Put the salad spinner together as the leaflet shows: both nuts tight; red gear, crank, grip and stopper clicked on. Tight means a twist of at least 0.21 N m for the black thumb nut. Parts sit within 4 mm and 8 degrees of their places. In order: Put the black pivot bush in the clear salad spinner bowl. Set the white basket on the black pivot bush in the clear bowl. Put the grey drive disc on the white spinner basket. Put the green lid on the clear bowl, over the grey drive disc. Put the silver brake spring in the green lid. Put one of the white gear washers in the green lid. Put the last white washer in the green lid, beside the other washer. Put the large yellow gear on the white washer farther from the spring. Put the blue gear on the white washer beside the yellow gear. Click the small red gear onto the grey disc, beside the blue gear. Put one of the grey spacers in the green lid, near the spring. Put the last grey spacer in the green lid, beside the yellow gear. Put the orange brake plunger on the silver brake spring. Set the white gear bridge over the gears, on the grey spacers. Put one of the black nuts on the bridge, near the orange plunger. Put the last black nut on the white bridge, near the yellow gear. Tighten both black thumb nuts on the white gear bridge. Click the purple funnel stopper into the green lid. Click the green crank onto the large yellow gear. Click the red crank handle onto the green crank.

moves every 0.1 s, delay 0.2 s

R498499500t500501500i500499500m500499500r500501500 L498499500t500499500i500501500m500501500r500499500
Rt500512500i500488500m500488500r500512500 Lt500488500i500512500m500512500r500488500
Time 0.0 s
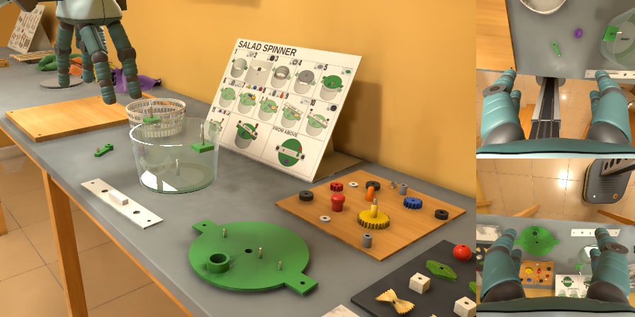C522 R450535409500600500432500573112t519434631i519566631m481566631r481434631e428486482 L406542540500600500568500427112t519566631i519434631m481434631r481566631e344502583

Lr500488500
Rt500511500i500489500m500489500r500511500 Lt500489500i500511500m500511500r500489500
Rt500511499i500490499m500490499r500510499 Lt500489500i500511500m500511500r500489500
Rt500511500i500490500m500490500r500510500 Lt500489500i500511500m500511500r500489500
Rt500511500i500489500m500489500r500511500 Lt500489500i500511500m500511500r500489500
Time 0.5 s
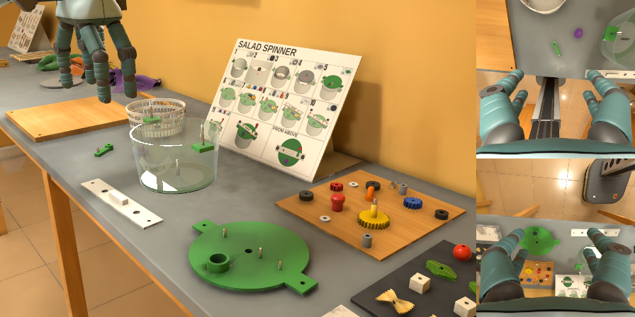C522 R450535409500600500432500573087t519449631i519552631m481552631r481448631e428486482 L406542540500600500568500427087t519551631i519448631m481448631r481552631e344502583

Rt500512500i500489500m500489500r500511500 Lt500489500i500511500m500511500r500489500
Rt500512500i500489500m500489500r500511500 Lt500489500i500511500m500511500r500489500
Rt500512500i500489500m500489500r500511500 Lt500489500i500511500m500511500r500489500
Rt500511500i500488500m500488500r500512500 Lt500488500i500512500m500512500r500488500
Rt500505500i500489500m500489500r500511500 Lt500490500i500512500m500512500r500488500
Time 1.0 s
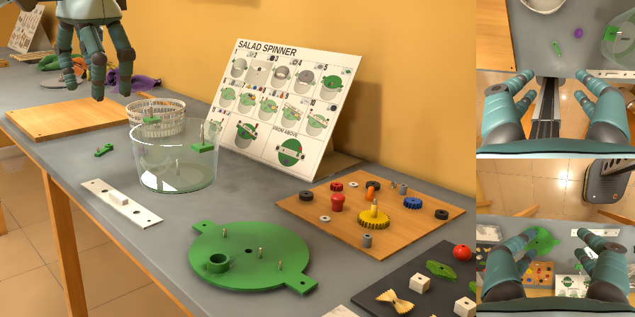C522 R450535409500600500432500573049t519469631i519535631m481535631r481465631e428486482 L406542540500600500568500426050t519532631i519465632m481465632r481535632e344502583

Rt500504500i500495500m500495500r500505500 Lt500494500i500505500m500505500r500495500
Ri500498499m500498499r500502499 Lt500497499i500506499m500506499r500494499
Rt500508498i500490497m500490497r500510497 Lt500495498i500507498m500507498r500493498
Rt500501500i500497500m500497500r500503500 Lt500490497i500514496m500514496r500486496
Rt500499500 Lt500497500i500505499m500505499r500495499
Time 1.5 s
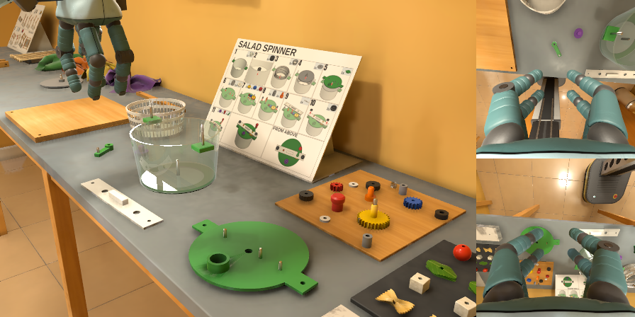C522 R450535409500600500432500573030t519478630i519524630m481524630r481476630e428486482 L406542540500600500568500426028t519521630i519477630m481477630r481523630e344502583

Lt500503501i500498501m500498501r500502501
Lt500506502
Ri500501500m500501500r500499500
hold
hold
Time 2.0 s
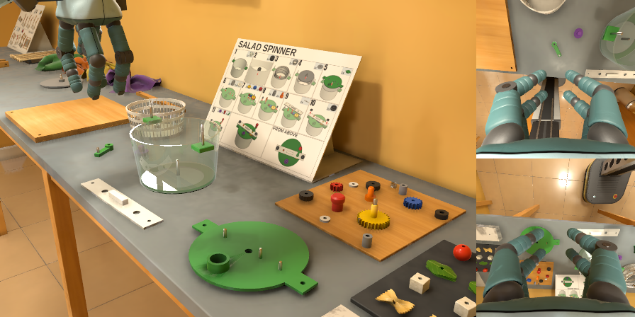C522 R450535409500600500432500573034t519475631i519525631m481525631r481475631e428486482 L406542540500600500568500426029t519523631i519478631m481478631r481522631e344502583

hold
hold
R497499500 L497500500
hold
L497499500
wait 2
R498499500
hold
B500499500
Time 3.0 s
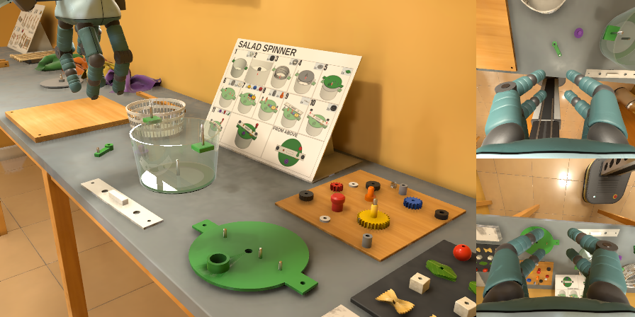C522 R450535409500600500432500573034t519475631i519525631m481525631r481475631e428486482 L405542540500600500568500426029t519523631i519478631m481478631r481522631e344502583

B501492503
B502481507
B504469512
B506459515
B507452517
B507449518
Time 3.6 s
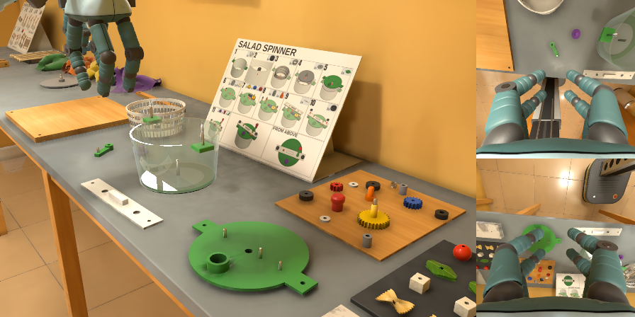C522 R461534406500600500430500571034t519475631i519525631m481525631r481475631e437486477 L412542536500600500570500429029t519523631i519477631m481477631r481522631e350502576

B507450518
B506455517
B505463514
B503474510
B502486505
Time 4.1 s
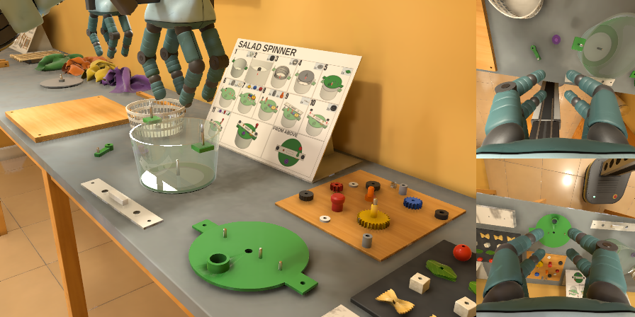C522 R486535399499600500425499567034t519475631i519525631m481525631r481475631e456486469 L429542525500600500574501433029t519523631i519477631m481477631r481522631e363502563

B501493502
B502491503
B504482507
B506472510
B508463513
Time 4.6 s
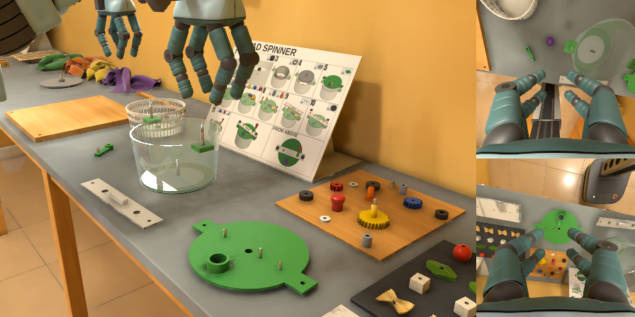C522 R490534399500600500424500565034t519475631i519525631m481525631r481475631e463486467 L432542524500600500575500434029t519523631i519477631m481477631r481522631e368502559

B509455516
B511450518
B512446519
B513444520
B512444521
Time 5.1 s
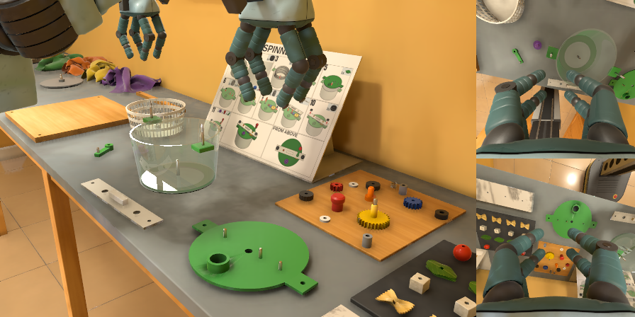C522 R516535395500600500421500561034t519475631i519525631m481525631r481475631e484486462 L450542517500600500579500439029t519523631i519477631m481477631r481522631e384502548

B512445520
B512447519
B511451517
B509458515
B507465513
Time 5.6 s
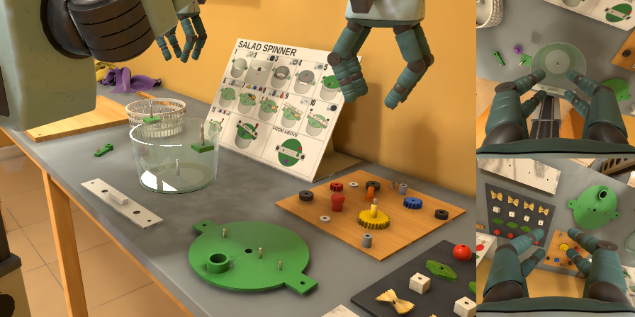C522 R549535393500600500416500555034t519475631i519525631m481525631r481475631e509486458 L474542509500600500584500445029t519523631i519477631m481477631r481522631e403502536

B506474510
B504483506
hold
hold
hold
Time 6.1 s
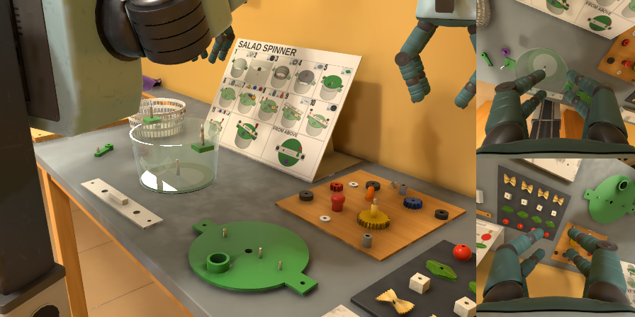C522 R562535393500600500415500552034t519475631i519525631m481525631r481475631e520486457 L483542507500600500585500448029t519523631i519477631m481477631r481522631e411502532

hold
hold
hold
hold
hold
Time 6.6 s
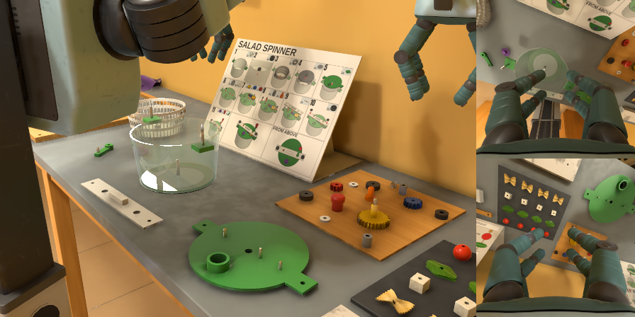C522 R561535393500600500415500552034t519475631i519525631m481525631r481475631e520486457 L483542507500600500585500448029t519523631i519477631m481477631r481522631e412502531

hold
R503507508500502500500
R510518517500504500500
R519532530501508499500
R526543540501512499500
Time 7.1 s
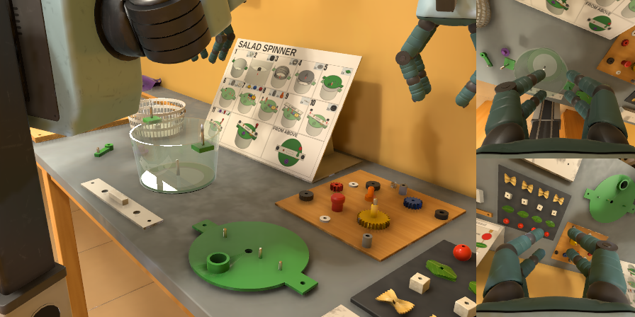C522 R562536394500600500415500553034t519475631i519525631m481525631r481475631e520487458 L482542507500600500585500448029t519523631i519477631m481477631r481522631e412502532

R530550547502516498500
R531554551502518498500
R532556552502521498500
R532557553502522497500
R533557554502523497500
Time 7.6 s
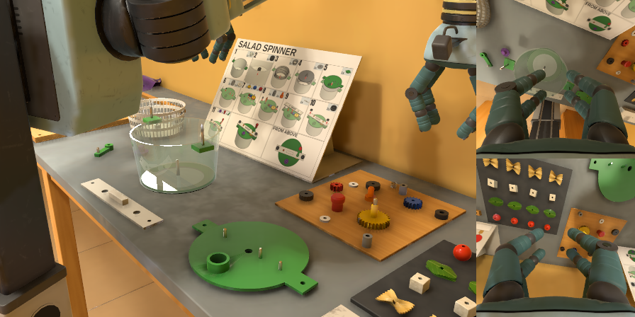C522 R575556413501600501429500570034t519475631i519525631m481525631r481475631e519499464 L483542507500600500585500448029t519523631i519477631m481477631r481522631e412502532

R533557554503523497500
R533556554503523497500
R532556553502521497500
R530552550502518497500
R527547546501515497500
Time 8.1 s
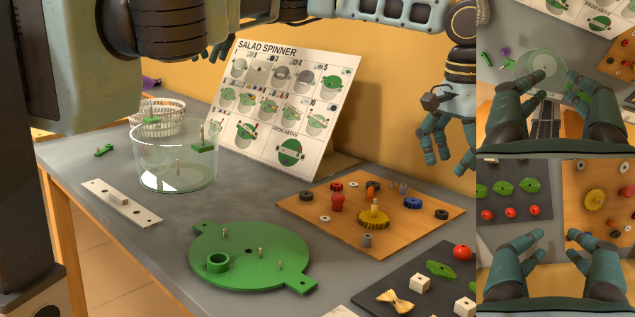C522 R588577432503600502451500587034t519475631i519525631m481525631r481475631e519512466 L483542507500600500585500448029t519523631i519477631m481477631r481522631e412502532

R521537536501511497500
R515527527501507497500
R509516516501504498500
R505508509
R501503504501501499500
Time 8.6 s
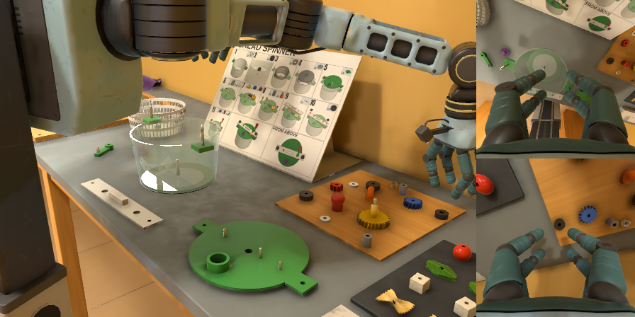C522 R598594448506600501467501594034t519475631i519525631m481525631r481475631e522521463 L483542507500600500585500448029t519523631i519477631m481477631r481522631e412502532

hold
R499499500
hold
hold
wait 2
R498505499
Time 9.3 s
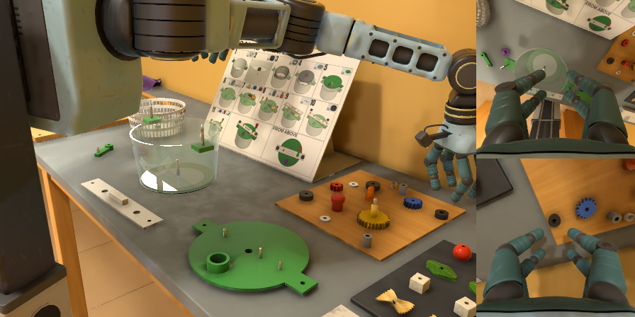C522 R599596450507600502468500595034t519475631i519525631m481525631r481475631e522521463 L483542507500600500585500448029t519523631i519477631m481477631r481522631e412502532

R498512498
R498520498
R498524498
R498523499
R498518499
R498510499
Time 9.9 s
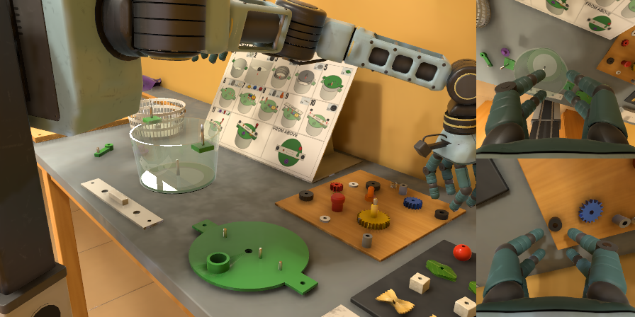C522 R599602449506600502468500595034t519475631i519525631m481525631r481475631e523525461 L483542507500600500585500448029t519523631i519477631m481477631r481522631e412502532

hold
R498501500
hold
Rt500506500i500494500m500494500r500506500
Rt500501499i500497499m500497499r500503499
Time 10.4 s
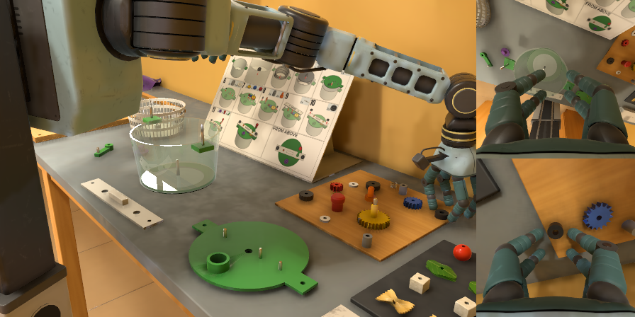C522 R599606449507600502468500595034t519475631i519525631m481525631r481475631e523527461 L483542507500600500585500448029t519523631i519477631m481477631r481522631e412502532

Rt500505499i500492498m500492498r500508498
Rt500508498i500487496m500487496r500513496
Rt500509498i500487496m500487496r500513496
Rt500497501i500503501m500500501r500500501
R498498499t500498501i500502501
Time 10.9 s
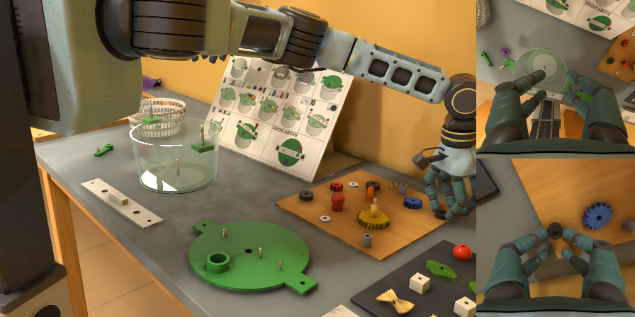C522 R599606449507600502468500595018t519482630i519517629m481513628r481487628e523527461 L483542507500600500585500448029t519523631i519477631m481477631r481522631e412502532

R498497499t500502500i500497500m500502502r500498502
R498494499t500507498i500490497m500494498r500506498
R498485500t500508497i500488496m500490496r500510496
R498476500
R499470500t500507498i500489496m500494498r500506498
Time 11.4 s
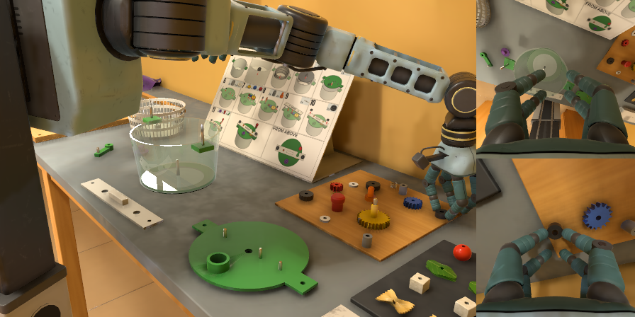C522 R599604449507600502468500595018t519482630i519516630m481510628r481490628e523526461 L483542507500600500585500448029t519523631i519477631m481477631r481522631e412502532

R499471500
R499479499m500498500r500502500
hold
hold
hold
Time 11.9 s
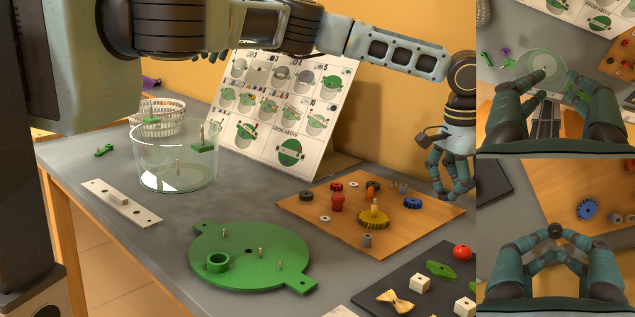C522 R599595449507600502468500595017t519483630i519516630m481507627r481493627e522521463 L483542507500600500585500448029t519523631i519477631m481477631r481522631e412502532

hold
R496488490 L493504509500494500500
R493477479 L486508521500485500500
R489461464 L477515537499471500500
R486449453 L469520549499458500500
R486444447 L466523556498447500500
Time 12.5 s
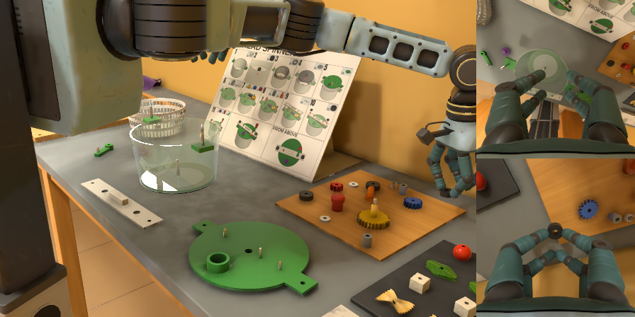C522 R598591445507600502468500595017t519483630i519516630m481507627r481493627e521518464 L481543511500600500590500456029t519523631i519477631m481477631r481522631e407503534

R486445447500500500500 L465524557498440500500
R488455455 L467523555498436500500
R490465465 L468522553498435500500
R494478478 L469521551499434500500
L470520549499434500500
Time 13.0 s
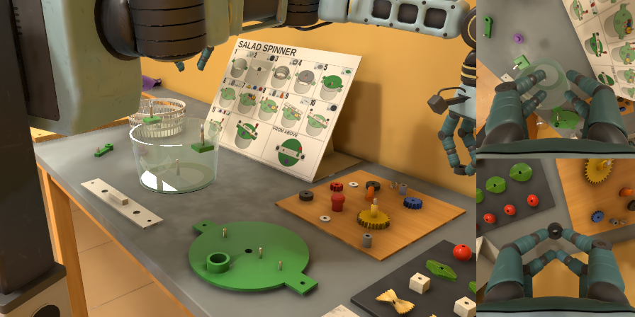C522 R593571426508600503468500595017t519483630i519516630m481507627r481493627e523507462 L468553533501600497595500531029t519523631i519477631m481477631r481523631e390509542

L470520549499434499500
R498498499 L470520549499435499500
L470520549500435498500
L469521550500434498500
L467522553501434498500
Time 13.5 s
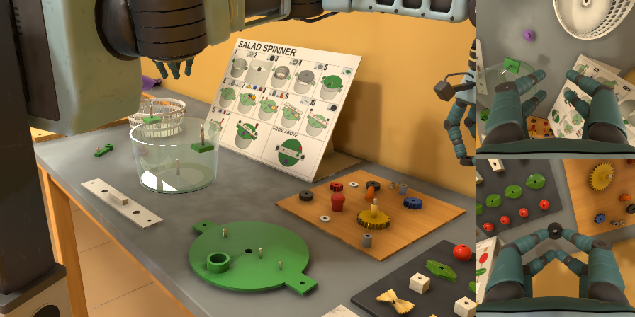C522 R592567422507600502468500595017t519483630i519516630m481507627r481493627e524506461 L457561553505600497533501594029t519523631i519477631m481477631r481523631e377513544

L466523556501435499500
L467523555501442499500
L469521552501450499500
L474518542501463499500
L479513532501474499500
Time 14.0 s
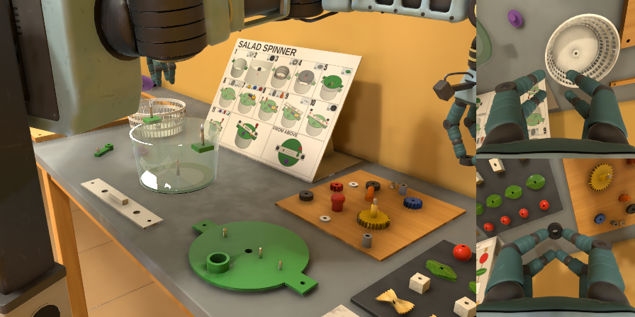C522 R592567422507600502468500595017t519483630i519516630m481507627r481493627e524506461 L445570575507600503448501585029t519523631i519477631m481477631r481523631e369516544

L487508519
L493503509501493500500
hold
hold
hold
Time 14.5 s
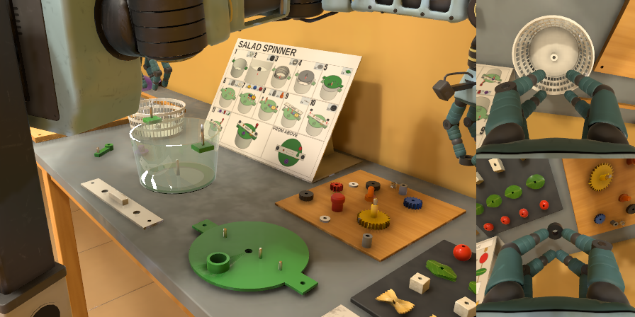C522 R592567422507600502468500595017t519483630i519516630m481507627r481493627e524506461 L438575586506600506425501566029t519523631i519477631m481477631r481523631e369518543

hold
hold
hold
L500499499
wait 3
R494495474492507503500 L499500499
R489489448484513506500
R486482430477519508500
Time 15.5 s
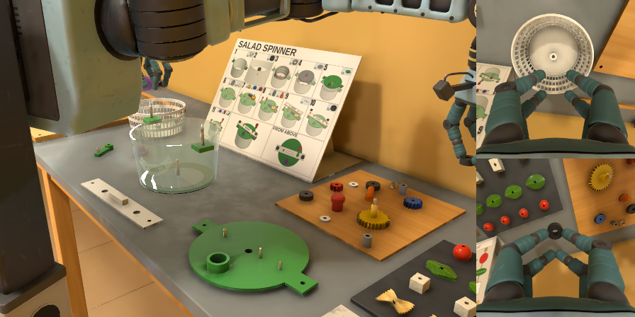C522 R592567422507600502468500595017t519483630i519516630m481507627r481493627e524506461 L439575586506600506425500566029t519523631i519477631m481477631r481523631e369518543

R485476428474521509500
R484469432472522508500
R483463439471521506500
R481457446470521504500
R480452452470521503500i500488496
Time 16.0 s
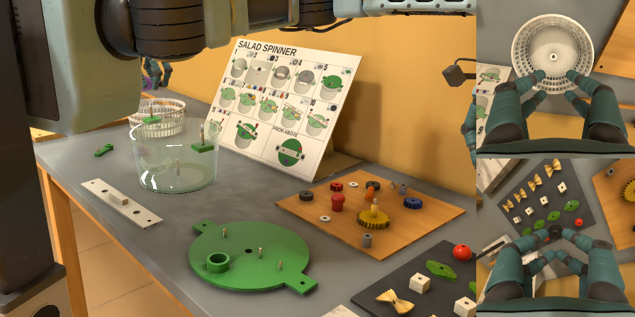C522 R587559396493596471492528596017t519483630i519516630m481507627r481493627e529512456 L439575586506600506425500566029t519523631i519477631m481477631r481523631e369518543

R480449459470521501500
R480446466470520500500
R480444474470519499500
R479442480470519498500
R478440487469519496500
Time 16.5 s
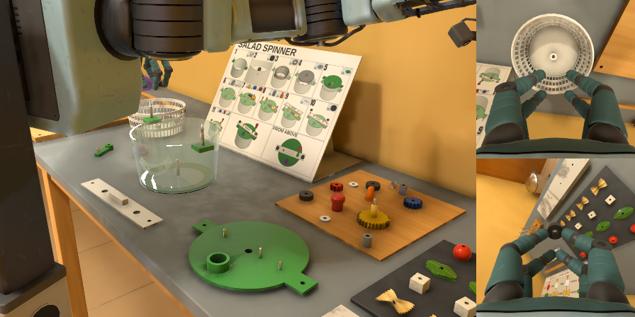C522 R578537377476575438518566573017t519483630i519516630m481507627r481493627e531518453 L439575586506600506425500566029t519523631i519477631m481477631r481523631e369518543

R477438493469519494500
R476438500468518493500
R475439506469518492500
R474440512468517491500
R474441518469517490500
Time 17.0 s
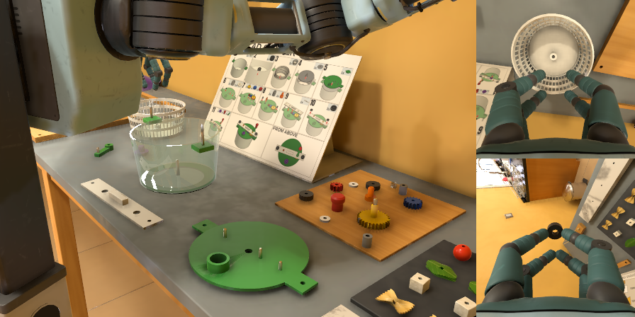C522 R570514373464550421536585538017t519483630i519516630m481507627r481493627e532523451 L439575586506600506425500566029t519523631i519477631m481477631r481523631e369518543

R473443523469516489500
R472446528469515489500
R471449532469515488500
R470452537469514487500
R469455541470514485500
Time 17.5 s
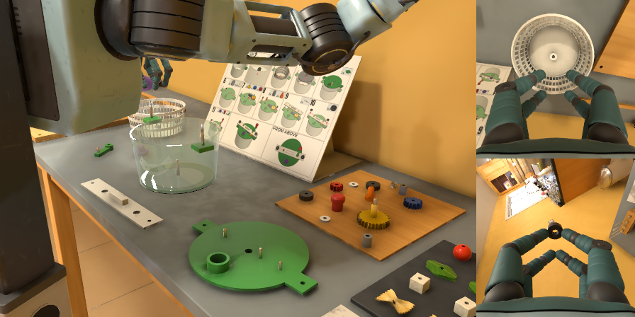C522 R560491381451521415552585491017t519483630i519516630m481507627r481493627e532528449 L439575586506600506425500566029t519523631i519477631m481477631r481523631e369518543

R467458545470513484500e499508498
R465462549469513483500 Le501496500
R463466552469513483500
R462471554470512483500
R461475555471512482500
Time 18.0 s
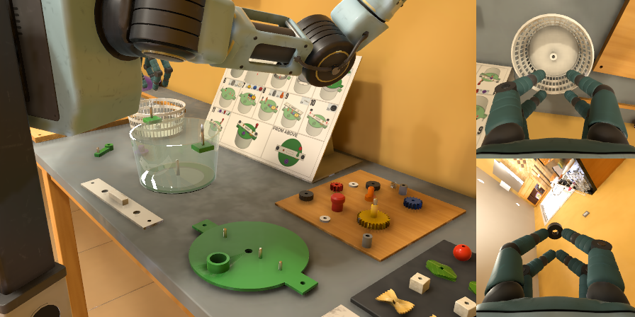C522 R548473399439498421563560450017t519483630i519516630m481507627r481493627e532532448 L439575586506600506425500566029t519523631i519477631m481477631r481523631e369517543

R460481555472511481500
R459485556472511481500
R458490557472510480500
R456494558472510480500e500503498
R454500559472510478500e499503499
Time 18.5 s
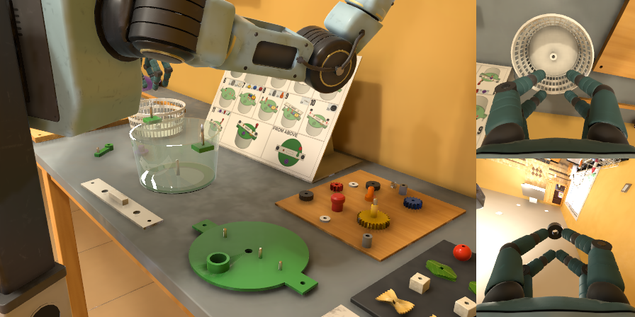C522 R530463424425486435563514424017t519483630i519516630m481507627r481493627e532535446 L438575586506600506425500566029t519523631i519477631m481477631r481523631e369517543

R451505560472511477500
R450511559473511476500
R450516557474511476500
R451521554476511475500
R451525552477510475500
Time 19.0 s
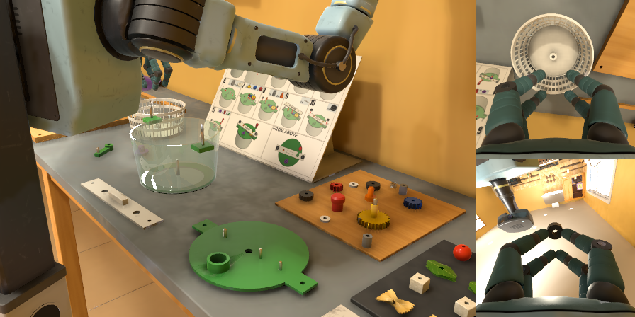C522 R513465446415489449552470420017t519483630i519516630m481507627r481493627e532536446 L438575586506600506425500566029t519523631i519477631m481477631r481523631e369516543

R451529549478510474500e499497503
R451534547478511473500e499497504
R452538544479511472500
R452542542481511472500
R453547539482511471500
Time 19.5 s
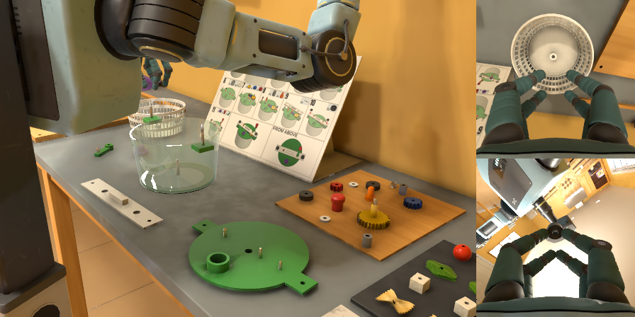C522 R492478469408508462521429432017t519483630i519516630m481507627r481493627e532535447 L438575586506600506425500566029t519523631i519477631m481477631r481523631e369516543

R454551537483512469500
R457554533485512469500t500506499i500487495e502488503
R460556530487512468500e503486502
R463559526490511468500e502485504
R465561524492511467500e503482503
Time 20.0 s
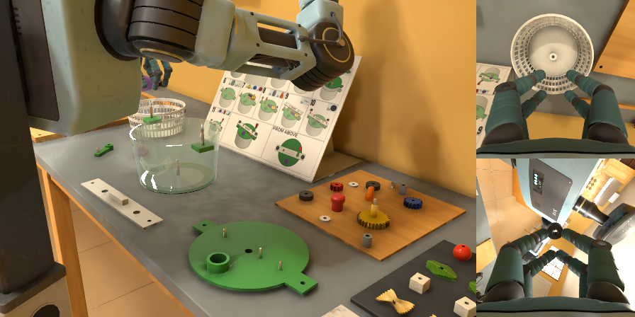C522 R474498485412537470480415451017t519482631i519515630m481507627r481493627e532532448 L438575586506600506425500566029t519523631i519477631m481477631r481523631e369516543

R469563521494512466500e501481506
R473564519496512465500
R477565517499511464500
R481565516502511464500
R485563514506509464500
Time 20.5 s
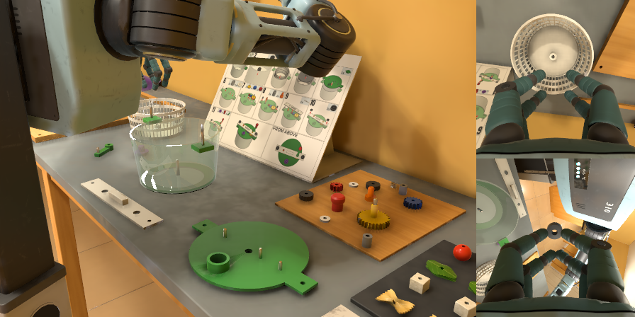C522 R463522494431568475442427464017t519482631i519515630m481507627r481493627e531526451 L438575586506600506425500566029t519523631i519477631m481477631r481523631e369516543

R489560513509508465500
R493555512512507467500
R496551512514506468500
R499547512517504469500
R501541511518502471500
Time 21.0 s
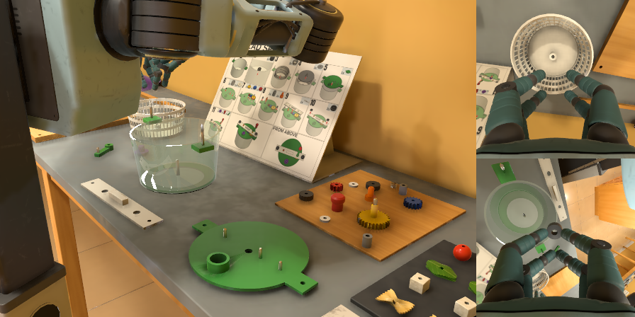C522 R458549501472595490410470469017t519482631i519515630m481507627r481493627e527522457 L438575586506600506425500566029t519523631i519477631m481477631r481523631e369516543

R501528507514501479500t500508497i500489496
hold
hold
hold
hold
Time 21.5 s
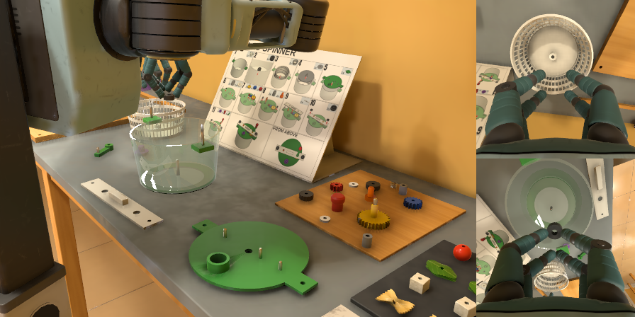C522 R459560504497600506405499469017t519482631i519515630m481507627r481493627e524520461 L438575586506600506425500566029t519523631i519477631m481477631r481523631e369516543

hold
R500499499
hold
hold
hold
hold
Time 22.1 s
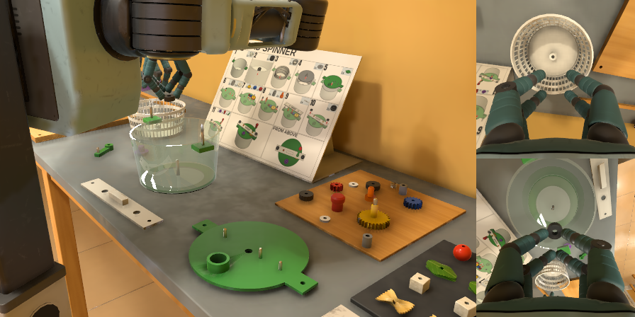C522 R459560505498600507405500468017t519482631i519516630m481507627r481493627e524520461 L438575586506600506425500566029t519523631i519477631m481477631r481523631e369516543

R502501498
hold
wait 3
R501511499
R501525501
R502544503
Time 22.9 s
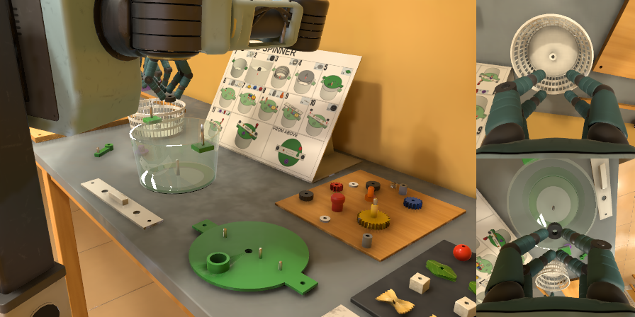C522 R460561505498600507405500468017t519482631i519516630m481507627r481493627e524521461 L438575586506600506425500566029t519523631i519477631m481477631r481523631e369516543

R502558505
R503563505
R503561504
R502549502
R501537500
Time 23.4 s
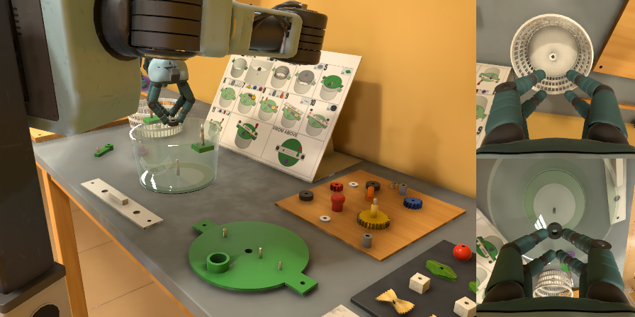C522 R460580507498600506405500469017t519482631i519516630m481507627r481493627e524530459 L438575586506600506425500566029t519523631i519477631m481477631r481523631e369516543

R501523499
R500513499
hold
R500502499
hold
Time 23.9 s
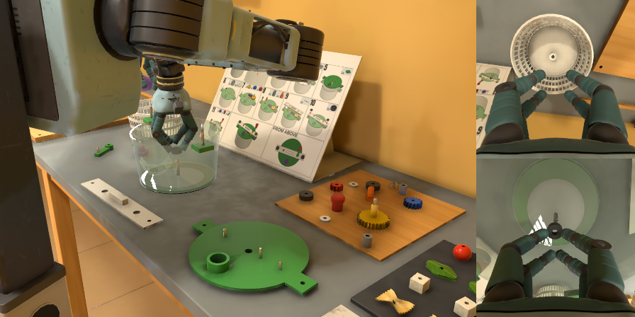C522 R461593507498600506405500468017t519482631i519516630m481507627r481493627e523534458 L438575586506600506425500566029t519523631i519477631m481477631r481523631e369516543

hold
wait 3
R501502495
R501505492
R501508492
R501509493
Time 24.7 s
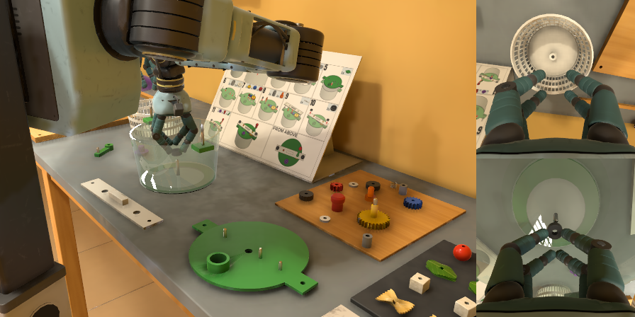C522 R461593507498600507405500469017t519482631i519516630m481507627r481493627e524535458 L438575586506600506425500566029t519523631i519477631m481477631r481523631e369516543

R500508496
R500507497
hold
hold
R500500499
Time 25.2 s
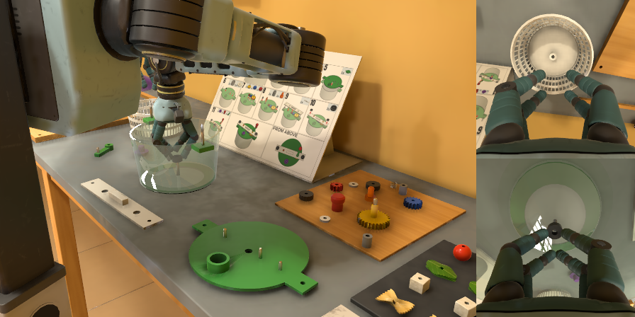C522 R461597505498600507405500469017t519482631i519516630m481507627r481493627e524536457 L438575586506600506425500566029t519523631i519477631m481477631r481523631e369516543

hold
hold
R500505499
R500510499
R500516499
R500519498
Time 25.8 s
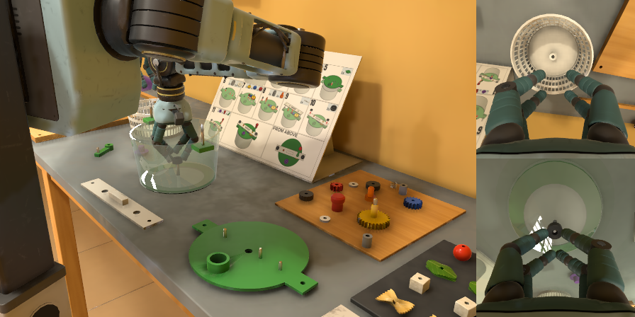C522 R461599505498600507405500469017t519482631i519516630m481507627r481493627e524537457 L438575586506600506425500566029t519523631i519477631m481477631r481523631e369516543

R500518499
R500514499
hold
R500504498
hold
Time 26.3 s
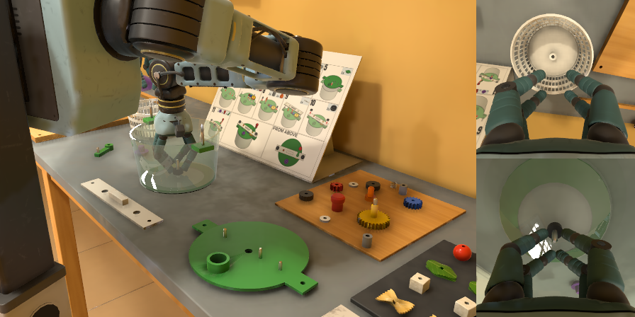C522 R461605505498600507405500468017t519482631i519516630m481507627r481493627e523540456 L438575586506600506425500566029t519523631i519477631m481477631r481523631e369516543

hold
hold
Rt500505498i500491496
Rt500502500i500497499m500499500r500501500
Rt500499500i500501500m500501500r500499500
Rt500497500i500503500m500503500r500497500
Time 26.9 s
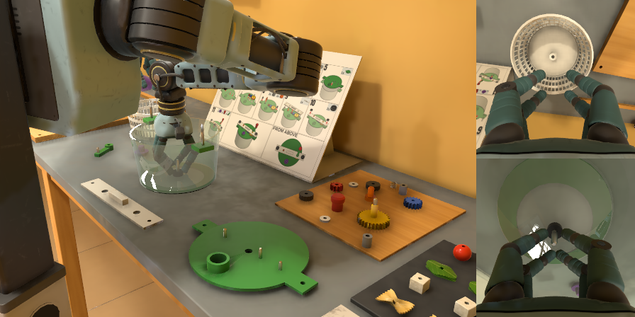C522 R461605505498600507405500469018t519482631i519516630m481507628r481493628e523540456 L438575586506600506425500566029t519523631i519477631m481477631r481523631e369516543

Rt500495500i500505500m500505500r500495500
Rt500492500i500508500m500513502r500487502
Rt500496500i500506501m500513503r500487503
Rm500511503r500489503
R500498499m500507502r500493502
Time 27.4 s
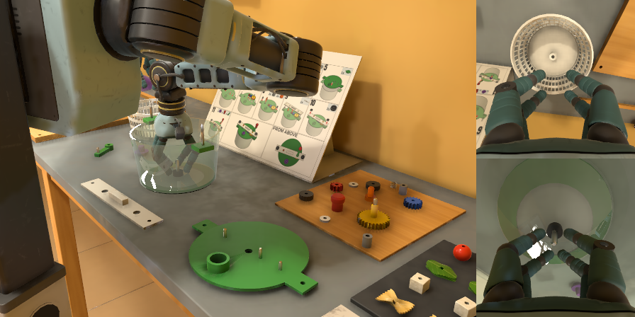C522 R461605505498600507405500469033t519474631i519523630m481517629r481483629e523540456 L438575586506600506425500566029t519523631i519477631m481477631r481523631e369516543

R500488499i500501500
R500474499m500503500r500497500
R502456498
R504441497
R513432492500502500500
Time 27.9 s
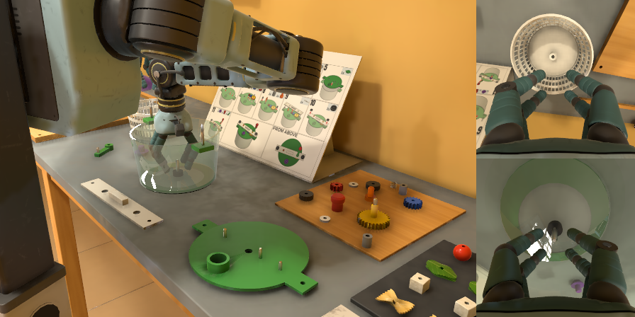C522 R461600505498600507405500469034t519475631i519525631m481524631r481476631e524537456 L438575586506600506425500566029t519523631i519477631m481477631r481523631e369516543

R523430487499505500500
R537436479499509500500
R548446473499511500500
R558458468499513500500
R564467464499514500500
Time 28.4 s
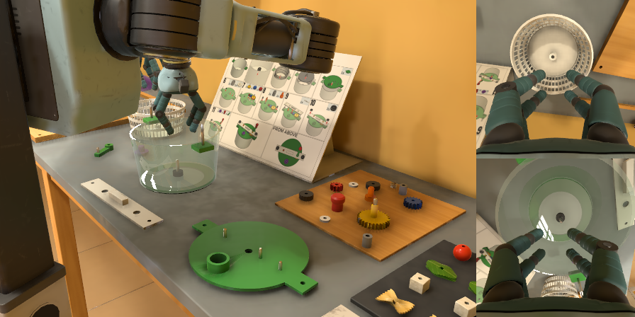C522 R471573500498600507403500476034t519475631i519525631m481525631r481475631e532526449 L438575586506600506425501566029t519523631i519477631m481477631r481523631e369516543

R567474462499514499500
R568477462499514499500
R563480465499512499500e514484431
R556483468499510499500
R545486474499507500500
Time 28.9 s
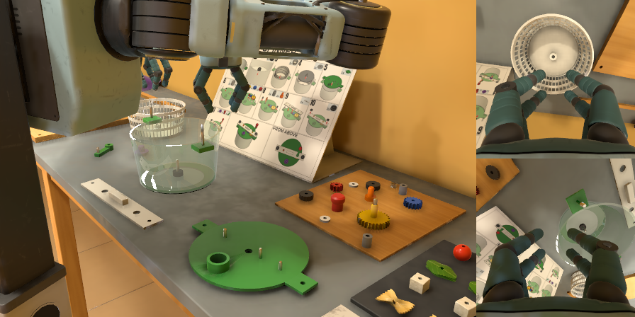C522 R495562487499600508400500493034t519475631i519525631m481525631r481475631e543520422 L438575586506600506425500566029t519523631i519477631m481477631r481523631e369516543

R534490480499505500500
R521493488
hold
R504498497
hold
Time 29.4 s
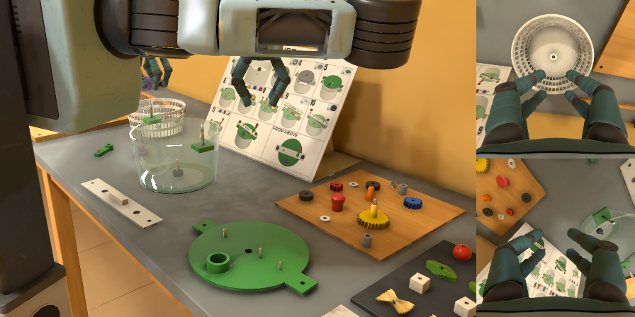C522 R510558479499600507400499501034t519475631i519525631m481525631r481475631e544517407 L438575586506600506425500566029t519523631i519477631m481477631r481523631e369516543

hold
hold
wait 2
R498500500
hold
hold
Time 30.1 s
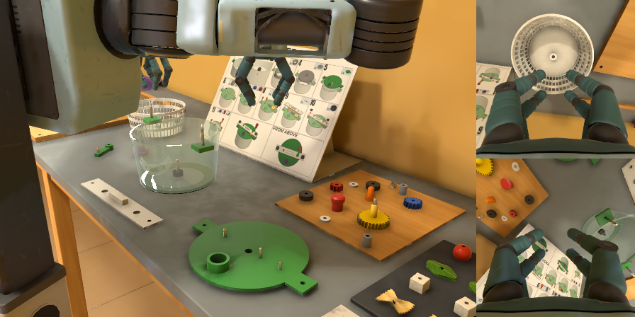C522 R511557479500600507400500502034t519475631i519525631m481525631r481475631e544517407 L438575586506600506425500566029t519523631i519477631m481477631r481523631e369516543

hold
R499499499
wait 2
Rt500495500i500505500m500505500r500495500 L505506503
L511512506
L512518507
L509519505
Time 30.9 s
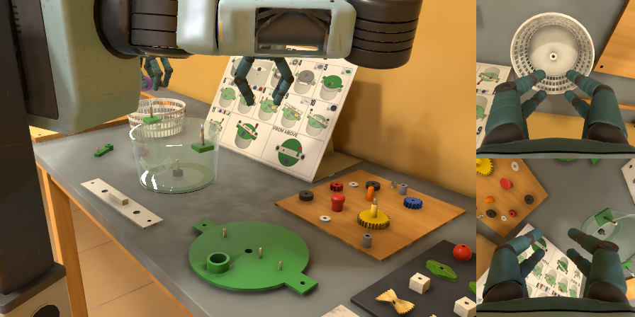C522 R511557479500600507400500502040t519471631i519528631m481528631r481472631e544517407 L440576587506600506425500566029t519523631i519477631m481477631r481523631e371517544

L505515503
L502509501
hold
L499501499
hold
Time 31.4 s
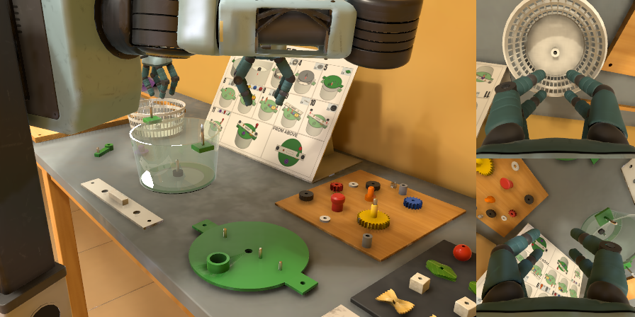C522 R511557479500600507400500502044t519470631i519530631m481530631r481470631e544517407 L443582589506600506425500566029t519523631i519477631m481477631r481523631e375519544

hold
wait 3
L499507499
L499515499
L499524499
L499529500
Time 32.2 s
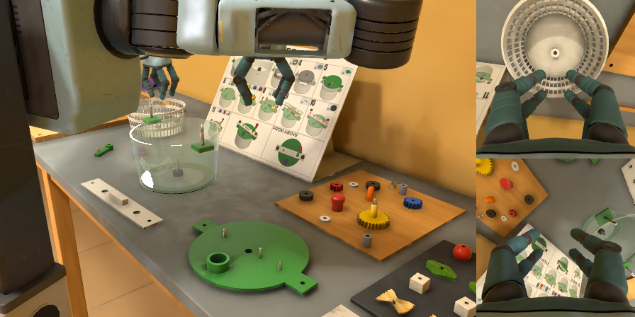C522 R511557479500600507400500502044t519470631i519530631m481530631r481470631e544517407 L443585588506600506425500566029t519523631i519477631m481477631r481523631e375520543

L499532499501501500500
L499533499
L499533499
L499532499
L499528499
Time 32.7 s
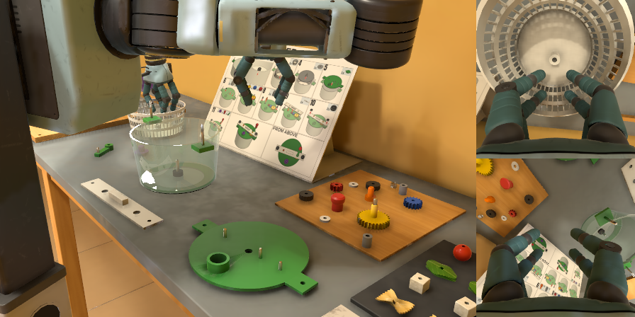C522 R511557479500600507400500502044t519470631i519530631m481530631r481470631e544517407 L443597589506600506426500567029t519523631i519477631m481477631r481523631e377525543

L499522499
L499514499
hold
hold
hold
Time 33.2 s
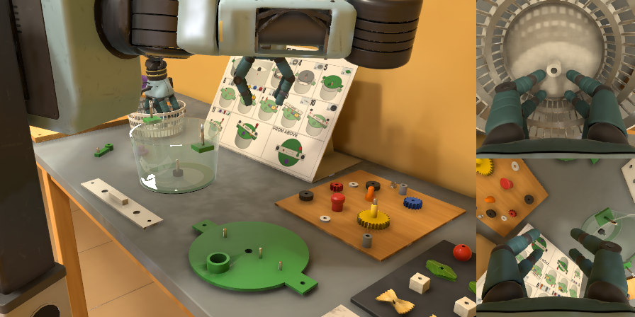C522 R511557479500600507400500502044t519470631i519530631m481530631r481470631e544517407 L442605589506600507426500567029t519523631i519477631m481477631r481523631e379529542

Lt500495500i500505500m500505500r500495500
Li500510500m500510500r500490500
Lt500494500i500504500m500507500r500495500
Lt500494500i500505500m500505500r500495500
Lt500494500i500499500m500503500r500497500
Lt500496498i500507498m500506498r500493498
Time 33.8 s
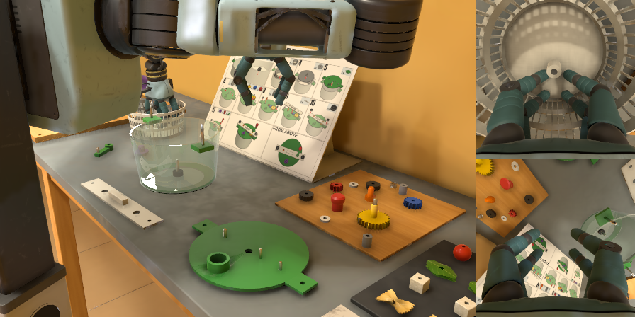C522 R511557479500600507400500502044t519470631i519530631m481530631r481470631e544517407 L442605589506600507426500567018t519517631i519483631m481485631r481516631e379529542

Lt500493497i500514495m500513495r500487495
Lt500490495i500520492m500518492r500482492
Lt500494498i500512496m500509497r500491497
Li500504499m500504499r500496499
Lt500505503i500492504m500493503r500507503
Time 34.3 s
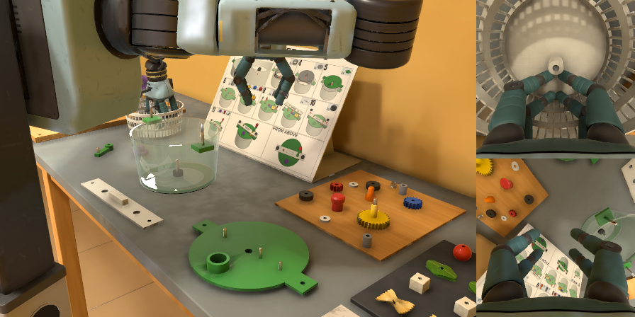C522 R511557479500600507400500502044t519470631i519530631m481530631r481470631e544517407 L442605589506600507426500567000t519508628i519495627m481494628r481506628e379529542

L499497499
L499495499
L499492499
L499489499
L499481499
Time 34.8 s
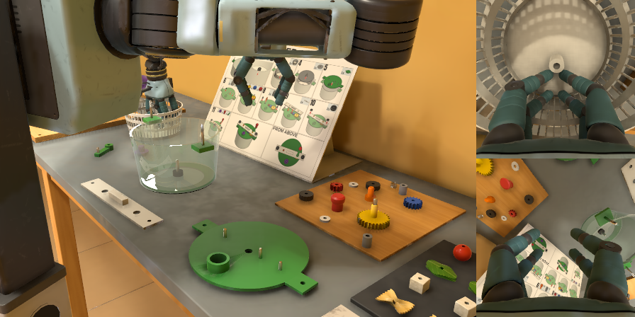C522 R511557479500600507400500502044t519470631i519530631m481530631r481470631e544517407 L442604589506600507426500567008t519512631i519488631m481488631r481512631e379529542

L499474499
L499470500
L499472499
L499479500
hold
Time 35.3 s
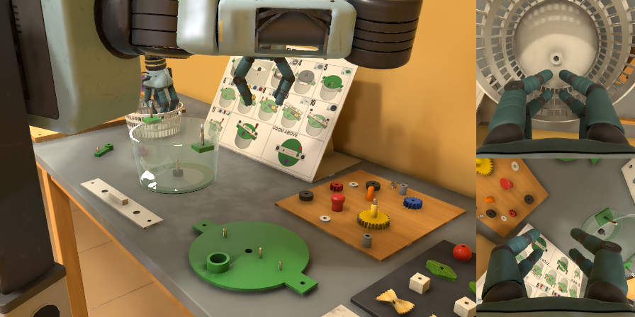C522 R511557479500600507400500502044t519470631i519530631m481530631r481470631e544517407 L442595589506600507426500567008t519513631i519488631m481488631r481513631e376525543

hold
hold
hold
Lt500506500i500494500m500494500r500506500
Lt500511500i500489500m500489500r500510500
hold
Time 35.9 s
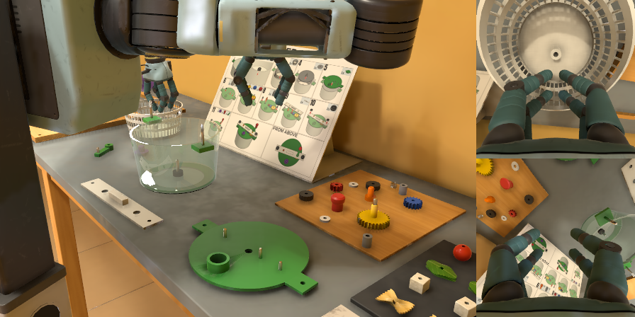C522 R511557479500600507400500502044t519470631i519530631m481530631r481470631e544517407 L442592589506600507426500567009t519513631i519488631m481487631r481513631e376524543

Lm500494500r500506500
hold
hold
L499500498
L498504497
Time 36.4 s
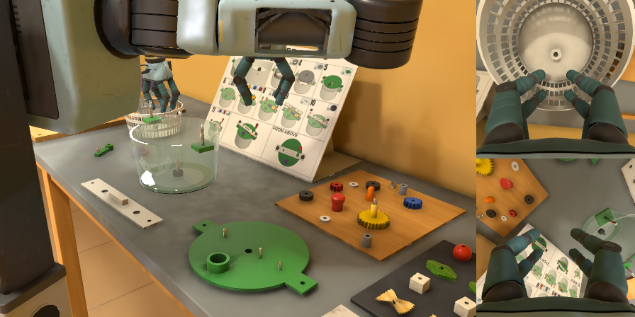C522 R511557479500600507400500502044t519470631i519530631m481530631r481470631e544517407 L442592589506600507426500567030t519523631i519477631m481477631r481523631e376524543

L496509495
L494514493500499500500
L493517492
L493521492
L494523494
L497522497
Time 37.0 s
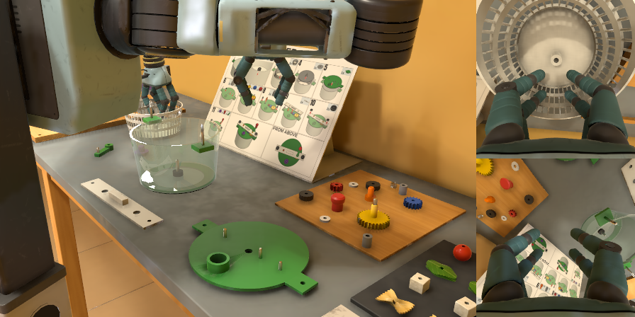C522 R511557479500600507400500502044t519470631i519530631m481530631r481470631e544517407 L441598587505600507425500566030t519523631i519477631m481477631r481523631e374526543

L498520498
L499513499
hold
hold
hold
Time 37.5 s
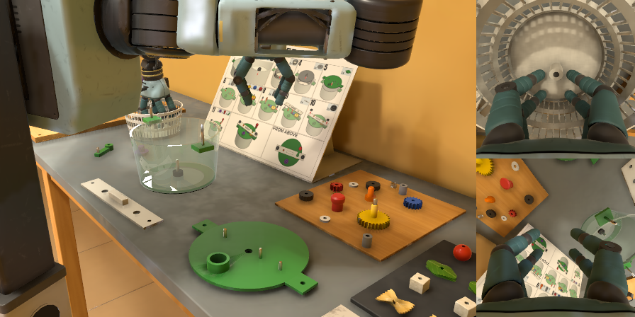C522 R511557479500600507400500502044t519470631i519530631m481530631r481470631e544517407 L440605586506600507425500566030t519523631i519477631m481477631r481523631e375529542

Lt500494500i500506500m500506500r500494500
Lt500498499i500503499m500503499r500497499
Lt500493498i500511497m500510497r500490497
Lt500495500i500505500m500505500r500495500
Lt500497501m500503501r500497501
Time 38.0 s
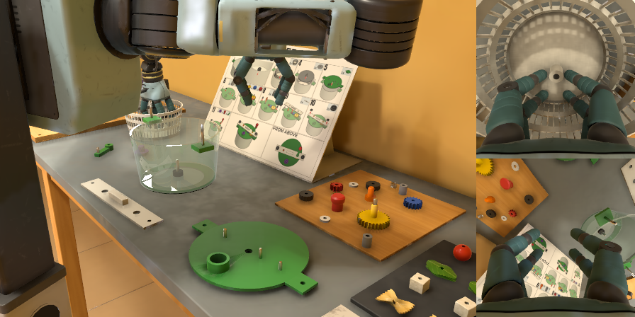C522 R511557479500600507400500502044t519470631i519530631m481530631r481470631e544517407 L440605586506600507425500566022t519519630i519482630m481482630r481518630e375529542

Lt500503501i500497501m500502501r500498501
Lt500499500i500502500m500501500r500499500
Lt500492497i500511496m500509496r500491496
Lt500485495i500520492m500517492r500483492
L499497499i500519492m500516493r500484493
L499495499t500487495i500519491m500511495r500489495
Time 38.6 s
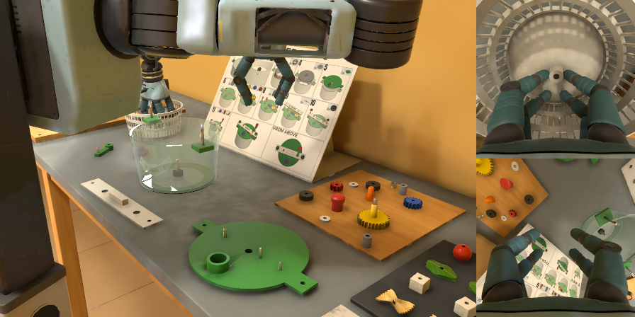C522 R511557479500600507400500502044t519470631i519530631m481530631r481470631e544517407 L440605586506600507425500566015t519516631i519485631m481489629r481511629e375529542

L499491499t500492497i500513495m500503499r500497499
L499488499t500494498i500510496m500500501r500499500
L499481499m500501500r500499500
L499473499
L500469499t500492497i500513495m500504498r500496498
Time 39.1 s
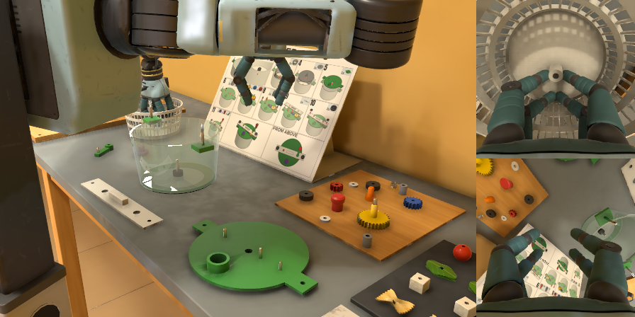C522 R511557479500600507400500502044t519470631i519530631m481530631r481470631e544517407 L440603586506600507425500566014t519515631i519485631m481493628r481507628e374528542

L500471499t500491497i500515494m500506497r500494497
L499480499t500489496i500517493m500508496r500492496
L499488499t500488495i500520491m500510495r500490495
L499495499t500487494i500521490m500512494r500489494
Lt500486495i500522490m500512494r500488494
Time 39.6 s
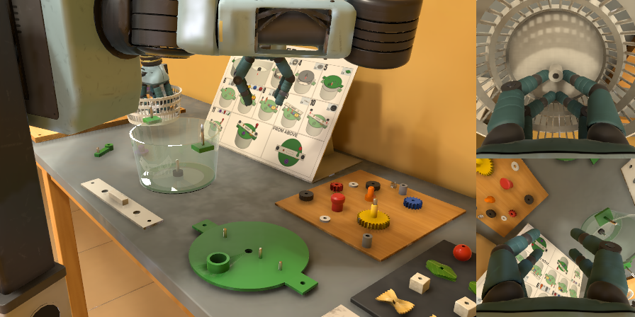C522 R511557479500600507400500502044t519470631i519530631m481530631r481470631e544517407 L440593586506600507425500566014t519515631i519485631m481494628r481506627e372524543

Lt500487495
Li500522489
hold
hold
L499485499
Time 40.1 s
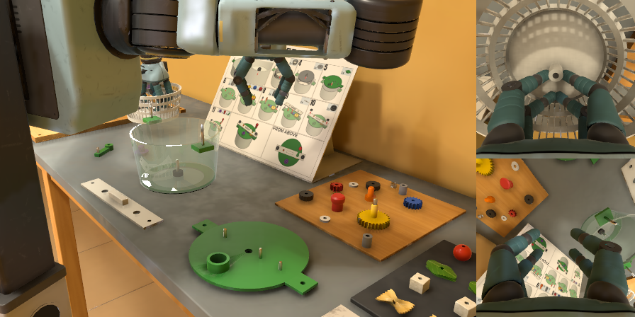C522 R511557479500600507400500502044t519470631i519530631m481530631r481470631e544517407 L440592586506600507425500566013t519515630i519486630m481495627r481506627e372524543

L499469499
L501446496
L503432489500502500500
L507426475500505500500
L512431458499510500500
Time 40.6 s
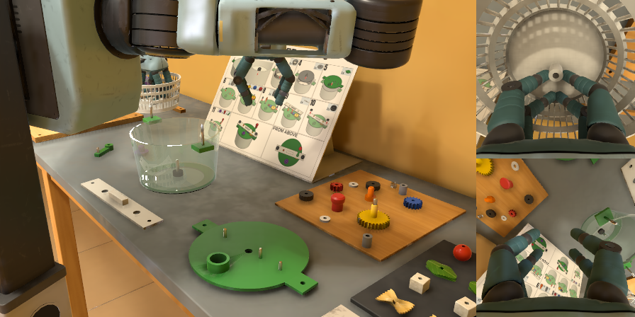C522 R511557479500600507400500502044t519470631i519530631m481530631r481470631e544517407 L441576584506600507426500567013t519515630i519486630m481495627r481506627e370519543

L518447440499515501500
L522464427499518501500
L525478418498520501500e508489500
L527487415498522500500
L527491413498523500500
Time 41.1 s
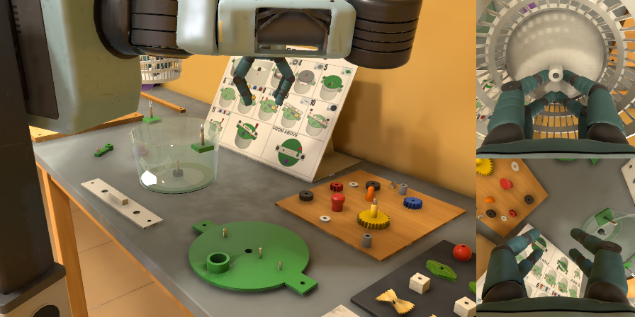C522 R511557479500600507400500502044t519470631i519530631m481530631r481470631e544517407 L448559563507600506439500579013t519515630i519486630m481495627r481506627e369511543

L527493412498524501500
L527494412498523501500
L527496412498523501500
L527502413498521500500
L525511416498518500500
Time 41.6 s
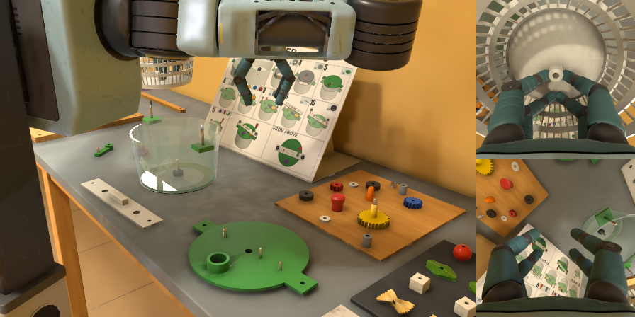C522 R511557479500600507400500502044t519470631i519530631m481530631r481470631e544517407 L459556528507600502467500594013t519515630i519486630m481495627r481506627e381509543

L520529431498513500500
L514543449498509500500
L507545470
L502538485
L499526494
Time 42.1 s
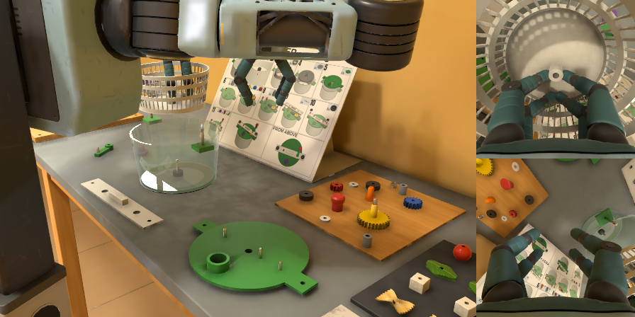C522 R511557479500600507400500502044t519470631i519530631m481530631r481470631e544517407 L467567503507600500484501599013t519515630i519486630m481495627r481506627e397513540

L499515498
L499507498
hold
hold
hold
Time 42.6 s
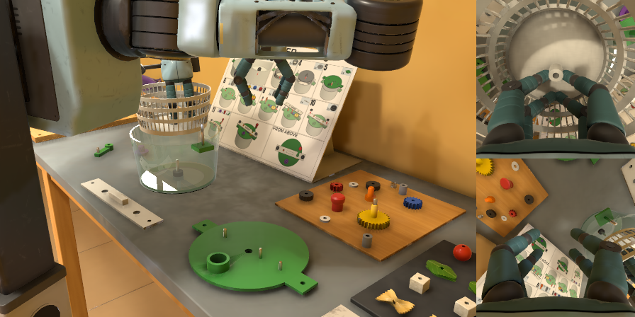C522 R511557479500600507400500502044t519470631i519530631m481530631r481470631e544517407 L468574501507600499485502599013t519515630i519486630m481495627r481506627e397517540

hold
hold
hold
hold
hold
L498499500
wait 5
L499508501501501499500
L499517502502501499500
L499528502
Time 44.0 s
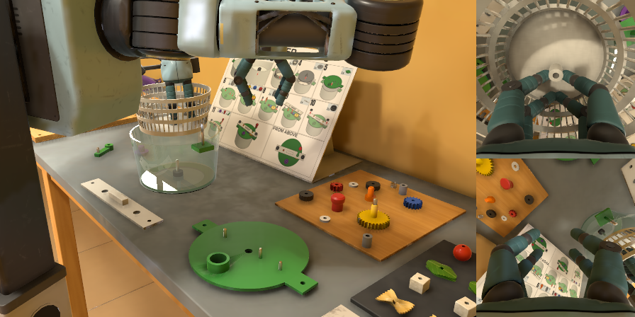C522 R511557479500600507400500502044t519470631i519530631m481530631r481470631e544517407 L468575502508600499486502599013t519515630i519486630m481495627r481506627e397517540

L499535501
L498540500
L498540499
L498533499e501512498
L498523499
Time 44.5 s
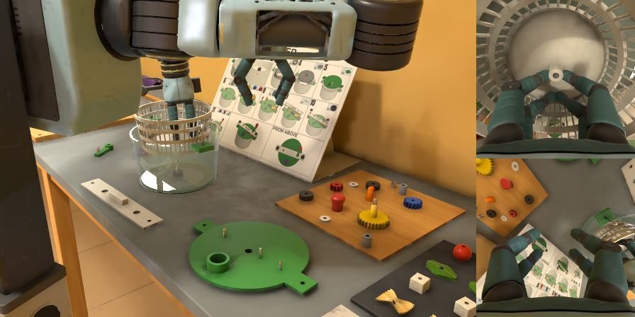C522 R511557479500600507400500502044t519470631i519530631m481530631r481470631e544517407 L468590502508600500486501599013t519515630i519486630m481495627r481506627e398523539

L498514500
L498508500
L498505500
hold
hold
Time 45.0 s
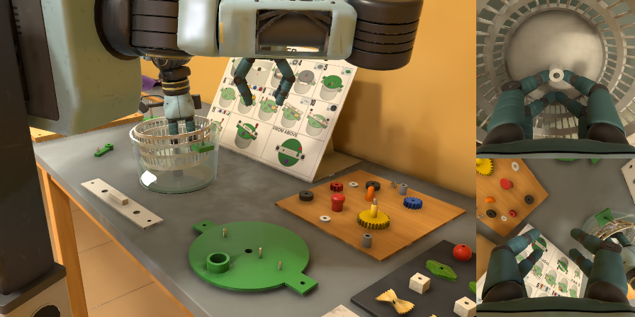C522 R511557479500600507400500502044t519470631i519530631m481530631r481470631e544517407 L468595502508600501486501599011t518515630i519487630m481495627r481506627e398525539

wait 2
L498500500
L498497500
L498492499
L498487499
L498482499
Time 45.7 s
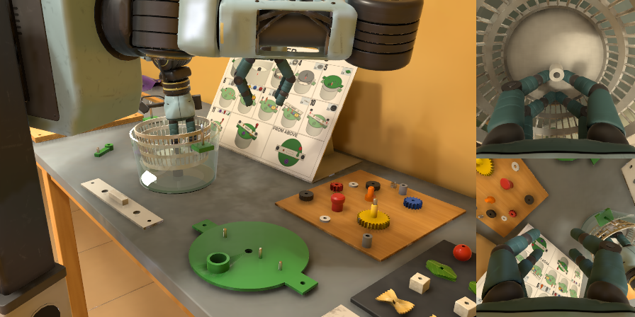C522 R511558479500600507400500502044t519470631i519530631m481530631r481470631e544517407 L468594502508600500486501599011t518515630i519487629m481495627r481506627e398525539

L498481499
L498481499
L499481500
L499481500
L499481500
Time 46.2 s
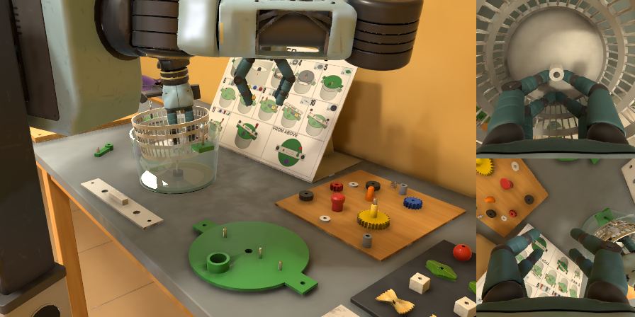C522 R511557479500600507400500502044t519470631i519530631m481530631r481470631e544517407 L468587502508600501486501599011t518515630i519487629m481495627r481506627e397522539

L499482499
L498482499
L498482499
L498482499
L499482500
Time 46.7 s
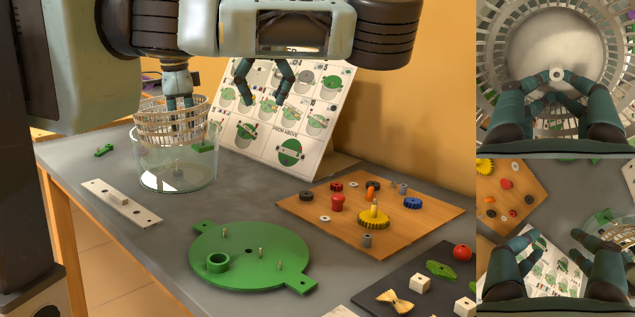C522 R511557479500600507400500502044t519470631i519530631m481530631r481470631e544517407 L468580502508600501486501599011t518515630i519487629m481495627r481506627e397519540

L499483500
L499487499
L498492498498499501500
L498496498
hold
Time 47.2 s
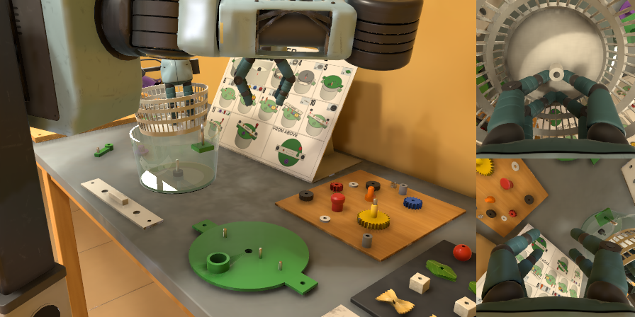C522 R511557479500600507400500502044t519470631i519530631m481530631r481470631e544517407 L468574502508600500486501599011t518515630i519487629m481495627r481506627e397516540

Li500520491
hold
hold
hold
hold
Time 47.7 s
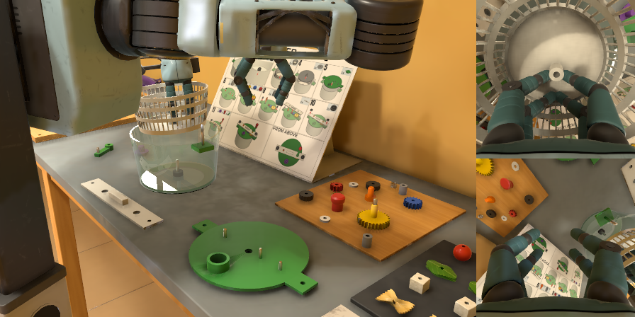C522 R511557479500600507400500502044t519470631i519530631m481530631r481470631e544517407 L468574502507600499485502599011t518515630i519487630m481495627r481506627e397516540

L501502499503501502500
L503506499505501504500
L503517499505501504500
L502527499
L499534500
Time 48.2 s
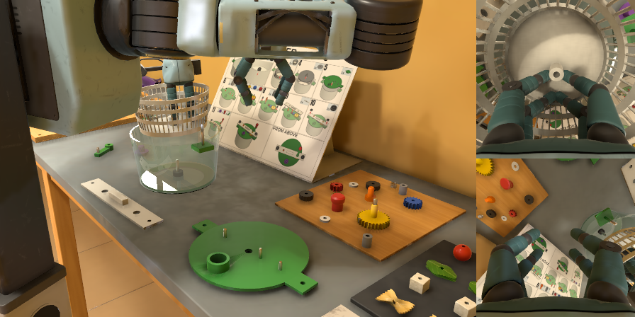C522 R511557479500600507400500502044t519470631i519530631m481530631r481470631e544517407 L469577501503600503486498599011t518515630i519487630m481495627r481506627e400516539

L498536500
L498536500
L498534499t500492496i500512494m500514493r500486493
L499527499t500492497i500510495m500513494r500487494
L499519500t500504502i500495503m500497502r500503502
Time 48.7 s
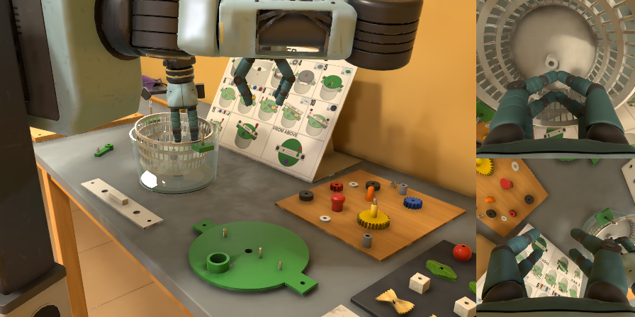C522 R511557479500600507400500502044t519470631i519530631m481530631r481470631e544517407 L469591502503600504486497599000t518508628i519498626m481495628r481506627e402523537

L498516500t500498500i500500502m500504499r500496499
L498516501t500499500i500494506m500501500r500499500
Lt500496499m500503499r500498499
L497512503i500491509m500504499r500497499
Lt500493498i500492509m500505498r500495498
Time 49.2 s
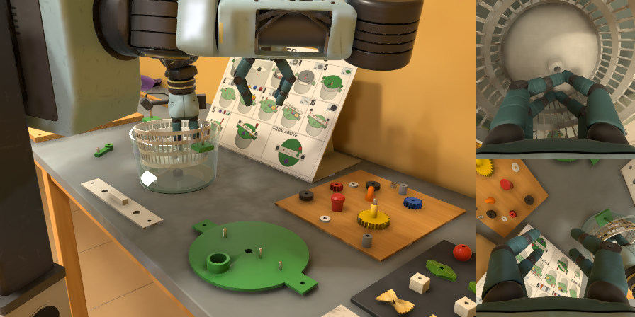C522 R511557478500600507400500502044t519470631i519530631m481530631r481470631e544517408 L469594501502600504486496599000t518514630i519505619m481493629r481507629e403525537

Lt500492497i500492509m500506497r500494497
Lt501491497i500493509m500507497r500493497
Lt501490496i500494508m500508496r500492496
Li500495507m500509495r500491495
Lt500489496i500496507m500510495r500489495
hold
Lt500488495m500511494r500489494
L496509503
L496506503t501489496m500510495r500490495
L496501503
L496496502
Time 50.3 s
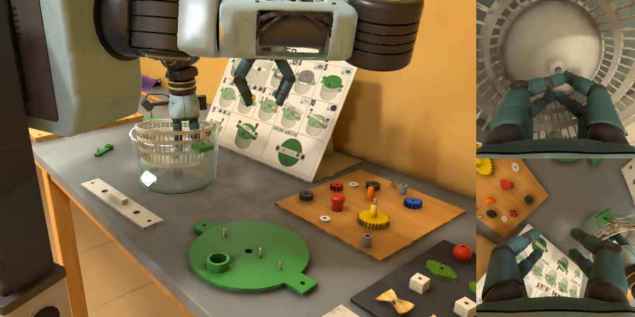C522 R511557478500600507400500502044t519470631i519530631m481530631r481470631e544517408 L469594501502600504486496599000t518513630i519506618m481495628r481506628e403525537

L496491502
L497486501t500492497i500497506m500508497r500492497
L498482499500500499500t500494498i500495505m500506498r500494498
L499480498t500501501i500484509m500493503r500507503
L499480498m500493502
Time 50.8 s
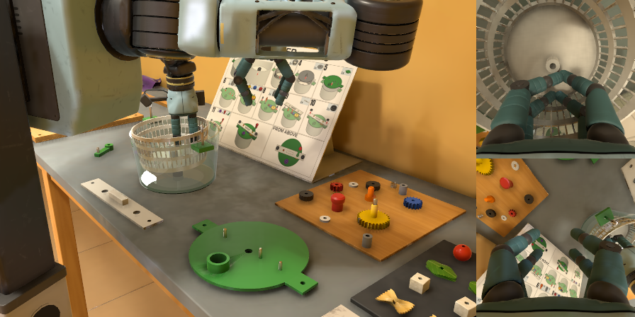C522 R511557479500600507400500501044t519470631i519530631m481530631r481470631e544517408 L468590502503600504486497599000t518512631i519504623m481494629r481506629e402523538

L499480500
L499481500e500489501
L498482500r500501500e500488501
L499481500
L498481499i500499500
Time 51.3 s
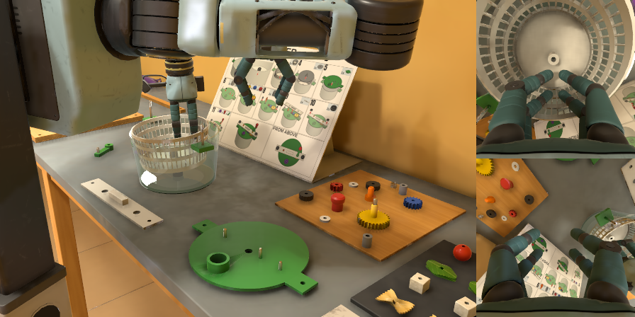C522 R511557479500600507400500502044t519470631i519530631m481530631r481470631e544517407 L469582502503600504486497599008t518512631i519488631m481488631r481512631e401519538

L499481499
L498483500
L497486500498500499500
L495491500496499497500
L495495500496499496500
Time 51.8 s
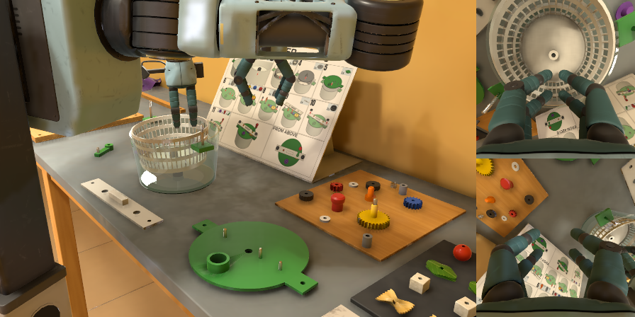C522 R511557479500600507400500502044t519470631i519530631m481530631r481470631e544517407 L468575501504600503486498599008t518512631i519487631m481487631r481512631e401515539

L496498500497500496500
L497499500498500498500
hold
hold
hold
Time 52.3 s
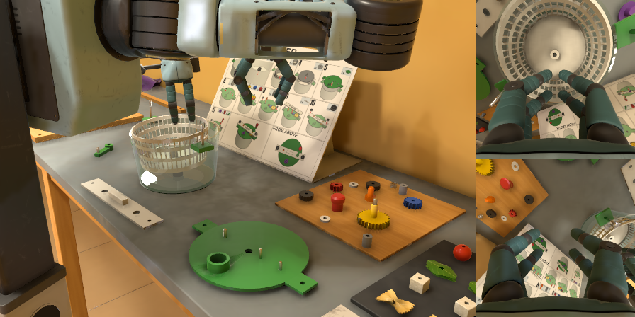C522 R511557479500600507400500502044t519470631i519530631m481530631r481470631e544517407 L468574502507600499485502599009t518512631i519487631m481487631r481512631e397516540

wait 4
Lt500511500i500489500m500490500r500511500
hold
Li500491500r500509500
hold
Lm500498500
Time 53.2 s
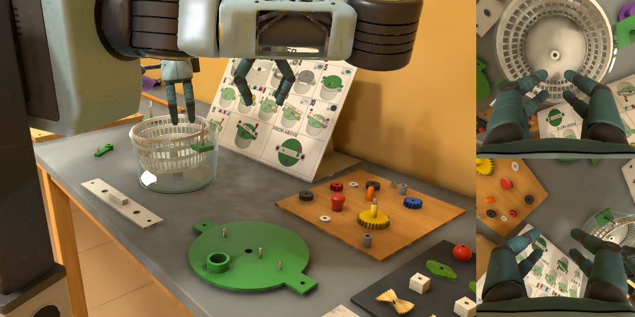C522 R511557479500600507400500502044t519470631i519530631m481530631r481470631e544517407 L468574502507600499485502599028t518522631i519478631m481479631r481522631e397516540

hold
L498503499
L497508499
L496514498
L496518498500500499500
L495521498
L495522499
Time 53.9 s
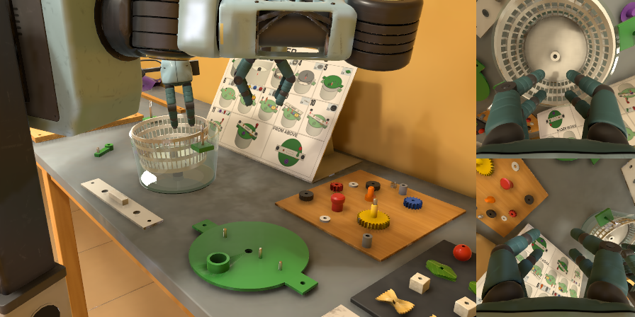C522 R511557479500600507400500502044t519470631i519530631m481530631r481470631e544517407 L467578501507600499485502599030t518523631i519477631m481477631r481523631e397518540

L495523498
L495523498
L496523499
L497523499
L498521500
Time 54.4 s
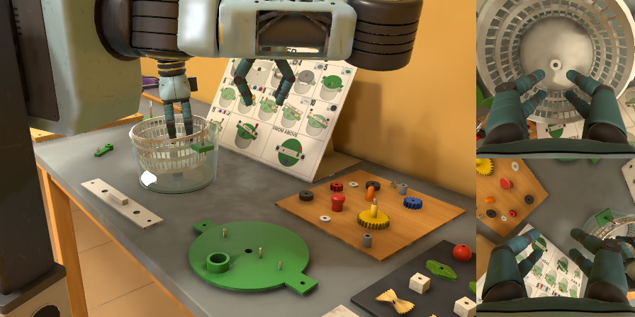C522 R511557479500600507400500502044t519470631i519530631m481530631r481470631e544517407 L466586501507600499485502599030t518523631i519477631m481477631r481523631e396522540

L498517500
L498512499
L499507499
hold
hold
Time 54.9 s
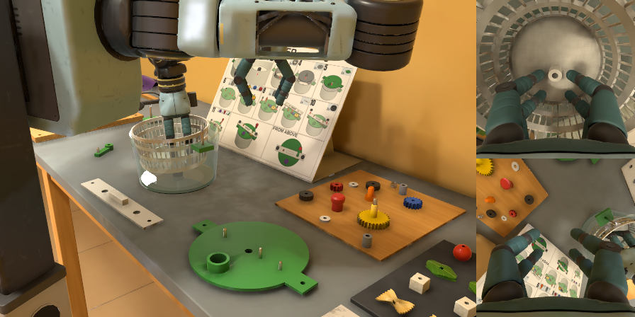C522 R511557479500600507400500502044t519470631i519530631m481530631r481470631e544517407 L465593501507600499485502599030t518523631i519477631m481477631r481523631e396525539

hold
Lt500494500i500511500m500510500r500489500
L498499500
Lt500494500i500506500m500505500r500495500
Lt500494500m500504500r500496500
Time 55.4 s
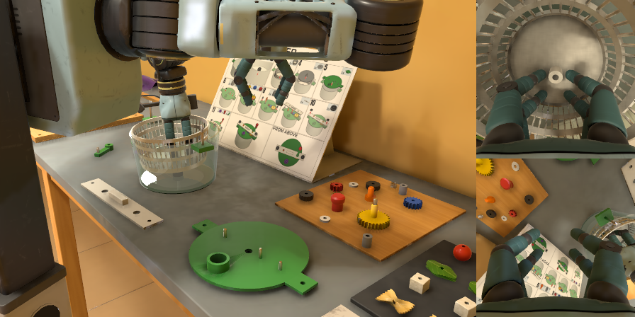C522 R511557479500600507400500502044t519470631i519530631m481530631r481470631e544517407 L466594501508600499485502599018t518518631i519484632m481484631r481515631e396526539

Lt500496498i500507497m500505498r500495498
Lt500491496i500517493m500513494r500486494
Lt500487494i500525488m500520490r500480490
Lt500486494r500483491
Lt500485494i500523489m500513494
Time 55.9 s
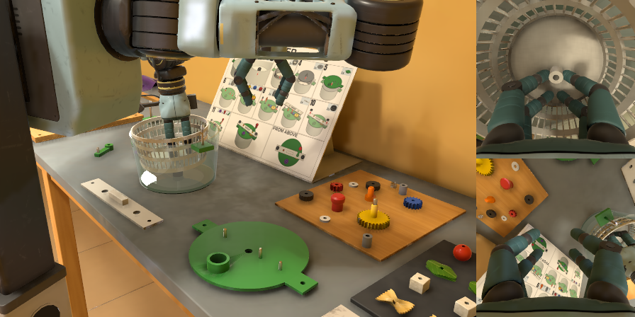C522 R511557479500600507400500502044t519470631i519530631m481530631r481470631e544517407 L465594501508600499485502599014t518516631i519486631m481494627r481506628e396526539

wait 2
L499498500
L499497500
L499495500
hold
L498497499
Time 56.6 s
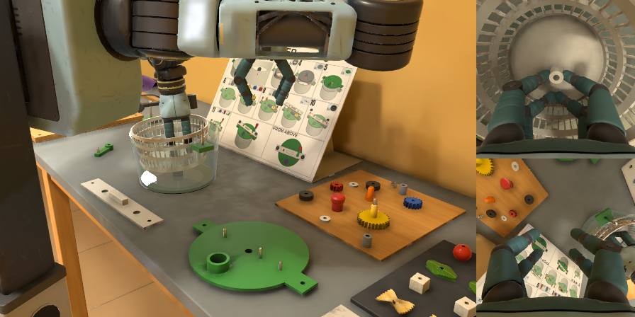C522 R511557479500600507400500502044t519470631i519530631m481530631r481470631e544517407 L466594501508600499485502599013t518516631i519486631m481494628r481505627e396525539

hold
hold
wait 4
L501498500500500501500
L503498500499500502500
L504498500499499503500
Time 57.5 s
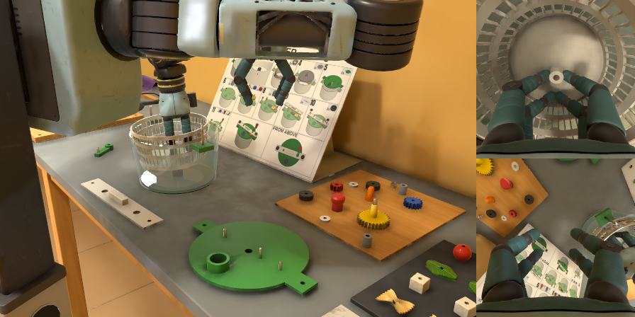C522 R511557479500600507400500502044t519470631i519530631m481530631r481470631e544517407 L465593501507600499485502599013t518516631i519486631m481494628r481505627e396525539

L505500500499499504500
L503501500500500504500
L501503500
L499504500
L498505500
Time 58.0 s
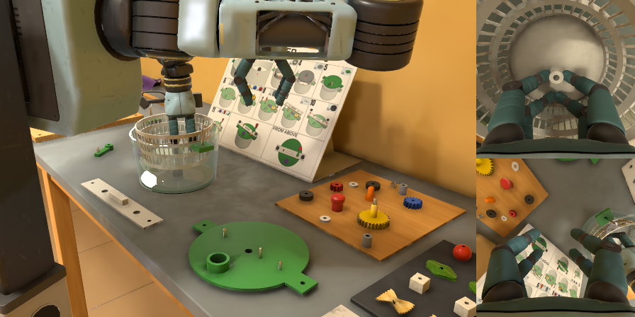C522 R511558479500600507400500502044t519470631i519530631m481530631r481470631e544517407 L467593501502600498485502599013t518516631i519486631m481494628r481505627e400525538

L498504500
L499503500
hold
L499501499
hold
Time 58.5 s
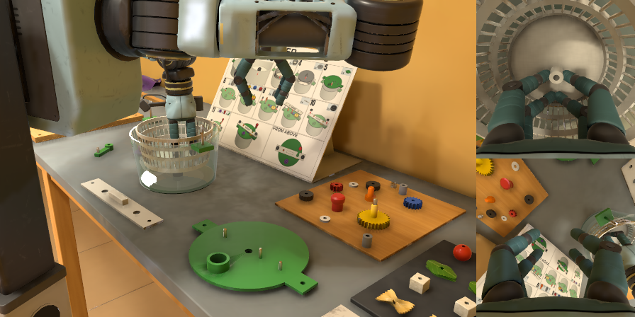C522 R511557479500600507400500502044t519470631i519530631m481530631r481470631e544517407 L467595501502600498485502599013t518516631i519486631m481494628r481505627e400526538

hold
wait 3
L498501500
L498504500
L498508500
L499510500
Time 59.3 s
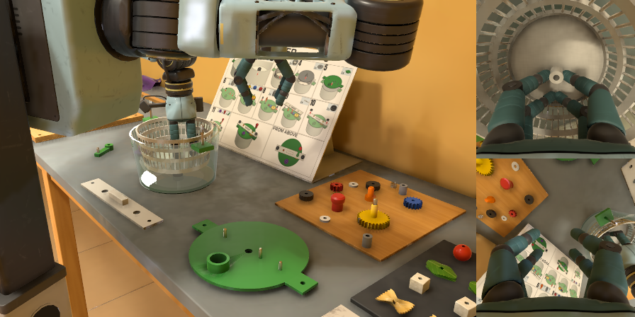C522 R511557479500600507400500502044t519470631i519530631m481530631r481470631e544517407 L467596501502600498485502599013t518516631i519486631m481494628r481505627e400526538

L499511500
L499511500
L499509500
L498506500
hold
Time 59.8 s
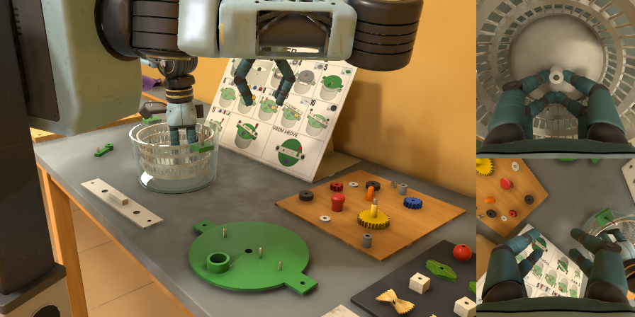C522 R511557479500600507400500502044t519470631i519530631m481530631r481470631e544517407 L467600501502600498485502599013t518516630i519486631m481494628r481505627e400529537

hold
L499500500
hold
hold
hold
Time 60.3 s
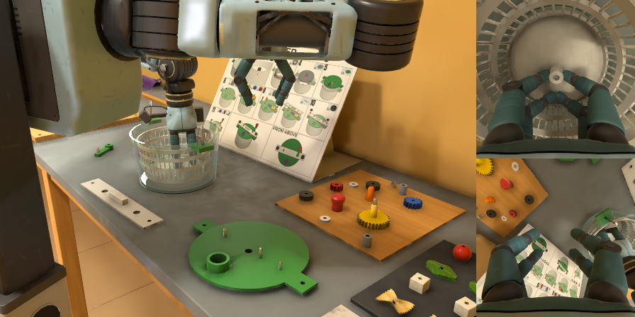C522 R511557479500600507400500502044t519470631i519530631m481530631r481470631e544517407 L467601501502600498485502599013t518515630i519486631m481494628r481505627e400529537

Lt500493497i500512495m500507497r500493497
Lt500501500i500501500m500501500r500501500
Lt500502500i500498500m500498500r500502500
Lt500504500i500496500m500496500r500504500
Lt500507500i500492499m500489501r500510501
Lt500506500m500488502r500512502
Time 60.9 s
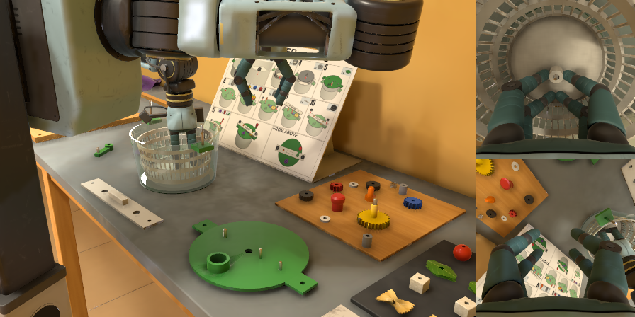C522 R511557479500600507400500502044t519470631i519530631m481530631r481470631e544517407 L467601501502600498485502599019t518518631i519483631m481492628r481508628e400529537

Lt500503500i500495500m500489502r500511502
Li500498500m500493502r500508502
L498492499m500495501
L498479499m500497501
L497460500
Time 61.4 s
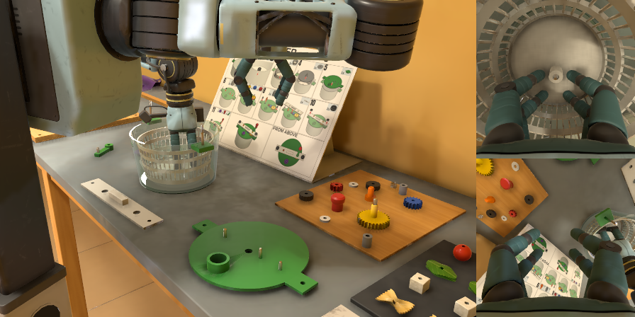C522 R511557479500600507400500502044t519470631i519530631m481530631r481470631e544517407 L467601501502600498485502599030t518524631i519477631m481479631r481521631e400529537

L495440502500499500500
L487428509500497500500r500501500e484464510
L475424517500495500500
L460431527500492500500
L447443536499489501500
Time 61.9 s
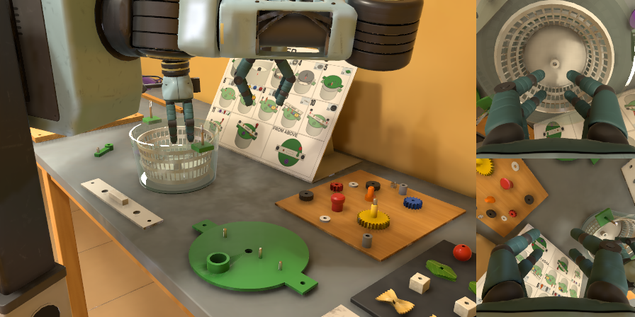C522 R511557479500600507400499502044t519470631i519530631m481530631r481470631e544517407 L463575504503600499482502598031t518524631i519477631m481477631r481523631e395518540

L437456543499487501500
L431467547500485501500
L428476549500485501500
L426483550500485502500
L430500547500487502500
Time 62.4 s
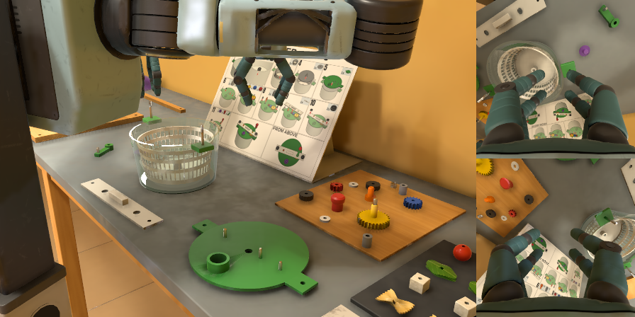C522 R511557479500600507400500502044t519470631i519530631m481530631r481470631e544517407 L441560520504600499466503594031t518524631i519477631m481477631r481523631e366511543

L438524541500489502500
L453547531500492501500
L470562520
L484562510
L492554503
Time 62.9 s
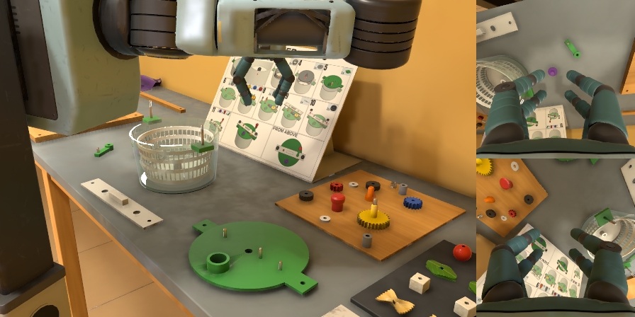C522 R510557479500600507400500502044t519470631i519530631m481530631r481470631e544517407 L419570536504600499453503588031t518524631i519477631m481477631r481523631e340515535

L496538500e501507500
L498522499e502502501
Le502501501
hold
hold
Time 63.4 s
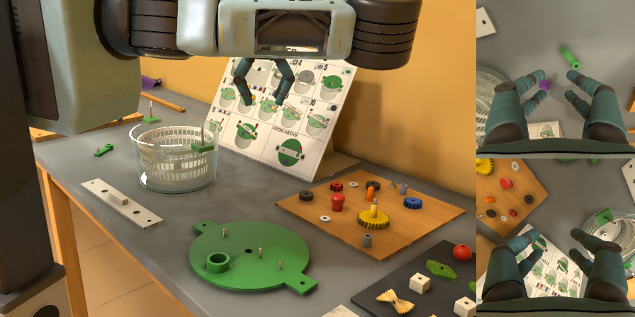C522 R511557479500600507400500502044t519470631i519530631m481530631r481470631e544517407 L417585537503600499452502588031t518524631i519477631m481477631r481523631e340519534

L499500499
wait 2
B499502499
B496509496
B493519491
B489529487
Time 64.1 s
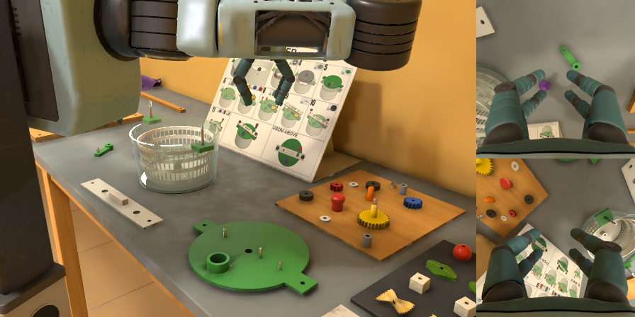C522 R511558479500600507400500502044t519470631i519530631m481530631r481470631e542517407 L417585537503600499452502588031t518524631i519477631m481477631r481523631e338519535

B485538483
B482546480
B480552477
B479557474
B477561472
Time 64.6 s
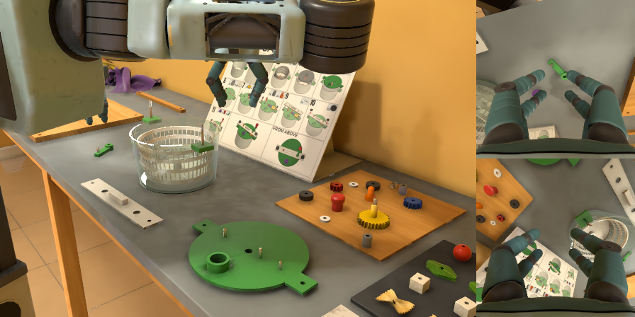C522 R490557477500600507400500509044t519470631i519530631m481530631r481470631e518517403 L401585541503600499458502591031t518524631i519477631m481477631r481523631e323519544

B476564472
B476564472
B477562472
B478559473
B480555476
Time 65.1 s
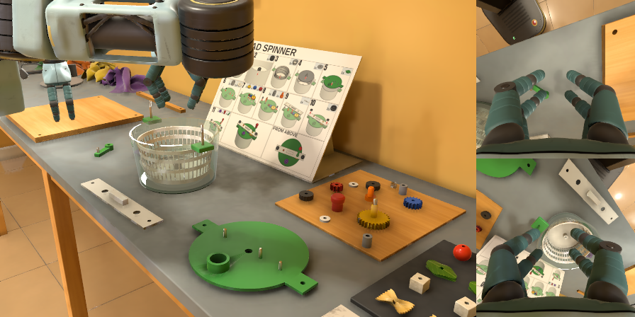C522 R462557476501600507402500518044t519470631i519530631m481530631r481470631e480517400 L380585549503600499467502594031t518524631i519477631m481477631r481523631e301519561

B482548479
B484540482
B487532485
B491523489
B495513494
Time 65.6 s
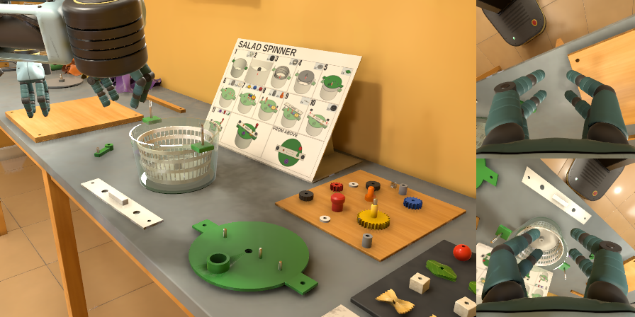C522 R437557479502600507404500526044t519470631i519530631m481530631r481470631e452517401 L361585558503600498476503597031t518524631i519477631m481477631r481523631e286519574

B499505498
B501506497
B501513494
B501522489
B501529485
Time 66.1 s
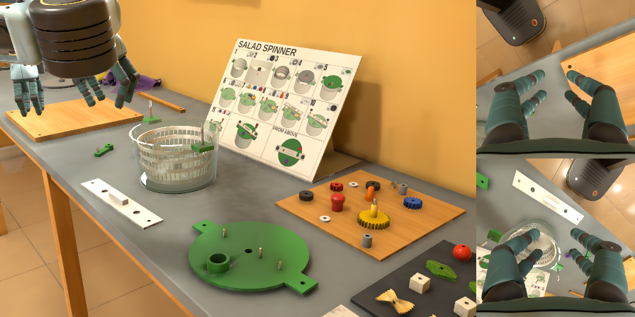C522 R435558479501600507404499528044t519470631i519530631m481530631r481470631e446517402 L360585560503600498477502597031t518524631i519477631m481477631r481523631e284519579

B501536482
B502543479
B503549476
B503554473
B503558471
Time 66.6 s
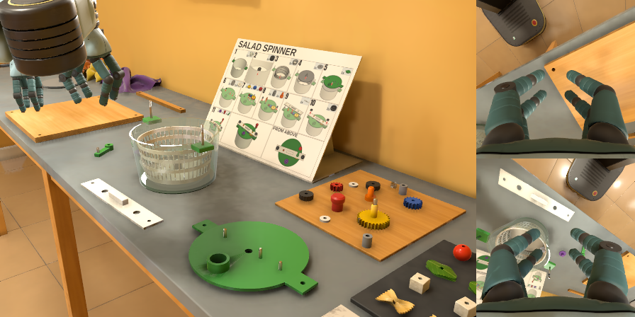C522 R422557488502600507406500535044t519470631i519530631m481530631r481470631e429517410 L353585574503600498484502599031t518524631i519477631m481477631r481523631e279519598

B503562469
B503564468
B504566467
B504568466
B504568466
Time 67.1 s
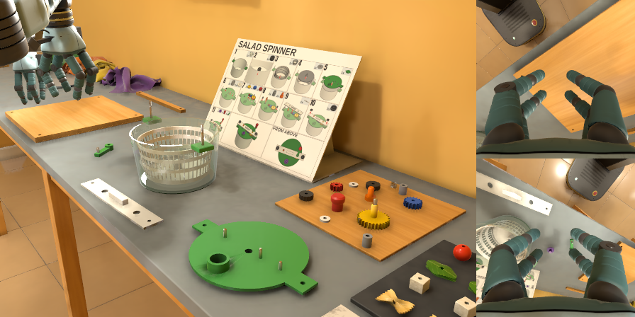C522 R406557501503600506410500545044t519470631i519530631m481530631r481470631e402517425 L346585594503600498495502600031t518524631i519477631m481477631r481523631e275519629

B504567467
B504565468
B504562469
B503559471
B503554473
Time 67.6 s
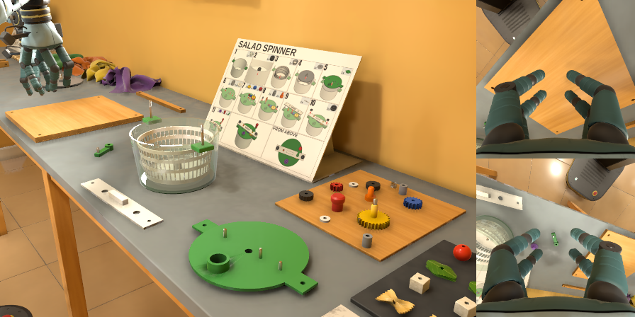C522 R387557522504600506417500556044t519470631i519530631m481530631r481470631e376517444 L341585622502600497508502600031t518524631i519477631m481477631r481523631e275519662

B503549475
B502543478
B501537482
B501530485
B501523488
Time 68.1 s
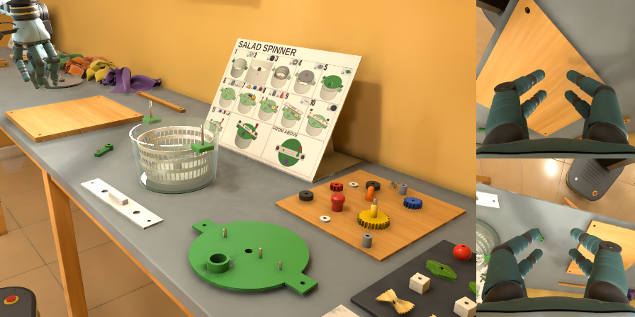C522 R378557536504600505422500563044t519470631i519530631m481530631r481470631e359517460 L340585639502600497516503599031t518524631i519477631m481477631r481523631e277519686

B501516492
hold
hold
hold
hold
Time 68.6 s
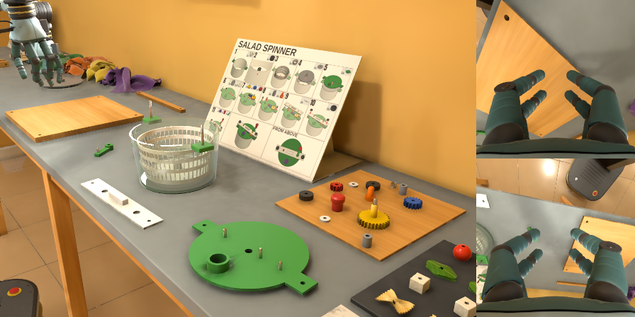C522 R374557541504600505424500565044t519470631i519530631m481530631r481470631e354517464 L340585646502600497519503598031t518524631i519477631m481477631r481523631e278519692

hold
hold
hold
hold
hold
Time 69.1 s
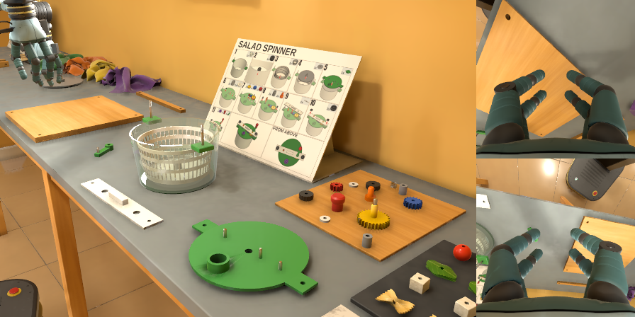C522 R375557540504600505424500565044t519470631i519530631m481530631r481470631e354517464 L340585645502600497519502598031t518524631i519477631m481477631r481523631e278519692

L495499511500497500500t500502500i500498500m500498500r500502500
L491498526500494500500
L485497546500488500500m500498500
L481496561500482499500
L477495572501475499500
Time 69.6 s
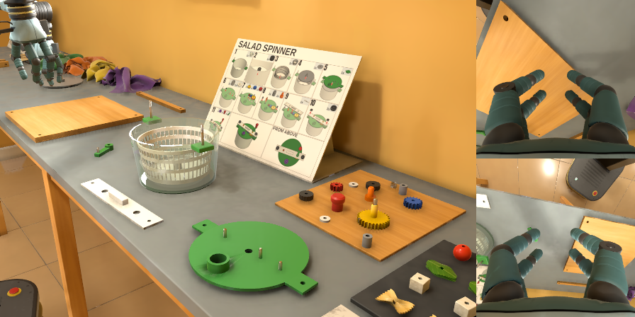C522 R375557540504600506424500565044t519470631i519530631m481530631r481470631e354517464 L338585652502600497514503599034t518525631i519475631m481476631r481525631e272518693

L475495577501471499500
L474494579502467500500
L474495580502465500500
L475495580502463500500
L475495580502462500500
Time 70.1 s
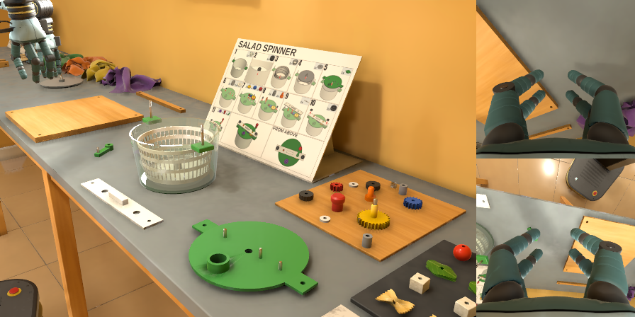C522 R374557540504600506424500565044t519470631i519530631m481530631r481470631e354517464 L329583682504600499474502597034t518525631i519475631m481475631r481525631e252516691

L475494580502462500500
L474494580502463500500
L474494580502465500500
L475495579502467500500
L477495574502472500500
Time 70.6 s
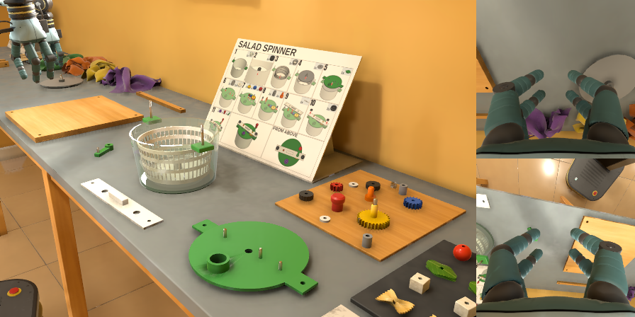C522 R374557540504600505424500565044t519470631i519530631m481530631r481470631e354517464 L319581715504600502430501571034t518525631i519475631m481475631r481525631e245514689

L479495566502477500500
L483496552502483500500
L488497538502489500500
L493497523502494500500
L496498512
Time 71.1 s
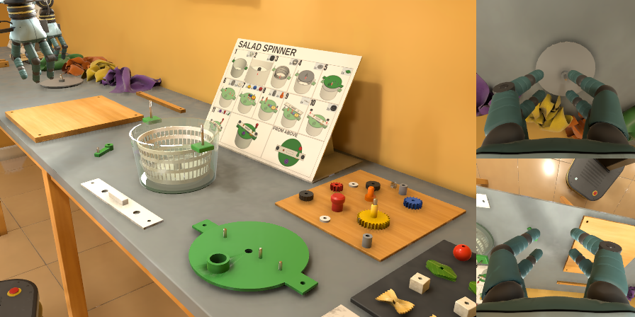C522 R375557541504600505424500565044t519470631i519530631m481530631r481470631e354517464 L312580739503600503412501548034t518525631i519475631m481475631r481525631e250515691

L499499504501498501500
L499499501
hold
hold
hold
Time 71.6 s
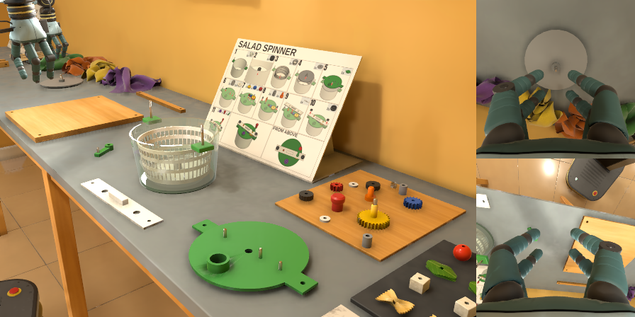C522 R375557541504600505424500565044t519470631i519530631m481530631r481470631e354517464 L310579744502600504410500544034t518525631i519475631m481475631r481525631e251515691

hold
hold
hold
hold
L500499497
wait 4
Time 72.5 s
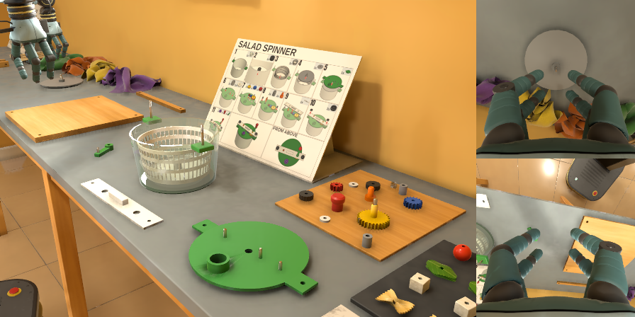C522 R375557541504600505424500565044t519470631i519530631m481530631r481470631e354517464 L310579743502600505410500544034t518525631i519475631m481475631r481525631e251515691

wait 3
L502505504
L504512510
L507522516
L508528518501501499500
L506527515
L503522509
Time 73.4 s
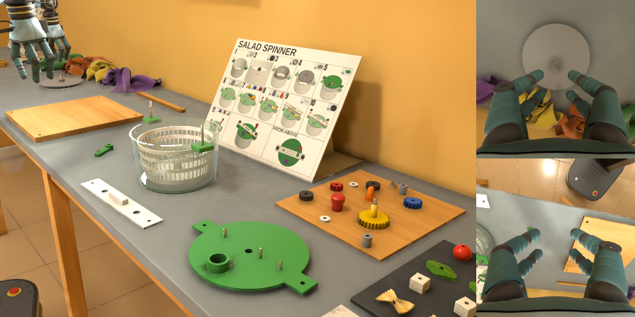C522 R375557541504600505424500565044t519470631i519530631m481530631r481470631e354517464 L312585748502600504410500544034t518525631i519475631m481475631r481525631e257517692

L501514504501500500500
L500508501
hold
hold
hold
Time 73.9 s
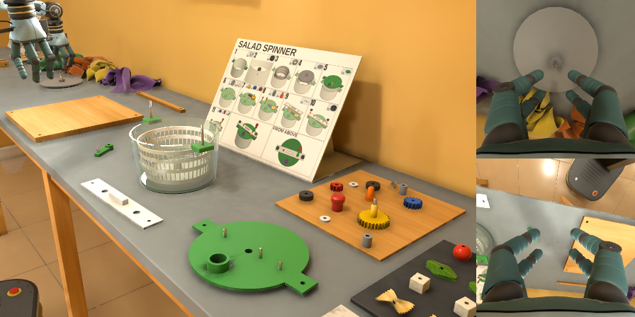C522 R374557541504600505424500565044t519470631i519530631m481530631r481470631e354517464 L313591750502600505410500544034t518525631i519475631m481475631r481525631e261519693

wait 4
L499507498
L499515498
L499524498
L500528499
L500527499
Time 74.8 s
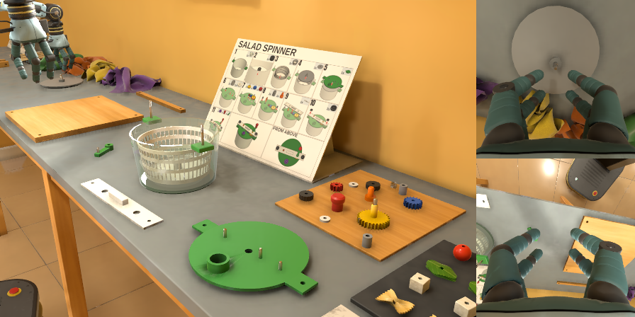C522 R374557541504600505424500565044t519470631i519530631m481530631r481470631e354517464 L313596750502600505410500544034t518525631i519475631m481475631r481525631e262520693

L499522499
L499513499
Lt500495500i500505500m500506500r500494500
Lt500498500i500502500m500502500r500498500
Lt500495499i500508498m500509498r500492498
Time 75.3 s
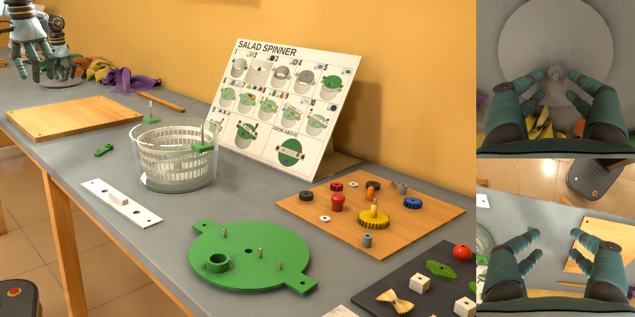C522 R375557541504600505424500565044t519470631i519530631m481530631r481470631e354517464 L313604750502600505410500544033t518524631i519476631m481476631r481524631e265523693

Lt500496500i500504500m500505500r500495500
Li500504500
Lt500497501i500498501m500503501r500497501
Lt500501500i500499500m500501500r500499500
Lt500496499i500507498m500507498r500494498
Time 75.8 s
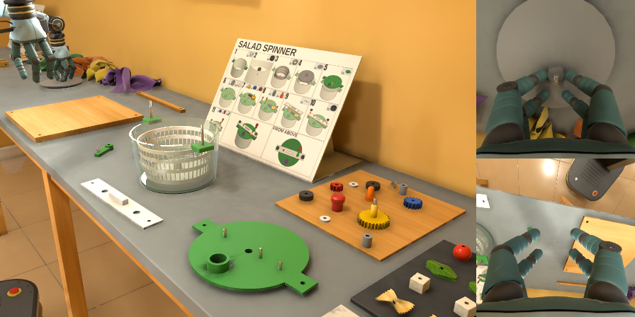C522 R375557541504600505424500565044t519470631i519530631m481530631r481470631e354517464 L313604750502600505410500544023t518519631i519480631m481484631r481517631e265523693

Lt500491497i500515495m500514494r500487495
Lt500487495i500520492m500519491r500482492
Li500519493m500514494r500486494
Lt500488496i500519493
hold
L499497498
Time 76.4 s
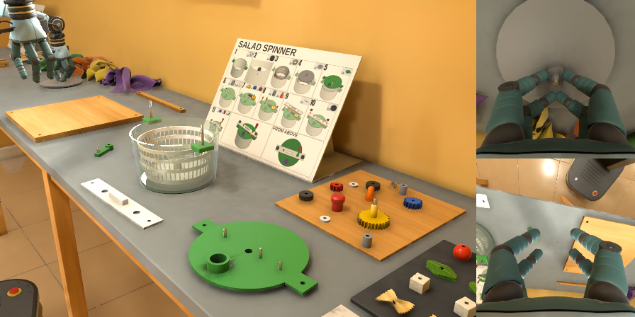C522 R374557541504600505424500565044t519470631i519530631m481530631r481470631e354517464 L313604750502600505410500544018t518517630i519483630m481495627r481507627e265523693

L499495498
L500492499
L500488498
L500479496
L502470491
L509464474500502500500
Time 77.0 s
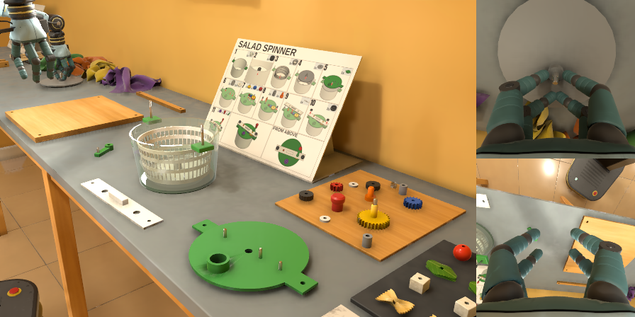C522 R375557541504600505424500565044t519470631i519530631m481530631r481470631e354517464 L313601750502600505410500544018t518517630i519483631m481495627r481507627e264522693

L517463456500504500500
L524469438500507500500t500506503i500491504m500490504r500508504
L528475428499509500500
L530480423499510500500
L531483421499511500500
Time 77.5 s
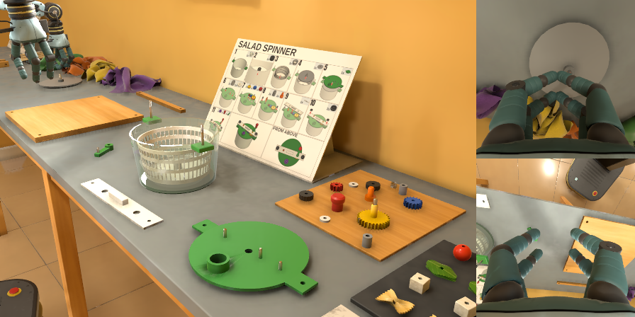C522 R374557541504600505424500565044t519470631i519530631m481530631r481470631e354517464 L319589736503600506412500548002t518511629i519492628m481492629r481509629e254517692

L531484420499511500500
L530484421499510500500
L528485426499509500500
L526487433498508500500
L521490445499506500500
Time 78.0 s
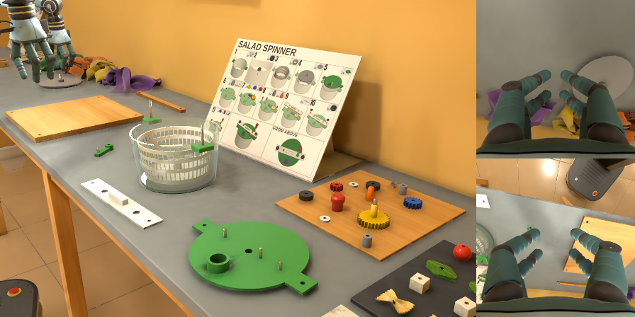C522 R375557540504600505424500565044t519470631i519530631m481530631r481470631e354517464 L332582706503600506420499560013t518515631i519485631m481485631r481514631e255516692

L516492458499504500500
L509495473
hold
hold
hold
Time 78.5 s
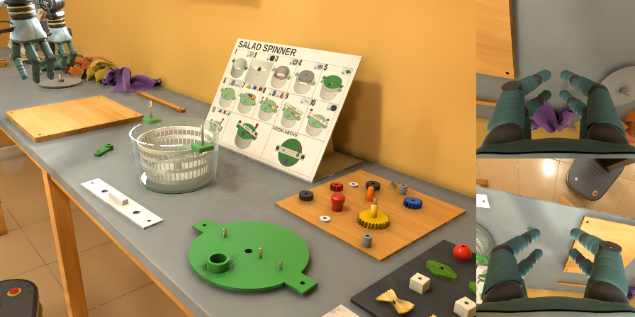C522 R375557540504600505424500565044t519470631i519530631m481530631r481470631e354517464 L339579687504600505424499565013t518515631i519485631m481485631r481514631e261518693

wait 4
L499500500
hold
hold
L494502510t500510500i500490500m500490500r500511500
L489504522500498500500
L482507539500496500500i500491500
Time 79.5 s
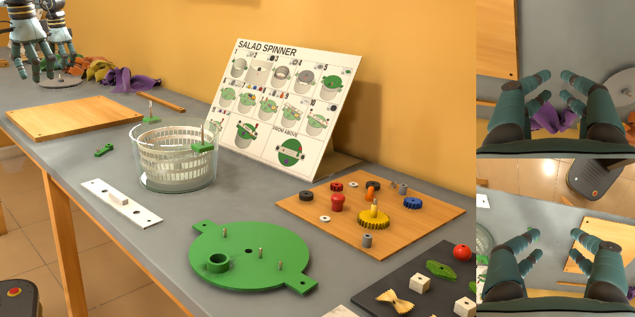C522 R375557540504600505424500565044t519470631i519530631m481530631r481470631e354517464 L339579687504600504425500566014t518515631i519485631m481485631r481515631e261518693

L477510552500495500500m500496500
L472512562500493500500
L469513568500491500500
L468513570500490500500
L468513571501490500500
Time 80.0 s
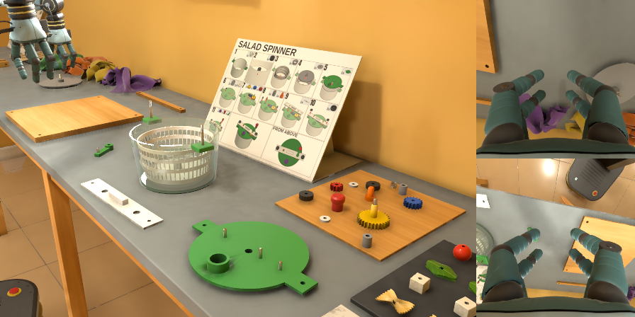C522 R374557540504600505424500565044t519470631i519530631m481530631r481470631e354517464 L332583705503600504421500561033t518525631i519475631m481475631r481525631e254516692

L468513571501490500500
L468513570502491500500
L470512564502492500500
L474511557502493500500
L479508544
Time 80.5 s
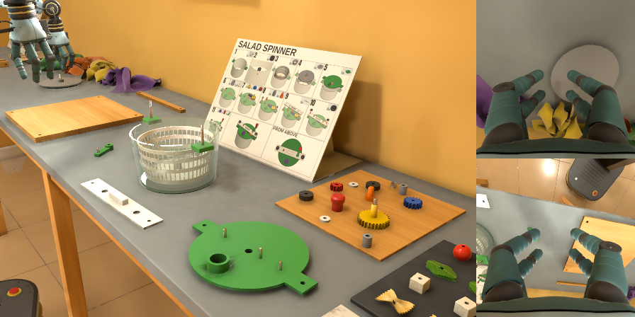C522 R375557541504600505424500565044t519470631i519530631m481530631r481470631e354517464 L319588734503600503413501550034t518525631i519475631m481475631r481525631e255517692

L485506532501497500500e514503503
L491503519501498500500
L496501510
L498499504
L499499501
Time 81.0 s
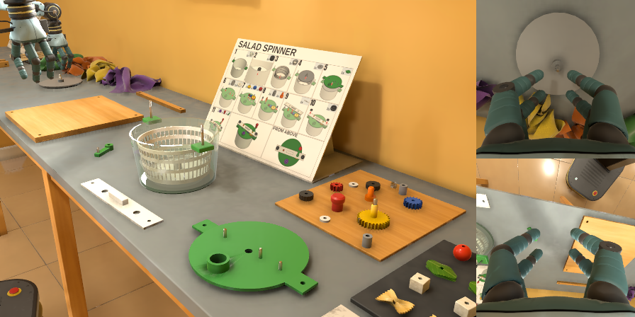C522 R375557541504600505424500565044t519470631i519530631m481530631r481470631e354517464 L312592749502600504410500544034t518525631i519475631m481475631r481525631e260519693

hold
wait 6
L499498498
hold
hold
hold
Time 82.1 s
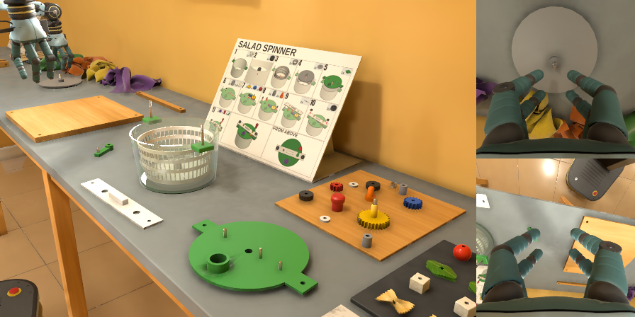C522 R375557541504600505424500565044t519470631i519530631m481530631r481470631e354517464 L312592750502600504410500544034t518525631i519475631m481475631r481525631e260519693

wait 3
L500505499
L500512499
L501519499
L501523499
L500523499
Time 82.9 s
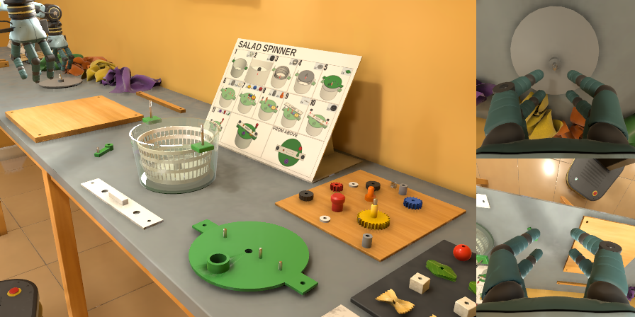C522 R374557541504600505424500565044t519470631i519530631m481530631r481470631e354517464 L312595750502600504410500544034t518525631i519475631m481475631r481525631e261520693

L500522499
L499518499
L499514498
hold
hold
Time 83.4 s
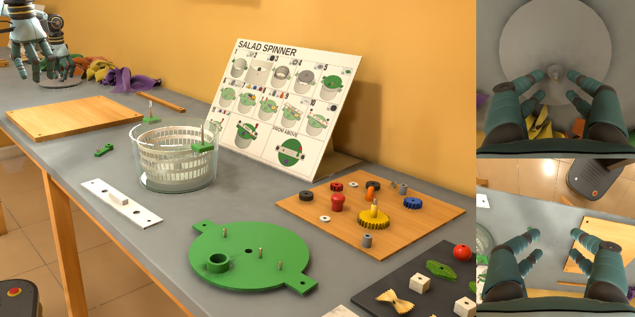C522 R374557541504600505424500565044t519470631i519530631m481530631r481470631e354517464 L313604750502600504410500544034t518525631i519475631m481475631r481525631e264523693

hold
hold
Lt500490500i500511500m500510500r500489500
Lt500497500i500505499m500505499r500494499
Lt500497500i500503500m500504500r500496500
Lt500496500i500504500m500505500r500495500
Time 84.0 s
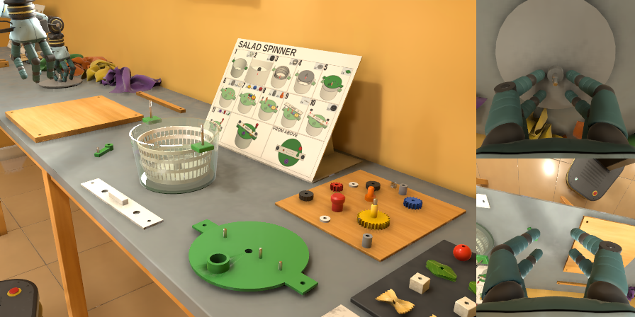C522 R374557541504600505424500565044t519470631i519530631m481530631r481470631e354517464 L313605750502600504410500544023t518519631i519480631m481481631r481519631e264523693

Lt500496500i500499500m500504500
Lt500498500m500504500
Lt500496498i500508497m500506497r500494497
L500497499t500491496i500517494m500513494r500487494
L500495499t500488495i500522492m500518492r500482492
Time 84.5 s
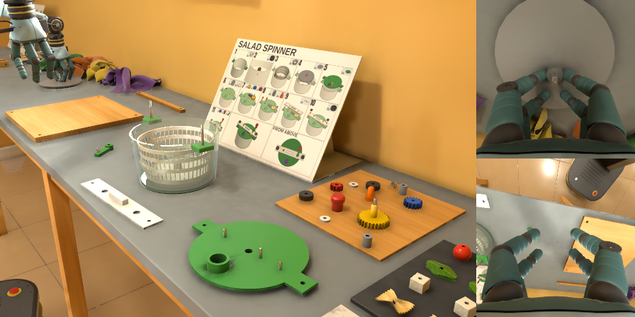C522 R374557541504600505424500565044t519470631i519530631m481530631r481470631e354517464 L312605750502600504410500544021t518517631i519480631m481486630r481514631e264523693

L500493499i500520492m500513493r500487493
L499491499t500487495i500521492m500510496r500490495
L499490498
L499491498
L500493498
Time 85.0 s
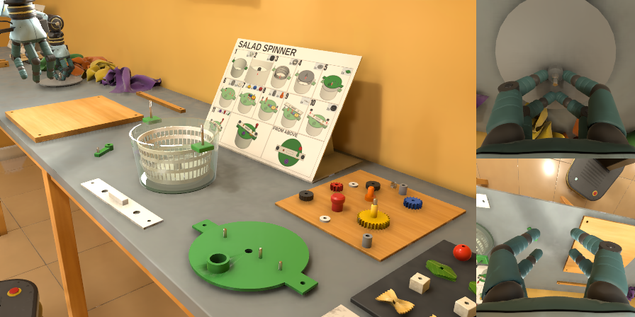C522 R374557541504600505424500565044t519470631i519530631m481530631r481470631e354517464 L312602750502600505410500544018t518516630i519482630m481494627r481506627e264522693

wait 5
L499499499
hold
hold
hold
L500486496
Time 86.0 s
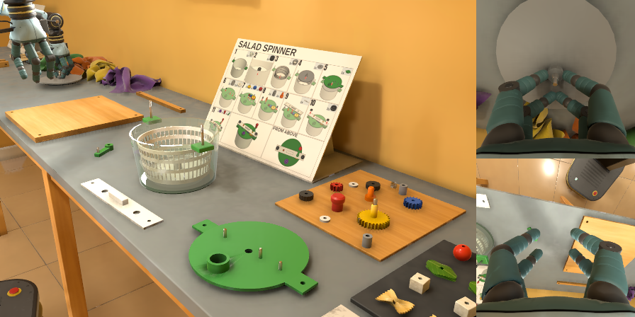C522 R375557541504600505424500565044t519470631i519530631m481530631r481470631e354517464 L313601750502600505410500544018t518516630i519482631m481494627r481506627e263522693

L503475491
L510466474500502500500
L518466455500504500500
L524472438500507500500
L529478428500509500500
L531484423500510500500
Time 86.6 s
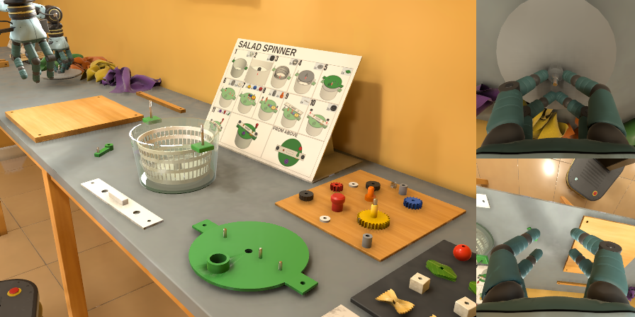C522 R374557541504600505424500565044t519470631i519530631m481530631r481470631e354517464 L316592741502600505411500546018t518516630i519482631m481494627r481506627e256517692

L532487422499511500500
L532488421499511500500
L531488422499511500500
L529489426499509500500
L526490433499508500500
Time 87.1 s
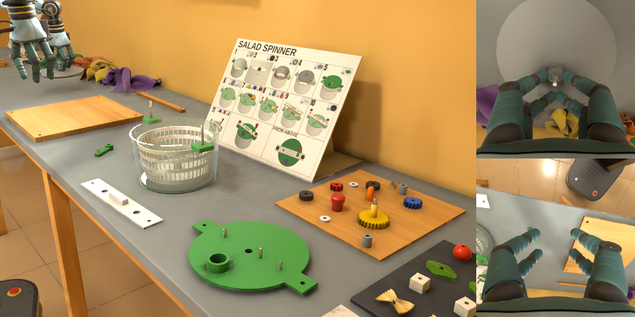C522 R375557541504600505424500565044t519470631i519530631m481530631r481470631e354517464 L330585708503600506420499559018t518516630i519482631m481494627r481506627e254516692

L521492446
L516494459499504500500
L510496474e513501502
Le507497502
hold
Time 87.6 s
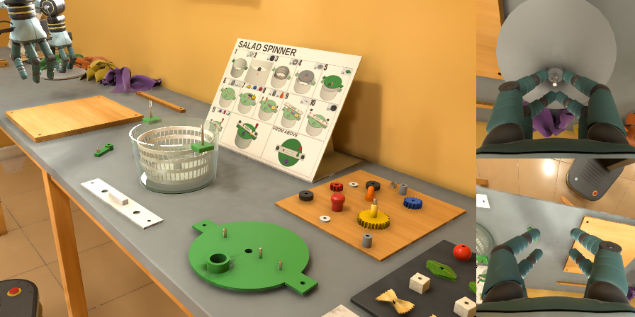C522 R375557540504600505424500565044t519470631i519530631m481530631r481470631e354517464 L338583689503600505424499565018t518516630i519482631m481494627r481506627e261518693

hold
L499499499
hold
hold
B499497501
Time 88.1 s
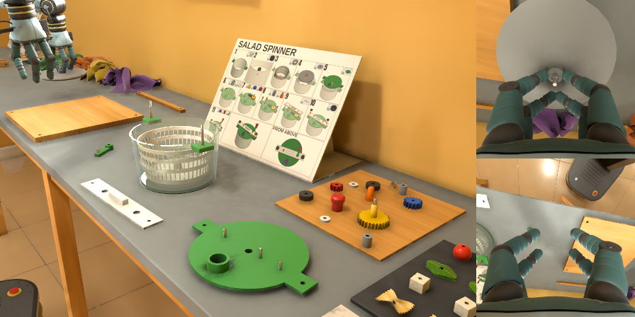C522 R375557540504600505424500565044t519470631i519530631m481530631r481470631e354517464 L339582687503600504425499566018t518516630i519482631m481494627r481506627e262517693

B498487504
B496472507
B494459511
B493449514
B492444515
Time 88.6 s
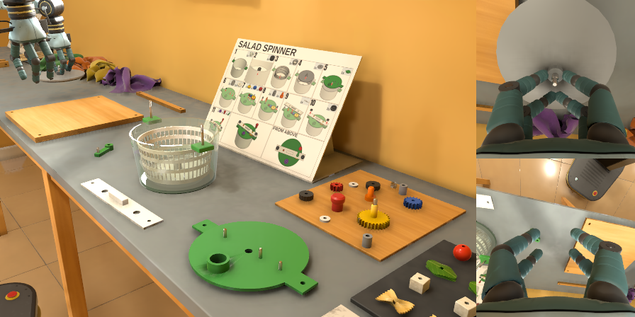C522 R377557533504600505423500564044t519470631i519530631m481530631r481470631e358517455 L338583679503600504423500564018t518516630i519482631m481494627r481506627e261517682

B492442515
B492445515
B493453513
B494464510
B497477506
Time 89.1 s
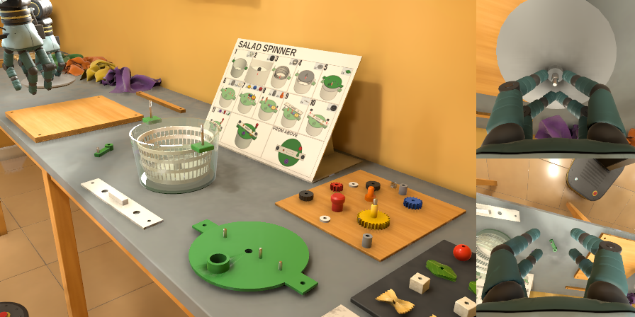C522 R384558508504600506420499559044t519470631i519530631m481530631r481470631e370517432 L338582652503600505420499560018t518516630i519482631m481494627r481506627e261517653

B499490503
B501494502
B502489503
B503480506
Lt501488496i500521491 B505472509
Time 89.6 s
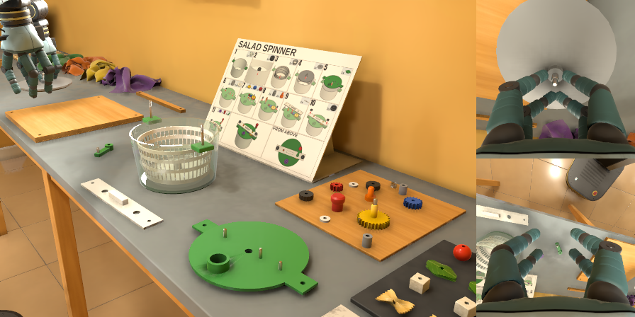C522 R387557505504600505419500558044t519470631i519530631m481530631r481470631e374517426 L338583647503600504419500559018t518516630i519482631m481494627r481506627e261517645

B507464511
B508457513
B509451515
B510446516
B511441518
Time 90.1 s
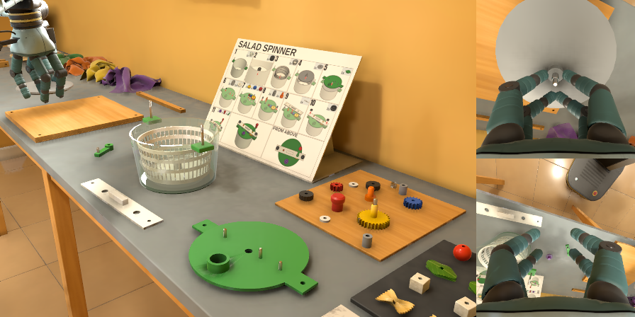C522 R401557490504600506416500554044t519470631i519530631m481530631r481470631e389517413 L346582629503600505416500555018t519517630i519483631m481494627r481506627e268517627

B512437519
B512435520
B513433520
B513431521
B513431521
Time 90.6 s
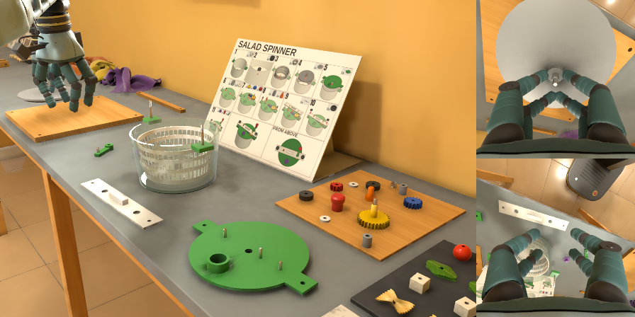C522 R421557472503600506412500548044t519470631i519530631m481530631r481470631e416517393 L357582607502600505413500549018t519517630i519483631m481494627r481506627e280517598

B513433521
B513435520
B512437519
B511441518
B510446517
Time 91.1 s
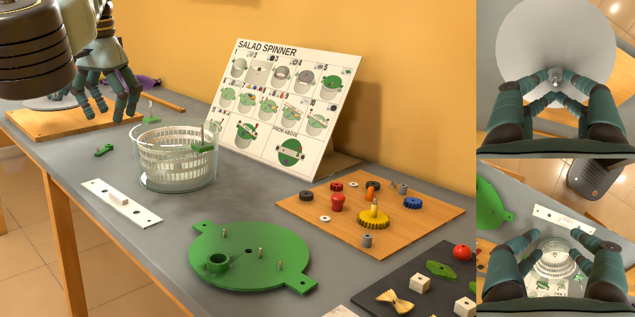C522 R448557451503600506409500541044t519470631i519530631m481530631r481470631e447517374 L372582581502600505409499542018t519517630i519483631m481494627r481506627e295517568

B509452515
B508458513
B506465511
B505473508
Li501521490 B503480506
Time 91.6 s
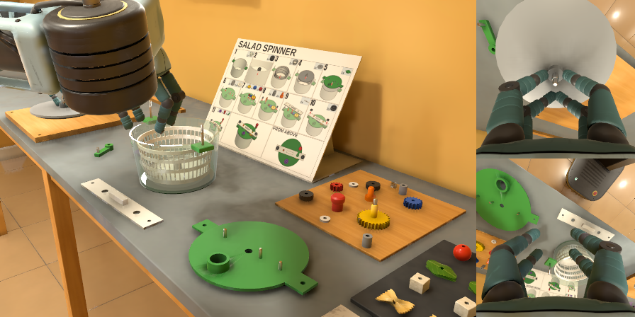C522 R463558441502600507407500537044t519470631i519530631m481530631r481470631e469517363 L382582567501600505407499537018t519517630i519483631m481494627r481506627e306517548

Li501521490 B502488504
Li501521490
Lt499487495i501521490
Li501521491
Li502521491
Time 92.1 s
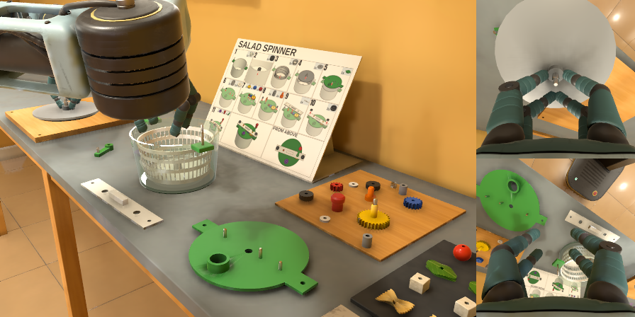C522 R467557438502600507406500535044t519470631i519530631m481530631r481470631e474517360 L384582564501600505407499536018t519517631i519483630m481494627r481506627e309517544

Li502521491
Li502521491
Li502521491
Li502521491
Li501521491
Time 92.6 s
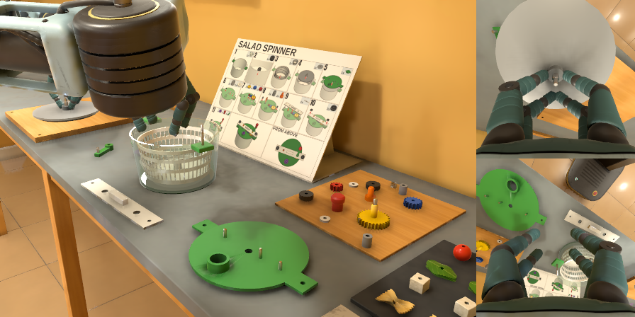C522 R467557439502600507406500535044t519470631i519530631m481530631r481470631e474517360 L384582564502600505407499536018t518517630i519483630m481494627r481506627e309517544

Li501521491
Li501521491
Li501521491
Li501521491
Li501521491
L499490499i501521491
L500477498i501521491
L507460493500502500500i501521491
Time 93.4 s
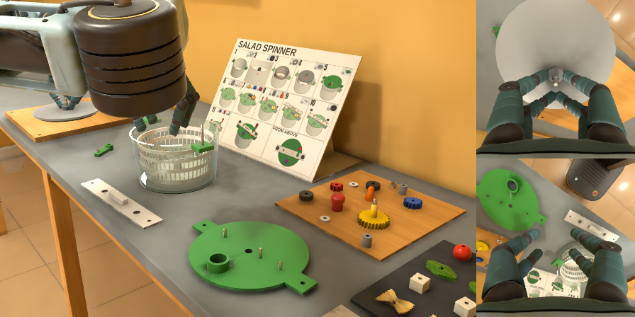C522 R467557439502600507406500535044t519470631i519530631m481530631r481470631e474517360 L384582564502600505407500536018t518517630i519483630m481494627r481506627e309517544

L516448486500505500500i501521491
L532447475500511500500i501521491
L548456464500516500500i501521491
L559469456499522500500i501521491
L565480452499526500500i501521491e564497515
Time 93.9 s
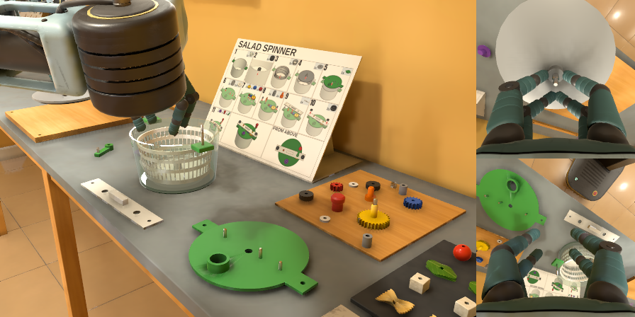C522 R467557439502600507406500535044t519470631i519530631m481530631r481470631e474517360 L390566559502600505410500543018t518517630i519483630m481494627r481506627e315515546

L567487450499529500500e568497510
L567490449499531499500e571497504
L567492448499533499500e573497498
L568492448499534499500e574496490
L568492448499534499500
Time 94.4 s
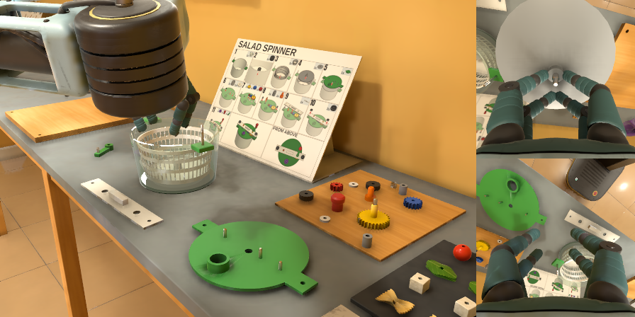C522 R467557439502600506406500535044t519470631i519530631m481530631r481470631e474517360 L419558539503600503435500576018t518517630i519483630m481494627r481506627e342514550

L568492449499533499500
L568492449499532499500
L567493449500531498500
L566500449500528498500
L565509450500525498500
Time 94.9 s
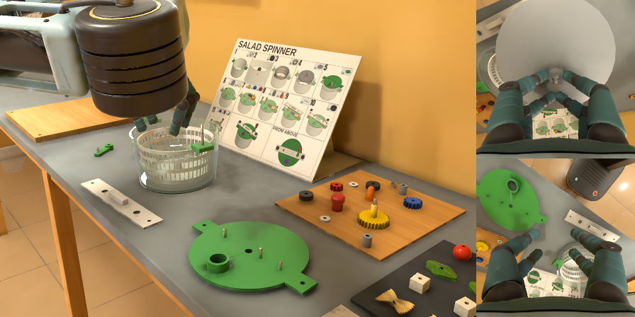C522 R467557439502600506406500535044t519470631i519530631m481530631r481470631e474517360 L444556520503600500471501596018t518517630i519483630m481494627r481506627e373512540

L554525459500519499500
L539540470500512498500
L522544483500506498500
L509539493500503498500
L502527499
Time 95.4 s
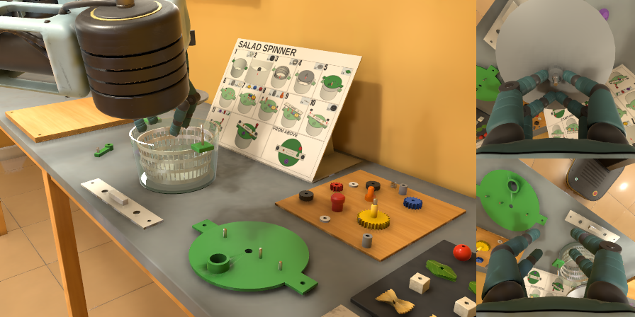C522 R467558438502600507406500535044t519470631i519530631m481530631r481470631e474517360 L468566502503600498500502600018t518517630i519483630m481494627r481506627e392515524

L499517501
hold
hold
hold
hold
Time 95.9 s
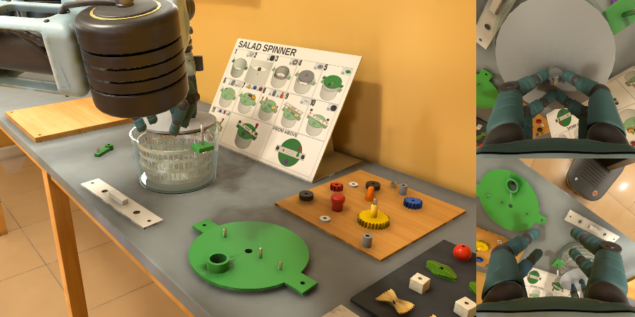C522 R467557438502600507406500535044t519470631i519530631m481530631r481470631e474517360 L469573502504600498501502600018t518517630i519483630m481494627r481506627e392519523

hold
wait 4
L497499501
L497500502
hold
hold
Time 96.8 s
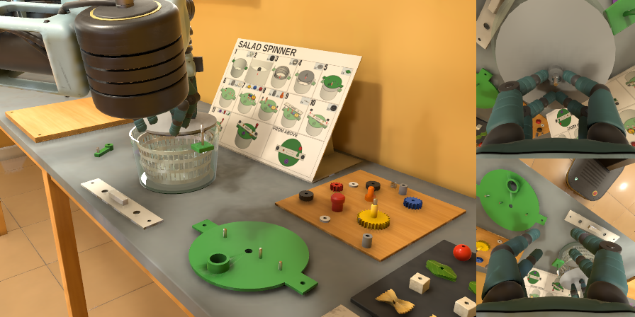C522 R467557438502600507406500535044t519470631i519530631m481530631r481470631e474517360 L469573502504600498501502600018t518517630i519483630m481494627r481506627e392519523

hold
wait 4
L496501497501500500500
L495504494502500500500
L494509493
L495512494
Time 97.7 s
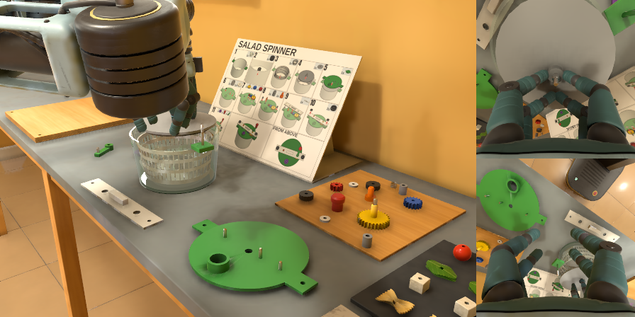C522 R467557438502600507406500535044t519470631i519530631m481530631r481470631e474517360 L468574502504600499501501600018t518517630i519483630m481494627r481506627e392519523

L496513497
L498511499
L498507500500500500500
hold
hold
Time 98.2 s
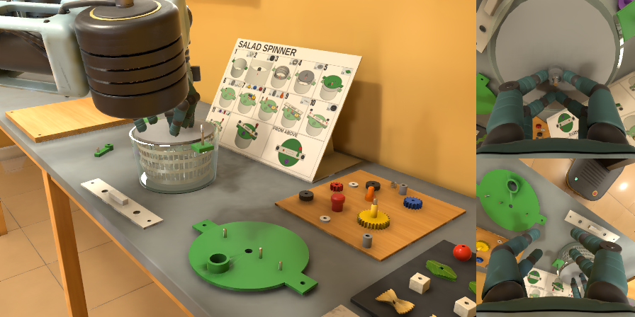C522 R467557438502600507406500535044t519470631i519530631m481530631r481470631e474517360 L467579500504600500501500600018t518517630i519483630m481494627r481506627e391521523

hold
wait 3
L498501500
L498502500
L498504500
L499505500
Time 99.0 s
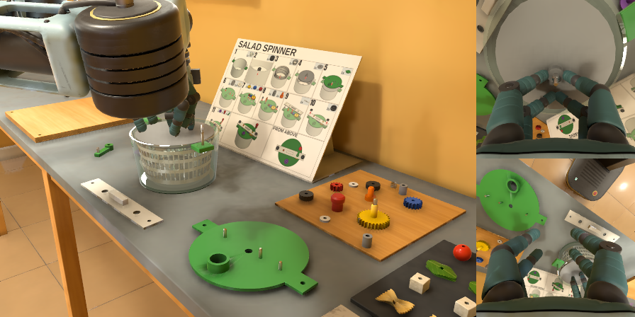C522 R467557438502600507406500535044t519470631i519530631m481530631r481470631e474517360 L467580500504600500501500600018t518517630i519483630m481494627r481506627e391522523

L499505500
hold
L498502500
L498500500
hold
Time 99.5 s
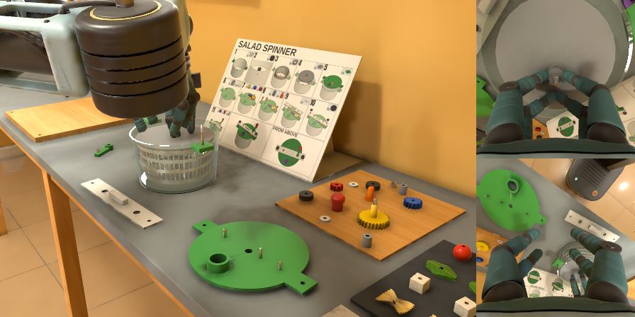C522 R467557438502600507406500535044t519470631i519530631m481530631r481470631e474517360 L467582500504600500501500600018t518517630i519483630m481494627r481506627e392523523

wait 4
L498500500t500493498i500511496m500505498r500495498
Lt500499500i500500499m500501500r500501500
Lt500502500i500498500m500498500r500502500
Lt500504500i500496500m500496500r500504500
Lt500508500i500493500m500488501r500511501
Lt500509500m500486502r500513502
Lt501508501m500487503r500512503
Lt501506500m500491502r500508502
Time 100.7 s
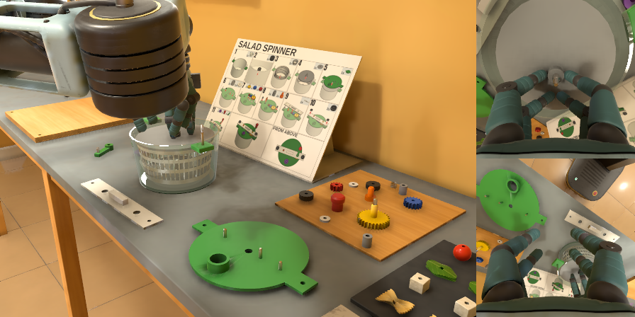C522 R467557438502600507406500535044t519470631i519530631m481530631r481470631e474517360 L467582500504600500501500600029t518523631i519477630m481487628r481513628e392523523

L498493500r500505501
L498482500t500499500i500501501m500497501r500504501
L494467504t500494499i500506499m500505499r500495499
L486454510500499500500t500489498i500514496m500514496r500486496
L473452521500497500500t500499500i500503500m500502500r500498500
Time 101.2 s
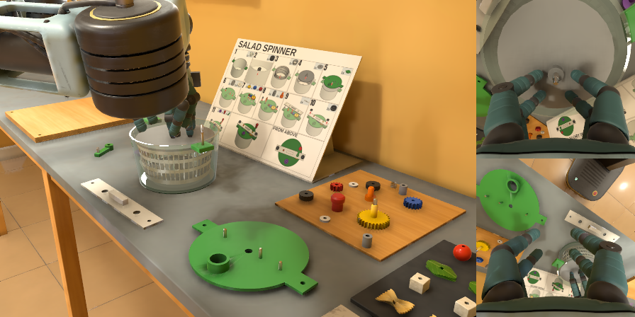C522 R467558438502600507406500535044t519470631i519530631m481530631r481470631e474517360 L467579500504600500501500600038t519529631i519474631m481476631r481524631e391521524

L458461534500494500500t500501501i500496501m500494501r500506501
L446476543500492501500
L439489549500491501500i500495501
L437498551500490501500r500503501
L436502551500490501500
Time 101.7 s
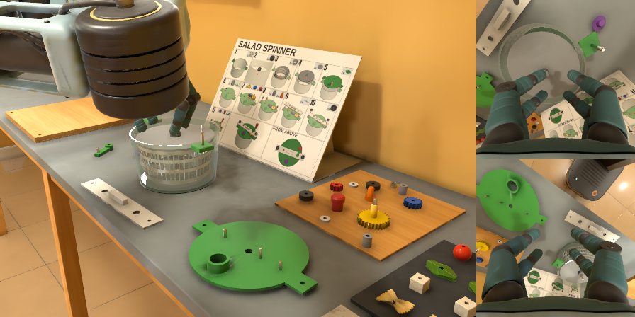C522 R467557438502600507406500535044t519470631i519530631m481530631r481470631e474517360 L452564513505600501494500600032t519525631i519476631m481476631r481524630e376515538

L439504548500490501500
L443504544500492501500
L452504537500494501500
L462503529500496502500
L474502520500497502500
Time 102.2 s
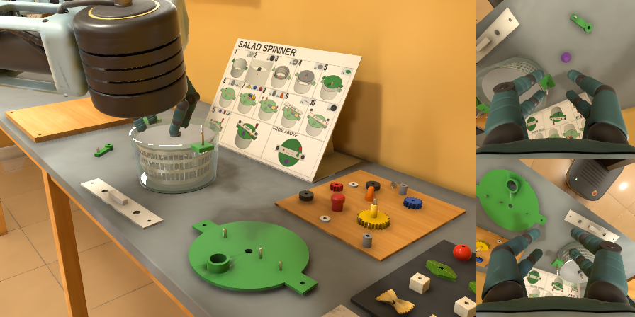C522 R467557439502600507406500535044t519470631i519530631m481530631r481470631e473517360 L429565532505600502482500598033t519525631i519476631m481475631r481525631e351517549

L485501511
hold
L497500501500500500500
hold
hold
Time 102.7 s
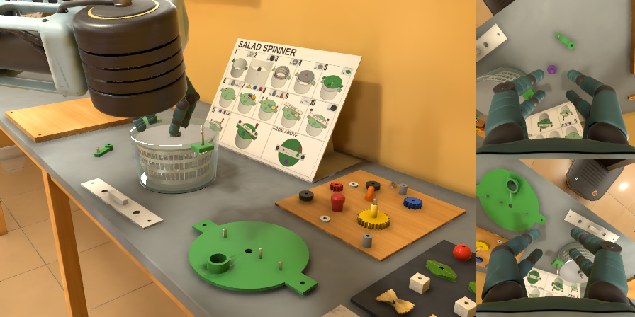C522 R467557439502600507406500535044t519470631i519530631m481530631r481470631e474517360 L422566537504600501479499598033t519525631i519476631m481475631r481525631e345517550

hold
R505508492
R512518483499501500500
R521532470498502501500
R528543459497503501500
R534551452497504501500
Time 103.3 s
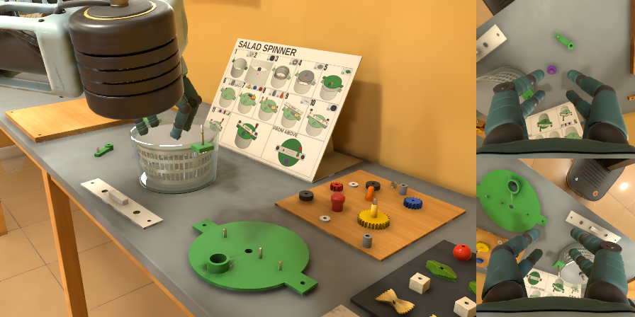C522 R470562435502600506407500536044t519470631i519530631m481530631r481470631e471518355 L422566538504600501479500598033t519525631i519476631m481475631r481525631e345517550

R536553449497504501500
R535551451497504500500
R531547455497503500500
R525537464497502500500
R518527473
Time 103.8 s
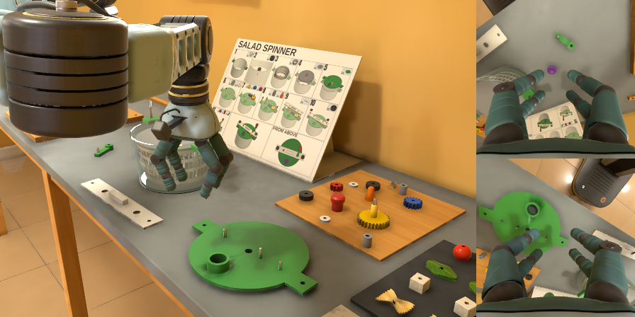C522 R483581418500600502409499541044t519470631i519530631m481530631r481470631e462517342 L422565537504600501479500598033t519525631i519476631m481475631r481525631e345517550

R511517483
R506509491
R502504496
hold
hold
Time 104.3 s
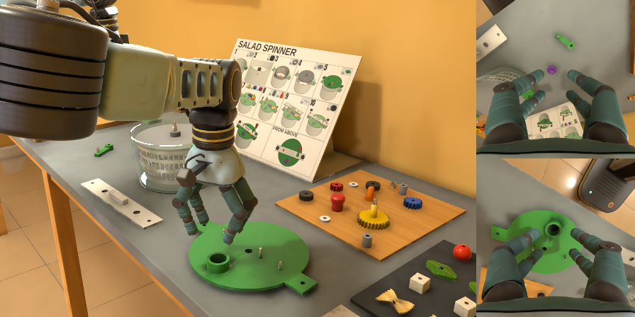C522 R490590409499600500409499542044t519470631i519530631m481530631r481470631e460517340 L422566537504600501479499598033t519525631i519476631m481475631r481525631e345517550

hold
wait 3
R499508500
R499517500500501500500
R499526500
R499530500
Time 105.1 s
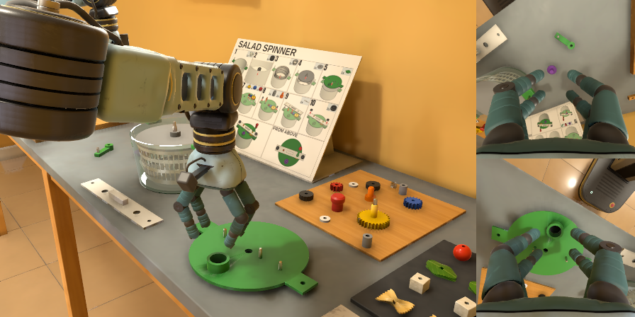C522 R490593409500600500409500542044t519470631i519530631m481530631r481470631e460517341 L422566537504600501479499598033t519525631i519476631m481475631r481525631e345517550

R499529499500500499500
R499524499
R498515499
R499507500
hold
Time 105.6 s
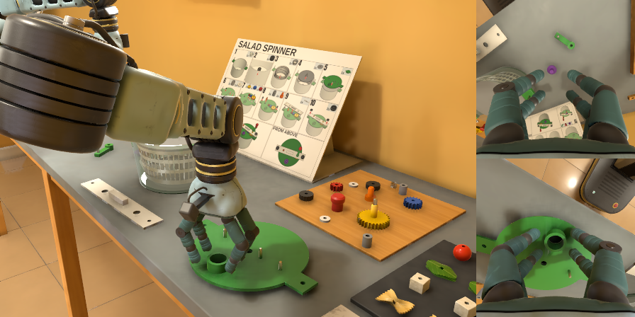C522 R490604409500600500409500542044t519470631i519530631m481530631r481470631e462520343 L422566537504600501479499598033t519525631i519476631m481475631r481525631e345517550

hold
hold
Rt500511500i500488500m500488500r500512500
Rt500512500
Rt500512500i500488500m500488500r500512500
Rt500508500i500492500m500492500r500508500
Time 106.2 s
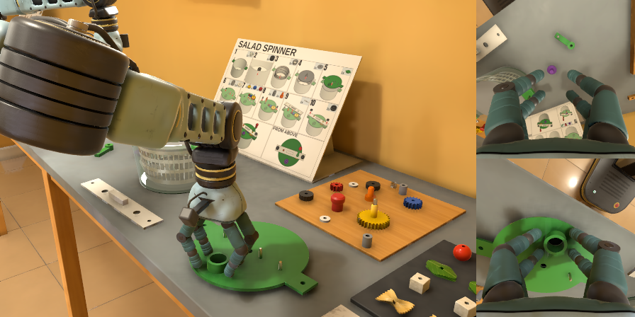C522 R490604409500600500409500542028t519478631i519522631m481523631r481478631e462520343 L422566537504600501479499598033t519525631i519476631m481475631r481525631e345517550

Rt500508498i500487496m500487496r500513496
Rt500518492i500472486m500472486r500528486
Rt500522488i500466479m500468480r500533480
Rt500522488i500466479m500469481
R498498500t499523487i500465476m500468478r500533478
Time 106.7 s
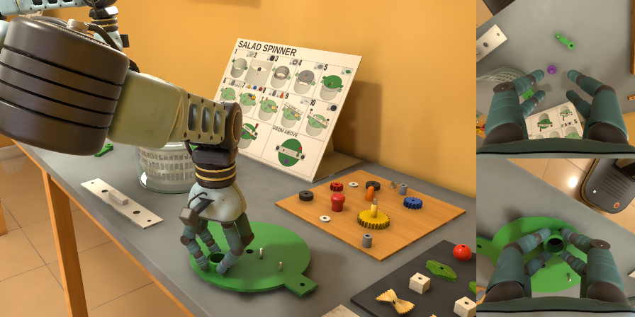C522 R490604409500600500409500542009t520487629i519513630m481511629r481489629e462520343 L422566537504600501479499598033t519525631i519476631m481475631r481525631e345517550

R498496500t498518491i500470482m500474484r500526484
R499493500m500475485
R499490500
R499484500
R499477500
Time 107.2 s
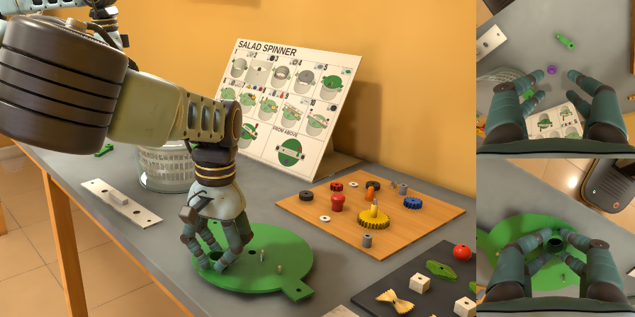C522 R490602409500600500409500542008t520488629i519512629m481510629r481489629e462520343 L422566537504600501479499598033t519525631i519476631m481475631r481525631e345517550

R499471500
R499469500t498521489i500467478m500471481r500530480
R499474500t498524486i500463473m500468477r500534476
Rt498526484i500460469m500464473r500537472
hold
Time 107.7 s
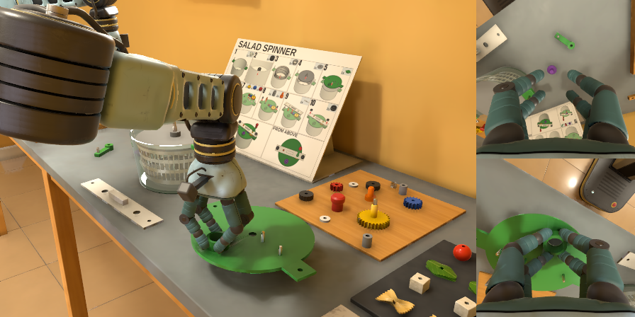C522 R490592409500600500409500542008t520488629i519512629m481510629r481490629e460517341 L422566537504600501479499598033t519525631i519476631m481475631r481525631e345517550

Ri501461470
Rm501465473
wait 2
R499486500 L487499497500486500500
R499471500 L476499494500473500500
R498450502 L469499493500465500500
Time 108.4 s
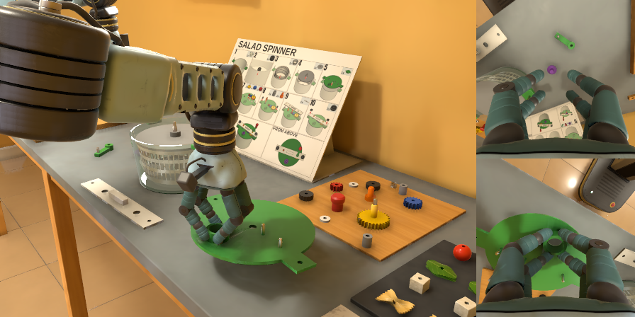C522 R490591409500600500409500542007t520488628i519511629m481509628r481490629e460517340 L422566537504600502477499597033t519525631i519476631m481475631r481525631e344517550

R495436507 L468500493500466500500
R489430519 L477500495499476500500
R483434534500499499500
R475449551e533507537 L495500499
R469466563500498499500e539508552 Le499496500
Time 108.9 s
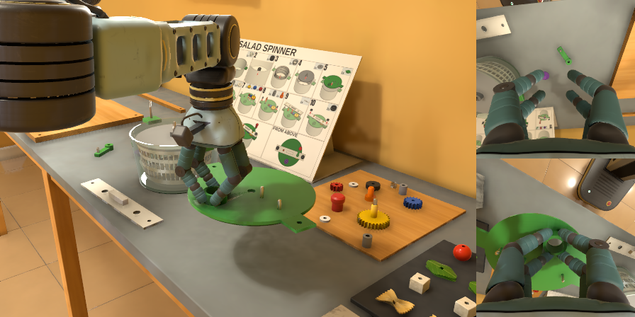C522 R488570412501600500410500543007t520488628i519511629m481509628r481490629e461515341 L412565535504600503442500582033t519525631i519476631m481475631r481525631e335517550

R464482571
R462492574500497499500i501461469m501465473r501537471
R460497575i501461469m501465473r501537471 L498499499500500500500
R460499576501497499500i501461469m501465473r501537471 L498500499
R460501576i501461469m501465473r501537471
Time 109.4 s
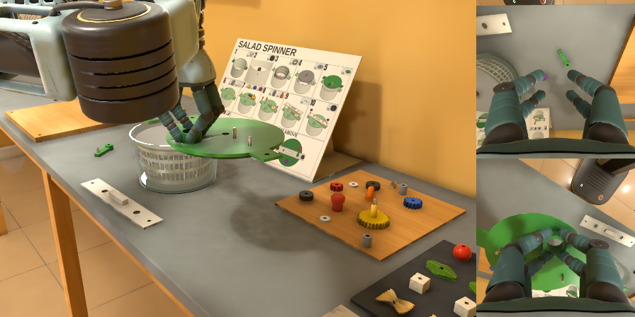C522 R474559441501600499408502540007t520488628i519511629m481509628r481490629e476519366 L412565535503600503440500580033t519525631i519476631m481475631r481525631e335516550

R461501576502498499500i501461469m501465473r501537471
R460501576502498499500i501461469m501465473r501537471e499496582
R461501575502498499500i501461469m501465473r501537471e492486579
R463501570502498499500i501461469m502466473r501537471
R468502562i501461469m502466473r502537471
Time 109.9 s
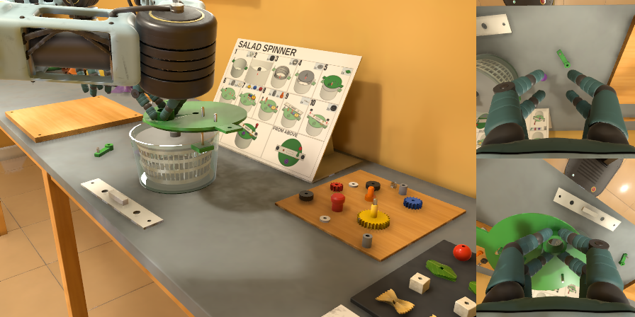C522 R461560469502600499407502537007t520488628i519511629m481509628r481490629e479519400 L412566535503600503440500580033t519525631i519476631m481475631r481525631e335516550

R476507546502499499500i502461469m502465473r502537471
R484511529i502461469m502465473r502537471
R491511515i502461469m502466473r502537471
R496508507i502461469m502466473r502537471
Ri502461469m502466473r502537471
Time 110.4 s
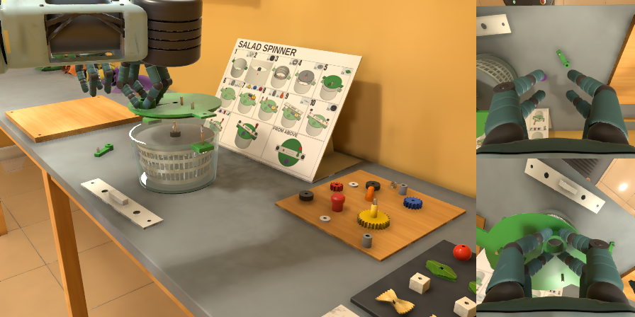C522 R450562490503600499407503536007t520488628i519511629m481509628r481490629e473518418 L411566535503600503440500580033t519525631i519476631m481475631r481525631e335516550

Rt497525485i502461469m502466473r502537471
Ri502461469m502466473r502537471
Ri502461469m502466473r502537471
Ri502461469m502465473r502537471
Ri502461469m502465473r502537471
Ri502461469m502465473r502537471
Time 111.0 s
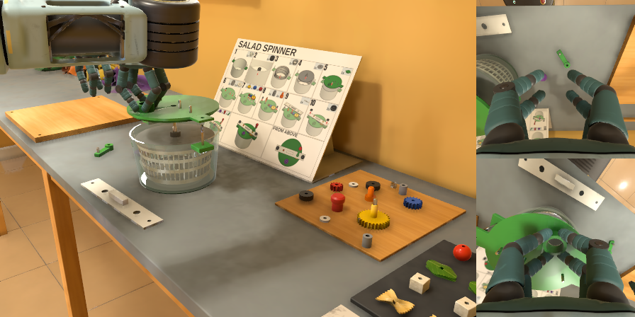C522 R449564491502600500407502536007t520488628i519511629m481509628r481490629e473518419 L412566535503600503440500580033t519525631i519476631m481475631r481525631e335516550

Ri502461469m502465473r502537471
Ri502461469m502465473r502537471
Ri502461469m502465473r502537471
Ri502461469m502465473r502537471
Ri502461469m502465473r502537471
Ri502461469m502465473r502537471
Ri502461469m502465473r502537471
R500499497i502461468m502465473r502537471 L501499498
Ri502461468m502466473r502537471 L501499497
Ri502461469m502466473r502537471
Ri502461469m503466473r502537471
Ri502461469m503466473r502537471
Ri502461469m503466473r502537471
Ri502461469m503466473r503537471
Ri502461469m503466473r503537471
Ri502461469m503466474r503537471
Ri503461469m503466474r503537471
Ri503461469m503466474r503537471
Ri503461468m503466473r503537471
Ri503461468m503466473r503537471
Ri503461469m503466474r503537471
Ri503461469m503466474r503537471
Ri503461469m503466474r503537471
R499500500i503461468m503466473r503537471
R499501500500500499500i503461468m503466473r503537471
R499502501i503461469m503466474r503537471
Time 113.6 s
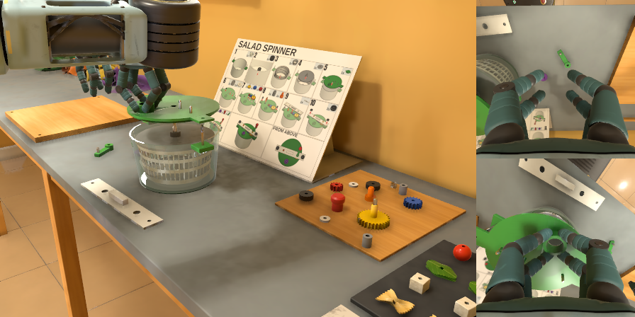C522 R450564491502600500407502536007t520488628i519511629m481509628r481490629e473519419 L412566535503600503440500580033t519525631i519476631m481475631r481525631e336516550

R499502501501501498500i503461469m503466474r503537471
Ri503461469m503466474r503537471
Ri503461468m503466473r503537471
Ri503461468m503466473r503537471
R499499498i503461468m503466473r503537471
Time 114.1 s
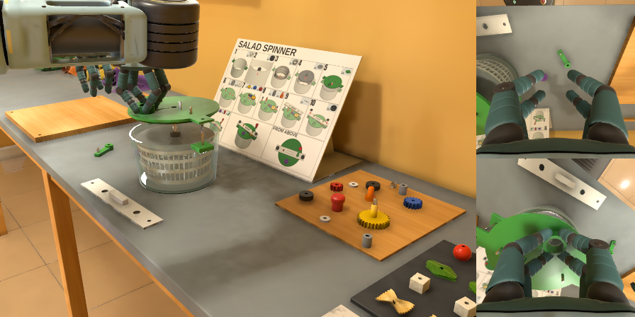C522 R449565492504600501407503537007t520488628i519511629m481509628r481490629e473519419 L412566535503600503440500580033t519525631i519476631m481475631r481525631e336516550

Ri503461469m503466474r503537471
R499499498500500500500i503461469m503466474r503537471
Ri503461468m503466473r503537471
Ri503461468m503466473r503537471
Ri503461468m503466473r503537471
R500499499t497525485i503461469m503466474r503537471
Ri503461469m504466474r503537471
Ri503461468m504466473r503537471
R499500498i503461468m504466473r503537471
R499503498i503461468m504466473r503537471
R499505498i503461469m504466474r504537471
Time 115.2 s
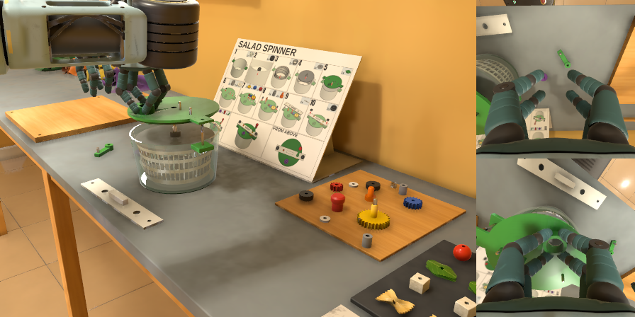C522 R449565492504600500407503537007t519488628i519511629m481509628r481490629e473519419 L412566535503600503440500580033t519525631i519476631m481475631r481525631e336516550

R500507498i503461469m504466474r504537471
R500505498i503461468m504466474r504537471
Ri503461468m504466473r504537471
R500501499i503461468m504465473r504537471
Ri503461468m504465473r504537471
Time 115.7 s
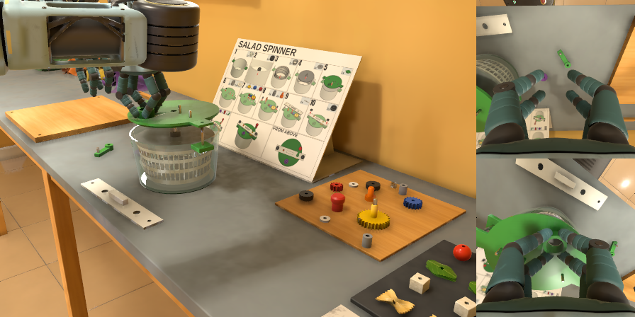C522 R449567491504600500407503537007t519488628i519511629m481509629r481490629e473520419 L412566535503600503440500580033t519525631i519476631m481475631r481525631e336516550

Ri504461468m504466474r504537471
Ri504461468m504466473r504537471
Ri504461468m504466473r504537471
Ri504461468m504465473r504537471
Ri504461468m504466474r504537471
Ri504461468m504466474r504537471
R500500498i504461468m504466473r504537471
R500503498i504461468m504465473r504537471
R500508498i504461468m504465474r504537471
R500512499i504461469m504466474r504537471
R500515499501500500500i504461468m504466473r504537470
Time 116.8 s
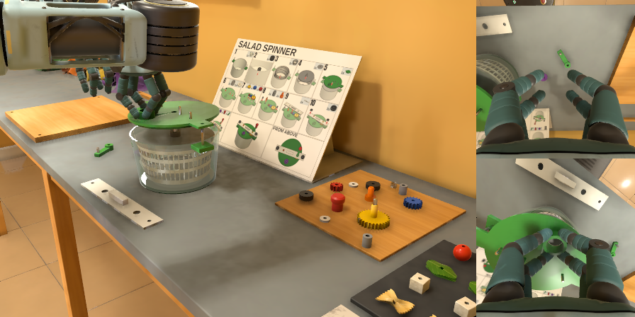C522 R449568492504600500407504537007t519488628i519511629m481509629r481490629e473520419 L412566535503600503440500580033t519525631i519476631m481475631r481525631e336516550

R500516499i504461468m504466473r504537470
R500516499i504461468m504466474r504537471
R501514499i504461468m504466474r504537471
R501511499i504461468m504466474r504537471
Ri504461468m504466473r504537470
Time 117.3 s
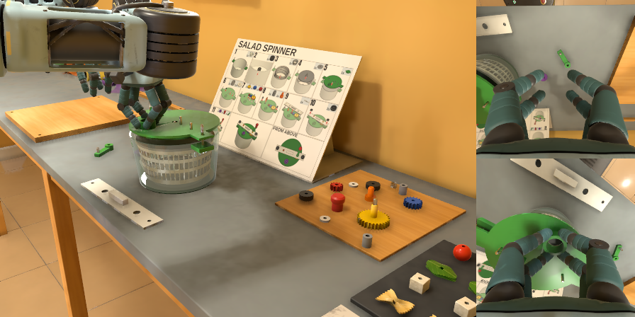C522 R449575492504600501407503537007t519488628i519511629m481509629r481490629e473523419 L412566535503600503440500580033t519525631i519476631m481475631r481525631e336516550

Ri504461468m504466474r504537471
Ri504461468m504466474r504537471
Ri504461468m504466474r504537471
Ri504461468m504466474r504537471
Ri504461468m504466474r504537471
R501500499500500500500t499513494i502477487m502481489r502521488
Rt500501500i500501500m500501500r500501500
Rt500498500i500502500m500502500r500498500
Rt499496500i500503500m500504500r500496500
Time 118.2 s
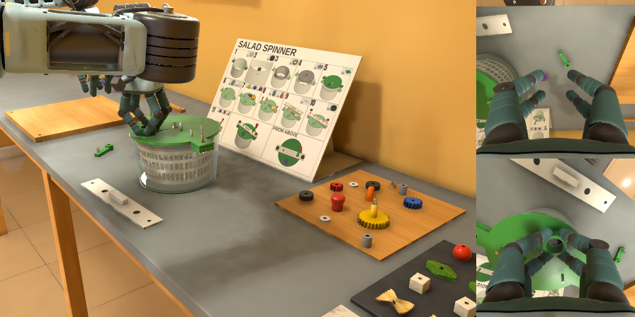C522 R449577492503600501407503537010t520487629i519513629m481511629r481488629e473524419 L412566535503600503440500580033t519525631i519476631m481475631r481525631e336516550

Rt499488501i500510501m500512501r500488501
Rt499482501i500517501m500519501r500482501
R500500500t499485501i500518501m500518501r500482501
Rt499493501i500517501m500510501r500491501
Rt500500501i500514501m500503501
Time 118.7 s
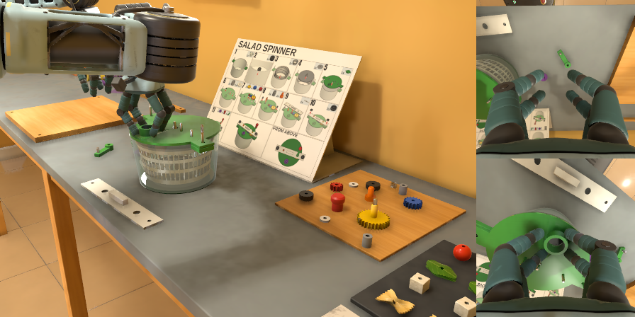C522 R450577492503600501407503537039t519470630i519525630m481527630r481473630e473524419 L412566535503600503440500580033t519525631i519476631m481475631r481525631e336516550

hold
R500495498
R501485497i500498500
R509474490500501500500i500493500
R521468478500503500500i500492500
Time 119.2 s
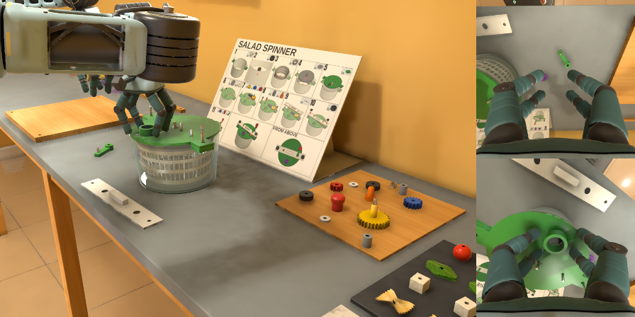C522 R450576492503600501407503537052t519470631i519538631m481530631r481469631e473524419 L412566535503600503440500580033t519525631i519476631m481475631r481525631e336516550

R535470465500506500500
R546476455500509500500
R553482450499511500500 L500499498
R555487448499512500500
R553489450499511500500
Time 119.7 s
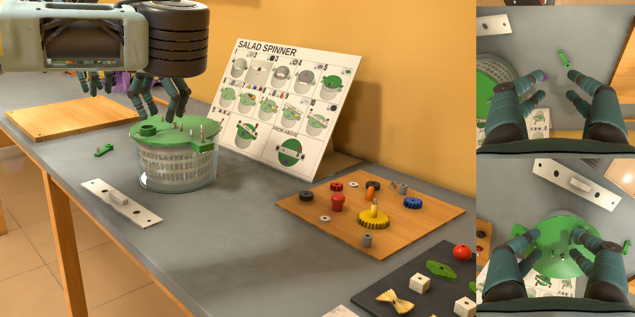C522 R463565479504600501411503545044t519470631i519531631m481530631r481470631e478519404 L412566535503600503440500580033t519525631i519476631m481475631r481525631e336516550

R548491454499510500500
R540492461499508500500
R531494469
R521496478
hold
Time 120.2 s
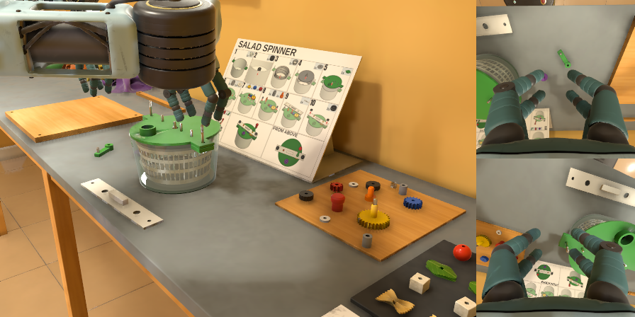C522 R482561462503600500417502556044t519470631i519530631m481530631r481470631e480518386 L412565535503600503440500580033t519525631i519476631m481475631r481525631e335516550

R505499494500501500500
R501499498
hold
hold
hold
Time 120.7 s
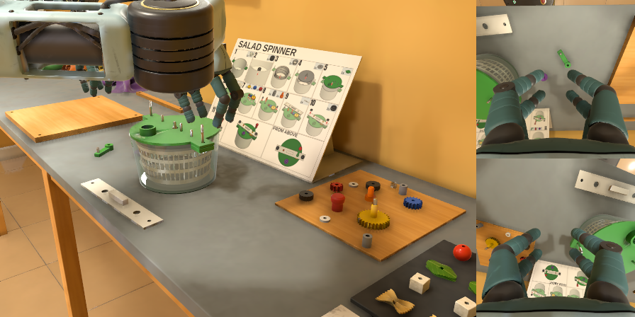C522 R485561459503600500418502557044t519470631i519530631m481530631r481470631e480518383 L412566535503600503440500580033t519525631i519476631m481475631r481525631e336516550

hold
B503494506
B508483517
B515471529
R504502497500500500500 B520461539
B525453548
B528448554
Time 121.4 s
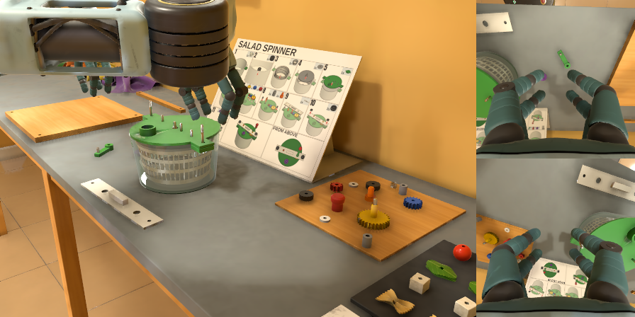C522 R491560463504600500414503552044t519470631i519530631m481530631r481470631e494518387 L413565534503600503435500576033t519525631i519476631m481475631r481525631e338516543

B530445557
R498499500 B530444558
B529447555
B526452549
B521459542
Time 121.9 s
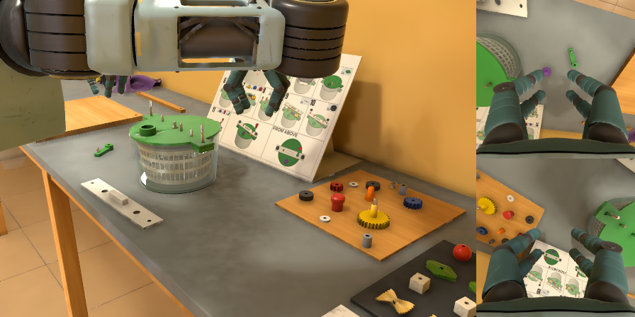C522 R513561479503600501405503531044t519470631i519530631m481530631r481470631e529518405 L422565531502600503420500560033t519525631i519476631m481475631r481525631e344516524

B516469532
B510480521
B504491509
hold
hold
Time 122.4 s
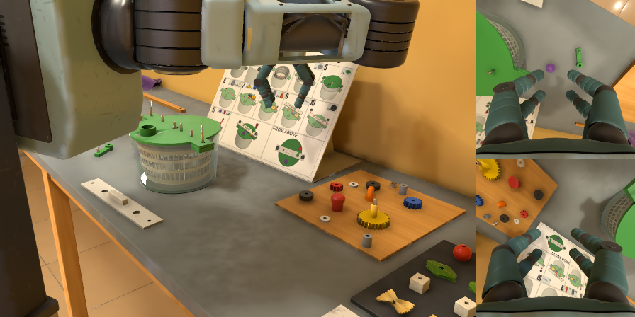C522 R522561488503600501402503521044t519470631i519530631m481530631r481470631e545518416 L426565530502600504414500552033t519525631i519476631m481475631r481525631e348516515

hold
hold
hold
hold
hold
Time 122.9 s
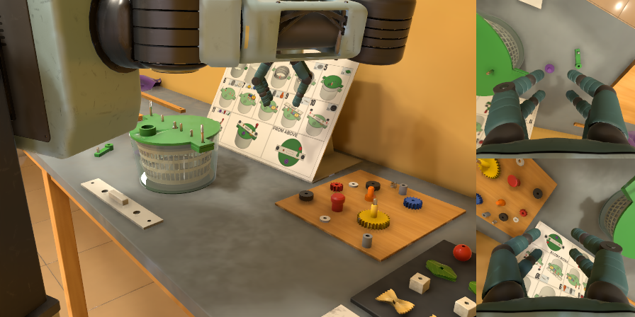C522 R522561488503600501402503521044t519470631i519530631m481530631r481470631e545518416 L425566530502600504414500552033t519525631i519476631m481475631r481525631e349516515

hold
R509505498t500505500i500490500m500490500r500510500
R522511498501501500500
R540520497502502500500t500505500i500495500m500495500r500505500
R554526496503503500500t500505500i500496500m500496500r500504500
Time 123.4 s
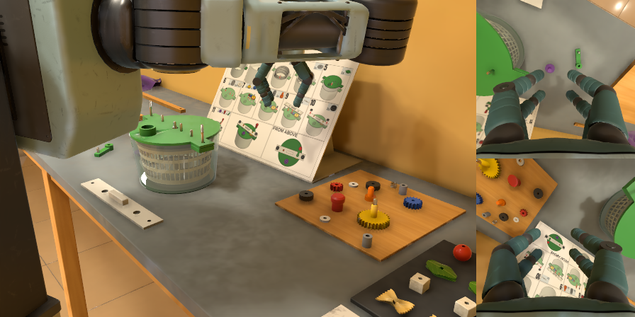C522 R523562488503600501402503521037t519473631i519526631m481526631r481474631e546518415 L425565530502600504414500552033t519525631i519476631m481475631r481525631e349516515

R564531496505504500500t500502500i500499500m500499500r500501500
R568534495505505499500t500508498i500487496m500486496r500513496
R570535495506505499500t500501500i500499500m500498500r500501500
R571535495506505498500t500510497i500486495m500486495r500514495
R572535495506505498500t500499501i500504502m500505502r500496502
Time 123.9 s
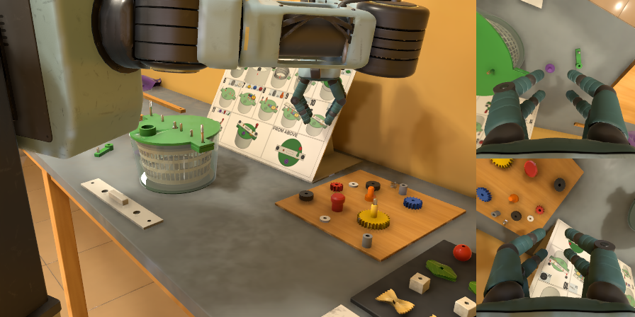C522 R546573487503600506404501526020t519481630i519517630m481516630r481483630e547522407 L425565530502600504414500552033t519525631i519476631m481475631r481525631e349516515

R571534495506505498500
R565533496506505498500
R557531496m500504501r500496501
R541527497503503498500
R525523498
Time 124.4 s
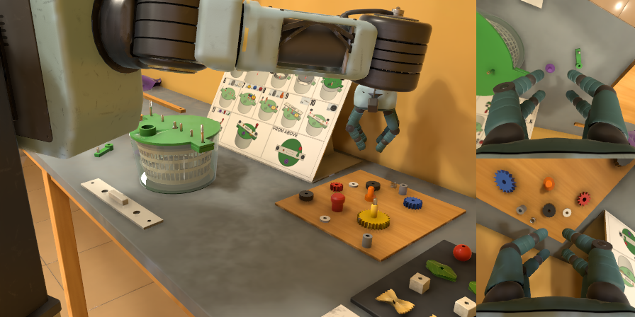C522 R574587486504599513406499533022t519481631i519519631m481519631r481481631e546526407 L425565530502600504414500552033t519525631i519476631m481475631r481525631e349516515

R512516499
R505509499
R502504499501500499500
R500501499
hold
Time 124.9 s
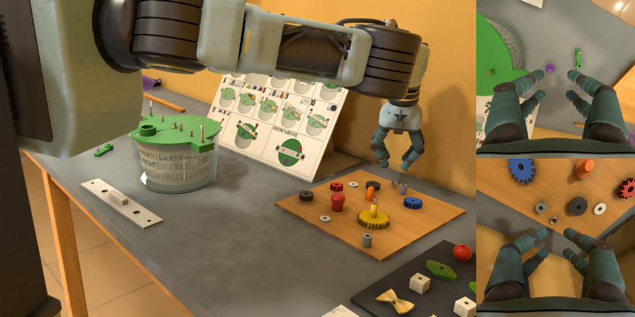C522 R583595486505599514406500535023t519480631i519519631m481520631r481480631e545529410 L425565530502600504414500552033t519525631i519476631m481475631r481525631e349516515

hold
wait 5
R498499500
hold
hold
hold
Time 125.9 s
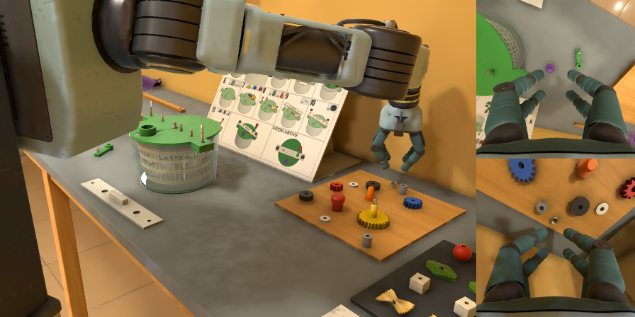C522 R583595486505599515406500534023t519480631i519519631m481520631r481480631e545529410 L425565530502600504414500552033t519525631i519476631m481475631r481525631e349516515

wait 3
R499505498
R500512498
R500519498
R500523498
R499522499
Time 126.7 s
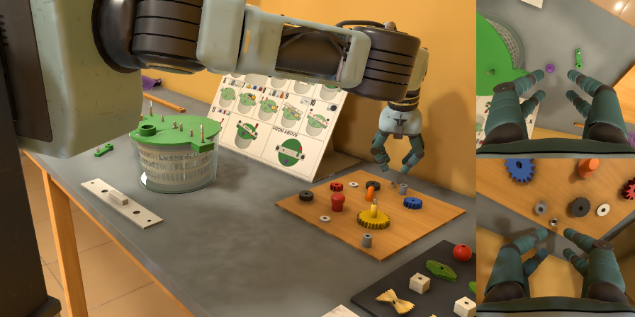C522 R583600485505599515406500534023t519480631i519519631m481520631r481480631e545530410 L425565530502600504414500552033t519525631i519476631m481475631r481525631e349516515

R499517499
R499510499
R499504499
hold
hold
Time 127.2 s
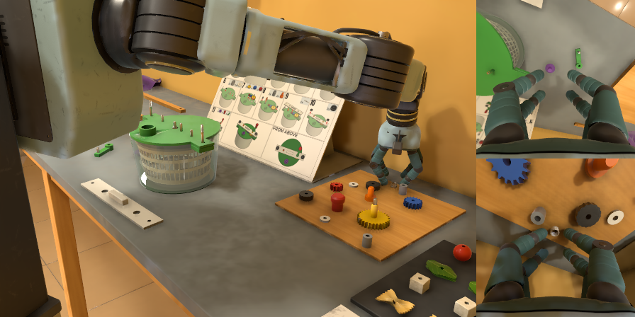C522 R583605485505599515406500534023t519480631i519519631m481520631r481480631e544533412 L425565530502600504414500552033t519525631i519476631m481475631r481525631e349516515

Rt500505500i500495500m500494500r500505500
hold
Rt500505500m500494500r500505500
Rt500501500i500499500m500498500r500501500
Rt500503499i500494498m500494498r500506498
Rt500503499
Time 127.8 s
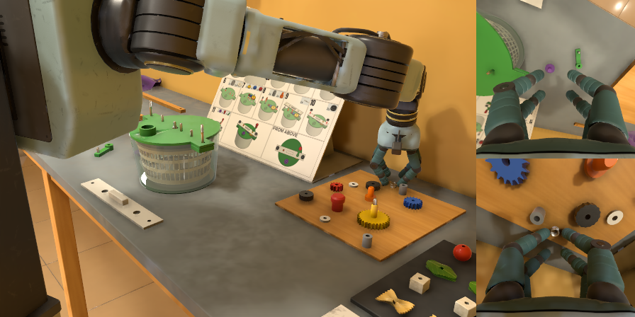C522 R583605485505599515406500534015t519485631i519516631m481514631r481485631e544533412 L425565530502600504414500552033t519525631i519476631m481475631r481525631e349516515

hold
hold
R499499499
R499497499
R499490499
R499480499t500502499
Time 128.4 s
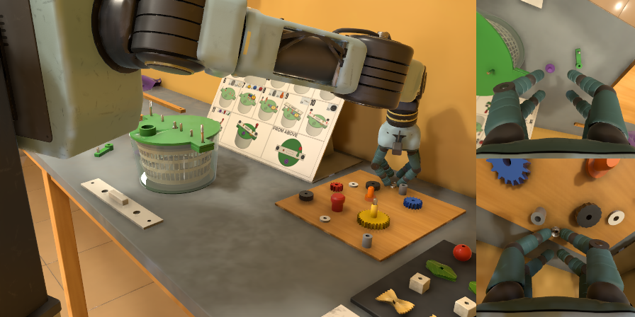C522 R583605485506599514406500534010t519487630i519513630m481509630r481490629e544533412 L425565530502600504414500552033t519525631i519476631m481475631r481525631e349516515

R499473499
R499470499
R499475499
Rt500502500
hold
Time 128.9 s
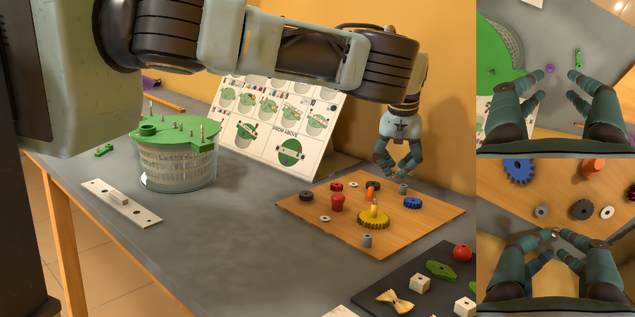C522 R583596485506599515406500534010t519487630i519513630m481509630r481490629e545529409 L425565530502600504414500552033t519525631i519476631m481475631r481525631e349516515

hold
hold
hold
R498486499 L492494503500498500500
R496473499 L483488508500495500500
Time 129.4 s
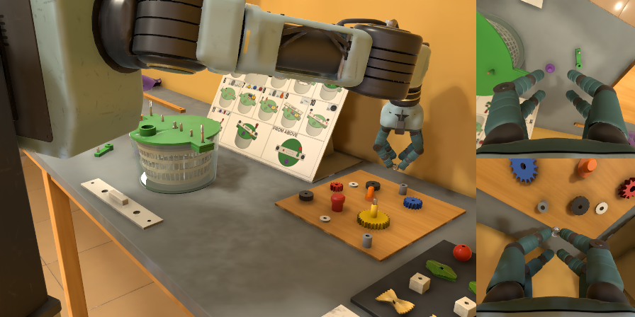C522 R583594485505599515406500534010t519487631i519513630m481509630r481490629e546529409 L425565530502600504414500552033t519525631i519476631m481475631r481525631e349516515

R486456501500499500500 L473480513500491500500
R471447503500498500500e505479491 L467476516500489500500
R450450505500495500500 L469476516500489500500
R432461507500493500500 L474481513500492500500
R420476508500491501500 L484488508500495500500
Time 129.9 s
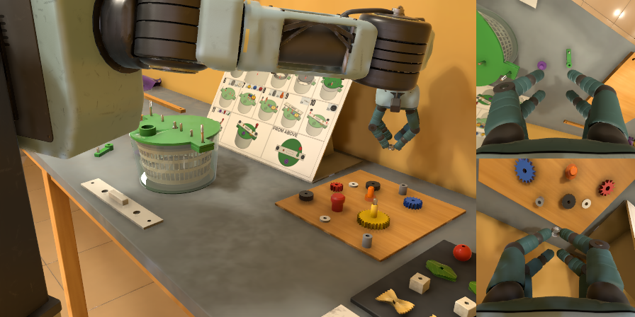C522 R573577487506599515405501532010t519487631i519513630m481509630r481490629e547523405 L415558536502600504409500541033t519525631i519476631m481475631r481525631e342514512

R415486508500490501500
R413493508499489501500 L497498501
R412495508499488501500
R411496509499486501500
R411496511500485502500
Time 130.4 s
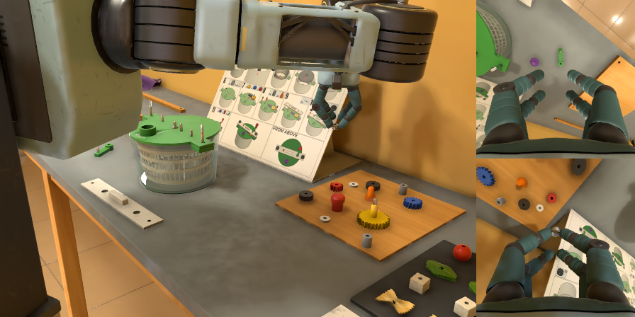C522 R540572490504599516402501518010t519487631i519513630m481509630r481490629e547521405 L412556537502600503407500538033t519525631i519476631m481475631r481525631e340514511

R411496514500485502500
R412495517500484501500e486503545
R413495521500484501500e480500553
R415495524500483501500
R416495527500483501500
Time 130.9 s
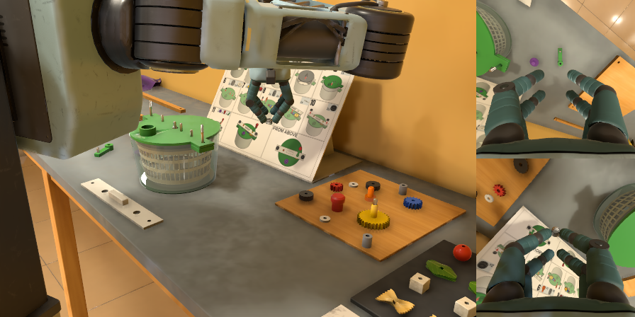C522 R508571497501599516400501499010t519487631i519513630m481509630r481490629e543523420 L412556537501600504407500538033t519525631i519476631m481475631r481525631e340514511

R417495530500483501500
R418495532500484501500
R419494533501486501500
R424494530501488500500
R432495526501490500500
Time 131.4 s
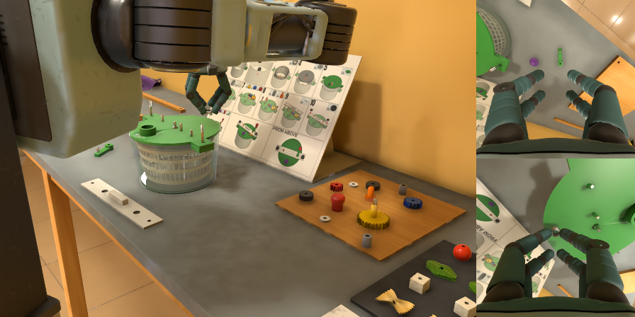C522 R472569511496599514403500475010t519487631i519513630m481509630r481490629e527522444 L412556538501600504407500538033t519525631i519476631m481475631r481525631e340513511

R447496520501493500500
R462497514501495501500
R477498508
R488499503
hold
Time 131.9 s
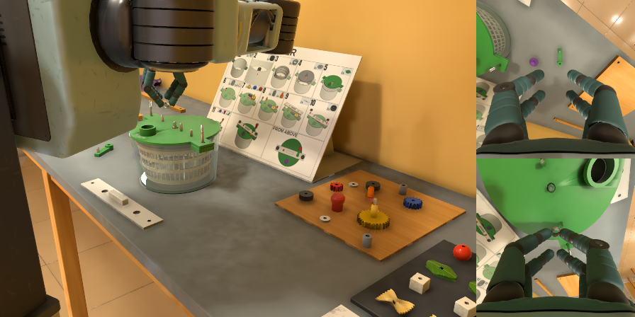C522 R454568518495599514406500467010t519487631i519513630m481509630r481490629e511521456 L412556538502600504407500538033t519525631i519476631m481475631r481525631e340513511

R498499499
R499499499501500500500
hold
hold
hold
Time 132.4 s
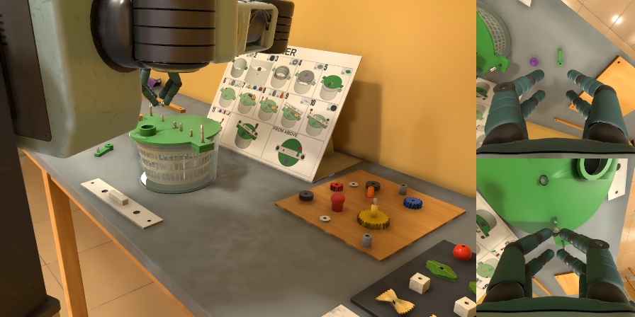C522 R452567518495599515406500466010t519487631i519513630m481509630r481490629e510521457 L412556538502600504407500538033t519525631i519476631m481475631r481525631e340513511

hold
hold
hold
R502500498
hold
R502500498
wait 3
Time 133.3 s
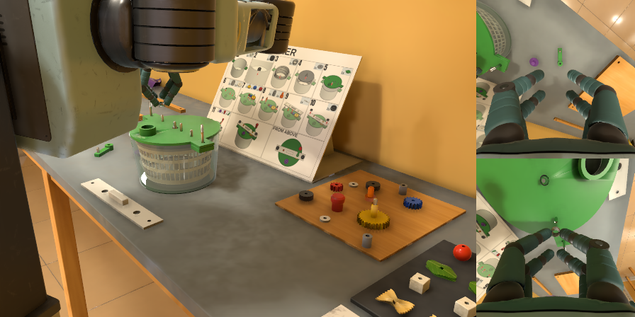C522 R453568518495599515406500467010t519487631i519513630m481509630r481490629e510521456 L412556538502600504407500538033t519525631i519476631m481475631r481525631e340513511

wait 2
R501504497
R500509495
R500512495
R500512496
R500510497
R501508497
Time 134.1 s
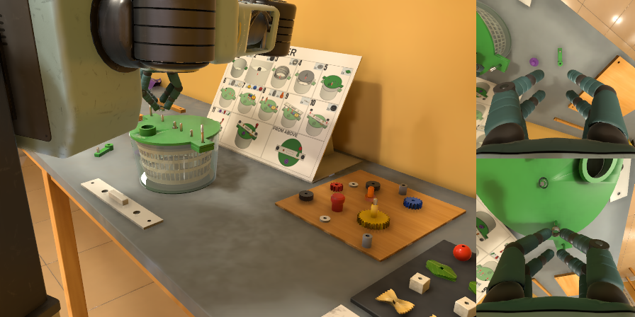C522 R453571517495599515406500467010t519487631i519513630m481509630r481490629e511522456 L412556538502600504407500538033t519525631i519476631m481475631r481525631e340513511

R501505498
hold
hold
hold
hold
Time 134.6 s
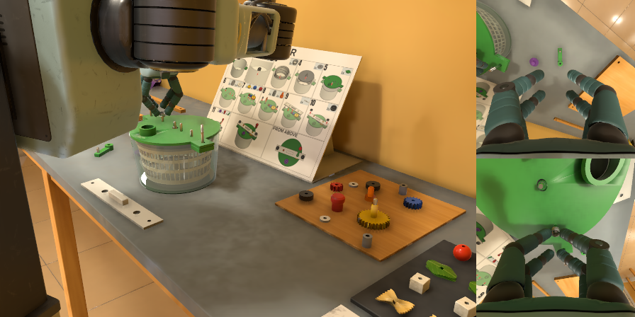C522 R453573517495599515406500467010t519487631i519513630m481509630r481490629e511524456 L412556538502600504407500538033t519525631i519476631m481475631r481525631e340513511

R500505498
R500510498t500503499i500497500m500499500r500501500
R500510498
hold
hold
hold
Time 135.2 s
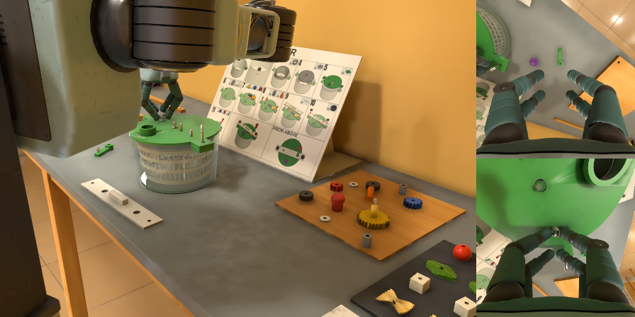C522 R453576517495599515406500467010t519488630i519514631m481508629r481491629e511525456 L412556538502600504407500538033t519525631i519476631m481475631r481525631e340513511

Ri500495498m500499500r500501500
hold
Rt500501499i500498499
Rt500501500i500501500m500501500r500499500
Rt500498500i500503500m500503500r500497500
Rt500496500i500505500m500505500r500495500
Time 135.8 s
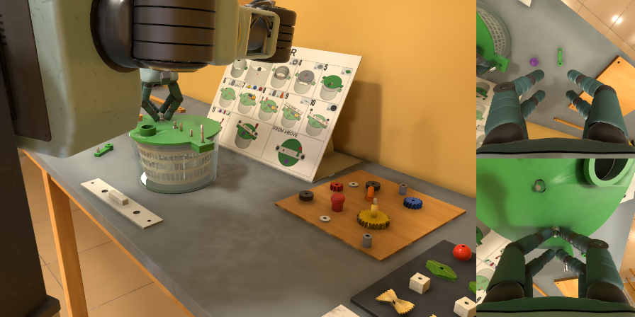C522 R453576517495599515406500467010t519487630i519514631m481508629r481491629e511525456 L412556538502600504407500538033t519525631i519476631m481475631r481525631e340513511

Rt500493500i500506500m500509501r500492501
Rm500509501r500492501
Rm500507501r500494501
Rr500496501
R500494499m500502501
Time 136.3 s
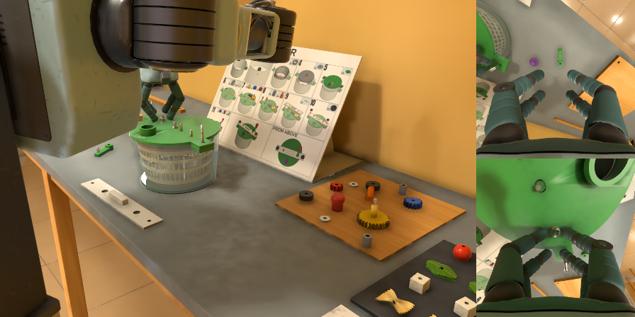C522 R453576517495599515406500467023t519481631i519519631m481517630r481483630e511525456 L412556538502600504407500538033t519525631i519476631m481475631r481525631e340513511

R501484499
R501475499m500501500
R501471498r500499500
R500475498
R500484498
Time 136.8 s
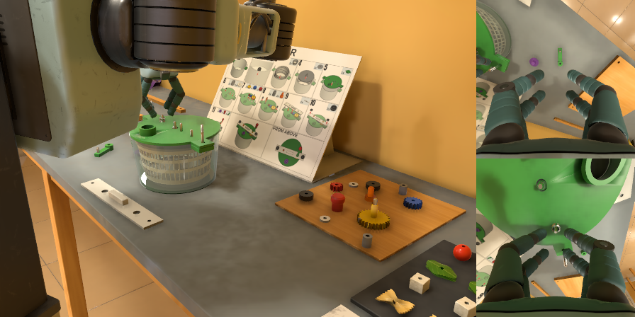C522 R453571517495599515406500467024t519480631i519520631m481520631r481481631e511522456 L412556538502600504407500538033t519525631i519476631m481475631r481525631e340513511

hold
hold
hold
hold
Rt500498501i500502501m500503501r500497501
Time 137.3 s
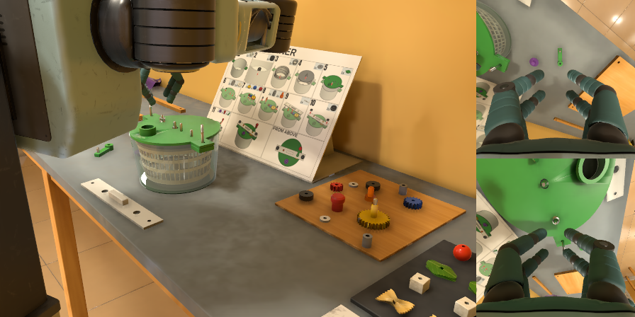C522 R453566517495599515406500467025t519480631i519521631m481520631r481480631e511520456 L412556538502600504407500538033t519525631i519476631m481475631r481525631e340513511

Rt500487504i500513504m500514504r500487504
Rt500471504i500529504m500530504r500470504
Rt500461500i500539500m500539500r500461500
Rt500467497i500534497m500534497r500466497
Rt500481496
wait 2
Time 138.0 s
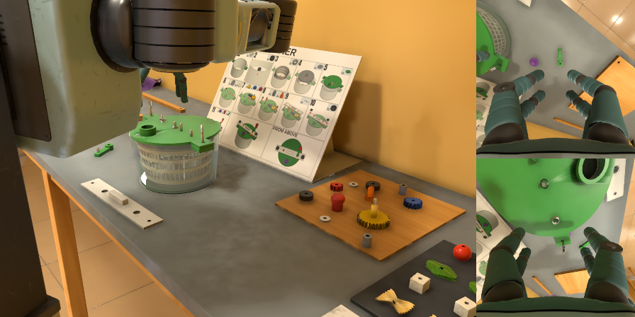C522 R453566517495599515406500467110t519436632i519562633m481562633r481438633e511520456 L412556538502600504407500538033t519525631i519476631m481475631r481525631e340513511

Ri500502499r500498499
R506500494500498500500t500512500i500489499m500489499r500511499
R515502486500495500500
R530505473499490500500t500511499i500489499m500490499r500511499
R545508460499484500500t500510499i500489499m500490499r500511499
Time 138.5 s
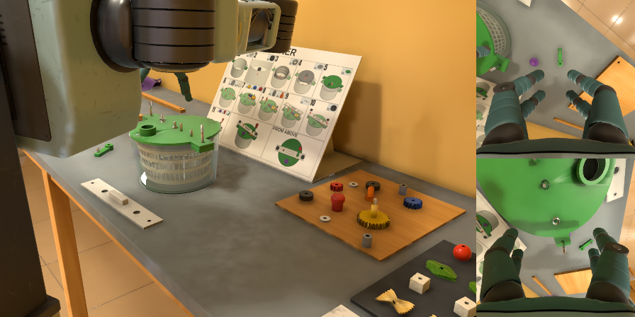C522 R454566516495599515406500465098t519443632i519558632m481558632r481442632e513521455 L412556538502600503407500538033t519525631i519476631m481475631r481525631e340513511

R557509449498478500500t500511498i500488498m500488499r500512498
R564511443498472500500t500512491i500488492m500488494r500513492
R566511441498468499500t500515485i500485486m500486487r500515486
R566511440498465499500t500515484i500484484m500483483r500516484
R566512440497463498500t499512487i500487486m500486485r500513486
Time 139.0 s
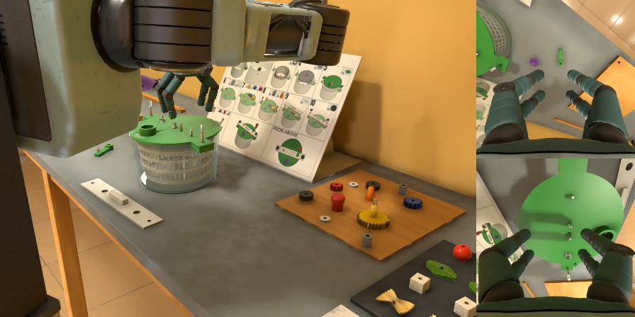C522 R475570497491599512421500438062t519462623i519540625m481541626r481461625e534524436 L412556537502600503407500538033t519525631i519476631m481475631r481525631e340513511

R566512440497461498500t500509492i500491490m500490489r500509490
R566512441497460498500t500508496i500492494m500492493r500508494
R566511441498460498500t500503498i500493497m500493496r500507497
R566512440498462498500t500504500i500497499m500497499r500503499
R566512440499464498500t500501499i500499499m500499499r500501499
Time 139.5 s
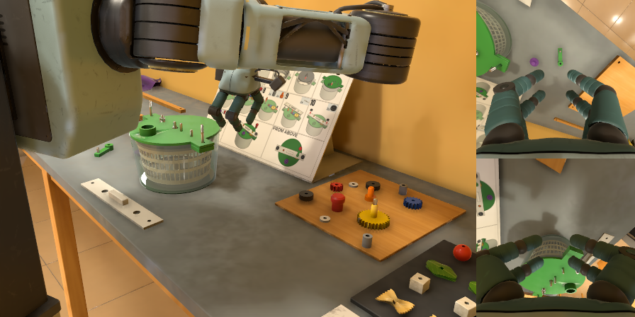C522 R502575474489599505464501407030t519477609i519523610m481524609r481477610e547524405 L412556537502600503407500538033t519525631i519476631m481475631r481525631e340514511

R565517441499467498500t500503499i500497498m500497499r500503498
R562524443499470499500t500501500i500499500m500499500r500501500
R554536451499476499500t500502500i500497499m500497499r500503499
R540548462499483499500
R525550476499490498500t500500501i500499500m500499500r500500501
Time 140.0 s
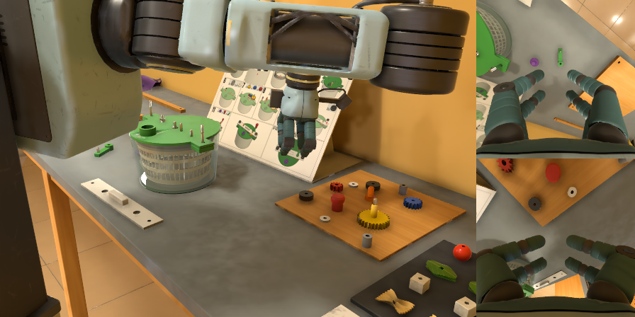C522 R529585450490599500510501401024t519480609i519520609m481520608r481480608e546519377 L412556537502600504407500538033t519525631i519476631m481475631r481525631e340514511

R513544487t500499501i500500501m500500501r500499501
R505532494500498499500t500499500
R501519497
R500510498
hold
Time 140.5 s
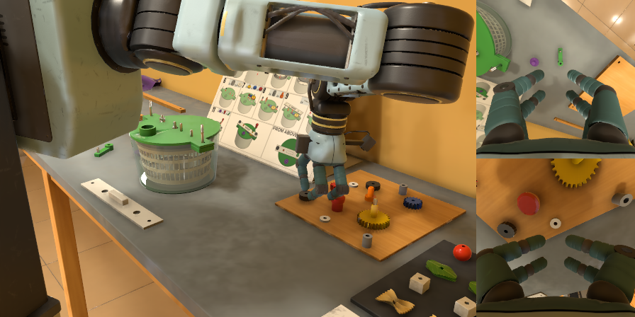C522 R534600446491600498517500401024t519480609i519520609m481520609r481480609e545521374 L412556537501600504407500538033t519525631i519476631m481475631r481525631e340514511

L499499499
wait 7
R498499500
hold
hold
R499500500
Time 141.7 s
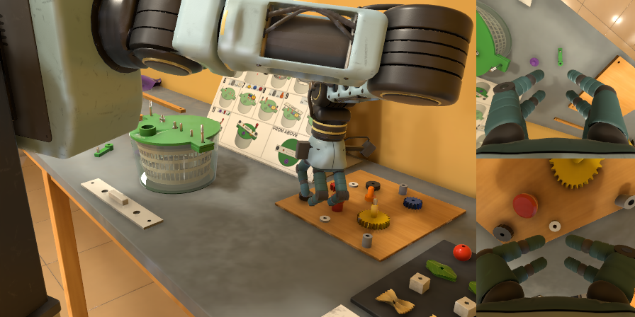C522 R534601446491600498517500401024t519480609i519520609m481520609r481480609e545521374 L412555537501600504407500538033t519525631i519476631m481475631r481525631e340513511

hold
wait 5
R499505499500500499500
R498512498
R498520498
R499523498
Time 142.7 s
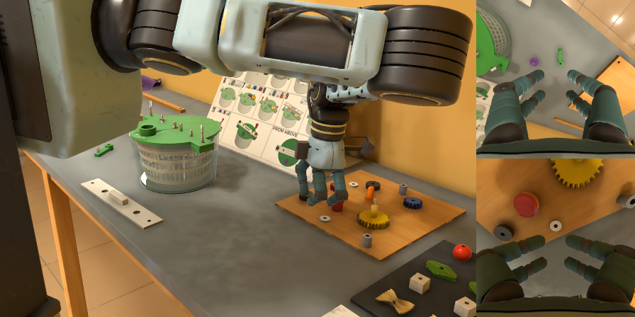C522 R534602446491600498517500401024t519480609i519520609m481520609r481480609e545522375 L412555537501600504407500538033t519525631i519476631m481475631r481525631e340513511

R499522498
R499517498
R499510499
hold
hold
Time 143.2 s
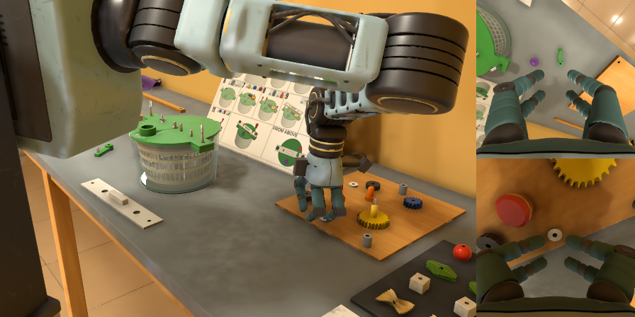C522 R534610445491600498517500401024t519480609i519520609m481520609r481480609e545524377 L412556537501600504407500538033t519525631i519476631m481475631r481525631e340513511

hold
Rt500505500i500495500m500495500r500505500
hold
Rt500505500i500495500m500495500r500505500
Rt500505500i500495500m500495500r500505500
R499500499t500505500i500495500m500495500r500505500
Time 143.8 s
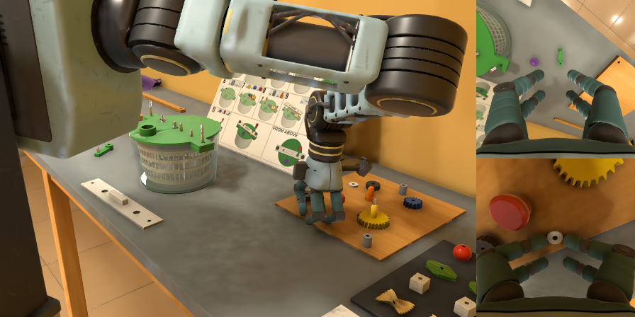C522 R534611446492600498517500401016t519484609i519516609m481516609r481484609e545524377 L412556537501600504407500538033t519525631i519476631m481475631r481525631e340513511

Rt500505500i500495500m500495500r500505500
Rt500499500i500500499m500495500r500505500
Rt500499500i500501500m500495500r500505500
Rm500495500r500505500
Ri500499500m500497500r500503500
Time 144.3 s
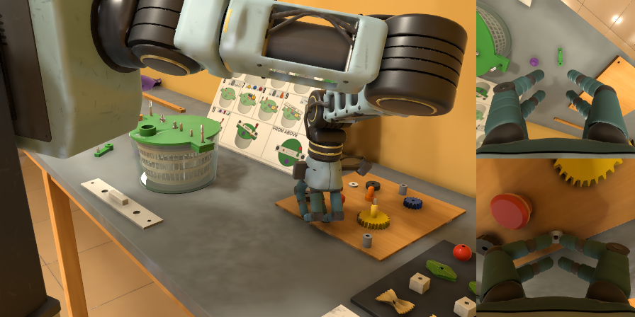C522 R534610446492600498517500401009t519488609i519513609m481509609r481491609e545524377 L412556537502600504407500538033t519525631i519476631m481475631r481525631e340513511

Rt500502499i500497499m500498498r500502498
Rt500503499i500495498m500497497r500503497
hold
hold
Rt500503498
Ri500495497
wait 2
R500500499
R500498499
R500496499
R500493500
R499489500
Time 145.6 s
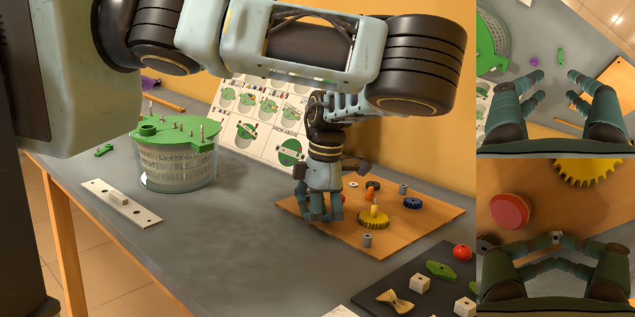C522 R534610445492600498517500401008t519488609i519512609m481506608r481494608e545524376 L412556537501600504407500538033t519525631i519476631m481475631r481525631e340514511

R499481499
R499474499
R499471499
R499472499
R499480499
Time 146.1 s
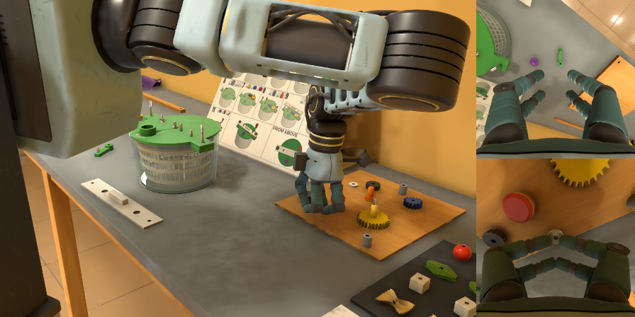C522 R534604445492600499517500401008t519488609i519512609m481506608r481494608e545522374 L412555537501600504407500538033t519525631i519476631m481475631r481525631e340513511

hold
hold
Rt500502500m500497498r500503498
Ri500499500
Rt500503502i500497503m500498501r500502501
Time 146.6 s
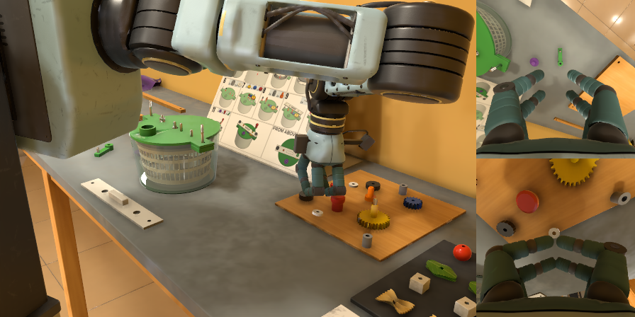C522 R534598445492600498517500401001t519491607i519508607m481506608r481494608e545520373 L412555537501600504407500538033t519525631i519476631m481475631r481525631e340513511

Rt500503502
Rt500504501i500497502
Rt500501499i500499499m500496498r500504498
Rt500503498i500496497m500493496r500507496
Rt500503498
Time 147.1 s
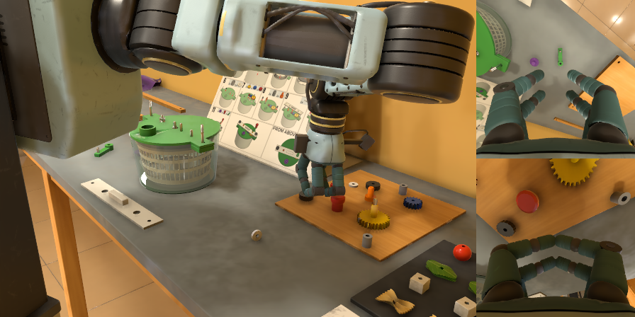C522 R534598445492600498517500401000t519494610i519506610m481506610r481493610e545520373 L412555537501600504407500538033t519525631i519476631m481475631r481525631e340513511

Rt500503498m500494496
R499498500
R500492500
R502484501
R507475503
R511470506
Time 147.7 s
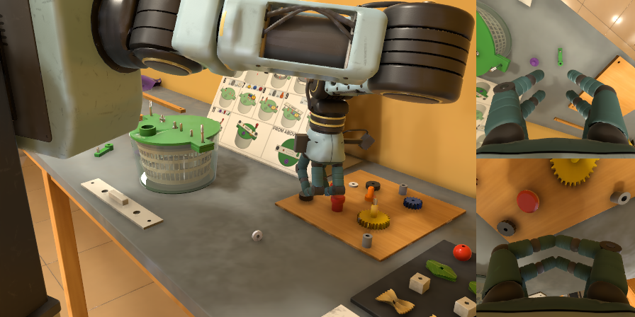C522 R534596446492600498517500401000t519494609i519506609m481506610r481494610e545520373 L412556537501600504407500538033t519525631i519476631m481475631r481525631e340513511

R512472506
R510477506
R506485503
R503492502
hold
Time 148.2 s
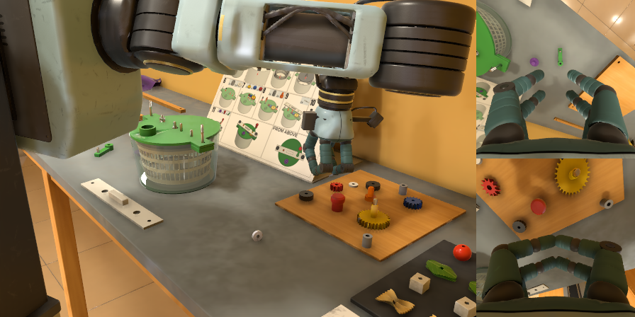C522 R538586448492600498517500401000t519494609i519506609m481506610r481494610e545519373 L412556537501600504407500538033t519525631i519476631m481475631r481525631e340513511

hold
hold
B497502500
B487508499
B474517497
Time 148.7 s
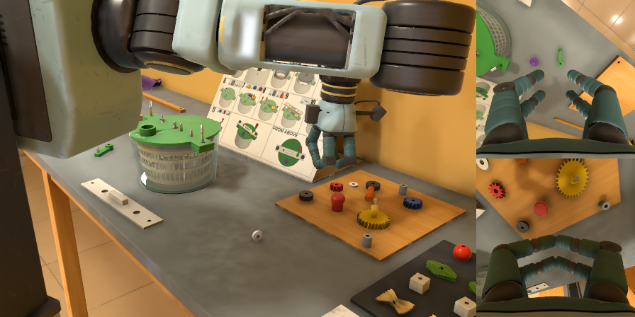C522 R538585448492600498517500401000t519494609i519506609m481506610r481494610e544519373 L412556537501600504407500538033t519525631i519476631m481475631r481525631e340513510

B462524496
B455528496
B454529496
B458527496
B467521497
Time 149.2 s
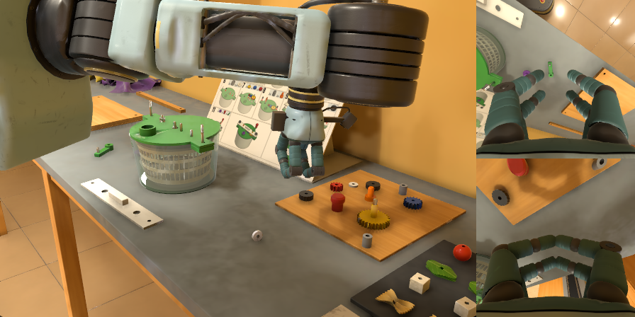C522 R517584435492600499516500401000t519494609i519506609m481506610r481494610e523518360 L392555525502600504408500539033t519525631i519476631m481475631r481525631e320513500

B479513498
R504502501
hold
hold
hold
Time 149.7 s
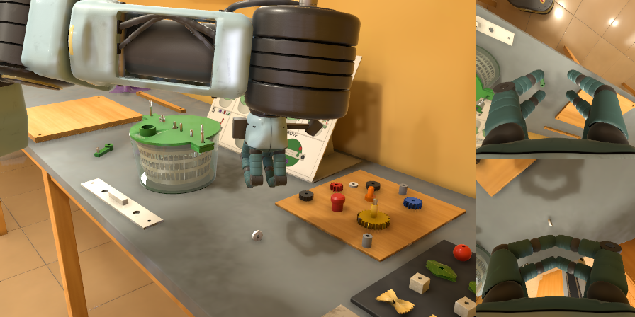C522 R508585429492600499515500401000t519494609i519506609m481506610r481494610e513519354 L383555521502600504408500540033t519525631i519476631m481475631r481525631e311513496

hold
hold
hold
hold
hold
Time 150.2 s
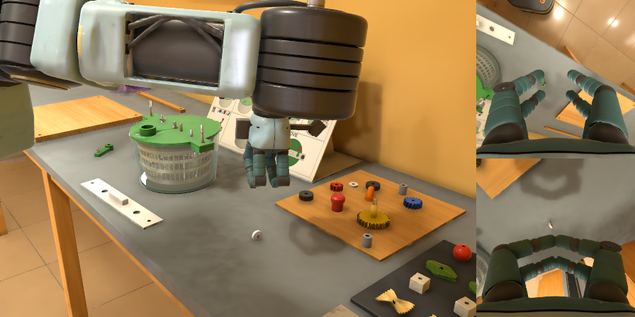C522 R508585429492600499515500401000t519494609i519506609m481506610r481494610e513519354 L384555521502600504408500540033t519525631i519476631m481475631r481525631e311513496

hold
hold
hold
R494506504500516497500
R490513510500533495500
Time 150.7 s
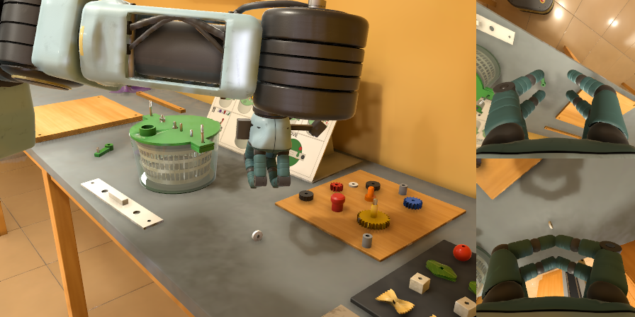C522 R508585429492600499515500401000t519494609i519506609m481506610r481494610e513519354 L384555521502600504408500540033t519525631i519476631m481475631r481525631e311513496

R486519514499549492500
R485520516498559491500
R484521516497564490500
R485522515496564491500
R487523512496552493500
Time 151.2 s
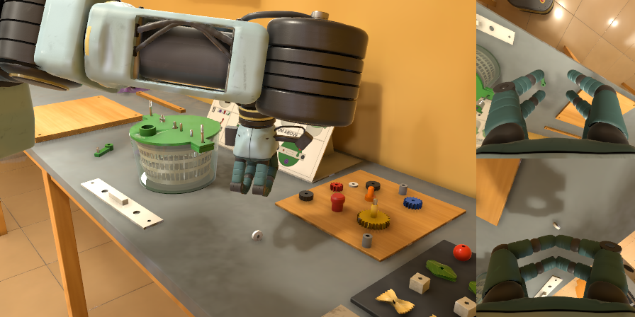C522 R504592434500600498454499411000t519494609i519506609m481506610r481494610e515523361 L384556521502600504408500540033t519525631i519476631m481475631r481525631e311513496

R491522509497536495500
R494517505498521497500
R497511502499511498500
hold
hold
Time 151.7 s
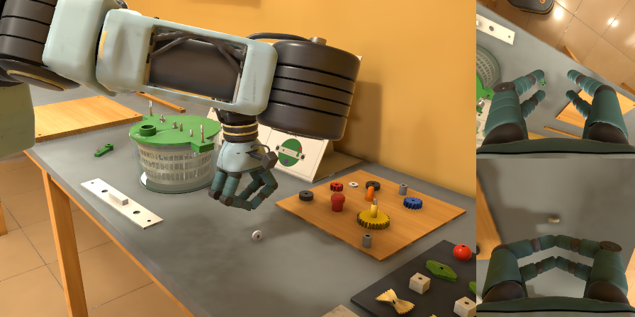C522 R501600438505600493416500445000t519494609i519506609m481506610r481494610e515529369 L384556521502600504408500540033t519525631i519476631m481475631r481525631e311513496

hold
hold
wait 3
R500505500
R501512500
R502518501
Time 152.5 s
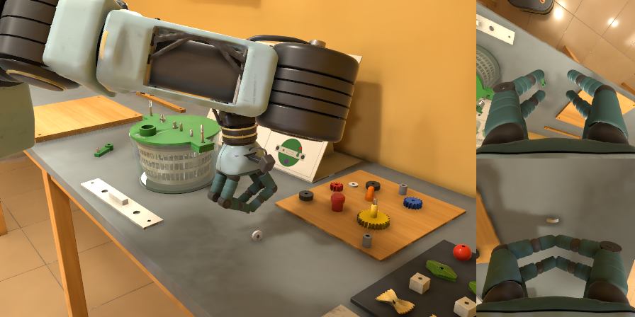C522 R501601438505600493415500447000t519494609i519506609m481506610r481494610e515529370 L384555521502600504408500540033t519525631i519476631m481475631r481525631e311513496

R503521501
R502521501
R501519499501500500500e500502503
R501514497
R502508495
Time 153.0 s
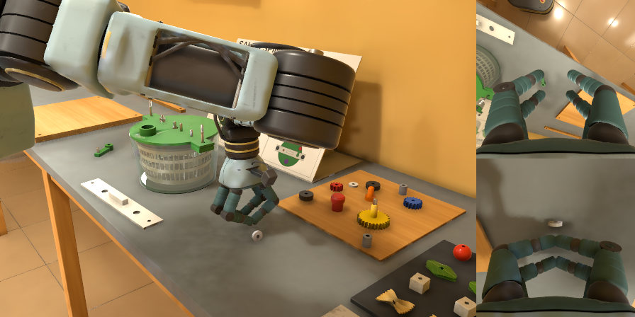C522 R502610439505600492415500447000t519494609i519506609m481506610r481494610e515532371 L384556521502600504408500540033t519525631i519476631m481475631r481525631e311513496

R503503494
R503501493
R503500493
R502499494
R502493496
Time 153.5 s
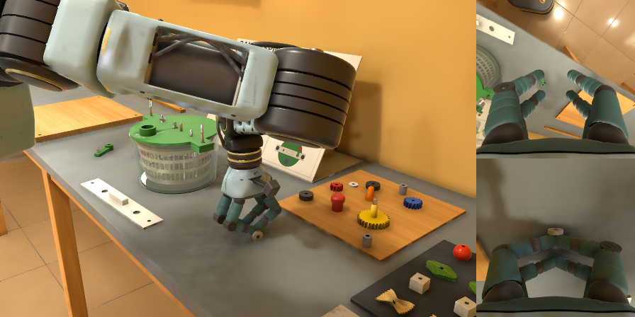C522 R503611437505600493415500447000t519494609i519506609m481506610r481494610e515531370 L384555521502600504408500540033t519525631i519476631m481475631r481525631e311513496

R501488497
R502484496t500498499i500500499m500499497r500501497
R502483494t500491500i500508500m500508499r500492499
R504484491t500487500i500513500m500513499r500487499
R505485489i500513501m500513500r500487500
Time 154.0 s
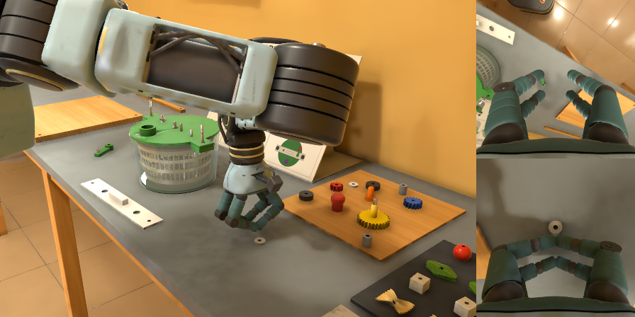C522 R504607436505600493416501446000t519491609i519507609m481507609r481493609e515529367 L384556521502600504408500540033t519525631i519476631m481475631r481525631e311513496

Rt500494500i500508500
R502494495
hold
hold
hold
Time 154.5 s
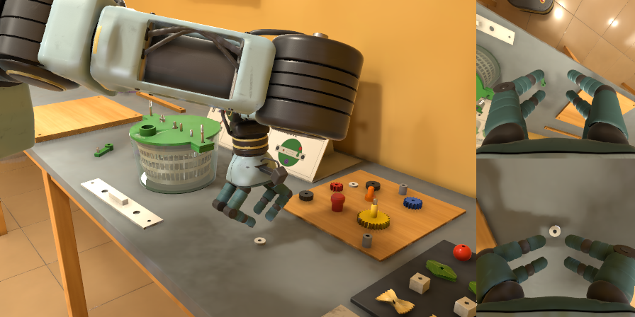C522 R505603433505600493415500447023t519480609i519520609m481520609r481480609e515527364 L384555521502600504408500540033t519525631i519476631m481475631r481525631e311513496

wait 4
R498507501
R497514502
R497521502
R498523501
R499520500500500500500
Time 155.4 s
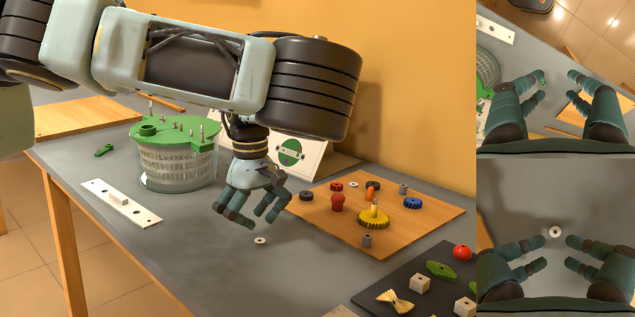C522 R505607434505600493415500447023t519480609i519520609m481520609r481480609e515528366 L384555521502600504408500540033t519525631i519476631m481475631r481525631e311513496

R499516500
R499510499
R499505499
hold
hold
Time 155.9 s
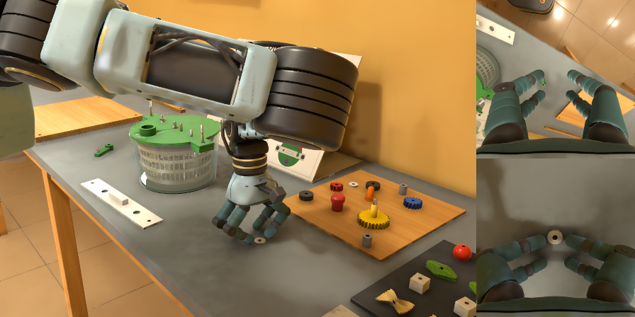C522 R504612434505600493415500447023t519480609i519520609m481520609r481480609e515530367 L384555521502600504408500540033t519525631i519476631m481475631r481525631e311513496

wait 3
R499500499
R499498500r500500501
R499498500502500502500
R500498500505500504500
R500498499508500505500
R500499498510500506500
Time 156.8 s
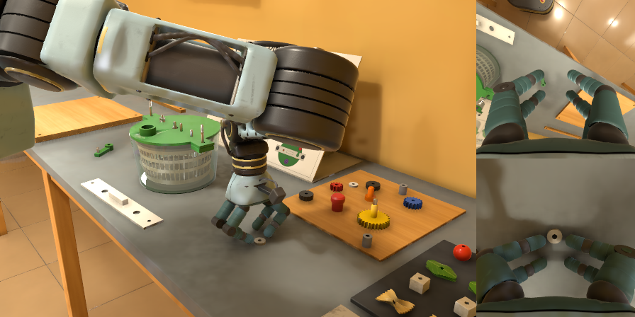C522 R504612434503600495415500447023t519480609i519520609m481520609r481480609e515530366 L384556521502600503408500540033t519525631i519476631m481475631r481525631e311514496

R500499498509500506500
R500500499508500505500
hold
hold
hold
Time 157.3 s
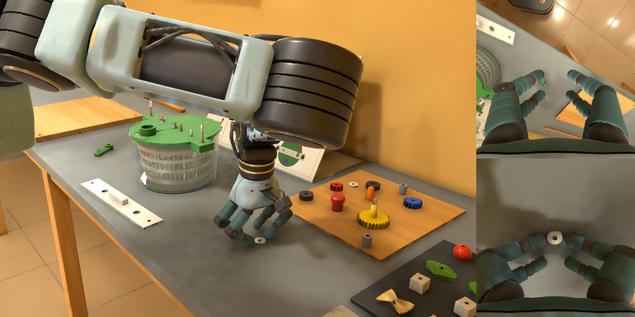C522 R504612434496600506415500447023t519480609i519520609m481520609r481480609e514527361 L384555521502600504408500540033t519525631i519476631m481475631r481525631e311513496

hold
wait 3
Rt500505500i500495500m500495500r500505500
hold
Rt500505500i500495500m500495500r500505500
Rt500505500i500495500m500495500r500505500
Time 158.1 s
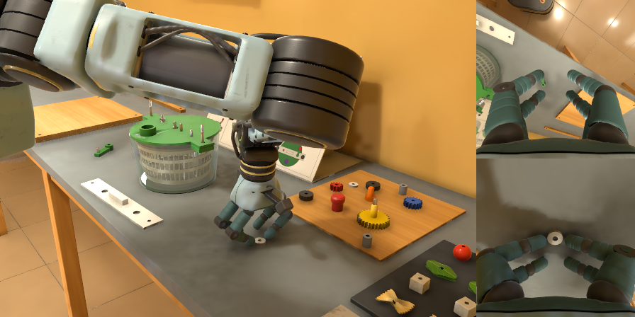C522 R504612434495600507415500447017t519484609i519517609m481517609r481483609e514527360 L384555521502600504408500540033t519525631i519476631m481475631r481525631e311513496

Rt500505500i500495500m500495500r500505500
Rt500501500i500499500m500495500r500505500
Rt500499500i500501500m500495500r500505500
Rm500495500r500505500
Rm500495500r500505500
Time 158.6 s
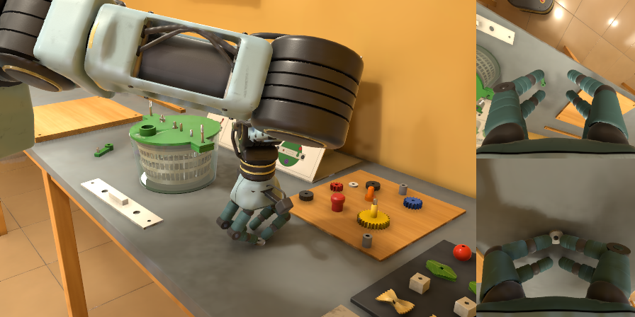C522 R504612434495600507415500447010t519487609i519513609m481510609r481491609e514527360 L384556521502600504408500540033t519525631i519476631m481475631r481525631e311513496

Rt500501500i500499500m500499500r500501500
Rt500502499i500497499m500498498r500502498
Rt500503498i500495498m500498497r500503497
Ri500496498
Rt500503499i500496498m500497498
hold
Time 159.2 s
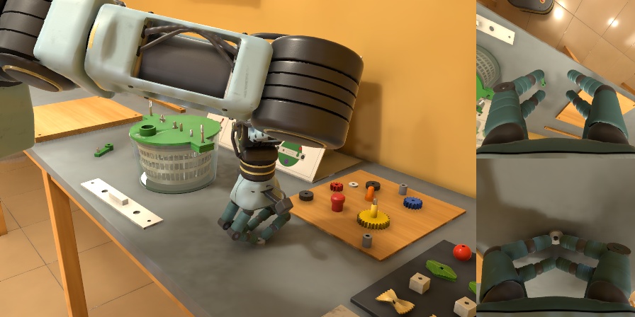C522 R504612434495600507415500447008t519488609i519513609m481506608r481494608e514527360 L384556521502600504408500540033t519525631i519476631m481475631r481525631e311513496

hold
R499499499
R499498499
R499496499
R500494499
R500492499
R500491500
R499492500
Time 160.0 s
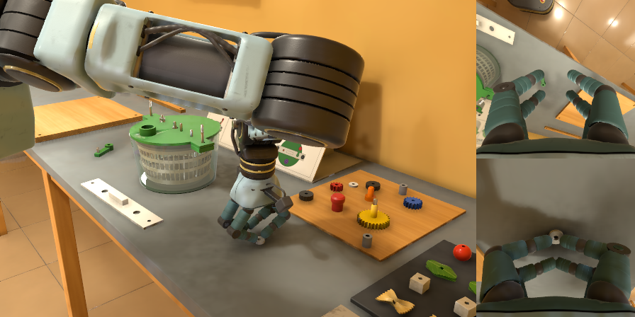C522 R504611434495600507415500447008t519488609i519513609m481506608r481494608e514526360 L384555521502600504408500540033t519525631i519476631m481475631r481525631e311513496

hold
hold
hold
hold
hold
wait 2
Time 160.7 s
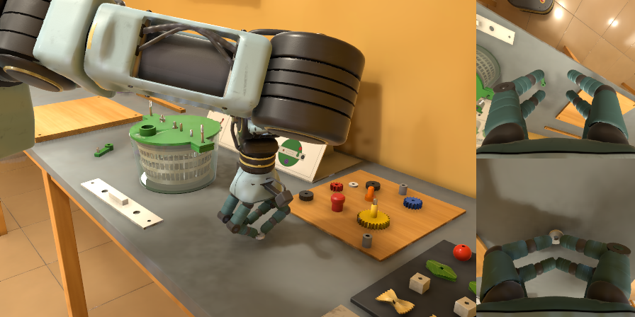C522 R504609434495600507415500447008t519488609i519513609m481506608r481494608e514526359 L384555521502600504408500540033t519525631i519476631m481475631r481525631e311513496

R500486499
R500470500
R498449502500501500500
R495434507
R488427519500505500500
R481429533500509500500
R472442549500513500500e510505551
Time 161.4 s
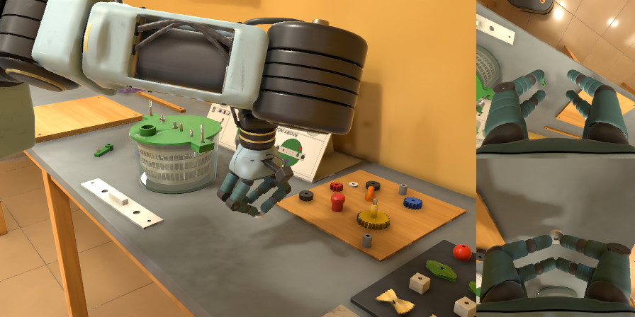C522 R504592436496600507415500447008t519488609i519513609m481506608r481494608e514521357 L384555521502600504408500540033t519525631i519476631m481475631r481525631e311513496

R465456561499516500500e508510572
R460469570499518500500e503510583
R458477574500520500500
R456482575501520500500
R456484575501521499500
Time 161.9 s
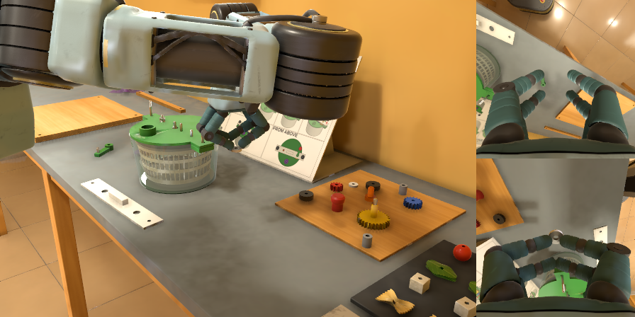C522 R490572460497600507405500468008t519488609i519513609m481506608r481494608e516525384 L384556521501600504408500540033t519525631i519476631m481475631r481525631e311514496

R455485575501520499500
R456487575502518499500
R459495570502515500500
R464505561502512500500
R475516541
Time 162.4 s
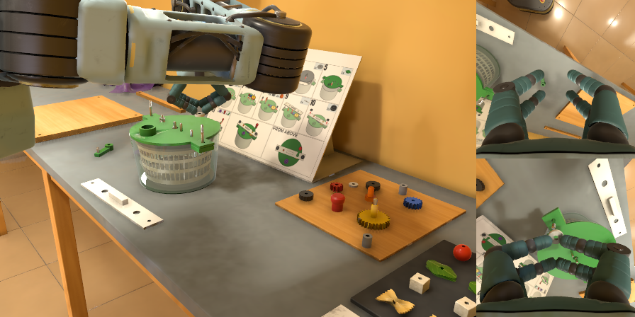C522 R475566488499600507400500492008t519488609i519513609m481506608r481494608e504524417 L384556521501600504408500540033t519525631i519476631m481475631r481525631e311513496

R486521523502504499500
R495519509
R499513502
hold
hold
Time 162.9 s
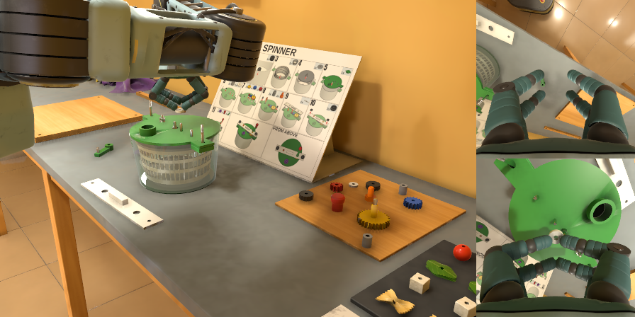C522 R467572502500600508400500500008t519488609i519513609m481506608r481494608e495526427 L384556521502600504408500540033t519525631i519476631m481475631r481525631e311513496

hold
hold
hold
hold
hold
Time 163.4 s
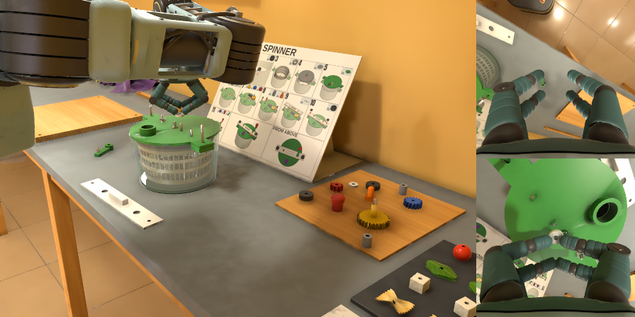C522 R467573502500600509400500500008t519488609i519513609m481506608r481494608e495526427 L384556521502600503408500540033t519525631i519476631m481475631r481525631e311514496

hold
hold
R501500498
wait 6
R501502495
R501506491
R501509491
R501510493
R501509496
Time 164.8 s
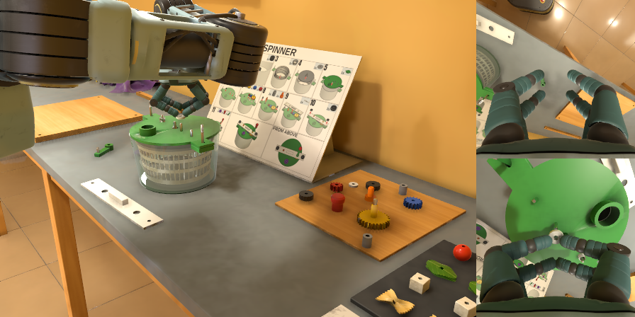C522 R467575501500600509400500500008t519488609i519513609m481506608r481494608e496527425 L384556521502600503408500540033t519525631i519476631m481475631r481525631e311514496

R500507498
R500504498
hold
hold
hold
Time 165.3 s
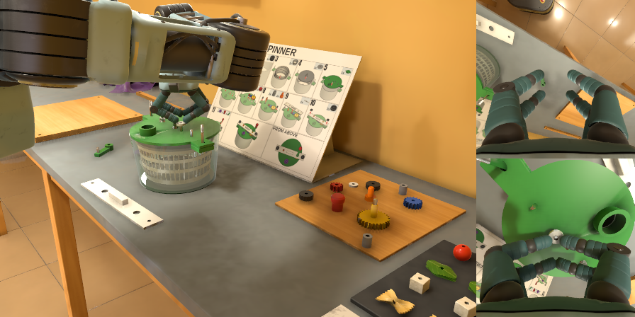C522 R467578500500600509400500500008t519488609i519513609m481506608r481494608e497529425 L384556521502600503408500540033t519525631i519476631m481475631r481525631e311514496

hold
R500506499
R500512499
R500512499
hold
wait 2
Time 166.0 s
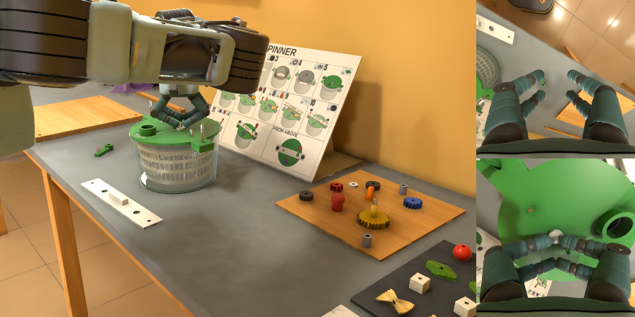C522 R467581500500600508400500500008t519488609i519513609m481506608r481494608e496530424 L384556521502600503408500540033t519525631i519476631m481475631r481525631e311514496

R500500498
hold
Rt500501499i500498499m500499499r500501499
Rt500501500i500500501m500499500r500499500
Rt500498500i500502500m500502500r500498500
Rt500495500i500505500m500505500r500496500
Rt500491500i500510500m500512500r500488500
Rt500493500i500507500m500511500
Ri500503500
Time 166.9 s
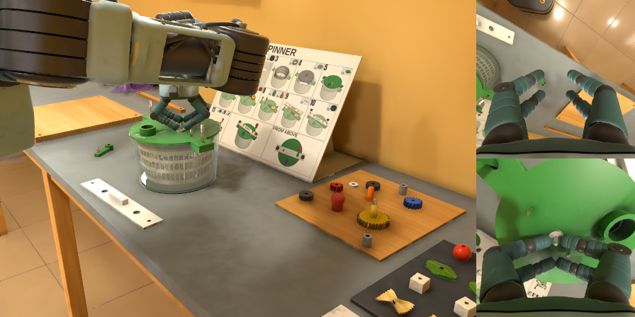C522 R467581500500600509400500500014t519485609i519516609m481509608r481491608e496530424 L384556521502600503408500540033t519525631i519476631m481475631r481525631e311514496

Rt500499500m500504501
R501494498m500502501
R501485498
R507474495500501501500
R517466489500502501500
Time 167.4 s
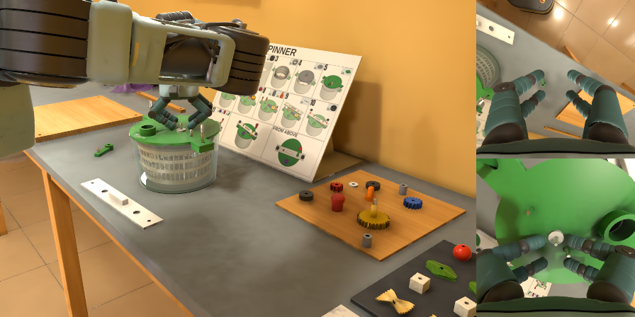C522 R467581500500600509400500500025t519480609i519520609m481519609r481481609e497529424 L384556521502600503408500540033t519525631i519476631m481475631r481525631e311514496

R527464483500504500500
R534469479500505500500
R534477479500505500500
R530484482
R521490486
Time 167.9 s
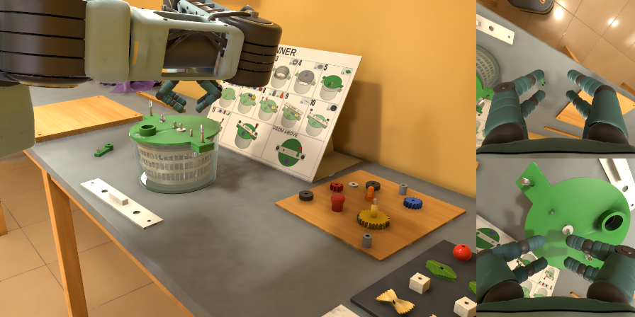C522 R477568494500600509400500505024t519480609i519520609m481519609r481480609e503525418 L384556521502600503408500540033t519525631i519476631m481475631r481525631e311514496

hold
R505497496500501500500
hold
hold
hold
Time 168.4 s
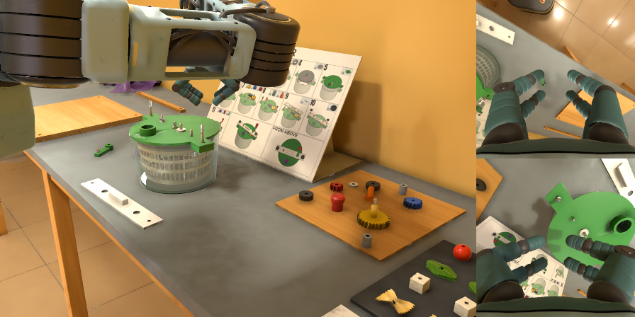C522 R482565491500600509400500507024t519480609i519520609m481519609r481480609e506524414 L384556521502600503408500540033t519525631i519476631m481475631r481525631e311514496

B503498501
B512493502
B525486504
B536481506
B542477507
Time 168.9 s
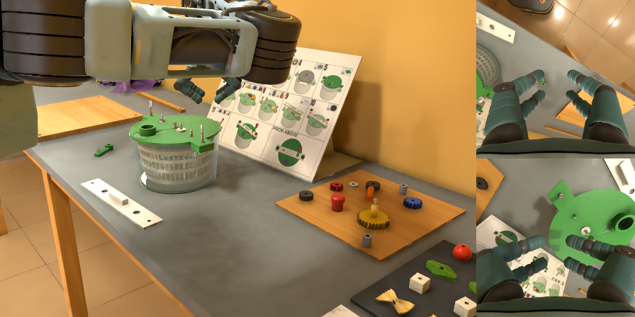C522 R487564495501600510400500507024t519480609i519520609m481519609r481480609e511524418 L388555524502600504408500539033t519525631i519476631m481475631r481525631e316514498

B542477507
B538479506
B529484505
B516491503
hold
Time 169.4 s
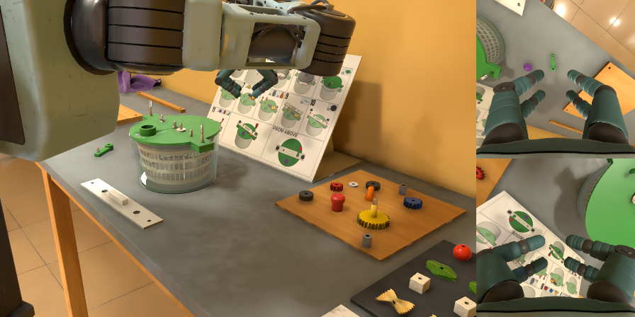C522 R506566510500600509400499504024t519480609i519520609m481519609r481480609e530524433 L406556537501600503407500537033t519525631i519476631m481475631r481525631e333513508

hold
hold
hold
hold
hold
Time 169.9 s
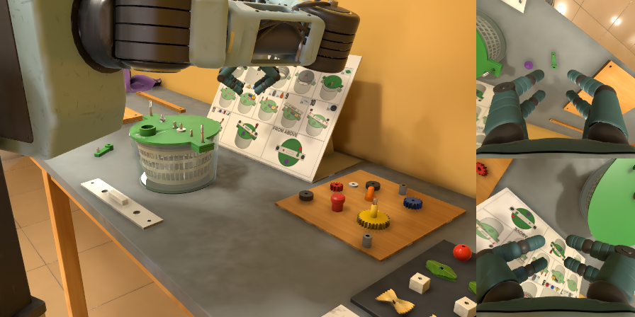C522 R504565510500600509400500504024t519480609i519520609m481519609r481480609e531524434 L405555536502600504407500537033t519525631i519476631m481475631r481525631e334513509

hold
hold
hold
hold
hold
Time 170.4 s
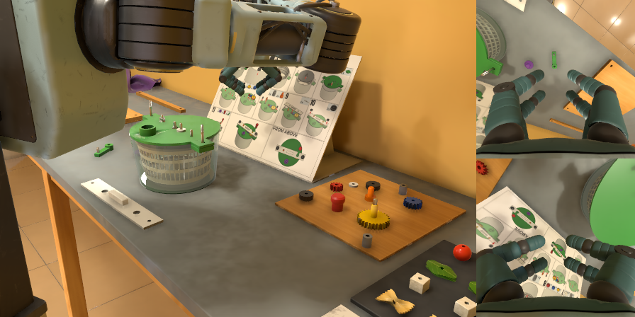C522 R505565510500600509400500504024t519480609i519520609m481519609r481480609e531524434 L405555537502600504407500537033t519525631i519476631m481475631r481525631e334513509

R507496494500498500500
R515493486500494500500
R529500471500484500500
R541512458500474500500
R555522453500464500500
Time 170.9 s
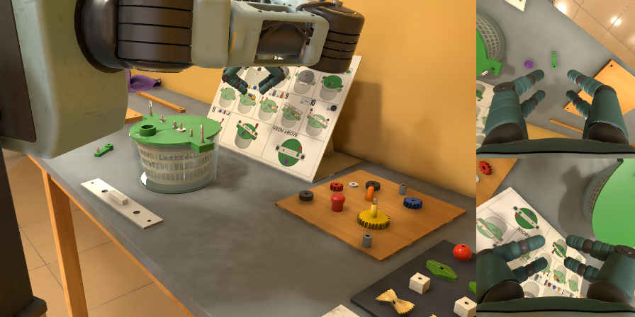C522 R509564507500600509400500498024t519480609i519520609m481519609r481480609e534523430 L405556537502600503407500537033t519525631i519476631m481475631r481525631e334514509

R564526455499458500500
R572528466499457500500
R576529478499459500500
R576534489500464500500
R572541495500469500500
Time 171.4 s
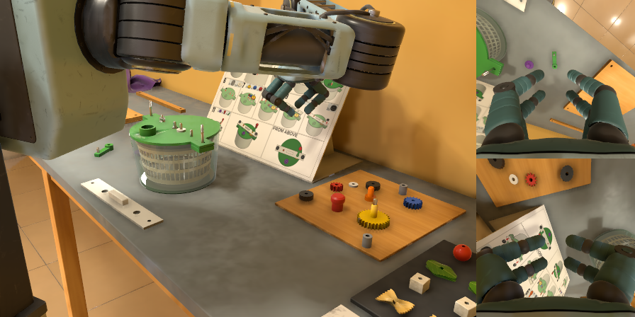C522 R537575491494600507418499442024t519480609i519520609m481519609r481480609e541526411 L406555536502600504407500537033t519525631i519476631m481475631r481525631e334514509

R557549497500478499500
R539553497501486498500
R520548497r500499501
R508537498
R502523499
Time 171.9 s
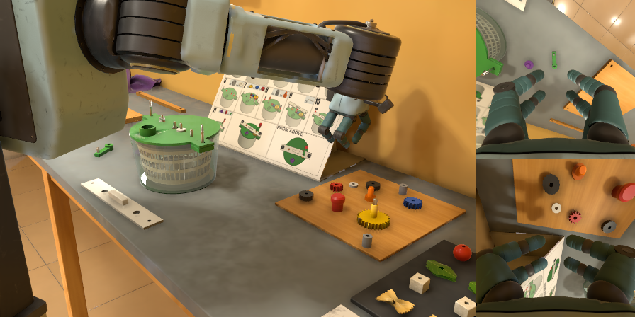C522 R556593490492600505435499424024t519480609i519520609m481520609r481480609e539531413 L406556537501600504407500537033t519525631i519476631m481475631r481525631e334514509

R500513499500500499500
hold
hold
hold
hold
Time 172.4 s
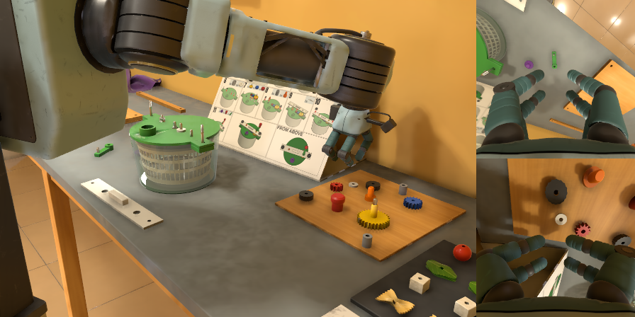C522 R557599490493600505436500423024t519480609i519520609m481520609r481480609e539533414 L406556537501600504407500537033t519525631i519476631m481475631r481525631e334514509

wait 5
R498500500
hold
hold
hold
R499499499
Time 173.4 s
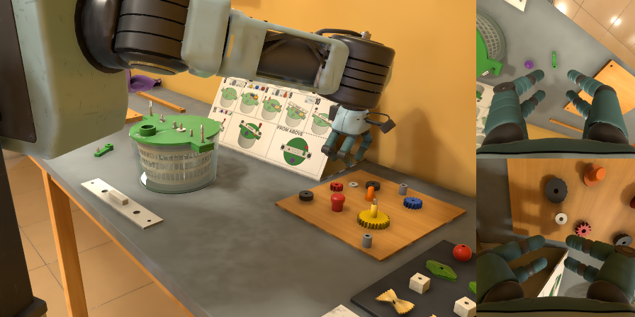C522 R556599490493600505436500423024t519480609i519520609m481520609r481480609e538533414 L406556537501600504407500537033t519525631i519476631m481475631r481525631e334514509

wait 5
R499504496
R499509493
R500515490
R500518489
R500520491
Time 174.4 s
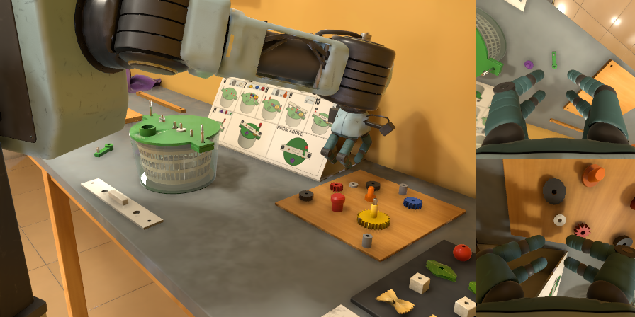C522 R556602489493600505436500423024t519480609i519520609m481520609r481480609e539534413 L406556537501600504407500537033t519525631i519476631m481475631r481525631e334514509

R500520494
R500517497
R500513498
R499508498
hold
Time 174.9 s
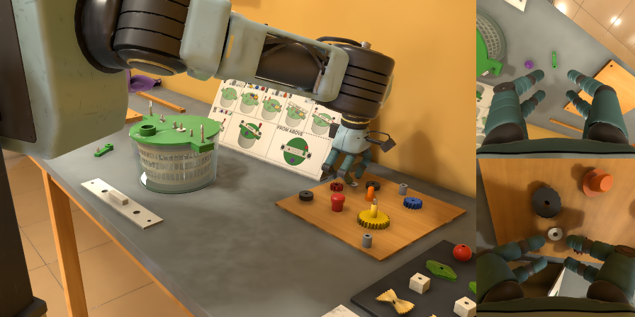C522 R557609487493600505436500423024t519480609i519520609m481520609r481480609e538536412 L406556537501600504407500537033t519525631i519476631m481475631r481525631e334514509

R499501499
hold
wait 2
R500500499t500505500i500495500m500495500r500505500
hold
Rt500505500i500495500m500495500r500505500
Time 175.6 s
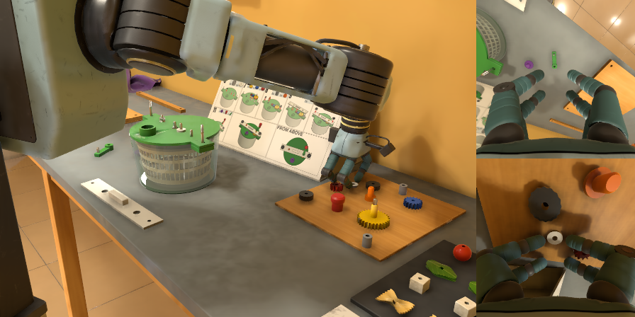C522 R557611487493600505436500423023t519481609i519519609m481519609r481480610e538537413 L406556537501600504407500537033t519525631i519476631m481475631r481525631e334514509

Rt500505500i500495500m500495500r500505500
Rt500505500i500495500m500495500r500505500
Rt500499500i500501500m500495500r500505500
Ri500501500m500495500r500505500
Rt500498500m500495500r500505500
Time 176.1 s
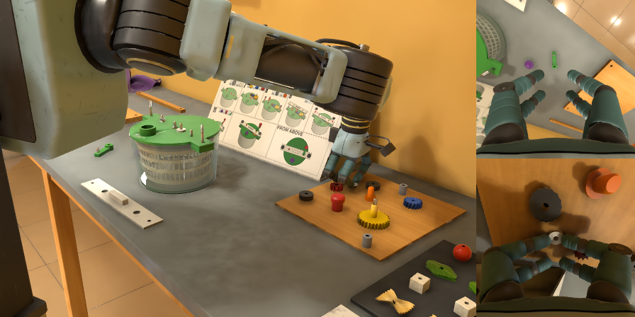C522 R557611487494600506436500423012t519486609i519514609m481510609r481489609e538537413 L406555537502600504407500537033t519525631i519476631m481475631r481525631e334513509

Rm500495500r500505500
Ri500499499m500500499r500501499
Rt500502499i500496498m500498498r500502498
Rt500503498i500495498m500498497r500503497
Rm500497497
Rm500497498
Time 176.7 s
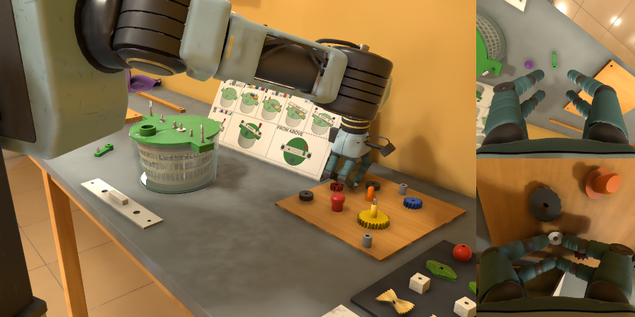C522 R557611487493600505436500423012t519486609i519514608m481507608r481493609e538537413 L406556537501600504407500537033t519525631i519476631m481475631r481525631e334514509

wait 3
R500498499
R500497499
R500495499
R499493499
R499491499
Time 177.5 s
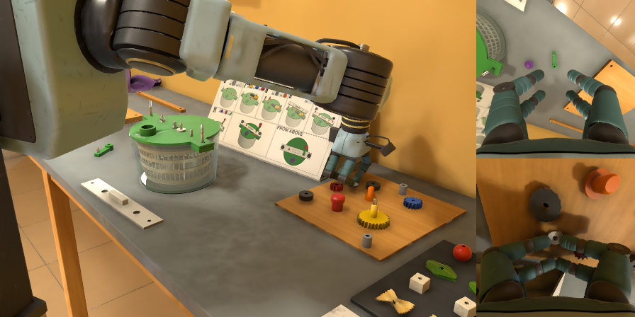C522 R557610487493600505436500423010t519487608i519512608m481506608r481493608e538536412 L406556537501600504407500537033t519525631i519476631m481475631r481525631e334514509

R499489499
R499488499
R499488499
Rt500502500i500497498
R499495499
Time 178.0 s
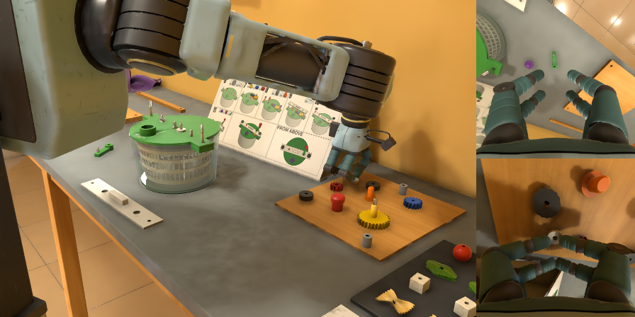C522 R557606487494600506436500423010t519487608i519512608m481506608r481493608e539535411 L406555537501600504407500537033t519525631i519476631m481475631r481525631e334514509

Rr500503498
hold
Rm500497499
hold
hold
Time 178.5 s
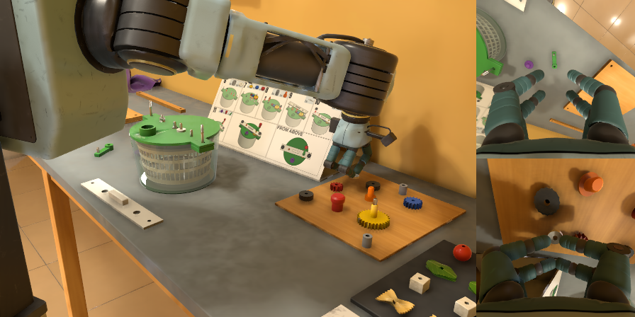C522 R557605487493600506436500423009t519487609i519512608m481506608r481494608e539535411 L406556537501600504407500537033t519525631i519476631m481475631r481525631e334514509

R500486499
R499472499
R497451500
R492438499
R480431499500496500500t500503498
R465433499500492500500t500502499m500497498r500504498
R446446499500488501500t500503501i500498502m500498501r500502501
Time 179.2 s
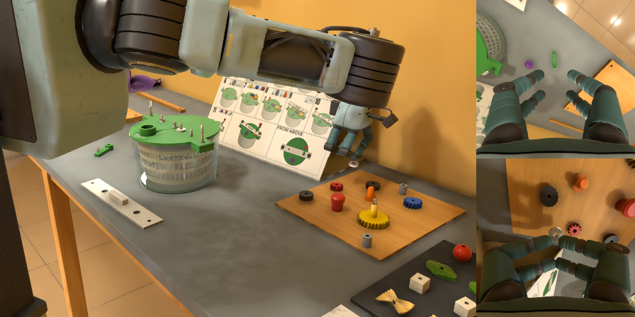C522 R555587487494600506436501423005t519489608i519510607m481506608r481493608e541529408 L406556537501600504407500537033t519525631i519476631m481475631r481525631e334514509

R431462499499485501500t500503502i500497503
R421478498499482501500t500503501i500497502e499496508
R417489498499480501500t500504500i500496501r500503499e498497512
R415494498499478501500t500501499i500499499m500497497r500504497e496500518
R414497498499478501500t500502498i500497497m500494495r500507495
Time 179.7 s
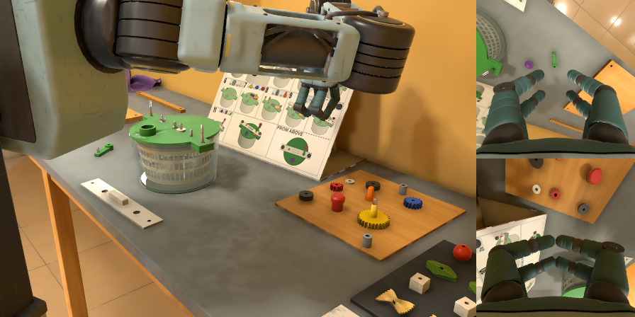C522 R532572487493600505451501413000t519492609i519507609m481506610r481493610e542525408 L406555537501600504407500537033t519525631i519476631m481475631r481525631e334513509

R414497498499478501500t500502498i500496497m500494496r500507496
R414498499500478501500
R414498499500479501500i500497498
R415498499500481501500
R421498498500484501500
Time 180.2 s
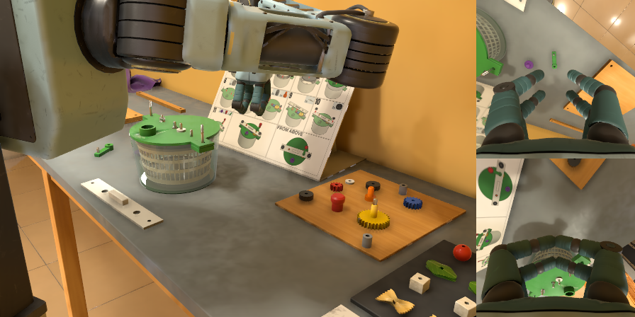C522 R498571487492600502479501402000t519493608i519506608m481506610r481494610e538526420 L406556537501600504407500537033t519525631i519476631m481475631r481525631e334513509

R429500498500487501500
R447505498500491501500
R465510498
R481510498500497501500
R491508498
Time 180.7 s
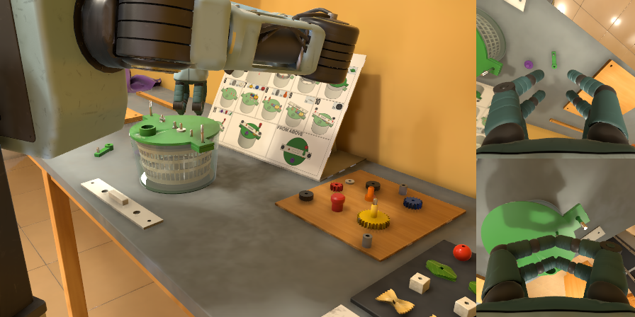C522 R470571487492600500498500400000t519493608i519506608m481506610r481494610e529529435 L405556537501600504407500537033t519525631i519476631m481475631r481525631e334513509

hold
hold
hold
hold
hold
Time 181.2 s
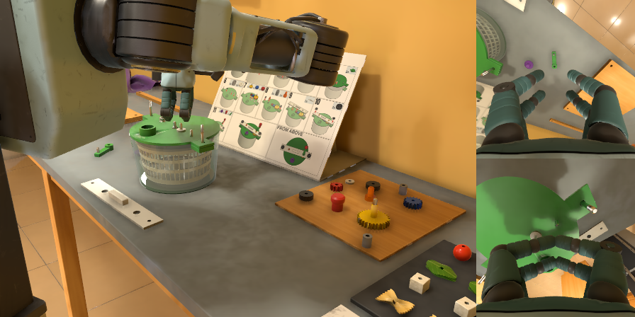C522 R466574487491600500500500400000t519493608i519506608m481506610r481494610e528530436 L405556537502600504407500537033t519525631i519476631m481475631r481525631e334513509

hold
hold
hold
hold
R501500498
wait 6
R503487499t500501500i500499499m500496497r500504497
R510476498500501500500t500495500i500505500m500503498r500497498
R530471498500503501500t500489501i500511501m500511499r500489499
R552475497500506501500t500488501i500513501m500513500r500486499
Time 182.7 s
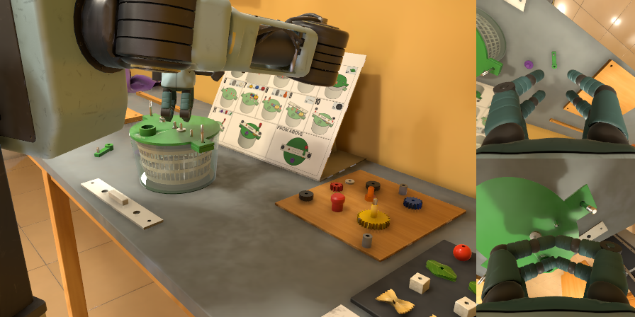C522 R467572487491600500500500400000t519493608i519506608m481506610r481494610e528529436 L405556537502600504407500537033t519525631i519476631m481475631r481525631e334513509

R571484496500509502500m500511500r500489500
R581492495500511502500t500496500
R585498495500513502500
R586501495500514502500
R586502495501515502500
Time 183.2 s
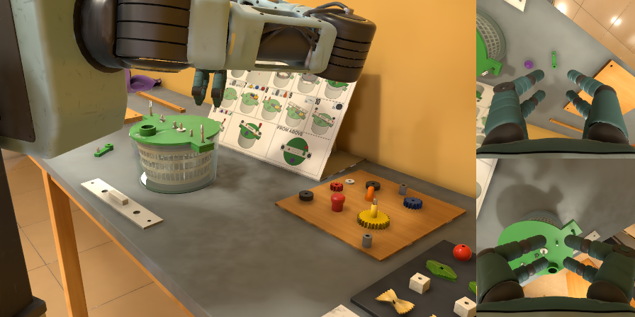C522 R490565486489599501490500401023t519481609i519519609m481519609r481481609e538525420 L406556537502600504407500537033t519525631i519476631m481475631r481525631e334513509

R586503495501516502500
R587503495501516502500
R587504495501515501500
R585511495501514501500
R580522496501513501500
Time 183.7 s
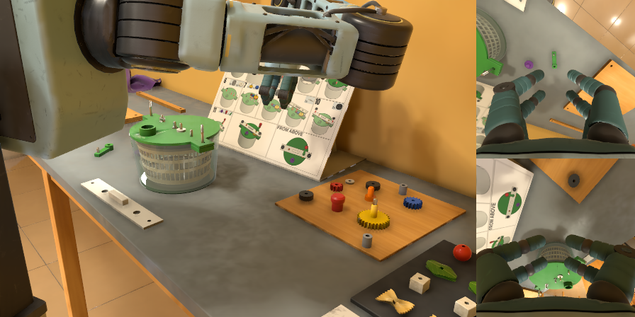C522 R525566485485599505469500405024t519480609i519520609m481520609r481480609e542524406 L406556537502600504407500537033t519525631i519476631m481475631r481525631e334513509

R568541496500511500500
R553557496500509500500
R533566497
R518566498
R507556498
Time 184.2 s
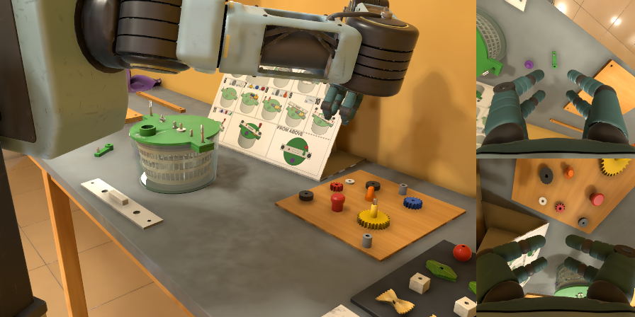C522 R553579484483598507454499411024t519480609i519520609m481520609r481480609e542528406 L406555537501600504407500537033t519525631i519476631m481475631r481525631e334513509

R501542499501501498500
R499527499
R498515499
R499507499
hold
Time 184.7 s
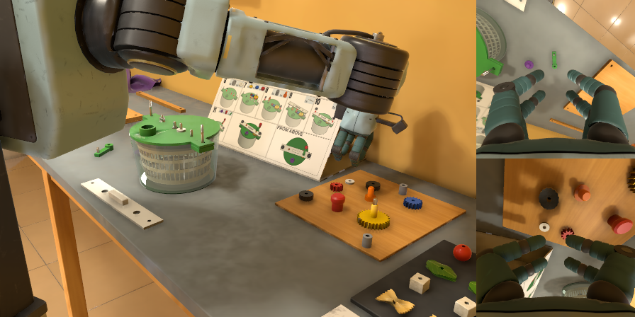C522 R556598483484598508453500412024t519480609i519520609m481520609r481480609e540533407 L406555537501600504407500537033t519525631i519476631m481475631r481525631e334513509

hold
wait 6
R498499500
hold
hold
hold
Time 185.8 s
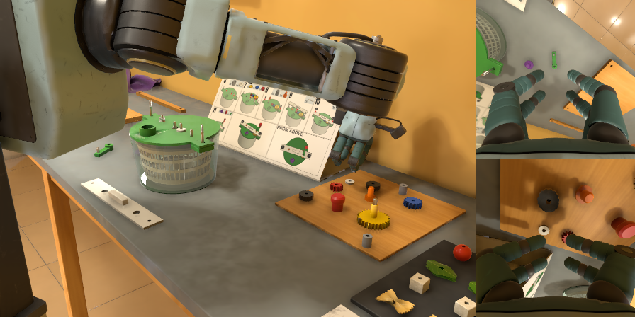C522 R556599483485598508453500412024t519480609i519520609m481520609r481480609e540533407 L406555537501600504407500537033t519525631i519476631m481475631r481525631e334513509

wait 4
R499505503
R499511508
R498518513
R497521516
R497521514
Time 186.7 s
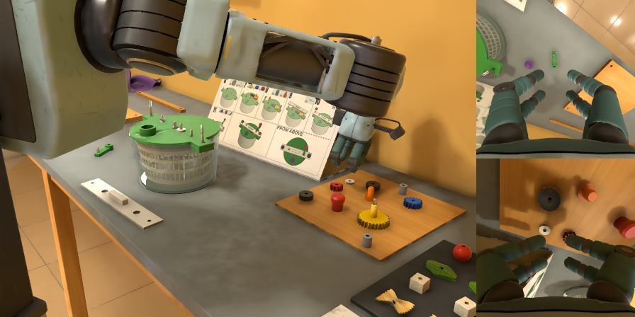C522 R556601485485598508453500412024t519480609i519520609m481520609r481480609e539535410 L406555537501600504407500537033t519525631i519476631m481475631r481525631e334513509

R496518510
R497514505
R498511502
hold
hold
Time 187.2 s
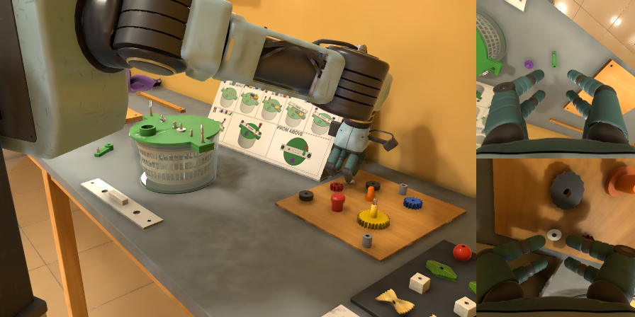C522 R555609490485598508453500412024t519480609i519520609m481520609r481480609e536538415 L406556537501600504407500537033t519525631i519476631m481475631r481525631e334513509

hold
hold
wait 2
Rt500505500i500495500m500495500r500505500
hold
Rt500505500i500495500m500495500r500505500
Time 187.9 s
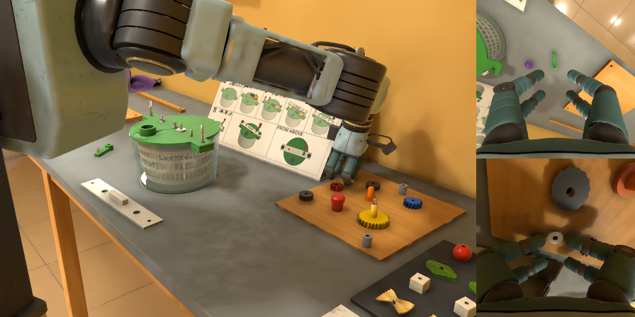C522 R555610490485598508453500412022t519481609i519519609m481519609r481481609e536538416 L406556537501600504407500537033t519525631i519476631m481475631r481525631e334513509

Rt500505500i500495500m500495500r500505500
Rt500505500i500495500m500495500r500505500
Rt500501500i500497500m500495500r500505500
Rt500499500i500500499m500495500r500505500
R500501499m500495500r500505500
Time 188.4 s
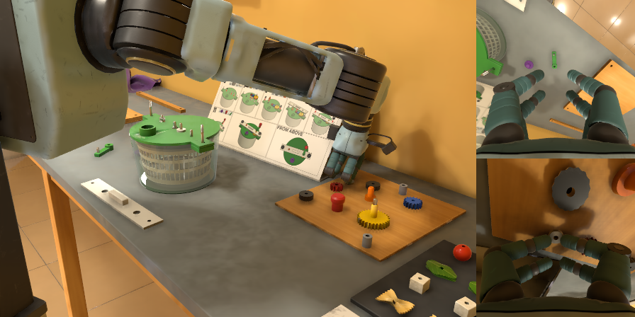C522 R555610490485599508453500412009t519488609i519513609m481511609r481489609e536538416 L406555537502600504407500537033t519525631i519476631m481475631r481525631e334513509

Rm500495500r500505500
Rm500497500r500502500
Rt500502499i500497499m500499498r500501498
hold
Rr500502498
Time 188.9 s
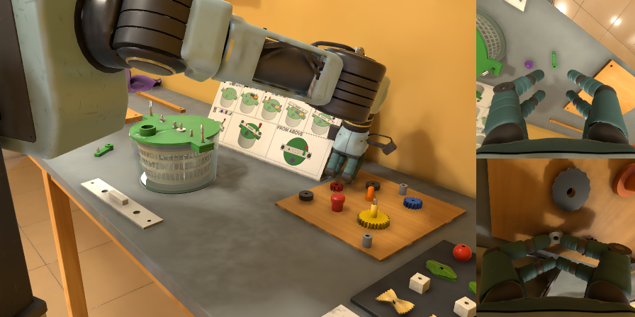C522 R555610490485599508453500412010t519487609i519513608m481507609r481493610e536538416 L406556537501600504407500537033t519525631i519476631m481475631r481525631e334513509

Rm500499499
hold
hold
Rt500502499i500497499
Rm500498499
Ri500496498r500502498
Rm500497499
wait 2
R499499499
R499498499
R500497499
R500496499
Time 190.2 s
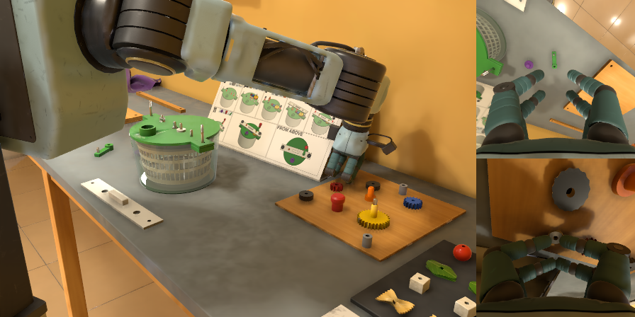C522 R555610490485599508453500412008t519488608i519512608m481506608r481494608e536538416 L406556537501600504407500537033t519525631i519476631m481475631r481525631e334513509

R500494498
R500493498
R500491496
R500489495
R500486493
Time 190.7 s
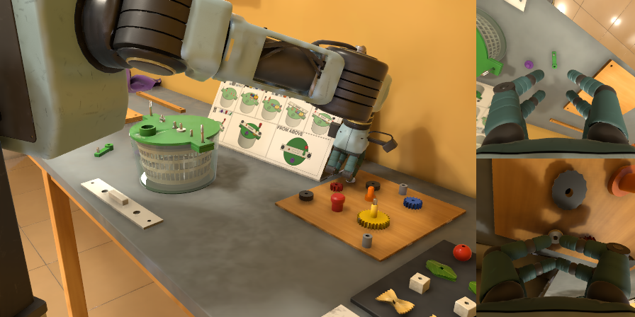C522 R555608490485598508452500412008t519488609i519512609m481506608r481494608e537537415 L406555537501600504407500537033t519525631i519476631m481475631r481525631e334513509

R501484491
R501482489
R501482488e506490489
R500483488
R500486489
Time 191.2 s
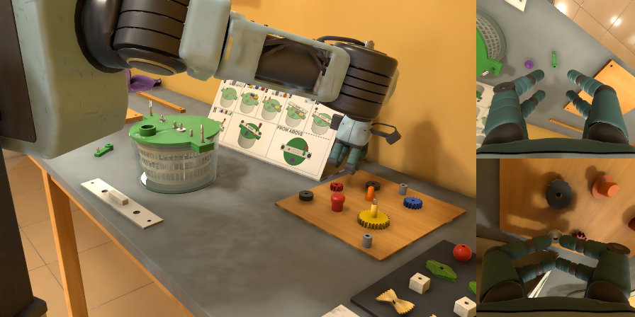C522 R556602487485599509453501412008t519488609i519512608m481506608r481494608e539535410 L406556537501600504407500537033t519525631i519476631m481475631r481525631e334513509

hold
hold
hold
hold
hold
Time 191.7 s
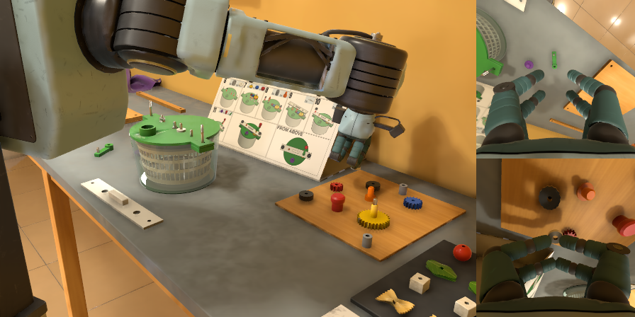C522 R556599484485598508453500412008t519488609i519512608m481506608r481494608e540532407 L406556537501600504407500537033t519525631i519476631m481475631r481525631e334513509

R499487499
R499473499
R498454499
R493440499
R481433501500502500500
R466434502499504501500
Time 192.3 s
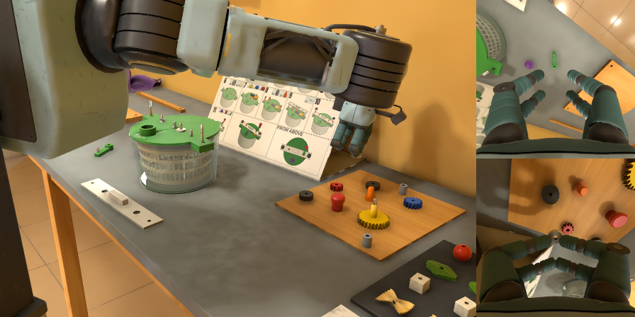C522 R555587484485598509452501412008t519488609i519512608m481506608r481493608e541529405 L406555537501600504407500537033t519525631i519476631m481475631r481525631e334513509

R448448504499506501500
R434465504499508501500
R424482504499510500500
R419493505500512500500
R417500505500513501500
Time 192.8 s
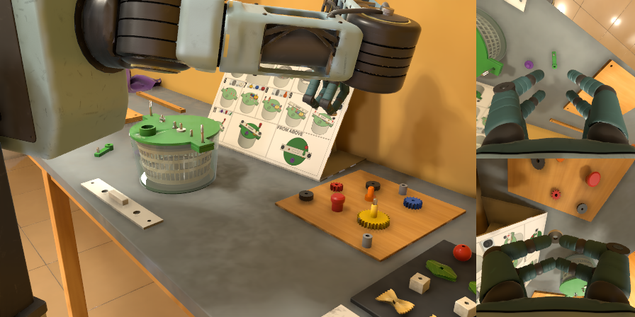C522 R532567486487599510444501417008t519488609i519512608m481506608r481493608e542524404 L406556537501600504407500537033t519525631i519476631m481475631r481525631e334513509

R417503505500513501500e495503523
R416503505500513501500e493506528
R416503505500513501500e490506535
R416503505500512501500
R418504505500511501500
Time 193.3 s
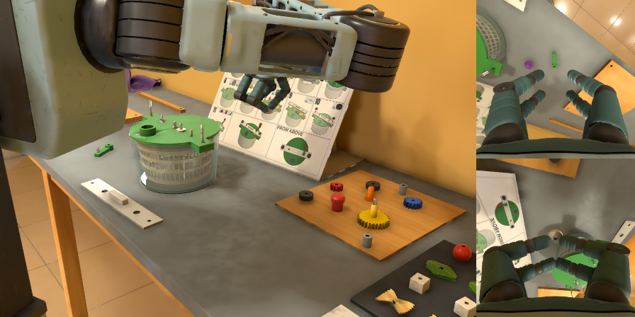C522 R503568488489599512431501428008t519488609i519512608m481506608r481493608e540526413 L406556537501600504407500537033t519525631i519476631m481475631r481525631e334513509

R423504504500509501500
R432505503500507501500
R450508502501505501500
R468512500501503501500
R483511499
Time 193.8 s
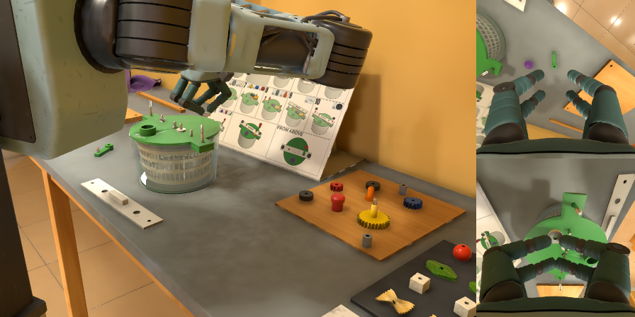C522 R472571491490599513422501438008t519488609i519512608m481506608r481493608e532529430 L405556537501600504407500537033t519525631i519476631m481475631r481525631e334514509

R492508498i500498499m500499499r500502499
Rr500501499
R499501499
Rm500499500
hold
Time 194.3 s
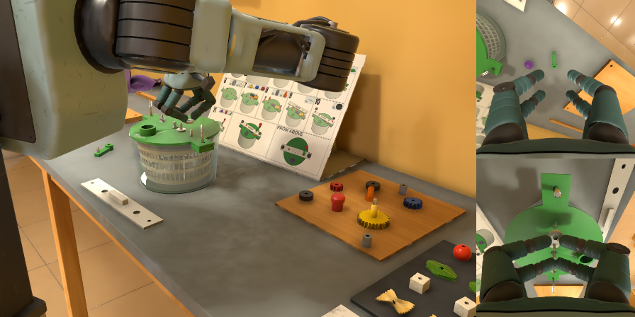C522 R469574491489598514421500438008t519488609i519512609m481507608r481493608e531531432 L405556537502600504407500537033t519525631i519476631m481475631r481525631e334514509

hold
hold
hold
hold
hold
R501500498
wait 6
R502503498
R503507496
R503510496
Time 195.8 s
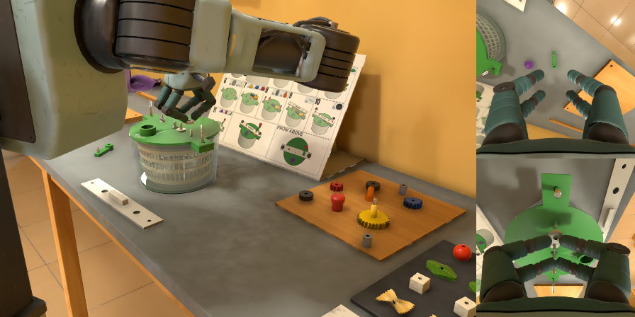C522 R469574491489598514421500438008t519488609i519512609m481507608r481493608e531531432 L405556537502600504407500537033t519525631i519476631m481475631r481525631e334514509

R502510497
R501508498
R500506498
R500504498500501500500
hold
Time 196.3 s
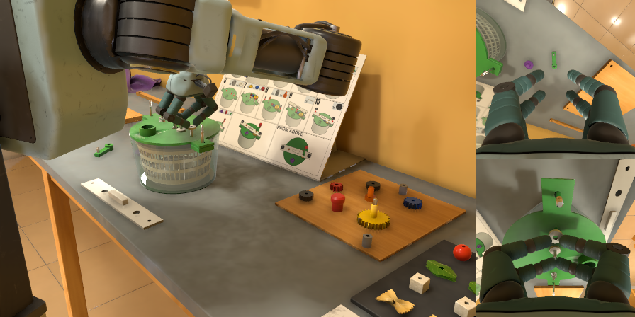C522 R470577490489598514421500438008t519488609i519512609m481507608r481493608e531533430 L405556537502600504407500537033t519525631i519476631m481475631r481525631e334514509

hold
R500500499500500500500
hold
Rt500501500i500497498m500499499
hold
hold
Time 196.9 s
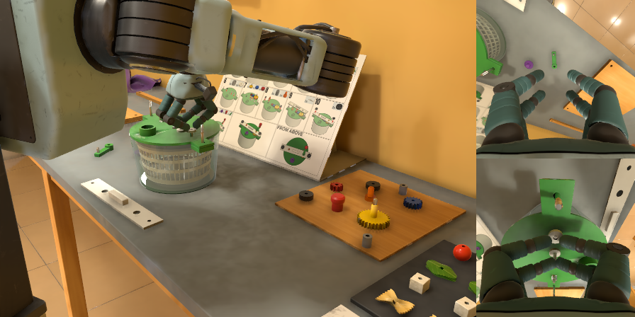C522 R470578490489598514421500439008t519488609i519512609m481507608r481493608e531533430 L405556537502600504407500537033t519525631i519476631m481475631r481525631e334514509

R500505498
R500510498
R500510498
hold
hold
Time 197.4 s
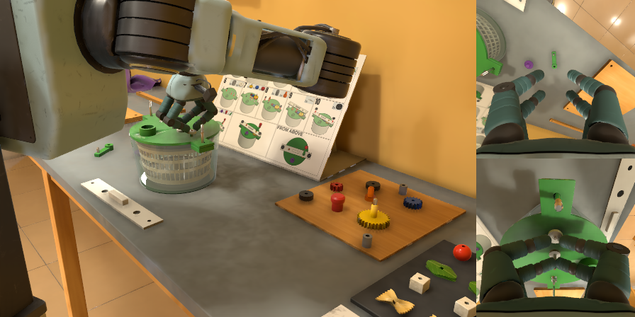C522 R470580490489598514421500439008t519488609i519512609m481507608r481493608e531534430 L405556537502600504407500537033t519525631i519476631m481475631r481525631e334514509

hold
Rt500502499r500502499
hold
Rt500501499i500499499r500501499
Rt500499500i500499500m500499500r500499500
Rt500498500i500502500m500502500r500498500
Rt500495500i500505500m500505500r500496500
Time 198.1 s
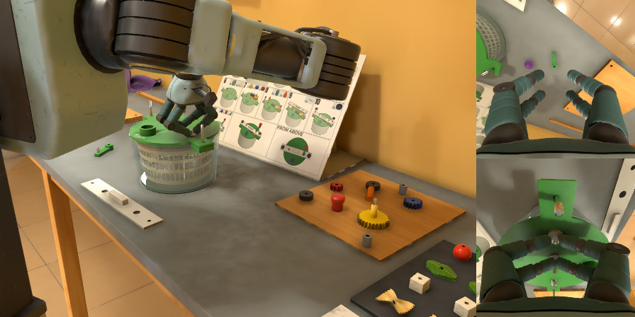C522 R470581490489598514421500439008t519488609i519512609m481507608r481493608e531534430 L405556537502600504407500537033t519525631i519476631m481475631r481525631e334514509

Rt500491500i500509500m500512500r500489500
Rt500494500i500506500m500511500
Rt500497500m500509501r500492501
hold
R500494499
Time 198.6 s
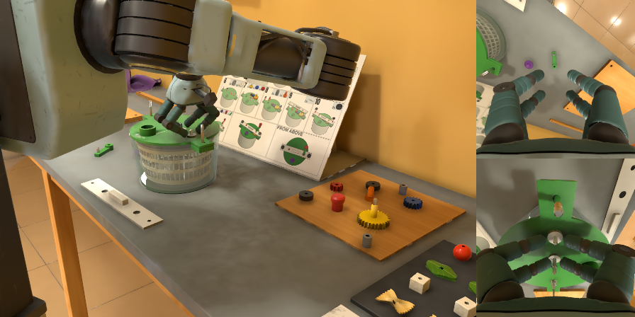C522 R470581490489598514421500439024t519479609i519519609m481518609r481482608e531534430 L405556537502600504407500537033t519525631i519476631m481475631r481525631e334514509

R500484499i500501500r500499500
R500475499r500499500
R500471499
R500476499
R500485499
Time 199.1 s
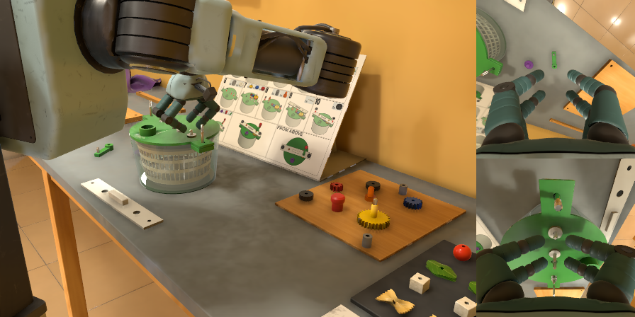C522 R470576490489598514421500439024t519479609i519520609m481520609r481480609e531532431 L406556537502600504407500537033t519525631i519476631m481475631r481525631e334514509

hold
R501497499
hold
hold
hold
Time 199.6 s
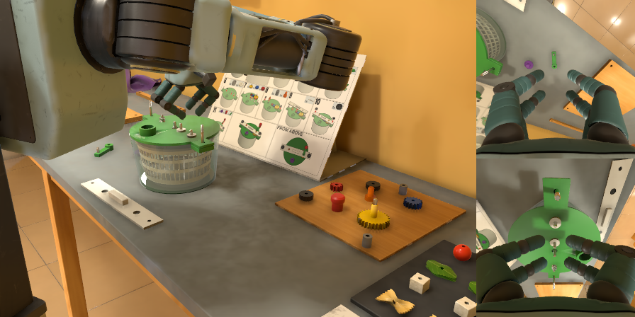C522 R470571490489598514421500439025t519479609i519520609m481520609r481480609e531530431 L405556537502600504407500537033t519525631i519476631m481475631r481525631e334514509

Ri500500501
Rt500495507i500505507m500505507r500495507
Rt500482517i500519518m500519518r500480518
Rt500467521i500535521m500535521r500464521
Rt500463514i500536515m500536515r500464515
Ri500529506m500530506r500471506
Rt500486500
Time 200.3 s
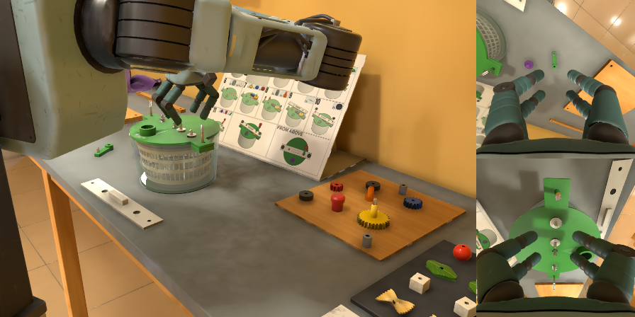C522 R470571490489598514421500439086t519448631i519550630m481550631r481450630e531530431 L405556537502600504407500537033t519525631i519476631m481475631r481525631e334514509

hold
hold
R500487499t500506500i500494500m500494500r500506500
R503473497t500512500i500488500m500488500r500512500
R515460492500504500500t500511500i500488500
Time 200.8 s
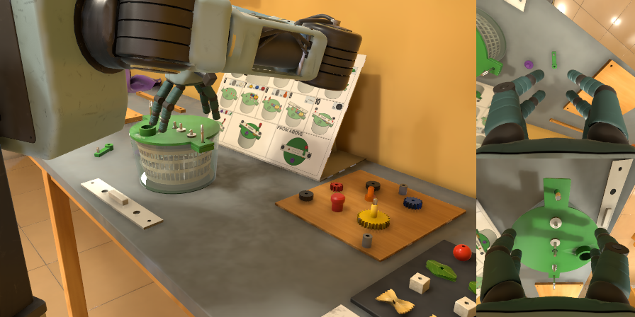C522 R470571490489598514421500439112t519434631i519566631m481566631r481434631e531530431 L405556537502600504407500537033t519525631i519476631m481475631r481525631e334514509

R531457484500509500500t500511499i500489499m500490499r500510499
R550473475501517501500t500511500i500489500m500490500r500511500
R564493468501524501500t500511500i500489500m500489500r500511500
R572513464501531501500t500512500i500488500m500489500r500512500
R574523463501535500500t500512500i500489500m500489500r500511500
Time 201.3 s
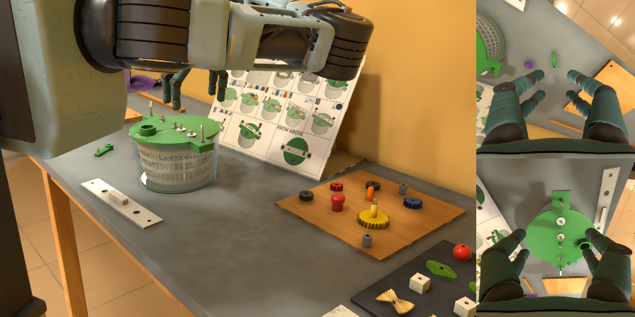C522 R481558486491598516414500448080t519453631i519548631m481550631r481451631e538525420 L405556537502600503407500537033t519525631i519476631m481475631r481525631e334514509

R574528462501539500500t500512500i500489500m500489500r500511500
R573529462501542499500t500512500i500488500m500489500r500512500
R573530463502544499500t500512500i500488500m500488500r500512500
R572530463502544499500t500512500i500488500m500488500r500512500
R572530463502544498500t500505500i500489500m500487500r500512500
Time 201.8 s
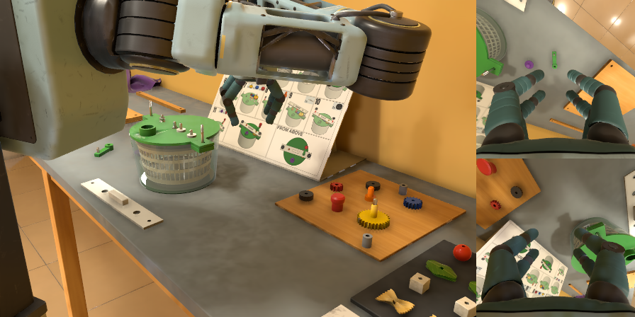C522 R511568472499598521400499497045t519471631i519532631m481534632r481467631e543523388 L406555537502600504407500537033t519525631i519476631m481475631r481525631e334514509

R572529463502543498500t500504500i500494500m500494500r500506500
R573529464501541498500i500496500m500494500r500505500
R572529465501538498500t500505499i500495498m500495498r500505498
R567527466501532498500t500501500i500498500m500497500r500502500
R561525469501526498500m500499500
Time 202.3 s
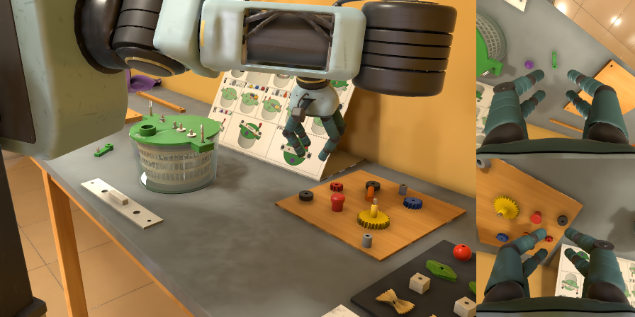C522 R540580457512597520416499554024t519480631i519520631m481521632r481480631e539517369 L406555537502600504407500537033t519525631i519476631m481475631r481525631e334514509

R548519475501519498500
R535514482500513498500i500501500
R521508489
R512504494500504499500
hold
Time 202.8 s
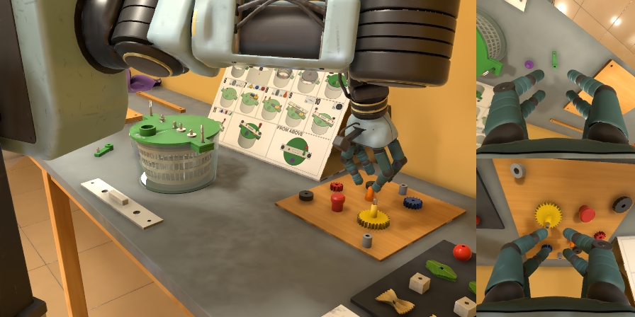C522 R562589447519597516437500578022t519481631i519519631m481519631r481481631e537515365 L406555537501600504407500537033t519525631i519476631m481475631r481525631e334514509

hold
hold
hold
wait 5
R498499500
hold
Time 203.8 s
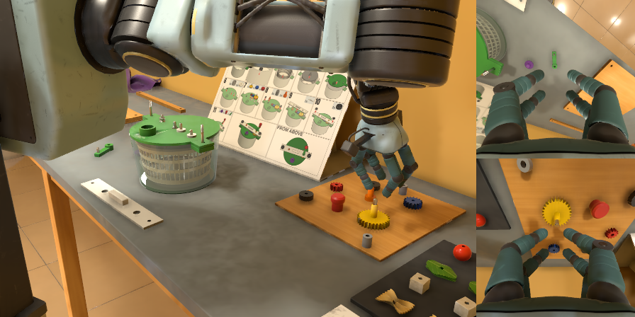C522 R564589446520597516439500579022t519481631i519519631m481519631r481481631e537515365 L406555537501600504407500537033t519525631i519476631m481475631r481525631e334514509

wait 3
R499500500
hold
hold
R499499499
hold
hold
R499506500
R499514501
R499522501
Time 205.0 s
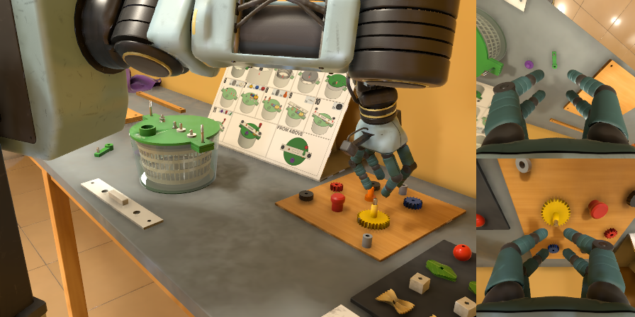C522 R564589446520597516439500579022t519481631i519519631m481519631r481481631e537515366 L406555537501600504407500537033t519525631i519476631m481475631r481525631e334514509

R499526500
R499524499
R499519499
R499512498
R499506499
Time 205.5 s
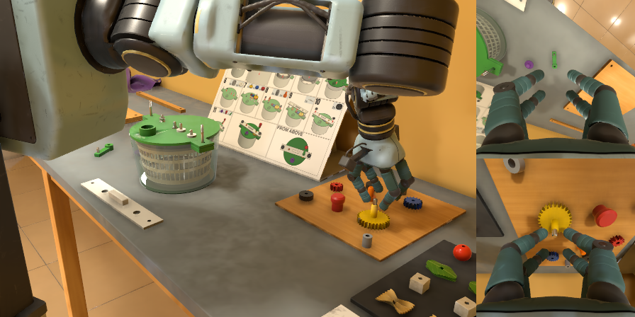C522 R564598447520597516439500579022t519481631i519519631m481519631r481481631e538518368 L406555537501600504407500537033t519525631i519476631m481475631r481525631e334514509

hold
hold
hold
Rt500505500i500495500m500495500r500506500
hold
Rt500506500i500495500m500494500r500506500
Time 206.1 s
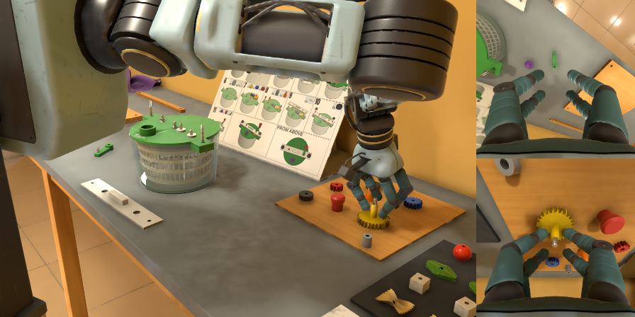C522 R564601447520597516439500579022t519481631i519519631m481519631r481481631e538518368 L406555537501600504407500537033t519525631i519476631m481475631r481525631e334514509

Rt500505500i500495500m500494500r500505500
Rt500502499i500498499m500497499r500503499
Rt500505498i500493497m500493497r500508497
Rt500507497i500488495m500490495r500512495
Rt500508497i500487495m500489495r500512495
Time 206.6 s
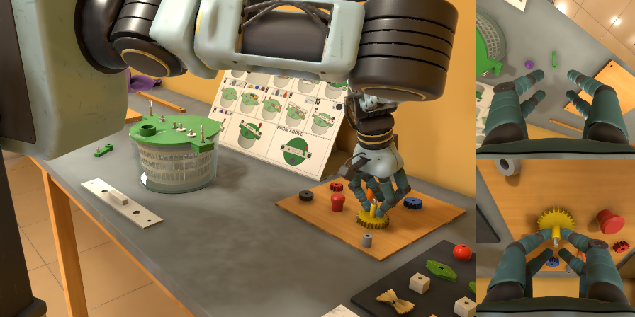C522 R564601447520597516439500579009t519488631i519513631m481511630r481490631e538518368 L406555537501600504407500537033t519525631i519476631m481475631r481525631e334514509

R499498499t500508497
R499496499
R499489499
R499480500
R499473500
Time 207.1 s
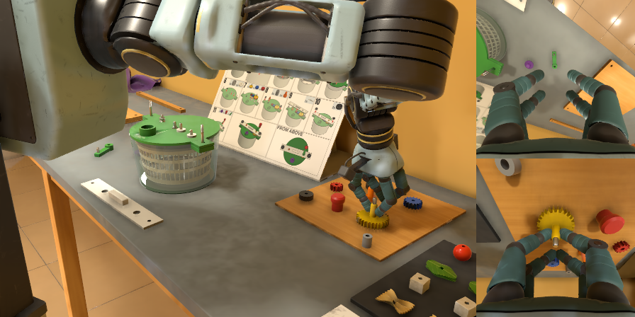C522 R564600447520597516439500579007t519489631i519512630m481507629r481495629e538518368 L406555537501600504407500537033t519525631i519476631m481475631r481525631e334514509

R499470500
R499475499
hold
hold
hold
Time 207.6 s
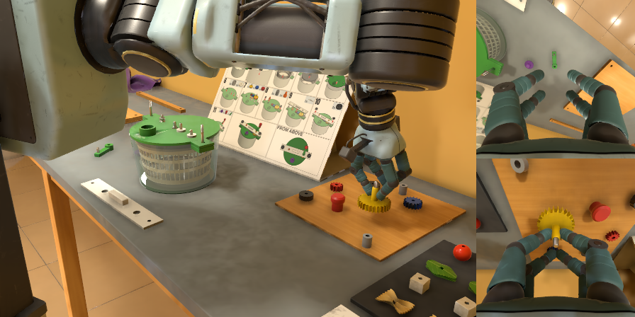C522 R564591447520597516439500579007t519489631i519512630m481507629r481495629e537515366 L406555537501600504407500537033t519525631i519476631m481475631r481525631e334514509

hold
hold
R493490503500499500500
R485481508500497500500
R468475517500493500500
R451475526500489500500
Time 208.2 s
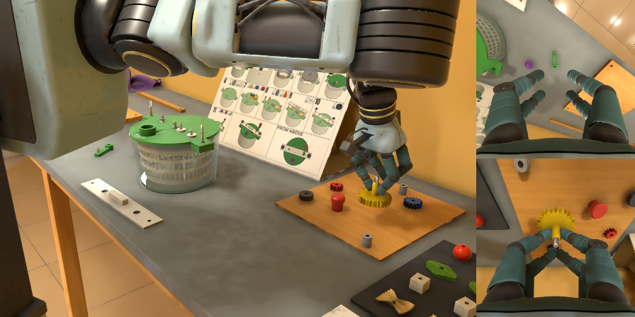C522 R563588447520597516438500579007t519489631i519512630m481507629r481495629e537515366 L406555537501600504407500537033t519525631i519476631m481475631r481525631e334514509

R439475533500484500500
R433475537500481500500
R430475538500478500500e512515536
R429476538500476500500e512514542
R429476538500474500500
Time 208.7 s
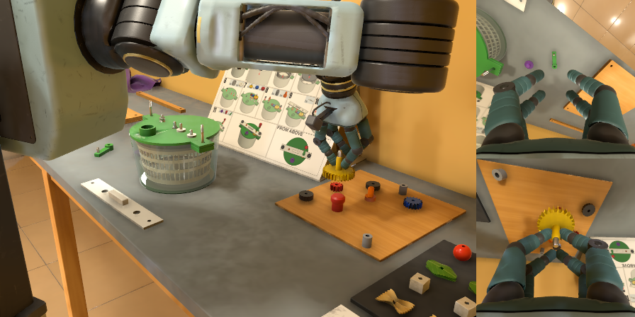C522 R542579459517597519425500566007t519489631i519512630m481507629r481495629e540519374 L406555537501600504407500537033t519525631i519476631m481475631r481525631e334514509

R429476538500473500500
R429475538500473501500
R430475538500473501500
R430475538500474501500
R429476537501475501500
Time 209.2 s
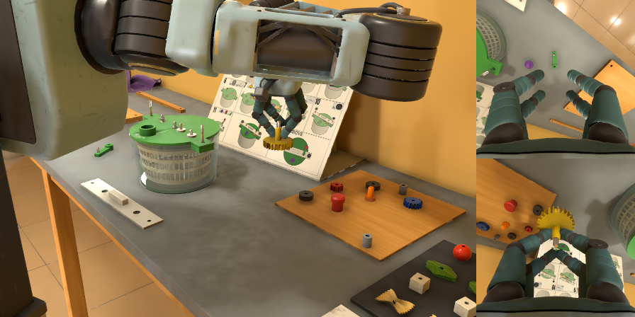C522 R514569475510597524406501535007t519489631i519512630m481507629r481495629e543525397 L406555537501600504407500537033t519525631i519476631m481475631r481525631e334514509

R429476537501478500500
R430479537501480500500
R435487534501483500500
R443498530501487501500
R460510520501492501500
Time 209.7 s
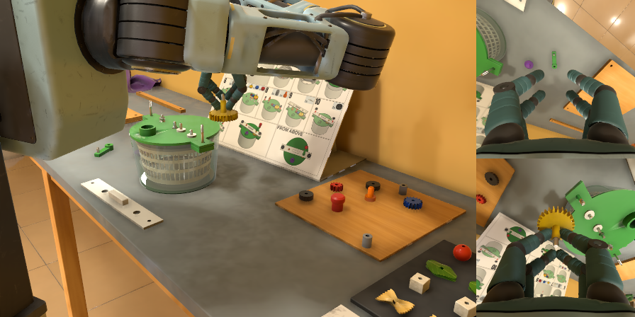C522 R486560491502597525400501504007t519489631i519512630m481507629r481495629e535526426 L406556537501600504407500537033t519525631i519476631m481475631r481525631e334514509

R478517510
R492517503
R499512499
hold
R500502499500500500500
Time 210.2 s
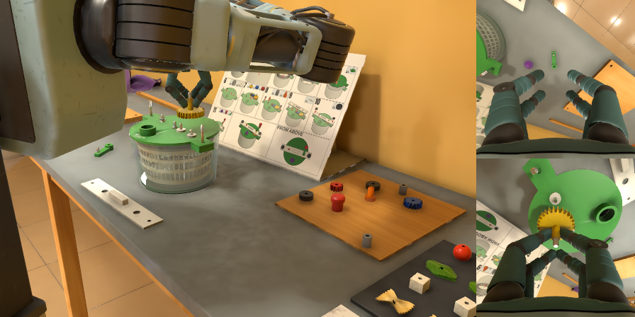C522 R472564498499597526400500494007t519489631i519512630m481507629r481495629e529529435 L405556537502600504407500537033t519525631i519476631m481475631r481525631e334514509

R500500499
hold
hold
hold
hold
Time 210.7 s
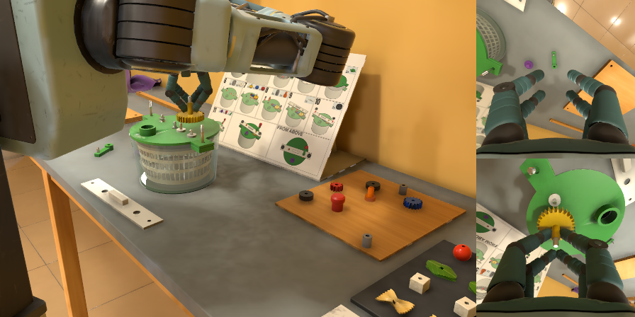C522 R472565498499597526400500494007t519489631i519512630m481507629r481495629e529529434 L405556537502600504407500537033t519525631i519476631m481475631r481525631e334514509

hold
hold
R501500498
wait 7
R501500493e503498496
R501502488e505498493
R502503482
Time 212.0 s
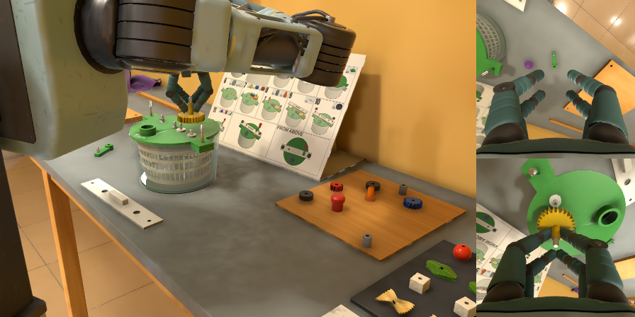C522 R473565497499597526400500494007t519489631i519512630m481507629r481495629e530529434 L405556537502600504407500537033t519525631i519476631m481475631r481525631e334514509

R502504480
R501506483
R501507488
R500508493
R500508496
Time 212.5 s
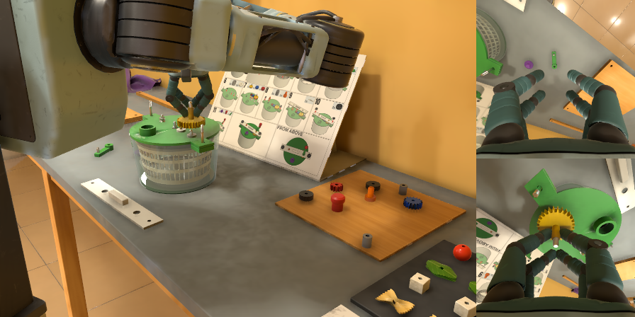C522 R473567491499597526400500494007t519489631i519512630m481507629r481495629e532529430 L405556537502600504407500537033t519525631i519476631m481475631r481525631e334513509

hold
hold
hold
hold
hold
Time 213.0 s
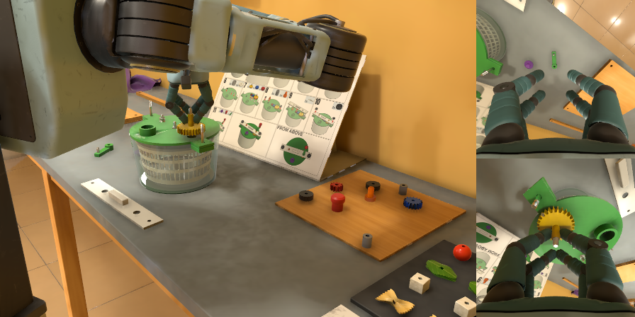C522 R473569490499597526400500494007t519489631i519512630m481507629r481495629e533530429 L405556537502600504407500537033t519525631i519476631m481475631r481525631e334513509

R500503499
R500506499
R500506499
hold
hold
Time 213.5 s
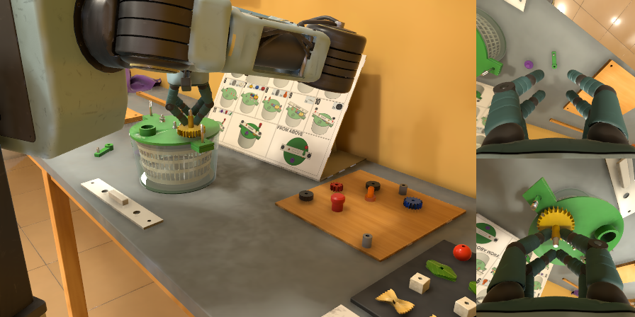C522 R473571490499597526400500494007t519489631i519512630m481507629r481495629e533531429 L405556537502600504407500537033t519525631i519476631m481475631r481525631e334513509

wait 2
Rt500504499i500494498m500496499r500504499
Rt499500500i500501500m500499500r500499500
Rt500498500i500502500m500502500r500498500
Rt500496500i500504500m500504500r500496500
Rt501493500i500506500m500507501r500491501
Rt500494500i500506500m500508501r500490501
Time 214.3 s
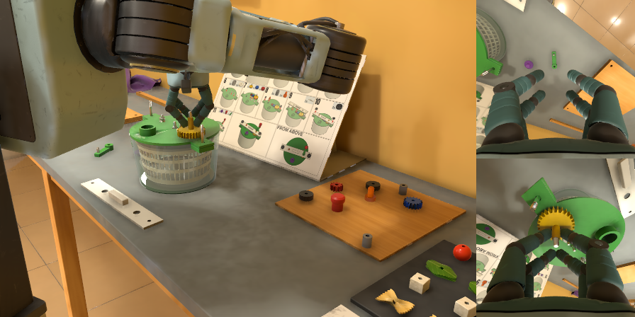C522 R473571490499597526400500494011t518487631i519514631m481508629r481493629e533531429 L405556537502600504407500537033t519525631i519476631m481475631r481525631e334513509

Ri500503500m500507501r500492501
Rt500499500m500505501r500495501
R501494498m500503501
R501484498m500502501
R500475499r500499500
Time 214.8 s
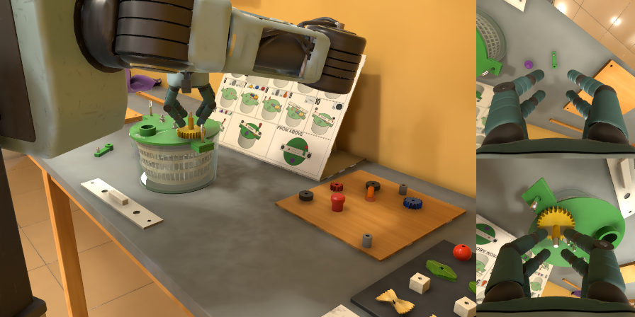C522 R473571490499597526400500494022t518481631i519519631m481517630r481483631e533531429 L405556537502600504407500537033t519525631i519476631m481475631r481525631e334513509

R500471499r500499500
R500476499m500501500
R500484499
hold
hold
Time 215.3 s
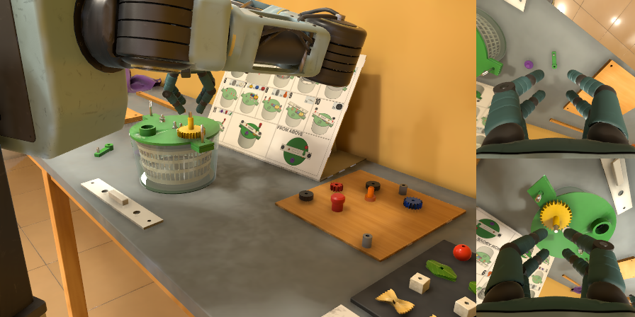C522 R473561490499597526400500494022t519481631i519519631m481519631r481481631e532527430 L405556537502600504407500537033t519525631i519476631m481475631r481525631e334513509

hold
hold
R509495496500502500500t500490500i500510500m500510500r500490500
R520491494501504500500
R539496489501507500500
R556504484501511500500r500496500
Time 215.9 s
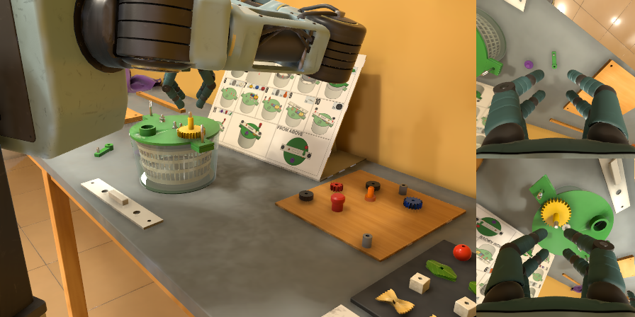C522 R474560490499597526400500495031t519476631i519523631m481523631r481477631e534526429 L405556537502600504407500537033t519525631i519476631m481475631r481525631e334513509

R570512480501516500500i500501500
R576516478501519500500
R578517478501522499500
R579517478502524499500
R579517478502526498500
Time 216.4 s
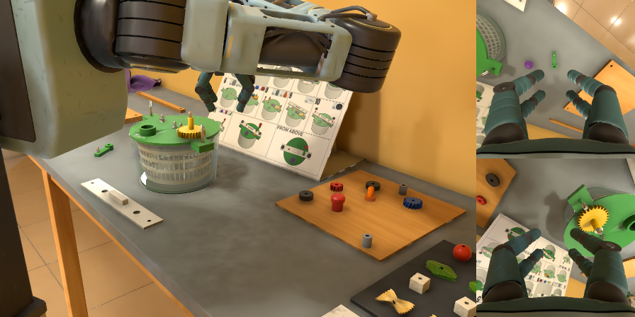C522 R499563484503596527401499514042t519471631i519529631m481529631r481471631e542526406 L406556537502600504407500537033t519525631i519476631m481475631r481525631e334513509

R579517478502527498500
R579517478502528498500
R578517478501528498500
R578517479501528498500
R578517479501528498500
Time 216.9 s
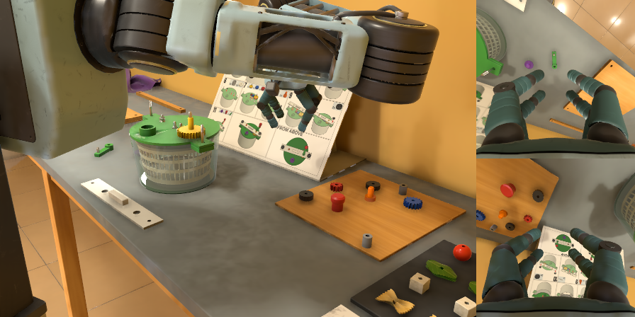C522 R534571475515595526414499552042t519471631i519529631m481529631r481471631e542523386 L406555537502600504407500537033t519525631i519476631m481475631r481525631e334513509

R578518479502527498500
R578517479502525498500
R578518479501523497500
R577520479501521497500
R568526482501517498500e501505507
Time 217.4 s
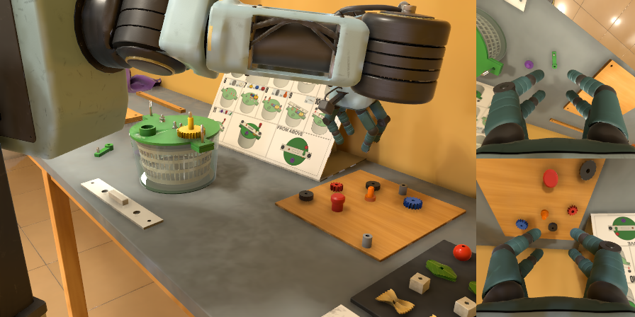C522 R566578467525595520438499579042t519471631i519529631m481529631r481471631e541522380 L406555537502600504407500537033t519525631i519476631m481475631r481525631e334513509

R556531485501513498500e502507512
R536531490e502507512
R519528494500504498500
R506520498
R501512500
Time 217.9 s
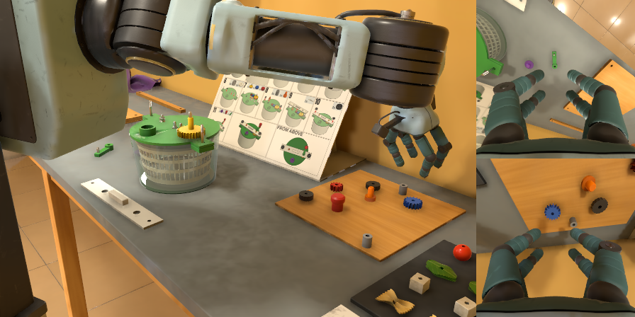C522 R587589461529594516453500588042t519471631i519529631m481529631r481471631e542524382 L406555537501600504407500537033t519525631i519476631m481475631r481525631e334514509

R499506500
hold
hold
hold
hold
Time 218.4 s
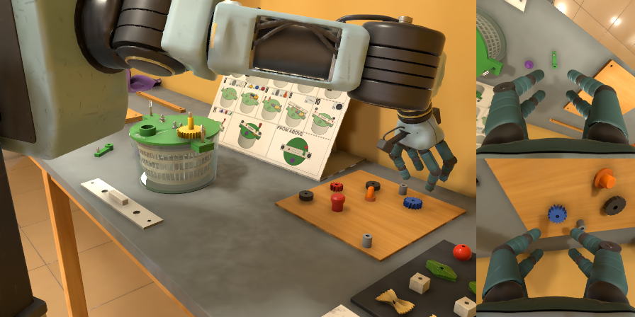C522 R589593461530594516453500588042t519471631i519529631m481529631r481471631e542525383 L406555537501600504407500537033t519525631i519476631m481475631r481525631e334514509

hold
hold
hold
hold
R498499500
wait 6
R498506500
R498513501
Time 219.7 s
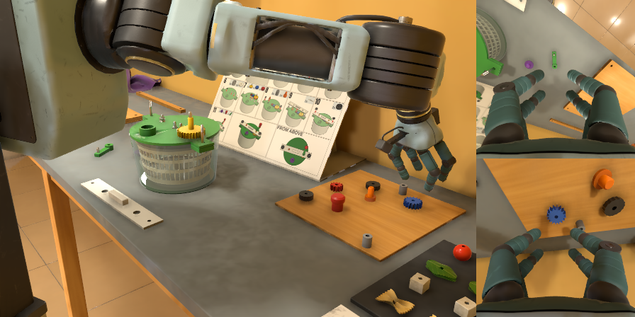C522 R588593461530594516453500588042t519471631i519529631m481529631r481471631e542525383 L406555537501600504407500537033t519525631i519476631m481475631r481525631e334514509

R498521501
R499525501
R499524500
R499520499
R499512499
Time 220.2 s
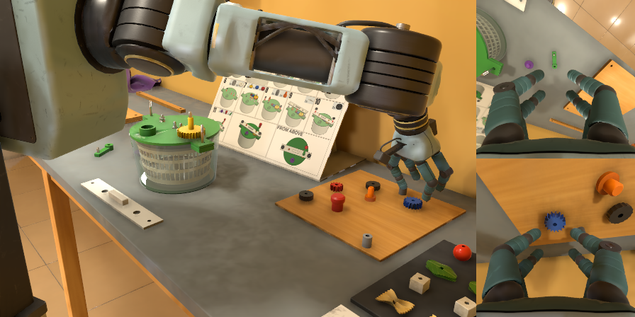C522 R588601462530594516453500588042t519471631i519529631m481529631r481471631e542528385 L406555537501600504407500537033t519525631i519476631m481475631r481525631e334514509

hold
hold
hold
Rt500505500i500495500m500495500r500505500
hold
Rt500505500m500495500r500505500
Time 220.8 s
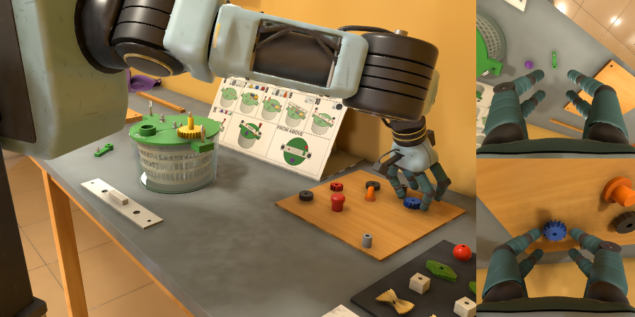C522 R588604462530594516453500588038t519473631i519527631m481527631r481473631e542529386 L406555537501600504407500537033t519525631i519476631m481475631r481525631e334514509

Rt500504500i500496500m500495500r500505500
Rt500501500i500499500m500499500r500501500
Rt500503499i500494499m500495499r500505499
Rt500506498i500488497m500491497r500509497
Rt500508497i500486496m500488496r500512496
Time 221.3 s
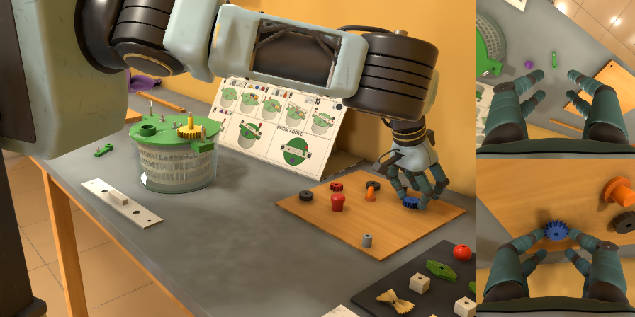C522 R588604462530594516453500588033t519477631i519525631m481522631r481478631e542529386 L406555537501600504407500537033t519525631i519476631m481475631r481525631e334514509

Rt500507498m500491497r500509497
R499497499t500506499i500490498m500498500r500502500
R499494499t500503500i500494499m500504502r500496502
R499485499
R499476499
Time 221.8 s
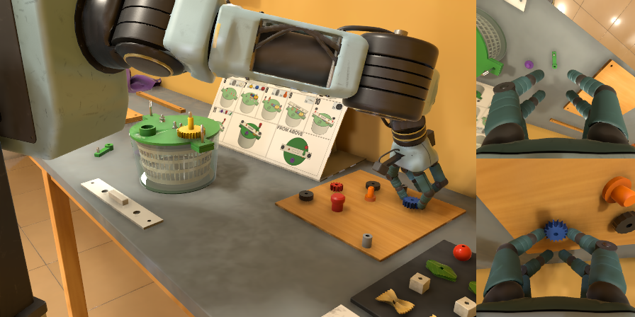C522 R588603462530594516453500588030t519477631i519524631m481514629r481486629e542529386 L406555537501600504407500537033t519525631i519476631m481475631r481525631e334514509

R500471499t500504499
R499472499
R499479500
hold
hold
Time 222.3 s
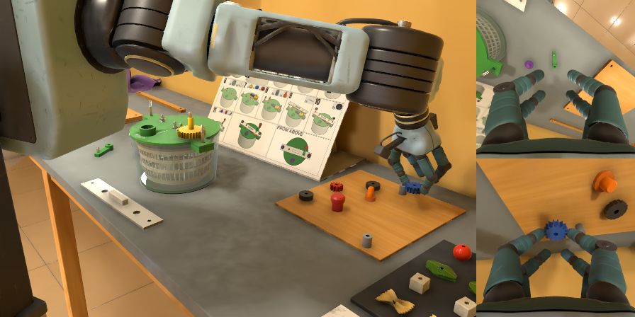C522 R588594462531594516453500588030t519477631i519524631m481516630r481484630e542526384 L406555537501600504407500537033t519525631i519476631m481475631r481525631e334514509

hold
hold
R492490502500499501500
R482480505500496501500
R462473511500491500500
R444472517500485500500
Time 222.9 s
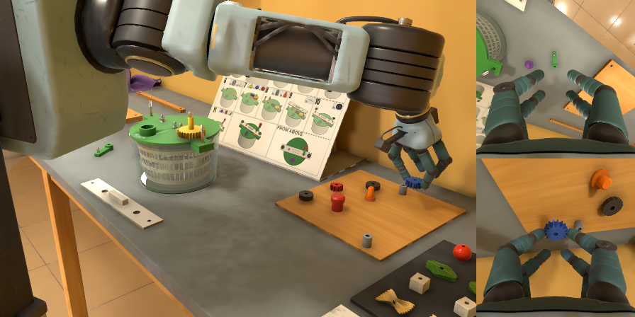C522 R586591462530594516452500588030t519477631i519524631m481516630r481484630e542525383 L406555537501600504407500537033t519525631i519476631m481475631r481525631e334514509

R430472520500479500500t500505499i500491498m500498499r500502499
R423473522500474501500t500506499i500490498m500497499r500503499
R420473523500470501500t500507498i500489497m500496498r500504498
R420472524500467501500t500508497i500488496m500495498r500505498
R420472524500465501500t500508498e503499515
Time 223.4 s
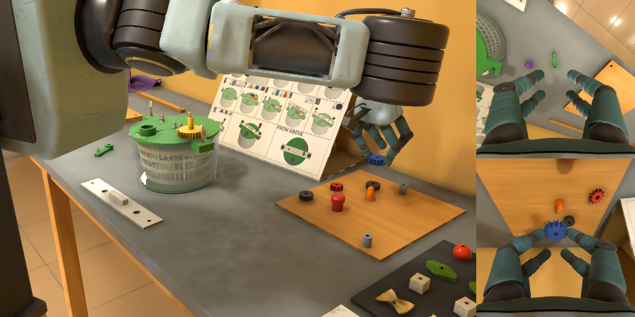C522 R563581470525594523433500574030t519478631i519523631m481515629r481486629e542523381 L406555537501600504407500537033t519525631i519476631m481475631r481525631e334514509

R420472524500463501500m500499500r500501500
R419472524500462501500t500507498
R419473524500461501500
R420472524500461501500t500506499i500490498m500502501r500498501
R420472524500461501500t500505499i500491498r500497501
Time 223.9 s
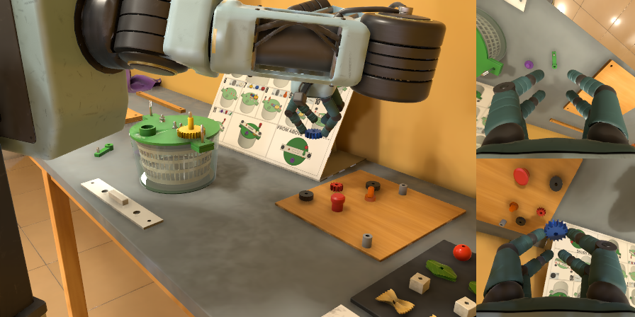C522 R531570480512594532406500534029t519478631i519523631m481512628r481489628e543523389 L406556537501600504407500537033t519525631i519476631m481475631r481525631e334514509

R420472524500462501500m500503501
R420472525500464501500t500504499i500492498m500503501r500497501e492501560
R419473525501466501500i500493498m500503501
R419474525501468501500
R418480524501471501500t500505499i500491498m500499500r500501500
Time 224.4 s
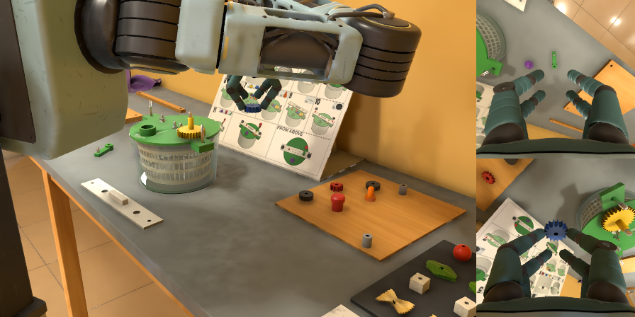C522 R499559490494594533402500482030t519478631i519524631m481514629r481486629e541525411 L406556537501600504407500537033t519525631i519476631m481475631r481525631e334514509

R421489523500475500500t500506498i500490497m500498499r500502499
R434511519500482500500i500489497m500497499
R452530513501488500500i500490497m500499499
R472538507501494501500m500499500
R487535502t500507498i500488496m500498499r500502499
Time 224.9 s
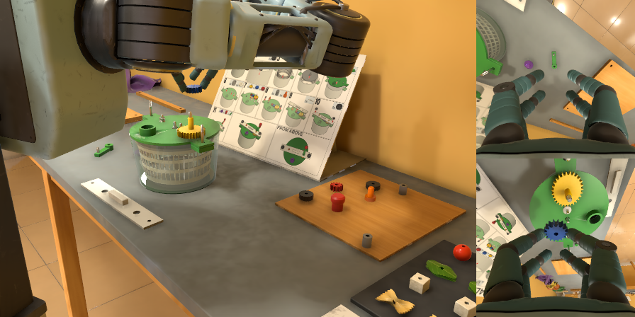C522 R468555500483594529414500449029t519478631i519523631m481514629r481487629e530526434 L405556537501600504407500537033t519525631i519476631m481475631r481525631e334514509

R496524499t500508498i500486496m500497499r500504499
R500515498m500497499
Rt500507499i500489497m500499500r500501500
Rt500503500i500493499m500505502r500494502
Rt500502500i500495499m500507502r500493502
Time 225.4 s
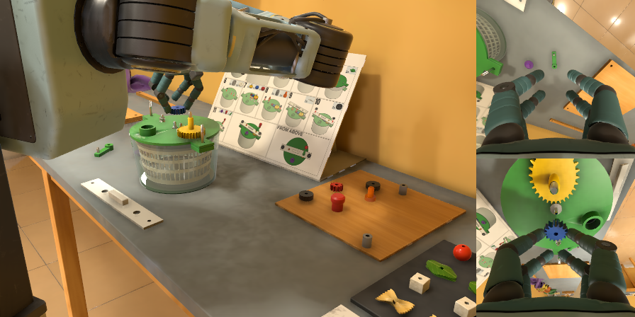C522 R463566501481594529416500446029t519478631i519523631m481511628r481490628e529530435 L406556537501600504407500537033t519525631i519476631m481475631r481525631e334514509

Rt500503499
hold
hold
hold
R500500499t500504499i500494498m500499500
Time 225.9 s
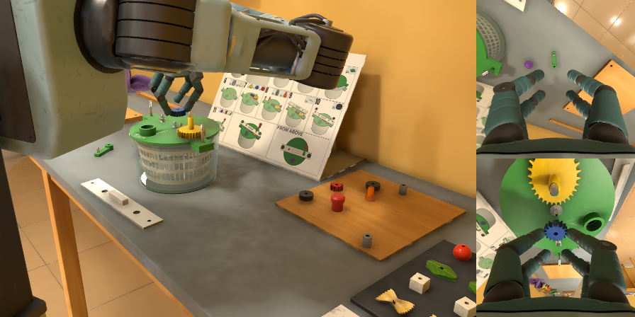C522 R463567501481594529416500446030t519477631i519524631m481517630r481483629e529530435 L405556537502600504407500537033t519525631i519476631m481475631r481525631e334514509

hold
R501501498
hold
hold
hold
hold
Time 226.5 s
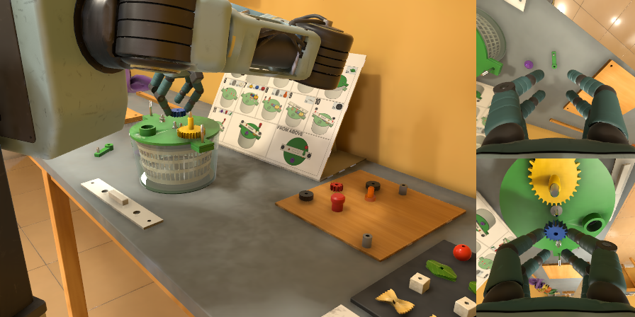C522 R464567501481594529416500446030t519477631i519524631m481516630r481483629e529531434 L405556537502600504407500537033t519525631i519476631m481475631r481525631e334514509

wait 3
R501502496500499500500
R503504493
R504506491
R504508491500499499500
R503508493
R501508496
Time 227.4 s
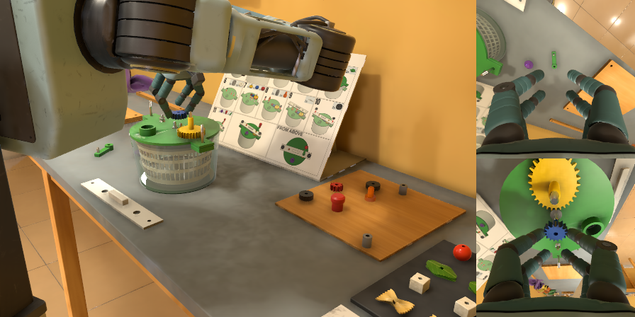C522 R464568500481594529416500445030t519477631i519524631m481516630r481483629e530531432 L405556537502600504407500537033t519525631i519476631m481475631r481525631e334514509

R500507498
R500506498
hold
hold
hold
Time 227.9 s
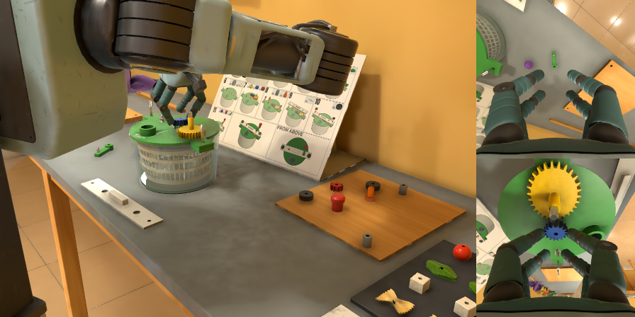C522 R465572499482594528417500445030t519477631i519524631m481516630r481483629e530533432 L405556537502600504407500537033t519525631i519476631m481475631r481525631e334514509

R500500499
hold
hold
R500504499
R500507499
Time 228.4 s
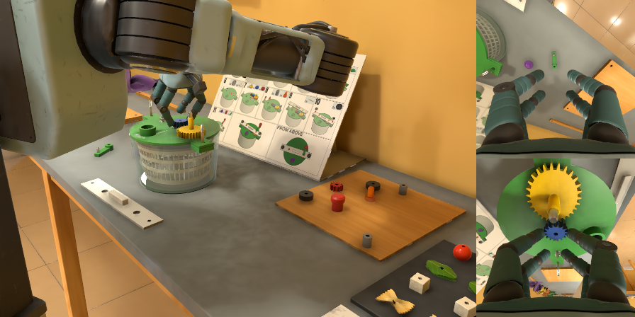C522 R465572499482594528417500445030t519477631i519524631m481516630r481483629e530533432 L405556537502600504407500537033t519525631i519476631m481475631r481525631e334514509

hold
R500504499
hold
hold
hold
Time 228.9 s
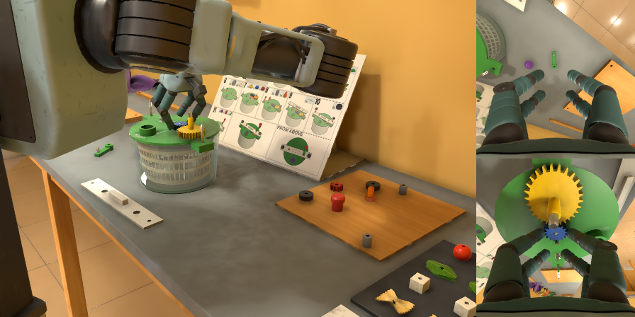C522 R465574499482594528417500445030t519477631i519524631m481516630r481483629e530534431 L405556537502600504407500537033t519525631i519476631m481475631r481525631e334514509

Rt500503499i500495499
Rt500501500i500498500
Rt500499500i500501500m500501500r500499500
Rt500497500i500503500m500504500r500496500
Rt500495500i500504500m500505500r500495500
Ri500504500
Rt500498500i500501500m500506501r500494501
Rm500506501r500494501
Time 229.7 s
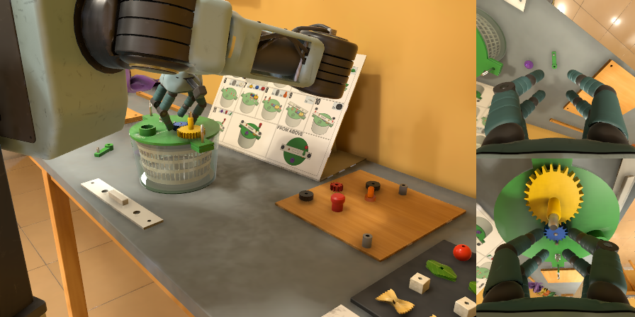C522 R465574499482594528417500445037t519473631i519527631m481520630r481480629e530534431 L405556537502600504407500537033t519525631i519476631m481475631r481525631e334514509

R500497498
R500488498m500504501r500497501
R500478499
R500472499
R501473499r500499500
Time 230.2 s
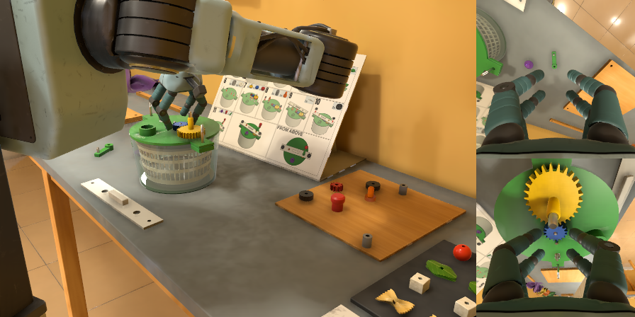C522 R465572499482594528416500445039t519472631i519528631m481526631r481474631e530532432 L405556537502600504407500537033t519525631i519476631m481475631r481525631e334514509

R500480499
hold
hold
hold
hold
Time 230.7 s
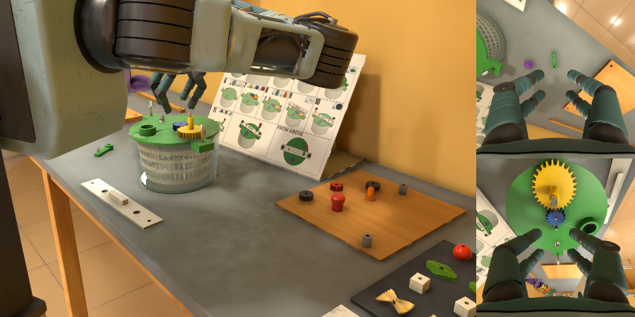C522 R465564499482594528417500445039t519472631i519527631m481527631r481473631e530529433 L405556537502600504407500537033t519525631i519476631m481475631r481525631e334514509

R504488498i500499500m500499500r500501500
R512478496t500504499i500494499m500493499r500506499
R533481492500499500500t500500501i500499500m500499500r500501500e516490478
R555493488t500503500i500495499m500495499r500505499e524493460
R572509485500498501500t500500501i500501500m500502500r500499500
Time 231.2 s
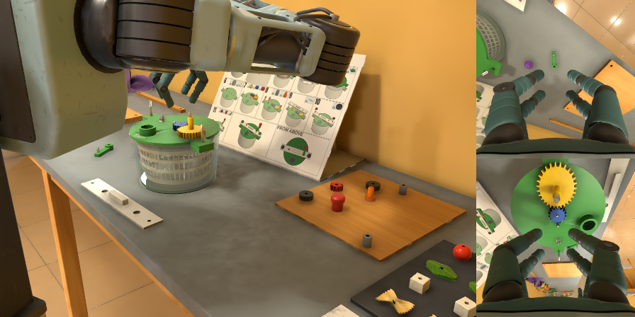C522 R468559498482594528417500445034t519474631i519525631m481524631r481475631e532527431 L405556537502600503407500537033t519525631i519476631m481475631r481525631e334514509

R579520483t500501500
R581526482500498500500i500502501r500498501
R581528482500498500500
R582529482500497499500
R581529482
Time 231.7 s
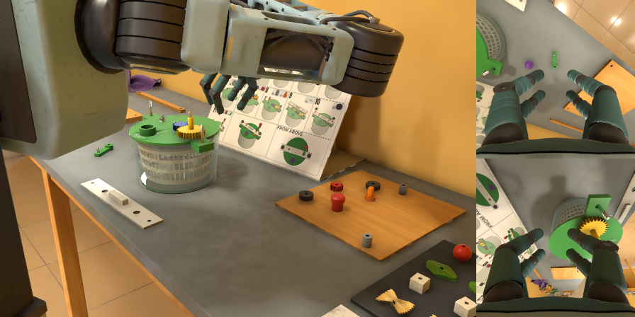C522 R499566492480594528418500442035t519475631i519526631m481525631r481474631e541528408 L406555537502600504407500537033t519525631i519476631m481475631r481525631e334514509

R582529482500498499500
R581528482500498499500
R576526483500498499500
R569524485500498499500
R554520488
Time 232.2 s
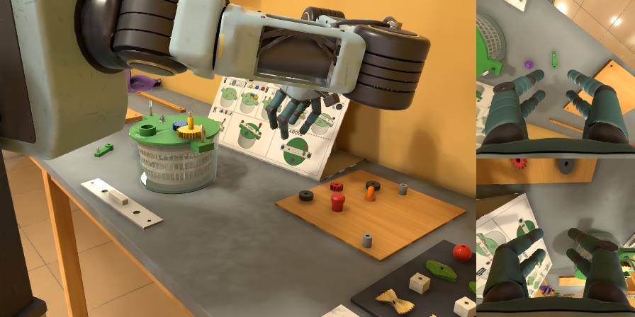C522 R531578486479594527420500439035t519475631i519526631m481526631r481474631e542527394 L406555537502600504407500537033t519525631i519476631m481475631r481525631e334514509

R539514491
R524509494
R513504497
hold
R501500499
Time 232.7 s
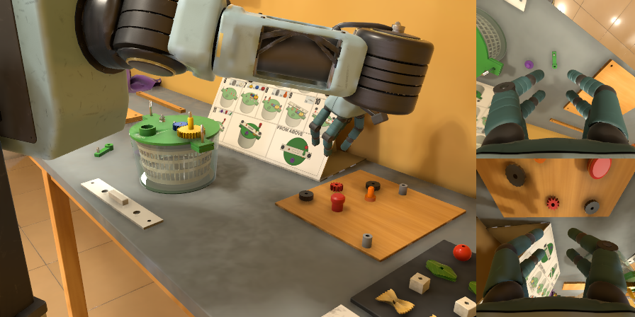C522 R548584482479594527421500439035t519475631i519526631m481526631r481474631e542528392 L406555537501600504407500537033t519525631i519476631m481475631r481525631e334514509

R499500499500500500500
hold
R499499499
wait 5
R499499500
hold
hold
R499499499
hold
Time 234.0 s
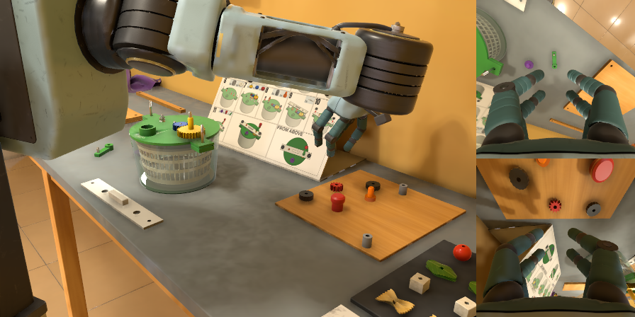C522 R548584482479594527421500439035t519475631i519526631m481526631r481474631e542528393 L406555537501600504407500537033t519525631i519476631m481475631r481525631e334514509

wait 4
R499508499
R499518499
R498528499
R499533499
R499536499
R499535499500500499500e498508506
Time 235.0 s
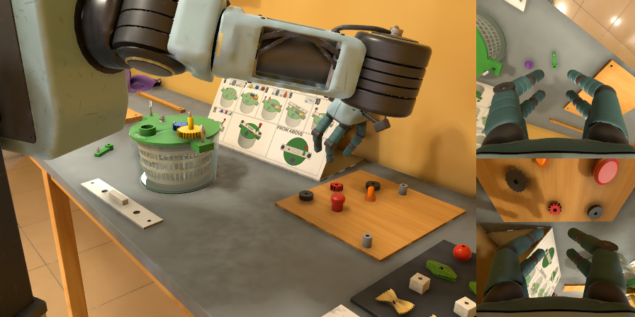C522 R548590482479594527421500439035t519475631i519526631m481526631r481474631e542530393 L406555537501600504407500537033t519525631i519476631m481475631r481525631e334514509

R499531499
R499525499
R499516499
hold
hold
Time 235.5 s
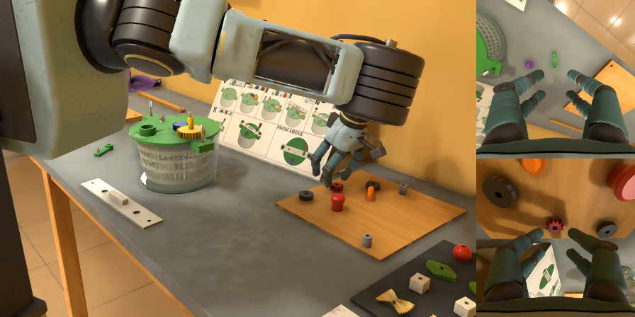C522 R548603482479594527421500438035t519475631i519526631m481526631r481474631e541533395 L406555537501600504407500537033t519525631i519476631m481475631r481525631e334514509

hold
hold
Rt500505500i500494500m500496501r500505500
hold
Rt500505500i500494500m500495500r500505500
Rt500506500i500495500m500494500r500505500
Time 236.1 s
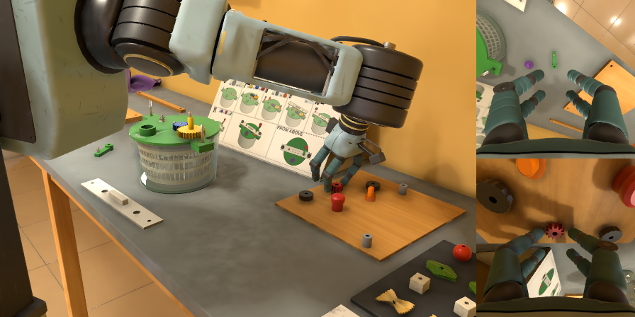C522 R548604482479594527421500438031t519477631i519523631m481524631r481476631e541534395 L406556537501600504407500537033t519525631i519476631m481475631r481525631e334514509

Rt500502499i500497499m500496499r500503499
Rt500505498i500492497m500492497r500507497
Rt500507497i500488495m500490496r500510496
Rt500504499i500493498m500495499r500505499
Rt500503499i500495498m500500501r500500501
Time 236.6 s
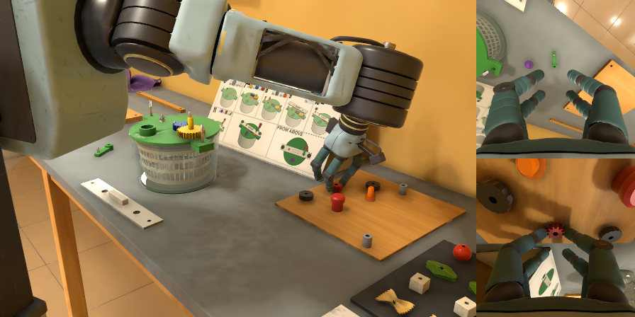C522 R548604482479594527421500438022t519481631i519519631m481516630r481484630e541534395 L406556537501600504407500537033t519525631i519476631m481475631r481525631e334514509

R500498499i500495499m500503501
R500494499
R500485499m500501500r500499500
R499476499
R499471499
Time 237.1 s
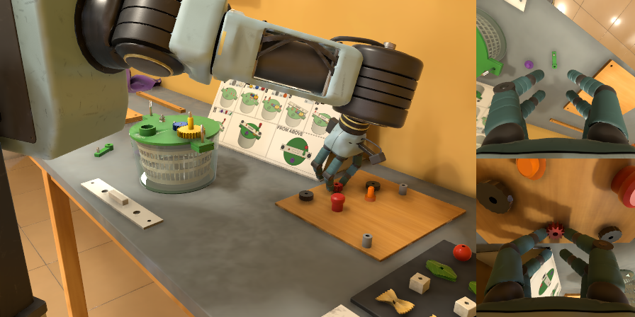C522 R548603482479594527421500438022t519481631i519519631m481515630r481486630e541533395 L406556537501600504407500537033t519525631i519476631m481475631r481525631e334514509

R499472500
R499480500
hold
hold
R499498499
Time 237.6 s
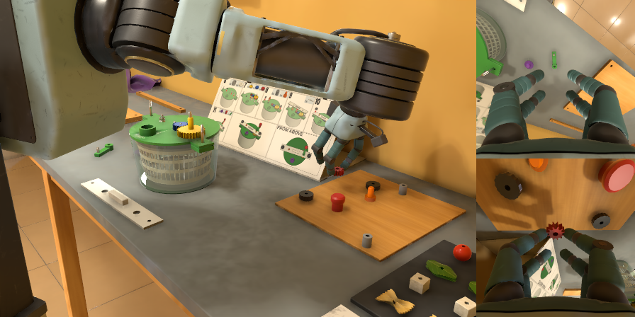C522 R548594482479594527421500439022t519481631i519519631m481515630r481485630e542530393 L406555537501600504407500537033t519525631i519476631m481475631r481525631e334514509

hold
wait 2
R493490501
R483481504500501500500
R465474509500502500500
R447472513500504500500
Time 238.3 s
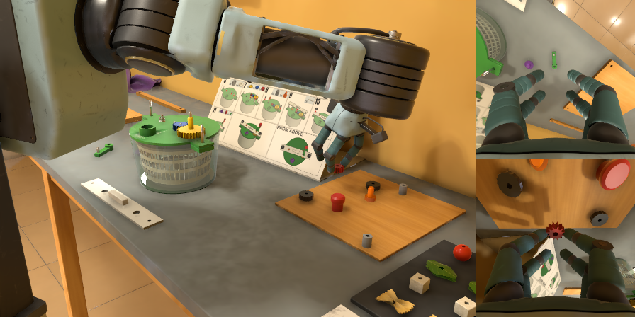C522 R546591483479594527421500439022t519481631i519519631m481515630r481485630e542530393 L406555537501600504407500537033t519525631i519476631m481475631r481525631e334514509

R433471517500505500500i500493498m500499500r500501500
R426471519500505500500t500504499i500492497m500498499r500502499
R423472520500506500500t500505499i500491497m500497499r500503499
R422472520500507501500t500506498i500490496m500496498r500504498
R422472520500507501500t500507498i500489496m500495498r500505498
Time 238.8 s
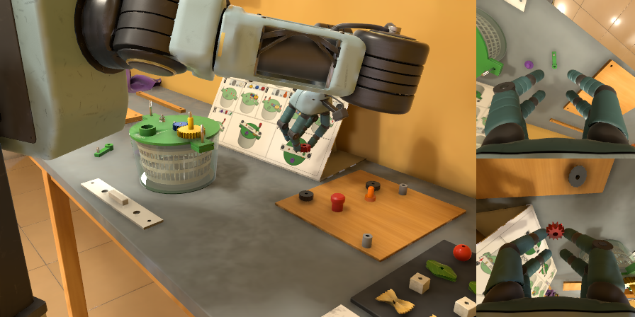C522 R524581489482594528418501443022t519481631i519519631m481514629r481486629e542529398 L406555537501600504407500537033t519525631i519476631m481475631r481525631e334514509

R422471519501507501500t500508498i500488496m500495498r500505498e491500547
R422471519501507500500
R422472519501507500500i500488496
R422472519500507500500
R423475519500506501500
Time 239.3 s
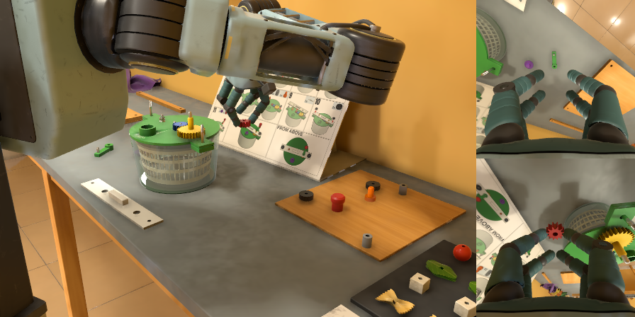C522 R493570497484594530412501452021t519481631i519518631m481508627r481492627e538530417 L406555537501600504407500537033t519525631i519476631m481475631r481525631e334513509

R428484518500505501500
R437495515
R456507510501502500500
R476515504
R491515500
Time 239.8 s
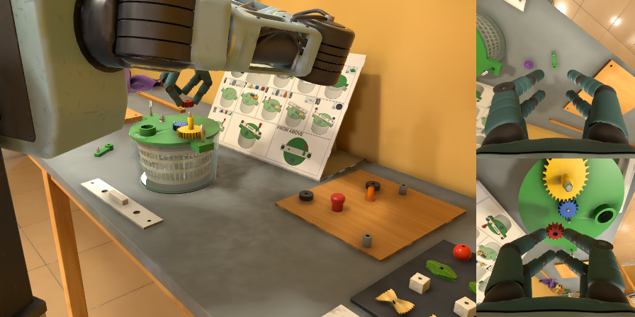C522 R464563505486594530409500459021t519481631i519518631m481508627r481492627e526529439 L405556537501600504407500537033t519525631i519476631m481475631r481525631e334513509

R498511499501500501500t500506498i500490497m500502501r500498501
Rt500503499i500494498m500506502r500494502
Ri500495499m500507503r500493503
Rt500503499
Rm500503501r500497501
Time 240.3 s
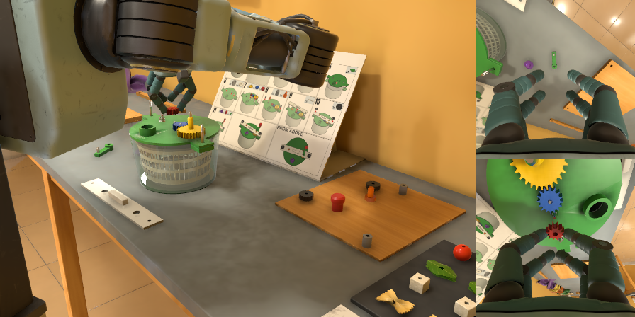C522 R460567506486594531409500459022t519481631i519518631m481511628r481489628e524531440 L406556537501600504407500537033t519525631i519476631m481475631r481525631e334513509

hold
R501500498
hold
hold
hold
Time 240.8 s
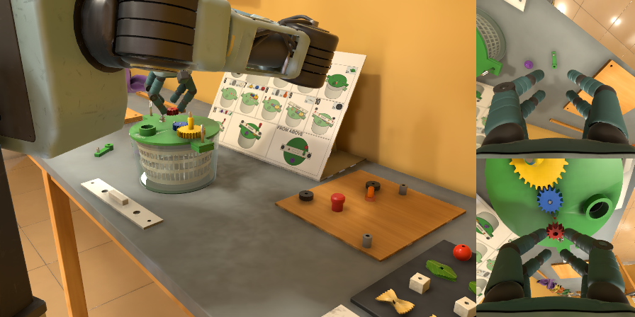C522 R460568506486594531409500459022t519481631i519519631m481515630r481485630e524531440 L405556537502600504407500537033t519525631i519476631m481475631r481525631e334513509

hold
hold
hold
R501500498
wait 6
R502503496
R503507493
R503509493
R502510495
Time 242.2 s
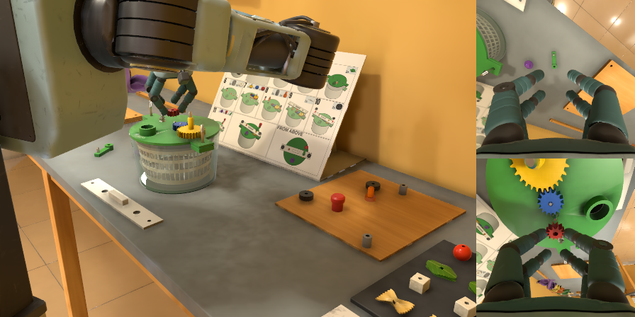C522 R461569505486594531409500459022t519481631i519519631m481515630r481485630e525532439 L405556537502600504407500537033t519525631i519476631m481475631r481525631e334513509

R501509497
R500508498
hold
hold
hold
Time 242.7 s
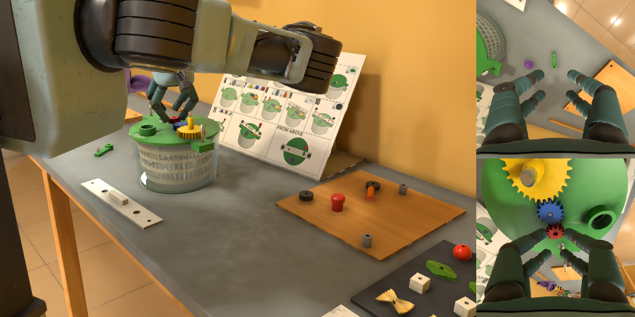C522 R461572504486594531409500459022t519481631i519519631m481515630r481485630e526533438 L405556537502600504407500537033t519525631i519476631m481475631r481525631e334513509

hold
hold
R501503499
R501505499
R501505499
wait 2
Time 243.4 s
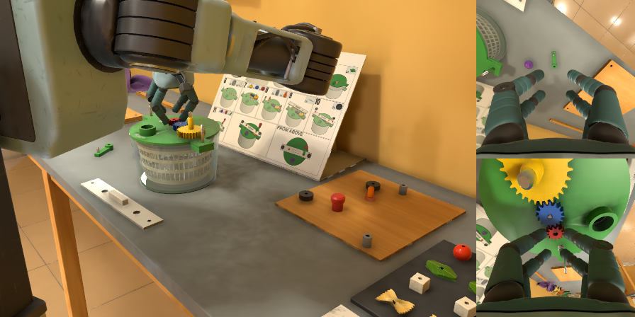C522 R461574505486594531409500459022t519481631i519519631m481515630r481485630e526534437 L405556537502600504407500537033t519525631i519476631m481475631r481525631e334513509

hold
R500502499
R500503499
R500503498
R500503498i500492497m500498499r500502499
Rt500504499i500491497m500497499r500503499
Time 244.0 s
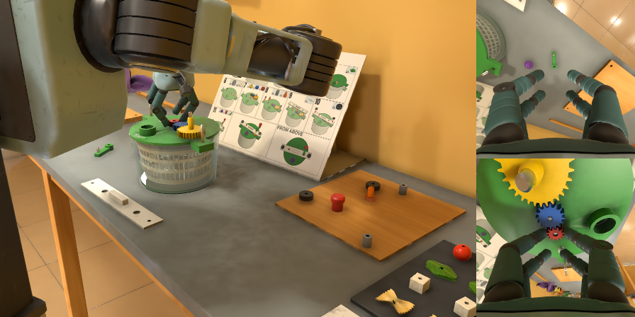C522 R461574505486594531409500459022t519481631i519519631m481515630r481485630e525534437 L405556537502600504407500537033t519525631i519476631m481475631r481525631e334513509

Rt500505499i500490497m500496499r500504499
R500500499t500507498m500496498r500504498
R500499499t500508498i500489496m500495498r500505498
R501498499i500488496
R501498499
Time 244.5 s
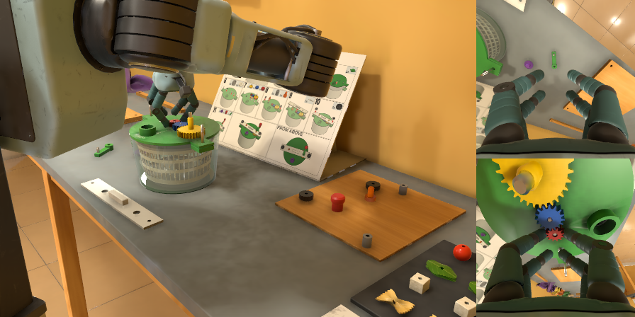C522 R461574504486594531409500459021t519481631i519518630m481511628r481489628e525534437 L405556537502600504407500537033t519525631i519476631m481475631r481525631e334513509

R501497499t500506498i500490496m500501500r500499500
R500497499t500503499i500494498m500505502r500495502
R500497498i500495499m500507503r500493503
R500497498r500495502
Rm500503501
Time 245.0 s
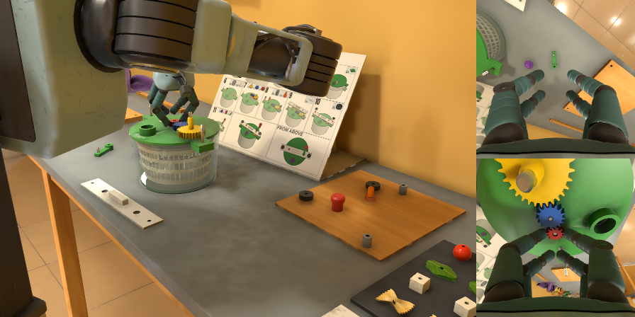C522 R461574505486594531409500459022t519481631i519518631m481511628r481489628e526534437 L405556537502600504407500537033t519525631i519476631m481475631r481525631e334513509

hold
hold
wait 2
R500500499
R500501499t500502500i500496499
R500502498t500501500i500499500
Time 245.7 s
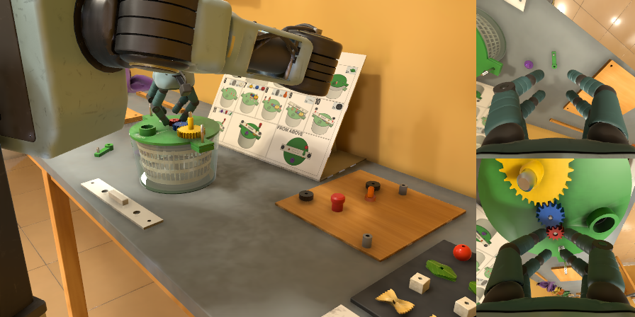C522 R461574504486594531409500459022t519481631i519519631m481515630r481486629e526534437 L405556537502600504407500537033t519525631i519476631m481475631r481525631e334513509

R500501498t500499500i500501500m500501500r500499500
Rt500497500i500503500m500504500r500496500
Rt500497500i500503500
Ri500503500
Rm500504501r500495501
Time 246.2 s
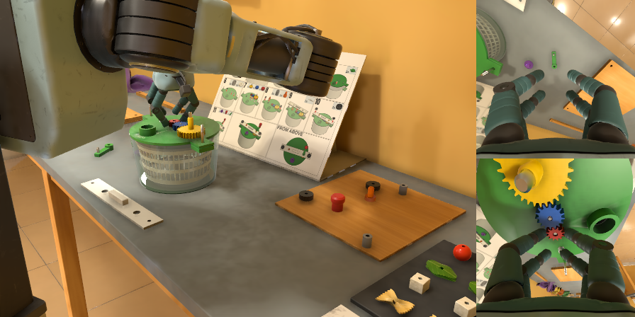C522 R461574504486594531409500459027t519478631i519521631m481517630r481483629e526534437 L405556537502600504407500537033t519525631i519476631m481475631r481525631e334513509

Rm500504501r500495501
R500498499m500504501
R500489499m500503501r500497501
R501479499
R501472499e501485505
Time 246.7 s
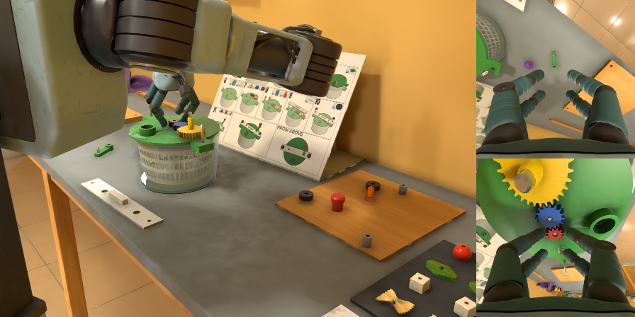C522 R461573504486594531409500459030t519477631i519523631m481522631r481478630e526534437 L405556537502600504407500537033t519525631i519476631m481475631r481525631e334513509

R500472498m500501500
R500480498
hold
hold
hold
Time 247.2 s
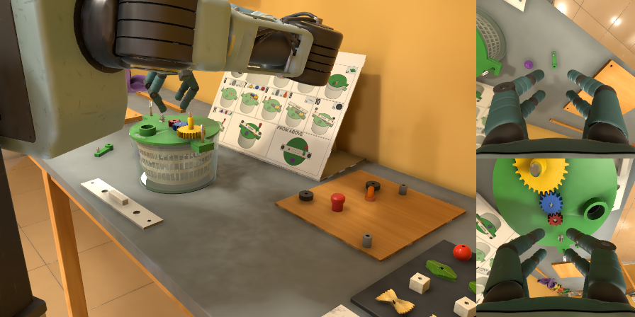C522 R461564504486594531409500459030t519477631i519523631m481523631r481477631e526529439 L405556537502600504407500537033t519525631i519476631m481475631r481525631e334514509

hold
R503487497500501500500t500501500i500498500m500499500r500501500
R508477493t500504499i500493498m500494499r500506499
R523474480500504500500t500501500i500499500m500499500r500501500
R539480466500508500500t500504499i500495499m500495499r500505499
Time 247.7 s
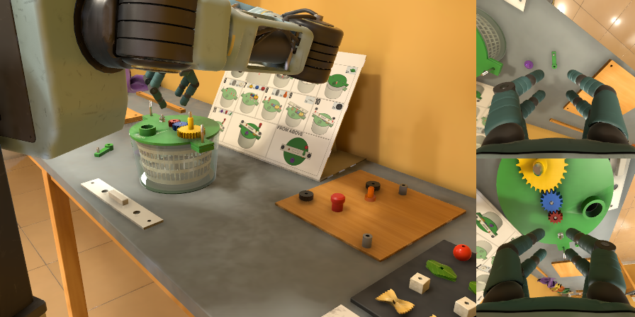C522 R462561504486594531408500460027t519478631i519521631m481522631r481478631e526528439 L405556537502600504407500537033t519525631i519476631m481475631r481525631e334513509

R554492454499512500500t500500501i500502500m500501500r500499500
R562502448499515500500i500501500
R564509445498518500500
R565511446498520499500t500499500
R569512453498521499500
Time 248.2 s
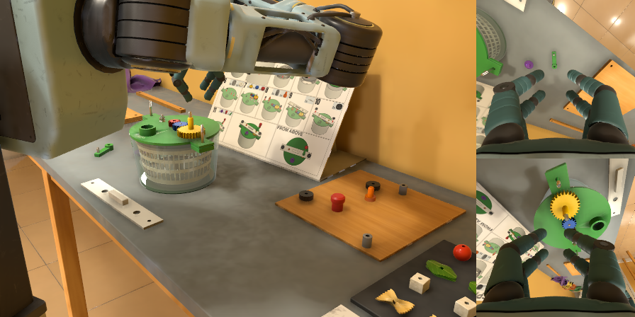C522 R482558488491594533403500475025t519479632i519520631m481521631r481479631e539527417 L406556537502600504407500537033t519525631i519476631m481475631r481525631e334514509

R573513460498522499500
R575513463498523500500
R575512461498523500500
R572511457499523499500
R569510451499522499500
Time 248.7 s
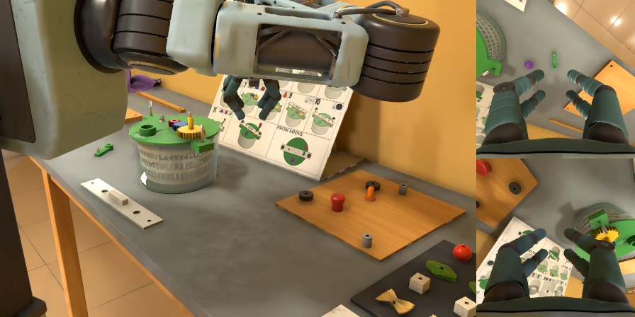C522 R514564470501594533400499508026t519479631i519520631m481521631r481479631e542521384 L406556537502600503407500537033t519525631i519476631m481475631r481525631e334514509

R564510446499521499500
R560510441498521499500e469467438
R554511436498520499500e463469443
R549514434499520500500e460473449
R545522435499518500500
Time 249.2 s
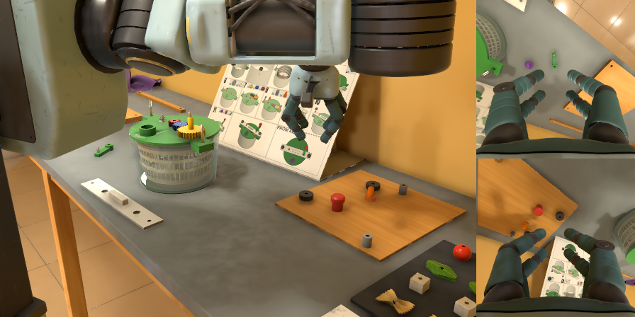C522 R539568447511595529407500536026t519479631i519520631m481521631r481479631e532508357 L406556537502600504407500537033t519525631i519476631m481475631r481525631e334514509

R541532441499516500500
R533544454499512500500
R524550469499508499500
R513546483
R505537492
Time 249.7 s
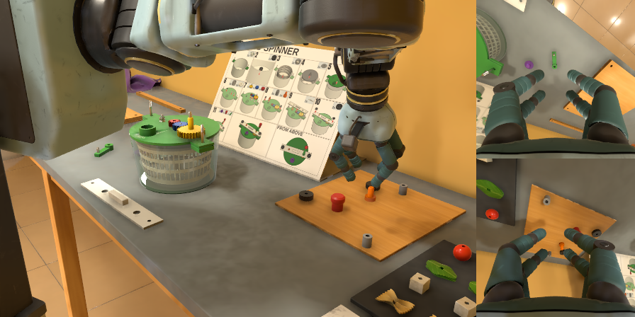C522 R554584428516595527415499553026t519479631i519520631m481521631r481479631e522501346 L406555536501600504407500537033t519525631i519476631m481475631r481525631e334513509

R501524497
R499513499
hold
hold
hold
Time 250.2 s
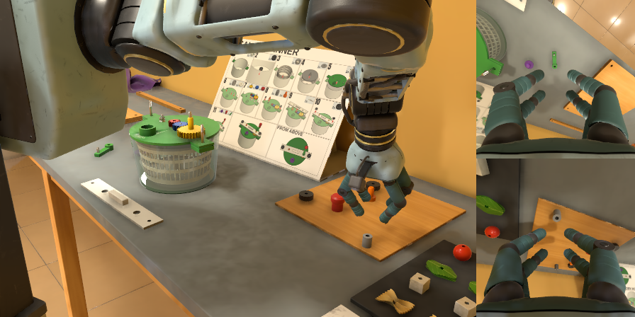C522 R555592427516595526415500553026t519479631i519520631m481521631r481479631e524503349 L406555537501600504407500537033t519525631i519476631m481475631r481525631e334513509

hold
R499500499
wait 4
R498500500
hold
hold
R498499500
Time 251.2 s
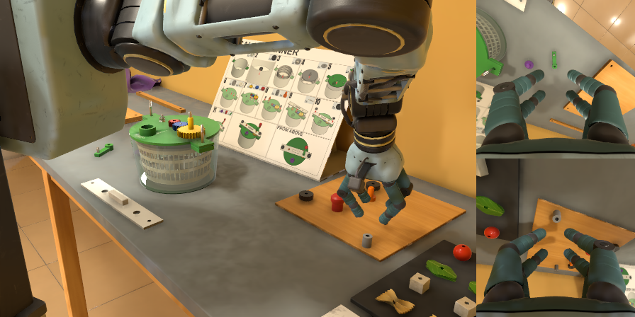C522 R555592427517595526415500553026t519479631i519520631m481521631r481479631e524503349 L406555537501600504407500537033t519525631i519476631m481475631r481525631e334513509

hold
R499499500
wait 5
R499506500
R499514500
R499522500
R499526500
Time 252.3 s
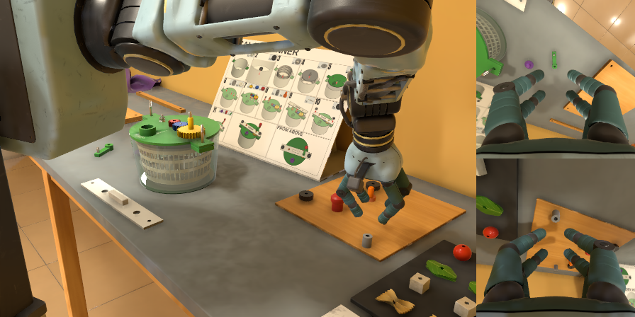C522 R555594427516595526415500553026t519479631i519520631m481521631r481479631e525503350 L406555537501600504407500537033t519525631i519476631m481475631r481525631e334513509

R499524500
R499520500
R499512499
hold
hold
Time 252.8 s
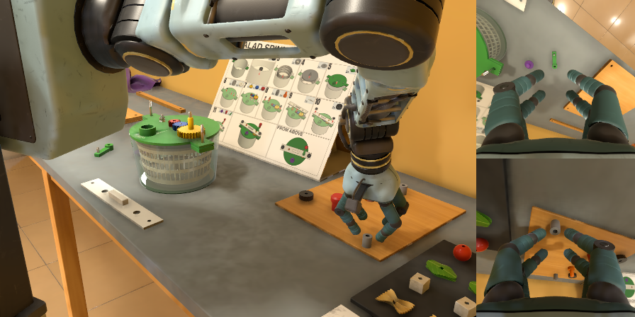C522 R555602428516595526415500553026t519479631i519520631m481521631r481479631e528506353 L406555537501600504407500537033t519525631i519476631m481475631r481525631e334513509

hold
hold
Rt500506500i500496501m500496501r500504501
hold
Rt500506500i500496500m500496500r500504500
Rt500505500i500494500m500495500r500505500
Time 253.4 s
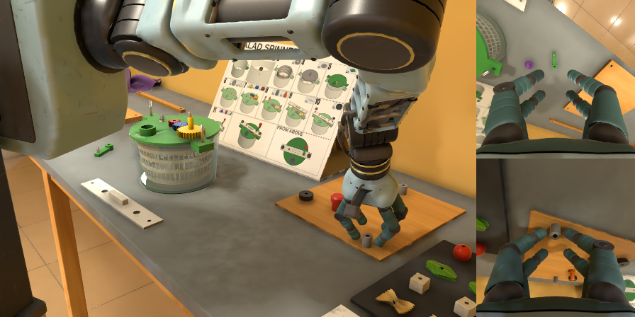C522 R555603428516595526415500553018t519484631i519517631m481518631r481482631e529506353 L406555537501600504407500537033t519525631i519476631m481475631r481525631e334513509

Rt500502499i500497499m500497499r500503499
Rt500505498i500492497m500492497r500508497
Rt500508497i500488495m500489496r500511496
Rt500508497i500487495m500489496r500511496
R499499500t500508497i500487495m500492497r500508497
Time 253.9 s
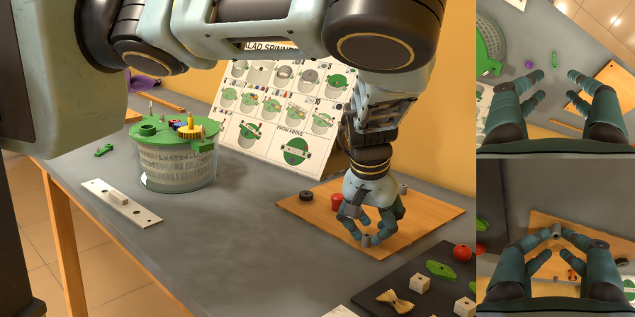C522 R555603428516595526415500553011t519487631i519514631m481509628r481492628e529506353 L406555537501600504407500537033t519525631i519476631m481475631r481525631e334513509

R499497500t500508497m500495498r500505498
R499490500i500487495
R499480499
R499473499e490494489
R499471499
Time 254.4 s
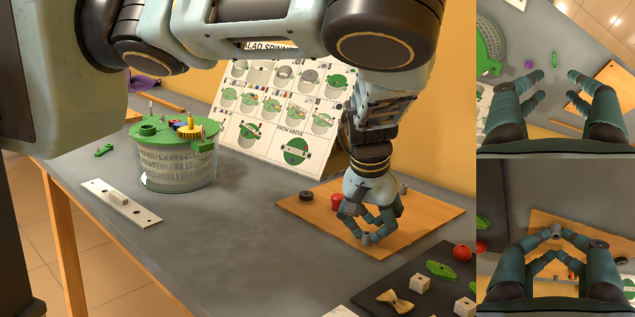C522 R555601428517595526415500553010t519487630i519514631m481507628r481494628e528505352 L406555537501600504407500537033t519525631i519476631m481475631r481525631e334513509

R499476500
R499485500
hold
hold
hold
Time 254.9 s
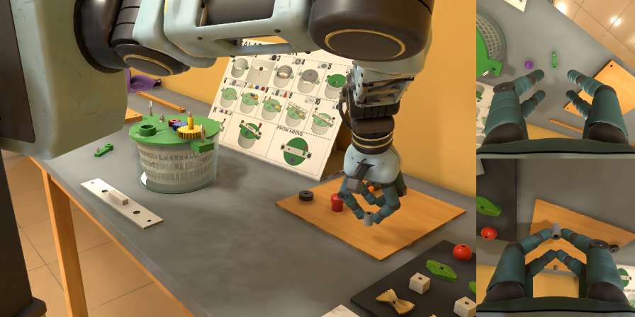C522 R555592428517595526415500553010t519487630i519514631m481507628r481494628e525504349 L406555537501600504407500537033t519525631i519476631m481475631r481525631e334513509

hold
R497486501 L491499497500498500500
R493474506500499500500 L483499495500495500500
R481464521500497500500 L478500494500494500500
R468463537500494500500 L478500494500494500500
R458468554500491500500 L484500496
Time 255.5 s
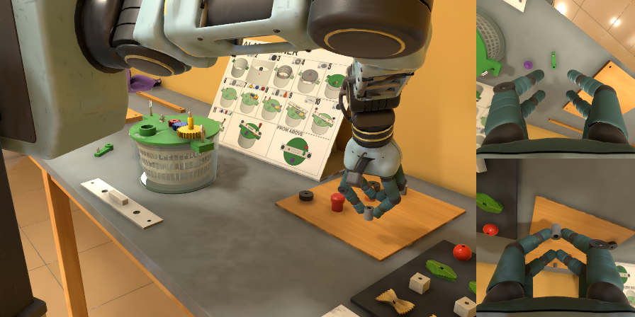C522 R554588429516595526415500553010t519487630i519514631m481507628r481494628e524503348 L403555536501600504406500534033t519525631i519476631m481475631r481525631e331514507

R454474564500489500500
R450479567501487501500
R445482565501486501500
R439482560501485500500
R433482554501485500500
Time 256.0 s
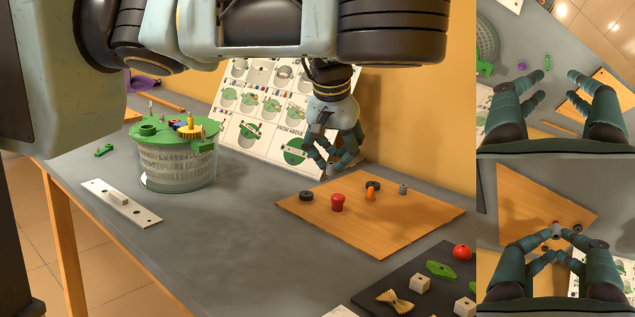C522 R537576451513595528409500541010t519487630i519514631m481507628r481494628e536512363 L398556535501600504405500530033t519525631i519476631m481475631r481525631e328514505

R428482548501484500500e518529573
R425482544501483500500
R427481545501482500500
R430481548500482500500
R433481553500482500500
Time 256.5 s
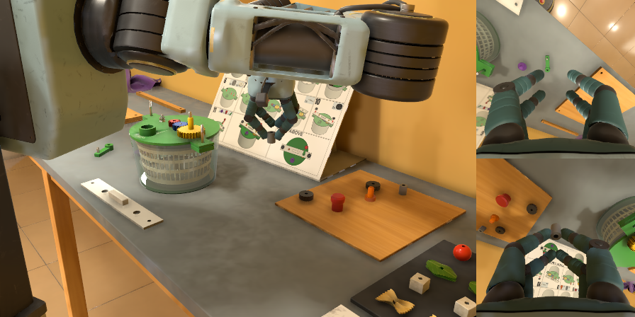C522 R509569473506595530402500520010t519487630i519514631m481507628r481494628e543524393 L398555535501600504405500530033t519525631i519476631m481475631r481525631e328514505

R434482555501482500500
R434482557501482500500e469499583
R434482557501482501500
R435481557501483501500
R436481557501485501500
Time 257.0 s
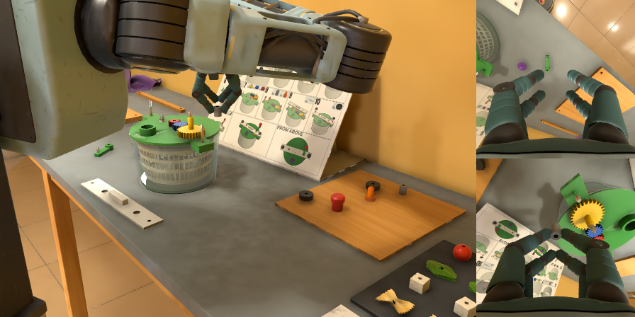C522 R480561497498595530400500493010t519487630i519514631m481507628r481494628e534527429 L398555535501600504405500530033t519525631i519476631m481475631r481525631e328514505

R436481557502486500500
R437484557502487500500
R441492553502489500500
R448502546502492501500
R465512532502495501500
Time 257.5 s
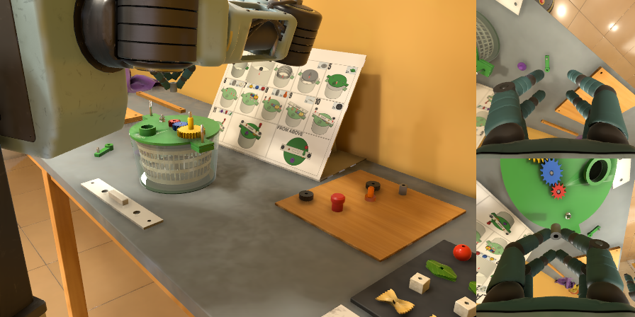C522 R456555519493596528403500475010t519487630i519514631m481507628r481494628e511521453 L398556535501600504405500530033t519525631i519476631m481475631r481525631e328513504

R481519518
R494518507
R499513502
hold
hold
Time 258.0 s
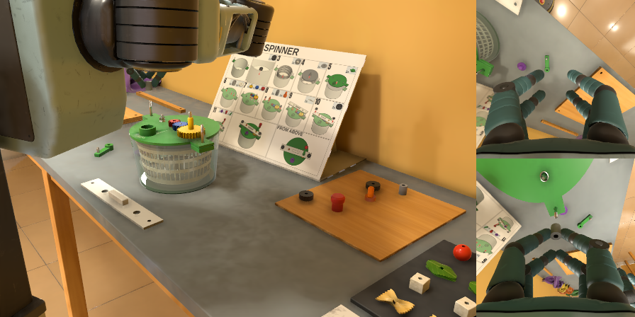C522 R444560529491595529405500469010t519487630i519514631m481507628r481494628e501522458 L398556535501600504405500530033t519525631i519476631m481475631r481525631e328513505

R500500499501500500500
hold
R501500498
L501499498
hold
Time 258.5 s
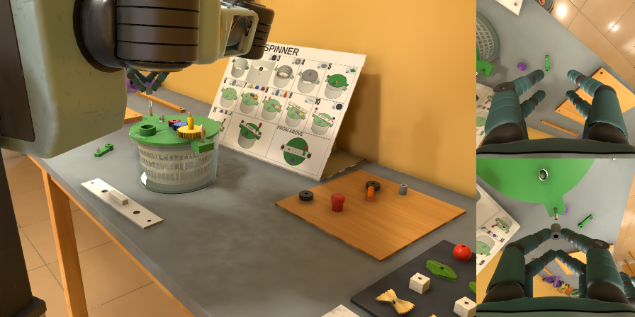C522 R444561530491595529405500469010t519487630i519514631m481507628r481494628e501523458 L398556535501600504405500530033t519525631i519476631m481475631r481525631e328513504

hold
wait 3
R502499498
hold
hold
R501499498
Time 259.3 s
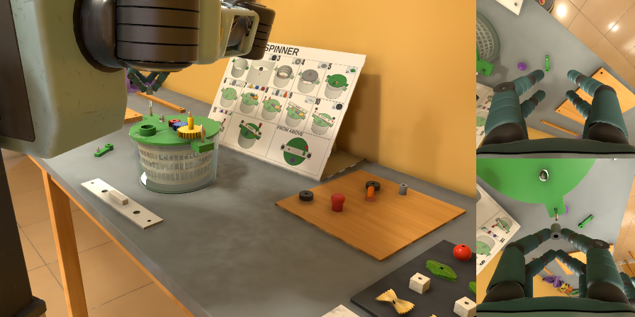C522 R445561530491595530405500469010t519487630i519514631m481507628r481494628e501523458 L398556535501600504405500530033t519525631i519476631m481475631r481525631e328513505

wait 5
R500504496
R499508495
R499510495
R500510497
R500508498
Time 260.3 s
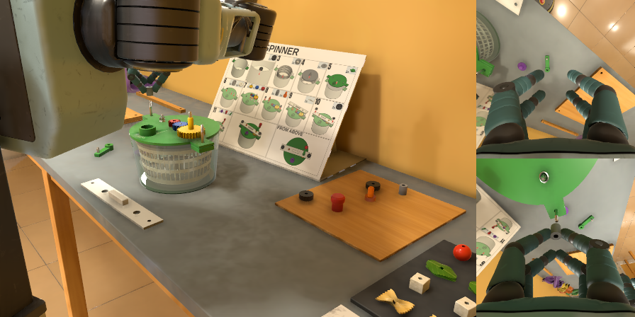C522 R444563529491595530405500469010t519487630i519514631m481507628r481494628e502524458 L398556535501600504405500530033t519525631i519476631m481475631r481525631e328513505

R501507498
hold
hold
hold
hold
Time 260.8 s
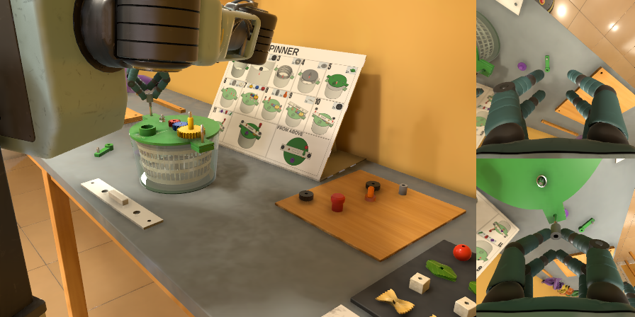C522 R444566529491595530405500469010t519487630i519514631m481507628r481494628e502525457 L398556535501600504405500530033t519525631i519476631m481475631r481525631e328513505

hold
R500503498
R500507498
R500512498
R500515498
R501516499
R501515499
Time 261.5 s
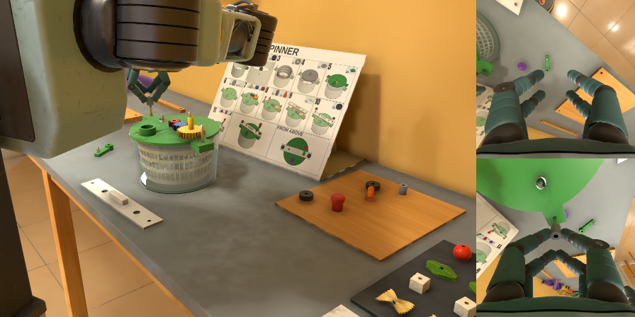C522 R444569528491595529405500469010t519487630i519514631m481507628r481494628e502527457 L398556535501600504405500530033t519525631i519476631m481475631r481525631e328513505

R501513499
R500510498
hold
hold
hold
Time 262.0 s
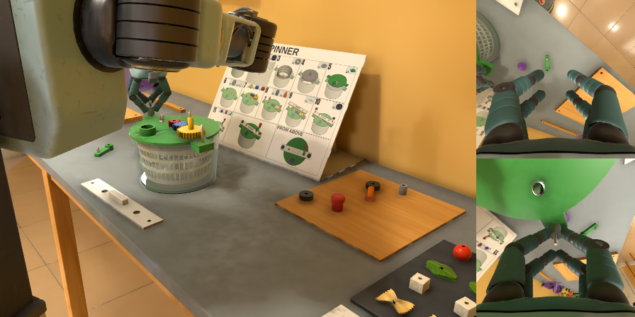C522 R444574529491595529405500469010t519487630i519514631m481507628r481494628e502529457 L398556535501600504405500530033t519525631i519476631m481475631r481525631e328513505

hold
Rt500504499i500493498m500498499r500502499
Rt500499500i500499500m500501500r500501500
Rt500498500i500502500m500502500r500498500
Rt500496500i500504500m500504500r500496500
Rt500494500i500507500m500508501r500491501
Rt500494500m500509502r500490502
Ri500503500m500509502r500491502
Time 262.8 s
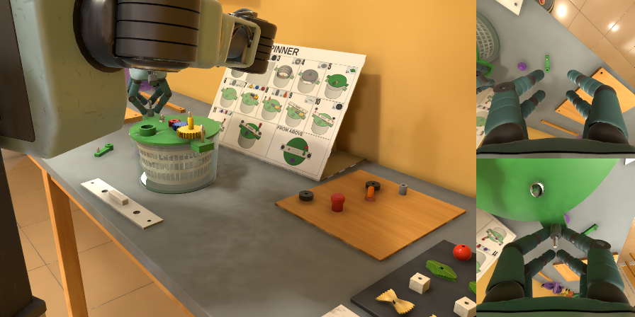C522 R444575529491595530405500469021t519482631i519519631m481512629r481488629e502529457 L398556535501600504405500530033t519525631i519476631m481475631r481525631e328513505

Rm500506502r500493502
R501494498m500504501
R501484498
R501475499
R500471499
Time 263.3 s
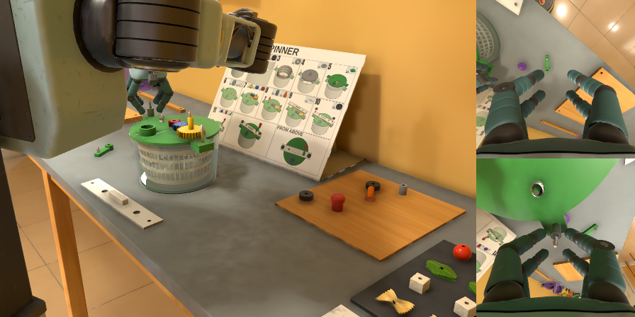C522 R444572529491595530405500470026t519479631i519521631m481520631r481480631e502528457 L398556535501600504405500530033t519525631i519476631m481475631r481525631e328513505

R500475498
Rm500501500r500499500
hold
hold
hold
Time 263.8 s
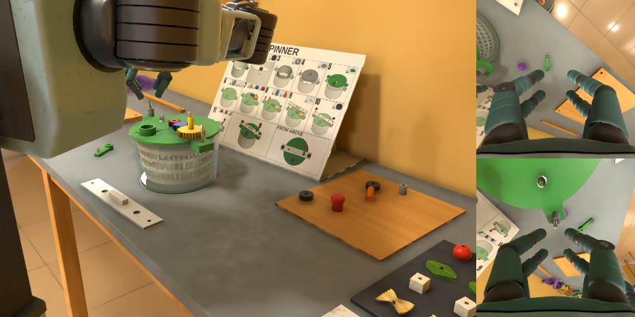C522 R444565528491595530405500469026t519479631i519521631m481521631r481479631e502525457 L398556535501600504405500530033t519525631i519476631m481475631r481525631e328513505

hold
R509493495500501500500
R521487491500502500500
R542489484500505500500
R561496477500508500500
R575502471499512500500
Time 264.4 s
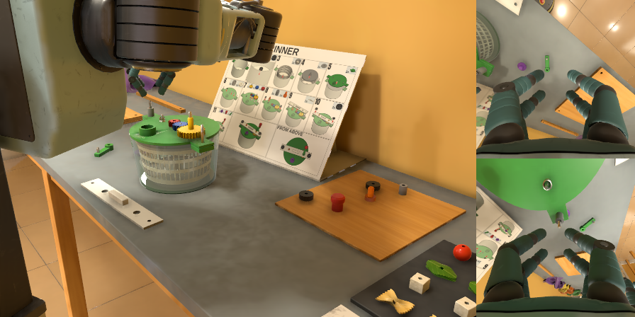C522 R450562527491595530404500471026t519479631i519521631m481521631r481479631e507524455 L398556535501600504405500530033t519525631i519476631m481475631r481525631e328513505

R581505468499514500500
R583506467499517500500
R583507467499518500500
R584507467499519500500
R584507467499520499500
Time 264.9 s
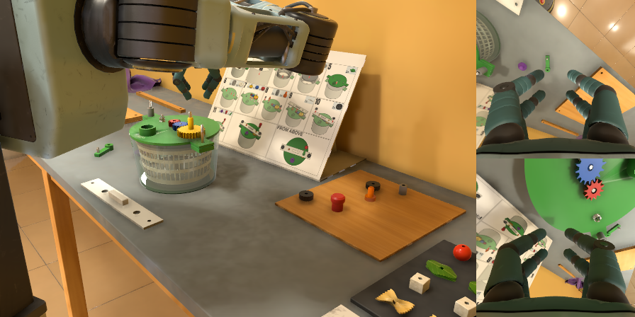C522 R484564514497595532400499493026t519479631i519521631m481521631r481479631e528527437 L398556535501600504405500530033t519525631i519476631m481475631r481525631e328513504

R585507467499521499500
R584507467499522499500
R584506467499522500500
R584506467499522500500
R584506467500522499500
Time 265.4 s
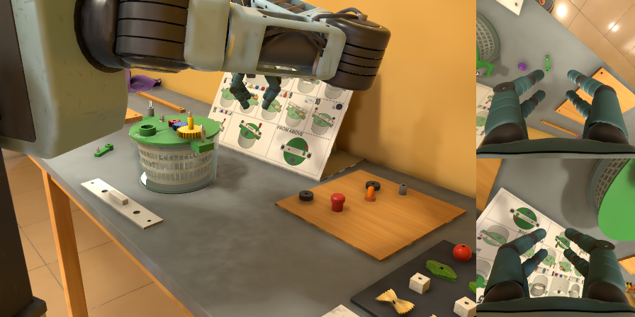C522 R518567501506595530402499522026t519479631i519521631m481521631r481479631e539527415 L398555535501600504405500530033t519525631i519476631m481475631r481525631e328513504

R583506467500522499500
R583506468500521499500
R583506468499520499500
R583507468499518499500e502493475
R582508468500517499500e502493483
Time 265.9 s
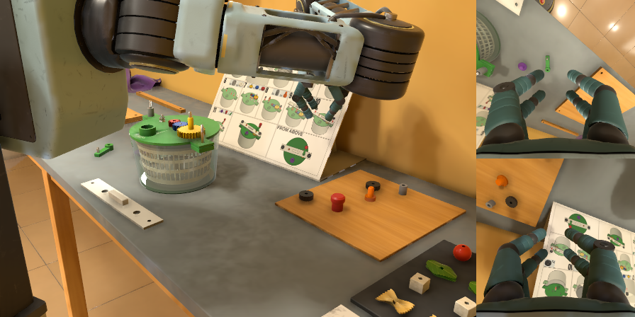C522 R553569489515595527413499549026t519479631i519521631m481521631r481479631e543525399 L398555535501600504405500530033t519525631i519476631m481475631r481525631e328513504

R581515469500516499500
R576523470500514499500
R561537475500511499500
R543548482500507499500
R524548489
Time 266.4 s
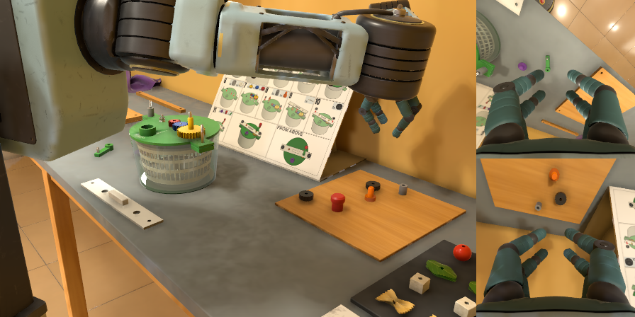C522 R581576478519595523423499564026t519479631i519521631m481521631r481479631e543524393 L398555535501600504405500530033t519525631i519476631m481475631r481525631e328514505

R510540495
R502526498
R499515500
hold
hold
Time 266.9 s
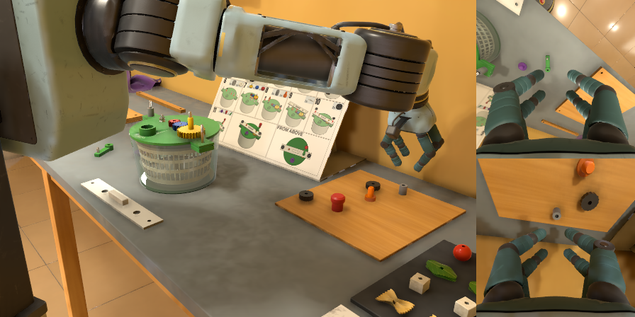C522 R587591476520595523425500567026t519479631i519521631m481521631r481479631e542528395 L398555535501600504405500530033t519525631i519476631m481475631r481525631e328514505

hold
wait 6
R498499500
hold
hold
hold
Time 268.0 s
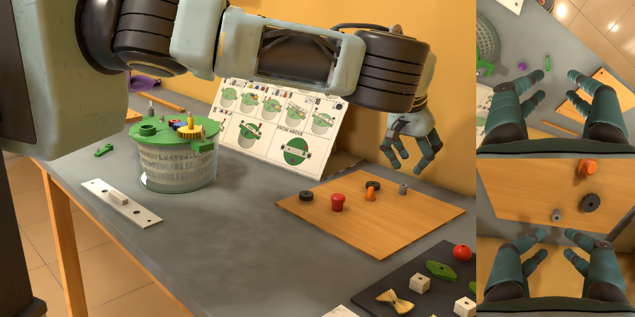C522 R587592476520595523425500567026t519479631i519521631m481521631r481479631e542529395 L398555535501600504405500530033t519525631i519476631m481475631r481525631e328514505

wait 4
R498506499
R498514499500501500500
R498523499
R498526500
R499524500
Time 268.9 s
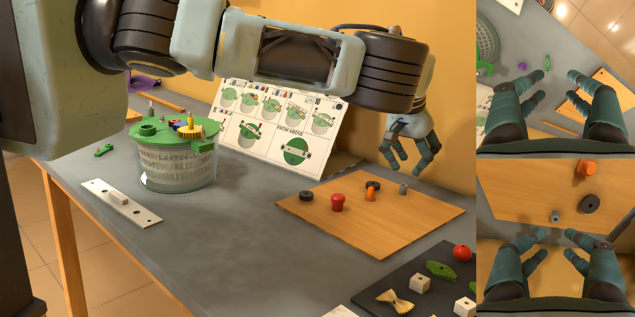C522 R587596476520595523426500567026t519479631i519521631m481521631r481479631e542530396 L398555535501600504405500530033t519525631i519476631m481475631r481525631e328514505

R499520499
R499512499
hold
hold
hold
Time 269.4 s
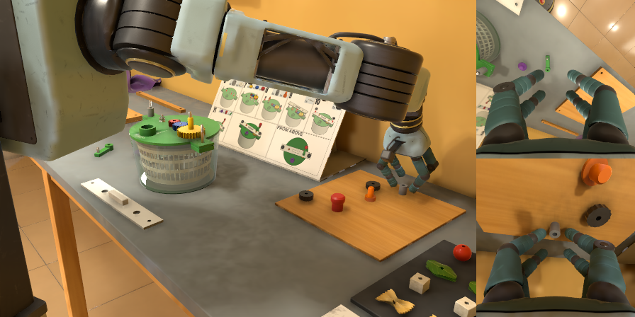C522 R587603476520595523426500567026t519479631i519521631m481521631r481479631e541533397 L398555535501600504405500530033t519525631i519476631m481475631r481525631e328514505

Rt500504500i500495500m500496500r500504500
hold
Rt500504500i500495500r500504500
Rt500504500i500495500m500496500r500504500
Rt500504500i500496500r500504500
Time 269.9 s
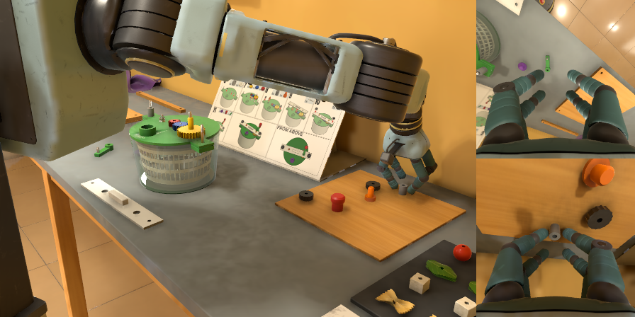C522 R587603476521595523426500567018t519483631i519517631m481518631r481482631e541533397 L398555535501600504405500530033t519525631i519476631m481475631r481525631e328514505

Rt500504500m500496500r500504500
Rt500501500i500497499m500499500r500502500
Rt500503498i500492497m500495498r500506498
Rt500506497i500487495m500490496r500510496
Rt500507497i500487495m500490496r500510496
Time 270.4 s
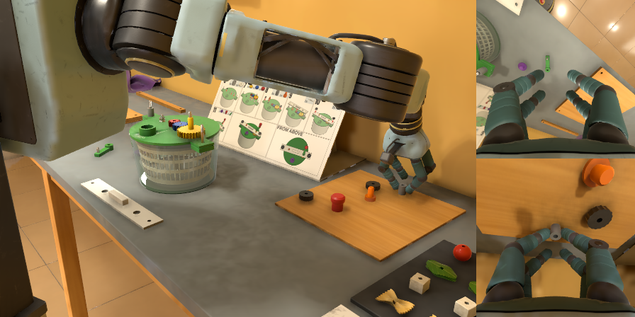C522 R586603476521595523426500567012t519486631i519514631m481514630r481487631e541533397 L398555535501600504405500530033t519525631i519476631m481475631r481525631e328514505

Rt500508497m500492497r500508497
R499497499i500488495
R499494499r500504498
R499485499
R499476499
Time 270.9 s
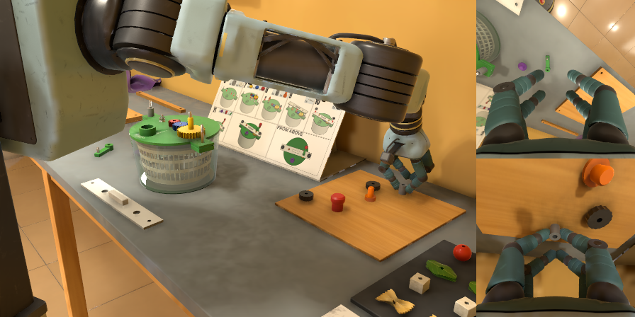C522 R586602476521595523426500567010t519486630i519512631m481507628r481494628e541532397 L398555535501600504405500530033t519525631i519476631m481475631r481525631e328514505

R499471500
R499472499
R500480499
hold
hold
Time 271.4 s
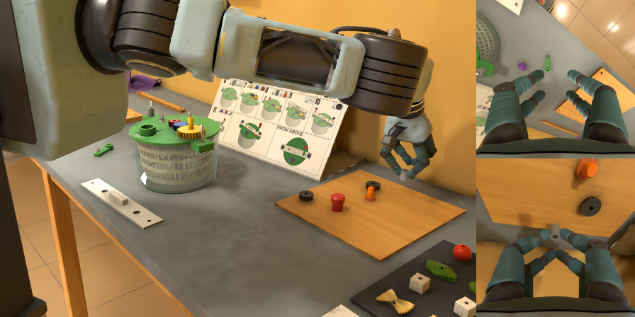C522 R586593476521595523426500567010t519486630i519512631m481507628r481494628e542529395 L398555535501600504405500530033t519525631i519476631m481475631r481525631e328514505

hold
hold
R491490500500498500500
R481481500500496500500
R461475501501491500500
R443475501500485500500
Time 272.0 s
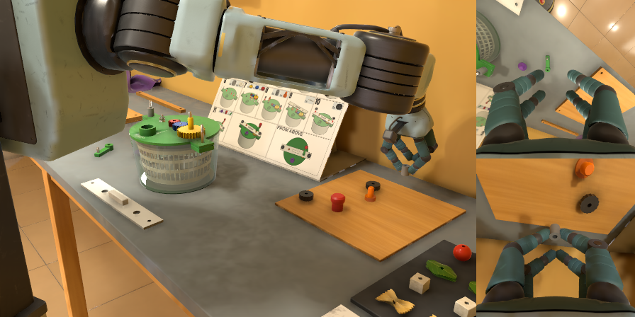C522 R585591476520595523425500567010t519486630i519512631m481507628r481494628e542528394 L398555535501600504405500530033t519525631i519476631m481475631r481525631e328514505

R428476501500478500500
R421477501500473500500
R418477501500469501500
R417477501500466501500e500490492
R417477501499464501500
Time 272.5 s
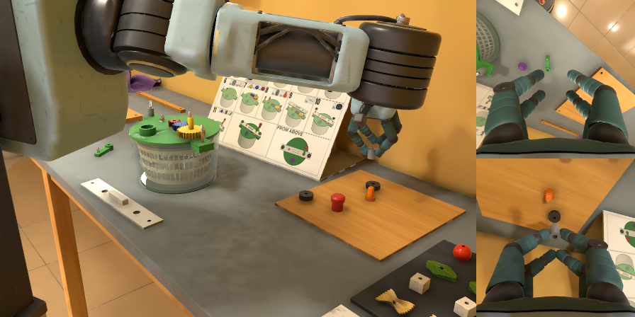C522 R561581477515595528411501546010t519486630i519512631m481507628r481494628e542525385 L398555535501600504405500530033t519525631i519476631m481475631r481525631e328514505

R417477501499463501500
R416478501499462502500
R416477502499462502500
R417477502499463501500
R417477502500464501500
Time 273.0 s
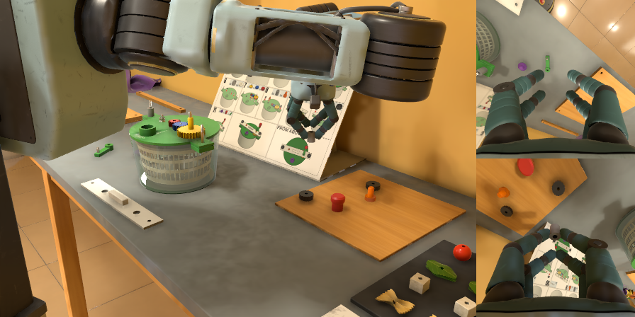C522 R528572479501595531400501498010t519486630i519512631m481507628r481494628e543523387 L398555535501600504405500530033t519525631i519476631m481475631r481525631e328514505

R417476502500466501500
R417477502500469501500
R422478502500473501500
R430482501500478501500e492502550
R447492500500485501500e491501540
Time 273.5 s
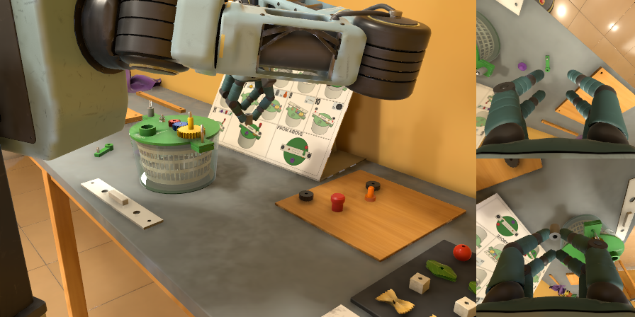C522 R495563480487595528411501454010t519486630i519512631m481507628r481494628e542525403 L398555535501600504405500530033t519525631i519476631m481475631r481525631e328514505

R464501499500491501500
R480506499
R490505499
hold
R498501498
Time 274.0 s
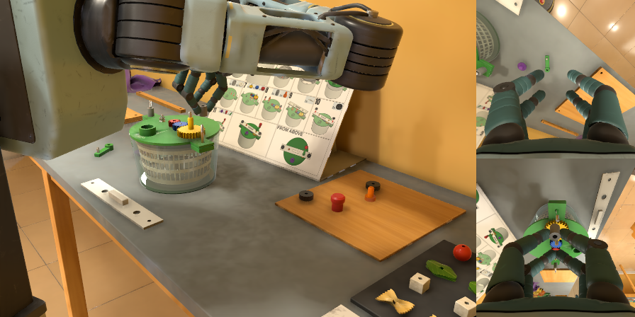C522 R477561480482595525421500439010t519486630i519512631m481507628r481494628e540526414 L398556535501600504405500530033t519525631i519476631m481475631r481525631e328514505

hold
hold
hold
hold
hold
hold
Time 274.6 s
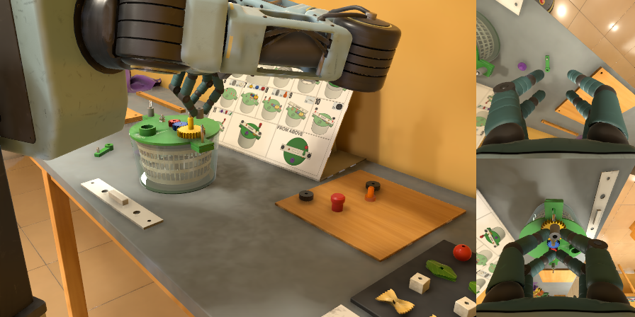C522 R476562480481595525421500439010t519486630i519512631m481507628r481494628e540526414 L398556535501600504405500530033t519525631i519476631m481475631r481525631e328514505

hold
R501500499
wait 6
R501503497500499500500
R502507496
R502509496
R501509497
R500508498
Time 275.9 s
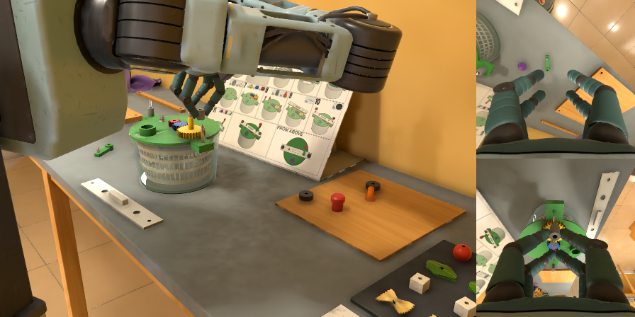C522 R477563480481595525421500438010t519486630i519512631m481507628r481494628e540527413 L398556535501600504405500530033t519525631i519476631m481475631r481525631e328514505

R500506499
R500504499
hold
hold
hold
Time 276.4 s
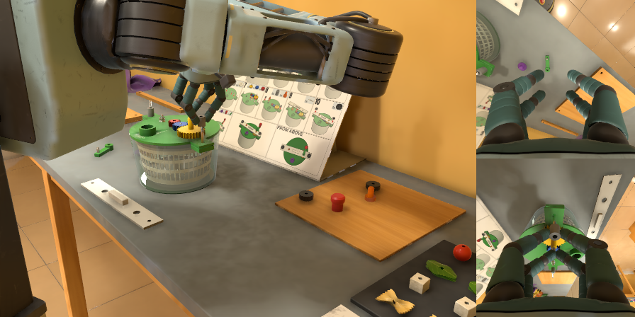C522 R477566480481595525421500438010t519486630i519512631m481507628r481494628e540528412 L398556535501600504405500530033t519525631i519476631m481475631r481525631e328514505

hold
R500504499
R500508499
R500512499
R500514498
R500516498
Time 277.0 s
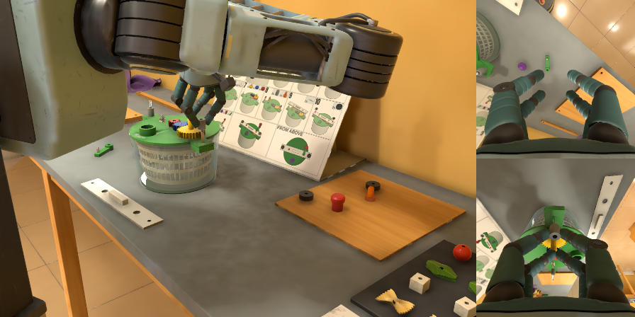C522 R477569480481595524421500438010t519486630i519512631m481507628r481494628e540529412 L398555535501600504405500530033t519525631i519476631m481475631r481525631e328514505

R500516498
R500513499
R500510499
hold
hold
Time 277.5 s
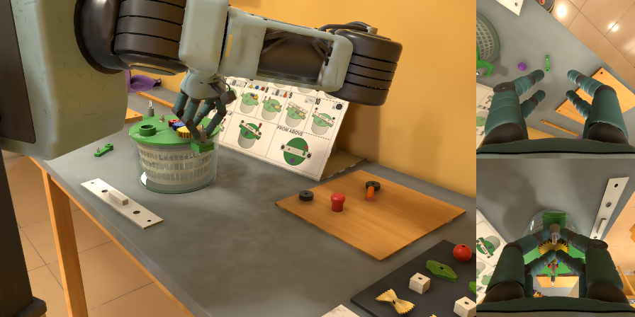C522 R477574480481595524421500438010t519486630i519512631m481507628r481494628e540531411 L398555535501600504405500530033t519525631i519476631m481475631r481525631e328514505

hold
hold
Rt500504499i500494498m500498499r500502499
Rt500500501i500501500m500501500r500501500
Rt500498500i500502500m500502500r500498500
Rt500496500i500504500m500504500r500496500
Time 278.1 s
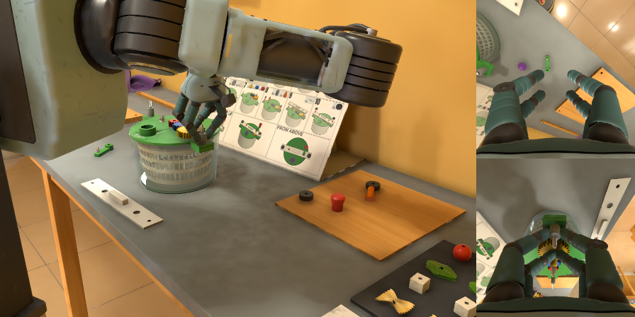C522 R477575480481595525421500438011t519485631i519513631m481507628r481494628e540531411 L398555535501600504405500530033t519525631i519476631m481475631r481525631e328514505

Rt500494499i500507500m500507501r500490501
Rt500495500m500509502r500487502
Rm500510503r500485503
Rm500510503r500487503
R500495499m500509503r500489503
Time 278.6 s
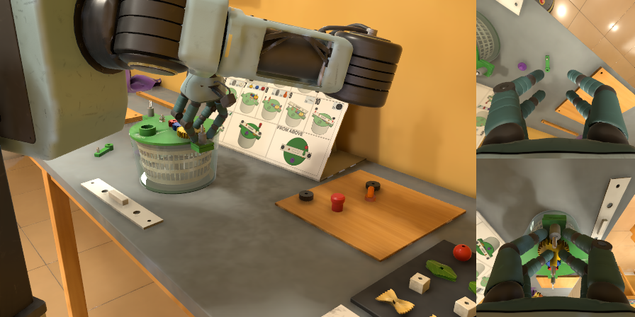C522 R477575480481595525421500438024t519479630i519520631m481514629r481485629e540531411 L398555535501600504405500530033t519525631i519476631m481475631r481525631e328514505

R500485499m500509502r500491502
R500476499
R500471499m500500499r500502500
R499476499m500497499r500506499
R499484499
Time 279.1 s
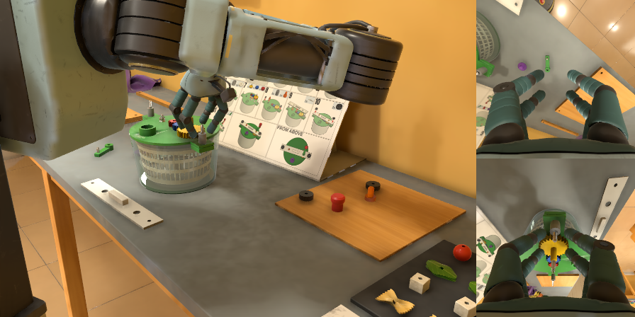C522 R477569480481595525421500438026t519479631i519521631m481525632r481472632e540529412 L398556535501600504405500530033t519525631i519476631m481475631r481525631e328514505

hold
Rr500502500
Rm500499500
hold
hold
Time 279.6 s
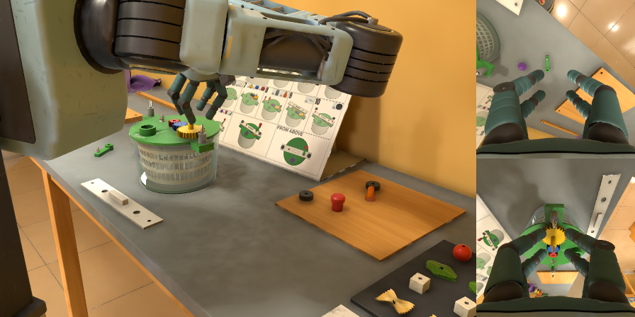C522 R477565480481595524421500438026t519479631i519521631m481521631r481479631e540528413 L398555535501600504405500530033t519525631i519476631m481475631r481525631e328514505

R508496498500502500500t500501500i500497499m500498499r500503499
R519493497500504500500t500504499i500492498m500493498r500508498
R537499495500511500500t500501500i500498500m500498500r500502500
R553509493499517500500t500503500i500494499m500494499r500506499
R566518491499525499500t500500501i500500501m500500501r500501500
R572522490499530499500t500504499i500495498m500495498r500506498
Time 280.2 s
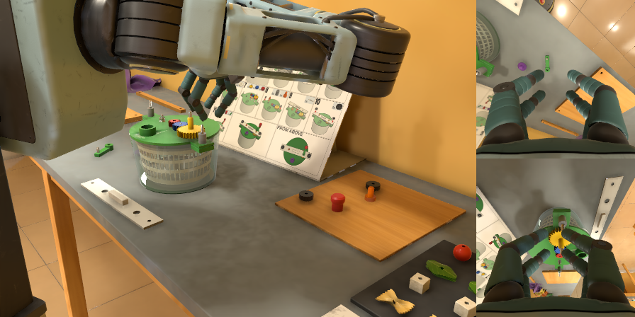C522 R489565479484595526414500449018t519482630i519515630m481516630r481484630e542526405 L398556535501600504405500530033t519525631i519476631m481475631r481525631e328514505

R575524490499535499500t500499500i500504501m500503501r500496501
R575524490498539499500
R575525490498541499500t500498501
R575524490498542498500
R576525491498542498500e499494485
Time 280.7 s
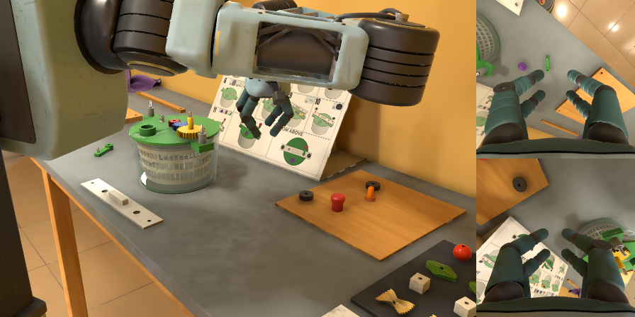C522 R517574476496596529400499491020t519481631i519518631m481518631r481482631e543524387 L398555535501600504405500530033t519525631i519476631m481475631r481525631e328514505

R576524491498541499500e499497491
R576524491499539499500
R574524491499536499500
R569522492499531499500
R561520493499525499500
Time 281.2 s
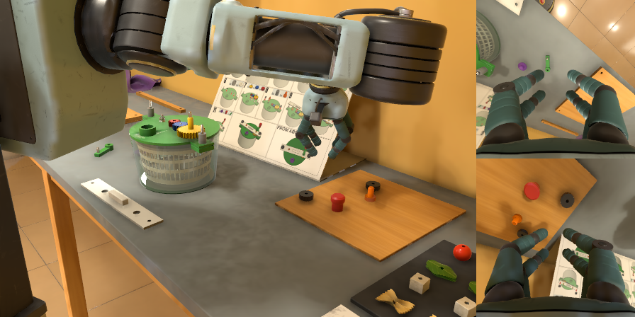C522 R551585472512597523413499549021t519481631i519519631m481519631r481481631e542524383 L398555535501600504405500530033t519525631i519476631m481475631r481525631e328514505

R548515494500518499500
R534511496500512499500
R521506497500507499500
R511503499
hold
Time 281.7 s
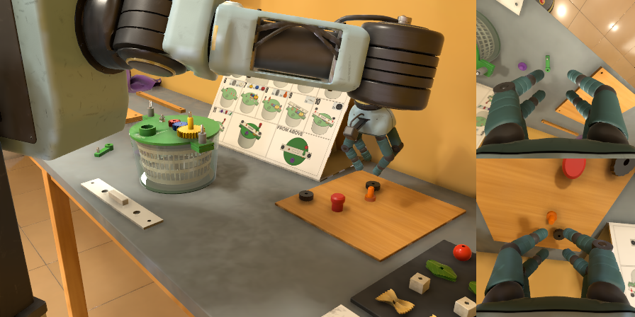C522 R567590470517597519425500566021t519481631i519519631m481519631r481481631e542525385 L398555535501600504405500530033t519525631i519476631m481475631r481525631e328514505

R501500500
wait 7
R498499499
hold
hold
hold
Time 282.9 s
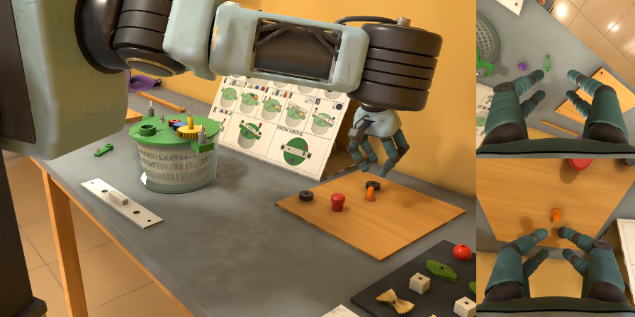C522 R568591470517597519426500567021t519481631i519519631m481519631r481481631e542526385 L398555535501600504405500530033t519525631i519476631m481475631r481525631e328514505

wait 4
R499507500
R499514501501501500500
R499523501
R500526500
R500525499
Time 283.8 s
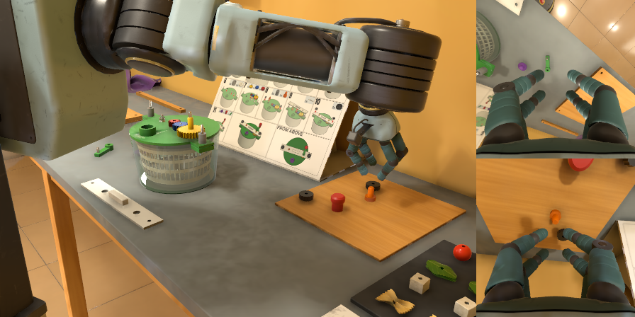C522 R568594471517597519426500567021t519481631i519519631m481519631r481481631e542527386 L398555535501600504405500530033t519525631i519476631m481475631r481525631e328514505

R499519499
R499512499
hold
hold
hold
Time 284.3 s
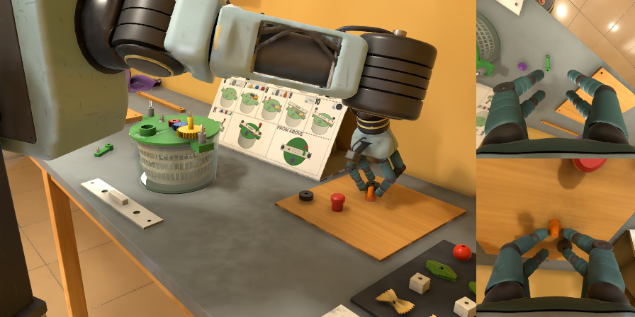C522 R568602471517596520426500567021t519481631i519519631m481519631r481481631e542529387 L398555535501600504405500530033t519525631i519476631m481475631r481525631e328514505

Rt500505500i500495500m500496500r500505500
hold
Rt500505500m500496500
Rt500505500i500495500m500496500r500505500
Rt500503500m500496500r500504500
Rt500502499i500497499m500497499r500503499
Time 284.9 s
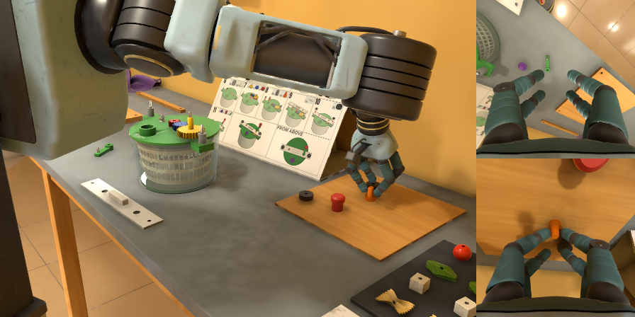C522 R568602471518596520426500567012t519486631i519514631m481515631r481485631e542529387 L398555535501600504405500530033t519525631i519476631m481475631r481525631e328514505

Rt500505497i500492496m500493497r500507497
Rt500507497i500489495m500491496r500509496
hold
R499498499t500507498i500489496m500494498r500506498
R499494499r500505498
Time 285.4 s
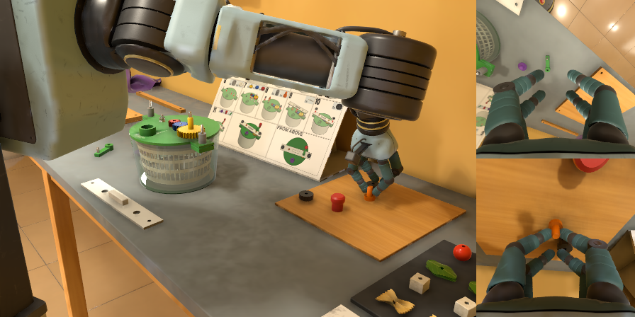C522 R568602471518596520426500567007t519489630i519512630m481507628r481494628e542529387 L398555535501600504405500530033t519525631i519476631m481475631r481525631e328514505

R499485499t500507497
R499476499i500488495m500495498
R500471500
R499472500r500506498
R499480500
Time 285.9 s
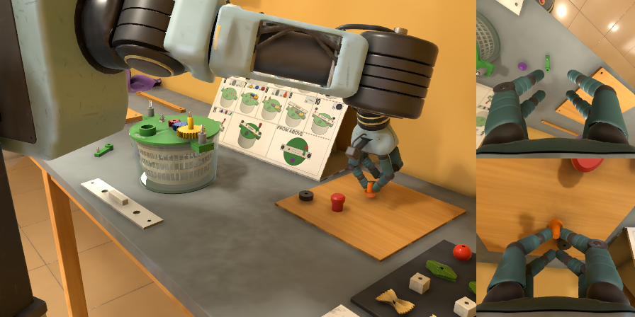C522 R568597471518596520426500567006t519489630i519512631m481507628r481494628e542527386 L398555535501600504405500530033t519525631i519476631m481475631r481525631e328514505

hold
hold
hold
hold
R497487500
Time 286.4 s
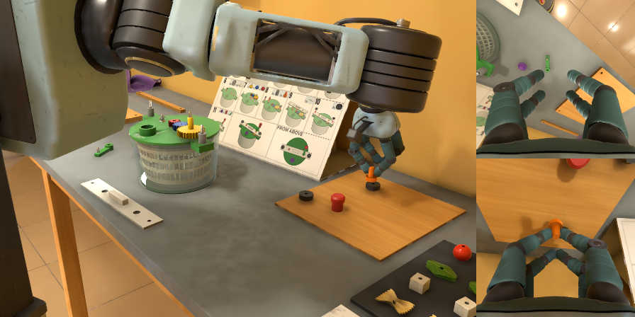C522 R568591471518596520426500567006t519489630i519512631m481507629r481494629e542526386 L398555535501600504405500530033t519525631i519476631m481475631r481525631e328514505

R491474502500499500500
R473466510500495500500
R453465519500491500500e502494511
R436472526500487500500
R427478530500484500500
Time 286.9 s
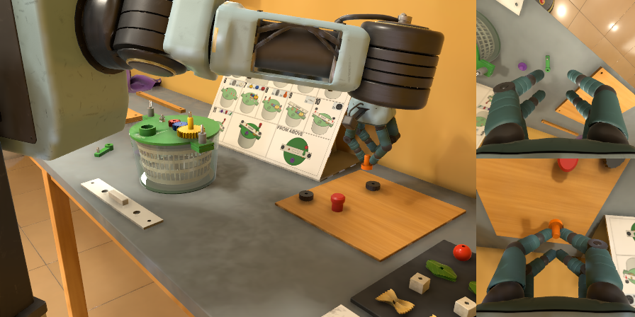C522 R562582473517596521423500564006t519489630i519512631m481507629r481494629e542525386 L398555535501600504405500530033t519525631i519476631m481475631r481525631e328514505

R422483532499481501500
R420485532499479501500
R420486533500477501500
R420487532500475501500
R420487532500474500500e491505552
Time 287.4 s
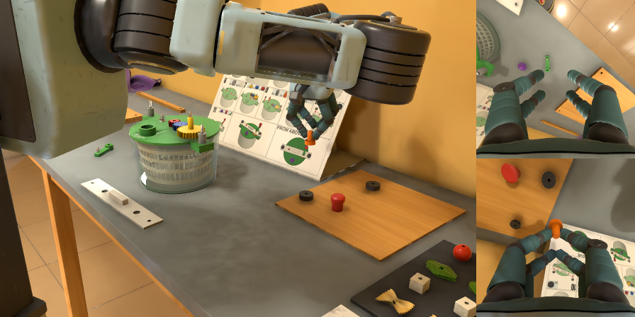C522 R528575488510597524408500540006t519489630i519512631m481507629r481494629e542527399 L398555535501600504405500530033t519525631i519476631m481475631r481525631e328514505

R420487532500474500500
R420486532500474500500
R420486532500475501500
R420486532501476501500
R420487532501477501500
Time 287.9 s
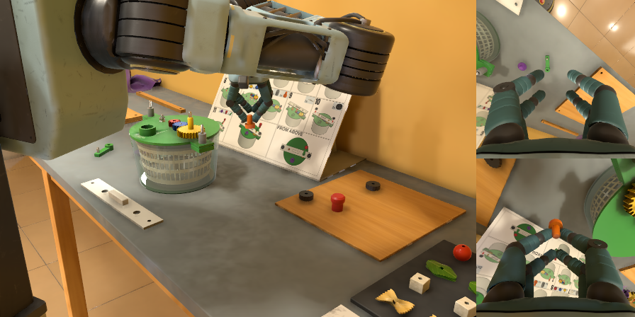C522 R495569502502597525400500505006t519489630i519512631m481507629r481494629e537529422 L398555535501600504405500530033t519525631i519476631m481475631r481525631e328514505

R420487532501478501500
R422486531501480501500
R426488529501482500500
R434490526501486500500
R450498519501490500500
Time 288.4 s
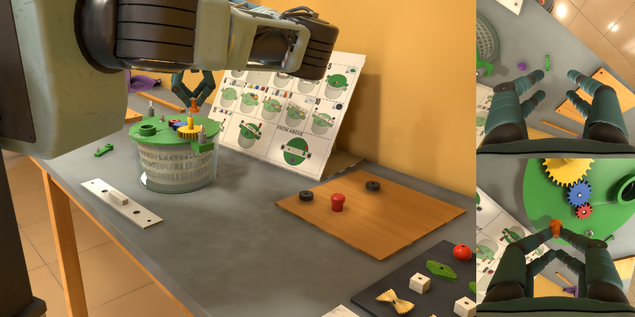C522 R467565514495597525402500478006t519489630i519512631m481507629r481494629e521527445 L398556535501600504405500530033t519525631i519476631m481475631r481525631e328514505

R467504512
R482507506
R492506503501499501500
hold
hold
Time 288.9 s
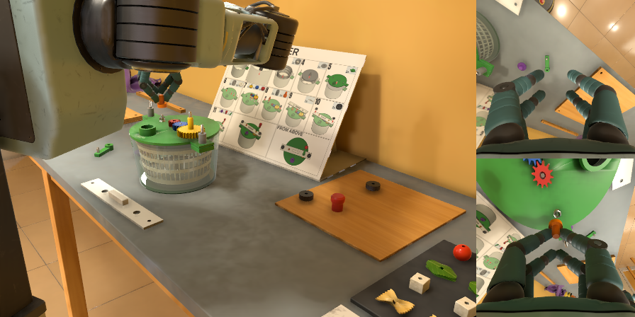C522 R452566520492597524405500470006t519489630i519512631m481507629r481494629e510527453 L398556535501600504405500530033t519525631i519476631m481475631r481525631e328514505

hold
R500500498
Rt500506498i500487494r500505497
hold
hold
hold
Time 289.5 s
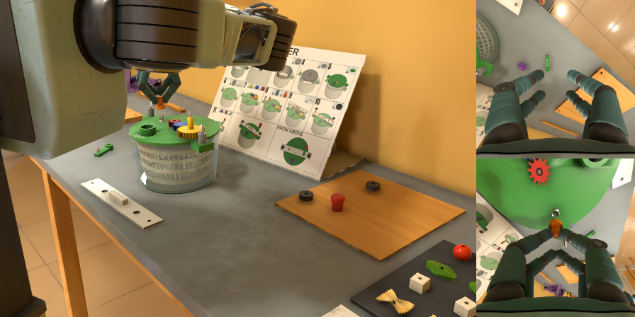C522 R452566520492597525405500469006t519489631i519511630m481507629r481494628e510527453 L398556535501600504405500530033t519525631i519476631m481475631r481525631e328514505

hold
R502499498
hold
hold
hold
hold
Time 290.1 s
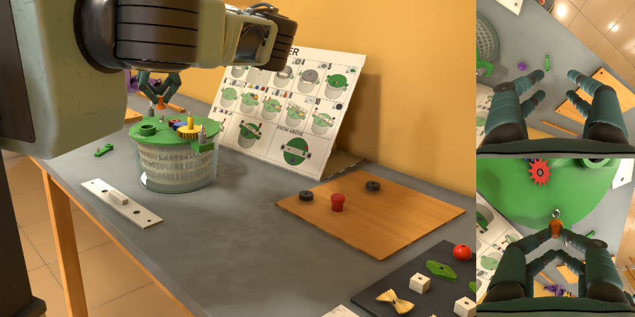C522 R452566520492597525405500470006t519489631i519511630m481507629r481494628e510527453 L398556535501600504405500530033t519525631i519476631m481475631r481525631e328514505

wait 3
R501504495
R501508492
R501511492
R501511495
R501510497
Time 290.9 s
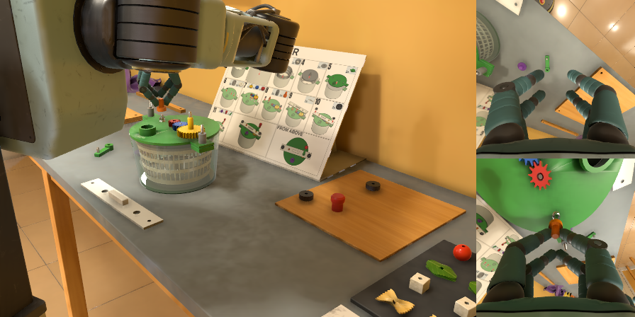C522 R452568518492597525405500469006t519489631i519511630m481507629r481494628e511528452 L398556535501600504405500530033t519525631i519476631m481475631r481525631e328514505

R501508498
hold
hold
hold
hold
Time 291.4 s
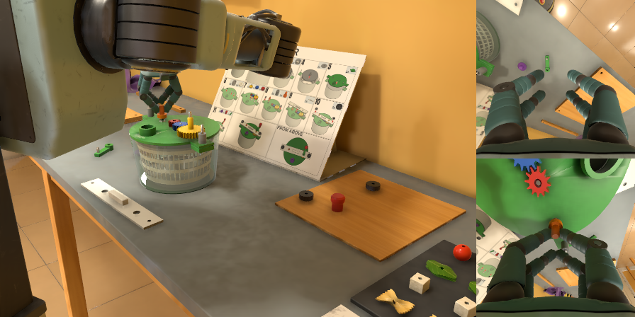C522 R453571518492597525405500469006t519489631i519511630m481507629r481494628e511530451 L398556535501600504405500530033t519525631i519476631m481475631r481525631e328514505

hold
Rt500504499i500494498m500497499r500503499
Rt500499500i500501500m500501500r500501500
Rt500498500i500502500m500502500r500498500
R500501499t500496500i500504500m500504500r500496500
Rt500494500i500506500m500507501r500492501
Rm500508501r500491501
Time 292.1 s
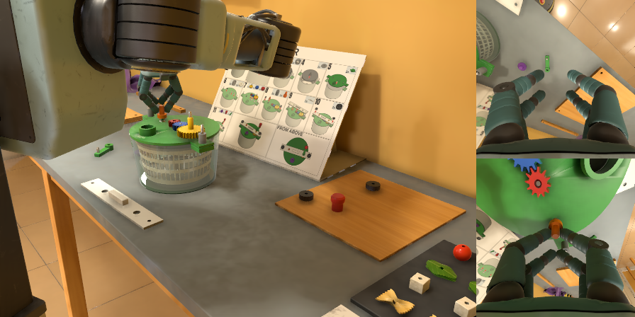C522 R453571518492597524405500470013t519486631i519514630m481510629r481492629e511530451 L398556535501600504405500530033t519525631i519476631m481475631r481525631e328514505

Rm500507502r500492502
Rm500505501r500494501
R501493498m500503501
R501483498r500498501
R501474499
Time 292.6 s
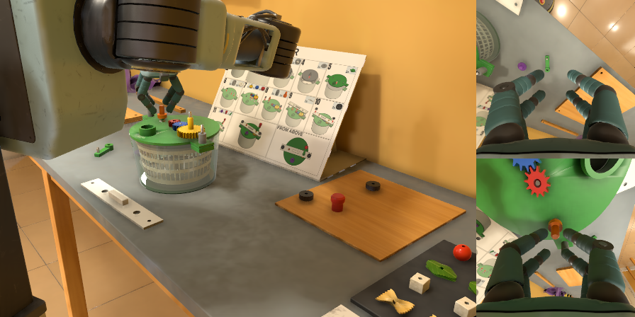C522 R452571518492597524405500469021t519481631i519519631m481518630r481482630e511530451 L398556535501600504405500530033t519525631i519476631m481475631r481525631e328514505

R500471499m500501500
R500476499
R500484498
hold
hold
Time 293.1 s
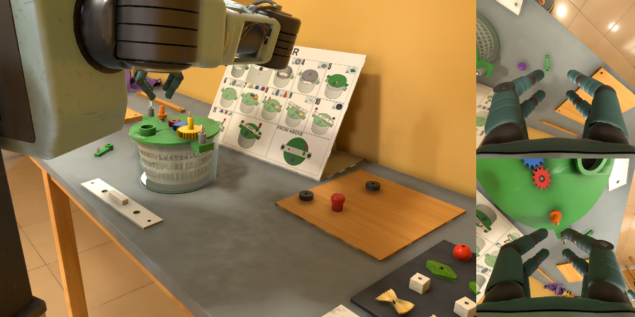C522 R453562518492597525405500470021t519481631i519519631m481519631r481481631e511525453 L398556535501600504405500530033t519525631i519476631m481475631r481525631e328514505

hold
hold
R498496491500498500500t500498500i500501500m500501500r500499499
R494493480499497499500r500499499
R487500461496492498500t500499500r500499500
R481510445493488497500
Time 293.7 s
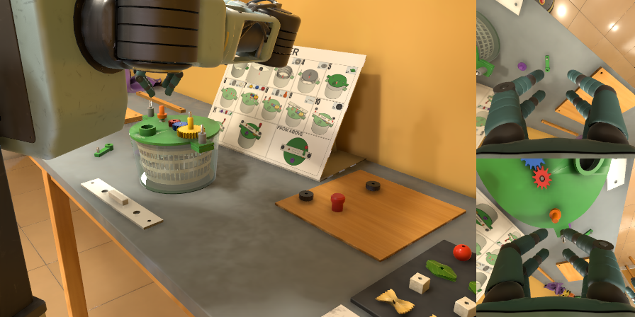C522 R452561517492597524405500469023t519480631i519519631m481519631r481481631e512525452 L398556535501600504405500530033t519525631i519476631m481475631r481525631e328514505

R477520433490483496500
R474524427488479495500
R474527425487477493500
R474529426488478493500
R477534433490481493500
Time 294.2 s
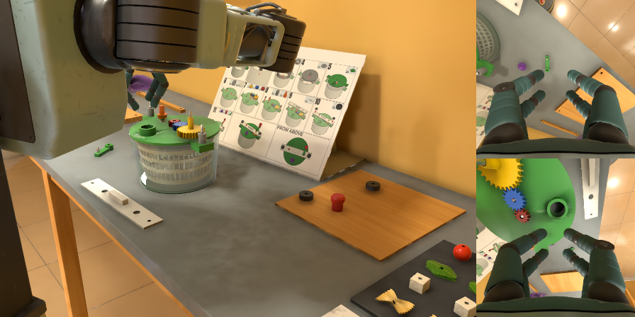C522 R444566494493599513413501451024t519480631i519520631m481520631r481480631e513529451 L398555535501600504405500530033t519525631i519476631m481475631r481525631e328514505

R481537444492486495500
R487536462494491497500
R493531478
R497521489
R500513495
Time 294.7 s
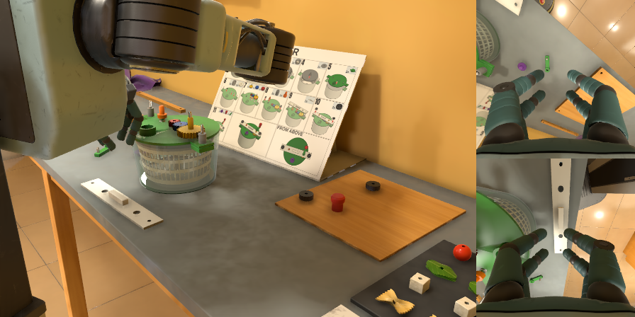C522 R436581471500600501426500433024t519480631i519520631m481520631r481480631e509535451 L398556535501600504405500530033t519525631i519476631m481475631r481525631e328514505

hold
hold
hold
hold
hold
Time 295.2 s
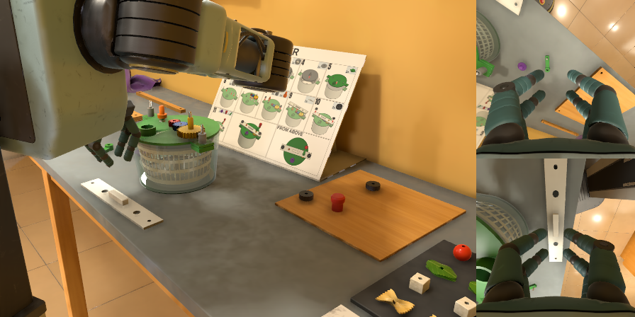C522 R435584470500600500426500432024t519480631i519520631m481520631r481480631e509537451 L398556535501600504405500530033t519525631i519476631m481475631r481525631e328514505

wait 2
R500507499
R499514499
R499522499
R499527499
R499530499501501500500
R500531499
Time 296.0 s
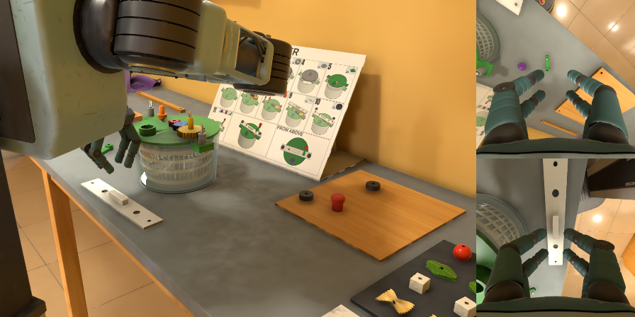C522 R435592470500600500426500433024t519480631i519520631m481520631r481480631e509539450 L398556535501600504405500530033t519525631i519476631m481475631r481525631e328514505

R500531499
R500530499
R500526498
R500520498500500500500
R501512499
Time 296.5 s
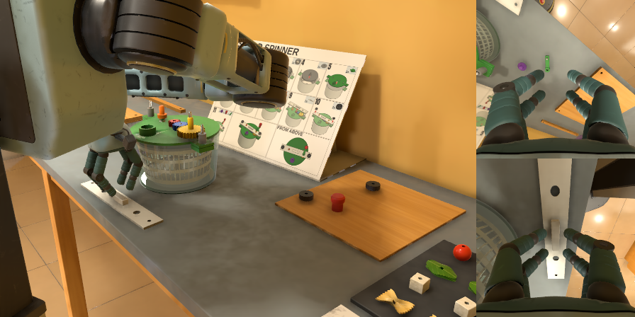C522 R435603471500600500426500433024t519480631i519520631m481520631r481480631e508544448 L398556535501600504405500530033t519525631i519476631m481475631r481525631e328514505

hold
hold
hold
R500500498t500504500i500496500m500496500r500505500
hold
Rt500504500m500496500r500505500
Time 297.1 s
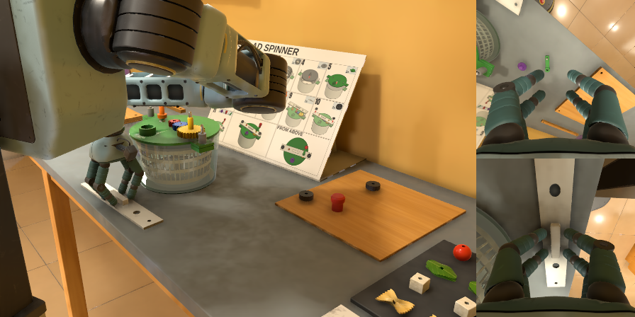C522 R435606471500600500426500433022t519481631i519519631m481519631r481481631e508545448 L398556535501600504405500530033t519525631i519476631m481475631r481525631e328514505

Rt500504500i500496500m500496500r500505500
Rt500504500m500496500r500505500
Rt500504500i500496500m500496500r500505500
Rt500499500i500499500m500501500r500500499
R500498499t500511495i500483492m500482492r500519491
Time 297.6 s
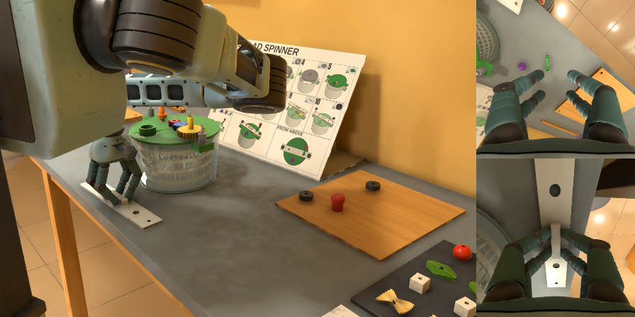C522 R435606470500600500426500433012t519487631i519514631m481514631r481487632e507545448 L398556535501600504405500530033t519525631i519476631m481475631r481525631e328514505

R500496499t500523487i500467479m500466478r500535477
R500492499t500530480i500458467m500457466r500543465
R501488499t500529481
R501481499t500528482m500458466
R501474499i500459467
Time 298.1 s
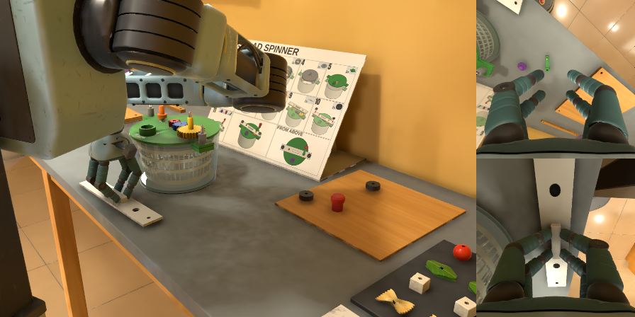C522 R435603470500600500426500433007t519489629i519512630m481513630r481489630e508544448 L398556535501600504405500530033t519525631i519476631m481475631r481525631e328514505

R500471499
R500472498
R500480498
hold
hold
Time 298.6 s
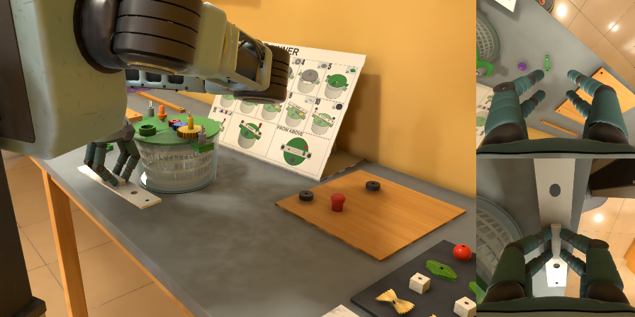C522 R435594470500600500426500433007t519489629i519512630m481512630r481489630e508541449 L398556535501600504405500530033t519525631i519476631m481475631r481525631e328514505

hold
R500499499
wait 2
R501488499
R501476500e501487505
R504460503500501500500
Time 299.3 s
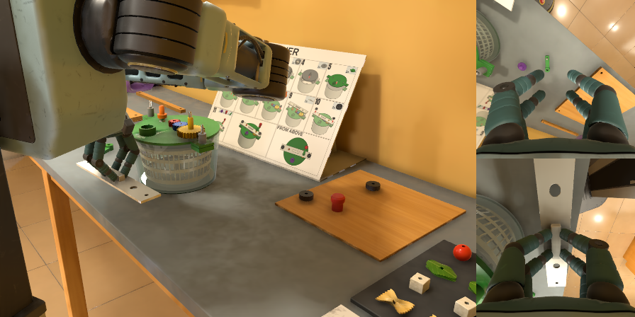C522 R435592470500600500426500433007t519489629i519512630m481512630r481489630e508540450 L398556535501600504405500530033t519525631i519476631m481475631r481525631e328514505

R509450508
R517447517500502500500e512463504
R525450526500503500500e515461501
R532457534500504500500
R536463539500505501500
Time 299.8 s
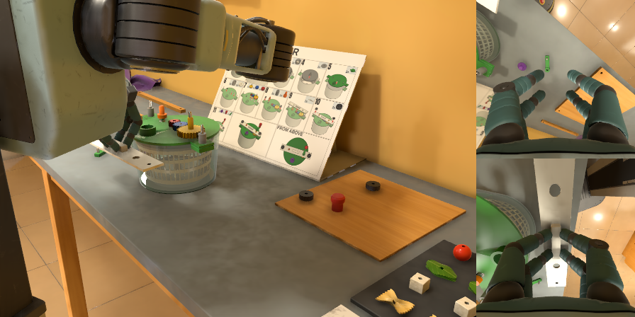C522 R439574475500600500424500434007t519489629i519512630m481512630r481489630e511529452 L398556535501600504405500530033t519525631i519476631m481475631r481525631e328514505

R539468542499506501500t500527483m500457465
R540472542499506501500e510478495
R539475541500505500500e510473495
R536479538501504500500
R529489530
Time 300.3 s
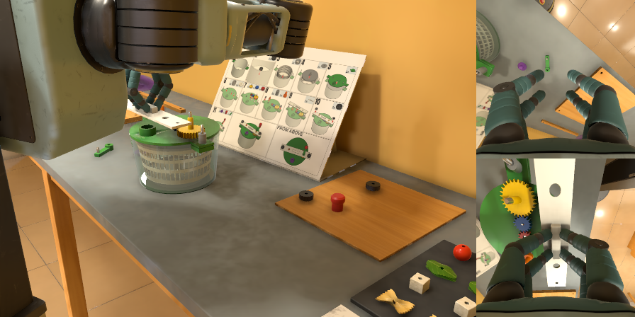C522 R454561492499600499420498440007t519489629i519512630m481512630r481489630e517519449 L398556535501600504405500530033t519525631i519476631m481475631r481525631e328514505

R520498520
R512504510
R506504504
R503502501
hold
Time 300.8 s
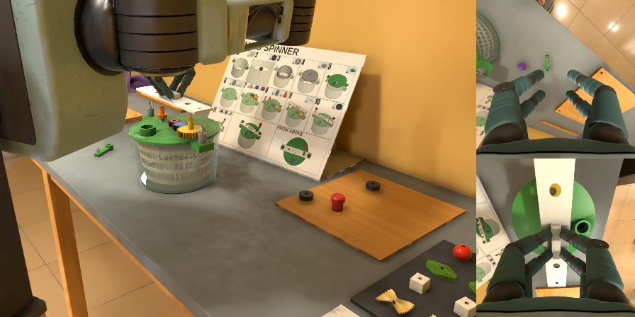C522 R462560501499600500419499442007t519489629i519512630m481512630r481489630e518516449 L398556535501600504405500530033t519525631i519476631m481475631r481525631e328514505

hold
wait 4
R500502498500501501500
R500505497
R501509497
R501512497
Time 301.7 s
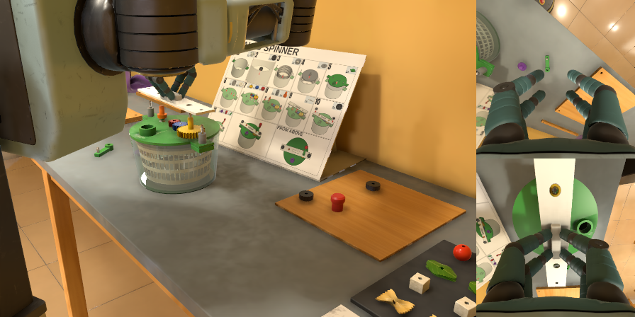C522 R462561501498600500418498443007t519489629i519512630m481512630r481489630e518517449 L398556535501600504405500530033t519525631i519476631m481475631r481525631e328514505

R501512497
R501510498
R500506498
hold
hold
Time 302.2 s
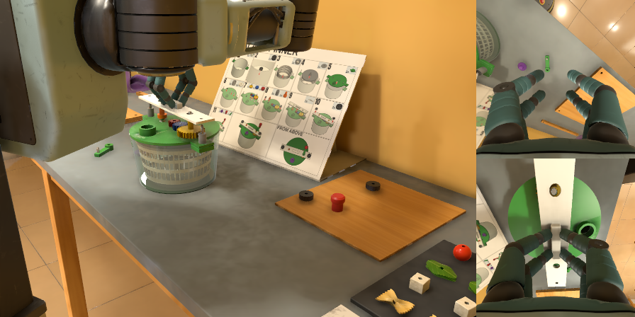C522 R463565501498600500418498443007t519489629i519512630m481512630r481489630e519519448 L398556535501600504405500530033t519525631i519476631m481475631r481525631e328514505

hold
Rt500527484i500459466m500457464
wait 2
R501500499
R502500499
R502501499
R501502499
R501503499
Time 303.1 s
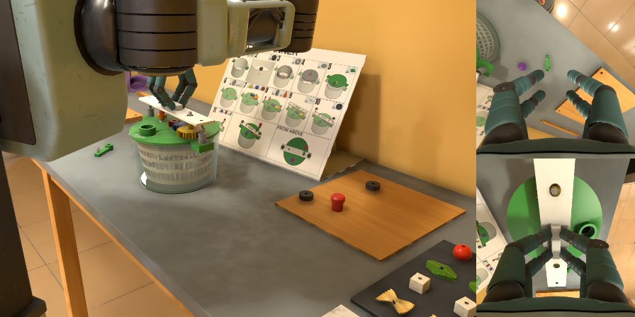C522 R463566501498600500418498443007t519489629i519512630m481512630r481489630e519519448 L398556535501600504405500530033t519525631i519476631m481475631r481525631e328514505

R500504499
R500504498
R500504498
R501503498
hold
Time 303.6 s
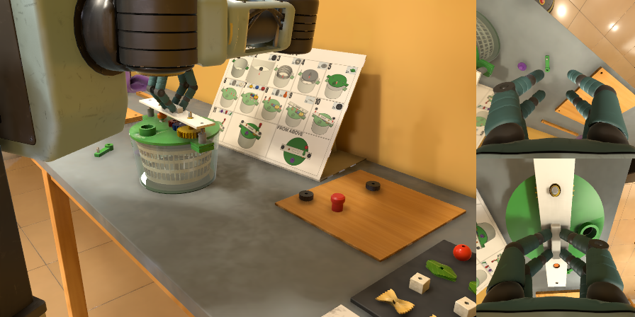C522 R463568501498600500418498443007t519489629i519512630m481512630r481489630e519520448 L398556535501600504405500530033t519525631i519476631m481475631r481525631e328514505

hold
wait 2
R499505498
R499510498
R499510498
R500506498
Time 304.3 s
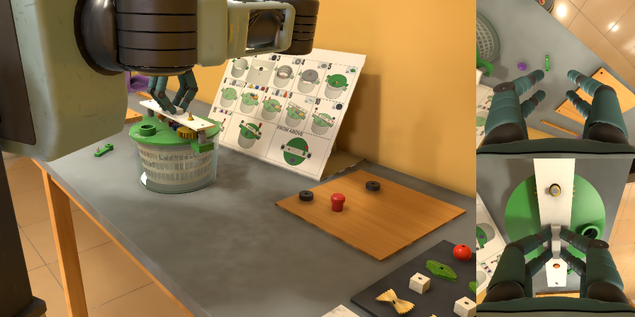C522 R463569501498600500418498443007t519489629i519512630m481512630r481489630e519521448 L398556535501600504405500530033t519525631i519476631m481475631r481525631e328514505

R500502498501500501500
R500501498
hold
hold
Rt500520490i500466477m500464475r500534477
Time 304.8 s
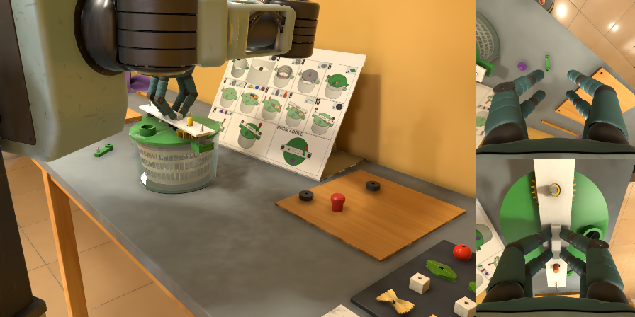C522 R462571501497600500418498443007t519489629i519512630m481512630r481489630e519521447 L398556535501600504405500530033t519525631i519476631m481475631r481525631e328514505

Rt500507497i500487494m500486494r500513494
Rt500499500i500501500m500501500r500499500
Rt500497500i500503500m500503500r500497500
Rt500496500i500504500m500504500r500496500
hold
Rr500497500
Rm500502500
R501498498t500499500m500502500r500497500
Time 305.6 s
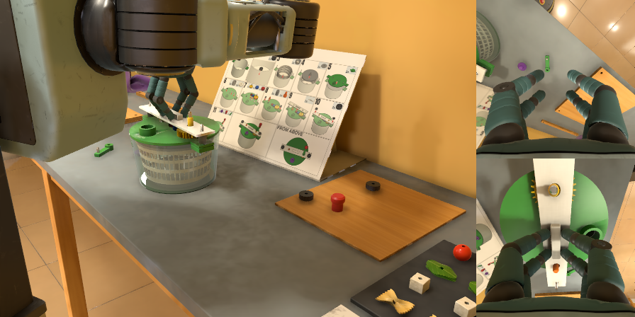C522 R462571501497600500418498443016t519484630i519517630m481517630r481485630e519522447 L398556535501600504405500530033t519525631i519476631m481475631r481525631e328514505

R501489498
R501479499
R500472499t500499500i500501500m500501500r500498500
R500472499t500498501i500502501r500498501
R500480498t500498501i500502501m500501500r500498501
Rt500498501i500502501m500501501
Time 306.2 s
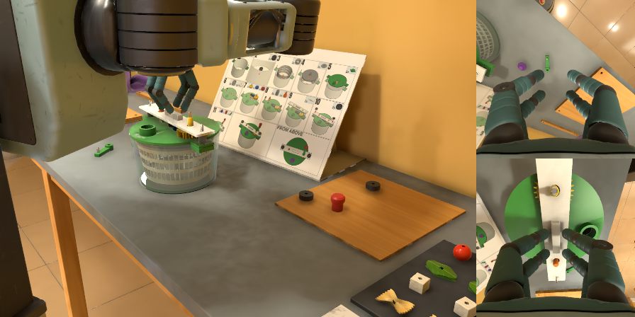C522 R462564501497600501418498443019t519483630i519517630m481519630r481482630e519518448 L398556535501600504405500530033t519525631i519476631m481475631r481525631e328514505

hold
Rr500499500
Ri500501500
Rt500499500
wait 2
R504487497t500493500i500507500m500507499r500493500
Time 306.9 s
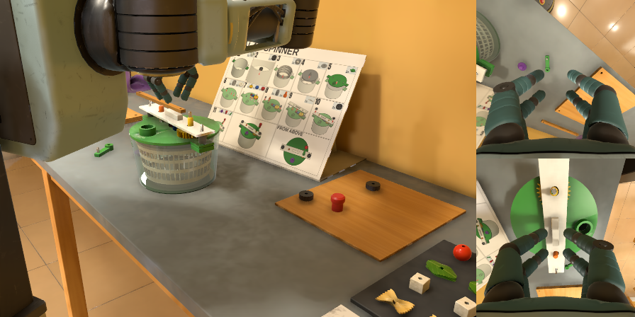C522 R462561501497600500418498443024t519480631i519520631m481520631r481480631e519517448 L398556535501600504405500530033t519525631i519476631m481475631r481525631e328514505

R511478494500501500500
R531483486501506500500i500506500m500506500
R552497478502512501500
R568514471503519501500
R575525468504523502500
R576532466504527501500
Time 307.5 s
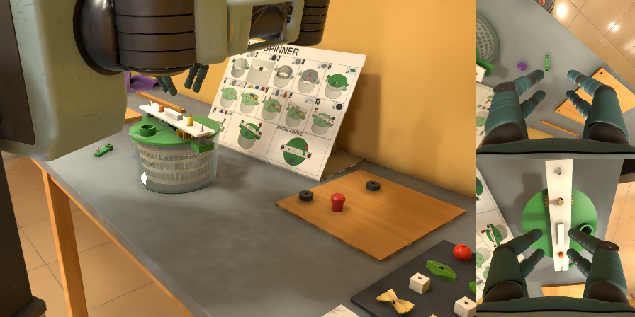C522 R473557497497600502414499449037t519473631i519527631m481526631r481473631e529517438 L398556535501600503405500530033t519525631i519476631m481475631r481525631e328514505

R575534466505529501500
R575534466505531500500
R575534467505531499500
R575535467505529499500
R573536468505527499500e505499438
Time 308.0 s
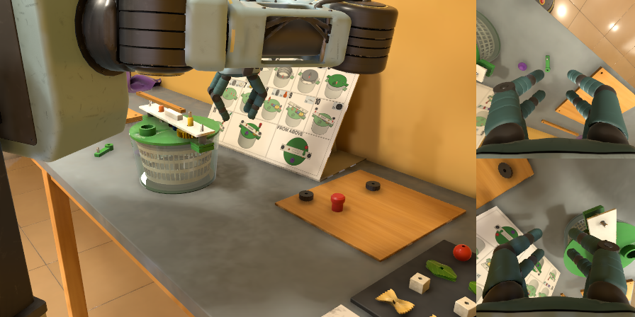C522 R506571483498599512401499490038t519473631i519527631m481527631r481473631e542522408 L398555535501600504405500530033t519525631i519476631m481475631r481525631e328514504

R565539471504522498500
R554542475503517498500
R536539483
R519533490501505499500
R507523496
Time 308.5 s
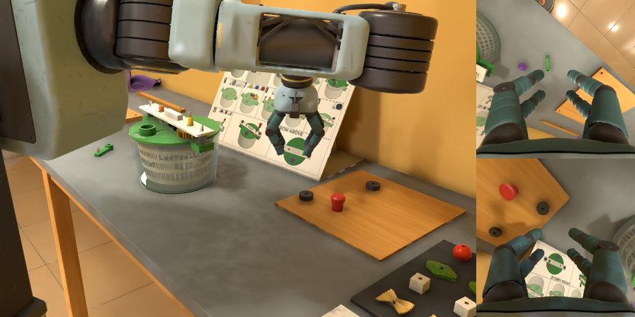C522 R530586473502599517402499518038t519473631i519527631m481527631r481473631e543523389 L398555535501600504405500530033t519525631i519476631m481475631r481525631e328514505

R502514498
hold
hold
hold
R499500499
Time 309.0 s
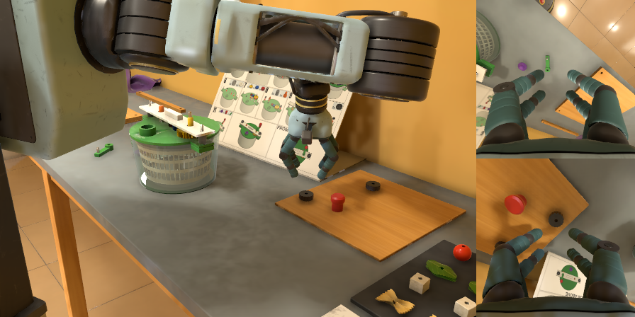C522 R534593472503598517402500521038t519473631i519527631m481527631r481473631e543524388 L398555535501600504405500530033t519525631i519476631m481475631r481525631e328514505

hold
hold
hold
hold
hold
R499499500
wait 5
R499500499
hold
hold
R499506499
R499514500500501500500
R498522500
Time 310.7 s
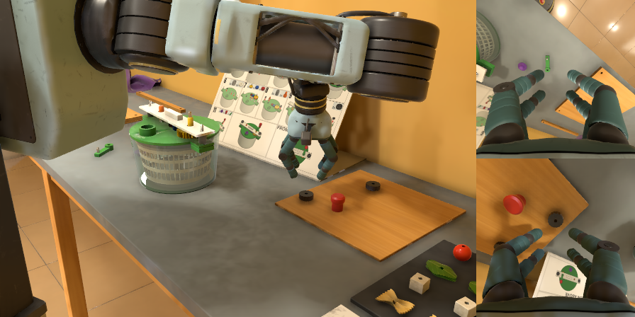C522 R533594472504598517402500521038t519473631i519527631m481527631r481473631e543524388 L398555535501600504405500530033t519525631i519476631m481475631r481525631e328514505

R499526500
R499524499
R499520499
hold
hold
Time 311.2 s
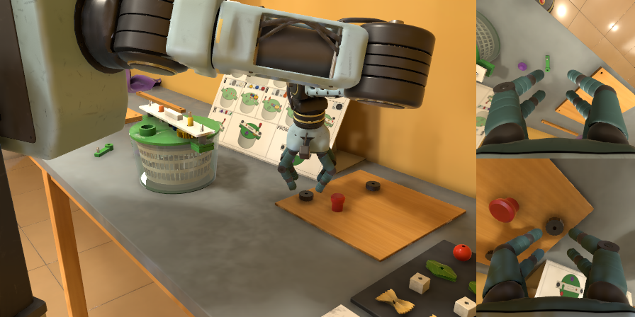C522 R533602472503599517402500521038t519473631i519527631m481527631r481473631e542527390 L398555535501600504405500530033t519525631i519476631m481475631r481525631e328514505

hold
R500500499
Rt500504500i500495500m500495500r500505500
hold
Rt500504500i500495500m500495500r500505500
Rt500504500i500495500m500495500r500505500
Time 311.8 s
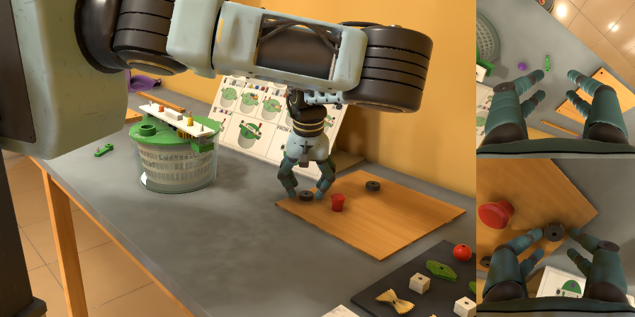C522 R533605472504598517402500521034t519475631i519525631m481525631r481475631e542528390 L398555535501600504405500530033t519525631i519476631m481475631r481525631e328514505

Rt500504500r500504500
Rt500502500i500497499m500496499r500503499
Rt500505499i500492498m500492498r500508498
Rt500507498i500487496m500488496r500512496
Rt500508497i500487496m500489496
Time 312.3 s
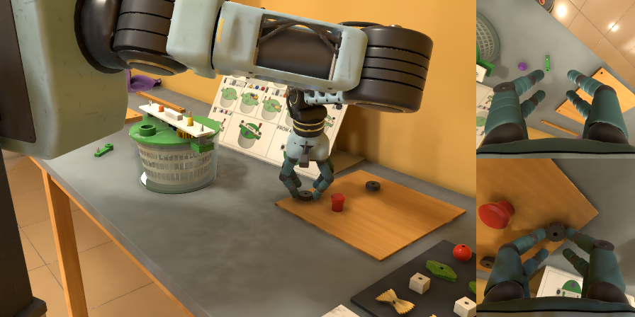C522 R533605472504598517402500521025t519479631i519520631m481518631r481481631e542528390 L398555535501600504405500530033t519525631i519476631m481475631r481525631e328514505

R499498499t500509497i500487496m500491497r500508497
R499494499m500496499r500504499
R499485499t500507498i500488496m500499500r500501500
R500476499t500506499i500490497m500502501r500499501
R500472499t500505499i500491497m500503501r500497501
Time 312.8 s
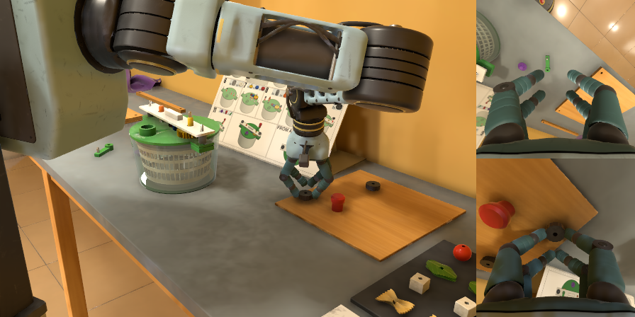C522 R533604472504598517402500521022t519481630i519519631m481507627r481492627e542527390 L398555535501600504405500530033t519525631i519476631m481475631r481525631e328514505

R499473499t500504499i500493498m500504501r500496501
R499480500t500503499i500495499m500505502r500495502
Ri500496499m500505502r500495502
Ri500495499m500503501r500497501
Rt500504499i500493498m500499500r500499500
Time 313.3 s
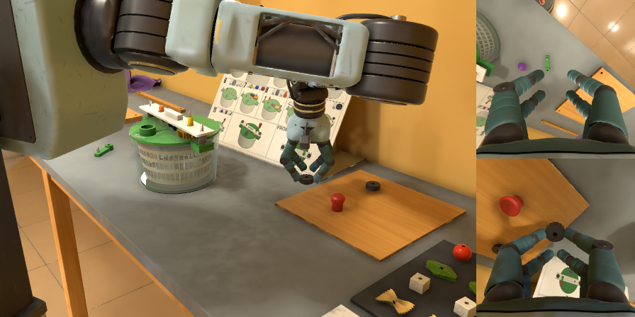C522 R533594472504598517402500521023t519480631i519519631m481511629r481488629e543525388 L398555535501600504405500530033t519525631i519476631m481475631r481525631e328514505

R500499499i500492498r500502500
Rt500505499i500491497m500497499r500503499
hold
Ri500493498m500500499r500501500
Rt500503499i500495499m500502501r500498501
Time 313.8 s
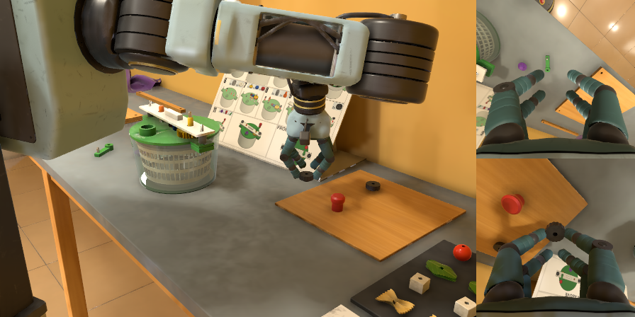C522 R533594472504598517402500521022t519480631i519519631m481511629r481488629e543525389 L398555535501600504405500530033t519525631i519476631m481475631r481525631e328514505

Ri500496499m500504501r500497501
R498493500t500502499i500497499r500496501
R496480501t500502500m500503501r500496501
R485468509500498500500t500503499i500495498m500501500r500499500
R468461520500496500500t500506499i500490497m500495499r500505499e502494525
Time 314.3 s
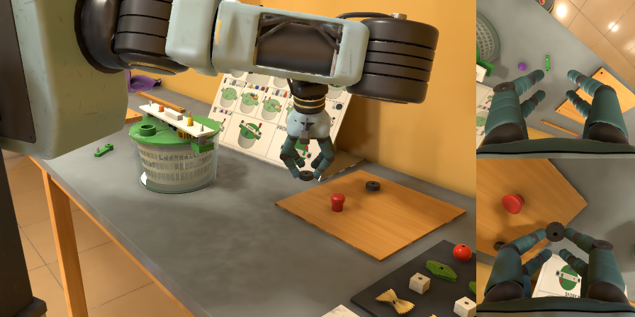C522 R533592473504598517402500521024t519480631i519520631m481514630r481485630e543524388 L398555535501600504405500530033t519525631i519476631m481475631r481525631e328514505

R451461532500493500500t500507498i500489497m500494498r500506498
R439465540500491500500r500506498
R432470544500489500500t500505498i500492497m500499499r500501499
R429473546500488500500t500504499i500494498m500502501r500498501
R428475546500486500500t500503499i500495498m500504501r500496501
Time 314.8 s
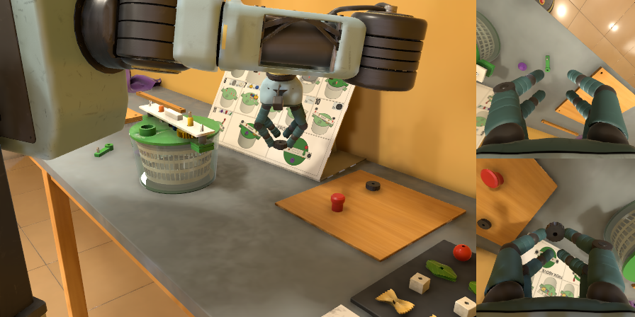C522 R512576487502599517401500511022t519481631i519519631m481509628r481490628e542524405 L398556535501600504405500530033t519525631i519476631m481475631r481525631e328514505

R428475545501486500500t500502500i500495499m500504502r500496502e473495571
R428475545501485500500i500496499m500504501r500496501e466490570
R428475545501485500500i500495499m500502501r500498501
R428475546501485500500i500496499
R429475545501486501500m500501500r500499500
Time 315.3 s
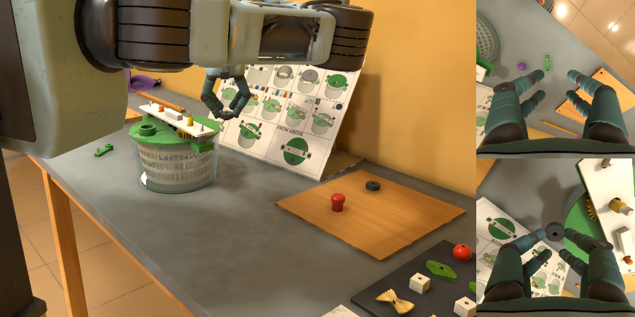C522 R486567504499599517400501493023t519480631i519519631m481514630r481485630e531522434 L398556535501600504405500530033t519525631i519476631m481475631r481525631e328514505

R429475545501487501500i500497499r500499500
R429475545501488501500t500502499m500502500r500498500
R431481544502489500500
R436490541502491500500t500503499i500495499m500499500r500501500
R450503532502494500500t500506499i500491498m500495499r500505499
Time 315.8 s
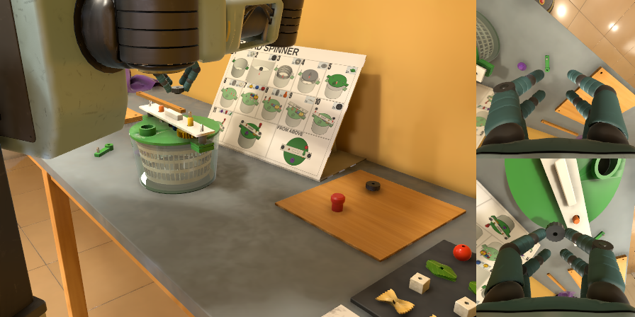C522 R457558523496599515403500475024t519480631i519520631m481515630r481484630e507516456 L398556535501600504405500530033t519525631i519476631m481475631r481525631e328514504

R469514519t500509498i500486496m500490497r500510497
R485517509
R496514503502499501500t500506498i500490497m500497499r500503499
R500509500t500504499i500492498m500503501r500497501
Rt500503499i500494498m500505502r500495502
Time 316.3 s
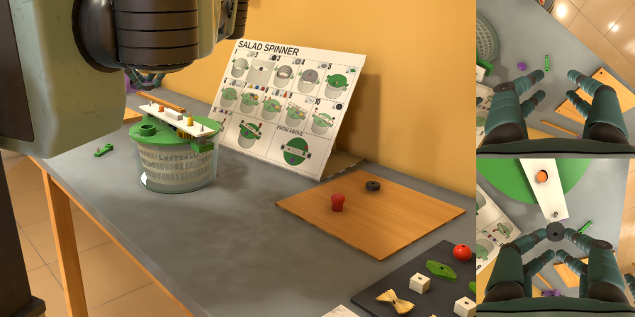C522 R443562532495599516405500470022t519481631i519519631m481507628r481492628e492516462 L398556535501600504405500530033t519525631i519476631m481475631r481525631e328514505

Rt500502499i500495498m500506502r500494502
Ri500496498
Ri500496499m500504501r500496501
Rt500502500i500497500
Ri500496499m500501500r500499500
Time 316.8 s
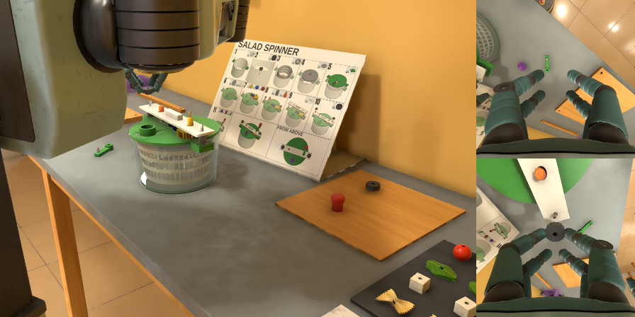C522 R443563532495599516405500469023t519480631i519519631m481514630r481486630e492516462 L398556535501600504405500530033t519525631i519476631m481475631r481525631e328514505

Rt500503499i500494498m500499499r500501499
Rm500499500
Rt500503499i500496499r500499500
Rt500504499i500495498m500499500r500501500
Rt500506499i500491498m500496499r500504499
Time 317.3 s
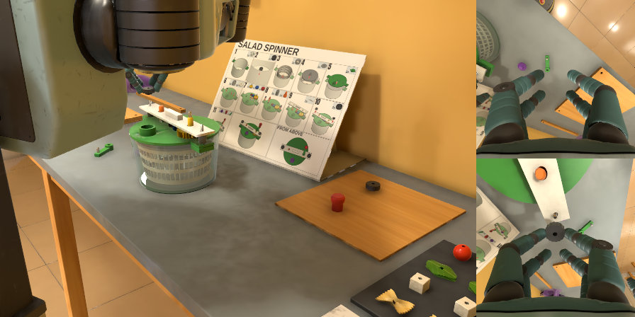C522 R443563532495598516405500469023t519480631i519519631m481514630r481485630e492516462 L398556535501600504405500530033t519525631i519476631m481475631r481525631e328514505

hold
Rt500505499i500492498r500503499
R502499498t500504499i500494498m500501500r500499500
Rt500503499i500495498m500503501r500497501
Rt500502499i500496498m500504501r500496501
Ri500496499
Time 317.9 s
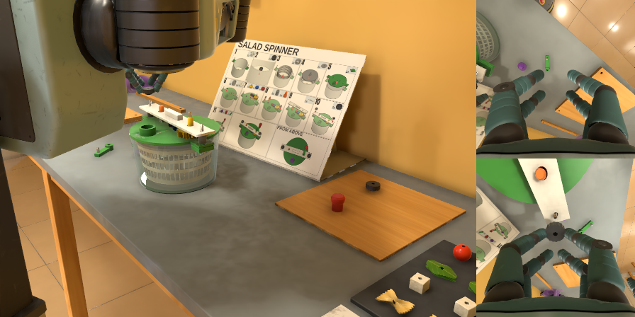C522 R443563532495598516405500469023t519481631i519519631m481512629r481488629e492516462 L398556535501600504405500530033t519525631i519476631m481475631r481525631e328514505

Rm500503501r500497501
Rm500501500r500499500
Rt500504499i500492498m500497499r500503499
Rt500505499m500496499r500504499
Ri500491497
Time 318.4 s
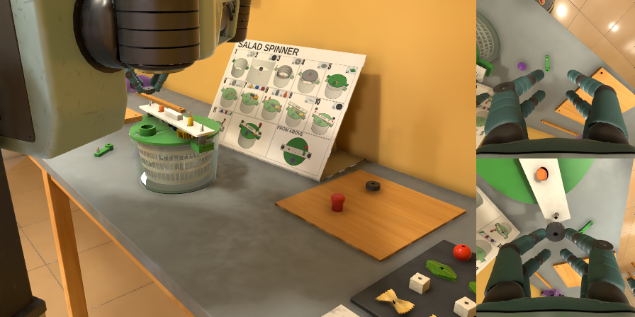C522 R443563532495598516405500469023t519480631i519519631m481513630r481486630e492516462 L398556535501600504405500530033t519525631i519476631m481475631r481525631e328514505

Ri500493498
Rt500503499i500494498m500501500r500499500
Ri500495499m500503501r500497501
Rt500502499i500496499
Ri500497499m500503501r500497501
Rt500502500
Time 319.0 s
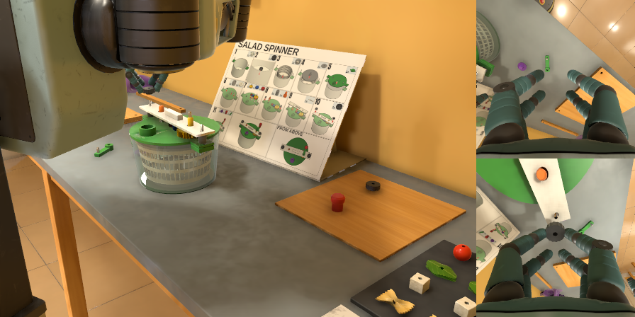C522 R443563532495598516405500469023t519480631i519519631m481513630r481486630e492516462 L398556535501600504405500530033t519525631i519476631m481475631r481525631e328514505

Ri500495499m500501500r500499500
R501501495t500505499i500492498m500497499r500503499
R502503491t500504499i500493498m500497499r500503499
R503506489i500495499m500499500r500501500
R502508489t500503499m500501500r500499500
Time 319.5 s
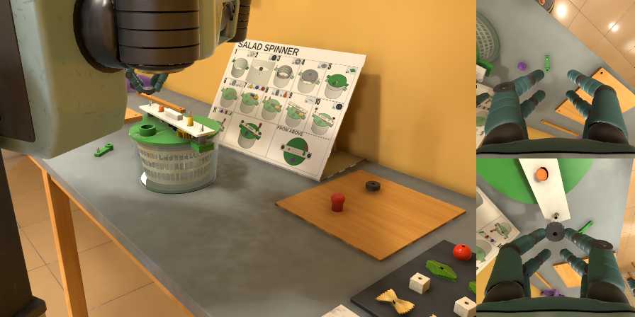C522 R443563531495598517405500469023t519480631i519519631m481514630r481486630e493517461 L398556535501600504405500530033t519525631i519476631m481475631r481525631e328514505

R502509492i500497499m500502501r500498501
R501509495t500502500m500502501r500497501
R500507497m500502501
Rt500501500
Ri500497499m500502500
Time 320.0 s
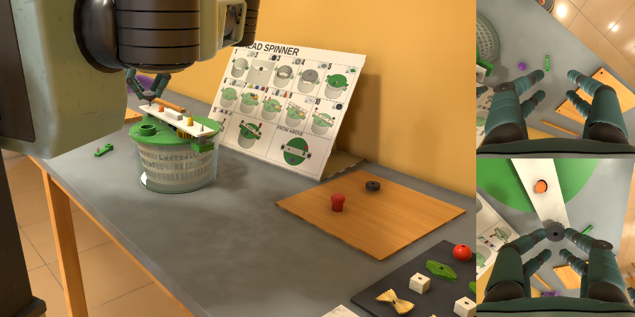C522 R444566529495598517405500469023t519480631i519520632m481514630r481485630e496519460 L398556535501600504405500530033t519525631i519476631m481475631r481525631e328514505

hold
Rr500499500
Ri500498499
hold
hold
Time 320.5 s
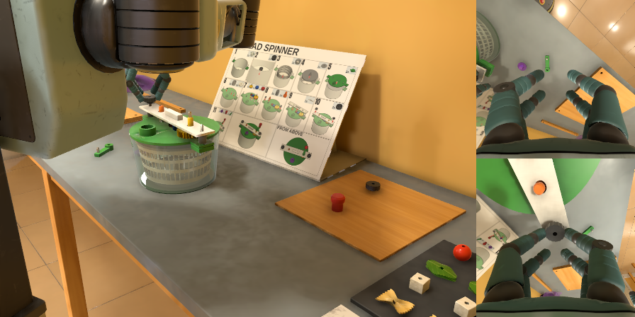C522 R444567529495598516405500469024t519480632i519519631m481516631r481483631e496519460 L398556535501600504405500530033t519525631i519476631m481475631r481525631e328514505

R501502498
R501504498t500503499i500496499m500499500r500501500
R501505498
Rm500498500r500502500
hold
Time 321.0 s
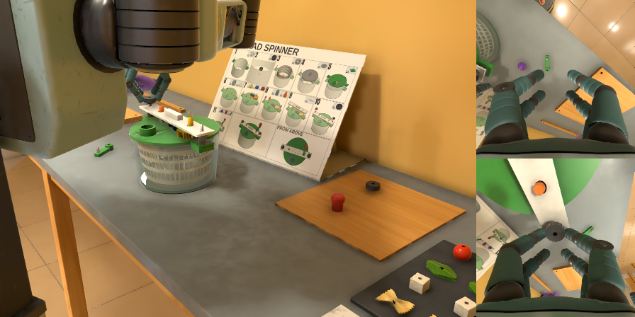C522 R444568529495598516405500469023t519480631i519520631m481516631r481483630e496519460 L398556535501600504405500530033t519525631i519476631m481475631r481525631e328514505

hold
Rt500502500i500497500m500501500r500499500
Rt500501500i500499500m500501500r500499500
Rt500499500i500501500m500502500r500498500
Rt500497500i500503500m500503500r500497500
Rt500495500i500505500m500505500r500495500
Rt500492499i500507499m500510500r500491500
Rt500496499m500509500
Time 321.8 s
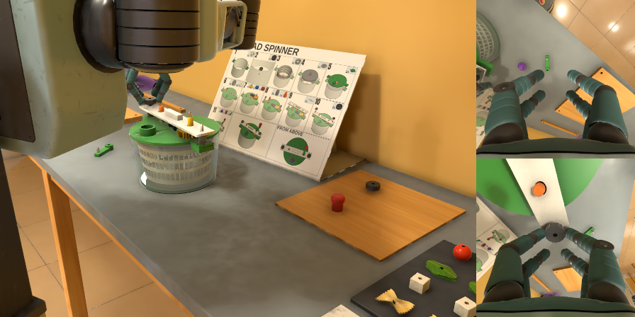C522 R444569529495599516405500469031t519476632i519523631m481519631r481481631e496520460 L398556535501600504405500530033t519525631i519476631m481475631r481525631e328514505

Rt500498500i500503500r500494501
R500497499
R500488499r500498500
R500478499r500499500
R501472498
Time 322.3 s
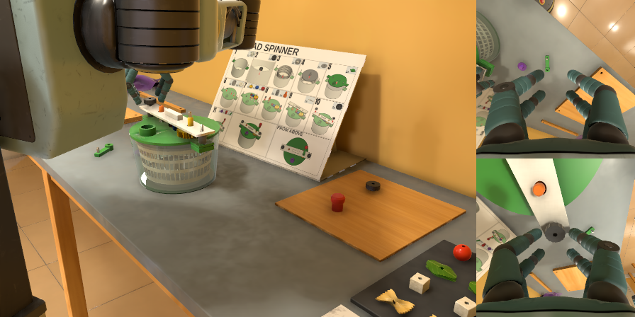C522 R444567529495598516405500469039t519472631i519527631m481526631r481473631e496519460 L398556535501600504405500530033t519525631i519476631m481475631r481525631e328514505

R500472498
R501480498
hold
hold
R500498498
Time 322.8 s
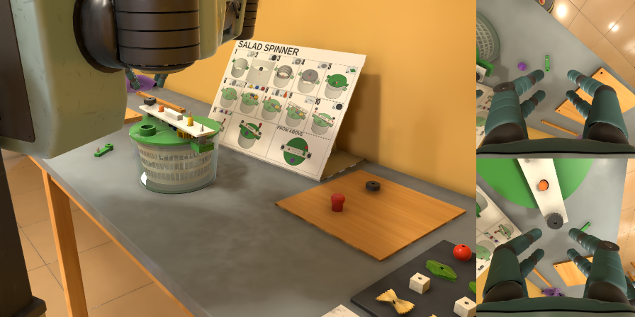C522 R444559529495598517405500469039t519472631i519527631m481527631r481473631e496515461 L398556535501600504405500530033t519525631i519476631m481475631r481525631e328514505

hold
R500499498
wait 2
R512501493500502500500
R525503486500504500500
R544505475500508500500
R560507466500512500500
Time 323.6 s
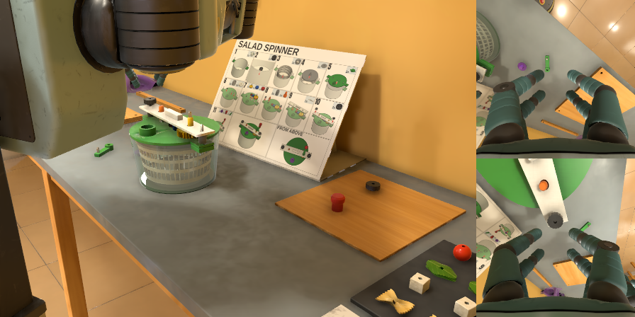C522 R447559527495598517404500471039t519473631i519527631m481527631r481473631e499515460 L398556535501600504405500530033t519525631i519476631m481475631r481525631e328514505

R570509458500516500500
R575510455499519500500
R577510454499521500500
R578510455499523500500
R579510457499524500500
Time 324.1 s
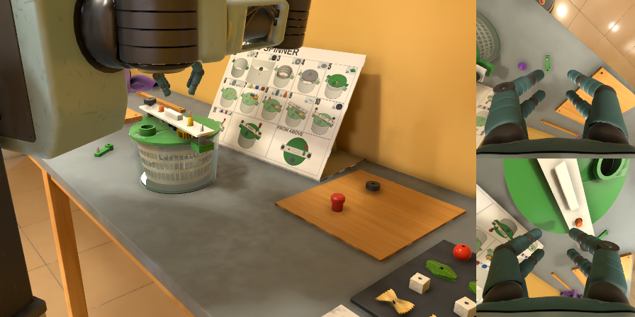C522 R473562513498598518400500492039t519473631i519527631m481527631r481473631e523519444 L398555535501600504405500530033t519525631i519476631m481475631r481525631e328514504

R581510459499525500500
R583510463499525500500
R584510467499524499500
R585509471499523499500
R586509474499522499500
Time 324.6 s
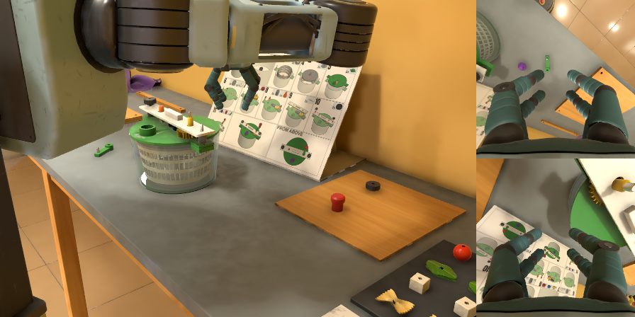C522 R502566499503598518402499522039t519473631i519527631m481527631r481473631e539521420 L398555535501600504405500530033t519525631i519476631m481475631r481525631e328514504

R587509476499522500500
R588509478499521500500
R588509479499519499500
R587511480500517499500
R584518481500516499500
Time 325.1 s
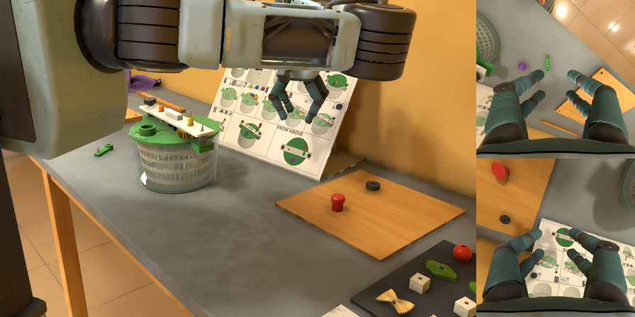C522 R537570489508599515413499550039t519473631i519527631m481527631r481473631e543521404 L398555535501600504405500530033t519525631i519476631m481475631r481525631e328514504

R579527482500514499500e500503495
R562541485500511499500
R544549488
R524547492
R511538496
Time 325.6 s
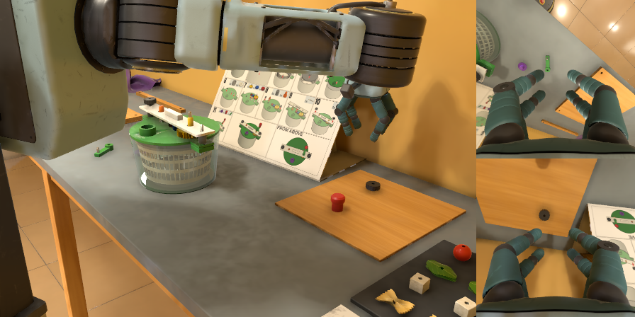C522 R568580482510599513425499566039t519473631i519527631m481527631r481473631e543523401 L398555535501600504405500530033t519525631i519476631m481475631r481525631e328514504

R503524498
R500514499
hold
R499502500500501499500
R499500500
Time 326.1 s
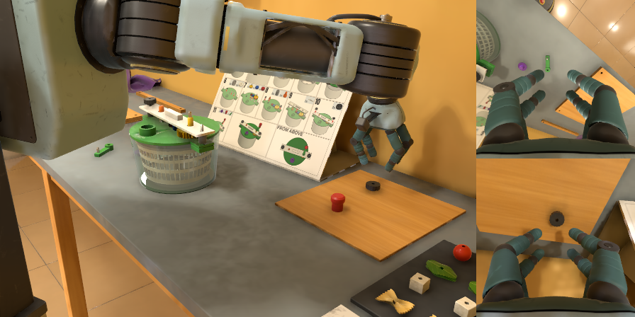C522 R573593481511599513426500567039t519473631i519527631m481527631r481473631e542527402 L398555535501600504405500530033t519525631i519476631m481475631r481525631e328514504

hold
hold
R499499499
hold
hold
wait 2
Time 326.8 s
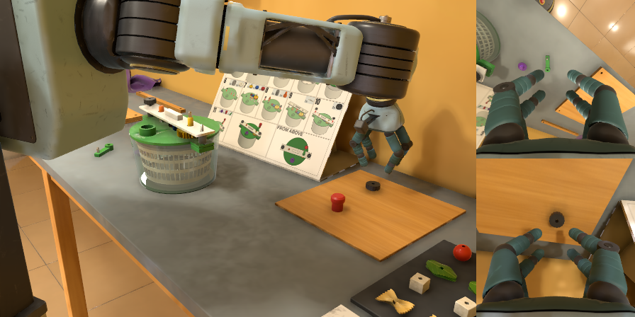C522 R573593481512598513426500567039t519473631i519527631m481527631r481473631e542527402 L398555535501600504405500530033t519525631i519476631m481475631r481525631e328514504

R498499500
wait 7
R499506500
R499514501501499500500
R499522501
R499526501
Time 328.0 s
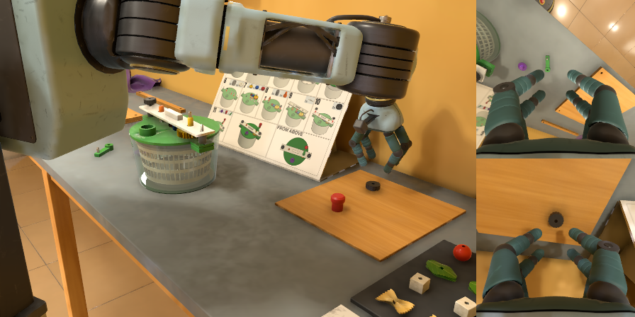C522 R573595482512598513426500567039t519473631i519527631m481527631r481473631e542527403 L398555535501600504405500530033t519525631i519476631m481475631r481525631e328514504

R499525500
R499520499
R499512499
hold
hold
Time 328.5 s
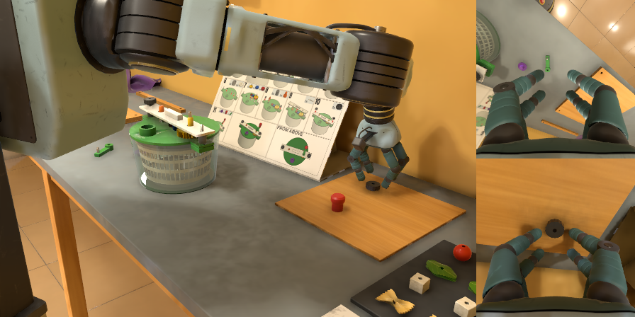C522 R573604482511598513426500567039t519473631i519527631m481527631r481473631e541531404 L398555535501600504405500530033t519525631i519476631m481475631r481525631e328514504

hold
Rt500505500i500495500m500496500r500505500
hold
Rt500506500i500495500m500496500r500505500
Rt500505500i500495500m500496500r500505500
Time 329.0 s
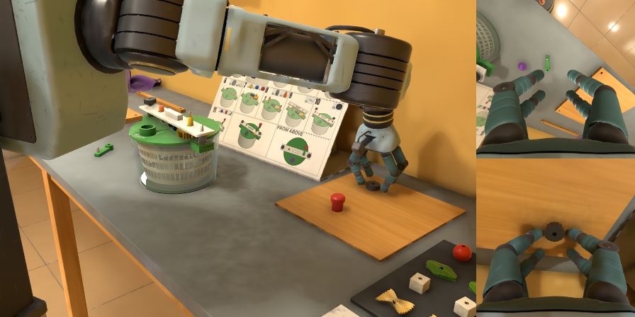C522 R572605482512598513426500567032t519476631i519524631m481524631r481476631e541531405 L398555535501600504405500530033t519525631i519476631m481475631r481525631e328514504

Rt500504500i500496500m500496500r500504500
Rt500502499i500498499m500499500r500502499
Rt500504498i500493498m500495499r500506498
Rt500507497i500488496m500491497r500510496
Rt500508497i500486495m500489496r500511496
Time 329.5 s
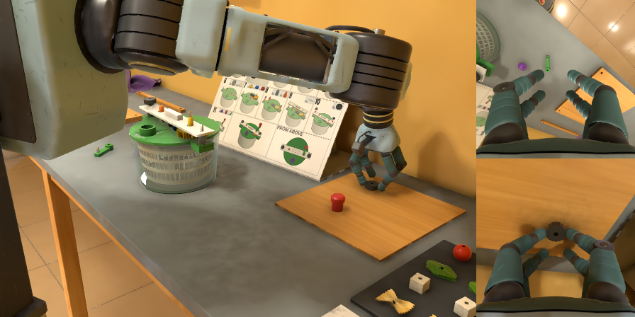C522 R572604482512598513426500567025t519480631i519521631m481520631r481482630e541531405 L398555535501600504405500530033t519525631i519476631m481475631r481525631e328514504

R500498499t500509498i500485495
R500494499
R500485499t500507498i500488496m500500501r500500501
R499476499t500504499i500492498m500505502r500495502
R499471499i500494499m500507503r500493503
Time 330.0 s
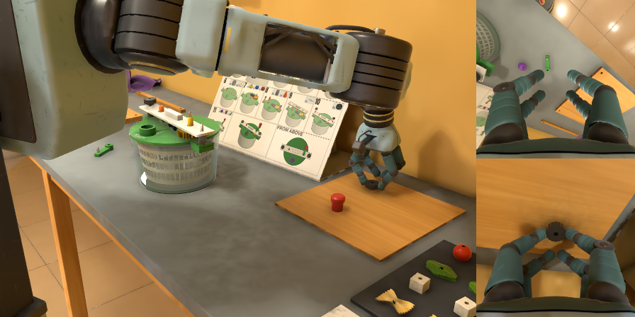C522 R573603482512598513426500567023t519481631i519520631m481510627r481492627e541530404 L398555535501600504405500530033t519525631i519476631m481475631r481525631e328514504

R499472499t500503499
R499480499r500497501
Rt500504499i500492498m500501500r500499500
Rm500499500r500501500
hold
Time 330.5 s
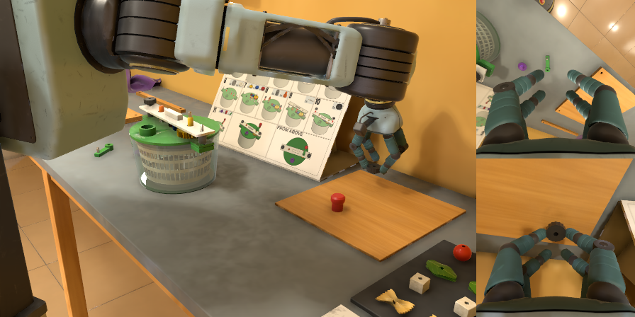C522 R573594482512598514426500567024t519480631i519521631m481516630r481486629e542527402 L398555535501600504405500530033t519525631i519476631m481475631r481525631e328514504

hold
R496486499
R490473499500498500500
R471462499500492500500
R451460499500484500500t500505499
R432464499499476501500t500506499i500491497m500498499r500502499
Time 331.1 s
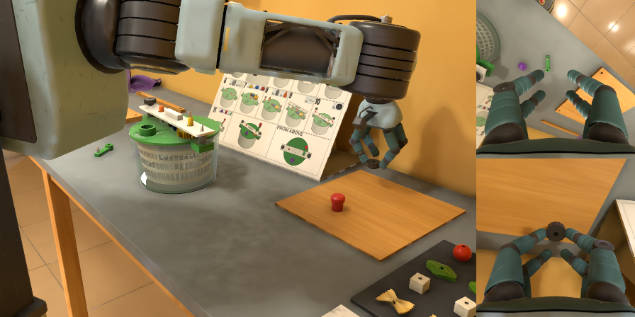C522 R571589482512598514425500566024t519480631i519521631m481515630r481487629e543525401 L398555535501600504405500530033t519525631i519476631m481475631r481525631e328514504

R421470499499469501500i500490497m500497499r500503499e502488491
R415475499499464501500t500506498i500489496e501492496
R413477498499461501500i500490497m500499499e501493501
R413478498499458501500t500505498i500492497m500501500r500499500
R413478498499457501500t500504499i500493498m500503501r500497501
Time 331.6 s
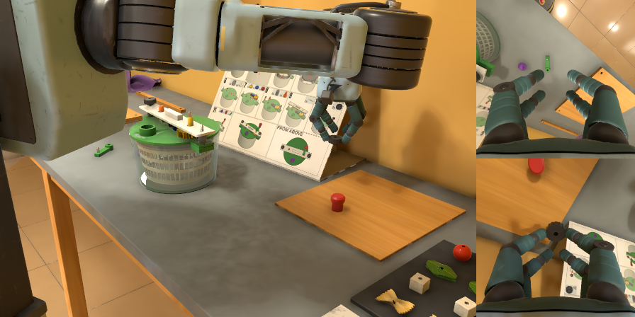C522 R543576482507598517406501534024t519481631i519520631m481513629r481489629e543521397 L398555535501600504405500530033t519525631i519476631m481475631r481525631e328514505

R413478498499456501500m500502501
R413478499499457501500t500506498i500489496m500498499r500502499
R413478499500459502500t500508497i500488496m500496498r500504498
R414478499500462501500i500487496m500495498r500505498
R418480498500467501500t500509498i500486496m500496499r500504499
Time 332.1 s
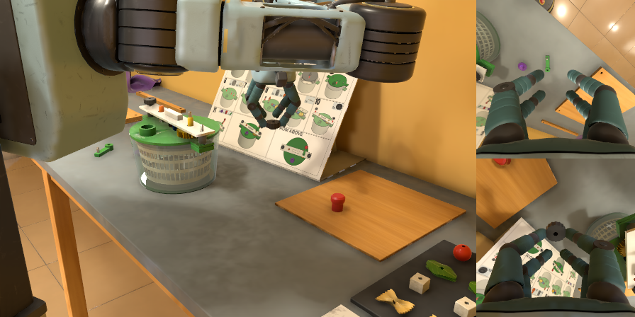C522 R508567482497599517403501477024t519480631i519520631m481514629r481488629e543520406 L398555535501600504405500530033t519525631i519476631m481475631r481525631e328514505

R426483498500473501500t500509498i500485495m500497499r500503499
R443492498500482501500
R461501498500489501500t500507498i500488496m500501500r500499500
R478505498500494501500t500506499i500490498m500504502r500496502
R489505499t500504499i500493498m500507502r500493502
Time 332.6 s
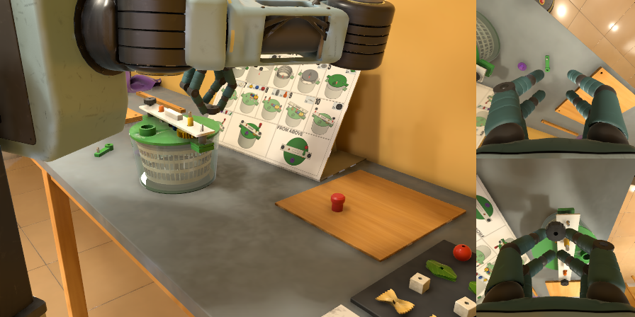C522 R479561482491599514419501442023t519481631i519520631m481509627r481493627e538520423 L398556535501600504405500530033t519525631i519476631m481475631r481525631e328514505

R495503499t500504499i500494498m500506502r500494502
R498501499t500503499i500495499m500505502r500495502
Rm500504501r500496501
Rt500504499i500493498m500501500r500499500
Ri500492498
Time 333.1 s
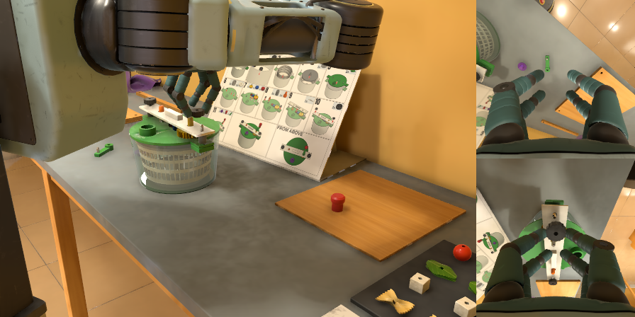C522 R475563482490598514421500439024t519481631i519521631m481516630r481485630e537521424 L398556535501600504405500530033t519525631i519476631m481475631r481525631e328514505

Rm500499500r500501500
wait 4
R501500498
hold
hold
hold
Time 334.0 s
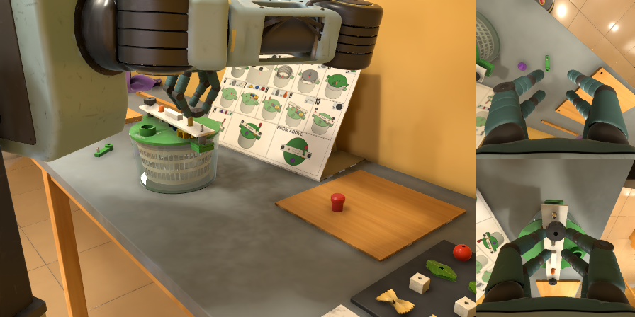C522 R475563482489598514421500439024t519480631i519521631m481516630r481485630e537521424 L398556535501600504405500530033t519525631i519476631m481475631r481525631e328514505

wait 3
R503502496
R506505493
R507508492
R506509494
R504509496
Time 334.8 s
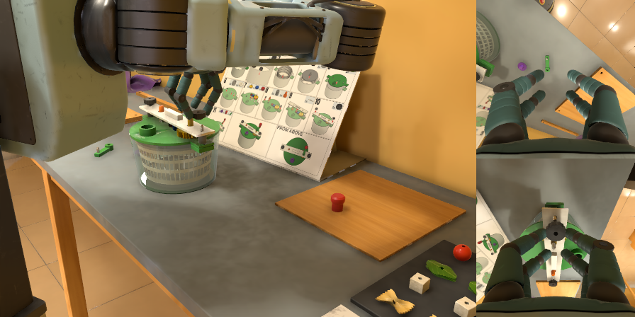C522 R476565481489598514421500439024t519480631i519521631m481516630r481485630e538522422 L398556535501600504405500530033t519525631i519476631m481475631r481525631e328514505

R502508498
R500505498
hold
hold
R500500499
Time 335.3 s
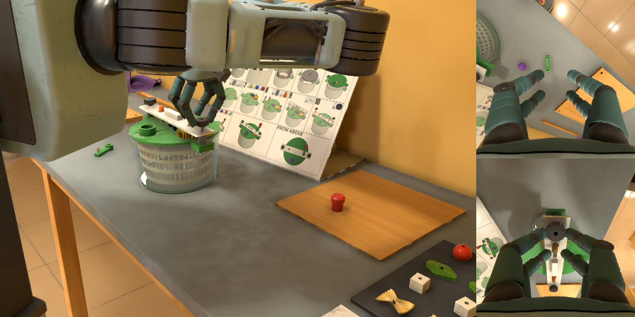C522 R477567480489598514421500439024t519480631i519521631m481516630r481485630e538523421 L398556535501600504405500530033t519525631i519476631m481475631r481525631e328514505

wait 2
R500502499
R500505499
hold
R500503498
hold
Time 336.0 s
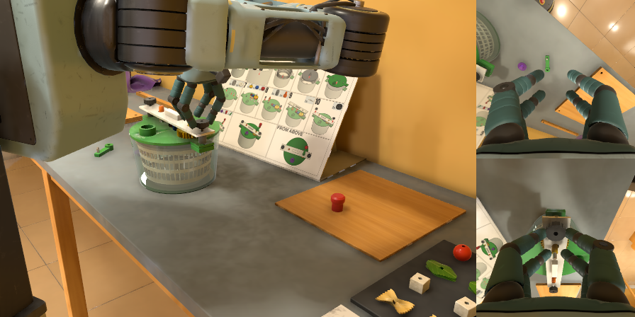C522 R477568480489598514421500439024t519480631i519521631m481516630r481485630e538523421 L398556535501600504405500530033t519525631i519476631m481475631r481525631e328514505

hold
Rt500503499i500495499
Rt500501500i500498500
Rt500499500i500501500m500501500r500499500
Rt500497500i500503500m500504500r500496500
Rt500495500i500505500m500506500r500494500
Rt500493500i500507500m500508501r500490501
Rt500495500i500504500m500507501r500491501
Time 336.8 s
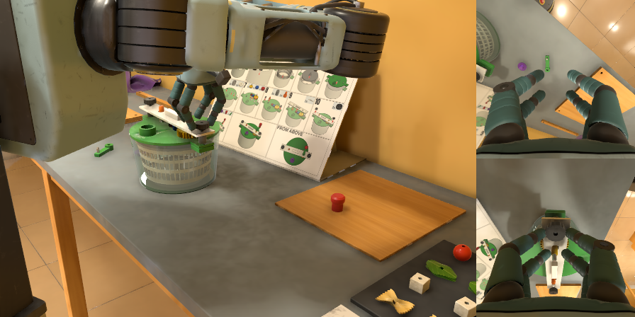C522 R477569480489598514421500439030t519477632i519523632m481519630r481483630e538523421 L398556535501600504405500530033t519525631i519476631m481475631r481525631e328514505

Rm500505501
Rm500503501
Rt500501499m500502500
R500498499i500500499
R500489499m500501500
R500479499r500499500e500489502
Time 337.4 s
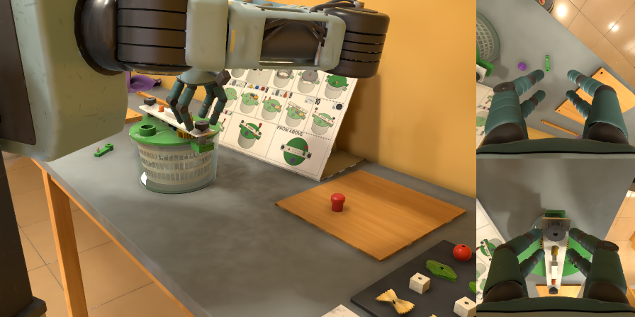C522 R477569480489598514421500439038t519473631i519527632m481526631r481474631e538523421 L398556535501600504405500530033t519525631i519476631m481475631r481525631e328514505

R500472499e500485503
R500472499
R500480499
hold
hold
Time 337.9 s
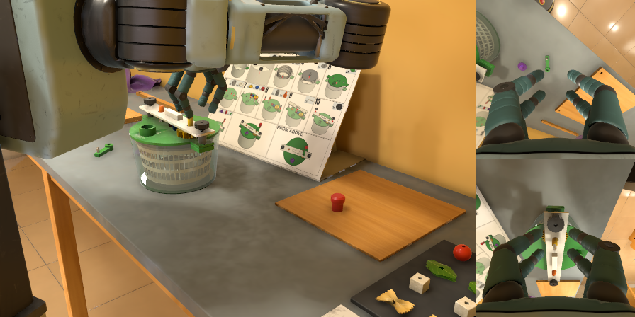C522 R477560480490598514421500439038t519473631i519527631m481527631r481473631e538519421 L398556535501600504405500530033t519525631i519476631m481475631r481525631e328514504

hold
hold
R501500497499478500500t500505500i500495500m500494500r500505500 L512502496500501500500t500495500i500504500m500504500r500495500
R501501497498456499500t500501500i500499500m500498500r500501500 L526505493500502500500
R502501497498438499500t500504500i500493499m500493499r500507499 L547509489499504500500t500495500i500504500r500495500
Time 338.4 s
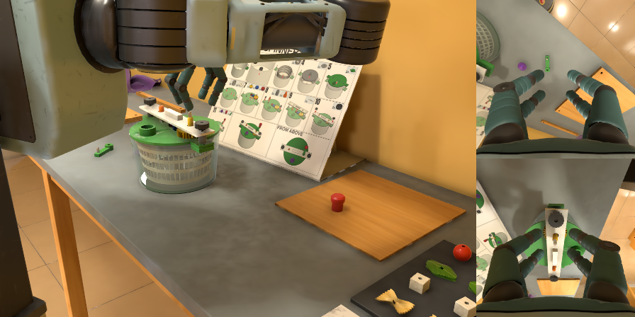C522 R477559480489598514422500438037t519474631i519527631m481527631r481473631e538518422 L398556535501600504405500530033t519525631i519476631m481475631r481525631e328514505

R503502497499431498500t500504500i500496500m500495500r500504500 L563512486499507500500t500496500i500504500m500504500r500495500
R503501497500429499500 L574514483498509501500t500497500i500504500m500504500r500496500
R502501497500429498500t500504501i500497501m500496501r500503501 L579515482498510501500t499500500i500501500m500501500r500499500e571503529
R501501496501429498500t500504500i500496500m500497500r500504500 L576514482499510500500t500496499i500505499m500505499r500494498
R500501497501429498500t500501500i500498500m500499500r500501500 L569512483499508500500t500499500i500501500m500502500r500499500
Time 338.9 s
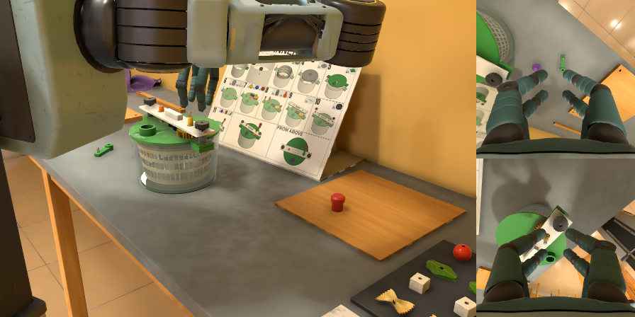C522 R478559479486599500495500400025t519480631i519521631m481519631r481479631e537520425 L419560531500600501407499538020t519518631i519482631m481481631r481518631e348515516

R500501497502429499500t500504499i500494499m500494498r500505499 L554509486500506499500t500495498i500507498m500506498r500492497
R500500497502428499500t500500501i500500501m500499500r500499500 L539507489500504499500t500501501i500499501m500499501r500501501
R500500497503428499500t500503499i500496499m500495499r500504499e496488508 L524505493i500499501m500499501
R499500497503428499500t500500501i500500501m500502501r500500501 L513502496
R500501497503429500500 Lt500501500
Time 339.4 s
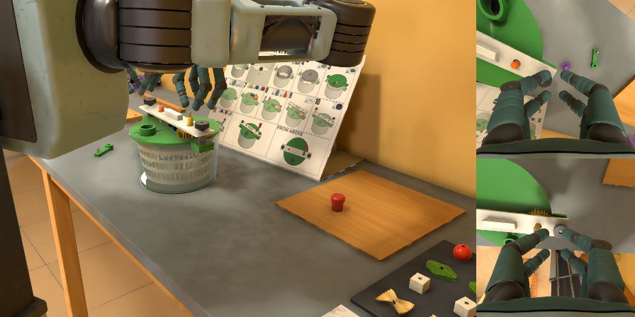C522 R478560478494599491587501450018t519483631i519517631m481515631r481483630e534520430 L444565525499600500411499546015t518516631i519484631m481484630r481515631e368516520

R500501497503429501500e499494502 L502500498r500501500
R500501497502429501500
R500501497502429501500
R500501497502429502500
R501501497502429503500
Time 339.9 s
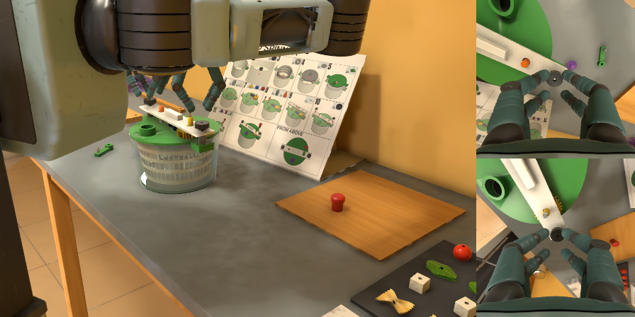C522 R479560478502600494589500546017t519483632i519517632m481517631r481483631e534517430 L446565525500600500411500547017t518517631i519484631m481483631r481517631e370517520

R501502497502429503500 L499499499
R501502497501429503500
R501503497501428503500
R501504497500431503500
R501506497500443503500e503503493
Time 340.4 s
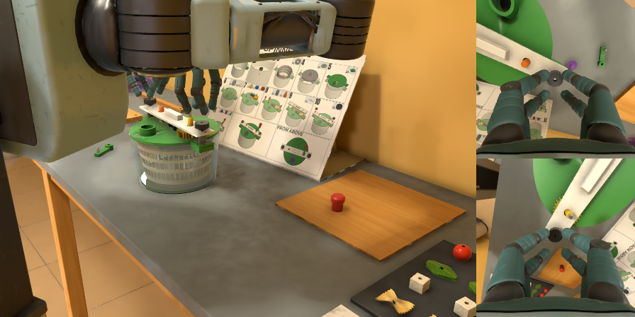C522 R479561477502600499520500598017t519483632i519517632m481517631r481483631e535519428 L446565525500600500411500547017t518517631i519484631m481483631r481517631e370517520

R500508497499459502500e502501496
R500508498499475501500e501500498
R500506498500487500500e500503499
R500503499500494500500e500503499
R499501499
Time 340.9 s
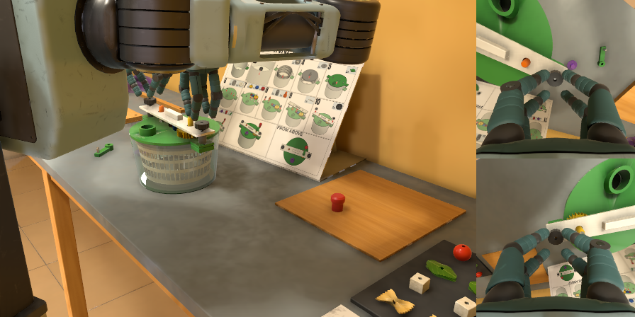C522 R480564476500600500455500589017t519483632i519517632m481517631r481483631e536520426 L446565525500600500411500547017t518517631i519484631m481483631r481517631e369517520

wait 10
L499500499
hold
hold
R500502500 L499502499
R500505500 L499504498
R500509500 L499509498
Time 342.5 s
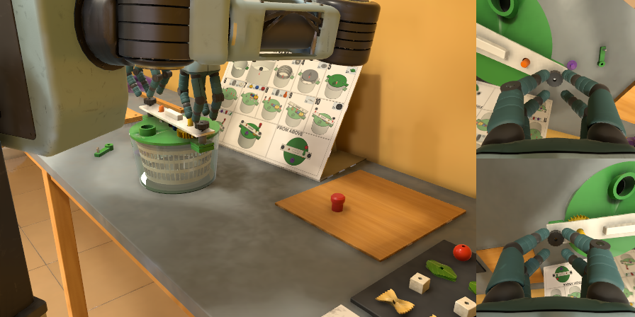C522 R479565476500600500453500588017t519483632i519517632m481517631r481483631e536520426 L446565525500600500411500547017t518517631i519484631m481483631r481517631e369516520

R500513499 L500513498
R500513499 L500514498
R500511499 L500512499
R500507499 L499507499
hold
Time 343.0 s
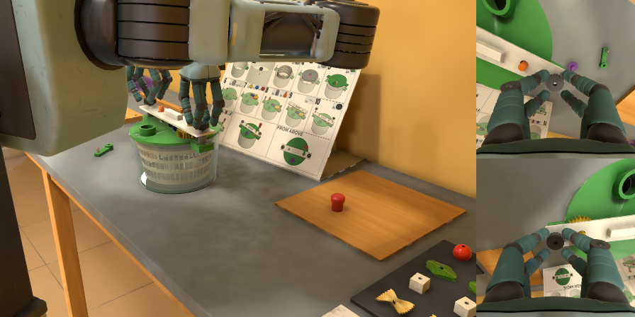C522 R480569477500600500453500588017t519483632i519517632m481517631r481483631e536522426 L446570524500600500411500547017t518517631i519484631m481483631r481517631e369518520

hold
R499500499
Rt500507500i500494500m500494500r500506500 Lt500495500i500505500m500505500r500495500
hold
Ri500494500m500494500r500506500 Lt500495500i500505500m500505500r500495500
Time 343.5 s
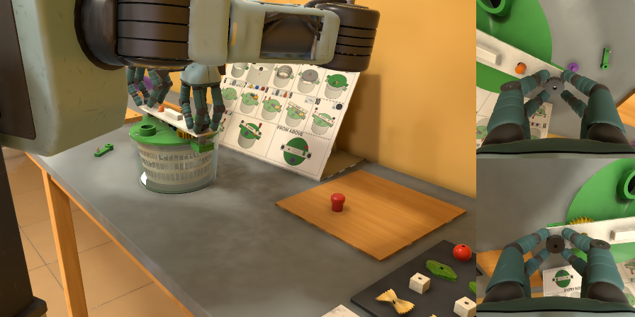C522 R480570477500600500453500588011t519487632i519514632m481515631r481485631e536522425 L445571524500600500411500547013t518515631i519485631m481485631r481515631e369518520

Rt500504498i500494498m500495498r500505498 Lt500499500i500502500m500502500r500498500
Rt500501500i500498500m500498500r500502500 Lt500492497i500513495m500513495r500487495
Ri500499500 Lt500483492i500526486m500525486r500475486
Rt500499500r500501500 Lt500479488i500531479m500531479r500469479
Lt500486492i500522486m500524485r500479486
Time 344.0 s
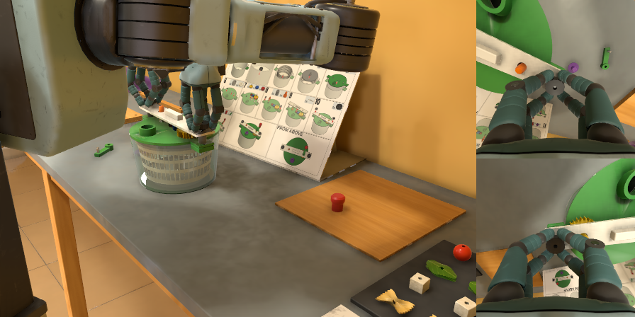C522 R480570477500600500453500588003t519491632i519510631m481510631r481490631e536522425 L446571524500600500412500547000t519507629i519495629m481493629r481504628e369518520

Ri500499499 Lt500491496i500514493m500516492r500487493
Lt500504502i500496502m500497501r500505503
L499499499500500500500t500499500i500504498m500506498r500497499
Rr500501500 L499499499t500492496i500513493m500515493r500488494
Lt500489495i500517491m500519490r500484491
Li500515492m500517491r500486492
R499499499500504500500r500501500 L499499499500504500500t500491496i500514493m500516492r500487493
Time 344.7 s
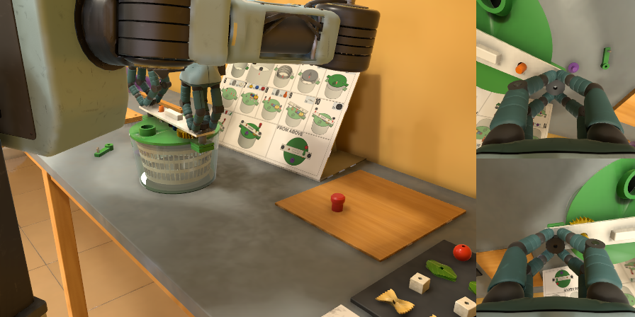C522 R480570477500600500453500588004t519490631i519510631m481510631r481490631e536522425 L446571524500600500412500547000t519507629i519495629m481493630r481504628e369518520

R499499499500522500500 L499499499500522500500t500492497i500513494m500515493r500488494
R499499499501543500500 L499499499500543500500t500501501i500500501m500501500r500501501
R499500499501559499500 L499499499500560500500t500498499i500506497m500507497r500495498
R499500499500567499500 L499499499500567500500t500495498i500510495m500511495r500491496
R499500499500570499500t500501500 L499500499500570500500t500496498i500508496m500509496r500493497
R499499499500571500500e500499501 L499500499500571500500t500497499i500505498m500507497r500495498
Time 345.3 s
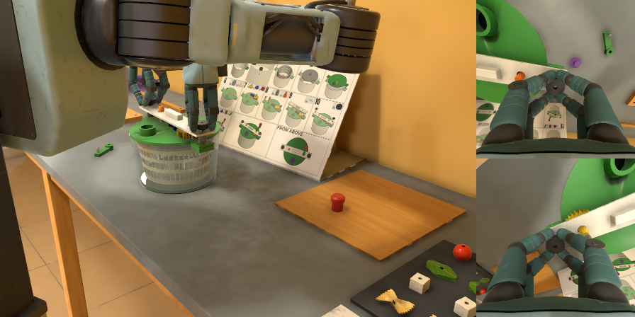C522 R480570477500600500506500600003t519490631i519509631m481510631r481491631e536523425 L446571524500600500450500587000t519507630i519494630m481493630r481506629e369518520

R499499499500571500500 L498500499500571500500t499498499i500504498m500505498r500496498
R499499499500571500500i500500501 L498499499500571500500t499499500i500503499m500504499r500497499
R499499500500571499500 L498499500500571500500i500502499m500503499r500497499
R499499499500571499500 L499499500500571500500t500499500r500498499e500497500
R499500499500571499500 L499500500500571500500i500501499m500502499
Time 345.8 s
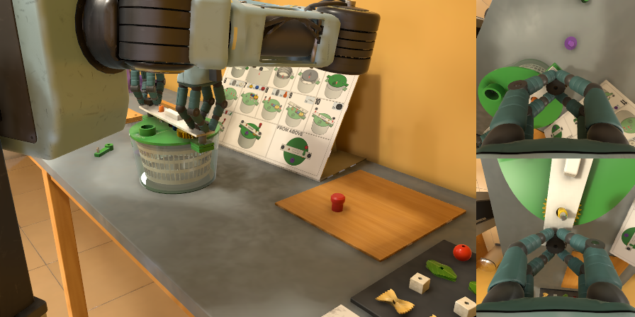C522 R480570477499600500582501558003t519490631i519509631m481510631r481491631e536523425 L446571524500600500536500593000t519507630i519494630m481493630r481506630e369519520

R499500499501571499500 L499500499500571500500t500501500i500501500m500501500r500499500
R499500500500571499500 L499500499500572499500i500501500
R499500500500571499500 L499500499500572499500i500500501m500499500r500500501
R499500500500571499500 L499500500500571499500
R499499499500571499500r500499500 L499500500500571500500r500499500
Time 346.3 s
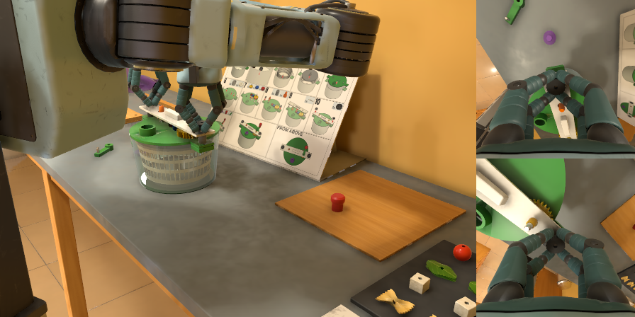C522 R480570477500600500589500454003t519490631i519509632m481510631r481491631e536524425 L446571524500600500599500511000t519508630i519493630m481493630r481508631e369518520

R499499499500571499500i500500499r500499499 L499500499500571500500r500499499
R499500499500571500500 L499500499500571500500i500500499
R499500499500571499500m500499499 L499499499500571499500t500501501
R499500499500571499500 L499499499500571499500i500501499
R499499499500571499500 L499499499500572499500t500499500i500505498m500503499r500495498
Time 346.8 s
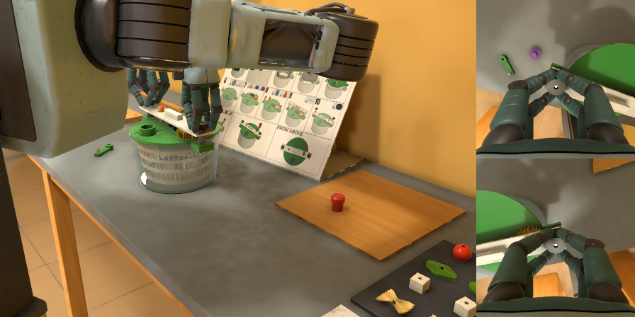C522 R480570477500600500520500402003t519490631i519509631m481510632r481490631e535526425 L446571524500600500571500429000t519508630i519492631m481493630r481509631e369518520

R499499499500571499500 L499499499500572500500t500498499e500497500
R499499499500571499500r500500501 L499499499500571500500t500499499i500504499m500502499r500496499
R499500499500571499500 L499499499500571500500i500502500m500501500r500497500
R499500499500571499500 L499499499500571500500m500500501r500498499
R499500499501571500500 L499499499500571500500t500500501r500498499
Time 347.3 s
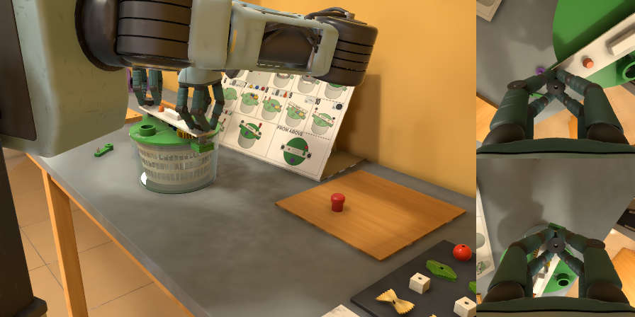C522 R480570477500600500429500429002t519490631i519509631m481510631r481490631e535528425 L446571524500600500479500402000t519508630i519493630m481493630r481508631e369517520

R499500499501571500500i500501501m500499500r500501500 L499500499500571500500t500501501i500502500
R499499500500568500500 L499500499500568500500m500500499r500499500
R499499500500549500500i500502501 L499500499500550500500i500501499
R499500500500528500500 Lm500499500
hold
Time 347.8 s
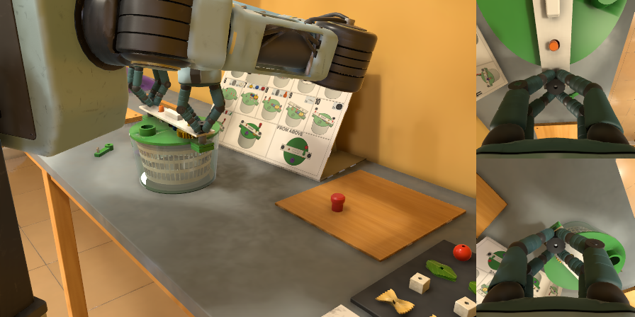C522 R480570477500600500402500518002t519490631i519509631m481510631r481490631e535530425 L446570524500600500408500462000t519508631i519492632m481493631r481508631e369517520

hold
hold
hold
Rt500493500i500509501m500506501r500494500 Lt499501500i500501500m500499500r500501500
Rt500492499i500510500m500506500 Lt499504500i500498500m500496500r500503500
Rt500494500i500509500r500493500 Lt500506500i500495500m500494500r500506500
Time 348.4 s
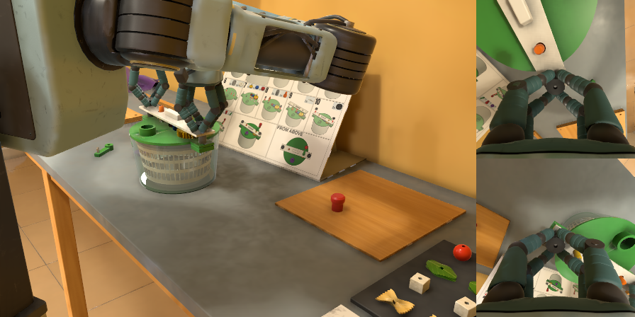C522 R480570477500600500406499534006t519489631i519511631m481510631r481489631e535530425 L446571524500600500403500477001t519509631i519491631m481492631r481508631e369517520

Rt500499500i500502500r500498500 Lt500506500i500494500m500493500r500507500
Ri500498500 Li500494500m500494500
Li500497500m500497500
hold
hold
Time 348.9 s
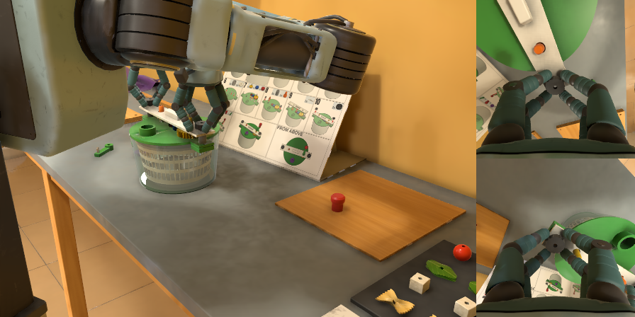C522 R480570477500600500406500534017t519484631i519517631m481515631r481484631e535530425 L446571524500600500403500477014t519515631i519485631m481485631r481515631e369517520

R499499499500488500500 L499499499500488500500
R499499499500466500500 L499499499500466500500
R499499499500446500500 L499499499500446500500
R500500499500434500500 L499500499500434500500e500499500
R500500499500429500500 L499500499500429500500
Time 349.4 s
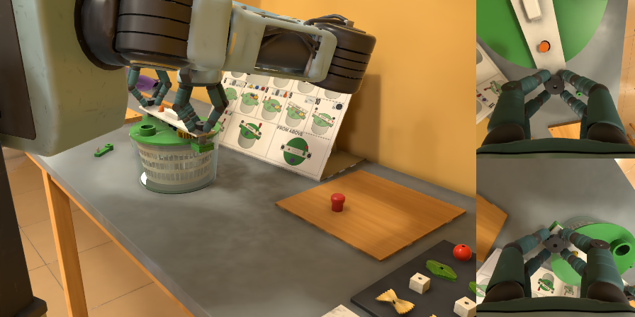C522 R480570477500600500400500506015t519484631i519516631m481515631r481484631e535529425 L446571524500600500413500450014t519515631i519485631m481484631r481515631e369517520

R500500499500428500500 L500499499500427500500
R499499499500427500500 L500499499500427500500
R499499499500427500500 L500499499500427500500
R499499499500427501500 L499500499501427500500
R500500499500427501500 L499500499501427500500
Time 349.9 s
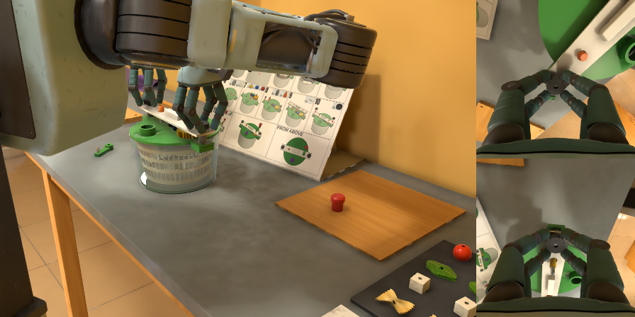C522 R480570477500600500441500419015t519484631i519516631m481515631r481485631e535528425 L446571524500600499495499400014t519515631i519485631m481484631r481515631e369517520

R500500499500427501500 L499499499500427500500e500500500
R500499499500427500500 L499499499500427500500
R499499499500428500500 L499499499500427500500
R499499499500428500500 L499500499500427500500
R499500499500427501500 L500500499500427500500
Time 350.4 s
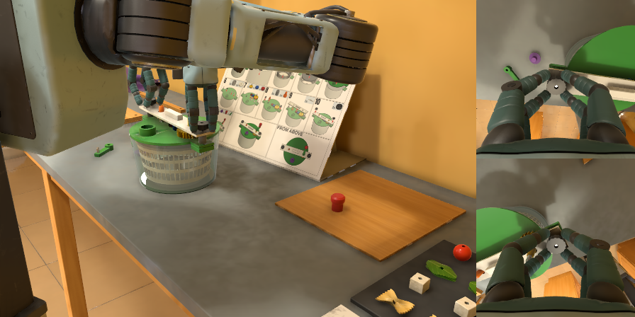C522 R480570477500600500538500407015t519484631i519516631m481515631r481485631e535526425 L445571524500600500583500444014t519515631i519485631m481484631r481515631e369518520

R500500499500427501500 L500500499500427500500e501500500
R500500499500427501500 L500499499500426501500
R500499499500427501500 L500499498500426501500
R500499499500427501500 L499499498500427501500
R499499499500427501500 L499500499500427500500
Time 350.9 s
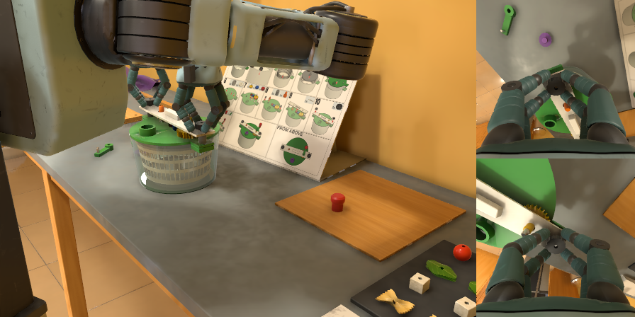C522 R480570477500600500600500494015t519484631i519516631m481515631r481485631e535525425 L446571524500600500586500551014t519515631i519485631m481484631r481515631e369518520

R499500499500427501500 L499500499500427500500e501499501
R499500499500427501500e501495501 L499500499500427500500
R500500499500427501500 L500499499500427500500
R500498499501428501500 L500498499500427500500
R500499498500428501500 L499499499500427500500
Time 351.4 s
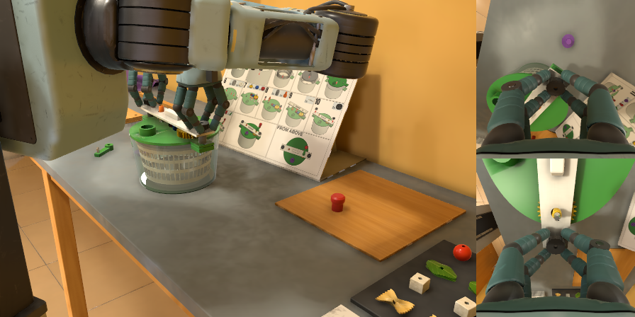C522 R480570477500600500566500576015t519484631i519516631m481515631r481485631e536524426 L446571524500600500512500599014t519515631i519485631m481484631r481515631e369517520

R499499499500427500500 L499500499500427501500
R499500499500427500500 L499500499500426501500
R499500499500427500500 L500500499500426500500
R500500499500439500500 L500500499500439500500
R500500499500461500500 L499499499500461500500
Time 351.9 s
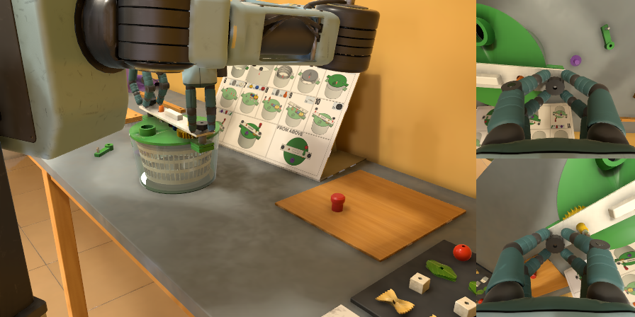C522 R480570477500600500461500592015t519484631i519516631m481515631r481485631e536523425 L446571524500600500416500554014t519515631i519485631m481484631r481515631e369518520

L499499499
hold
Rt500505500i500494500m500495500r500506500 Lt500496500i500505500m500504500r500495500
hold
Rt500505500 Lt500496500i500505500r500495500
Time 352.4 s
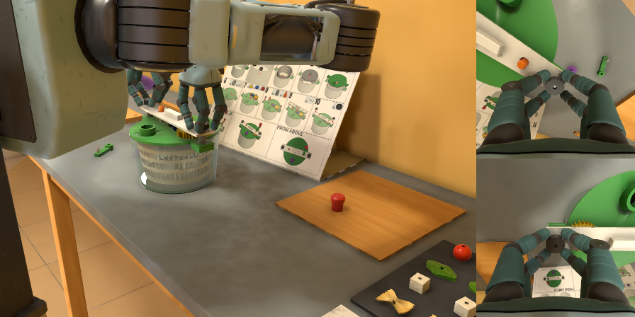C522 R480570477500600500440500580013t519485631i519515631m481515631r481485631e536522425 L445571524500600500405500532013t519515631i519485631m481485631r481515631e369518520

Rt500503499i500494498m500495498r500506498 Lt500499500i500501500r500499500
Rt500510495i500484492m500485493r500516492 Lt500493497i500511495m500511496r500489495
Rt500510495i500484492m500485493 Lt500498500i500501500m500502500r500499500
Rt500505498i500491496m500492497r500508496 Lt500494498i500512495m500510496r500488495
Rt500504499i500492497m500494498r500507497 Lt500488495i500520489m500519490r500480490
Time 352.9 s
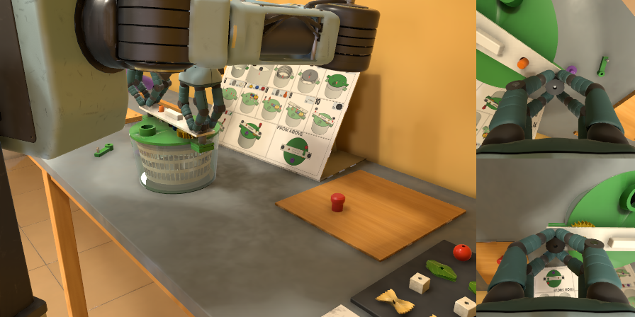C522 R480570477500600500440500580000t519494629i519505629m481504628r481496628e536522425 L446571524500600500405500532000t519508629i519493630m481492630r481507629e369518520

Ri500491496m500493497r500508497 Lt500491496i500516492m500515493r500484493
Ri500492496m500494497r500507497 Lt500495498i500511495m500511495r500490495
Rt499503499i500494497m500496498r500505498 Lt500498500i500506498m500506498r500496498
Rt499501500i500497499m500498500r500502499 Lt499500500i500503499m500503499r500498499
Rt499500501i500499500m500500501r500501500 Lt499501501i500501500m500502500r500501500
Ri500499500m500501500r500499500 Lt499501501i500500499m500501500r500501501
R499499499500512500500 L499500499500512500500m500501500
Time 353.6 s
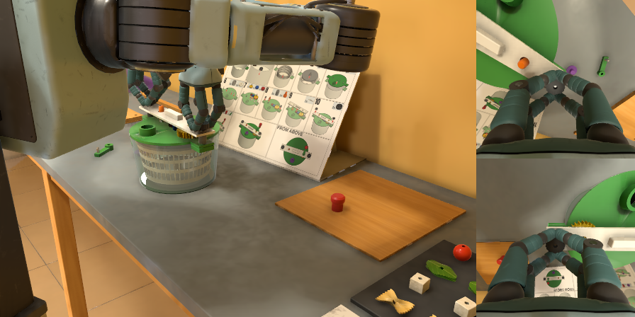C522 R480570477500600500440500580000t519493630i519506630m481505629r481496629e536522425 L446571524500600500405500532000t519505629i519495630m481494629r481504629e369518520

R499500499500533500500t500499500i500499500m500501500r500499500 L499500499500533500500t500501501i500500499m500501500r500501501
R499500499500554500500i500501500 L499500499500554500500i500499500m500499500r500502500
R499500499500566500500m500501501r500498501 L499500499500566499500t500502500r500502500
R499499499500571499500 L499500499500571499500t500502500
R499499499500573499500m500502501r500497501 L499500499500573500500i500500501m500498501r500502501
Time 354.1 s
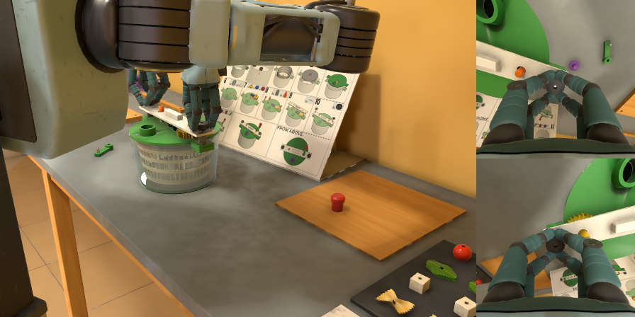C522 R480570477500600500483500599000t519492630i519506630m481506629r481495629e536523425 L446571524500600500430500572000t519506630i519493630m481494629r481506630e369518520

R499499499500573499500i500501501e500501500 L499500499500573500500
R499500499501573499500t500500501 L499500499500573500500i500501500m500499501r500500501
R499500499501573499500 L499500499500573500500t500499500i500504500r500497500
R499500499501573499500r500500501 L499500499500574500500i500503500r500497500
R499500499500574500500 L499500499500574500500m500499501r500498500
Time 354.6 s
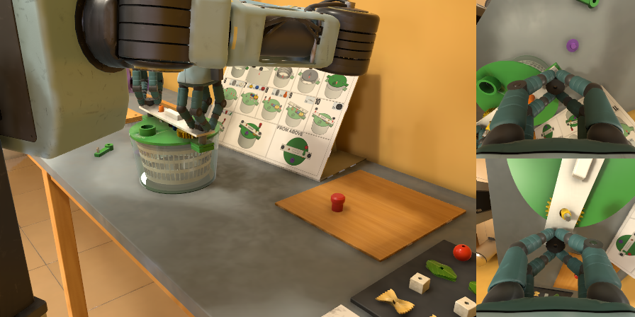C522 R480570477500600500581500558000t519491631i519507631m481508630r481493630e536524426 L446570524500600499534501594000t519508630i519493631m481493630r481508631e369518520

R499500500500574500500t500501499 L499500499500574499500t500501500i500499499m500499500r500500499
R499500500500574500500e500501500 L499500499500573499500
R499500500500573499500 L499500499500573499500t499500500i500502499r500498499
R500500499500573499500 L499500500500573500500
R500500499500573499500 L499499500500573500500
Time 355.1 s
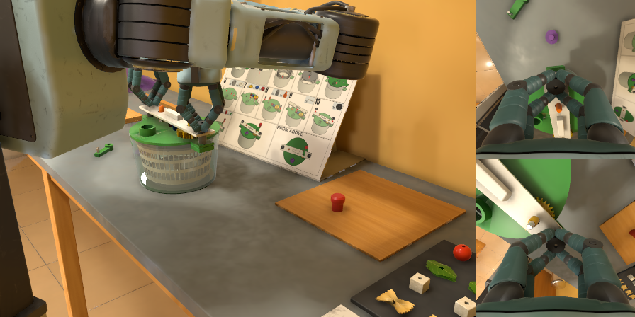C522 R480570477499600500595500470000t519492631i519507631m481509630r481494631e536525425 L446571524500600499595500530000t519508630i519492630m481493630r481508631e369518520

R500500499500573499500 L499499499500573500500i500502500
R499500499500573499500 L499500499500573499500
R499500499500573499500 L499500499500574499500t500499500
R499500499500573499500 L499500499500574499500
R499500499500574499500 L499499499500573500500e499497500
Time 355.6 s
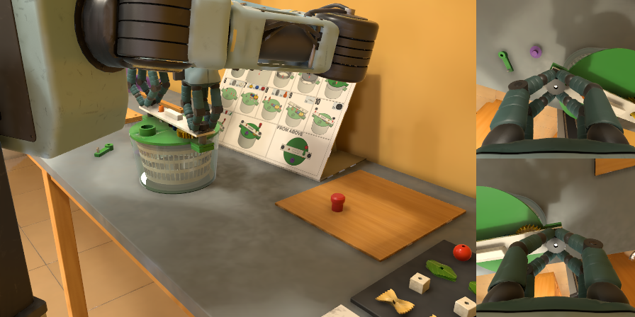C522 R480570477500600500525500403000t519492631i519507631m481509631r481494631e535526425 L446571524500600500575500434000t518508631i519493631m481492630r481508631e369518520

R499500499500574499500 L499500499500573500500
R499500499500573499500 L499500499500573500500
R499500499500573499500 L499500499500573500500
R499499499500573499500e500501501 L499500499500573500500
R499499499500573500500 L499499499500573500500
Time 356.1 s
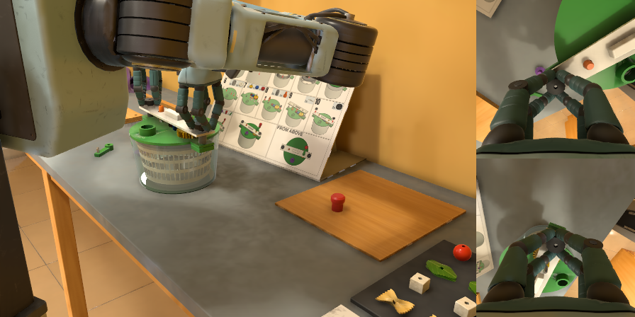C522 R480570477500600500423500436000t519492631i519507631m481509631r481494631e535528425 L446571524500600500473500404000t518508631i519493631m481492630r481508631e369517520

R499500499500573500500 L499499499500574500500
R499500499500573500500 L499499500500574500500
R499500499500561499500 L499500500500561500500
R499500499500540499500 L499500499500539500500
L499500499500519500500
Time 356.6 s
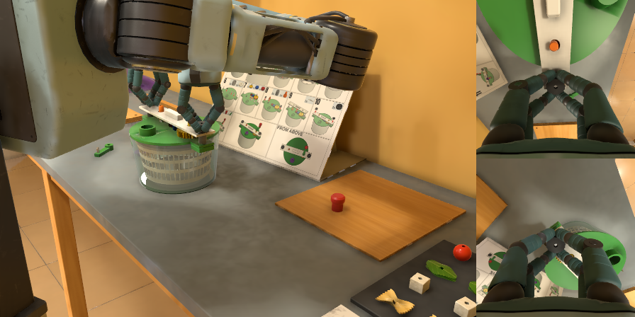C522 R480570477500600500402500520000t519492631i519507631m481509631r481493631e535529425 L446571524500600500408500461000t519508631i519493631m481492630r481508631e369517520

hold
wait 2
Lm500499501
Lt500502500i500499500m500498501r500501500
Rt500499500i500501500m500501500r500499500 Lt500505500i500495500m500495501r500505500
Rt500496500i500504500m500504500r500496500 Lt500507500i500493500m500493500r500507500
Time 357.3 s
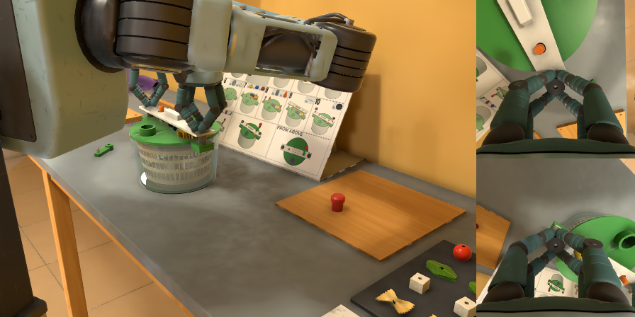C522 R480570477500600500407500536000t519492631i519507631m481509631r481493631e535529426 L446571524500600500403500477000t519508631i519492631m481492631r481508631e369517520

Rt500494500i500506500m500506500r500494500 Lt500506500i500493500r500507500
Rt500494500i500509500m500507500r500491500 Lm500496500
Ri500508500m500503500r500491500 L499499499r500502500
hold
Ri500501500r500498500
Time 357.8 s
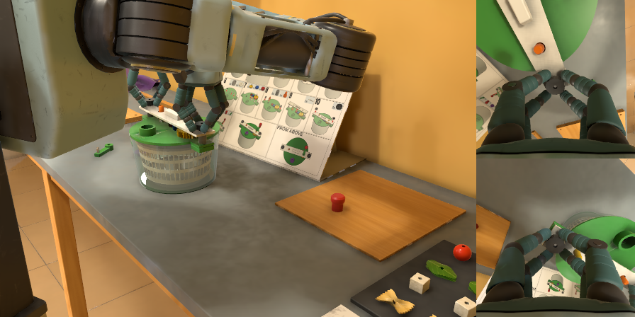C522 R480570477500600500407500536013t519485631i519515631m481515631r481486631e535529426 L446571524500600500403500477014t519516631i519485631m481485631r481515631e369518520

Rr500501500
R500499500500496500500 L499499499500496500500
R500499500500477500500 L500499499500477500500e500498500
R499499499500456501500 L500500499500456500500
R499499499500439501500 L500500499500439500500
R499500499500431501500m500500501 L499500499500431500500
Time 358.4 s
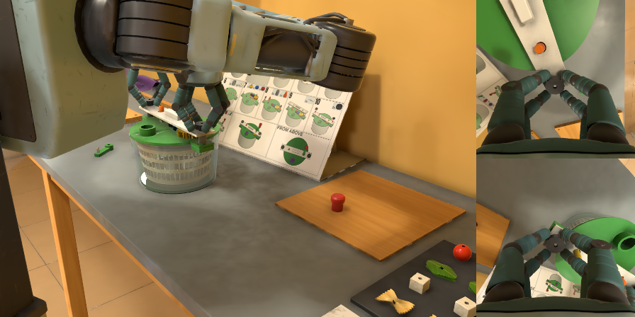C522 R480570477500600500403500524015t519485631i519516631m481515631r481484631e535529426 L446570524500600500406500465015t519516631i519485631m481485631r481515631e369517520

R499500499500428500500 L499499499500428500500
R499500499500427500500 L499499499500427500500
R500499499500427500500 L499499499500427500500e500499500
R500499499500427501500 L499500499500427500500
R500499499500427501500 L499500499500427500500
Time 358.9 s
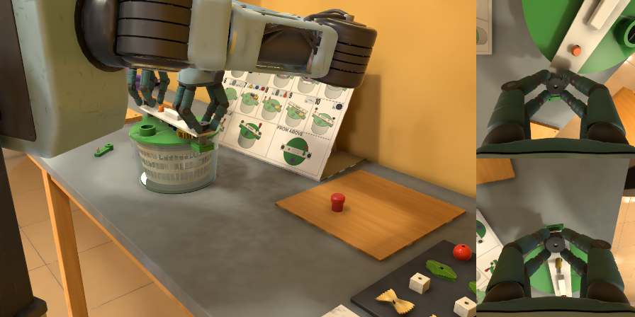C522 R480570477500600500425500434015t519485631i519516631m481515631r481485631e535527426 L446571524500600500475500403015t519516631i519485631m481485631r481515631e369518520

R499500499500426501500 L500500499500427500500
R499500499500426500500 L500499499501427500500
R499500499501427500500 L500499499501427500500
R500499499501427501500 L499499499500426500500e500500500
R500499499500427501500 L499499499500426500500
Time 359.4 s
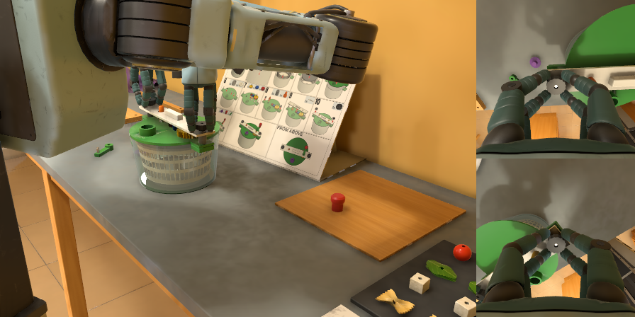C522 R480570477500600500517500401015t519485631i519516631m481515631r481485631e535526426 L446571524500600500569500428015t519516631i519485631m481485631r481515631e369518520

R500499499500427500500 L499499499500427500500
R500500499500427500500 L500499499500427501500
R499500499500427501500 L500500499500427500500
R499499499500426501500 L500500499500427500500
R500499499500426501500 L499500499500427500500e500500500
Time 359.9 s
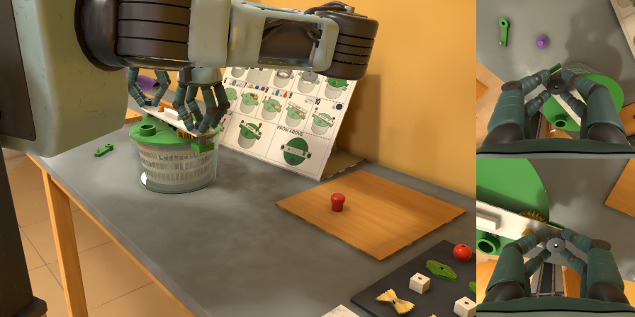C522 R480570477500600500593500463015t519485631i519516631m481515631r481485631e536525425 L445571524500600500598500522015t519516631i519485631m481485631r481515631e369518520

R500499499500427501500 L499499499500427500500
R500500499500427500500 L499499499500427500500
R499500499500427500500 L500499499500427500500
R499500499500427500500 L500500499500427500500
R499499499500427501500 L500500499500427500500
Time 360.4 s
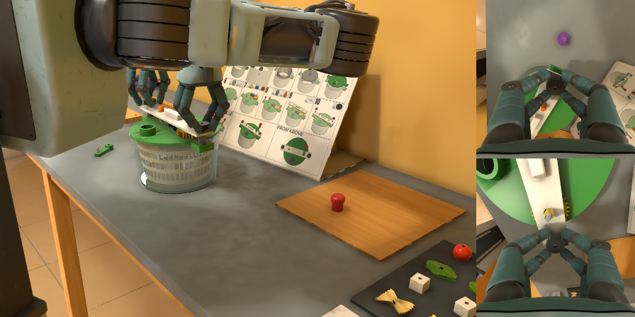C522 R480570477500600500580500560015t519485631i519516631m481515631r481485631e536524425 L445570524500600500532500595015t519516631i519485631m481485631r481515631e369518520

R500499499500427501500 L499500499500427500500e502500500
R500499499500427501500 L499500499500427500500
R500500499500426500500 L499499499499427500500
R499500499500430500500 L499499499499430500500
R499500499500449500500 L499499499500449500500
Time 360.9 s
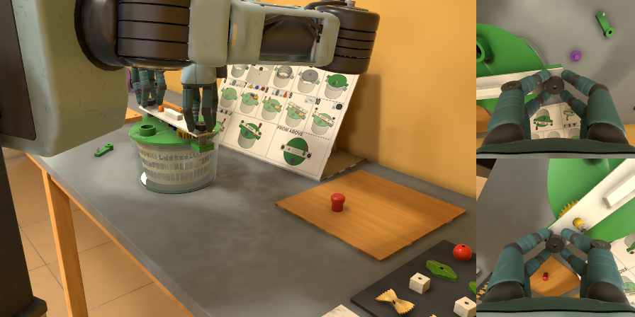C522 R480570477500600500490500600015t519485631i519516631m481515631r481485631e536523425 L446571524500600500436500577015t519516631i519485631m481485631r481515631e369519520

L499499499500471500500
hold
Rt500504501i500496501m500495500r500504501 Lt500496500i500505500m500505500r500495500
R500499499500499500500 L500500499
Rt500505500i500496500r500504500 Lt500496500i500505500m500505500r500495500
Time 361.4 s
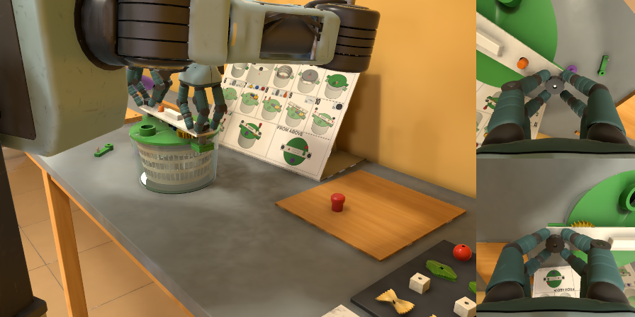C522 R480570477500600500440500580014t519485631i519515631m481514632r481485631e536523425 L445570524500600500405500532013t519515631i519485631m481485631r481515631e369519520

Rt500504498i500495498m500494498r500505498 Lt500497499i500505498m500505498r500495498
Rt500510496i500486494m500485494r500514494 Lt500488495i500518491m500518491r500482491
Rt500514493i500479489m500478488r500521489 Lt500481490i500529482m500528483r500472483
Rt500508497i500488495m500488494r500512495 L499499499t500484492i500525485m500524486r500476486
Rt499504498i500492496m500491495r500509496 Lt500491496i500516491m500518490r500484491
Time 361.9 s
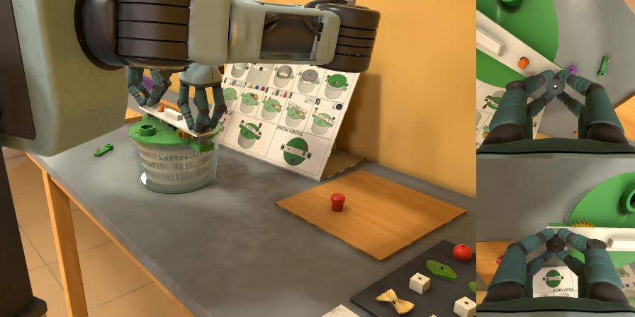C522 R480570477500600500439500580000t519494629i519506629m481505630r481493629e536523425 L446571524500600500405500532000t519504628i519497627m481496628r481503628e369520520

Rt499501500i500495498m500496498r500504498
Rt499500500i500497499m500499499r500502499 Lt499495498i500510495m500513494r500490495
Rt499499501i500498500m500501500r500501500 Lt499497499i500507497m500509496r500493497
Ri500499500m500501501r500500501 Lt499498499i500505498m500506497r500496498
Rt500499501i500499500m500501501r500499501 Lt499500500i500502499m500504498r500498499
Lt499501501i500499500m500501499r500501500
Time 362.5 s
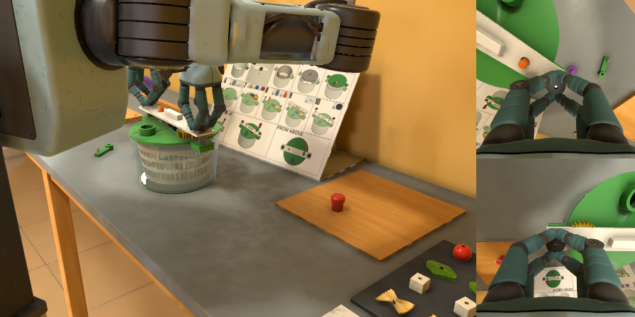C522 R480570477500600500440500580000t519495629i519507630m481504629r481495629e536522425 L446571524500600500405500532000t519505629i519498628m481495629r481503628e369519520

R499500499500504500500t500499501i500499500m500501501 L499499499500504500500t499501501i500498501m500501500r500502501
R499500499500523500500t499498501m500502501 L499499499500523500500t499502501i500497501m500499500r500502501
R499500499500544499500i500500501m500503501r500499501 L499500499500544500500r500503501
R499500499500561499500r500498501 L499500499500561500500i500497501m500498501r500503501
R499500499500569499500i500502501e500501501 L499500499500569500500t500502501r500502501
R499500499500572500500t500499501m500502501 L499500499500572500500e502495501
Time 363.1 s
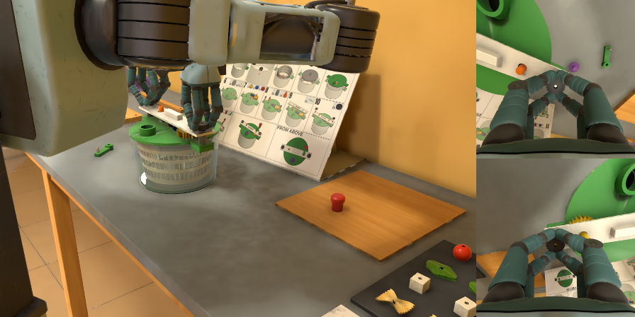C522 R480570477500600500483500598000t519493630i519506630m481506630r481494630e536523425 L446570524500600500430500572000t519507630i519493630m481495629r481506630e369519520

R499500499500573500500t500499500e501501499 L499500499500573500500i500500501r500500501
R499500499500573500500r500498501 L499500499500573500500e500497500
R499500499500574499500m500501500 L499500499500574500500
R499500499500574499500t500501500m500498500 L499500499500574500500
R499500499501574499500 L499500499500574499500
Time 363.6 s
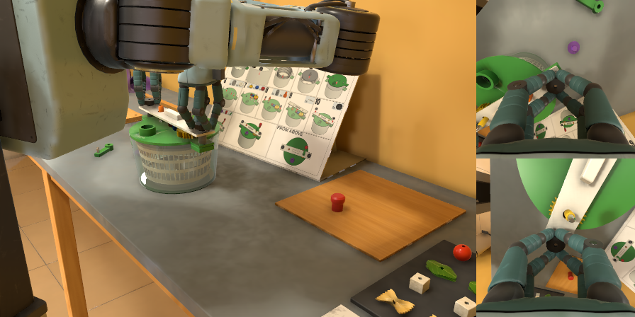C522 R480570477499600500567501574000t519491631i519507630m481508631r481493630e536523425 L446570524500600499514501599000t519508631i519492631m481493630r481508631e369518520

R500500499501573499500 L499500499500573499500
R499500499500573499500 L499500499500573499500
R499500499500573499500 L499500499500573500500
R499500499500573500500 L499500500500573500500
R499500499500573499500i500501500 L499500500500573500500
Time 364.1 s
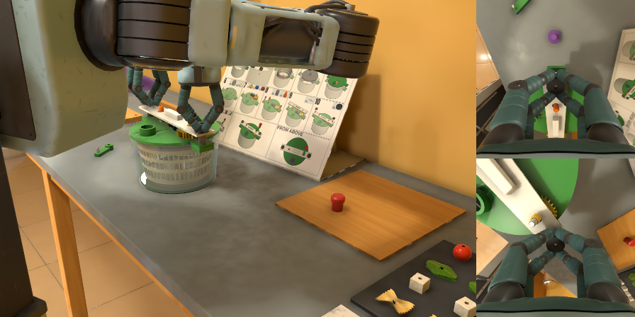C522 R480570477500600500598500481000t519492631i519507630m481507631r481492631e536525425 L446570524500600499592500539000t519508631i519492631m481493630r481508631e369518520

R500500499500573499500e500500501 L499500499500573499500
R499500499500573499500t500499500m500501499 L499500499500573499500e499498500
R499500499500574499500 L499500499500574499500
R499500499500574499500t500501500m500498500 L500500499500574499500
R499500499500574499500m500498500 L500500499500573500500
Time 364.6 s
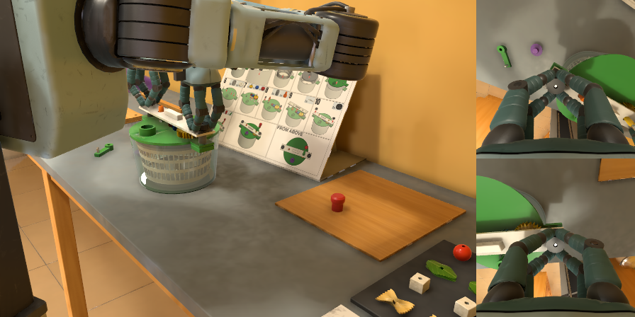C522 R480570477500600500535500406000t519491631i519507630m481508631r481492631e536525425 L445570524500600500581500442000t519508631i519492631m481493630r481508631e369518520

R499499499500573499500 L499500499500573500500
R500499499500573499500 L499500499500573500500
R500500499501573499500 L499500499500573500500
R499500499501573499500 L499500499500573500500
R499500499500573500500 L499500499500574500500
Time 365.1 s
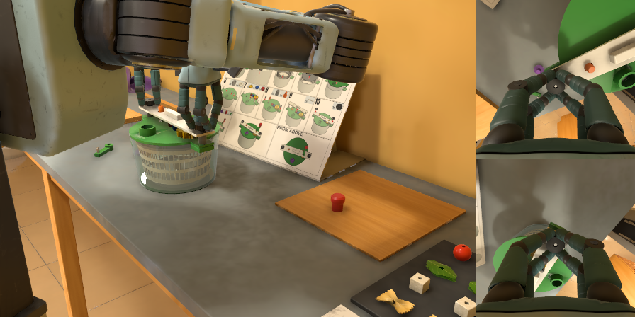C522 R480570477500600500438500421000t519492631i519508630m481507631r481492631e535527425 L446571524500600500493500400000t519508631i519492631m481493630r481508631e369517520

R499500499500573500500 L500500499500574500500
R500500499500573500500 L499500499500573500500
R499499499500570499500 L499499499500569500500
R499499499500551500500 L499499499500551500500
R499500499500529500500
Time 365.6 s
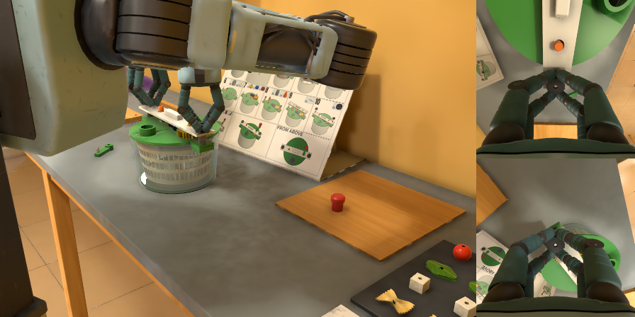C522 R480570477500600500402500519000t519492631i519508630m481507631r481492631e535529425 L446571524500600500408500461000t519508631i519492631m481493630r481508631e369517520

hold
hold
hold
hold
Rm500499500 Lt500501500i500500499m500499500r500500499
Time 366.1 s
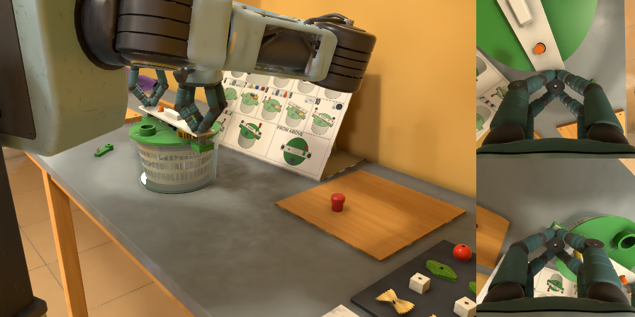C522 R480570477500600500406500535000t519492631i519508630m481507631r481492631e535529425 L446571524500600500403500477002t519509631i519491631m481492631r481509631e369517520

Rt500499500m500500501 Lt500503501i500497500m500496501r500503500
Rt500498500i500502500m500502500r500498500 Lt500506501i500494500m500493501r500506500
Rt500495500i500505500m500505500r500495500 Lt500506500i500493500m500492500r500507500
Rt500493500i500508500m500509499r500492500 Lm500493500r500505500
R500499499t500495500i500509501r500492501 L500500499m500497500
Ri500506501m500504500r500493500 Li500499500
Ri500501501r500499500
hold
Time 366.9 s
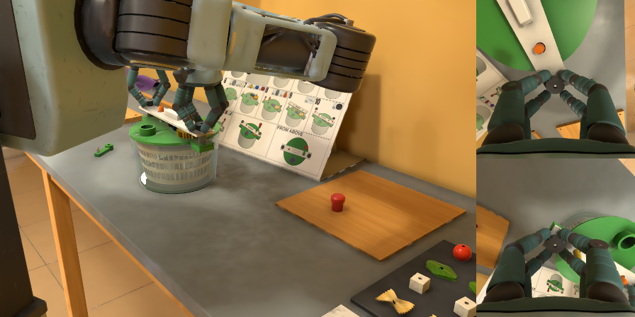C522 R480570477500600500406500535015t519485631i519516631m481515631r481483631e535529425 L446571524500600500403500477014t519515631i519485631m481484631r481515631e369517520

Rr500502500
R499500499500488500500 L499499499500488500500
R499500499500466500500 L499499499500466500500
R499500499500446500500 L499499499500446500500
R500499499500434500500 L499500499500434500500
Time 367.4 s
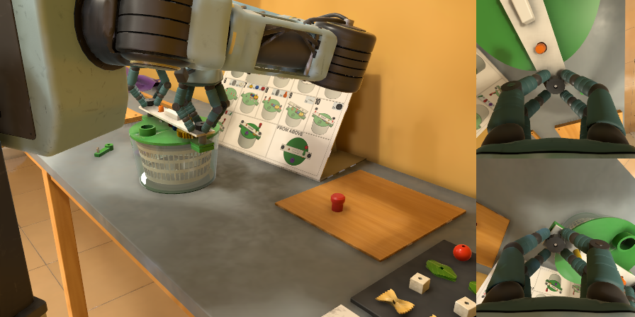C522 R480570477500600500401500516015t519485631i519515631m481516631r481484631e535529425 L446571524500600500409500458014t519515631i519485631m481484631r481515631e369517520

R500499499500429500500 L500500499500429500500
R500499499500427501500 L500499499500428500500
R499500499500427501500 L500499499500427500500
R499500499500427501500 L499499499500427500500
R499500499500427500500 L499500499501427500500
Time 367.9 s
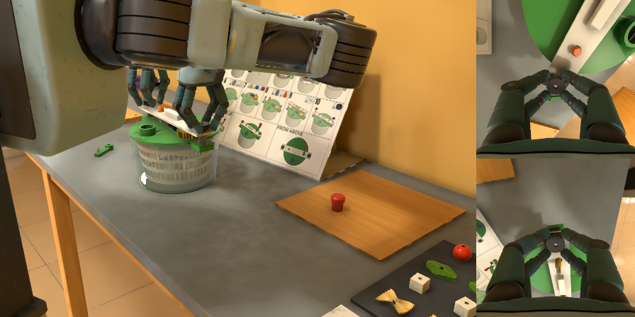C522 R480570477500600500425500434015t519485631i519515631m481516631r481485631e535528425 L446570524500600500475499403014t519515631i519485631m481484631r481515631e369518520

R499499499500427500500 L499500499501427500500
R499499499500427500500 L499500499501427500500e500499500
R500499499500427501500 L499499499500427500500
R500500499500427501500 L499499499500427500500
R500500499500427501500 L500499499500427500500
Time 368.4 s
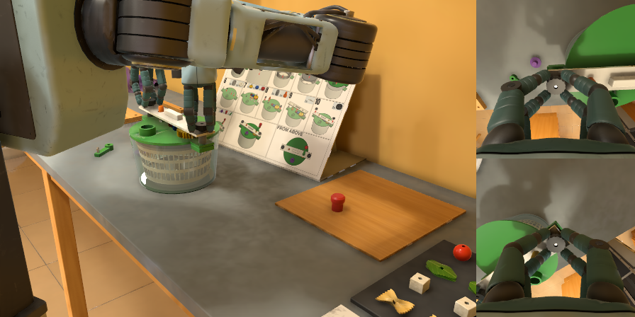C522 R480570477500600500517500402015t519485631i519515631m481516631r481485631e535526426 L446571524500600500569500428014t519515631i519485631m481484631r481515631e369519520

R500500499501427501500 L500500499500427500500
R500499499501427501500 L500500499500427500500
R500499499500427500500 L499499499500426500500
R499499499500427500500 L499499499500426500500
R499499499500427500500 L499499499500427501500
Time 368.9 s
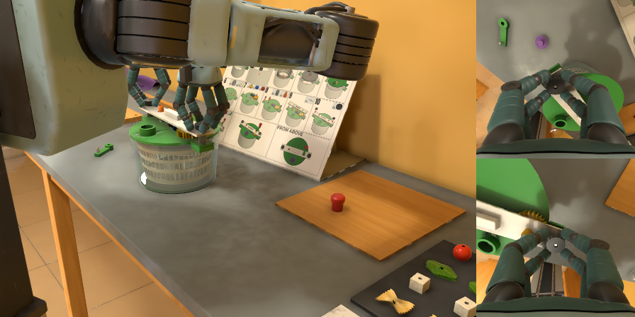C522 R480570477500600500593500463015t519485631i519515631m481516631r481485631e536525425 L446571524500600499598500522014t519515631i519485631m481484631r481515631e369520520

R499500499500427501500 L499500499500427501500
R500500499500427501500e501494500 L500500499500427501500
R500500499500427501500 L500500499500427500500e502501500
R500499499500427501500 L500499499500427500500
R499499499500427501500 L499499499500427500500
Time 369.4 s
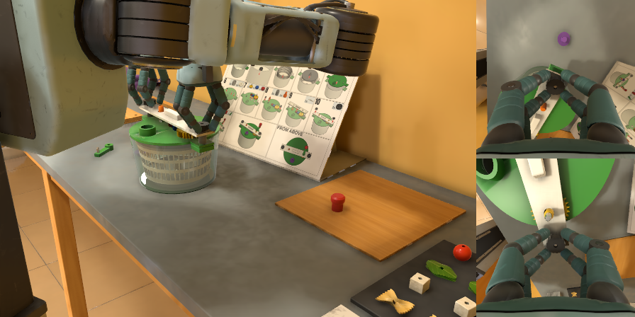C522 R480570477500600500580500560015t519485631i519515631m481516631r481485631e536523425 L446571524500600500532500595014t519515631i519485631m481484631r481515631e369521520

R499499499500427500500 L499499499500427500500
R499500499500427500500 L499500499500427500500
R500500499500427500500 L499500499500427500500
R500500499500427501500 L500500499500427501500
R500499499500439501500 L500499499500439500500
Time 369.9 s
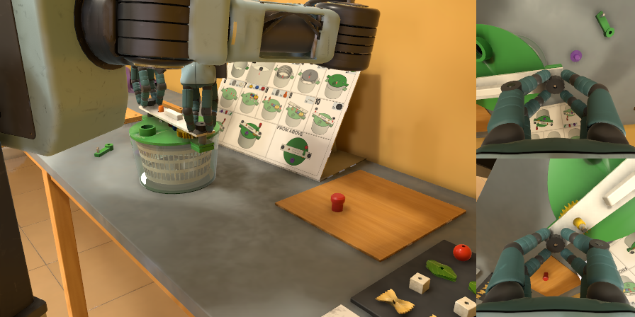C522 R480570477500600500491500600015t519485631i519515631m481516631r481485631e536522425 L445571524500600500436500577014t519515631i519485631m481484631r481515631e369522520

R499499499500460500500 L500499499500460500500
hold
hold
Rt500506500i500494500m500494500r500505500 Lt500496500i500505500m500505500r500495500
hold
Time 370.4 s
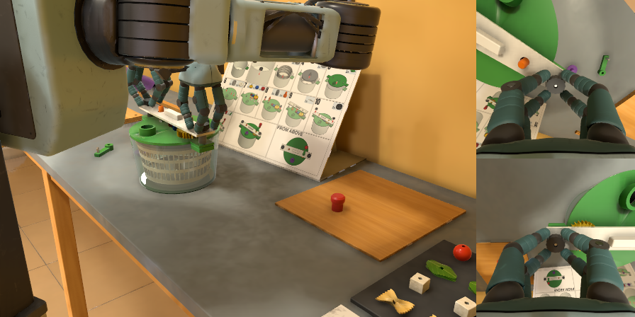C522 R480570477500600500440500580015t519485631i519515631m481516631r481485631e536522425 L446571524500600500405500532014t519515631i519485631m481484631r481515631e370523519

Rr500505500 Lt500496500m500505500
Rt500507497i500489496m500489496r500510496 Lt500497499i500506498m500506498r500494498
Rt500501500i500499500m500499500r500502500 Lt500488495i500518491m500518491r500482491
Rt500499500 Lt500486494i500522489m500521489r500479489
Ri500503501r500498501 Lt500491496i500515493m500514493r500486493
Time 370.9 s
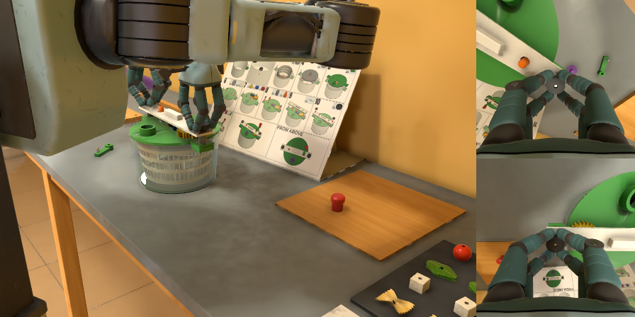C522 R480570477500600500440500580000t519492631i519508631m481508630r481492630e536522425 L446571524500600500405500532000t519506629i519494629m481496628r481504628e369523519

Rm500502501 Lt499495498i500511495m500510496r500491496
Rr500499501 Lt499497499i500508497m500507497r500493497
Rm500502500 Lt499498499i500506497m500505498r500495498
Lt499499500i500504498m500502499r500498499
Lt499500500i500502499m500501500r500499500
R499500499500512500500m500499500r500501499 L499500499500512500500t499501501i500501500m500499501r500501501
R499500499500534500500m500499500 L499500499500534500500i500501500
R500500499500554500500 L499500499500554500500i500501500m500499500e501494501
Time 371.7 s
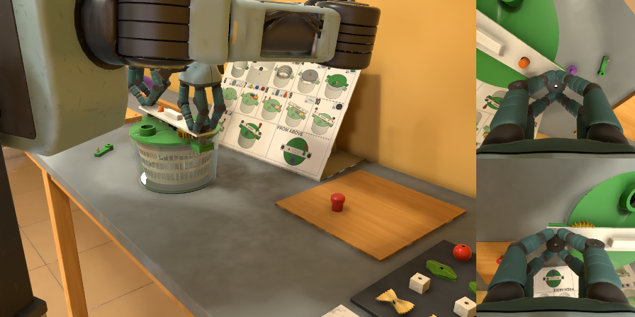C522 R480570477500600500440500580003t519490631i519510631m481511631r481490632e536522425 L446570524500600500405500533000t519506629i519495629m481496629r481504629e370523519

R500499499500566500500 L499500499500567500500t500501500i500500501m500498500r500501500
R499499499500571499500r500499500e500500501 L499500499500571500500t500502501m500497501r500502501
R499499499500573499500i500499500 L499500499500573500500i500499500
R499499499500573499500r500499501 L499500499500573500500r500502501
R499500499500573500500 L499500500500573500500m500498501
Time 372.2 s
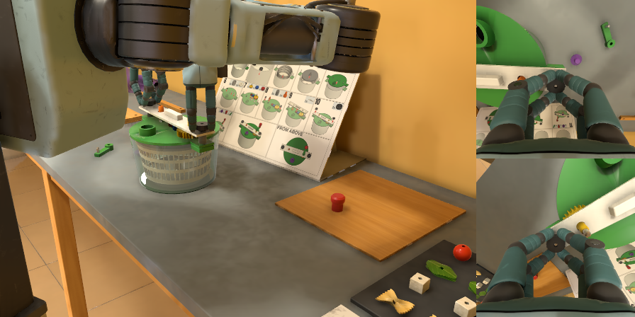C522 R480570477500600500523500597004t519490631i519510631m481510631r481491631e536522425 L446570524500600500465500593000t519507630i519492631m481494630r481506630e369521520

R499500499501573500500 L499500500500573500500i500501500m500499501
R500500499501574499500i500500499 L499500499500574500500
R500499499500574499500 L499500499500574499500
R500499499500574499500 L499500499500574499500
R499499499500573500500 L499500499500573499500
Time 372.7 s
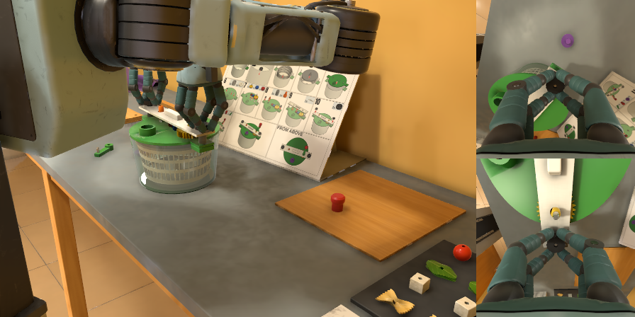C522 R480570477500600500595500531003t519490631i519509631m481510631r481490632e536524425 L446570524500600499562501579000t519508631i519491631m481493631r481508630e370520520

R499500499500573499500 L499500499501573500500
R499500499500573499500 L499500499501573500500i500501500
R499500499500573499500i500500501 L499500500500573500500
R499500499500573499500i500501501r500500499 L499500500500573500500
R499500499500573499500 L499500500500573499500e499497500
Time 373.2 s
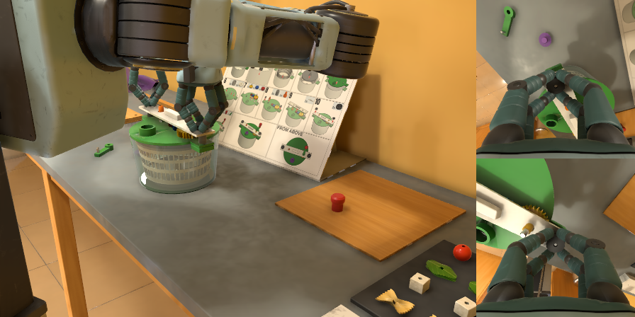C522 R480570477500600500582500443003t519490631i519509630m481510631r481490632e536525425 L446571524500600500600500499000t519508631i519491631m481493631r481508630e369520520

R499500499500573499500 L499500499500573499500
R499499499500574499500 L499500499500574500500
R499499499501574500500 L500500499500574500500
R499499499501573500500 L500500499500574500500
R500500499500573500500 L500500499500573500500
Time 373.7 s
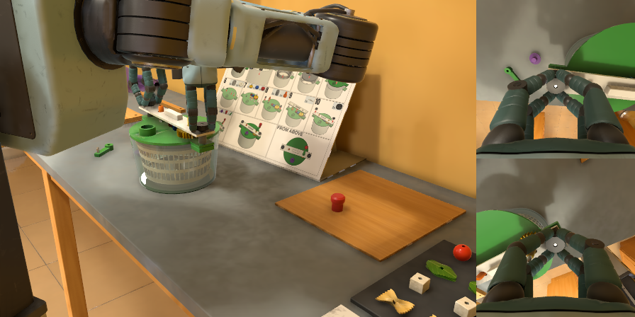C522 R480570477500600500494500400003t519490631i519509631m481510631r481490631e535527425 L445571524500600500551500414000t519508631i519492631m481493631r481508631e369519520

R500500499500573499500 L499500499500573500500
R500500500500573499500r500501500e499502502 L499500499500573500500
R500499500500573499500 L499499499499573500500
R499499499500573500500r500501501 L500499499499573500500
R499499499500574500500r500500501 L500499499500573500500
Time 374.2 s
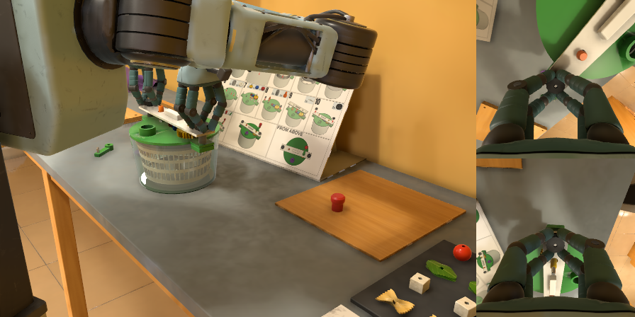C522 R480570477500600500412500453004t519490631i519510631m481510631r481491631e535528425 L446571524500600500453500411000t519508631i519491631m481493631r481508631e369518520

R499500499500561500500 L499500499500561500500
R499500499500540500500 L499500499500540500500
hold
Rr500499500
hold
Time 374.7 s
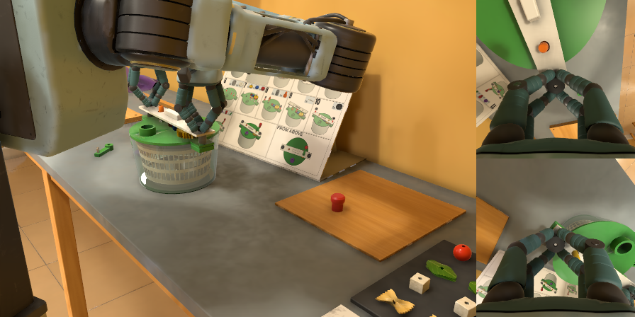C522 R480570477500600500406500533004t519490631i519510631m481510631r481491631e535530425 L446571524500600500403500474000t519508631i519491631m481493631r481508631e369518520

hold
Rt500495500i500506500m500505500r500493500
Ri500507500r500492500 Lt499502500i500499499m500498500r500501500
Ri500507499r500492500 Lt499505500i500496499m500494500r500505500
Ri500502500r500497500 Lt500507501i500494500m500492501r500507501
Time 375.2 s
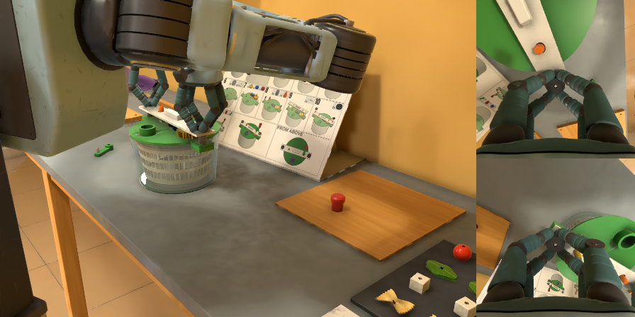C522 R480570477500600500407500536008t519488631i519512631m481512631r481488631e535530425 L446571524500600500403500477000t519508631i519491631m481493631r481508631e369518520

Rr500500499 Lt500506501i500494501m500492501
Rr500502500 Lt500504500i500496500
Li500498500m500498500
Lr500501500
Lt500499500
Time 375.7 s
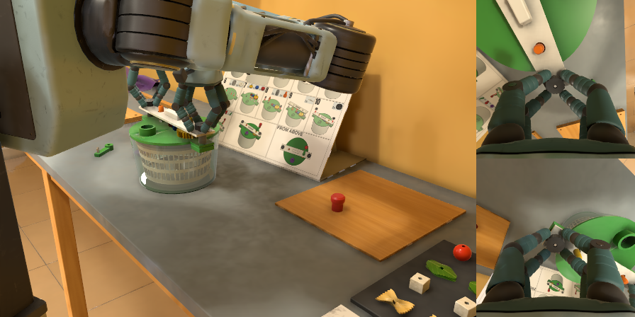C522 R480570477500600500407500536015t519485631i519516631m481515631r481485631e535530425 L445571524500600500403500477015t519516631i519485631m481485631r481515631e369518520

Lt500499500
R500499499500496500500 L500499499500496500500e500497500
R500499499500477500500 L500499499500477500500e500498500
R500500499500455500500 L500499499500456500500
R499500499500439500500 L499499499500439500500
R499500499500431500500 L499499499500431500500
R499499499500428500500 L499500499501428500500
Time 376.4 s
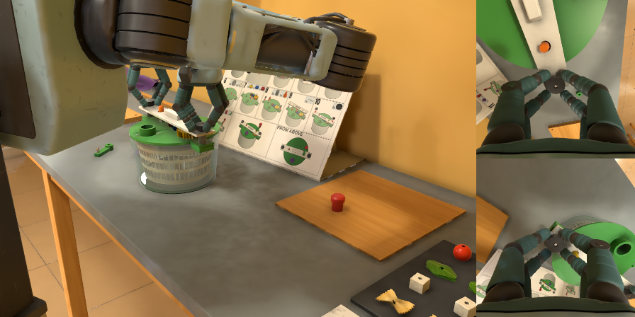C522 R480570477500600500400500498015t519485631i519516631m481515631r481485631e535529425 L446571524500600499418499443014t519515631i519485631m481485631r481515631e369518520

R499499499500427501500 L499500499501427500500
R500499499500427501500 L499500499500427500500
R500500499500427501500 L499499499500427500500e500500500
R500500499500427500500 L499499499500427500500
R499500499500427500500 L500499499500427500500
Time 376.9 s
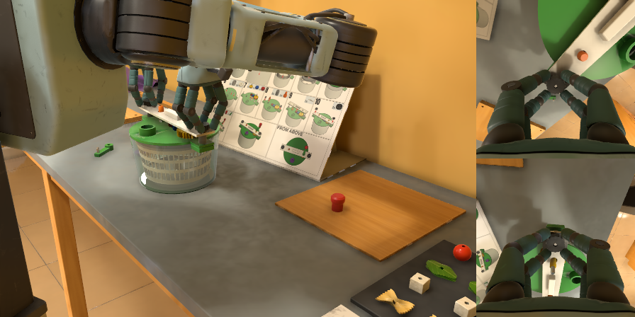C522 R480570477500600500440500420015t519485631i519516631m481515631r481485631e535527425 L446571524500600500495500400014t519515631i519485631m481485631r481515631e369519520

R499499499500427500500 L500500499500427500500
R499499499500427501500 L500500499500427500500
R499499499500427501500 L499500499501427500500
R500500499500427501500 L499499499501427501500
R500500499501427501500 L499499499500427501500
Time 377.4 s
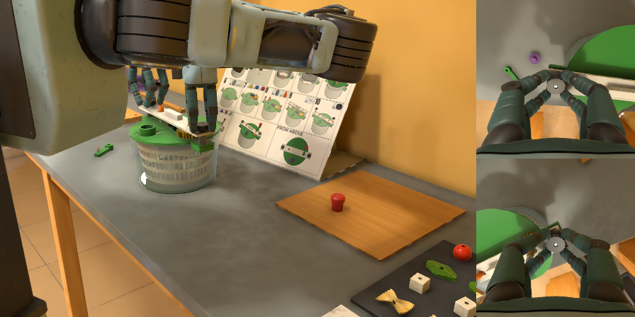C522 R480570477500600499546500411015t519485631i519516631m481515631r481485631e535526426 L446571524500600500588500452014t519515631i519485631m481485631r481515631e369519520

R500499499501427501500 L499499499500427500500e501500500
R500499499500426501500 L500500499500427500500
R500499499500427500500 L499500499500427500500
R499500499500427500500 L499500499500427500500
R499500499500427501500 L499500499500427500500
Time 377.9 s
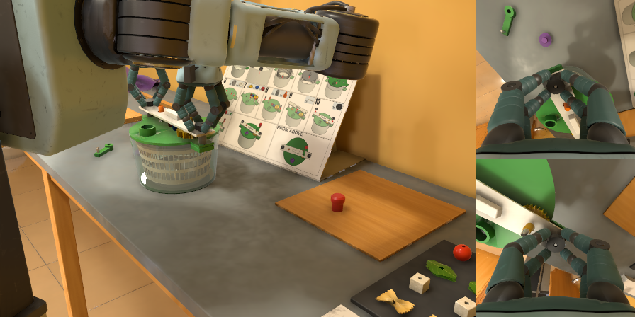C522 R480570477500600500598500483015t519485631i519516631m481515631r481485631e536525425 L446571524500600500591500540014t519515631i519485631m481485631r481515631e369520520

R499500499500427501500e501495500 L500499499500427500500
R500499499500427501500 L500499499500427500500
R500499499500427501500 L500499499500427500500
R500499499500427500500 L500499499500427500500e502501500
R499500499500426500500 L499500499500427501500
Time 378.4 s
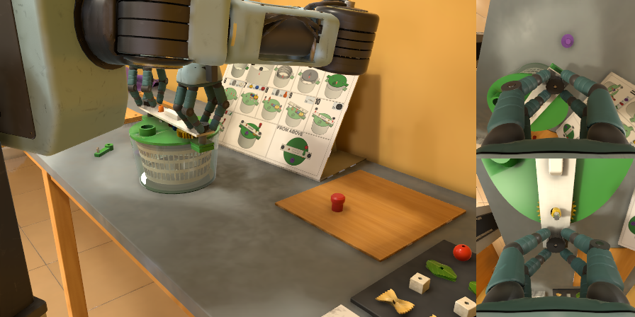C522 R480570477500600500558500581015t519485631i519516631m481515631r481485631e536523425 L446571524500600500503500600014t519515631i519485631m481485631r481515631e369521520

R499500499500426500500 L499500499500426500500
R499500499500427501500 L499500499500426500500
R500499499500431501500 L499499499500430500500
R500499499500450500500 L499499499500450500500
R500499499500471500500 L500499499500472500500
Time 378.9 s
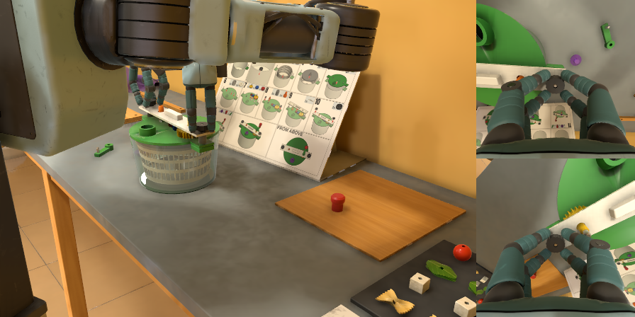C522 R480570477500600500471500596015t519485631i519516631m481515631r481485631e536522425 L446571524500600500422500563014t519515631i519485631m481485631r481515631e369522520

hold
Rt500505500i500495500m500495500r500505500 Lt500496500i500505500m500505500r500494500
hold
R499500499i500495500 Lt500496500i500505500m500505500
Rt500507497i500488495m500488495r500512495 Lt500496499i500506498m500507498r500493498
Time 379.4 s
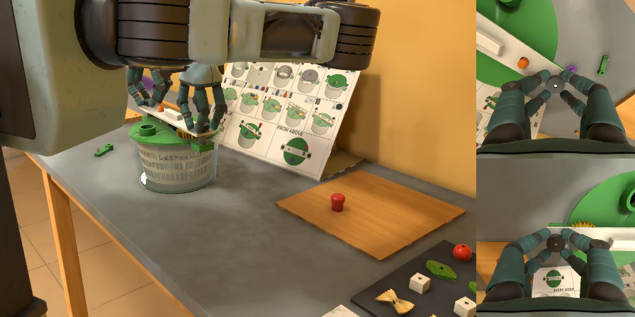C522 R480570477500600500440500580010t519487631i519514631m481513631r481487631e536522425 L446571524500600500406500533010t519513631i519487631m481486631r481513631e370522519

Rt500501500i500498499m500498499r500502499 Lt500490496i500516493m500516493r500484493
Ri500500501m500501501r500499501 Li500514494m500514494r500486494
Ri500503502 Lt500494498i500510496m500510496r500491496
Rm500502501r500498501 L499499499i500507497m500506497r500494497
Lt500497499i500506498m500504498r500496498
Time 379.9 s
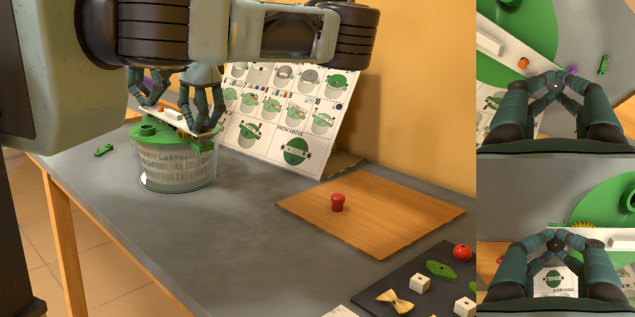C522 R480570477500600500440500580002t519491631i519509631m481509631r481491631e536522425 L446571524500600500406500533000t519506629i519494629m481497629r481503629e370522519

Lt500498500i500504499m500502499r500498499
Lt499500500i500502499m500499500r500500499
Li500502499r500501500
R499499499500504500500 L499500499500503500500i500502499
R499499499500523500500 L499500499500522500500t500500501i500501499m500499500r500501500
R499499499500545500500 L499500499500544500500t500501501i500501500m500499501r500501501
R499500499500561499500i500500499 L499499499500562500500i500500501m500498501r500502501
R499500499500569499500m500499500e500501501 L499499499500569500500e500495500
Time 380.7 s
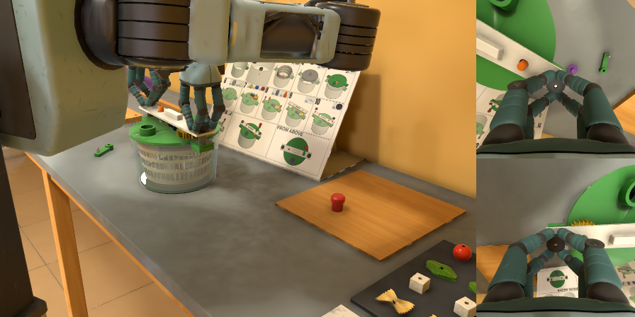C522 R480570477500600500465500594003t519491631i519510631m481510631r481490631e536522425 L446571524500600500419500558000t519507630i519492630m481495629r481506630e370522519

R499500499500572499500r500501500 L499500499500572500500m500498501
R500499499500573499500m500498499 L499500499500573500500t500501500i500500499m500498501r500501500
R500499499500573500500 L499500499500573500500i500501499m500500501r500499500
R500500499501573500500i500500501 L499500500500573500500
R499500499501573499500 L499500500500573500500
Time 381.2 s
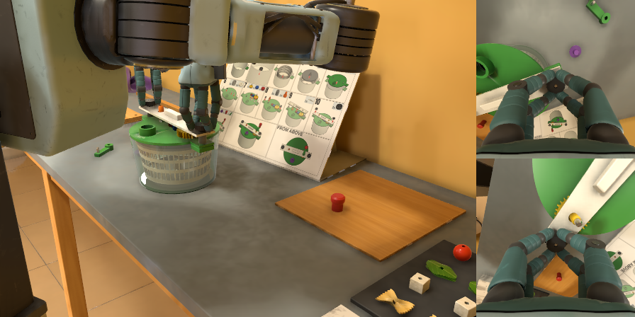C522 R480570477500600500560500580003t519490631i519510630m481510631r481491631e536523425 L446571524500600500505500600000t519508630i519491631m481493630r481508631e369521520

R499499499500574499500 L499500499500573500500i500501500
R499499499500574499500r500499500 L499500499500573500500
R499500499500573499500e500499501 L499500499500573499500
R499500499500573499500 L499500499500573499500
R499500499500573500500 L499500499500573499500
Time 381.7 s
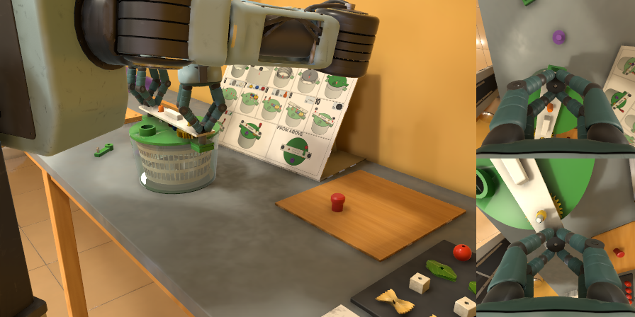C522 R480570477500600500600500501003t519490631i519509631m481509631r481490631e536524425 L446571524500600500582500557001t519508630i519491631m481493631r481508631e369520520

R499499499500573500500m500501500 L499500499500573500500
R500500499500573499500 L499500500500573500500m500499500e500496500
R499500499500573499500 L499499500500573500500
R499500499500574499500i500501500r500501500 L499499499500573500500
R499500499500574499500m500499500 L499500499500573499500
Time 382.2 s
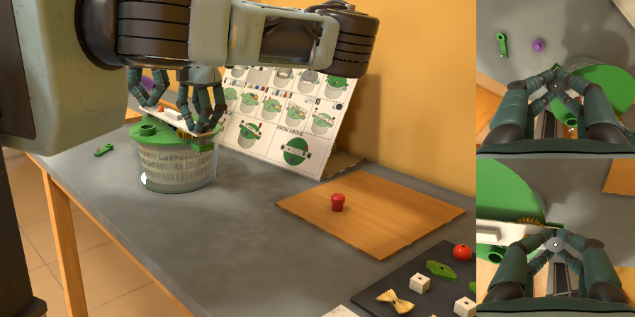C522 R480570477500600500553500415003t519490631i519509631m481510631r481490631e536524425 L446571524500600499592500460001t519508631i519491631m481493631r481508631e369519520

R499499499500574499500 L500500499500574499500
R499499499500573499500 L499499499500574499500
R499499499500573499500 L499499499500573500500
R500500499500573499500 L500500499500573500500
R500500499500573499500r500499500 L500500499500573500500
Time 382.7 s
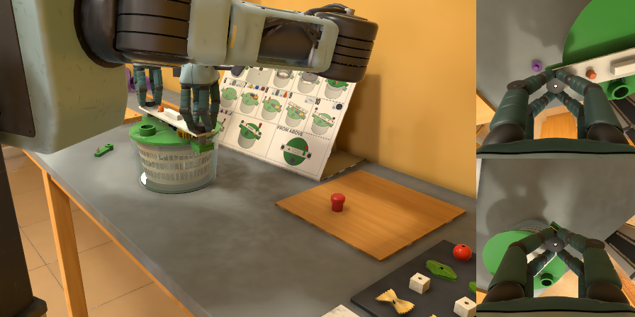C522 R480570477500600500455500411003t519490631i519510631m481510631r481491631e535526425 L445571524500600500513500401001t519508630i519491631m481493631r481508631e369518520

R500500499500573499500 L500499499500573500500
R500500499500573500500i500499500 L499499499500573500500
R500499499501573500500 L500499499500573500500
R500499499501570500500 L500500499500570500500
R499499499500551499500 L499500499500551500500
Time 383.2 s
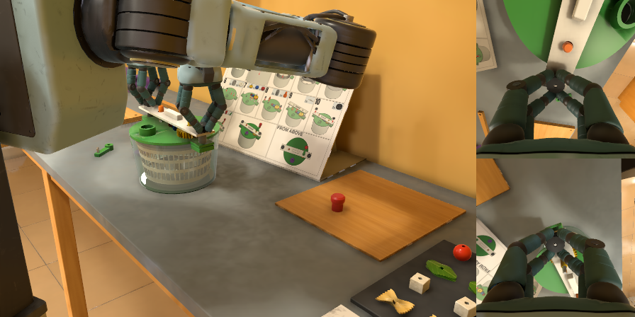C522 R480570477500600500400500502003t519490631i519510631m481510631r481490631e535529425 L446571524500600500417500445002t519508631i519490632m481493631r481508631e369518520

R499500499500529500500t499500500 L499500499500529500500i500501499m500499500r500501500
Lm500501500r500499500
Li500502499
hold
Rt501500500 Lm500499500
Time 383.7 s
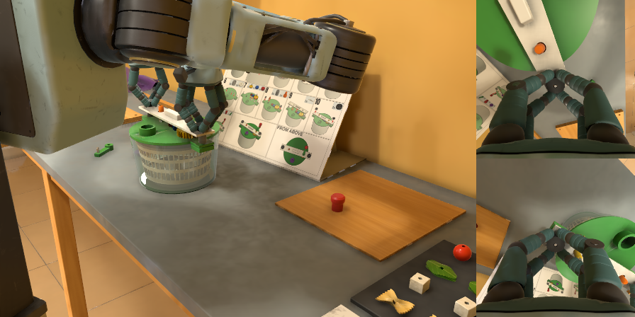C522 R480570477500600500407499536003t519490631i519509631m481510631r481490631e535530425 L446571524500600500403500476001t519508630i519490631m481493630r481509631e369518520

Li500501499
Lt499504501i500498500m500496501r500502500
Lt499506501i500495500m500493501r500505500
Lt499507501m500492501r500506500
Lt500505500i500496500m500492500
Lm500495500
Lt500501500m500498500
hold
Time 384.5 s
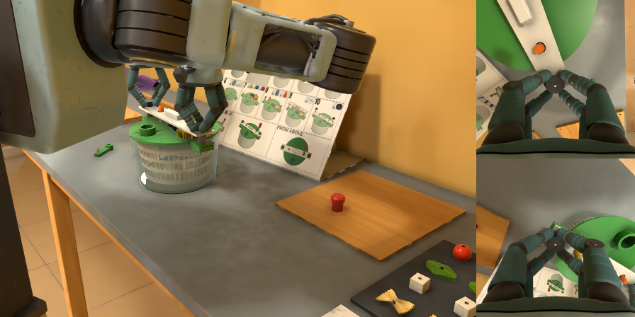C522 R480570477500600500407499536003t519490631i519509631m481510631r481490631e535530425 L446571524500600500403500476013t518515631i519485631m481486631r481514631e369518520

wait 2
L500497499
L499493499
L499488499
L499484499
L498485499500490500500t500510500i500489500m500490500r500511500
L496490499500472500500
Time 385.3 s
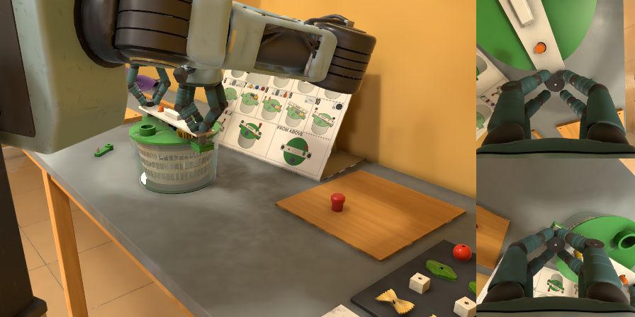C522 R480570477500600500407499536003t519490631i519509631m481510631r481490631e535530425 L445568524500600500403500476015t518516631i519485631m481484631r481515632e369517520

L494495499500456500500i500491500e495496500
L493498499500446500500
L493499499500442500500
L493499498500440500500
L493499498500441500500
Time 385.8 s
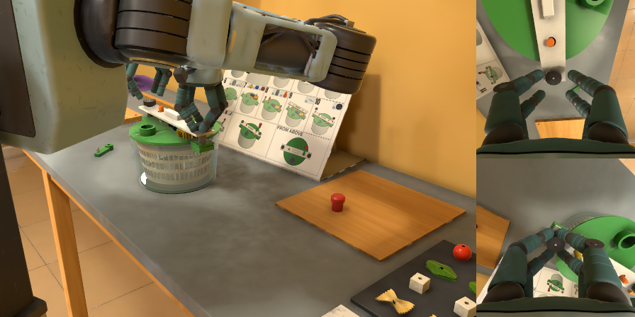C522 R480570477500600500407499536003t519490631i519509631m481510631r481490631e535530425 L444565524500600500430500429035t518526631i519474631m481475631r481526632e367515520

L492499498500444500500
L493500499500454500500
L495500499500468500500
L497500499500482500500
hold
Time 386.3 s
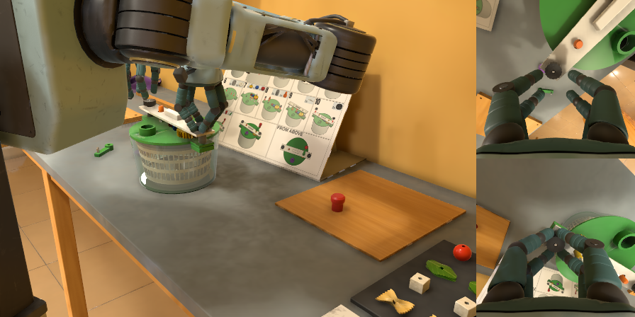C522 R480570477500600500407499536003t519490631i519509631m481510631r481490631e535530425 L441565524500600500490500401035t518526631i519474631m481474631r481526632e365516520

hold
hold
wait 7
L500501499
L500504499
L500509499
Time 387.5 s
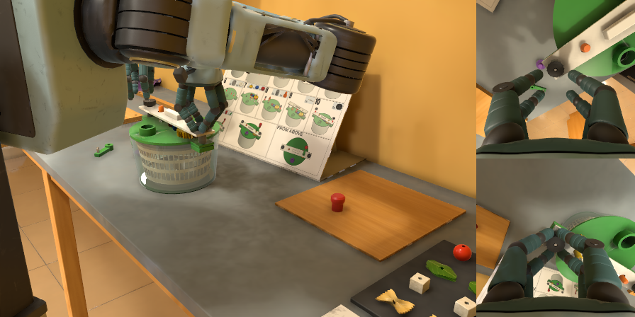C522 R480570477500600500407499536003t519490631i519509631m481510631r481490631e535530425 L441565524500600500500500400035t518526631i519474631m481474631r481526632e365516520

L500513499
L499513499
L499511499
hold
hold
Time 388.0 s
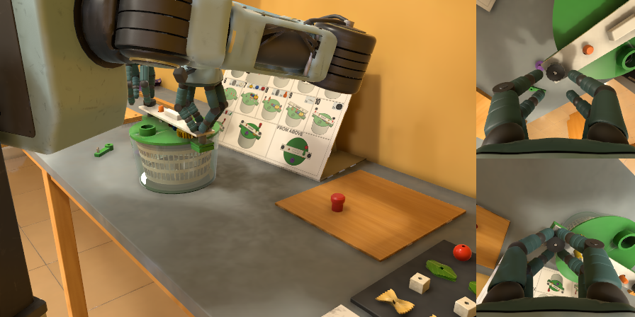C522 R480570477500600500407499536003t519490631i519509631m481510631r481490631e535530425 L441569524500600500500500400035t518526631i519474631m481474631r481526632e365518520

hold
Lt500493500i500506500m500506500r500493500
Lt500497499i500503499m500504499r500496499
Lt500491497i500514496m500514496r500485496
Lt500495500i500505500m500505500r500494500
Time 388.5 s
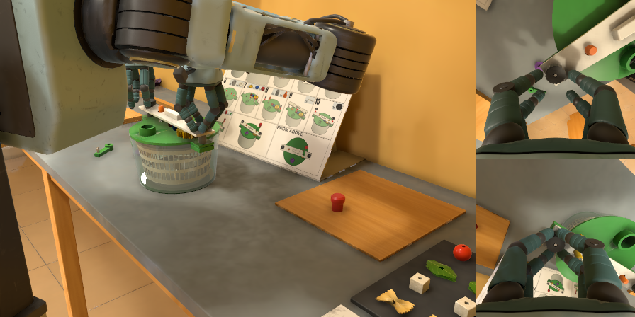C522 R480570477500600500407499536003t519490631i519509631m481510631r481490631e535530425 L441571524500600500500500400030t518522631i519476631m481477631r481523632e365518520

Lt500499501i500500501m500503501
Lt500502501i500497501m500501502r500499502
Lt500495498i500508498m500506498r500493498
Lt500486495i500521492m500518492r500482491
Lt500478491i500532485m500528485r500472484
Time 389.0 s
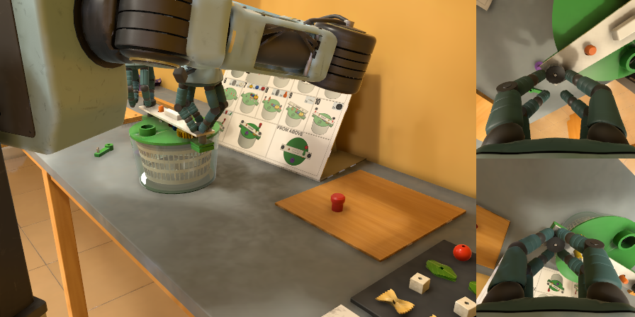C522 R480570477500600500407499536003t519490631i519509631m481510631r481490631e535530425 L441571524500600500500500400025t518520631i519479631m481485631r481514631e365518520

Lt500479491i500531485
L500500499500501500500t500479491i500531484r500481489
L500499500500508500500
L500499502500516500500
L500499503500522499500
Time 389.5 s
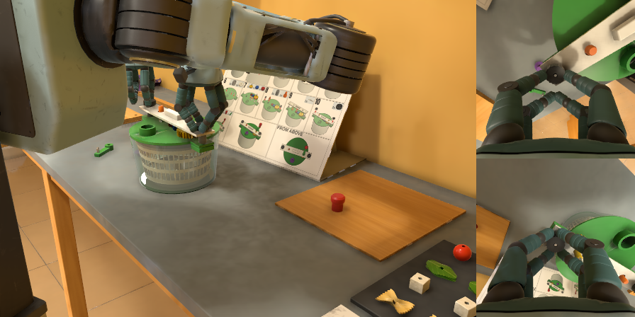C522 R480570477500600500407499536003t519490631i519509631m481510631r481490631e535530425 L441571524500600500500500400020t519518630i519481631m481494627r481505627e365518520

L500499503500525499500
L501499503500527500500
L501499503501527500500
L502499503501527500500
L502499503500527500500
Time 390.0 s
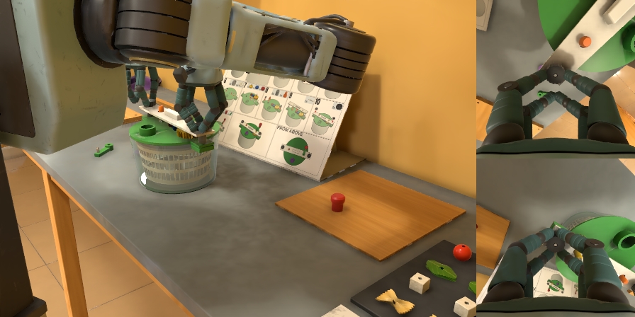C522 R480570477500600500407500536003t519490631i519509631m481510631r481490631e535530425 L441571526500600500469500405020t519518630i519481631m481494627r481504627e365518520

L502499503500527500500
L502499503500527500500
L503499502500526500500
L503499502500526500500
L503499502500527500500
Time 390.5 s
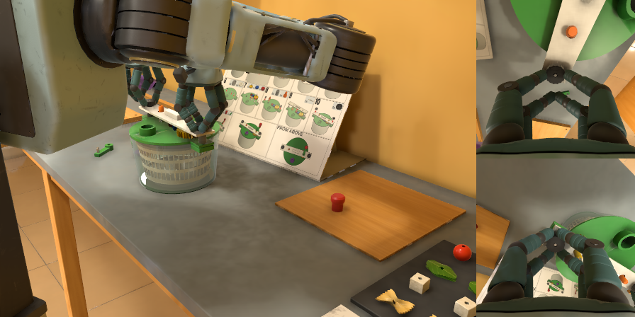C522 R480570477500600500407500536003t519490631i519509631m481510631r481490631e535530425 L442571527500600500434500425020t519518630i519481631m481494627r481504627e366518520

L503499501500526500500
L502499500500519500500
hold
hold
Ri500501500
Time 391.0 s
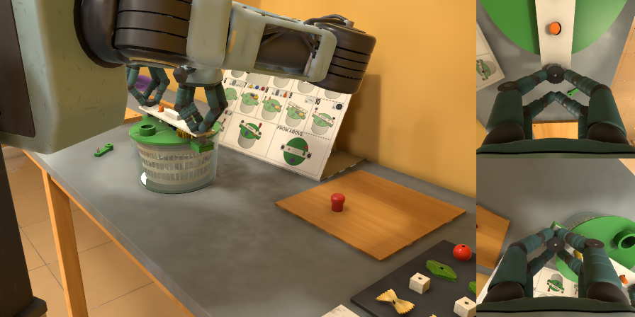C522 R480570477500600500407500536003t519490631i519509631m481510631r481490631e535530425 L443571528500600500415500447020t519518630i519481631m481494627r481504627e367518520

hold
hold
L501499499500508500500
L502499500500515500500
L503499500500521500500
L503499500500522499500
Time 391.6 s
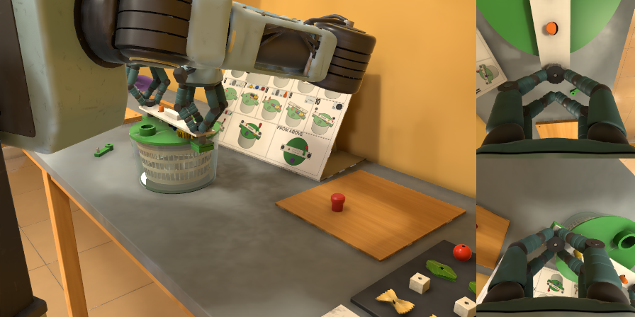C522 R480570477500600500407500536004t519490631i519510631m481510631r481490631e535530425 L443571529500600500410500456020t519518630i519481631m481494627r481504627e368518520

L502499499500517499500
Li501531484
L500499499500504500500i501531484
Li501531484
L500499498i501531484
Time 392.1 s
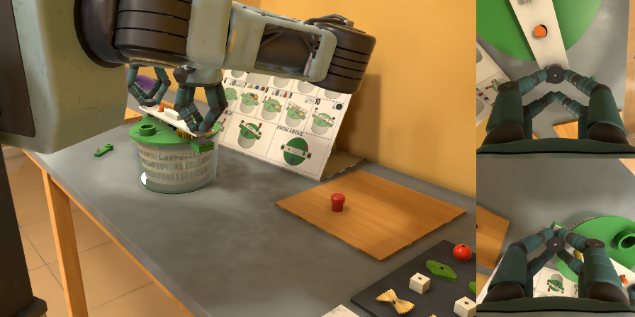C522 R480570477500600500407500536004t519490631i519510631m481510631r481490631e535530425 L444571529500600500404500472020t519518630i519481631m481494627r481504627e368518520

Li502531484
Li502531484
Li502531484
Lt500489496i501517494m500510495r500490495
Lt501500500i500499500m500501500r500501500
Lt500502500i500498500m500498500r500502500
Lt500504500i500496500m500496500r500504500
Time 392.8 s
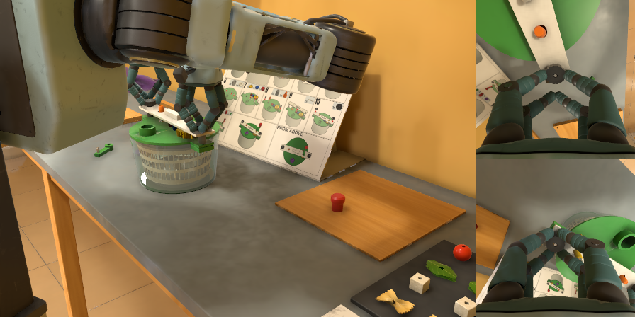C522 R480570477500600500407500536004t519490631i519510631m481510631r481490631e535530425 L444571529500600500404500472022t519519630i519480631m481493627r481505627e368518520

Lt499508500i500493500m500488502r500513502
Lt499508500i500493500m500486503r500515503
Lt500503500i500497500m500487503r500514503
Ri500499500 Lm500491502r500509502
Li500501500m500494501r500506501
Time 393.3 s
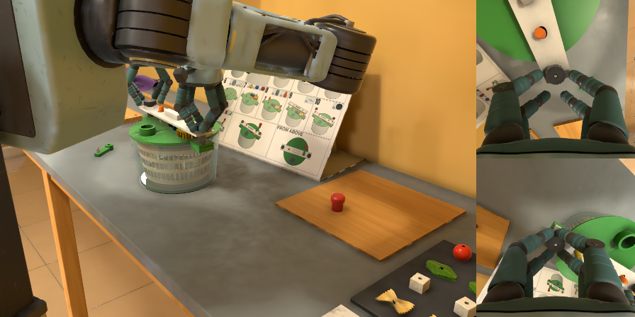C522 R480570477500600500407499536004t519490631i519510631m481510631r481490631e535530425 L444571529500600500404500473038t518527631i519473631m481480630r481520630e368518520

hold
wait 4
L499497499
L499493499
L500488499
L500484499e503490501
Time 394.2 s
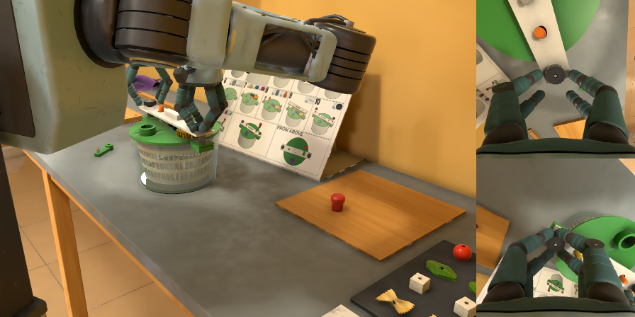C522 R480570477500600500407499536003t519490631i519510631m481510631r481490631e535530425 L444570529500600500404500473036t519526631i519474631m481475631r481525631e368517520

Re500498502 L499485498500490500500
L497489496500473500500
L495494493500457500500
L494498492500447500500
L494499492500443500500
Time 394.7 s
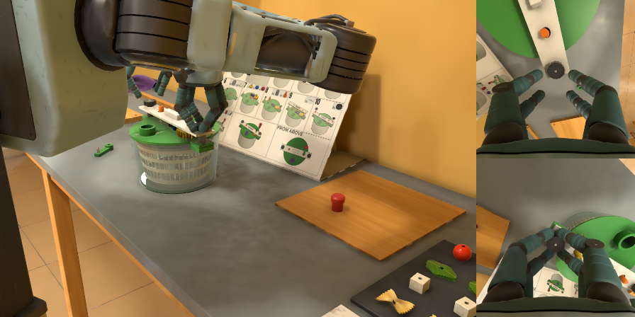C522 R480570477500600500407500536003t519490631i519510631m481510631r481490631e535529425 L444565528500600500409500458036t519526631i519474631m481475631r481525631e368514520

L495499493500442500500
L495499493500443500500
L495500493500447500500
L495500493500456500500
L497500495500470500500
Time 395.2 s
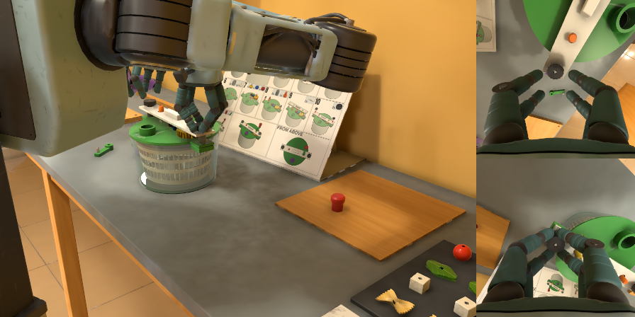C522 R480570477500600500407499536003t519490631i519510631m481510631r481490631e535529425 L442565526500600500466500406036t519526631i519474631m481475631r481525631e365515520

L498499496500483500500
L499499498500492500500
hold
hold
hold
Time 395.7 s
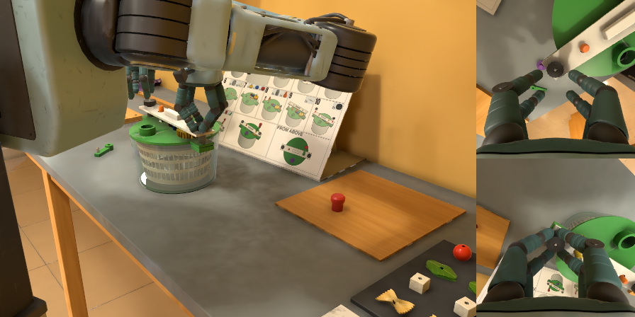C522 R480570477500600500407499536003t519490631i519510631m481510631r481490631e535529425 L441565524500600500500500400036t519526631i519474631m481475631r481525631e365515520

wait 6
L499502499
L499505499
L499510499
L500513499
L500513499
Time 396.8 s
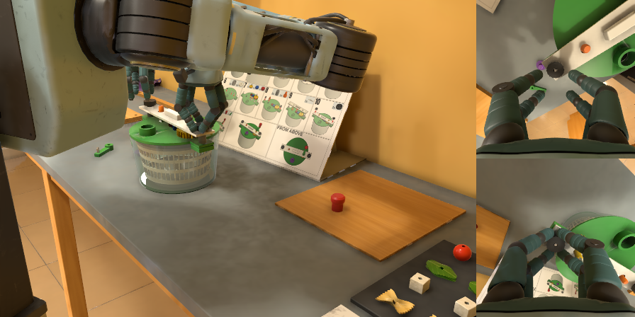C522 R480570477500600500407499536003t519490631i519510631m481510631r481490631e535529425 L441567524500600500500500400036t519526631i519474631m481475631r481525631e365516520

L500511499
hold
hold
L499501499
hold
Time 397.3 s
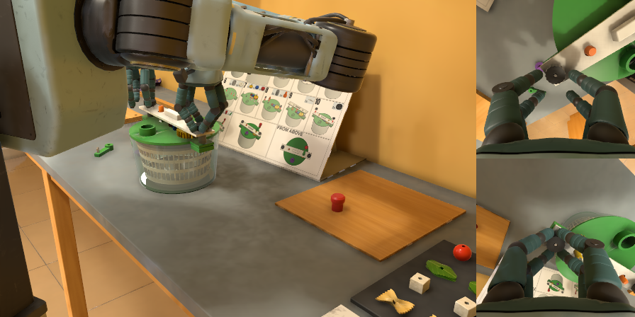C522 R480570477500600500407499536003t519490631i519510631m481510631r481490631e535529425 L441571524500600500500500400036t519526631i519474631m481475631r481525631e365517520

Lt500489500i500512500m500511500r500489500
hold
Lt500499500i500504499m500504499r500497499
Lt500494497i500513495m500511496r500489496
Lt500485494i500525489m500521490r500479490
Lt500480491i500531485m500526486r500473486
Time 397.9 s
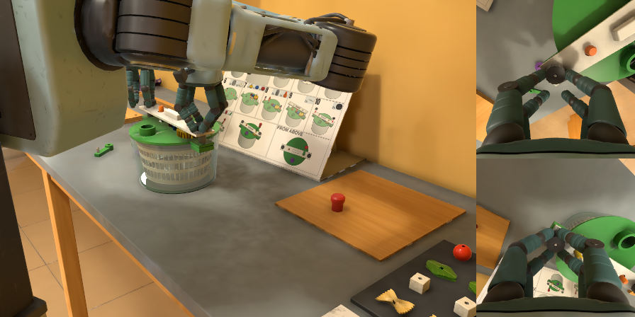C522 R480570477500600500407499536003t519490631i519510631m481510631r481490631e535529425 L441571524500600500500500400025t519520631i519479631m481484630r481517630e364517520

L500499499500504500500m500519490r500481490
L500499500500512500500t500479491i500532484m500516491r500484491
L500499502500519500500t500480492
L500499503500524500500
L500499503500526500500
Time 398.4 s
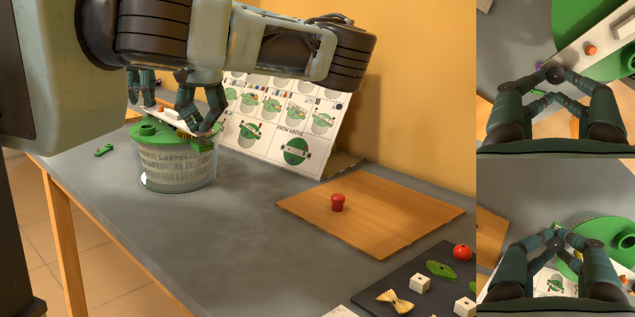C522 R480570477500600500407500536003t519490631i519510631m481510631r481490631e535529425 L441571525500600500490500401021t519518630i519481631m481495626r481505626e365517520

L501499503500527500500
L501499503500527500500
L501499503500527500500
L501499503500526500500
L502499502500526500500
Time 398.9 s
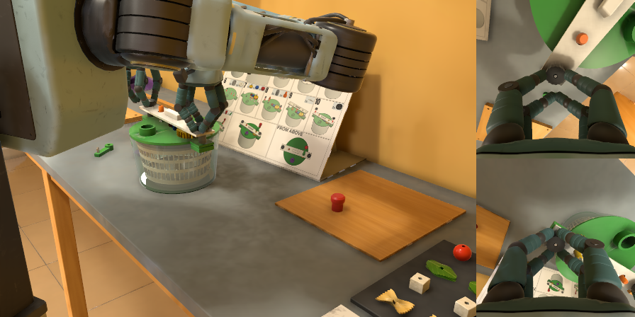C522 R480570477500600500407499536003t519490631i519509631m481510631r481490631e535529425 L441571526500600500458500409020t520518630i519482631m481495626r481505626e365517520

L502499502500527500500
L502499502500527500500
L503499502500527500500
L503499502500527500500
L503499501500522500500
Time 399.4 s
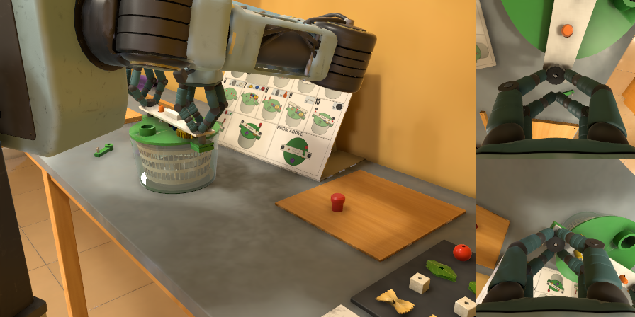C522 R480570477500600500407499536003t519490631i519509631m481510631r481490631e535529425 L443571528500600500426500433020t520518630i519482631m481495626r481505626e366517520

L501499500500515500500
hold
L500499499
hold
hold
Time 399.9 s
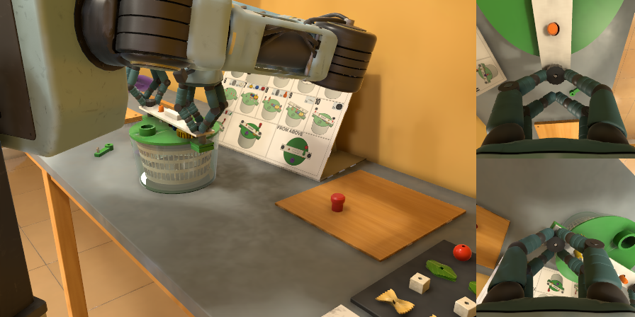C522 R480570477500600500407499536003t519490631i519509631m481510631r481490631e535529425 L443571528500600500414500449020t520518630i519482631m481495626r481505626e367517520

L500499499500507500500
L501499500500514500500
L502499500500520500500e503497500
L503499500500521500500
L502499500500516500500
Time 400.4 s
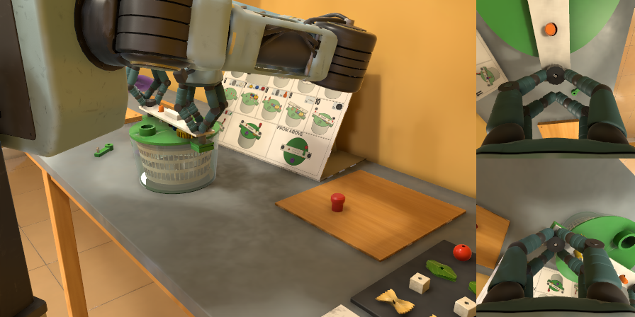C522 R480570477500600500407499536003t519490631i519509631m481510631r481490631e535529425 L444571529500600500409500459020t520518630i519482631m481495626r481505626e368517520

Li501531484m500516491
Li501531484
Li502531484
Lt498481492i502531484
Li502531484
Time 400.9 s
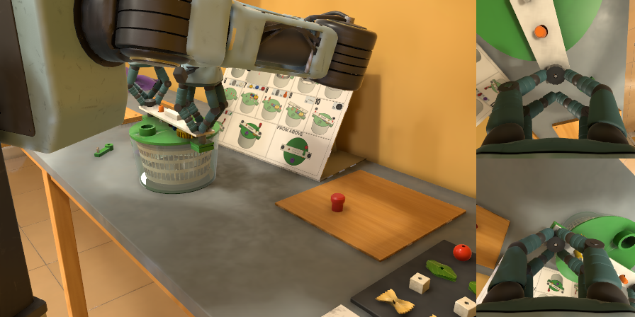C522 R480570477500600500407499536003t519490631i519510631m481510631r481490631e535529425 L444571529499600500404499471020t520518630i519482631m481495626r481505626e369517520

Li502531484
Li502531484
Lt500485495i501524489m500512494r500488494
Lt500495498i501509497m500504498r500496498
Lt500501500i500499500m500499500r500501500
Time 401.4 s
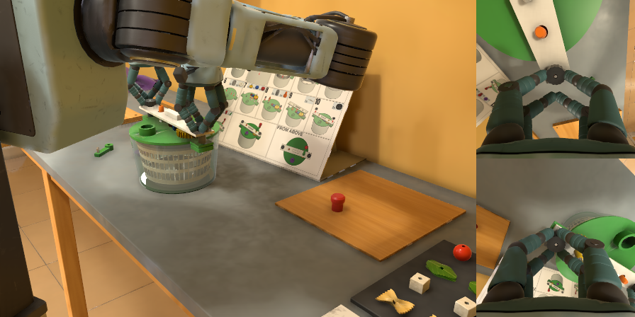C522 R480570477500600500407499536003t519490631i519510631m481510631r481490631e535529425 L445571529500600500404500471020t519518630i519482631m481495626r481505626e369517520

Ri500500499 Lt500503500i500497500m500497500r500503500
Lt500505500i500495500m500495500r500505500
Lt500508501i500494500m500487503r500513503
Lt500505501m500485504r500514504
Lt500502501m500487504r500513504
Li500499500m500492502r500508502
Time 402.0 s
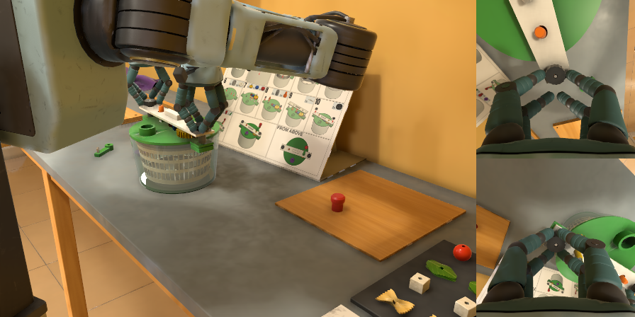C522 R480570477500600500407499536004t519490631i519510631m481510631r481490631e535529425 L444571529499600500404500472035t519526631i519475631m481483629r481517629e369517520

Ri500499500 Lm500495501r500505501
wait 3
Lr500501500
hold
L499495499
Ri500500501 L499490499
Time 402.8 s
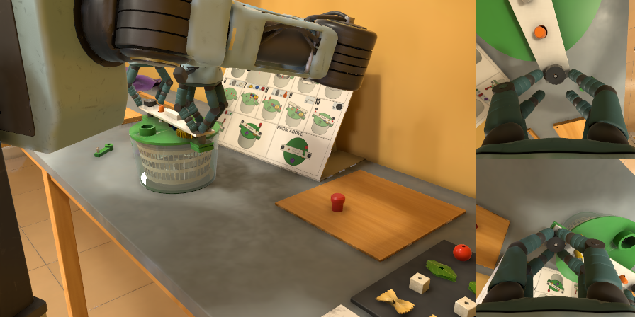C522 R480570477500600500407499536003t519490631i519510631m481510631r481490631e535529425 L444571529499600500404499472036t519526631i519474631m481475631r481525631e369517520

L500485499
L499483498500497500500
L498487496500482500500
Ri500500499 L496492494500465500500
L495496493500452500500
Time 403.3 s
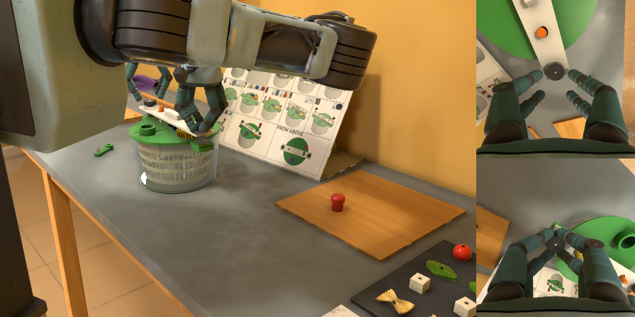C522 R480570477500600500407499536003t519490631i519510632m481510631r481490631e535529425 L444566529500600500406500467036t519526631i519474631m481475631r481526631e368515520

L494498493500445500500
L494499493500443500500
L495500493500442500500
L495500492500445500500
L495500492500450500500
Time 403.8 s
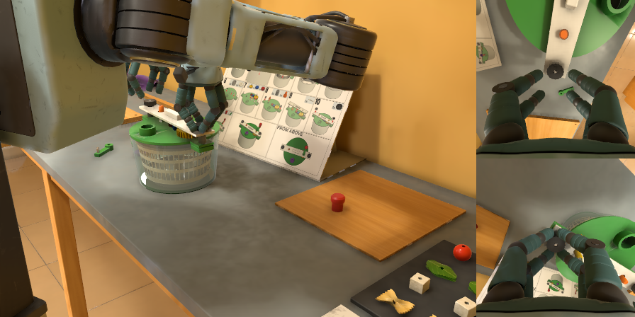C522 R480570477500600500407499536003t519490631i519510631m481510631r481490631e535529425 L442565526500600500451500413036t519526631i519474631m481475631r481526631e366515520

L496499494500463500500
L497499496500476500500
hold
hold
hold
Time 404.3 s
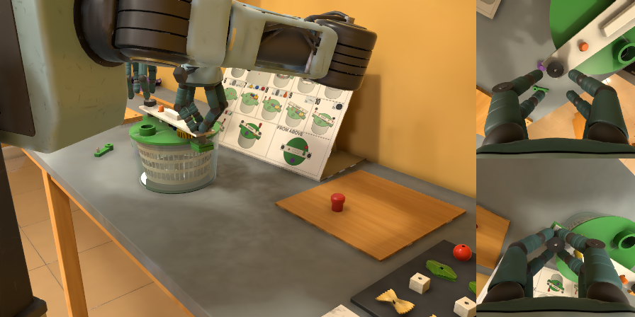C522 R480570477500600500407499536003t519490631i519510631m481510631r481490631e535529425 L441565524500600500498500400036t519526631i519474631m481475631r481526631e365515520

hold
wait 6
L499502499
L499505499
L499510499
L499513499
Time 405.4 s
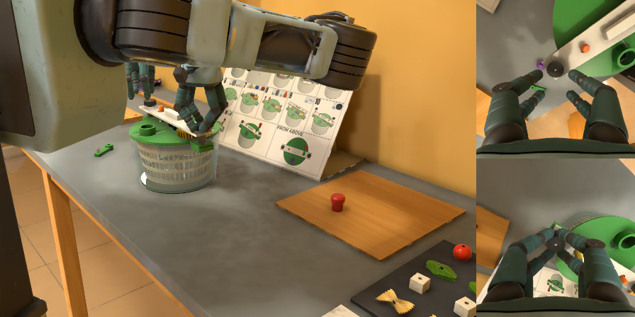C522 R480570477500600500407499536003t519490631i519510631m481510631r481490631e535529425 L441566524500600500500500400036t519526631i519474631m481475631r481526631e365516520

L499513499501500499500
L499511499
hold
L500503499
hold
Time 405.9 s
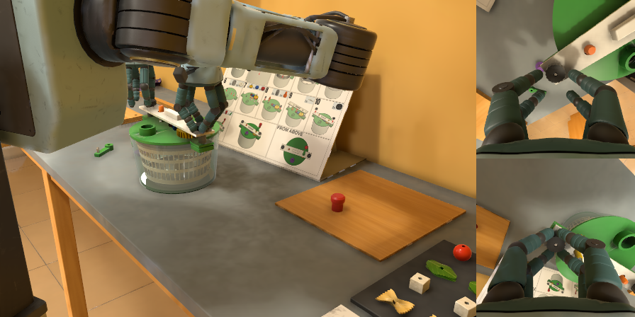C522 R480570477500600500407499536003t519490631i519510631m481510631r481490631e535529425 L441571524500600500500500400036t519526631i519474631m481475631r481526631e364518520

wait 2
Lt499489500i500512500m500511500r500489500
Lt499495499i500508499m500507499r500493499
Lt500496500i500503500m500503500r500497500
Lm500505500r500496500
L499499499500504500500t500499500m500504501
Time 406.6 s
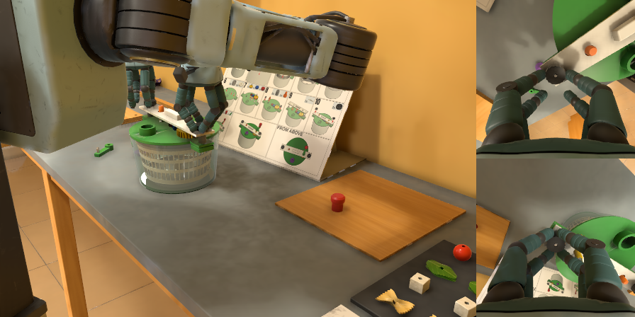C522 R480570477500600500407499536003t519490631i519510631m481510631r481490631e535529425 L441571524501600500500500400026t518521631i519479631m481481631r481519630e364518519

L499499501500512500500
L500499502500519500500t500495498i500507498m500505498r500495498
L500500503500524500500t500487495i500520493m500516492r500484493
L501500503500526500500t500480492i500530487m500526486r500475487
L501499503500526500500t500480491i500531485m500524486r500476487
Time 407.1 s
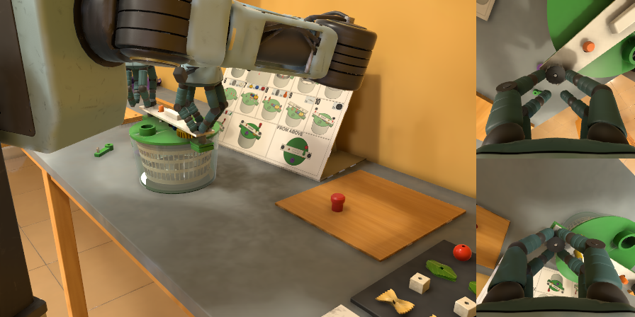C522 R480570477500600500407499536003t519490631i519510631m481510631r481490631e535529425 L441571525501600500483500401023t519519630i519480631m481489629r481512629e364518520

L501499503500526500500t500479492i500531485m500518490r500482490
L501499503500526500500e505495501
L501499503501527500500
L502499503501527500500t499480491i500530484m500518489
L502499503500527500500
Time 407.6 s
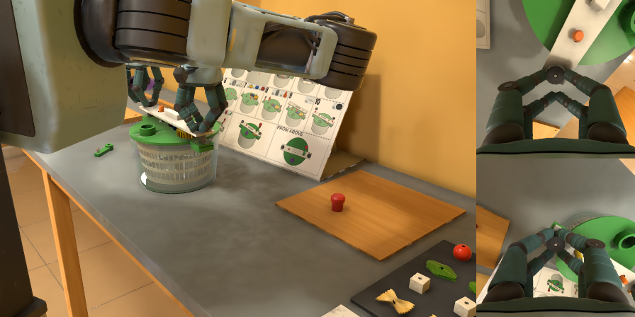C522 R480570477500600500407499536003t519490631i519510631m481510631r481490631e535529425 L442571527500600500449500414020t520517630i519481631m481495627r481506627e365517520

L503499502500527500500
L503499502500527500500
L503499501500528500500
L502499501500523500500
L501499500500515500500
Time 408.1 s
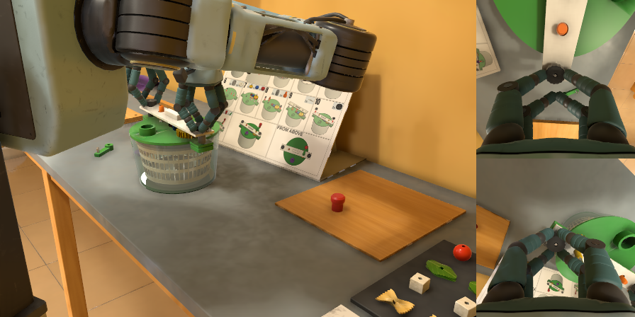C522 R480570477500600500407500536004t519490631i519510631m481510631r481490631e535529425 L443571528500600500421500438021t520518630i519481631m481495627r481506627e367516520

Ri500499500
hold
hold
Ri500499500
Li501532484
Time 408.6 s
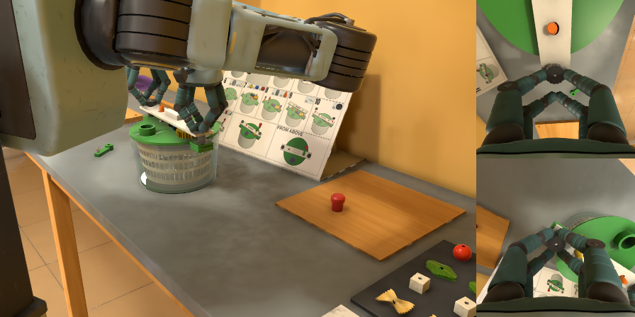C522 R480570477500600500407499536004t519490631i519510631m481510631r481490631e535529425 L443571529500600500414500448021t520518630i519481631m481495627r481506627e367516520

Li501532484
L500499498500502500500i501532484
L501499499500508500500i501532484
L502499499500515500500i502532484
Ri500498500 L502499500500520500500i502532484
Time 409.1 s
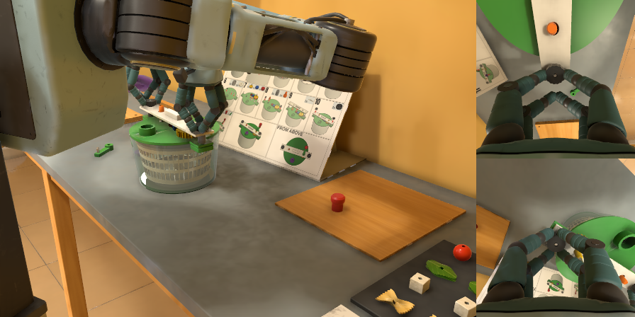C522 R480570477500600500407499536004t519490631i519510631m481510631r481490631e535529425 L443571529500600500414500450021t520518630i519481631m481495627r481506627e367516520

L503499500500521500500i502532484
Rt499500500 L502499499500516500500i502532483
Li502532483
Li502532483
Li502532483
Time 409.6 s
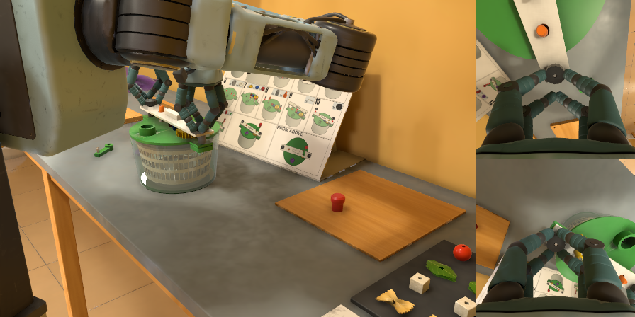C522 R480570477500600500407499536003t518490631i519510632m481510631r481490631e535529425 L444571529500600500405500470021t520518630i519480631m481495627r481506627e368516520

L499499499500502500500t498480492i502532483
Li502532483
Ri500499499 Li502533483
Li502532483
Lt500486495i502524490m500513493r500487493
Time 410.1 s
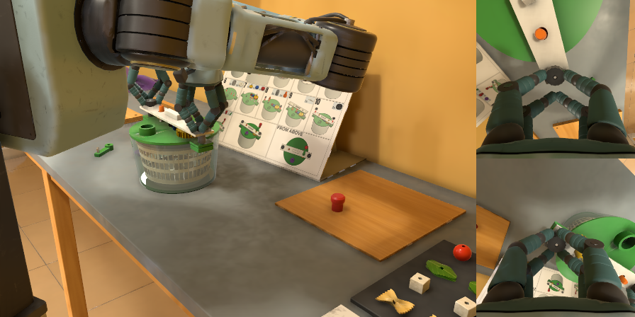C522 R480570477499600500407499536003t518490631i519510632m481510631r481490631e535529425 L445571528500600500404500472020t519517630i519481631m481495627r481506627e368516520

Lt500496499i501507498m500504498r500496498
Lt500501500i500499500m500499500r500501500
Lt500503500i500497500m500497500r500503500
Lt500505500i500495500m500493501r500506501
L499500500t500509500i500493500m500485503r500513503
Lt500507500i500494500m500485503r500514503
Lt500503501i500499500m500487503r500512503
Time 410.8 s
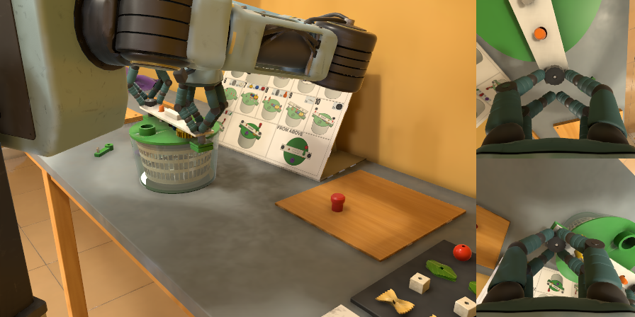C522 R480570477500600500407499536003t518490631i519509631m481510631r481490631e535529425 L444571529500600500404500472030t519522631i519476631m481490628r481511628e368516520

Lt500499500r500508501
Lm500495501
Lr500503500
hold
Rm500499500
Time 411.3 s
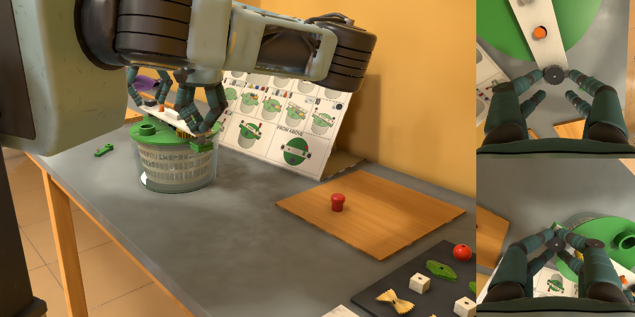C522 R480570477500600500407499536003t518490631i519509631m481509631r481490631e535529425 L444571529500600500404500472036t519526631i519474631m481474631r481526631e368516520

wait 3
L500498499
L500495499
L500490499
L499485499
L499483498500496500500
L497487496500481500500
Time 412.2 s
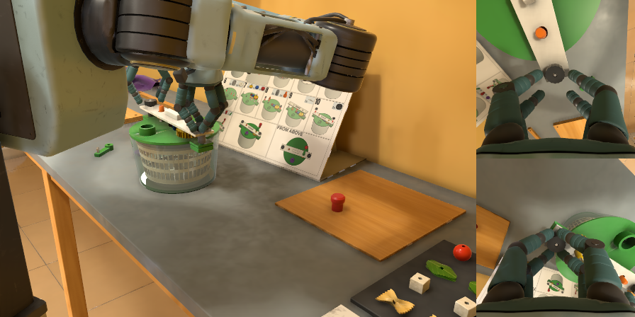C522 R480570477500600500407499536003t518490631i519509631m481509631r481490631e535529425 L445568529500600500404500472036t519526631i519474631m481474631r481526631e368516520

L496493494500464500500
Rm500500499 L495497493500451500500
L495499493500445500500
L495499493500443500500
L495499493500443500500
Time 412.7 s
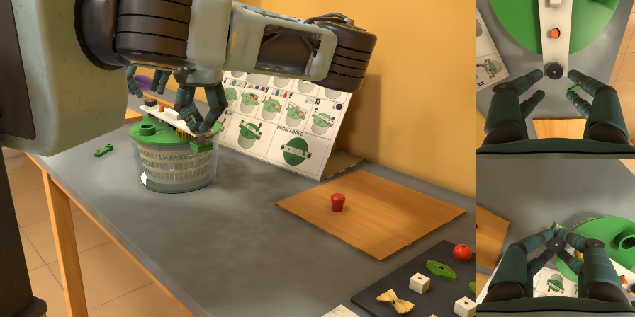C522 R480570477500600500407499536003t518490631i519509631m481510631r481490631e535529425 L443565527500600500433500426036t519526631i519474631m481474631r481526631e367515520

L495499493500446500500
L495500493500452500500
Rm500499500 L496500495500464500500
L497500496500477500500
Le500496501
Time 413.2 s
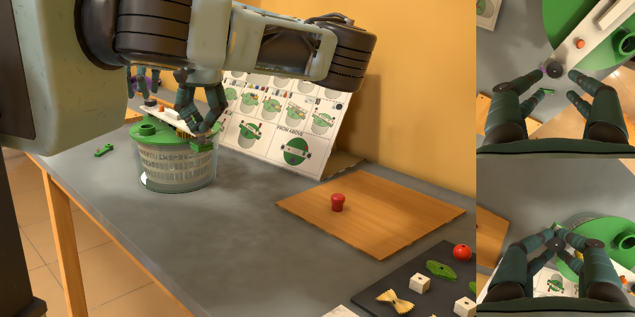C522 R480570477500600500407499536003t518490631i519509631m481510631r481490631e535529425 L442565525500600500489500401036t519526631i519474631m481474631r481526631e365515520

Rm500499501
hold
hold
hold
hold
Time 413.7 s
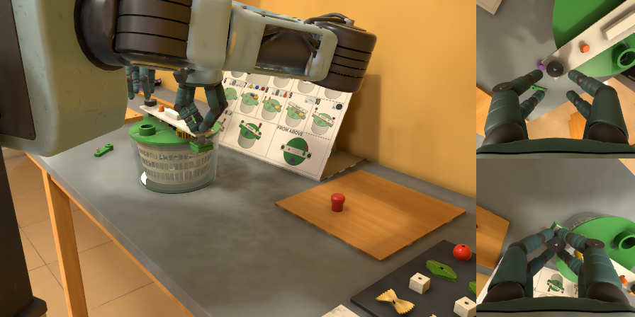C522 R480570477500600500407499536003t518490631i519509631m481509631r481490631e535529425 L441565525500600500499500400036t519526631i519474631m481474631r481526631e365514520

hold
Rm500500499
Ri500499500
Ri500499500
Ri500500501
Ri500500499
Ri500500499
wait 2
L500502499
L500504500
Ri500500501 L500509500499500500500
L500512500
L499513499
Ri500499500 L499511499
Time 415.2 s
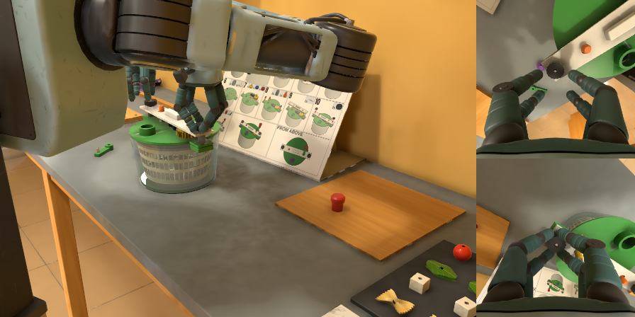C522 R480570477500600500407499536004t518490631i519510631m481510631r481490631e535529425 L441568525500600499499499400036t519526631i519474631m481474631r481526631e365515520

L499507499
hold
hold
hold
Lt500489501i500512500m500511500r500489501
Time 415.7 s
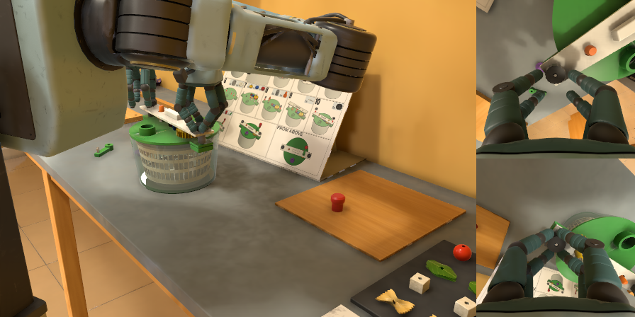C522 R480570477500600500407499536003t518490631i519510631m481510631r481490631e535529425 L441571525500600499499499400036t519526631i519474631m481474631r481526631e365516520

hold
Lt500498500i500502500m500502500r500498500
Lt500495497i500511496m500509497r500492497
Lt500486493i500523490m500519491r500481491
Lt500479490i500532483m500529484r500471485
L500499500501504500500i500531484m500522487r500478488
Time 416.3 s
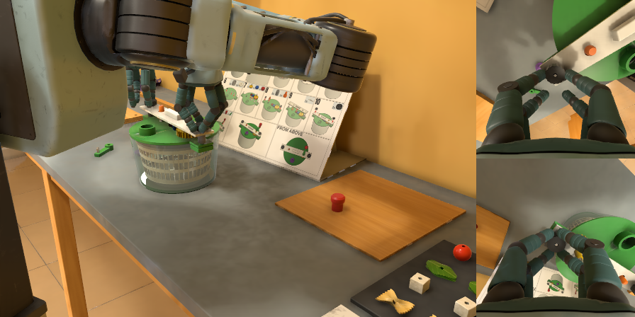C522 R480570477500600500407499536003t518490631i519510631m481510631r481490631e535529425 L441571525500600499499499400022t519519631i519480631m481485630r481516630e365516520

Rt501500500i500499499 L500499501500512500500t500479491i500532483m500517491r500484491
L500499502500520500500
L500499503500524500500
Rm500500501 L501499503500526500500
L501499503500526500500
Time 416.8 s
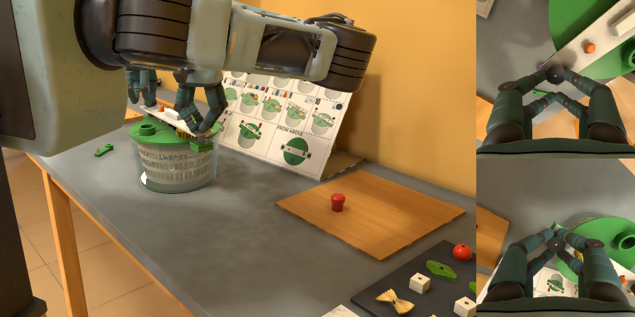C522 R480570477500600500407500536003t519490631i519509631m481509631r481490631e535529425 L441571525500600500485500401020t519517630i519481631m481495626r481506626e365516520

L501499503500527500500
L501499503500527500500
L501499503500528499500
L502499503500528500500
Ri500500501m500500499 L501499504500527500500
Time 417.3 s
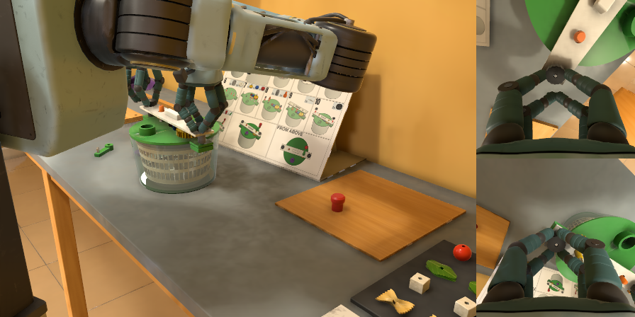C522 R480570477500600500407499536003t519490631i519509631m481510632r481490631e535529425 L442571527500600500451499413021t521518630i519481631m481496626r481506626e366516520

Ri500500501m500499499 L500499504500526500500
Ri500499500m500498498 L500499504500526500500
Ri500499499m500496498 L501499504500527500500
L500499503500523500500
Ri500498499m500494498 L499499503t498481492i501529485
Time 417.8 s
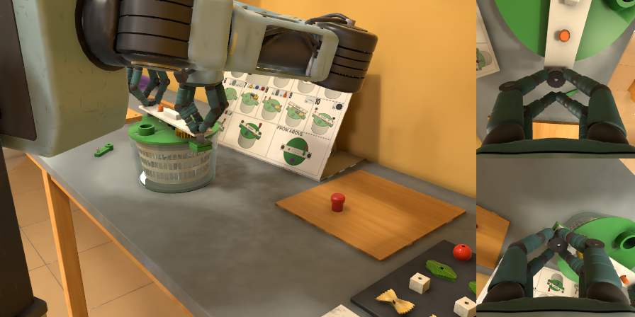C522 R480570477499600500407499536005t519490631i519511632m481513632r481490631e535529425 L444571528500600499423499436017t521517630i519483630m481496626r481506626e368517520

Ri500496498m500492497 Lt498484493i501525487
Rm500491497 L497499503501502500500i501524487
Ri500495498m500489497 Li502523487m500515491
Ri500494498m500488496 Lt499486494i502523488r500485492
Rm500487496 Li502522488m500514492
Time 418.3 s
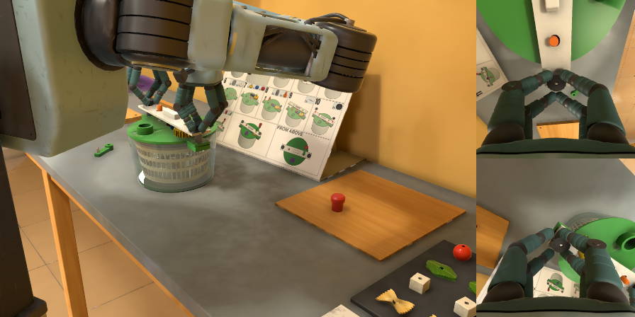C522 R480570477499600501407499536006t519490631i519512632m481515632r481490631e535529425 L444571528500600500413499450008t519513629i519488629m481495626r481506626e368517520

Ri500493498m500487495 Li502522489
Rm500486495 Lt499490495i501517492m500511494r500489494
Ri500493498m500486495 Lt500496499i500506498m500504498r500496498
Ri500493497m500485494 Lt500501500i500499500m500499500r500501500
Ri500493497m500485494 Lt500503500i500497500m500497500r500503500
Ri500493497m500484494 Lt499504499i500496499m500495500r500505500
Ri500493497m500484493 Lt499511501i500490501m500486503r500512503
Rm500484493 Lt499512502i500489501m500485504r500514504
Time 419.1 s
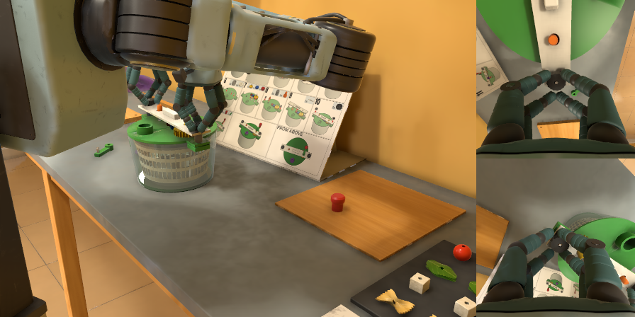C522 R479570477499600501407499536004t519490631i519510631m481512632r481490631e535529425 L444571528500600500413500450016t520516630i519484630m481493627r481509627e368516520

Lt498511501i500489501m500486503r500512503
Lt499504501i500496501m500491502r500508502
Ri500499500m500490495 Lt499498500r500505501
Ri500500501m500492496r500501500 Lt500496500m500497501
Ri500501501 Li500501500
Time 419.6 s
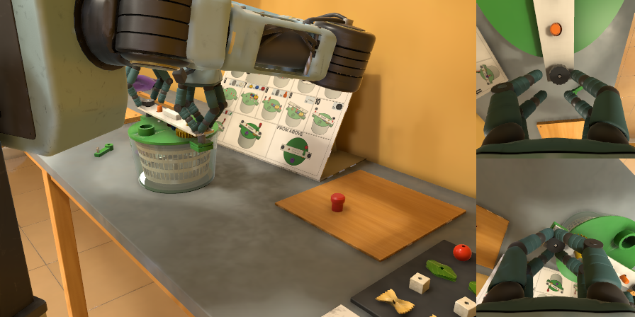C522 R480570477499600500407499536000t519490631i519505629m481506630r481490631e535529425 L444571529500600500413500450041t518530631i519472631m481476630r481523631e368516520

Ri500502501m500493497
Rm500494497
Ri500503501m500495497
Ri500503501
Ri500504501m500496498
Rm500496498
Rm500497499
hold
Ri500500501m500497499
Ri500499500m500498499
Ri500499500
Rm500498499
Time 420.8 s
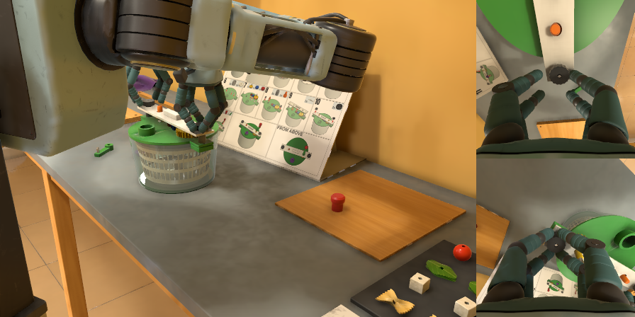C522 R480570477500600500407499536004t519490631i519510631m481508630r481490631e535529425 L444571529499600500413499450037t518526631i519473631m481474631r481525631e368516520

Rm500499499
L498499498500496500500t501499500
L496499497500488500500
Rm500499500 L494499495500481500500
R499499498 L493499494500477500500
Rm500499500 L493499494500475500500t499500500
Rm500499500 L495499495500474500500
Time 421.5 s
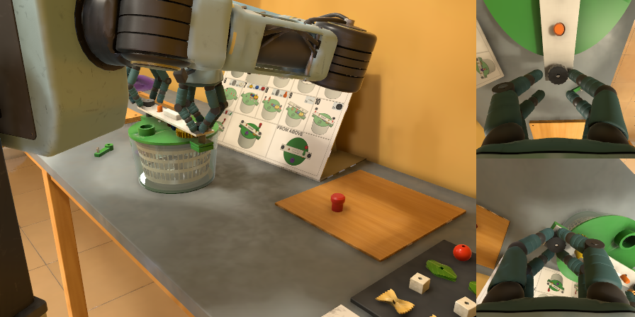C522 R480570477500600500407499536004t519490631i519510631m481508631r481491631e535529425 L442571528500600500425500434036t519525631i519473631m481474631r481525631e366517520

Rm500500499 L496499495500474500500
Rm500501500 L497499495500474500500
L497499495500479500500
L498500497500487500500
hold
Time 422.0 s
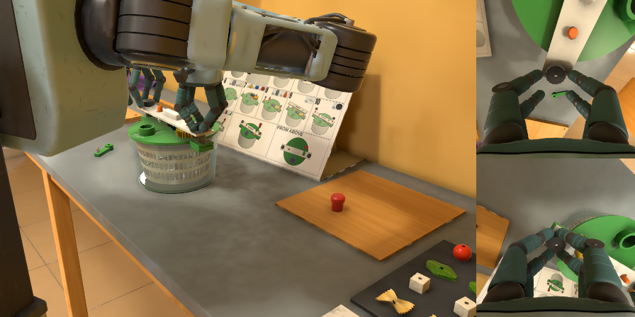C522 R480570477500600500407499536004t519490631i519510631m481509631r481491631e535529425 L441571527500600500450500413036t518526631i519473631m481474631r481525631e365517520

hold
hold
hold
Rm500501501 Lt500489500i500512500m500511500r500489500
Lt500493498i500512497m500511497r500489497
Lt500497500i500504500m500504500r500497500
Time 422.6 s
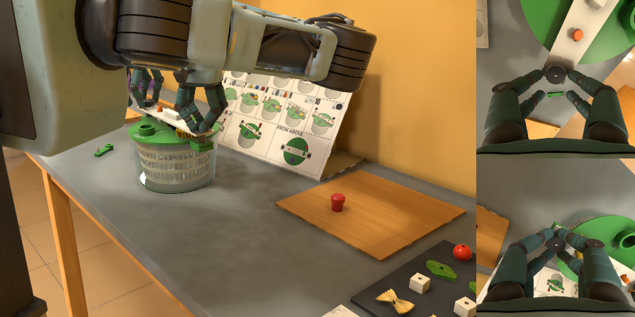C522 R480570477500600500407499536004t519490631i519510631m481509631r481491631e535529425 L441571527500600500454499411032t518523631i519475631m481476631r481524631e364517520

Lm500504500r500496500
L500498499500504500500t500501500
Rm500501500 L500499500500512500500
L501499501500519500500t500488496i500518494m500514494r500486494
L502499502500524500500t500477490i500534483m500529483r500472484
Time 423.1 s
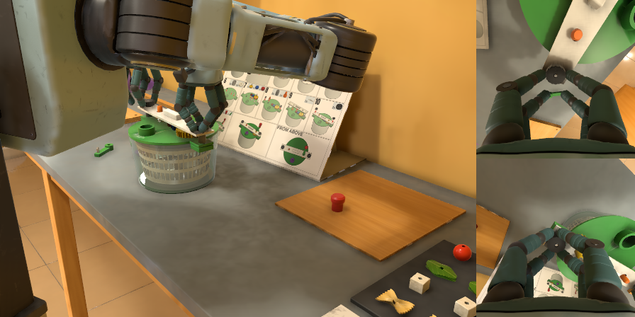C522 R480570477500600500407499536003t519490631i519510631m481509631r481491631e535529425 L441571527500600499451499413027t518522631i519478631m481484631r481515631e365517520

L502499501500521500500t500470484i500543471m500537472r500464473
L501499500500514499500t500472485i500542472m500528479r500472479
Lt500472485i500542471m500528479r500472479
Lt500472486
L499498499500501500500
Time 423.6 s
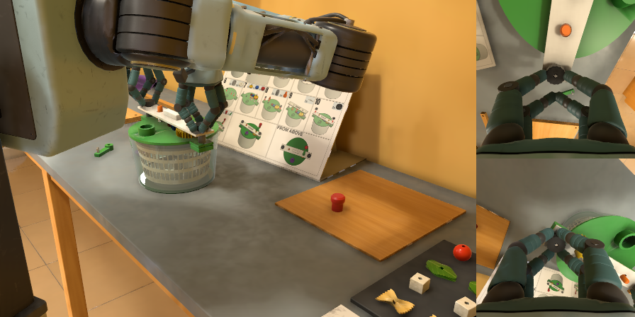C522 R480570477500600500407499536003t519490631i519510631m481510631r481491631e535529425 L441571528500600500431500428019t519517629i519482630m481495626r481505626e365517520

hold
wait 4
Le500497500
L499497498
Rm500499500
hold
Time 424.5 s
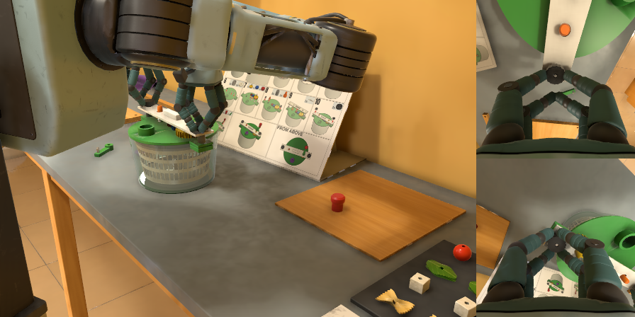C522 R480570477500600500407499536004t519490631i519510631m481510631r481491631e535529425 L441571528500600500431500428019t519517629i519482631m481495626r481505626e365517520

Ri500500499
hold
L500498499500502500500
Ri500499500 L501498500500509500500
Ri500499500 L501498501500517500500
L502498501500523500500
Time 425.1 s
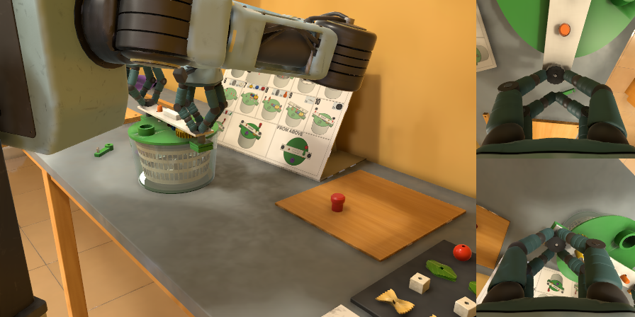C522 R480570477500600500407499536004t519490631i519510631m481510631r481491631e535529425 L442571528500600500427500431019t519517629i519482631m481495626r481505626e365516520

Rm500499499 L502498501500524500500
L502498500500518500500
hold
hold
hold
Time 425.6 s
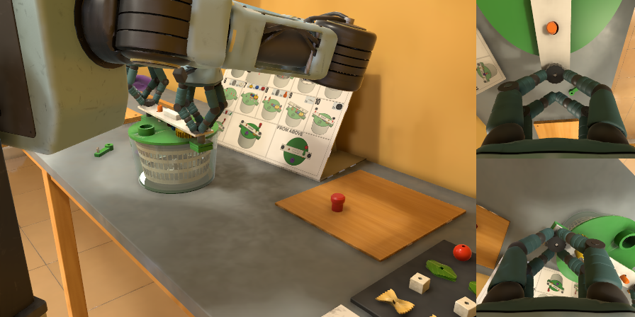C522 R480570477500600500407499536004t519490631i519510631m481509631r481491631e535529425 L442571529499600500413500450019t520517629i519482631m481495626r481505626e366516520

hold
L499499497500496500500t499475488i501540474m500526482r500475482
Rt499495500i500505500m500506500r500494500 L498499497500491500500t499479491i501535480m500521487r500480487
Ri500506500m500507500 L498499497500491500500t499482493i501531484m500517491r500483491
Ri500506500m500507500 Lt499484494i502528486m500514492r500486493
Rt500498500i500503500m500503500 Lt499485495i502526488m500512494r500488494
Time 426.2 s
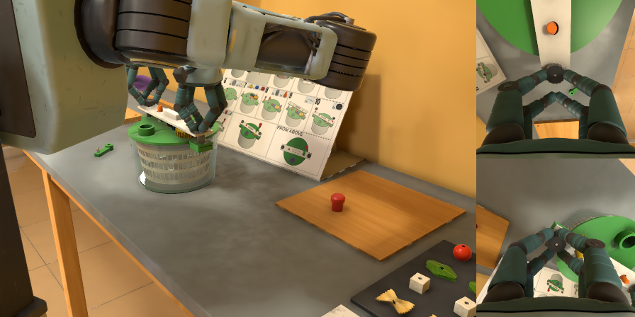C522 R480570477500600500407500536008t519488631i519512631m481512631r481488631e535529425 L442571529499600500416500445020t519517629i519482631m481495626r481505626e366516520

Ri500501500 Lt499486495i502524489m500511494r500489494
Rm500499500 Lt499487496i502523490m500510495r500490495
Li502522491m500509496r500491496
R500496499 Lt500488496i502522491
R500491499 Li502521491m500508496r500492496
R500486499 Li502521491
R500483499500497500500t500494500i500506500m500506500r500494500 Li502521491
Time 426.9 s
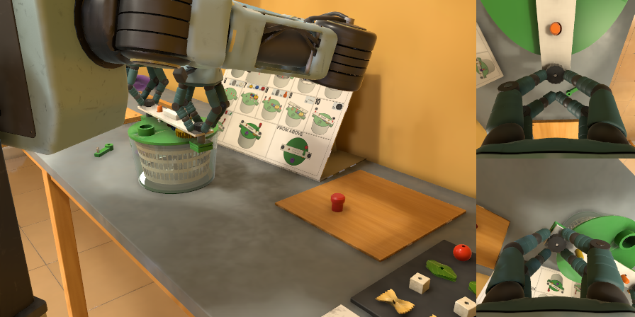C522 R480569477500600500407499536015t518485631i519516631m481515631r481485631e535528425 L442571528499600500418499442020t519518630i519481631m481494627r481506627e366516520

R500487499500478500500t500489500i500510500m500511500r500489500e501490503 Lt499489496i502521491
R501492499500457500500e502491501 Li502521491
R502497499500441500500i500506500e502493500 Li502521491r500493496
R502498499500434500500 Li502521491
R502499499500431500500 Li502520491
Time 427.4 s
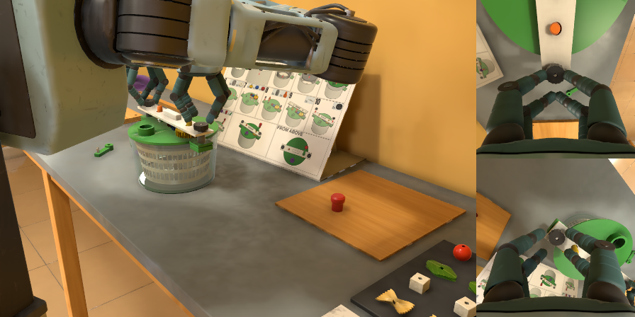C522 R480565477500600500400500509033t518475631i519524631m481524631r481475631e535525426 L442571528499600500418499442021t518518630i519481631m481494627r481506627e366517520

R502499498500430500500 Li502520492
R502500498500430500500 Li502520492
R502500498500430500500 Li502520492
R501500499500430501500 Lt500489497i502520492
R501499499500430501500 Li502520492m500507497
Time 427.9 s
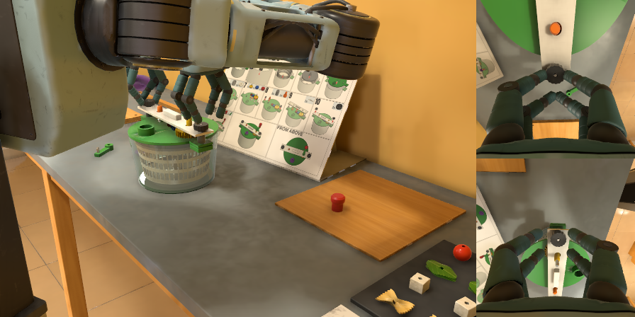C522 R481565477500600500436500423036t518474631i519526631m481526631r481474631e536524425 L442571528499600500418499442021t518518630i519481631m481494627r481506627e366517520

R501499499500430501500 Li502520492
R501499499500430500500 Li502521491
R501500499500430500500 Li502521491r500493497
R501500499500430500500 Li503521491
R501499499500430501500 Li503521491
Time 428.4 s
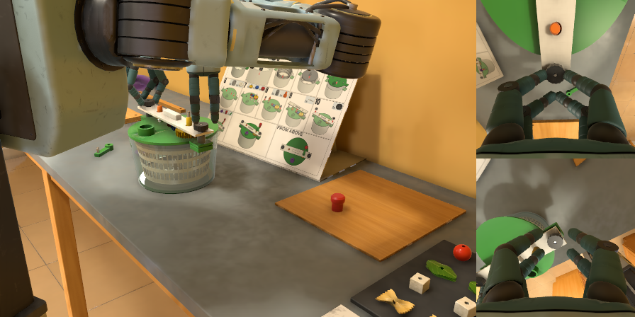C522 R482565477500600499537500407036t518474631i519526631m481526631r481474631e536524425 L442571528499600500418499442021t519518631i519481631m481494627r481506627e366517520

R502499499500430501500 Li503521491m500507496
R502499499501430501500e502496497 Li503520491
R502500499501430501500 Li503520491
R501500498500430501500 Li503521491
R501500498500430501500 Li503521491
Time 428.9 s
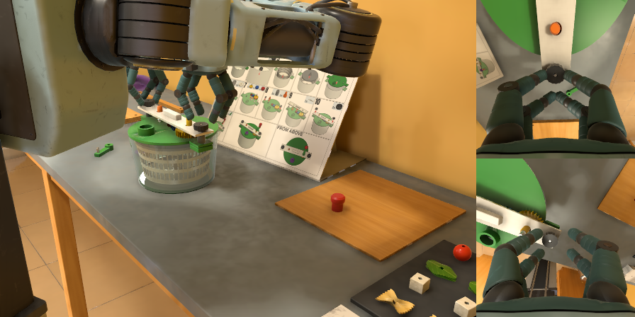C522 R482565477500600500595500469036t518474631i519526631m481526631r481474631e536523424 L442571528499600500418499442021t519518631i519481631m481495627r481506627e366517520

R501499499500430501500 Li503520491
R502499499500430501500 Li503520491
R502499499500430500500 Li503520491
R502500499500431500500 Li503521491
R502500499500433500500 Li503520491
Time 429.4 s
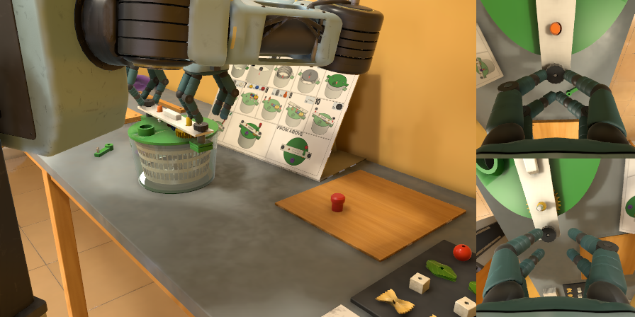C522 R483565477500600500572500569036t518474631i519526631m481526631r481474631e537522424 L442571528499600500418499442021t519518631i519481631m481495627r481506627e366517520

R502500499500439501500 Li503520492
R501499499500454501500 Li503520492
R501499498500470501500 Li503520491
R500499498500485500500 Li503521491
Li503521491
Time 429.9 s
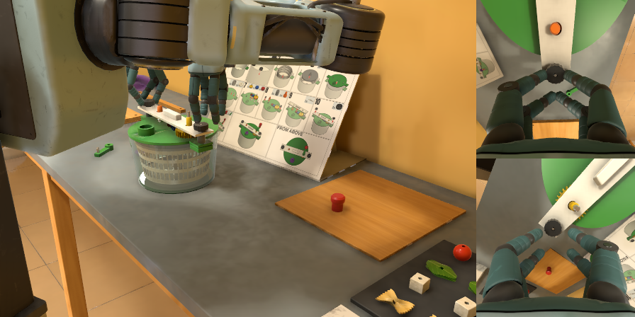C522 R484565477500600500507500600036t518474631i519526631m481526631r481474631e537522423 L442571528499600500418499442021t519518631i519481631m481495627r481506627e366517520

Li503520492
Li503520492
Li503520492
Li503521491
Li503521491
Li503520492
Li503520492
Li503521492
Li503521491
Li503521491
Li503521491
Li503521491
Li504521491
Li504521491
Li504521491
Li504521491
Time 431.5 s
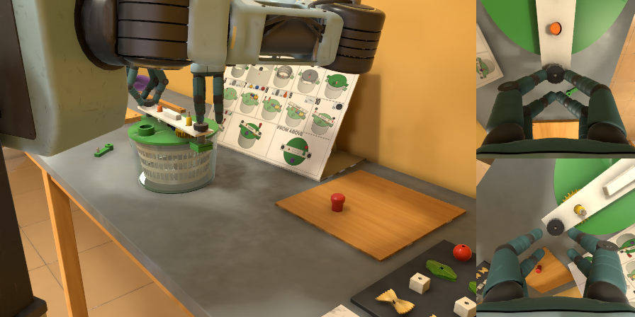C522 R484565477500600500499500600036t518474631i519526631m481526631r481474631e537522423 L442571528499600500418499442021t519518631i519481631m481495627r481506627e366517520

Li504521491
Li504521491
R500500499 Li504521491
R500502499 Li504521491
R499505500 Li504521491
R499509499501500500500 Li504521491
R499513499 Li504521491
R500513499 Li504521491
R500511499 Li504521491
Li504521491
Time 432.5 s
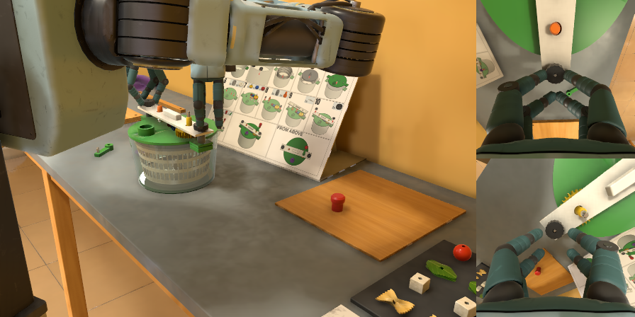C522 R484569477500600500499500600036t518474631i519526631m481526631r481474631e537524423 L442571528499600500418499442021t519518631i519481631m481495627r481506627e366517520

Li504521491
Li504521492
Li504521492
Li504521491
Li504521491
Li504521491
Li504521491
Li504521491
R499500498 Li504521491
R499500498499500500500 Lt499489496i504521491
Li504521491
Rt500506500i500494500m500495500r500507500 Li504521491
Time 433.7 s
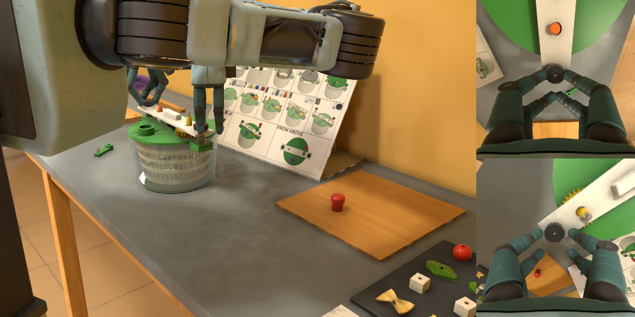C522 R484571477500600500499500600036t518474631i519526631m481526631r481474631e537524423 L442571528499600500418499442021t519518631i519481631m481495627r481506627e366517520

Rt500512500i500489500m500489500r500512500 Lt500489496i504520491
Rt500504500i500497500m500497500r500503500 Li504520491
Rt500508497i500487495m500487496r500513495 Li504520491
Rt500518491i500472486m500474487r500527486 Li504520491
Rt500528484i500459474m500461475r500539474 Li504520491
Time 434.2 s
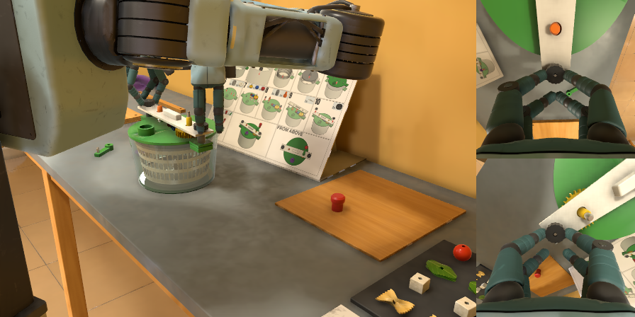C522 R484571477500600499499501600022t518481631i519519630m481515629r481485629e537525423 L442571528499600500418499442021t519518630i519481631m481495627r481506627e366517520

R500499499501501500500t500528485i500460474m500469479r500530479 Li504520491
R500499498501508500500t500529485i500458473r500526482 Li504520491
R499499496500516500500i500458472m500474482 Li505520491
R499499495500522500500 Li505520491
R499499495500526500500r500526481e501498498 Li505520491
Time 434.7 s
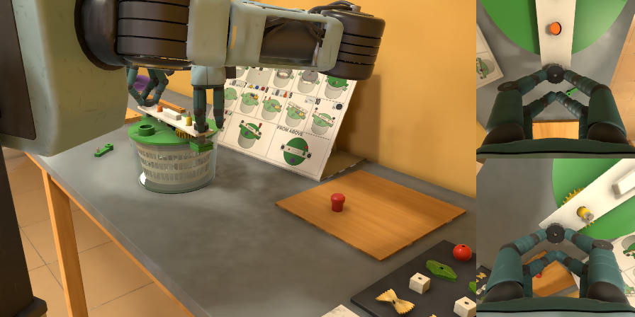C522 R484571477500600500505500600019t518482630i519518630m481506625r481496625e537525422 L442571528499600500418499442021t519518630i519481631m481495627r481506627e366517520

R499499495500527500500 Li505520491
R498498495500525500500 Li505520491
R498499496500518500500 Li505520491
Li505520491
Li505520491
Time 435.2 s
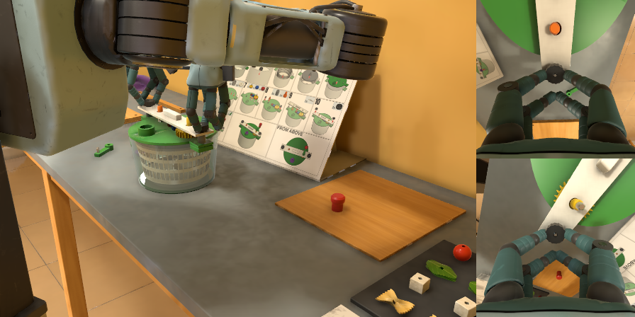C522 R484571475500600500538500592019t518482630i519518630m481506626r481496625e537524421 L442571528499600500418499442021t519518630i519481631m481495627r481506627e366516520

R500498499500502500500 Li505521491
Li505520491
Li505520492
R499499499500502500500 Li505520491
R499499498500508500500 Li505521491
R498499497500516500500 Li505521491
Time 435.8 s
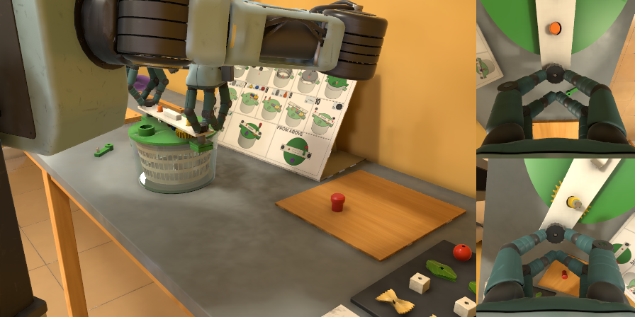C522 R484571475500600500542500591019t518482630i519518630m481506626r481496625e538524421 L442571528499600500418499442021t519518630i519481631m481495627r481506627e366516520

R497499496500523500500 Li505520491
R497499496500524500500 Li505520492
R497499497500518500500 Li505520492
Li505520491
Li505520491
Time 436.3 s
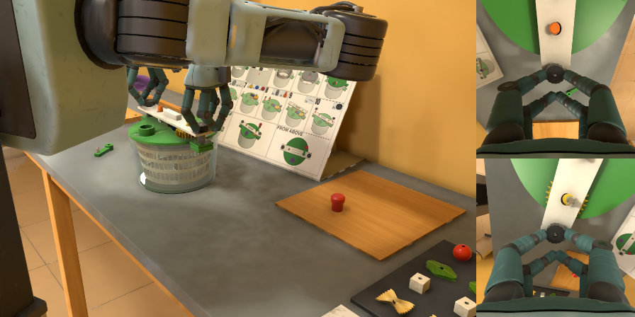C522 R483571474500600500562500579019t518482630i519518630m481506626r481496625e537525421 L442571528499600500418499442021t519518630i519481631m481495627r481506627e366516520

R499498499500502500500 Li505521491
Li505521491
Li505520492
Li505520492
R499499499500501500500 Li505520491
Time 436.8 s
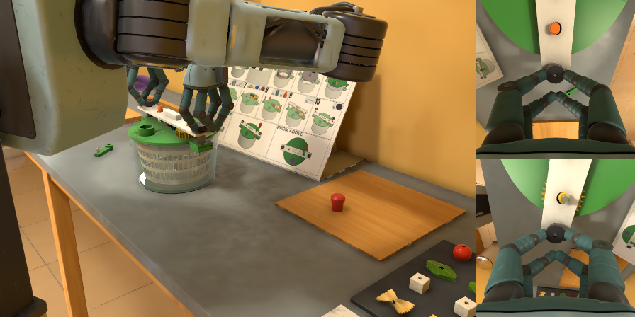C522 R483571474500600500566500575019t518482630i519518630m481506626r481496625e537525421 L442571528499600500418499442021t519518630i519481631m481495627r481506627e366516520

R498499498500508500500 Li505521491
R497499497500516500500 Li505521491
R497499497500523500500 Li505520492
R496499497500524500500 Li505520492
R497499497500519500500 Li505520492
Li506520491
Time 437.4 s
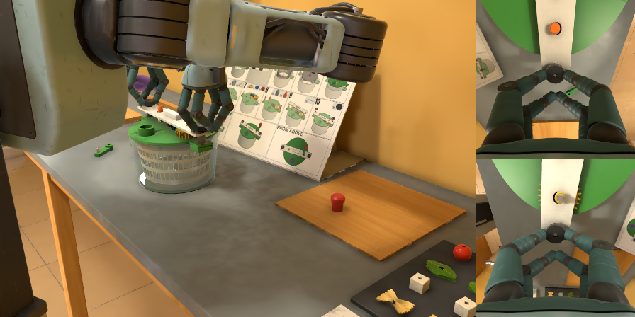C522 R482571473500600500578500563019t518482630i519518630m481506626r481496625e537525421 L442571528499600500418499442021t519518630i519481631m481495627r481506627e366516520

Li506521491
Rt501528486i499458471 Li506521491
Li506520492
Li506520492
Li506520491
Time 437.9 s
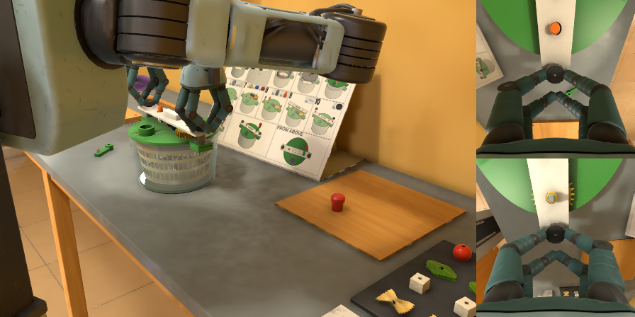C522 R482571473500600499585500552019t518482630i519518630m481506626r481496625e537526421 L442571528499600500418499442021t519518630i519481631m481495627r481506627e366516520

Li506521491
R499498500 Li506521491
Li506520491
Li506520492
Li506521491
Li506521491
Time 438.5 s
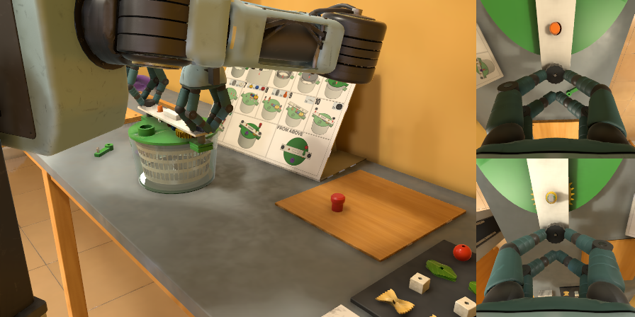C522 R482571473500600499585500552019t518482630i519518630m481506626r481496625e537526422 L442571528499600500418499442021t519518630i519481631m481495627r481506627e366516520

Li506521491
Li506520492
R498498499501501500500 Li506520492
R497498499501508500500i499458471 Li506521491
R496498498501516500500i499458471 Li506521491
R496498498500523500500i499458471 Li506520491
R496498498500525500500i499458471 Li506520492
R496498498500519500500i499458471 Li506520492
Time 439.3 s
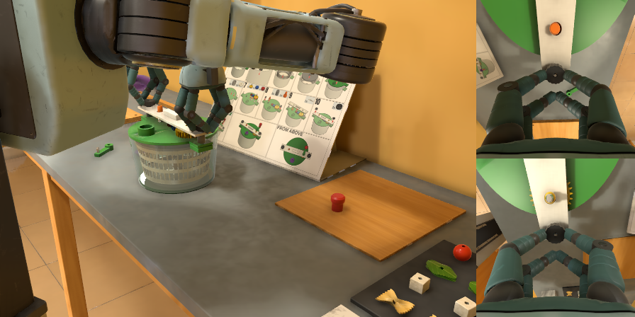C522 R481571473500600500590500544019t518482630i519518630m481506626r481496625e537526422 L442571528499600500418499442021t519518630i519481631m481495627r481506627e366516520

R497498499i499458471 Li506520491
Ri499458471 Li506521491
Ri499458471 Li506520491
Ri499458471 Li506520492
Ri499458471 Lt499489496i506520492
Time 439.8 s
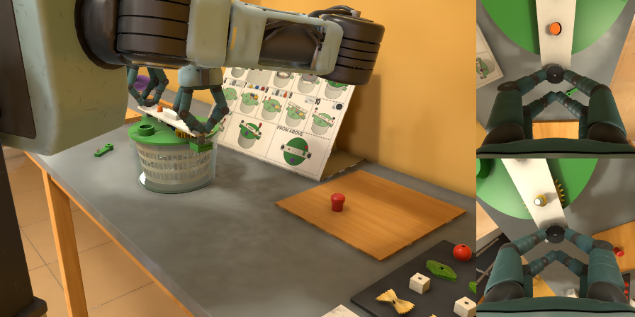C522 R480571472500600499597500525019t518482630i519518630m481506626r481496625e537526422 L442571528499600500418499442021t519518630i519481631m481495627r481506627e366516520

R499498499501505500500i499458471 Li506520491
R497498499501513500500i499458471 Li506520491
R496498499501520500500i499458471 Li506520491
R495498499500524500500i499458471 Li506520492
R496498499500521500500i499458471 Li506520492
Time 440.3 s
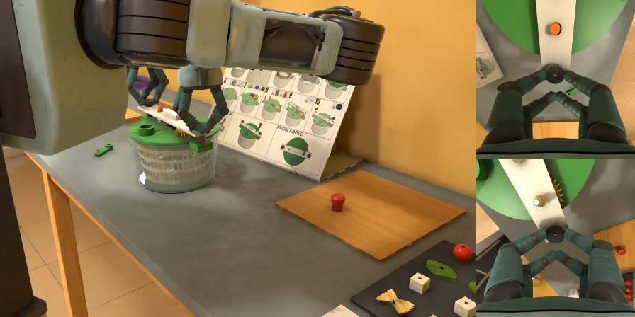C522 R480571472500600500598500518019t518482630i519518630m481506626r481496625e537527422 L442571528499600500418499442021t518518630i519481631m481495627r481506627e366516520

R497498499500514500500i499458471 Li506520492
Ri499458471 Li506520492
R499498499501503500500i499458471 Li506520492
Ri499458471 Li506520492
Ri499458470 Li506520492
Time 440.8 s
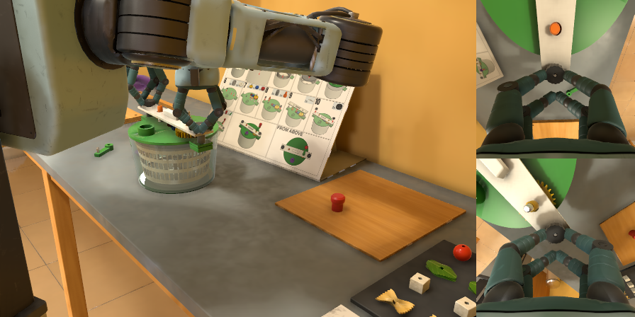C522 R479571472500600499600500496019t518482630i519518630m481506626r481496625e536527423 L442571528499600500418499442021t518518630i519481631m481495627r481506627e366516520

R499498499500502500500i498458470 Li506520492
R498498500500509500500i498458470 Li506520492
R496498500500517500500i498458470 Li506520492
R495498500501523500500i498458470 Li506520492
R495499500501524500500i498458470 Li506520492
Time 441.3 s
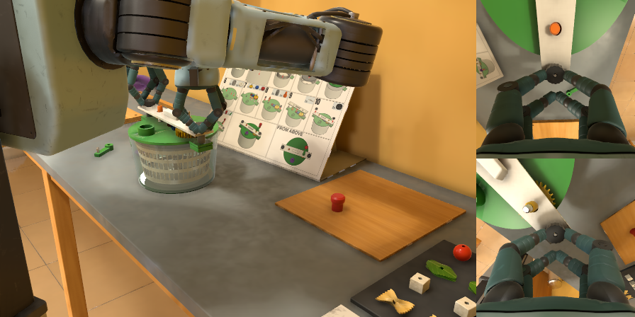C522 R479571472500600499600500491019t518482630i519518630m481506626r481496625e536527423 L442571528499600500418499442021t518518630i519481631m481495627r481506627e366516520

R496499500501518500500i498458470 Li506520492
Ri498458470 Li506520492
Ri498458470 Li506520492
Ri498458470 Li506520492
Ri498458470 Li506520492
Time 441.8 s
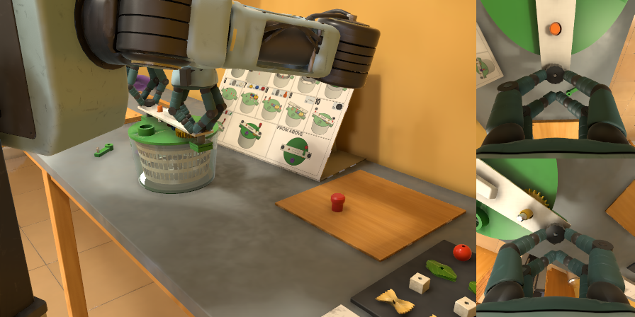C522 R478571473499600500594501467019t518482630i519518630m481506626r481496625e536528424 L442571528499600500418499442021t518518630i519481631m481495627r481506627e366516520

Ri498458470 Li506520492
Rt500515495i499475489m500485492r500514492 Li506520492
Rt500499500i500499500m500501500r500501500 Li506520492
Rt500498500i500502500m500502500r500498500 Li506521492
Rt500496500i500504500m500504500r500496500 Li506520492
R499499499t500494500i500506500m500510502r500488502 Li506521491
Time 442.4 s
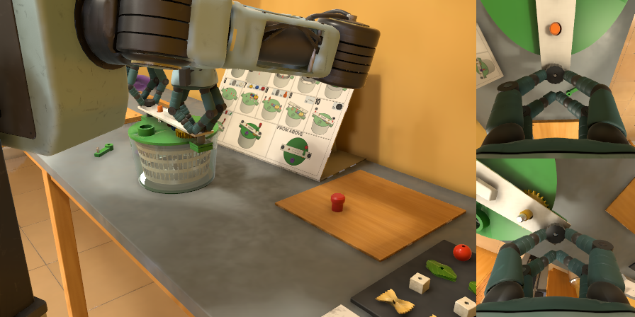C522 R478571473499600500594501466024t518480630i519520631m481508626r481494626e536528424 L442571528499600500418499442021t518518630i519481631m481495627r481506627e366516520

Rt500494501i500506500m500513504r500485504 Li506521491
Rt500497501i500503500m500513504r500486504 Li506521491
Rm500509503r500490503 Li506521491
Rm500506501r500493501 Li506521492
Rr500496501 Li506521492
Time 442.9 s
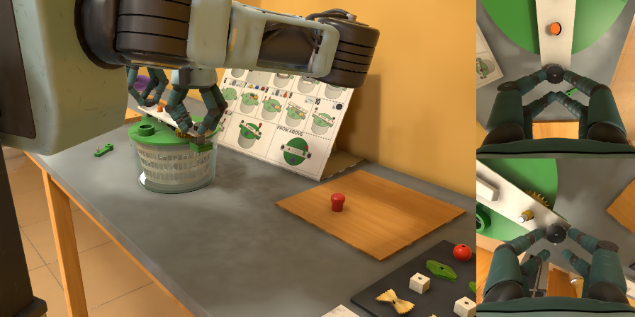C522 R478570473499600500594501467035t518474631i519526631m481521630r481480630e536528424 L442571528499600500418499442021t518518630i519481631m481495627r481506627e366516520

Rt501499500 Li506521491
Rm500502500 Li506521491
Rr500499500 Li506521491
Li506521491
Li506521491
Li506521491
Li506521491
Li506521491
R500499499500498500500 Li506521491
R502499498500485500500 Li506521491
R505499497500470500500 Li505521491
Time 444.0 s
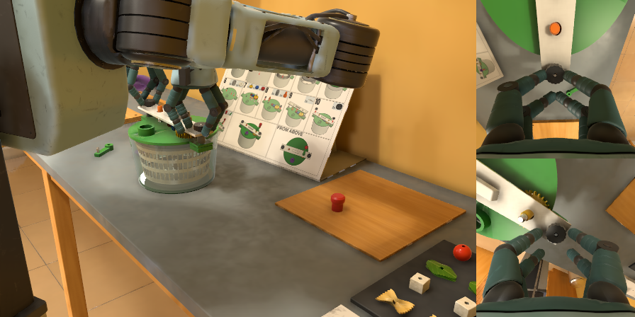C522 R478570473499600500594501467036t519474631i519526631m481526631r481474631e536528424 L442571528499600500418499442021t518518630i519481631m481495627r481506627e366516520

R507500497500459500500 Li505521491
R508500498500453500500 Li505521491
R508500499500452500500 Li505521491
R507499500500451500500 Li505521491
R507499502500451500500 Li505521491
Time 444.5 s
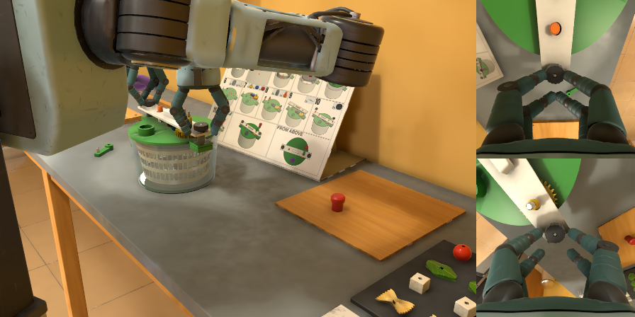C522 R481570472500600500597500525036t519474631i519526631m481526631r481474631e537527422 L442571528499600500418499442021t518518630i519481631m481495627r481506627e366516520

R506499503500451500500e502493499 Li505521491
R506500504500451500500 Li505521491
R505500505500451500500 Li505521491
R504499505500451500500 Li505521491
R503499506500451501500 Li505521491
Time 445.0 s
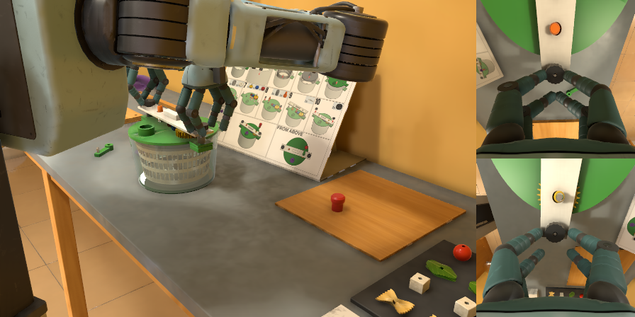C522 R483571474500600500564500576036t519474631i519526631m481526631r481474631e538525421 L442571528499600500418499442021t518518630i519481631m481495627r481506627e366517520

R502499506500453501500 Li505521491
R501500506500457500500 Li505521491
R500500504500468500500 Li505521491
R500500502500480500500 Li505521491
R500499500500490500500 Li505521491
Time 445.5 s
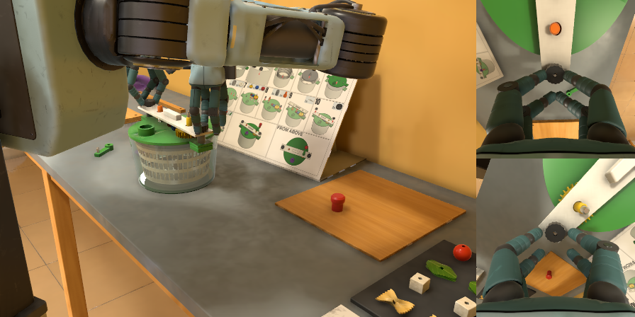C522 R484570477500600500508500600036t519474631i519526631m481526631r481474631e537524422 L442571528499600500418499442021t518518630i519481631m481495627r481506627e366517520

Li505521491
Li505521491
Li505521491
Li505521491
Li505521491
Li505521491
Li505521491
Li505521491
Li505521491
Li505521491
Li505521491
Li505521491
Li505521491
Li505521492
Li505521491
Li505521491
Li505521491
Li505521491
R498500500 Li505521491
Li505521491
R498500500 Li505521491
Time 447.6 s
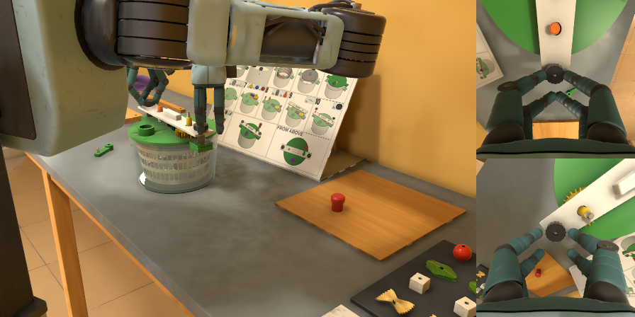C522 R484570477500600500499500600036t519474631i519526631m481526631r481474631e537524422 L442571528499600500418499442021t518518630i519481631m481495627r481506627e366517520

Li505521491
Rt500506500i500494500m500495500r500506500 Li505521491
Rt500512500i500489500m500489500r500511500 Li505521491
Li505521491
Rt500506498i500490497m500490498r500510497 Li505521491
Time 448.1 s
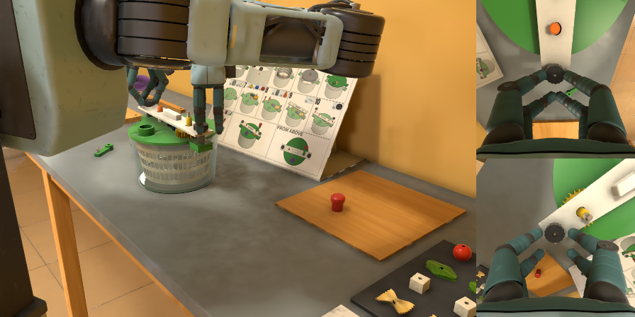C522 R484571477500600500499500600027t519478631i519521631m481522631r481478631e537524423 L442571528499600500418499442021t518518630i519481631m481495627r481506627e366517520

Rt500517492i500474487m500477489r500523488 Li505521492
Rt499527485i500461475m500466478r500534477 Li504521492
R499499499500501500500t499522489i500468482m500478486r500522486 Li504521491
R499499498501508500500t499522489i500468481m500483489 Li504521491
R499499497501516500500t500525488i500464478m500480487r500520487 Li504521491
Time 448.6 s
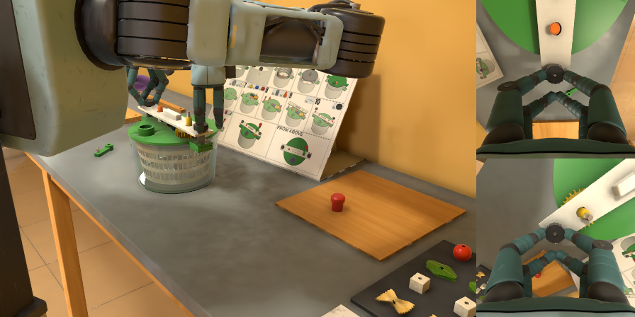C522 R484571477500600500499500600021t519481630i519518630m481505625r481495625e537524423 L442571528499600500418499442021t518518630i519481631m481495627r481506627e366517520

R499499495500522500500t500527485i500461474m500477483r500523483 Li504521491
R499498495500525500500 Li504521491
R498498495500526500500t500522490i500468481m500483489r500517490 Li504521491
R498498495500526500500t500521491m500484490r500516490 Li504521492
R498498495500527500500t501523489i500464478m500480487r500520487 Li504521492
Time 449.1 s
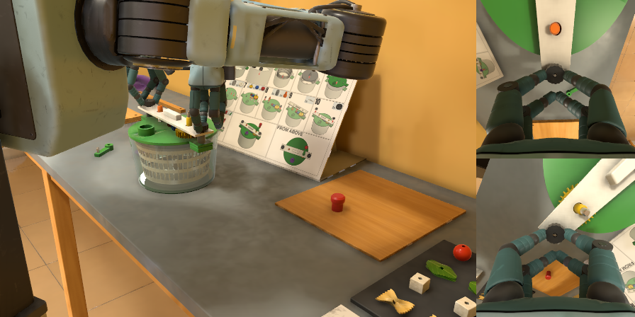C522 R484571476500600500523500597019t518482629i519517630m481505625r481495625e537524422 L442571528499600500418499442021t518518630i519481631m481495627r481506627e366517520

R498499495500527500500t501526487i500461474m500477483r500523483 Li504521491
R497499495500527500500t501523489i500464478m500480487r500520487 Li504521491
R497499496500525500500t500520491i499468481m500484490r500516490 Li504521491
R498498497500518500500t500523489i499464478m500480487r500520487 Li504521491
Rt501526487i499461473m500477483r500523483 Li504521491
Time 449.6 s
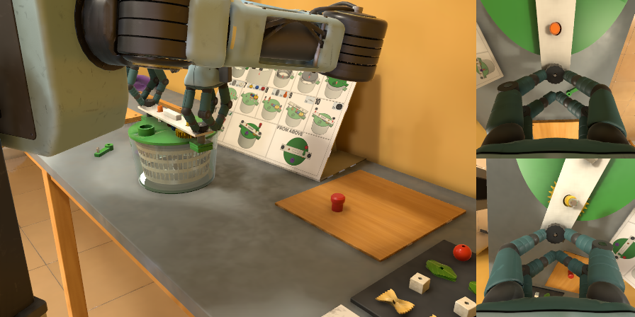C522 R483571474500600500557500582020t518482629i519517630m481505625r481495625e537525421 L442571528499600500418499442021t518518630i519481631m481495627r481506627e366517520

Li504521492
R499499499500502500500 Li504521492
Ri499461474r500523484 Li504521491
Li504521491
Li504521491
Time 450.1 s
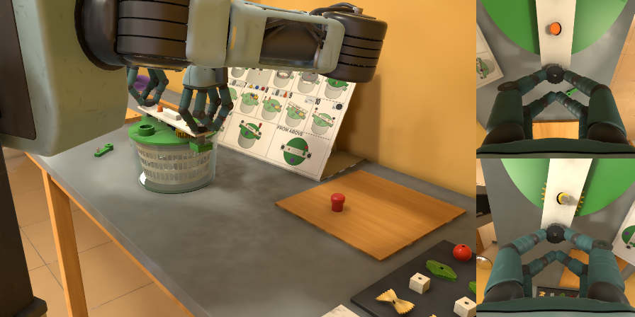C522 R483571474500600500566500575019t519482629i519517630m481505625r481495625e537525421 L442571528499600500418499442021t518518630i519481631m481495627r481506627e366517520

R499498498500505500500 Li504521491
R498498498500513500500 Li504521491
R497499497500520500500 Li504521491
R496499497500524500500 Li504521491
R496499496500526500500 Li504521492
R495498497500527500500 Li504521492
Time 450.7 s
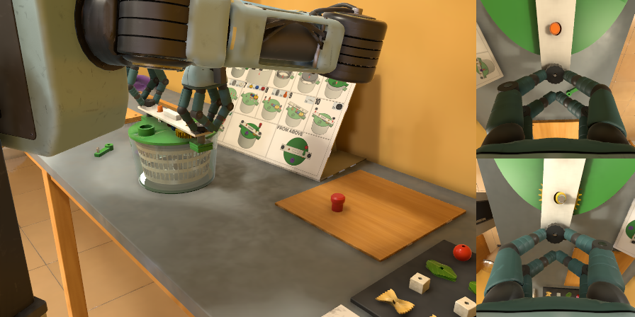C522 R482571473500600500576500565019t519482629i519517630m481505625r481495625e537526421 L442571528499600500418499442021t518518630i519481631m481495627r481506627e366517520

R496498497501523500500 Li504521492
Li504521491
Ri499461473 Li504521491
R499499499500503500500 Li504521491
Li504521491
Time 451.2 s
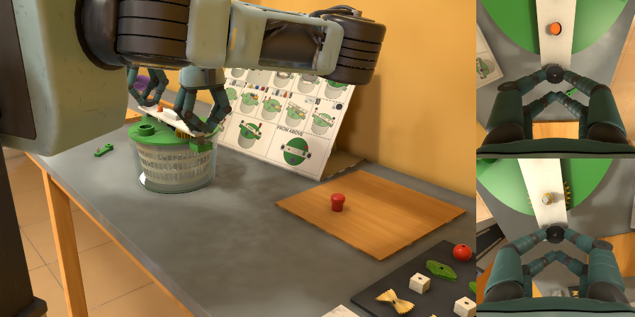C522 R481571473500600500592500540019t519482629i519517630m481505625r481495625e537526422 L442571528499600500418499442021t518517630i519481631m481495627r481506627e366517520

Li504521491
R499498499500502500500 Li504521491
R498498499500509500500 Li504521491
R497499499500516500500 Li504521491
R496499498500522500500 Li504521491
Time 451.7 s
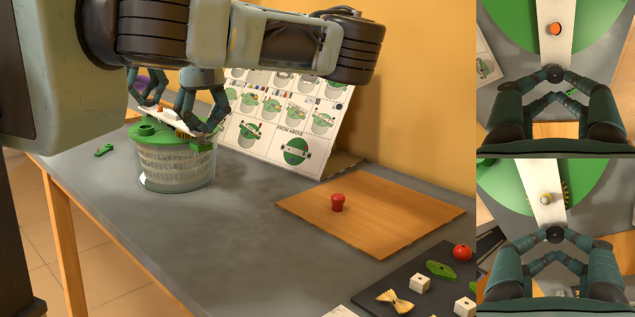C522 R481571473500600500593500537019t519482629i519517630m481505625r481495625e537526422 L442571528499600500418499442021t518518630i519481631m481495627r481506627e366517520

R495499498501524499500 Li504521491
R496498499501519499500 Li504521492
Li504521491
Li504521491
R499499499 Li504521491
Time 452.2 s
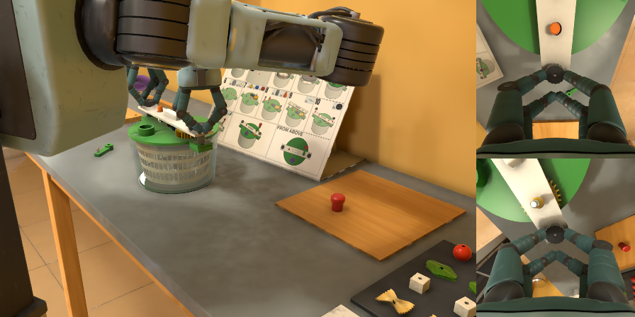C522 R480571472500600500599500512019t519482629i519517630m481505625r481495625e536527423 L442571528499600500418499442021t518517630i519481631m481495627r481506627e366517520

Li504521492
Rt500525488i499461473 Li503521491
R499498499500505500500i499461473 Li503521492
R497498499500513500500i499461473 Li503521492
R496499499500520500500i499461473 Li503521492
R495499499500525500500i499461472 Li503521491
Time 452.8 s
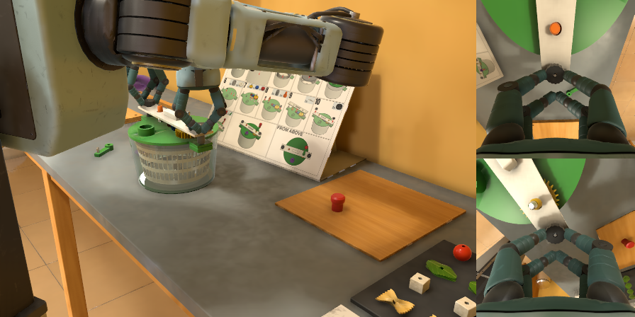C522 R479571472500600500600500506019t518482629i519517630m481505625r481495625e536527423 L442571528499600500418499442021t518517630i519481631m481495627r481506627e366517520

R496499500500522500500i499461472 Li503521491
Ri499461472 Li503521491
R498498499501507500500i499461472 Li503521491
Ri498461472 Li503521491
Ri498461472 Li503521491
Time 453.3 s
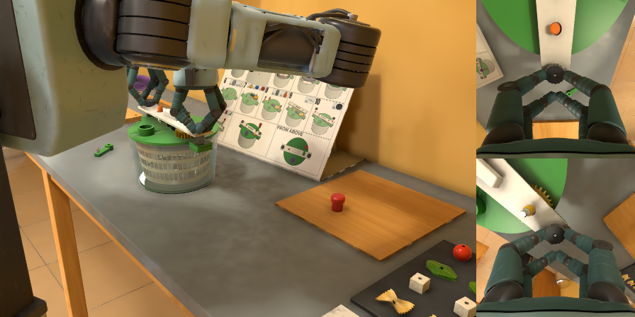C522 R478571472500600500598500482019t518482629i519517630m481505625r481495625e536528424 L442571528499600500418499442021t518517630i519481631m481495627r481506627e366517520

Ri498461472 Li503521491
Rt501519491i499468481m500482488r500518488 Li503521491
Rt500507498i499488496m500493497r500506497 Li503521491
Rt500499500i500501500m500501500r500499500 Li503521491
Rt500497500i500503500m500503500r500497500 Li503521491
Rt500496500i500505500m500505500r500496500 Li503521491
Rt500493501i500506500m500512503r500488503 Li503521491
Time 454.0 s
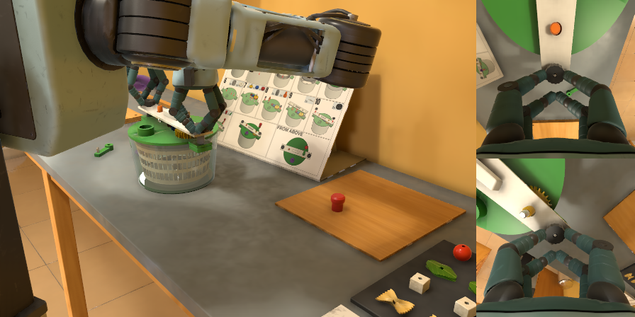C522 R478570472500600500598500481024t518479630i519520631m481507626r481493625e536528424 L442571528499600500418499442021t518517630i519481631m481495627r481506627e366517520

R499500499m500514504r500485504 Li503521491
Rt501498501m500513504r500486505 Li503521491
Rr500491503 Li503521491
Rm500505501r500495502 Li503521491
Rm500503501r500497501 Li503521491
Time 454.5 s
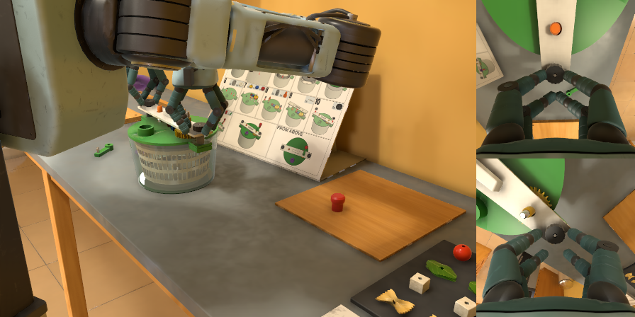C522 R478570472500600500598500480036t519474631i519525631m481522630r481477630e536528424 L442571528499600500418499442021t518518630i519481631m481495627r481506627e366517520

Li503521491
Li503521491
Rm500501500r500499500 Li503521491
Li503521491
Li503521491
Li503521491
Li503521491
Li503521491
R500499498500496500500 Li503521491
R501499498500489500500 Li503521491
R503499497500478500500e502495497 Li503521491
R505500497500467500500 Li503521491
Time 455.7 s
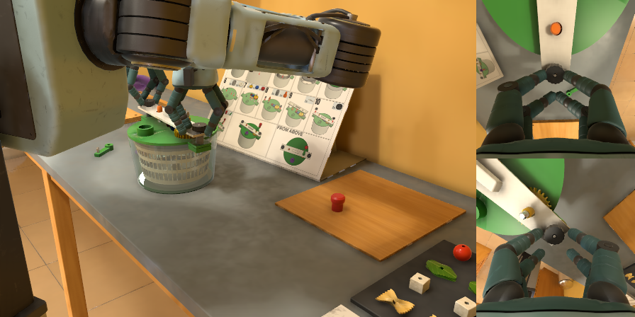C522 R478570472500600500599500484035t519474631i519526631m481526631r481474631e536527423 L442571528499600500418499442021t518518630i519481631m481495627r481506627e366517520

R506500498500458500500 Li503521491
R507499499500454500500 Li503521491
R506499501500452500500 Li503521491
R506499502500452500500 Li503521491
R506500503500451500500 Li503521491
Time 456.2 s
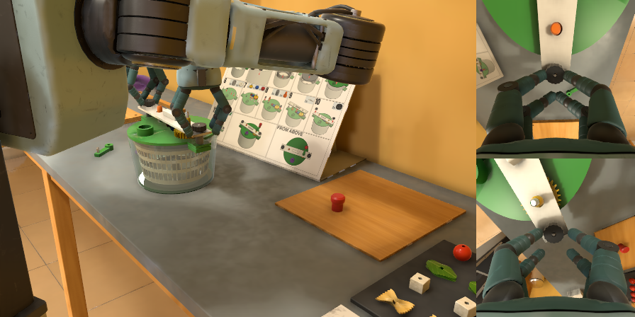C522 R481570472500600500592500538035t519474631i519526631m481526631r481474631e537526422 L442571528499600500418499442021t518518630i519481631m481495627r481506627e366516520

R506500504500451500500 Li502521491
R505500505500452500500 Li502521491
R504499506500452500500 Li502521491
R502499506500453500500 Li502521491
R501499506500455500500 Li502521491
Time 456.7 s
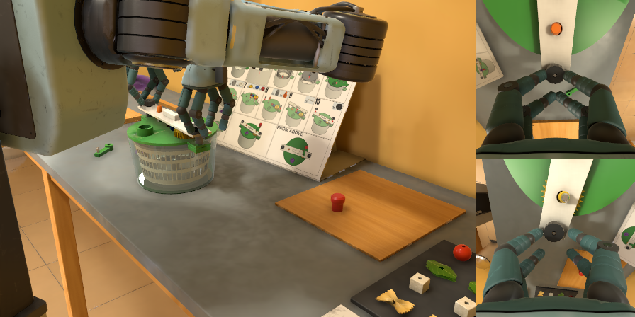C522 R483571474500600500548500588035t519474631i519526631m481526631r481474631e538525421 L442571528499600500418499442021t518518630i519481631m481495627r481506627e366516520

R501500505500462500500 Li502521491
R500500503500474500500 Li502521491
R500499501500485500500 Li502521491
R499499500 Lt500490497i502521491
Li502521491
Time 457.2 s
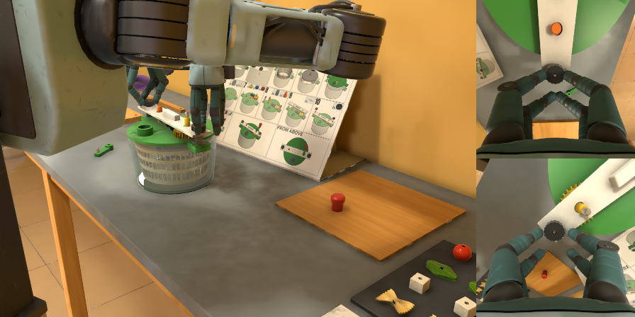C522 R484571476500600500504500600035t519474631i519526631m481526631r481474631e537524422 L442571528499600500418499442021t518518630i519481631m481495627r481506627e366516520

Li502521491
Li502521491
Li502521491
Li502521491
Lt500489496i502521491
Li502521491
Li502521491
Li502521491
Li502521491
Li502521491
Li502521491
Li502521491
Li502521491
Li502521491
Li502521491
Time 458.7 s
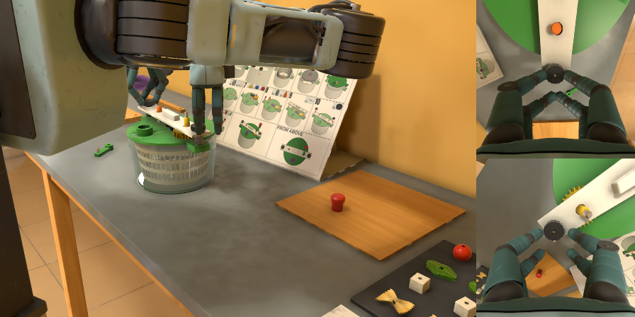C522 R484570476500600500500500600035t519474631i519526631m481526631r481474631e537524422 L442571528499600500418499442021t518518630i519481631m481495627r481506627e366516520

Li502521491
R499500498 Li502521491
R497500498 Li502521491
Li502521491
R497499498 Li502521491
Li502521491
Li502521491
Li502521491
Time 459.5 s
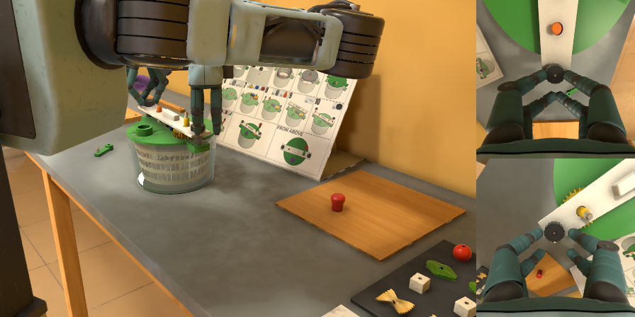C522 R483570476500600500500500600035t519474631i519526631m481526631r481474631e537524423 L442571528499600500418499443021t518518630i519481631m481495627r481506627e366516520

Rt500511500i500489500m500489500r500511500 Li502521491
Rt500507498i500489497m500489497r500511497 Li502521491
Rt500503500i500497500m500497500r500503500 Li502521491
Rt500499500m500496501r500504501 Li502521491
R499500498500504500500i500502501m500498501r500502501 Li502521491
R499500497500512500500r500504501 Li502521491
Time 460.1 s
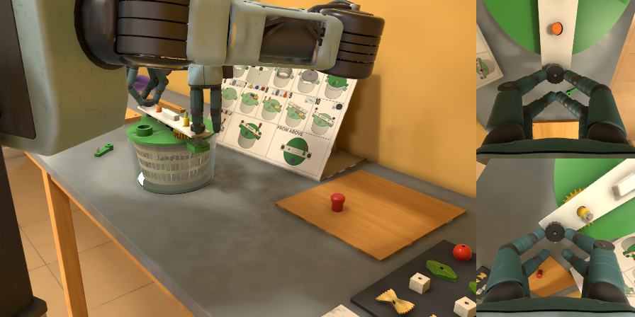C522 R483570476500600500500500600026t519478631i519520630m481518631r481482631e537524423 L442571528499600500418499443021t518518630i519481631m481495627r481506627e366516520

R499500496500519500500t500509498i500488497m500489496r500511496 Li502521491
R499499495500524500500t500521492i500470487m500473486r500527486 Li502521491
R499499495500526500500t500530484i500459473m500462473r500538472 Li502521491
R498499495500527500500t500530484i500460473m500470477r500530476 Li502521491
R498499495500527500500t500530484i500459472m500470478r500530477 Li502521491
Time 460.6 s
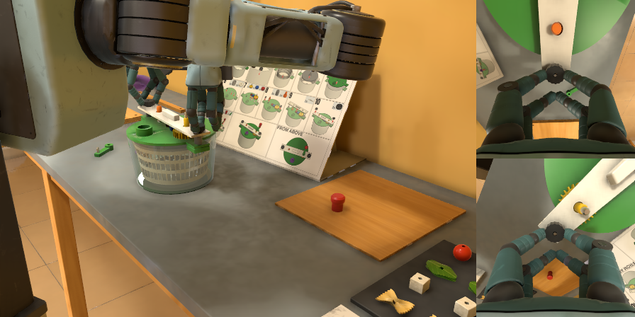C522 R482571475500600500528500596019t518482630i519517630m481505626r481495627e537525422 L442571528499600500418499443021t518518630i519481631m481495627r481506627e366516520

R498499495500527500500 Li502521491
R498499496500523500500 Li502521492
Li502521492
Li502521491
Li502521491
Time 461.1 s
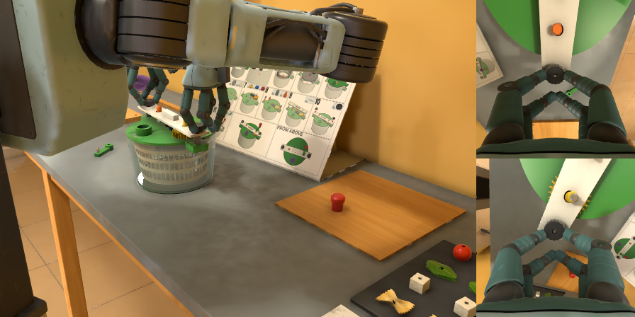C522 R483571473500600500554500584017t518482630i519515630m481505627r481495627e537525421 L442571528499600500418499442021t518518630i519481631m481495627r481506627e366516520

Li502521491
Li502521491
Rt501523489i499469482m500477484r500524484 Li502521491
Rt500508498i500489496m500492496r500509496 Li502521491
Rt500499500i500501500m500501500r500499500 Li502521491
Rt500497500i500503500m500503500r500497500 Li502521491
Rt500496500i500505500m500504500r500495500 Li502521491
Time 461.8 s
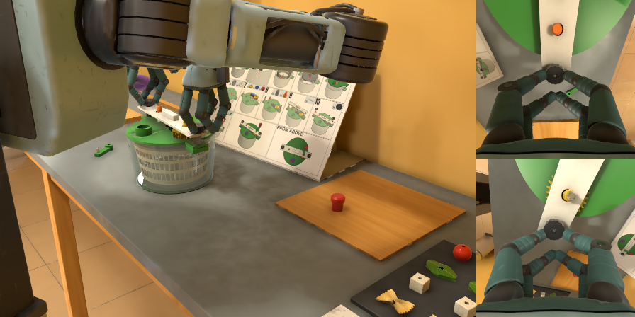C522 R482571473500600500556500583020t517480631i519516630m481506627r481494628e537525421 L442571528499600500418499442021t518518630i519481631m481495627r481506627e366516520

Rt501493500i500509500m500514502r500486502 Li502521491
Rt501493500m500515503r500485503 Li502521491
Rt501495500i500505501m500514503r500487503 Li502521491
Rt501501500r500492502 Li502521491
Rm500505501r500495501 Li502521491
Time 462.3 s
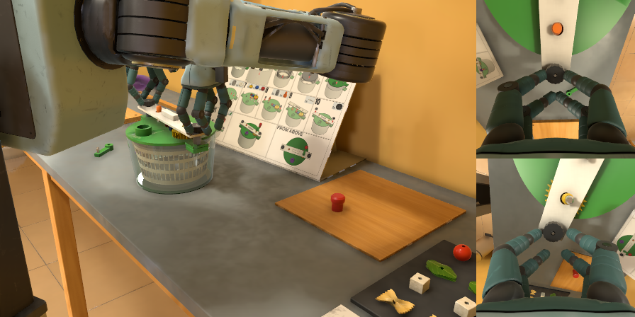C522 R482571474500600500556500583038t518471631i519525631m481521630r481479630e537525422 L442571528499600500418499442021t518518630i519481631m481495627r481506627e366516520

Rm500503501 Li502521491
Li502521491
Li502521491
Li502521491
Li502521491
Li502521491
Li502521491
Li502521491
Li502521491
Li502521491
Li502521491
Li502521491
Li502521491
R499499498 Li502521491
R497499497 Li502521491
R497499497501500499500 Li502521491
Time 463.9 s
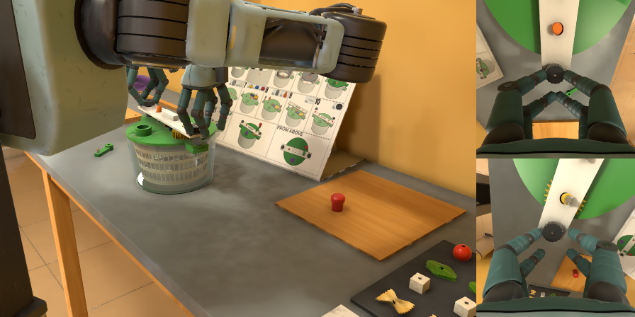C522 R482571473500600500556500583036t519473631i519526631m481526631r481475631e537525421 L442571528499600500418499443021t518518630i519481631m481495627r481506627e366516520

Li502521491
Li502521491
Li502521491
Li502521491
Li502521491
Li502521491
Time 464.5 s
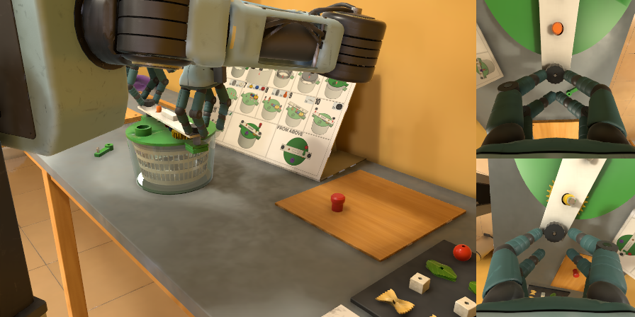C522 R481570473501600501556499583036t519473631i519526631m481526631r481475631e537525422 L442571528499600500418499443021t518518630i519481631m481495627r481506627e366516520

Li502521491
Li502521491
Li502521491
Li502521491
R499500499 Li502521491
R498500498499500501500 Li502521491
Li502521491
Li502521491
Li502521491
Li502521491
Rt500511500i500489500m500489500r500511500 Li502521491
Li502521491
Rt500503500i500498499m500498499r500502499 Li502521491
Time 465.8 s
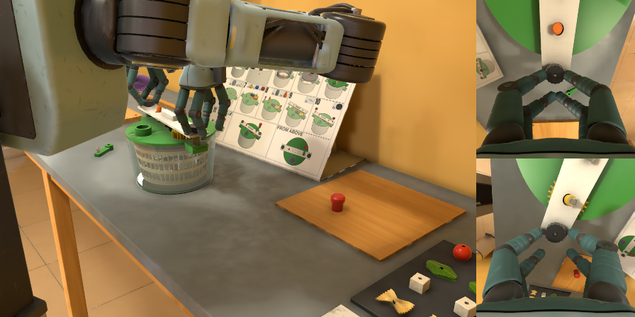C522 R481571473500600500556501583036t519474631i519525631m481526631r481475631e537526422 L442571528499600500418499443021t518518630i519481631m481495627r481506627e366516520

Rt500507497i500486494m500488495r500512495 Li502521491
Rt500519491i500469484m500473486r500527486 Li502521491
Rt500529485i500457472m500461474r500539474 Li502521491
R499499499501505500500m500471479r500529479 Li502521491
R498499498501513500500t500529485i500457472m500473481r500527481 Li502521491
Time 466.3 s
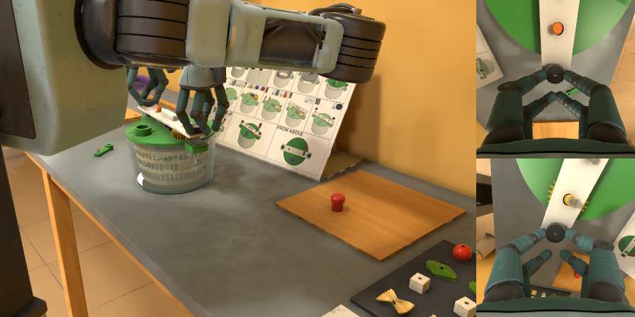C522 R481571473500600499556501583022t519481630i519519630m481506626r481495626e537526422 L442571528499600500418499443021t518518630i519481631m481495627r481506627e366517520

R497499497501520500500 Li502521491
R497499497500524500500e500498501 Li502521491
R497499497500521500500 Li502521491
R498499497500514500500 Li502521491
Li502521491
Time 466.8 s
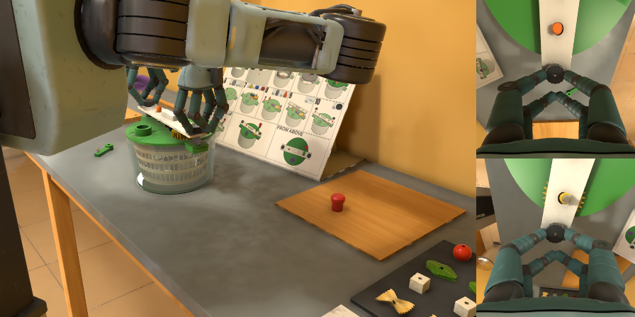C522 R480571472500600500572500570020t519482630i519517630m481505626r481495626e537525422 L442571528499600500418499443021t518518630i519481631m481495627r481506627e366517520

Li502521491
Li502521491
Li502521491
R499499499500502500500 Li502521491
R498499498500509500500 Li502521491
R497499498500517500500 Li502521491
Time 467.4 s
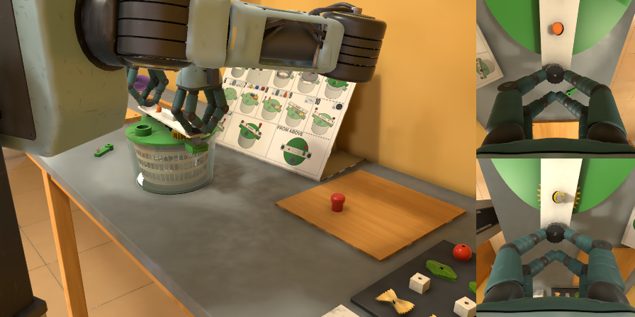C522 R480571472500600500577500563019t519482630i519517630m481505626r481495626e537525422 L442571528499600500418499443021t518518630i519481631m481495627r481506627e366517520

R496499497500523500500 Li502521491
R496499497500524500500 Li502521491
R497499498500518500500 Li502521491
Li502521492
Li502521492
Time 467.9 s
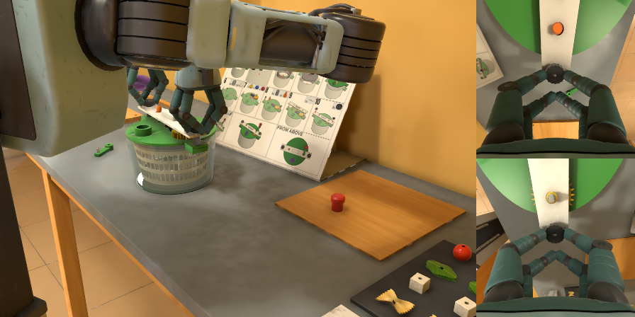C522 R479571471499600500591501542019t518482630i519517630m481505626r481495626e537526422 L442571528499600500418499443021t518518630i519481631m481495627r481506627e366517520

Li502521492
R500499499 Li502521491
Li502522491
Rt501515494i500476489m500485491r500515491 Lt500495498i501511496m500504498r500496498
Rt500501500i500501500m500499500r500499500 Lt500500501i500500501m500500499r500499500
Rt500498500i500502500m500502500r500498500 Lt500502500i500498500m500498500r500502500
Rt500496500i500504500m500504500r500496500 Lt500504500i500496500m500496500r500504500
Rt500494500i500506500m500512502r500489502 Lt500508500i500493499m500488502r500513502
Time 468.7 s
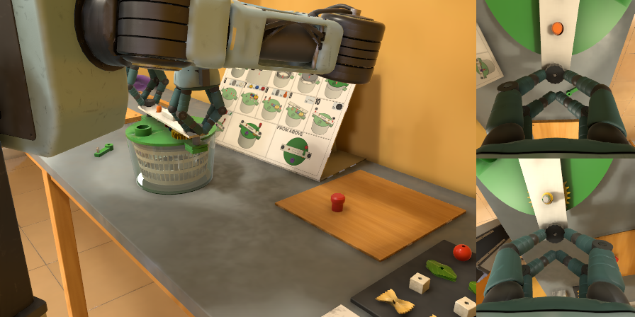C522 R479571471499600500592501539024t517480630i519519631m481507627r481493627e537526422 L442570528499600500418500443024t518519631i519479632m481493627r481507627e366517520

Rt501492500i500506500m500514503r500486503 Li500493499m500485503r500514503
Rt501497501m500513504r500486504 Lt500504500i500498500m500487503r500513503
Rt501500501m500510503r500490503 Lm500491502r500509502
R499496499r500494502 L499495499
R499489499m500504501r500496501 L499488499m500497501
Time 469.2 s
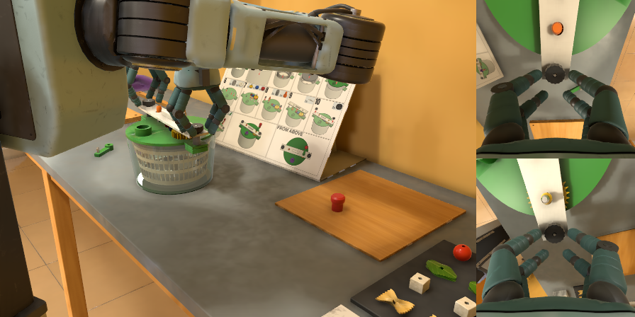C522 R479571471499600500593501538036t519473631i519526631m481523631r481477630e537526422 L442571528499600500418499443037t518526631i519473631m481477630r481523631e366517520

R499480499 L499480499m500498501
R499472499 L500472499r500501500
R500470499e500492504 L500470499m500499500r500501500e502485500
R500473499e500484504 L500473499
R500480499e500484503 L500480499
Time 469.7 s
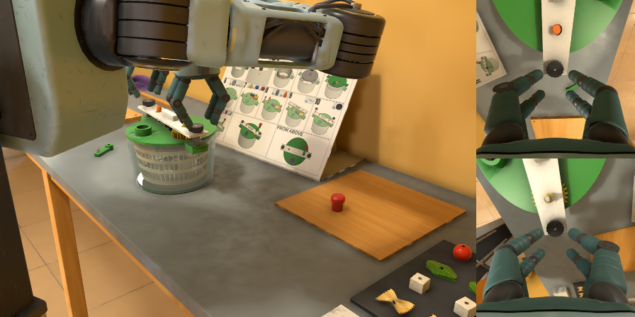C522 R479563471499600500593501538036t519474631i519526631m481525631r481474631e537523423 L442563528500600500418500443036t518526631i519474631m481475631r481525631e366514520

L499488499
hold
hold
hold
hold
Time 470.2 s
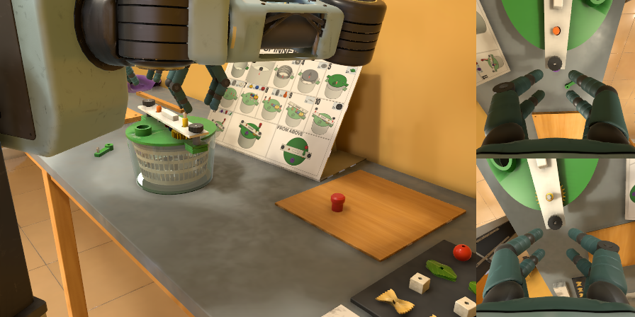C522 R479558471499600500593501538036t519474631i519526631m481525631r481474631e537519424 L442558528499600500418499443036t518526631i519474631m481474631r481526631e367511520

hold
L500500498
L500501499
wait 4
L496500503502480501500t500496500i500505500m500505500r500495500
L492501508503459503500
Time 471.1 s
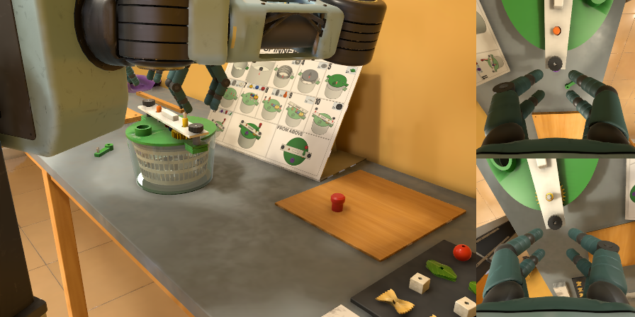C522 R479558471499600500593501538036t519474631i519526631m481525631r481474631e537519424 L442558528499600500418499443036t518526631i519474631m481474631r481526631e367511520

L490502511504443505500t500496500m500504500r500496500
L490502512503437507500i500505499m500504499r500496499
L491503511502435508500t500494499i500511497m500510497r500490497
L492505509502435508500t500498500i500504499m500504499r500496499
L493506508501434508500t500500501i500497501m500498501r500503501
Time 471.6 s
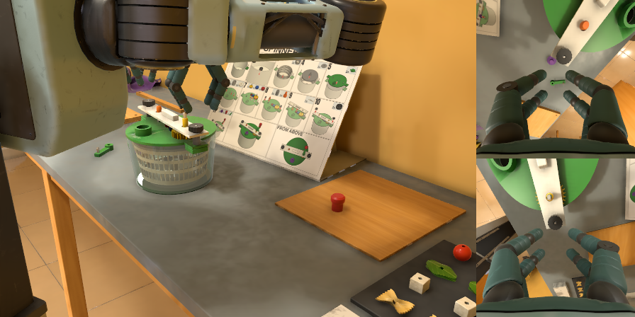C522 R479558471499600500593501538036t519474631i519526631m481525631r481474631e537519424 L439559533491600500484498401019t518519630i519484630m481483630r481517629e368511520

L494507507499434508500
R499499499 L495508506498434508500
L495510506496435507500
Re499500501 L495510505495435506500i500499500e500505500
L495511504494435505500m500499500
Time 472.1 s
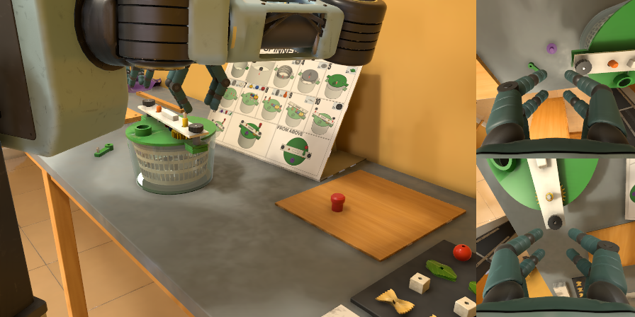C522 R479558471499600500593501538036t519474631i519526631m481525631r481474631e537519424 L437562535485598487562499421025t518521631i519479631m481480631r481521631e371512520

L495511503493435504500
L495512503492434503500
L495513503492434501500
L495516503492435500500
L495524502493441498500
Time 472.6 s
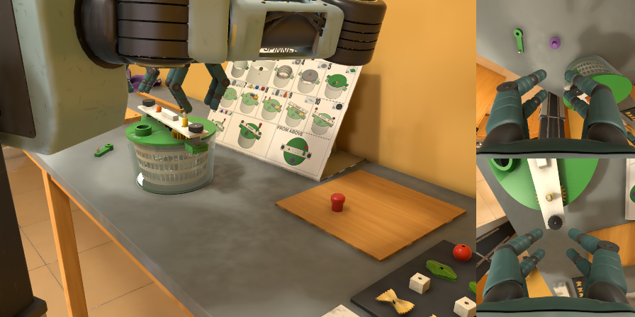C522 R479558471499600500593501538036t519474631i519526631m481525631r481474631e537519424 L435567537501595470600499501025t518521631i519479631m481479631r481521631e366516520

L495533502494450498500
L496544501496466498500
L497551501
L499547500e500515498
L499537499
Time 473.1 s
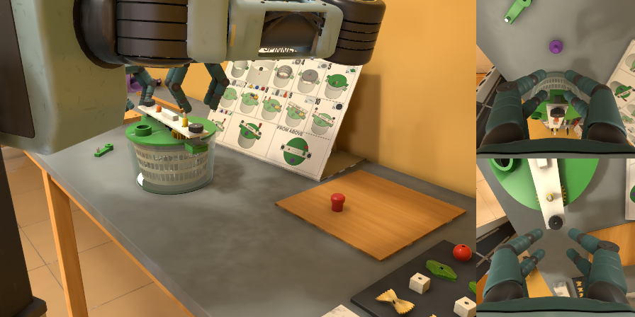C522 R479558471499600500593501538036t519474631i519526631m481525631r481474631e537519424 L434581538523593470580500560026t518521631i519479631m481479631r481521631e355523518

L500523498
L499513498
hold
hold
L500500499
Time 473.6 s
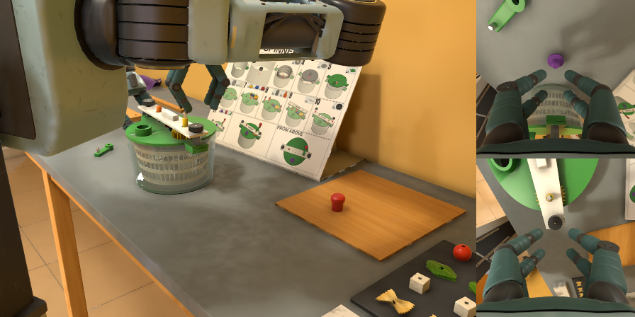C522 R479558471499600500593501538036t519474631i519526631m481525631r481474631e537519424 L434592538523593470579500561026t518521631i519479631m481479631r481521631e356526517

hold
hold
L500499499
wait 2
L503506495
L507513491
L509521488
L509525488
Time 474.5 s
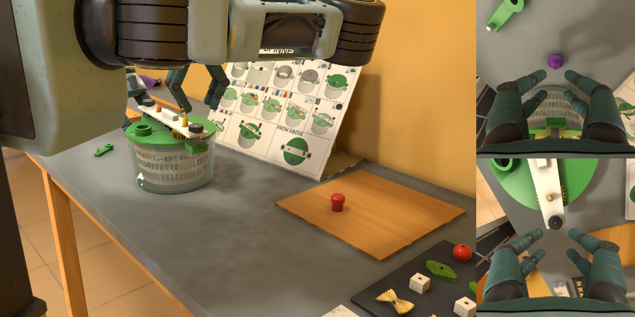C522 R479558471499600500593501538036t519474631i519526631m481525631r481474631e537519424 L435593537523593470579500561026t518521631i519479631m481479631r481521631e356526517

L506524490
L504520493
L501513496
hold
hold
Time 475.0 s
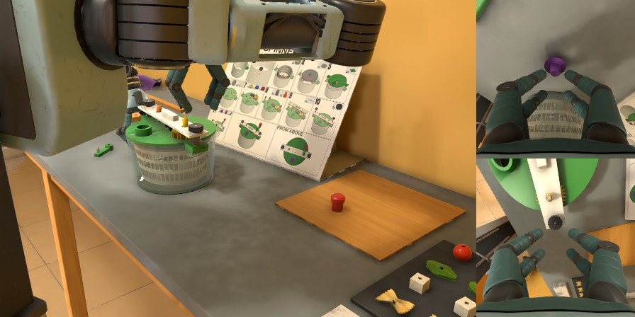C522 R479558471499600500593501538036t519474631i519526631m481525631r481474631e537519424 L438602534523593470579500561026t518521631i519479631m481479631r481521631e359530517

hold
Lt500494500i500505500m500505500r500495500
hold
Lt500494500i500505500m500505500
Lt500496500i500505500m500505500r500495500
Lt500499500i500502500m500502500r500498500
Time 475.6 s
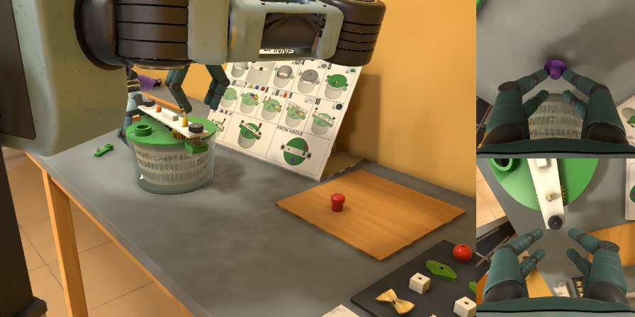C522 R479558471499600500593501538036t519474631i519526631m481525631r481474631e537519424 L438603534523593470579500561017t518516631i519483631m481483631r481518631e359531517

Lt500496498i500506498m500505498r500495498
Lt500493497i500510496m500509497r500491497
Lt500491496i500513494m500512495r500489495
hold
L500497499t500491497i500513495r500495498
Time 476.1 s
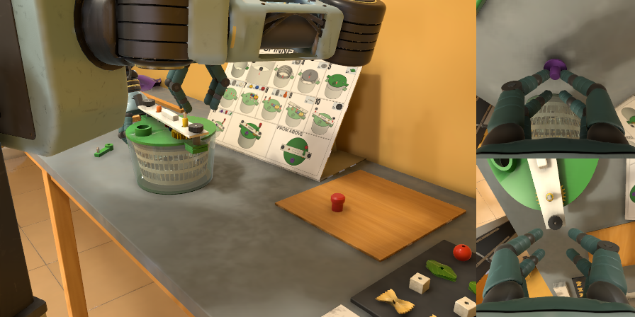C522 R479558471499600500593501538036t519474631i519526631m481525631r481474631e537519424 L438603534523593470579500561011t518513631i519485631m481490629r481510629e359531517

L499494500
L497484502
L495474505
L491465510
L489463513
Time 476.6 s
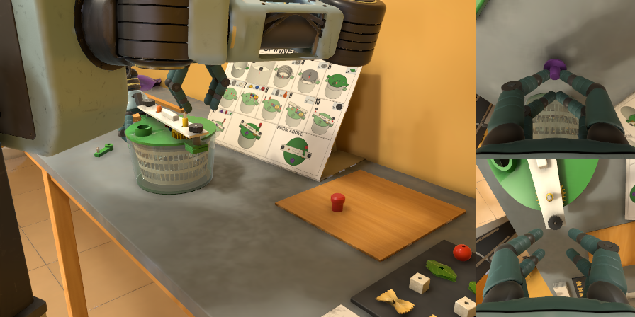C522 R479558471499600500593501538036t519474631i519526631m481525631r481474631e537519424 L437600535523593470579500561010t518512631i519485631m481494628r481507628e358529517

L490472511
hold
L498493502
hold
hold
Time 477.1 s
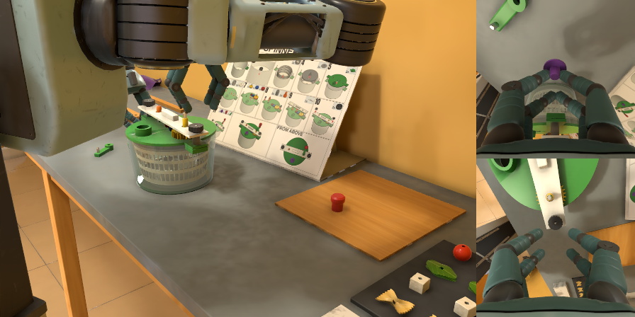C522 R479558471499600500593501538036t519474631i519526631m481525631r481474631e537519424 L434589539523593470579500561010t518512631i519485631m481494628r481507628e355525517

hold
R503500497500521500500 L499486499
R507500495501542499500 L500470498
R509500494501559499500 L501448496500499501500
R509499493501565499500 L503432489500497501500
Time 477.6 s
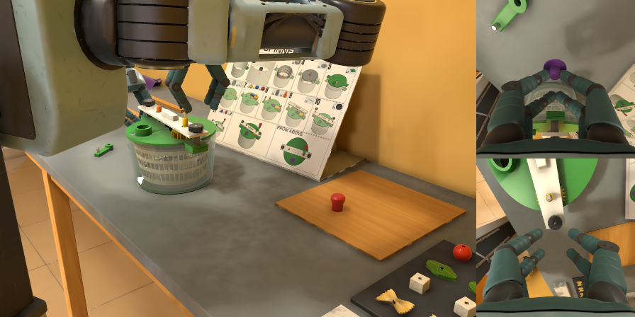C522 R479558471499600500596501528036t519474631i519526631m481525631r481474631e538519423 L434587539523593470579500561010t518512631i519485631m481494628r481507628e355524517

R509499494500567500500 L509427475500488501500e489473499
R508499494500567500500 L515433458500477500500e486474498
R507500495500567500500 L521449440499466500500e486478496
R506500495500567499500 L526467427499458500500
R506500495500568499500 L529482418499455500500
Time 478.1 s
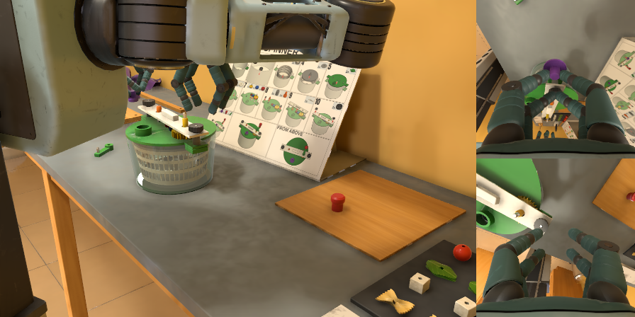C522 R483558469500600501576501435036t519474631i519526631m481525631r481474631e539519418 L438560528529593477564499577010t518512631i519485631m481494628r481507628e350514517

R506499495500568499500e503495493 L531493415499455499500
R507499496501568499500 L529504420498461499500
R507499496501567499500 L525514430498469498500
R506500496500567500500 L517522450498481499500
R506500495500567500500 L510524471499490499500
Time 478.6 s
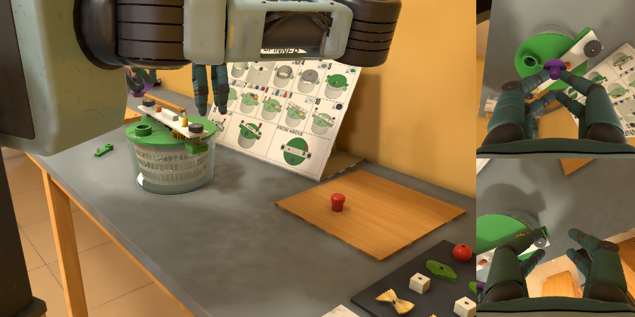C522 R486558467500600501501501400036t519474631i519526631m481525631r481474631e540517415 L449557501536593495516499599010t518512631i519485631m481494628r481507628e356509518

R505500495500567500500 L504520486
R506500495500567499500 L500513494
R506499495500567499500 L499506497
R507499495500568499500e502497493
R509499494500568500500e503495490 Le499499501
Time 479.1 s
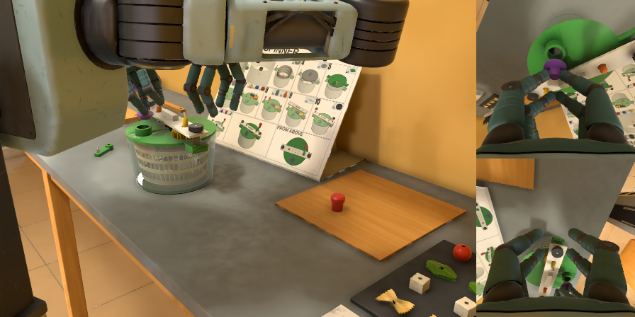C522 R489558466501600501420501440036t519474631i519526631m481525631r481474631e541517412 L453565491537593499504500600010t518512631i519485631m481494628r481507628e361512519

R509500494500564500500
R507499496500546500500
R504500497500526500500
hold
hold
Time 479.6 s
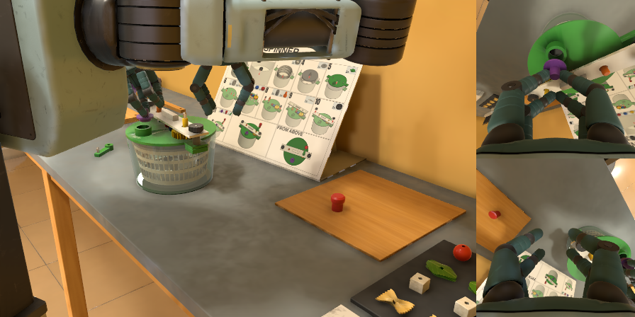C522 R492558464501600500402501522036t519474631i519526631m481525631r481474631e542516408 L453565491537593499504500600010t518512631i519485631m481494628r481507628e361511519

hold
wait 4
L497503500
L494506500
L493509500
L494509500
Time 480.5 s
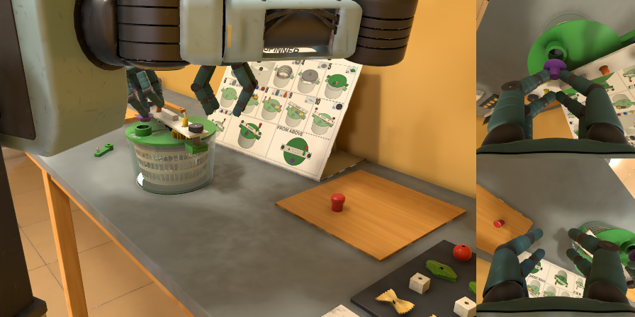C522 R492558464501600500403501524036t519474631i519526631m481525631r481474631e542516408 L453566491537593499504500600010t518512631i519485631m481494628r481507628e361512519

L497509499
L498509499
L499508499
L499506500
hold
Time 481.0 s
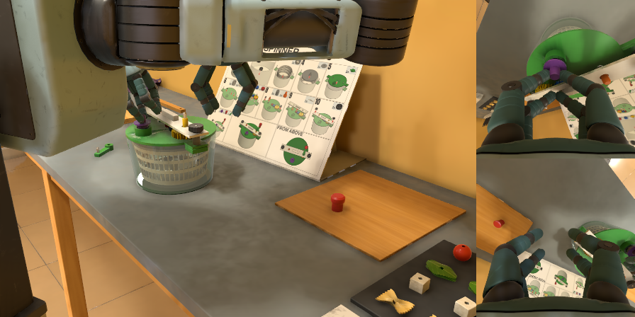C522 R492558464501600500403501524036t519474631i519526631m481525631r481474631e542516408 L451570491537593499504500600010t518512631i519485631m481494628r481507628e359514519

L499502499
hold
hold
hold
L499501499t500492497i500514494
L499502499
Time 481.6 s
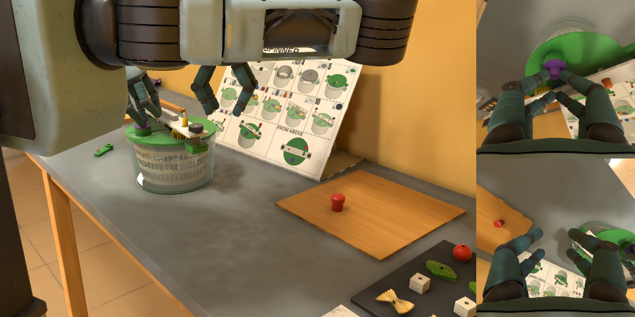C522 R492558464501600500403501524036t519474631i519526631m481525631r481474631e542516408 L451571491537593499504500600010t518512631i519485631m481494628r481507628e359514519

L499503499
L499504499
Li500515494m500505498r500495498
Lt501491497r500494498
L500502499t501490496i500516493m500506497r500494497
L500501499m500507497r500494497
L499500499m500506497
L499499499
L499498499
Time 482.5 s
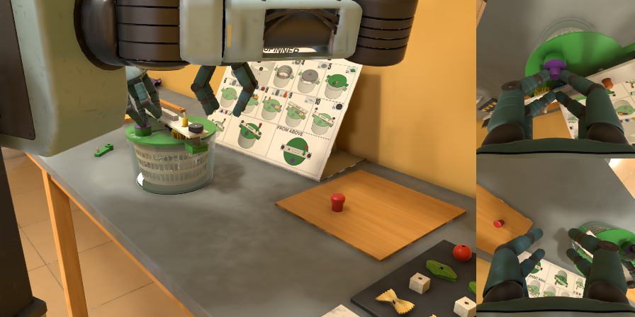C522 R492558464501600500403501524036t519474631i519526631m481525631r481474631e542516408 L451571491537593499504500600010t518512631i519486630m481494628r481506628e360514519

hold
L499497499
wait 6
L499499499t499491497i501515494r500495498
L499500499t500493498i500512496m500504499r500496499
Lt500498499i500504498m500501499r500499499
Lt500501500i500499500m500499500r500501500
L499500499500500500500t500503500i500497500m500497500r500503500
Lt500505500i500495500m500495500r500505500
Lt500508500i500493500m500490502r500509502
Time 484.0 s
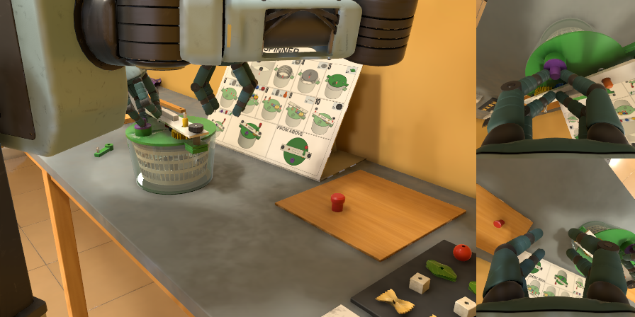C522 R492558464501600500403501524036t519474631i519526631m481525631r481474631e542516408 L451571491537593499504500600015t519515631i519483631m481492628r481508628e359514519

Lt500506500i500496500m500490502r500510502
Lt500503500m500492502r500508502
L499498499m500495502r500506502
L499489499m500496501
L499479499
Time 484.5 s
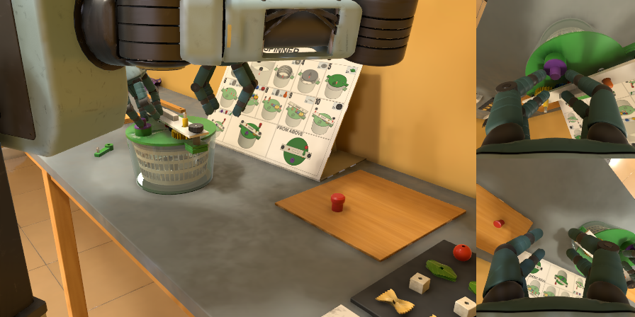C522 R492558464501600500403501524036t519474631i519526631m481525631r481474631e542516408 L451570491537593499504500600026t519521631i519479631m481481631r481519631e359514519

L500472499
L500472499
L500480499
hold
hold
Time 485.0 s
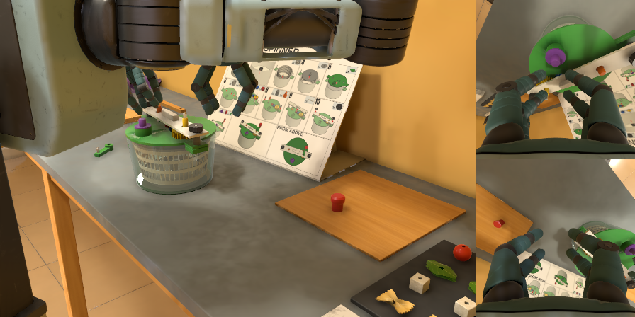C522 R492558464501600500403501524036t519474631i519526631m481525631r481474631e542516408 L451561491537593499504500600026t519521631i519479631m481479631r481520631e359511519

hold
hold
L490502510500508500500t500503500i500497500m500497500r500504500e485501497
L481506522500517501500e472504494
L468510539501534503500r500503500
L459513550502549504500
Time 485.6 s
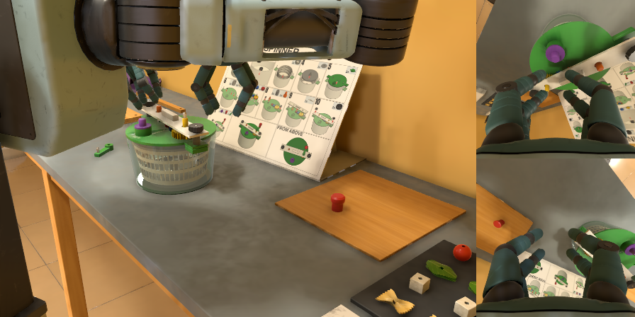C522 R492558464500600500403500524036t519474631i519526631m481525631r481474631e542516408 L449561494537593496511500599030t519523631i519477631m481477631r481523631e356511518

L456514556502561504500
L456515555503568504500
L458514553504571504500
L459513550505572503500
L459514550506572502500
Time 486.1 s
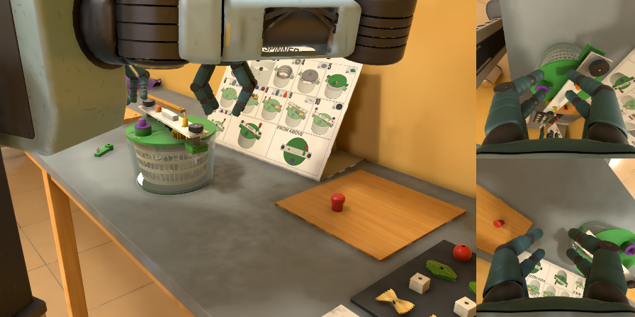C522 R492558464501600500403501524036t519474631i519526631m481525631r481474631e542516408 L432567515520595476579499562032t519524631i519476631m481476631r481524631e346515515

L458516550506572501500e511502504
L457524552507571501500e509503503
L457533551507567500500e506506502
L464545543505553500500e504509501
L473553531504536500500e505514501
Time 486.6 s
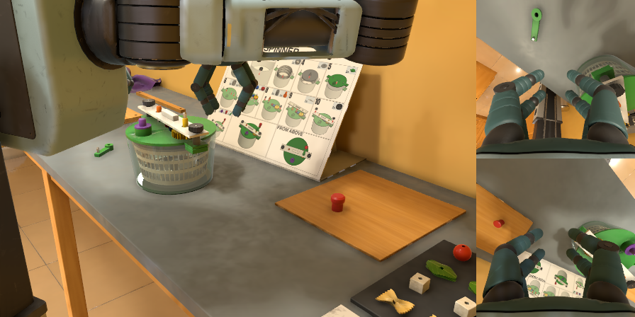C522 R492558464501600500403501524036t519474631i519526631m481525631r481474631e542516408 L415576536494597477595498469032t519524631i519476631m481476631r481524631e349516516

L484549517503520500500
L492540508
L497526502
L500515500
hold
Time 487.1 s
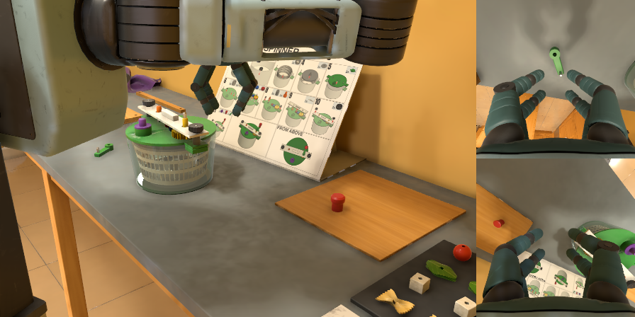C522 R492558464501600500403501524036t519474631i519526631m481525631r481474631e542516408 L408593544488598482580499440032t519524631i519476631m481476631r481524631e350521516

L500503499
hold
hold
hold
hold
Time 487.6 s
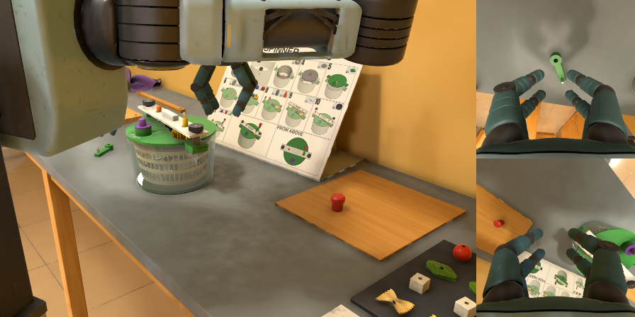C522 R492558464501600500403501524036t519474631i519526631m481525631r481474631e542516408 L408595544488598483580500440032t519524631i519476631m481476631r481524631e350522516

hold
L500506499500502500500
L501513499500503501500
L501521499
L501525500
L500524499
L499520499
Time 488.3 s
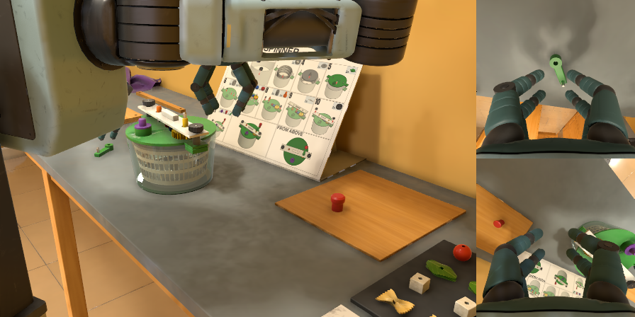C522 R492558464501600500403501524036t519474631i519526631m481525631r481474631e542516408 L409601544487598483578500438032t519524631i519476631m481476631r481524631e353524517

hold
hold
L500501499
hold
Lt500495500i500506500m500506500r500494500
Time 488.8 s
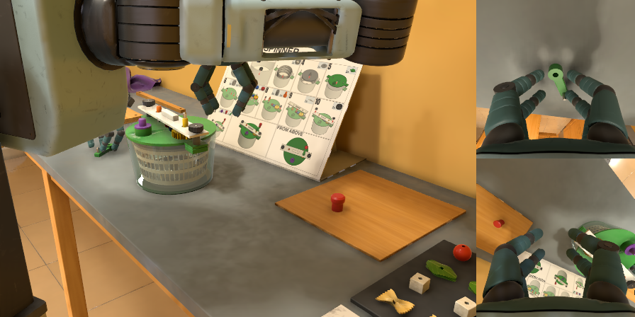C522 R492558464501600500403501524036t519474631i519526631m481525631r481474631e542516408 L408606544486598483578500438032t519524631i519476631m481476631r481524631e354526517

Li500510500m500510500
Lt500495500i500505500m500505500
Lt500495500i500505500m500505500r500494500
Lt500495500i500503500m500503500r500495500
Lt500497499i500505499m500505499r500495499
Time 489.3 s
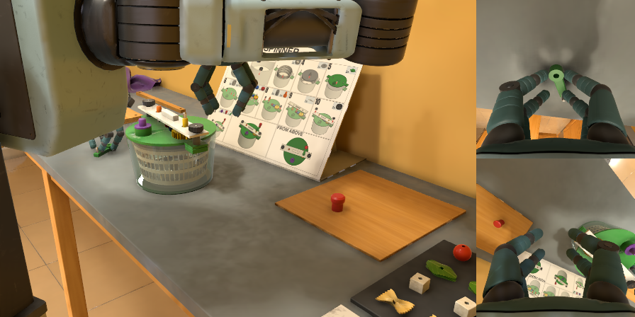C522 R492558464501600500403501524036t519474631i519526631m481525631r481474631e542516408 L409606544487598484578500438019t519518631i519483631m481484631r481517631e354526517

Lt500495497i500511496m500509496r500492496
Lt500493496i500515494m500511495r500489495
Lt500493497r500491496
L500498499t500493498m500506498r500492497
L500494499
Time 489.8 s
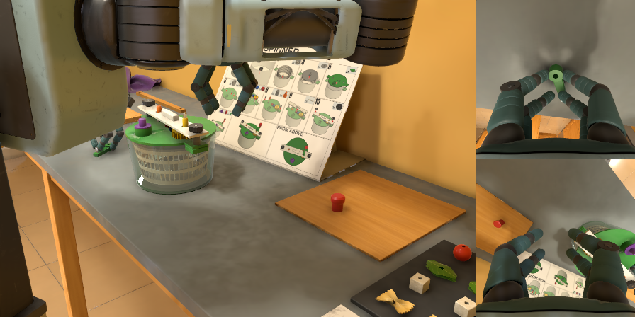C522 R492558464501600500403501524036t519474631i519526631m481525631r481474631e542516408 L409606544487598484578500438016t519516630i519484631m481494627r481508628e354526517

L500485499
L499476499
L499471499
L499472499
L499480499
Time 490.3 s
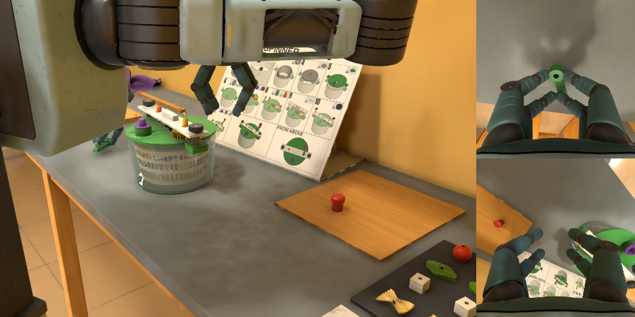C522 R492558464501600500403501524036t519474631i519526631m481525631r481474631e542516408 L409600544487598484578500438016t519517630i519485631m481494627r481507628e352524516

hold
hold
hold
hold
R511506498501502499500 L500486499
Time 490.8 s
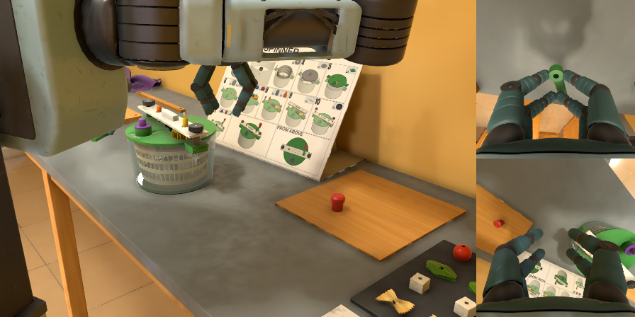C522 R492558464501600500403501524036t519474631i519526631m481525631r481474631e542516408 L408595544487598484578500438016t519517630i519485631m481494627r481508628e351522516

R524514497502505499500 L500470499
R543526495505509499500 L503448497500499500500
R558534493507513498500 L507433493500496500500
R569541491509518496500 L518427483500482500500
R574543491511521495500 L530431473500467500500e508477503
R576545491511522494500 L543445462499451500500e513480504
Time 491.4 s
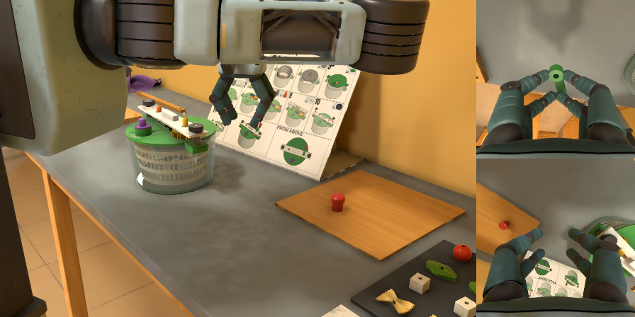C522 R506566463502600505406500534036t519474631i519526631m481525631r481474631e543518392 L410579543488598484580500440016t519517630i519485631m481494627r481507628e349516516

R575544491511522493500 L552461454499440500500
R571542491509520493500 L556476450498433500500
R565537492508517493500 L557486449498430500500
R551530493506512495500 L556490449498428500500
R538521495504508496500 L555492449499428499500
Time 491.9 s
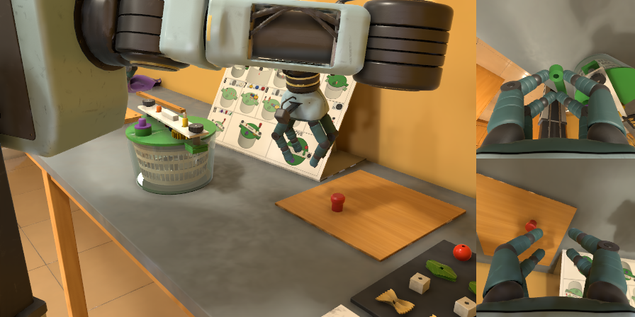C522 R538586460513598516421500562036t519474631i519526631m481525631r481474631e541519376 L431560526503598481598500518016t519517630i519485631m481494627r481507628e355511518

R523513497 L555493448499428499500
R513507498 L556493448499428499500e541483503
R505503499501501499500 L559493446499429498500e552480501
L561493444499431498500
L560493445500439498500
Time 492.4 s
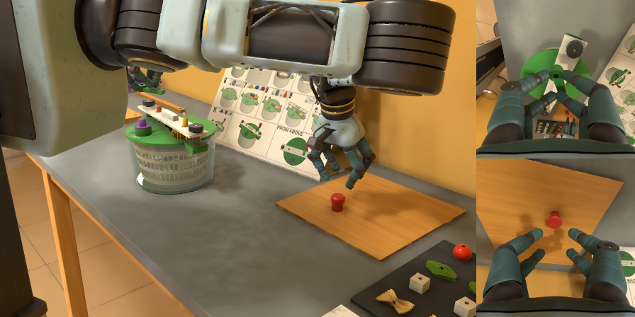C522 R549592459517597519426500567036t519474631i519526631m481525631r481474631e540519375 L454558506518598493539500592016t519517630i519485631m481494627r481507628e368506519

L556495449500449498500
L543501461500464498500
L528508473499478498500
L514509485499489499500
L506507492499495499500
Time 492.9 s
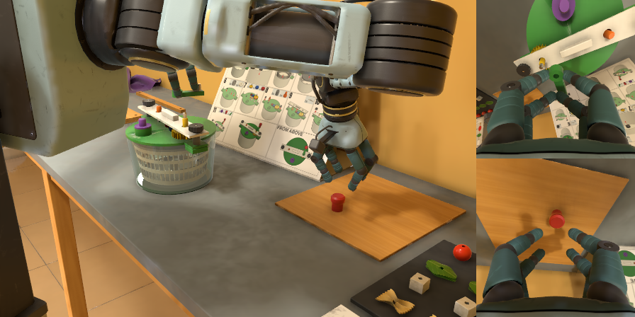C522 R550592459517597519426500567036t519474631i519526631m481525631r481474631e540519375 L474556489519598506476499597016t519517630i519485631m481494627r481507628e393500515

L502503496500498499500
hold
hold
L499500499
hold
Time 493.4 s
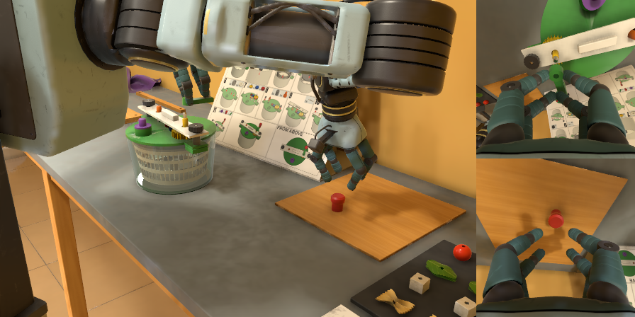C522 R549592459517597519426500567036t519474631i519526631m481525631r481474631e540519375 L477559487520598506470500595016t519517630i519485631m481494627r481507628e396500514

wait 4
L498499500
R498499500 L497499500
hold
hold
hold
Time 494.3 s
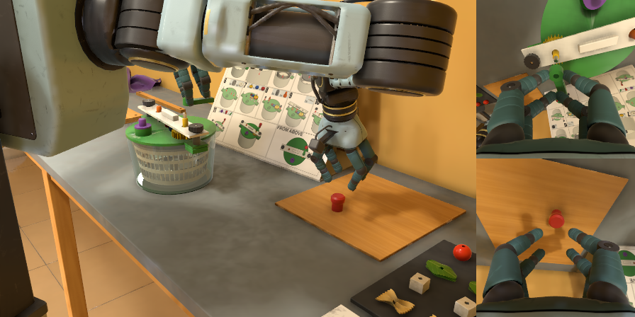C522 R549592459517597519426500567036t519474631i519526631m481525631r481474631e540519375 L477559487520598506470500595016t519517630i519485631m481494627r481507628e396500514

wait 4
L496504498500499500500
L494507497
L493510497
L495510498
L497509499
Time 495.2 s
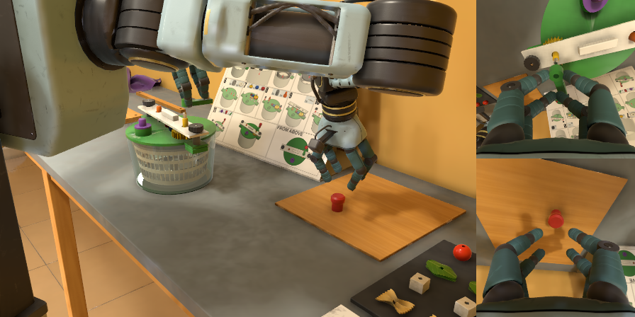C522 R549592460517597519426500567036t519474631i519526631m481525631r481474631e540519375 L476560486520598506469500595016t519517630i519485631m481494627r481507628e395501514

L498508499
hold
hold
hold
hold
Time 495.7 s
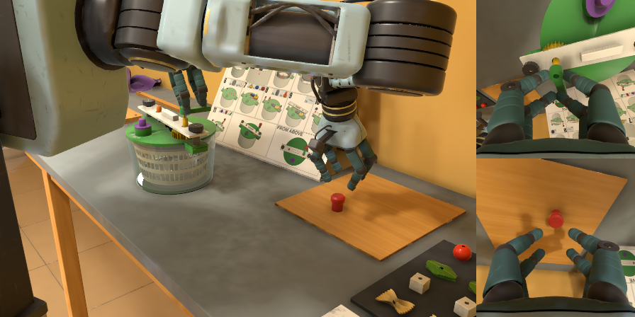C522 R549592460517597519426500567036t519474631i519526631m481525631r481474631e540519375 L475563486520598506469500595016t519517630i519485631m481494627r481507628e395502515

hold
L498503500
L498506500
L498506499
hold
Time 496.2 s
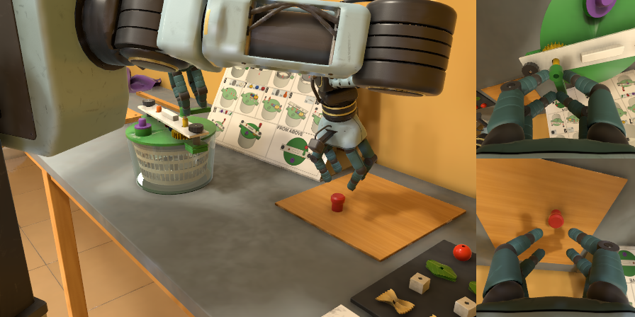C522 R549592460517597519426500567036t519474631i519526631m481525631r481474631e540519375 L475564486520598506469500595016t519517630i519485631m481494627r481507628e395503515

hold
hold
Lt500491498i500516494m500505498r500494498
L499500500500501500500t500489496i500519491m500508496r500491496
L499500500500502500500i500520491
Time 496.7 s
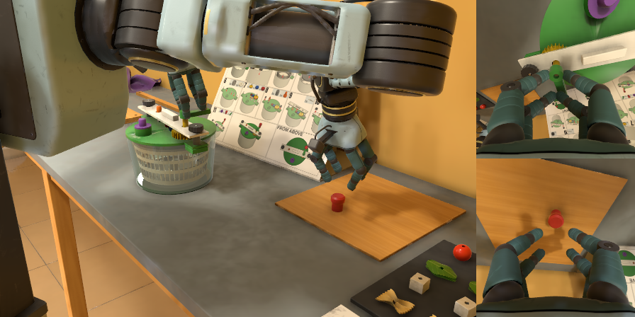C522 R549592460517597519426500567036t519474631i519526631m481525631r481474631e540519375 L475565486520598506469500595015t519517631i519485630m481494627r481507628e395503515

Lt500487496m500509496r500490496
Lr500490495
L499500499500501499500
L499502499
L498504499
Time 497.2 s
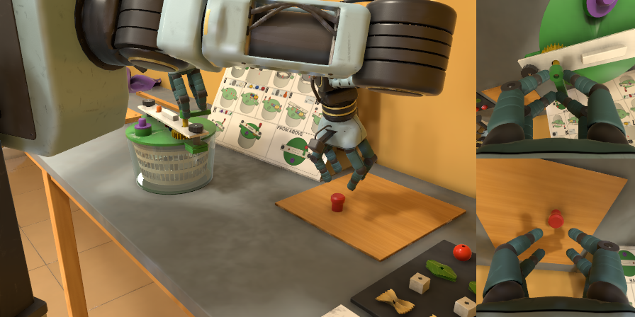C522 R549592460517597519426500567036t519474631i519526631m481525631r481474631e540519375 L475565486520598506471500596015t519516631i519485630m481495627r481506628e395503515

L498505500500500500500
L498506500t500488496r500491496
L499505500
R499500500
L499502500
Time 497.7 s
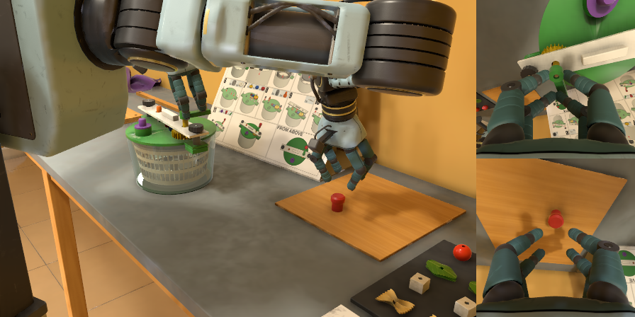C522 R549592459517597519426500567036t519474631i519526631m481525631r481474631e540519375 L475566486520598506471500596015t519516631i519485630m481495627r481506628e395503515

L499500500
L499498500
L499497499
Li500518492m500508496r500492495
L499497499
hold
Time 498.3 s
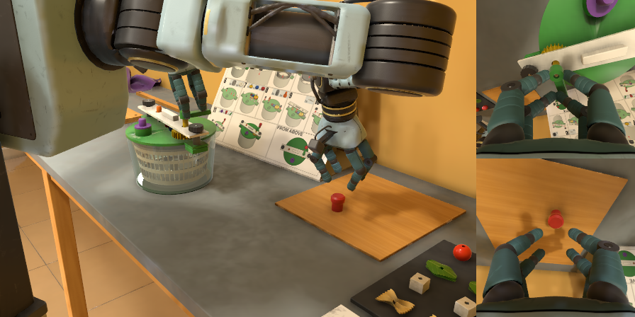C522 R549592460517597519426500567036t519474631i519526631m481525631r481474631e540519375 L475565486520598506471500596015t519516631i519485630m481495627r481507628e395503515

L498496500
hold
hold
L499499499
hold
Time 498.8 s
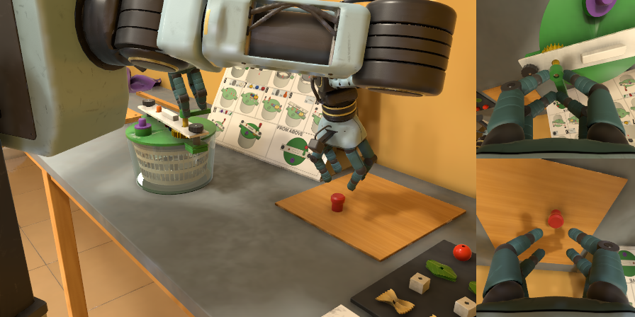C522 R549592460517597519426500567036t519474631i519526631m481525631r481474631e540519375 L475565486520598506471500596015t519516631i519485630m481495627r481507627e395503515

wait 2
L499501500
L499503500t500491496i500514494m500506497r500494497
Lt500497499i500505498m500502499r500498499
Lt500501500i500499500m500499500r500501500
Lt500503500i500497500m500497500r500503500
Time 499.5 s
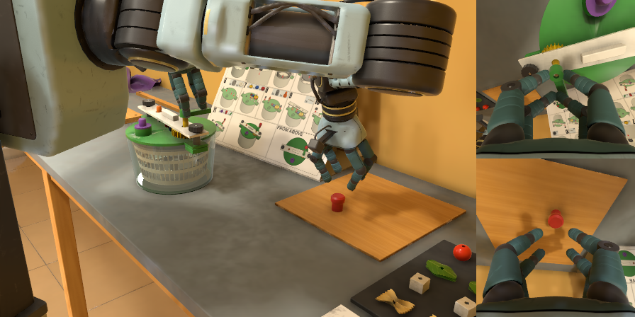C522 R549592460517597519426500567036t519474631i519526631m481525631r481474631e540519375 L475565486520598506471500596015t519516631i519485630m481495627r481507628e395503515

Lt500505500i500496500m500495500r500505500
L498500499t500508500i500492500m500487502r500511502
Lt500505500i500494500m500486503r500514503
Lm500488503r500515503
L499498500t500504500i500495500m500489502r500518503
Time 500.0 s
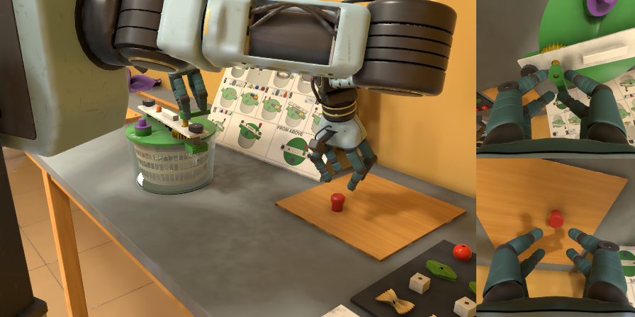C522 R549592460517597519426500567036t519474631i519526631m481525631r481474631e540519375 L475566486520598506471500596029t519523631i519478631m481487629r481514628e395503515

L498488502t500514500i500486500m500482501r500529501
L494475506t500513500r500530499
L480463516500497500500i500490500r500526498
L465458526500494500500r500503500
L450459536500490500500m500497500r500492501
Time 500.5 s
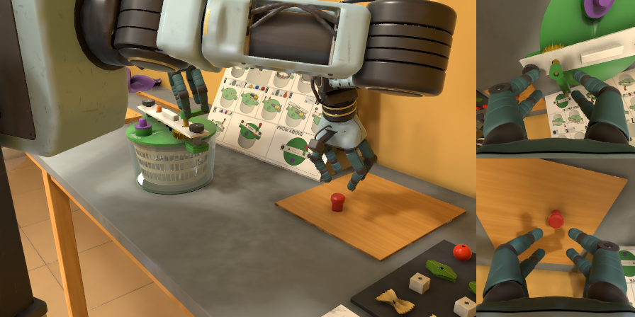C522 R549592460517597519426500567036t519474631i519526631m481525631r481474631e540519375 L473559487520598506471500596057t519537631i519464631m481465631r481547630e392501515

L442463543500488500500r500489501e436487506
L437468547500487501500m500499500e432491502
L437470548500486501500e433495497
L441473545500487501500e439500494
L446475541500489501500e447501491
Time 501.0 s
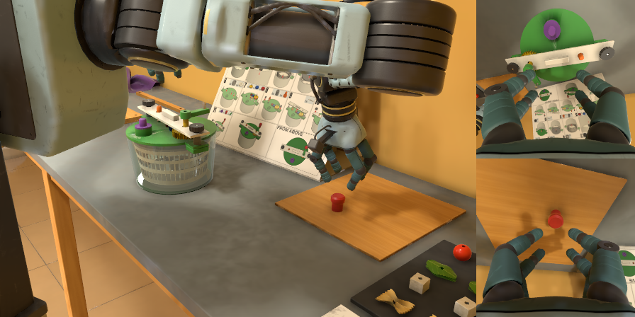C522 R549592460517597519426500567036t519474631i519526631m481525631r481474631e540519375 L454546502520598509458500591059t519538631i519463631m481462631r481539631e367496518

L455480533500492501500e459501491
L466485525500495501500
L479491515
L489496507
hold
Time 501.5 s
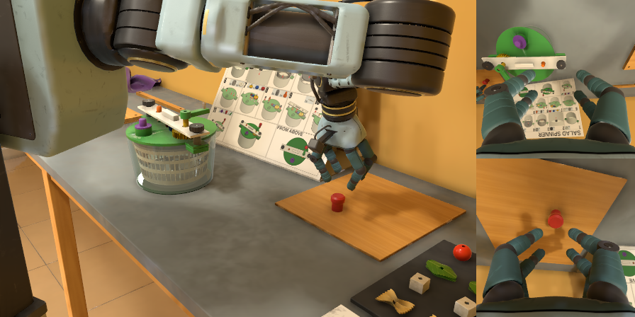C522 R549592460517597519426500567036t519474631i519526631m481525631r481474631e540519375 L436537517519598511447501585059t519538631i519463631m481462631r481539631e350497514

L498499500
hold
hold
R499506500
R499514501
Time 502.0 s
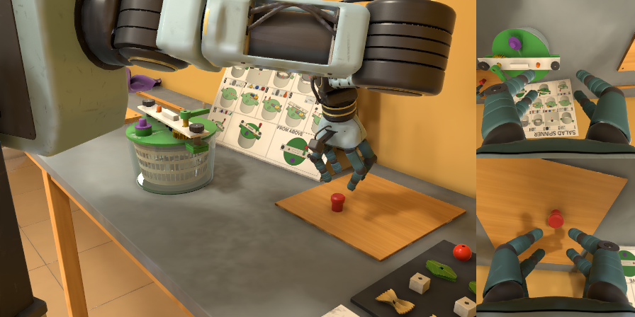C522 R549592460517597519426500567036t519474631i519526631m481525631r481474631e540519375 L435537518518598511446500584059t519538631i519463631m481462631r481539631e349497514

R499522501500499499500
R499526500
R499524500
R499519499
R499512499
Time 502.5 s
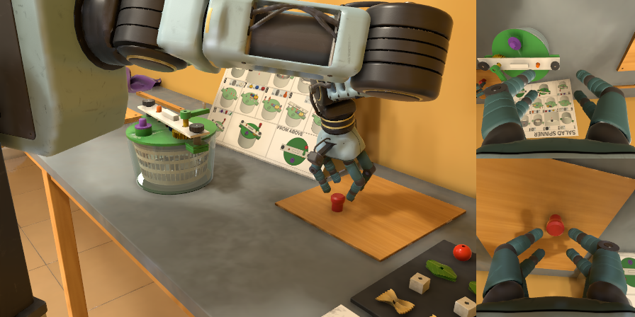C522 R549601460518597519426500567036t519474631i519526631m481525631r481474631e541521377 L435537518518598511446500584059t519538631i519463631m481462631r481539631e349497514

hold
hold
hold
hold
Rt500511500i500489500m500490500r500511500
Rt500503499i500496499m500495499r500505499
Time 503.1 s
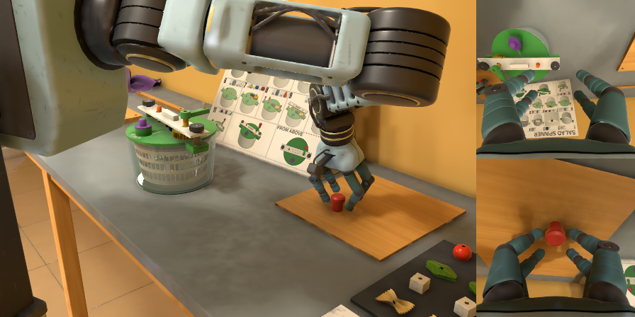C522 R549603460518596519426500567036t519474631i519526631m481525631r481474631e541522378 L434537518518598511446500584059t519538631i519463631m481462631r481539631e349497514

Rt500504500i500497500m500496500r500504500
Rt500505500i500496500m500495500r500505500
Rt500504500i500497500r500504500
Rt500504500i500496500r500504500
Ri500498499m500498499r500502499
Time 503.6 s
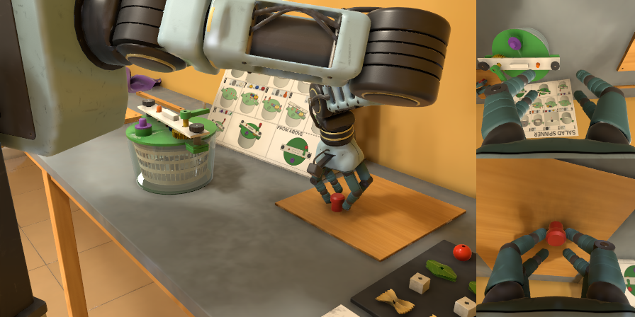C522 R549603460518596519426500567021t519483631i519519631m481517631r481483631e541522378 L434537518518598511446500584059t519538631i519463631m481462631r481539631e349497514

Rt500505498i500493498m500494497r500506498
Rt500508497i500488496m500489496r500510496
Ri500487496m500490496r500510496
R499498499t500508497i500487496m500492497r500508497
R499496499
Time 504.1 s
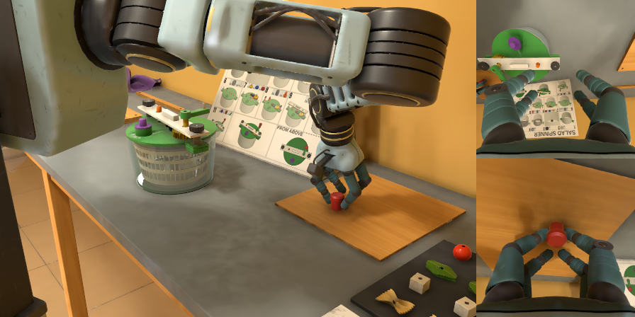C522 R549603460518596519426500567017t519484631i519518630m481508628r481492628e541522378 L434537518518598511446500584059t519538631i519463631m481462631r481539631e349497514

R499489500
R499480500
R499473500
R499471499
R499476499
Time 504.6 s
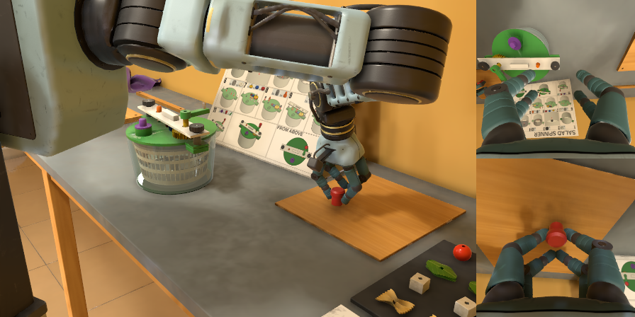C522 R549597460518596519426500567017t519485630i519518630m481506627r481493627e541521377 L435537518518598511446500584059t519538631i519463631m481462631r481539631e349497514

R499485499
R499492500
hold
hold
hold
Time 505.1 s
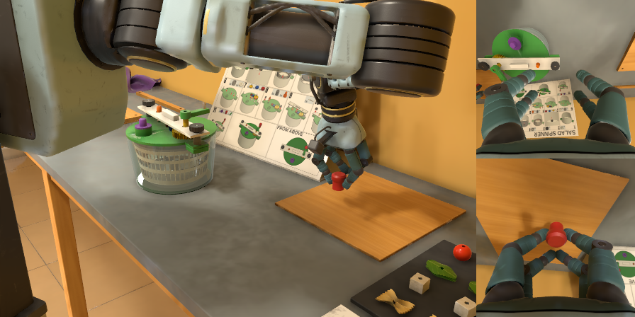C522 R549592460518596519426500567017t519485630i519518630m481506627r481493627e540519375 L435537518518598511446500584059t519538631i519463631m481462631r481539631e349497514

R497486501
R492473503500499500500
R476461512500494500500
R459456522500488500500
R443457531500482500500e508499531
R434461537500477500500
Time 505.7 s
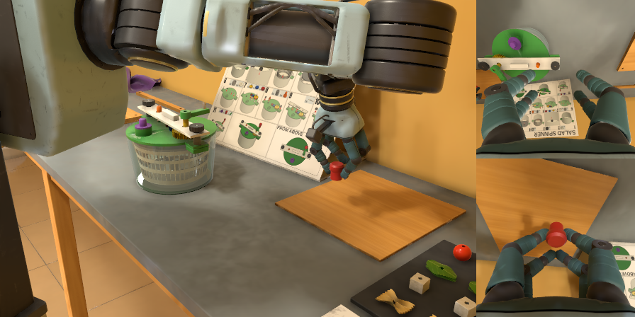C522 R543582463517596520422500563017t519485630i519517630m481506627r481493627e541518376 L435537518518598511446500584059t519538631i519463631m481462631r481539631e349497514

R430465539500473500500
R428467540500470501500
R427467539500469501500
R427467539500468501500
R427468539500469501500
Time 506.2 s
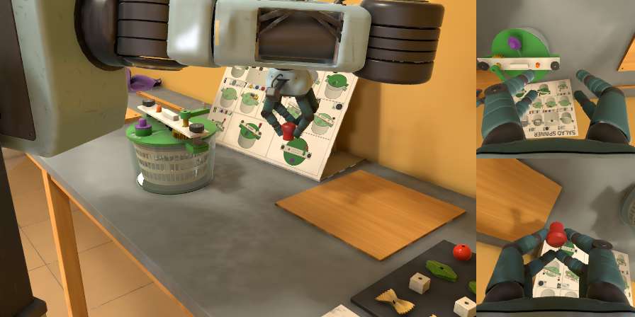C522 R516567479509597525405500531017t519485630i519517630m481506627r481493627e543519396 L434537518518598511446500584059t519538631i519463631m481462631r481539631e349497514

R428468539500471500500
R431470537500476500500
R438474533501481500500e477489559
R452485525501487501500
R467496516501492501500
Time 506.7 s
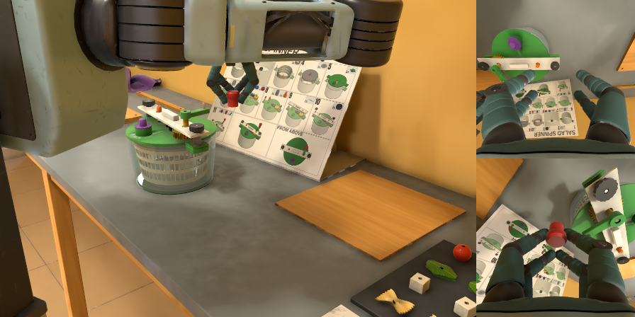C522 R488555495499597525400501494017t519485630i519517630m481506627r481493627e537517424 L434537518518598511446500584059t519538631i519463631m481462631r481539631e349497514

R482503509
R491504504
hold
hold
hold
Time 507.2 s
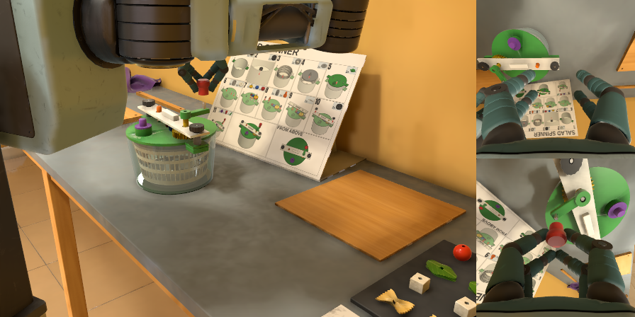C522 R479555499497597525401500487017t519485630i519517630m481506627r481493627e533516431 L434537518518598511446500584059t519538631i519463631m481462631r481539631e349496514

Ri500487495
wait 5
R500500498
R501500498
hold
hold
hold
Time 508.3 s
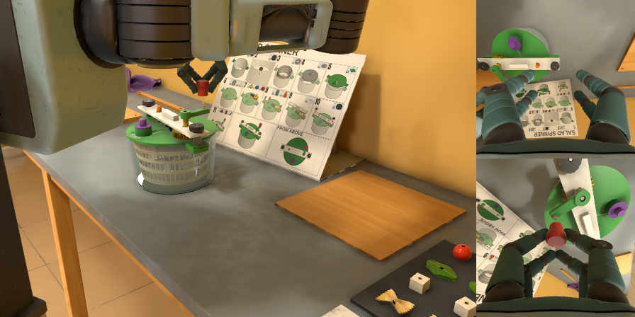C522 R479555499497597526401500487016t519485630i519517630m481506627r481493627e533516431 L434537518518598511446500584059t519538631i519463631m481462631r481539631e349496514

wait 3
R500503495500499500500
R500506493
R500509493
R500510495
R500509497
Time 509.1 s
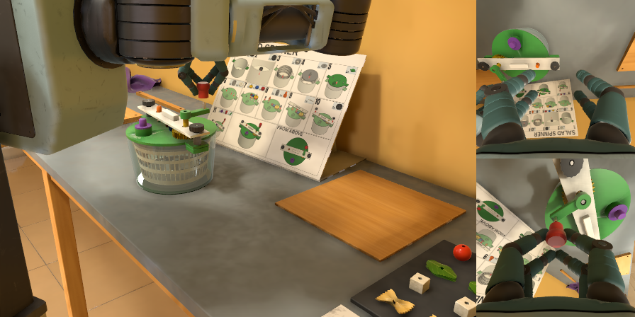C522 R480557498496597526401500486016t519485630i519517630m481506627r481493627e534517430 L434537518518598511446500584059t519538631i519463631m481462631r481539631e349496514

R500507498
R500504499
hold
hold
hold
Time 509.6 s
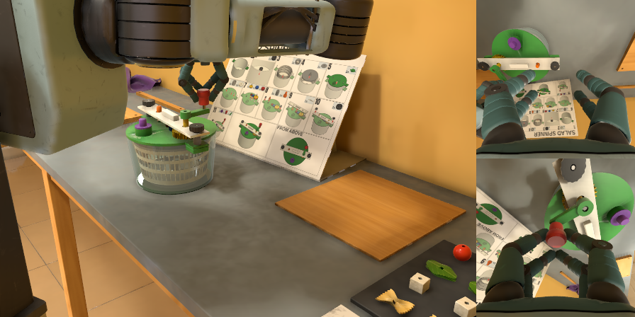C522 R480560498496597526401500486016t519485630i519517630m481506627r481493627e534518429 L434537518518598511446500584059t519538631i519463631m481462631r481539631e349496514

hold
R500504498
R500507498
R500507498
hold
R499502499
hold
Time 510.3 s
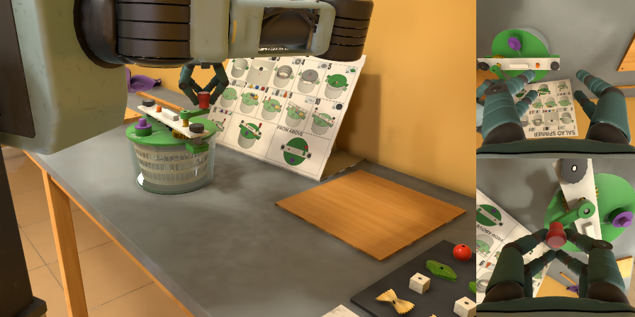C522 R480562498496597526401500486016t519485630i519517630m481506627r481493627e534519429 L434537518518598511446500584059t519538631i519463631m481462631r481539631e349496514

hold
hold
hold
R500500499500501500500
R501500498500502500500
R502500497500504500500
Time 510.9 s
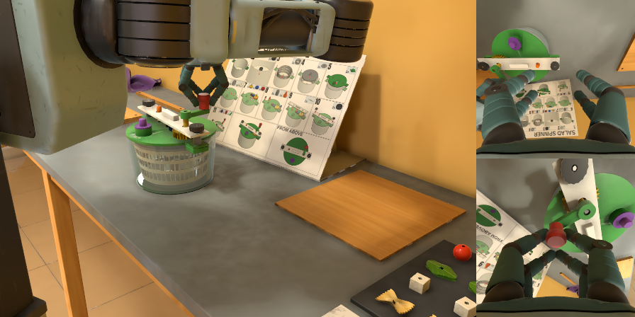C522 R480562498496597526401500486016t519485630i519517630m481506627r481493627e534519429 L434537518518598511446500584059t519538631i519463631m481462631r481539631e349496514

R502500497500506500500
R503500496500507500500
R503500496500508500500
R503499496500508499500
R502499496500507499500
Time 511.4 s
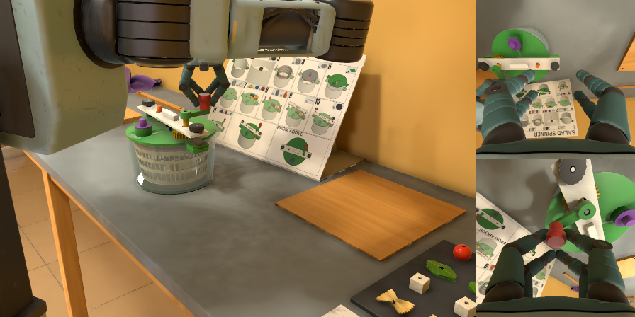C522 R481562497498597526400500494016t519485630i519517630m481506627r481493627e535519428 L434537518518598511446500584059t519538631i519463631m481462631r481539631e349496514

R502500497500506500500
R502500497500505500500
hold
hold
hold
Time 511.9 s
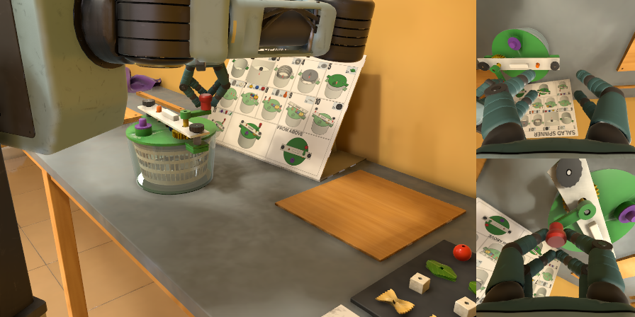C522 R482562496501597526400500502016t519485630i519517630m481506627r481493627e535519428 L434537518518598511446500584059t519538631i519463631m481462631r481539631e349496514

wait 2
R500501499t500510497i500482493m500492497r500508497
R499503499t500511496i500481492m500491496r500509496
R499504499i500480492r500509496
R499505499i500482492r500508496
Rt500511497i500483493m500493497r500507497
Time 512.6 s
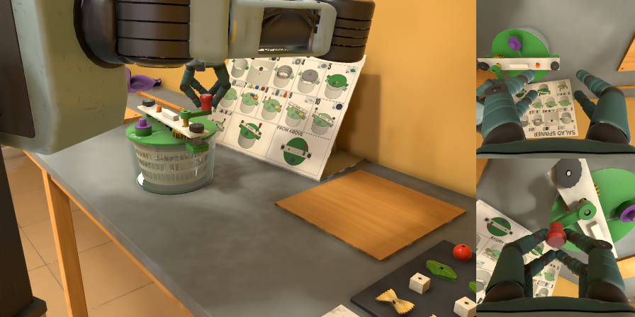C522 R482562496501597526400500503016t519485630i519516630m481506627r481494627e535519428 L434537518518598511446500584059t519538631i519463631m481462631r481539631e349496514

hold
R500500498t500510497i500485494m500494497r500506497
R500498498i500486495m500495498r500505498
R500497499t500509497i500488495m500496498r500504498
R500497499t500508498i500489496m500497499r500503499
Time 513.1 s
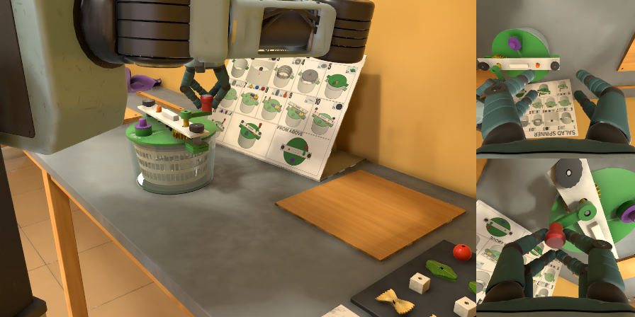C522 R482562496501597525400500503016t518484631i519516630m481506628r481494628e535519428 L434537518518598511446500584059t519538631i519463631m481462631r481539631e349497514

R500497499t500507498i500489496m500498499r500502499
R500497499t500506498i500489497m500499500r500501500
R500497499t500505498i500491497m500501500r500499500
R500497499t500504499i500492498m500502501r500498501
Rt500503499i500493498m500503501r500497501
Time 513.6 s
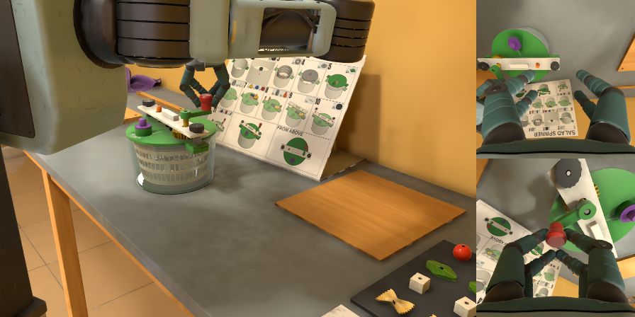C522 R482562496501597526400500503017t518485631i519517631m481507628r481493628e535519428 L434537518518598511446500584059t519538631i519463631m481462631r481539631e349496514

hold
Ri500494498
Ri500493498
hold
Rt500504498i500492497m500499499r500501499
hold
Rt500505499i500491497m500498500r500502500
Rt500507498i500487495m500495498r500505498
Rt500511496i500482493m500490496r500510496
Rt500510497i499484494m500493497r500507497
R500501499t500507498i499487496m500497499r500503499
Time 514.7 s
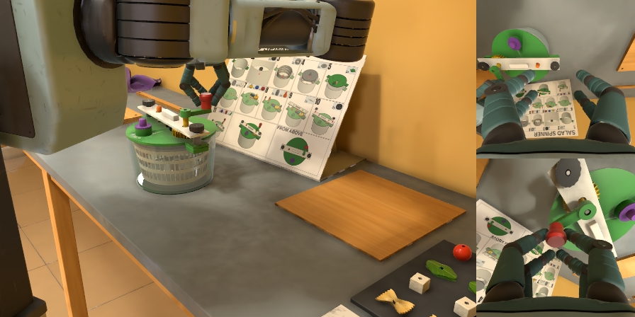C522 R482561496501597526400500503016t518485631i519517630m481506628r481494628e535519428 L434537518518598511446500584059t519538631i519463631m481462631r481539631e349496514

R500502499t500505498i499489496m500499500r500501500
R500503499t500504498i499492497m500502500r500498500
R500503498t500503499i499494498m500503501r500497501
Ri499495498m500504501r500496501
Rt500502500i500498500m500501501r500499501
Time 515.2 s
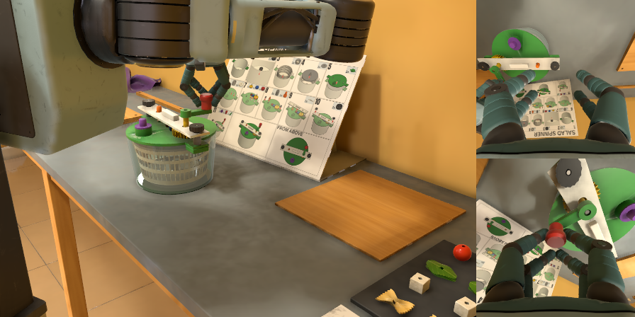C522 R482562496501597526400500503017t518484631i519517630m481508628r481492628e535519428 L434537518518598511446500584059t519538631i519463631m481462631r481539631e349496514

R500501499t500501500i500499500m500498500r500502500
Rt500498500i500502500m500500499r500500499
Rt500496500i500504500m500503500r500497500
Rt500490500i500510500m500513501r500487501
Rt500492500m500514502r500486502
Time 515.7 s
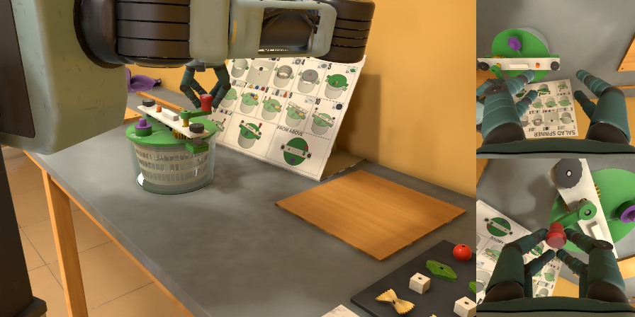C522 R482562496501597525400500503021t518482631i519519631m481509629r481491629e535519428 L434537518518598511446500584059t519538631i519463631m481462631r481539631e349497514

Ri500504501m500512502r500488502
Rm500508501r500492501
Ri500499500
hold
R500494499
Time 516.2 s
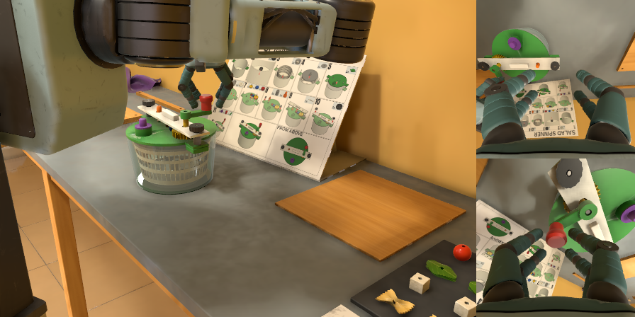C522 R482562496501597525400500503036t518474631i519526631m481524631r481475631e535519428 L434537518518598511446500584059t519538631i519463631m481462631r481539631e349496514

R500484499
R499475499
R499470499
R499473499
hold
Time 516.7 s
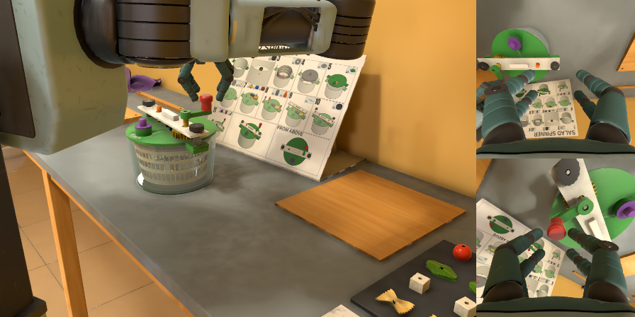C522 R482556496501597526400500503036t518474631i519526631m481525631r481474631e535517429 L434537518518598511446500584059t519538631i519463631m481462631r481539631e349496514

hold
hold
hold
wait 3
R509495494501501500500t500488500i500512500m500512500r500488500
R518492489501503500500m500513500
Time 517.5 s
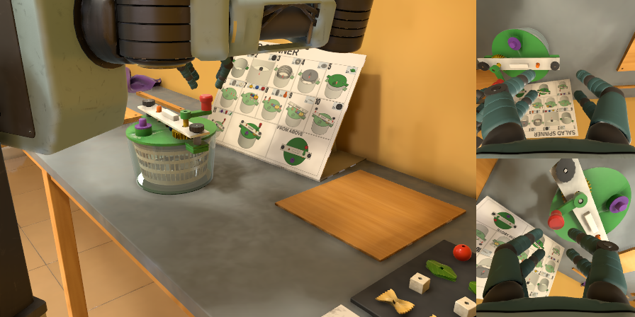C522 R482552496501597526400500503036t518474631i519526631m481525631r481474631e534515429 L434537518518598511446500584059t519538631i519463631m481462631r481539631e349496514

R530487483500506500500
R537485479500507500500i500505500m500505500r500495500
R535485480500507500500
R529488483500505500500
R518492489
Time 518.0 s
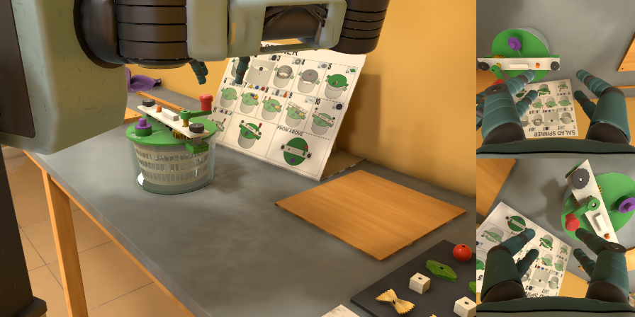C522 R493547490502596526400500510059t518462631i519537631m481537631r481463631e539514419 L434537518518598511447501584059t519538631i519463631m481462631r481539631e349497514

hold
hold
hold
hold
hold
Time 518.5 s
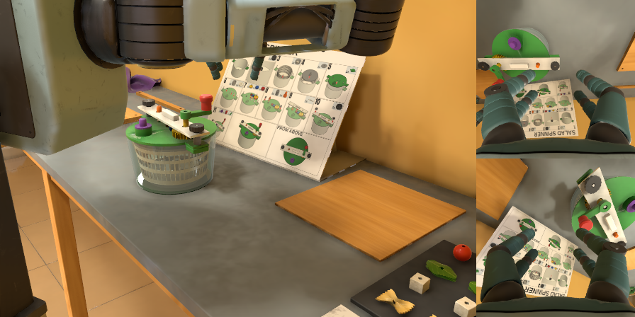C522 R497546488503597526401500512059t518462631i519538631m481538631r481463631e541513415 L434537518518598511446500584059t519538631i519463631m481462631r481539631e349497514

hold
hold
hold
hold
hold
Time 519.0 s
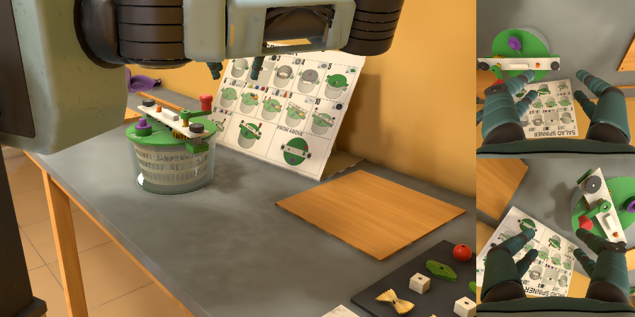C522 R497546488503597526401500512059t518462631i519538631m481538631r481463631e541513415 L434537518518598511446500584059t519538631i519463631m481462631r481539631e349496514

hold
hold
hold
hold
hold
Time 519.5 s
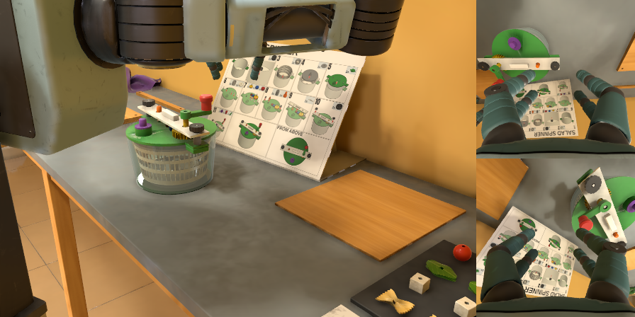C522 R497546488503597526401500512059t518462631i519538631m481538631r481463631e541513415 L434537518518598511446500584059t519538631i519463631m481462631r481539631e349496514

done
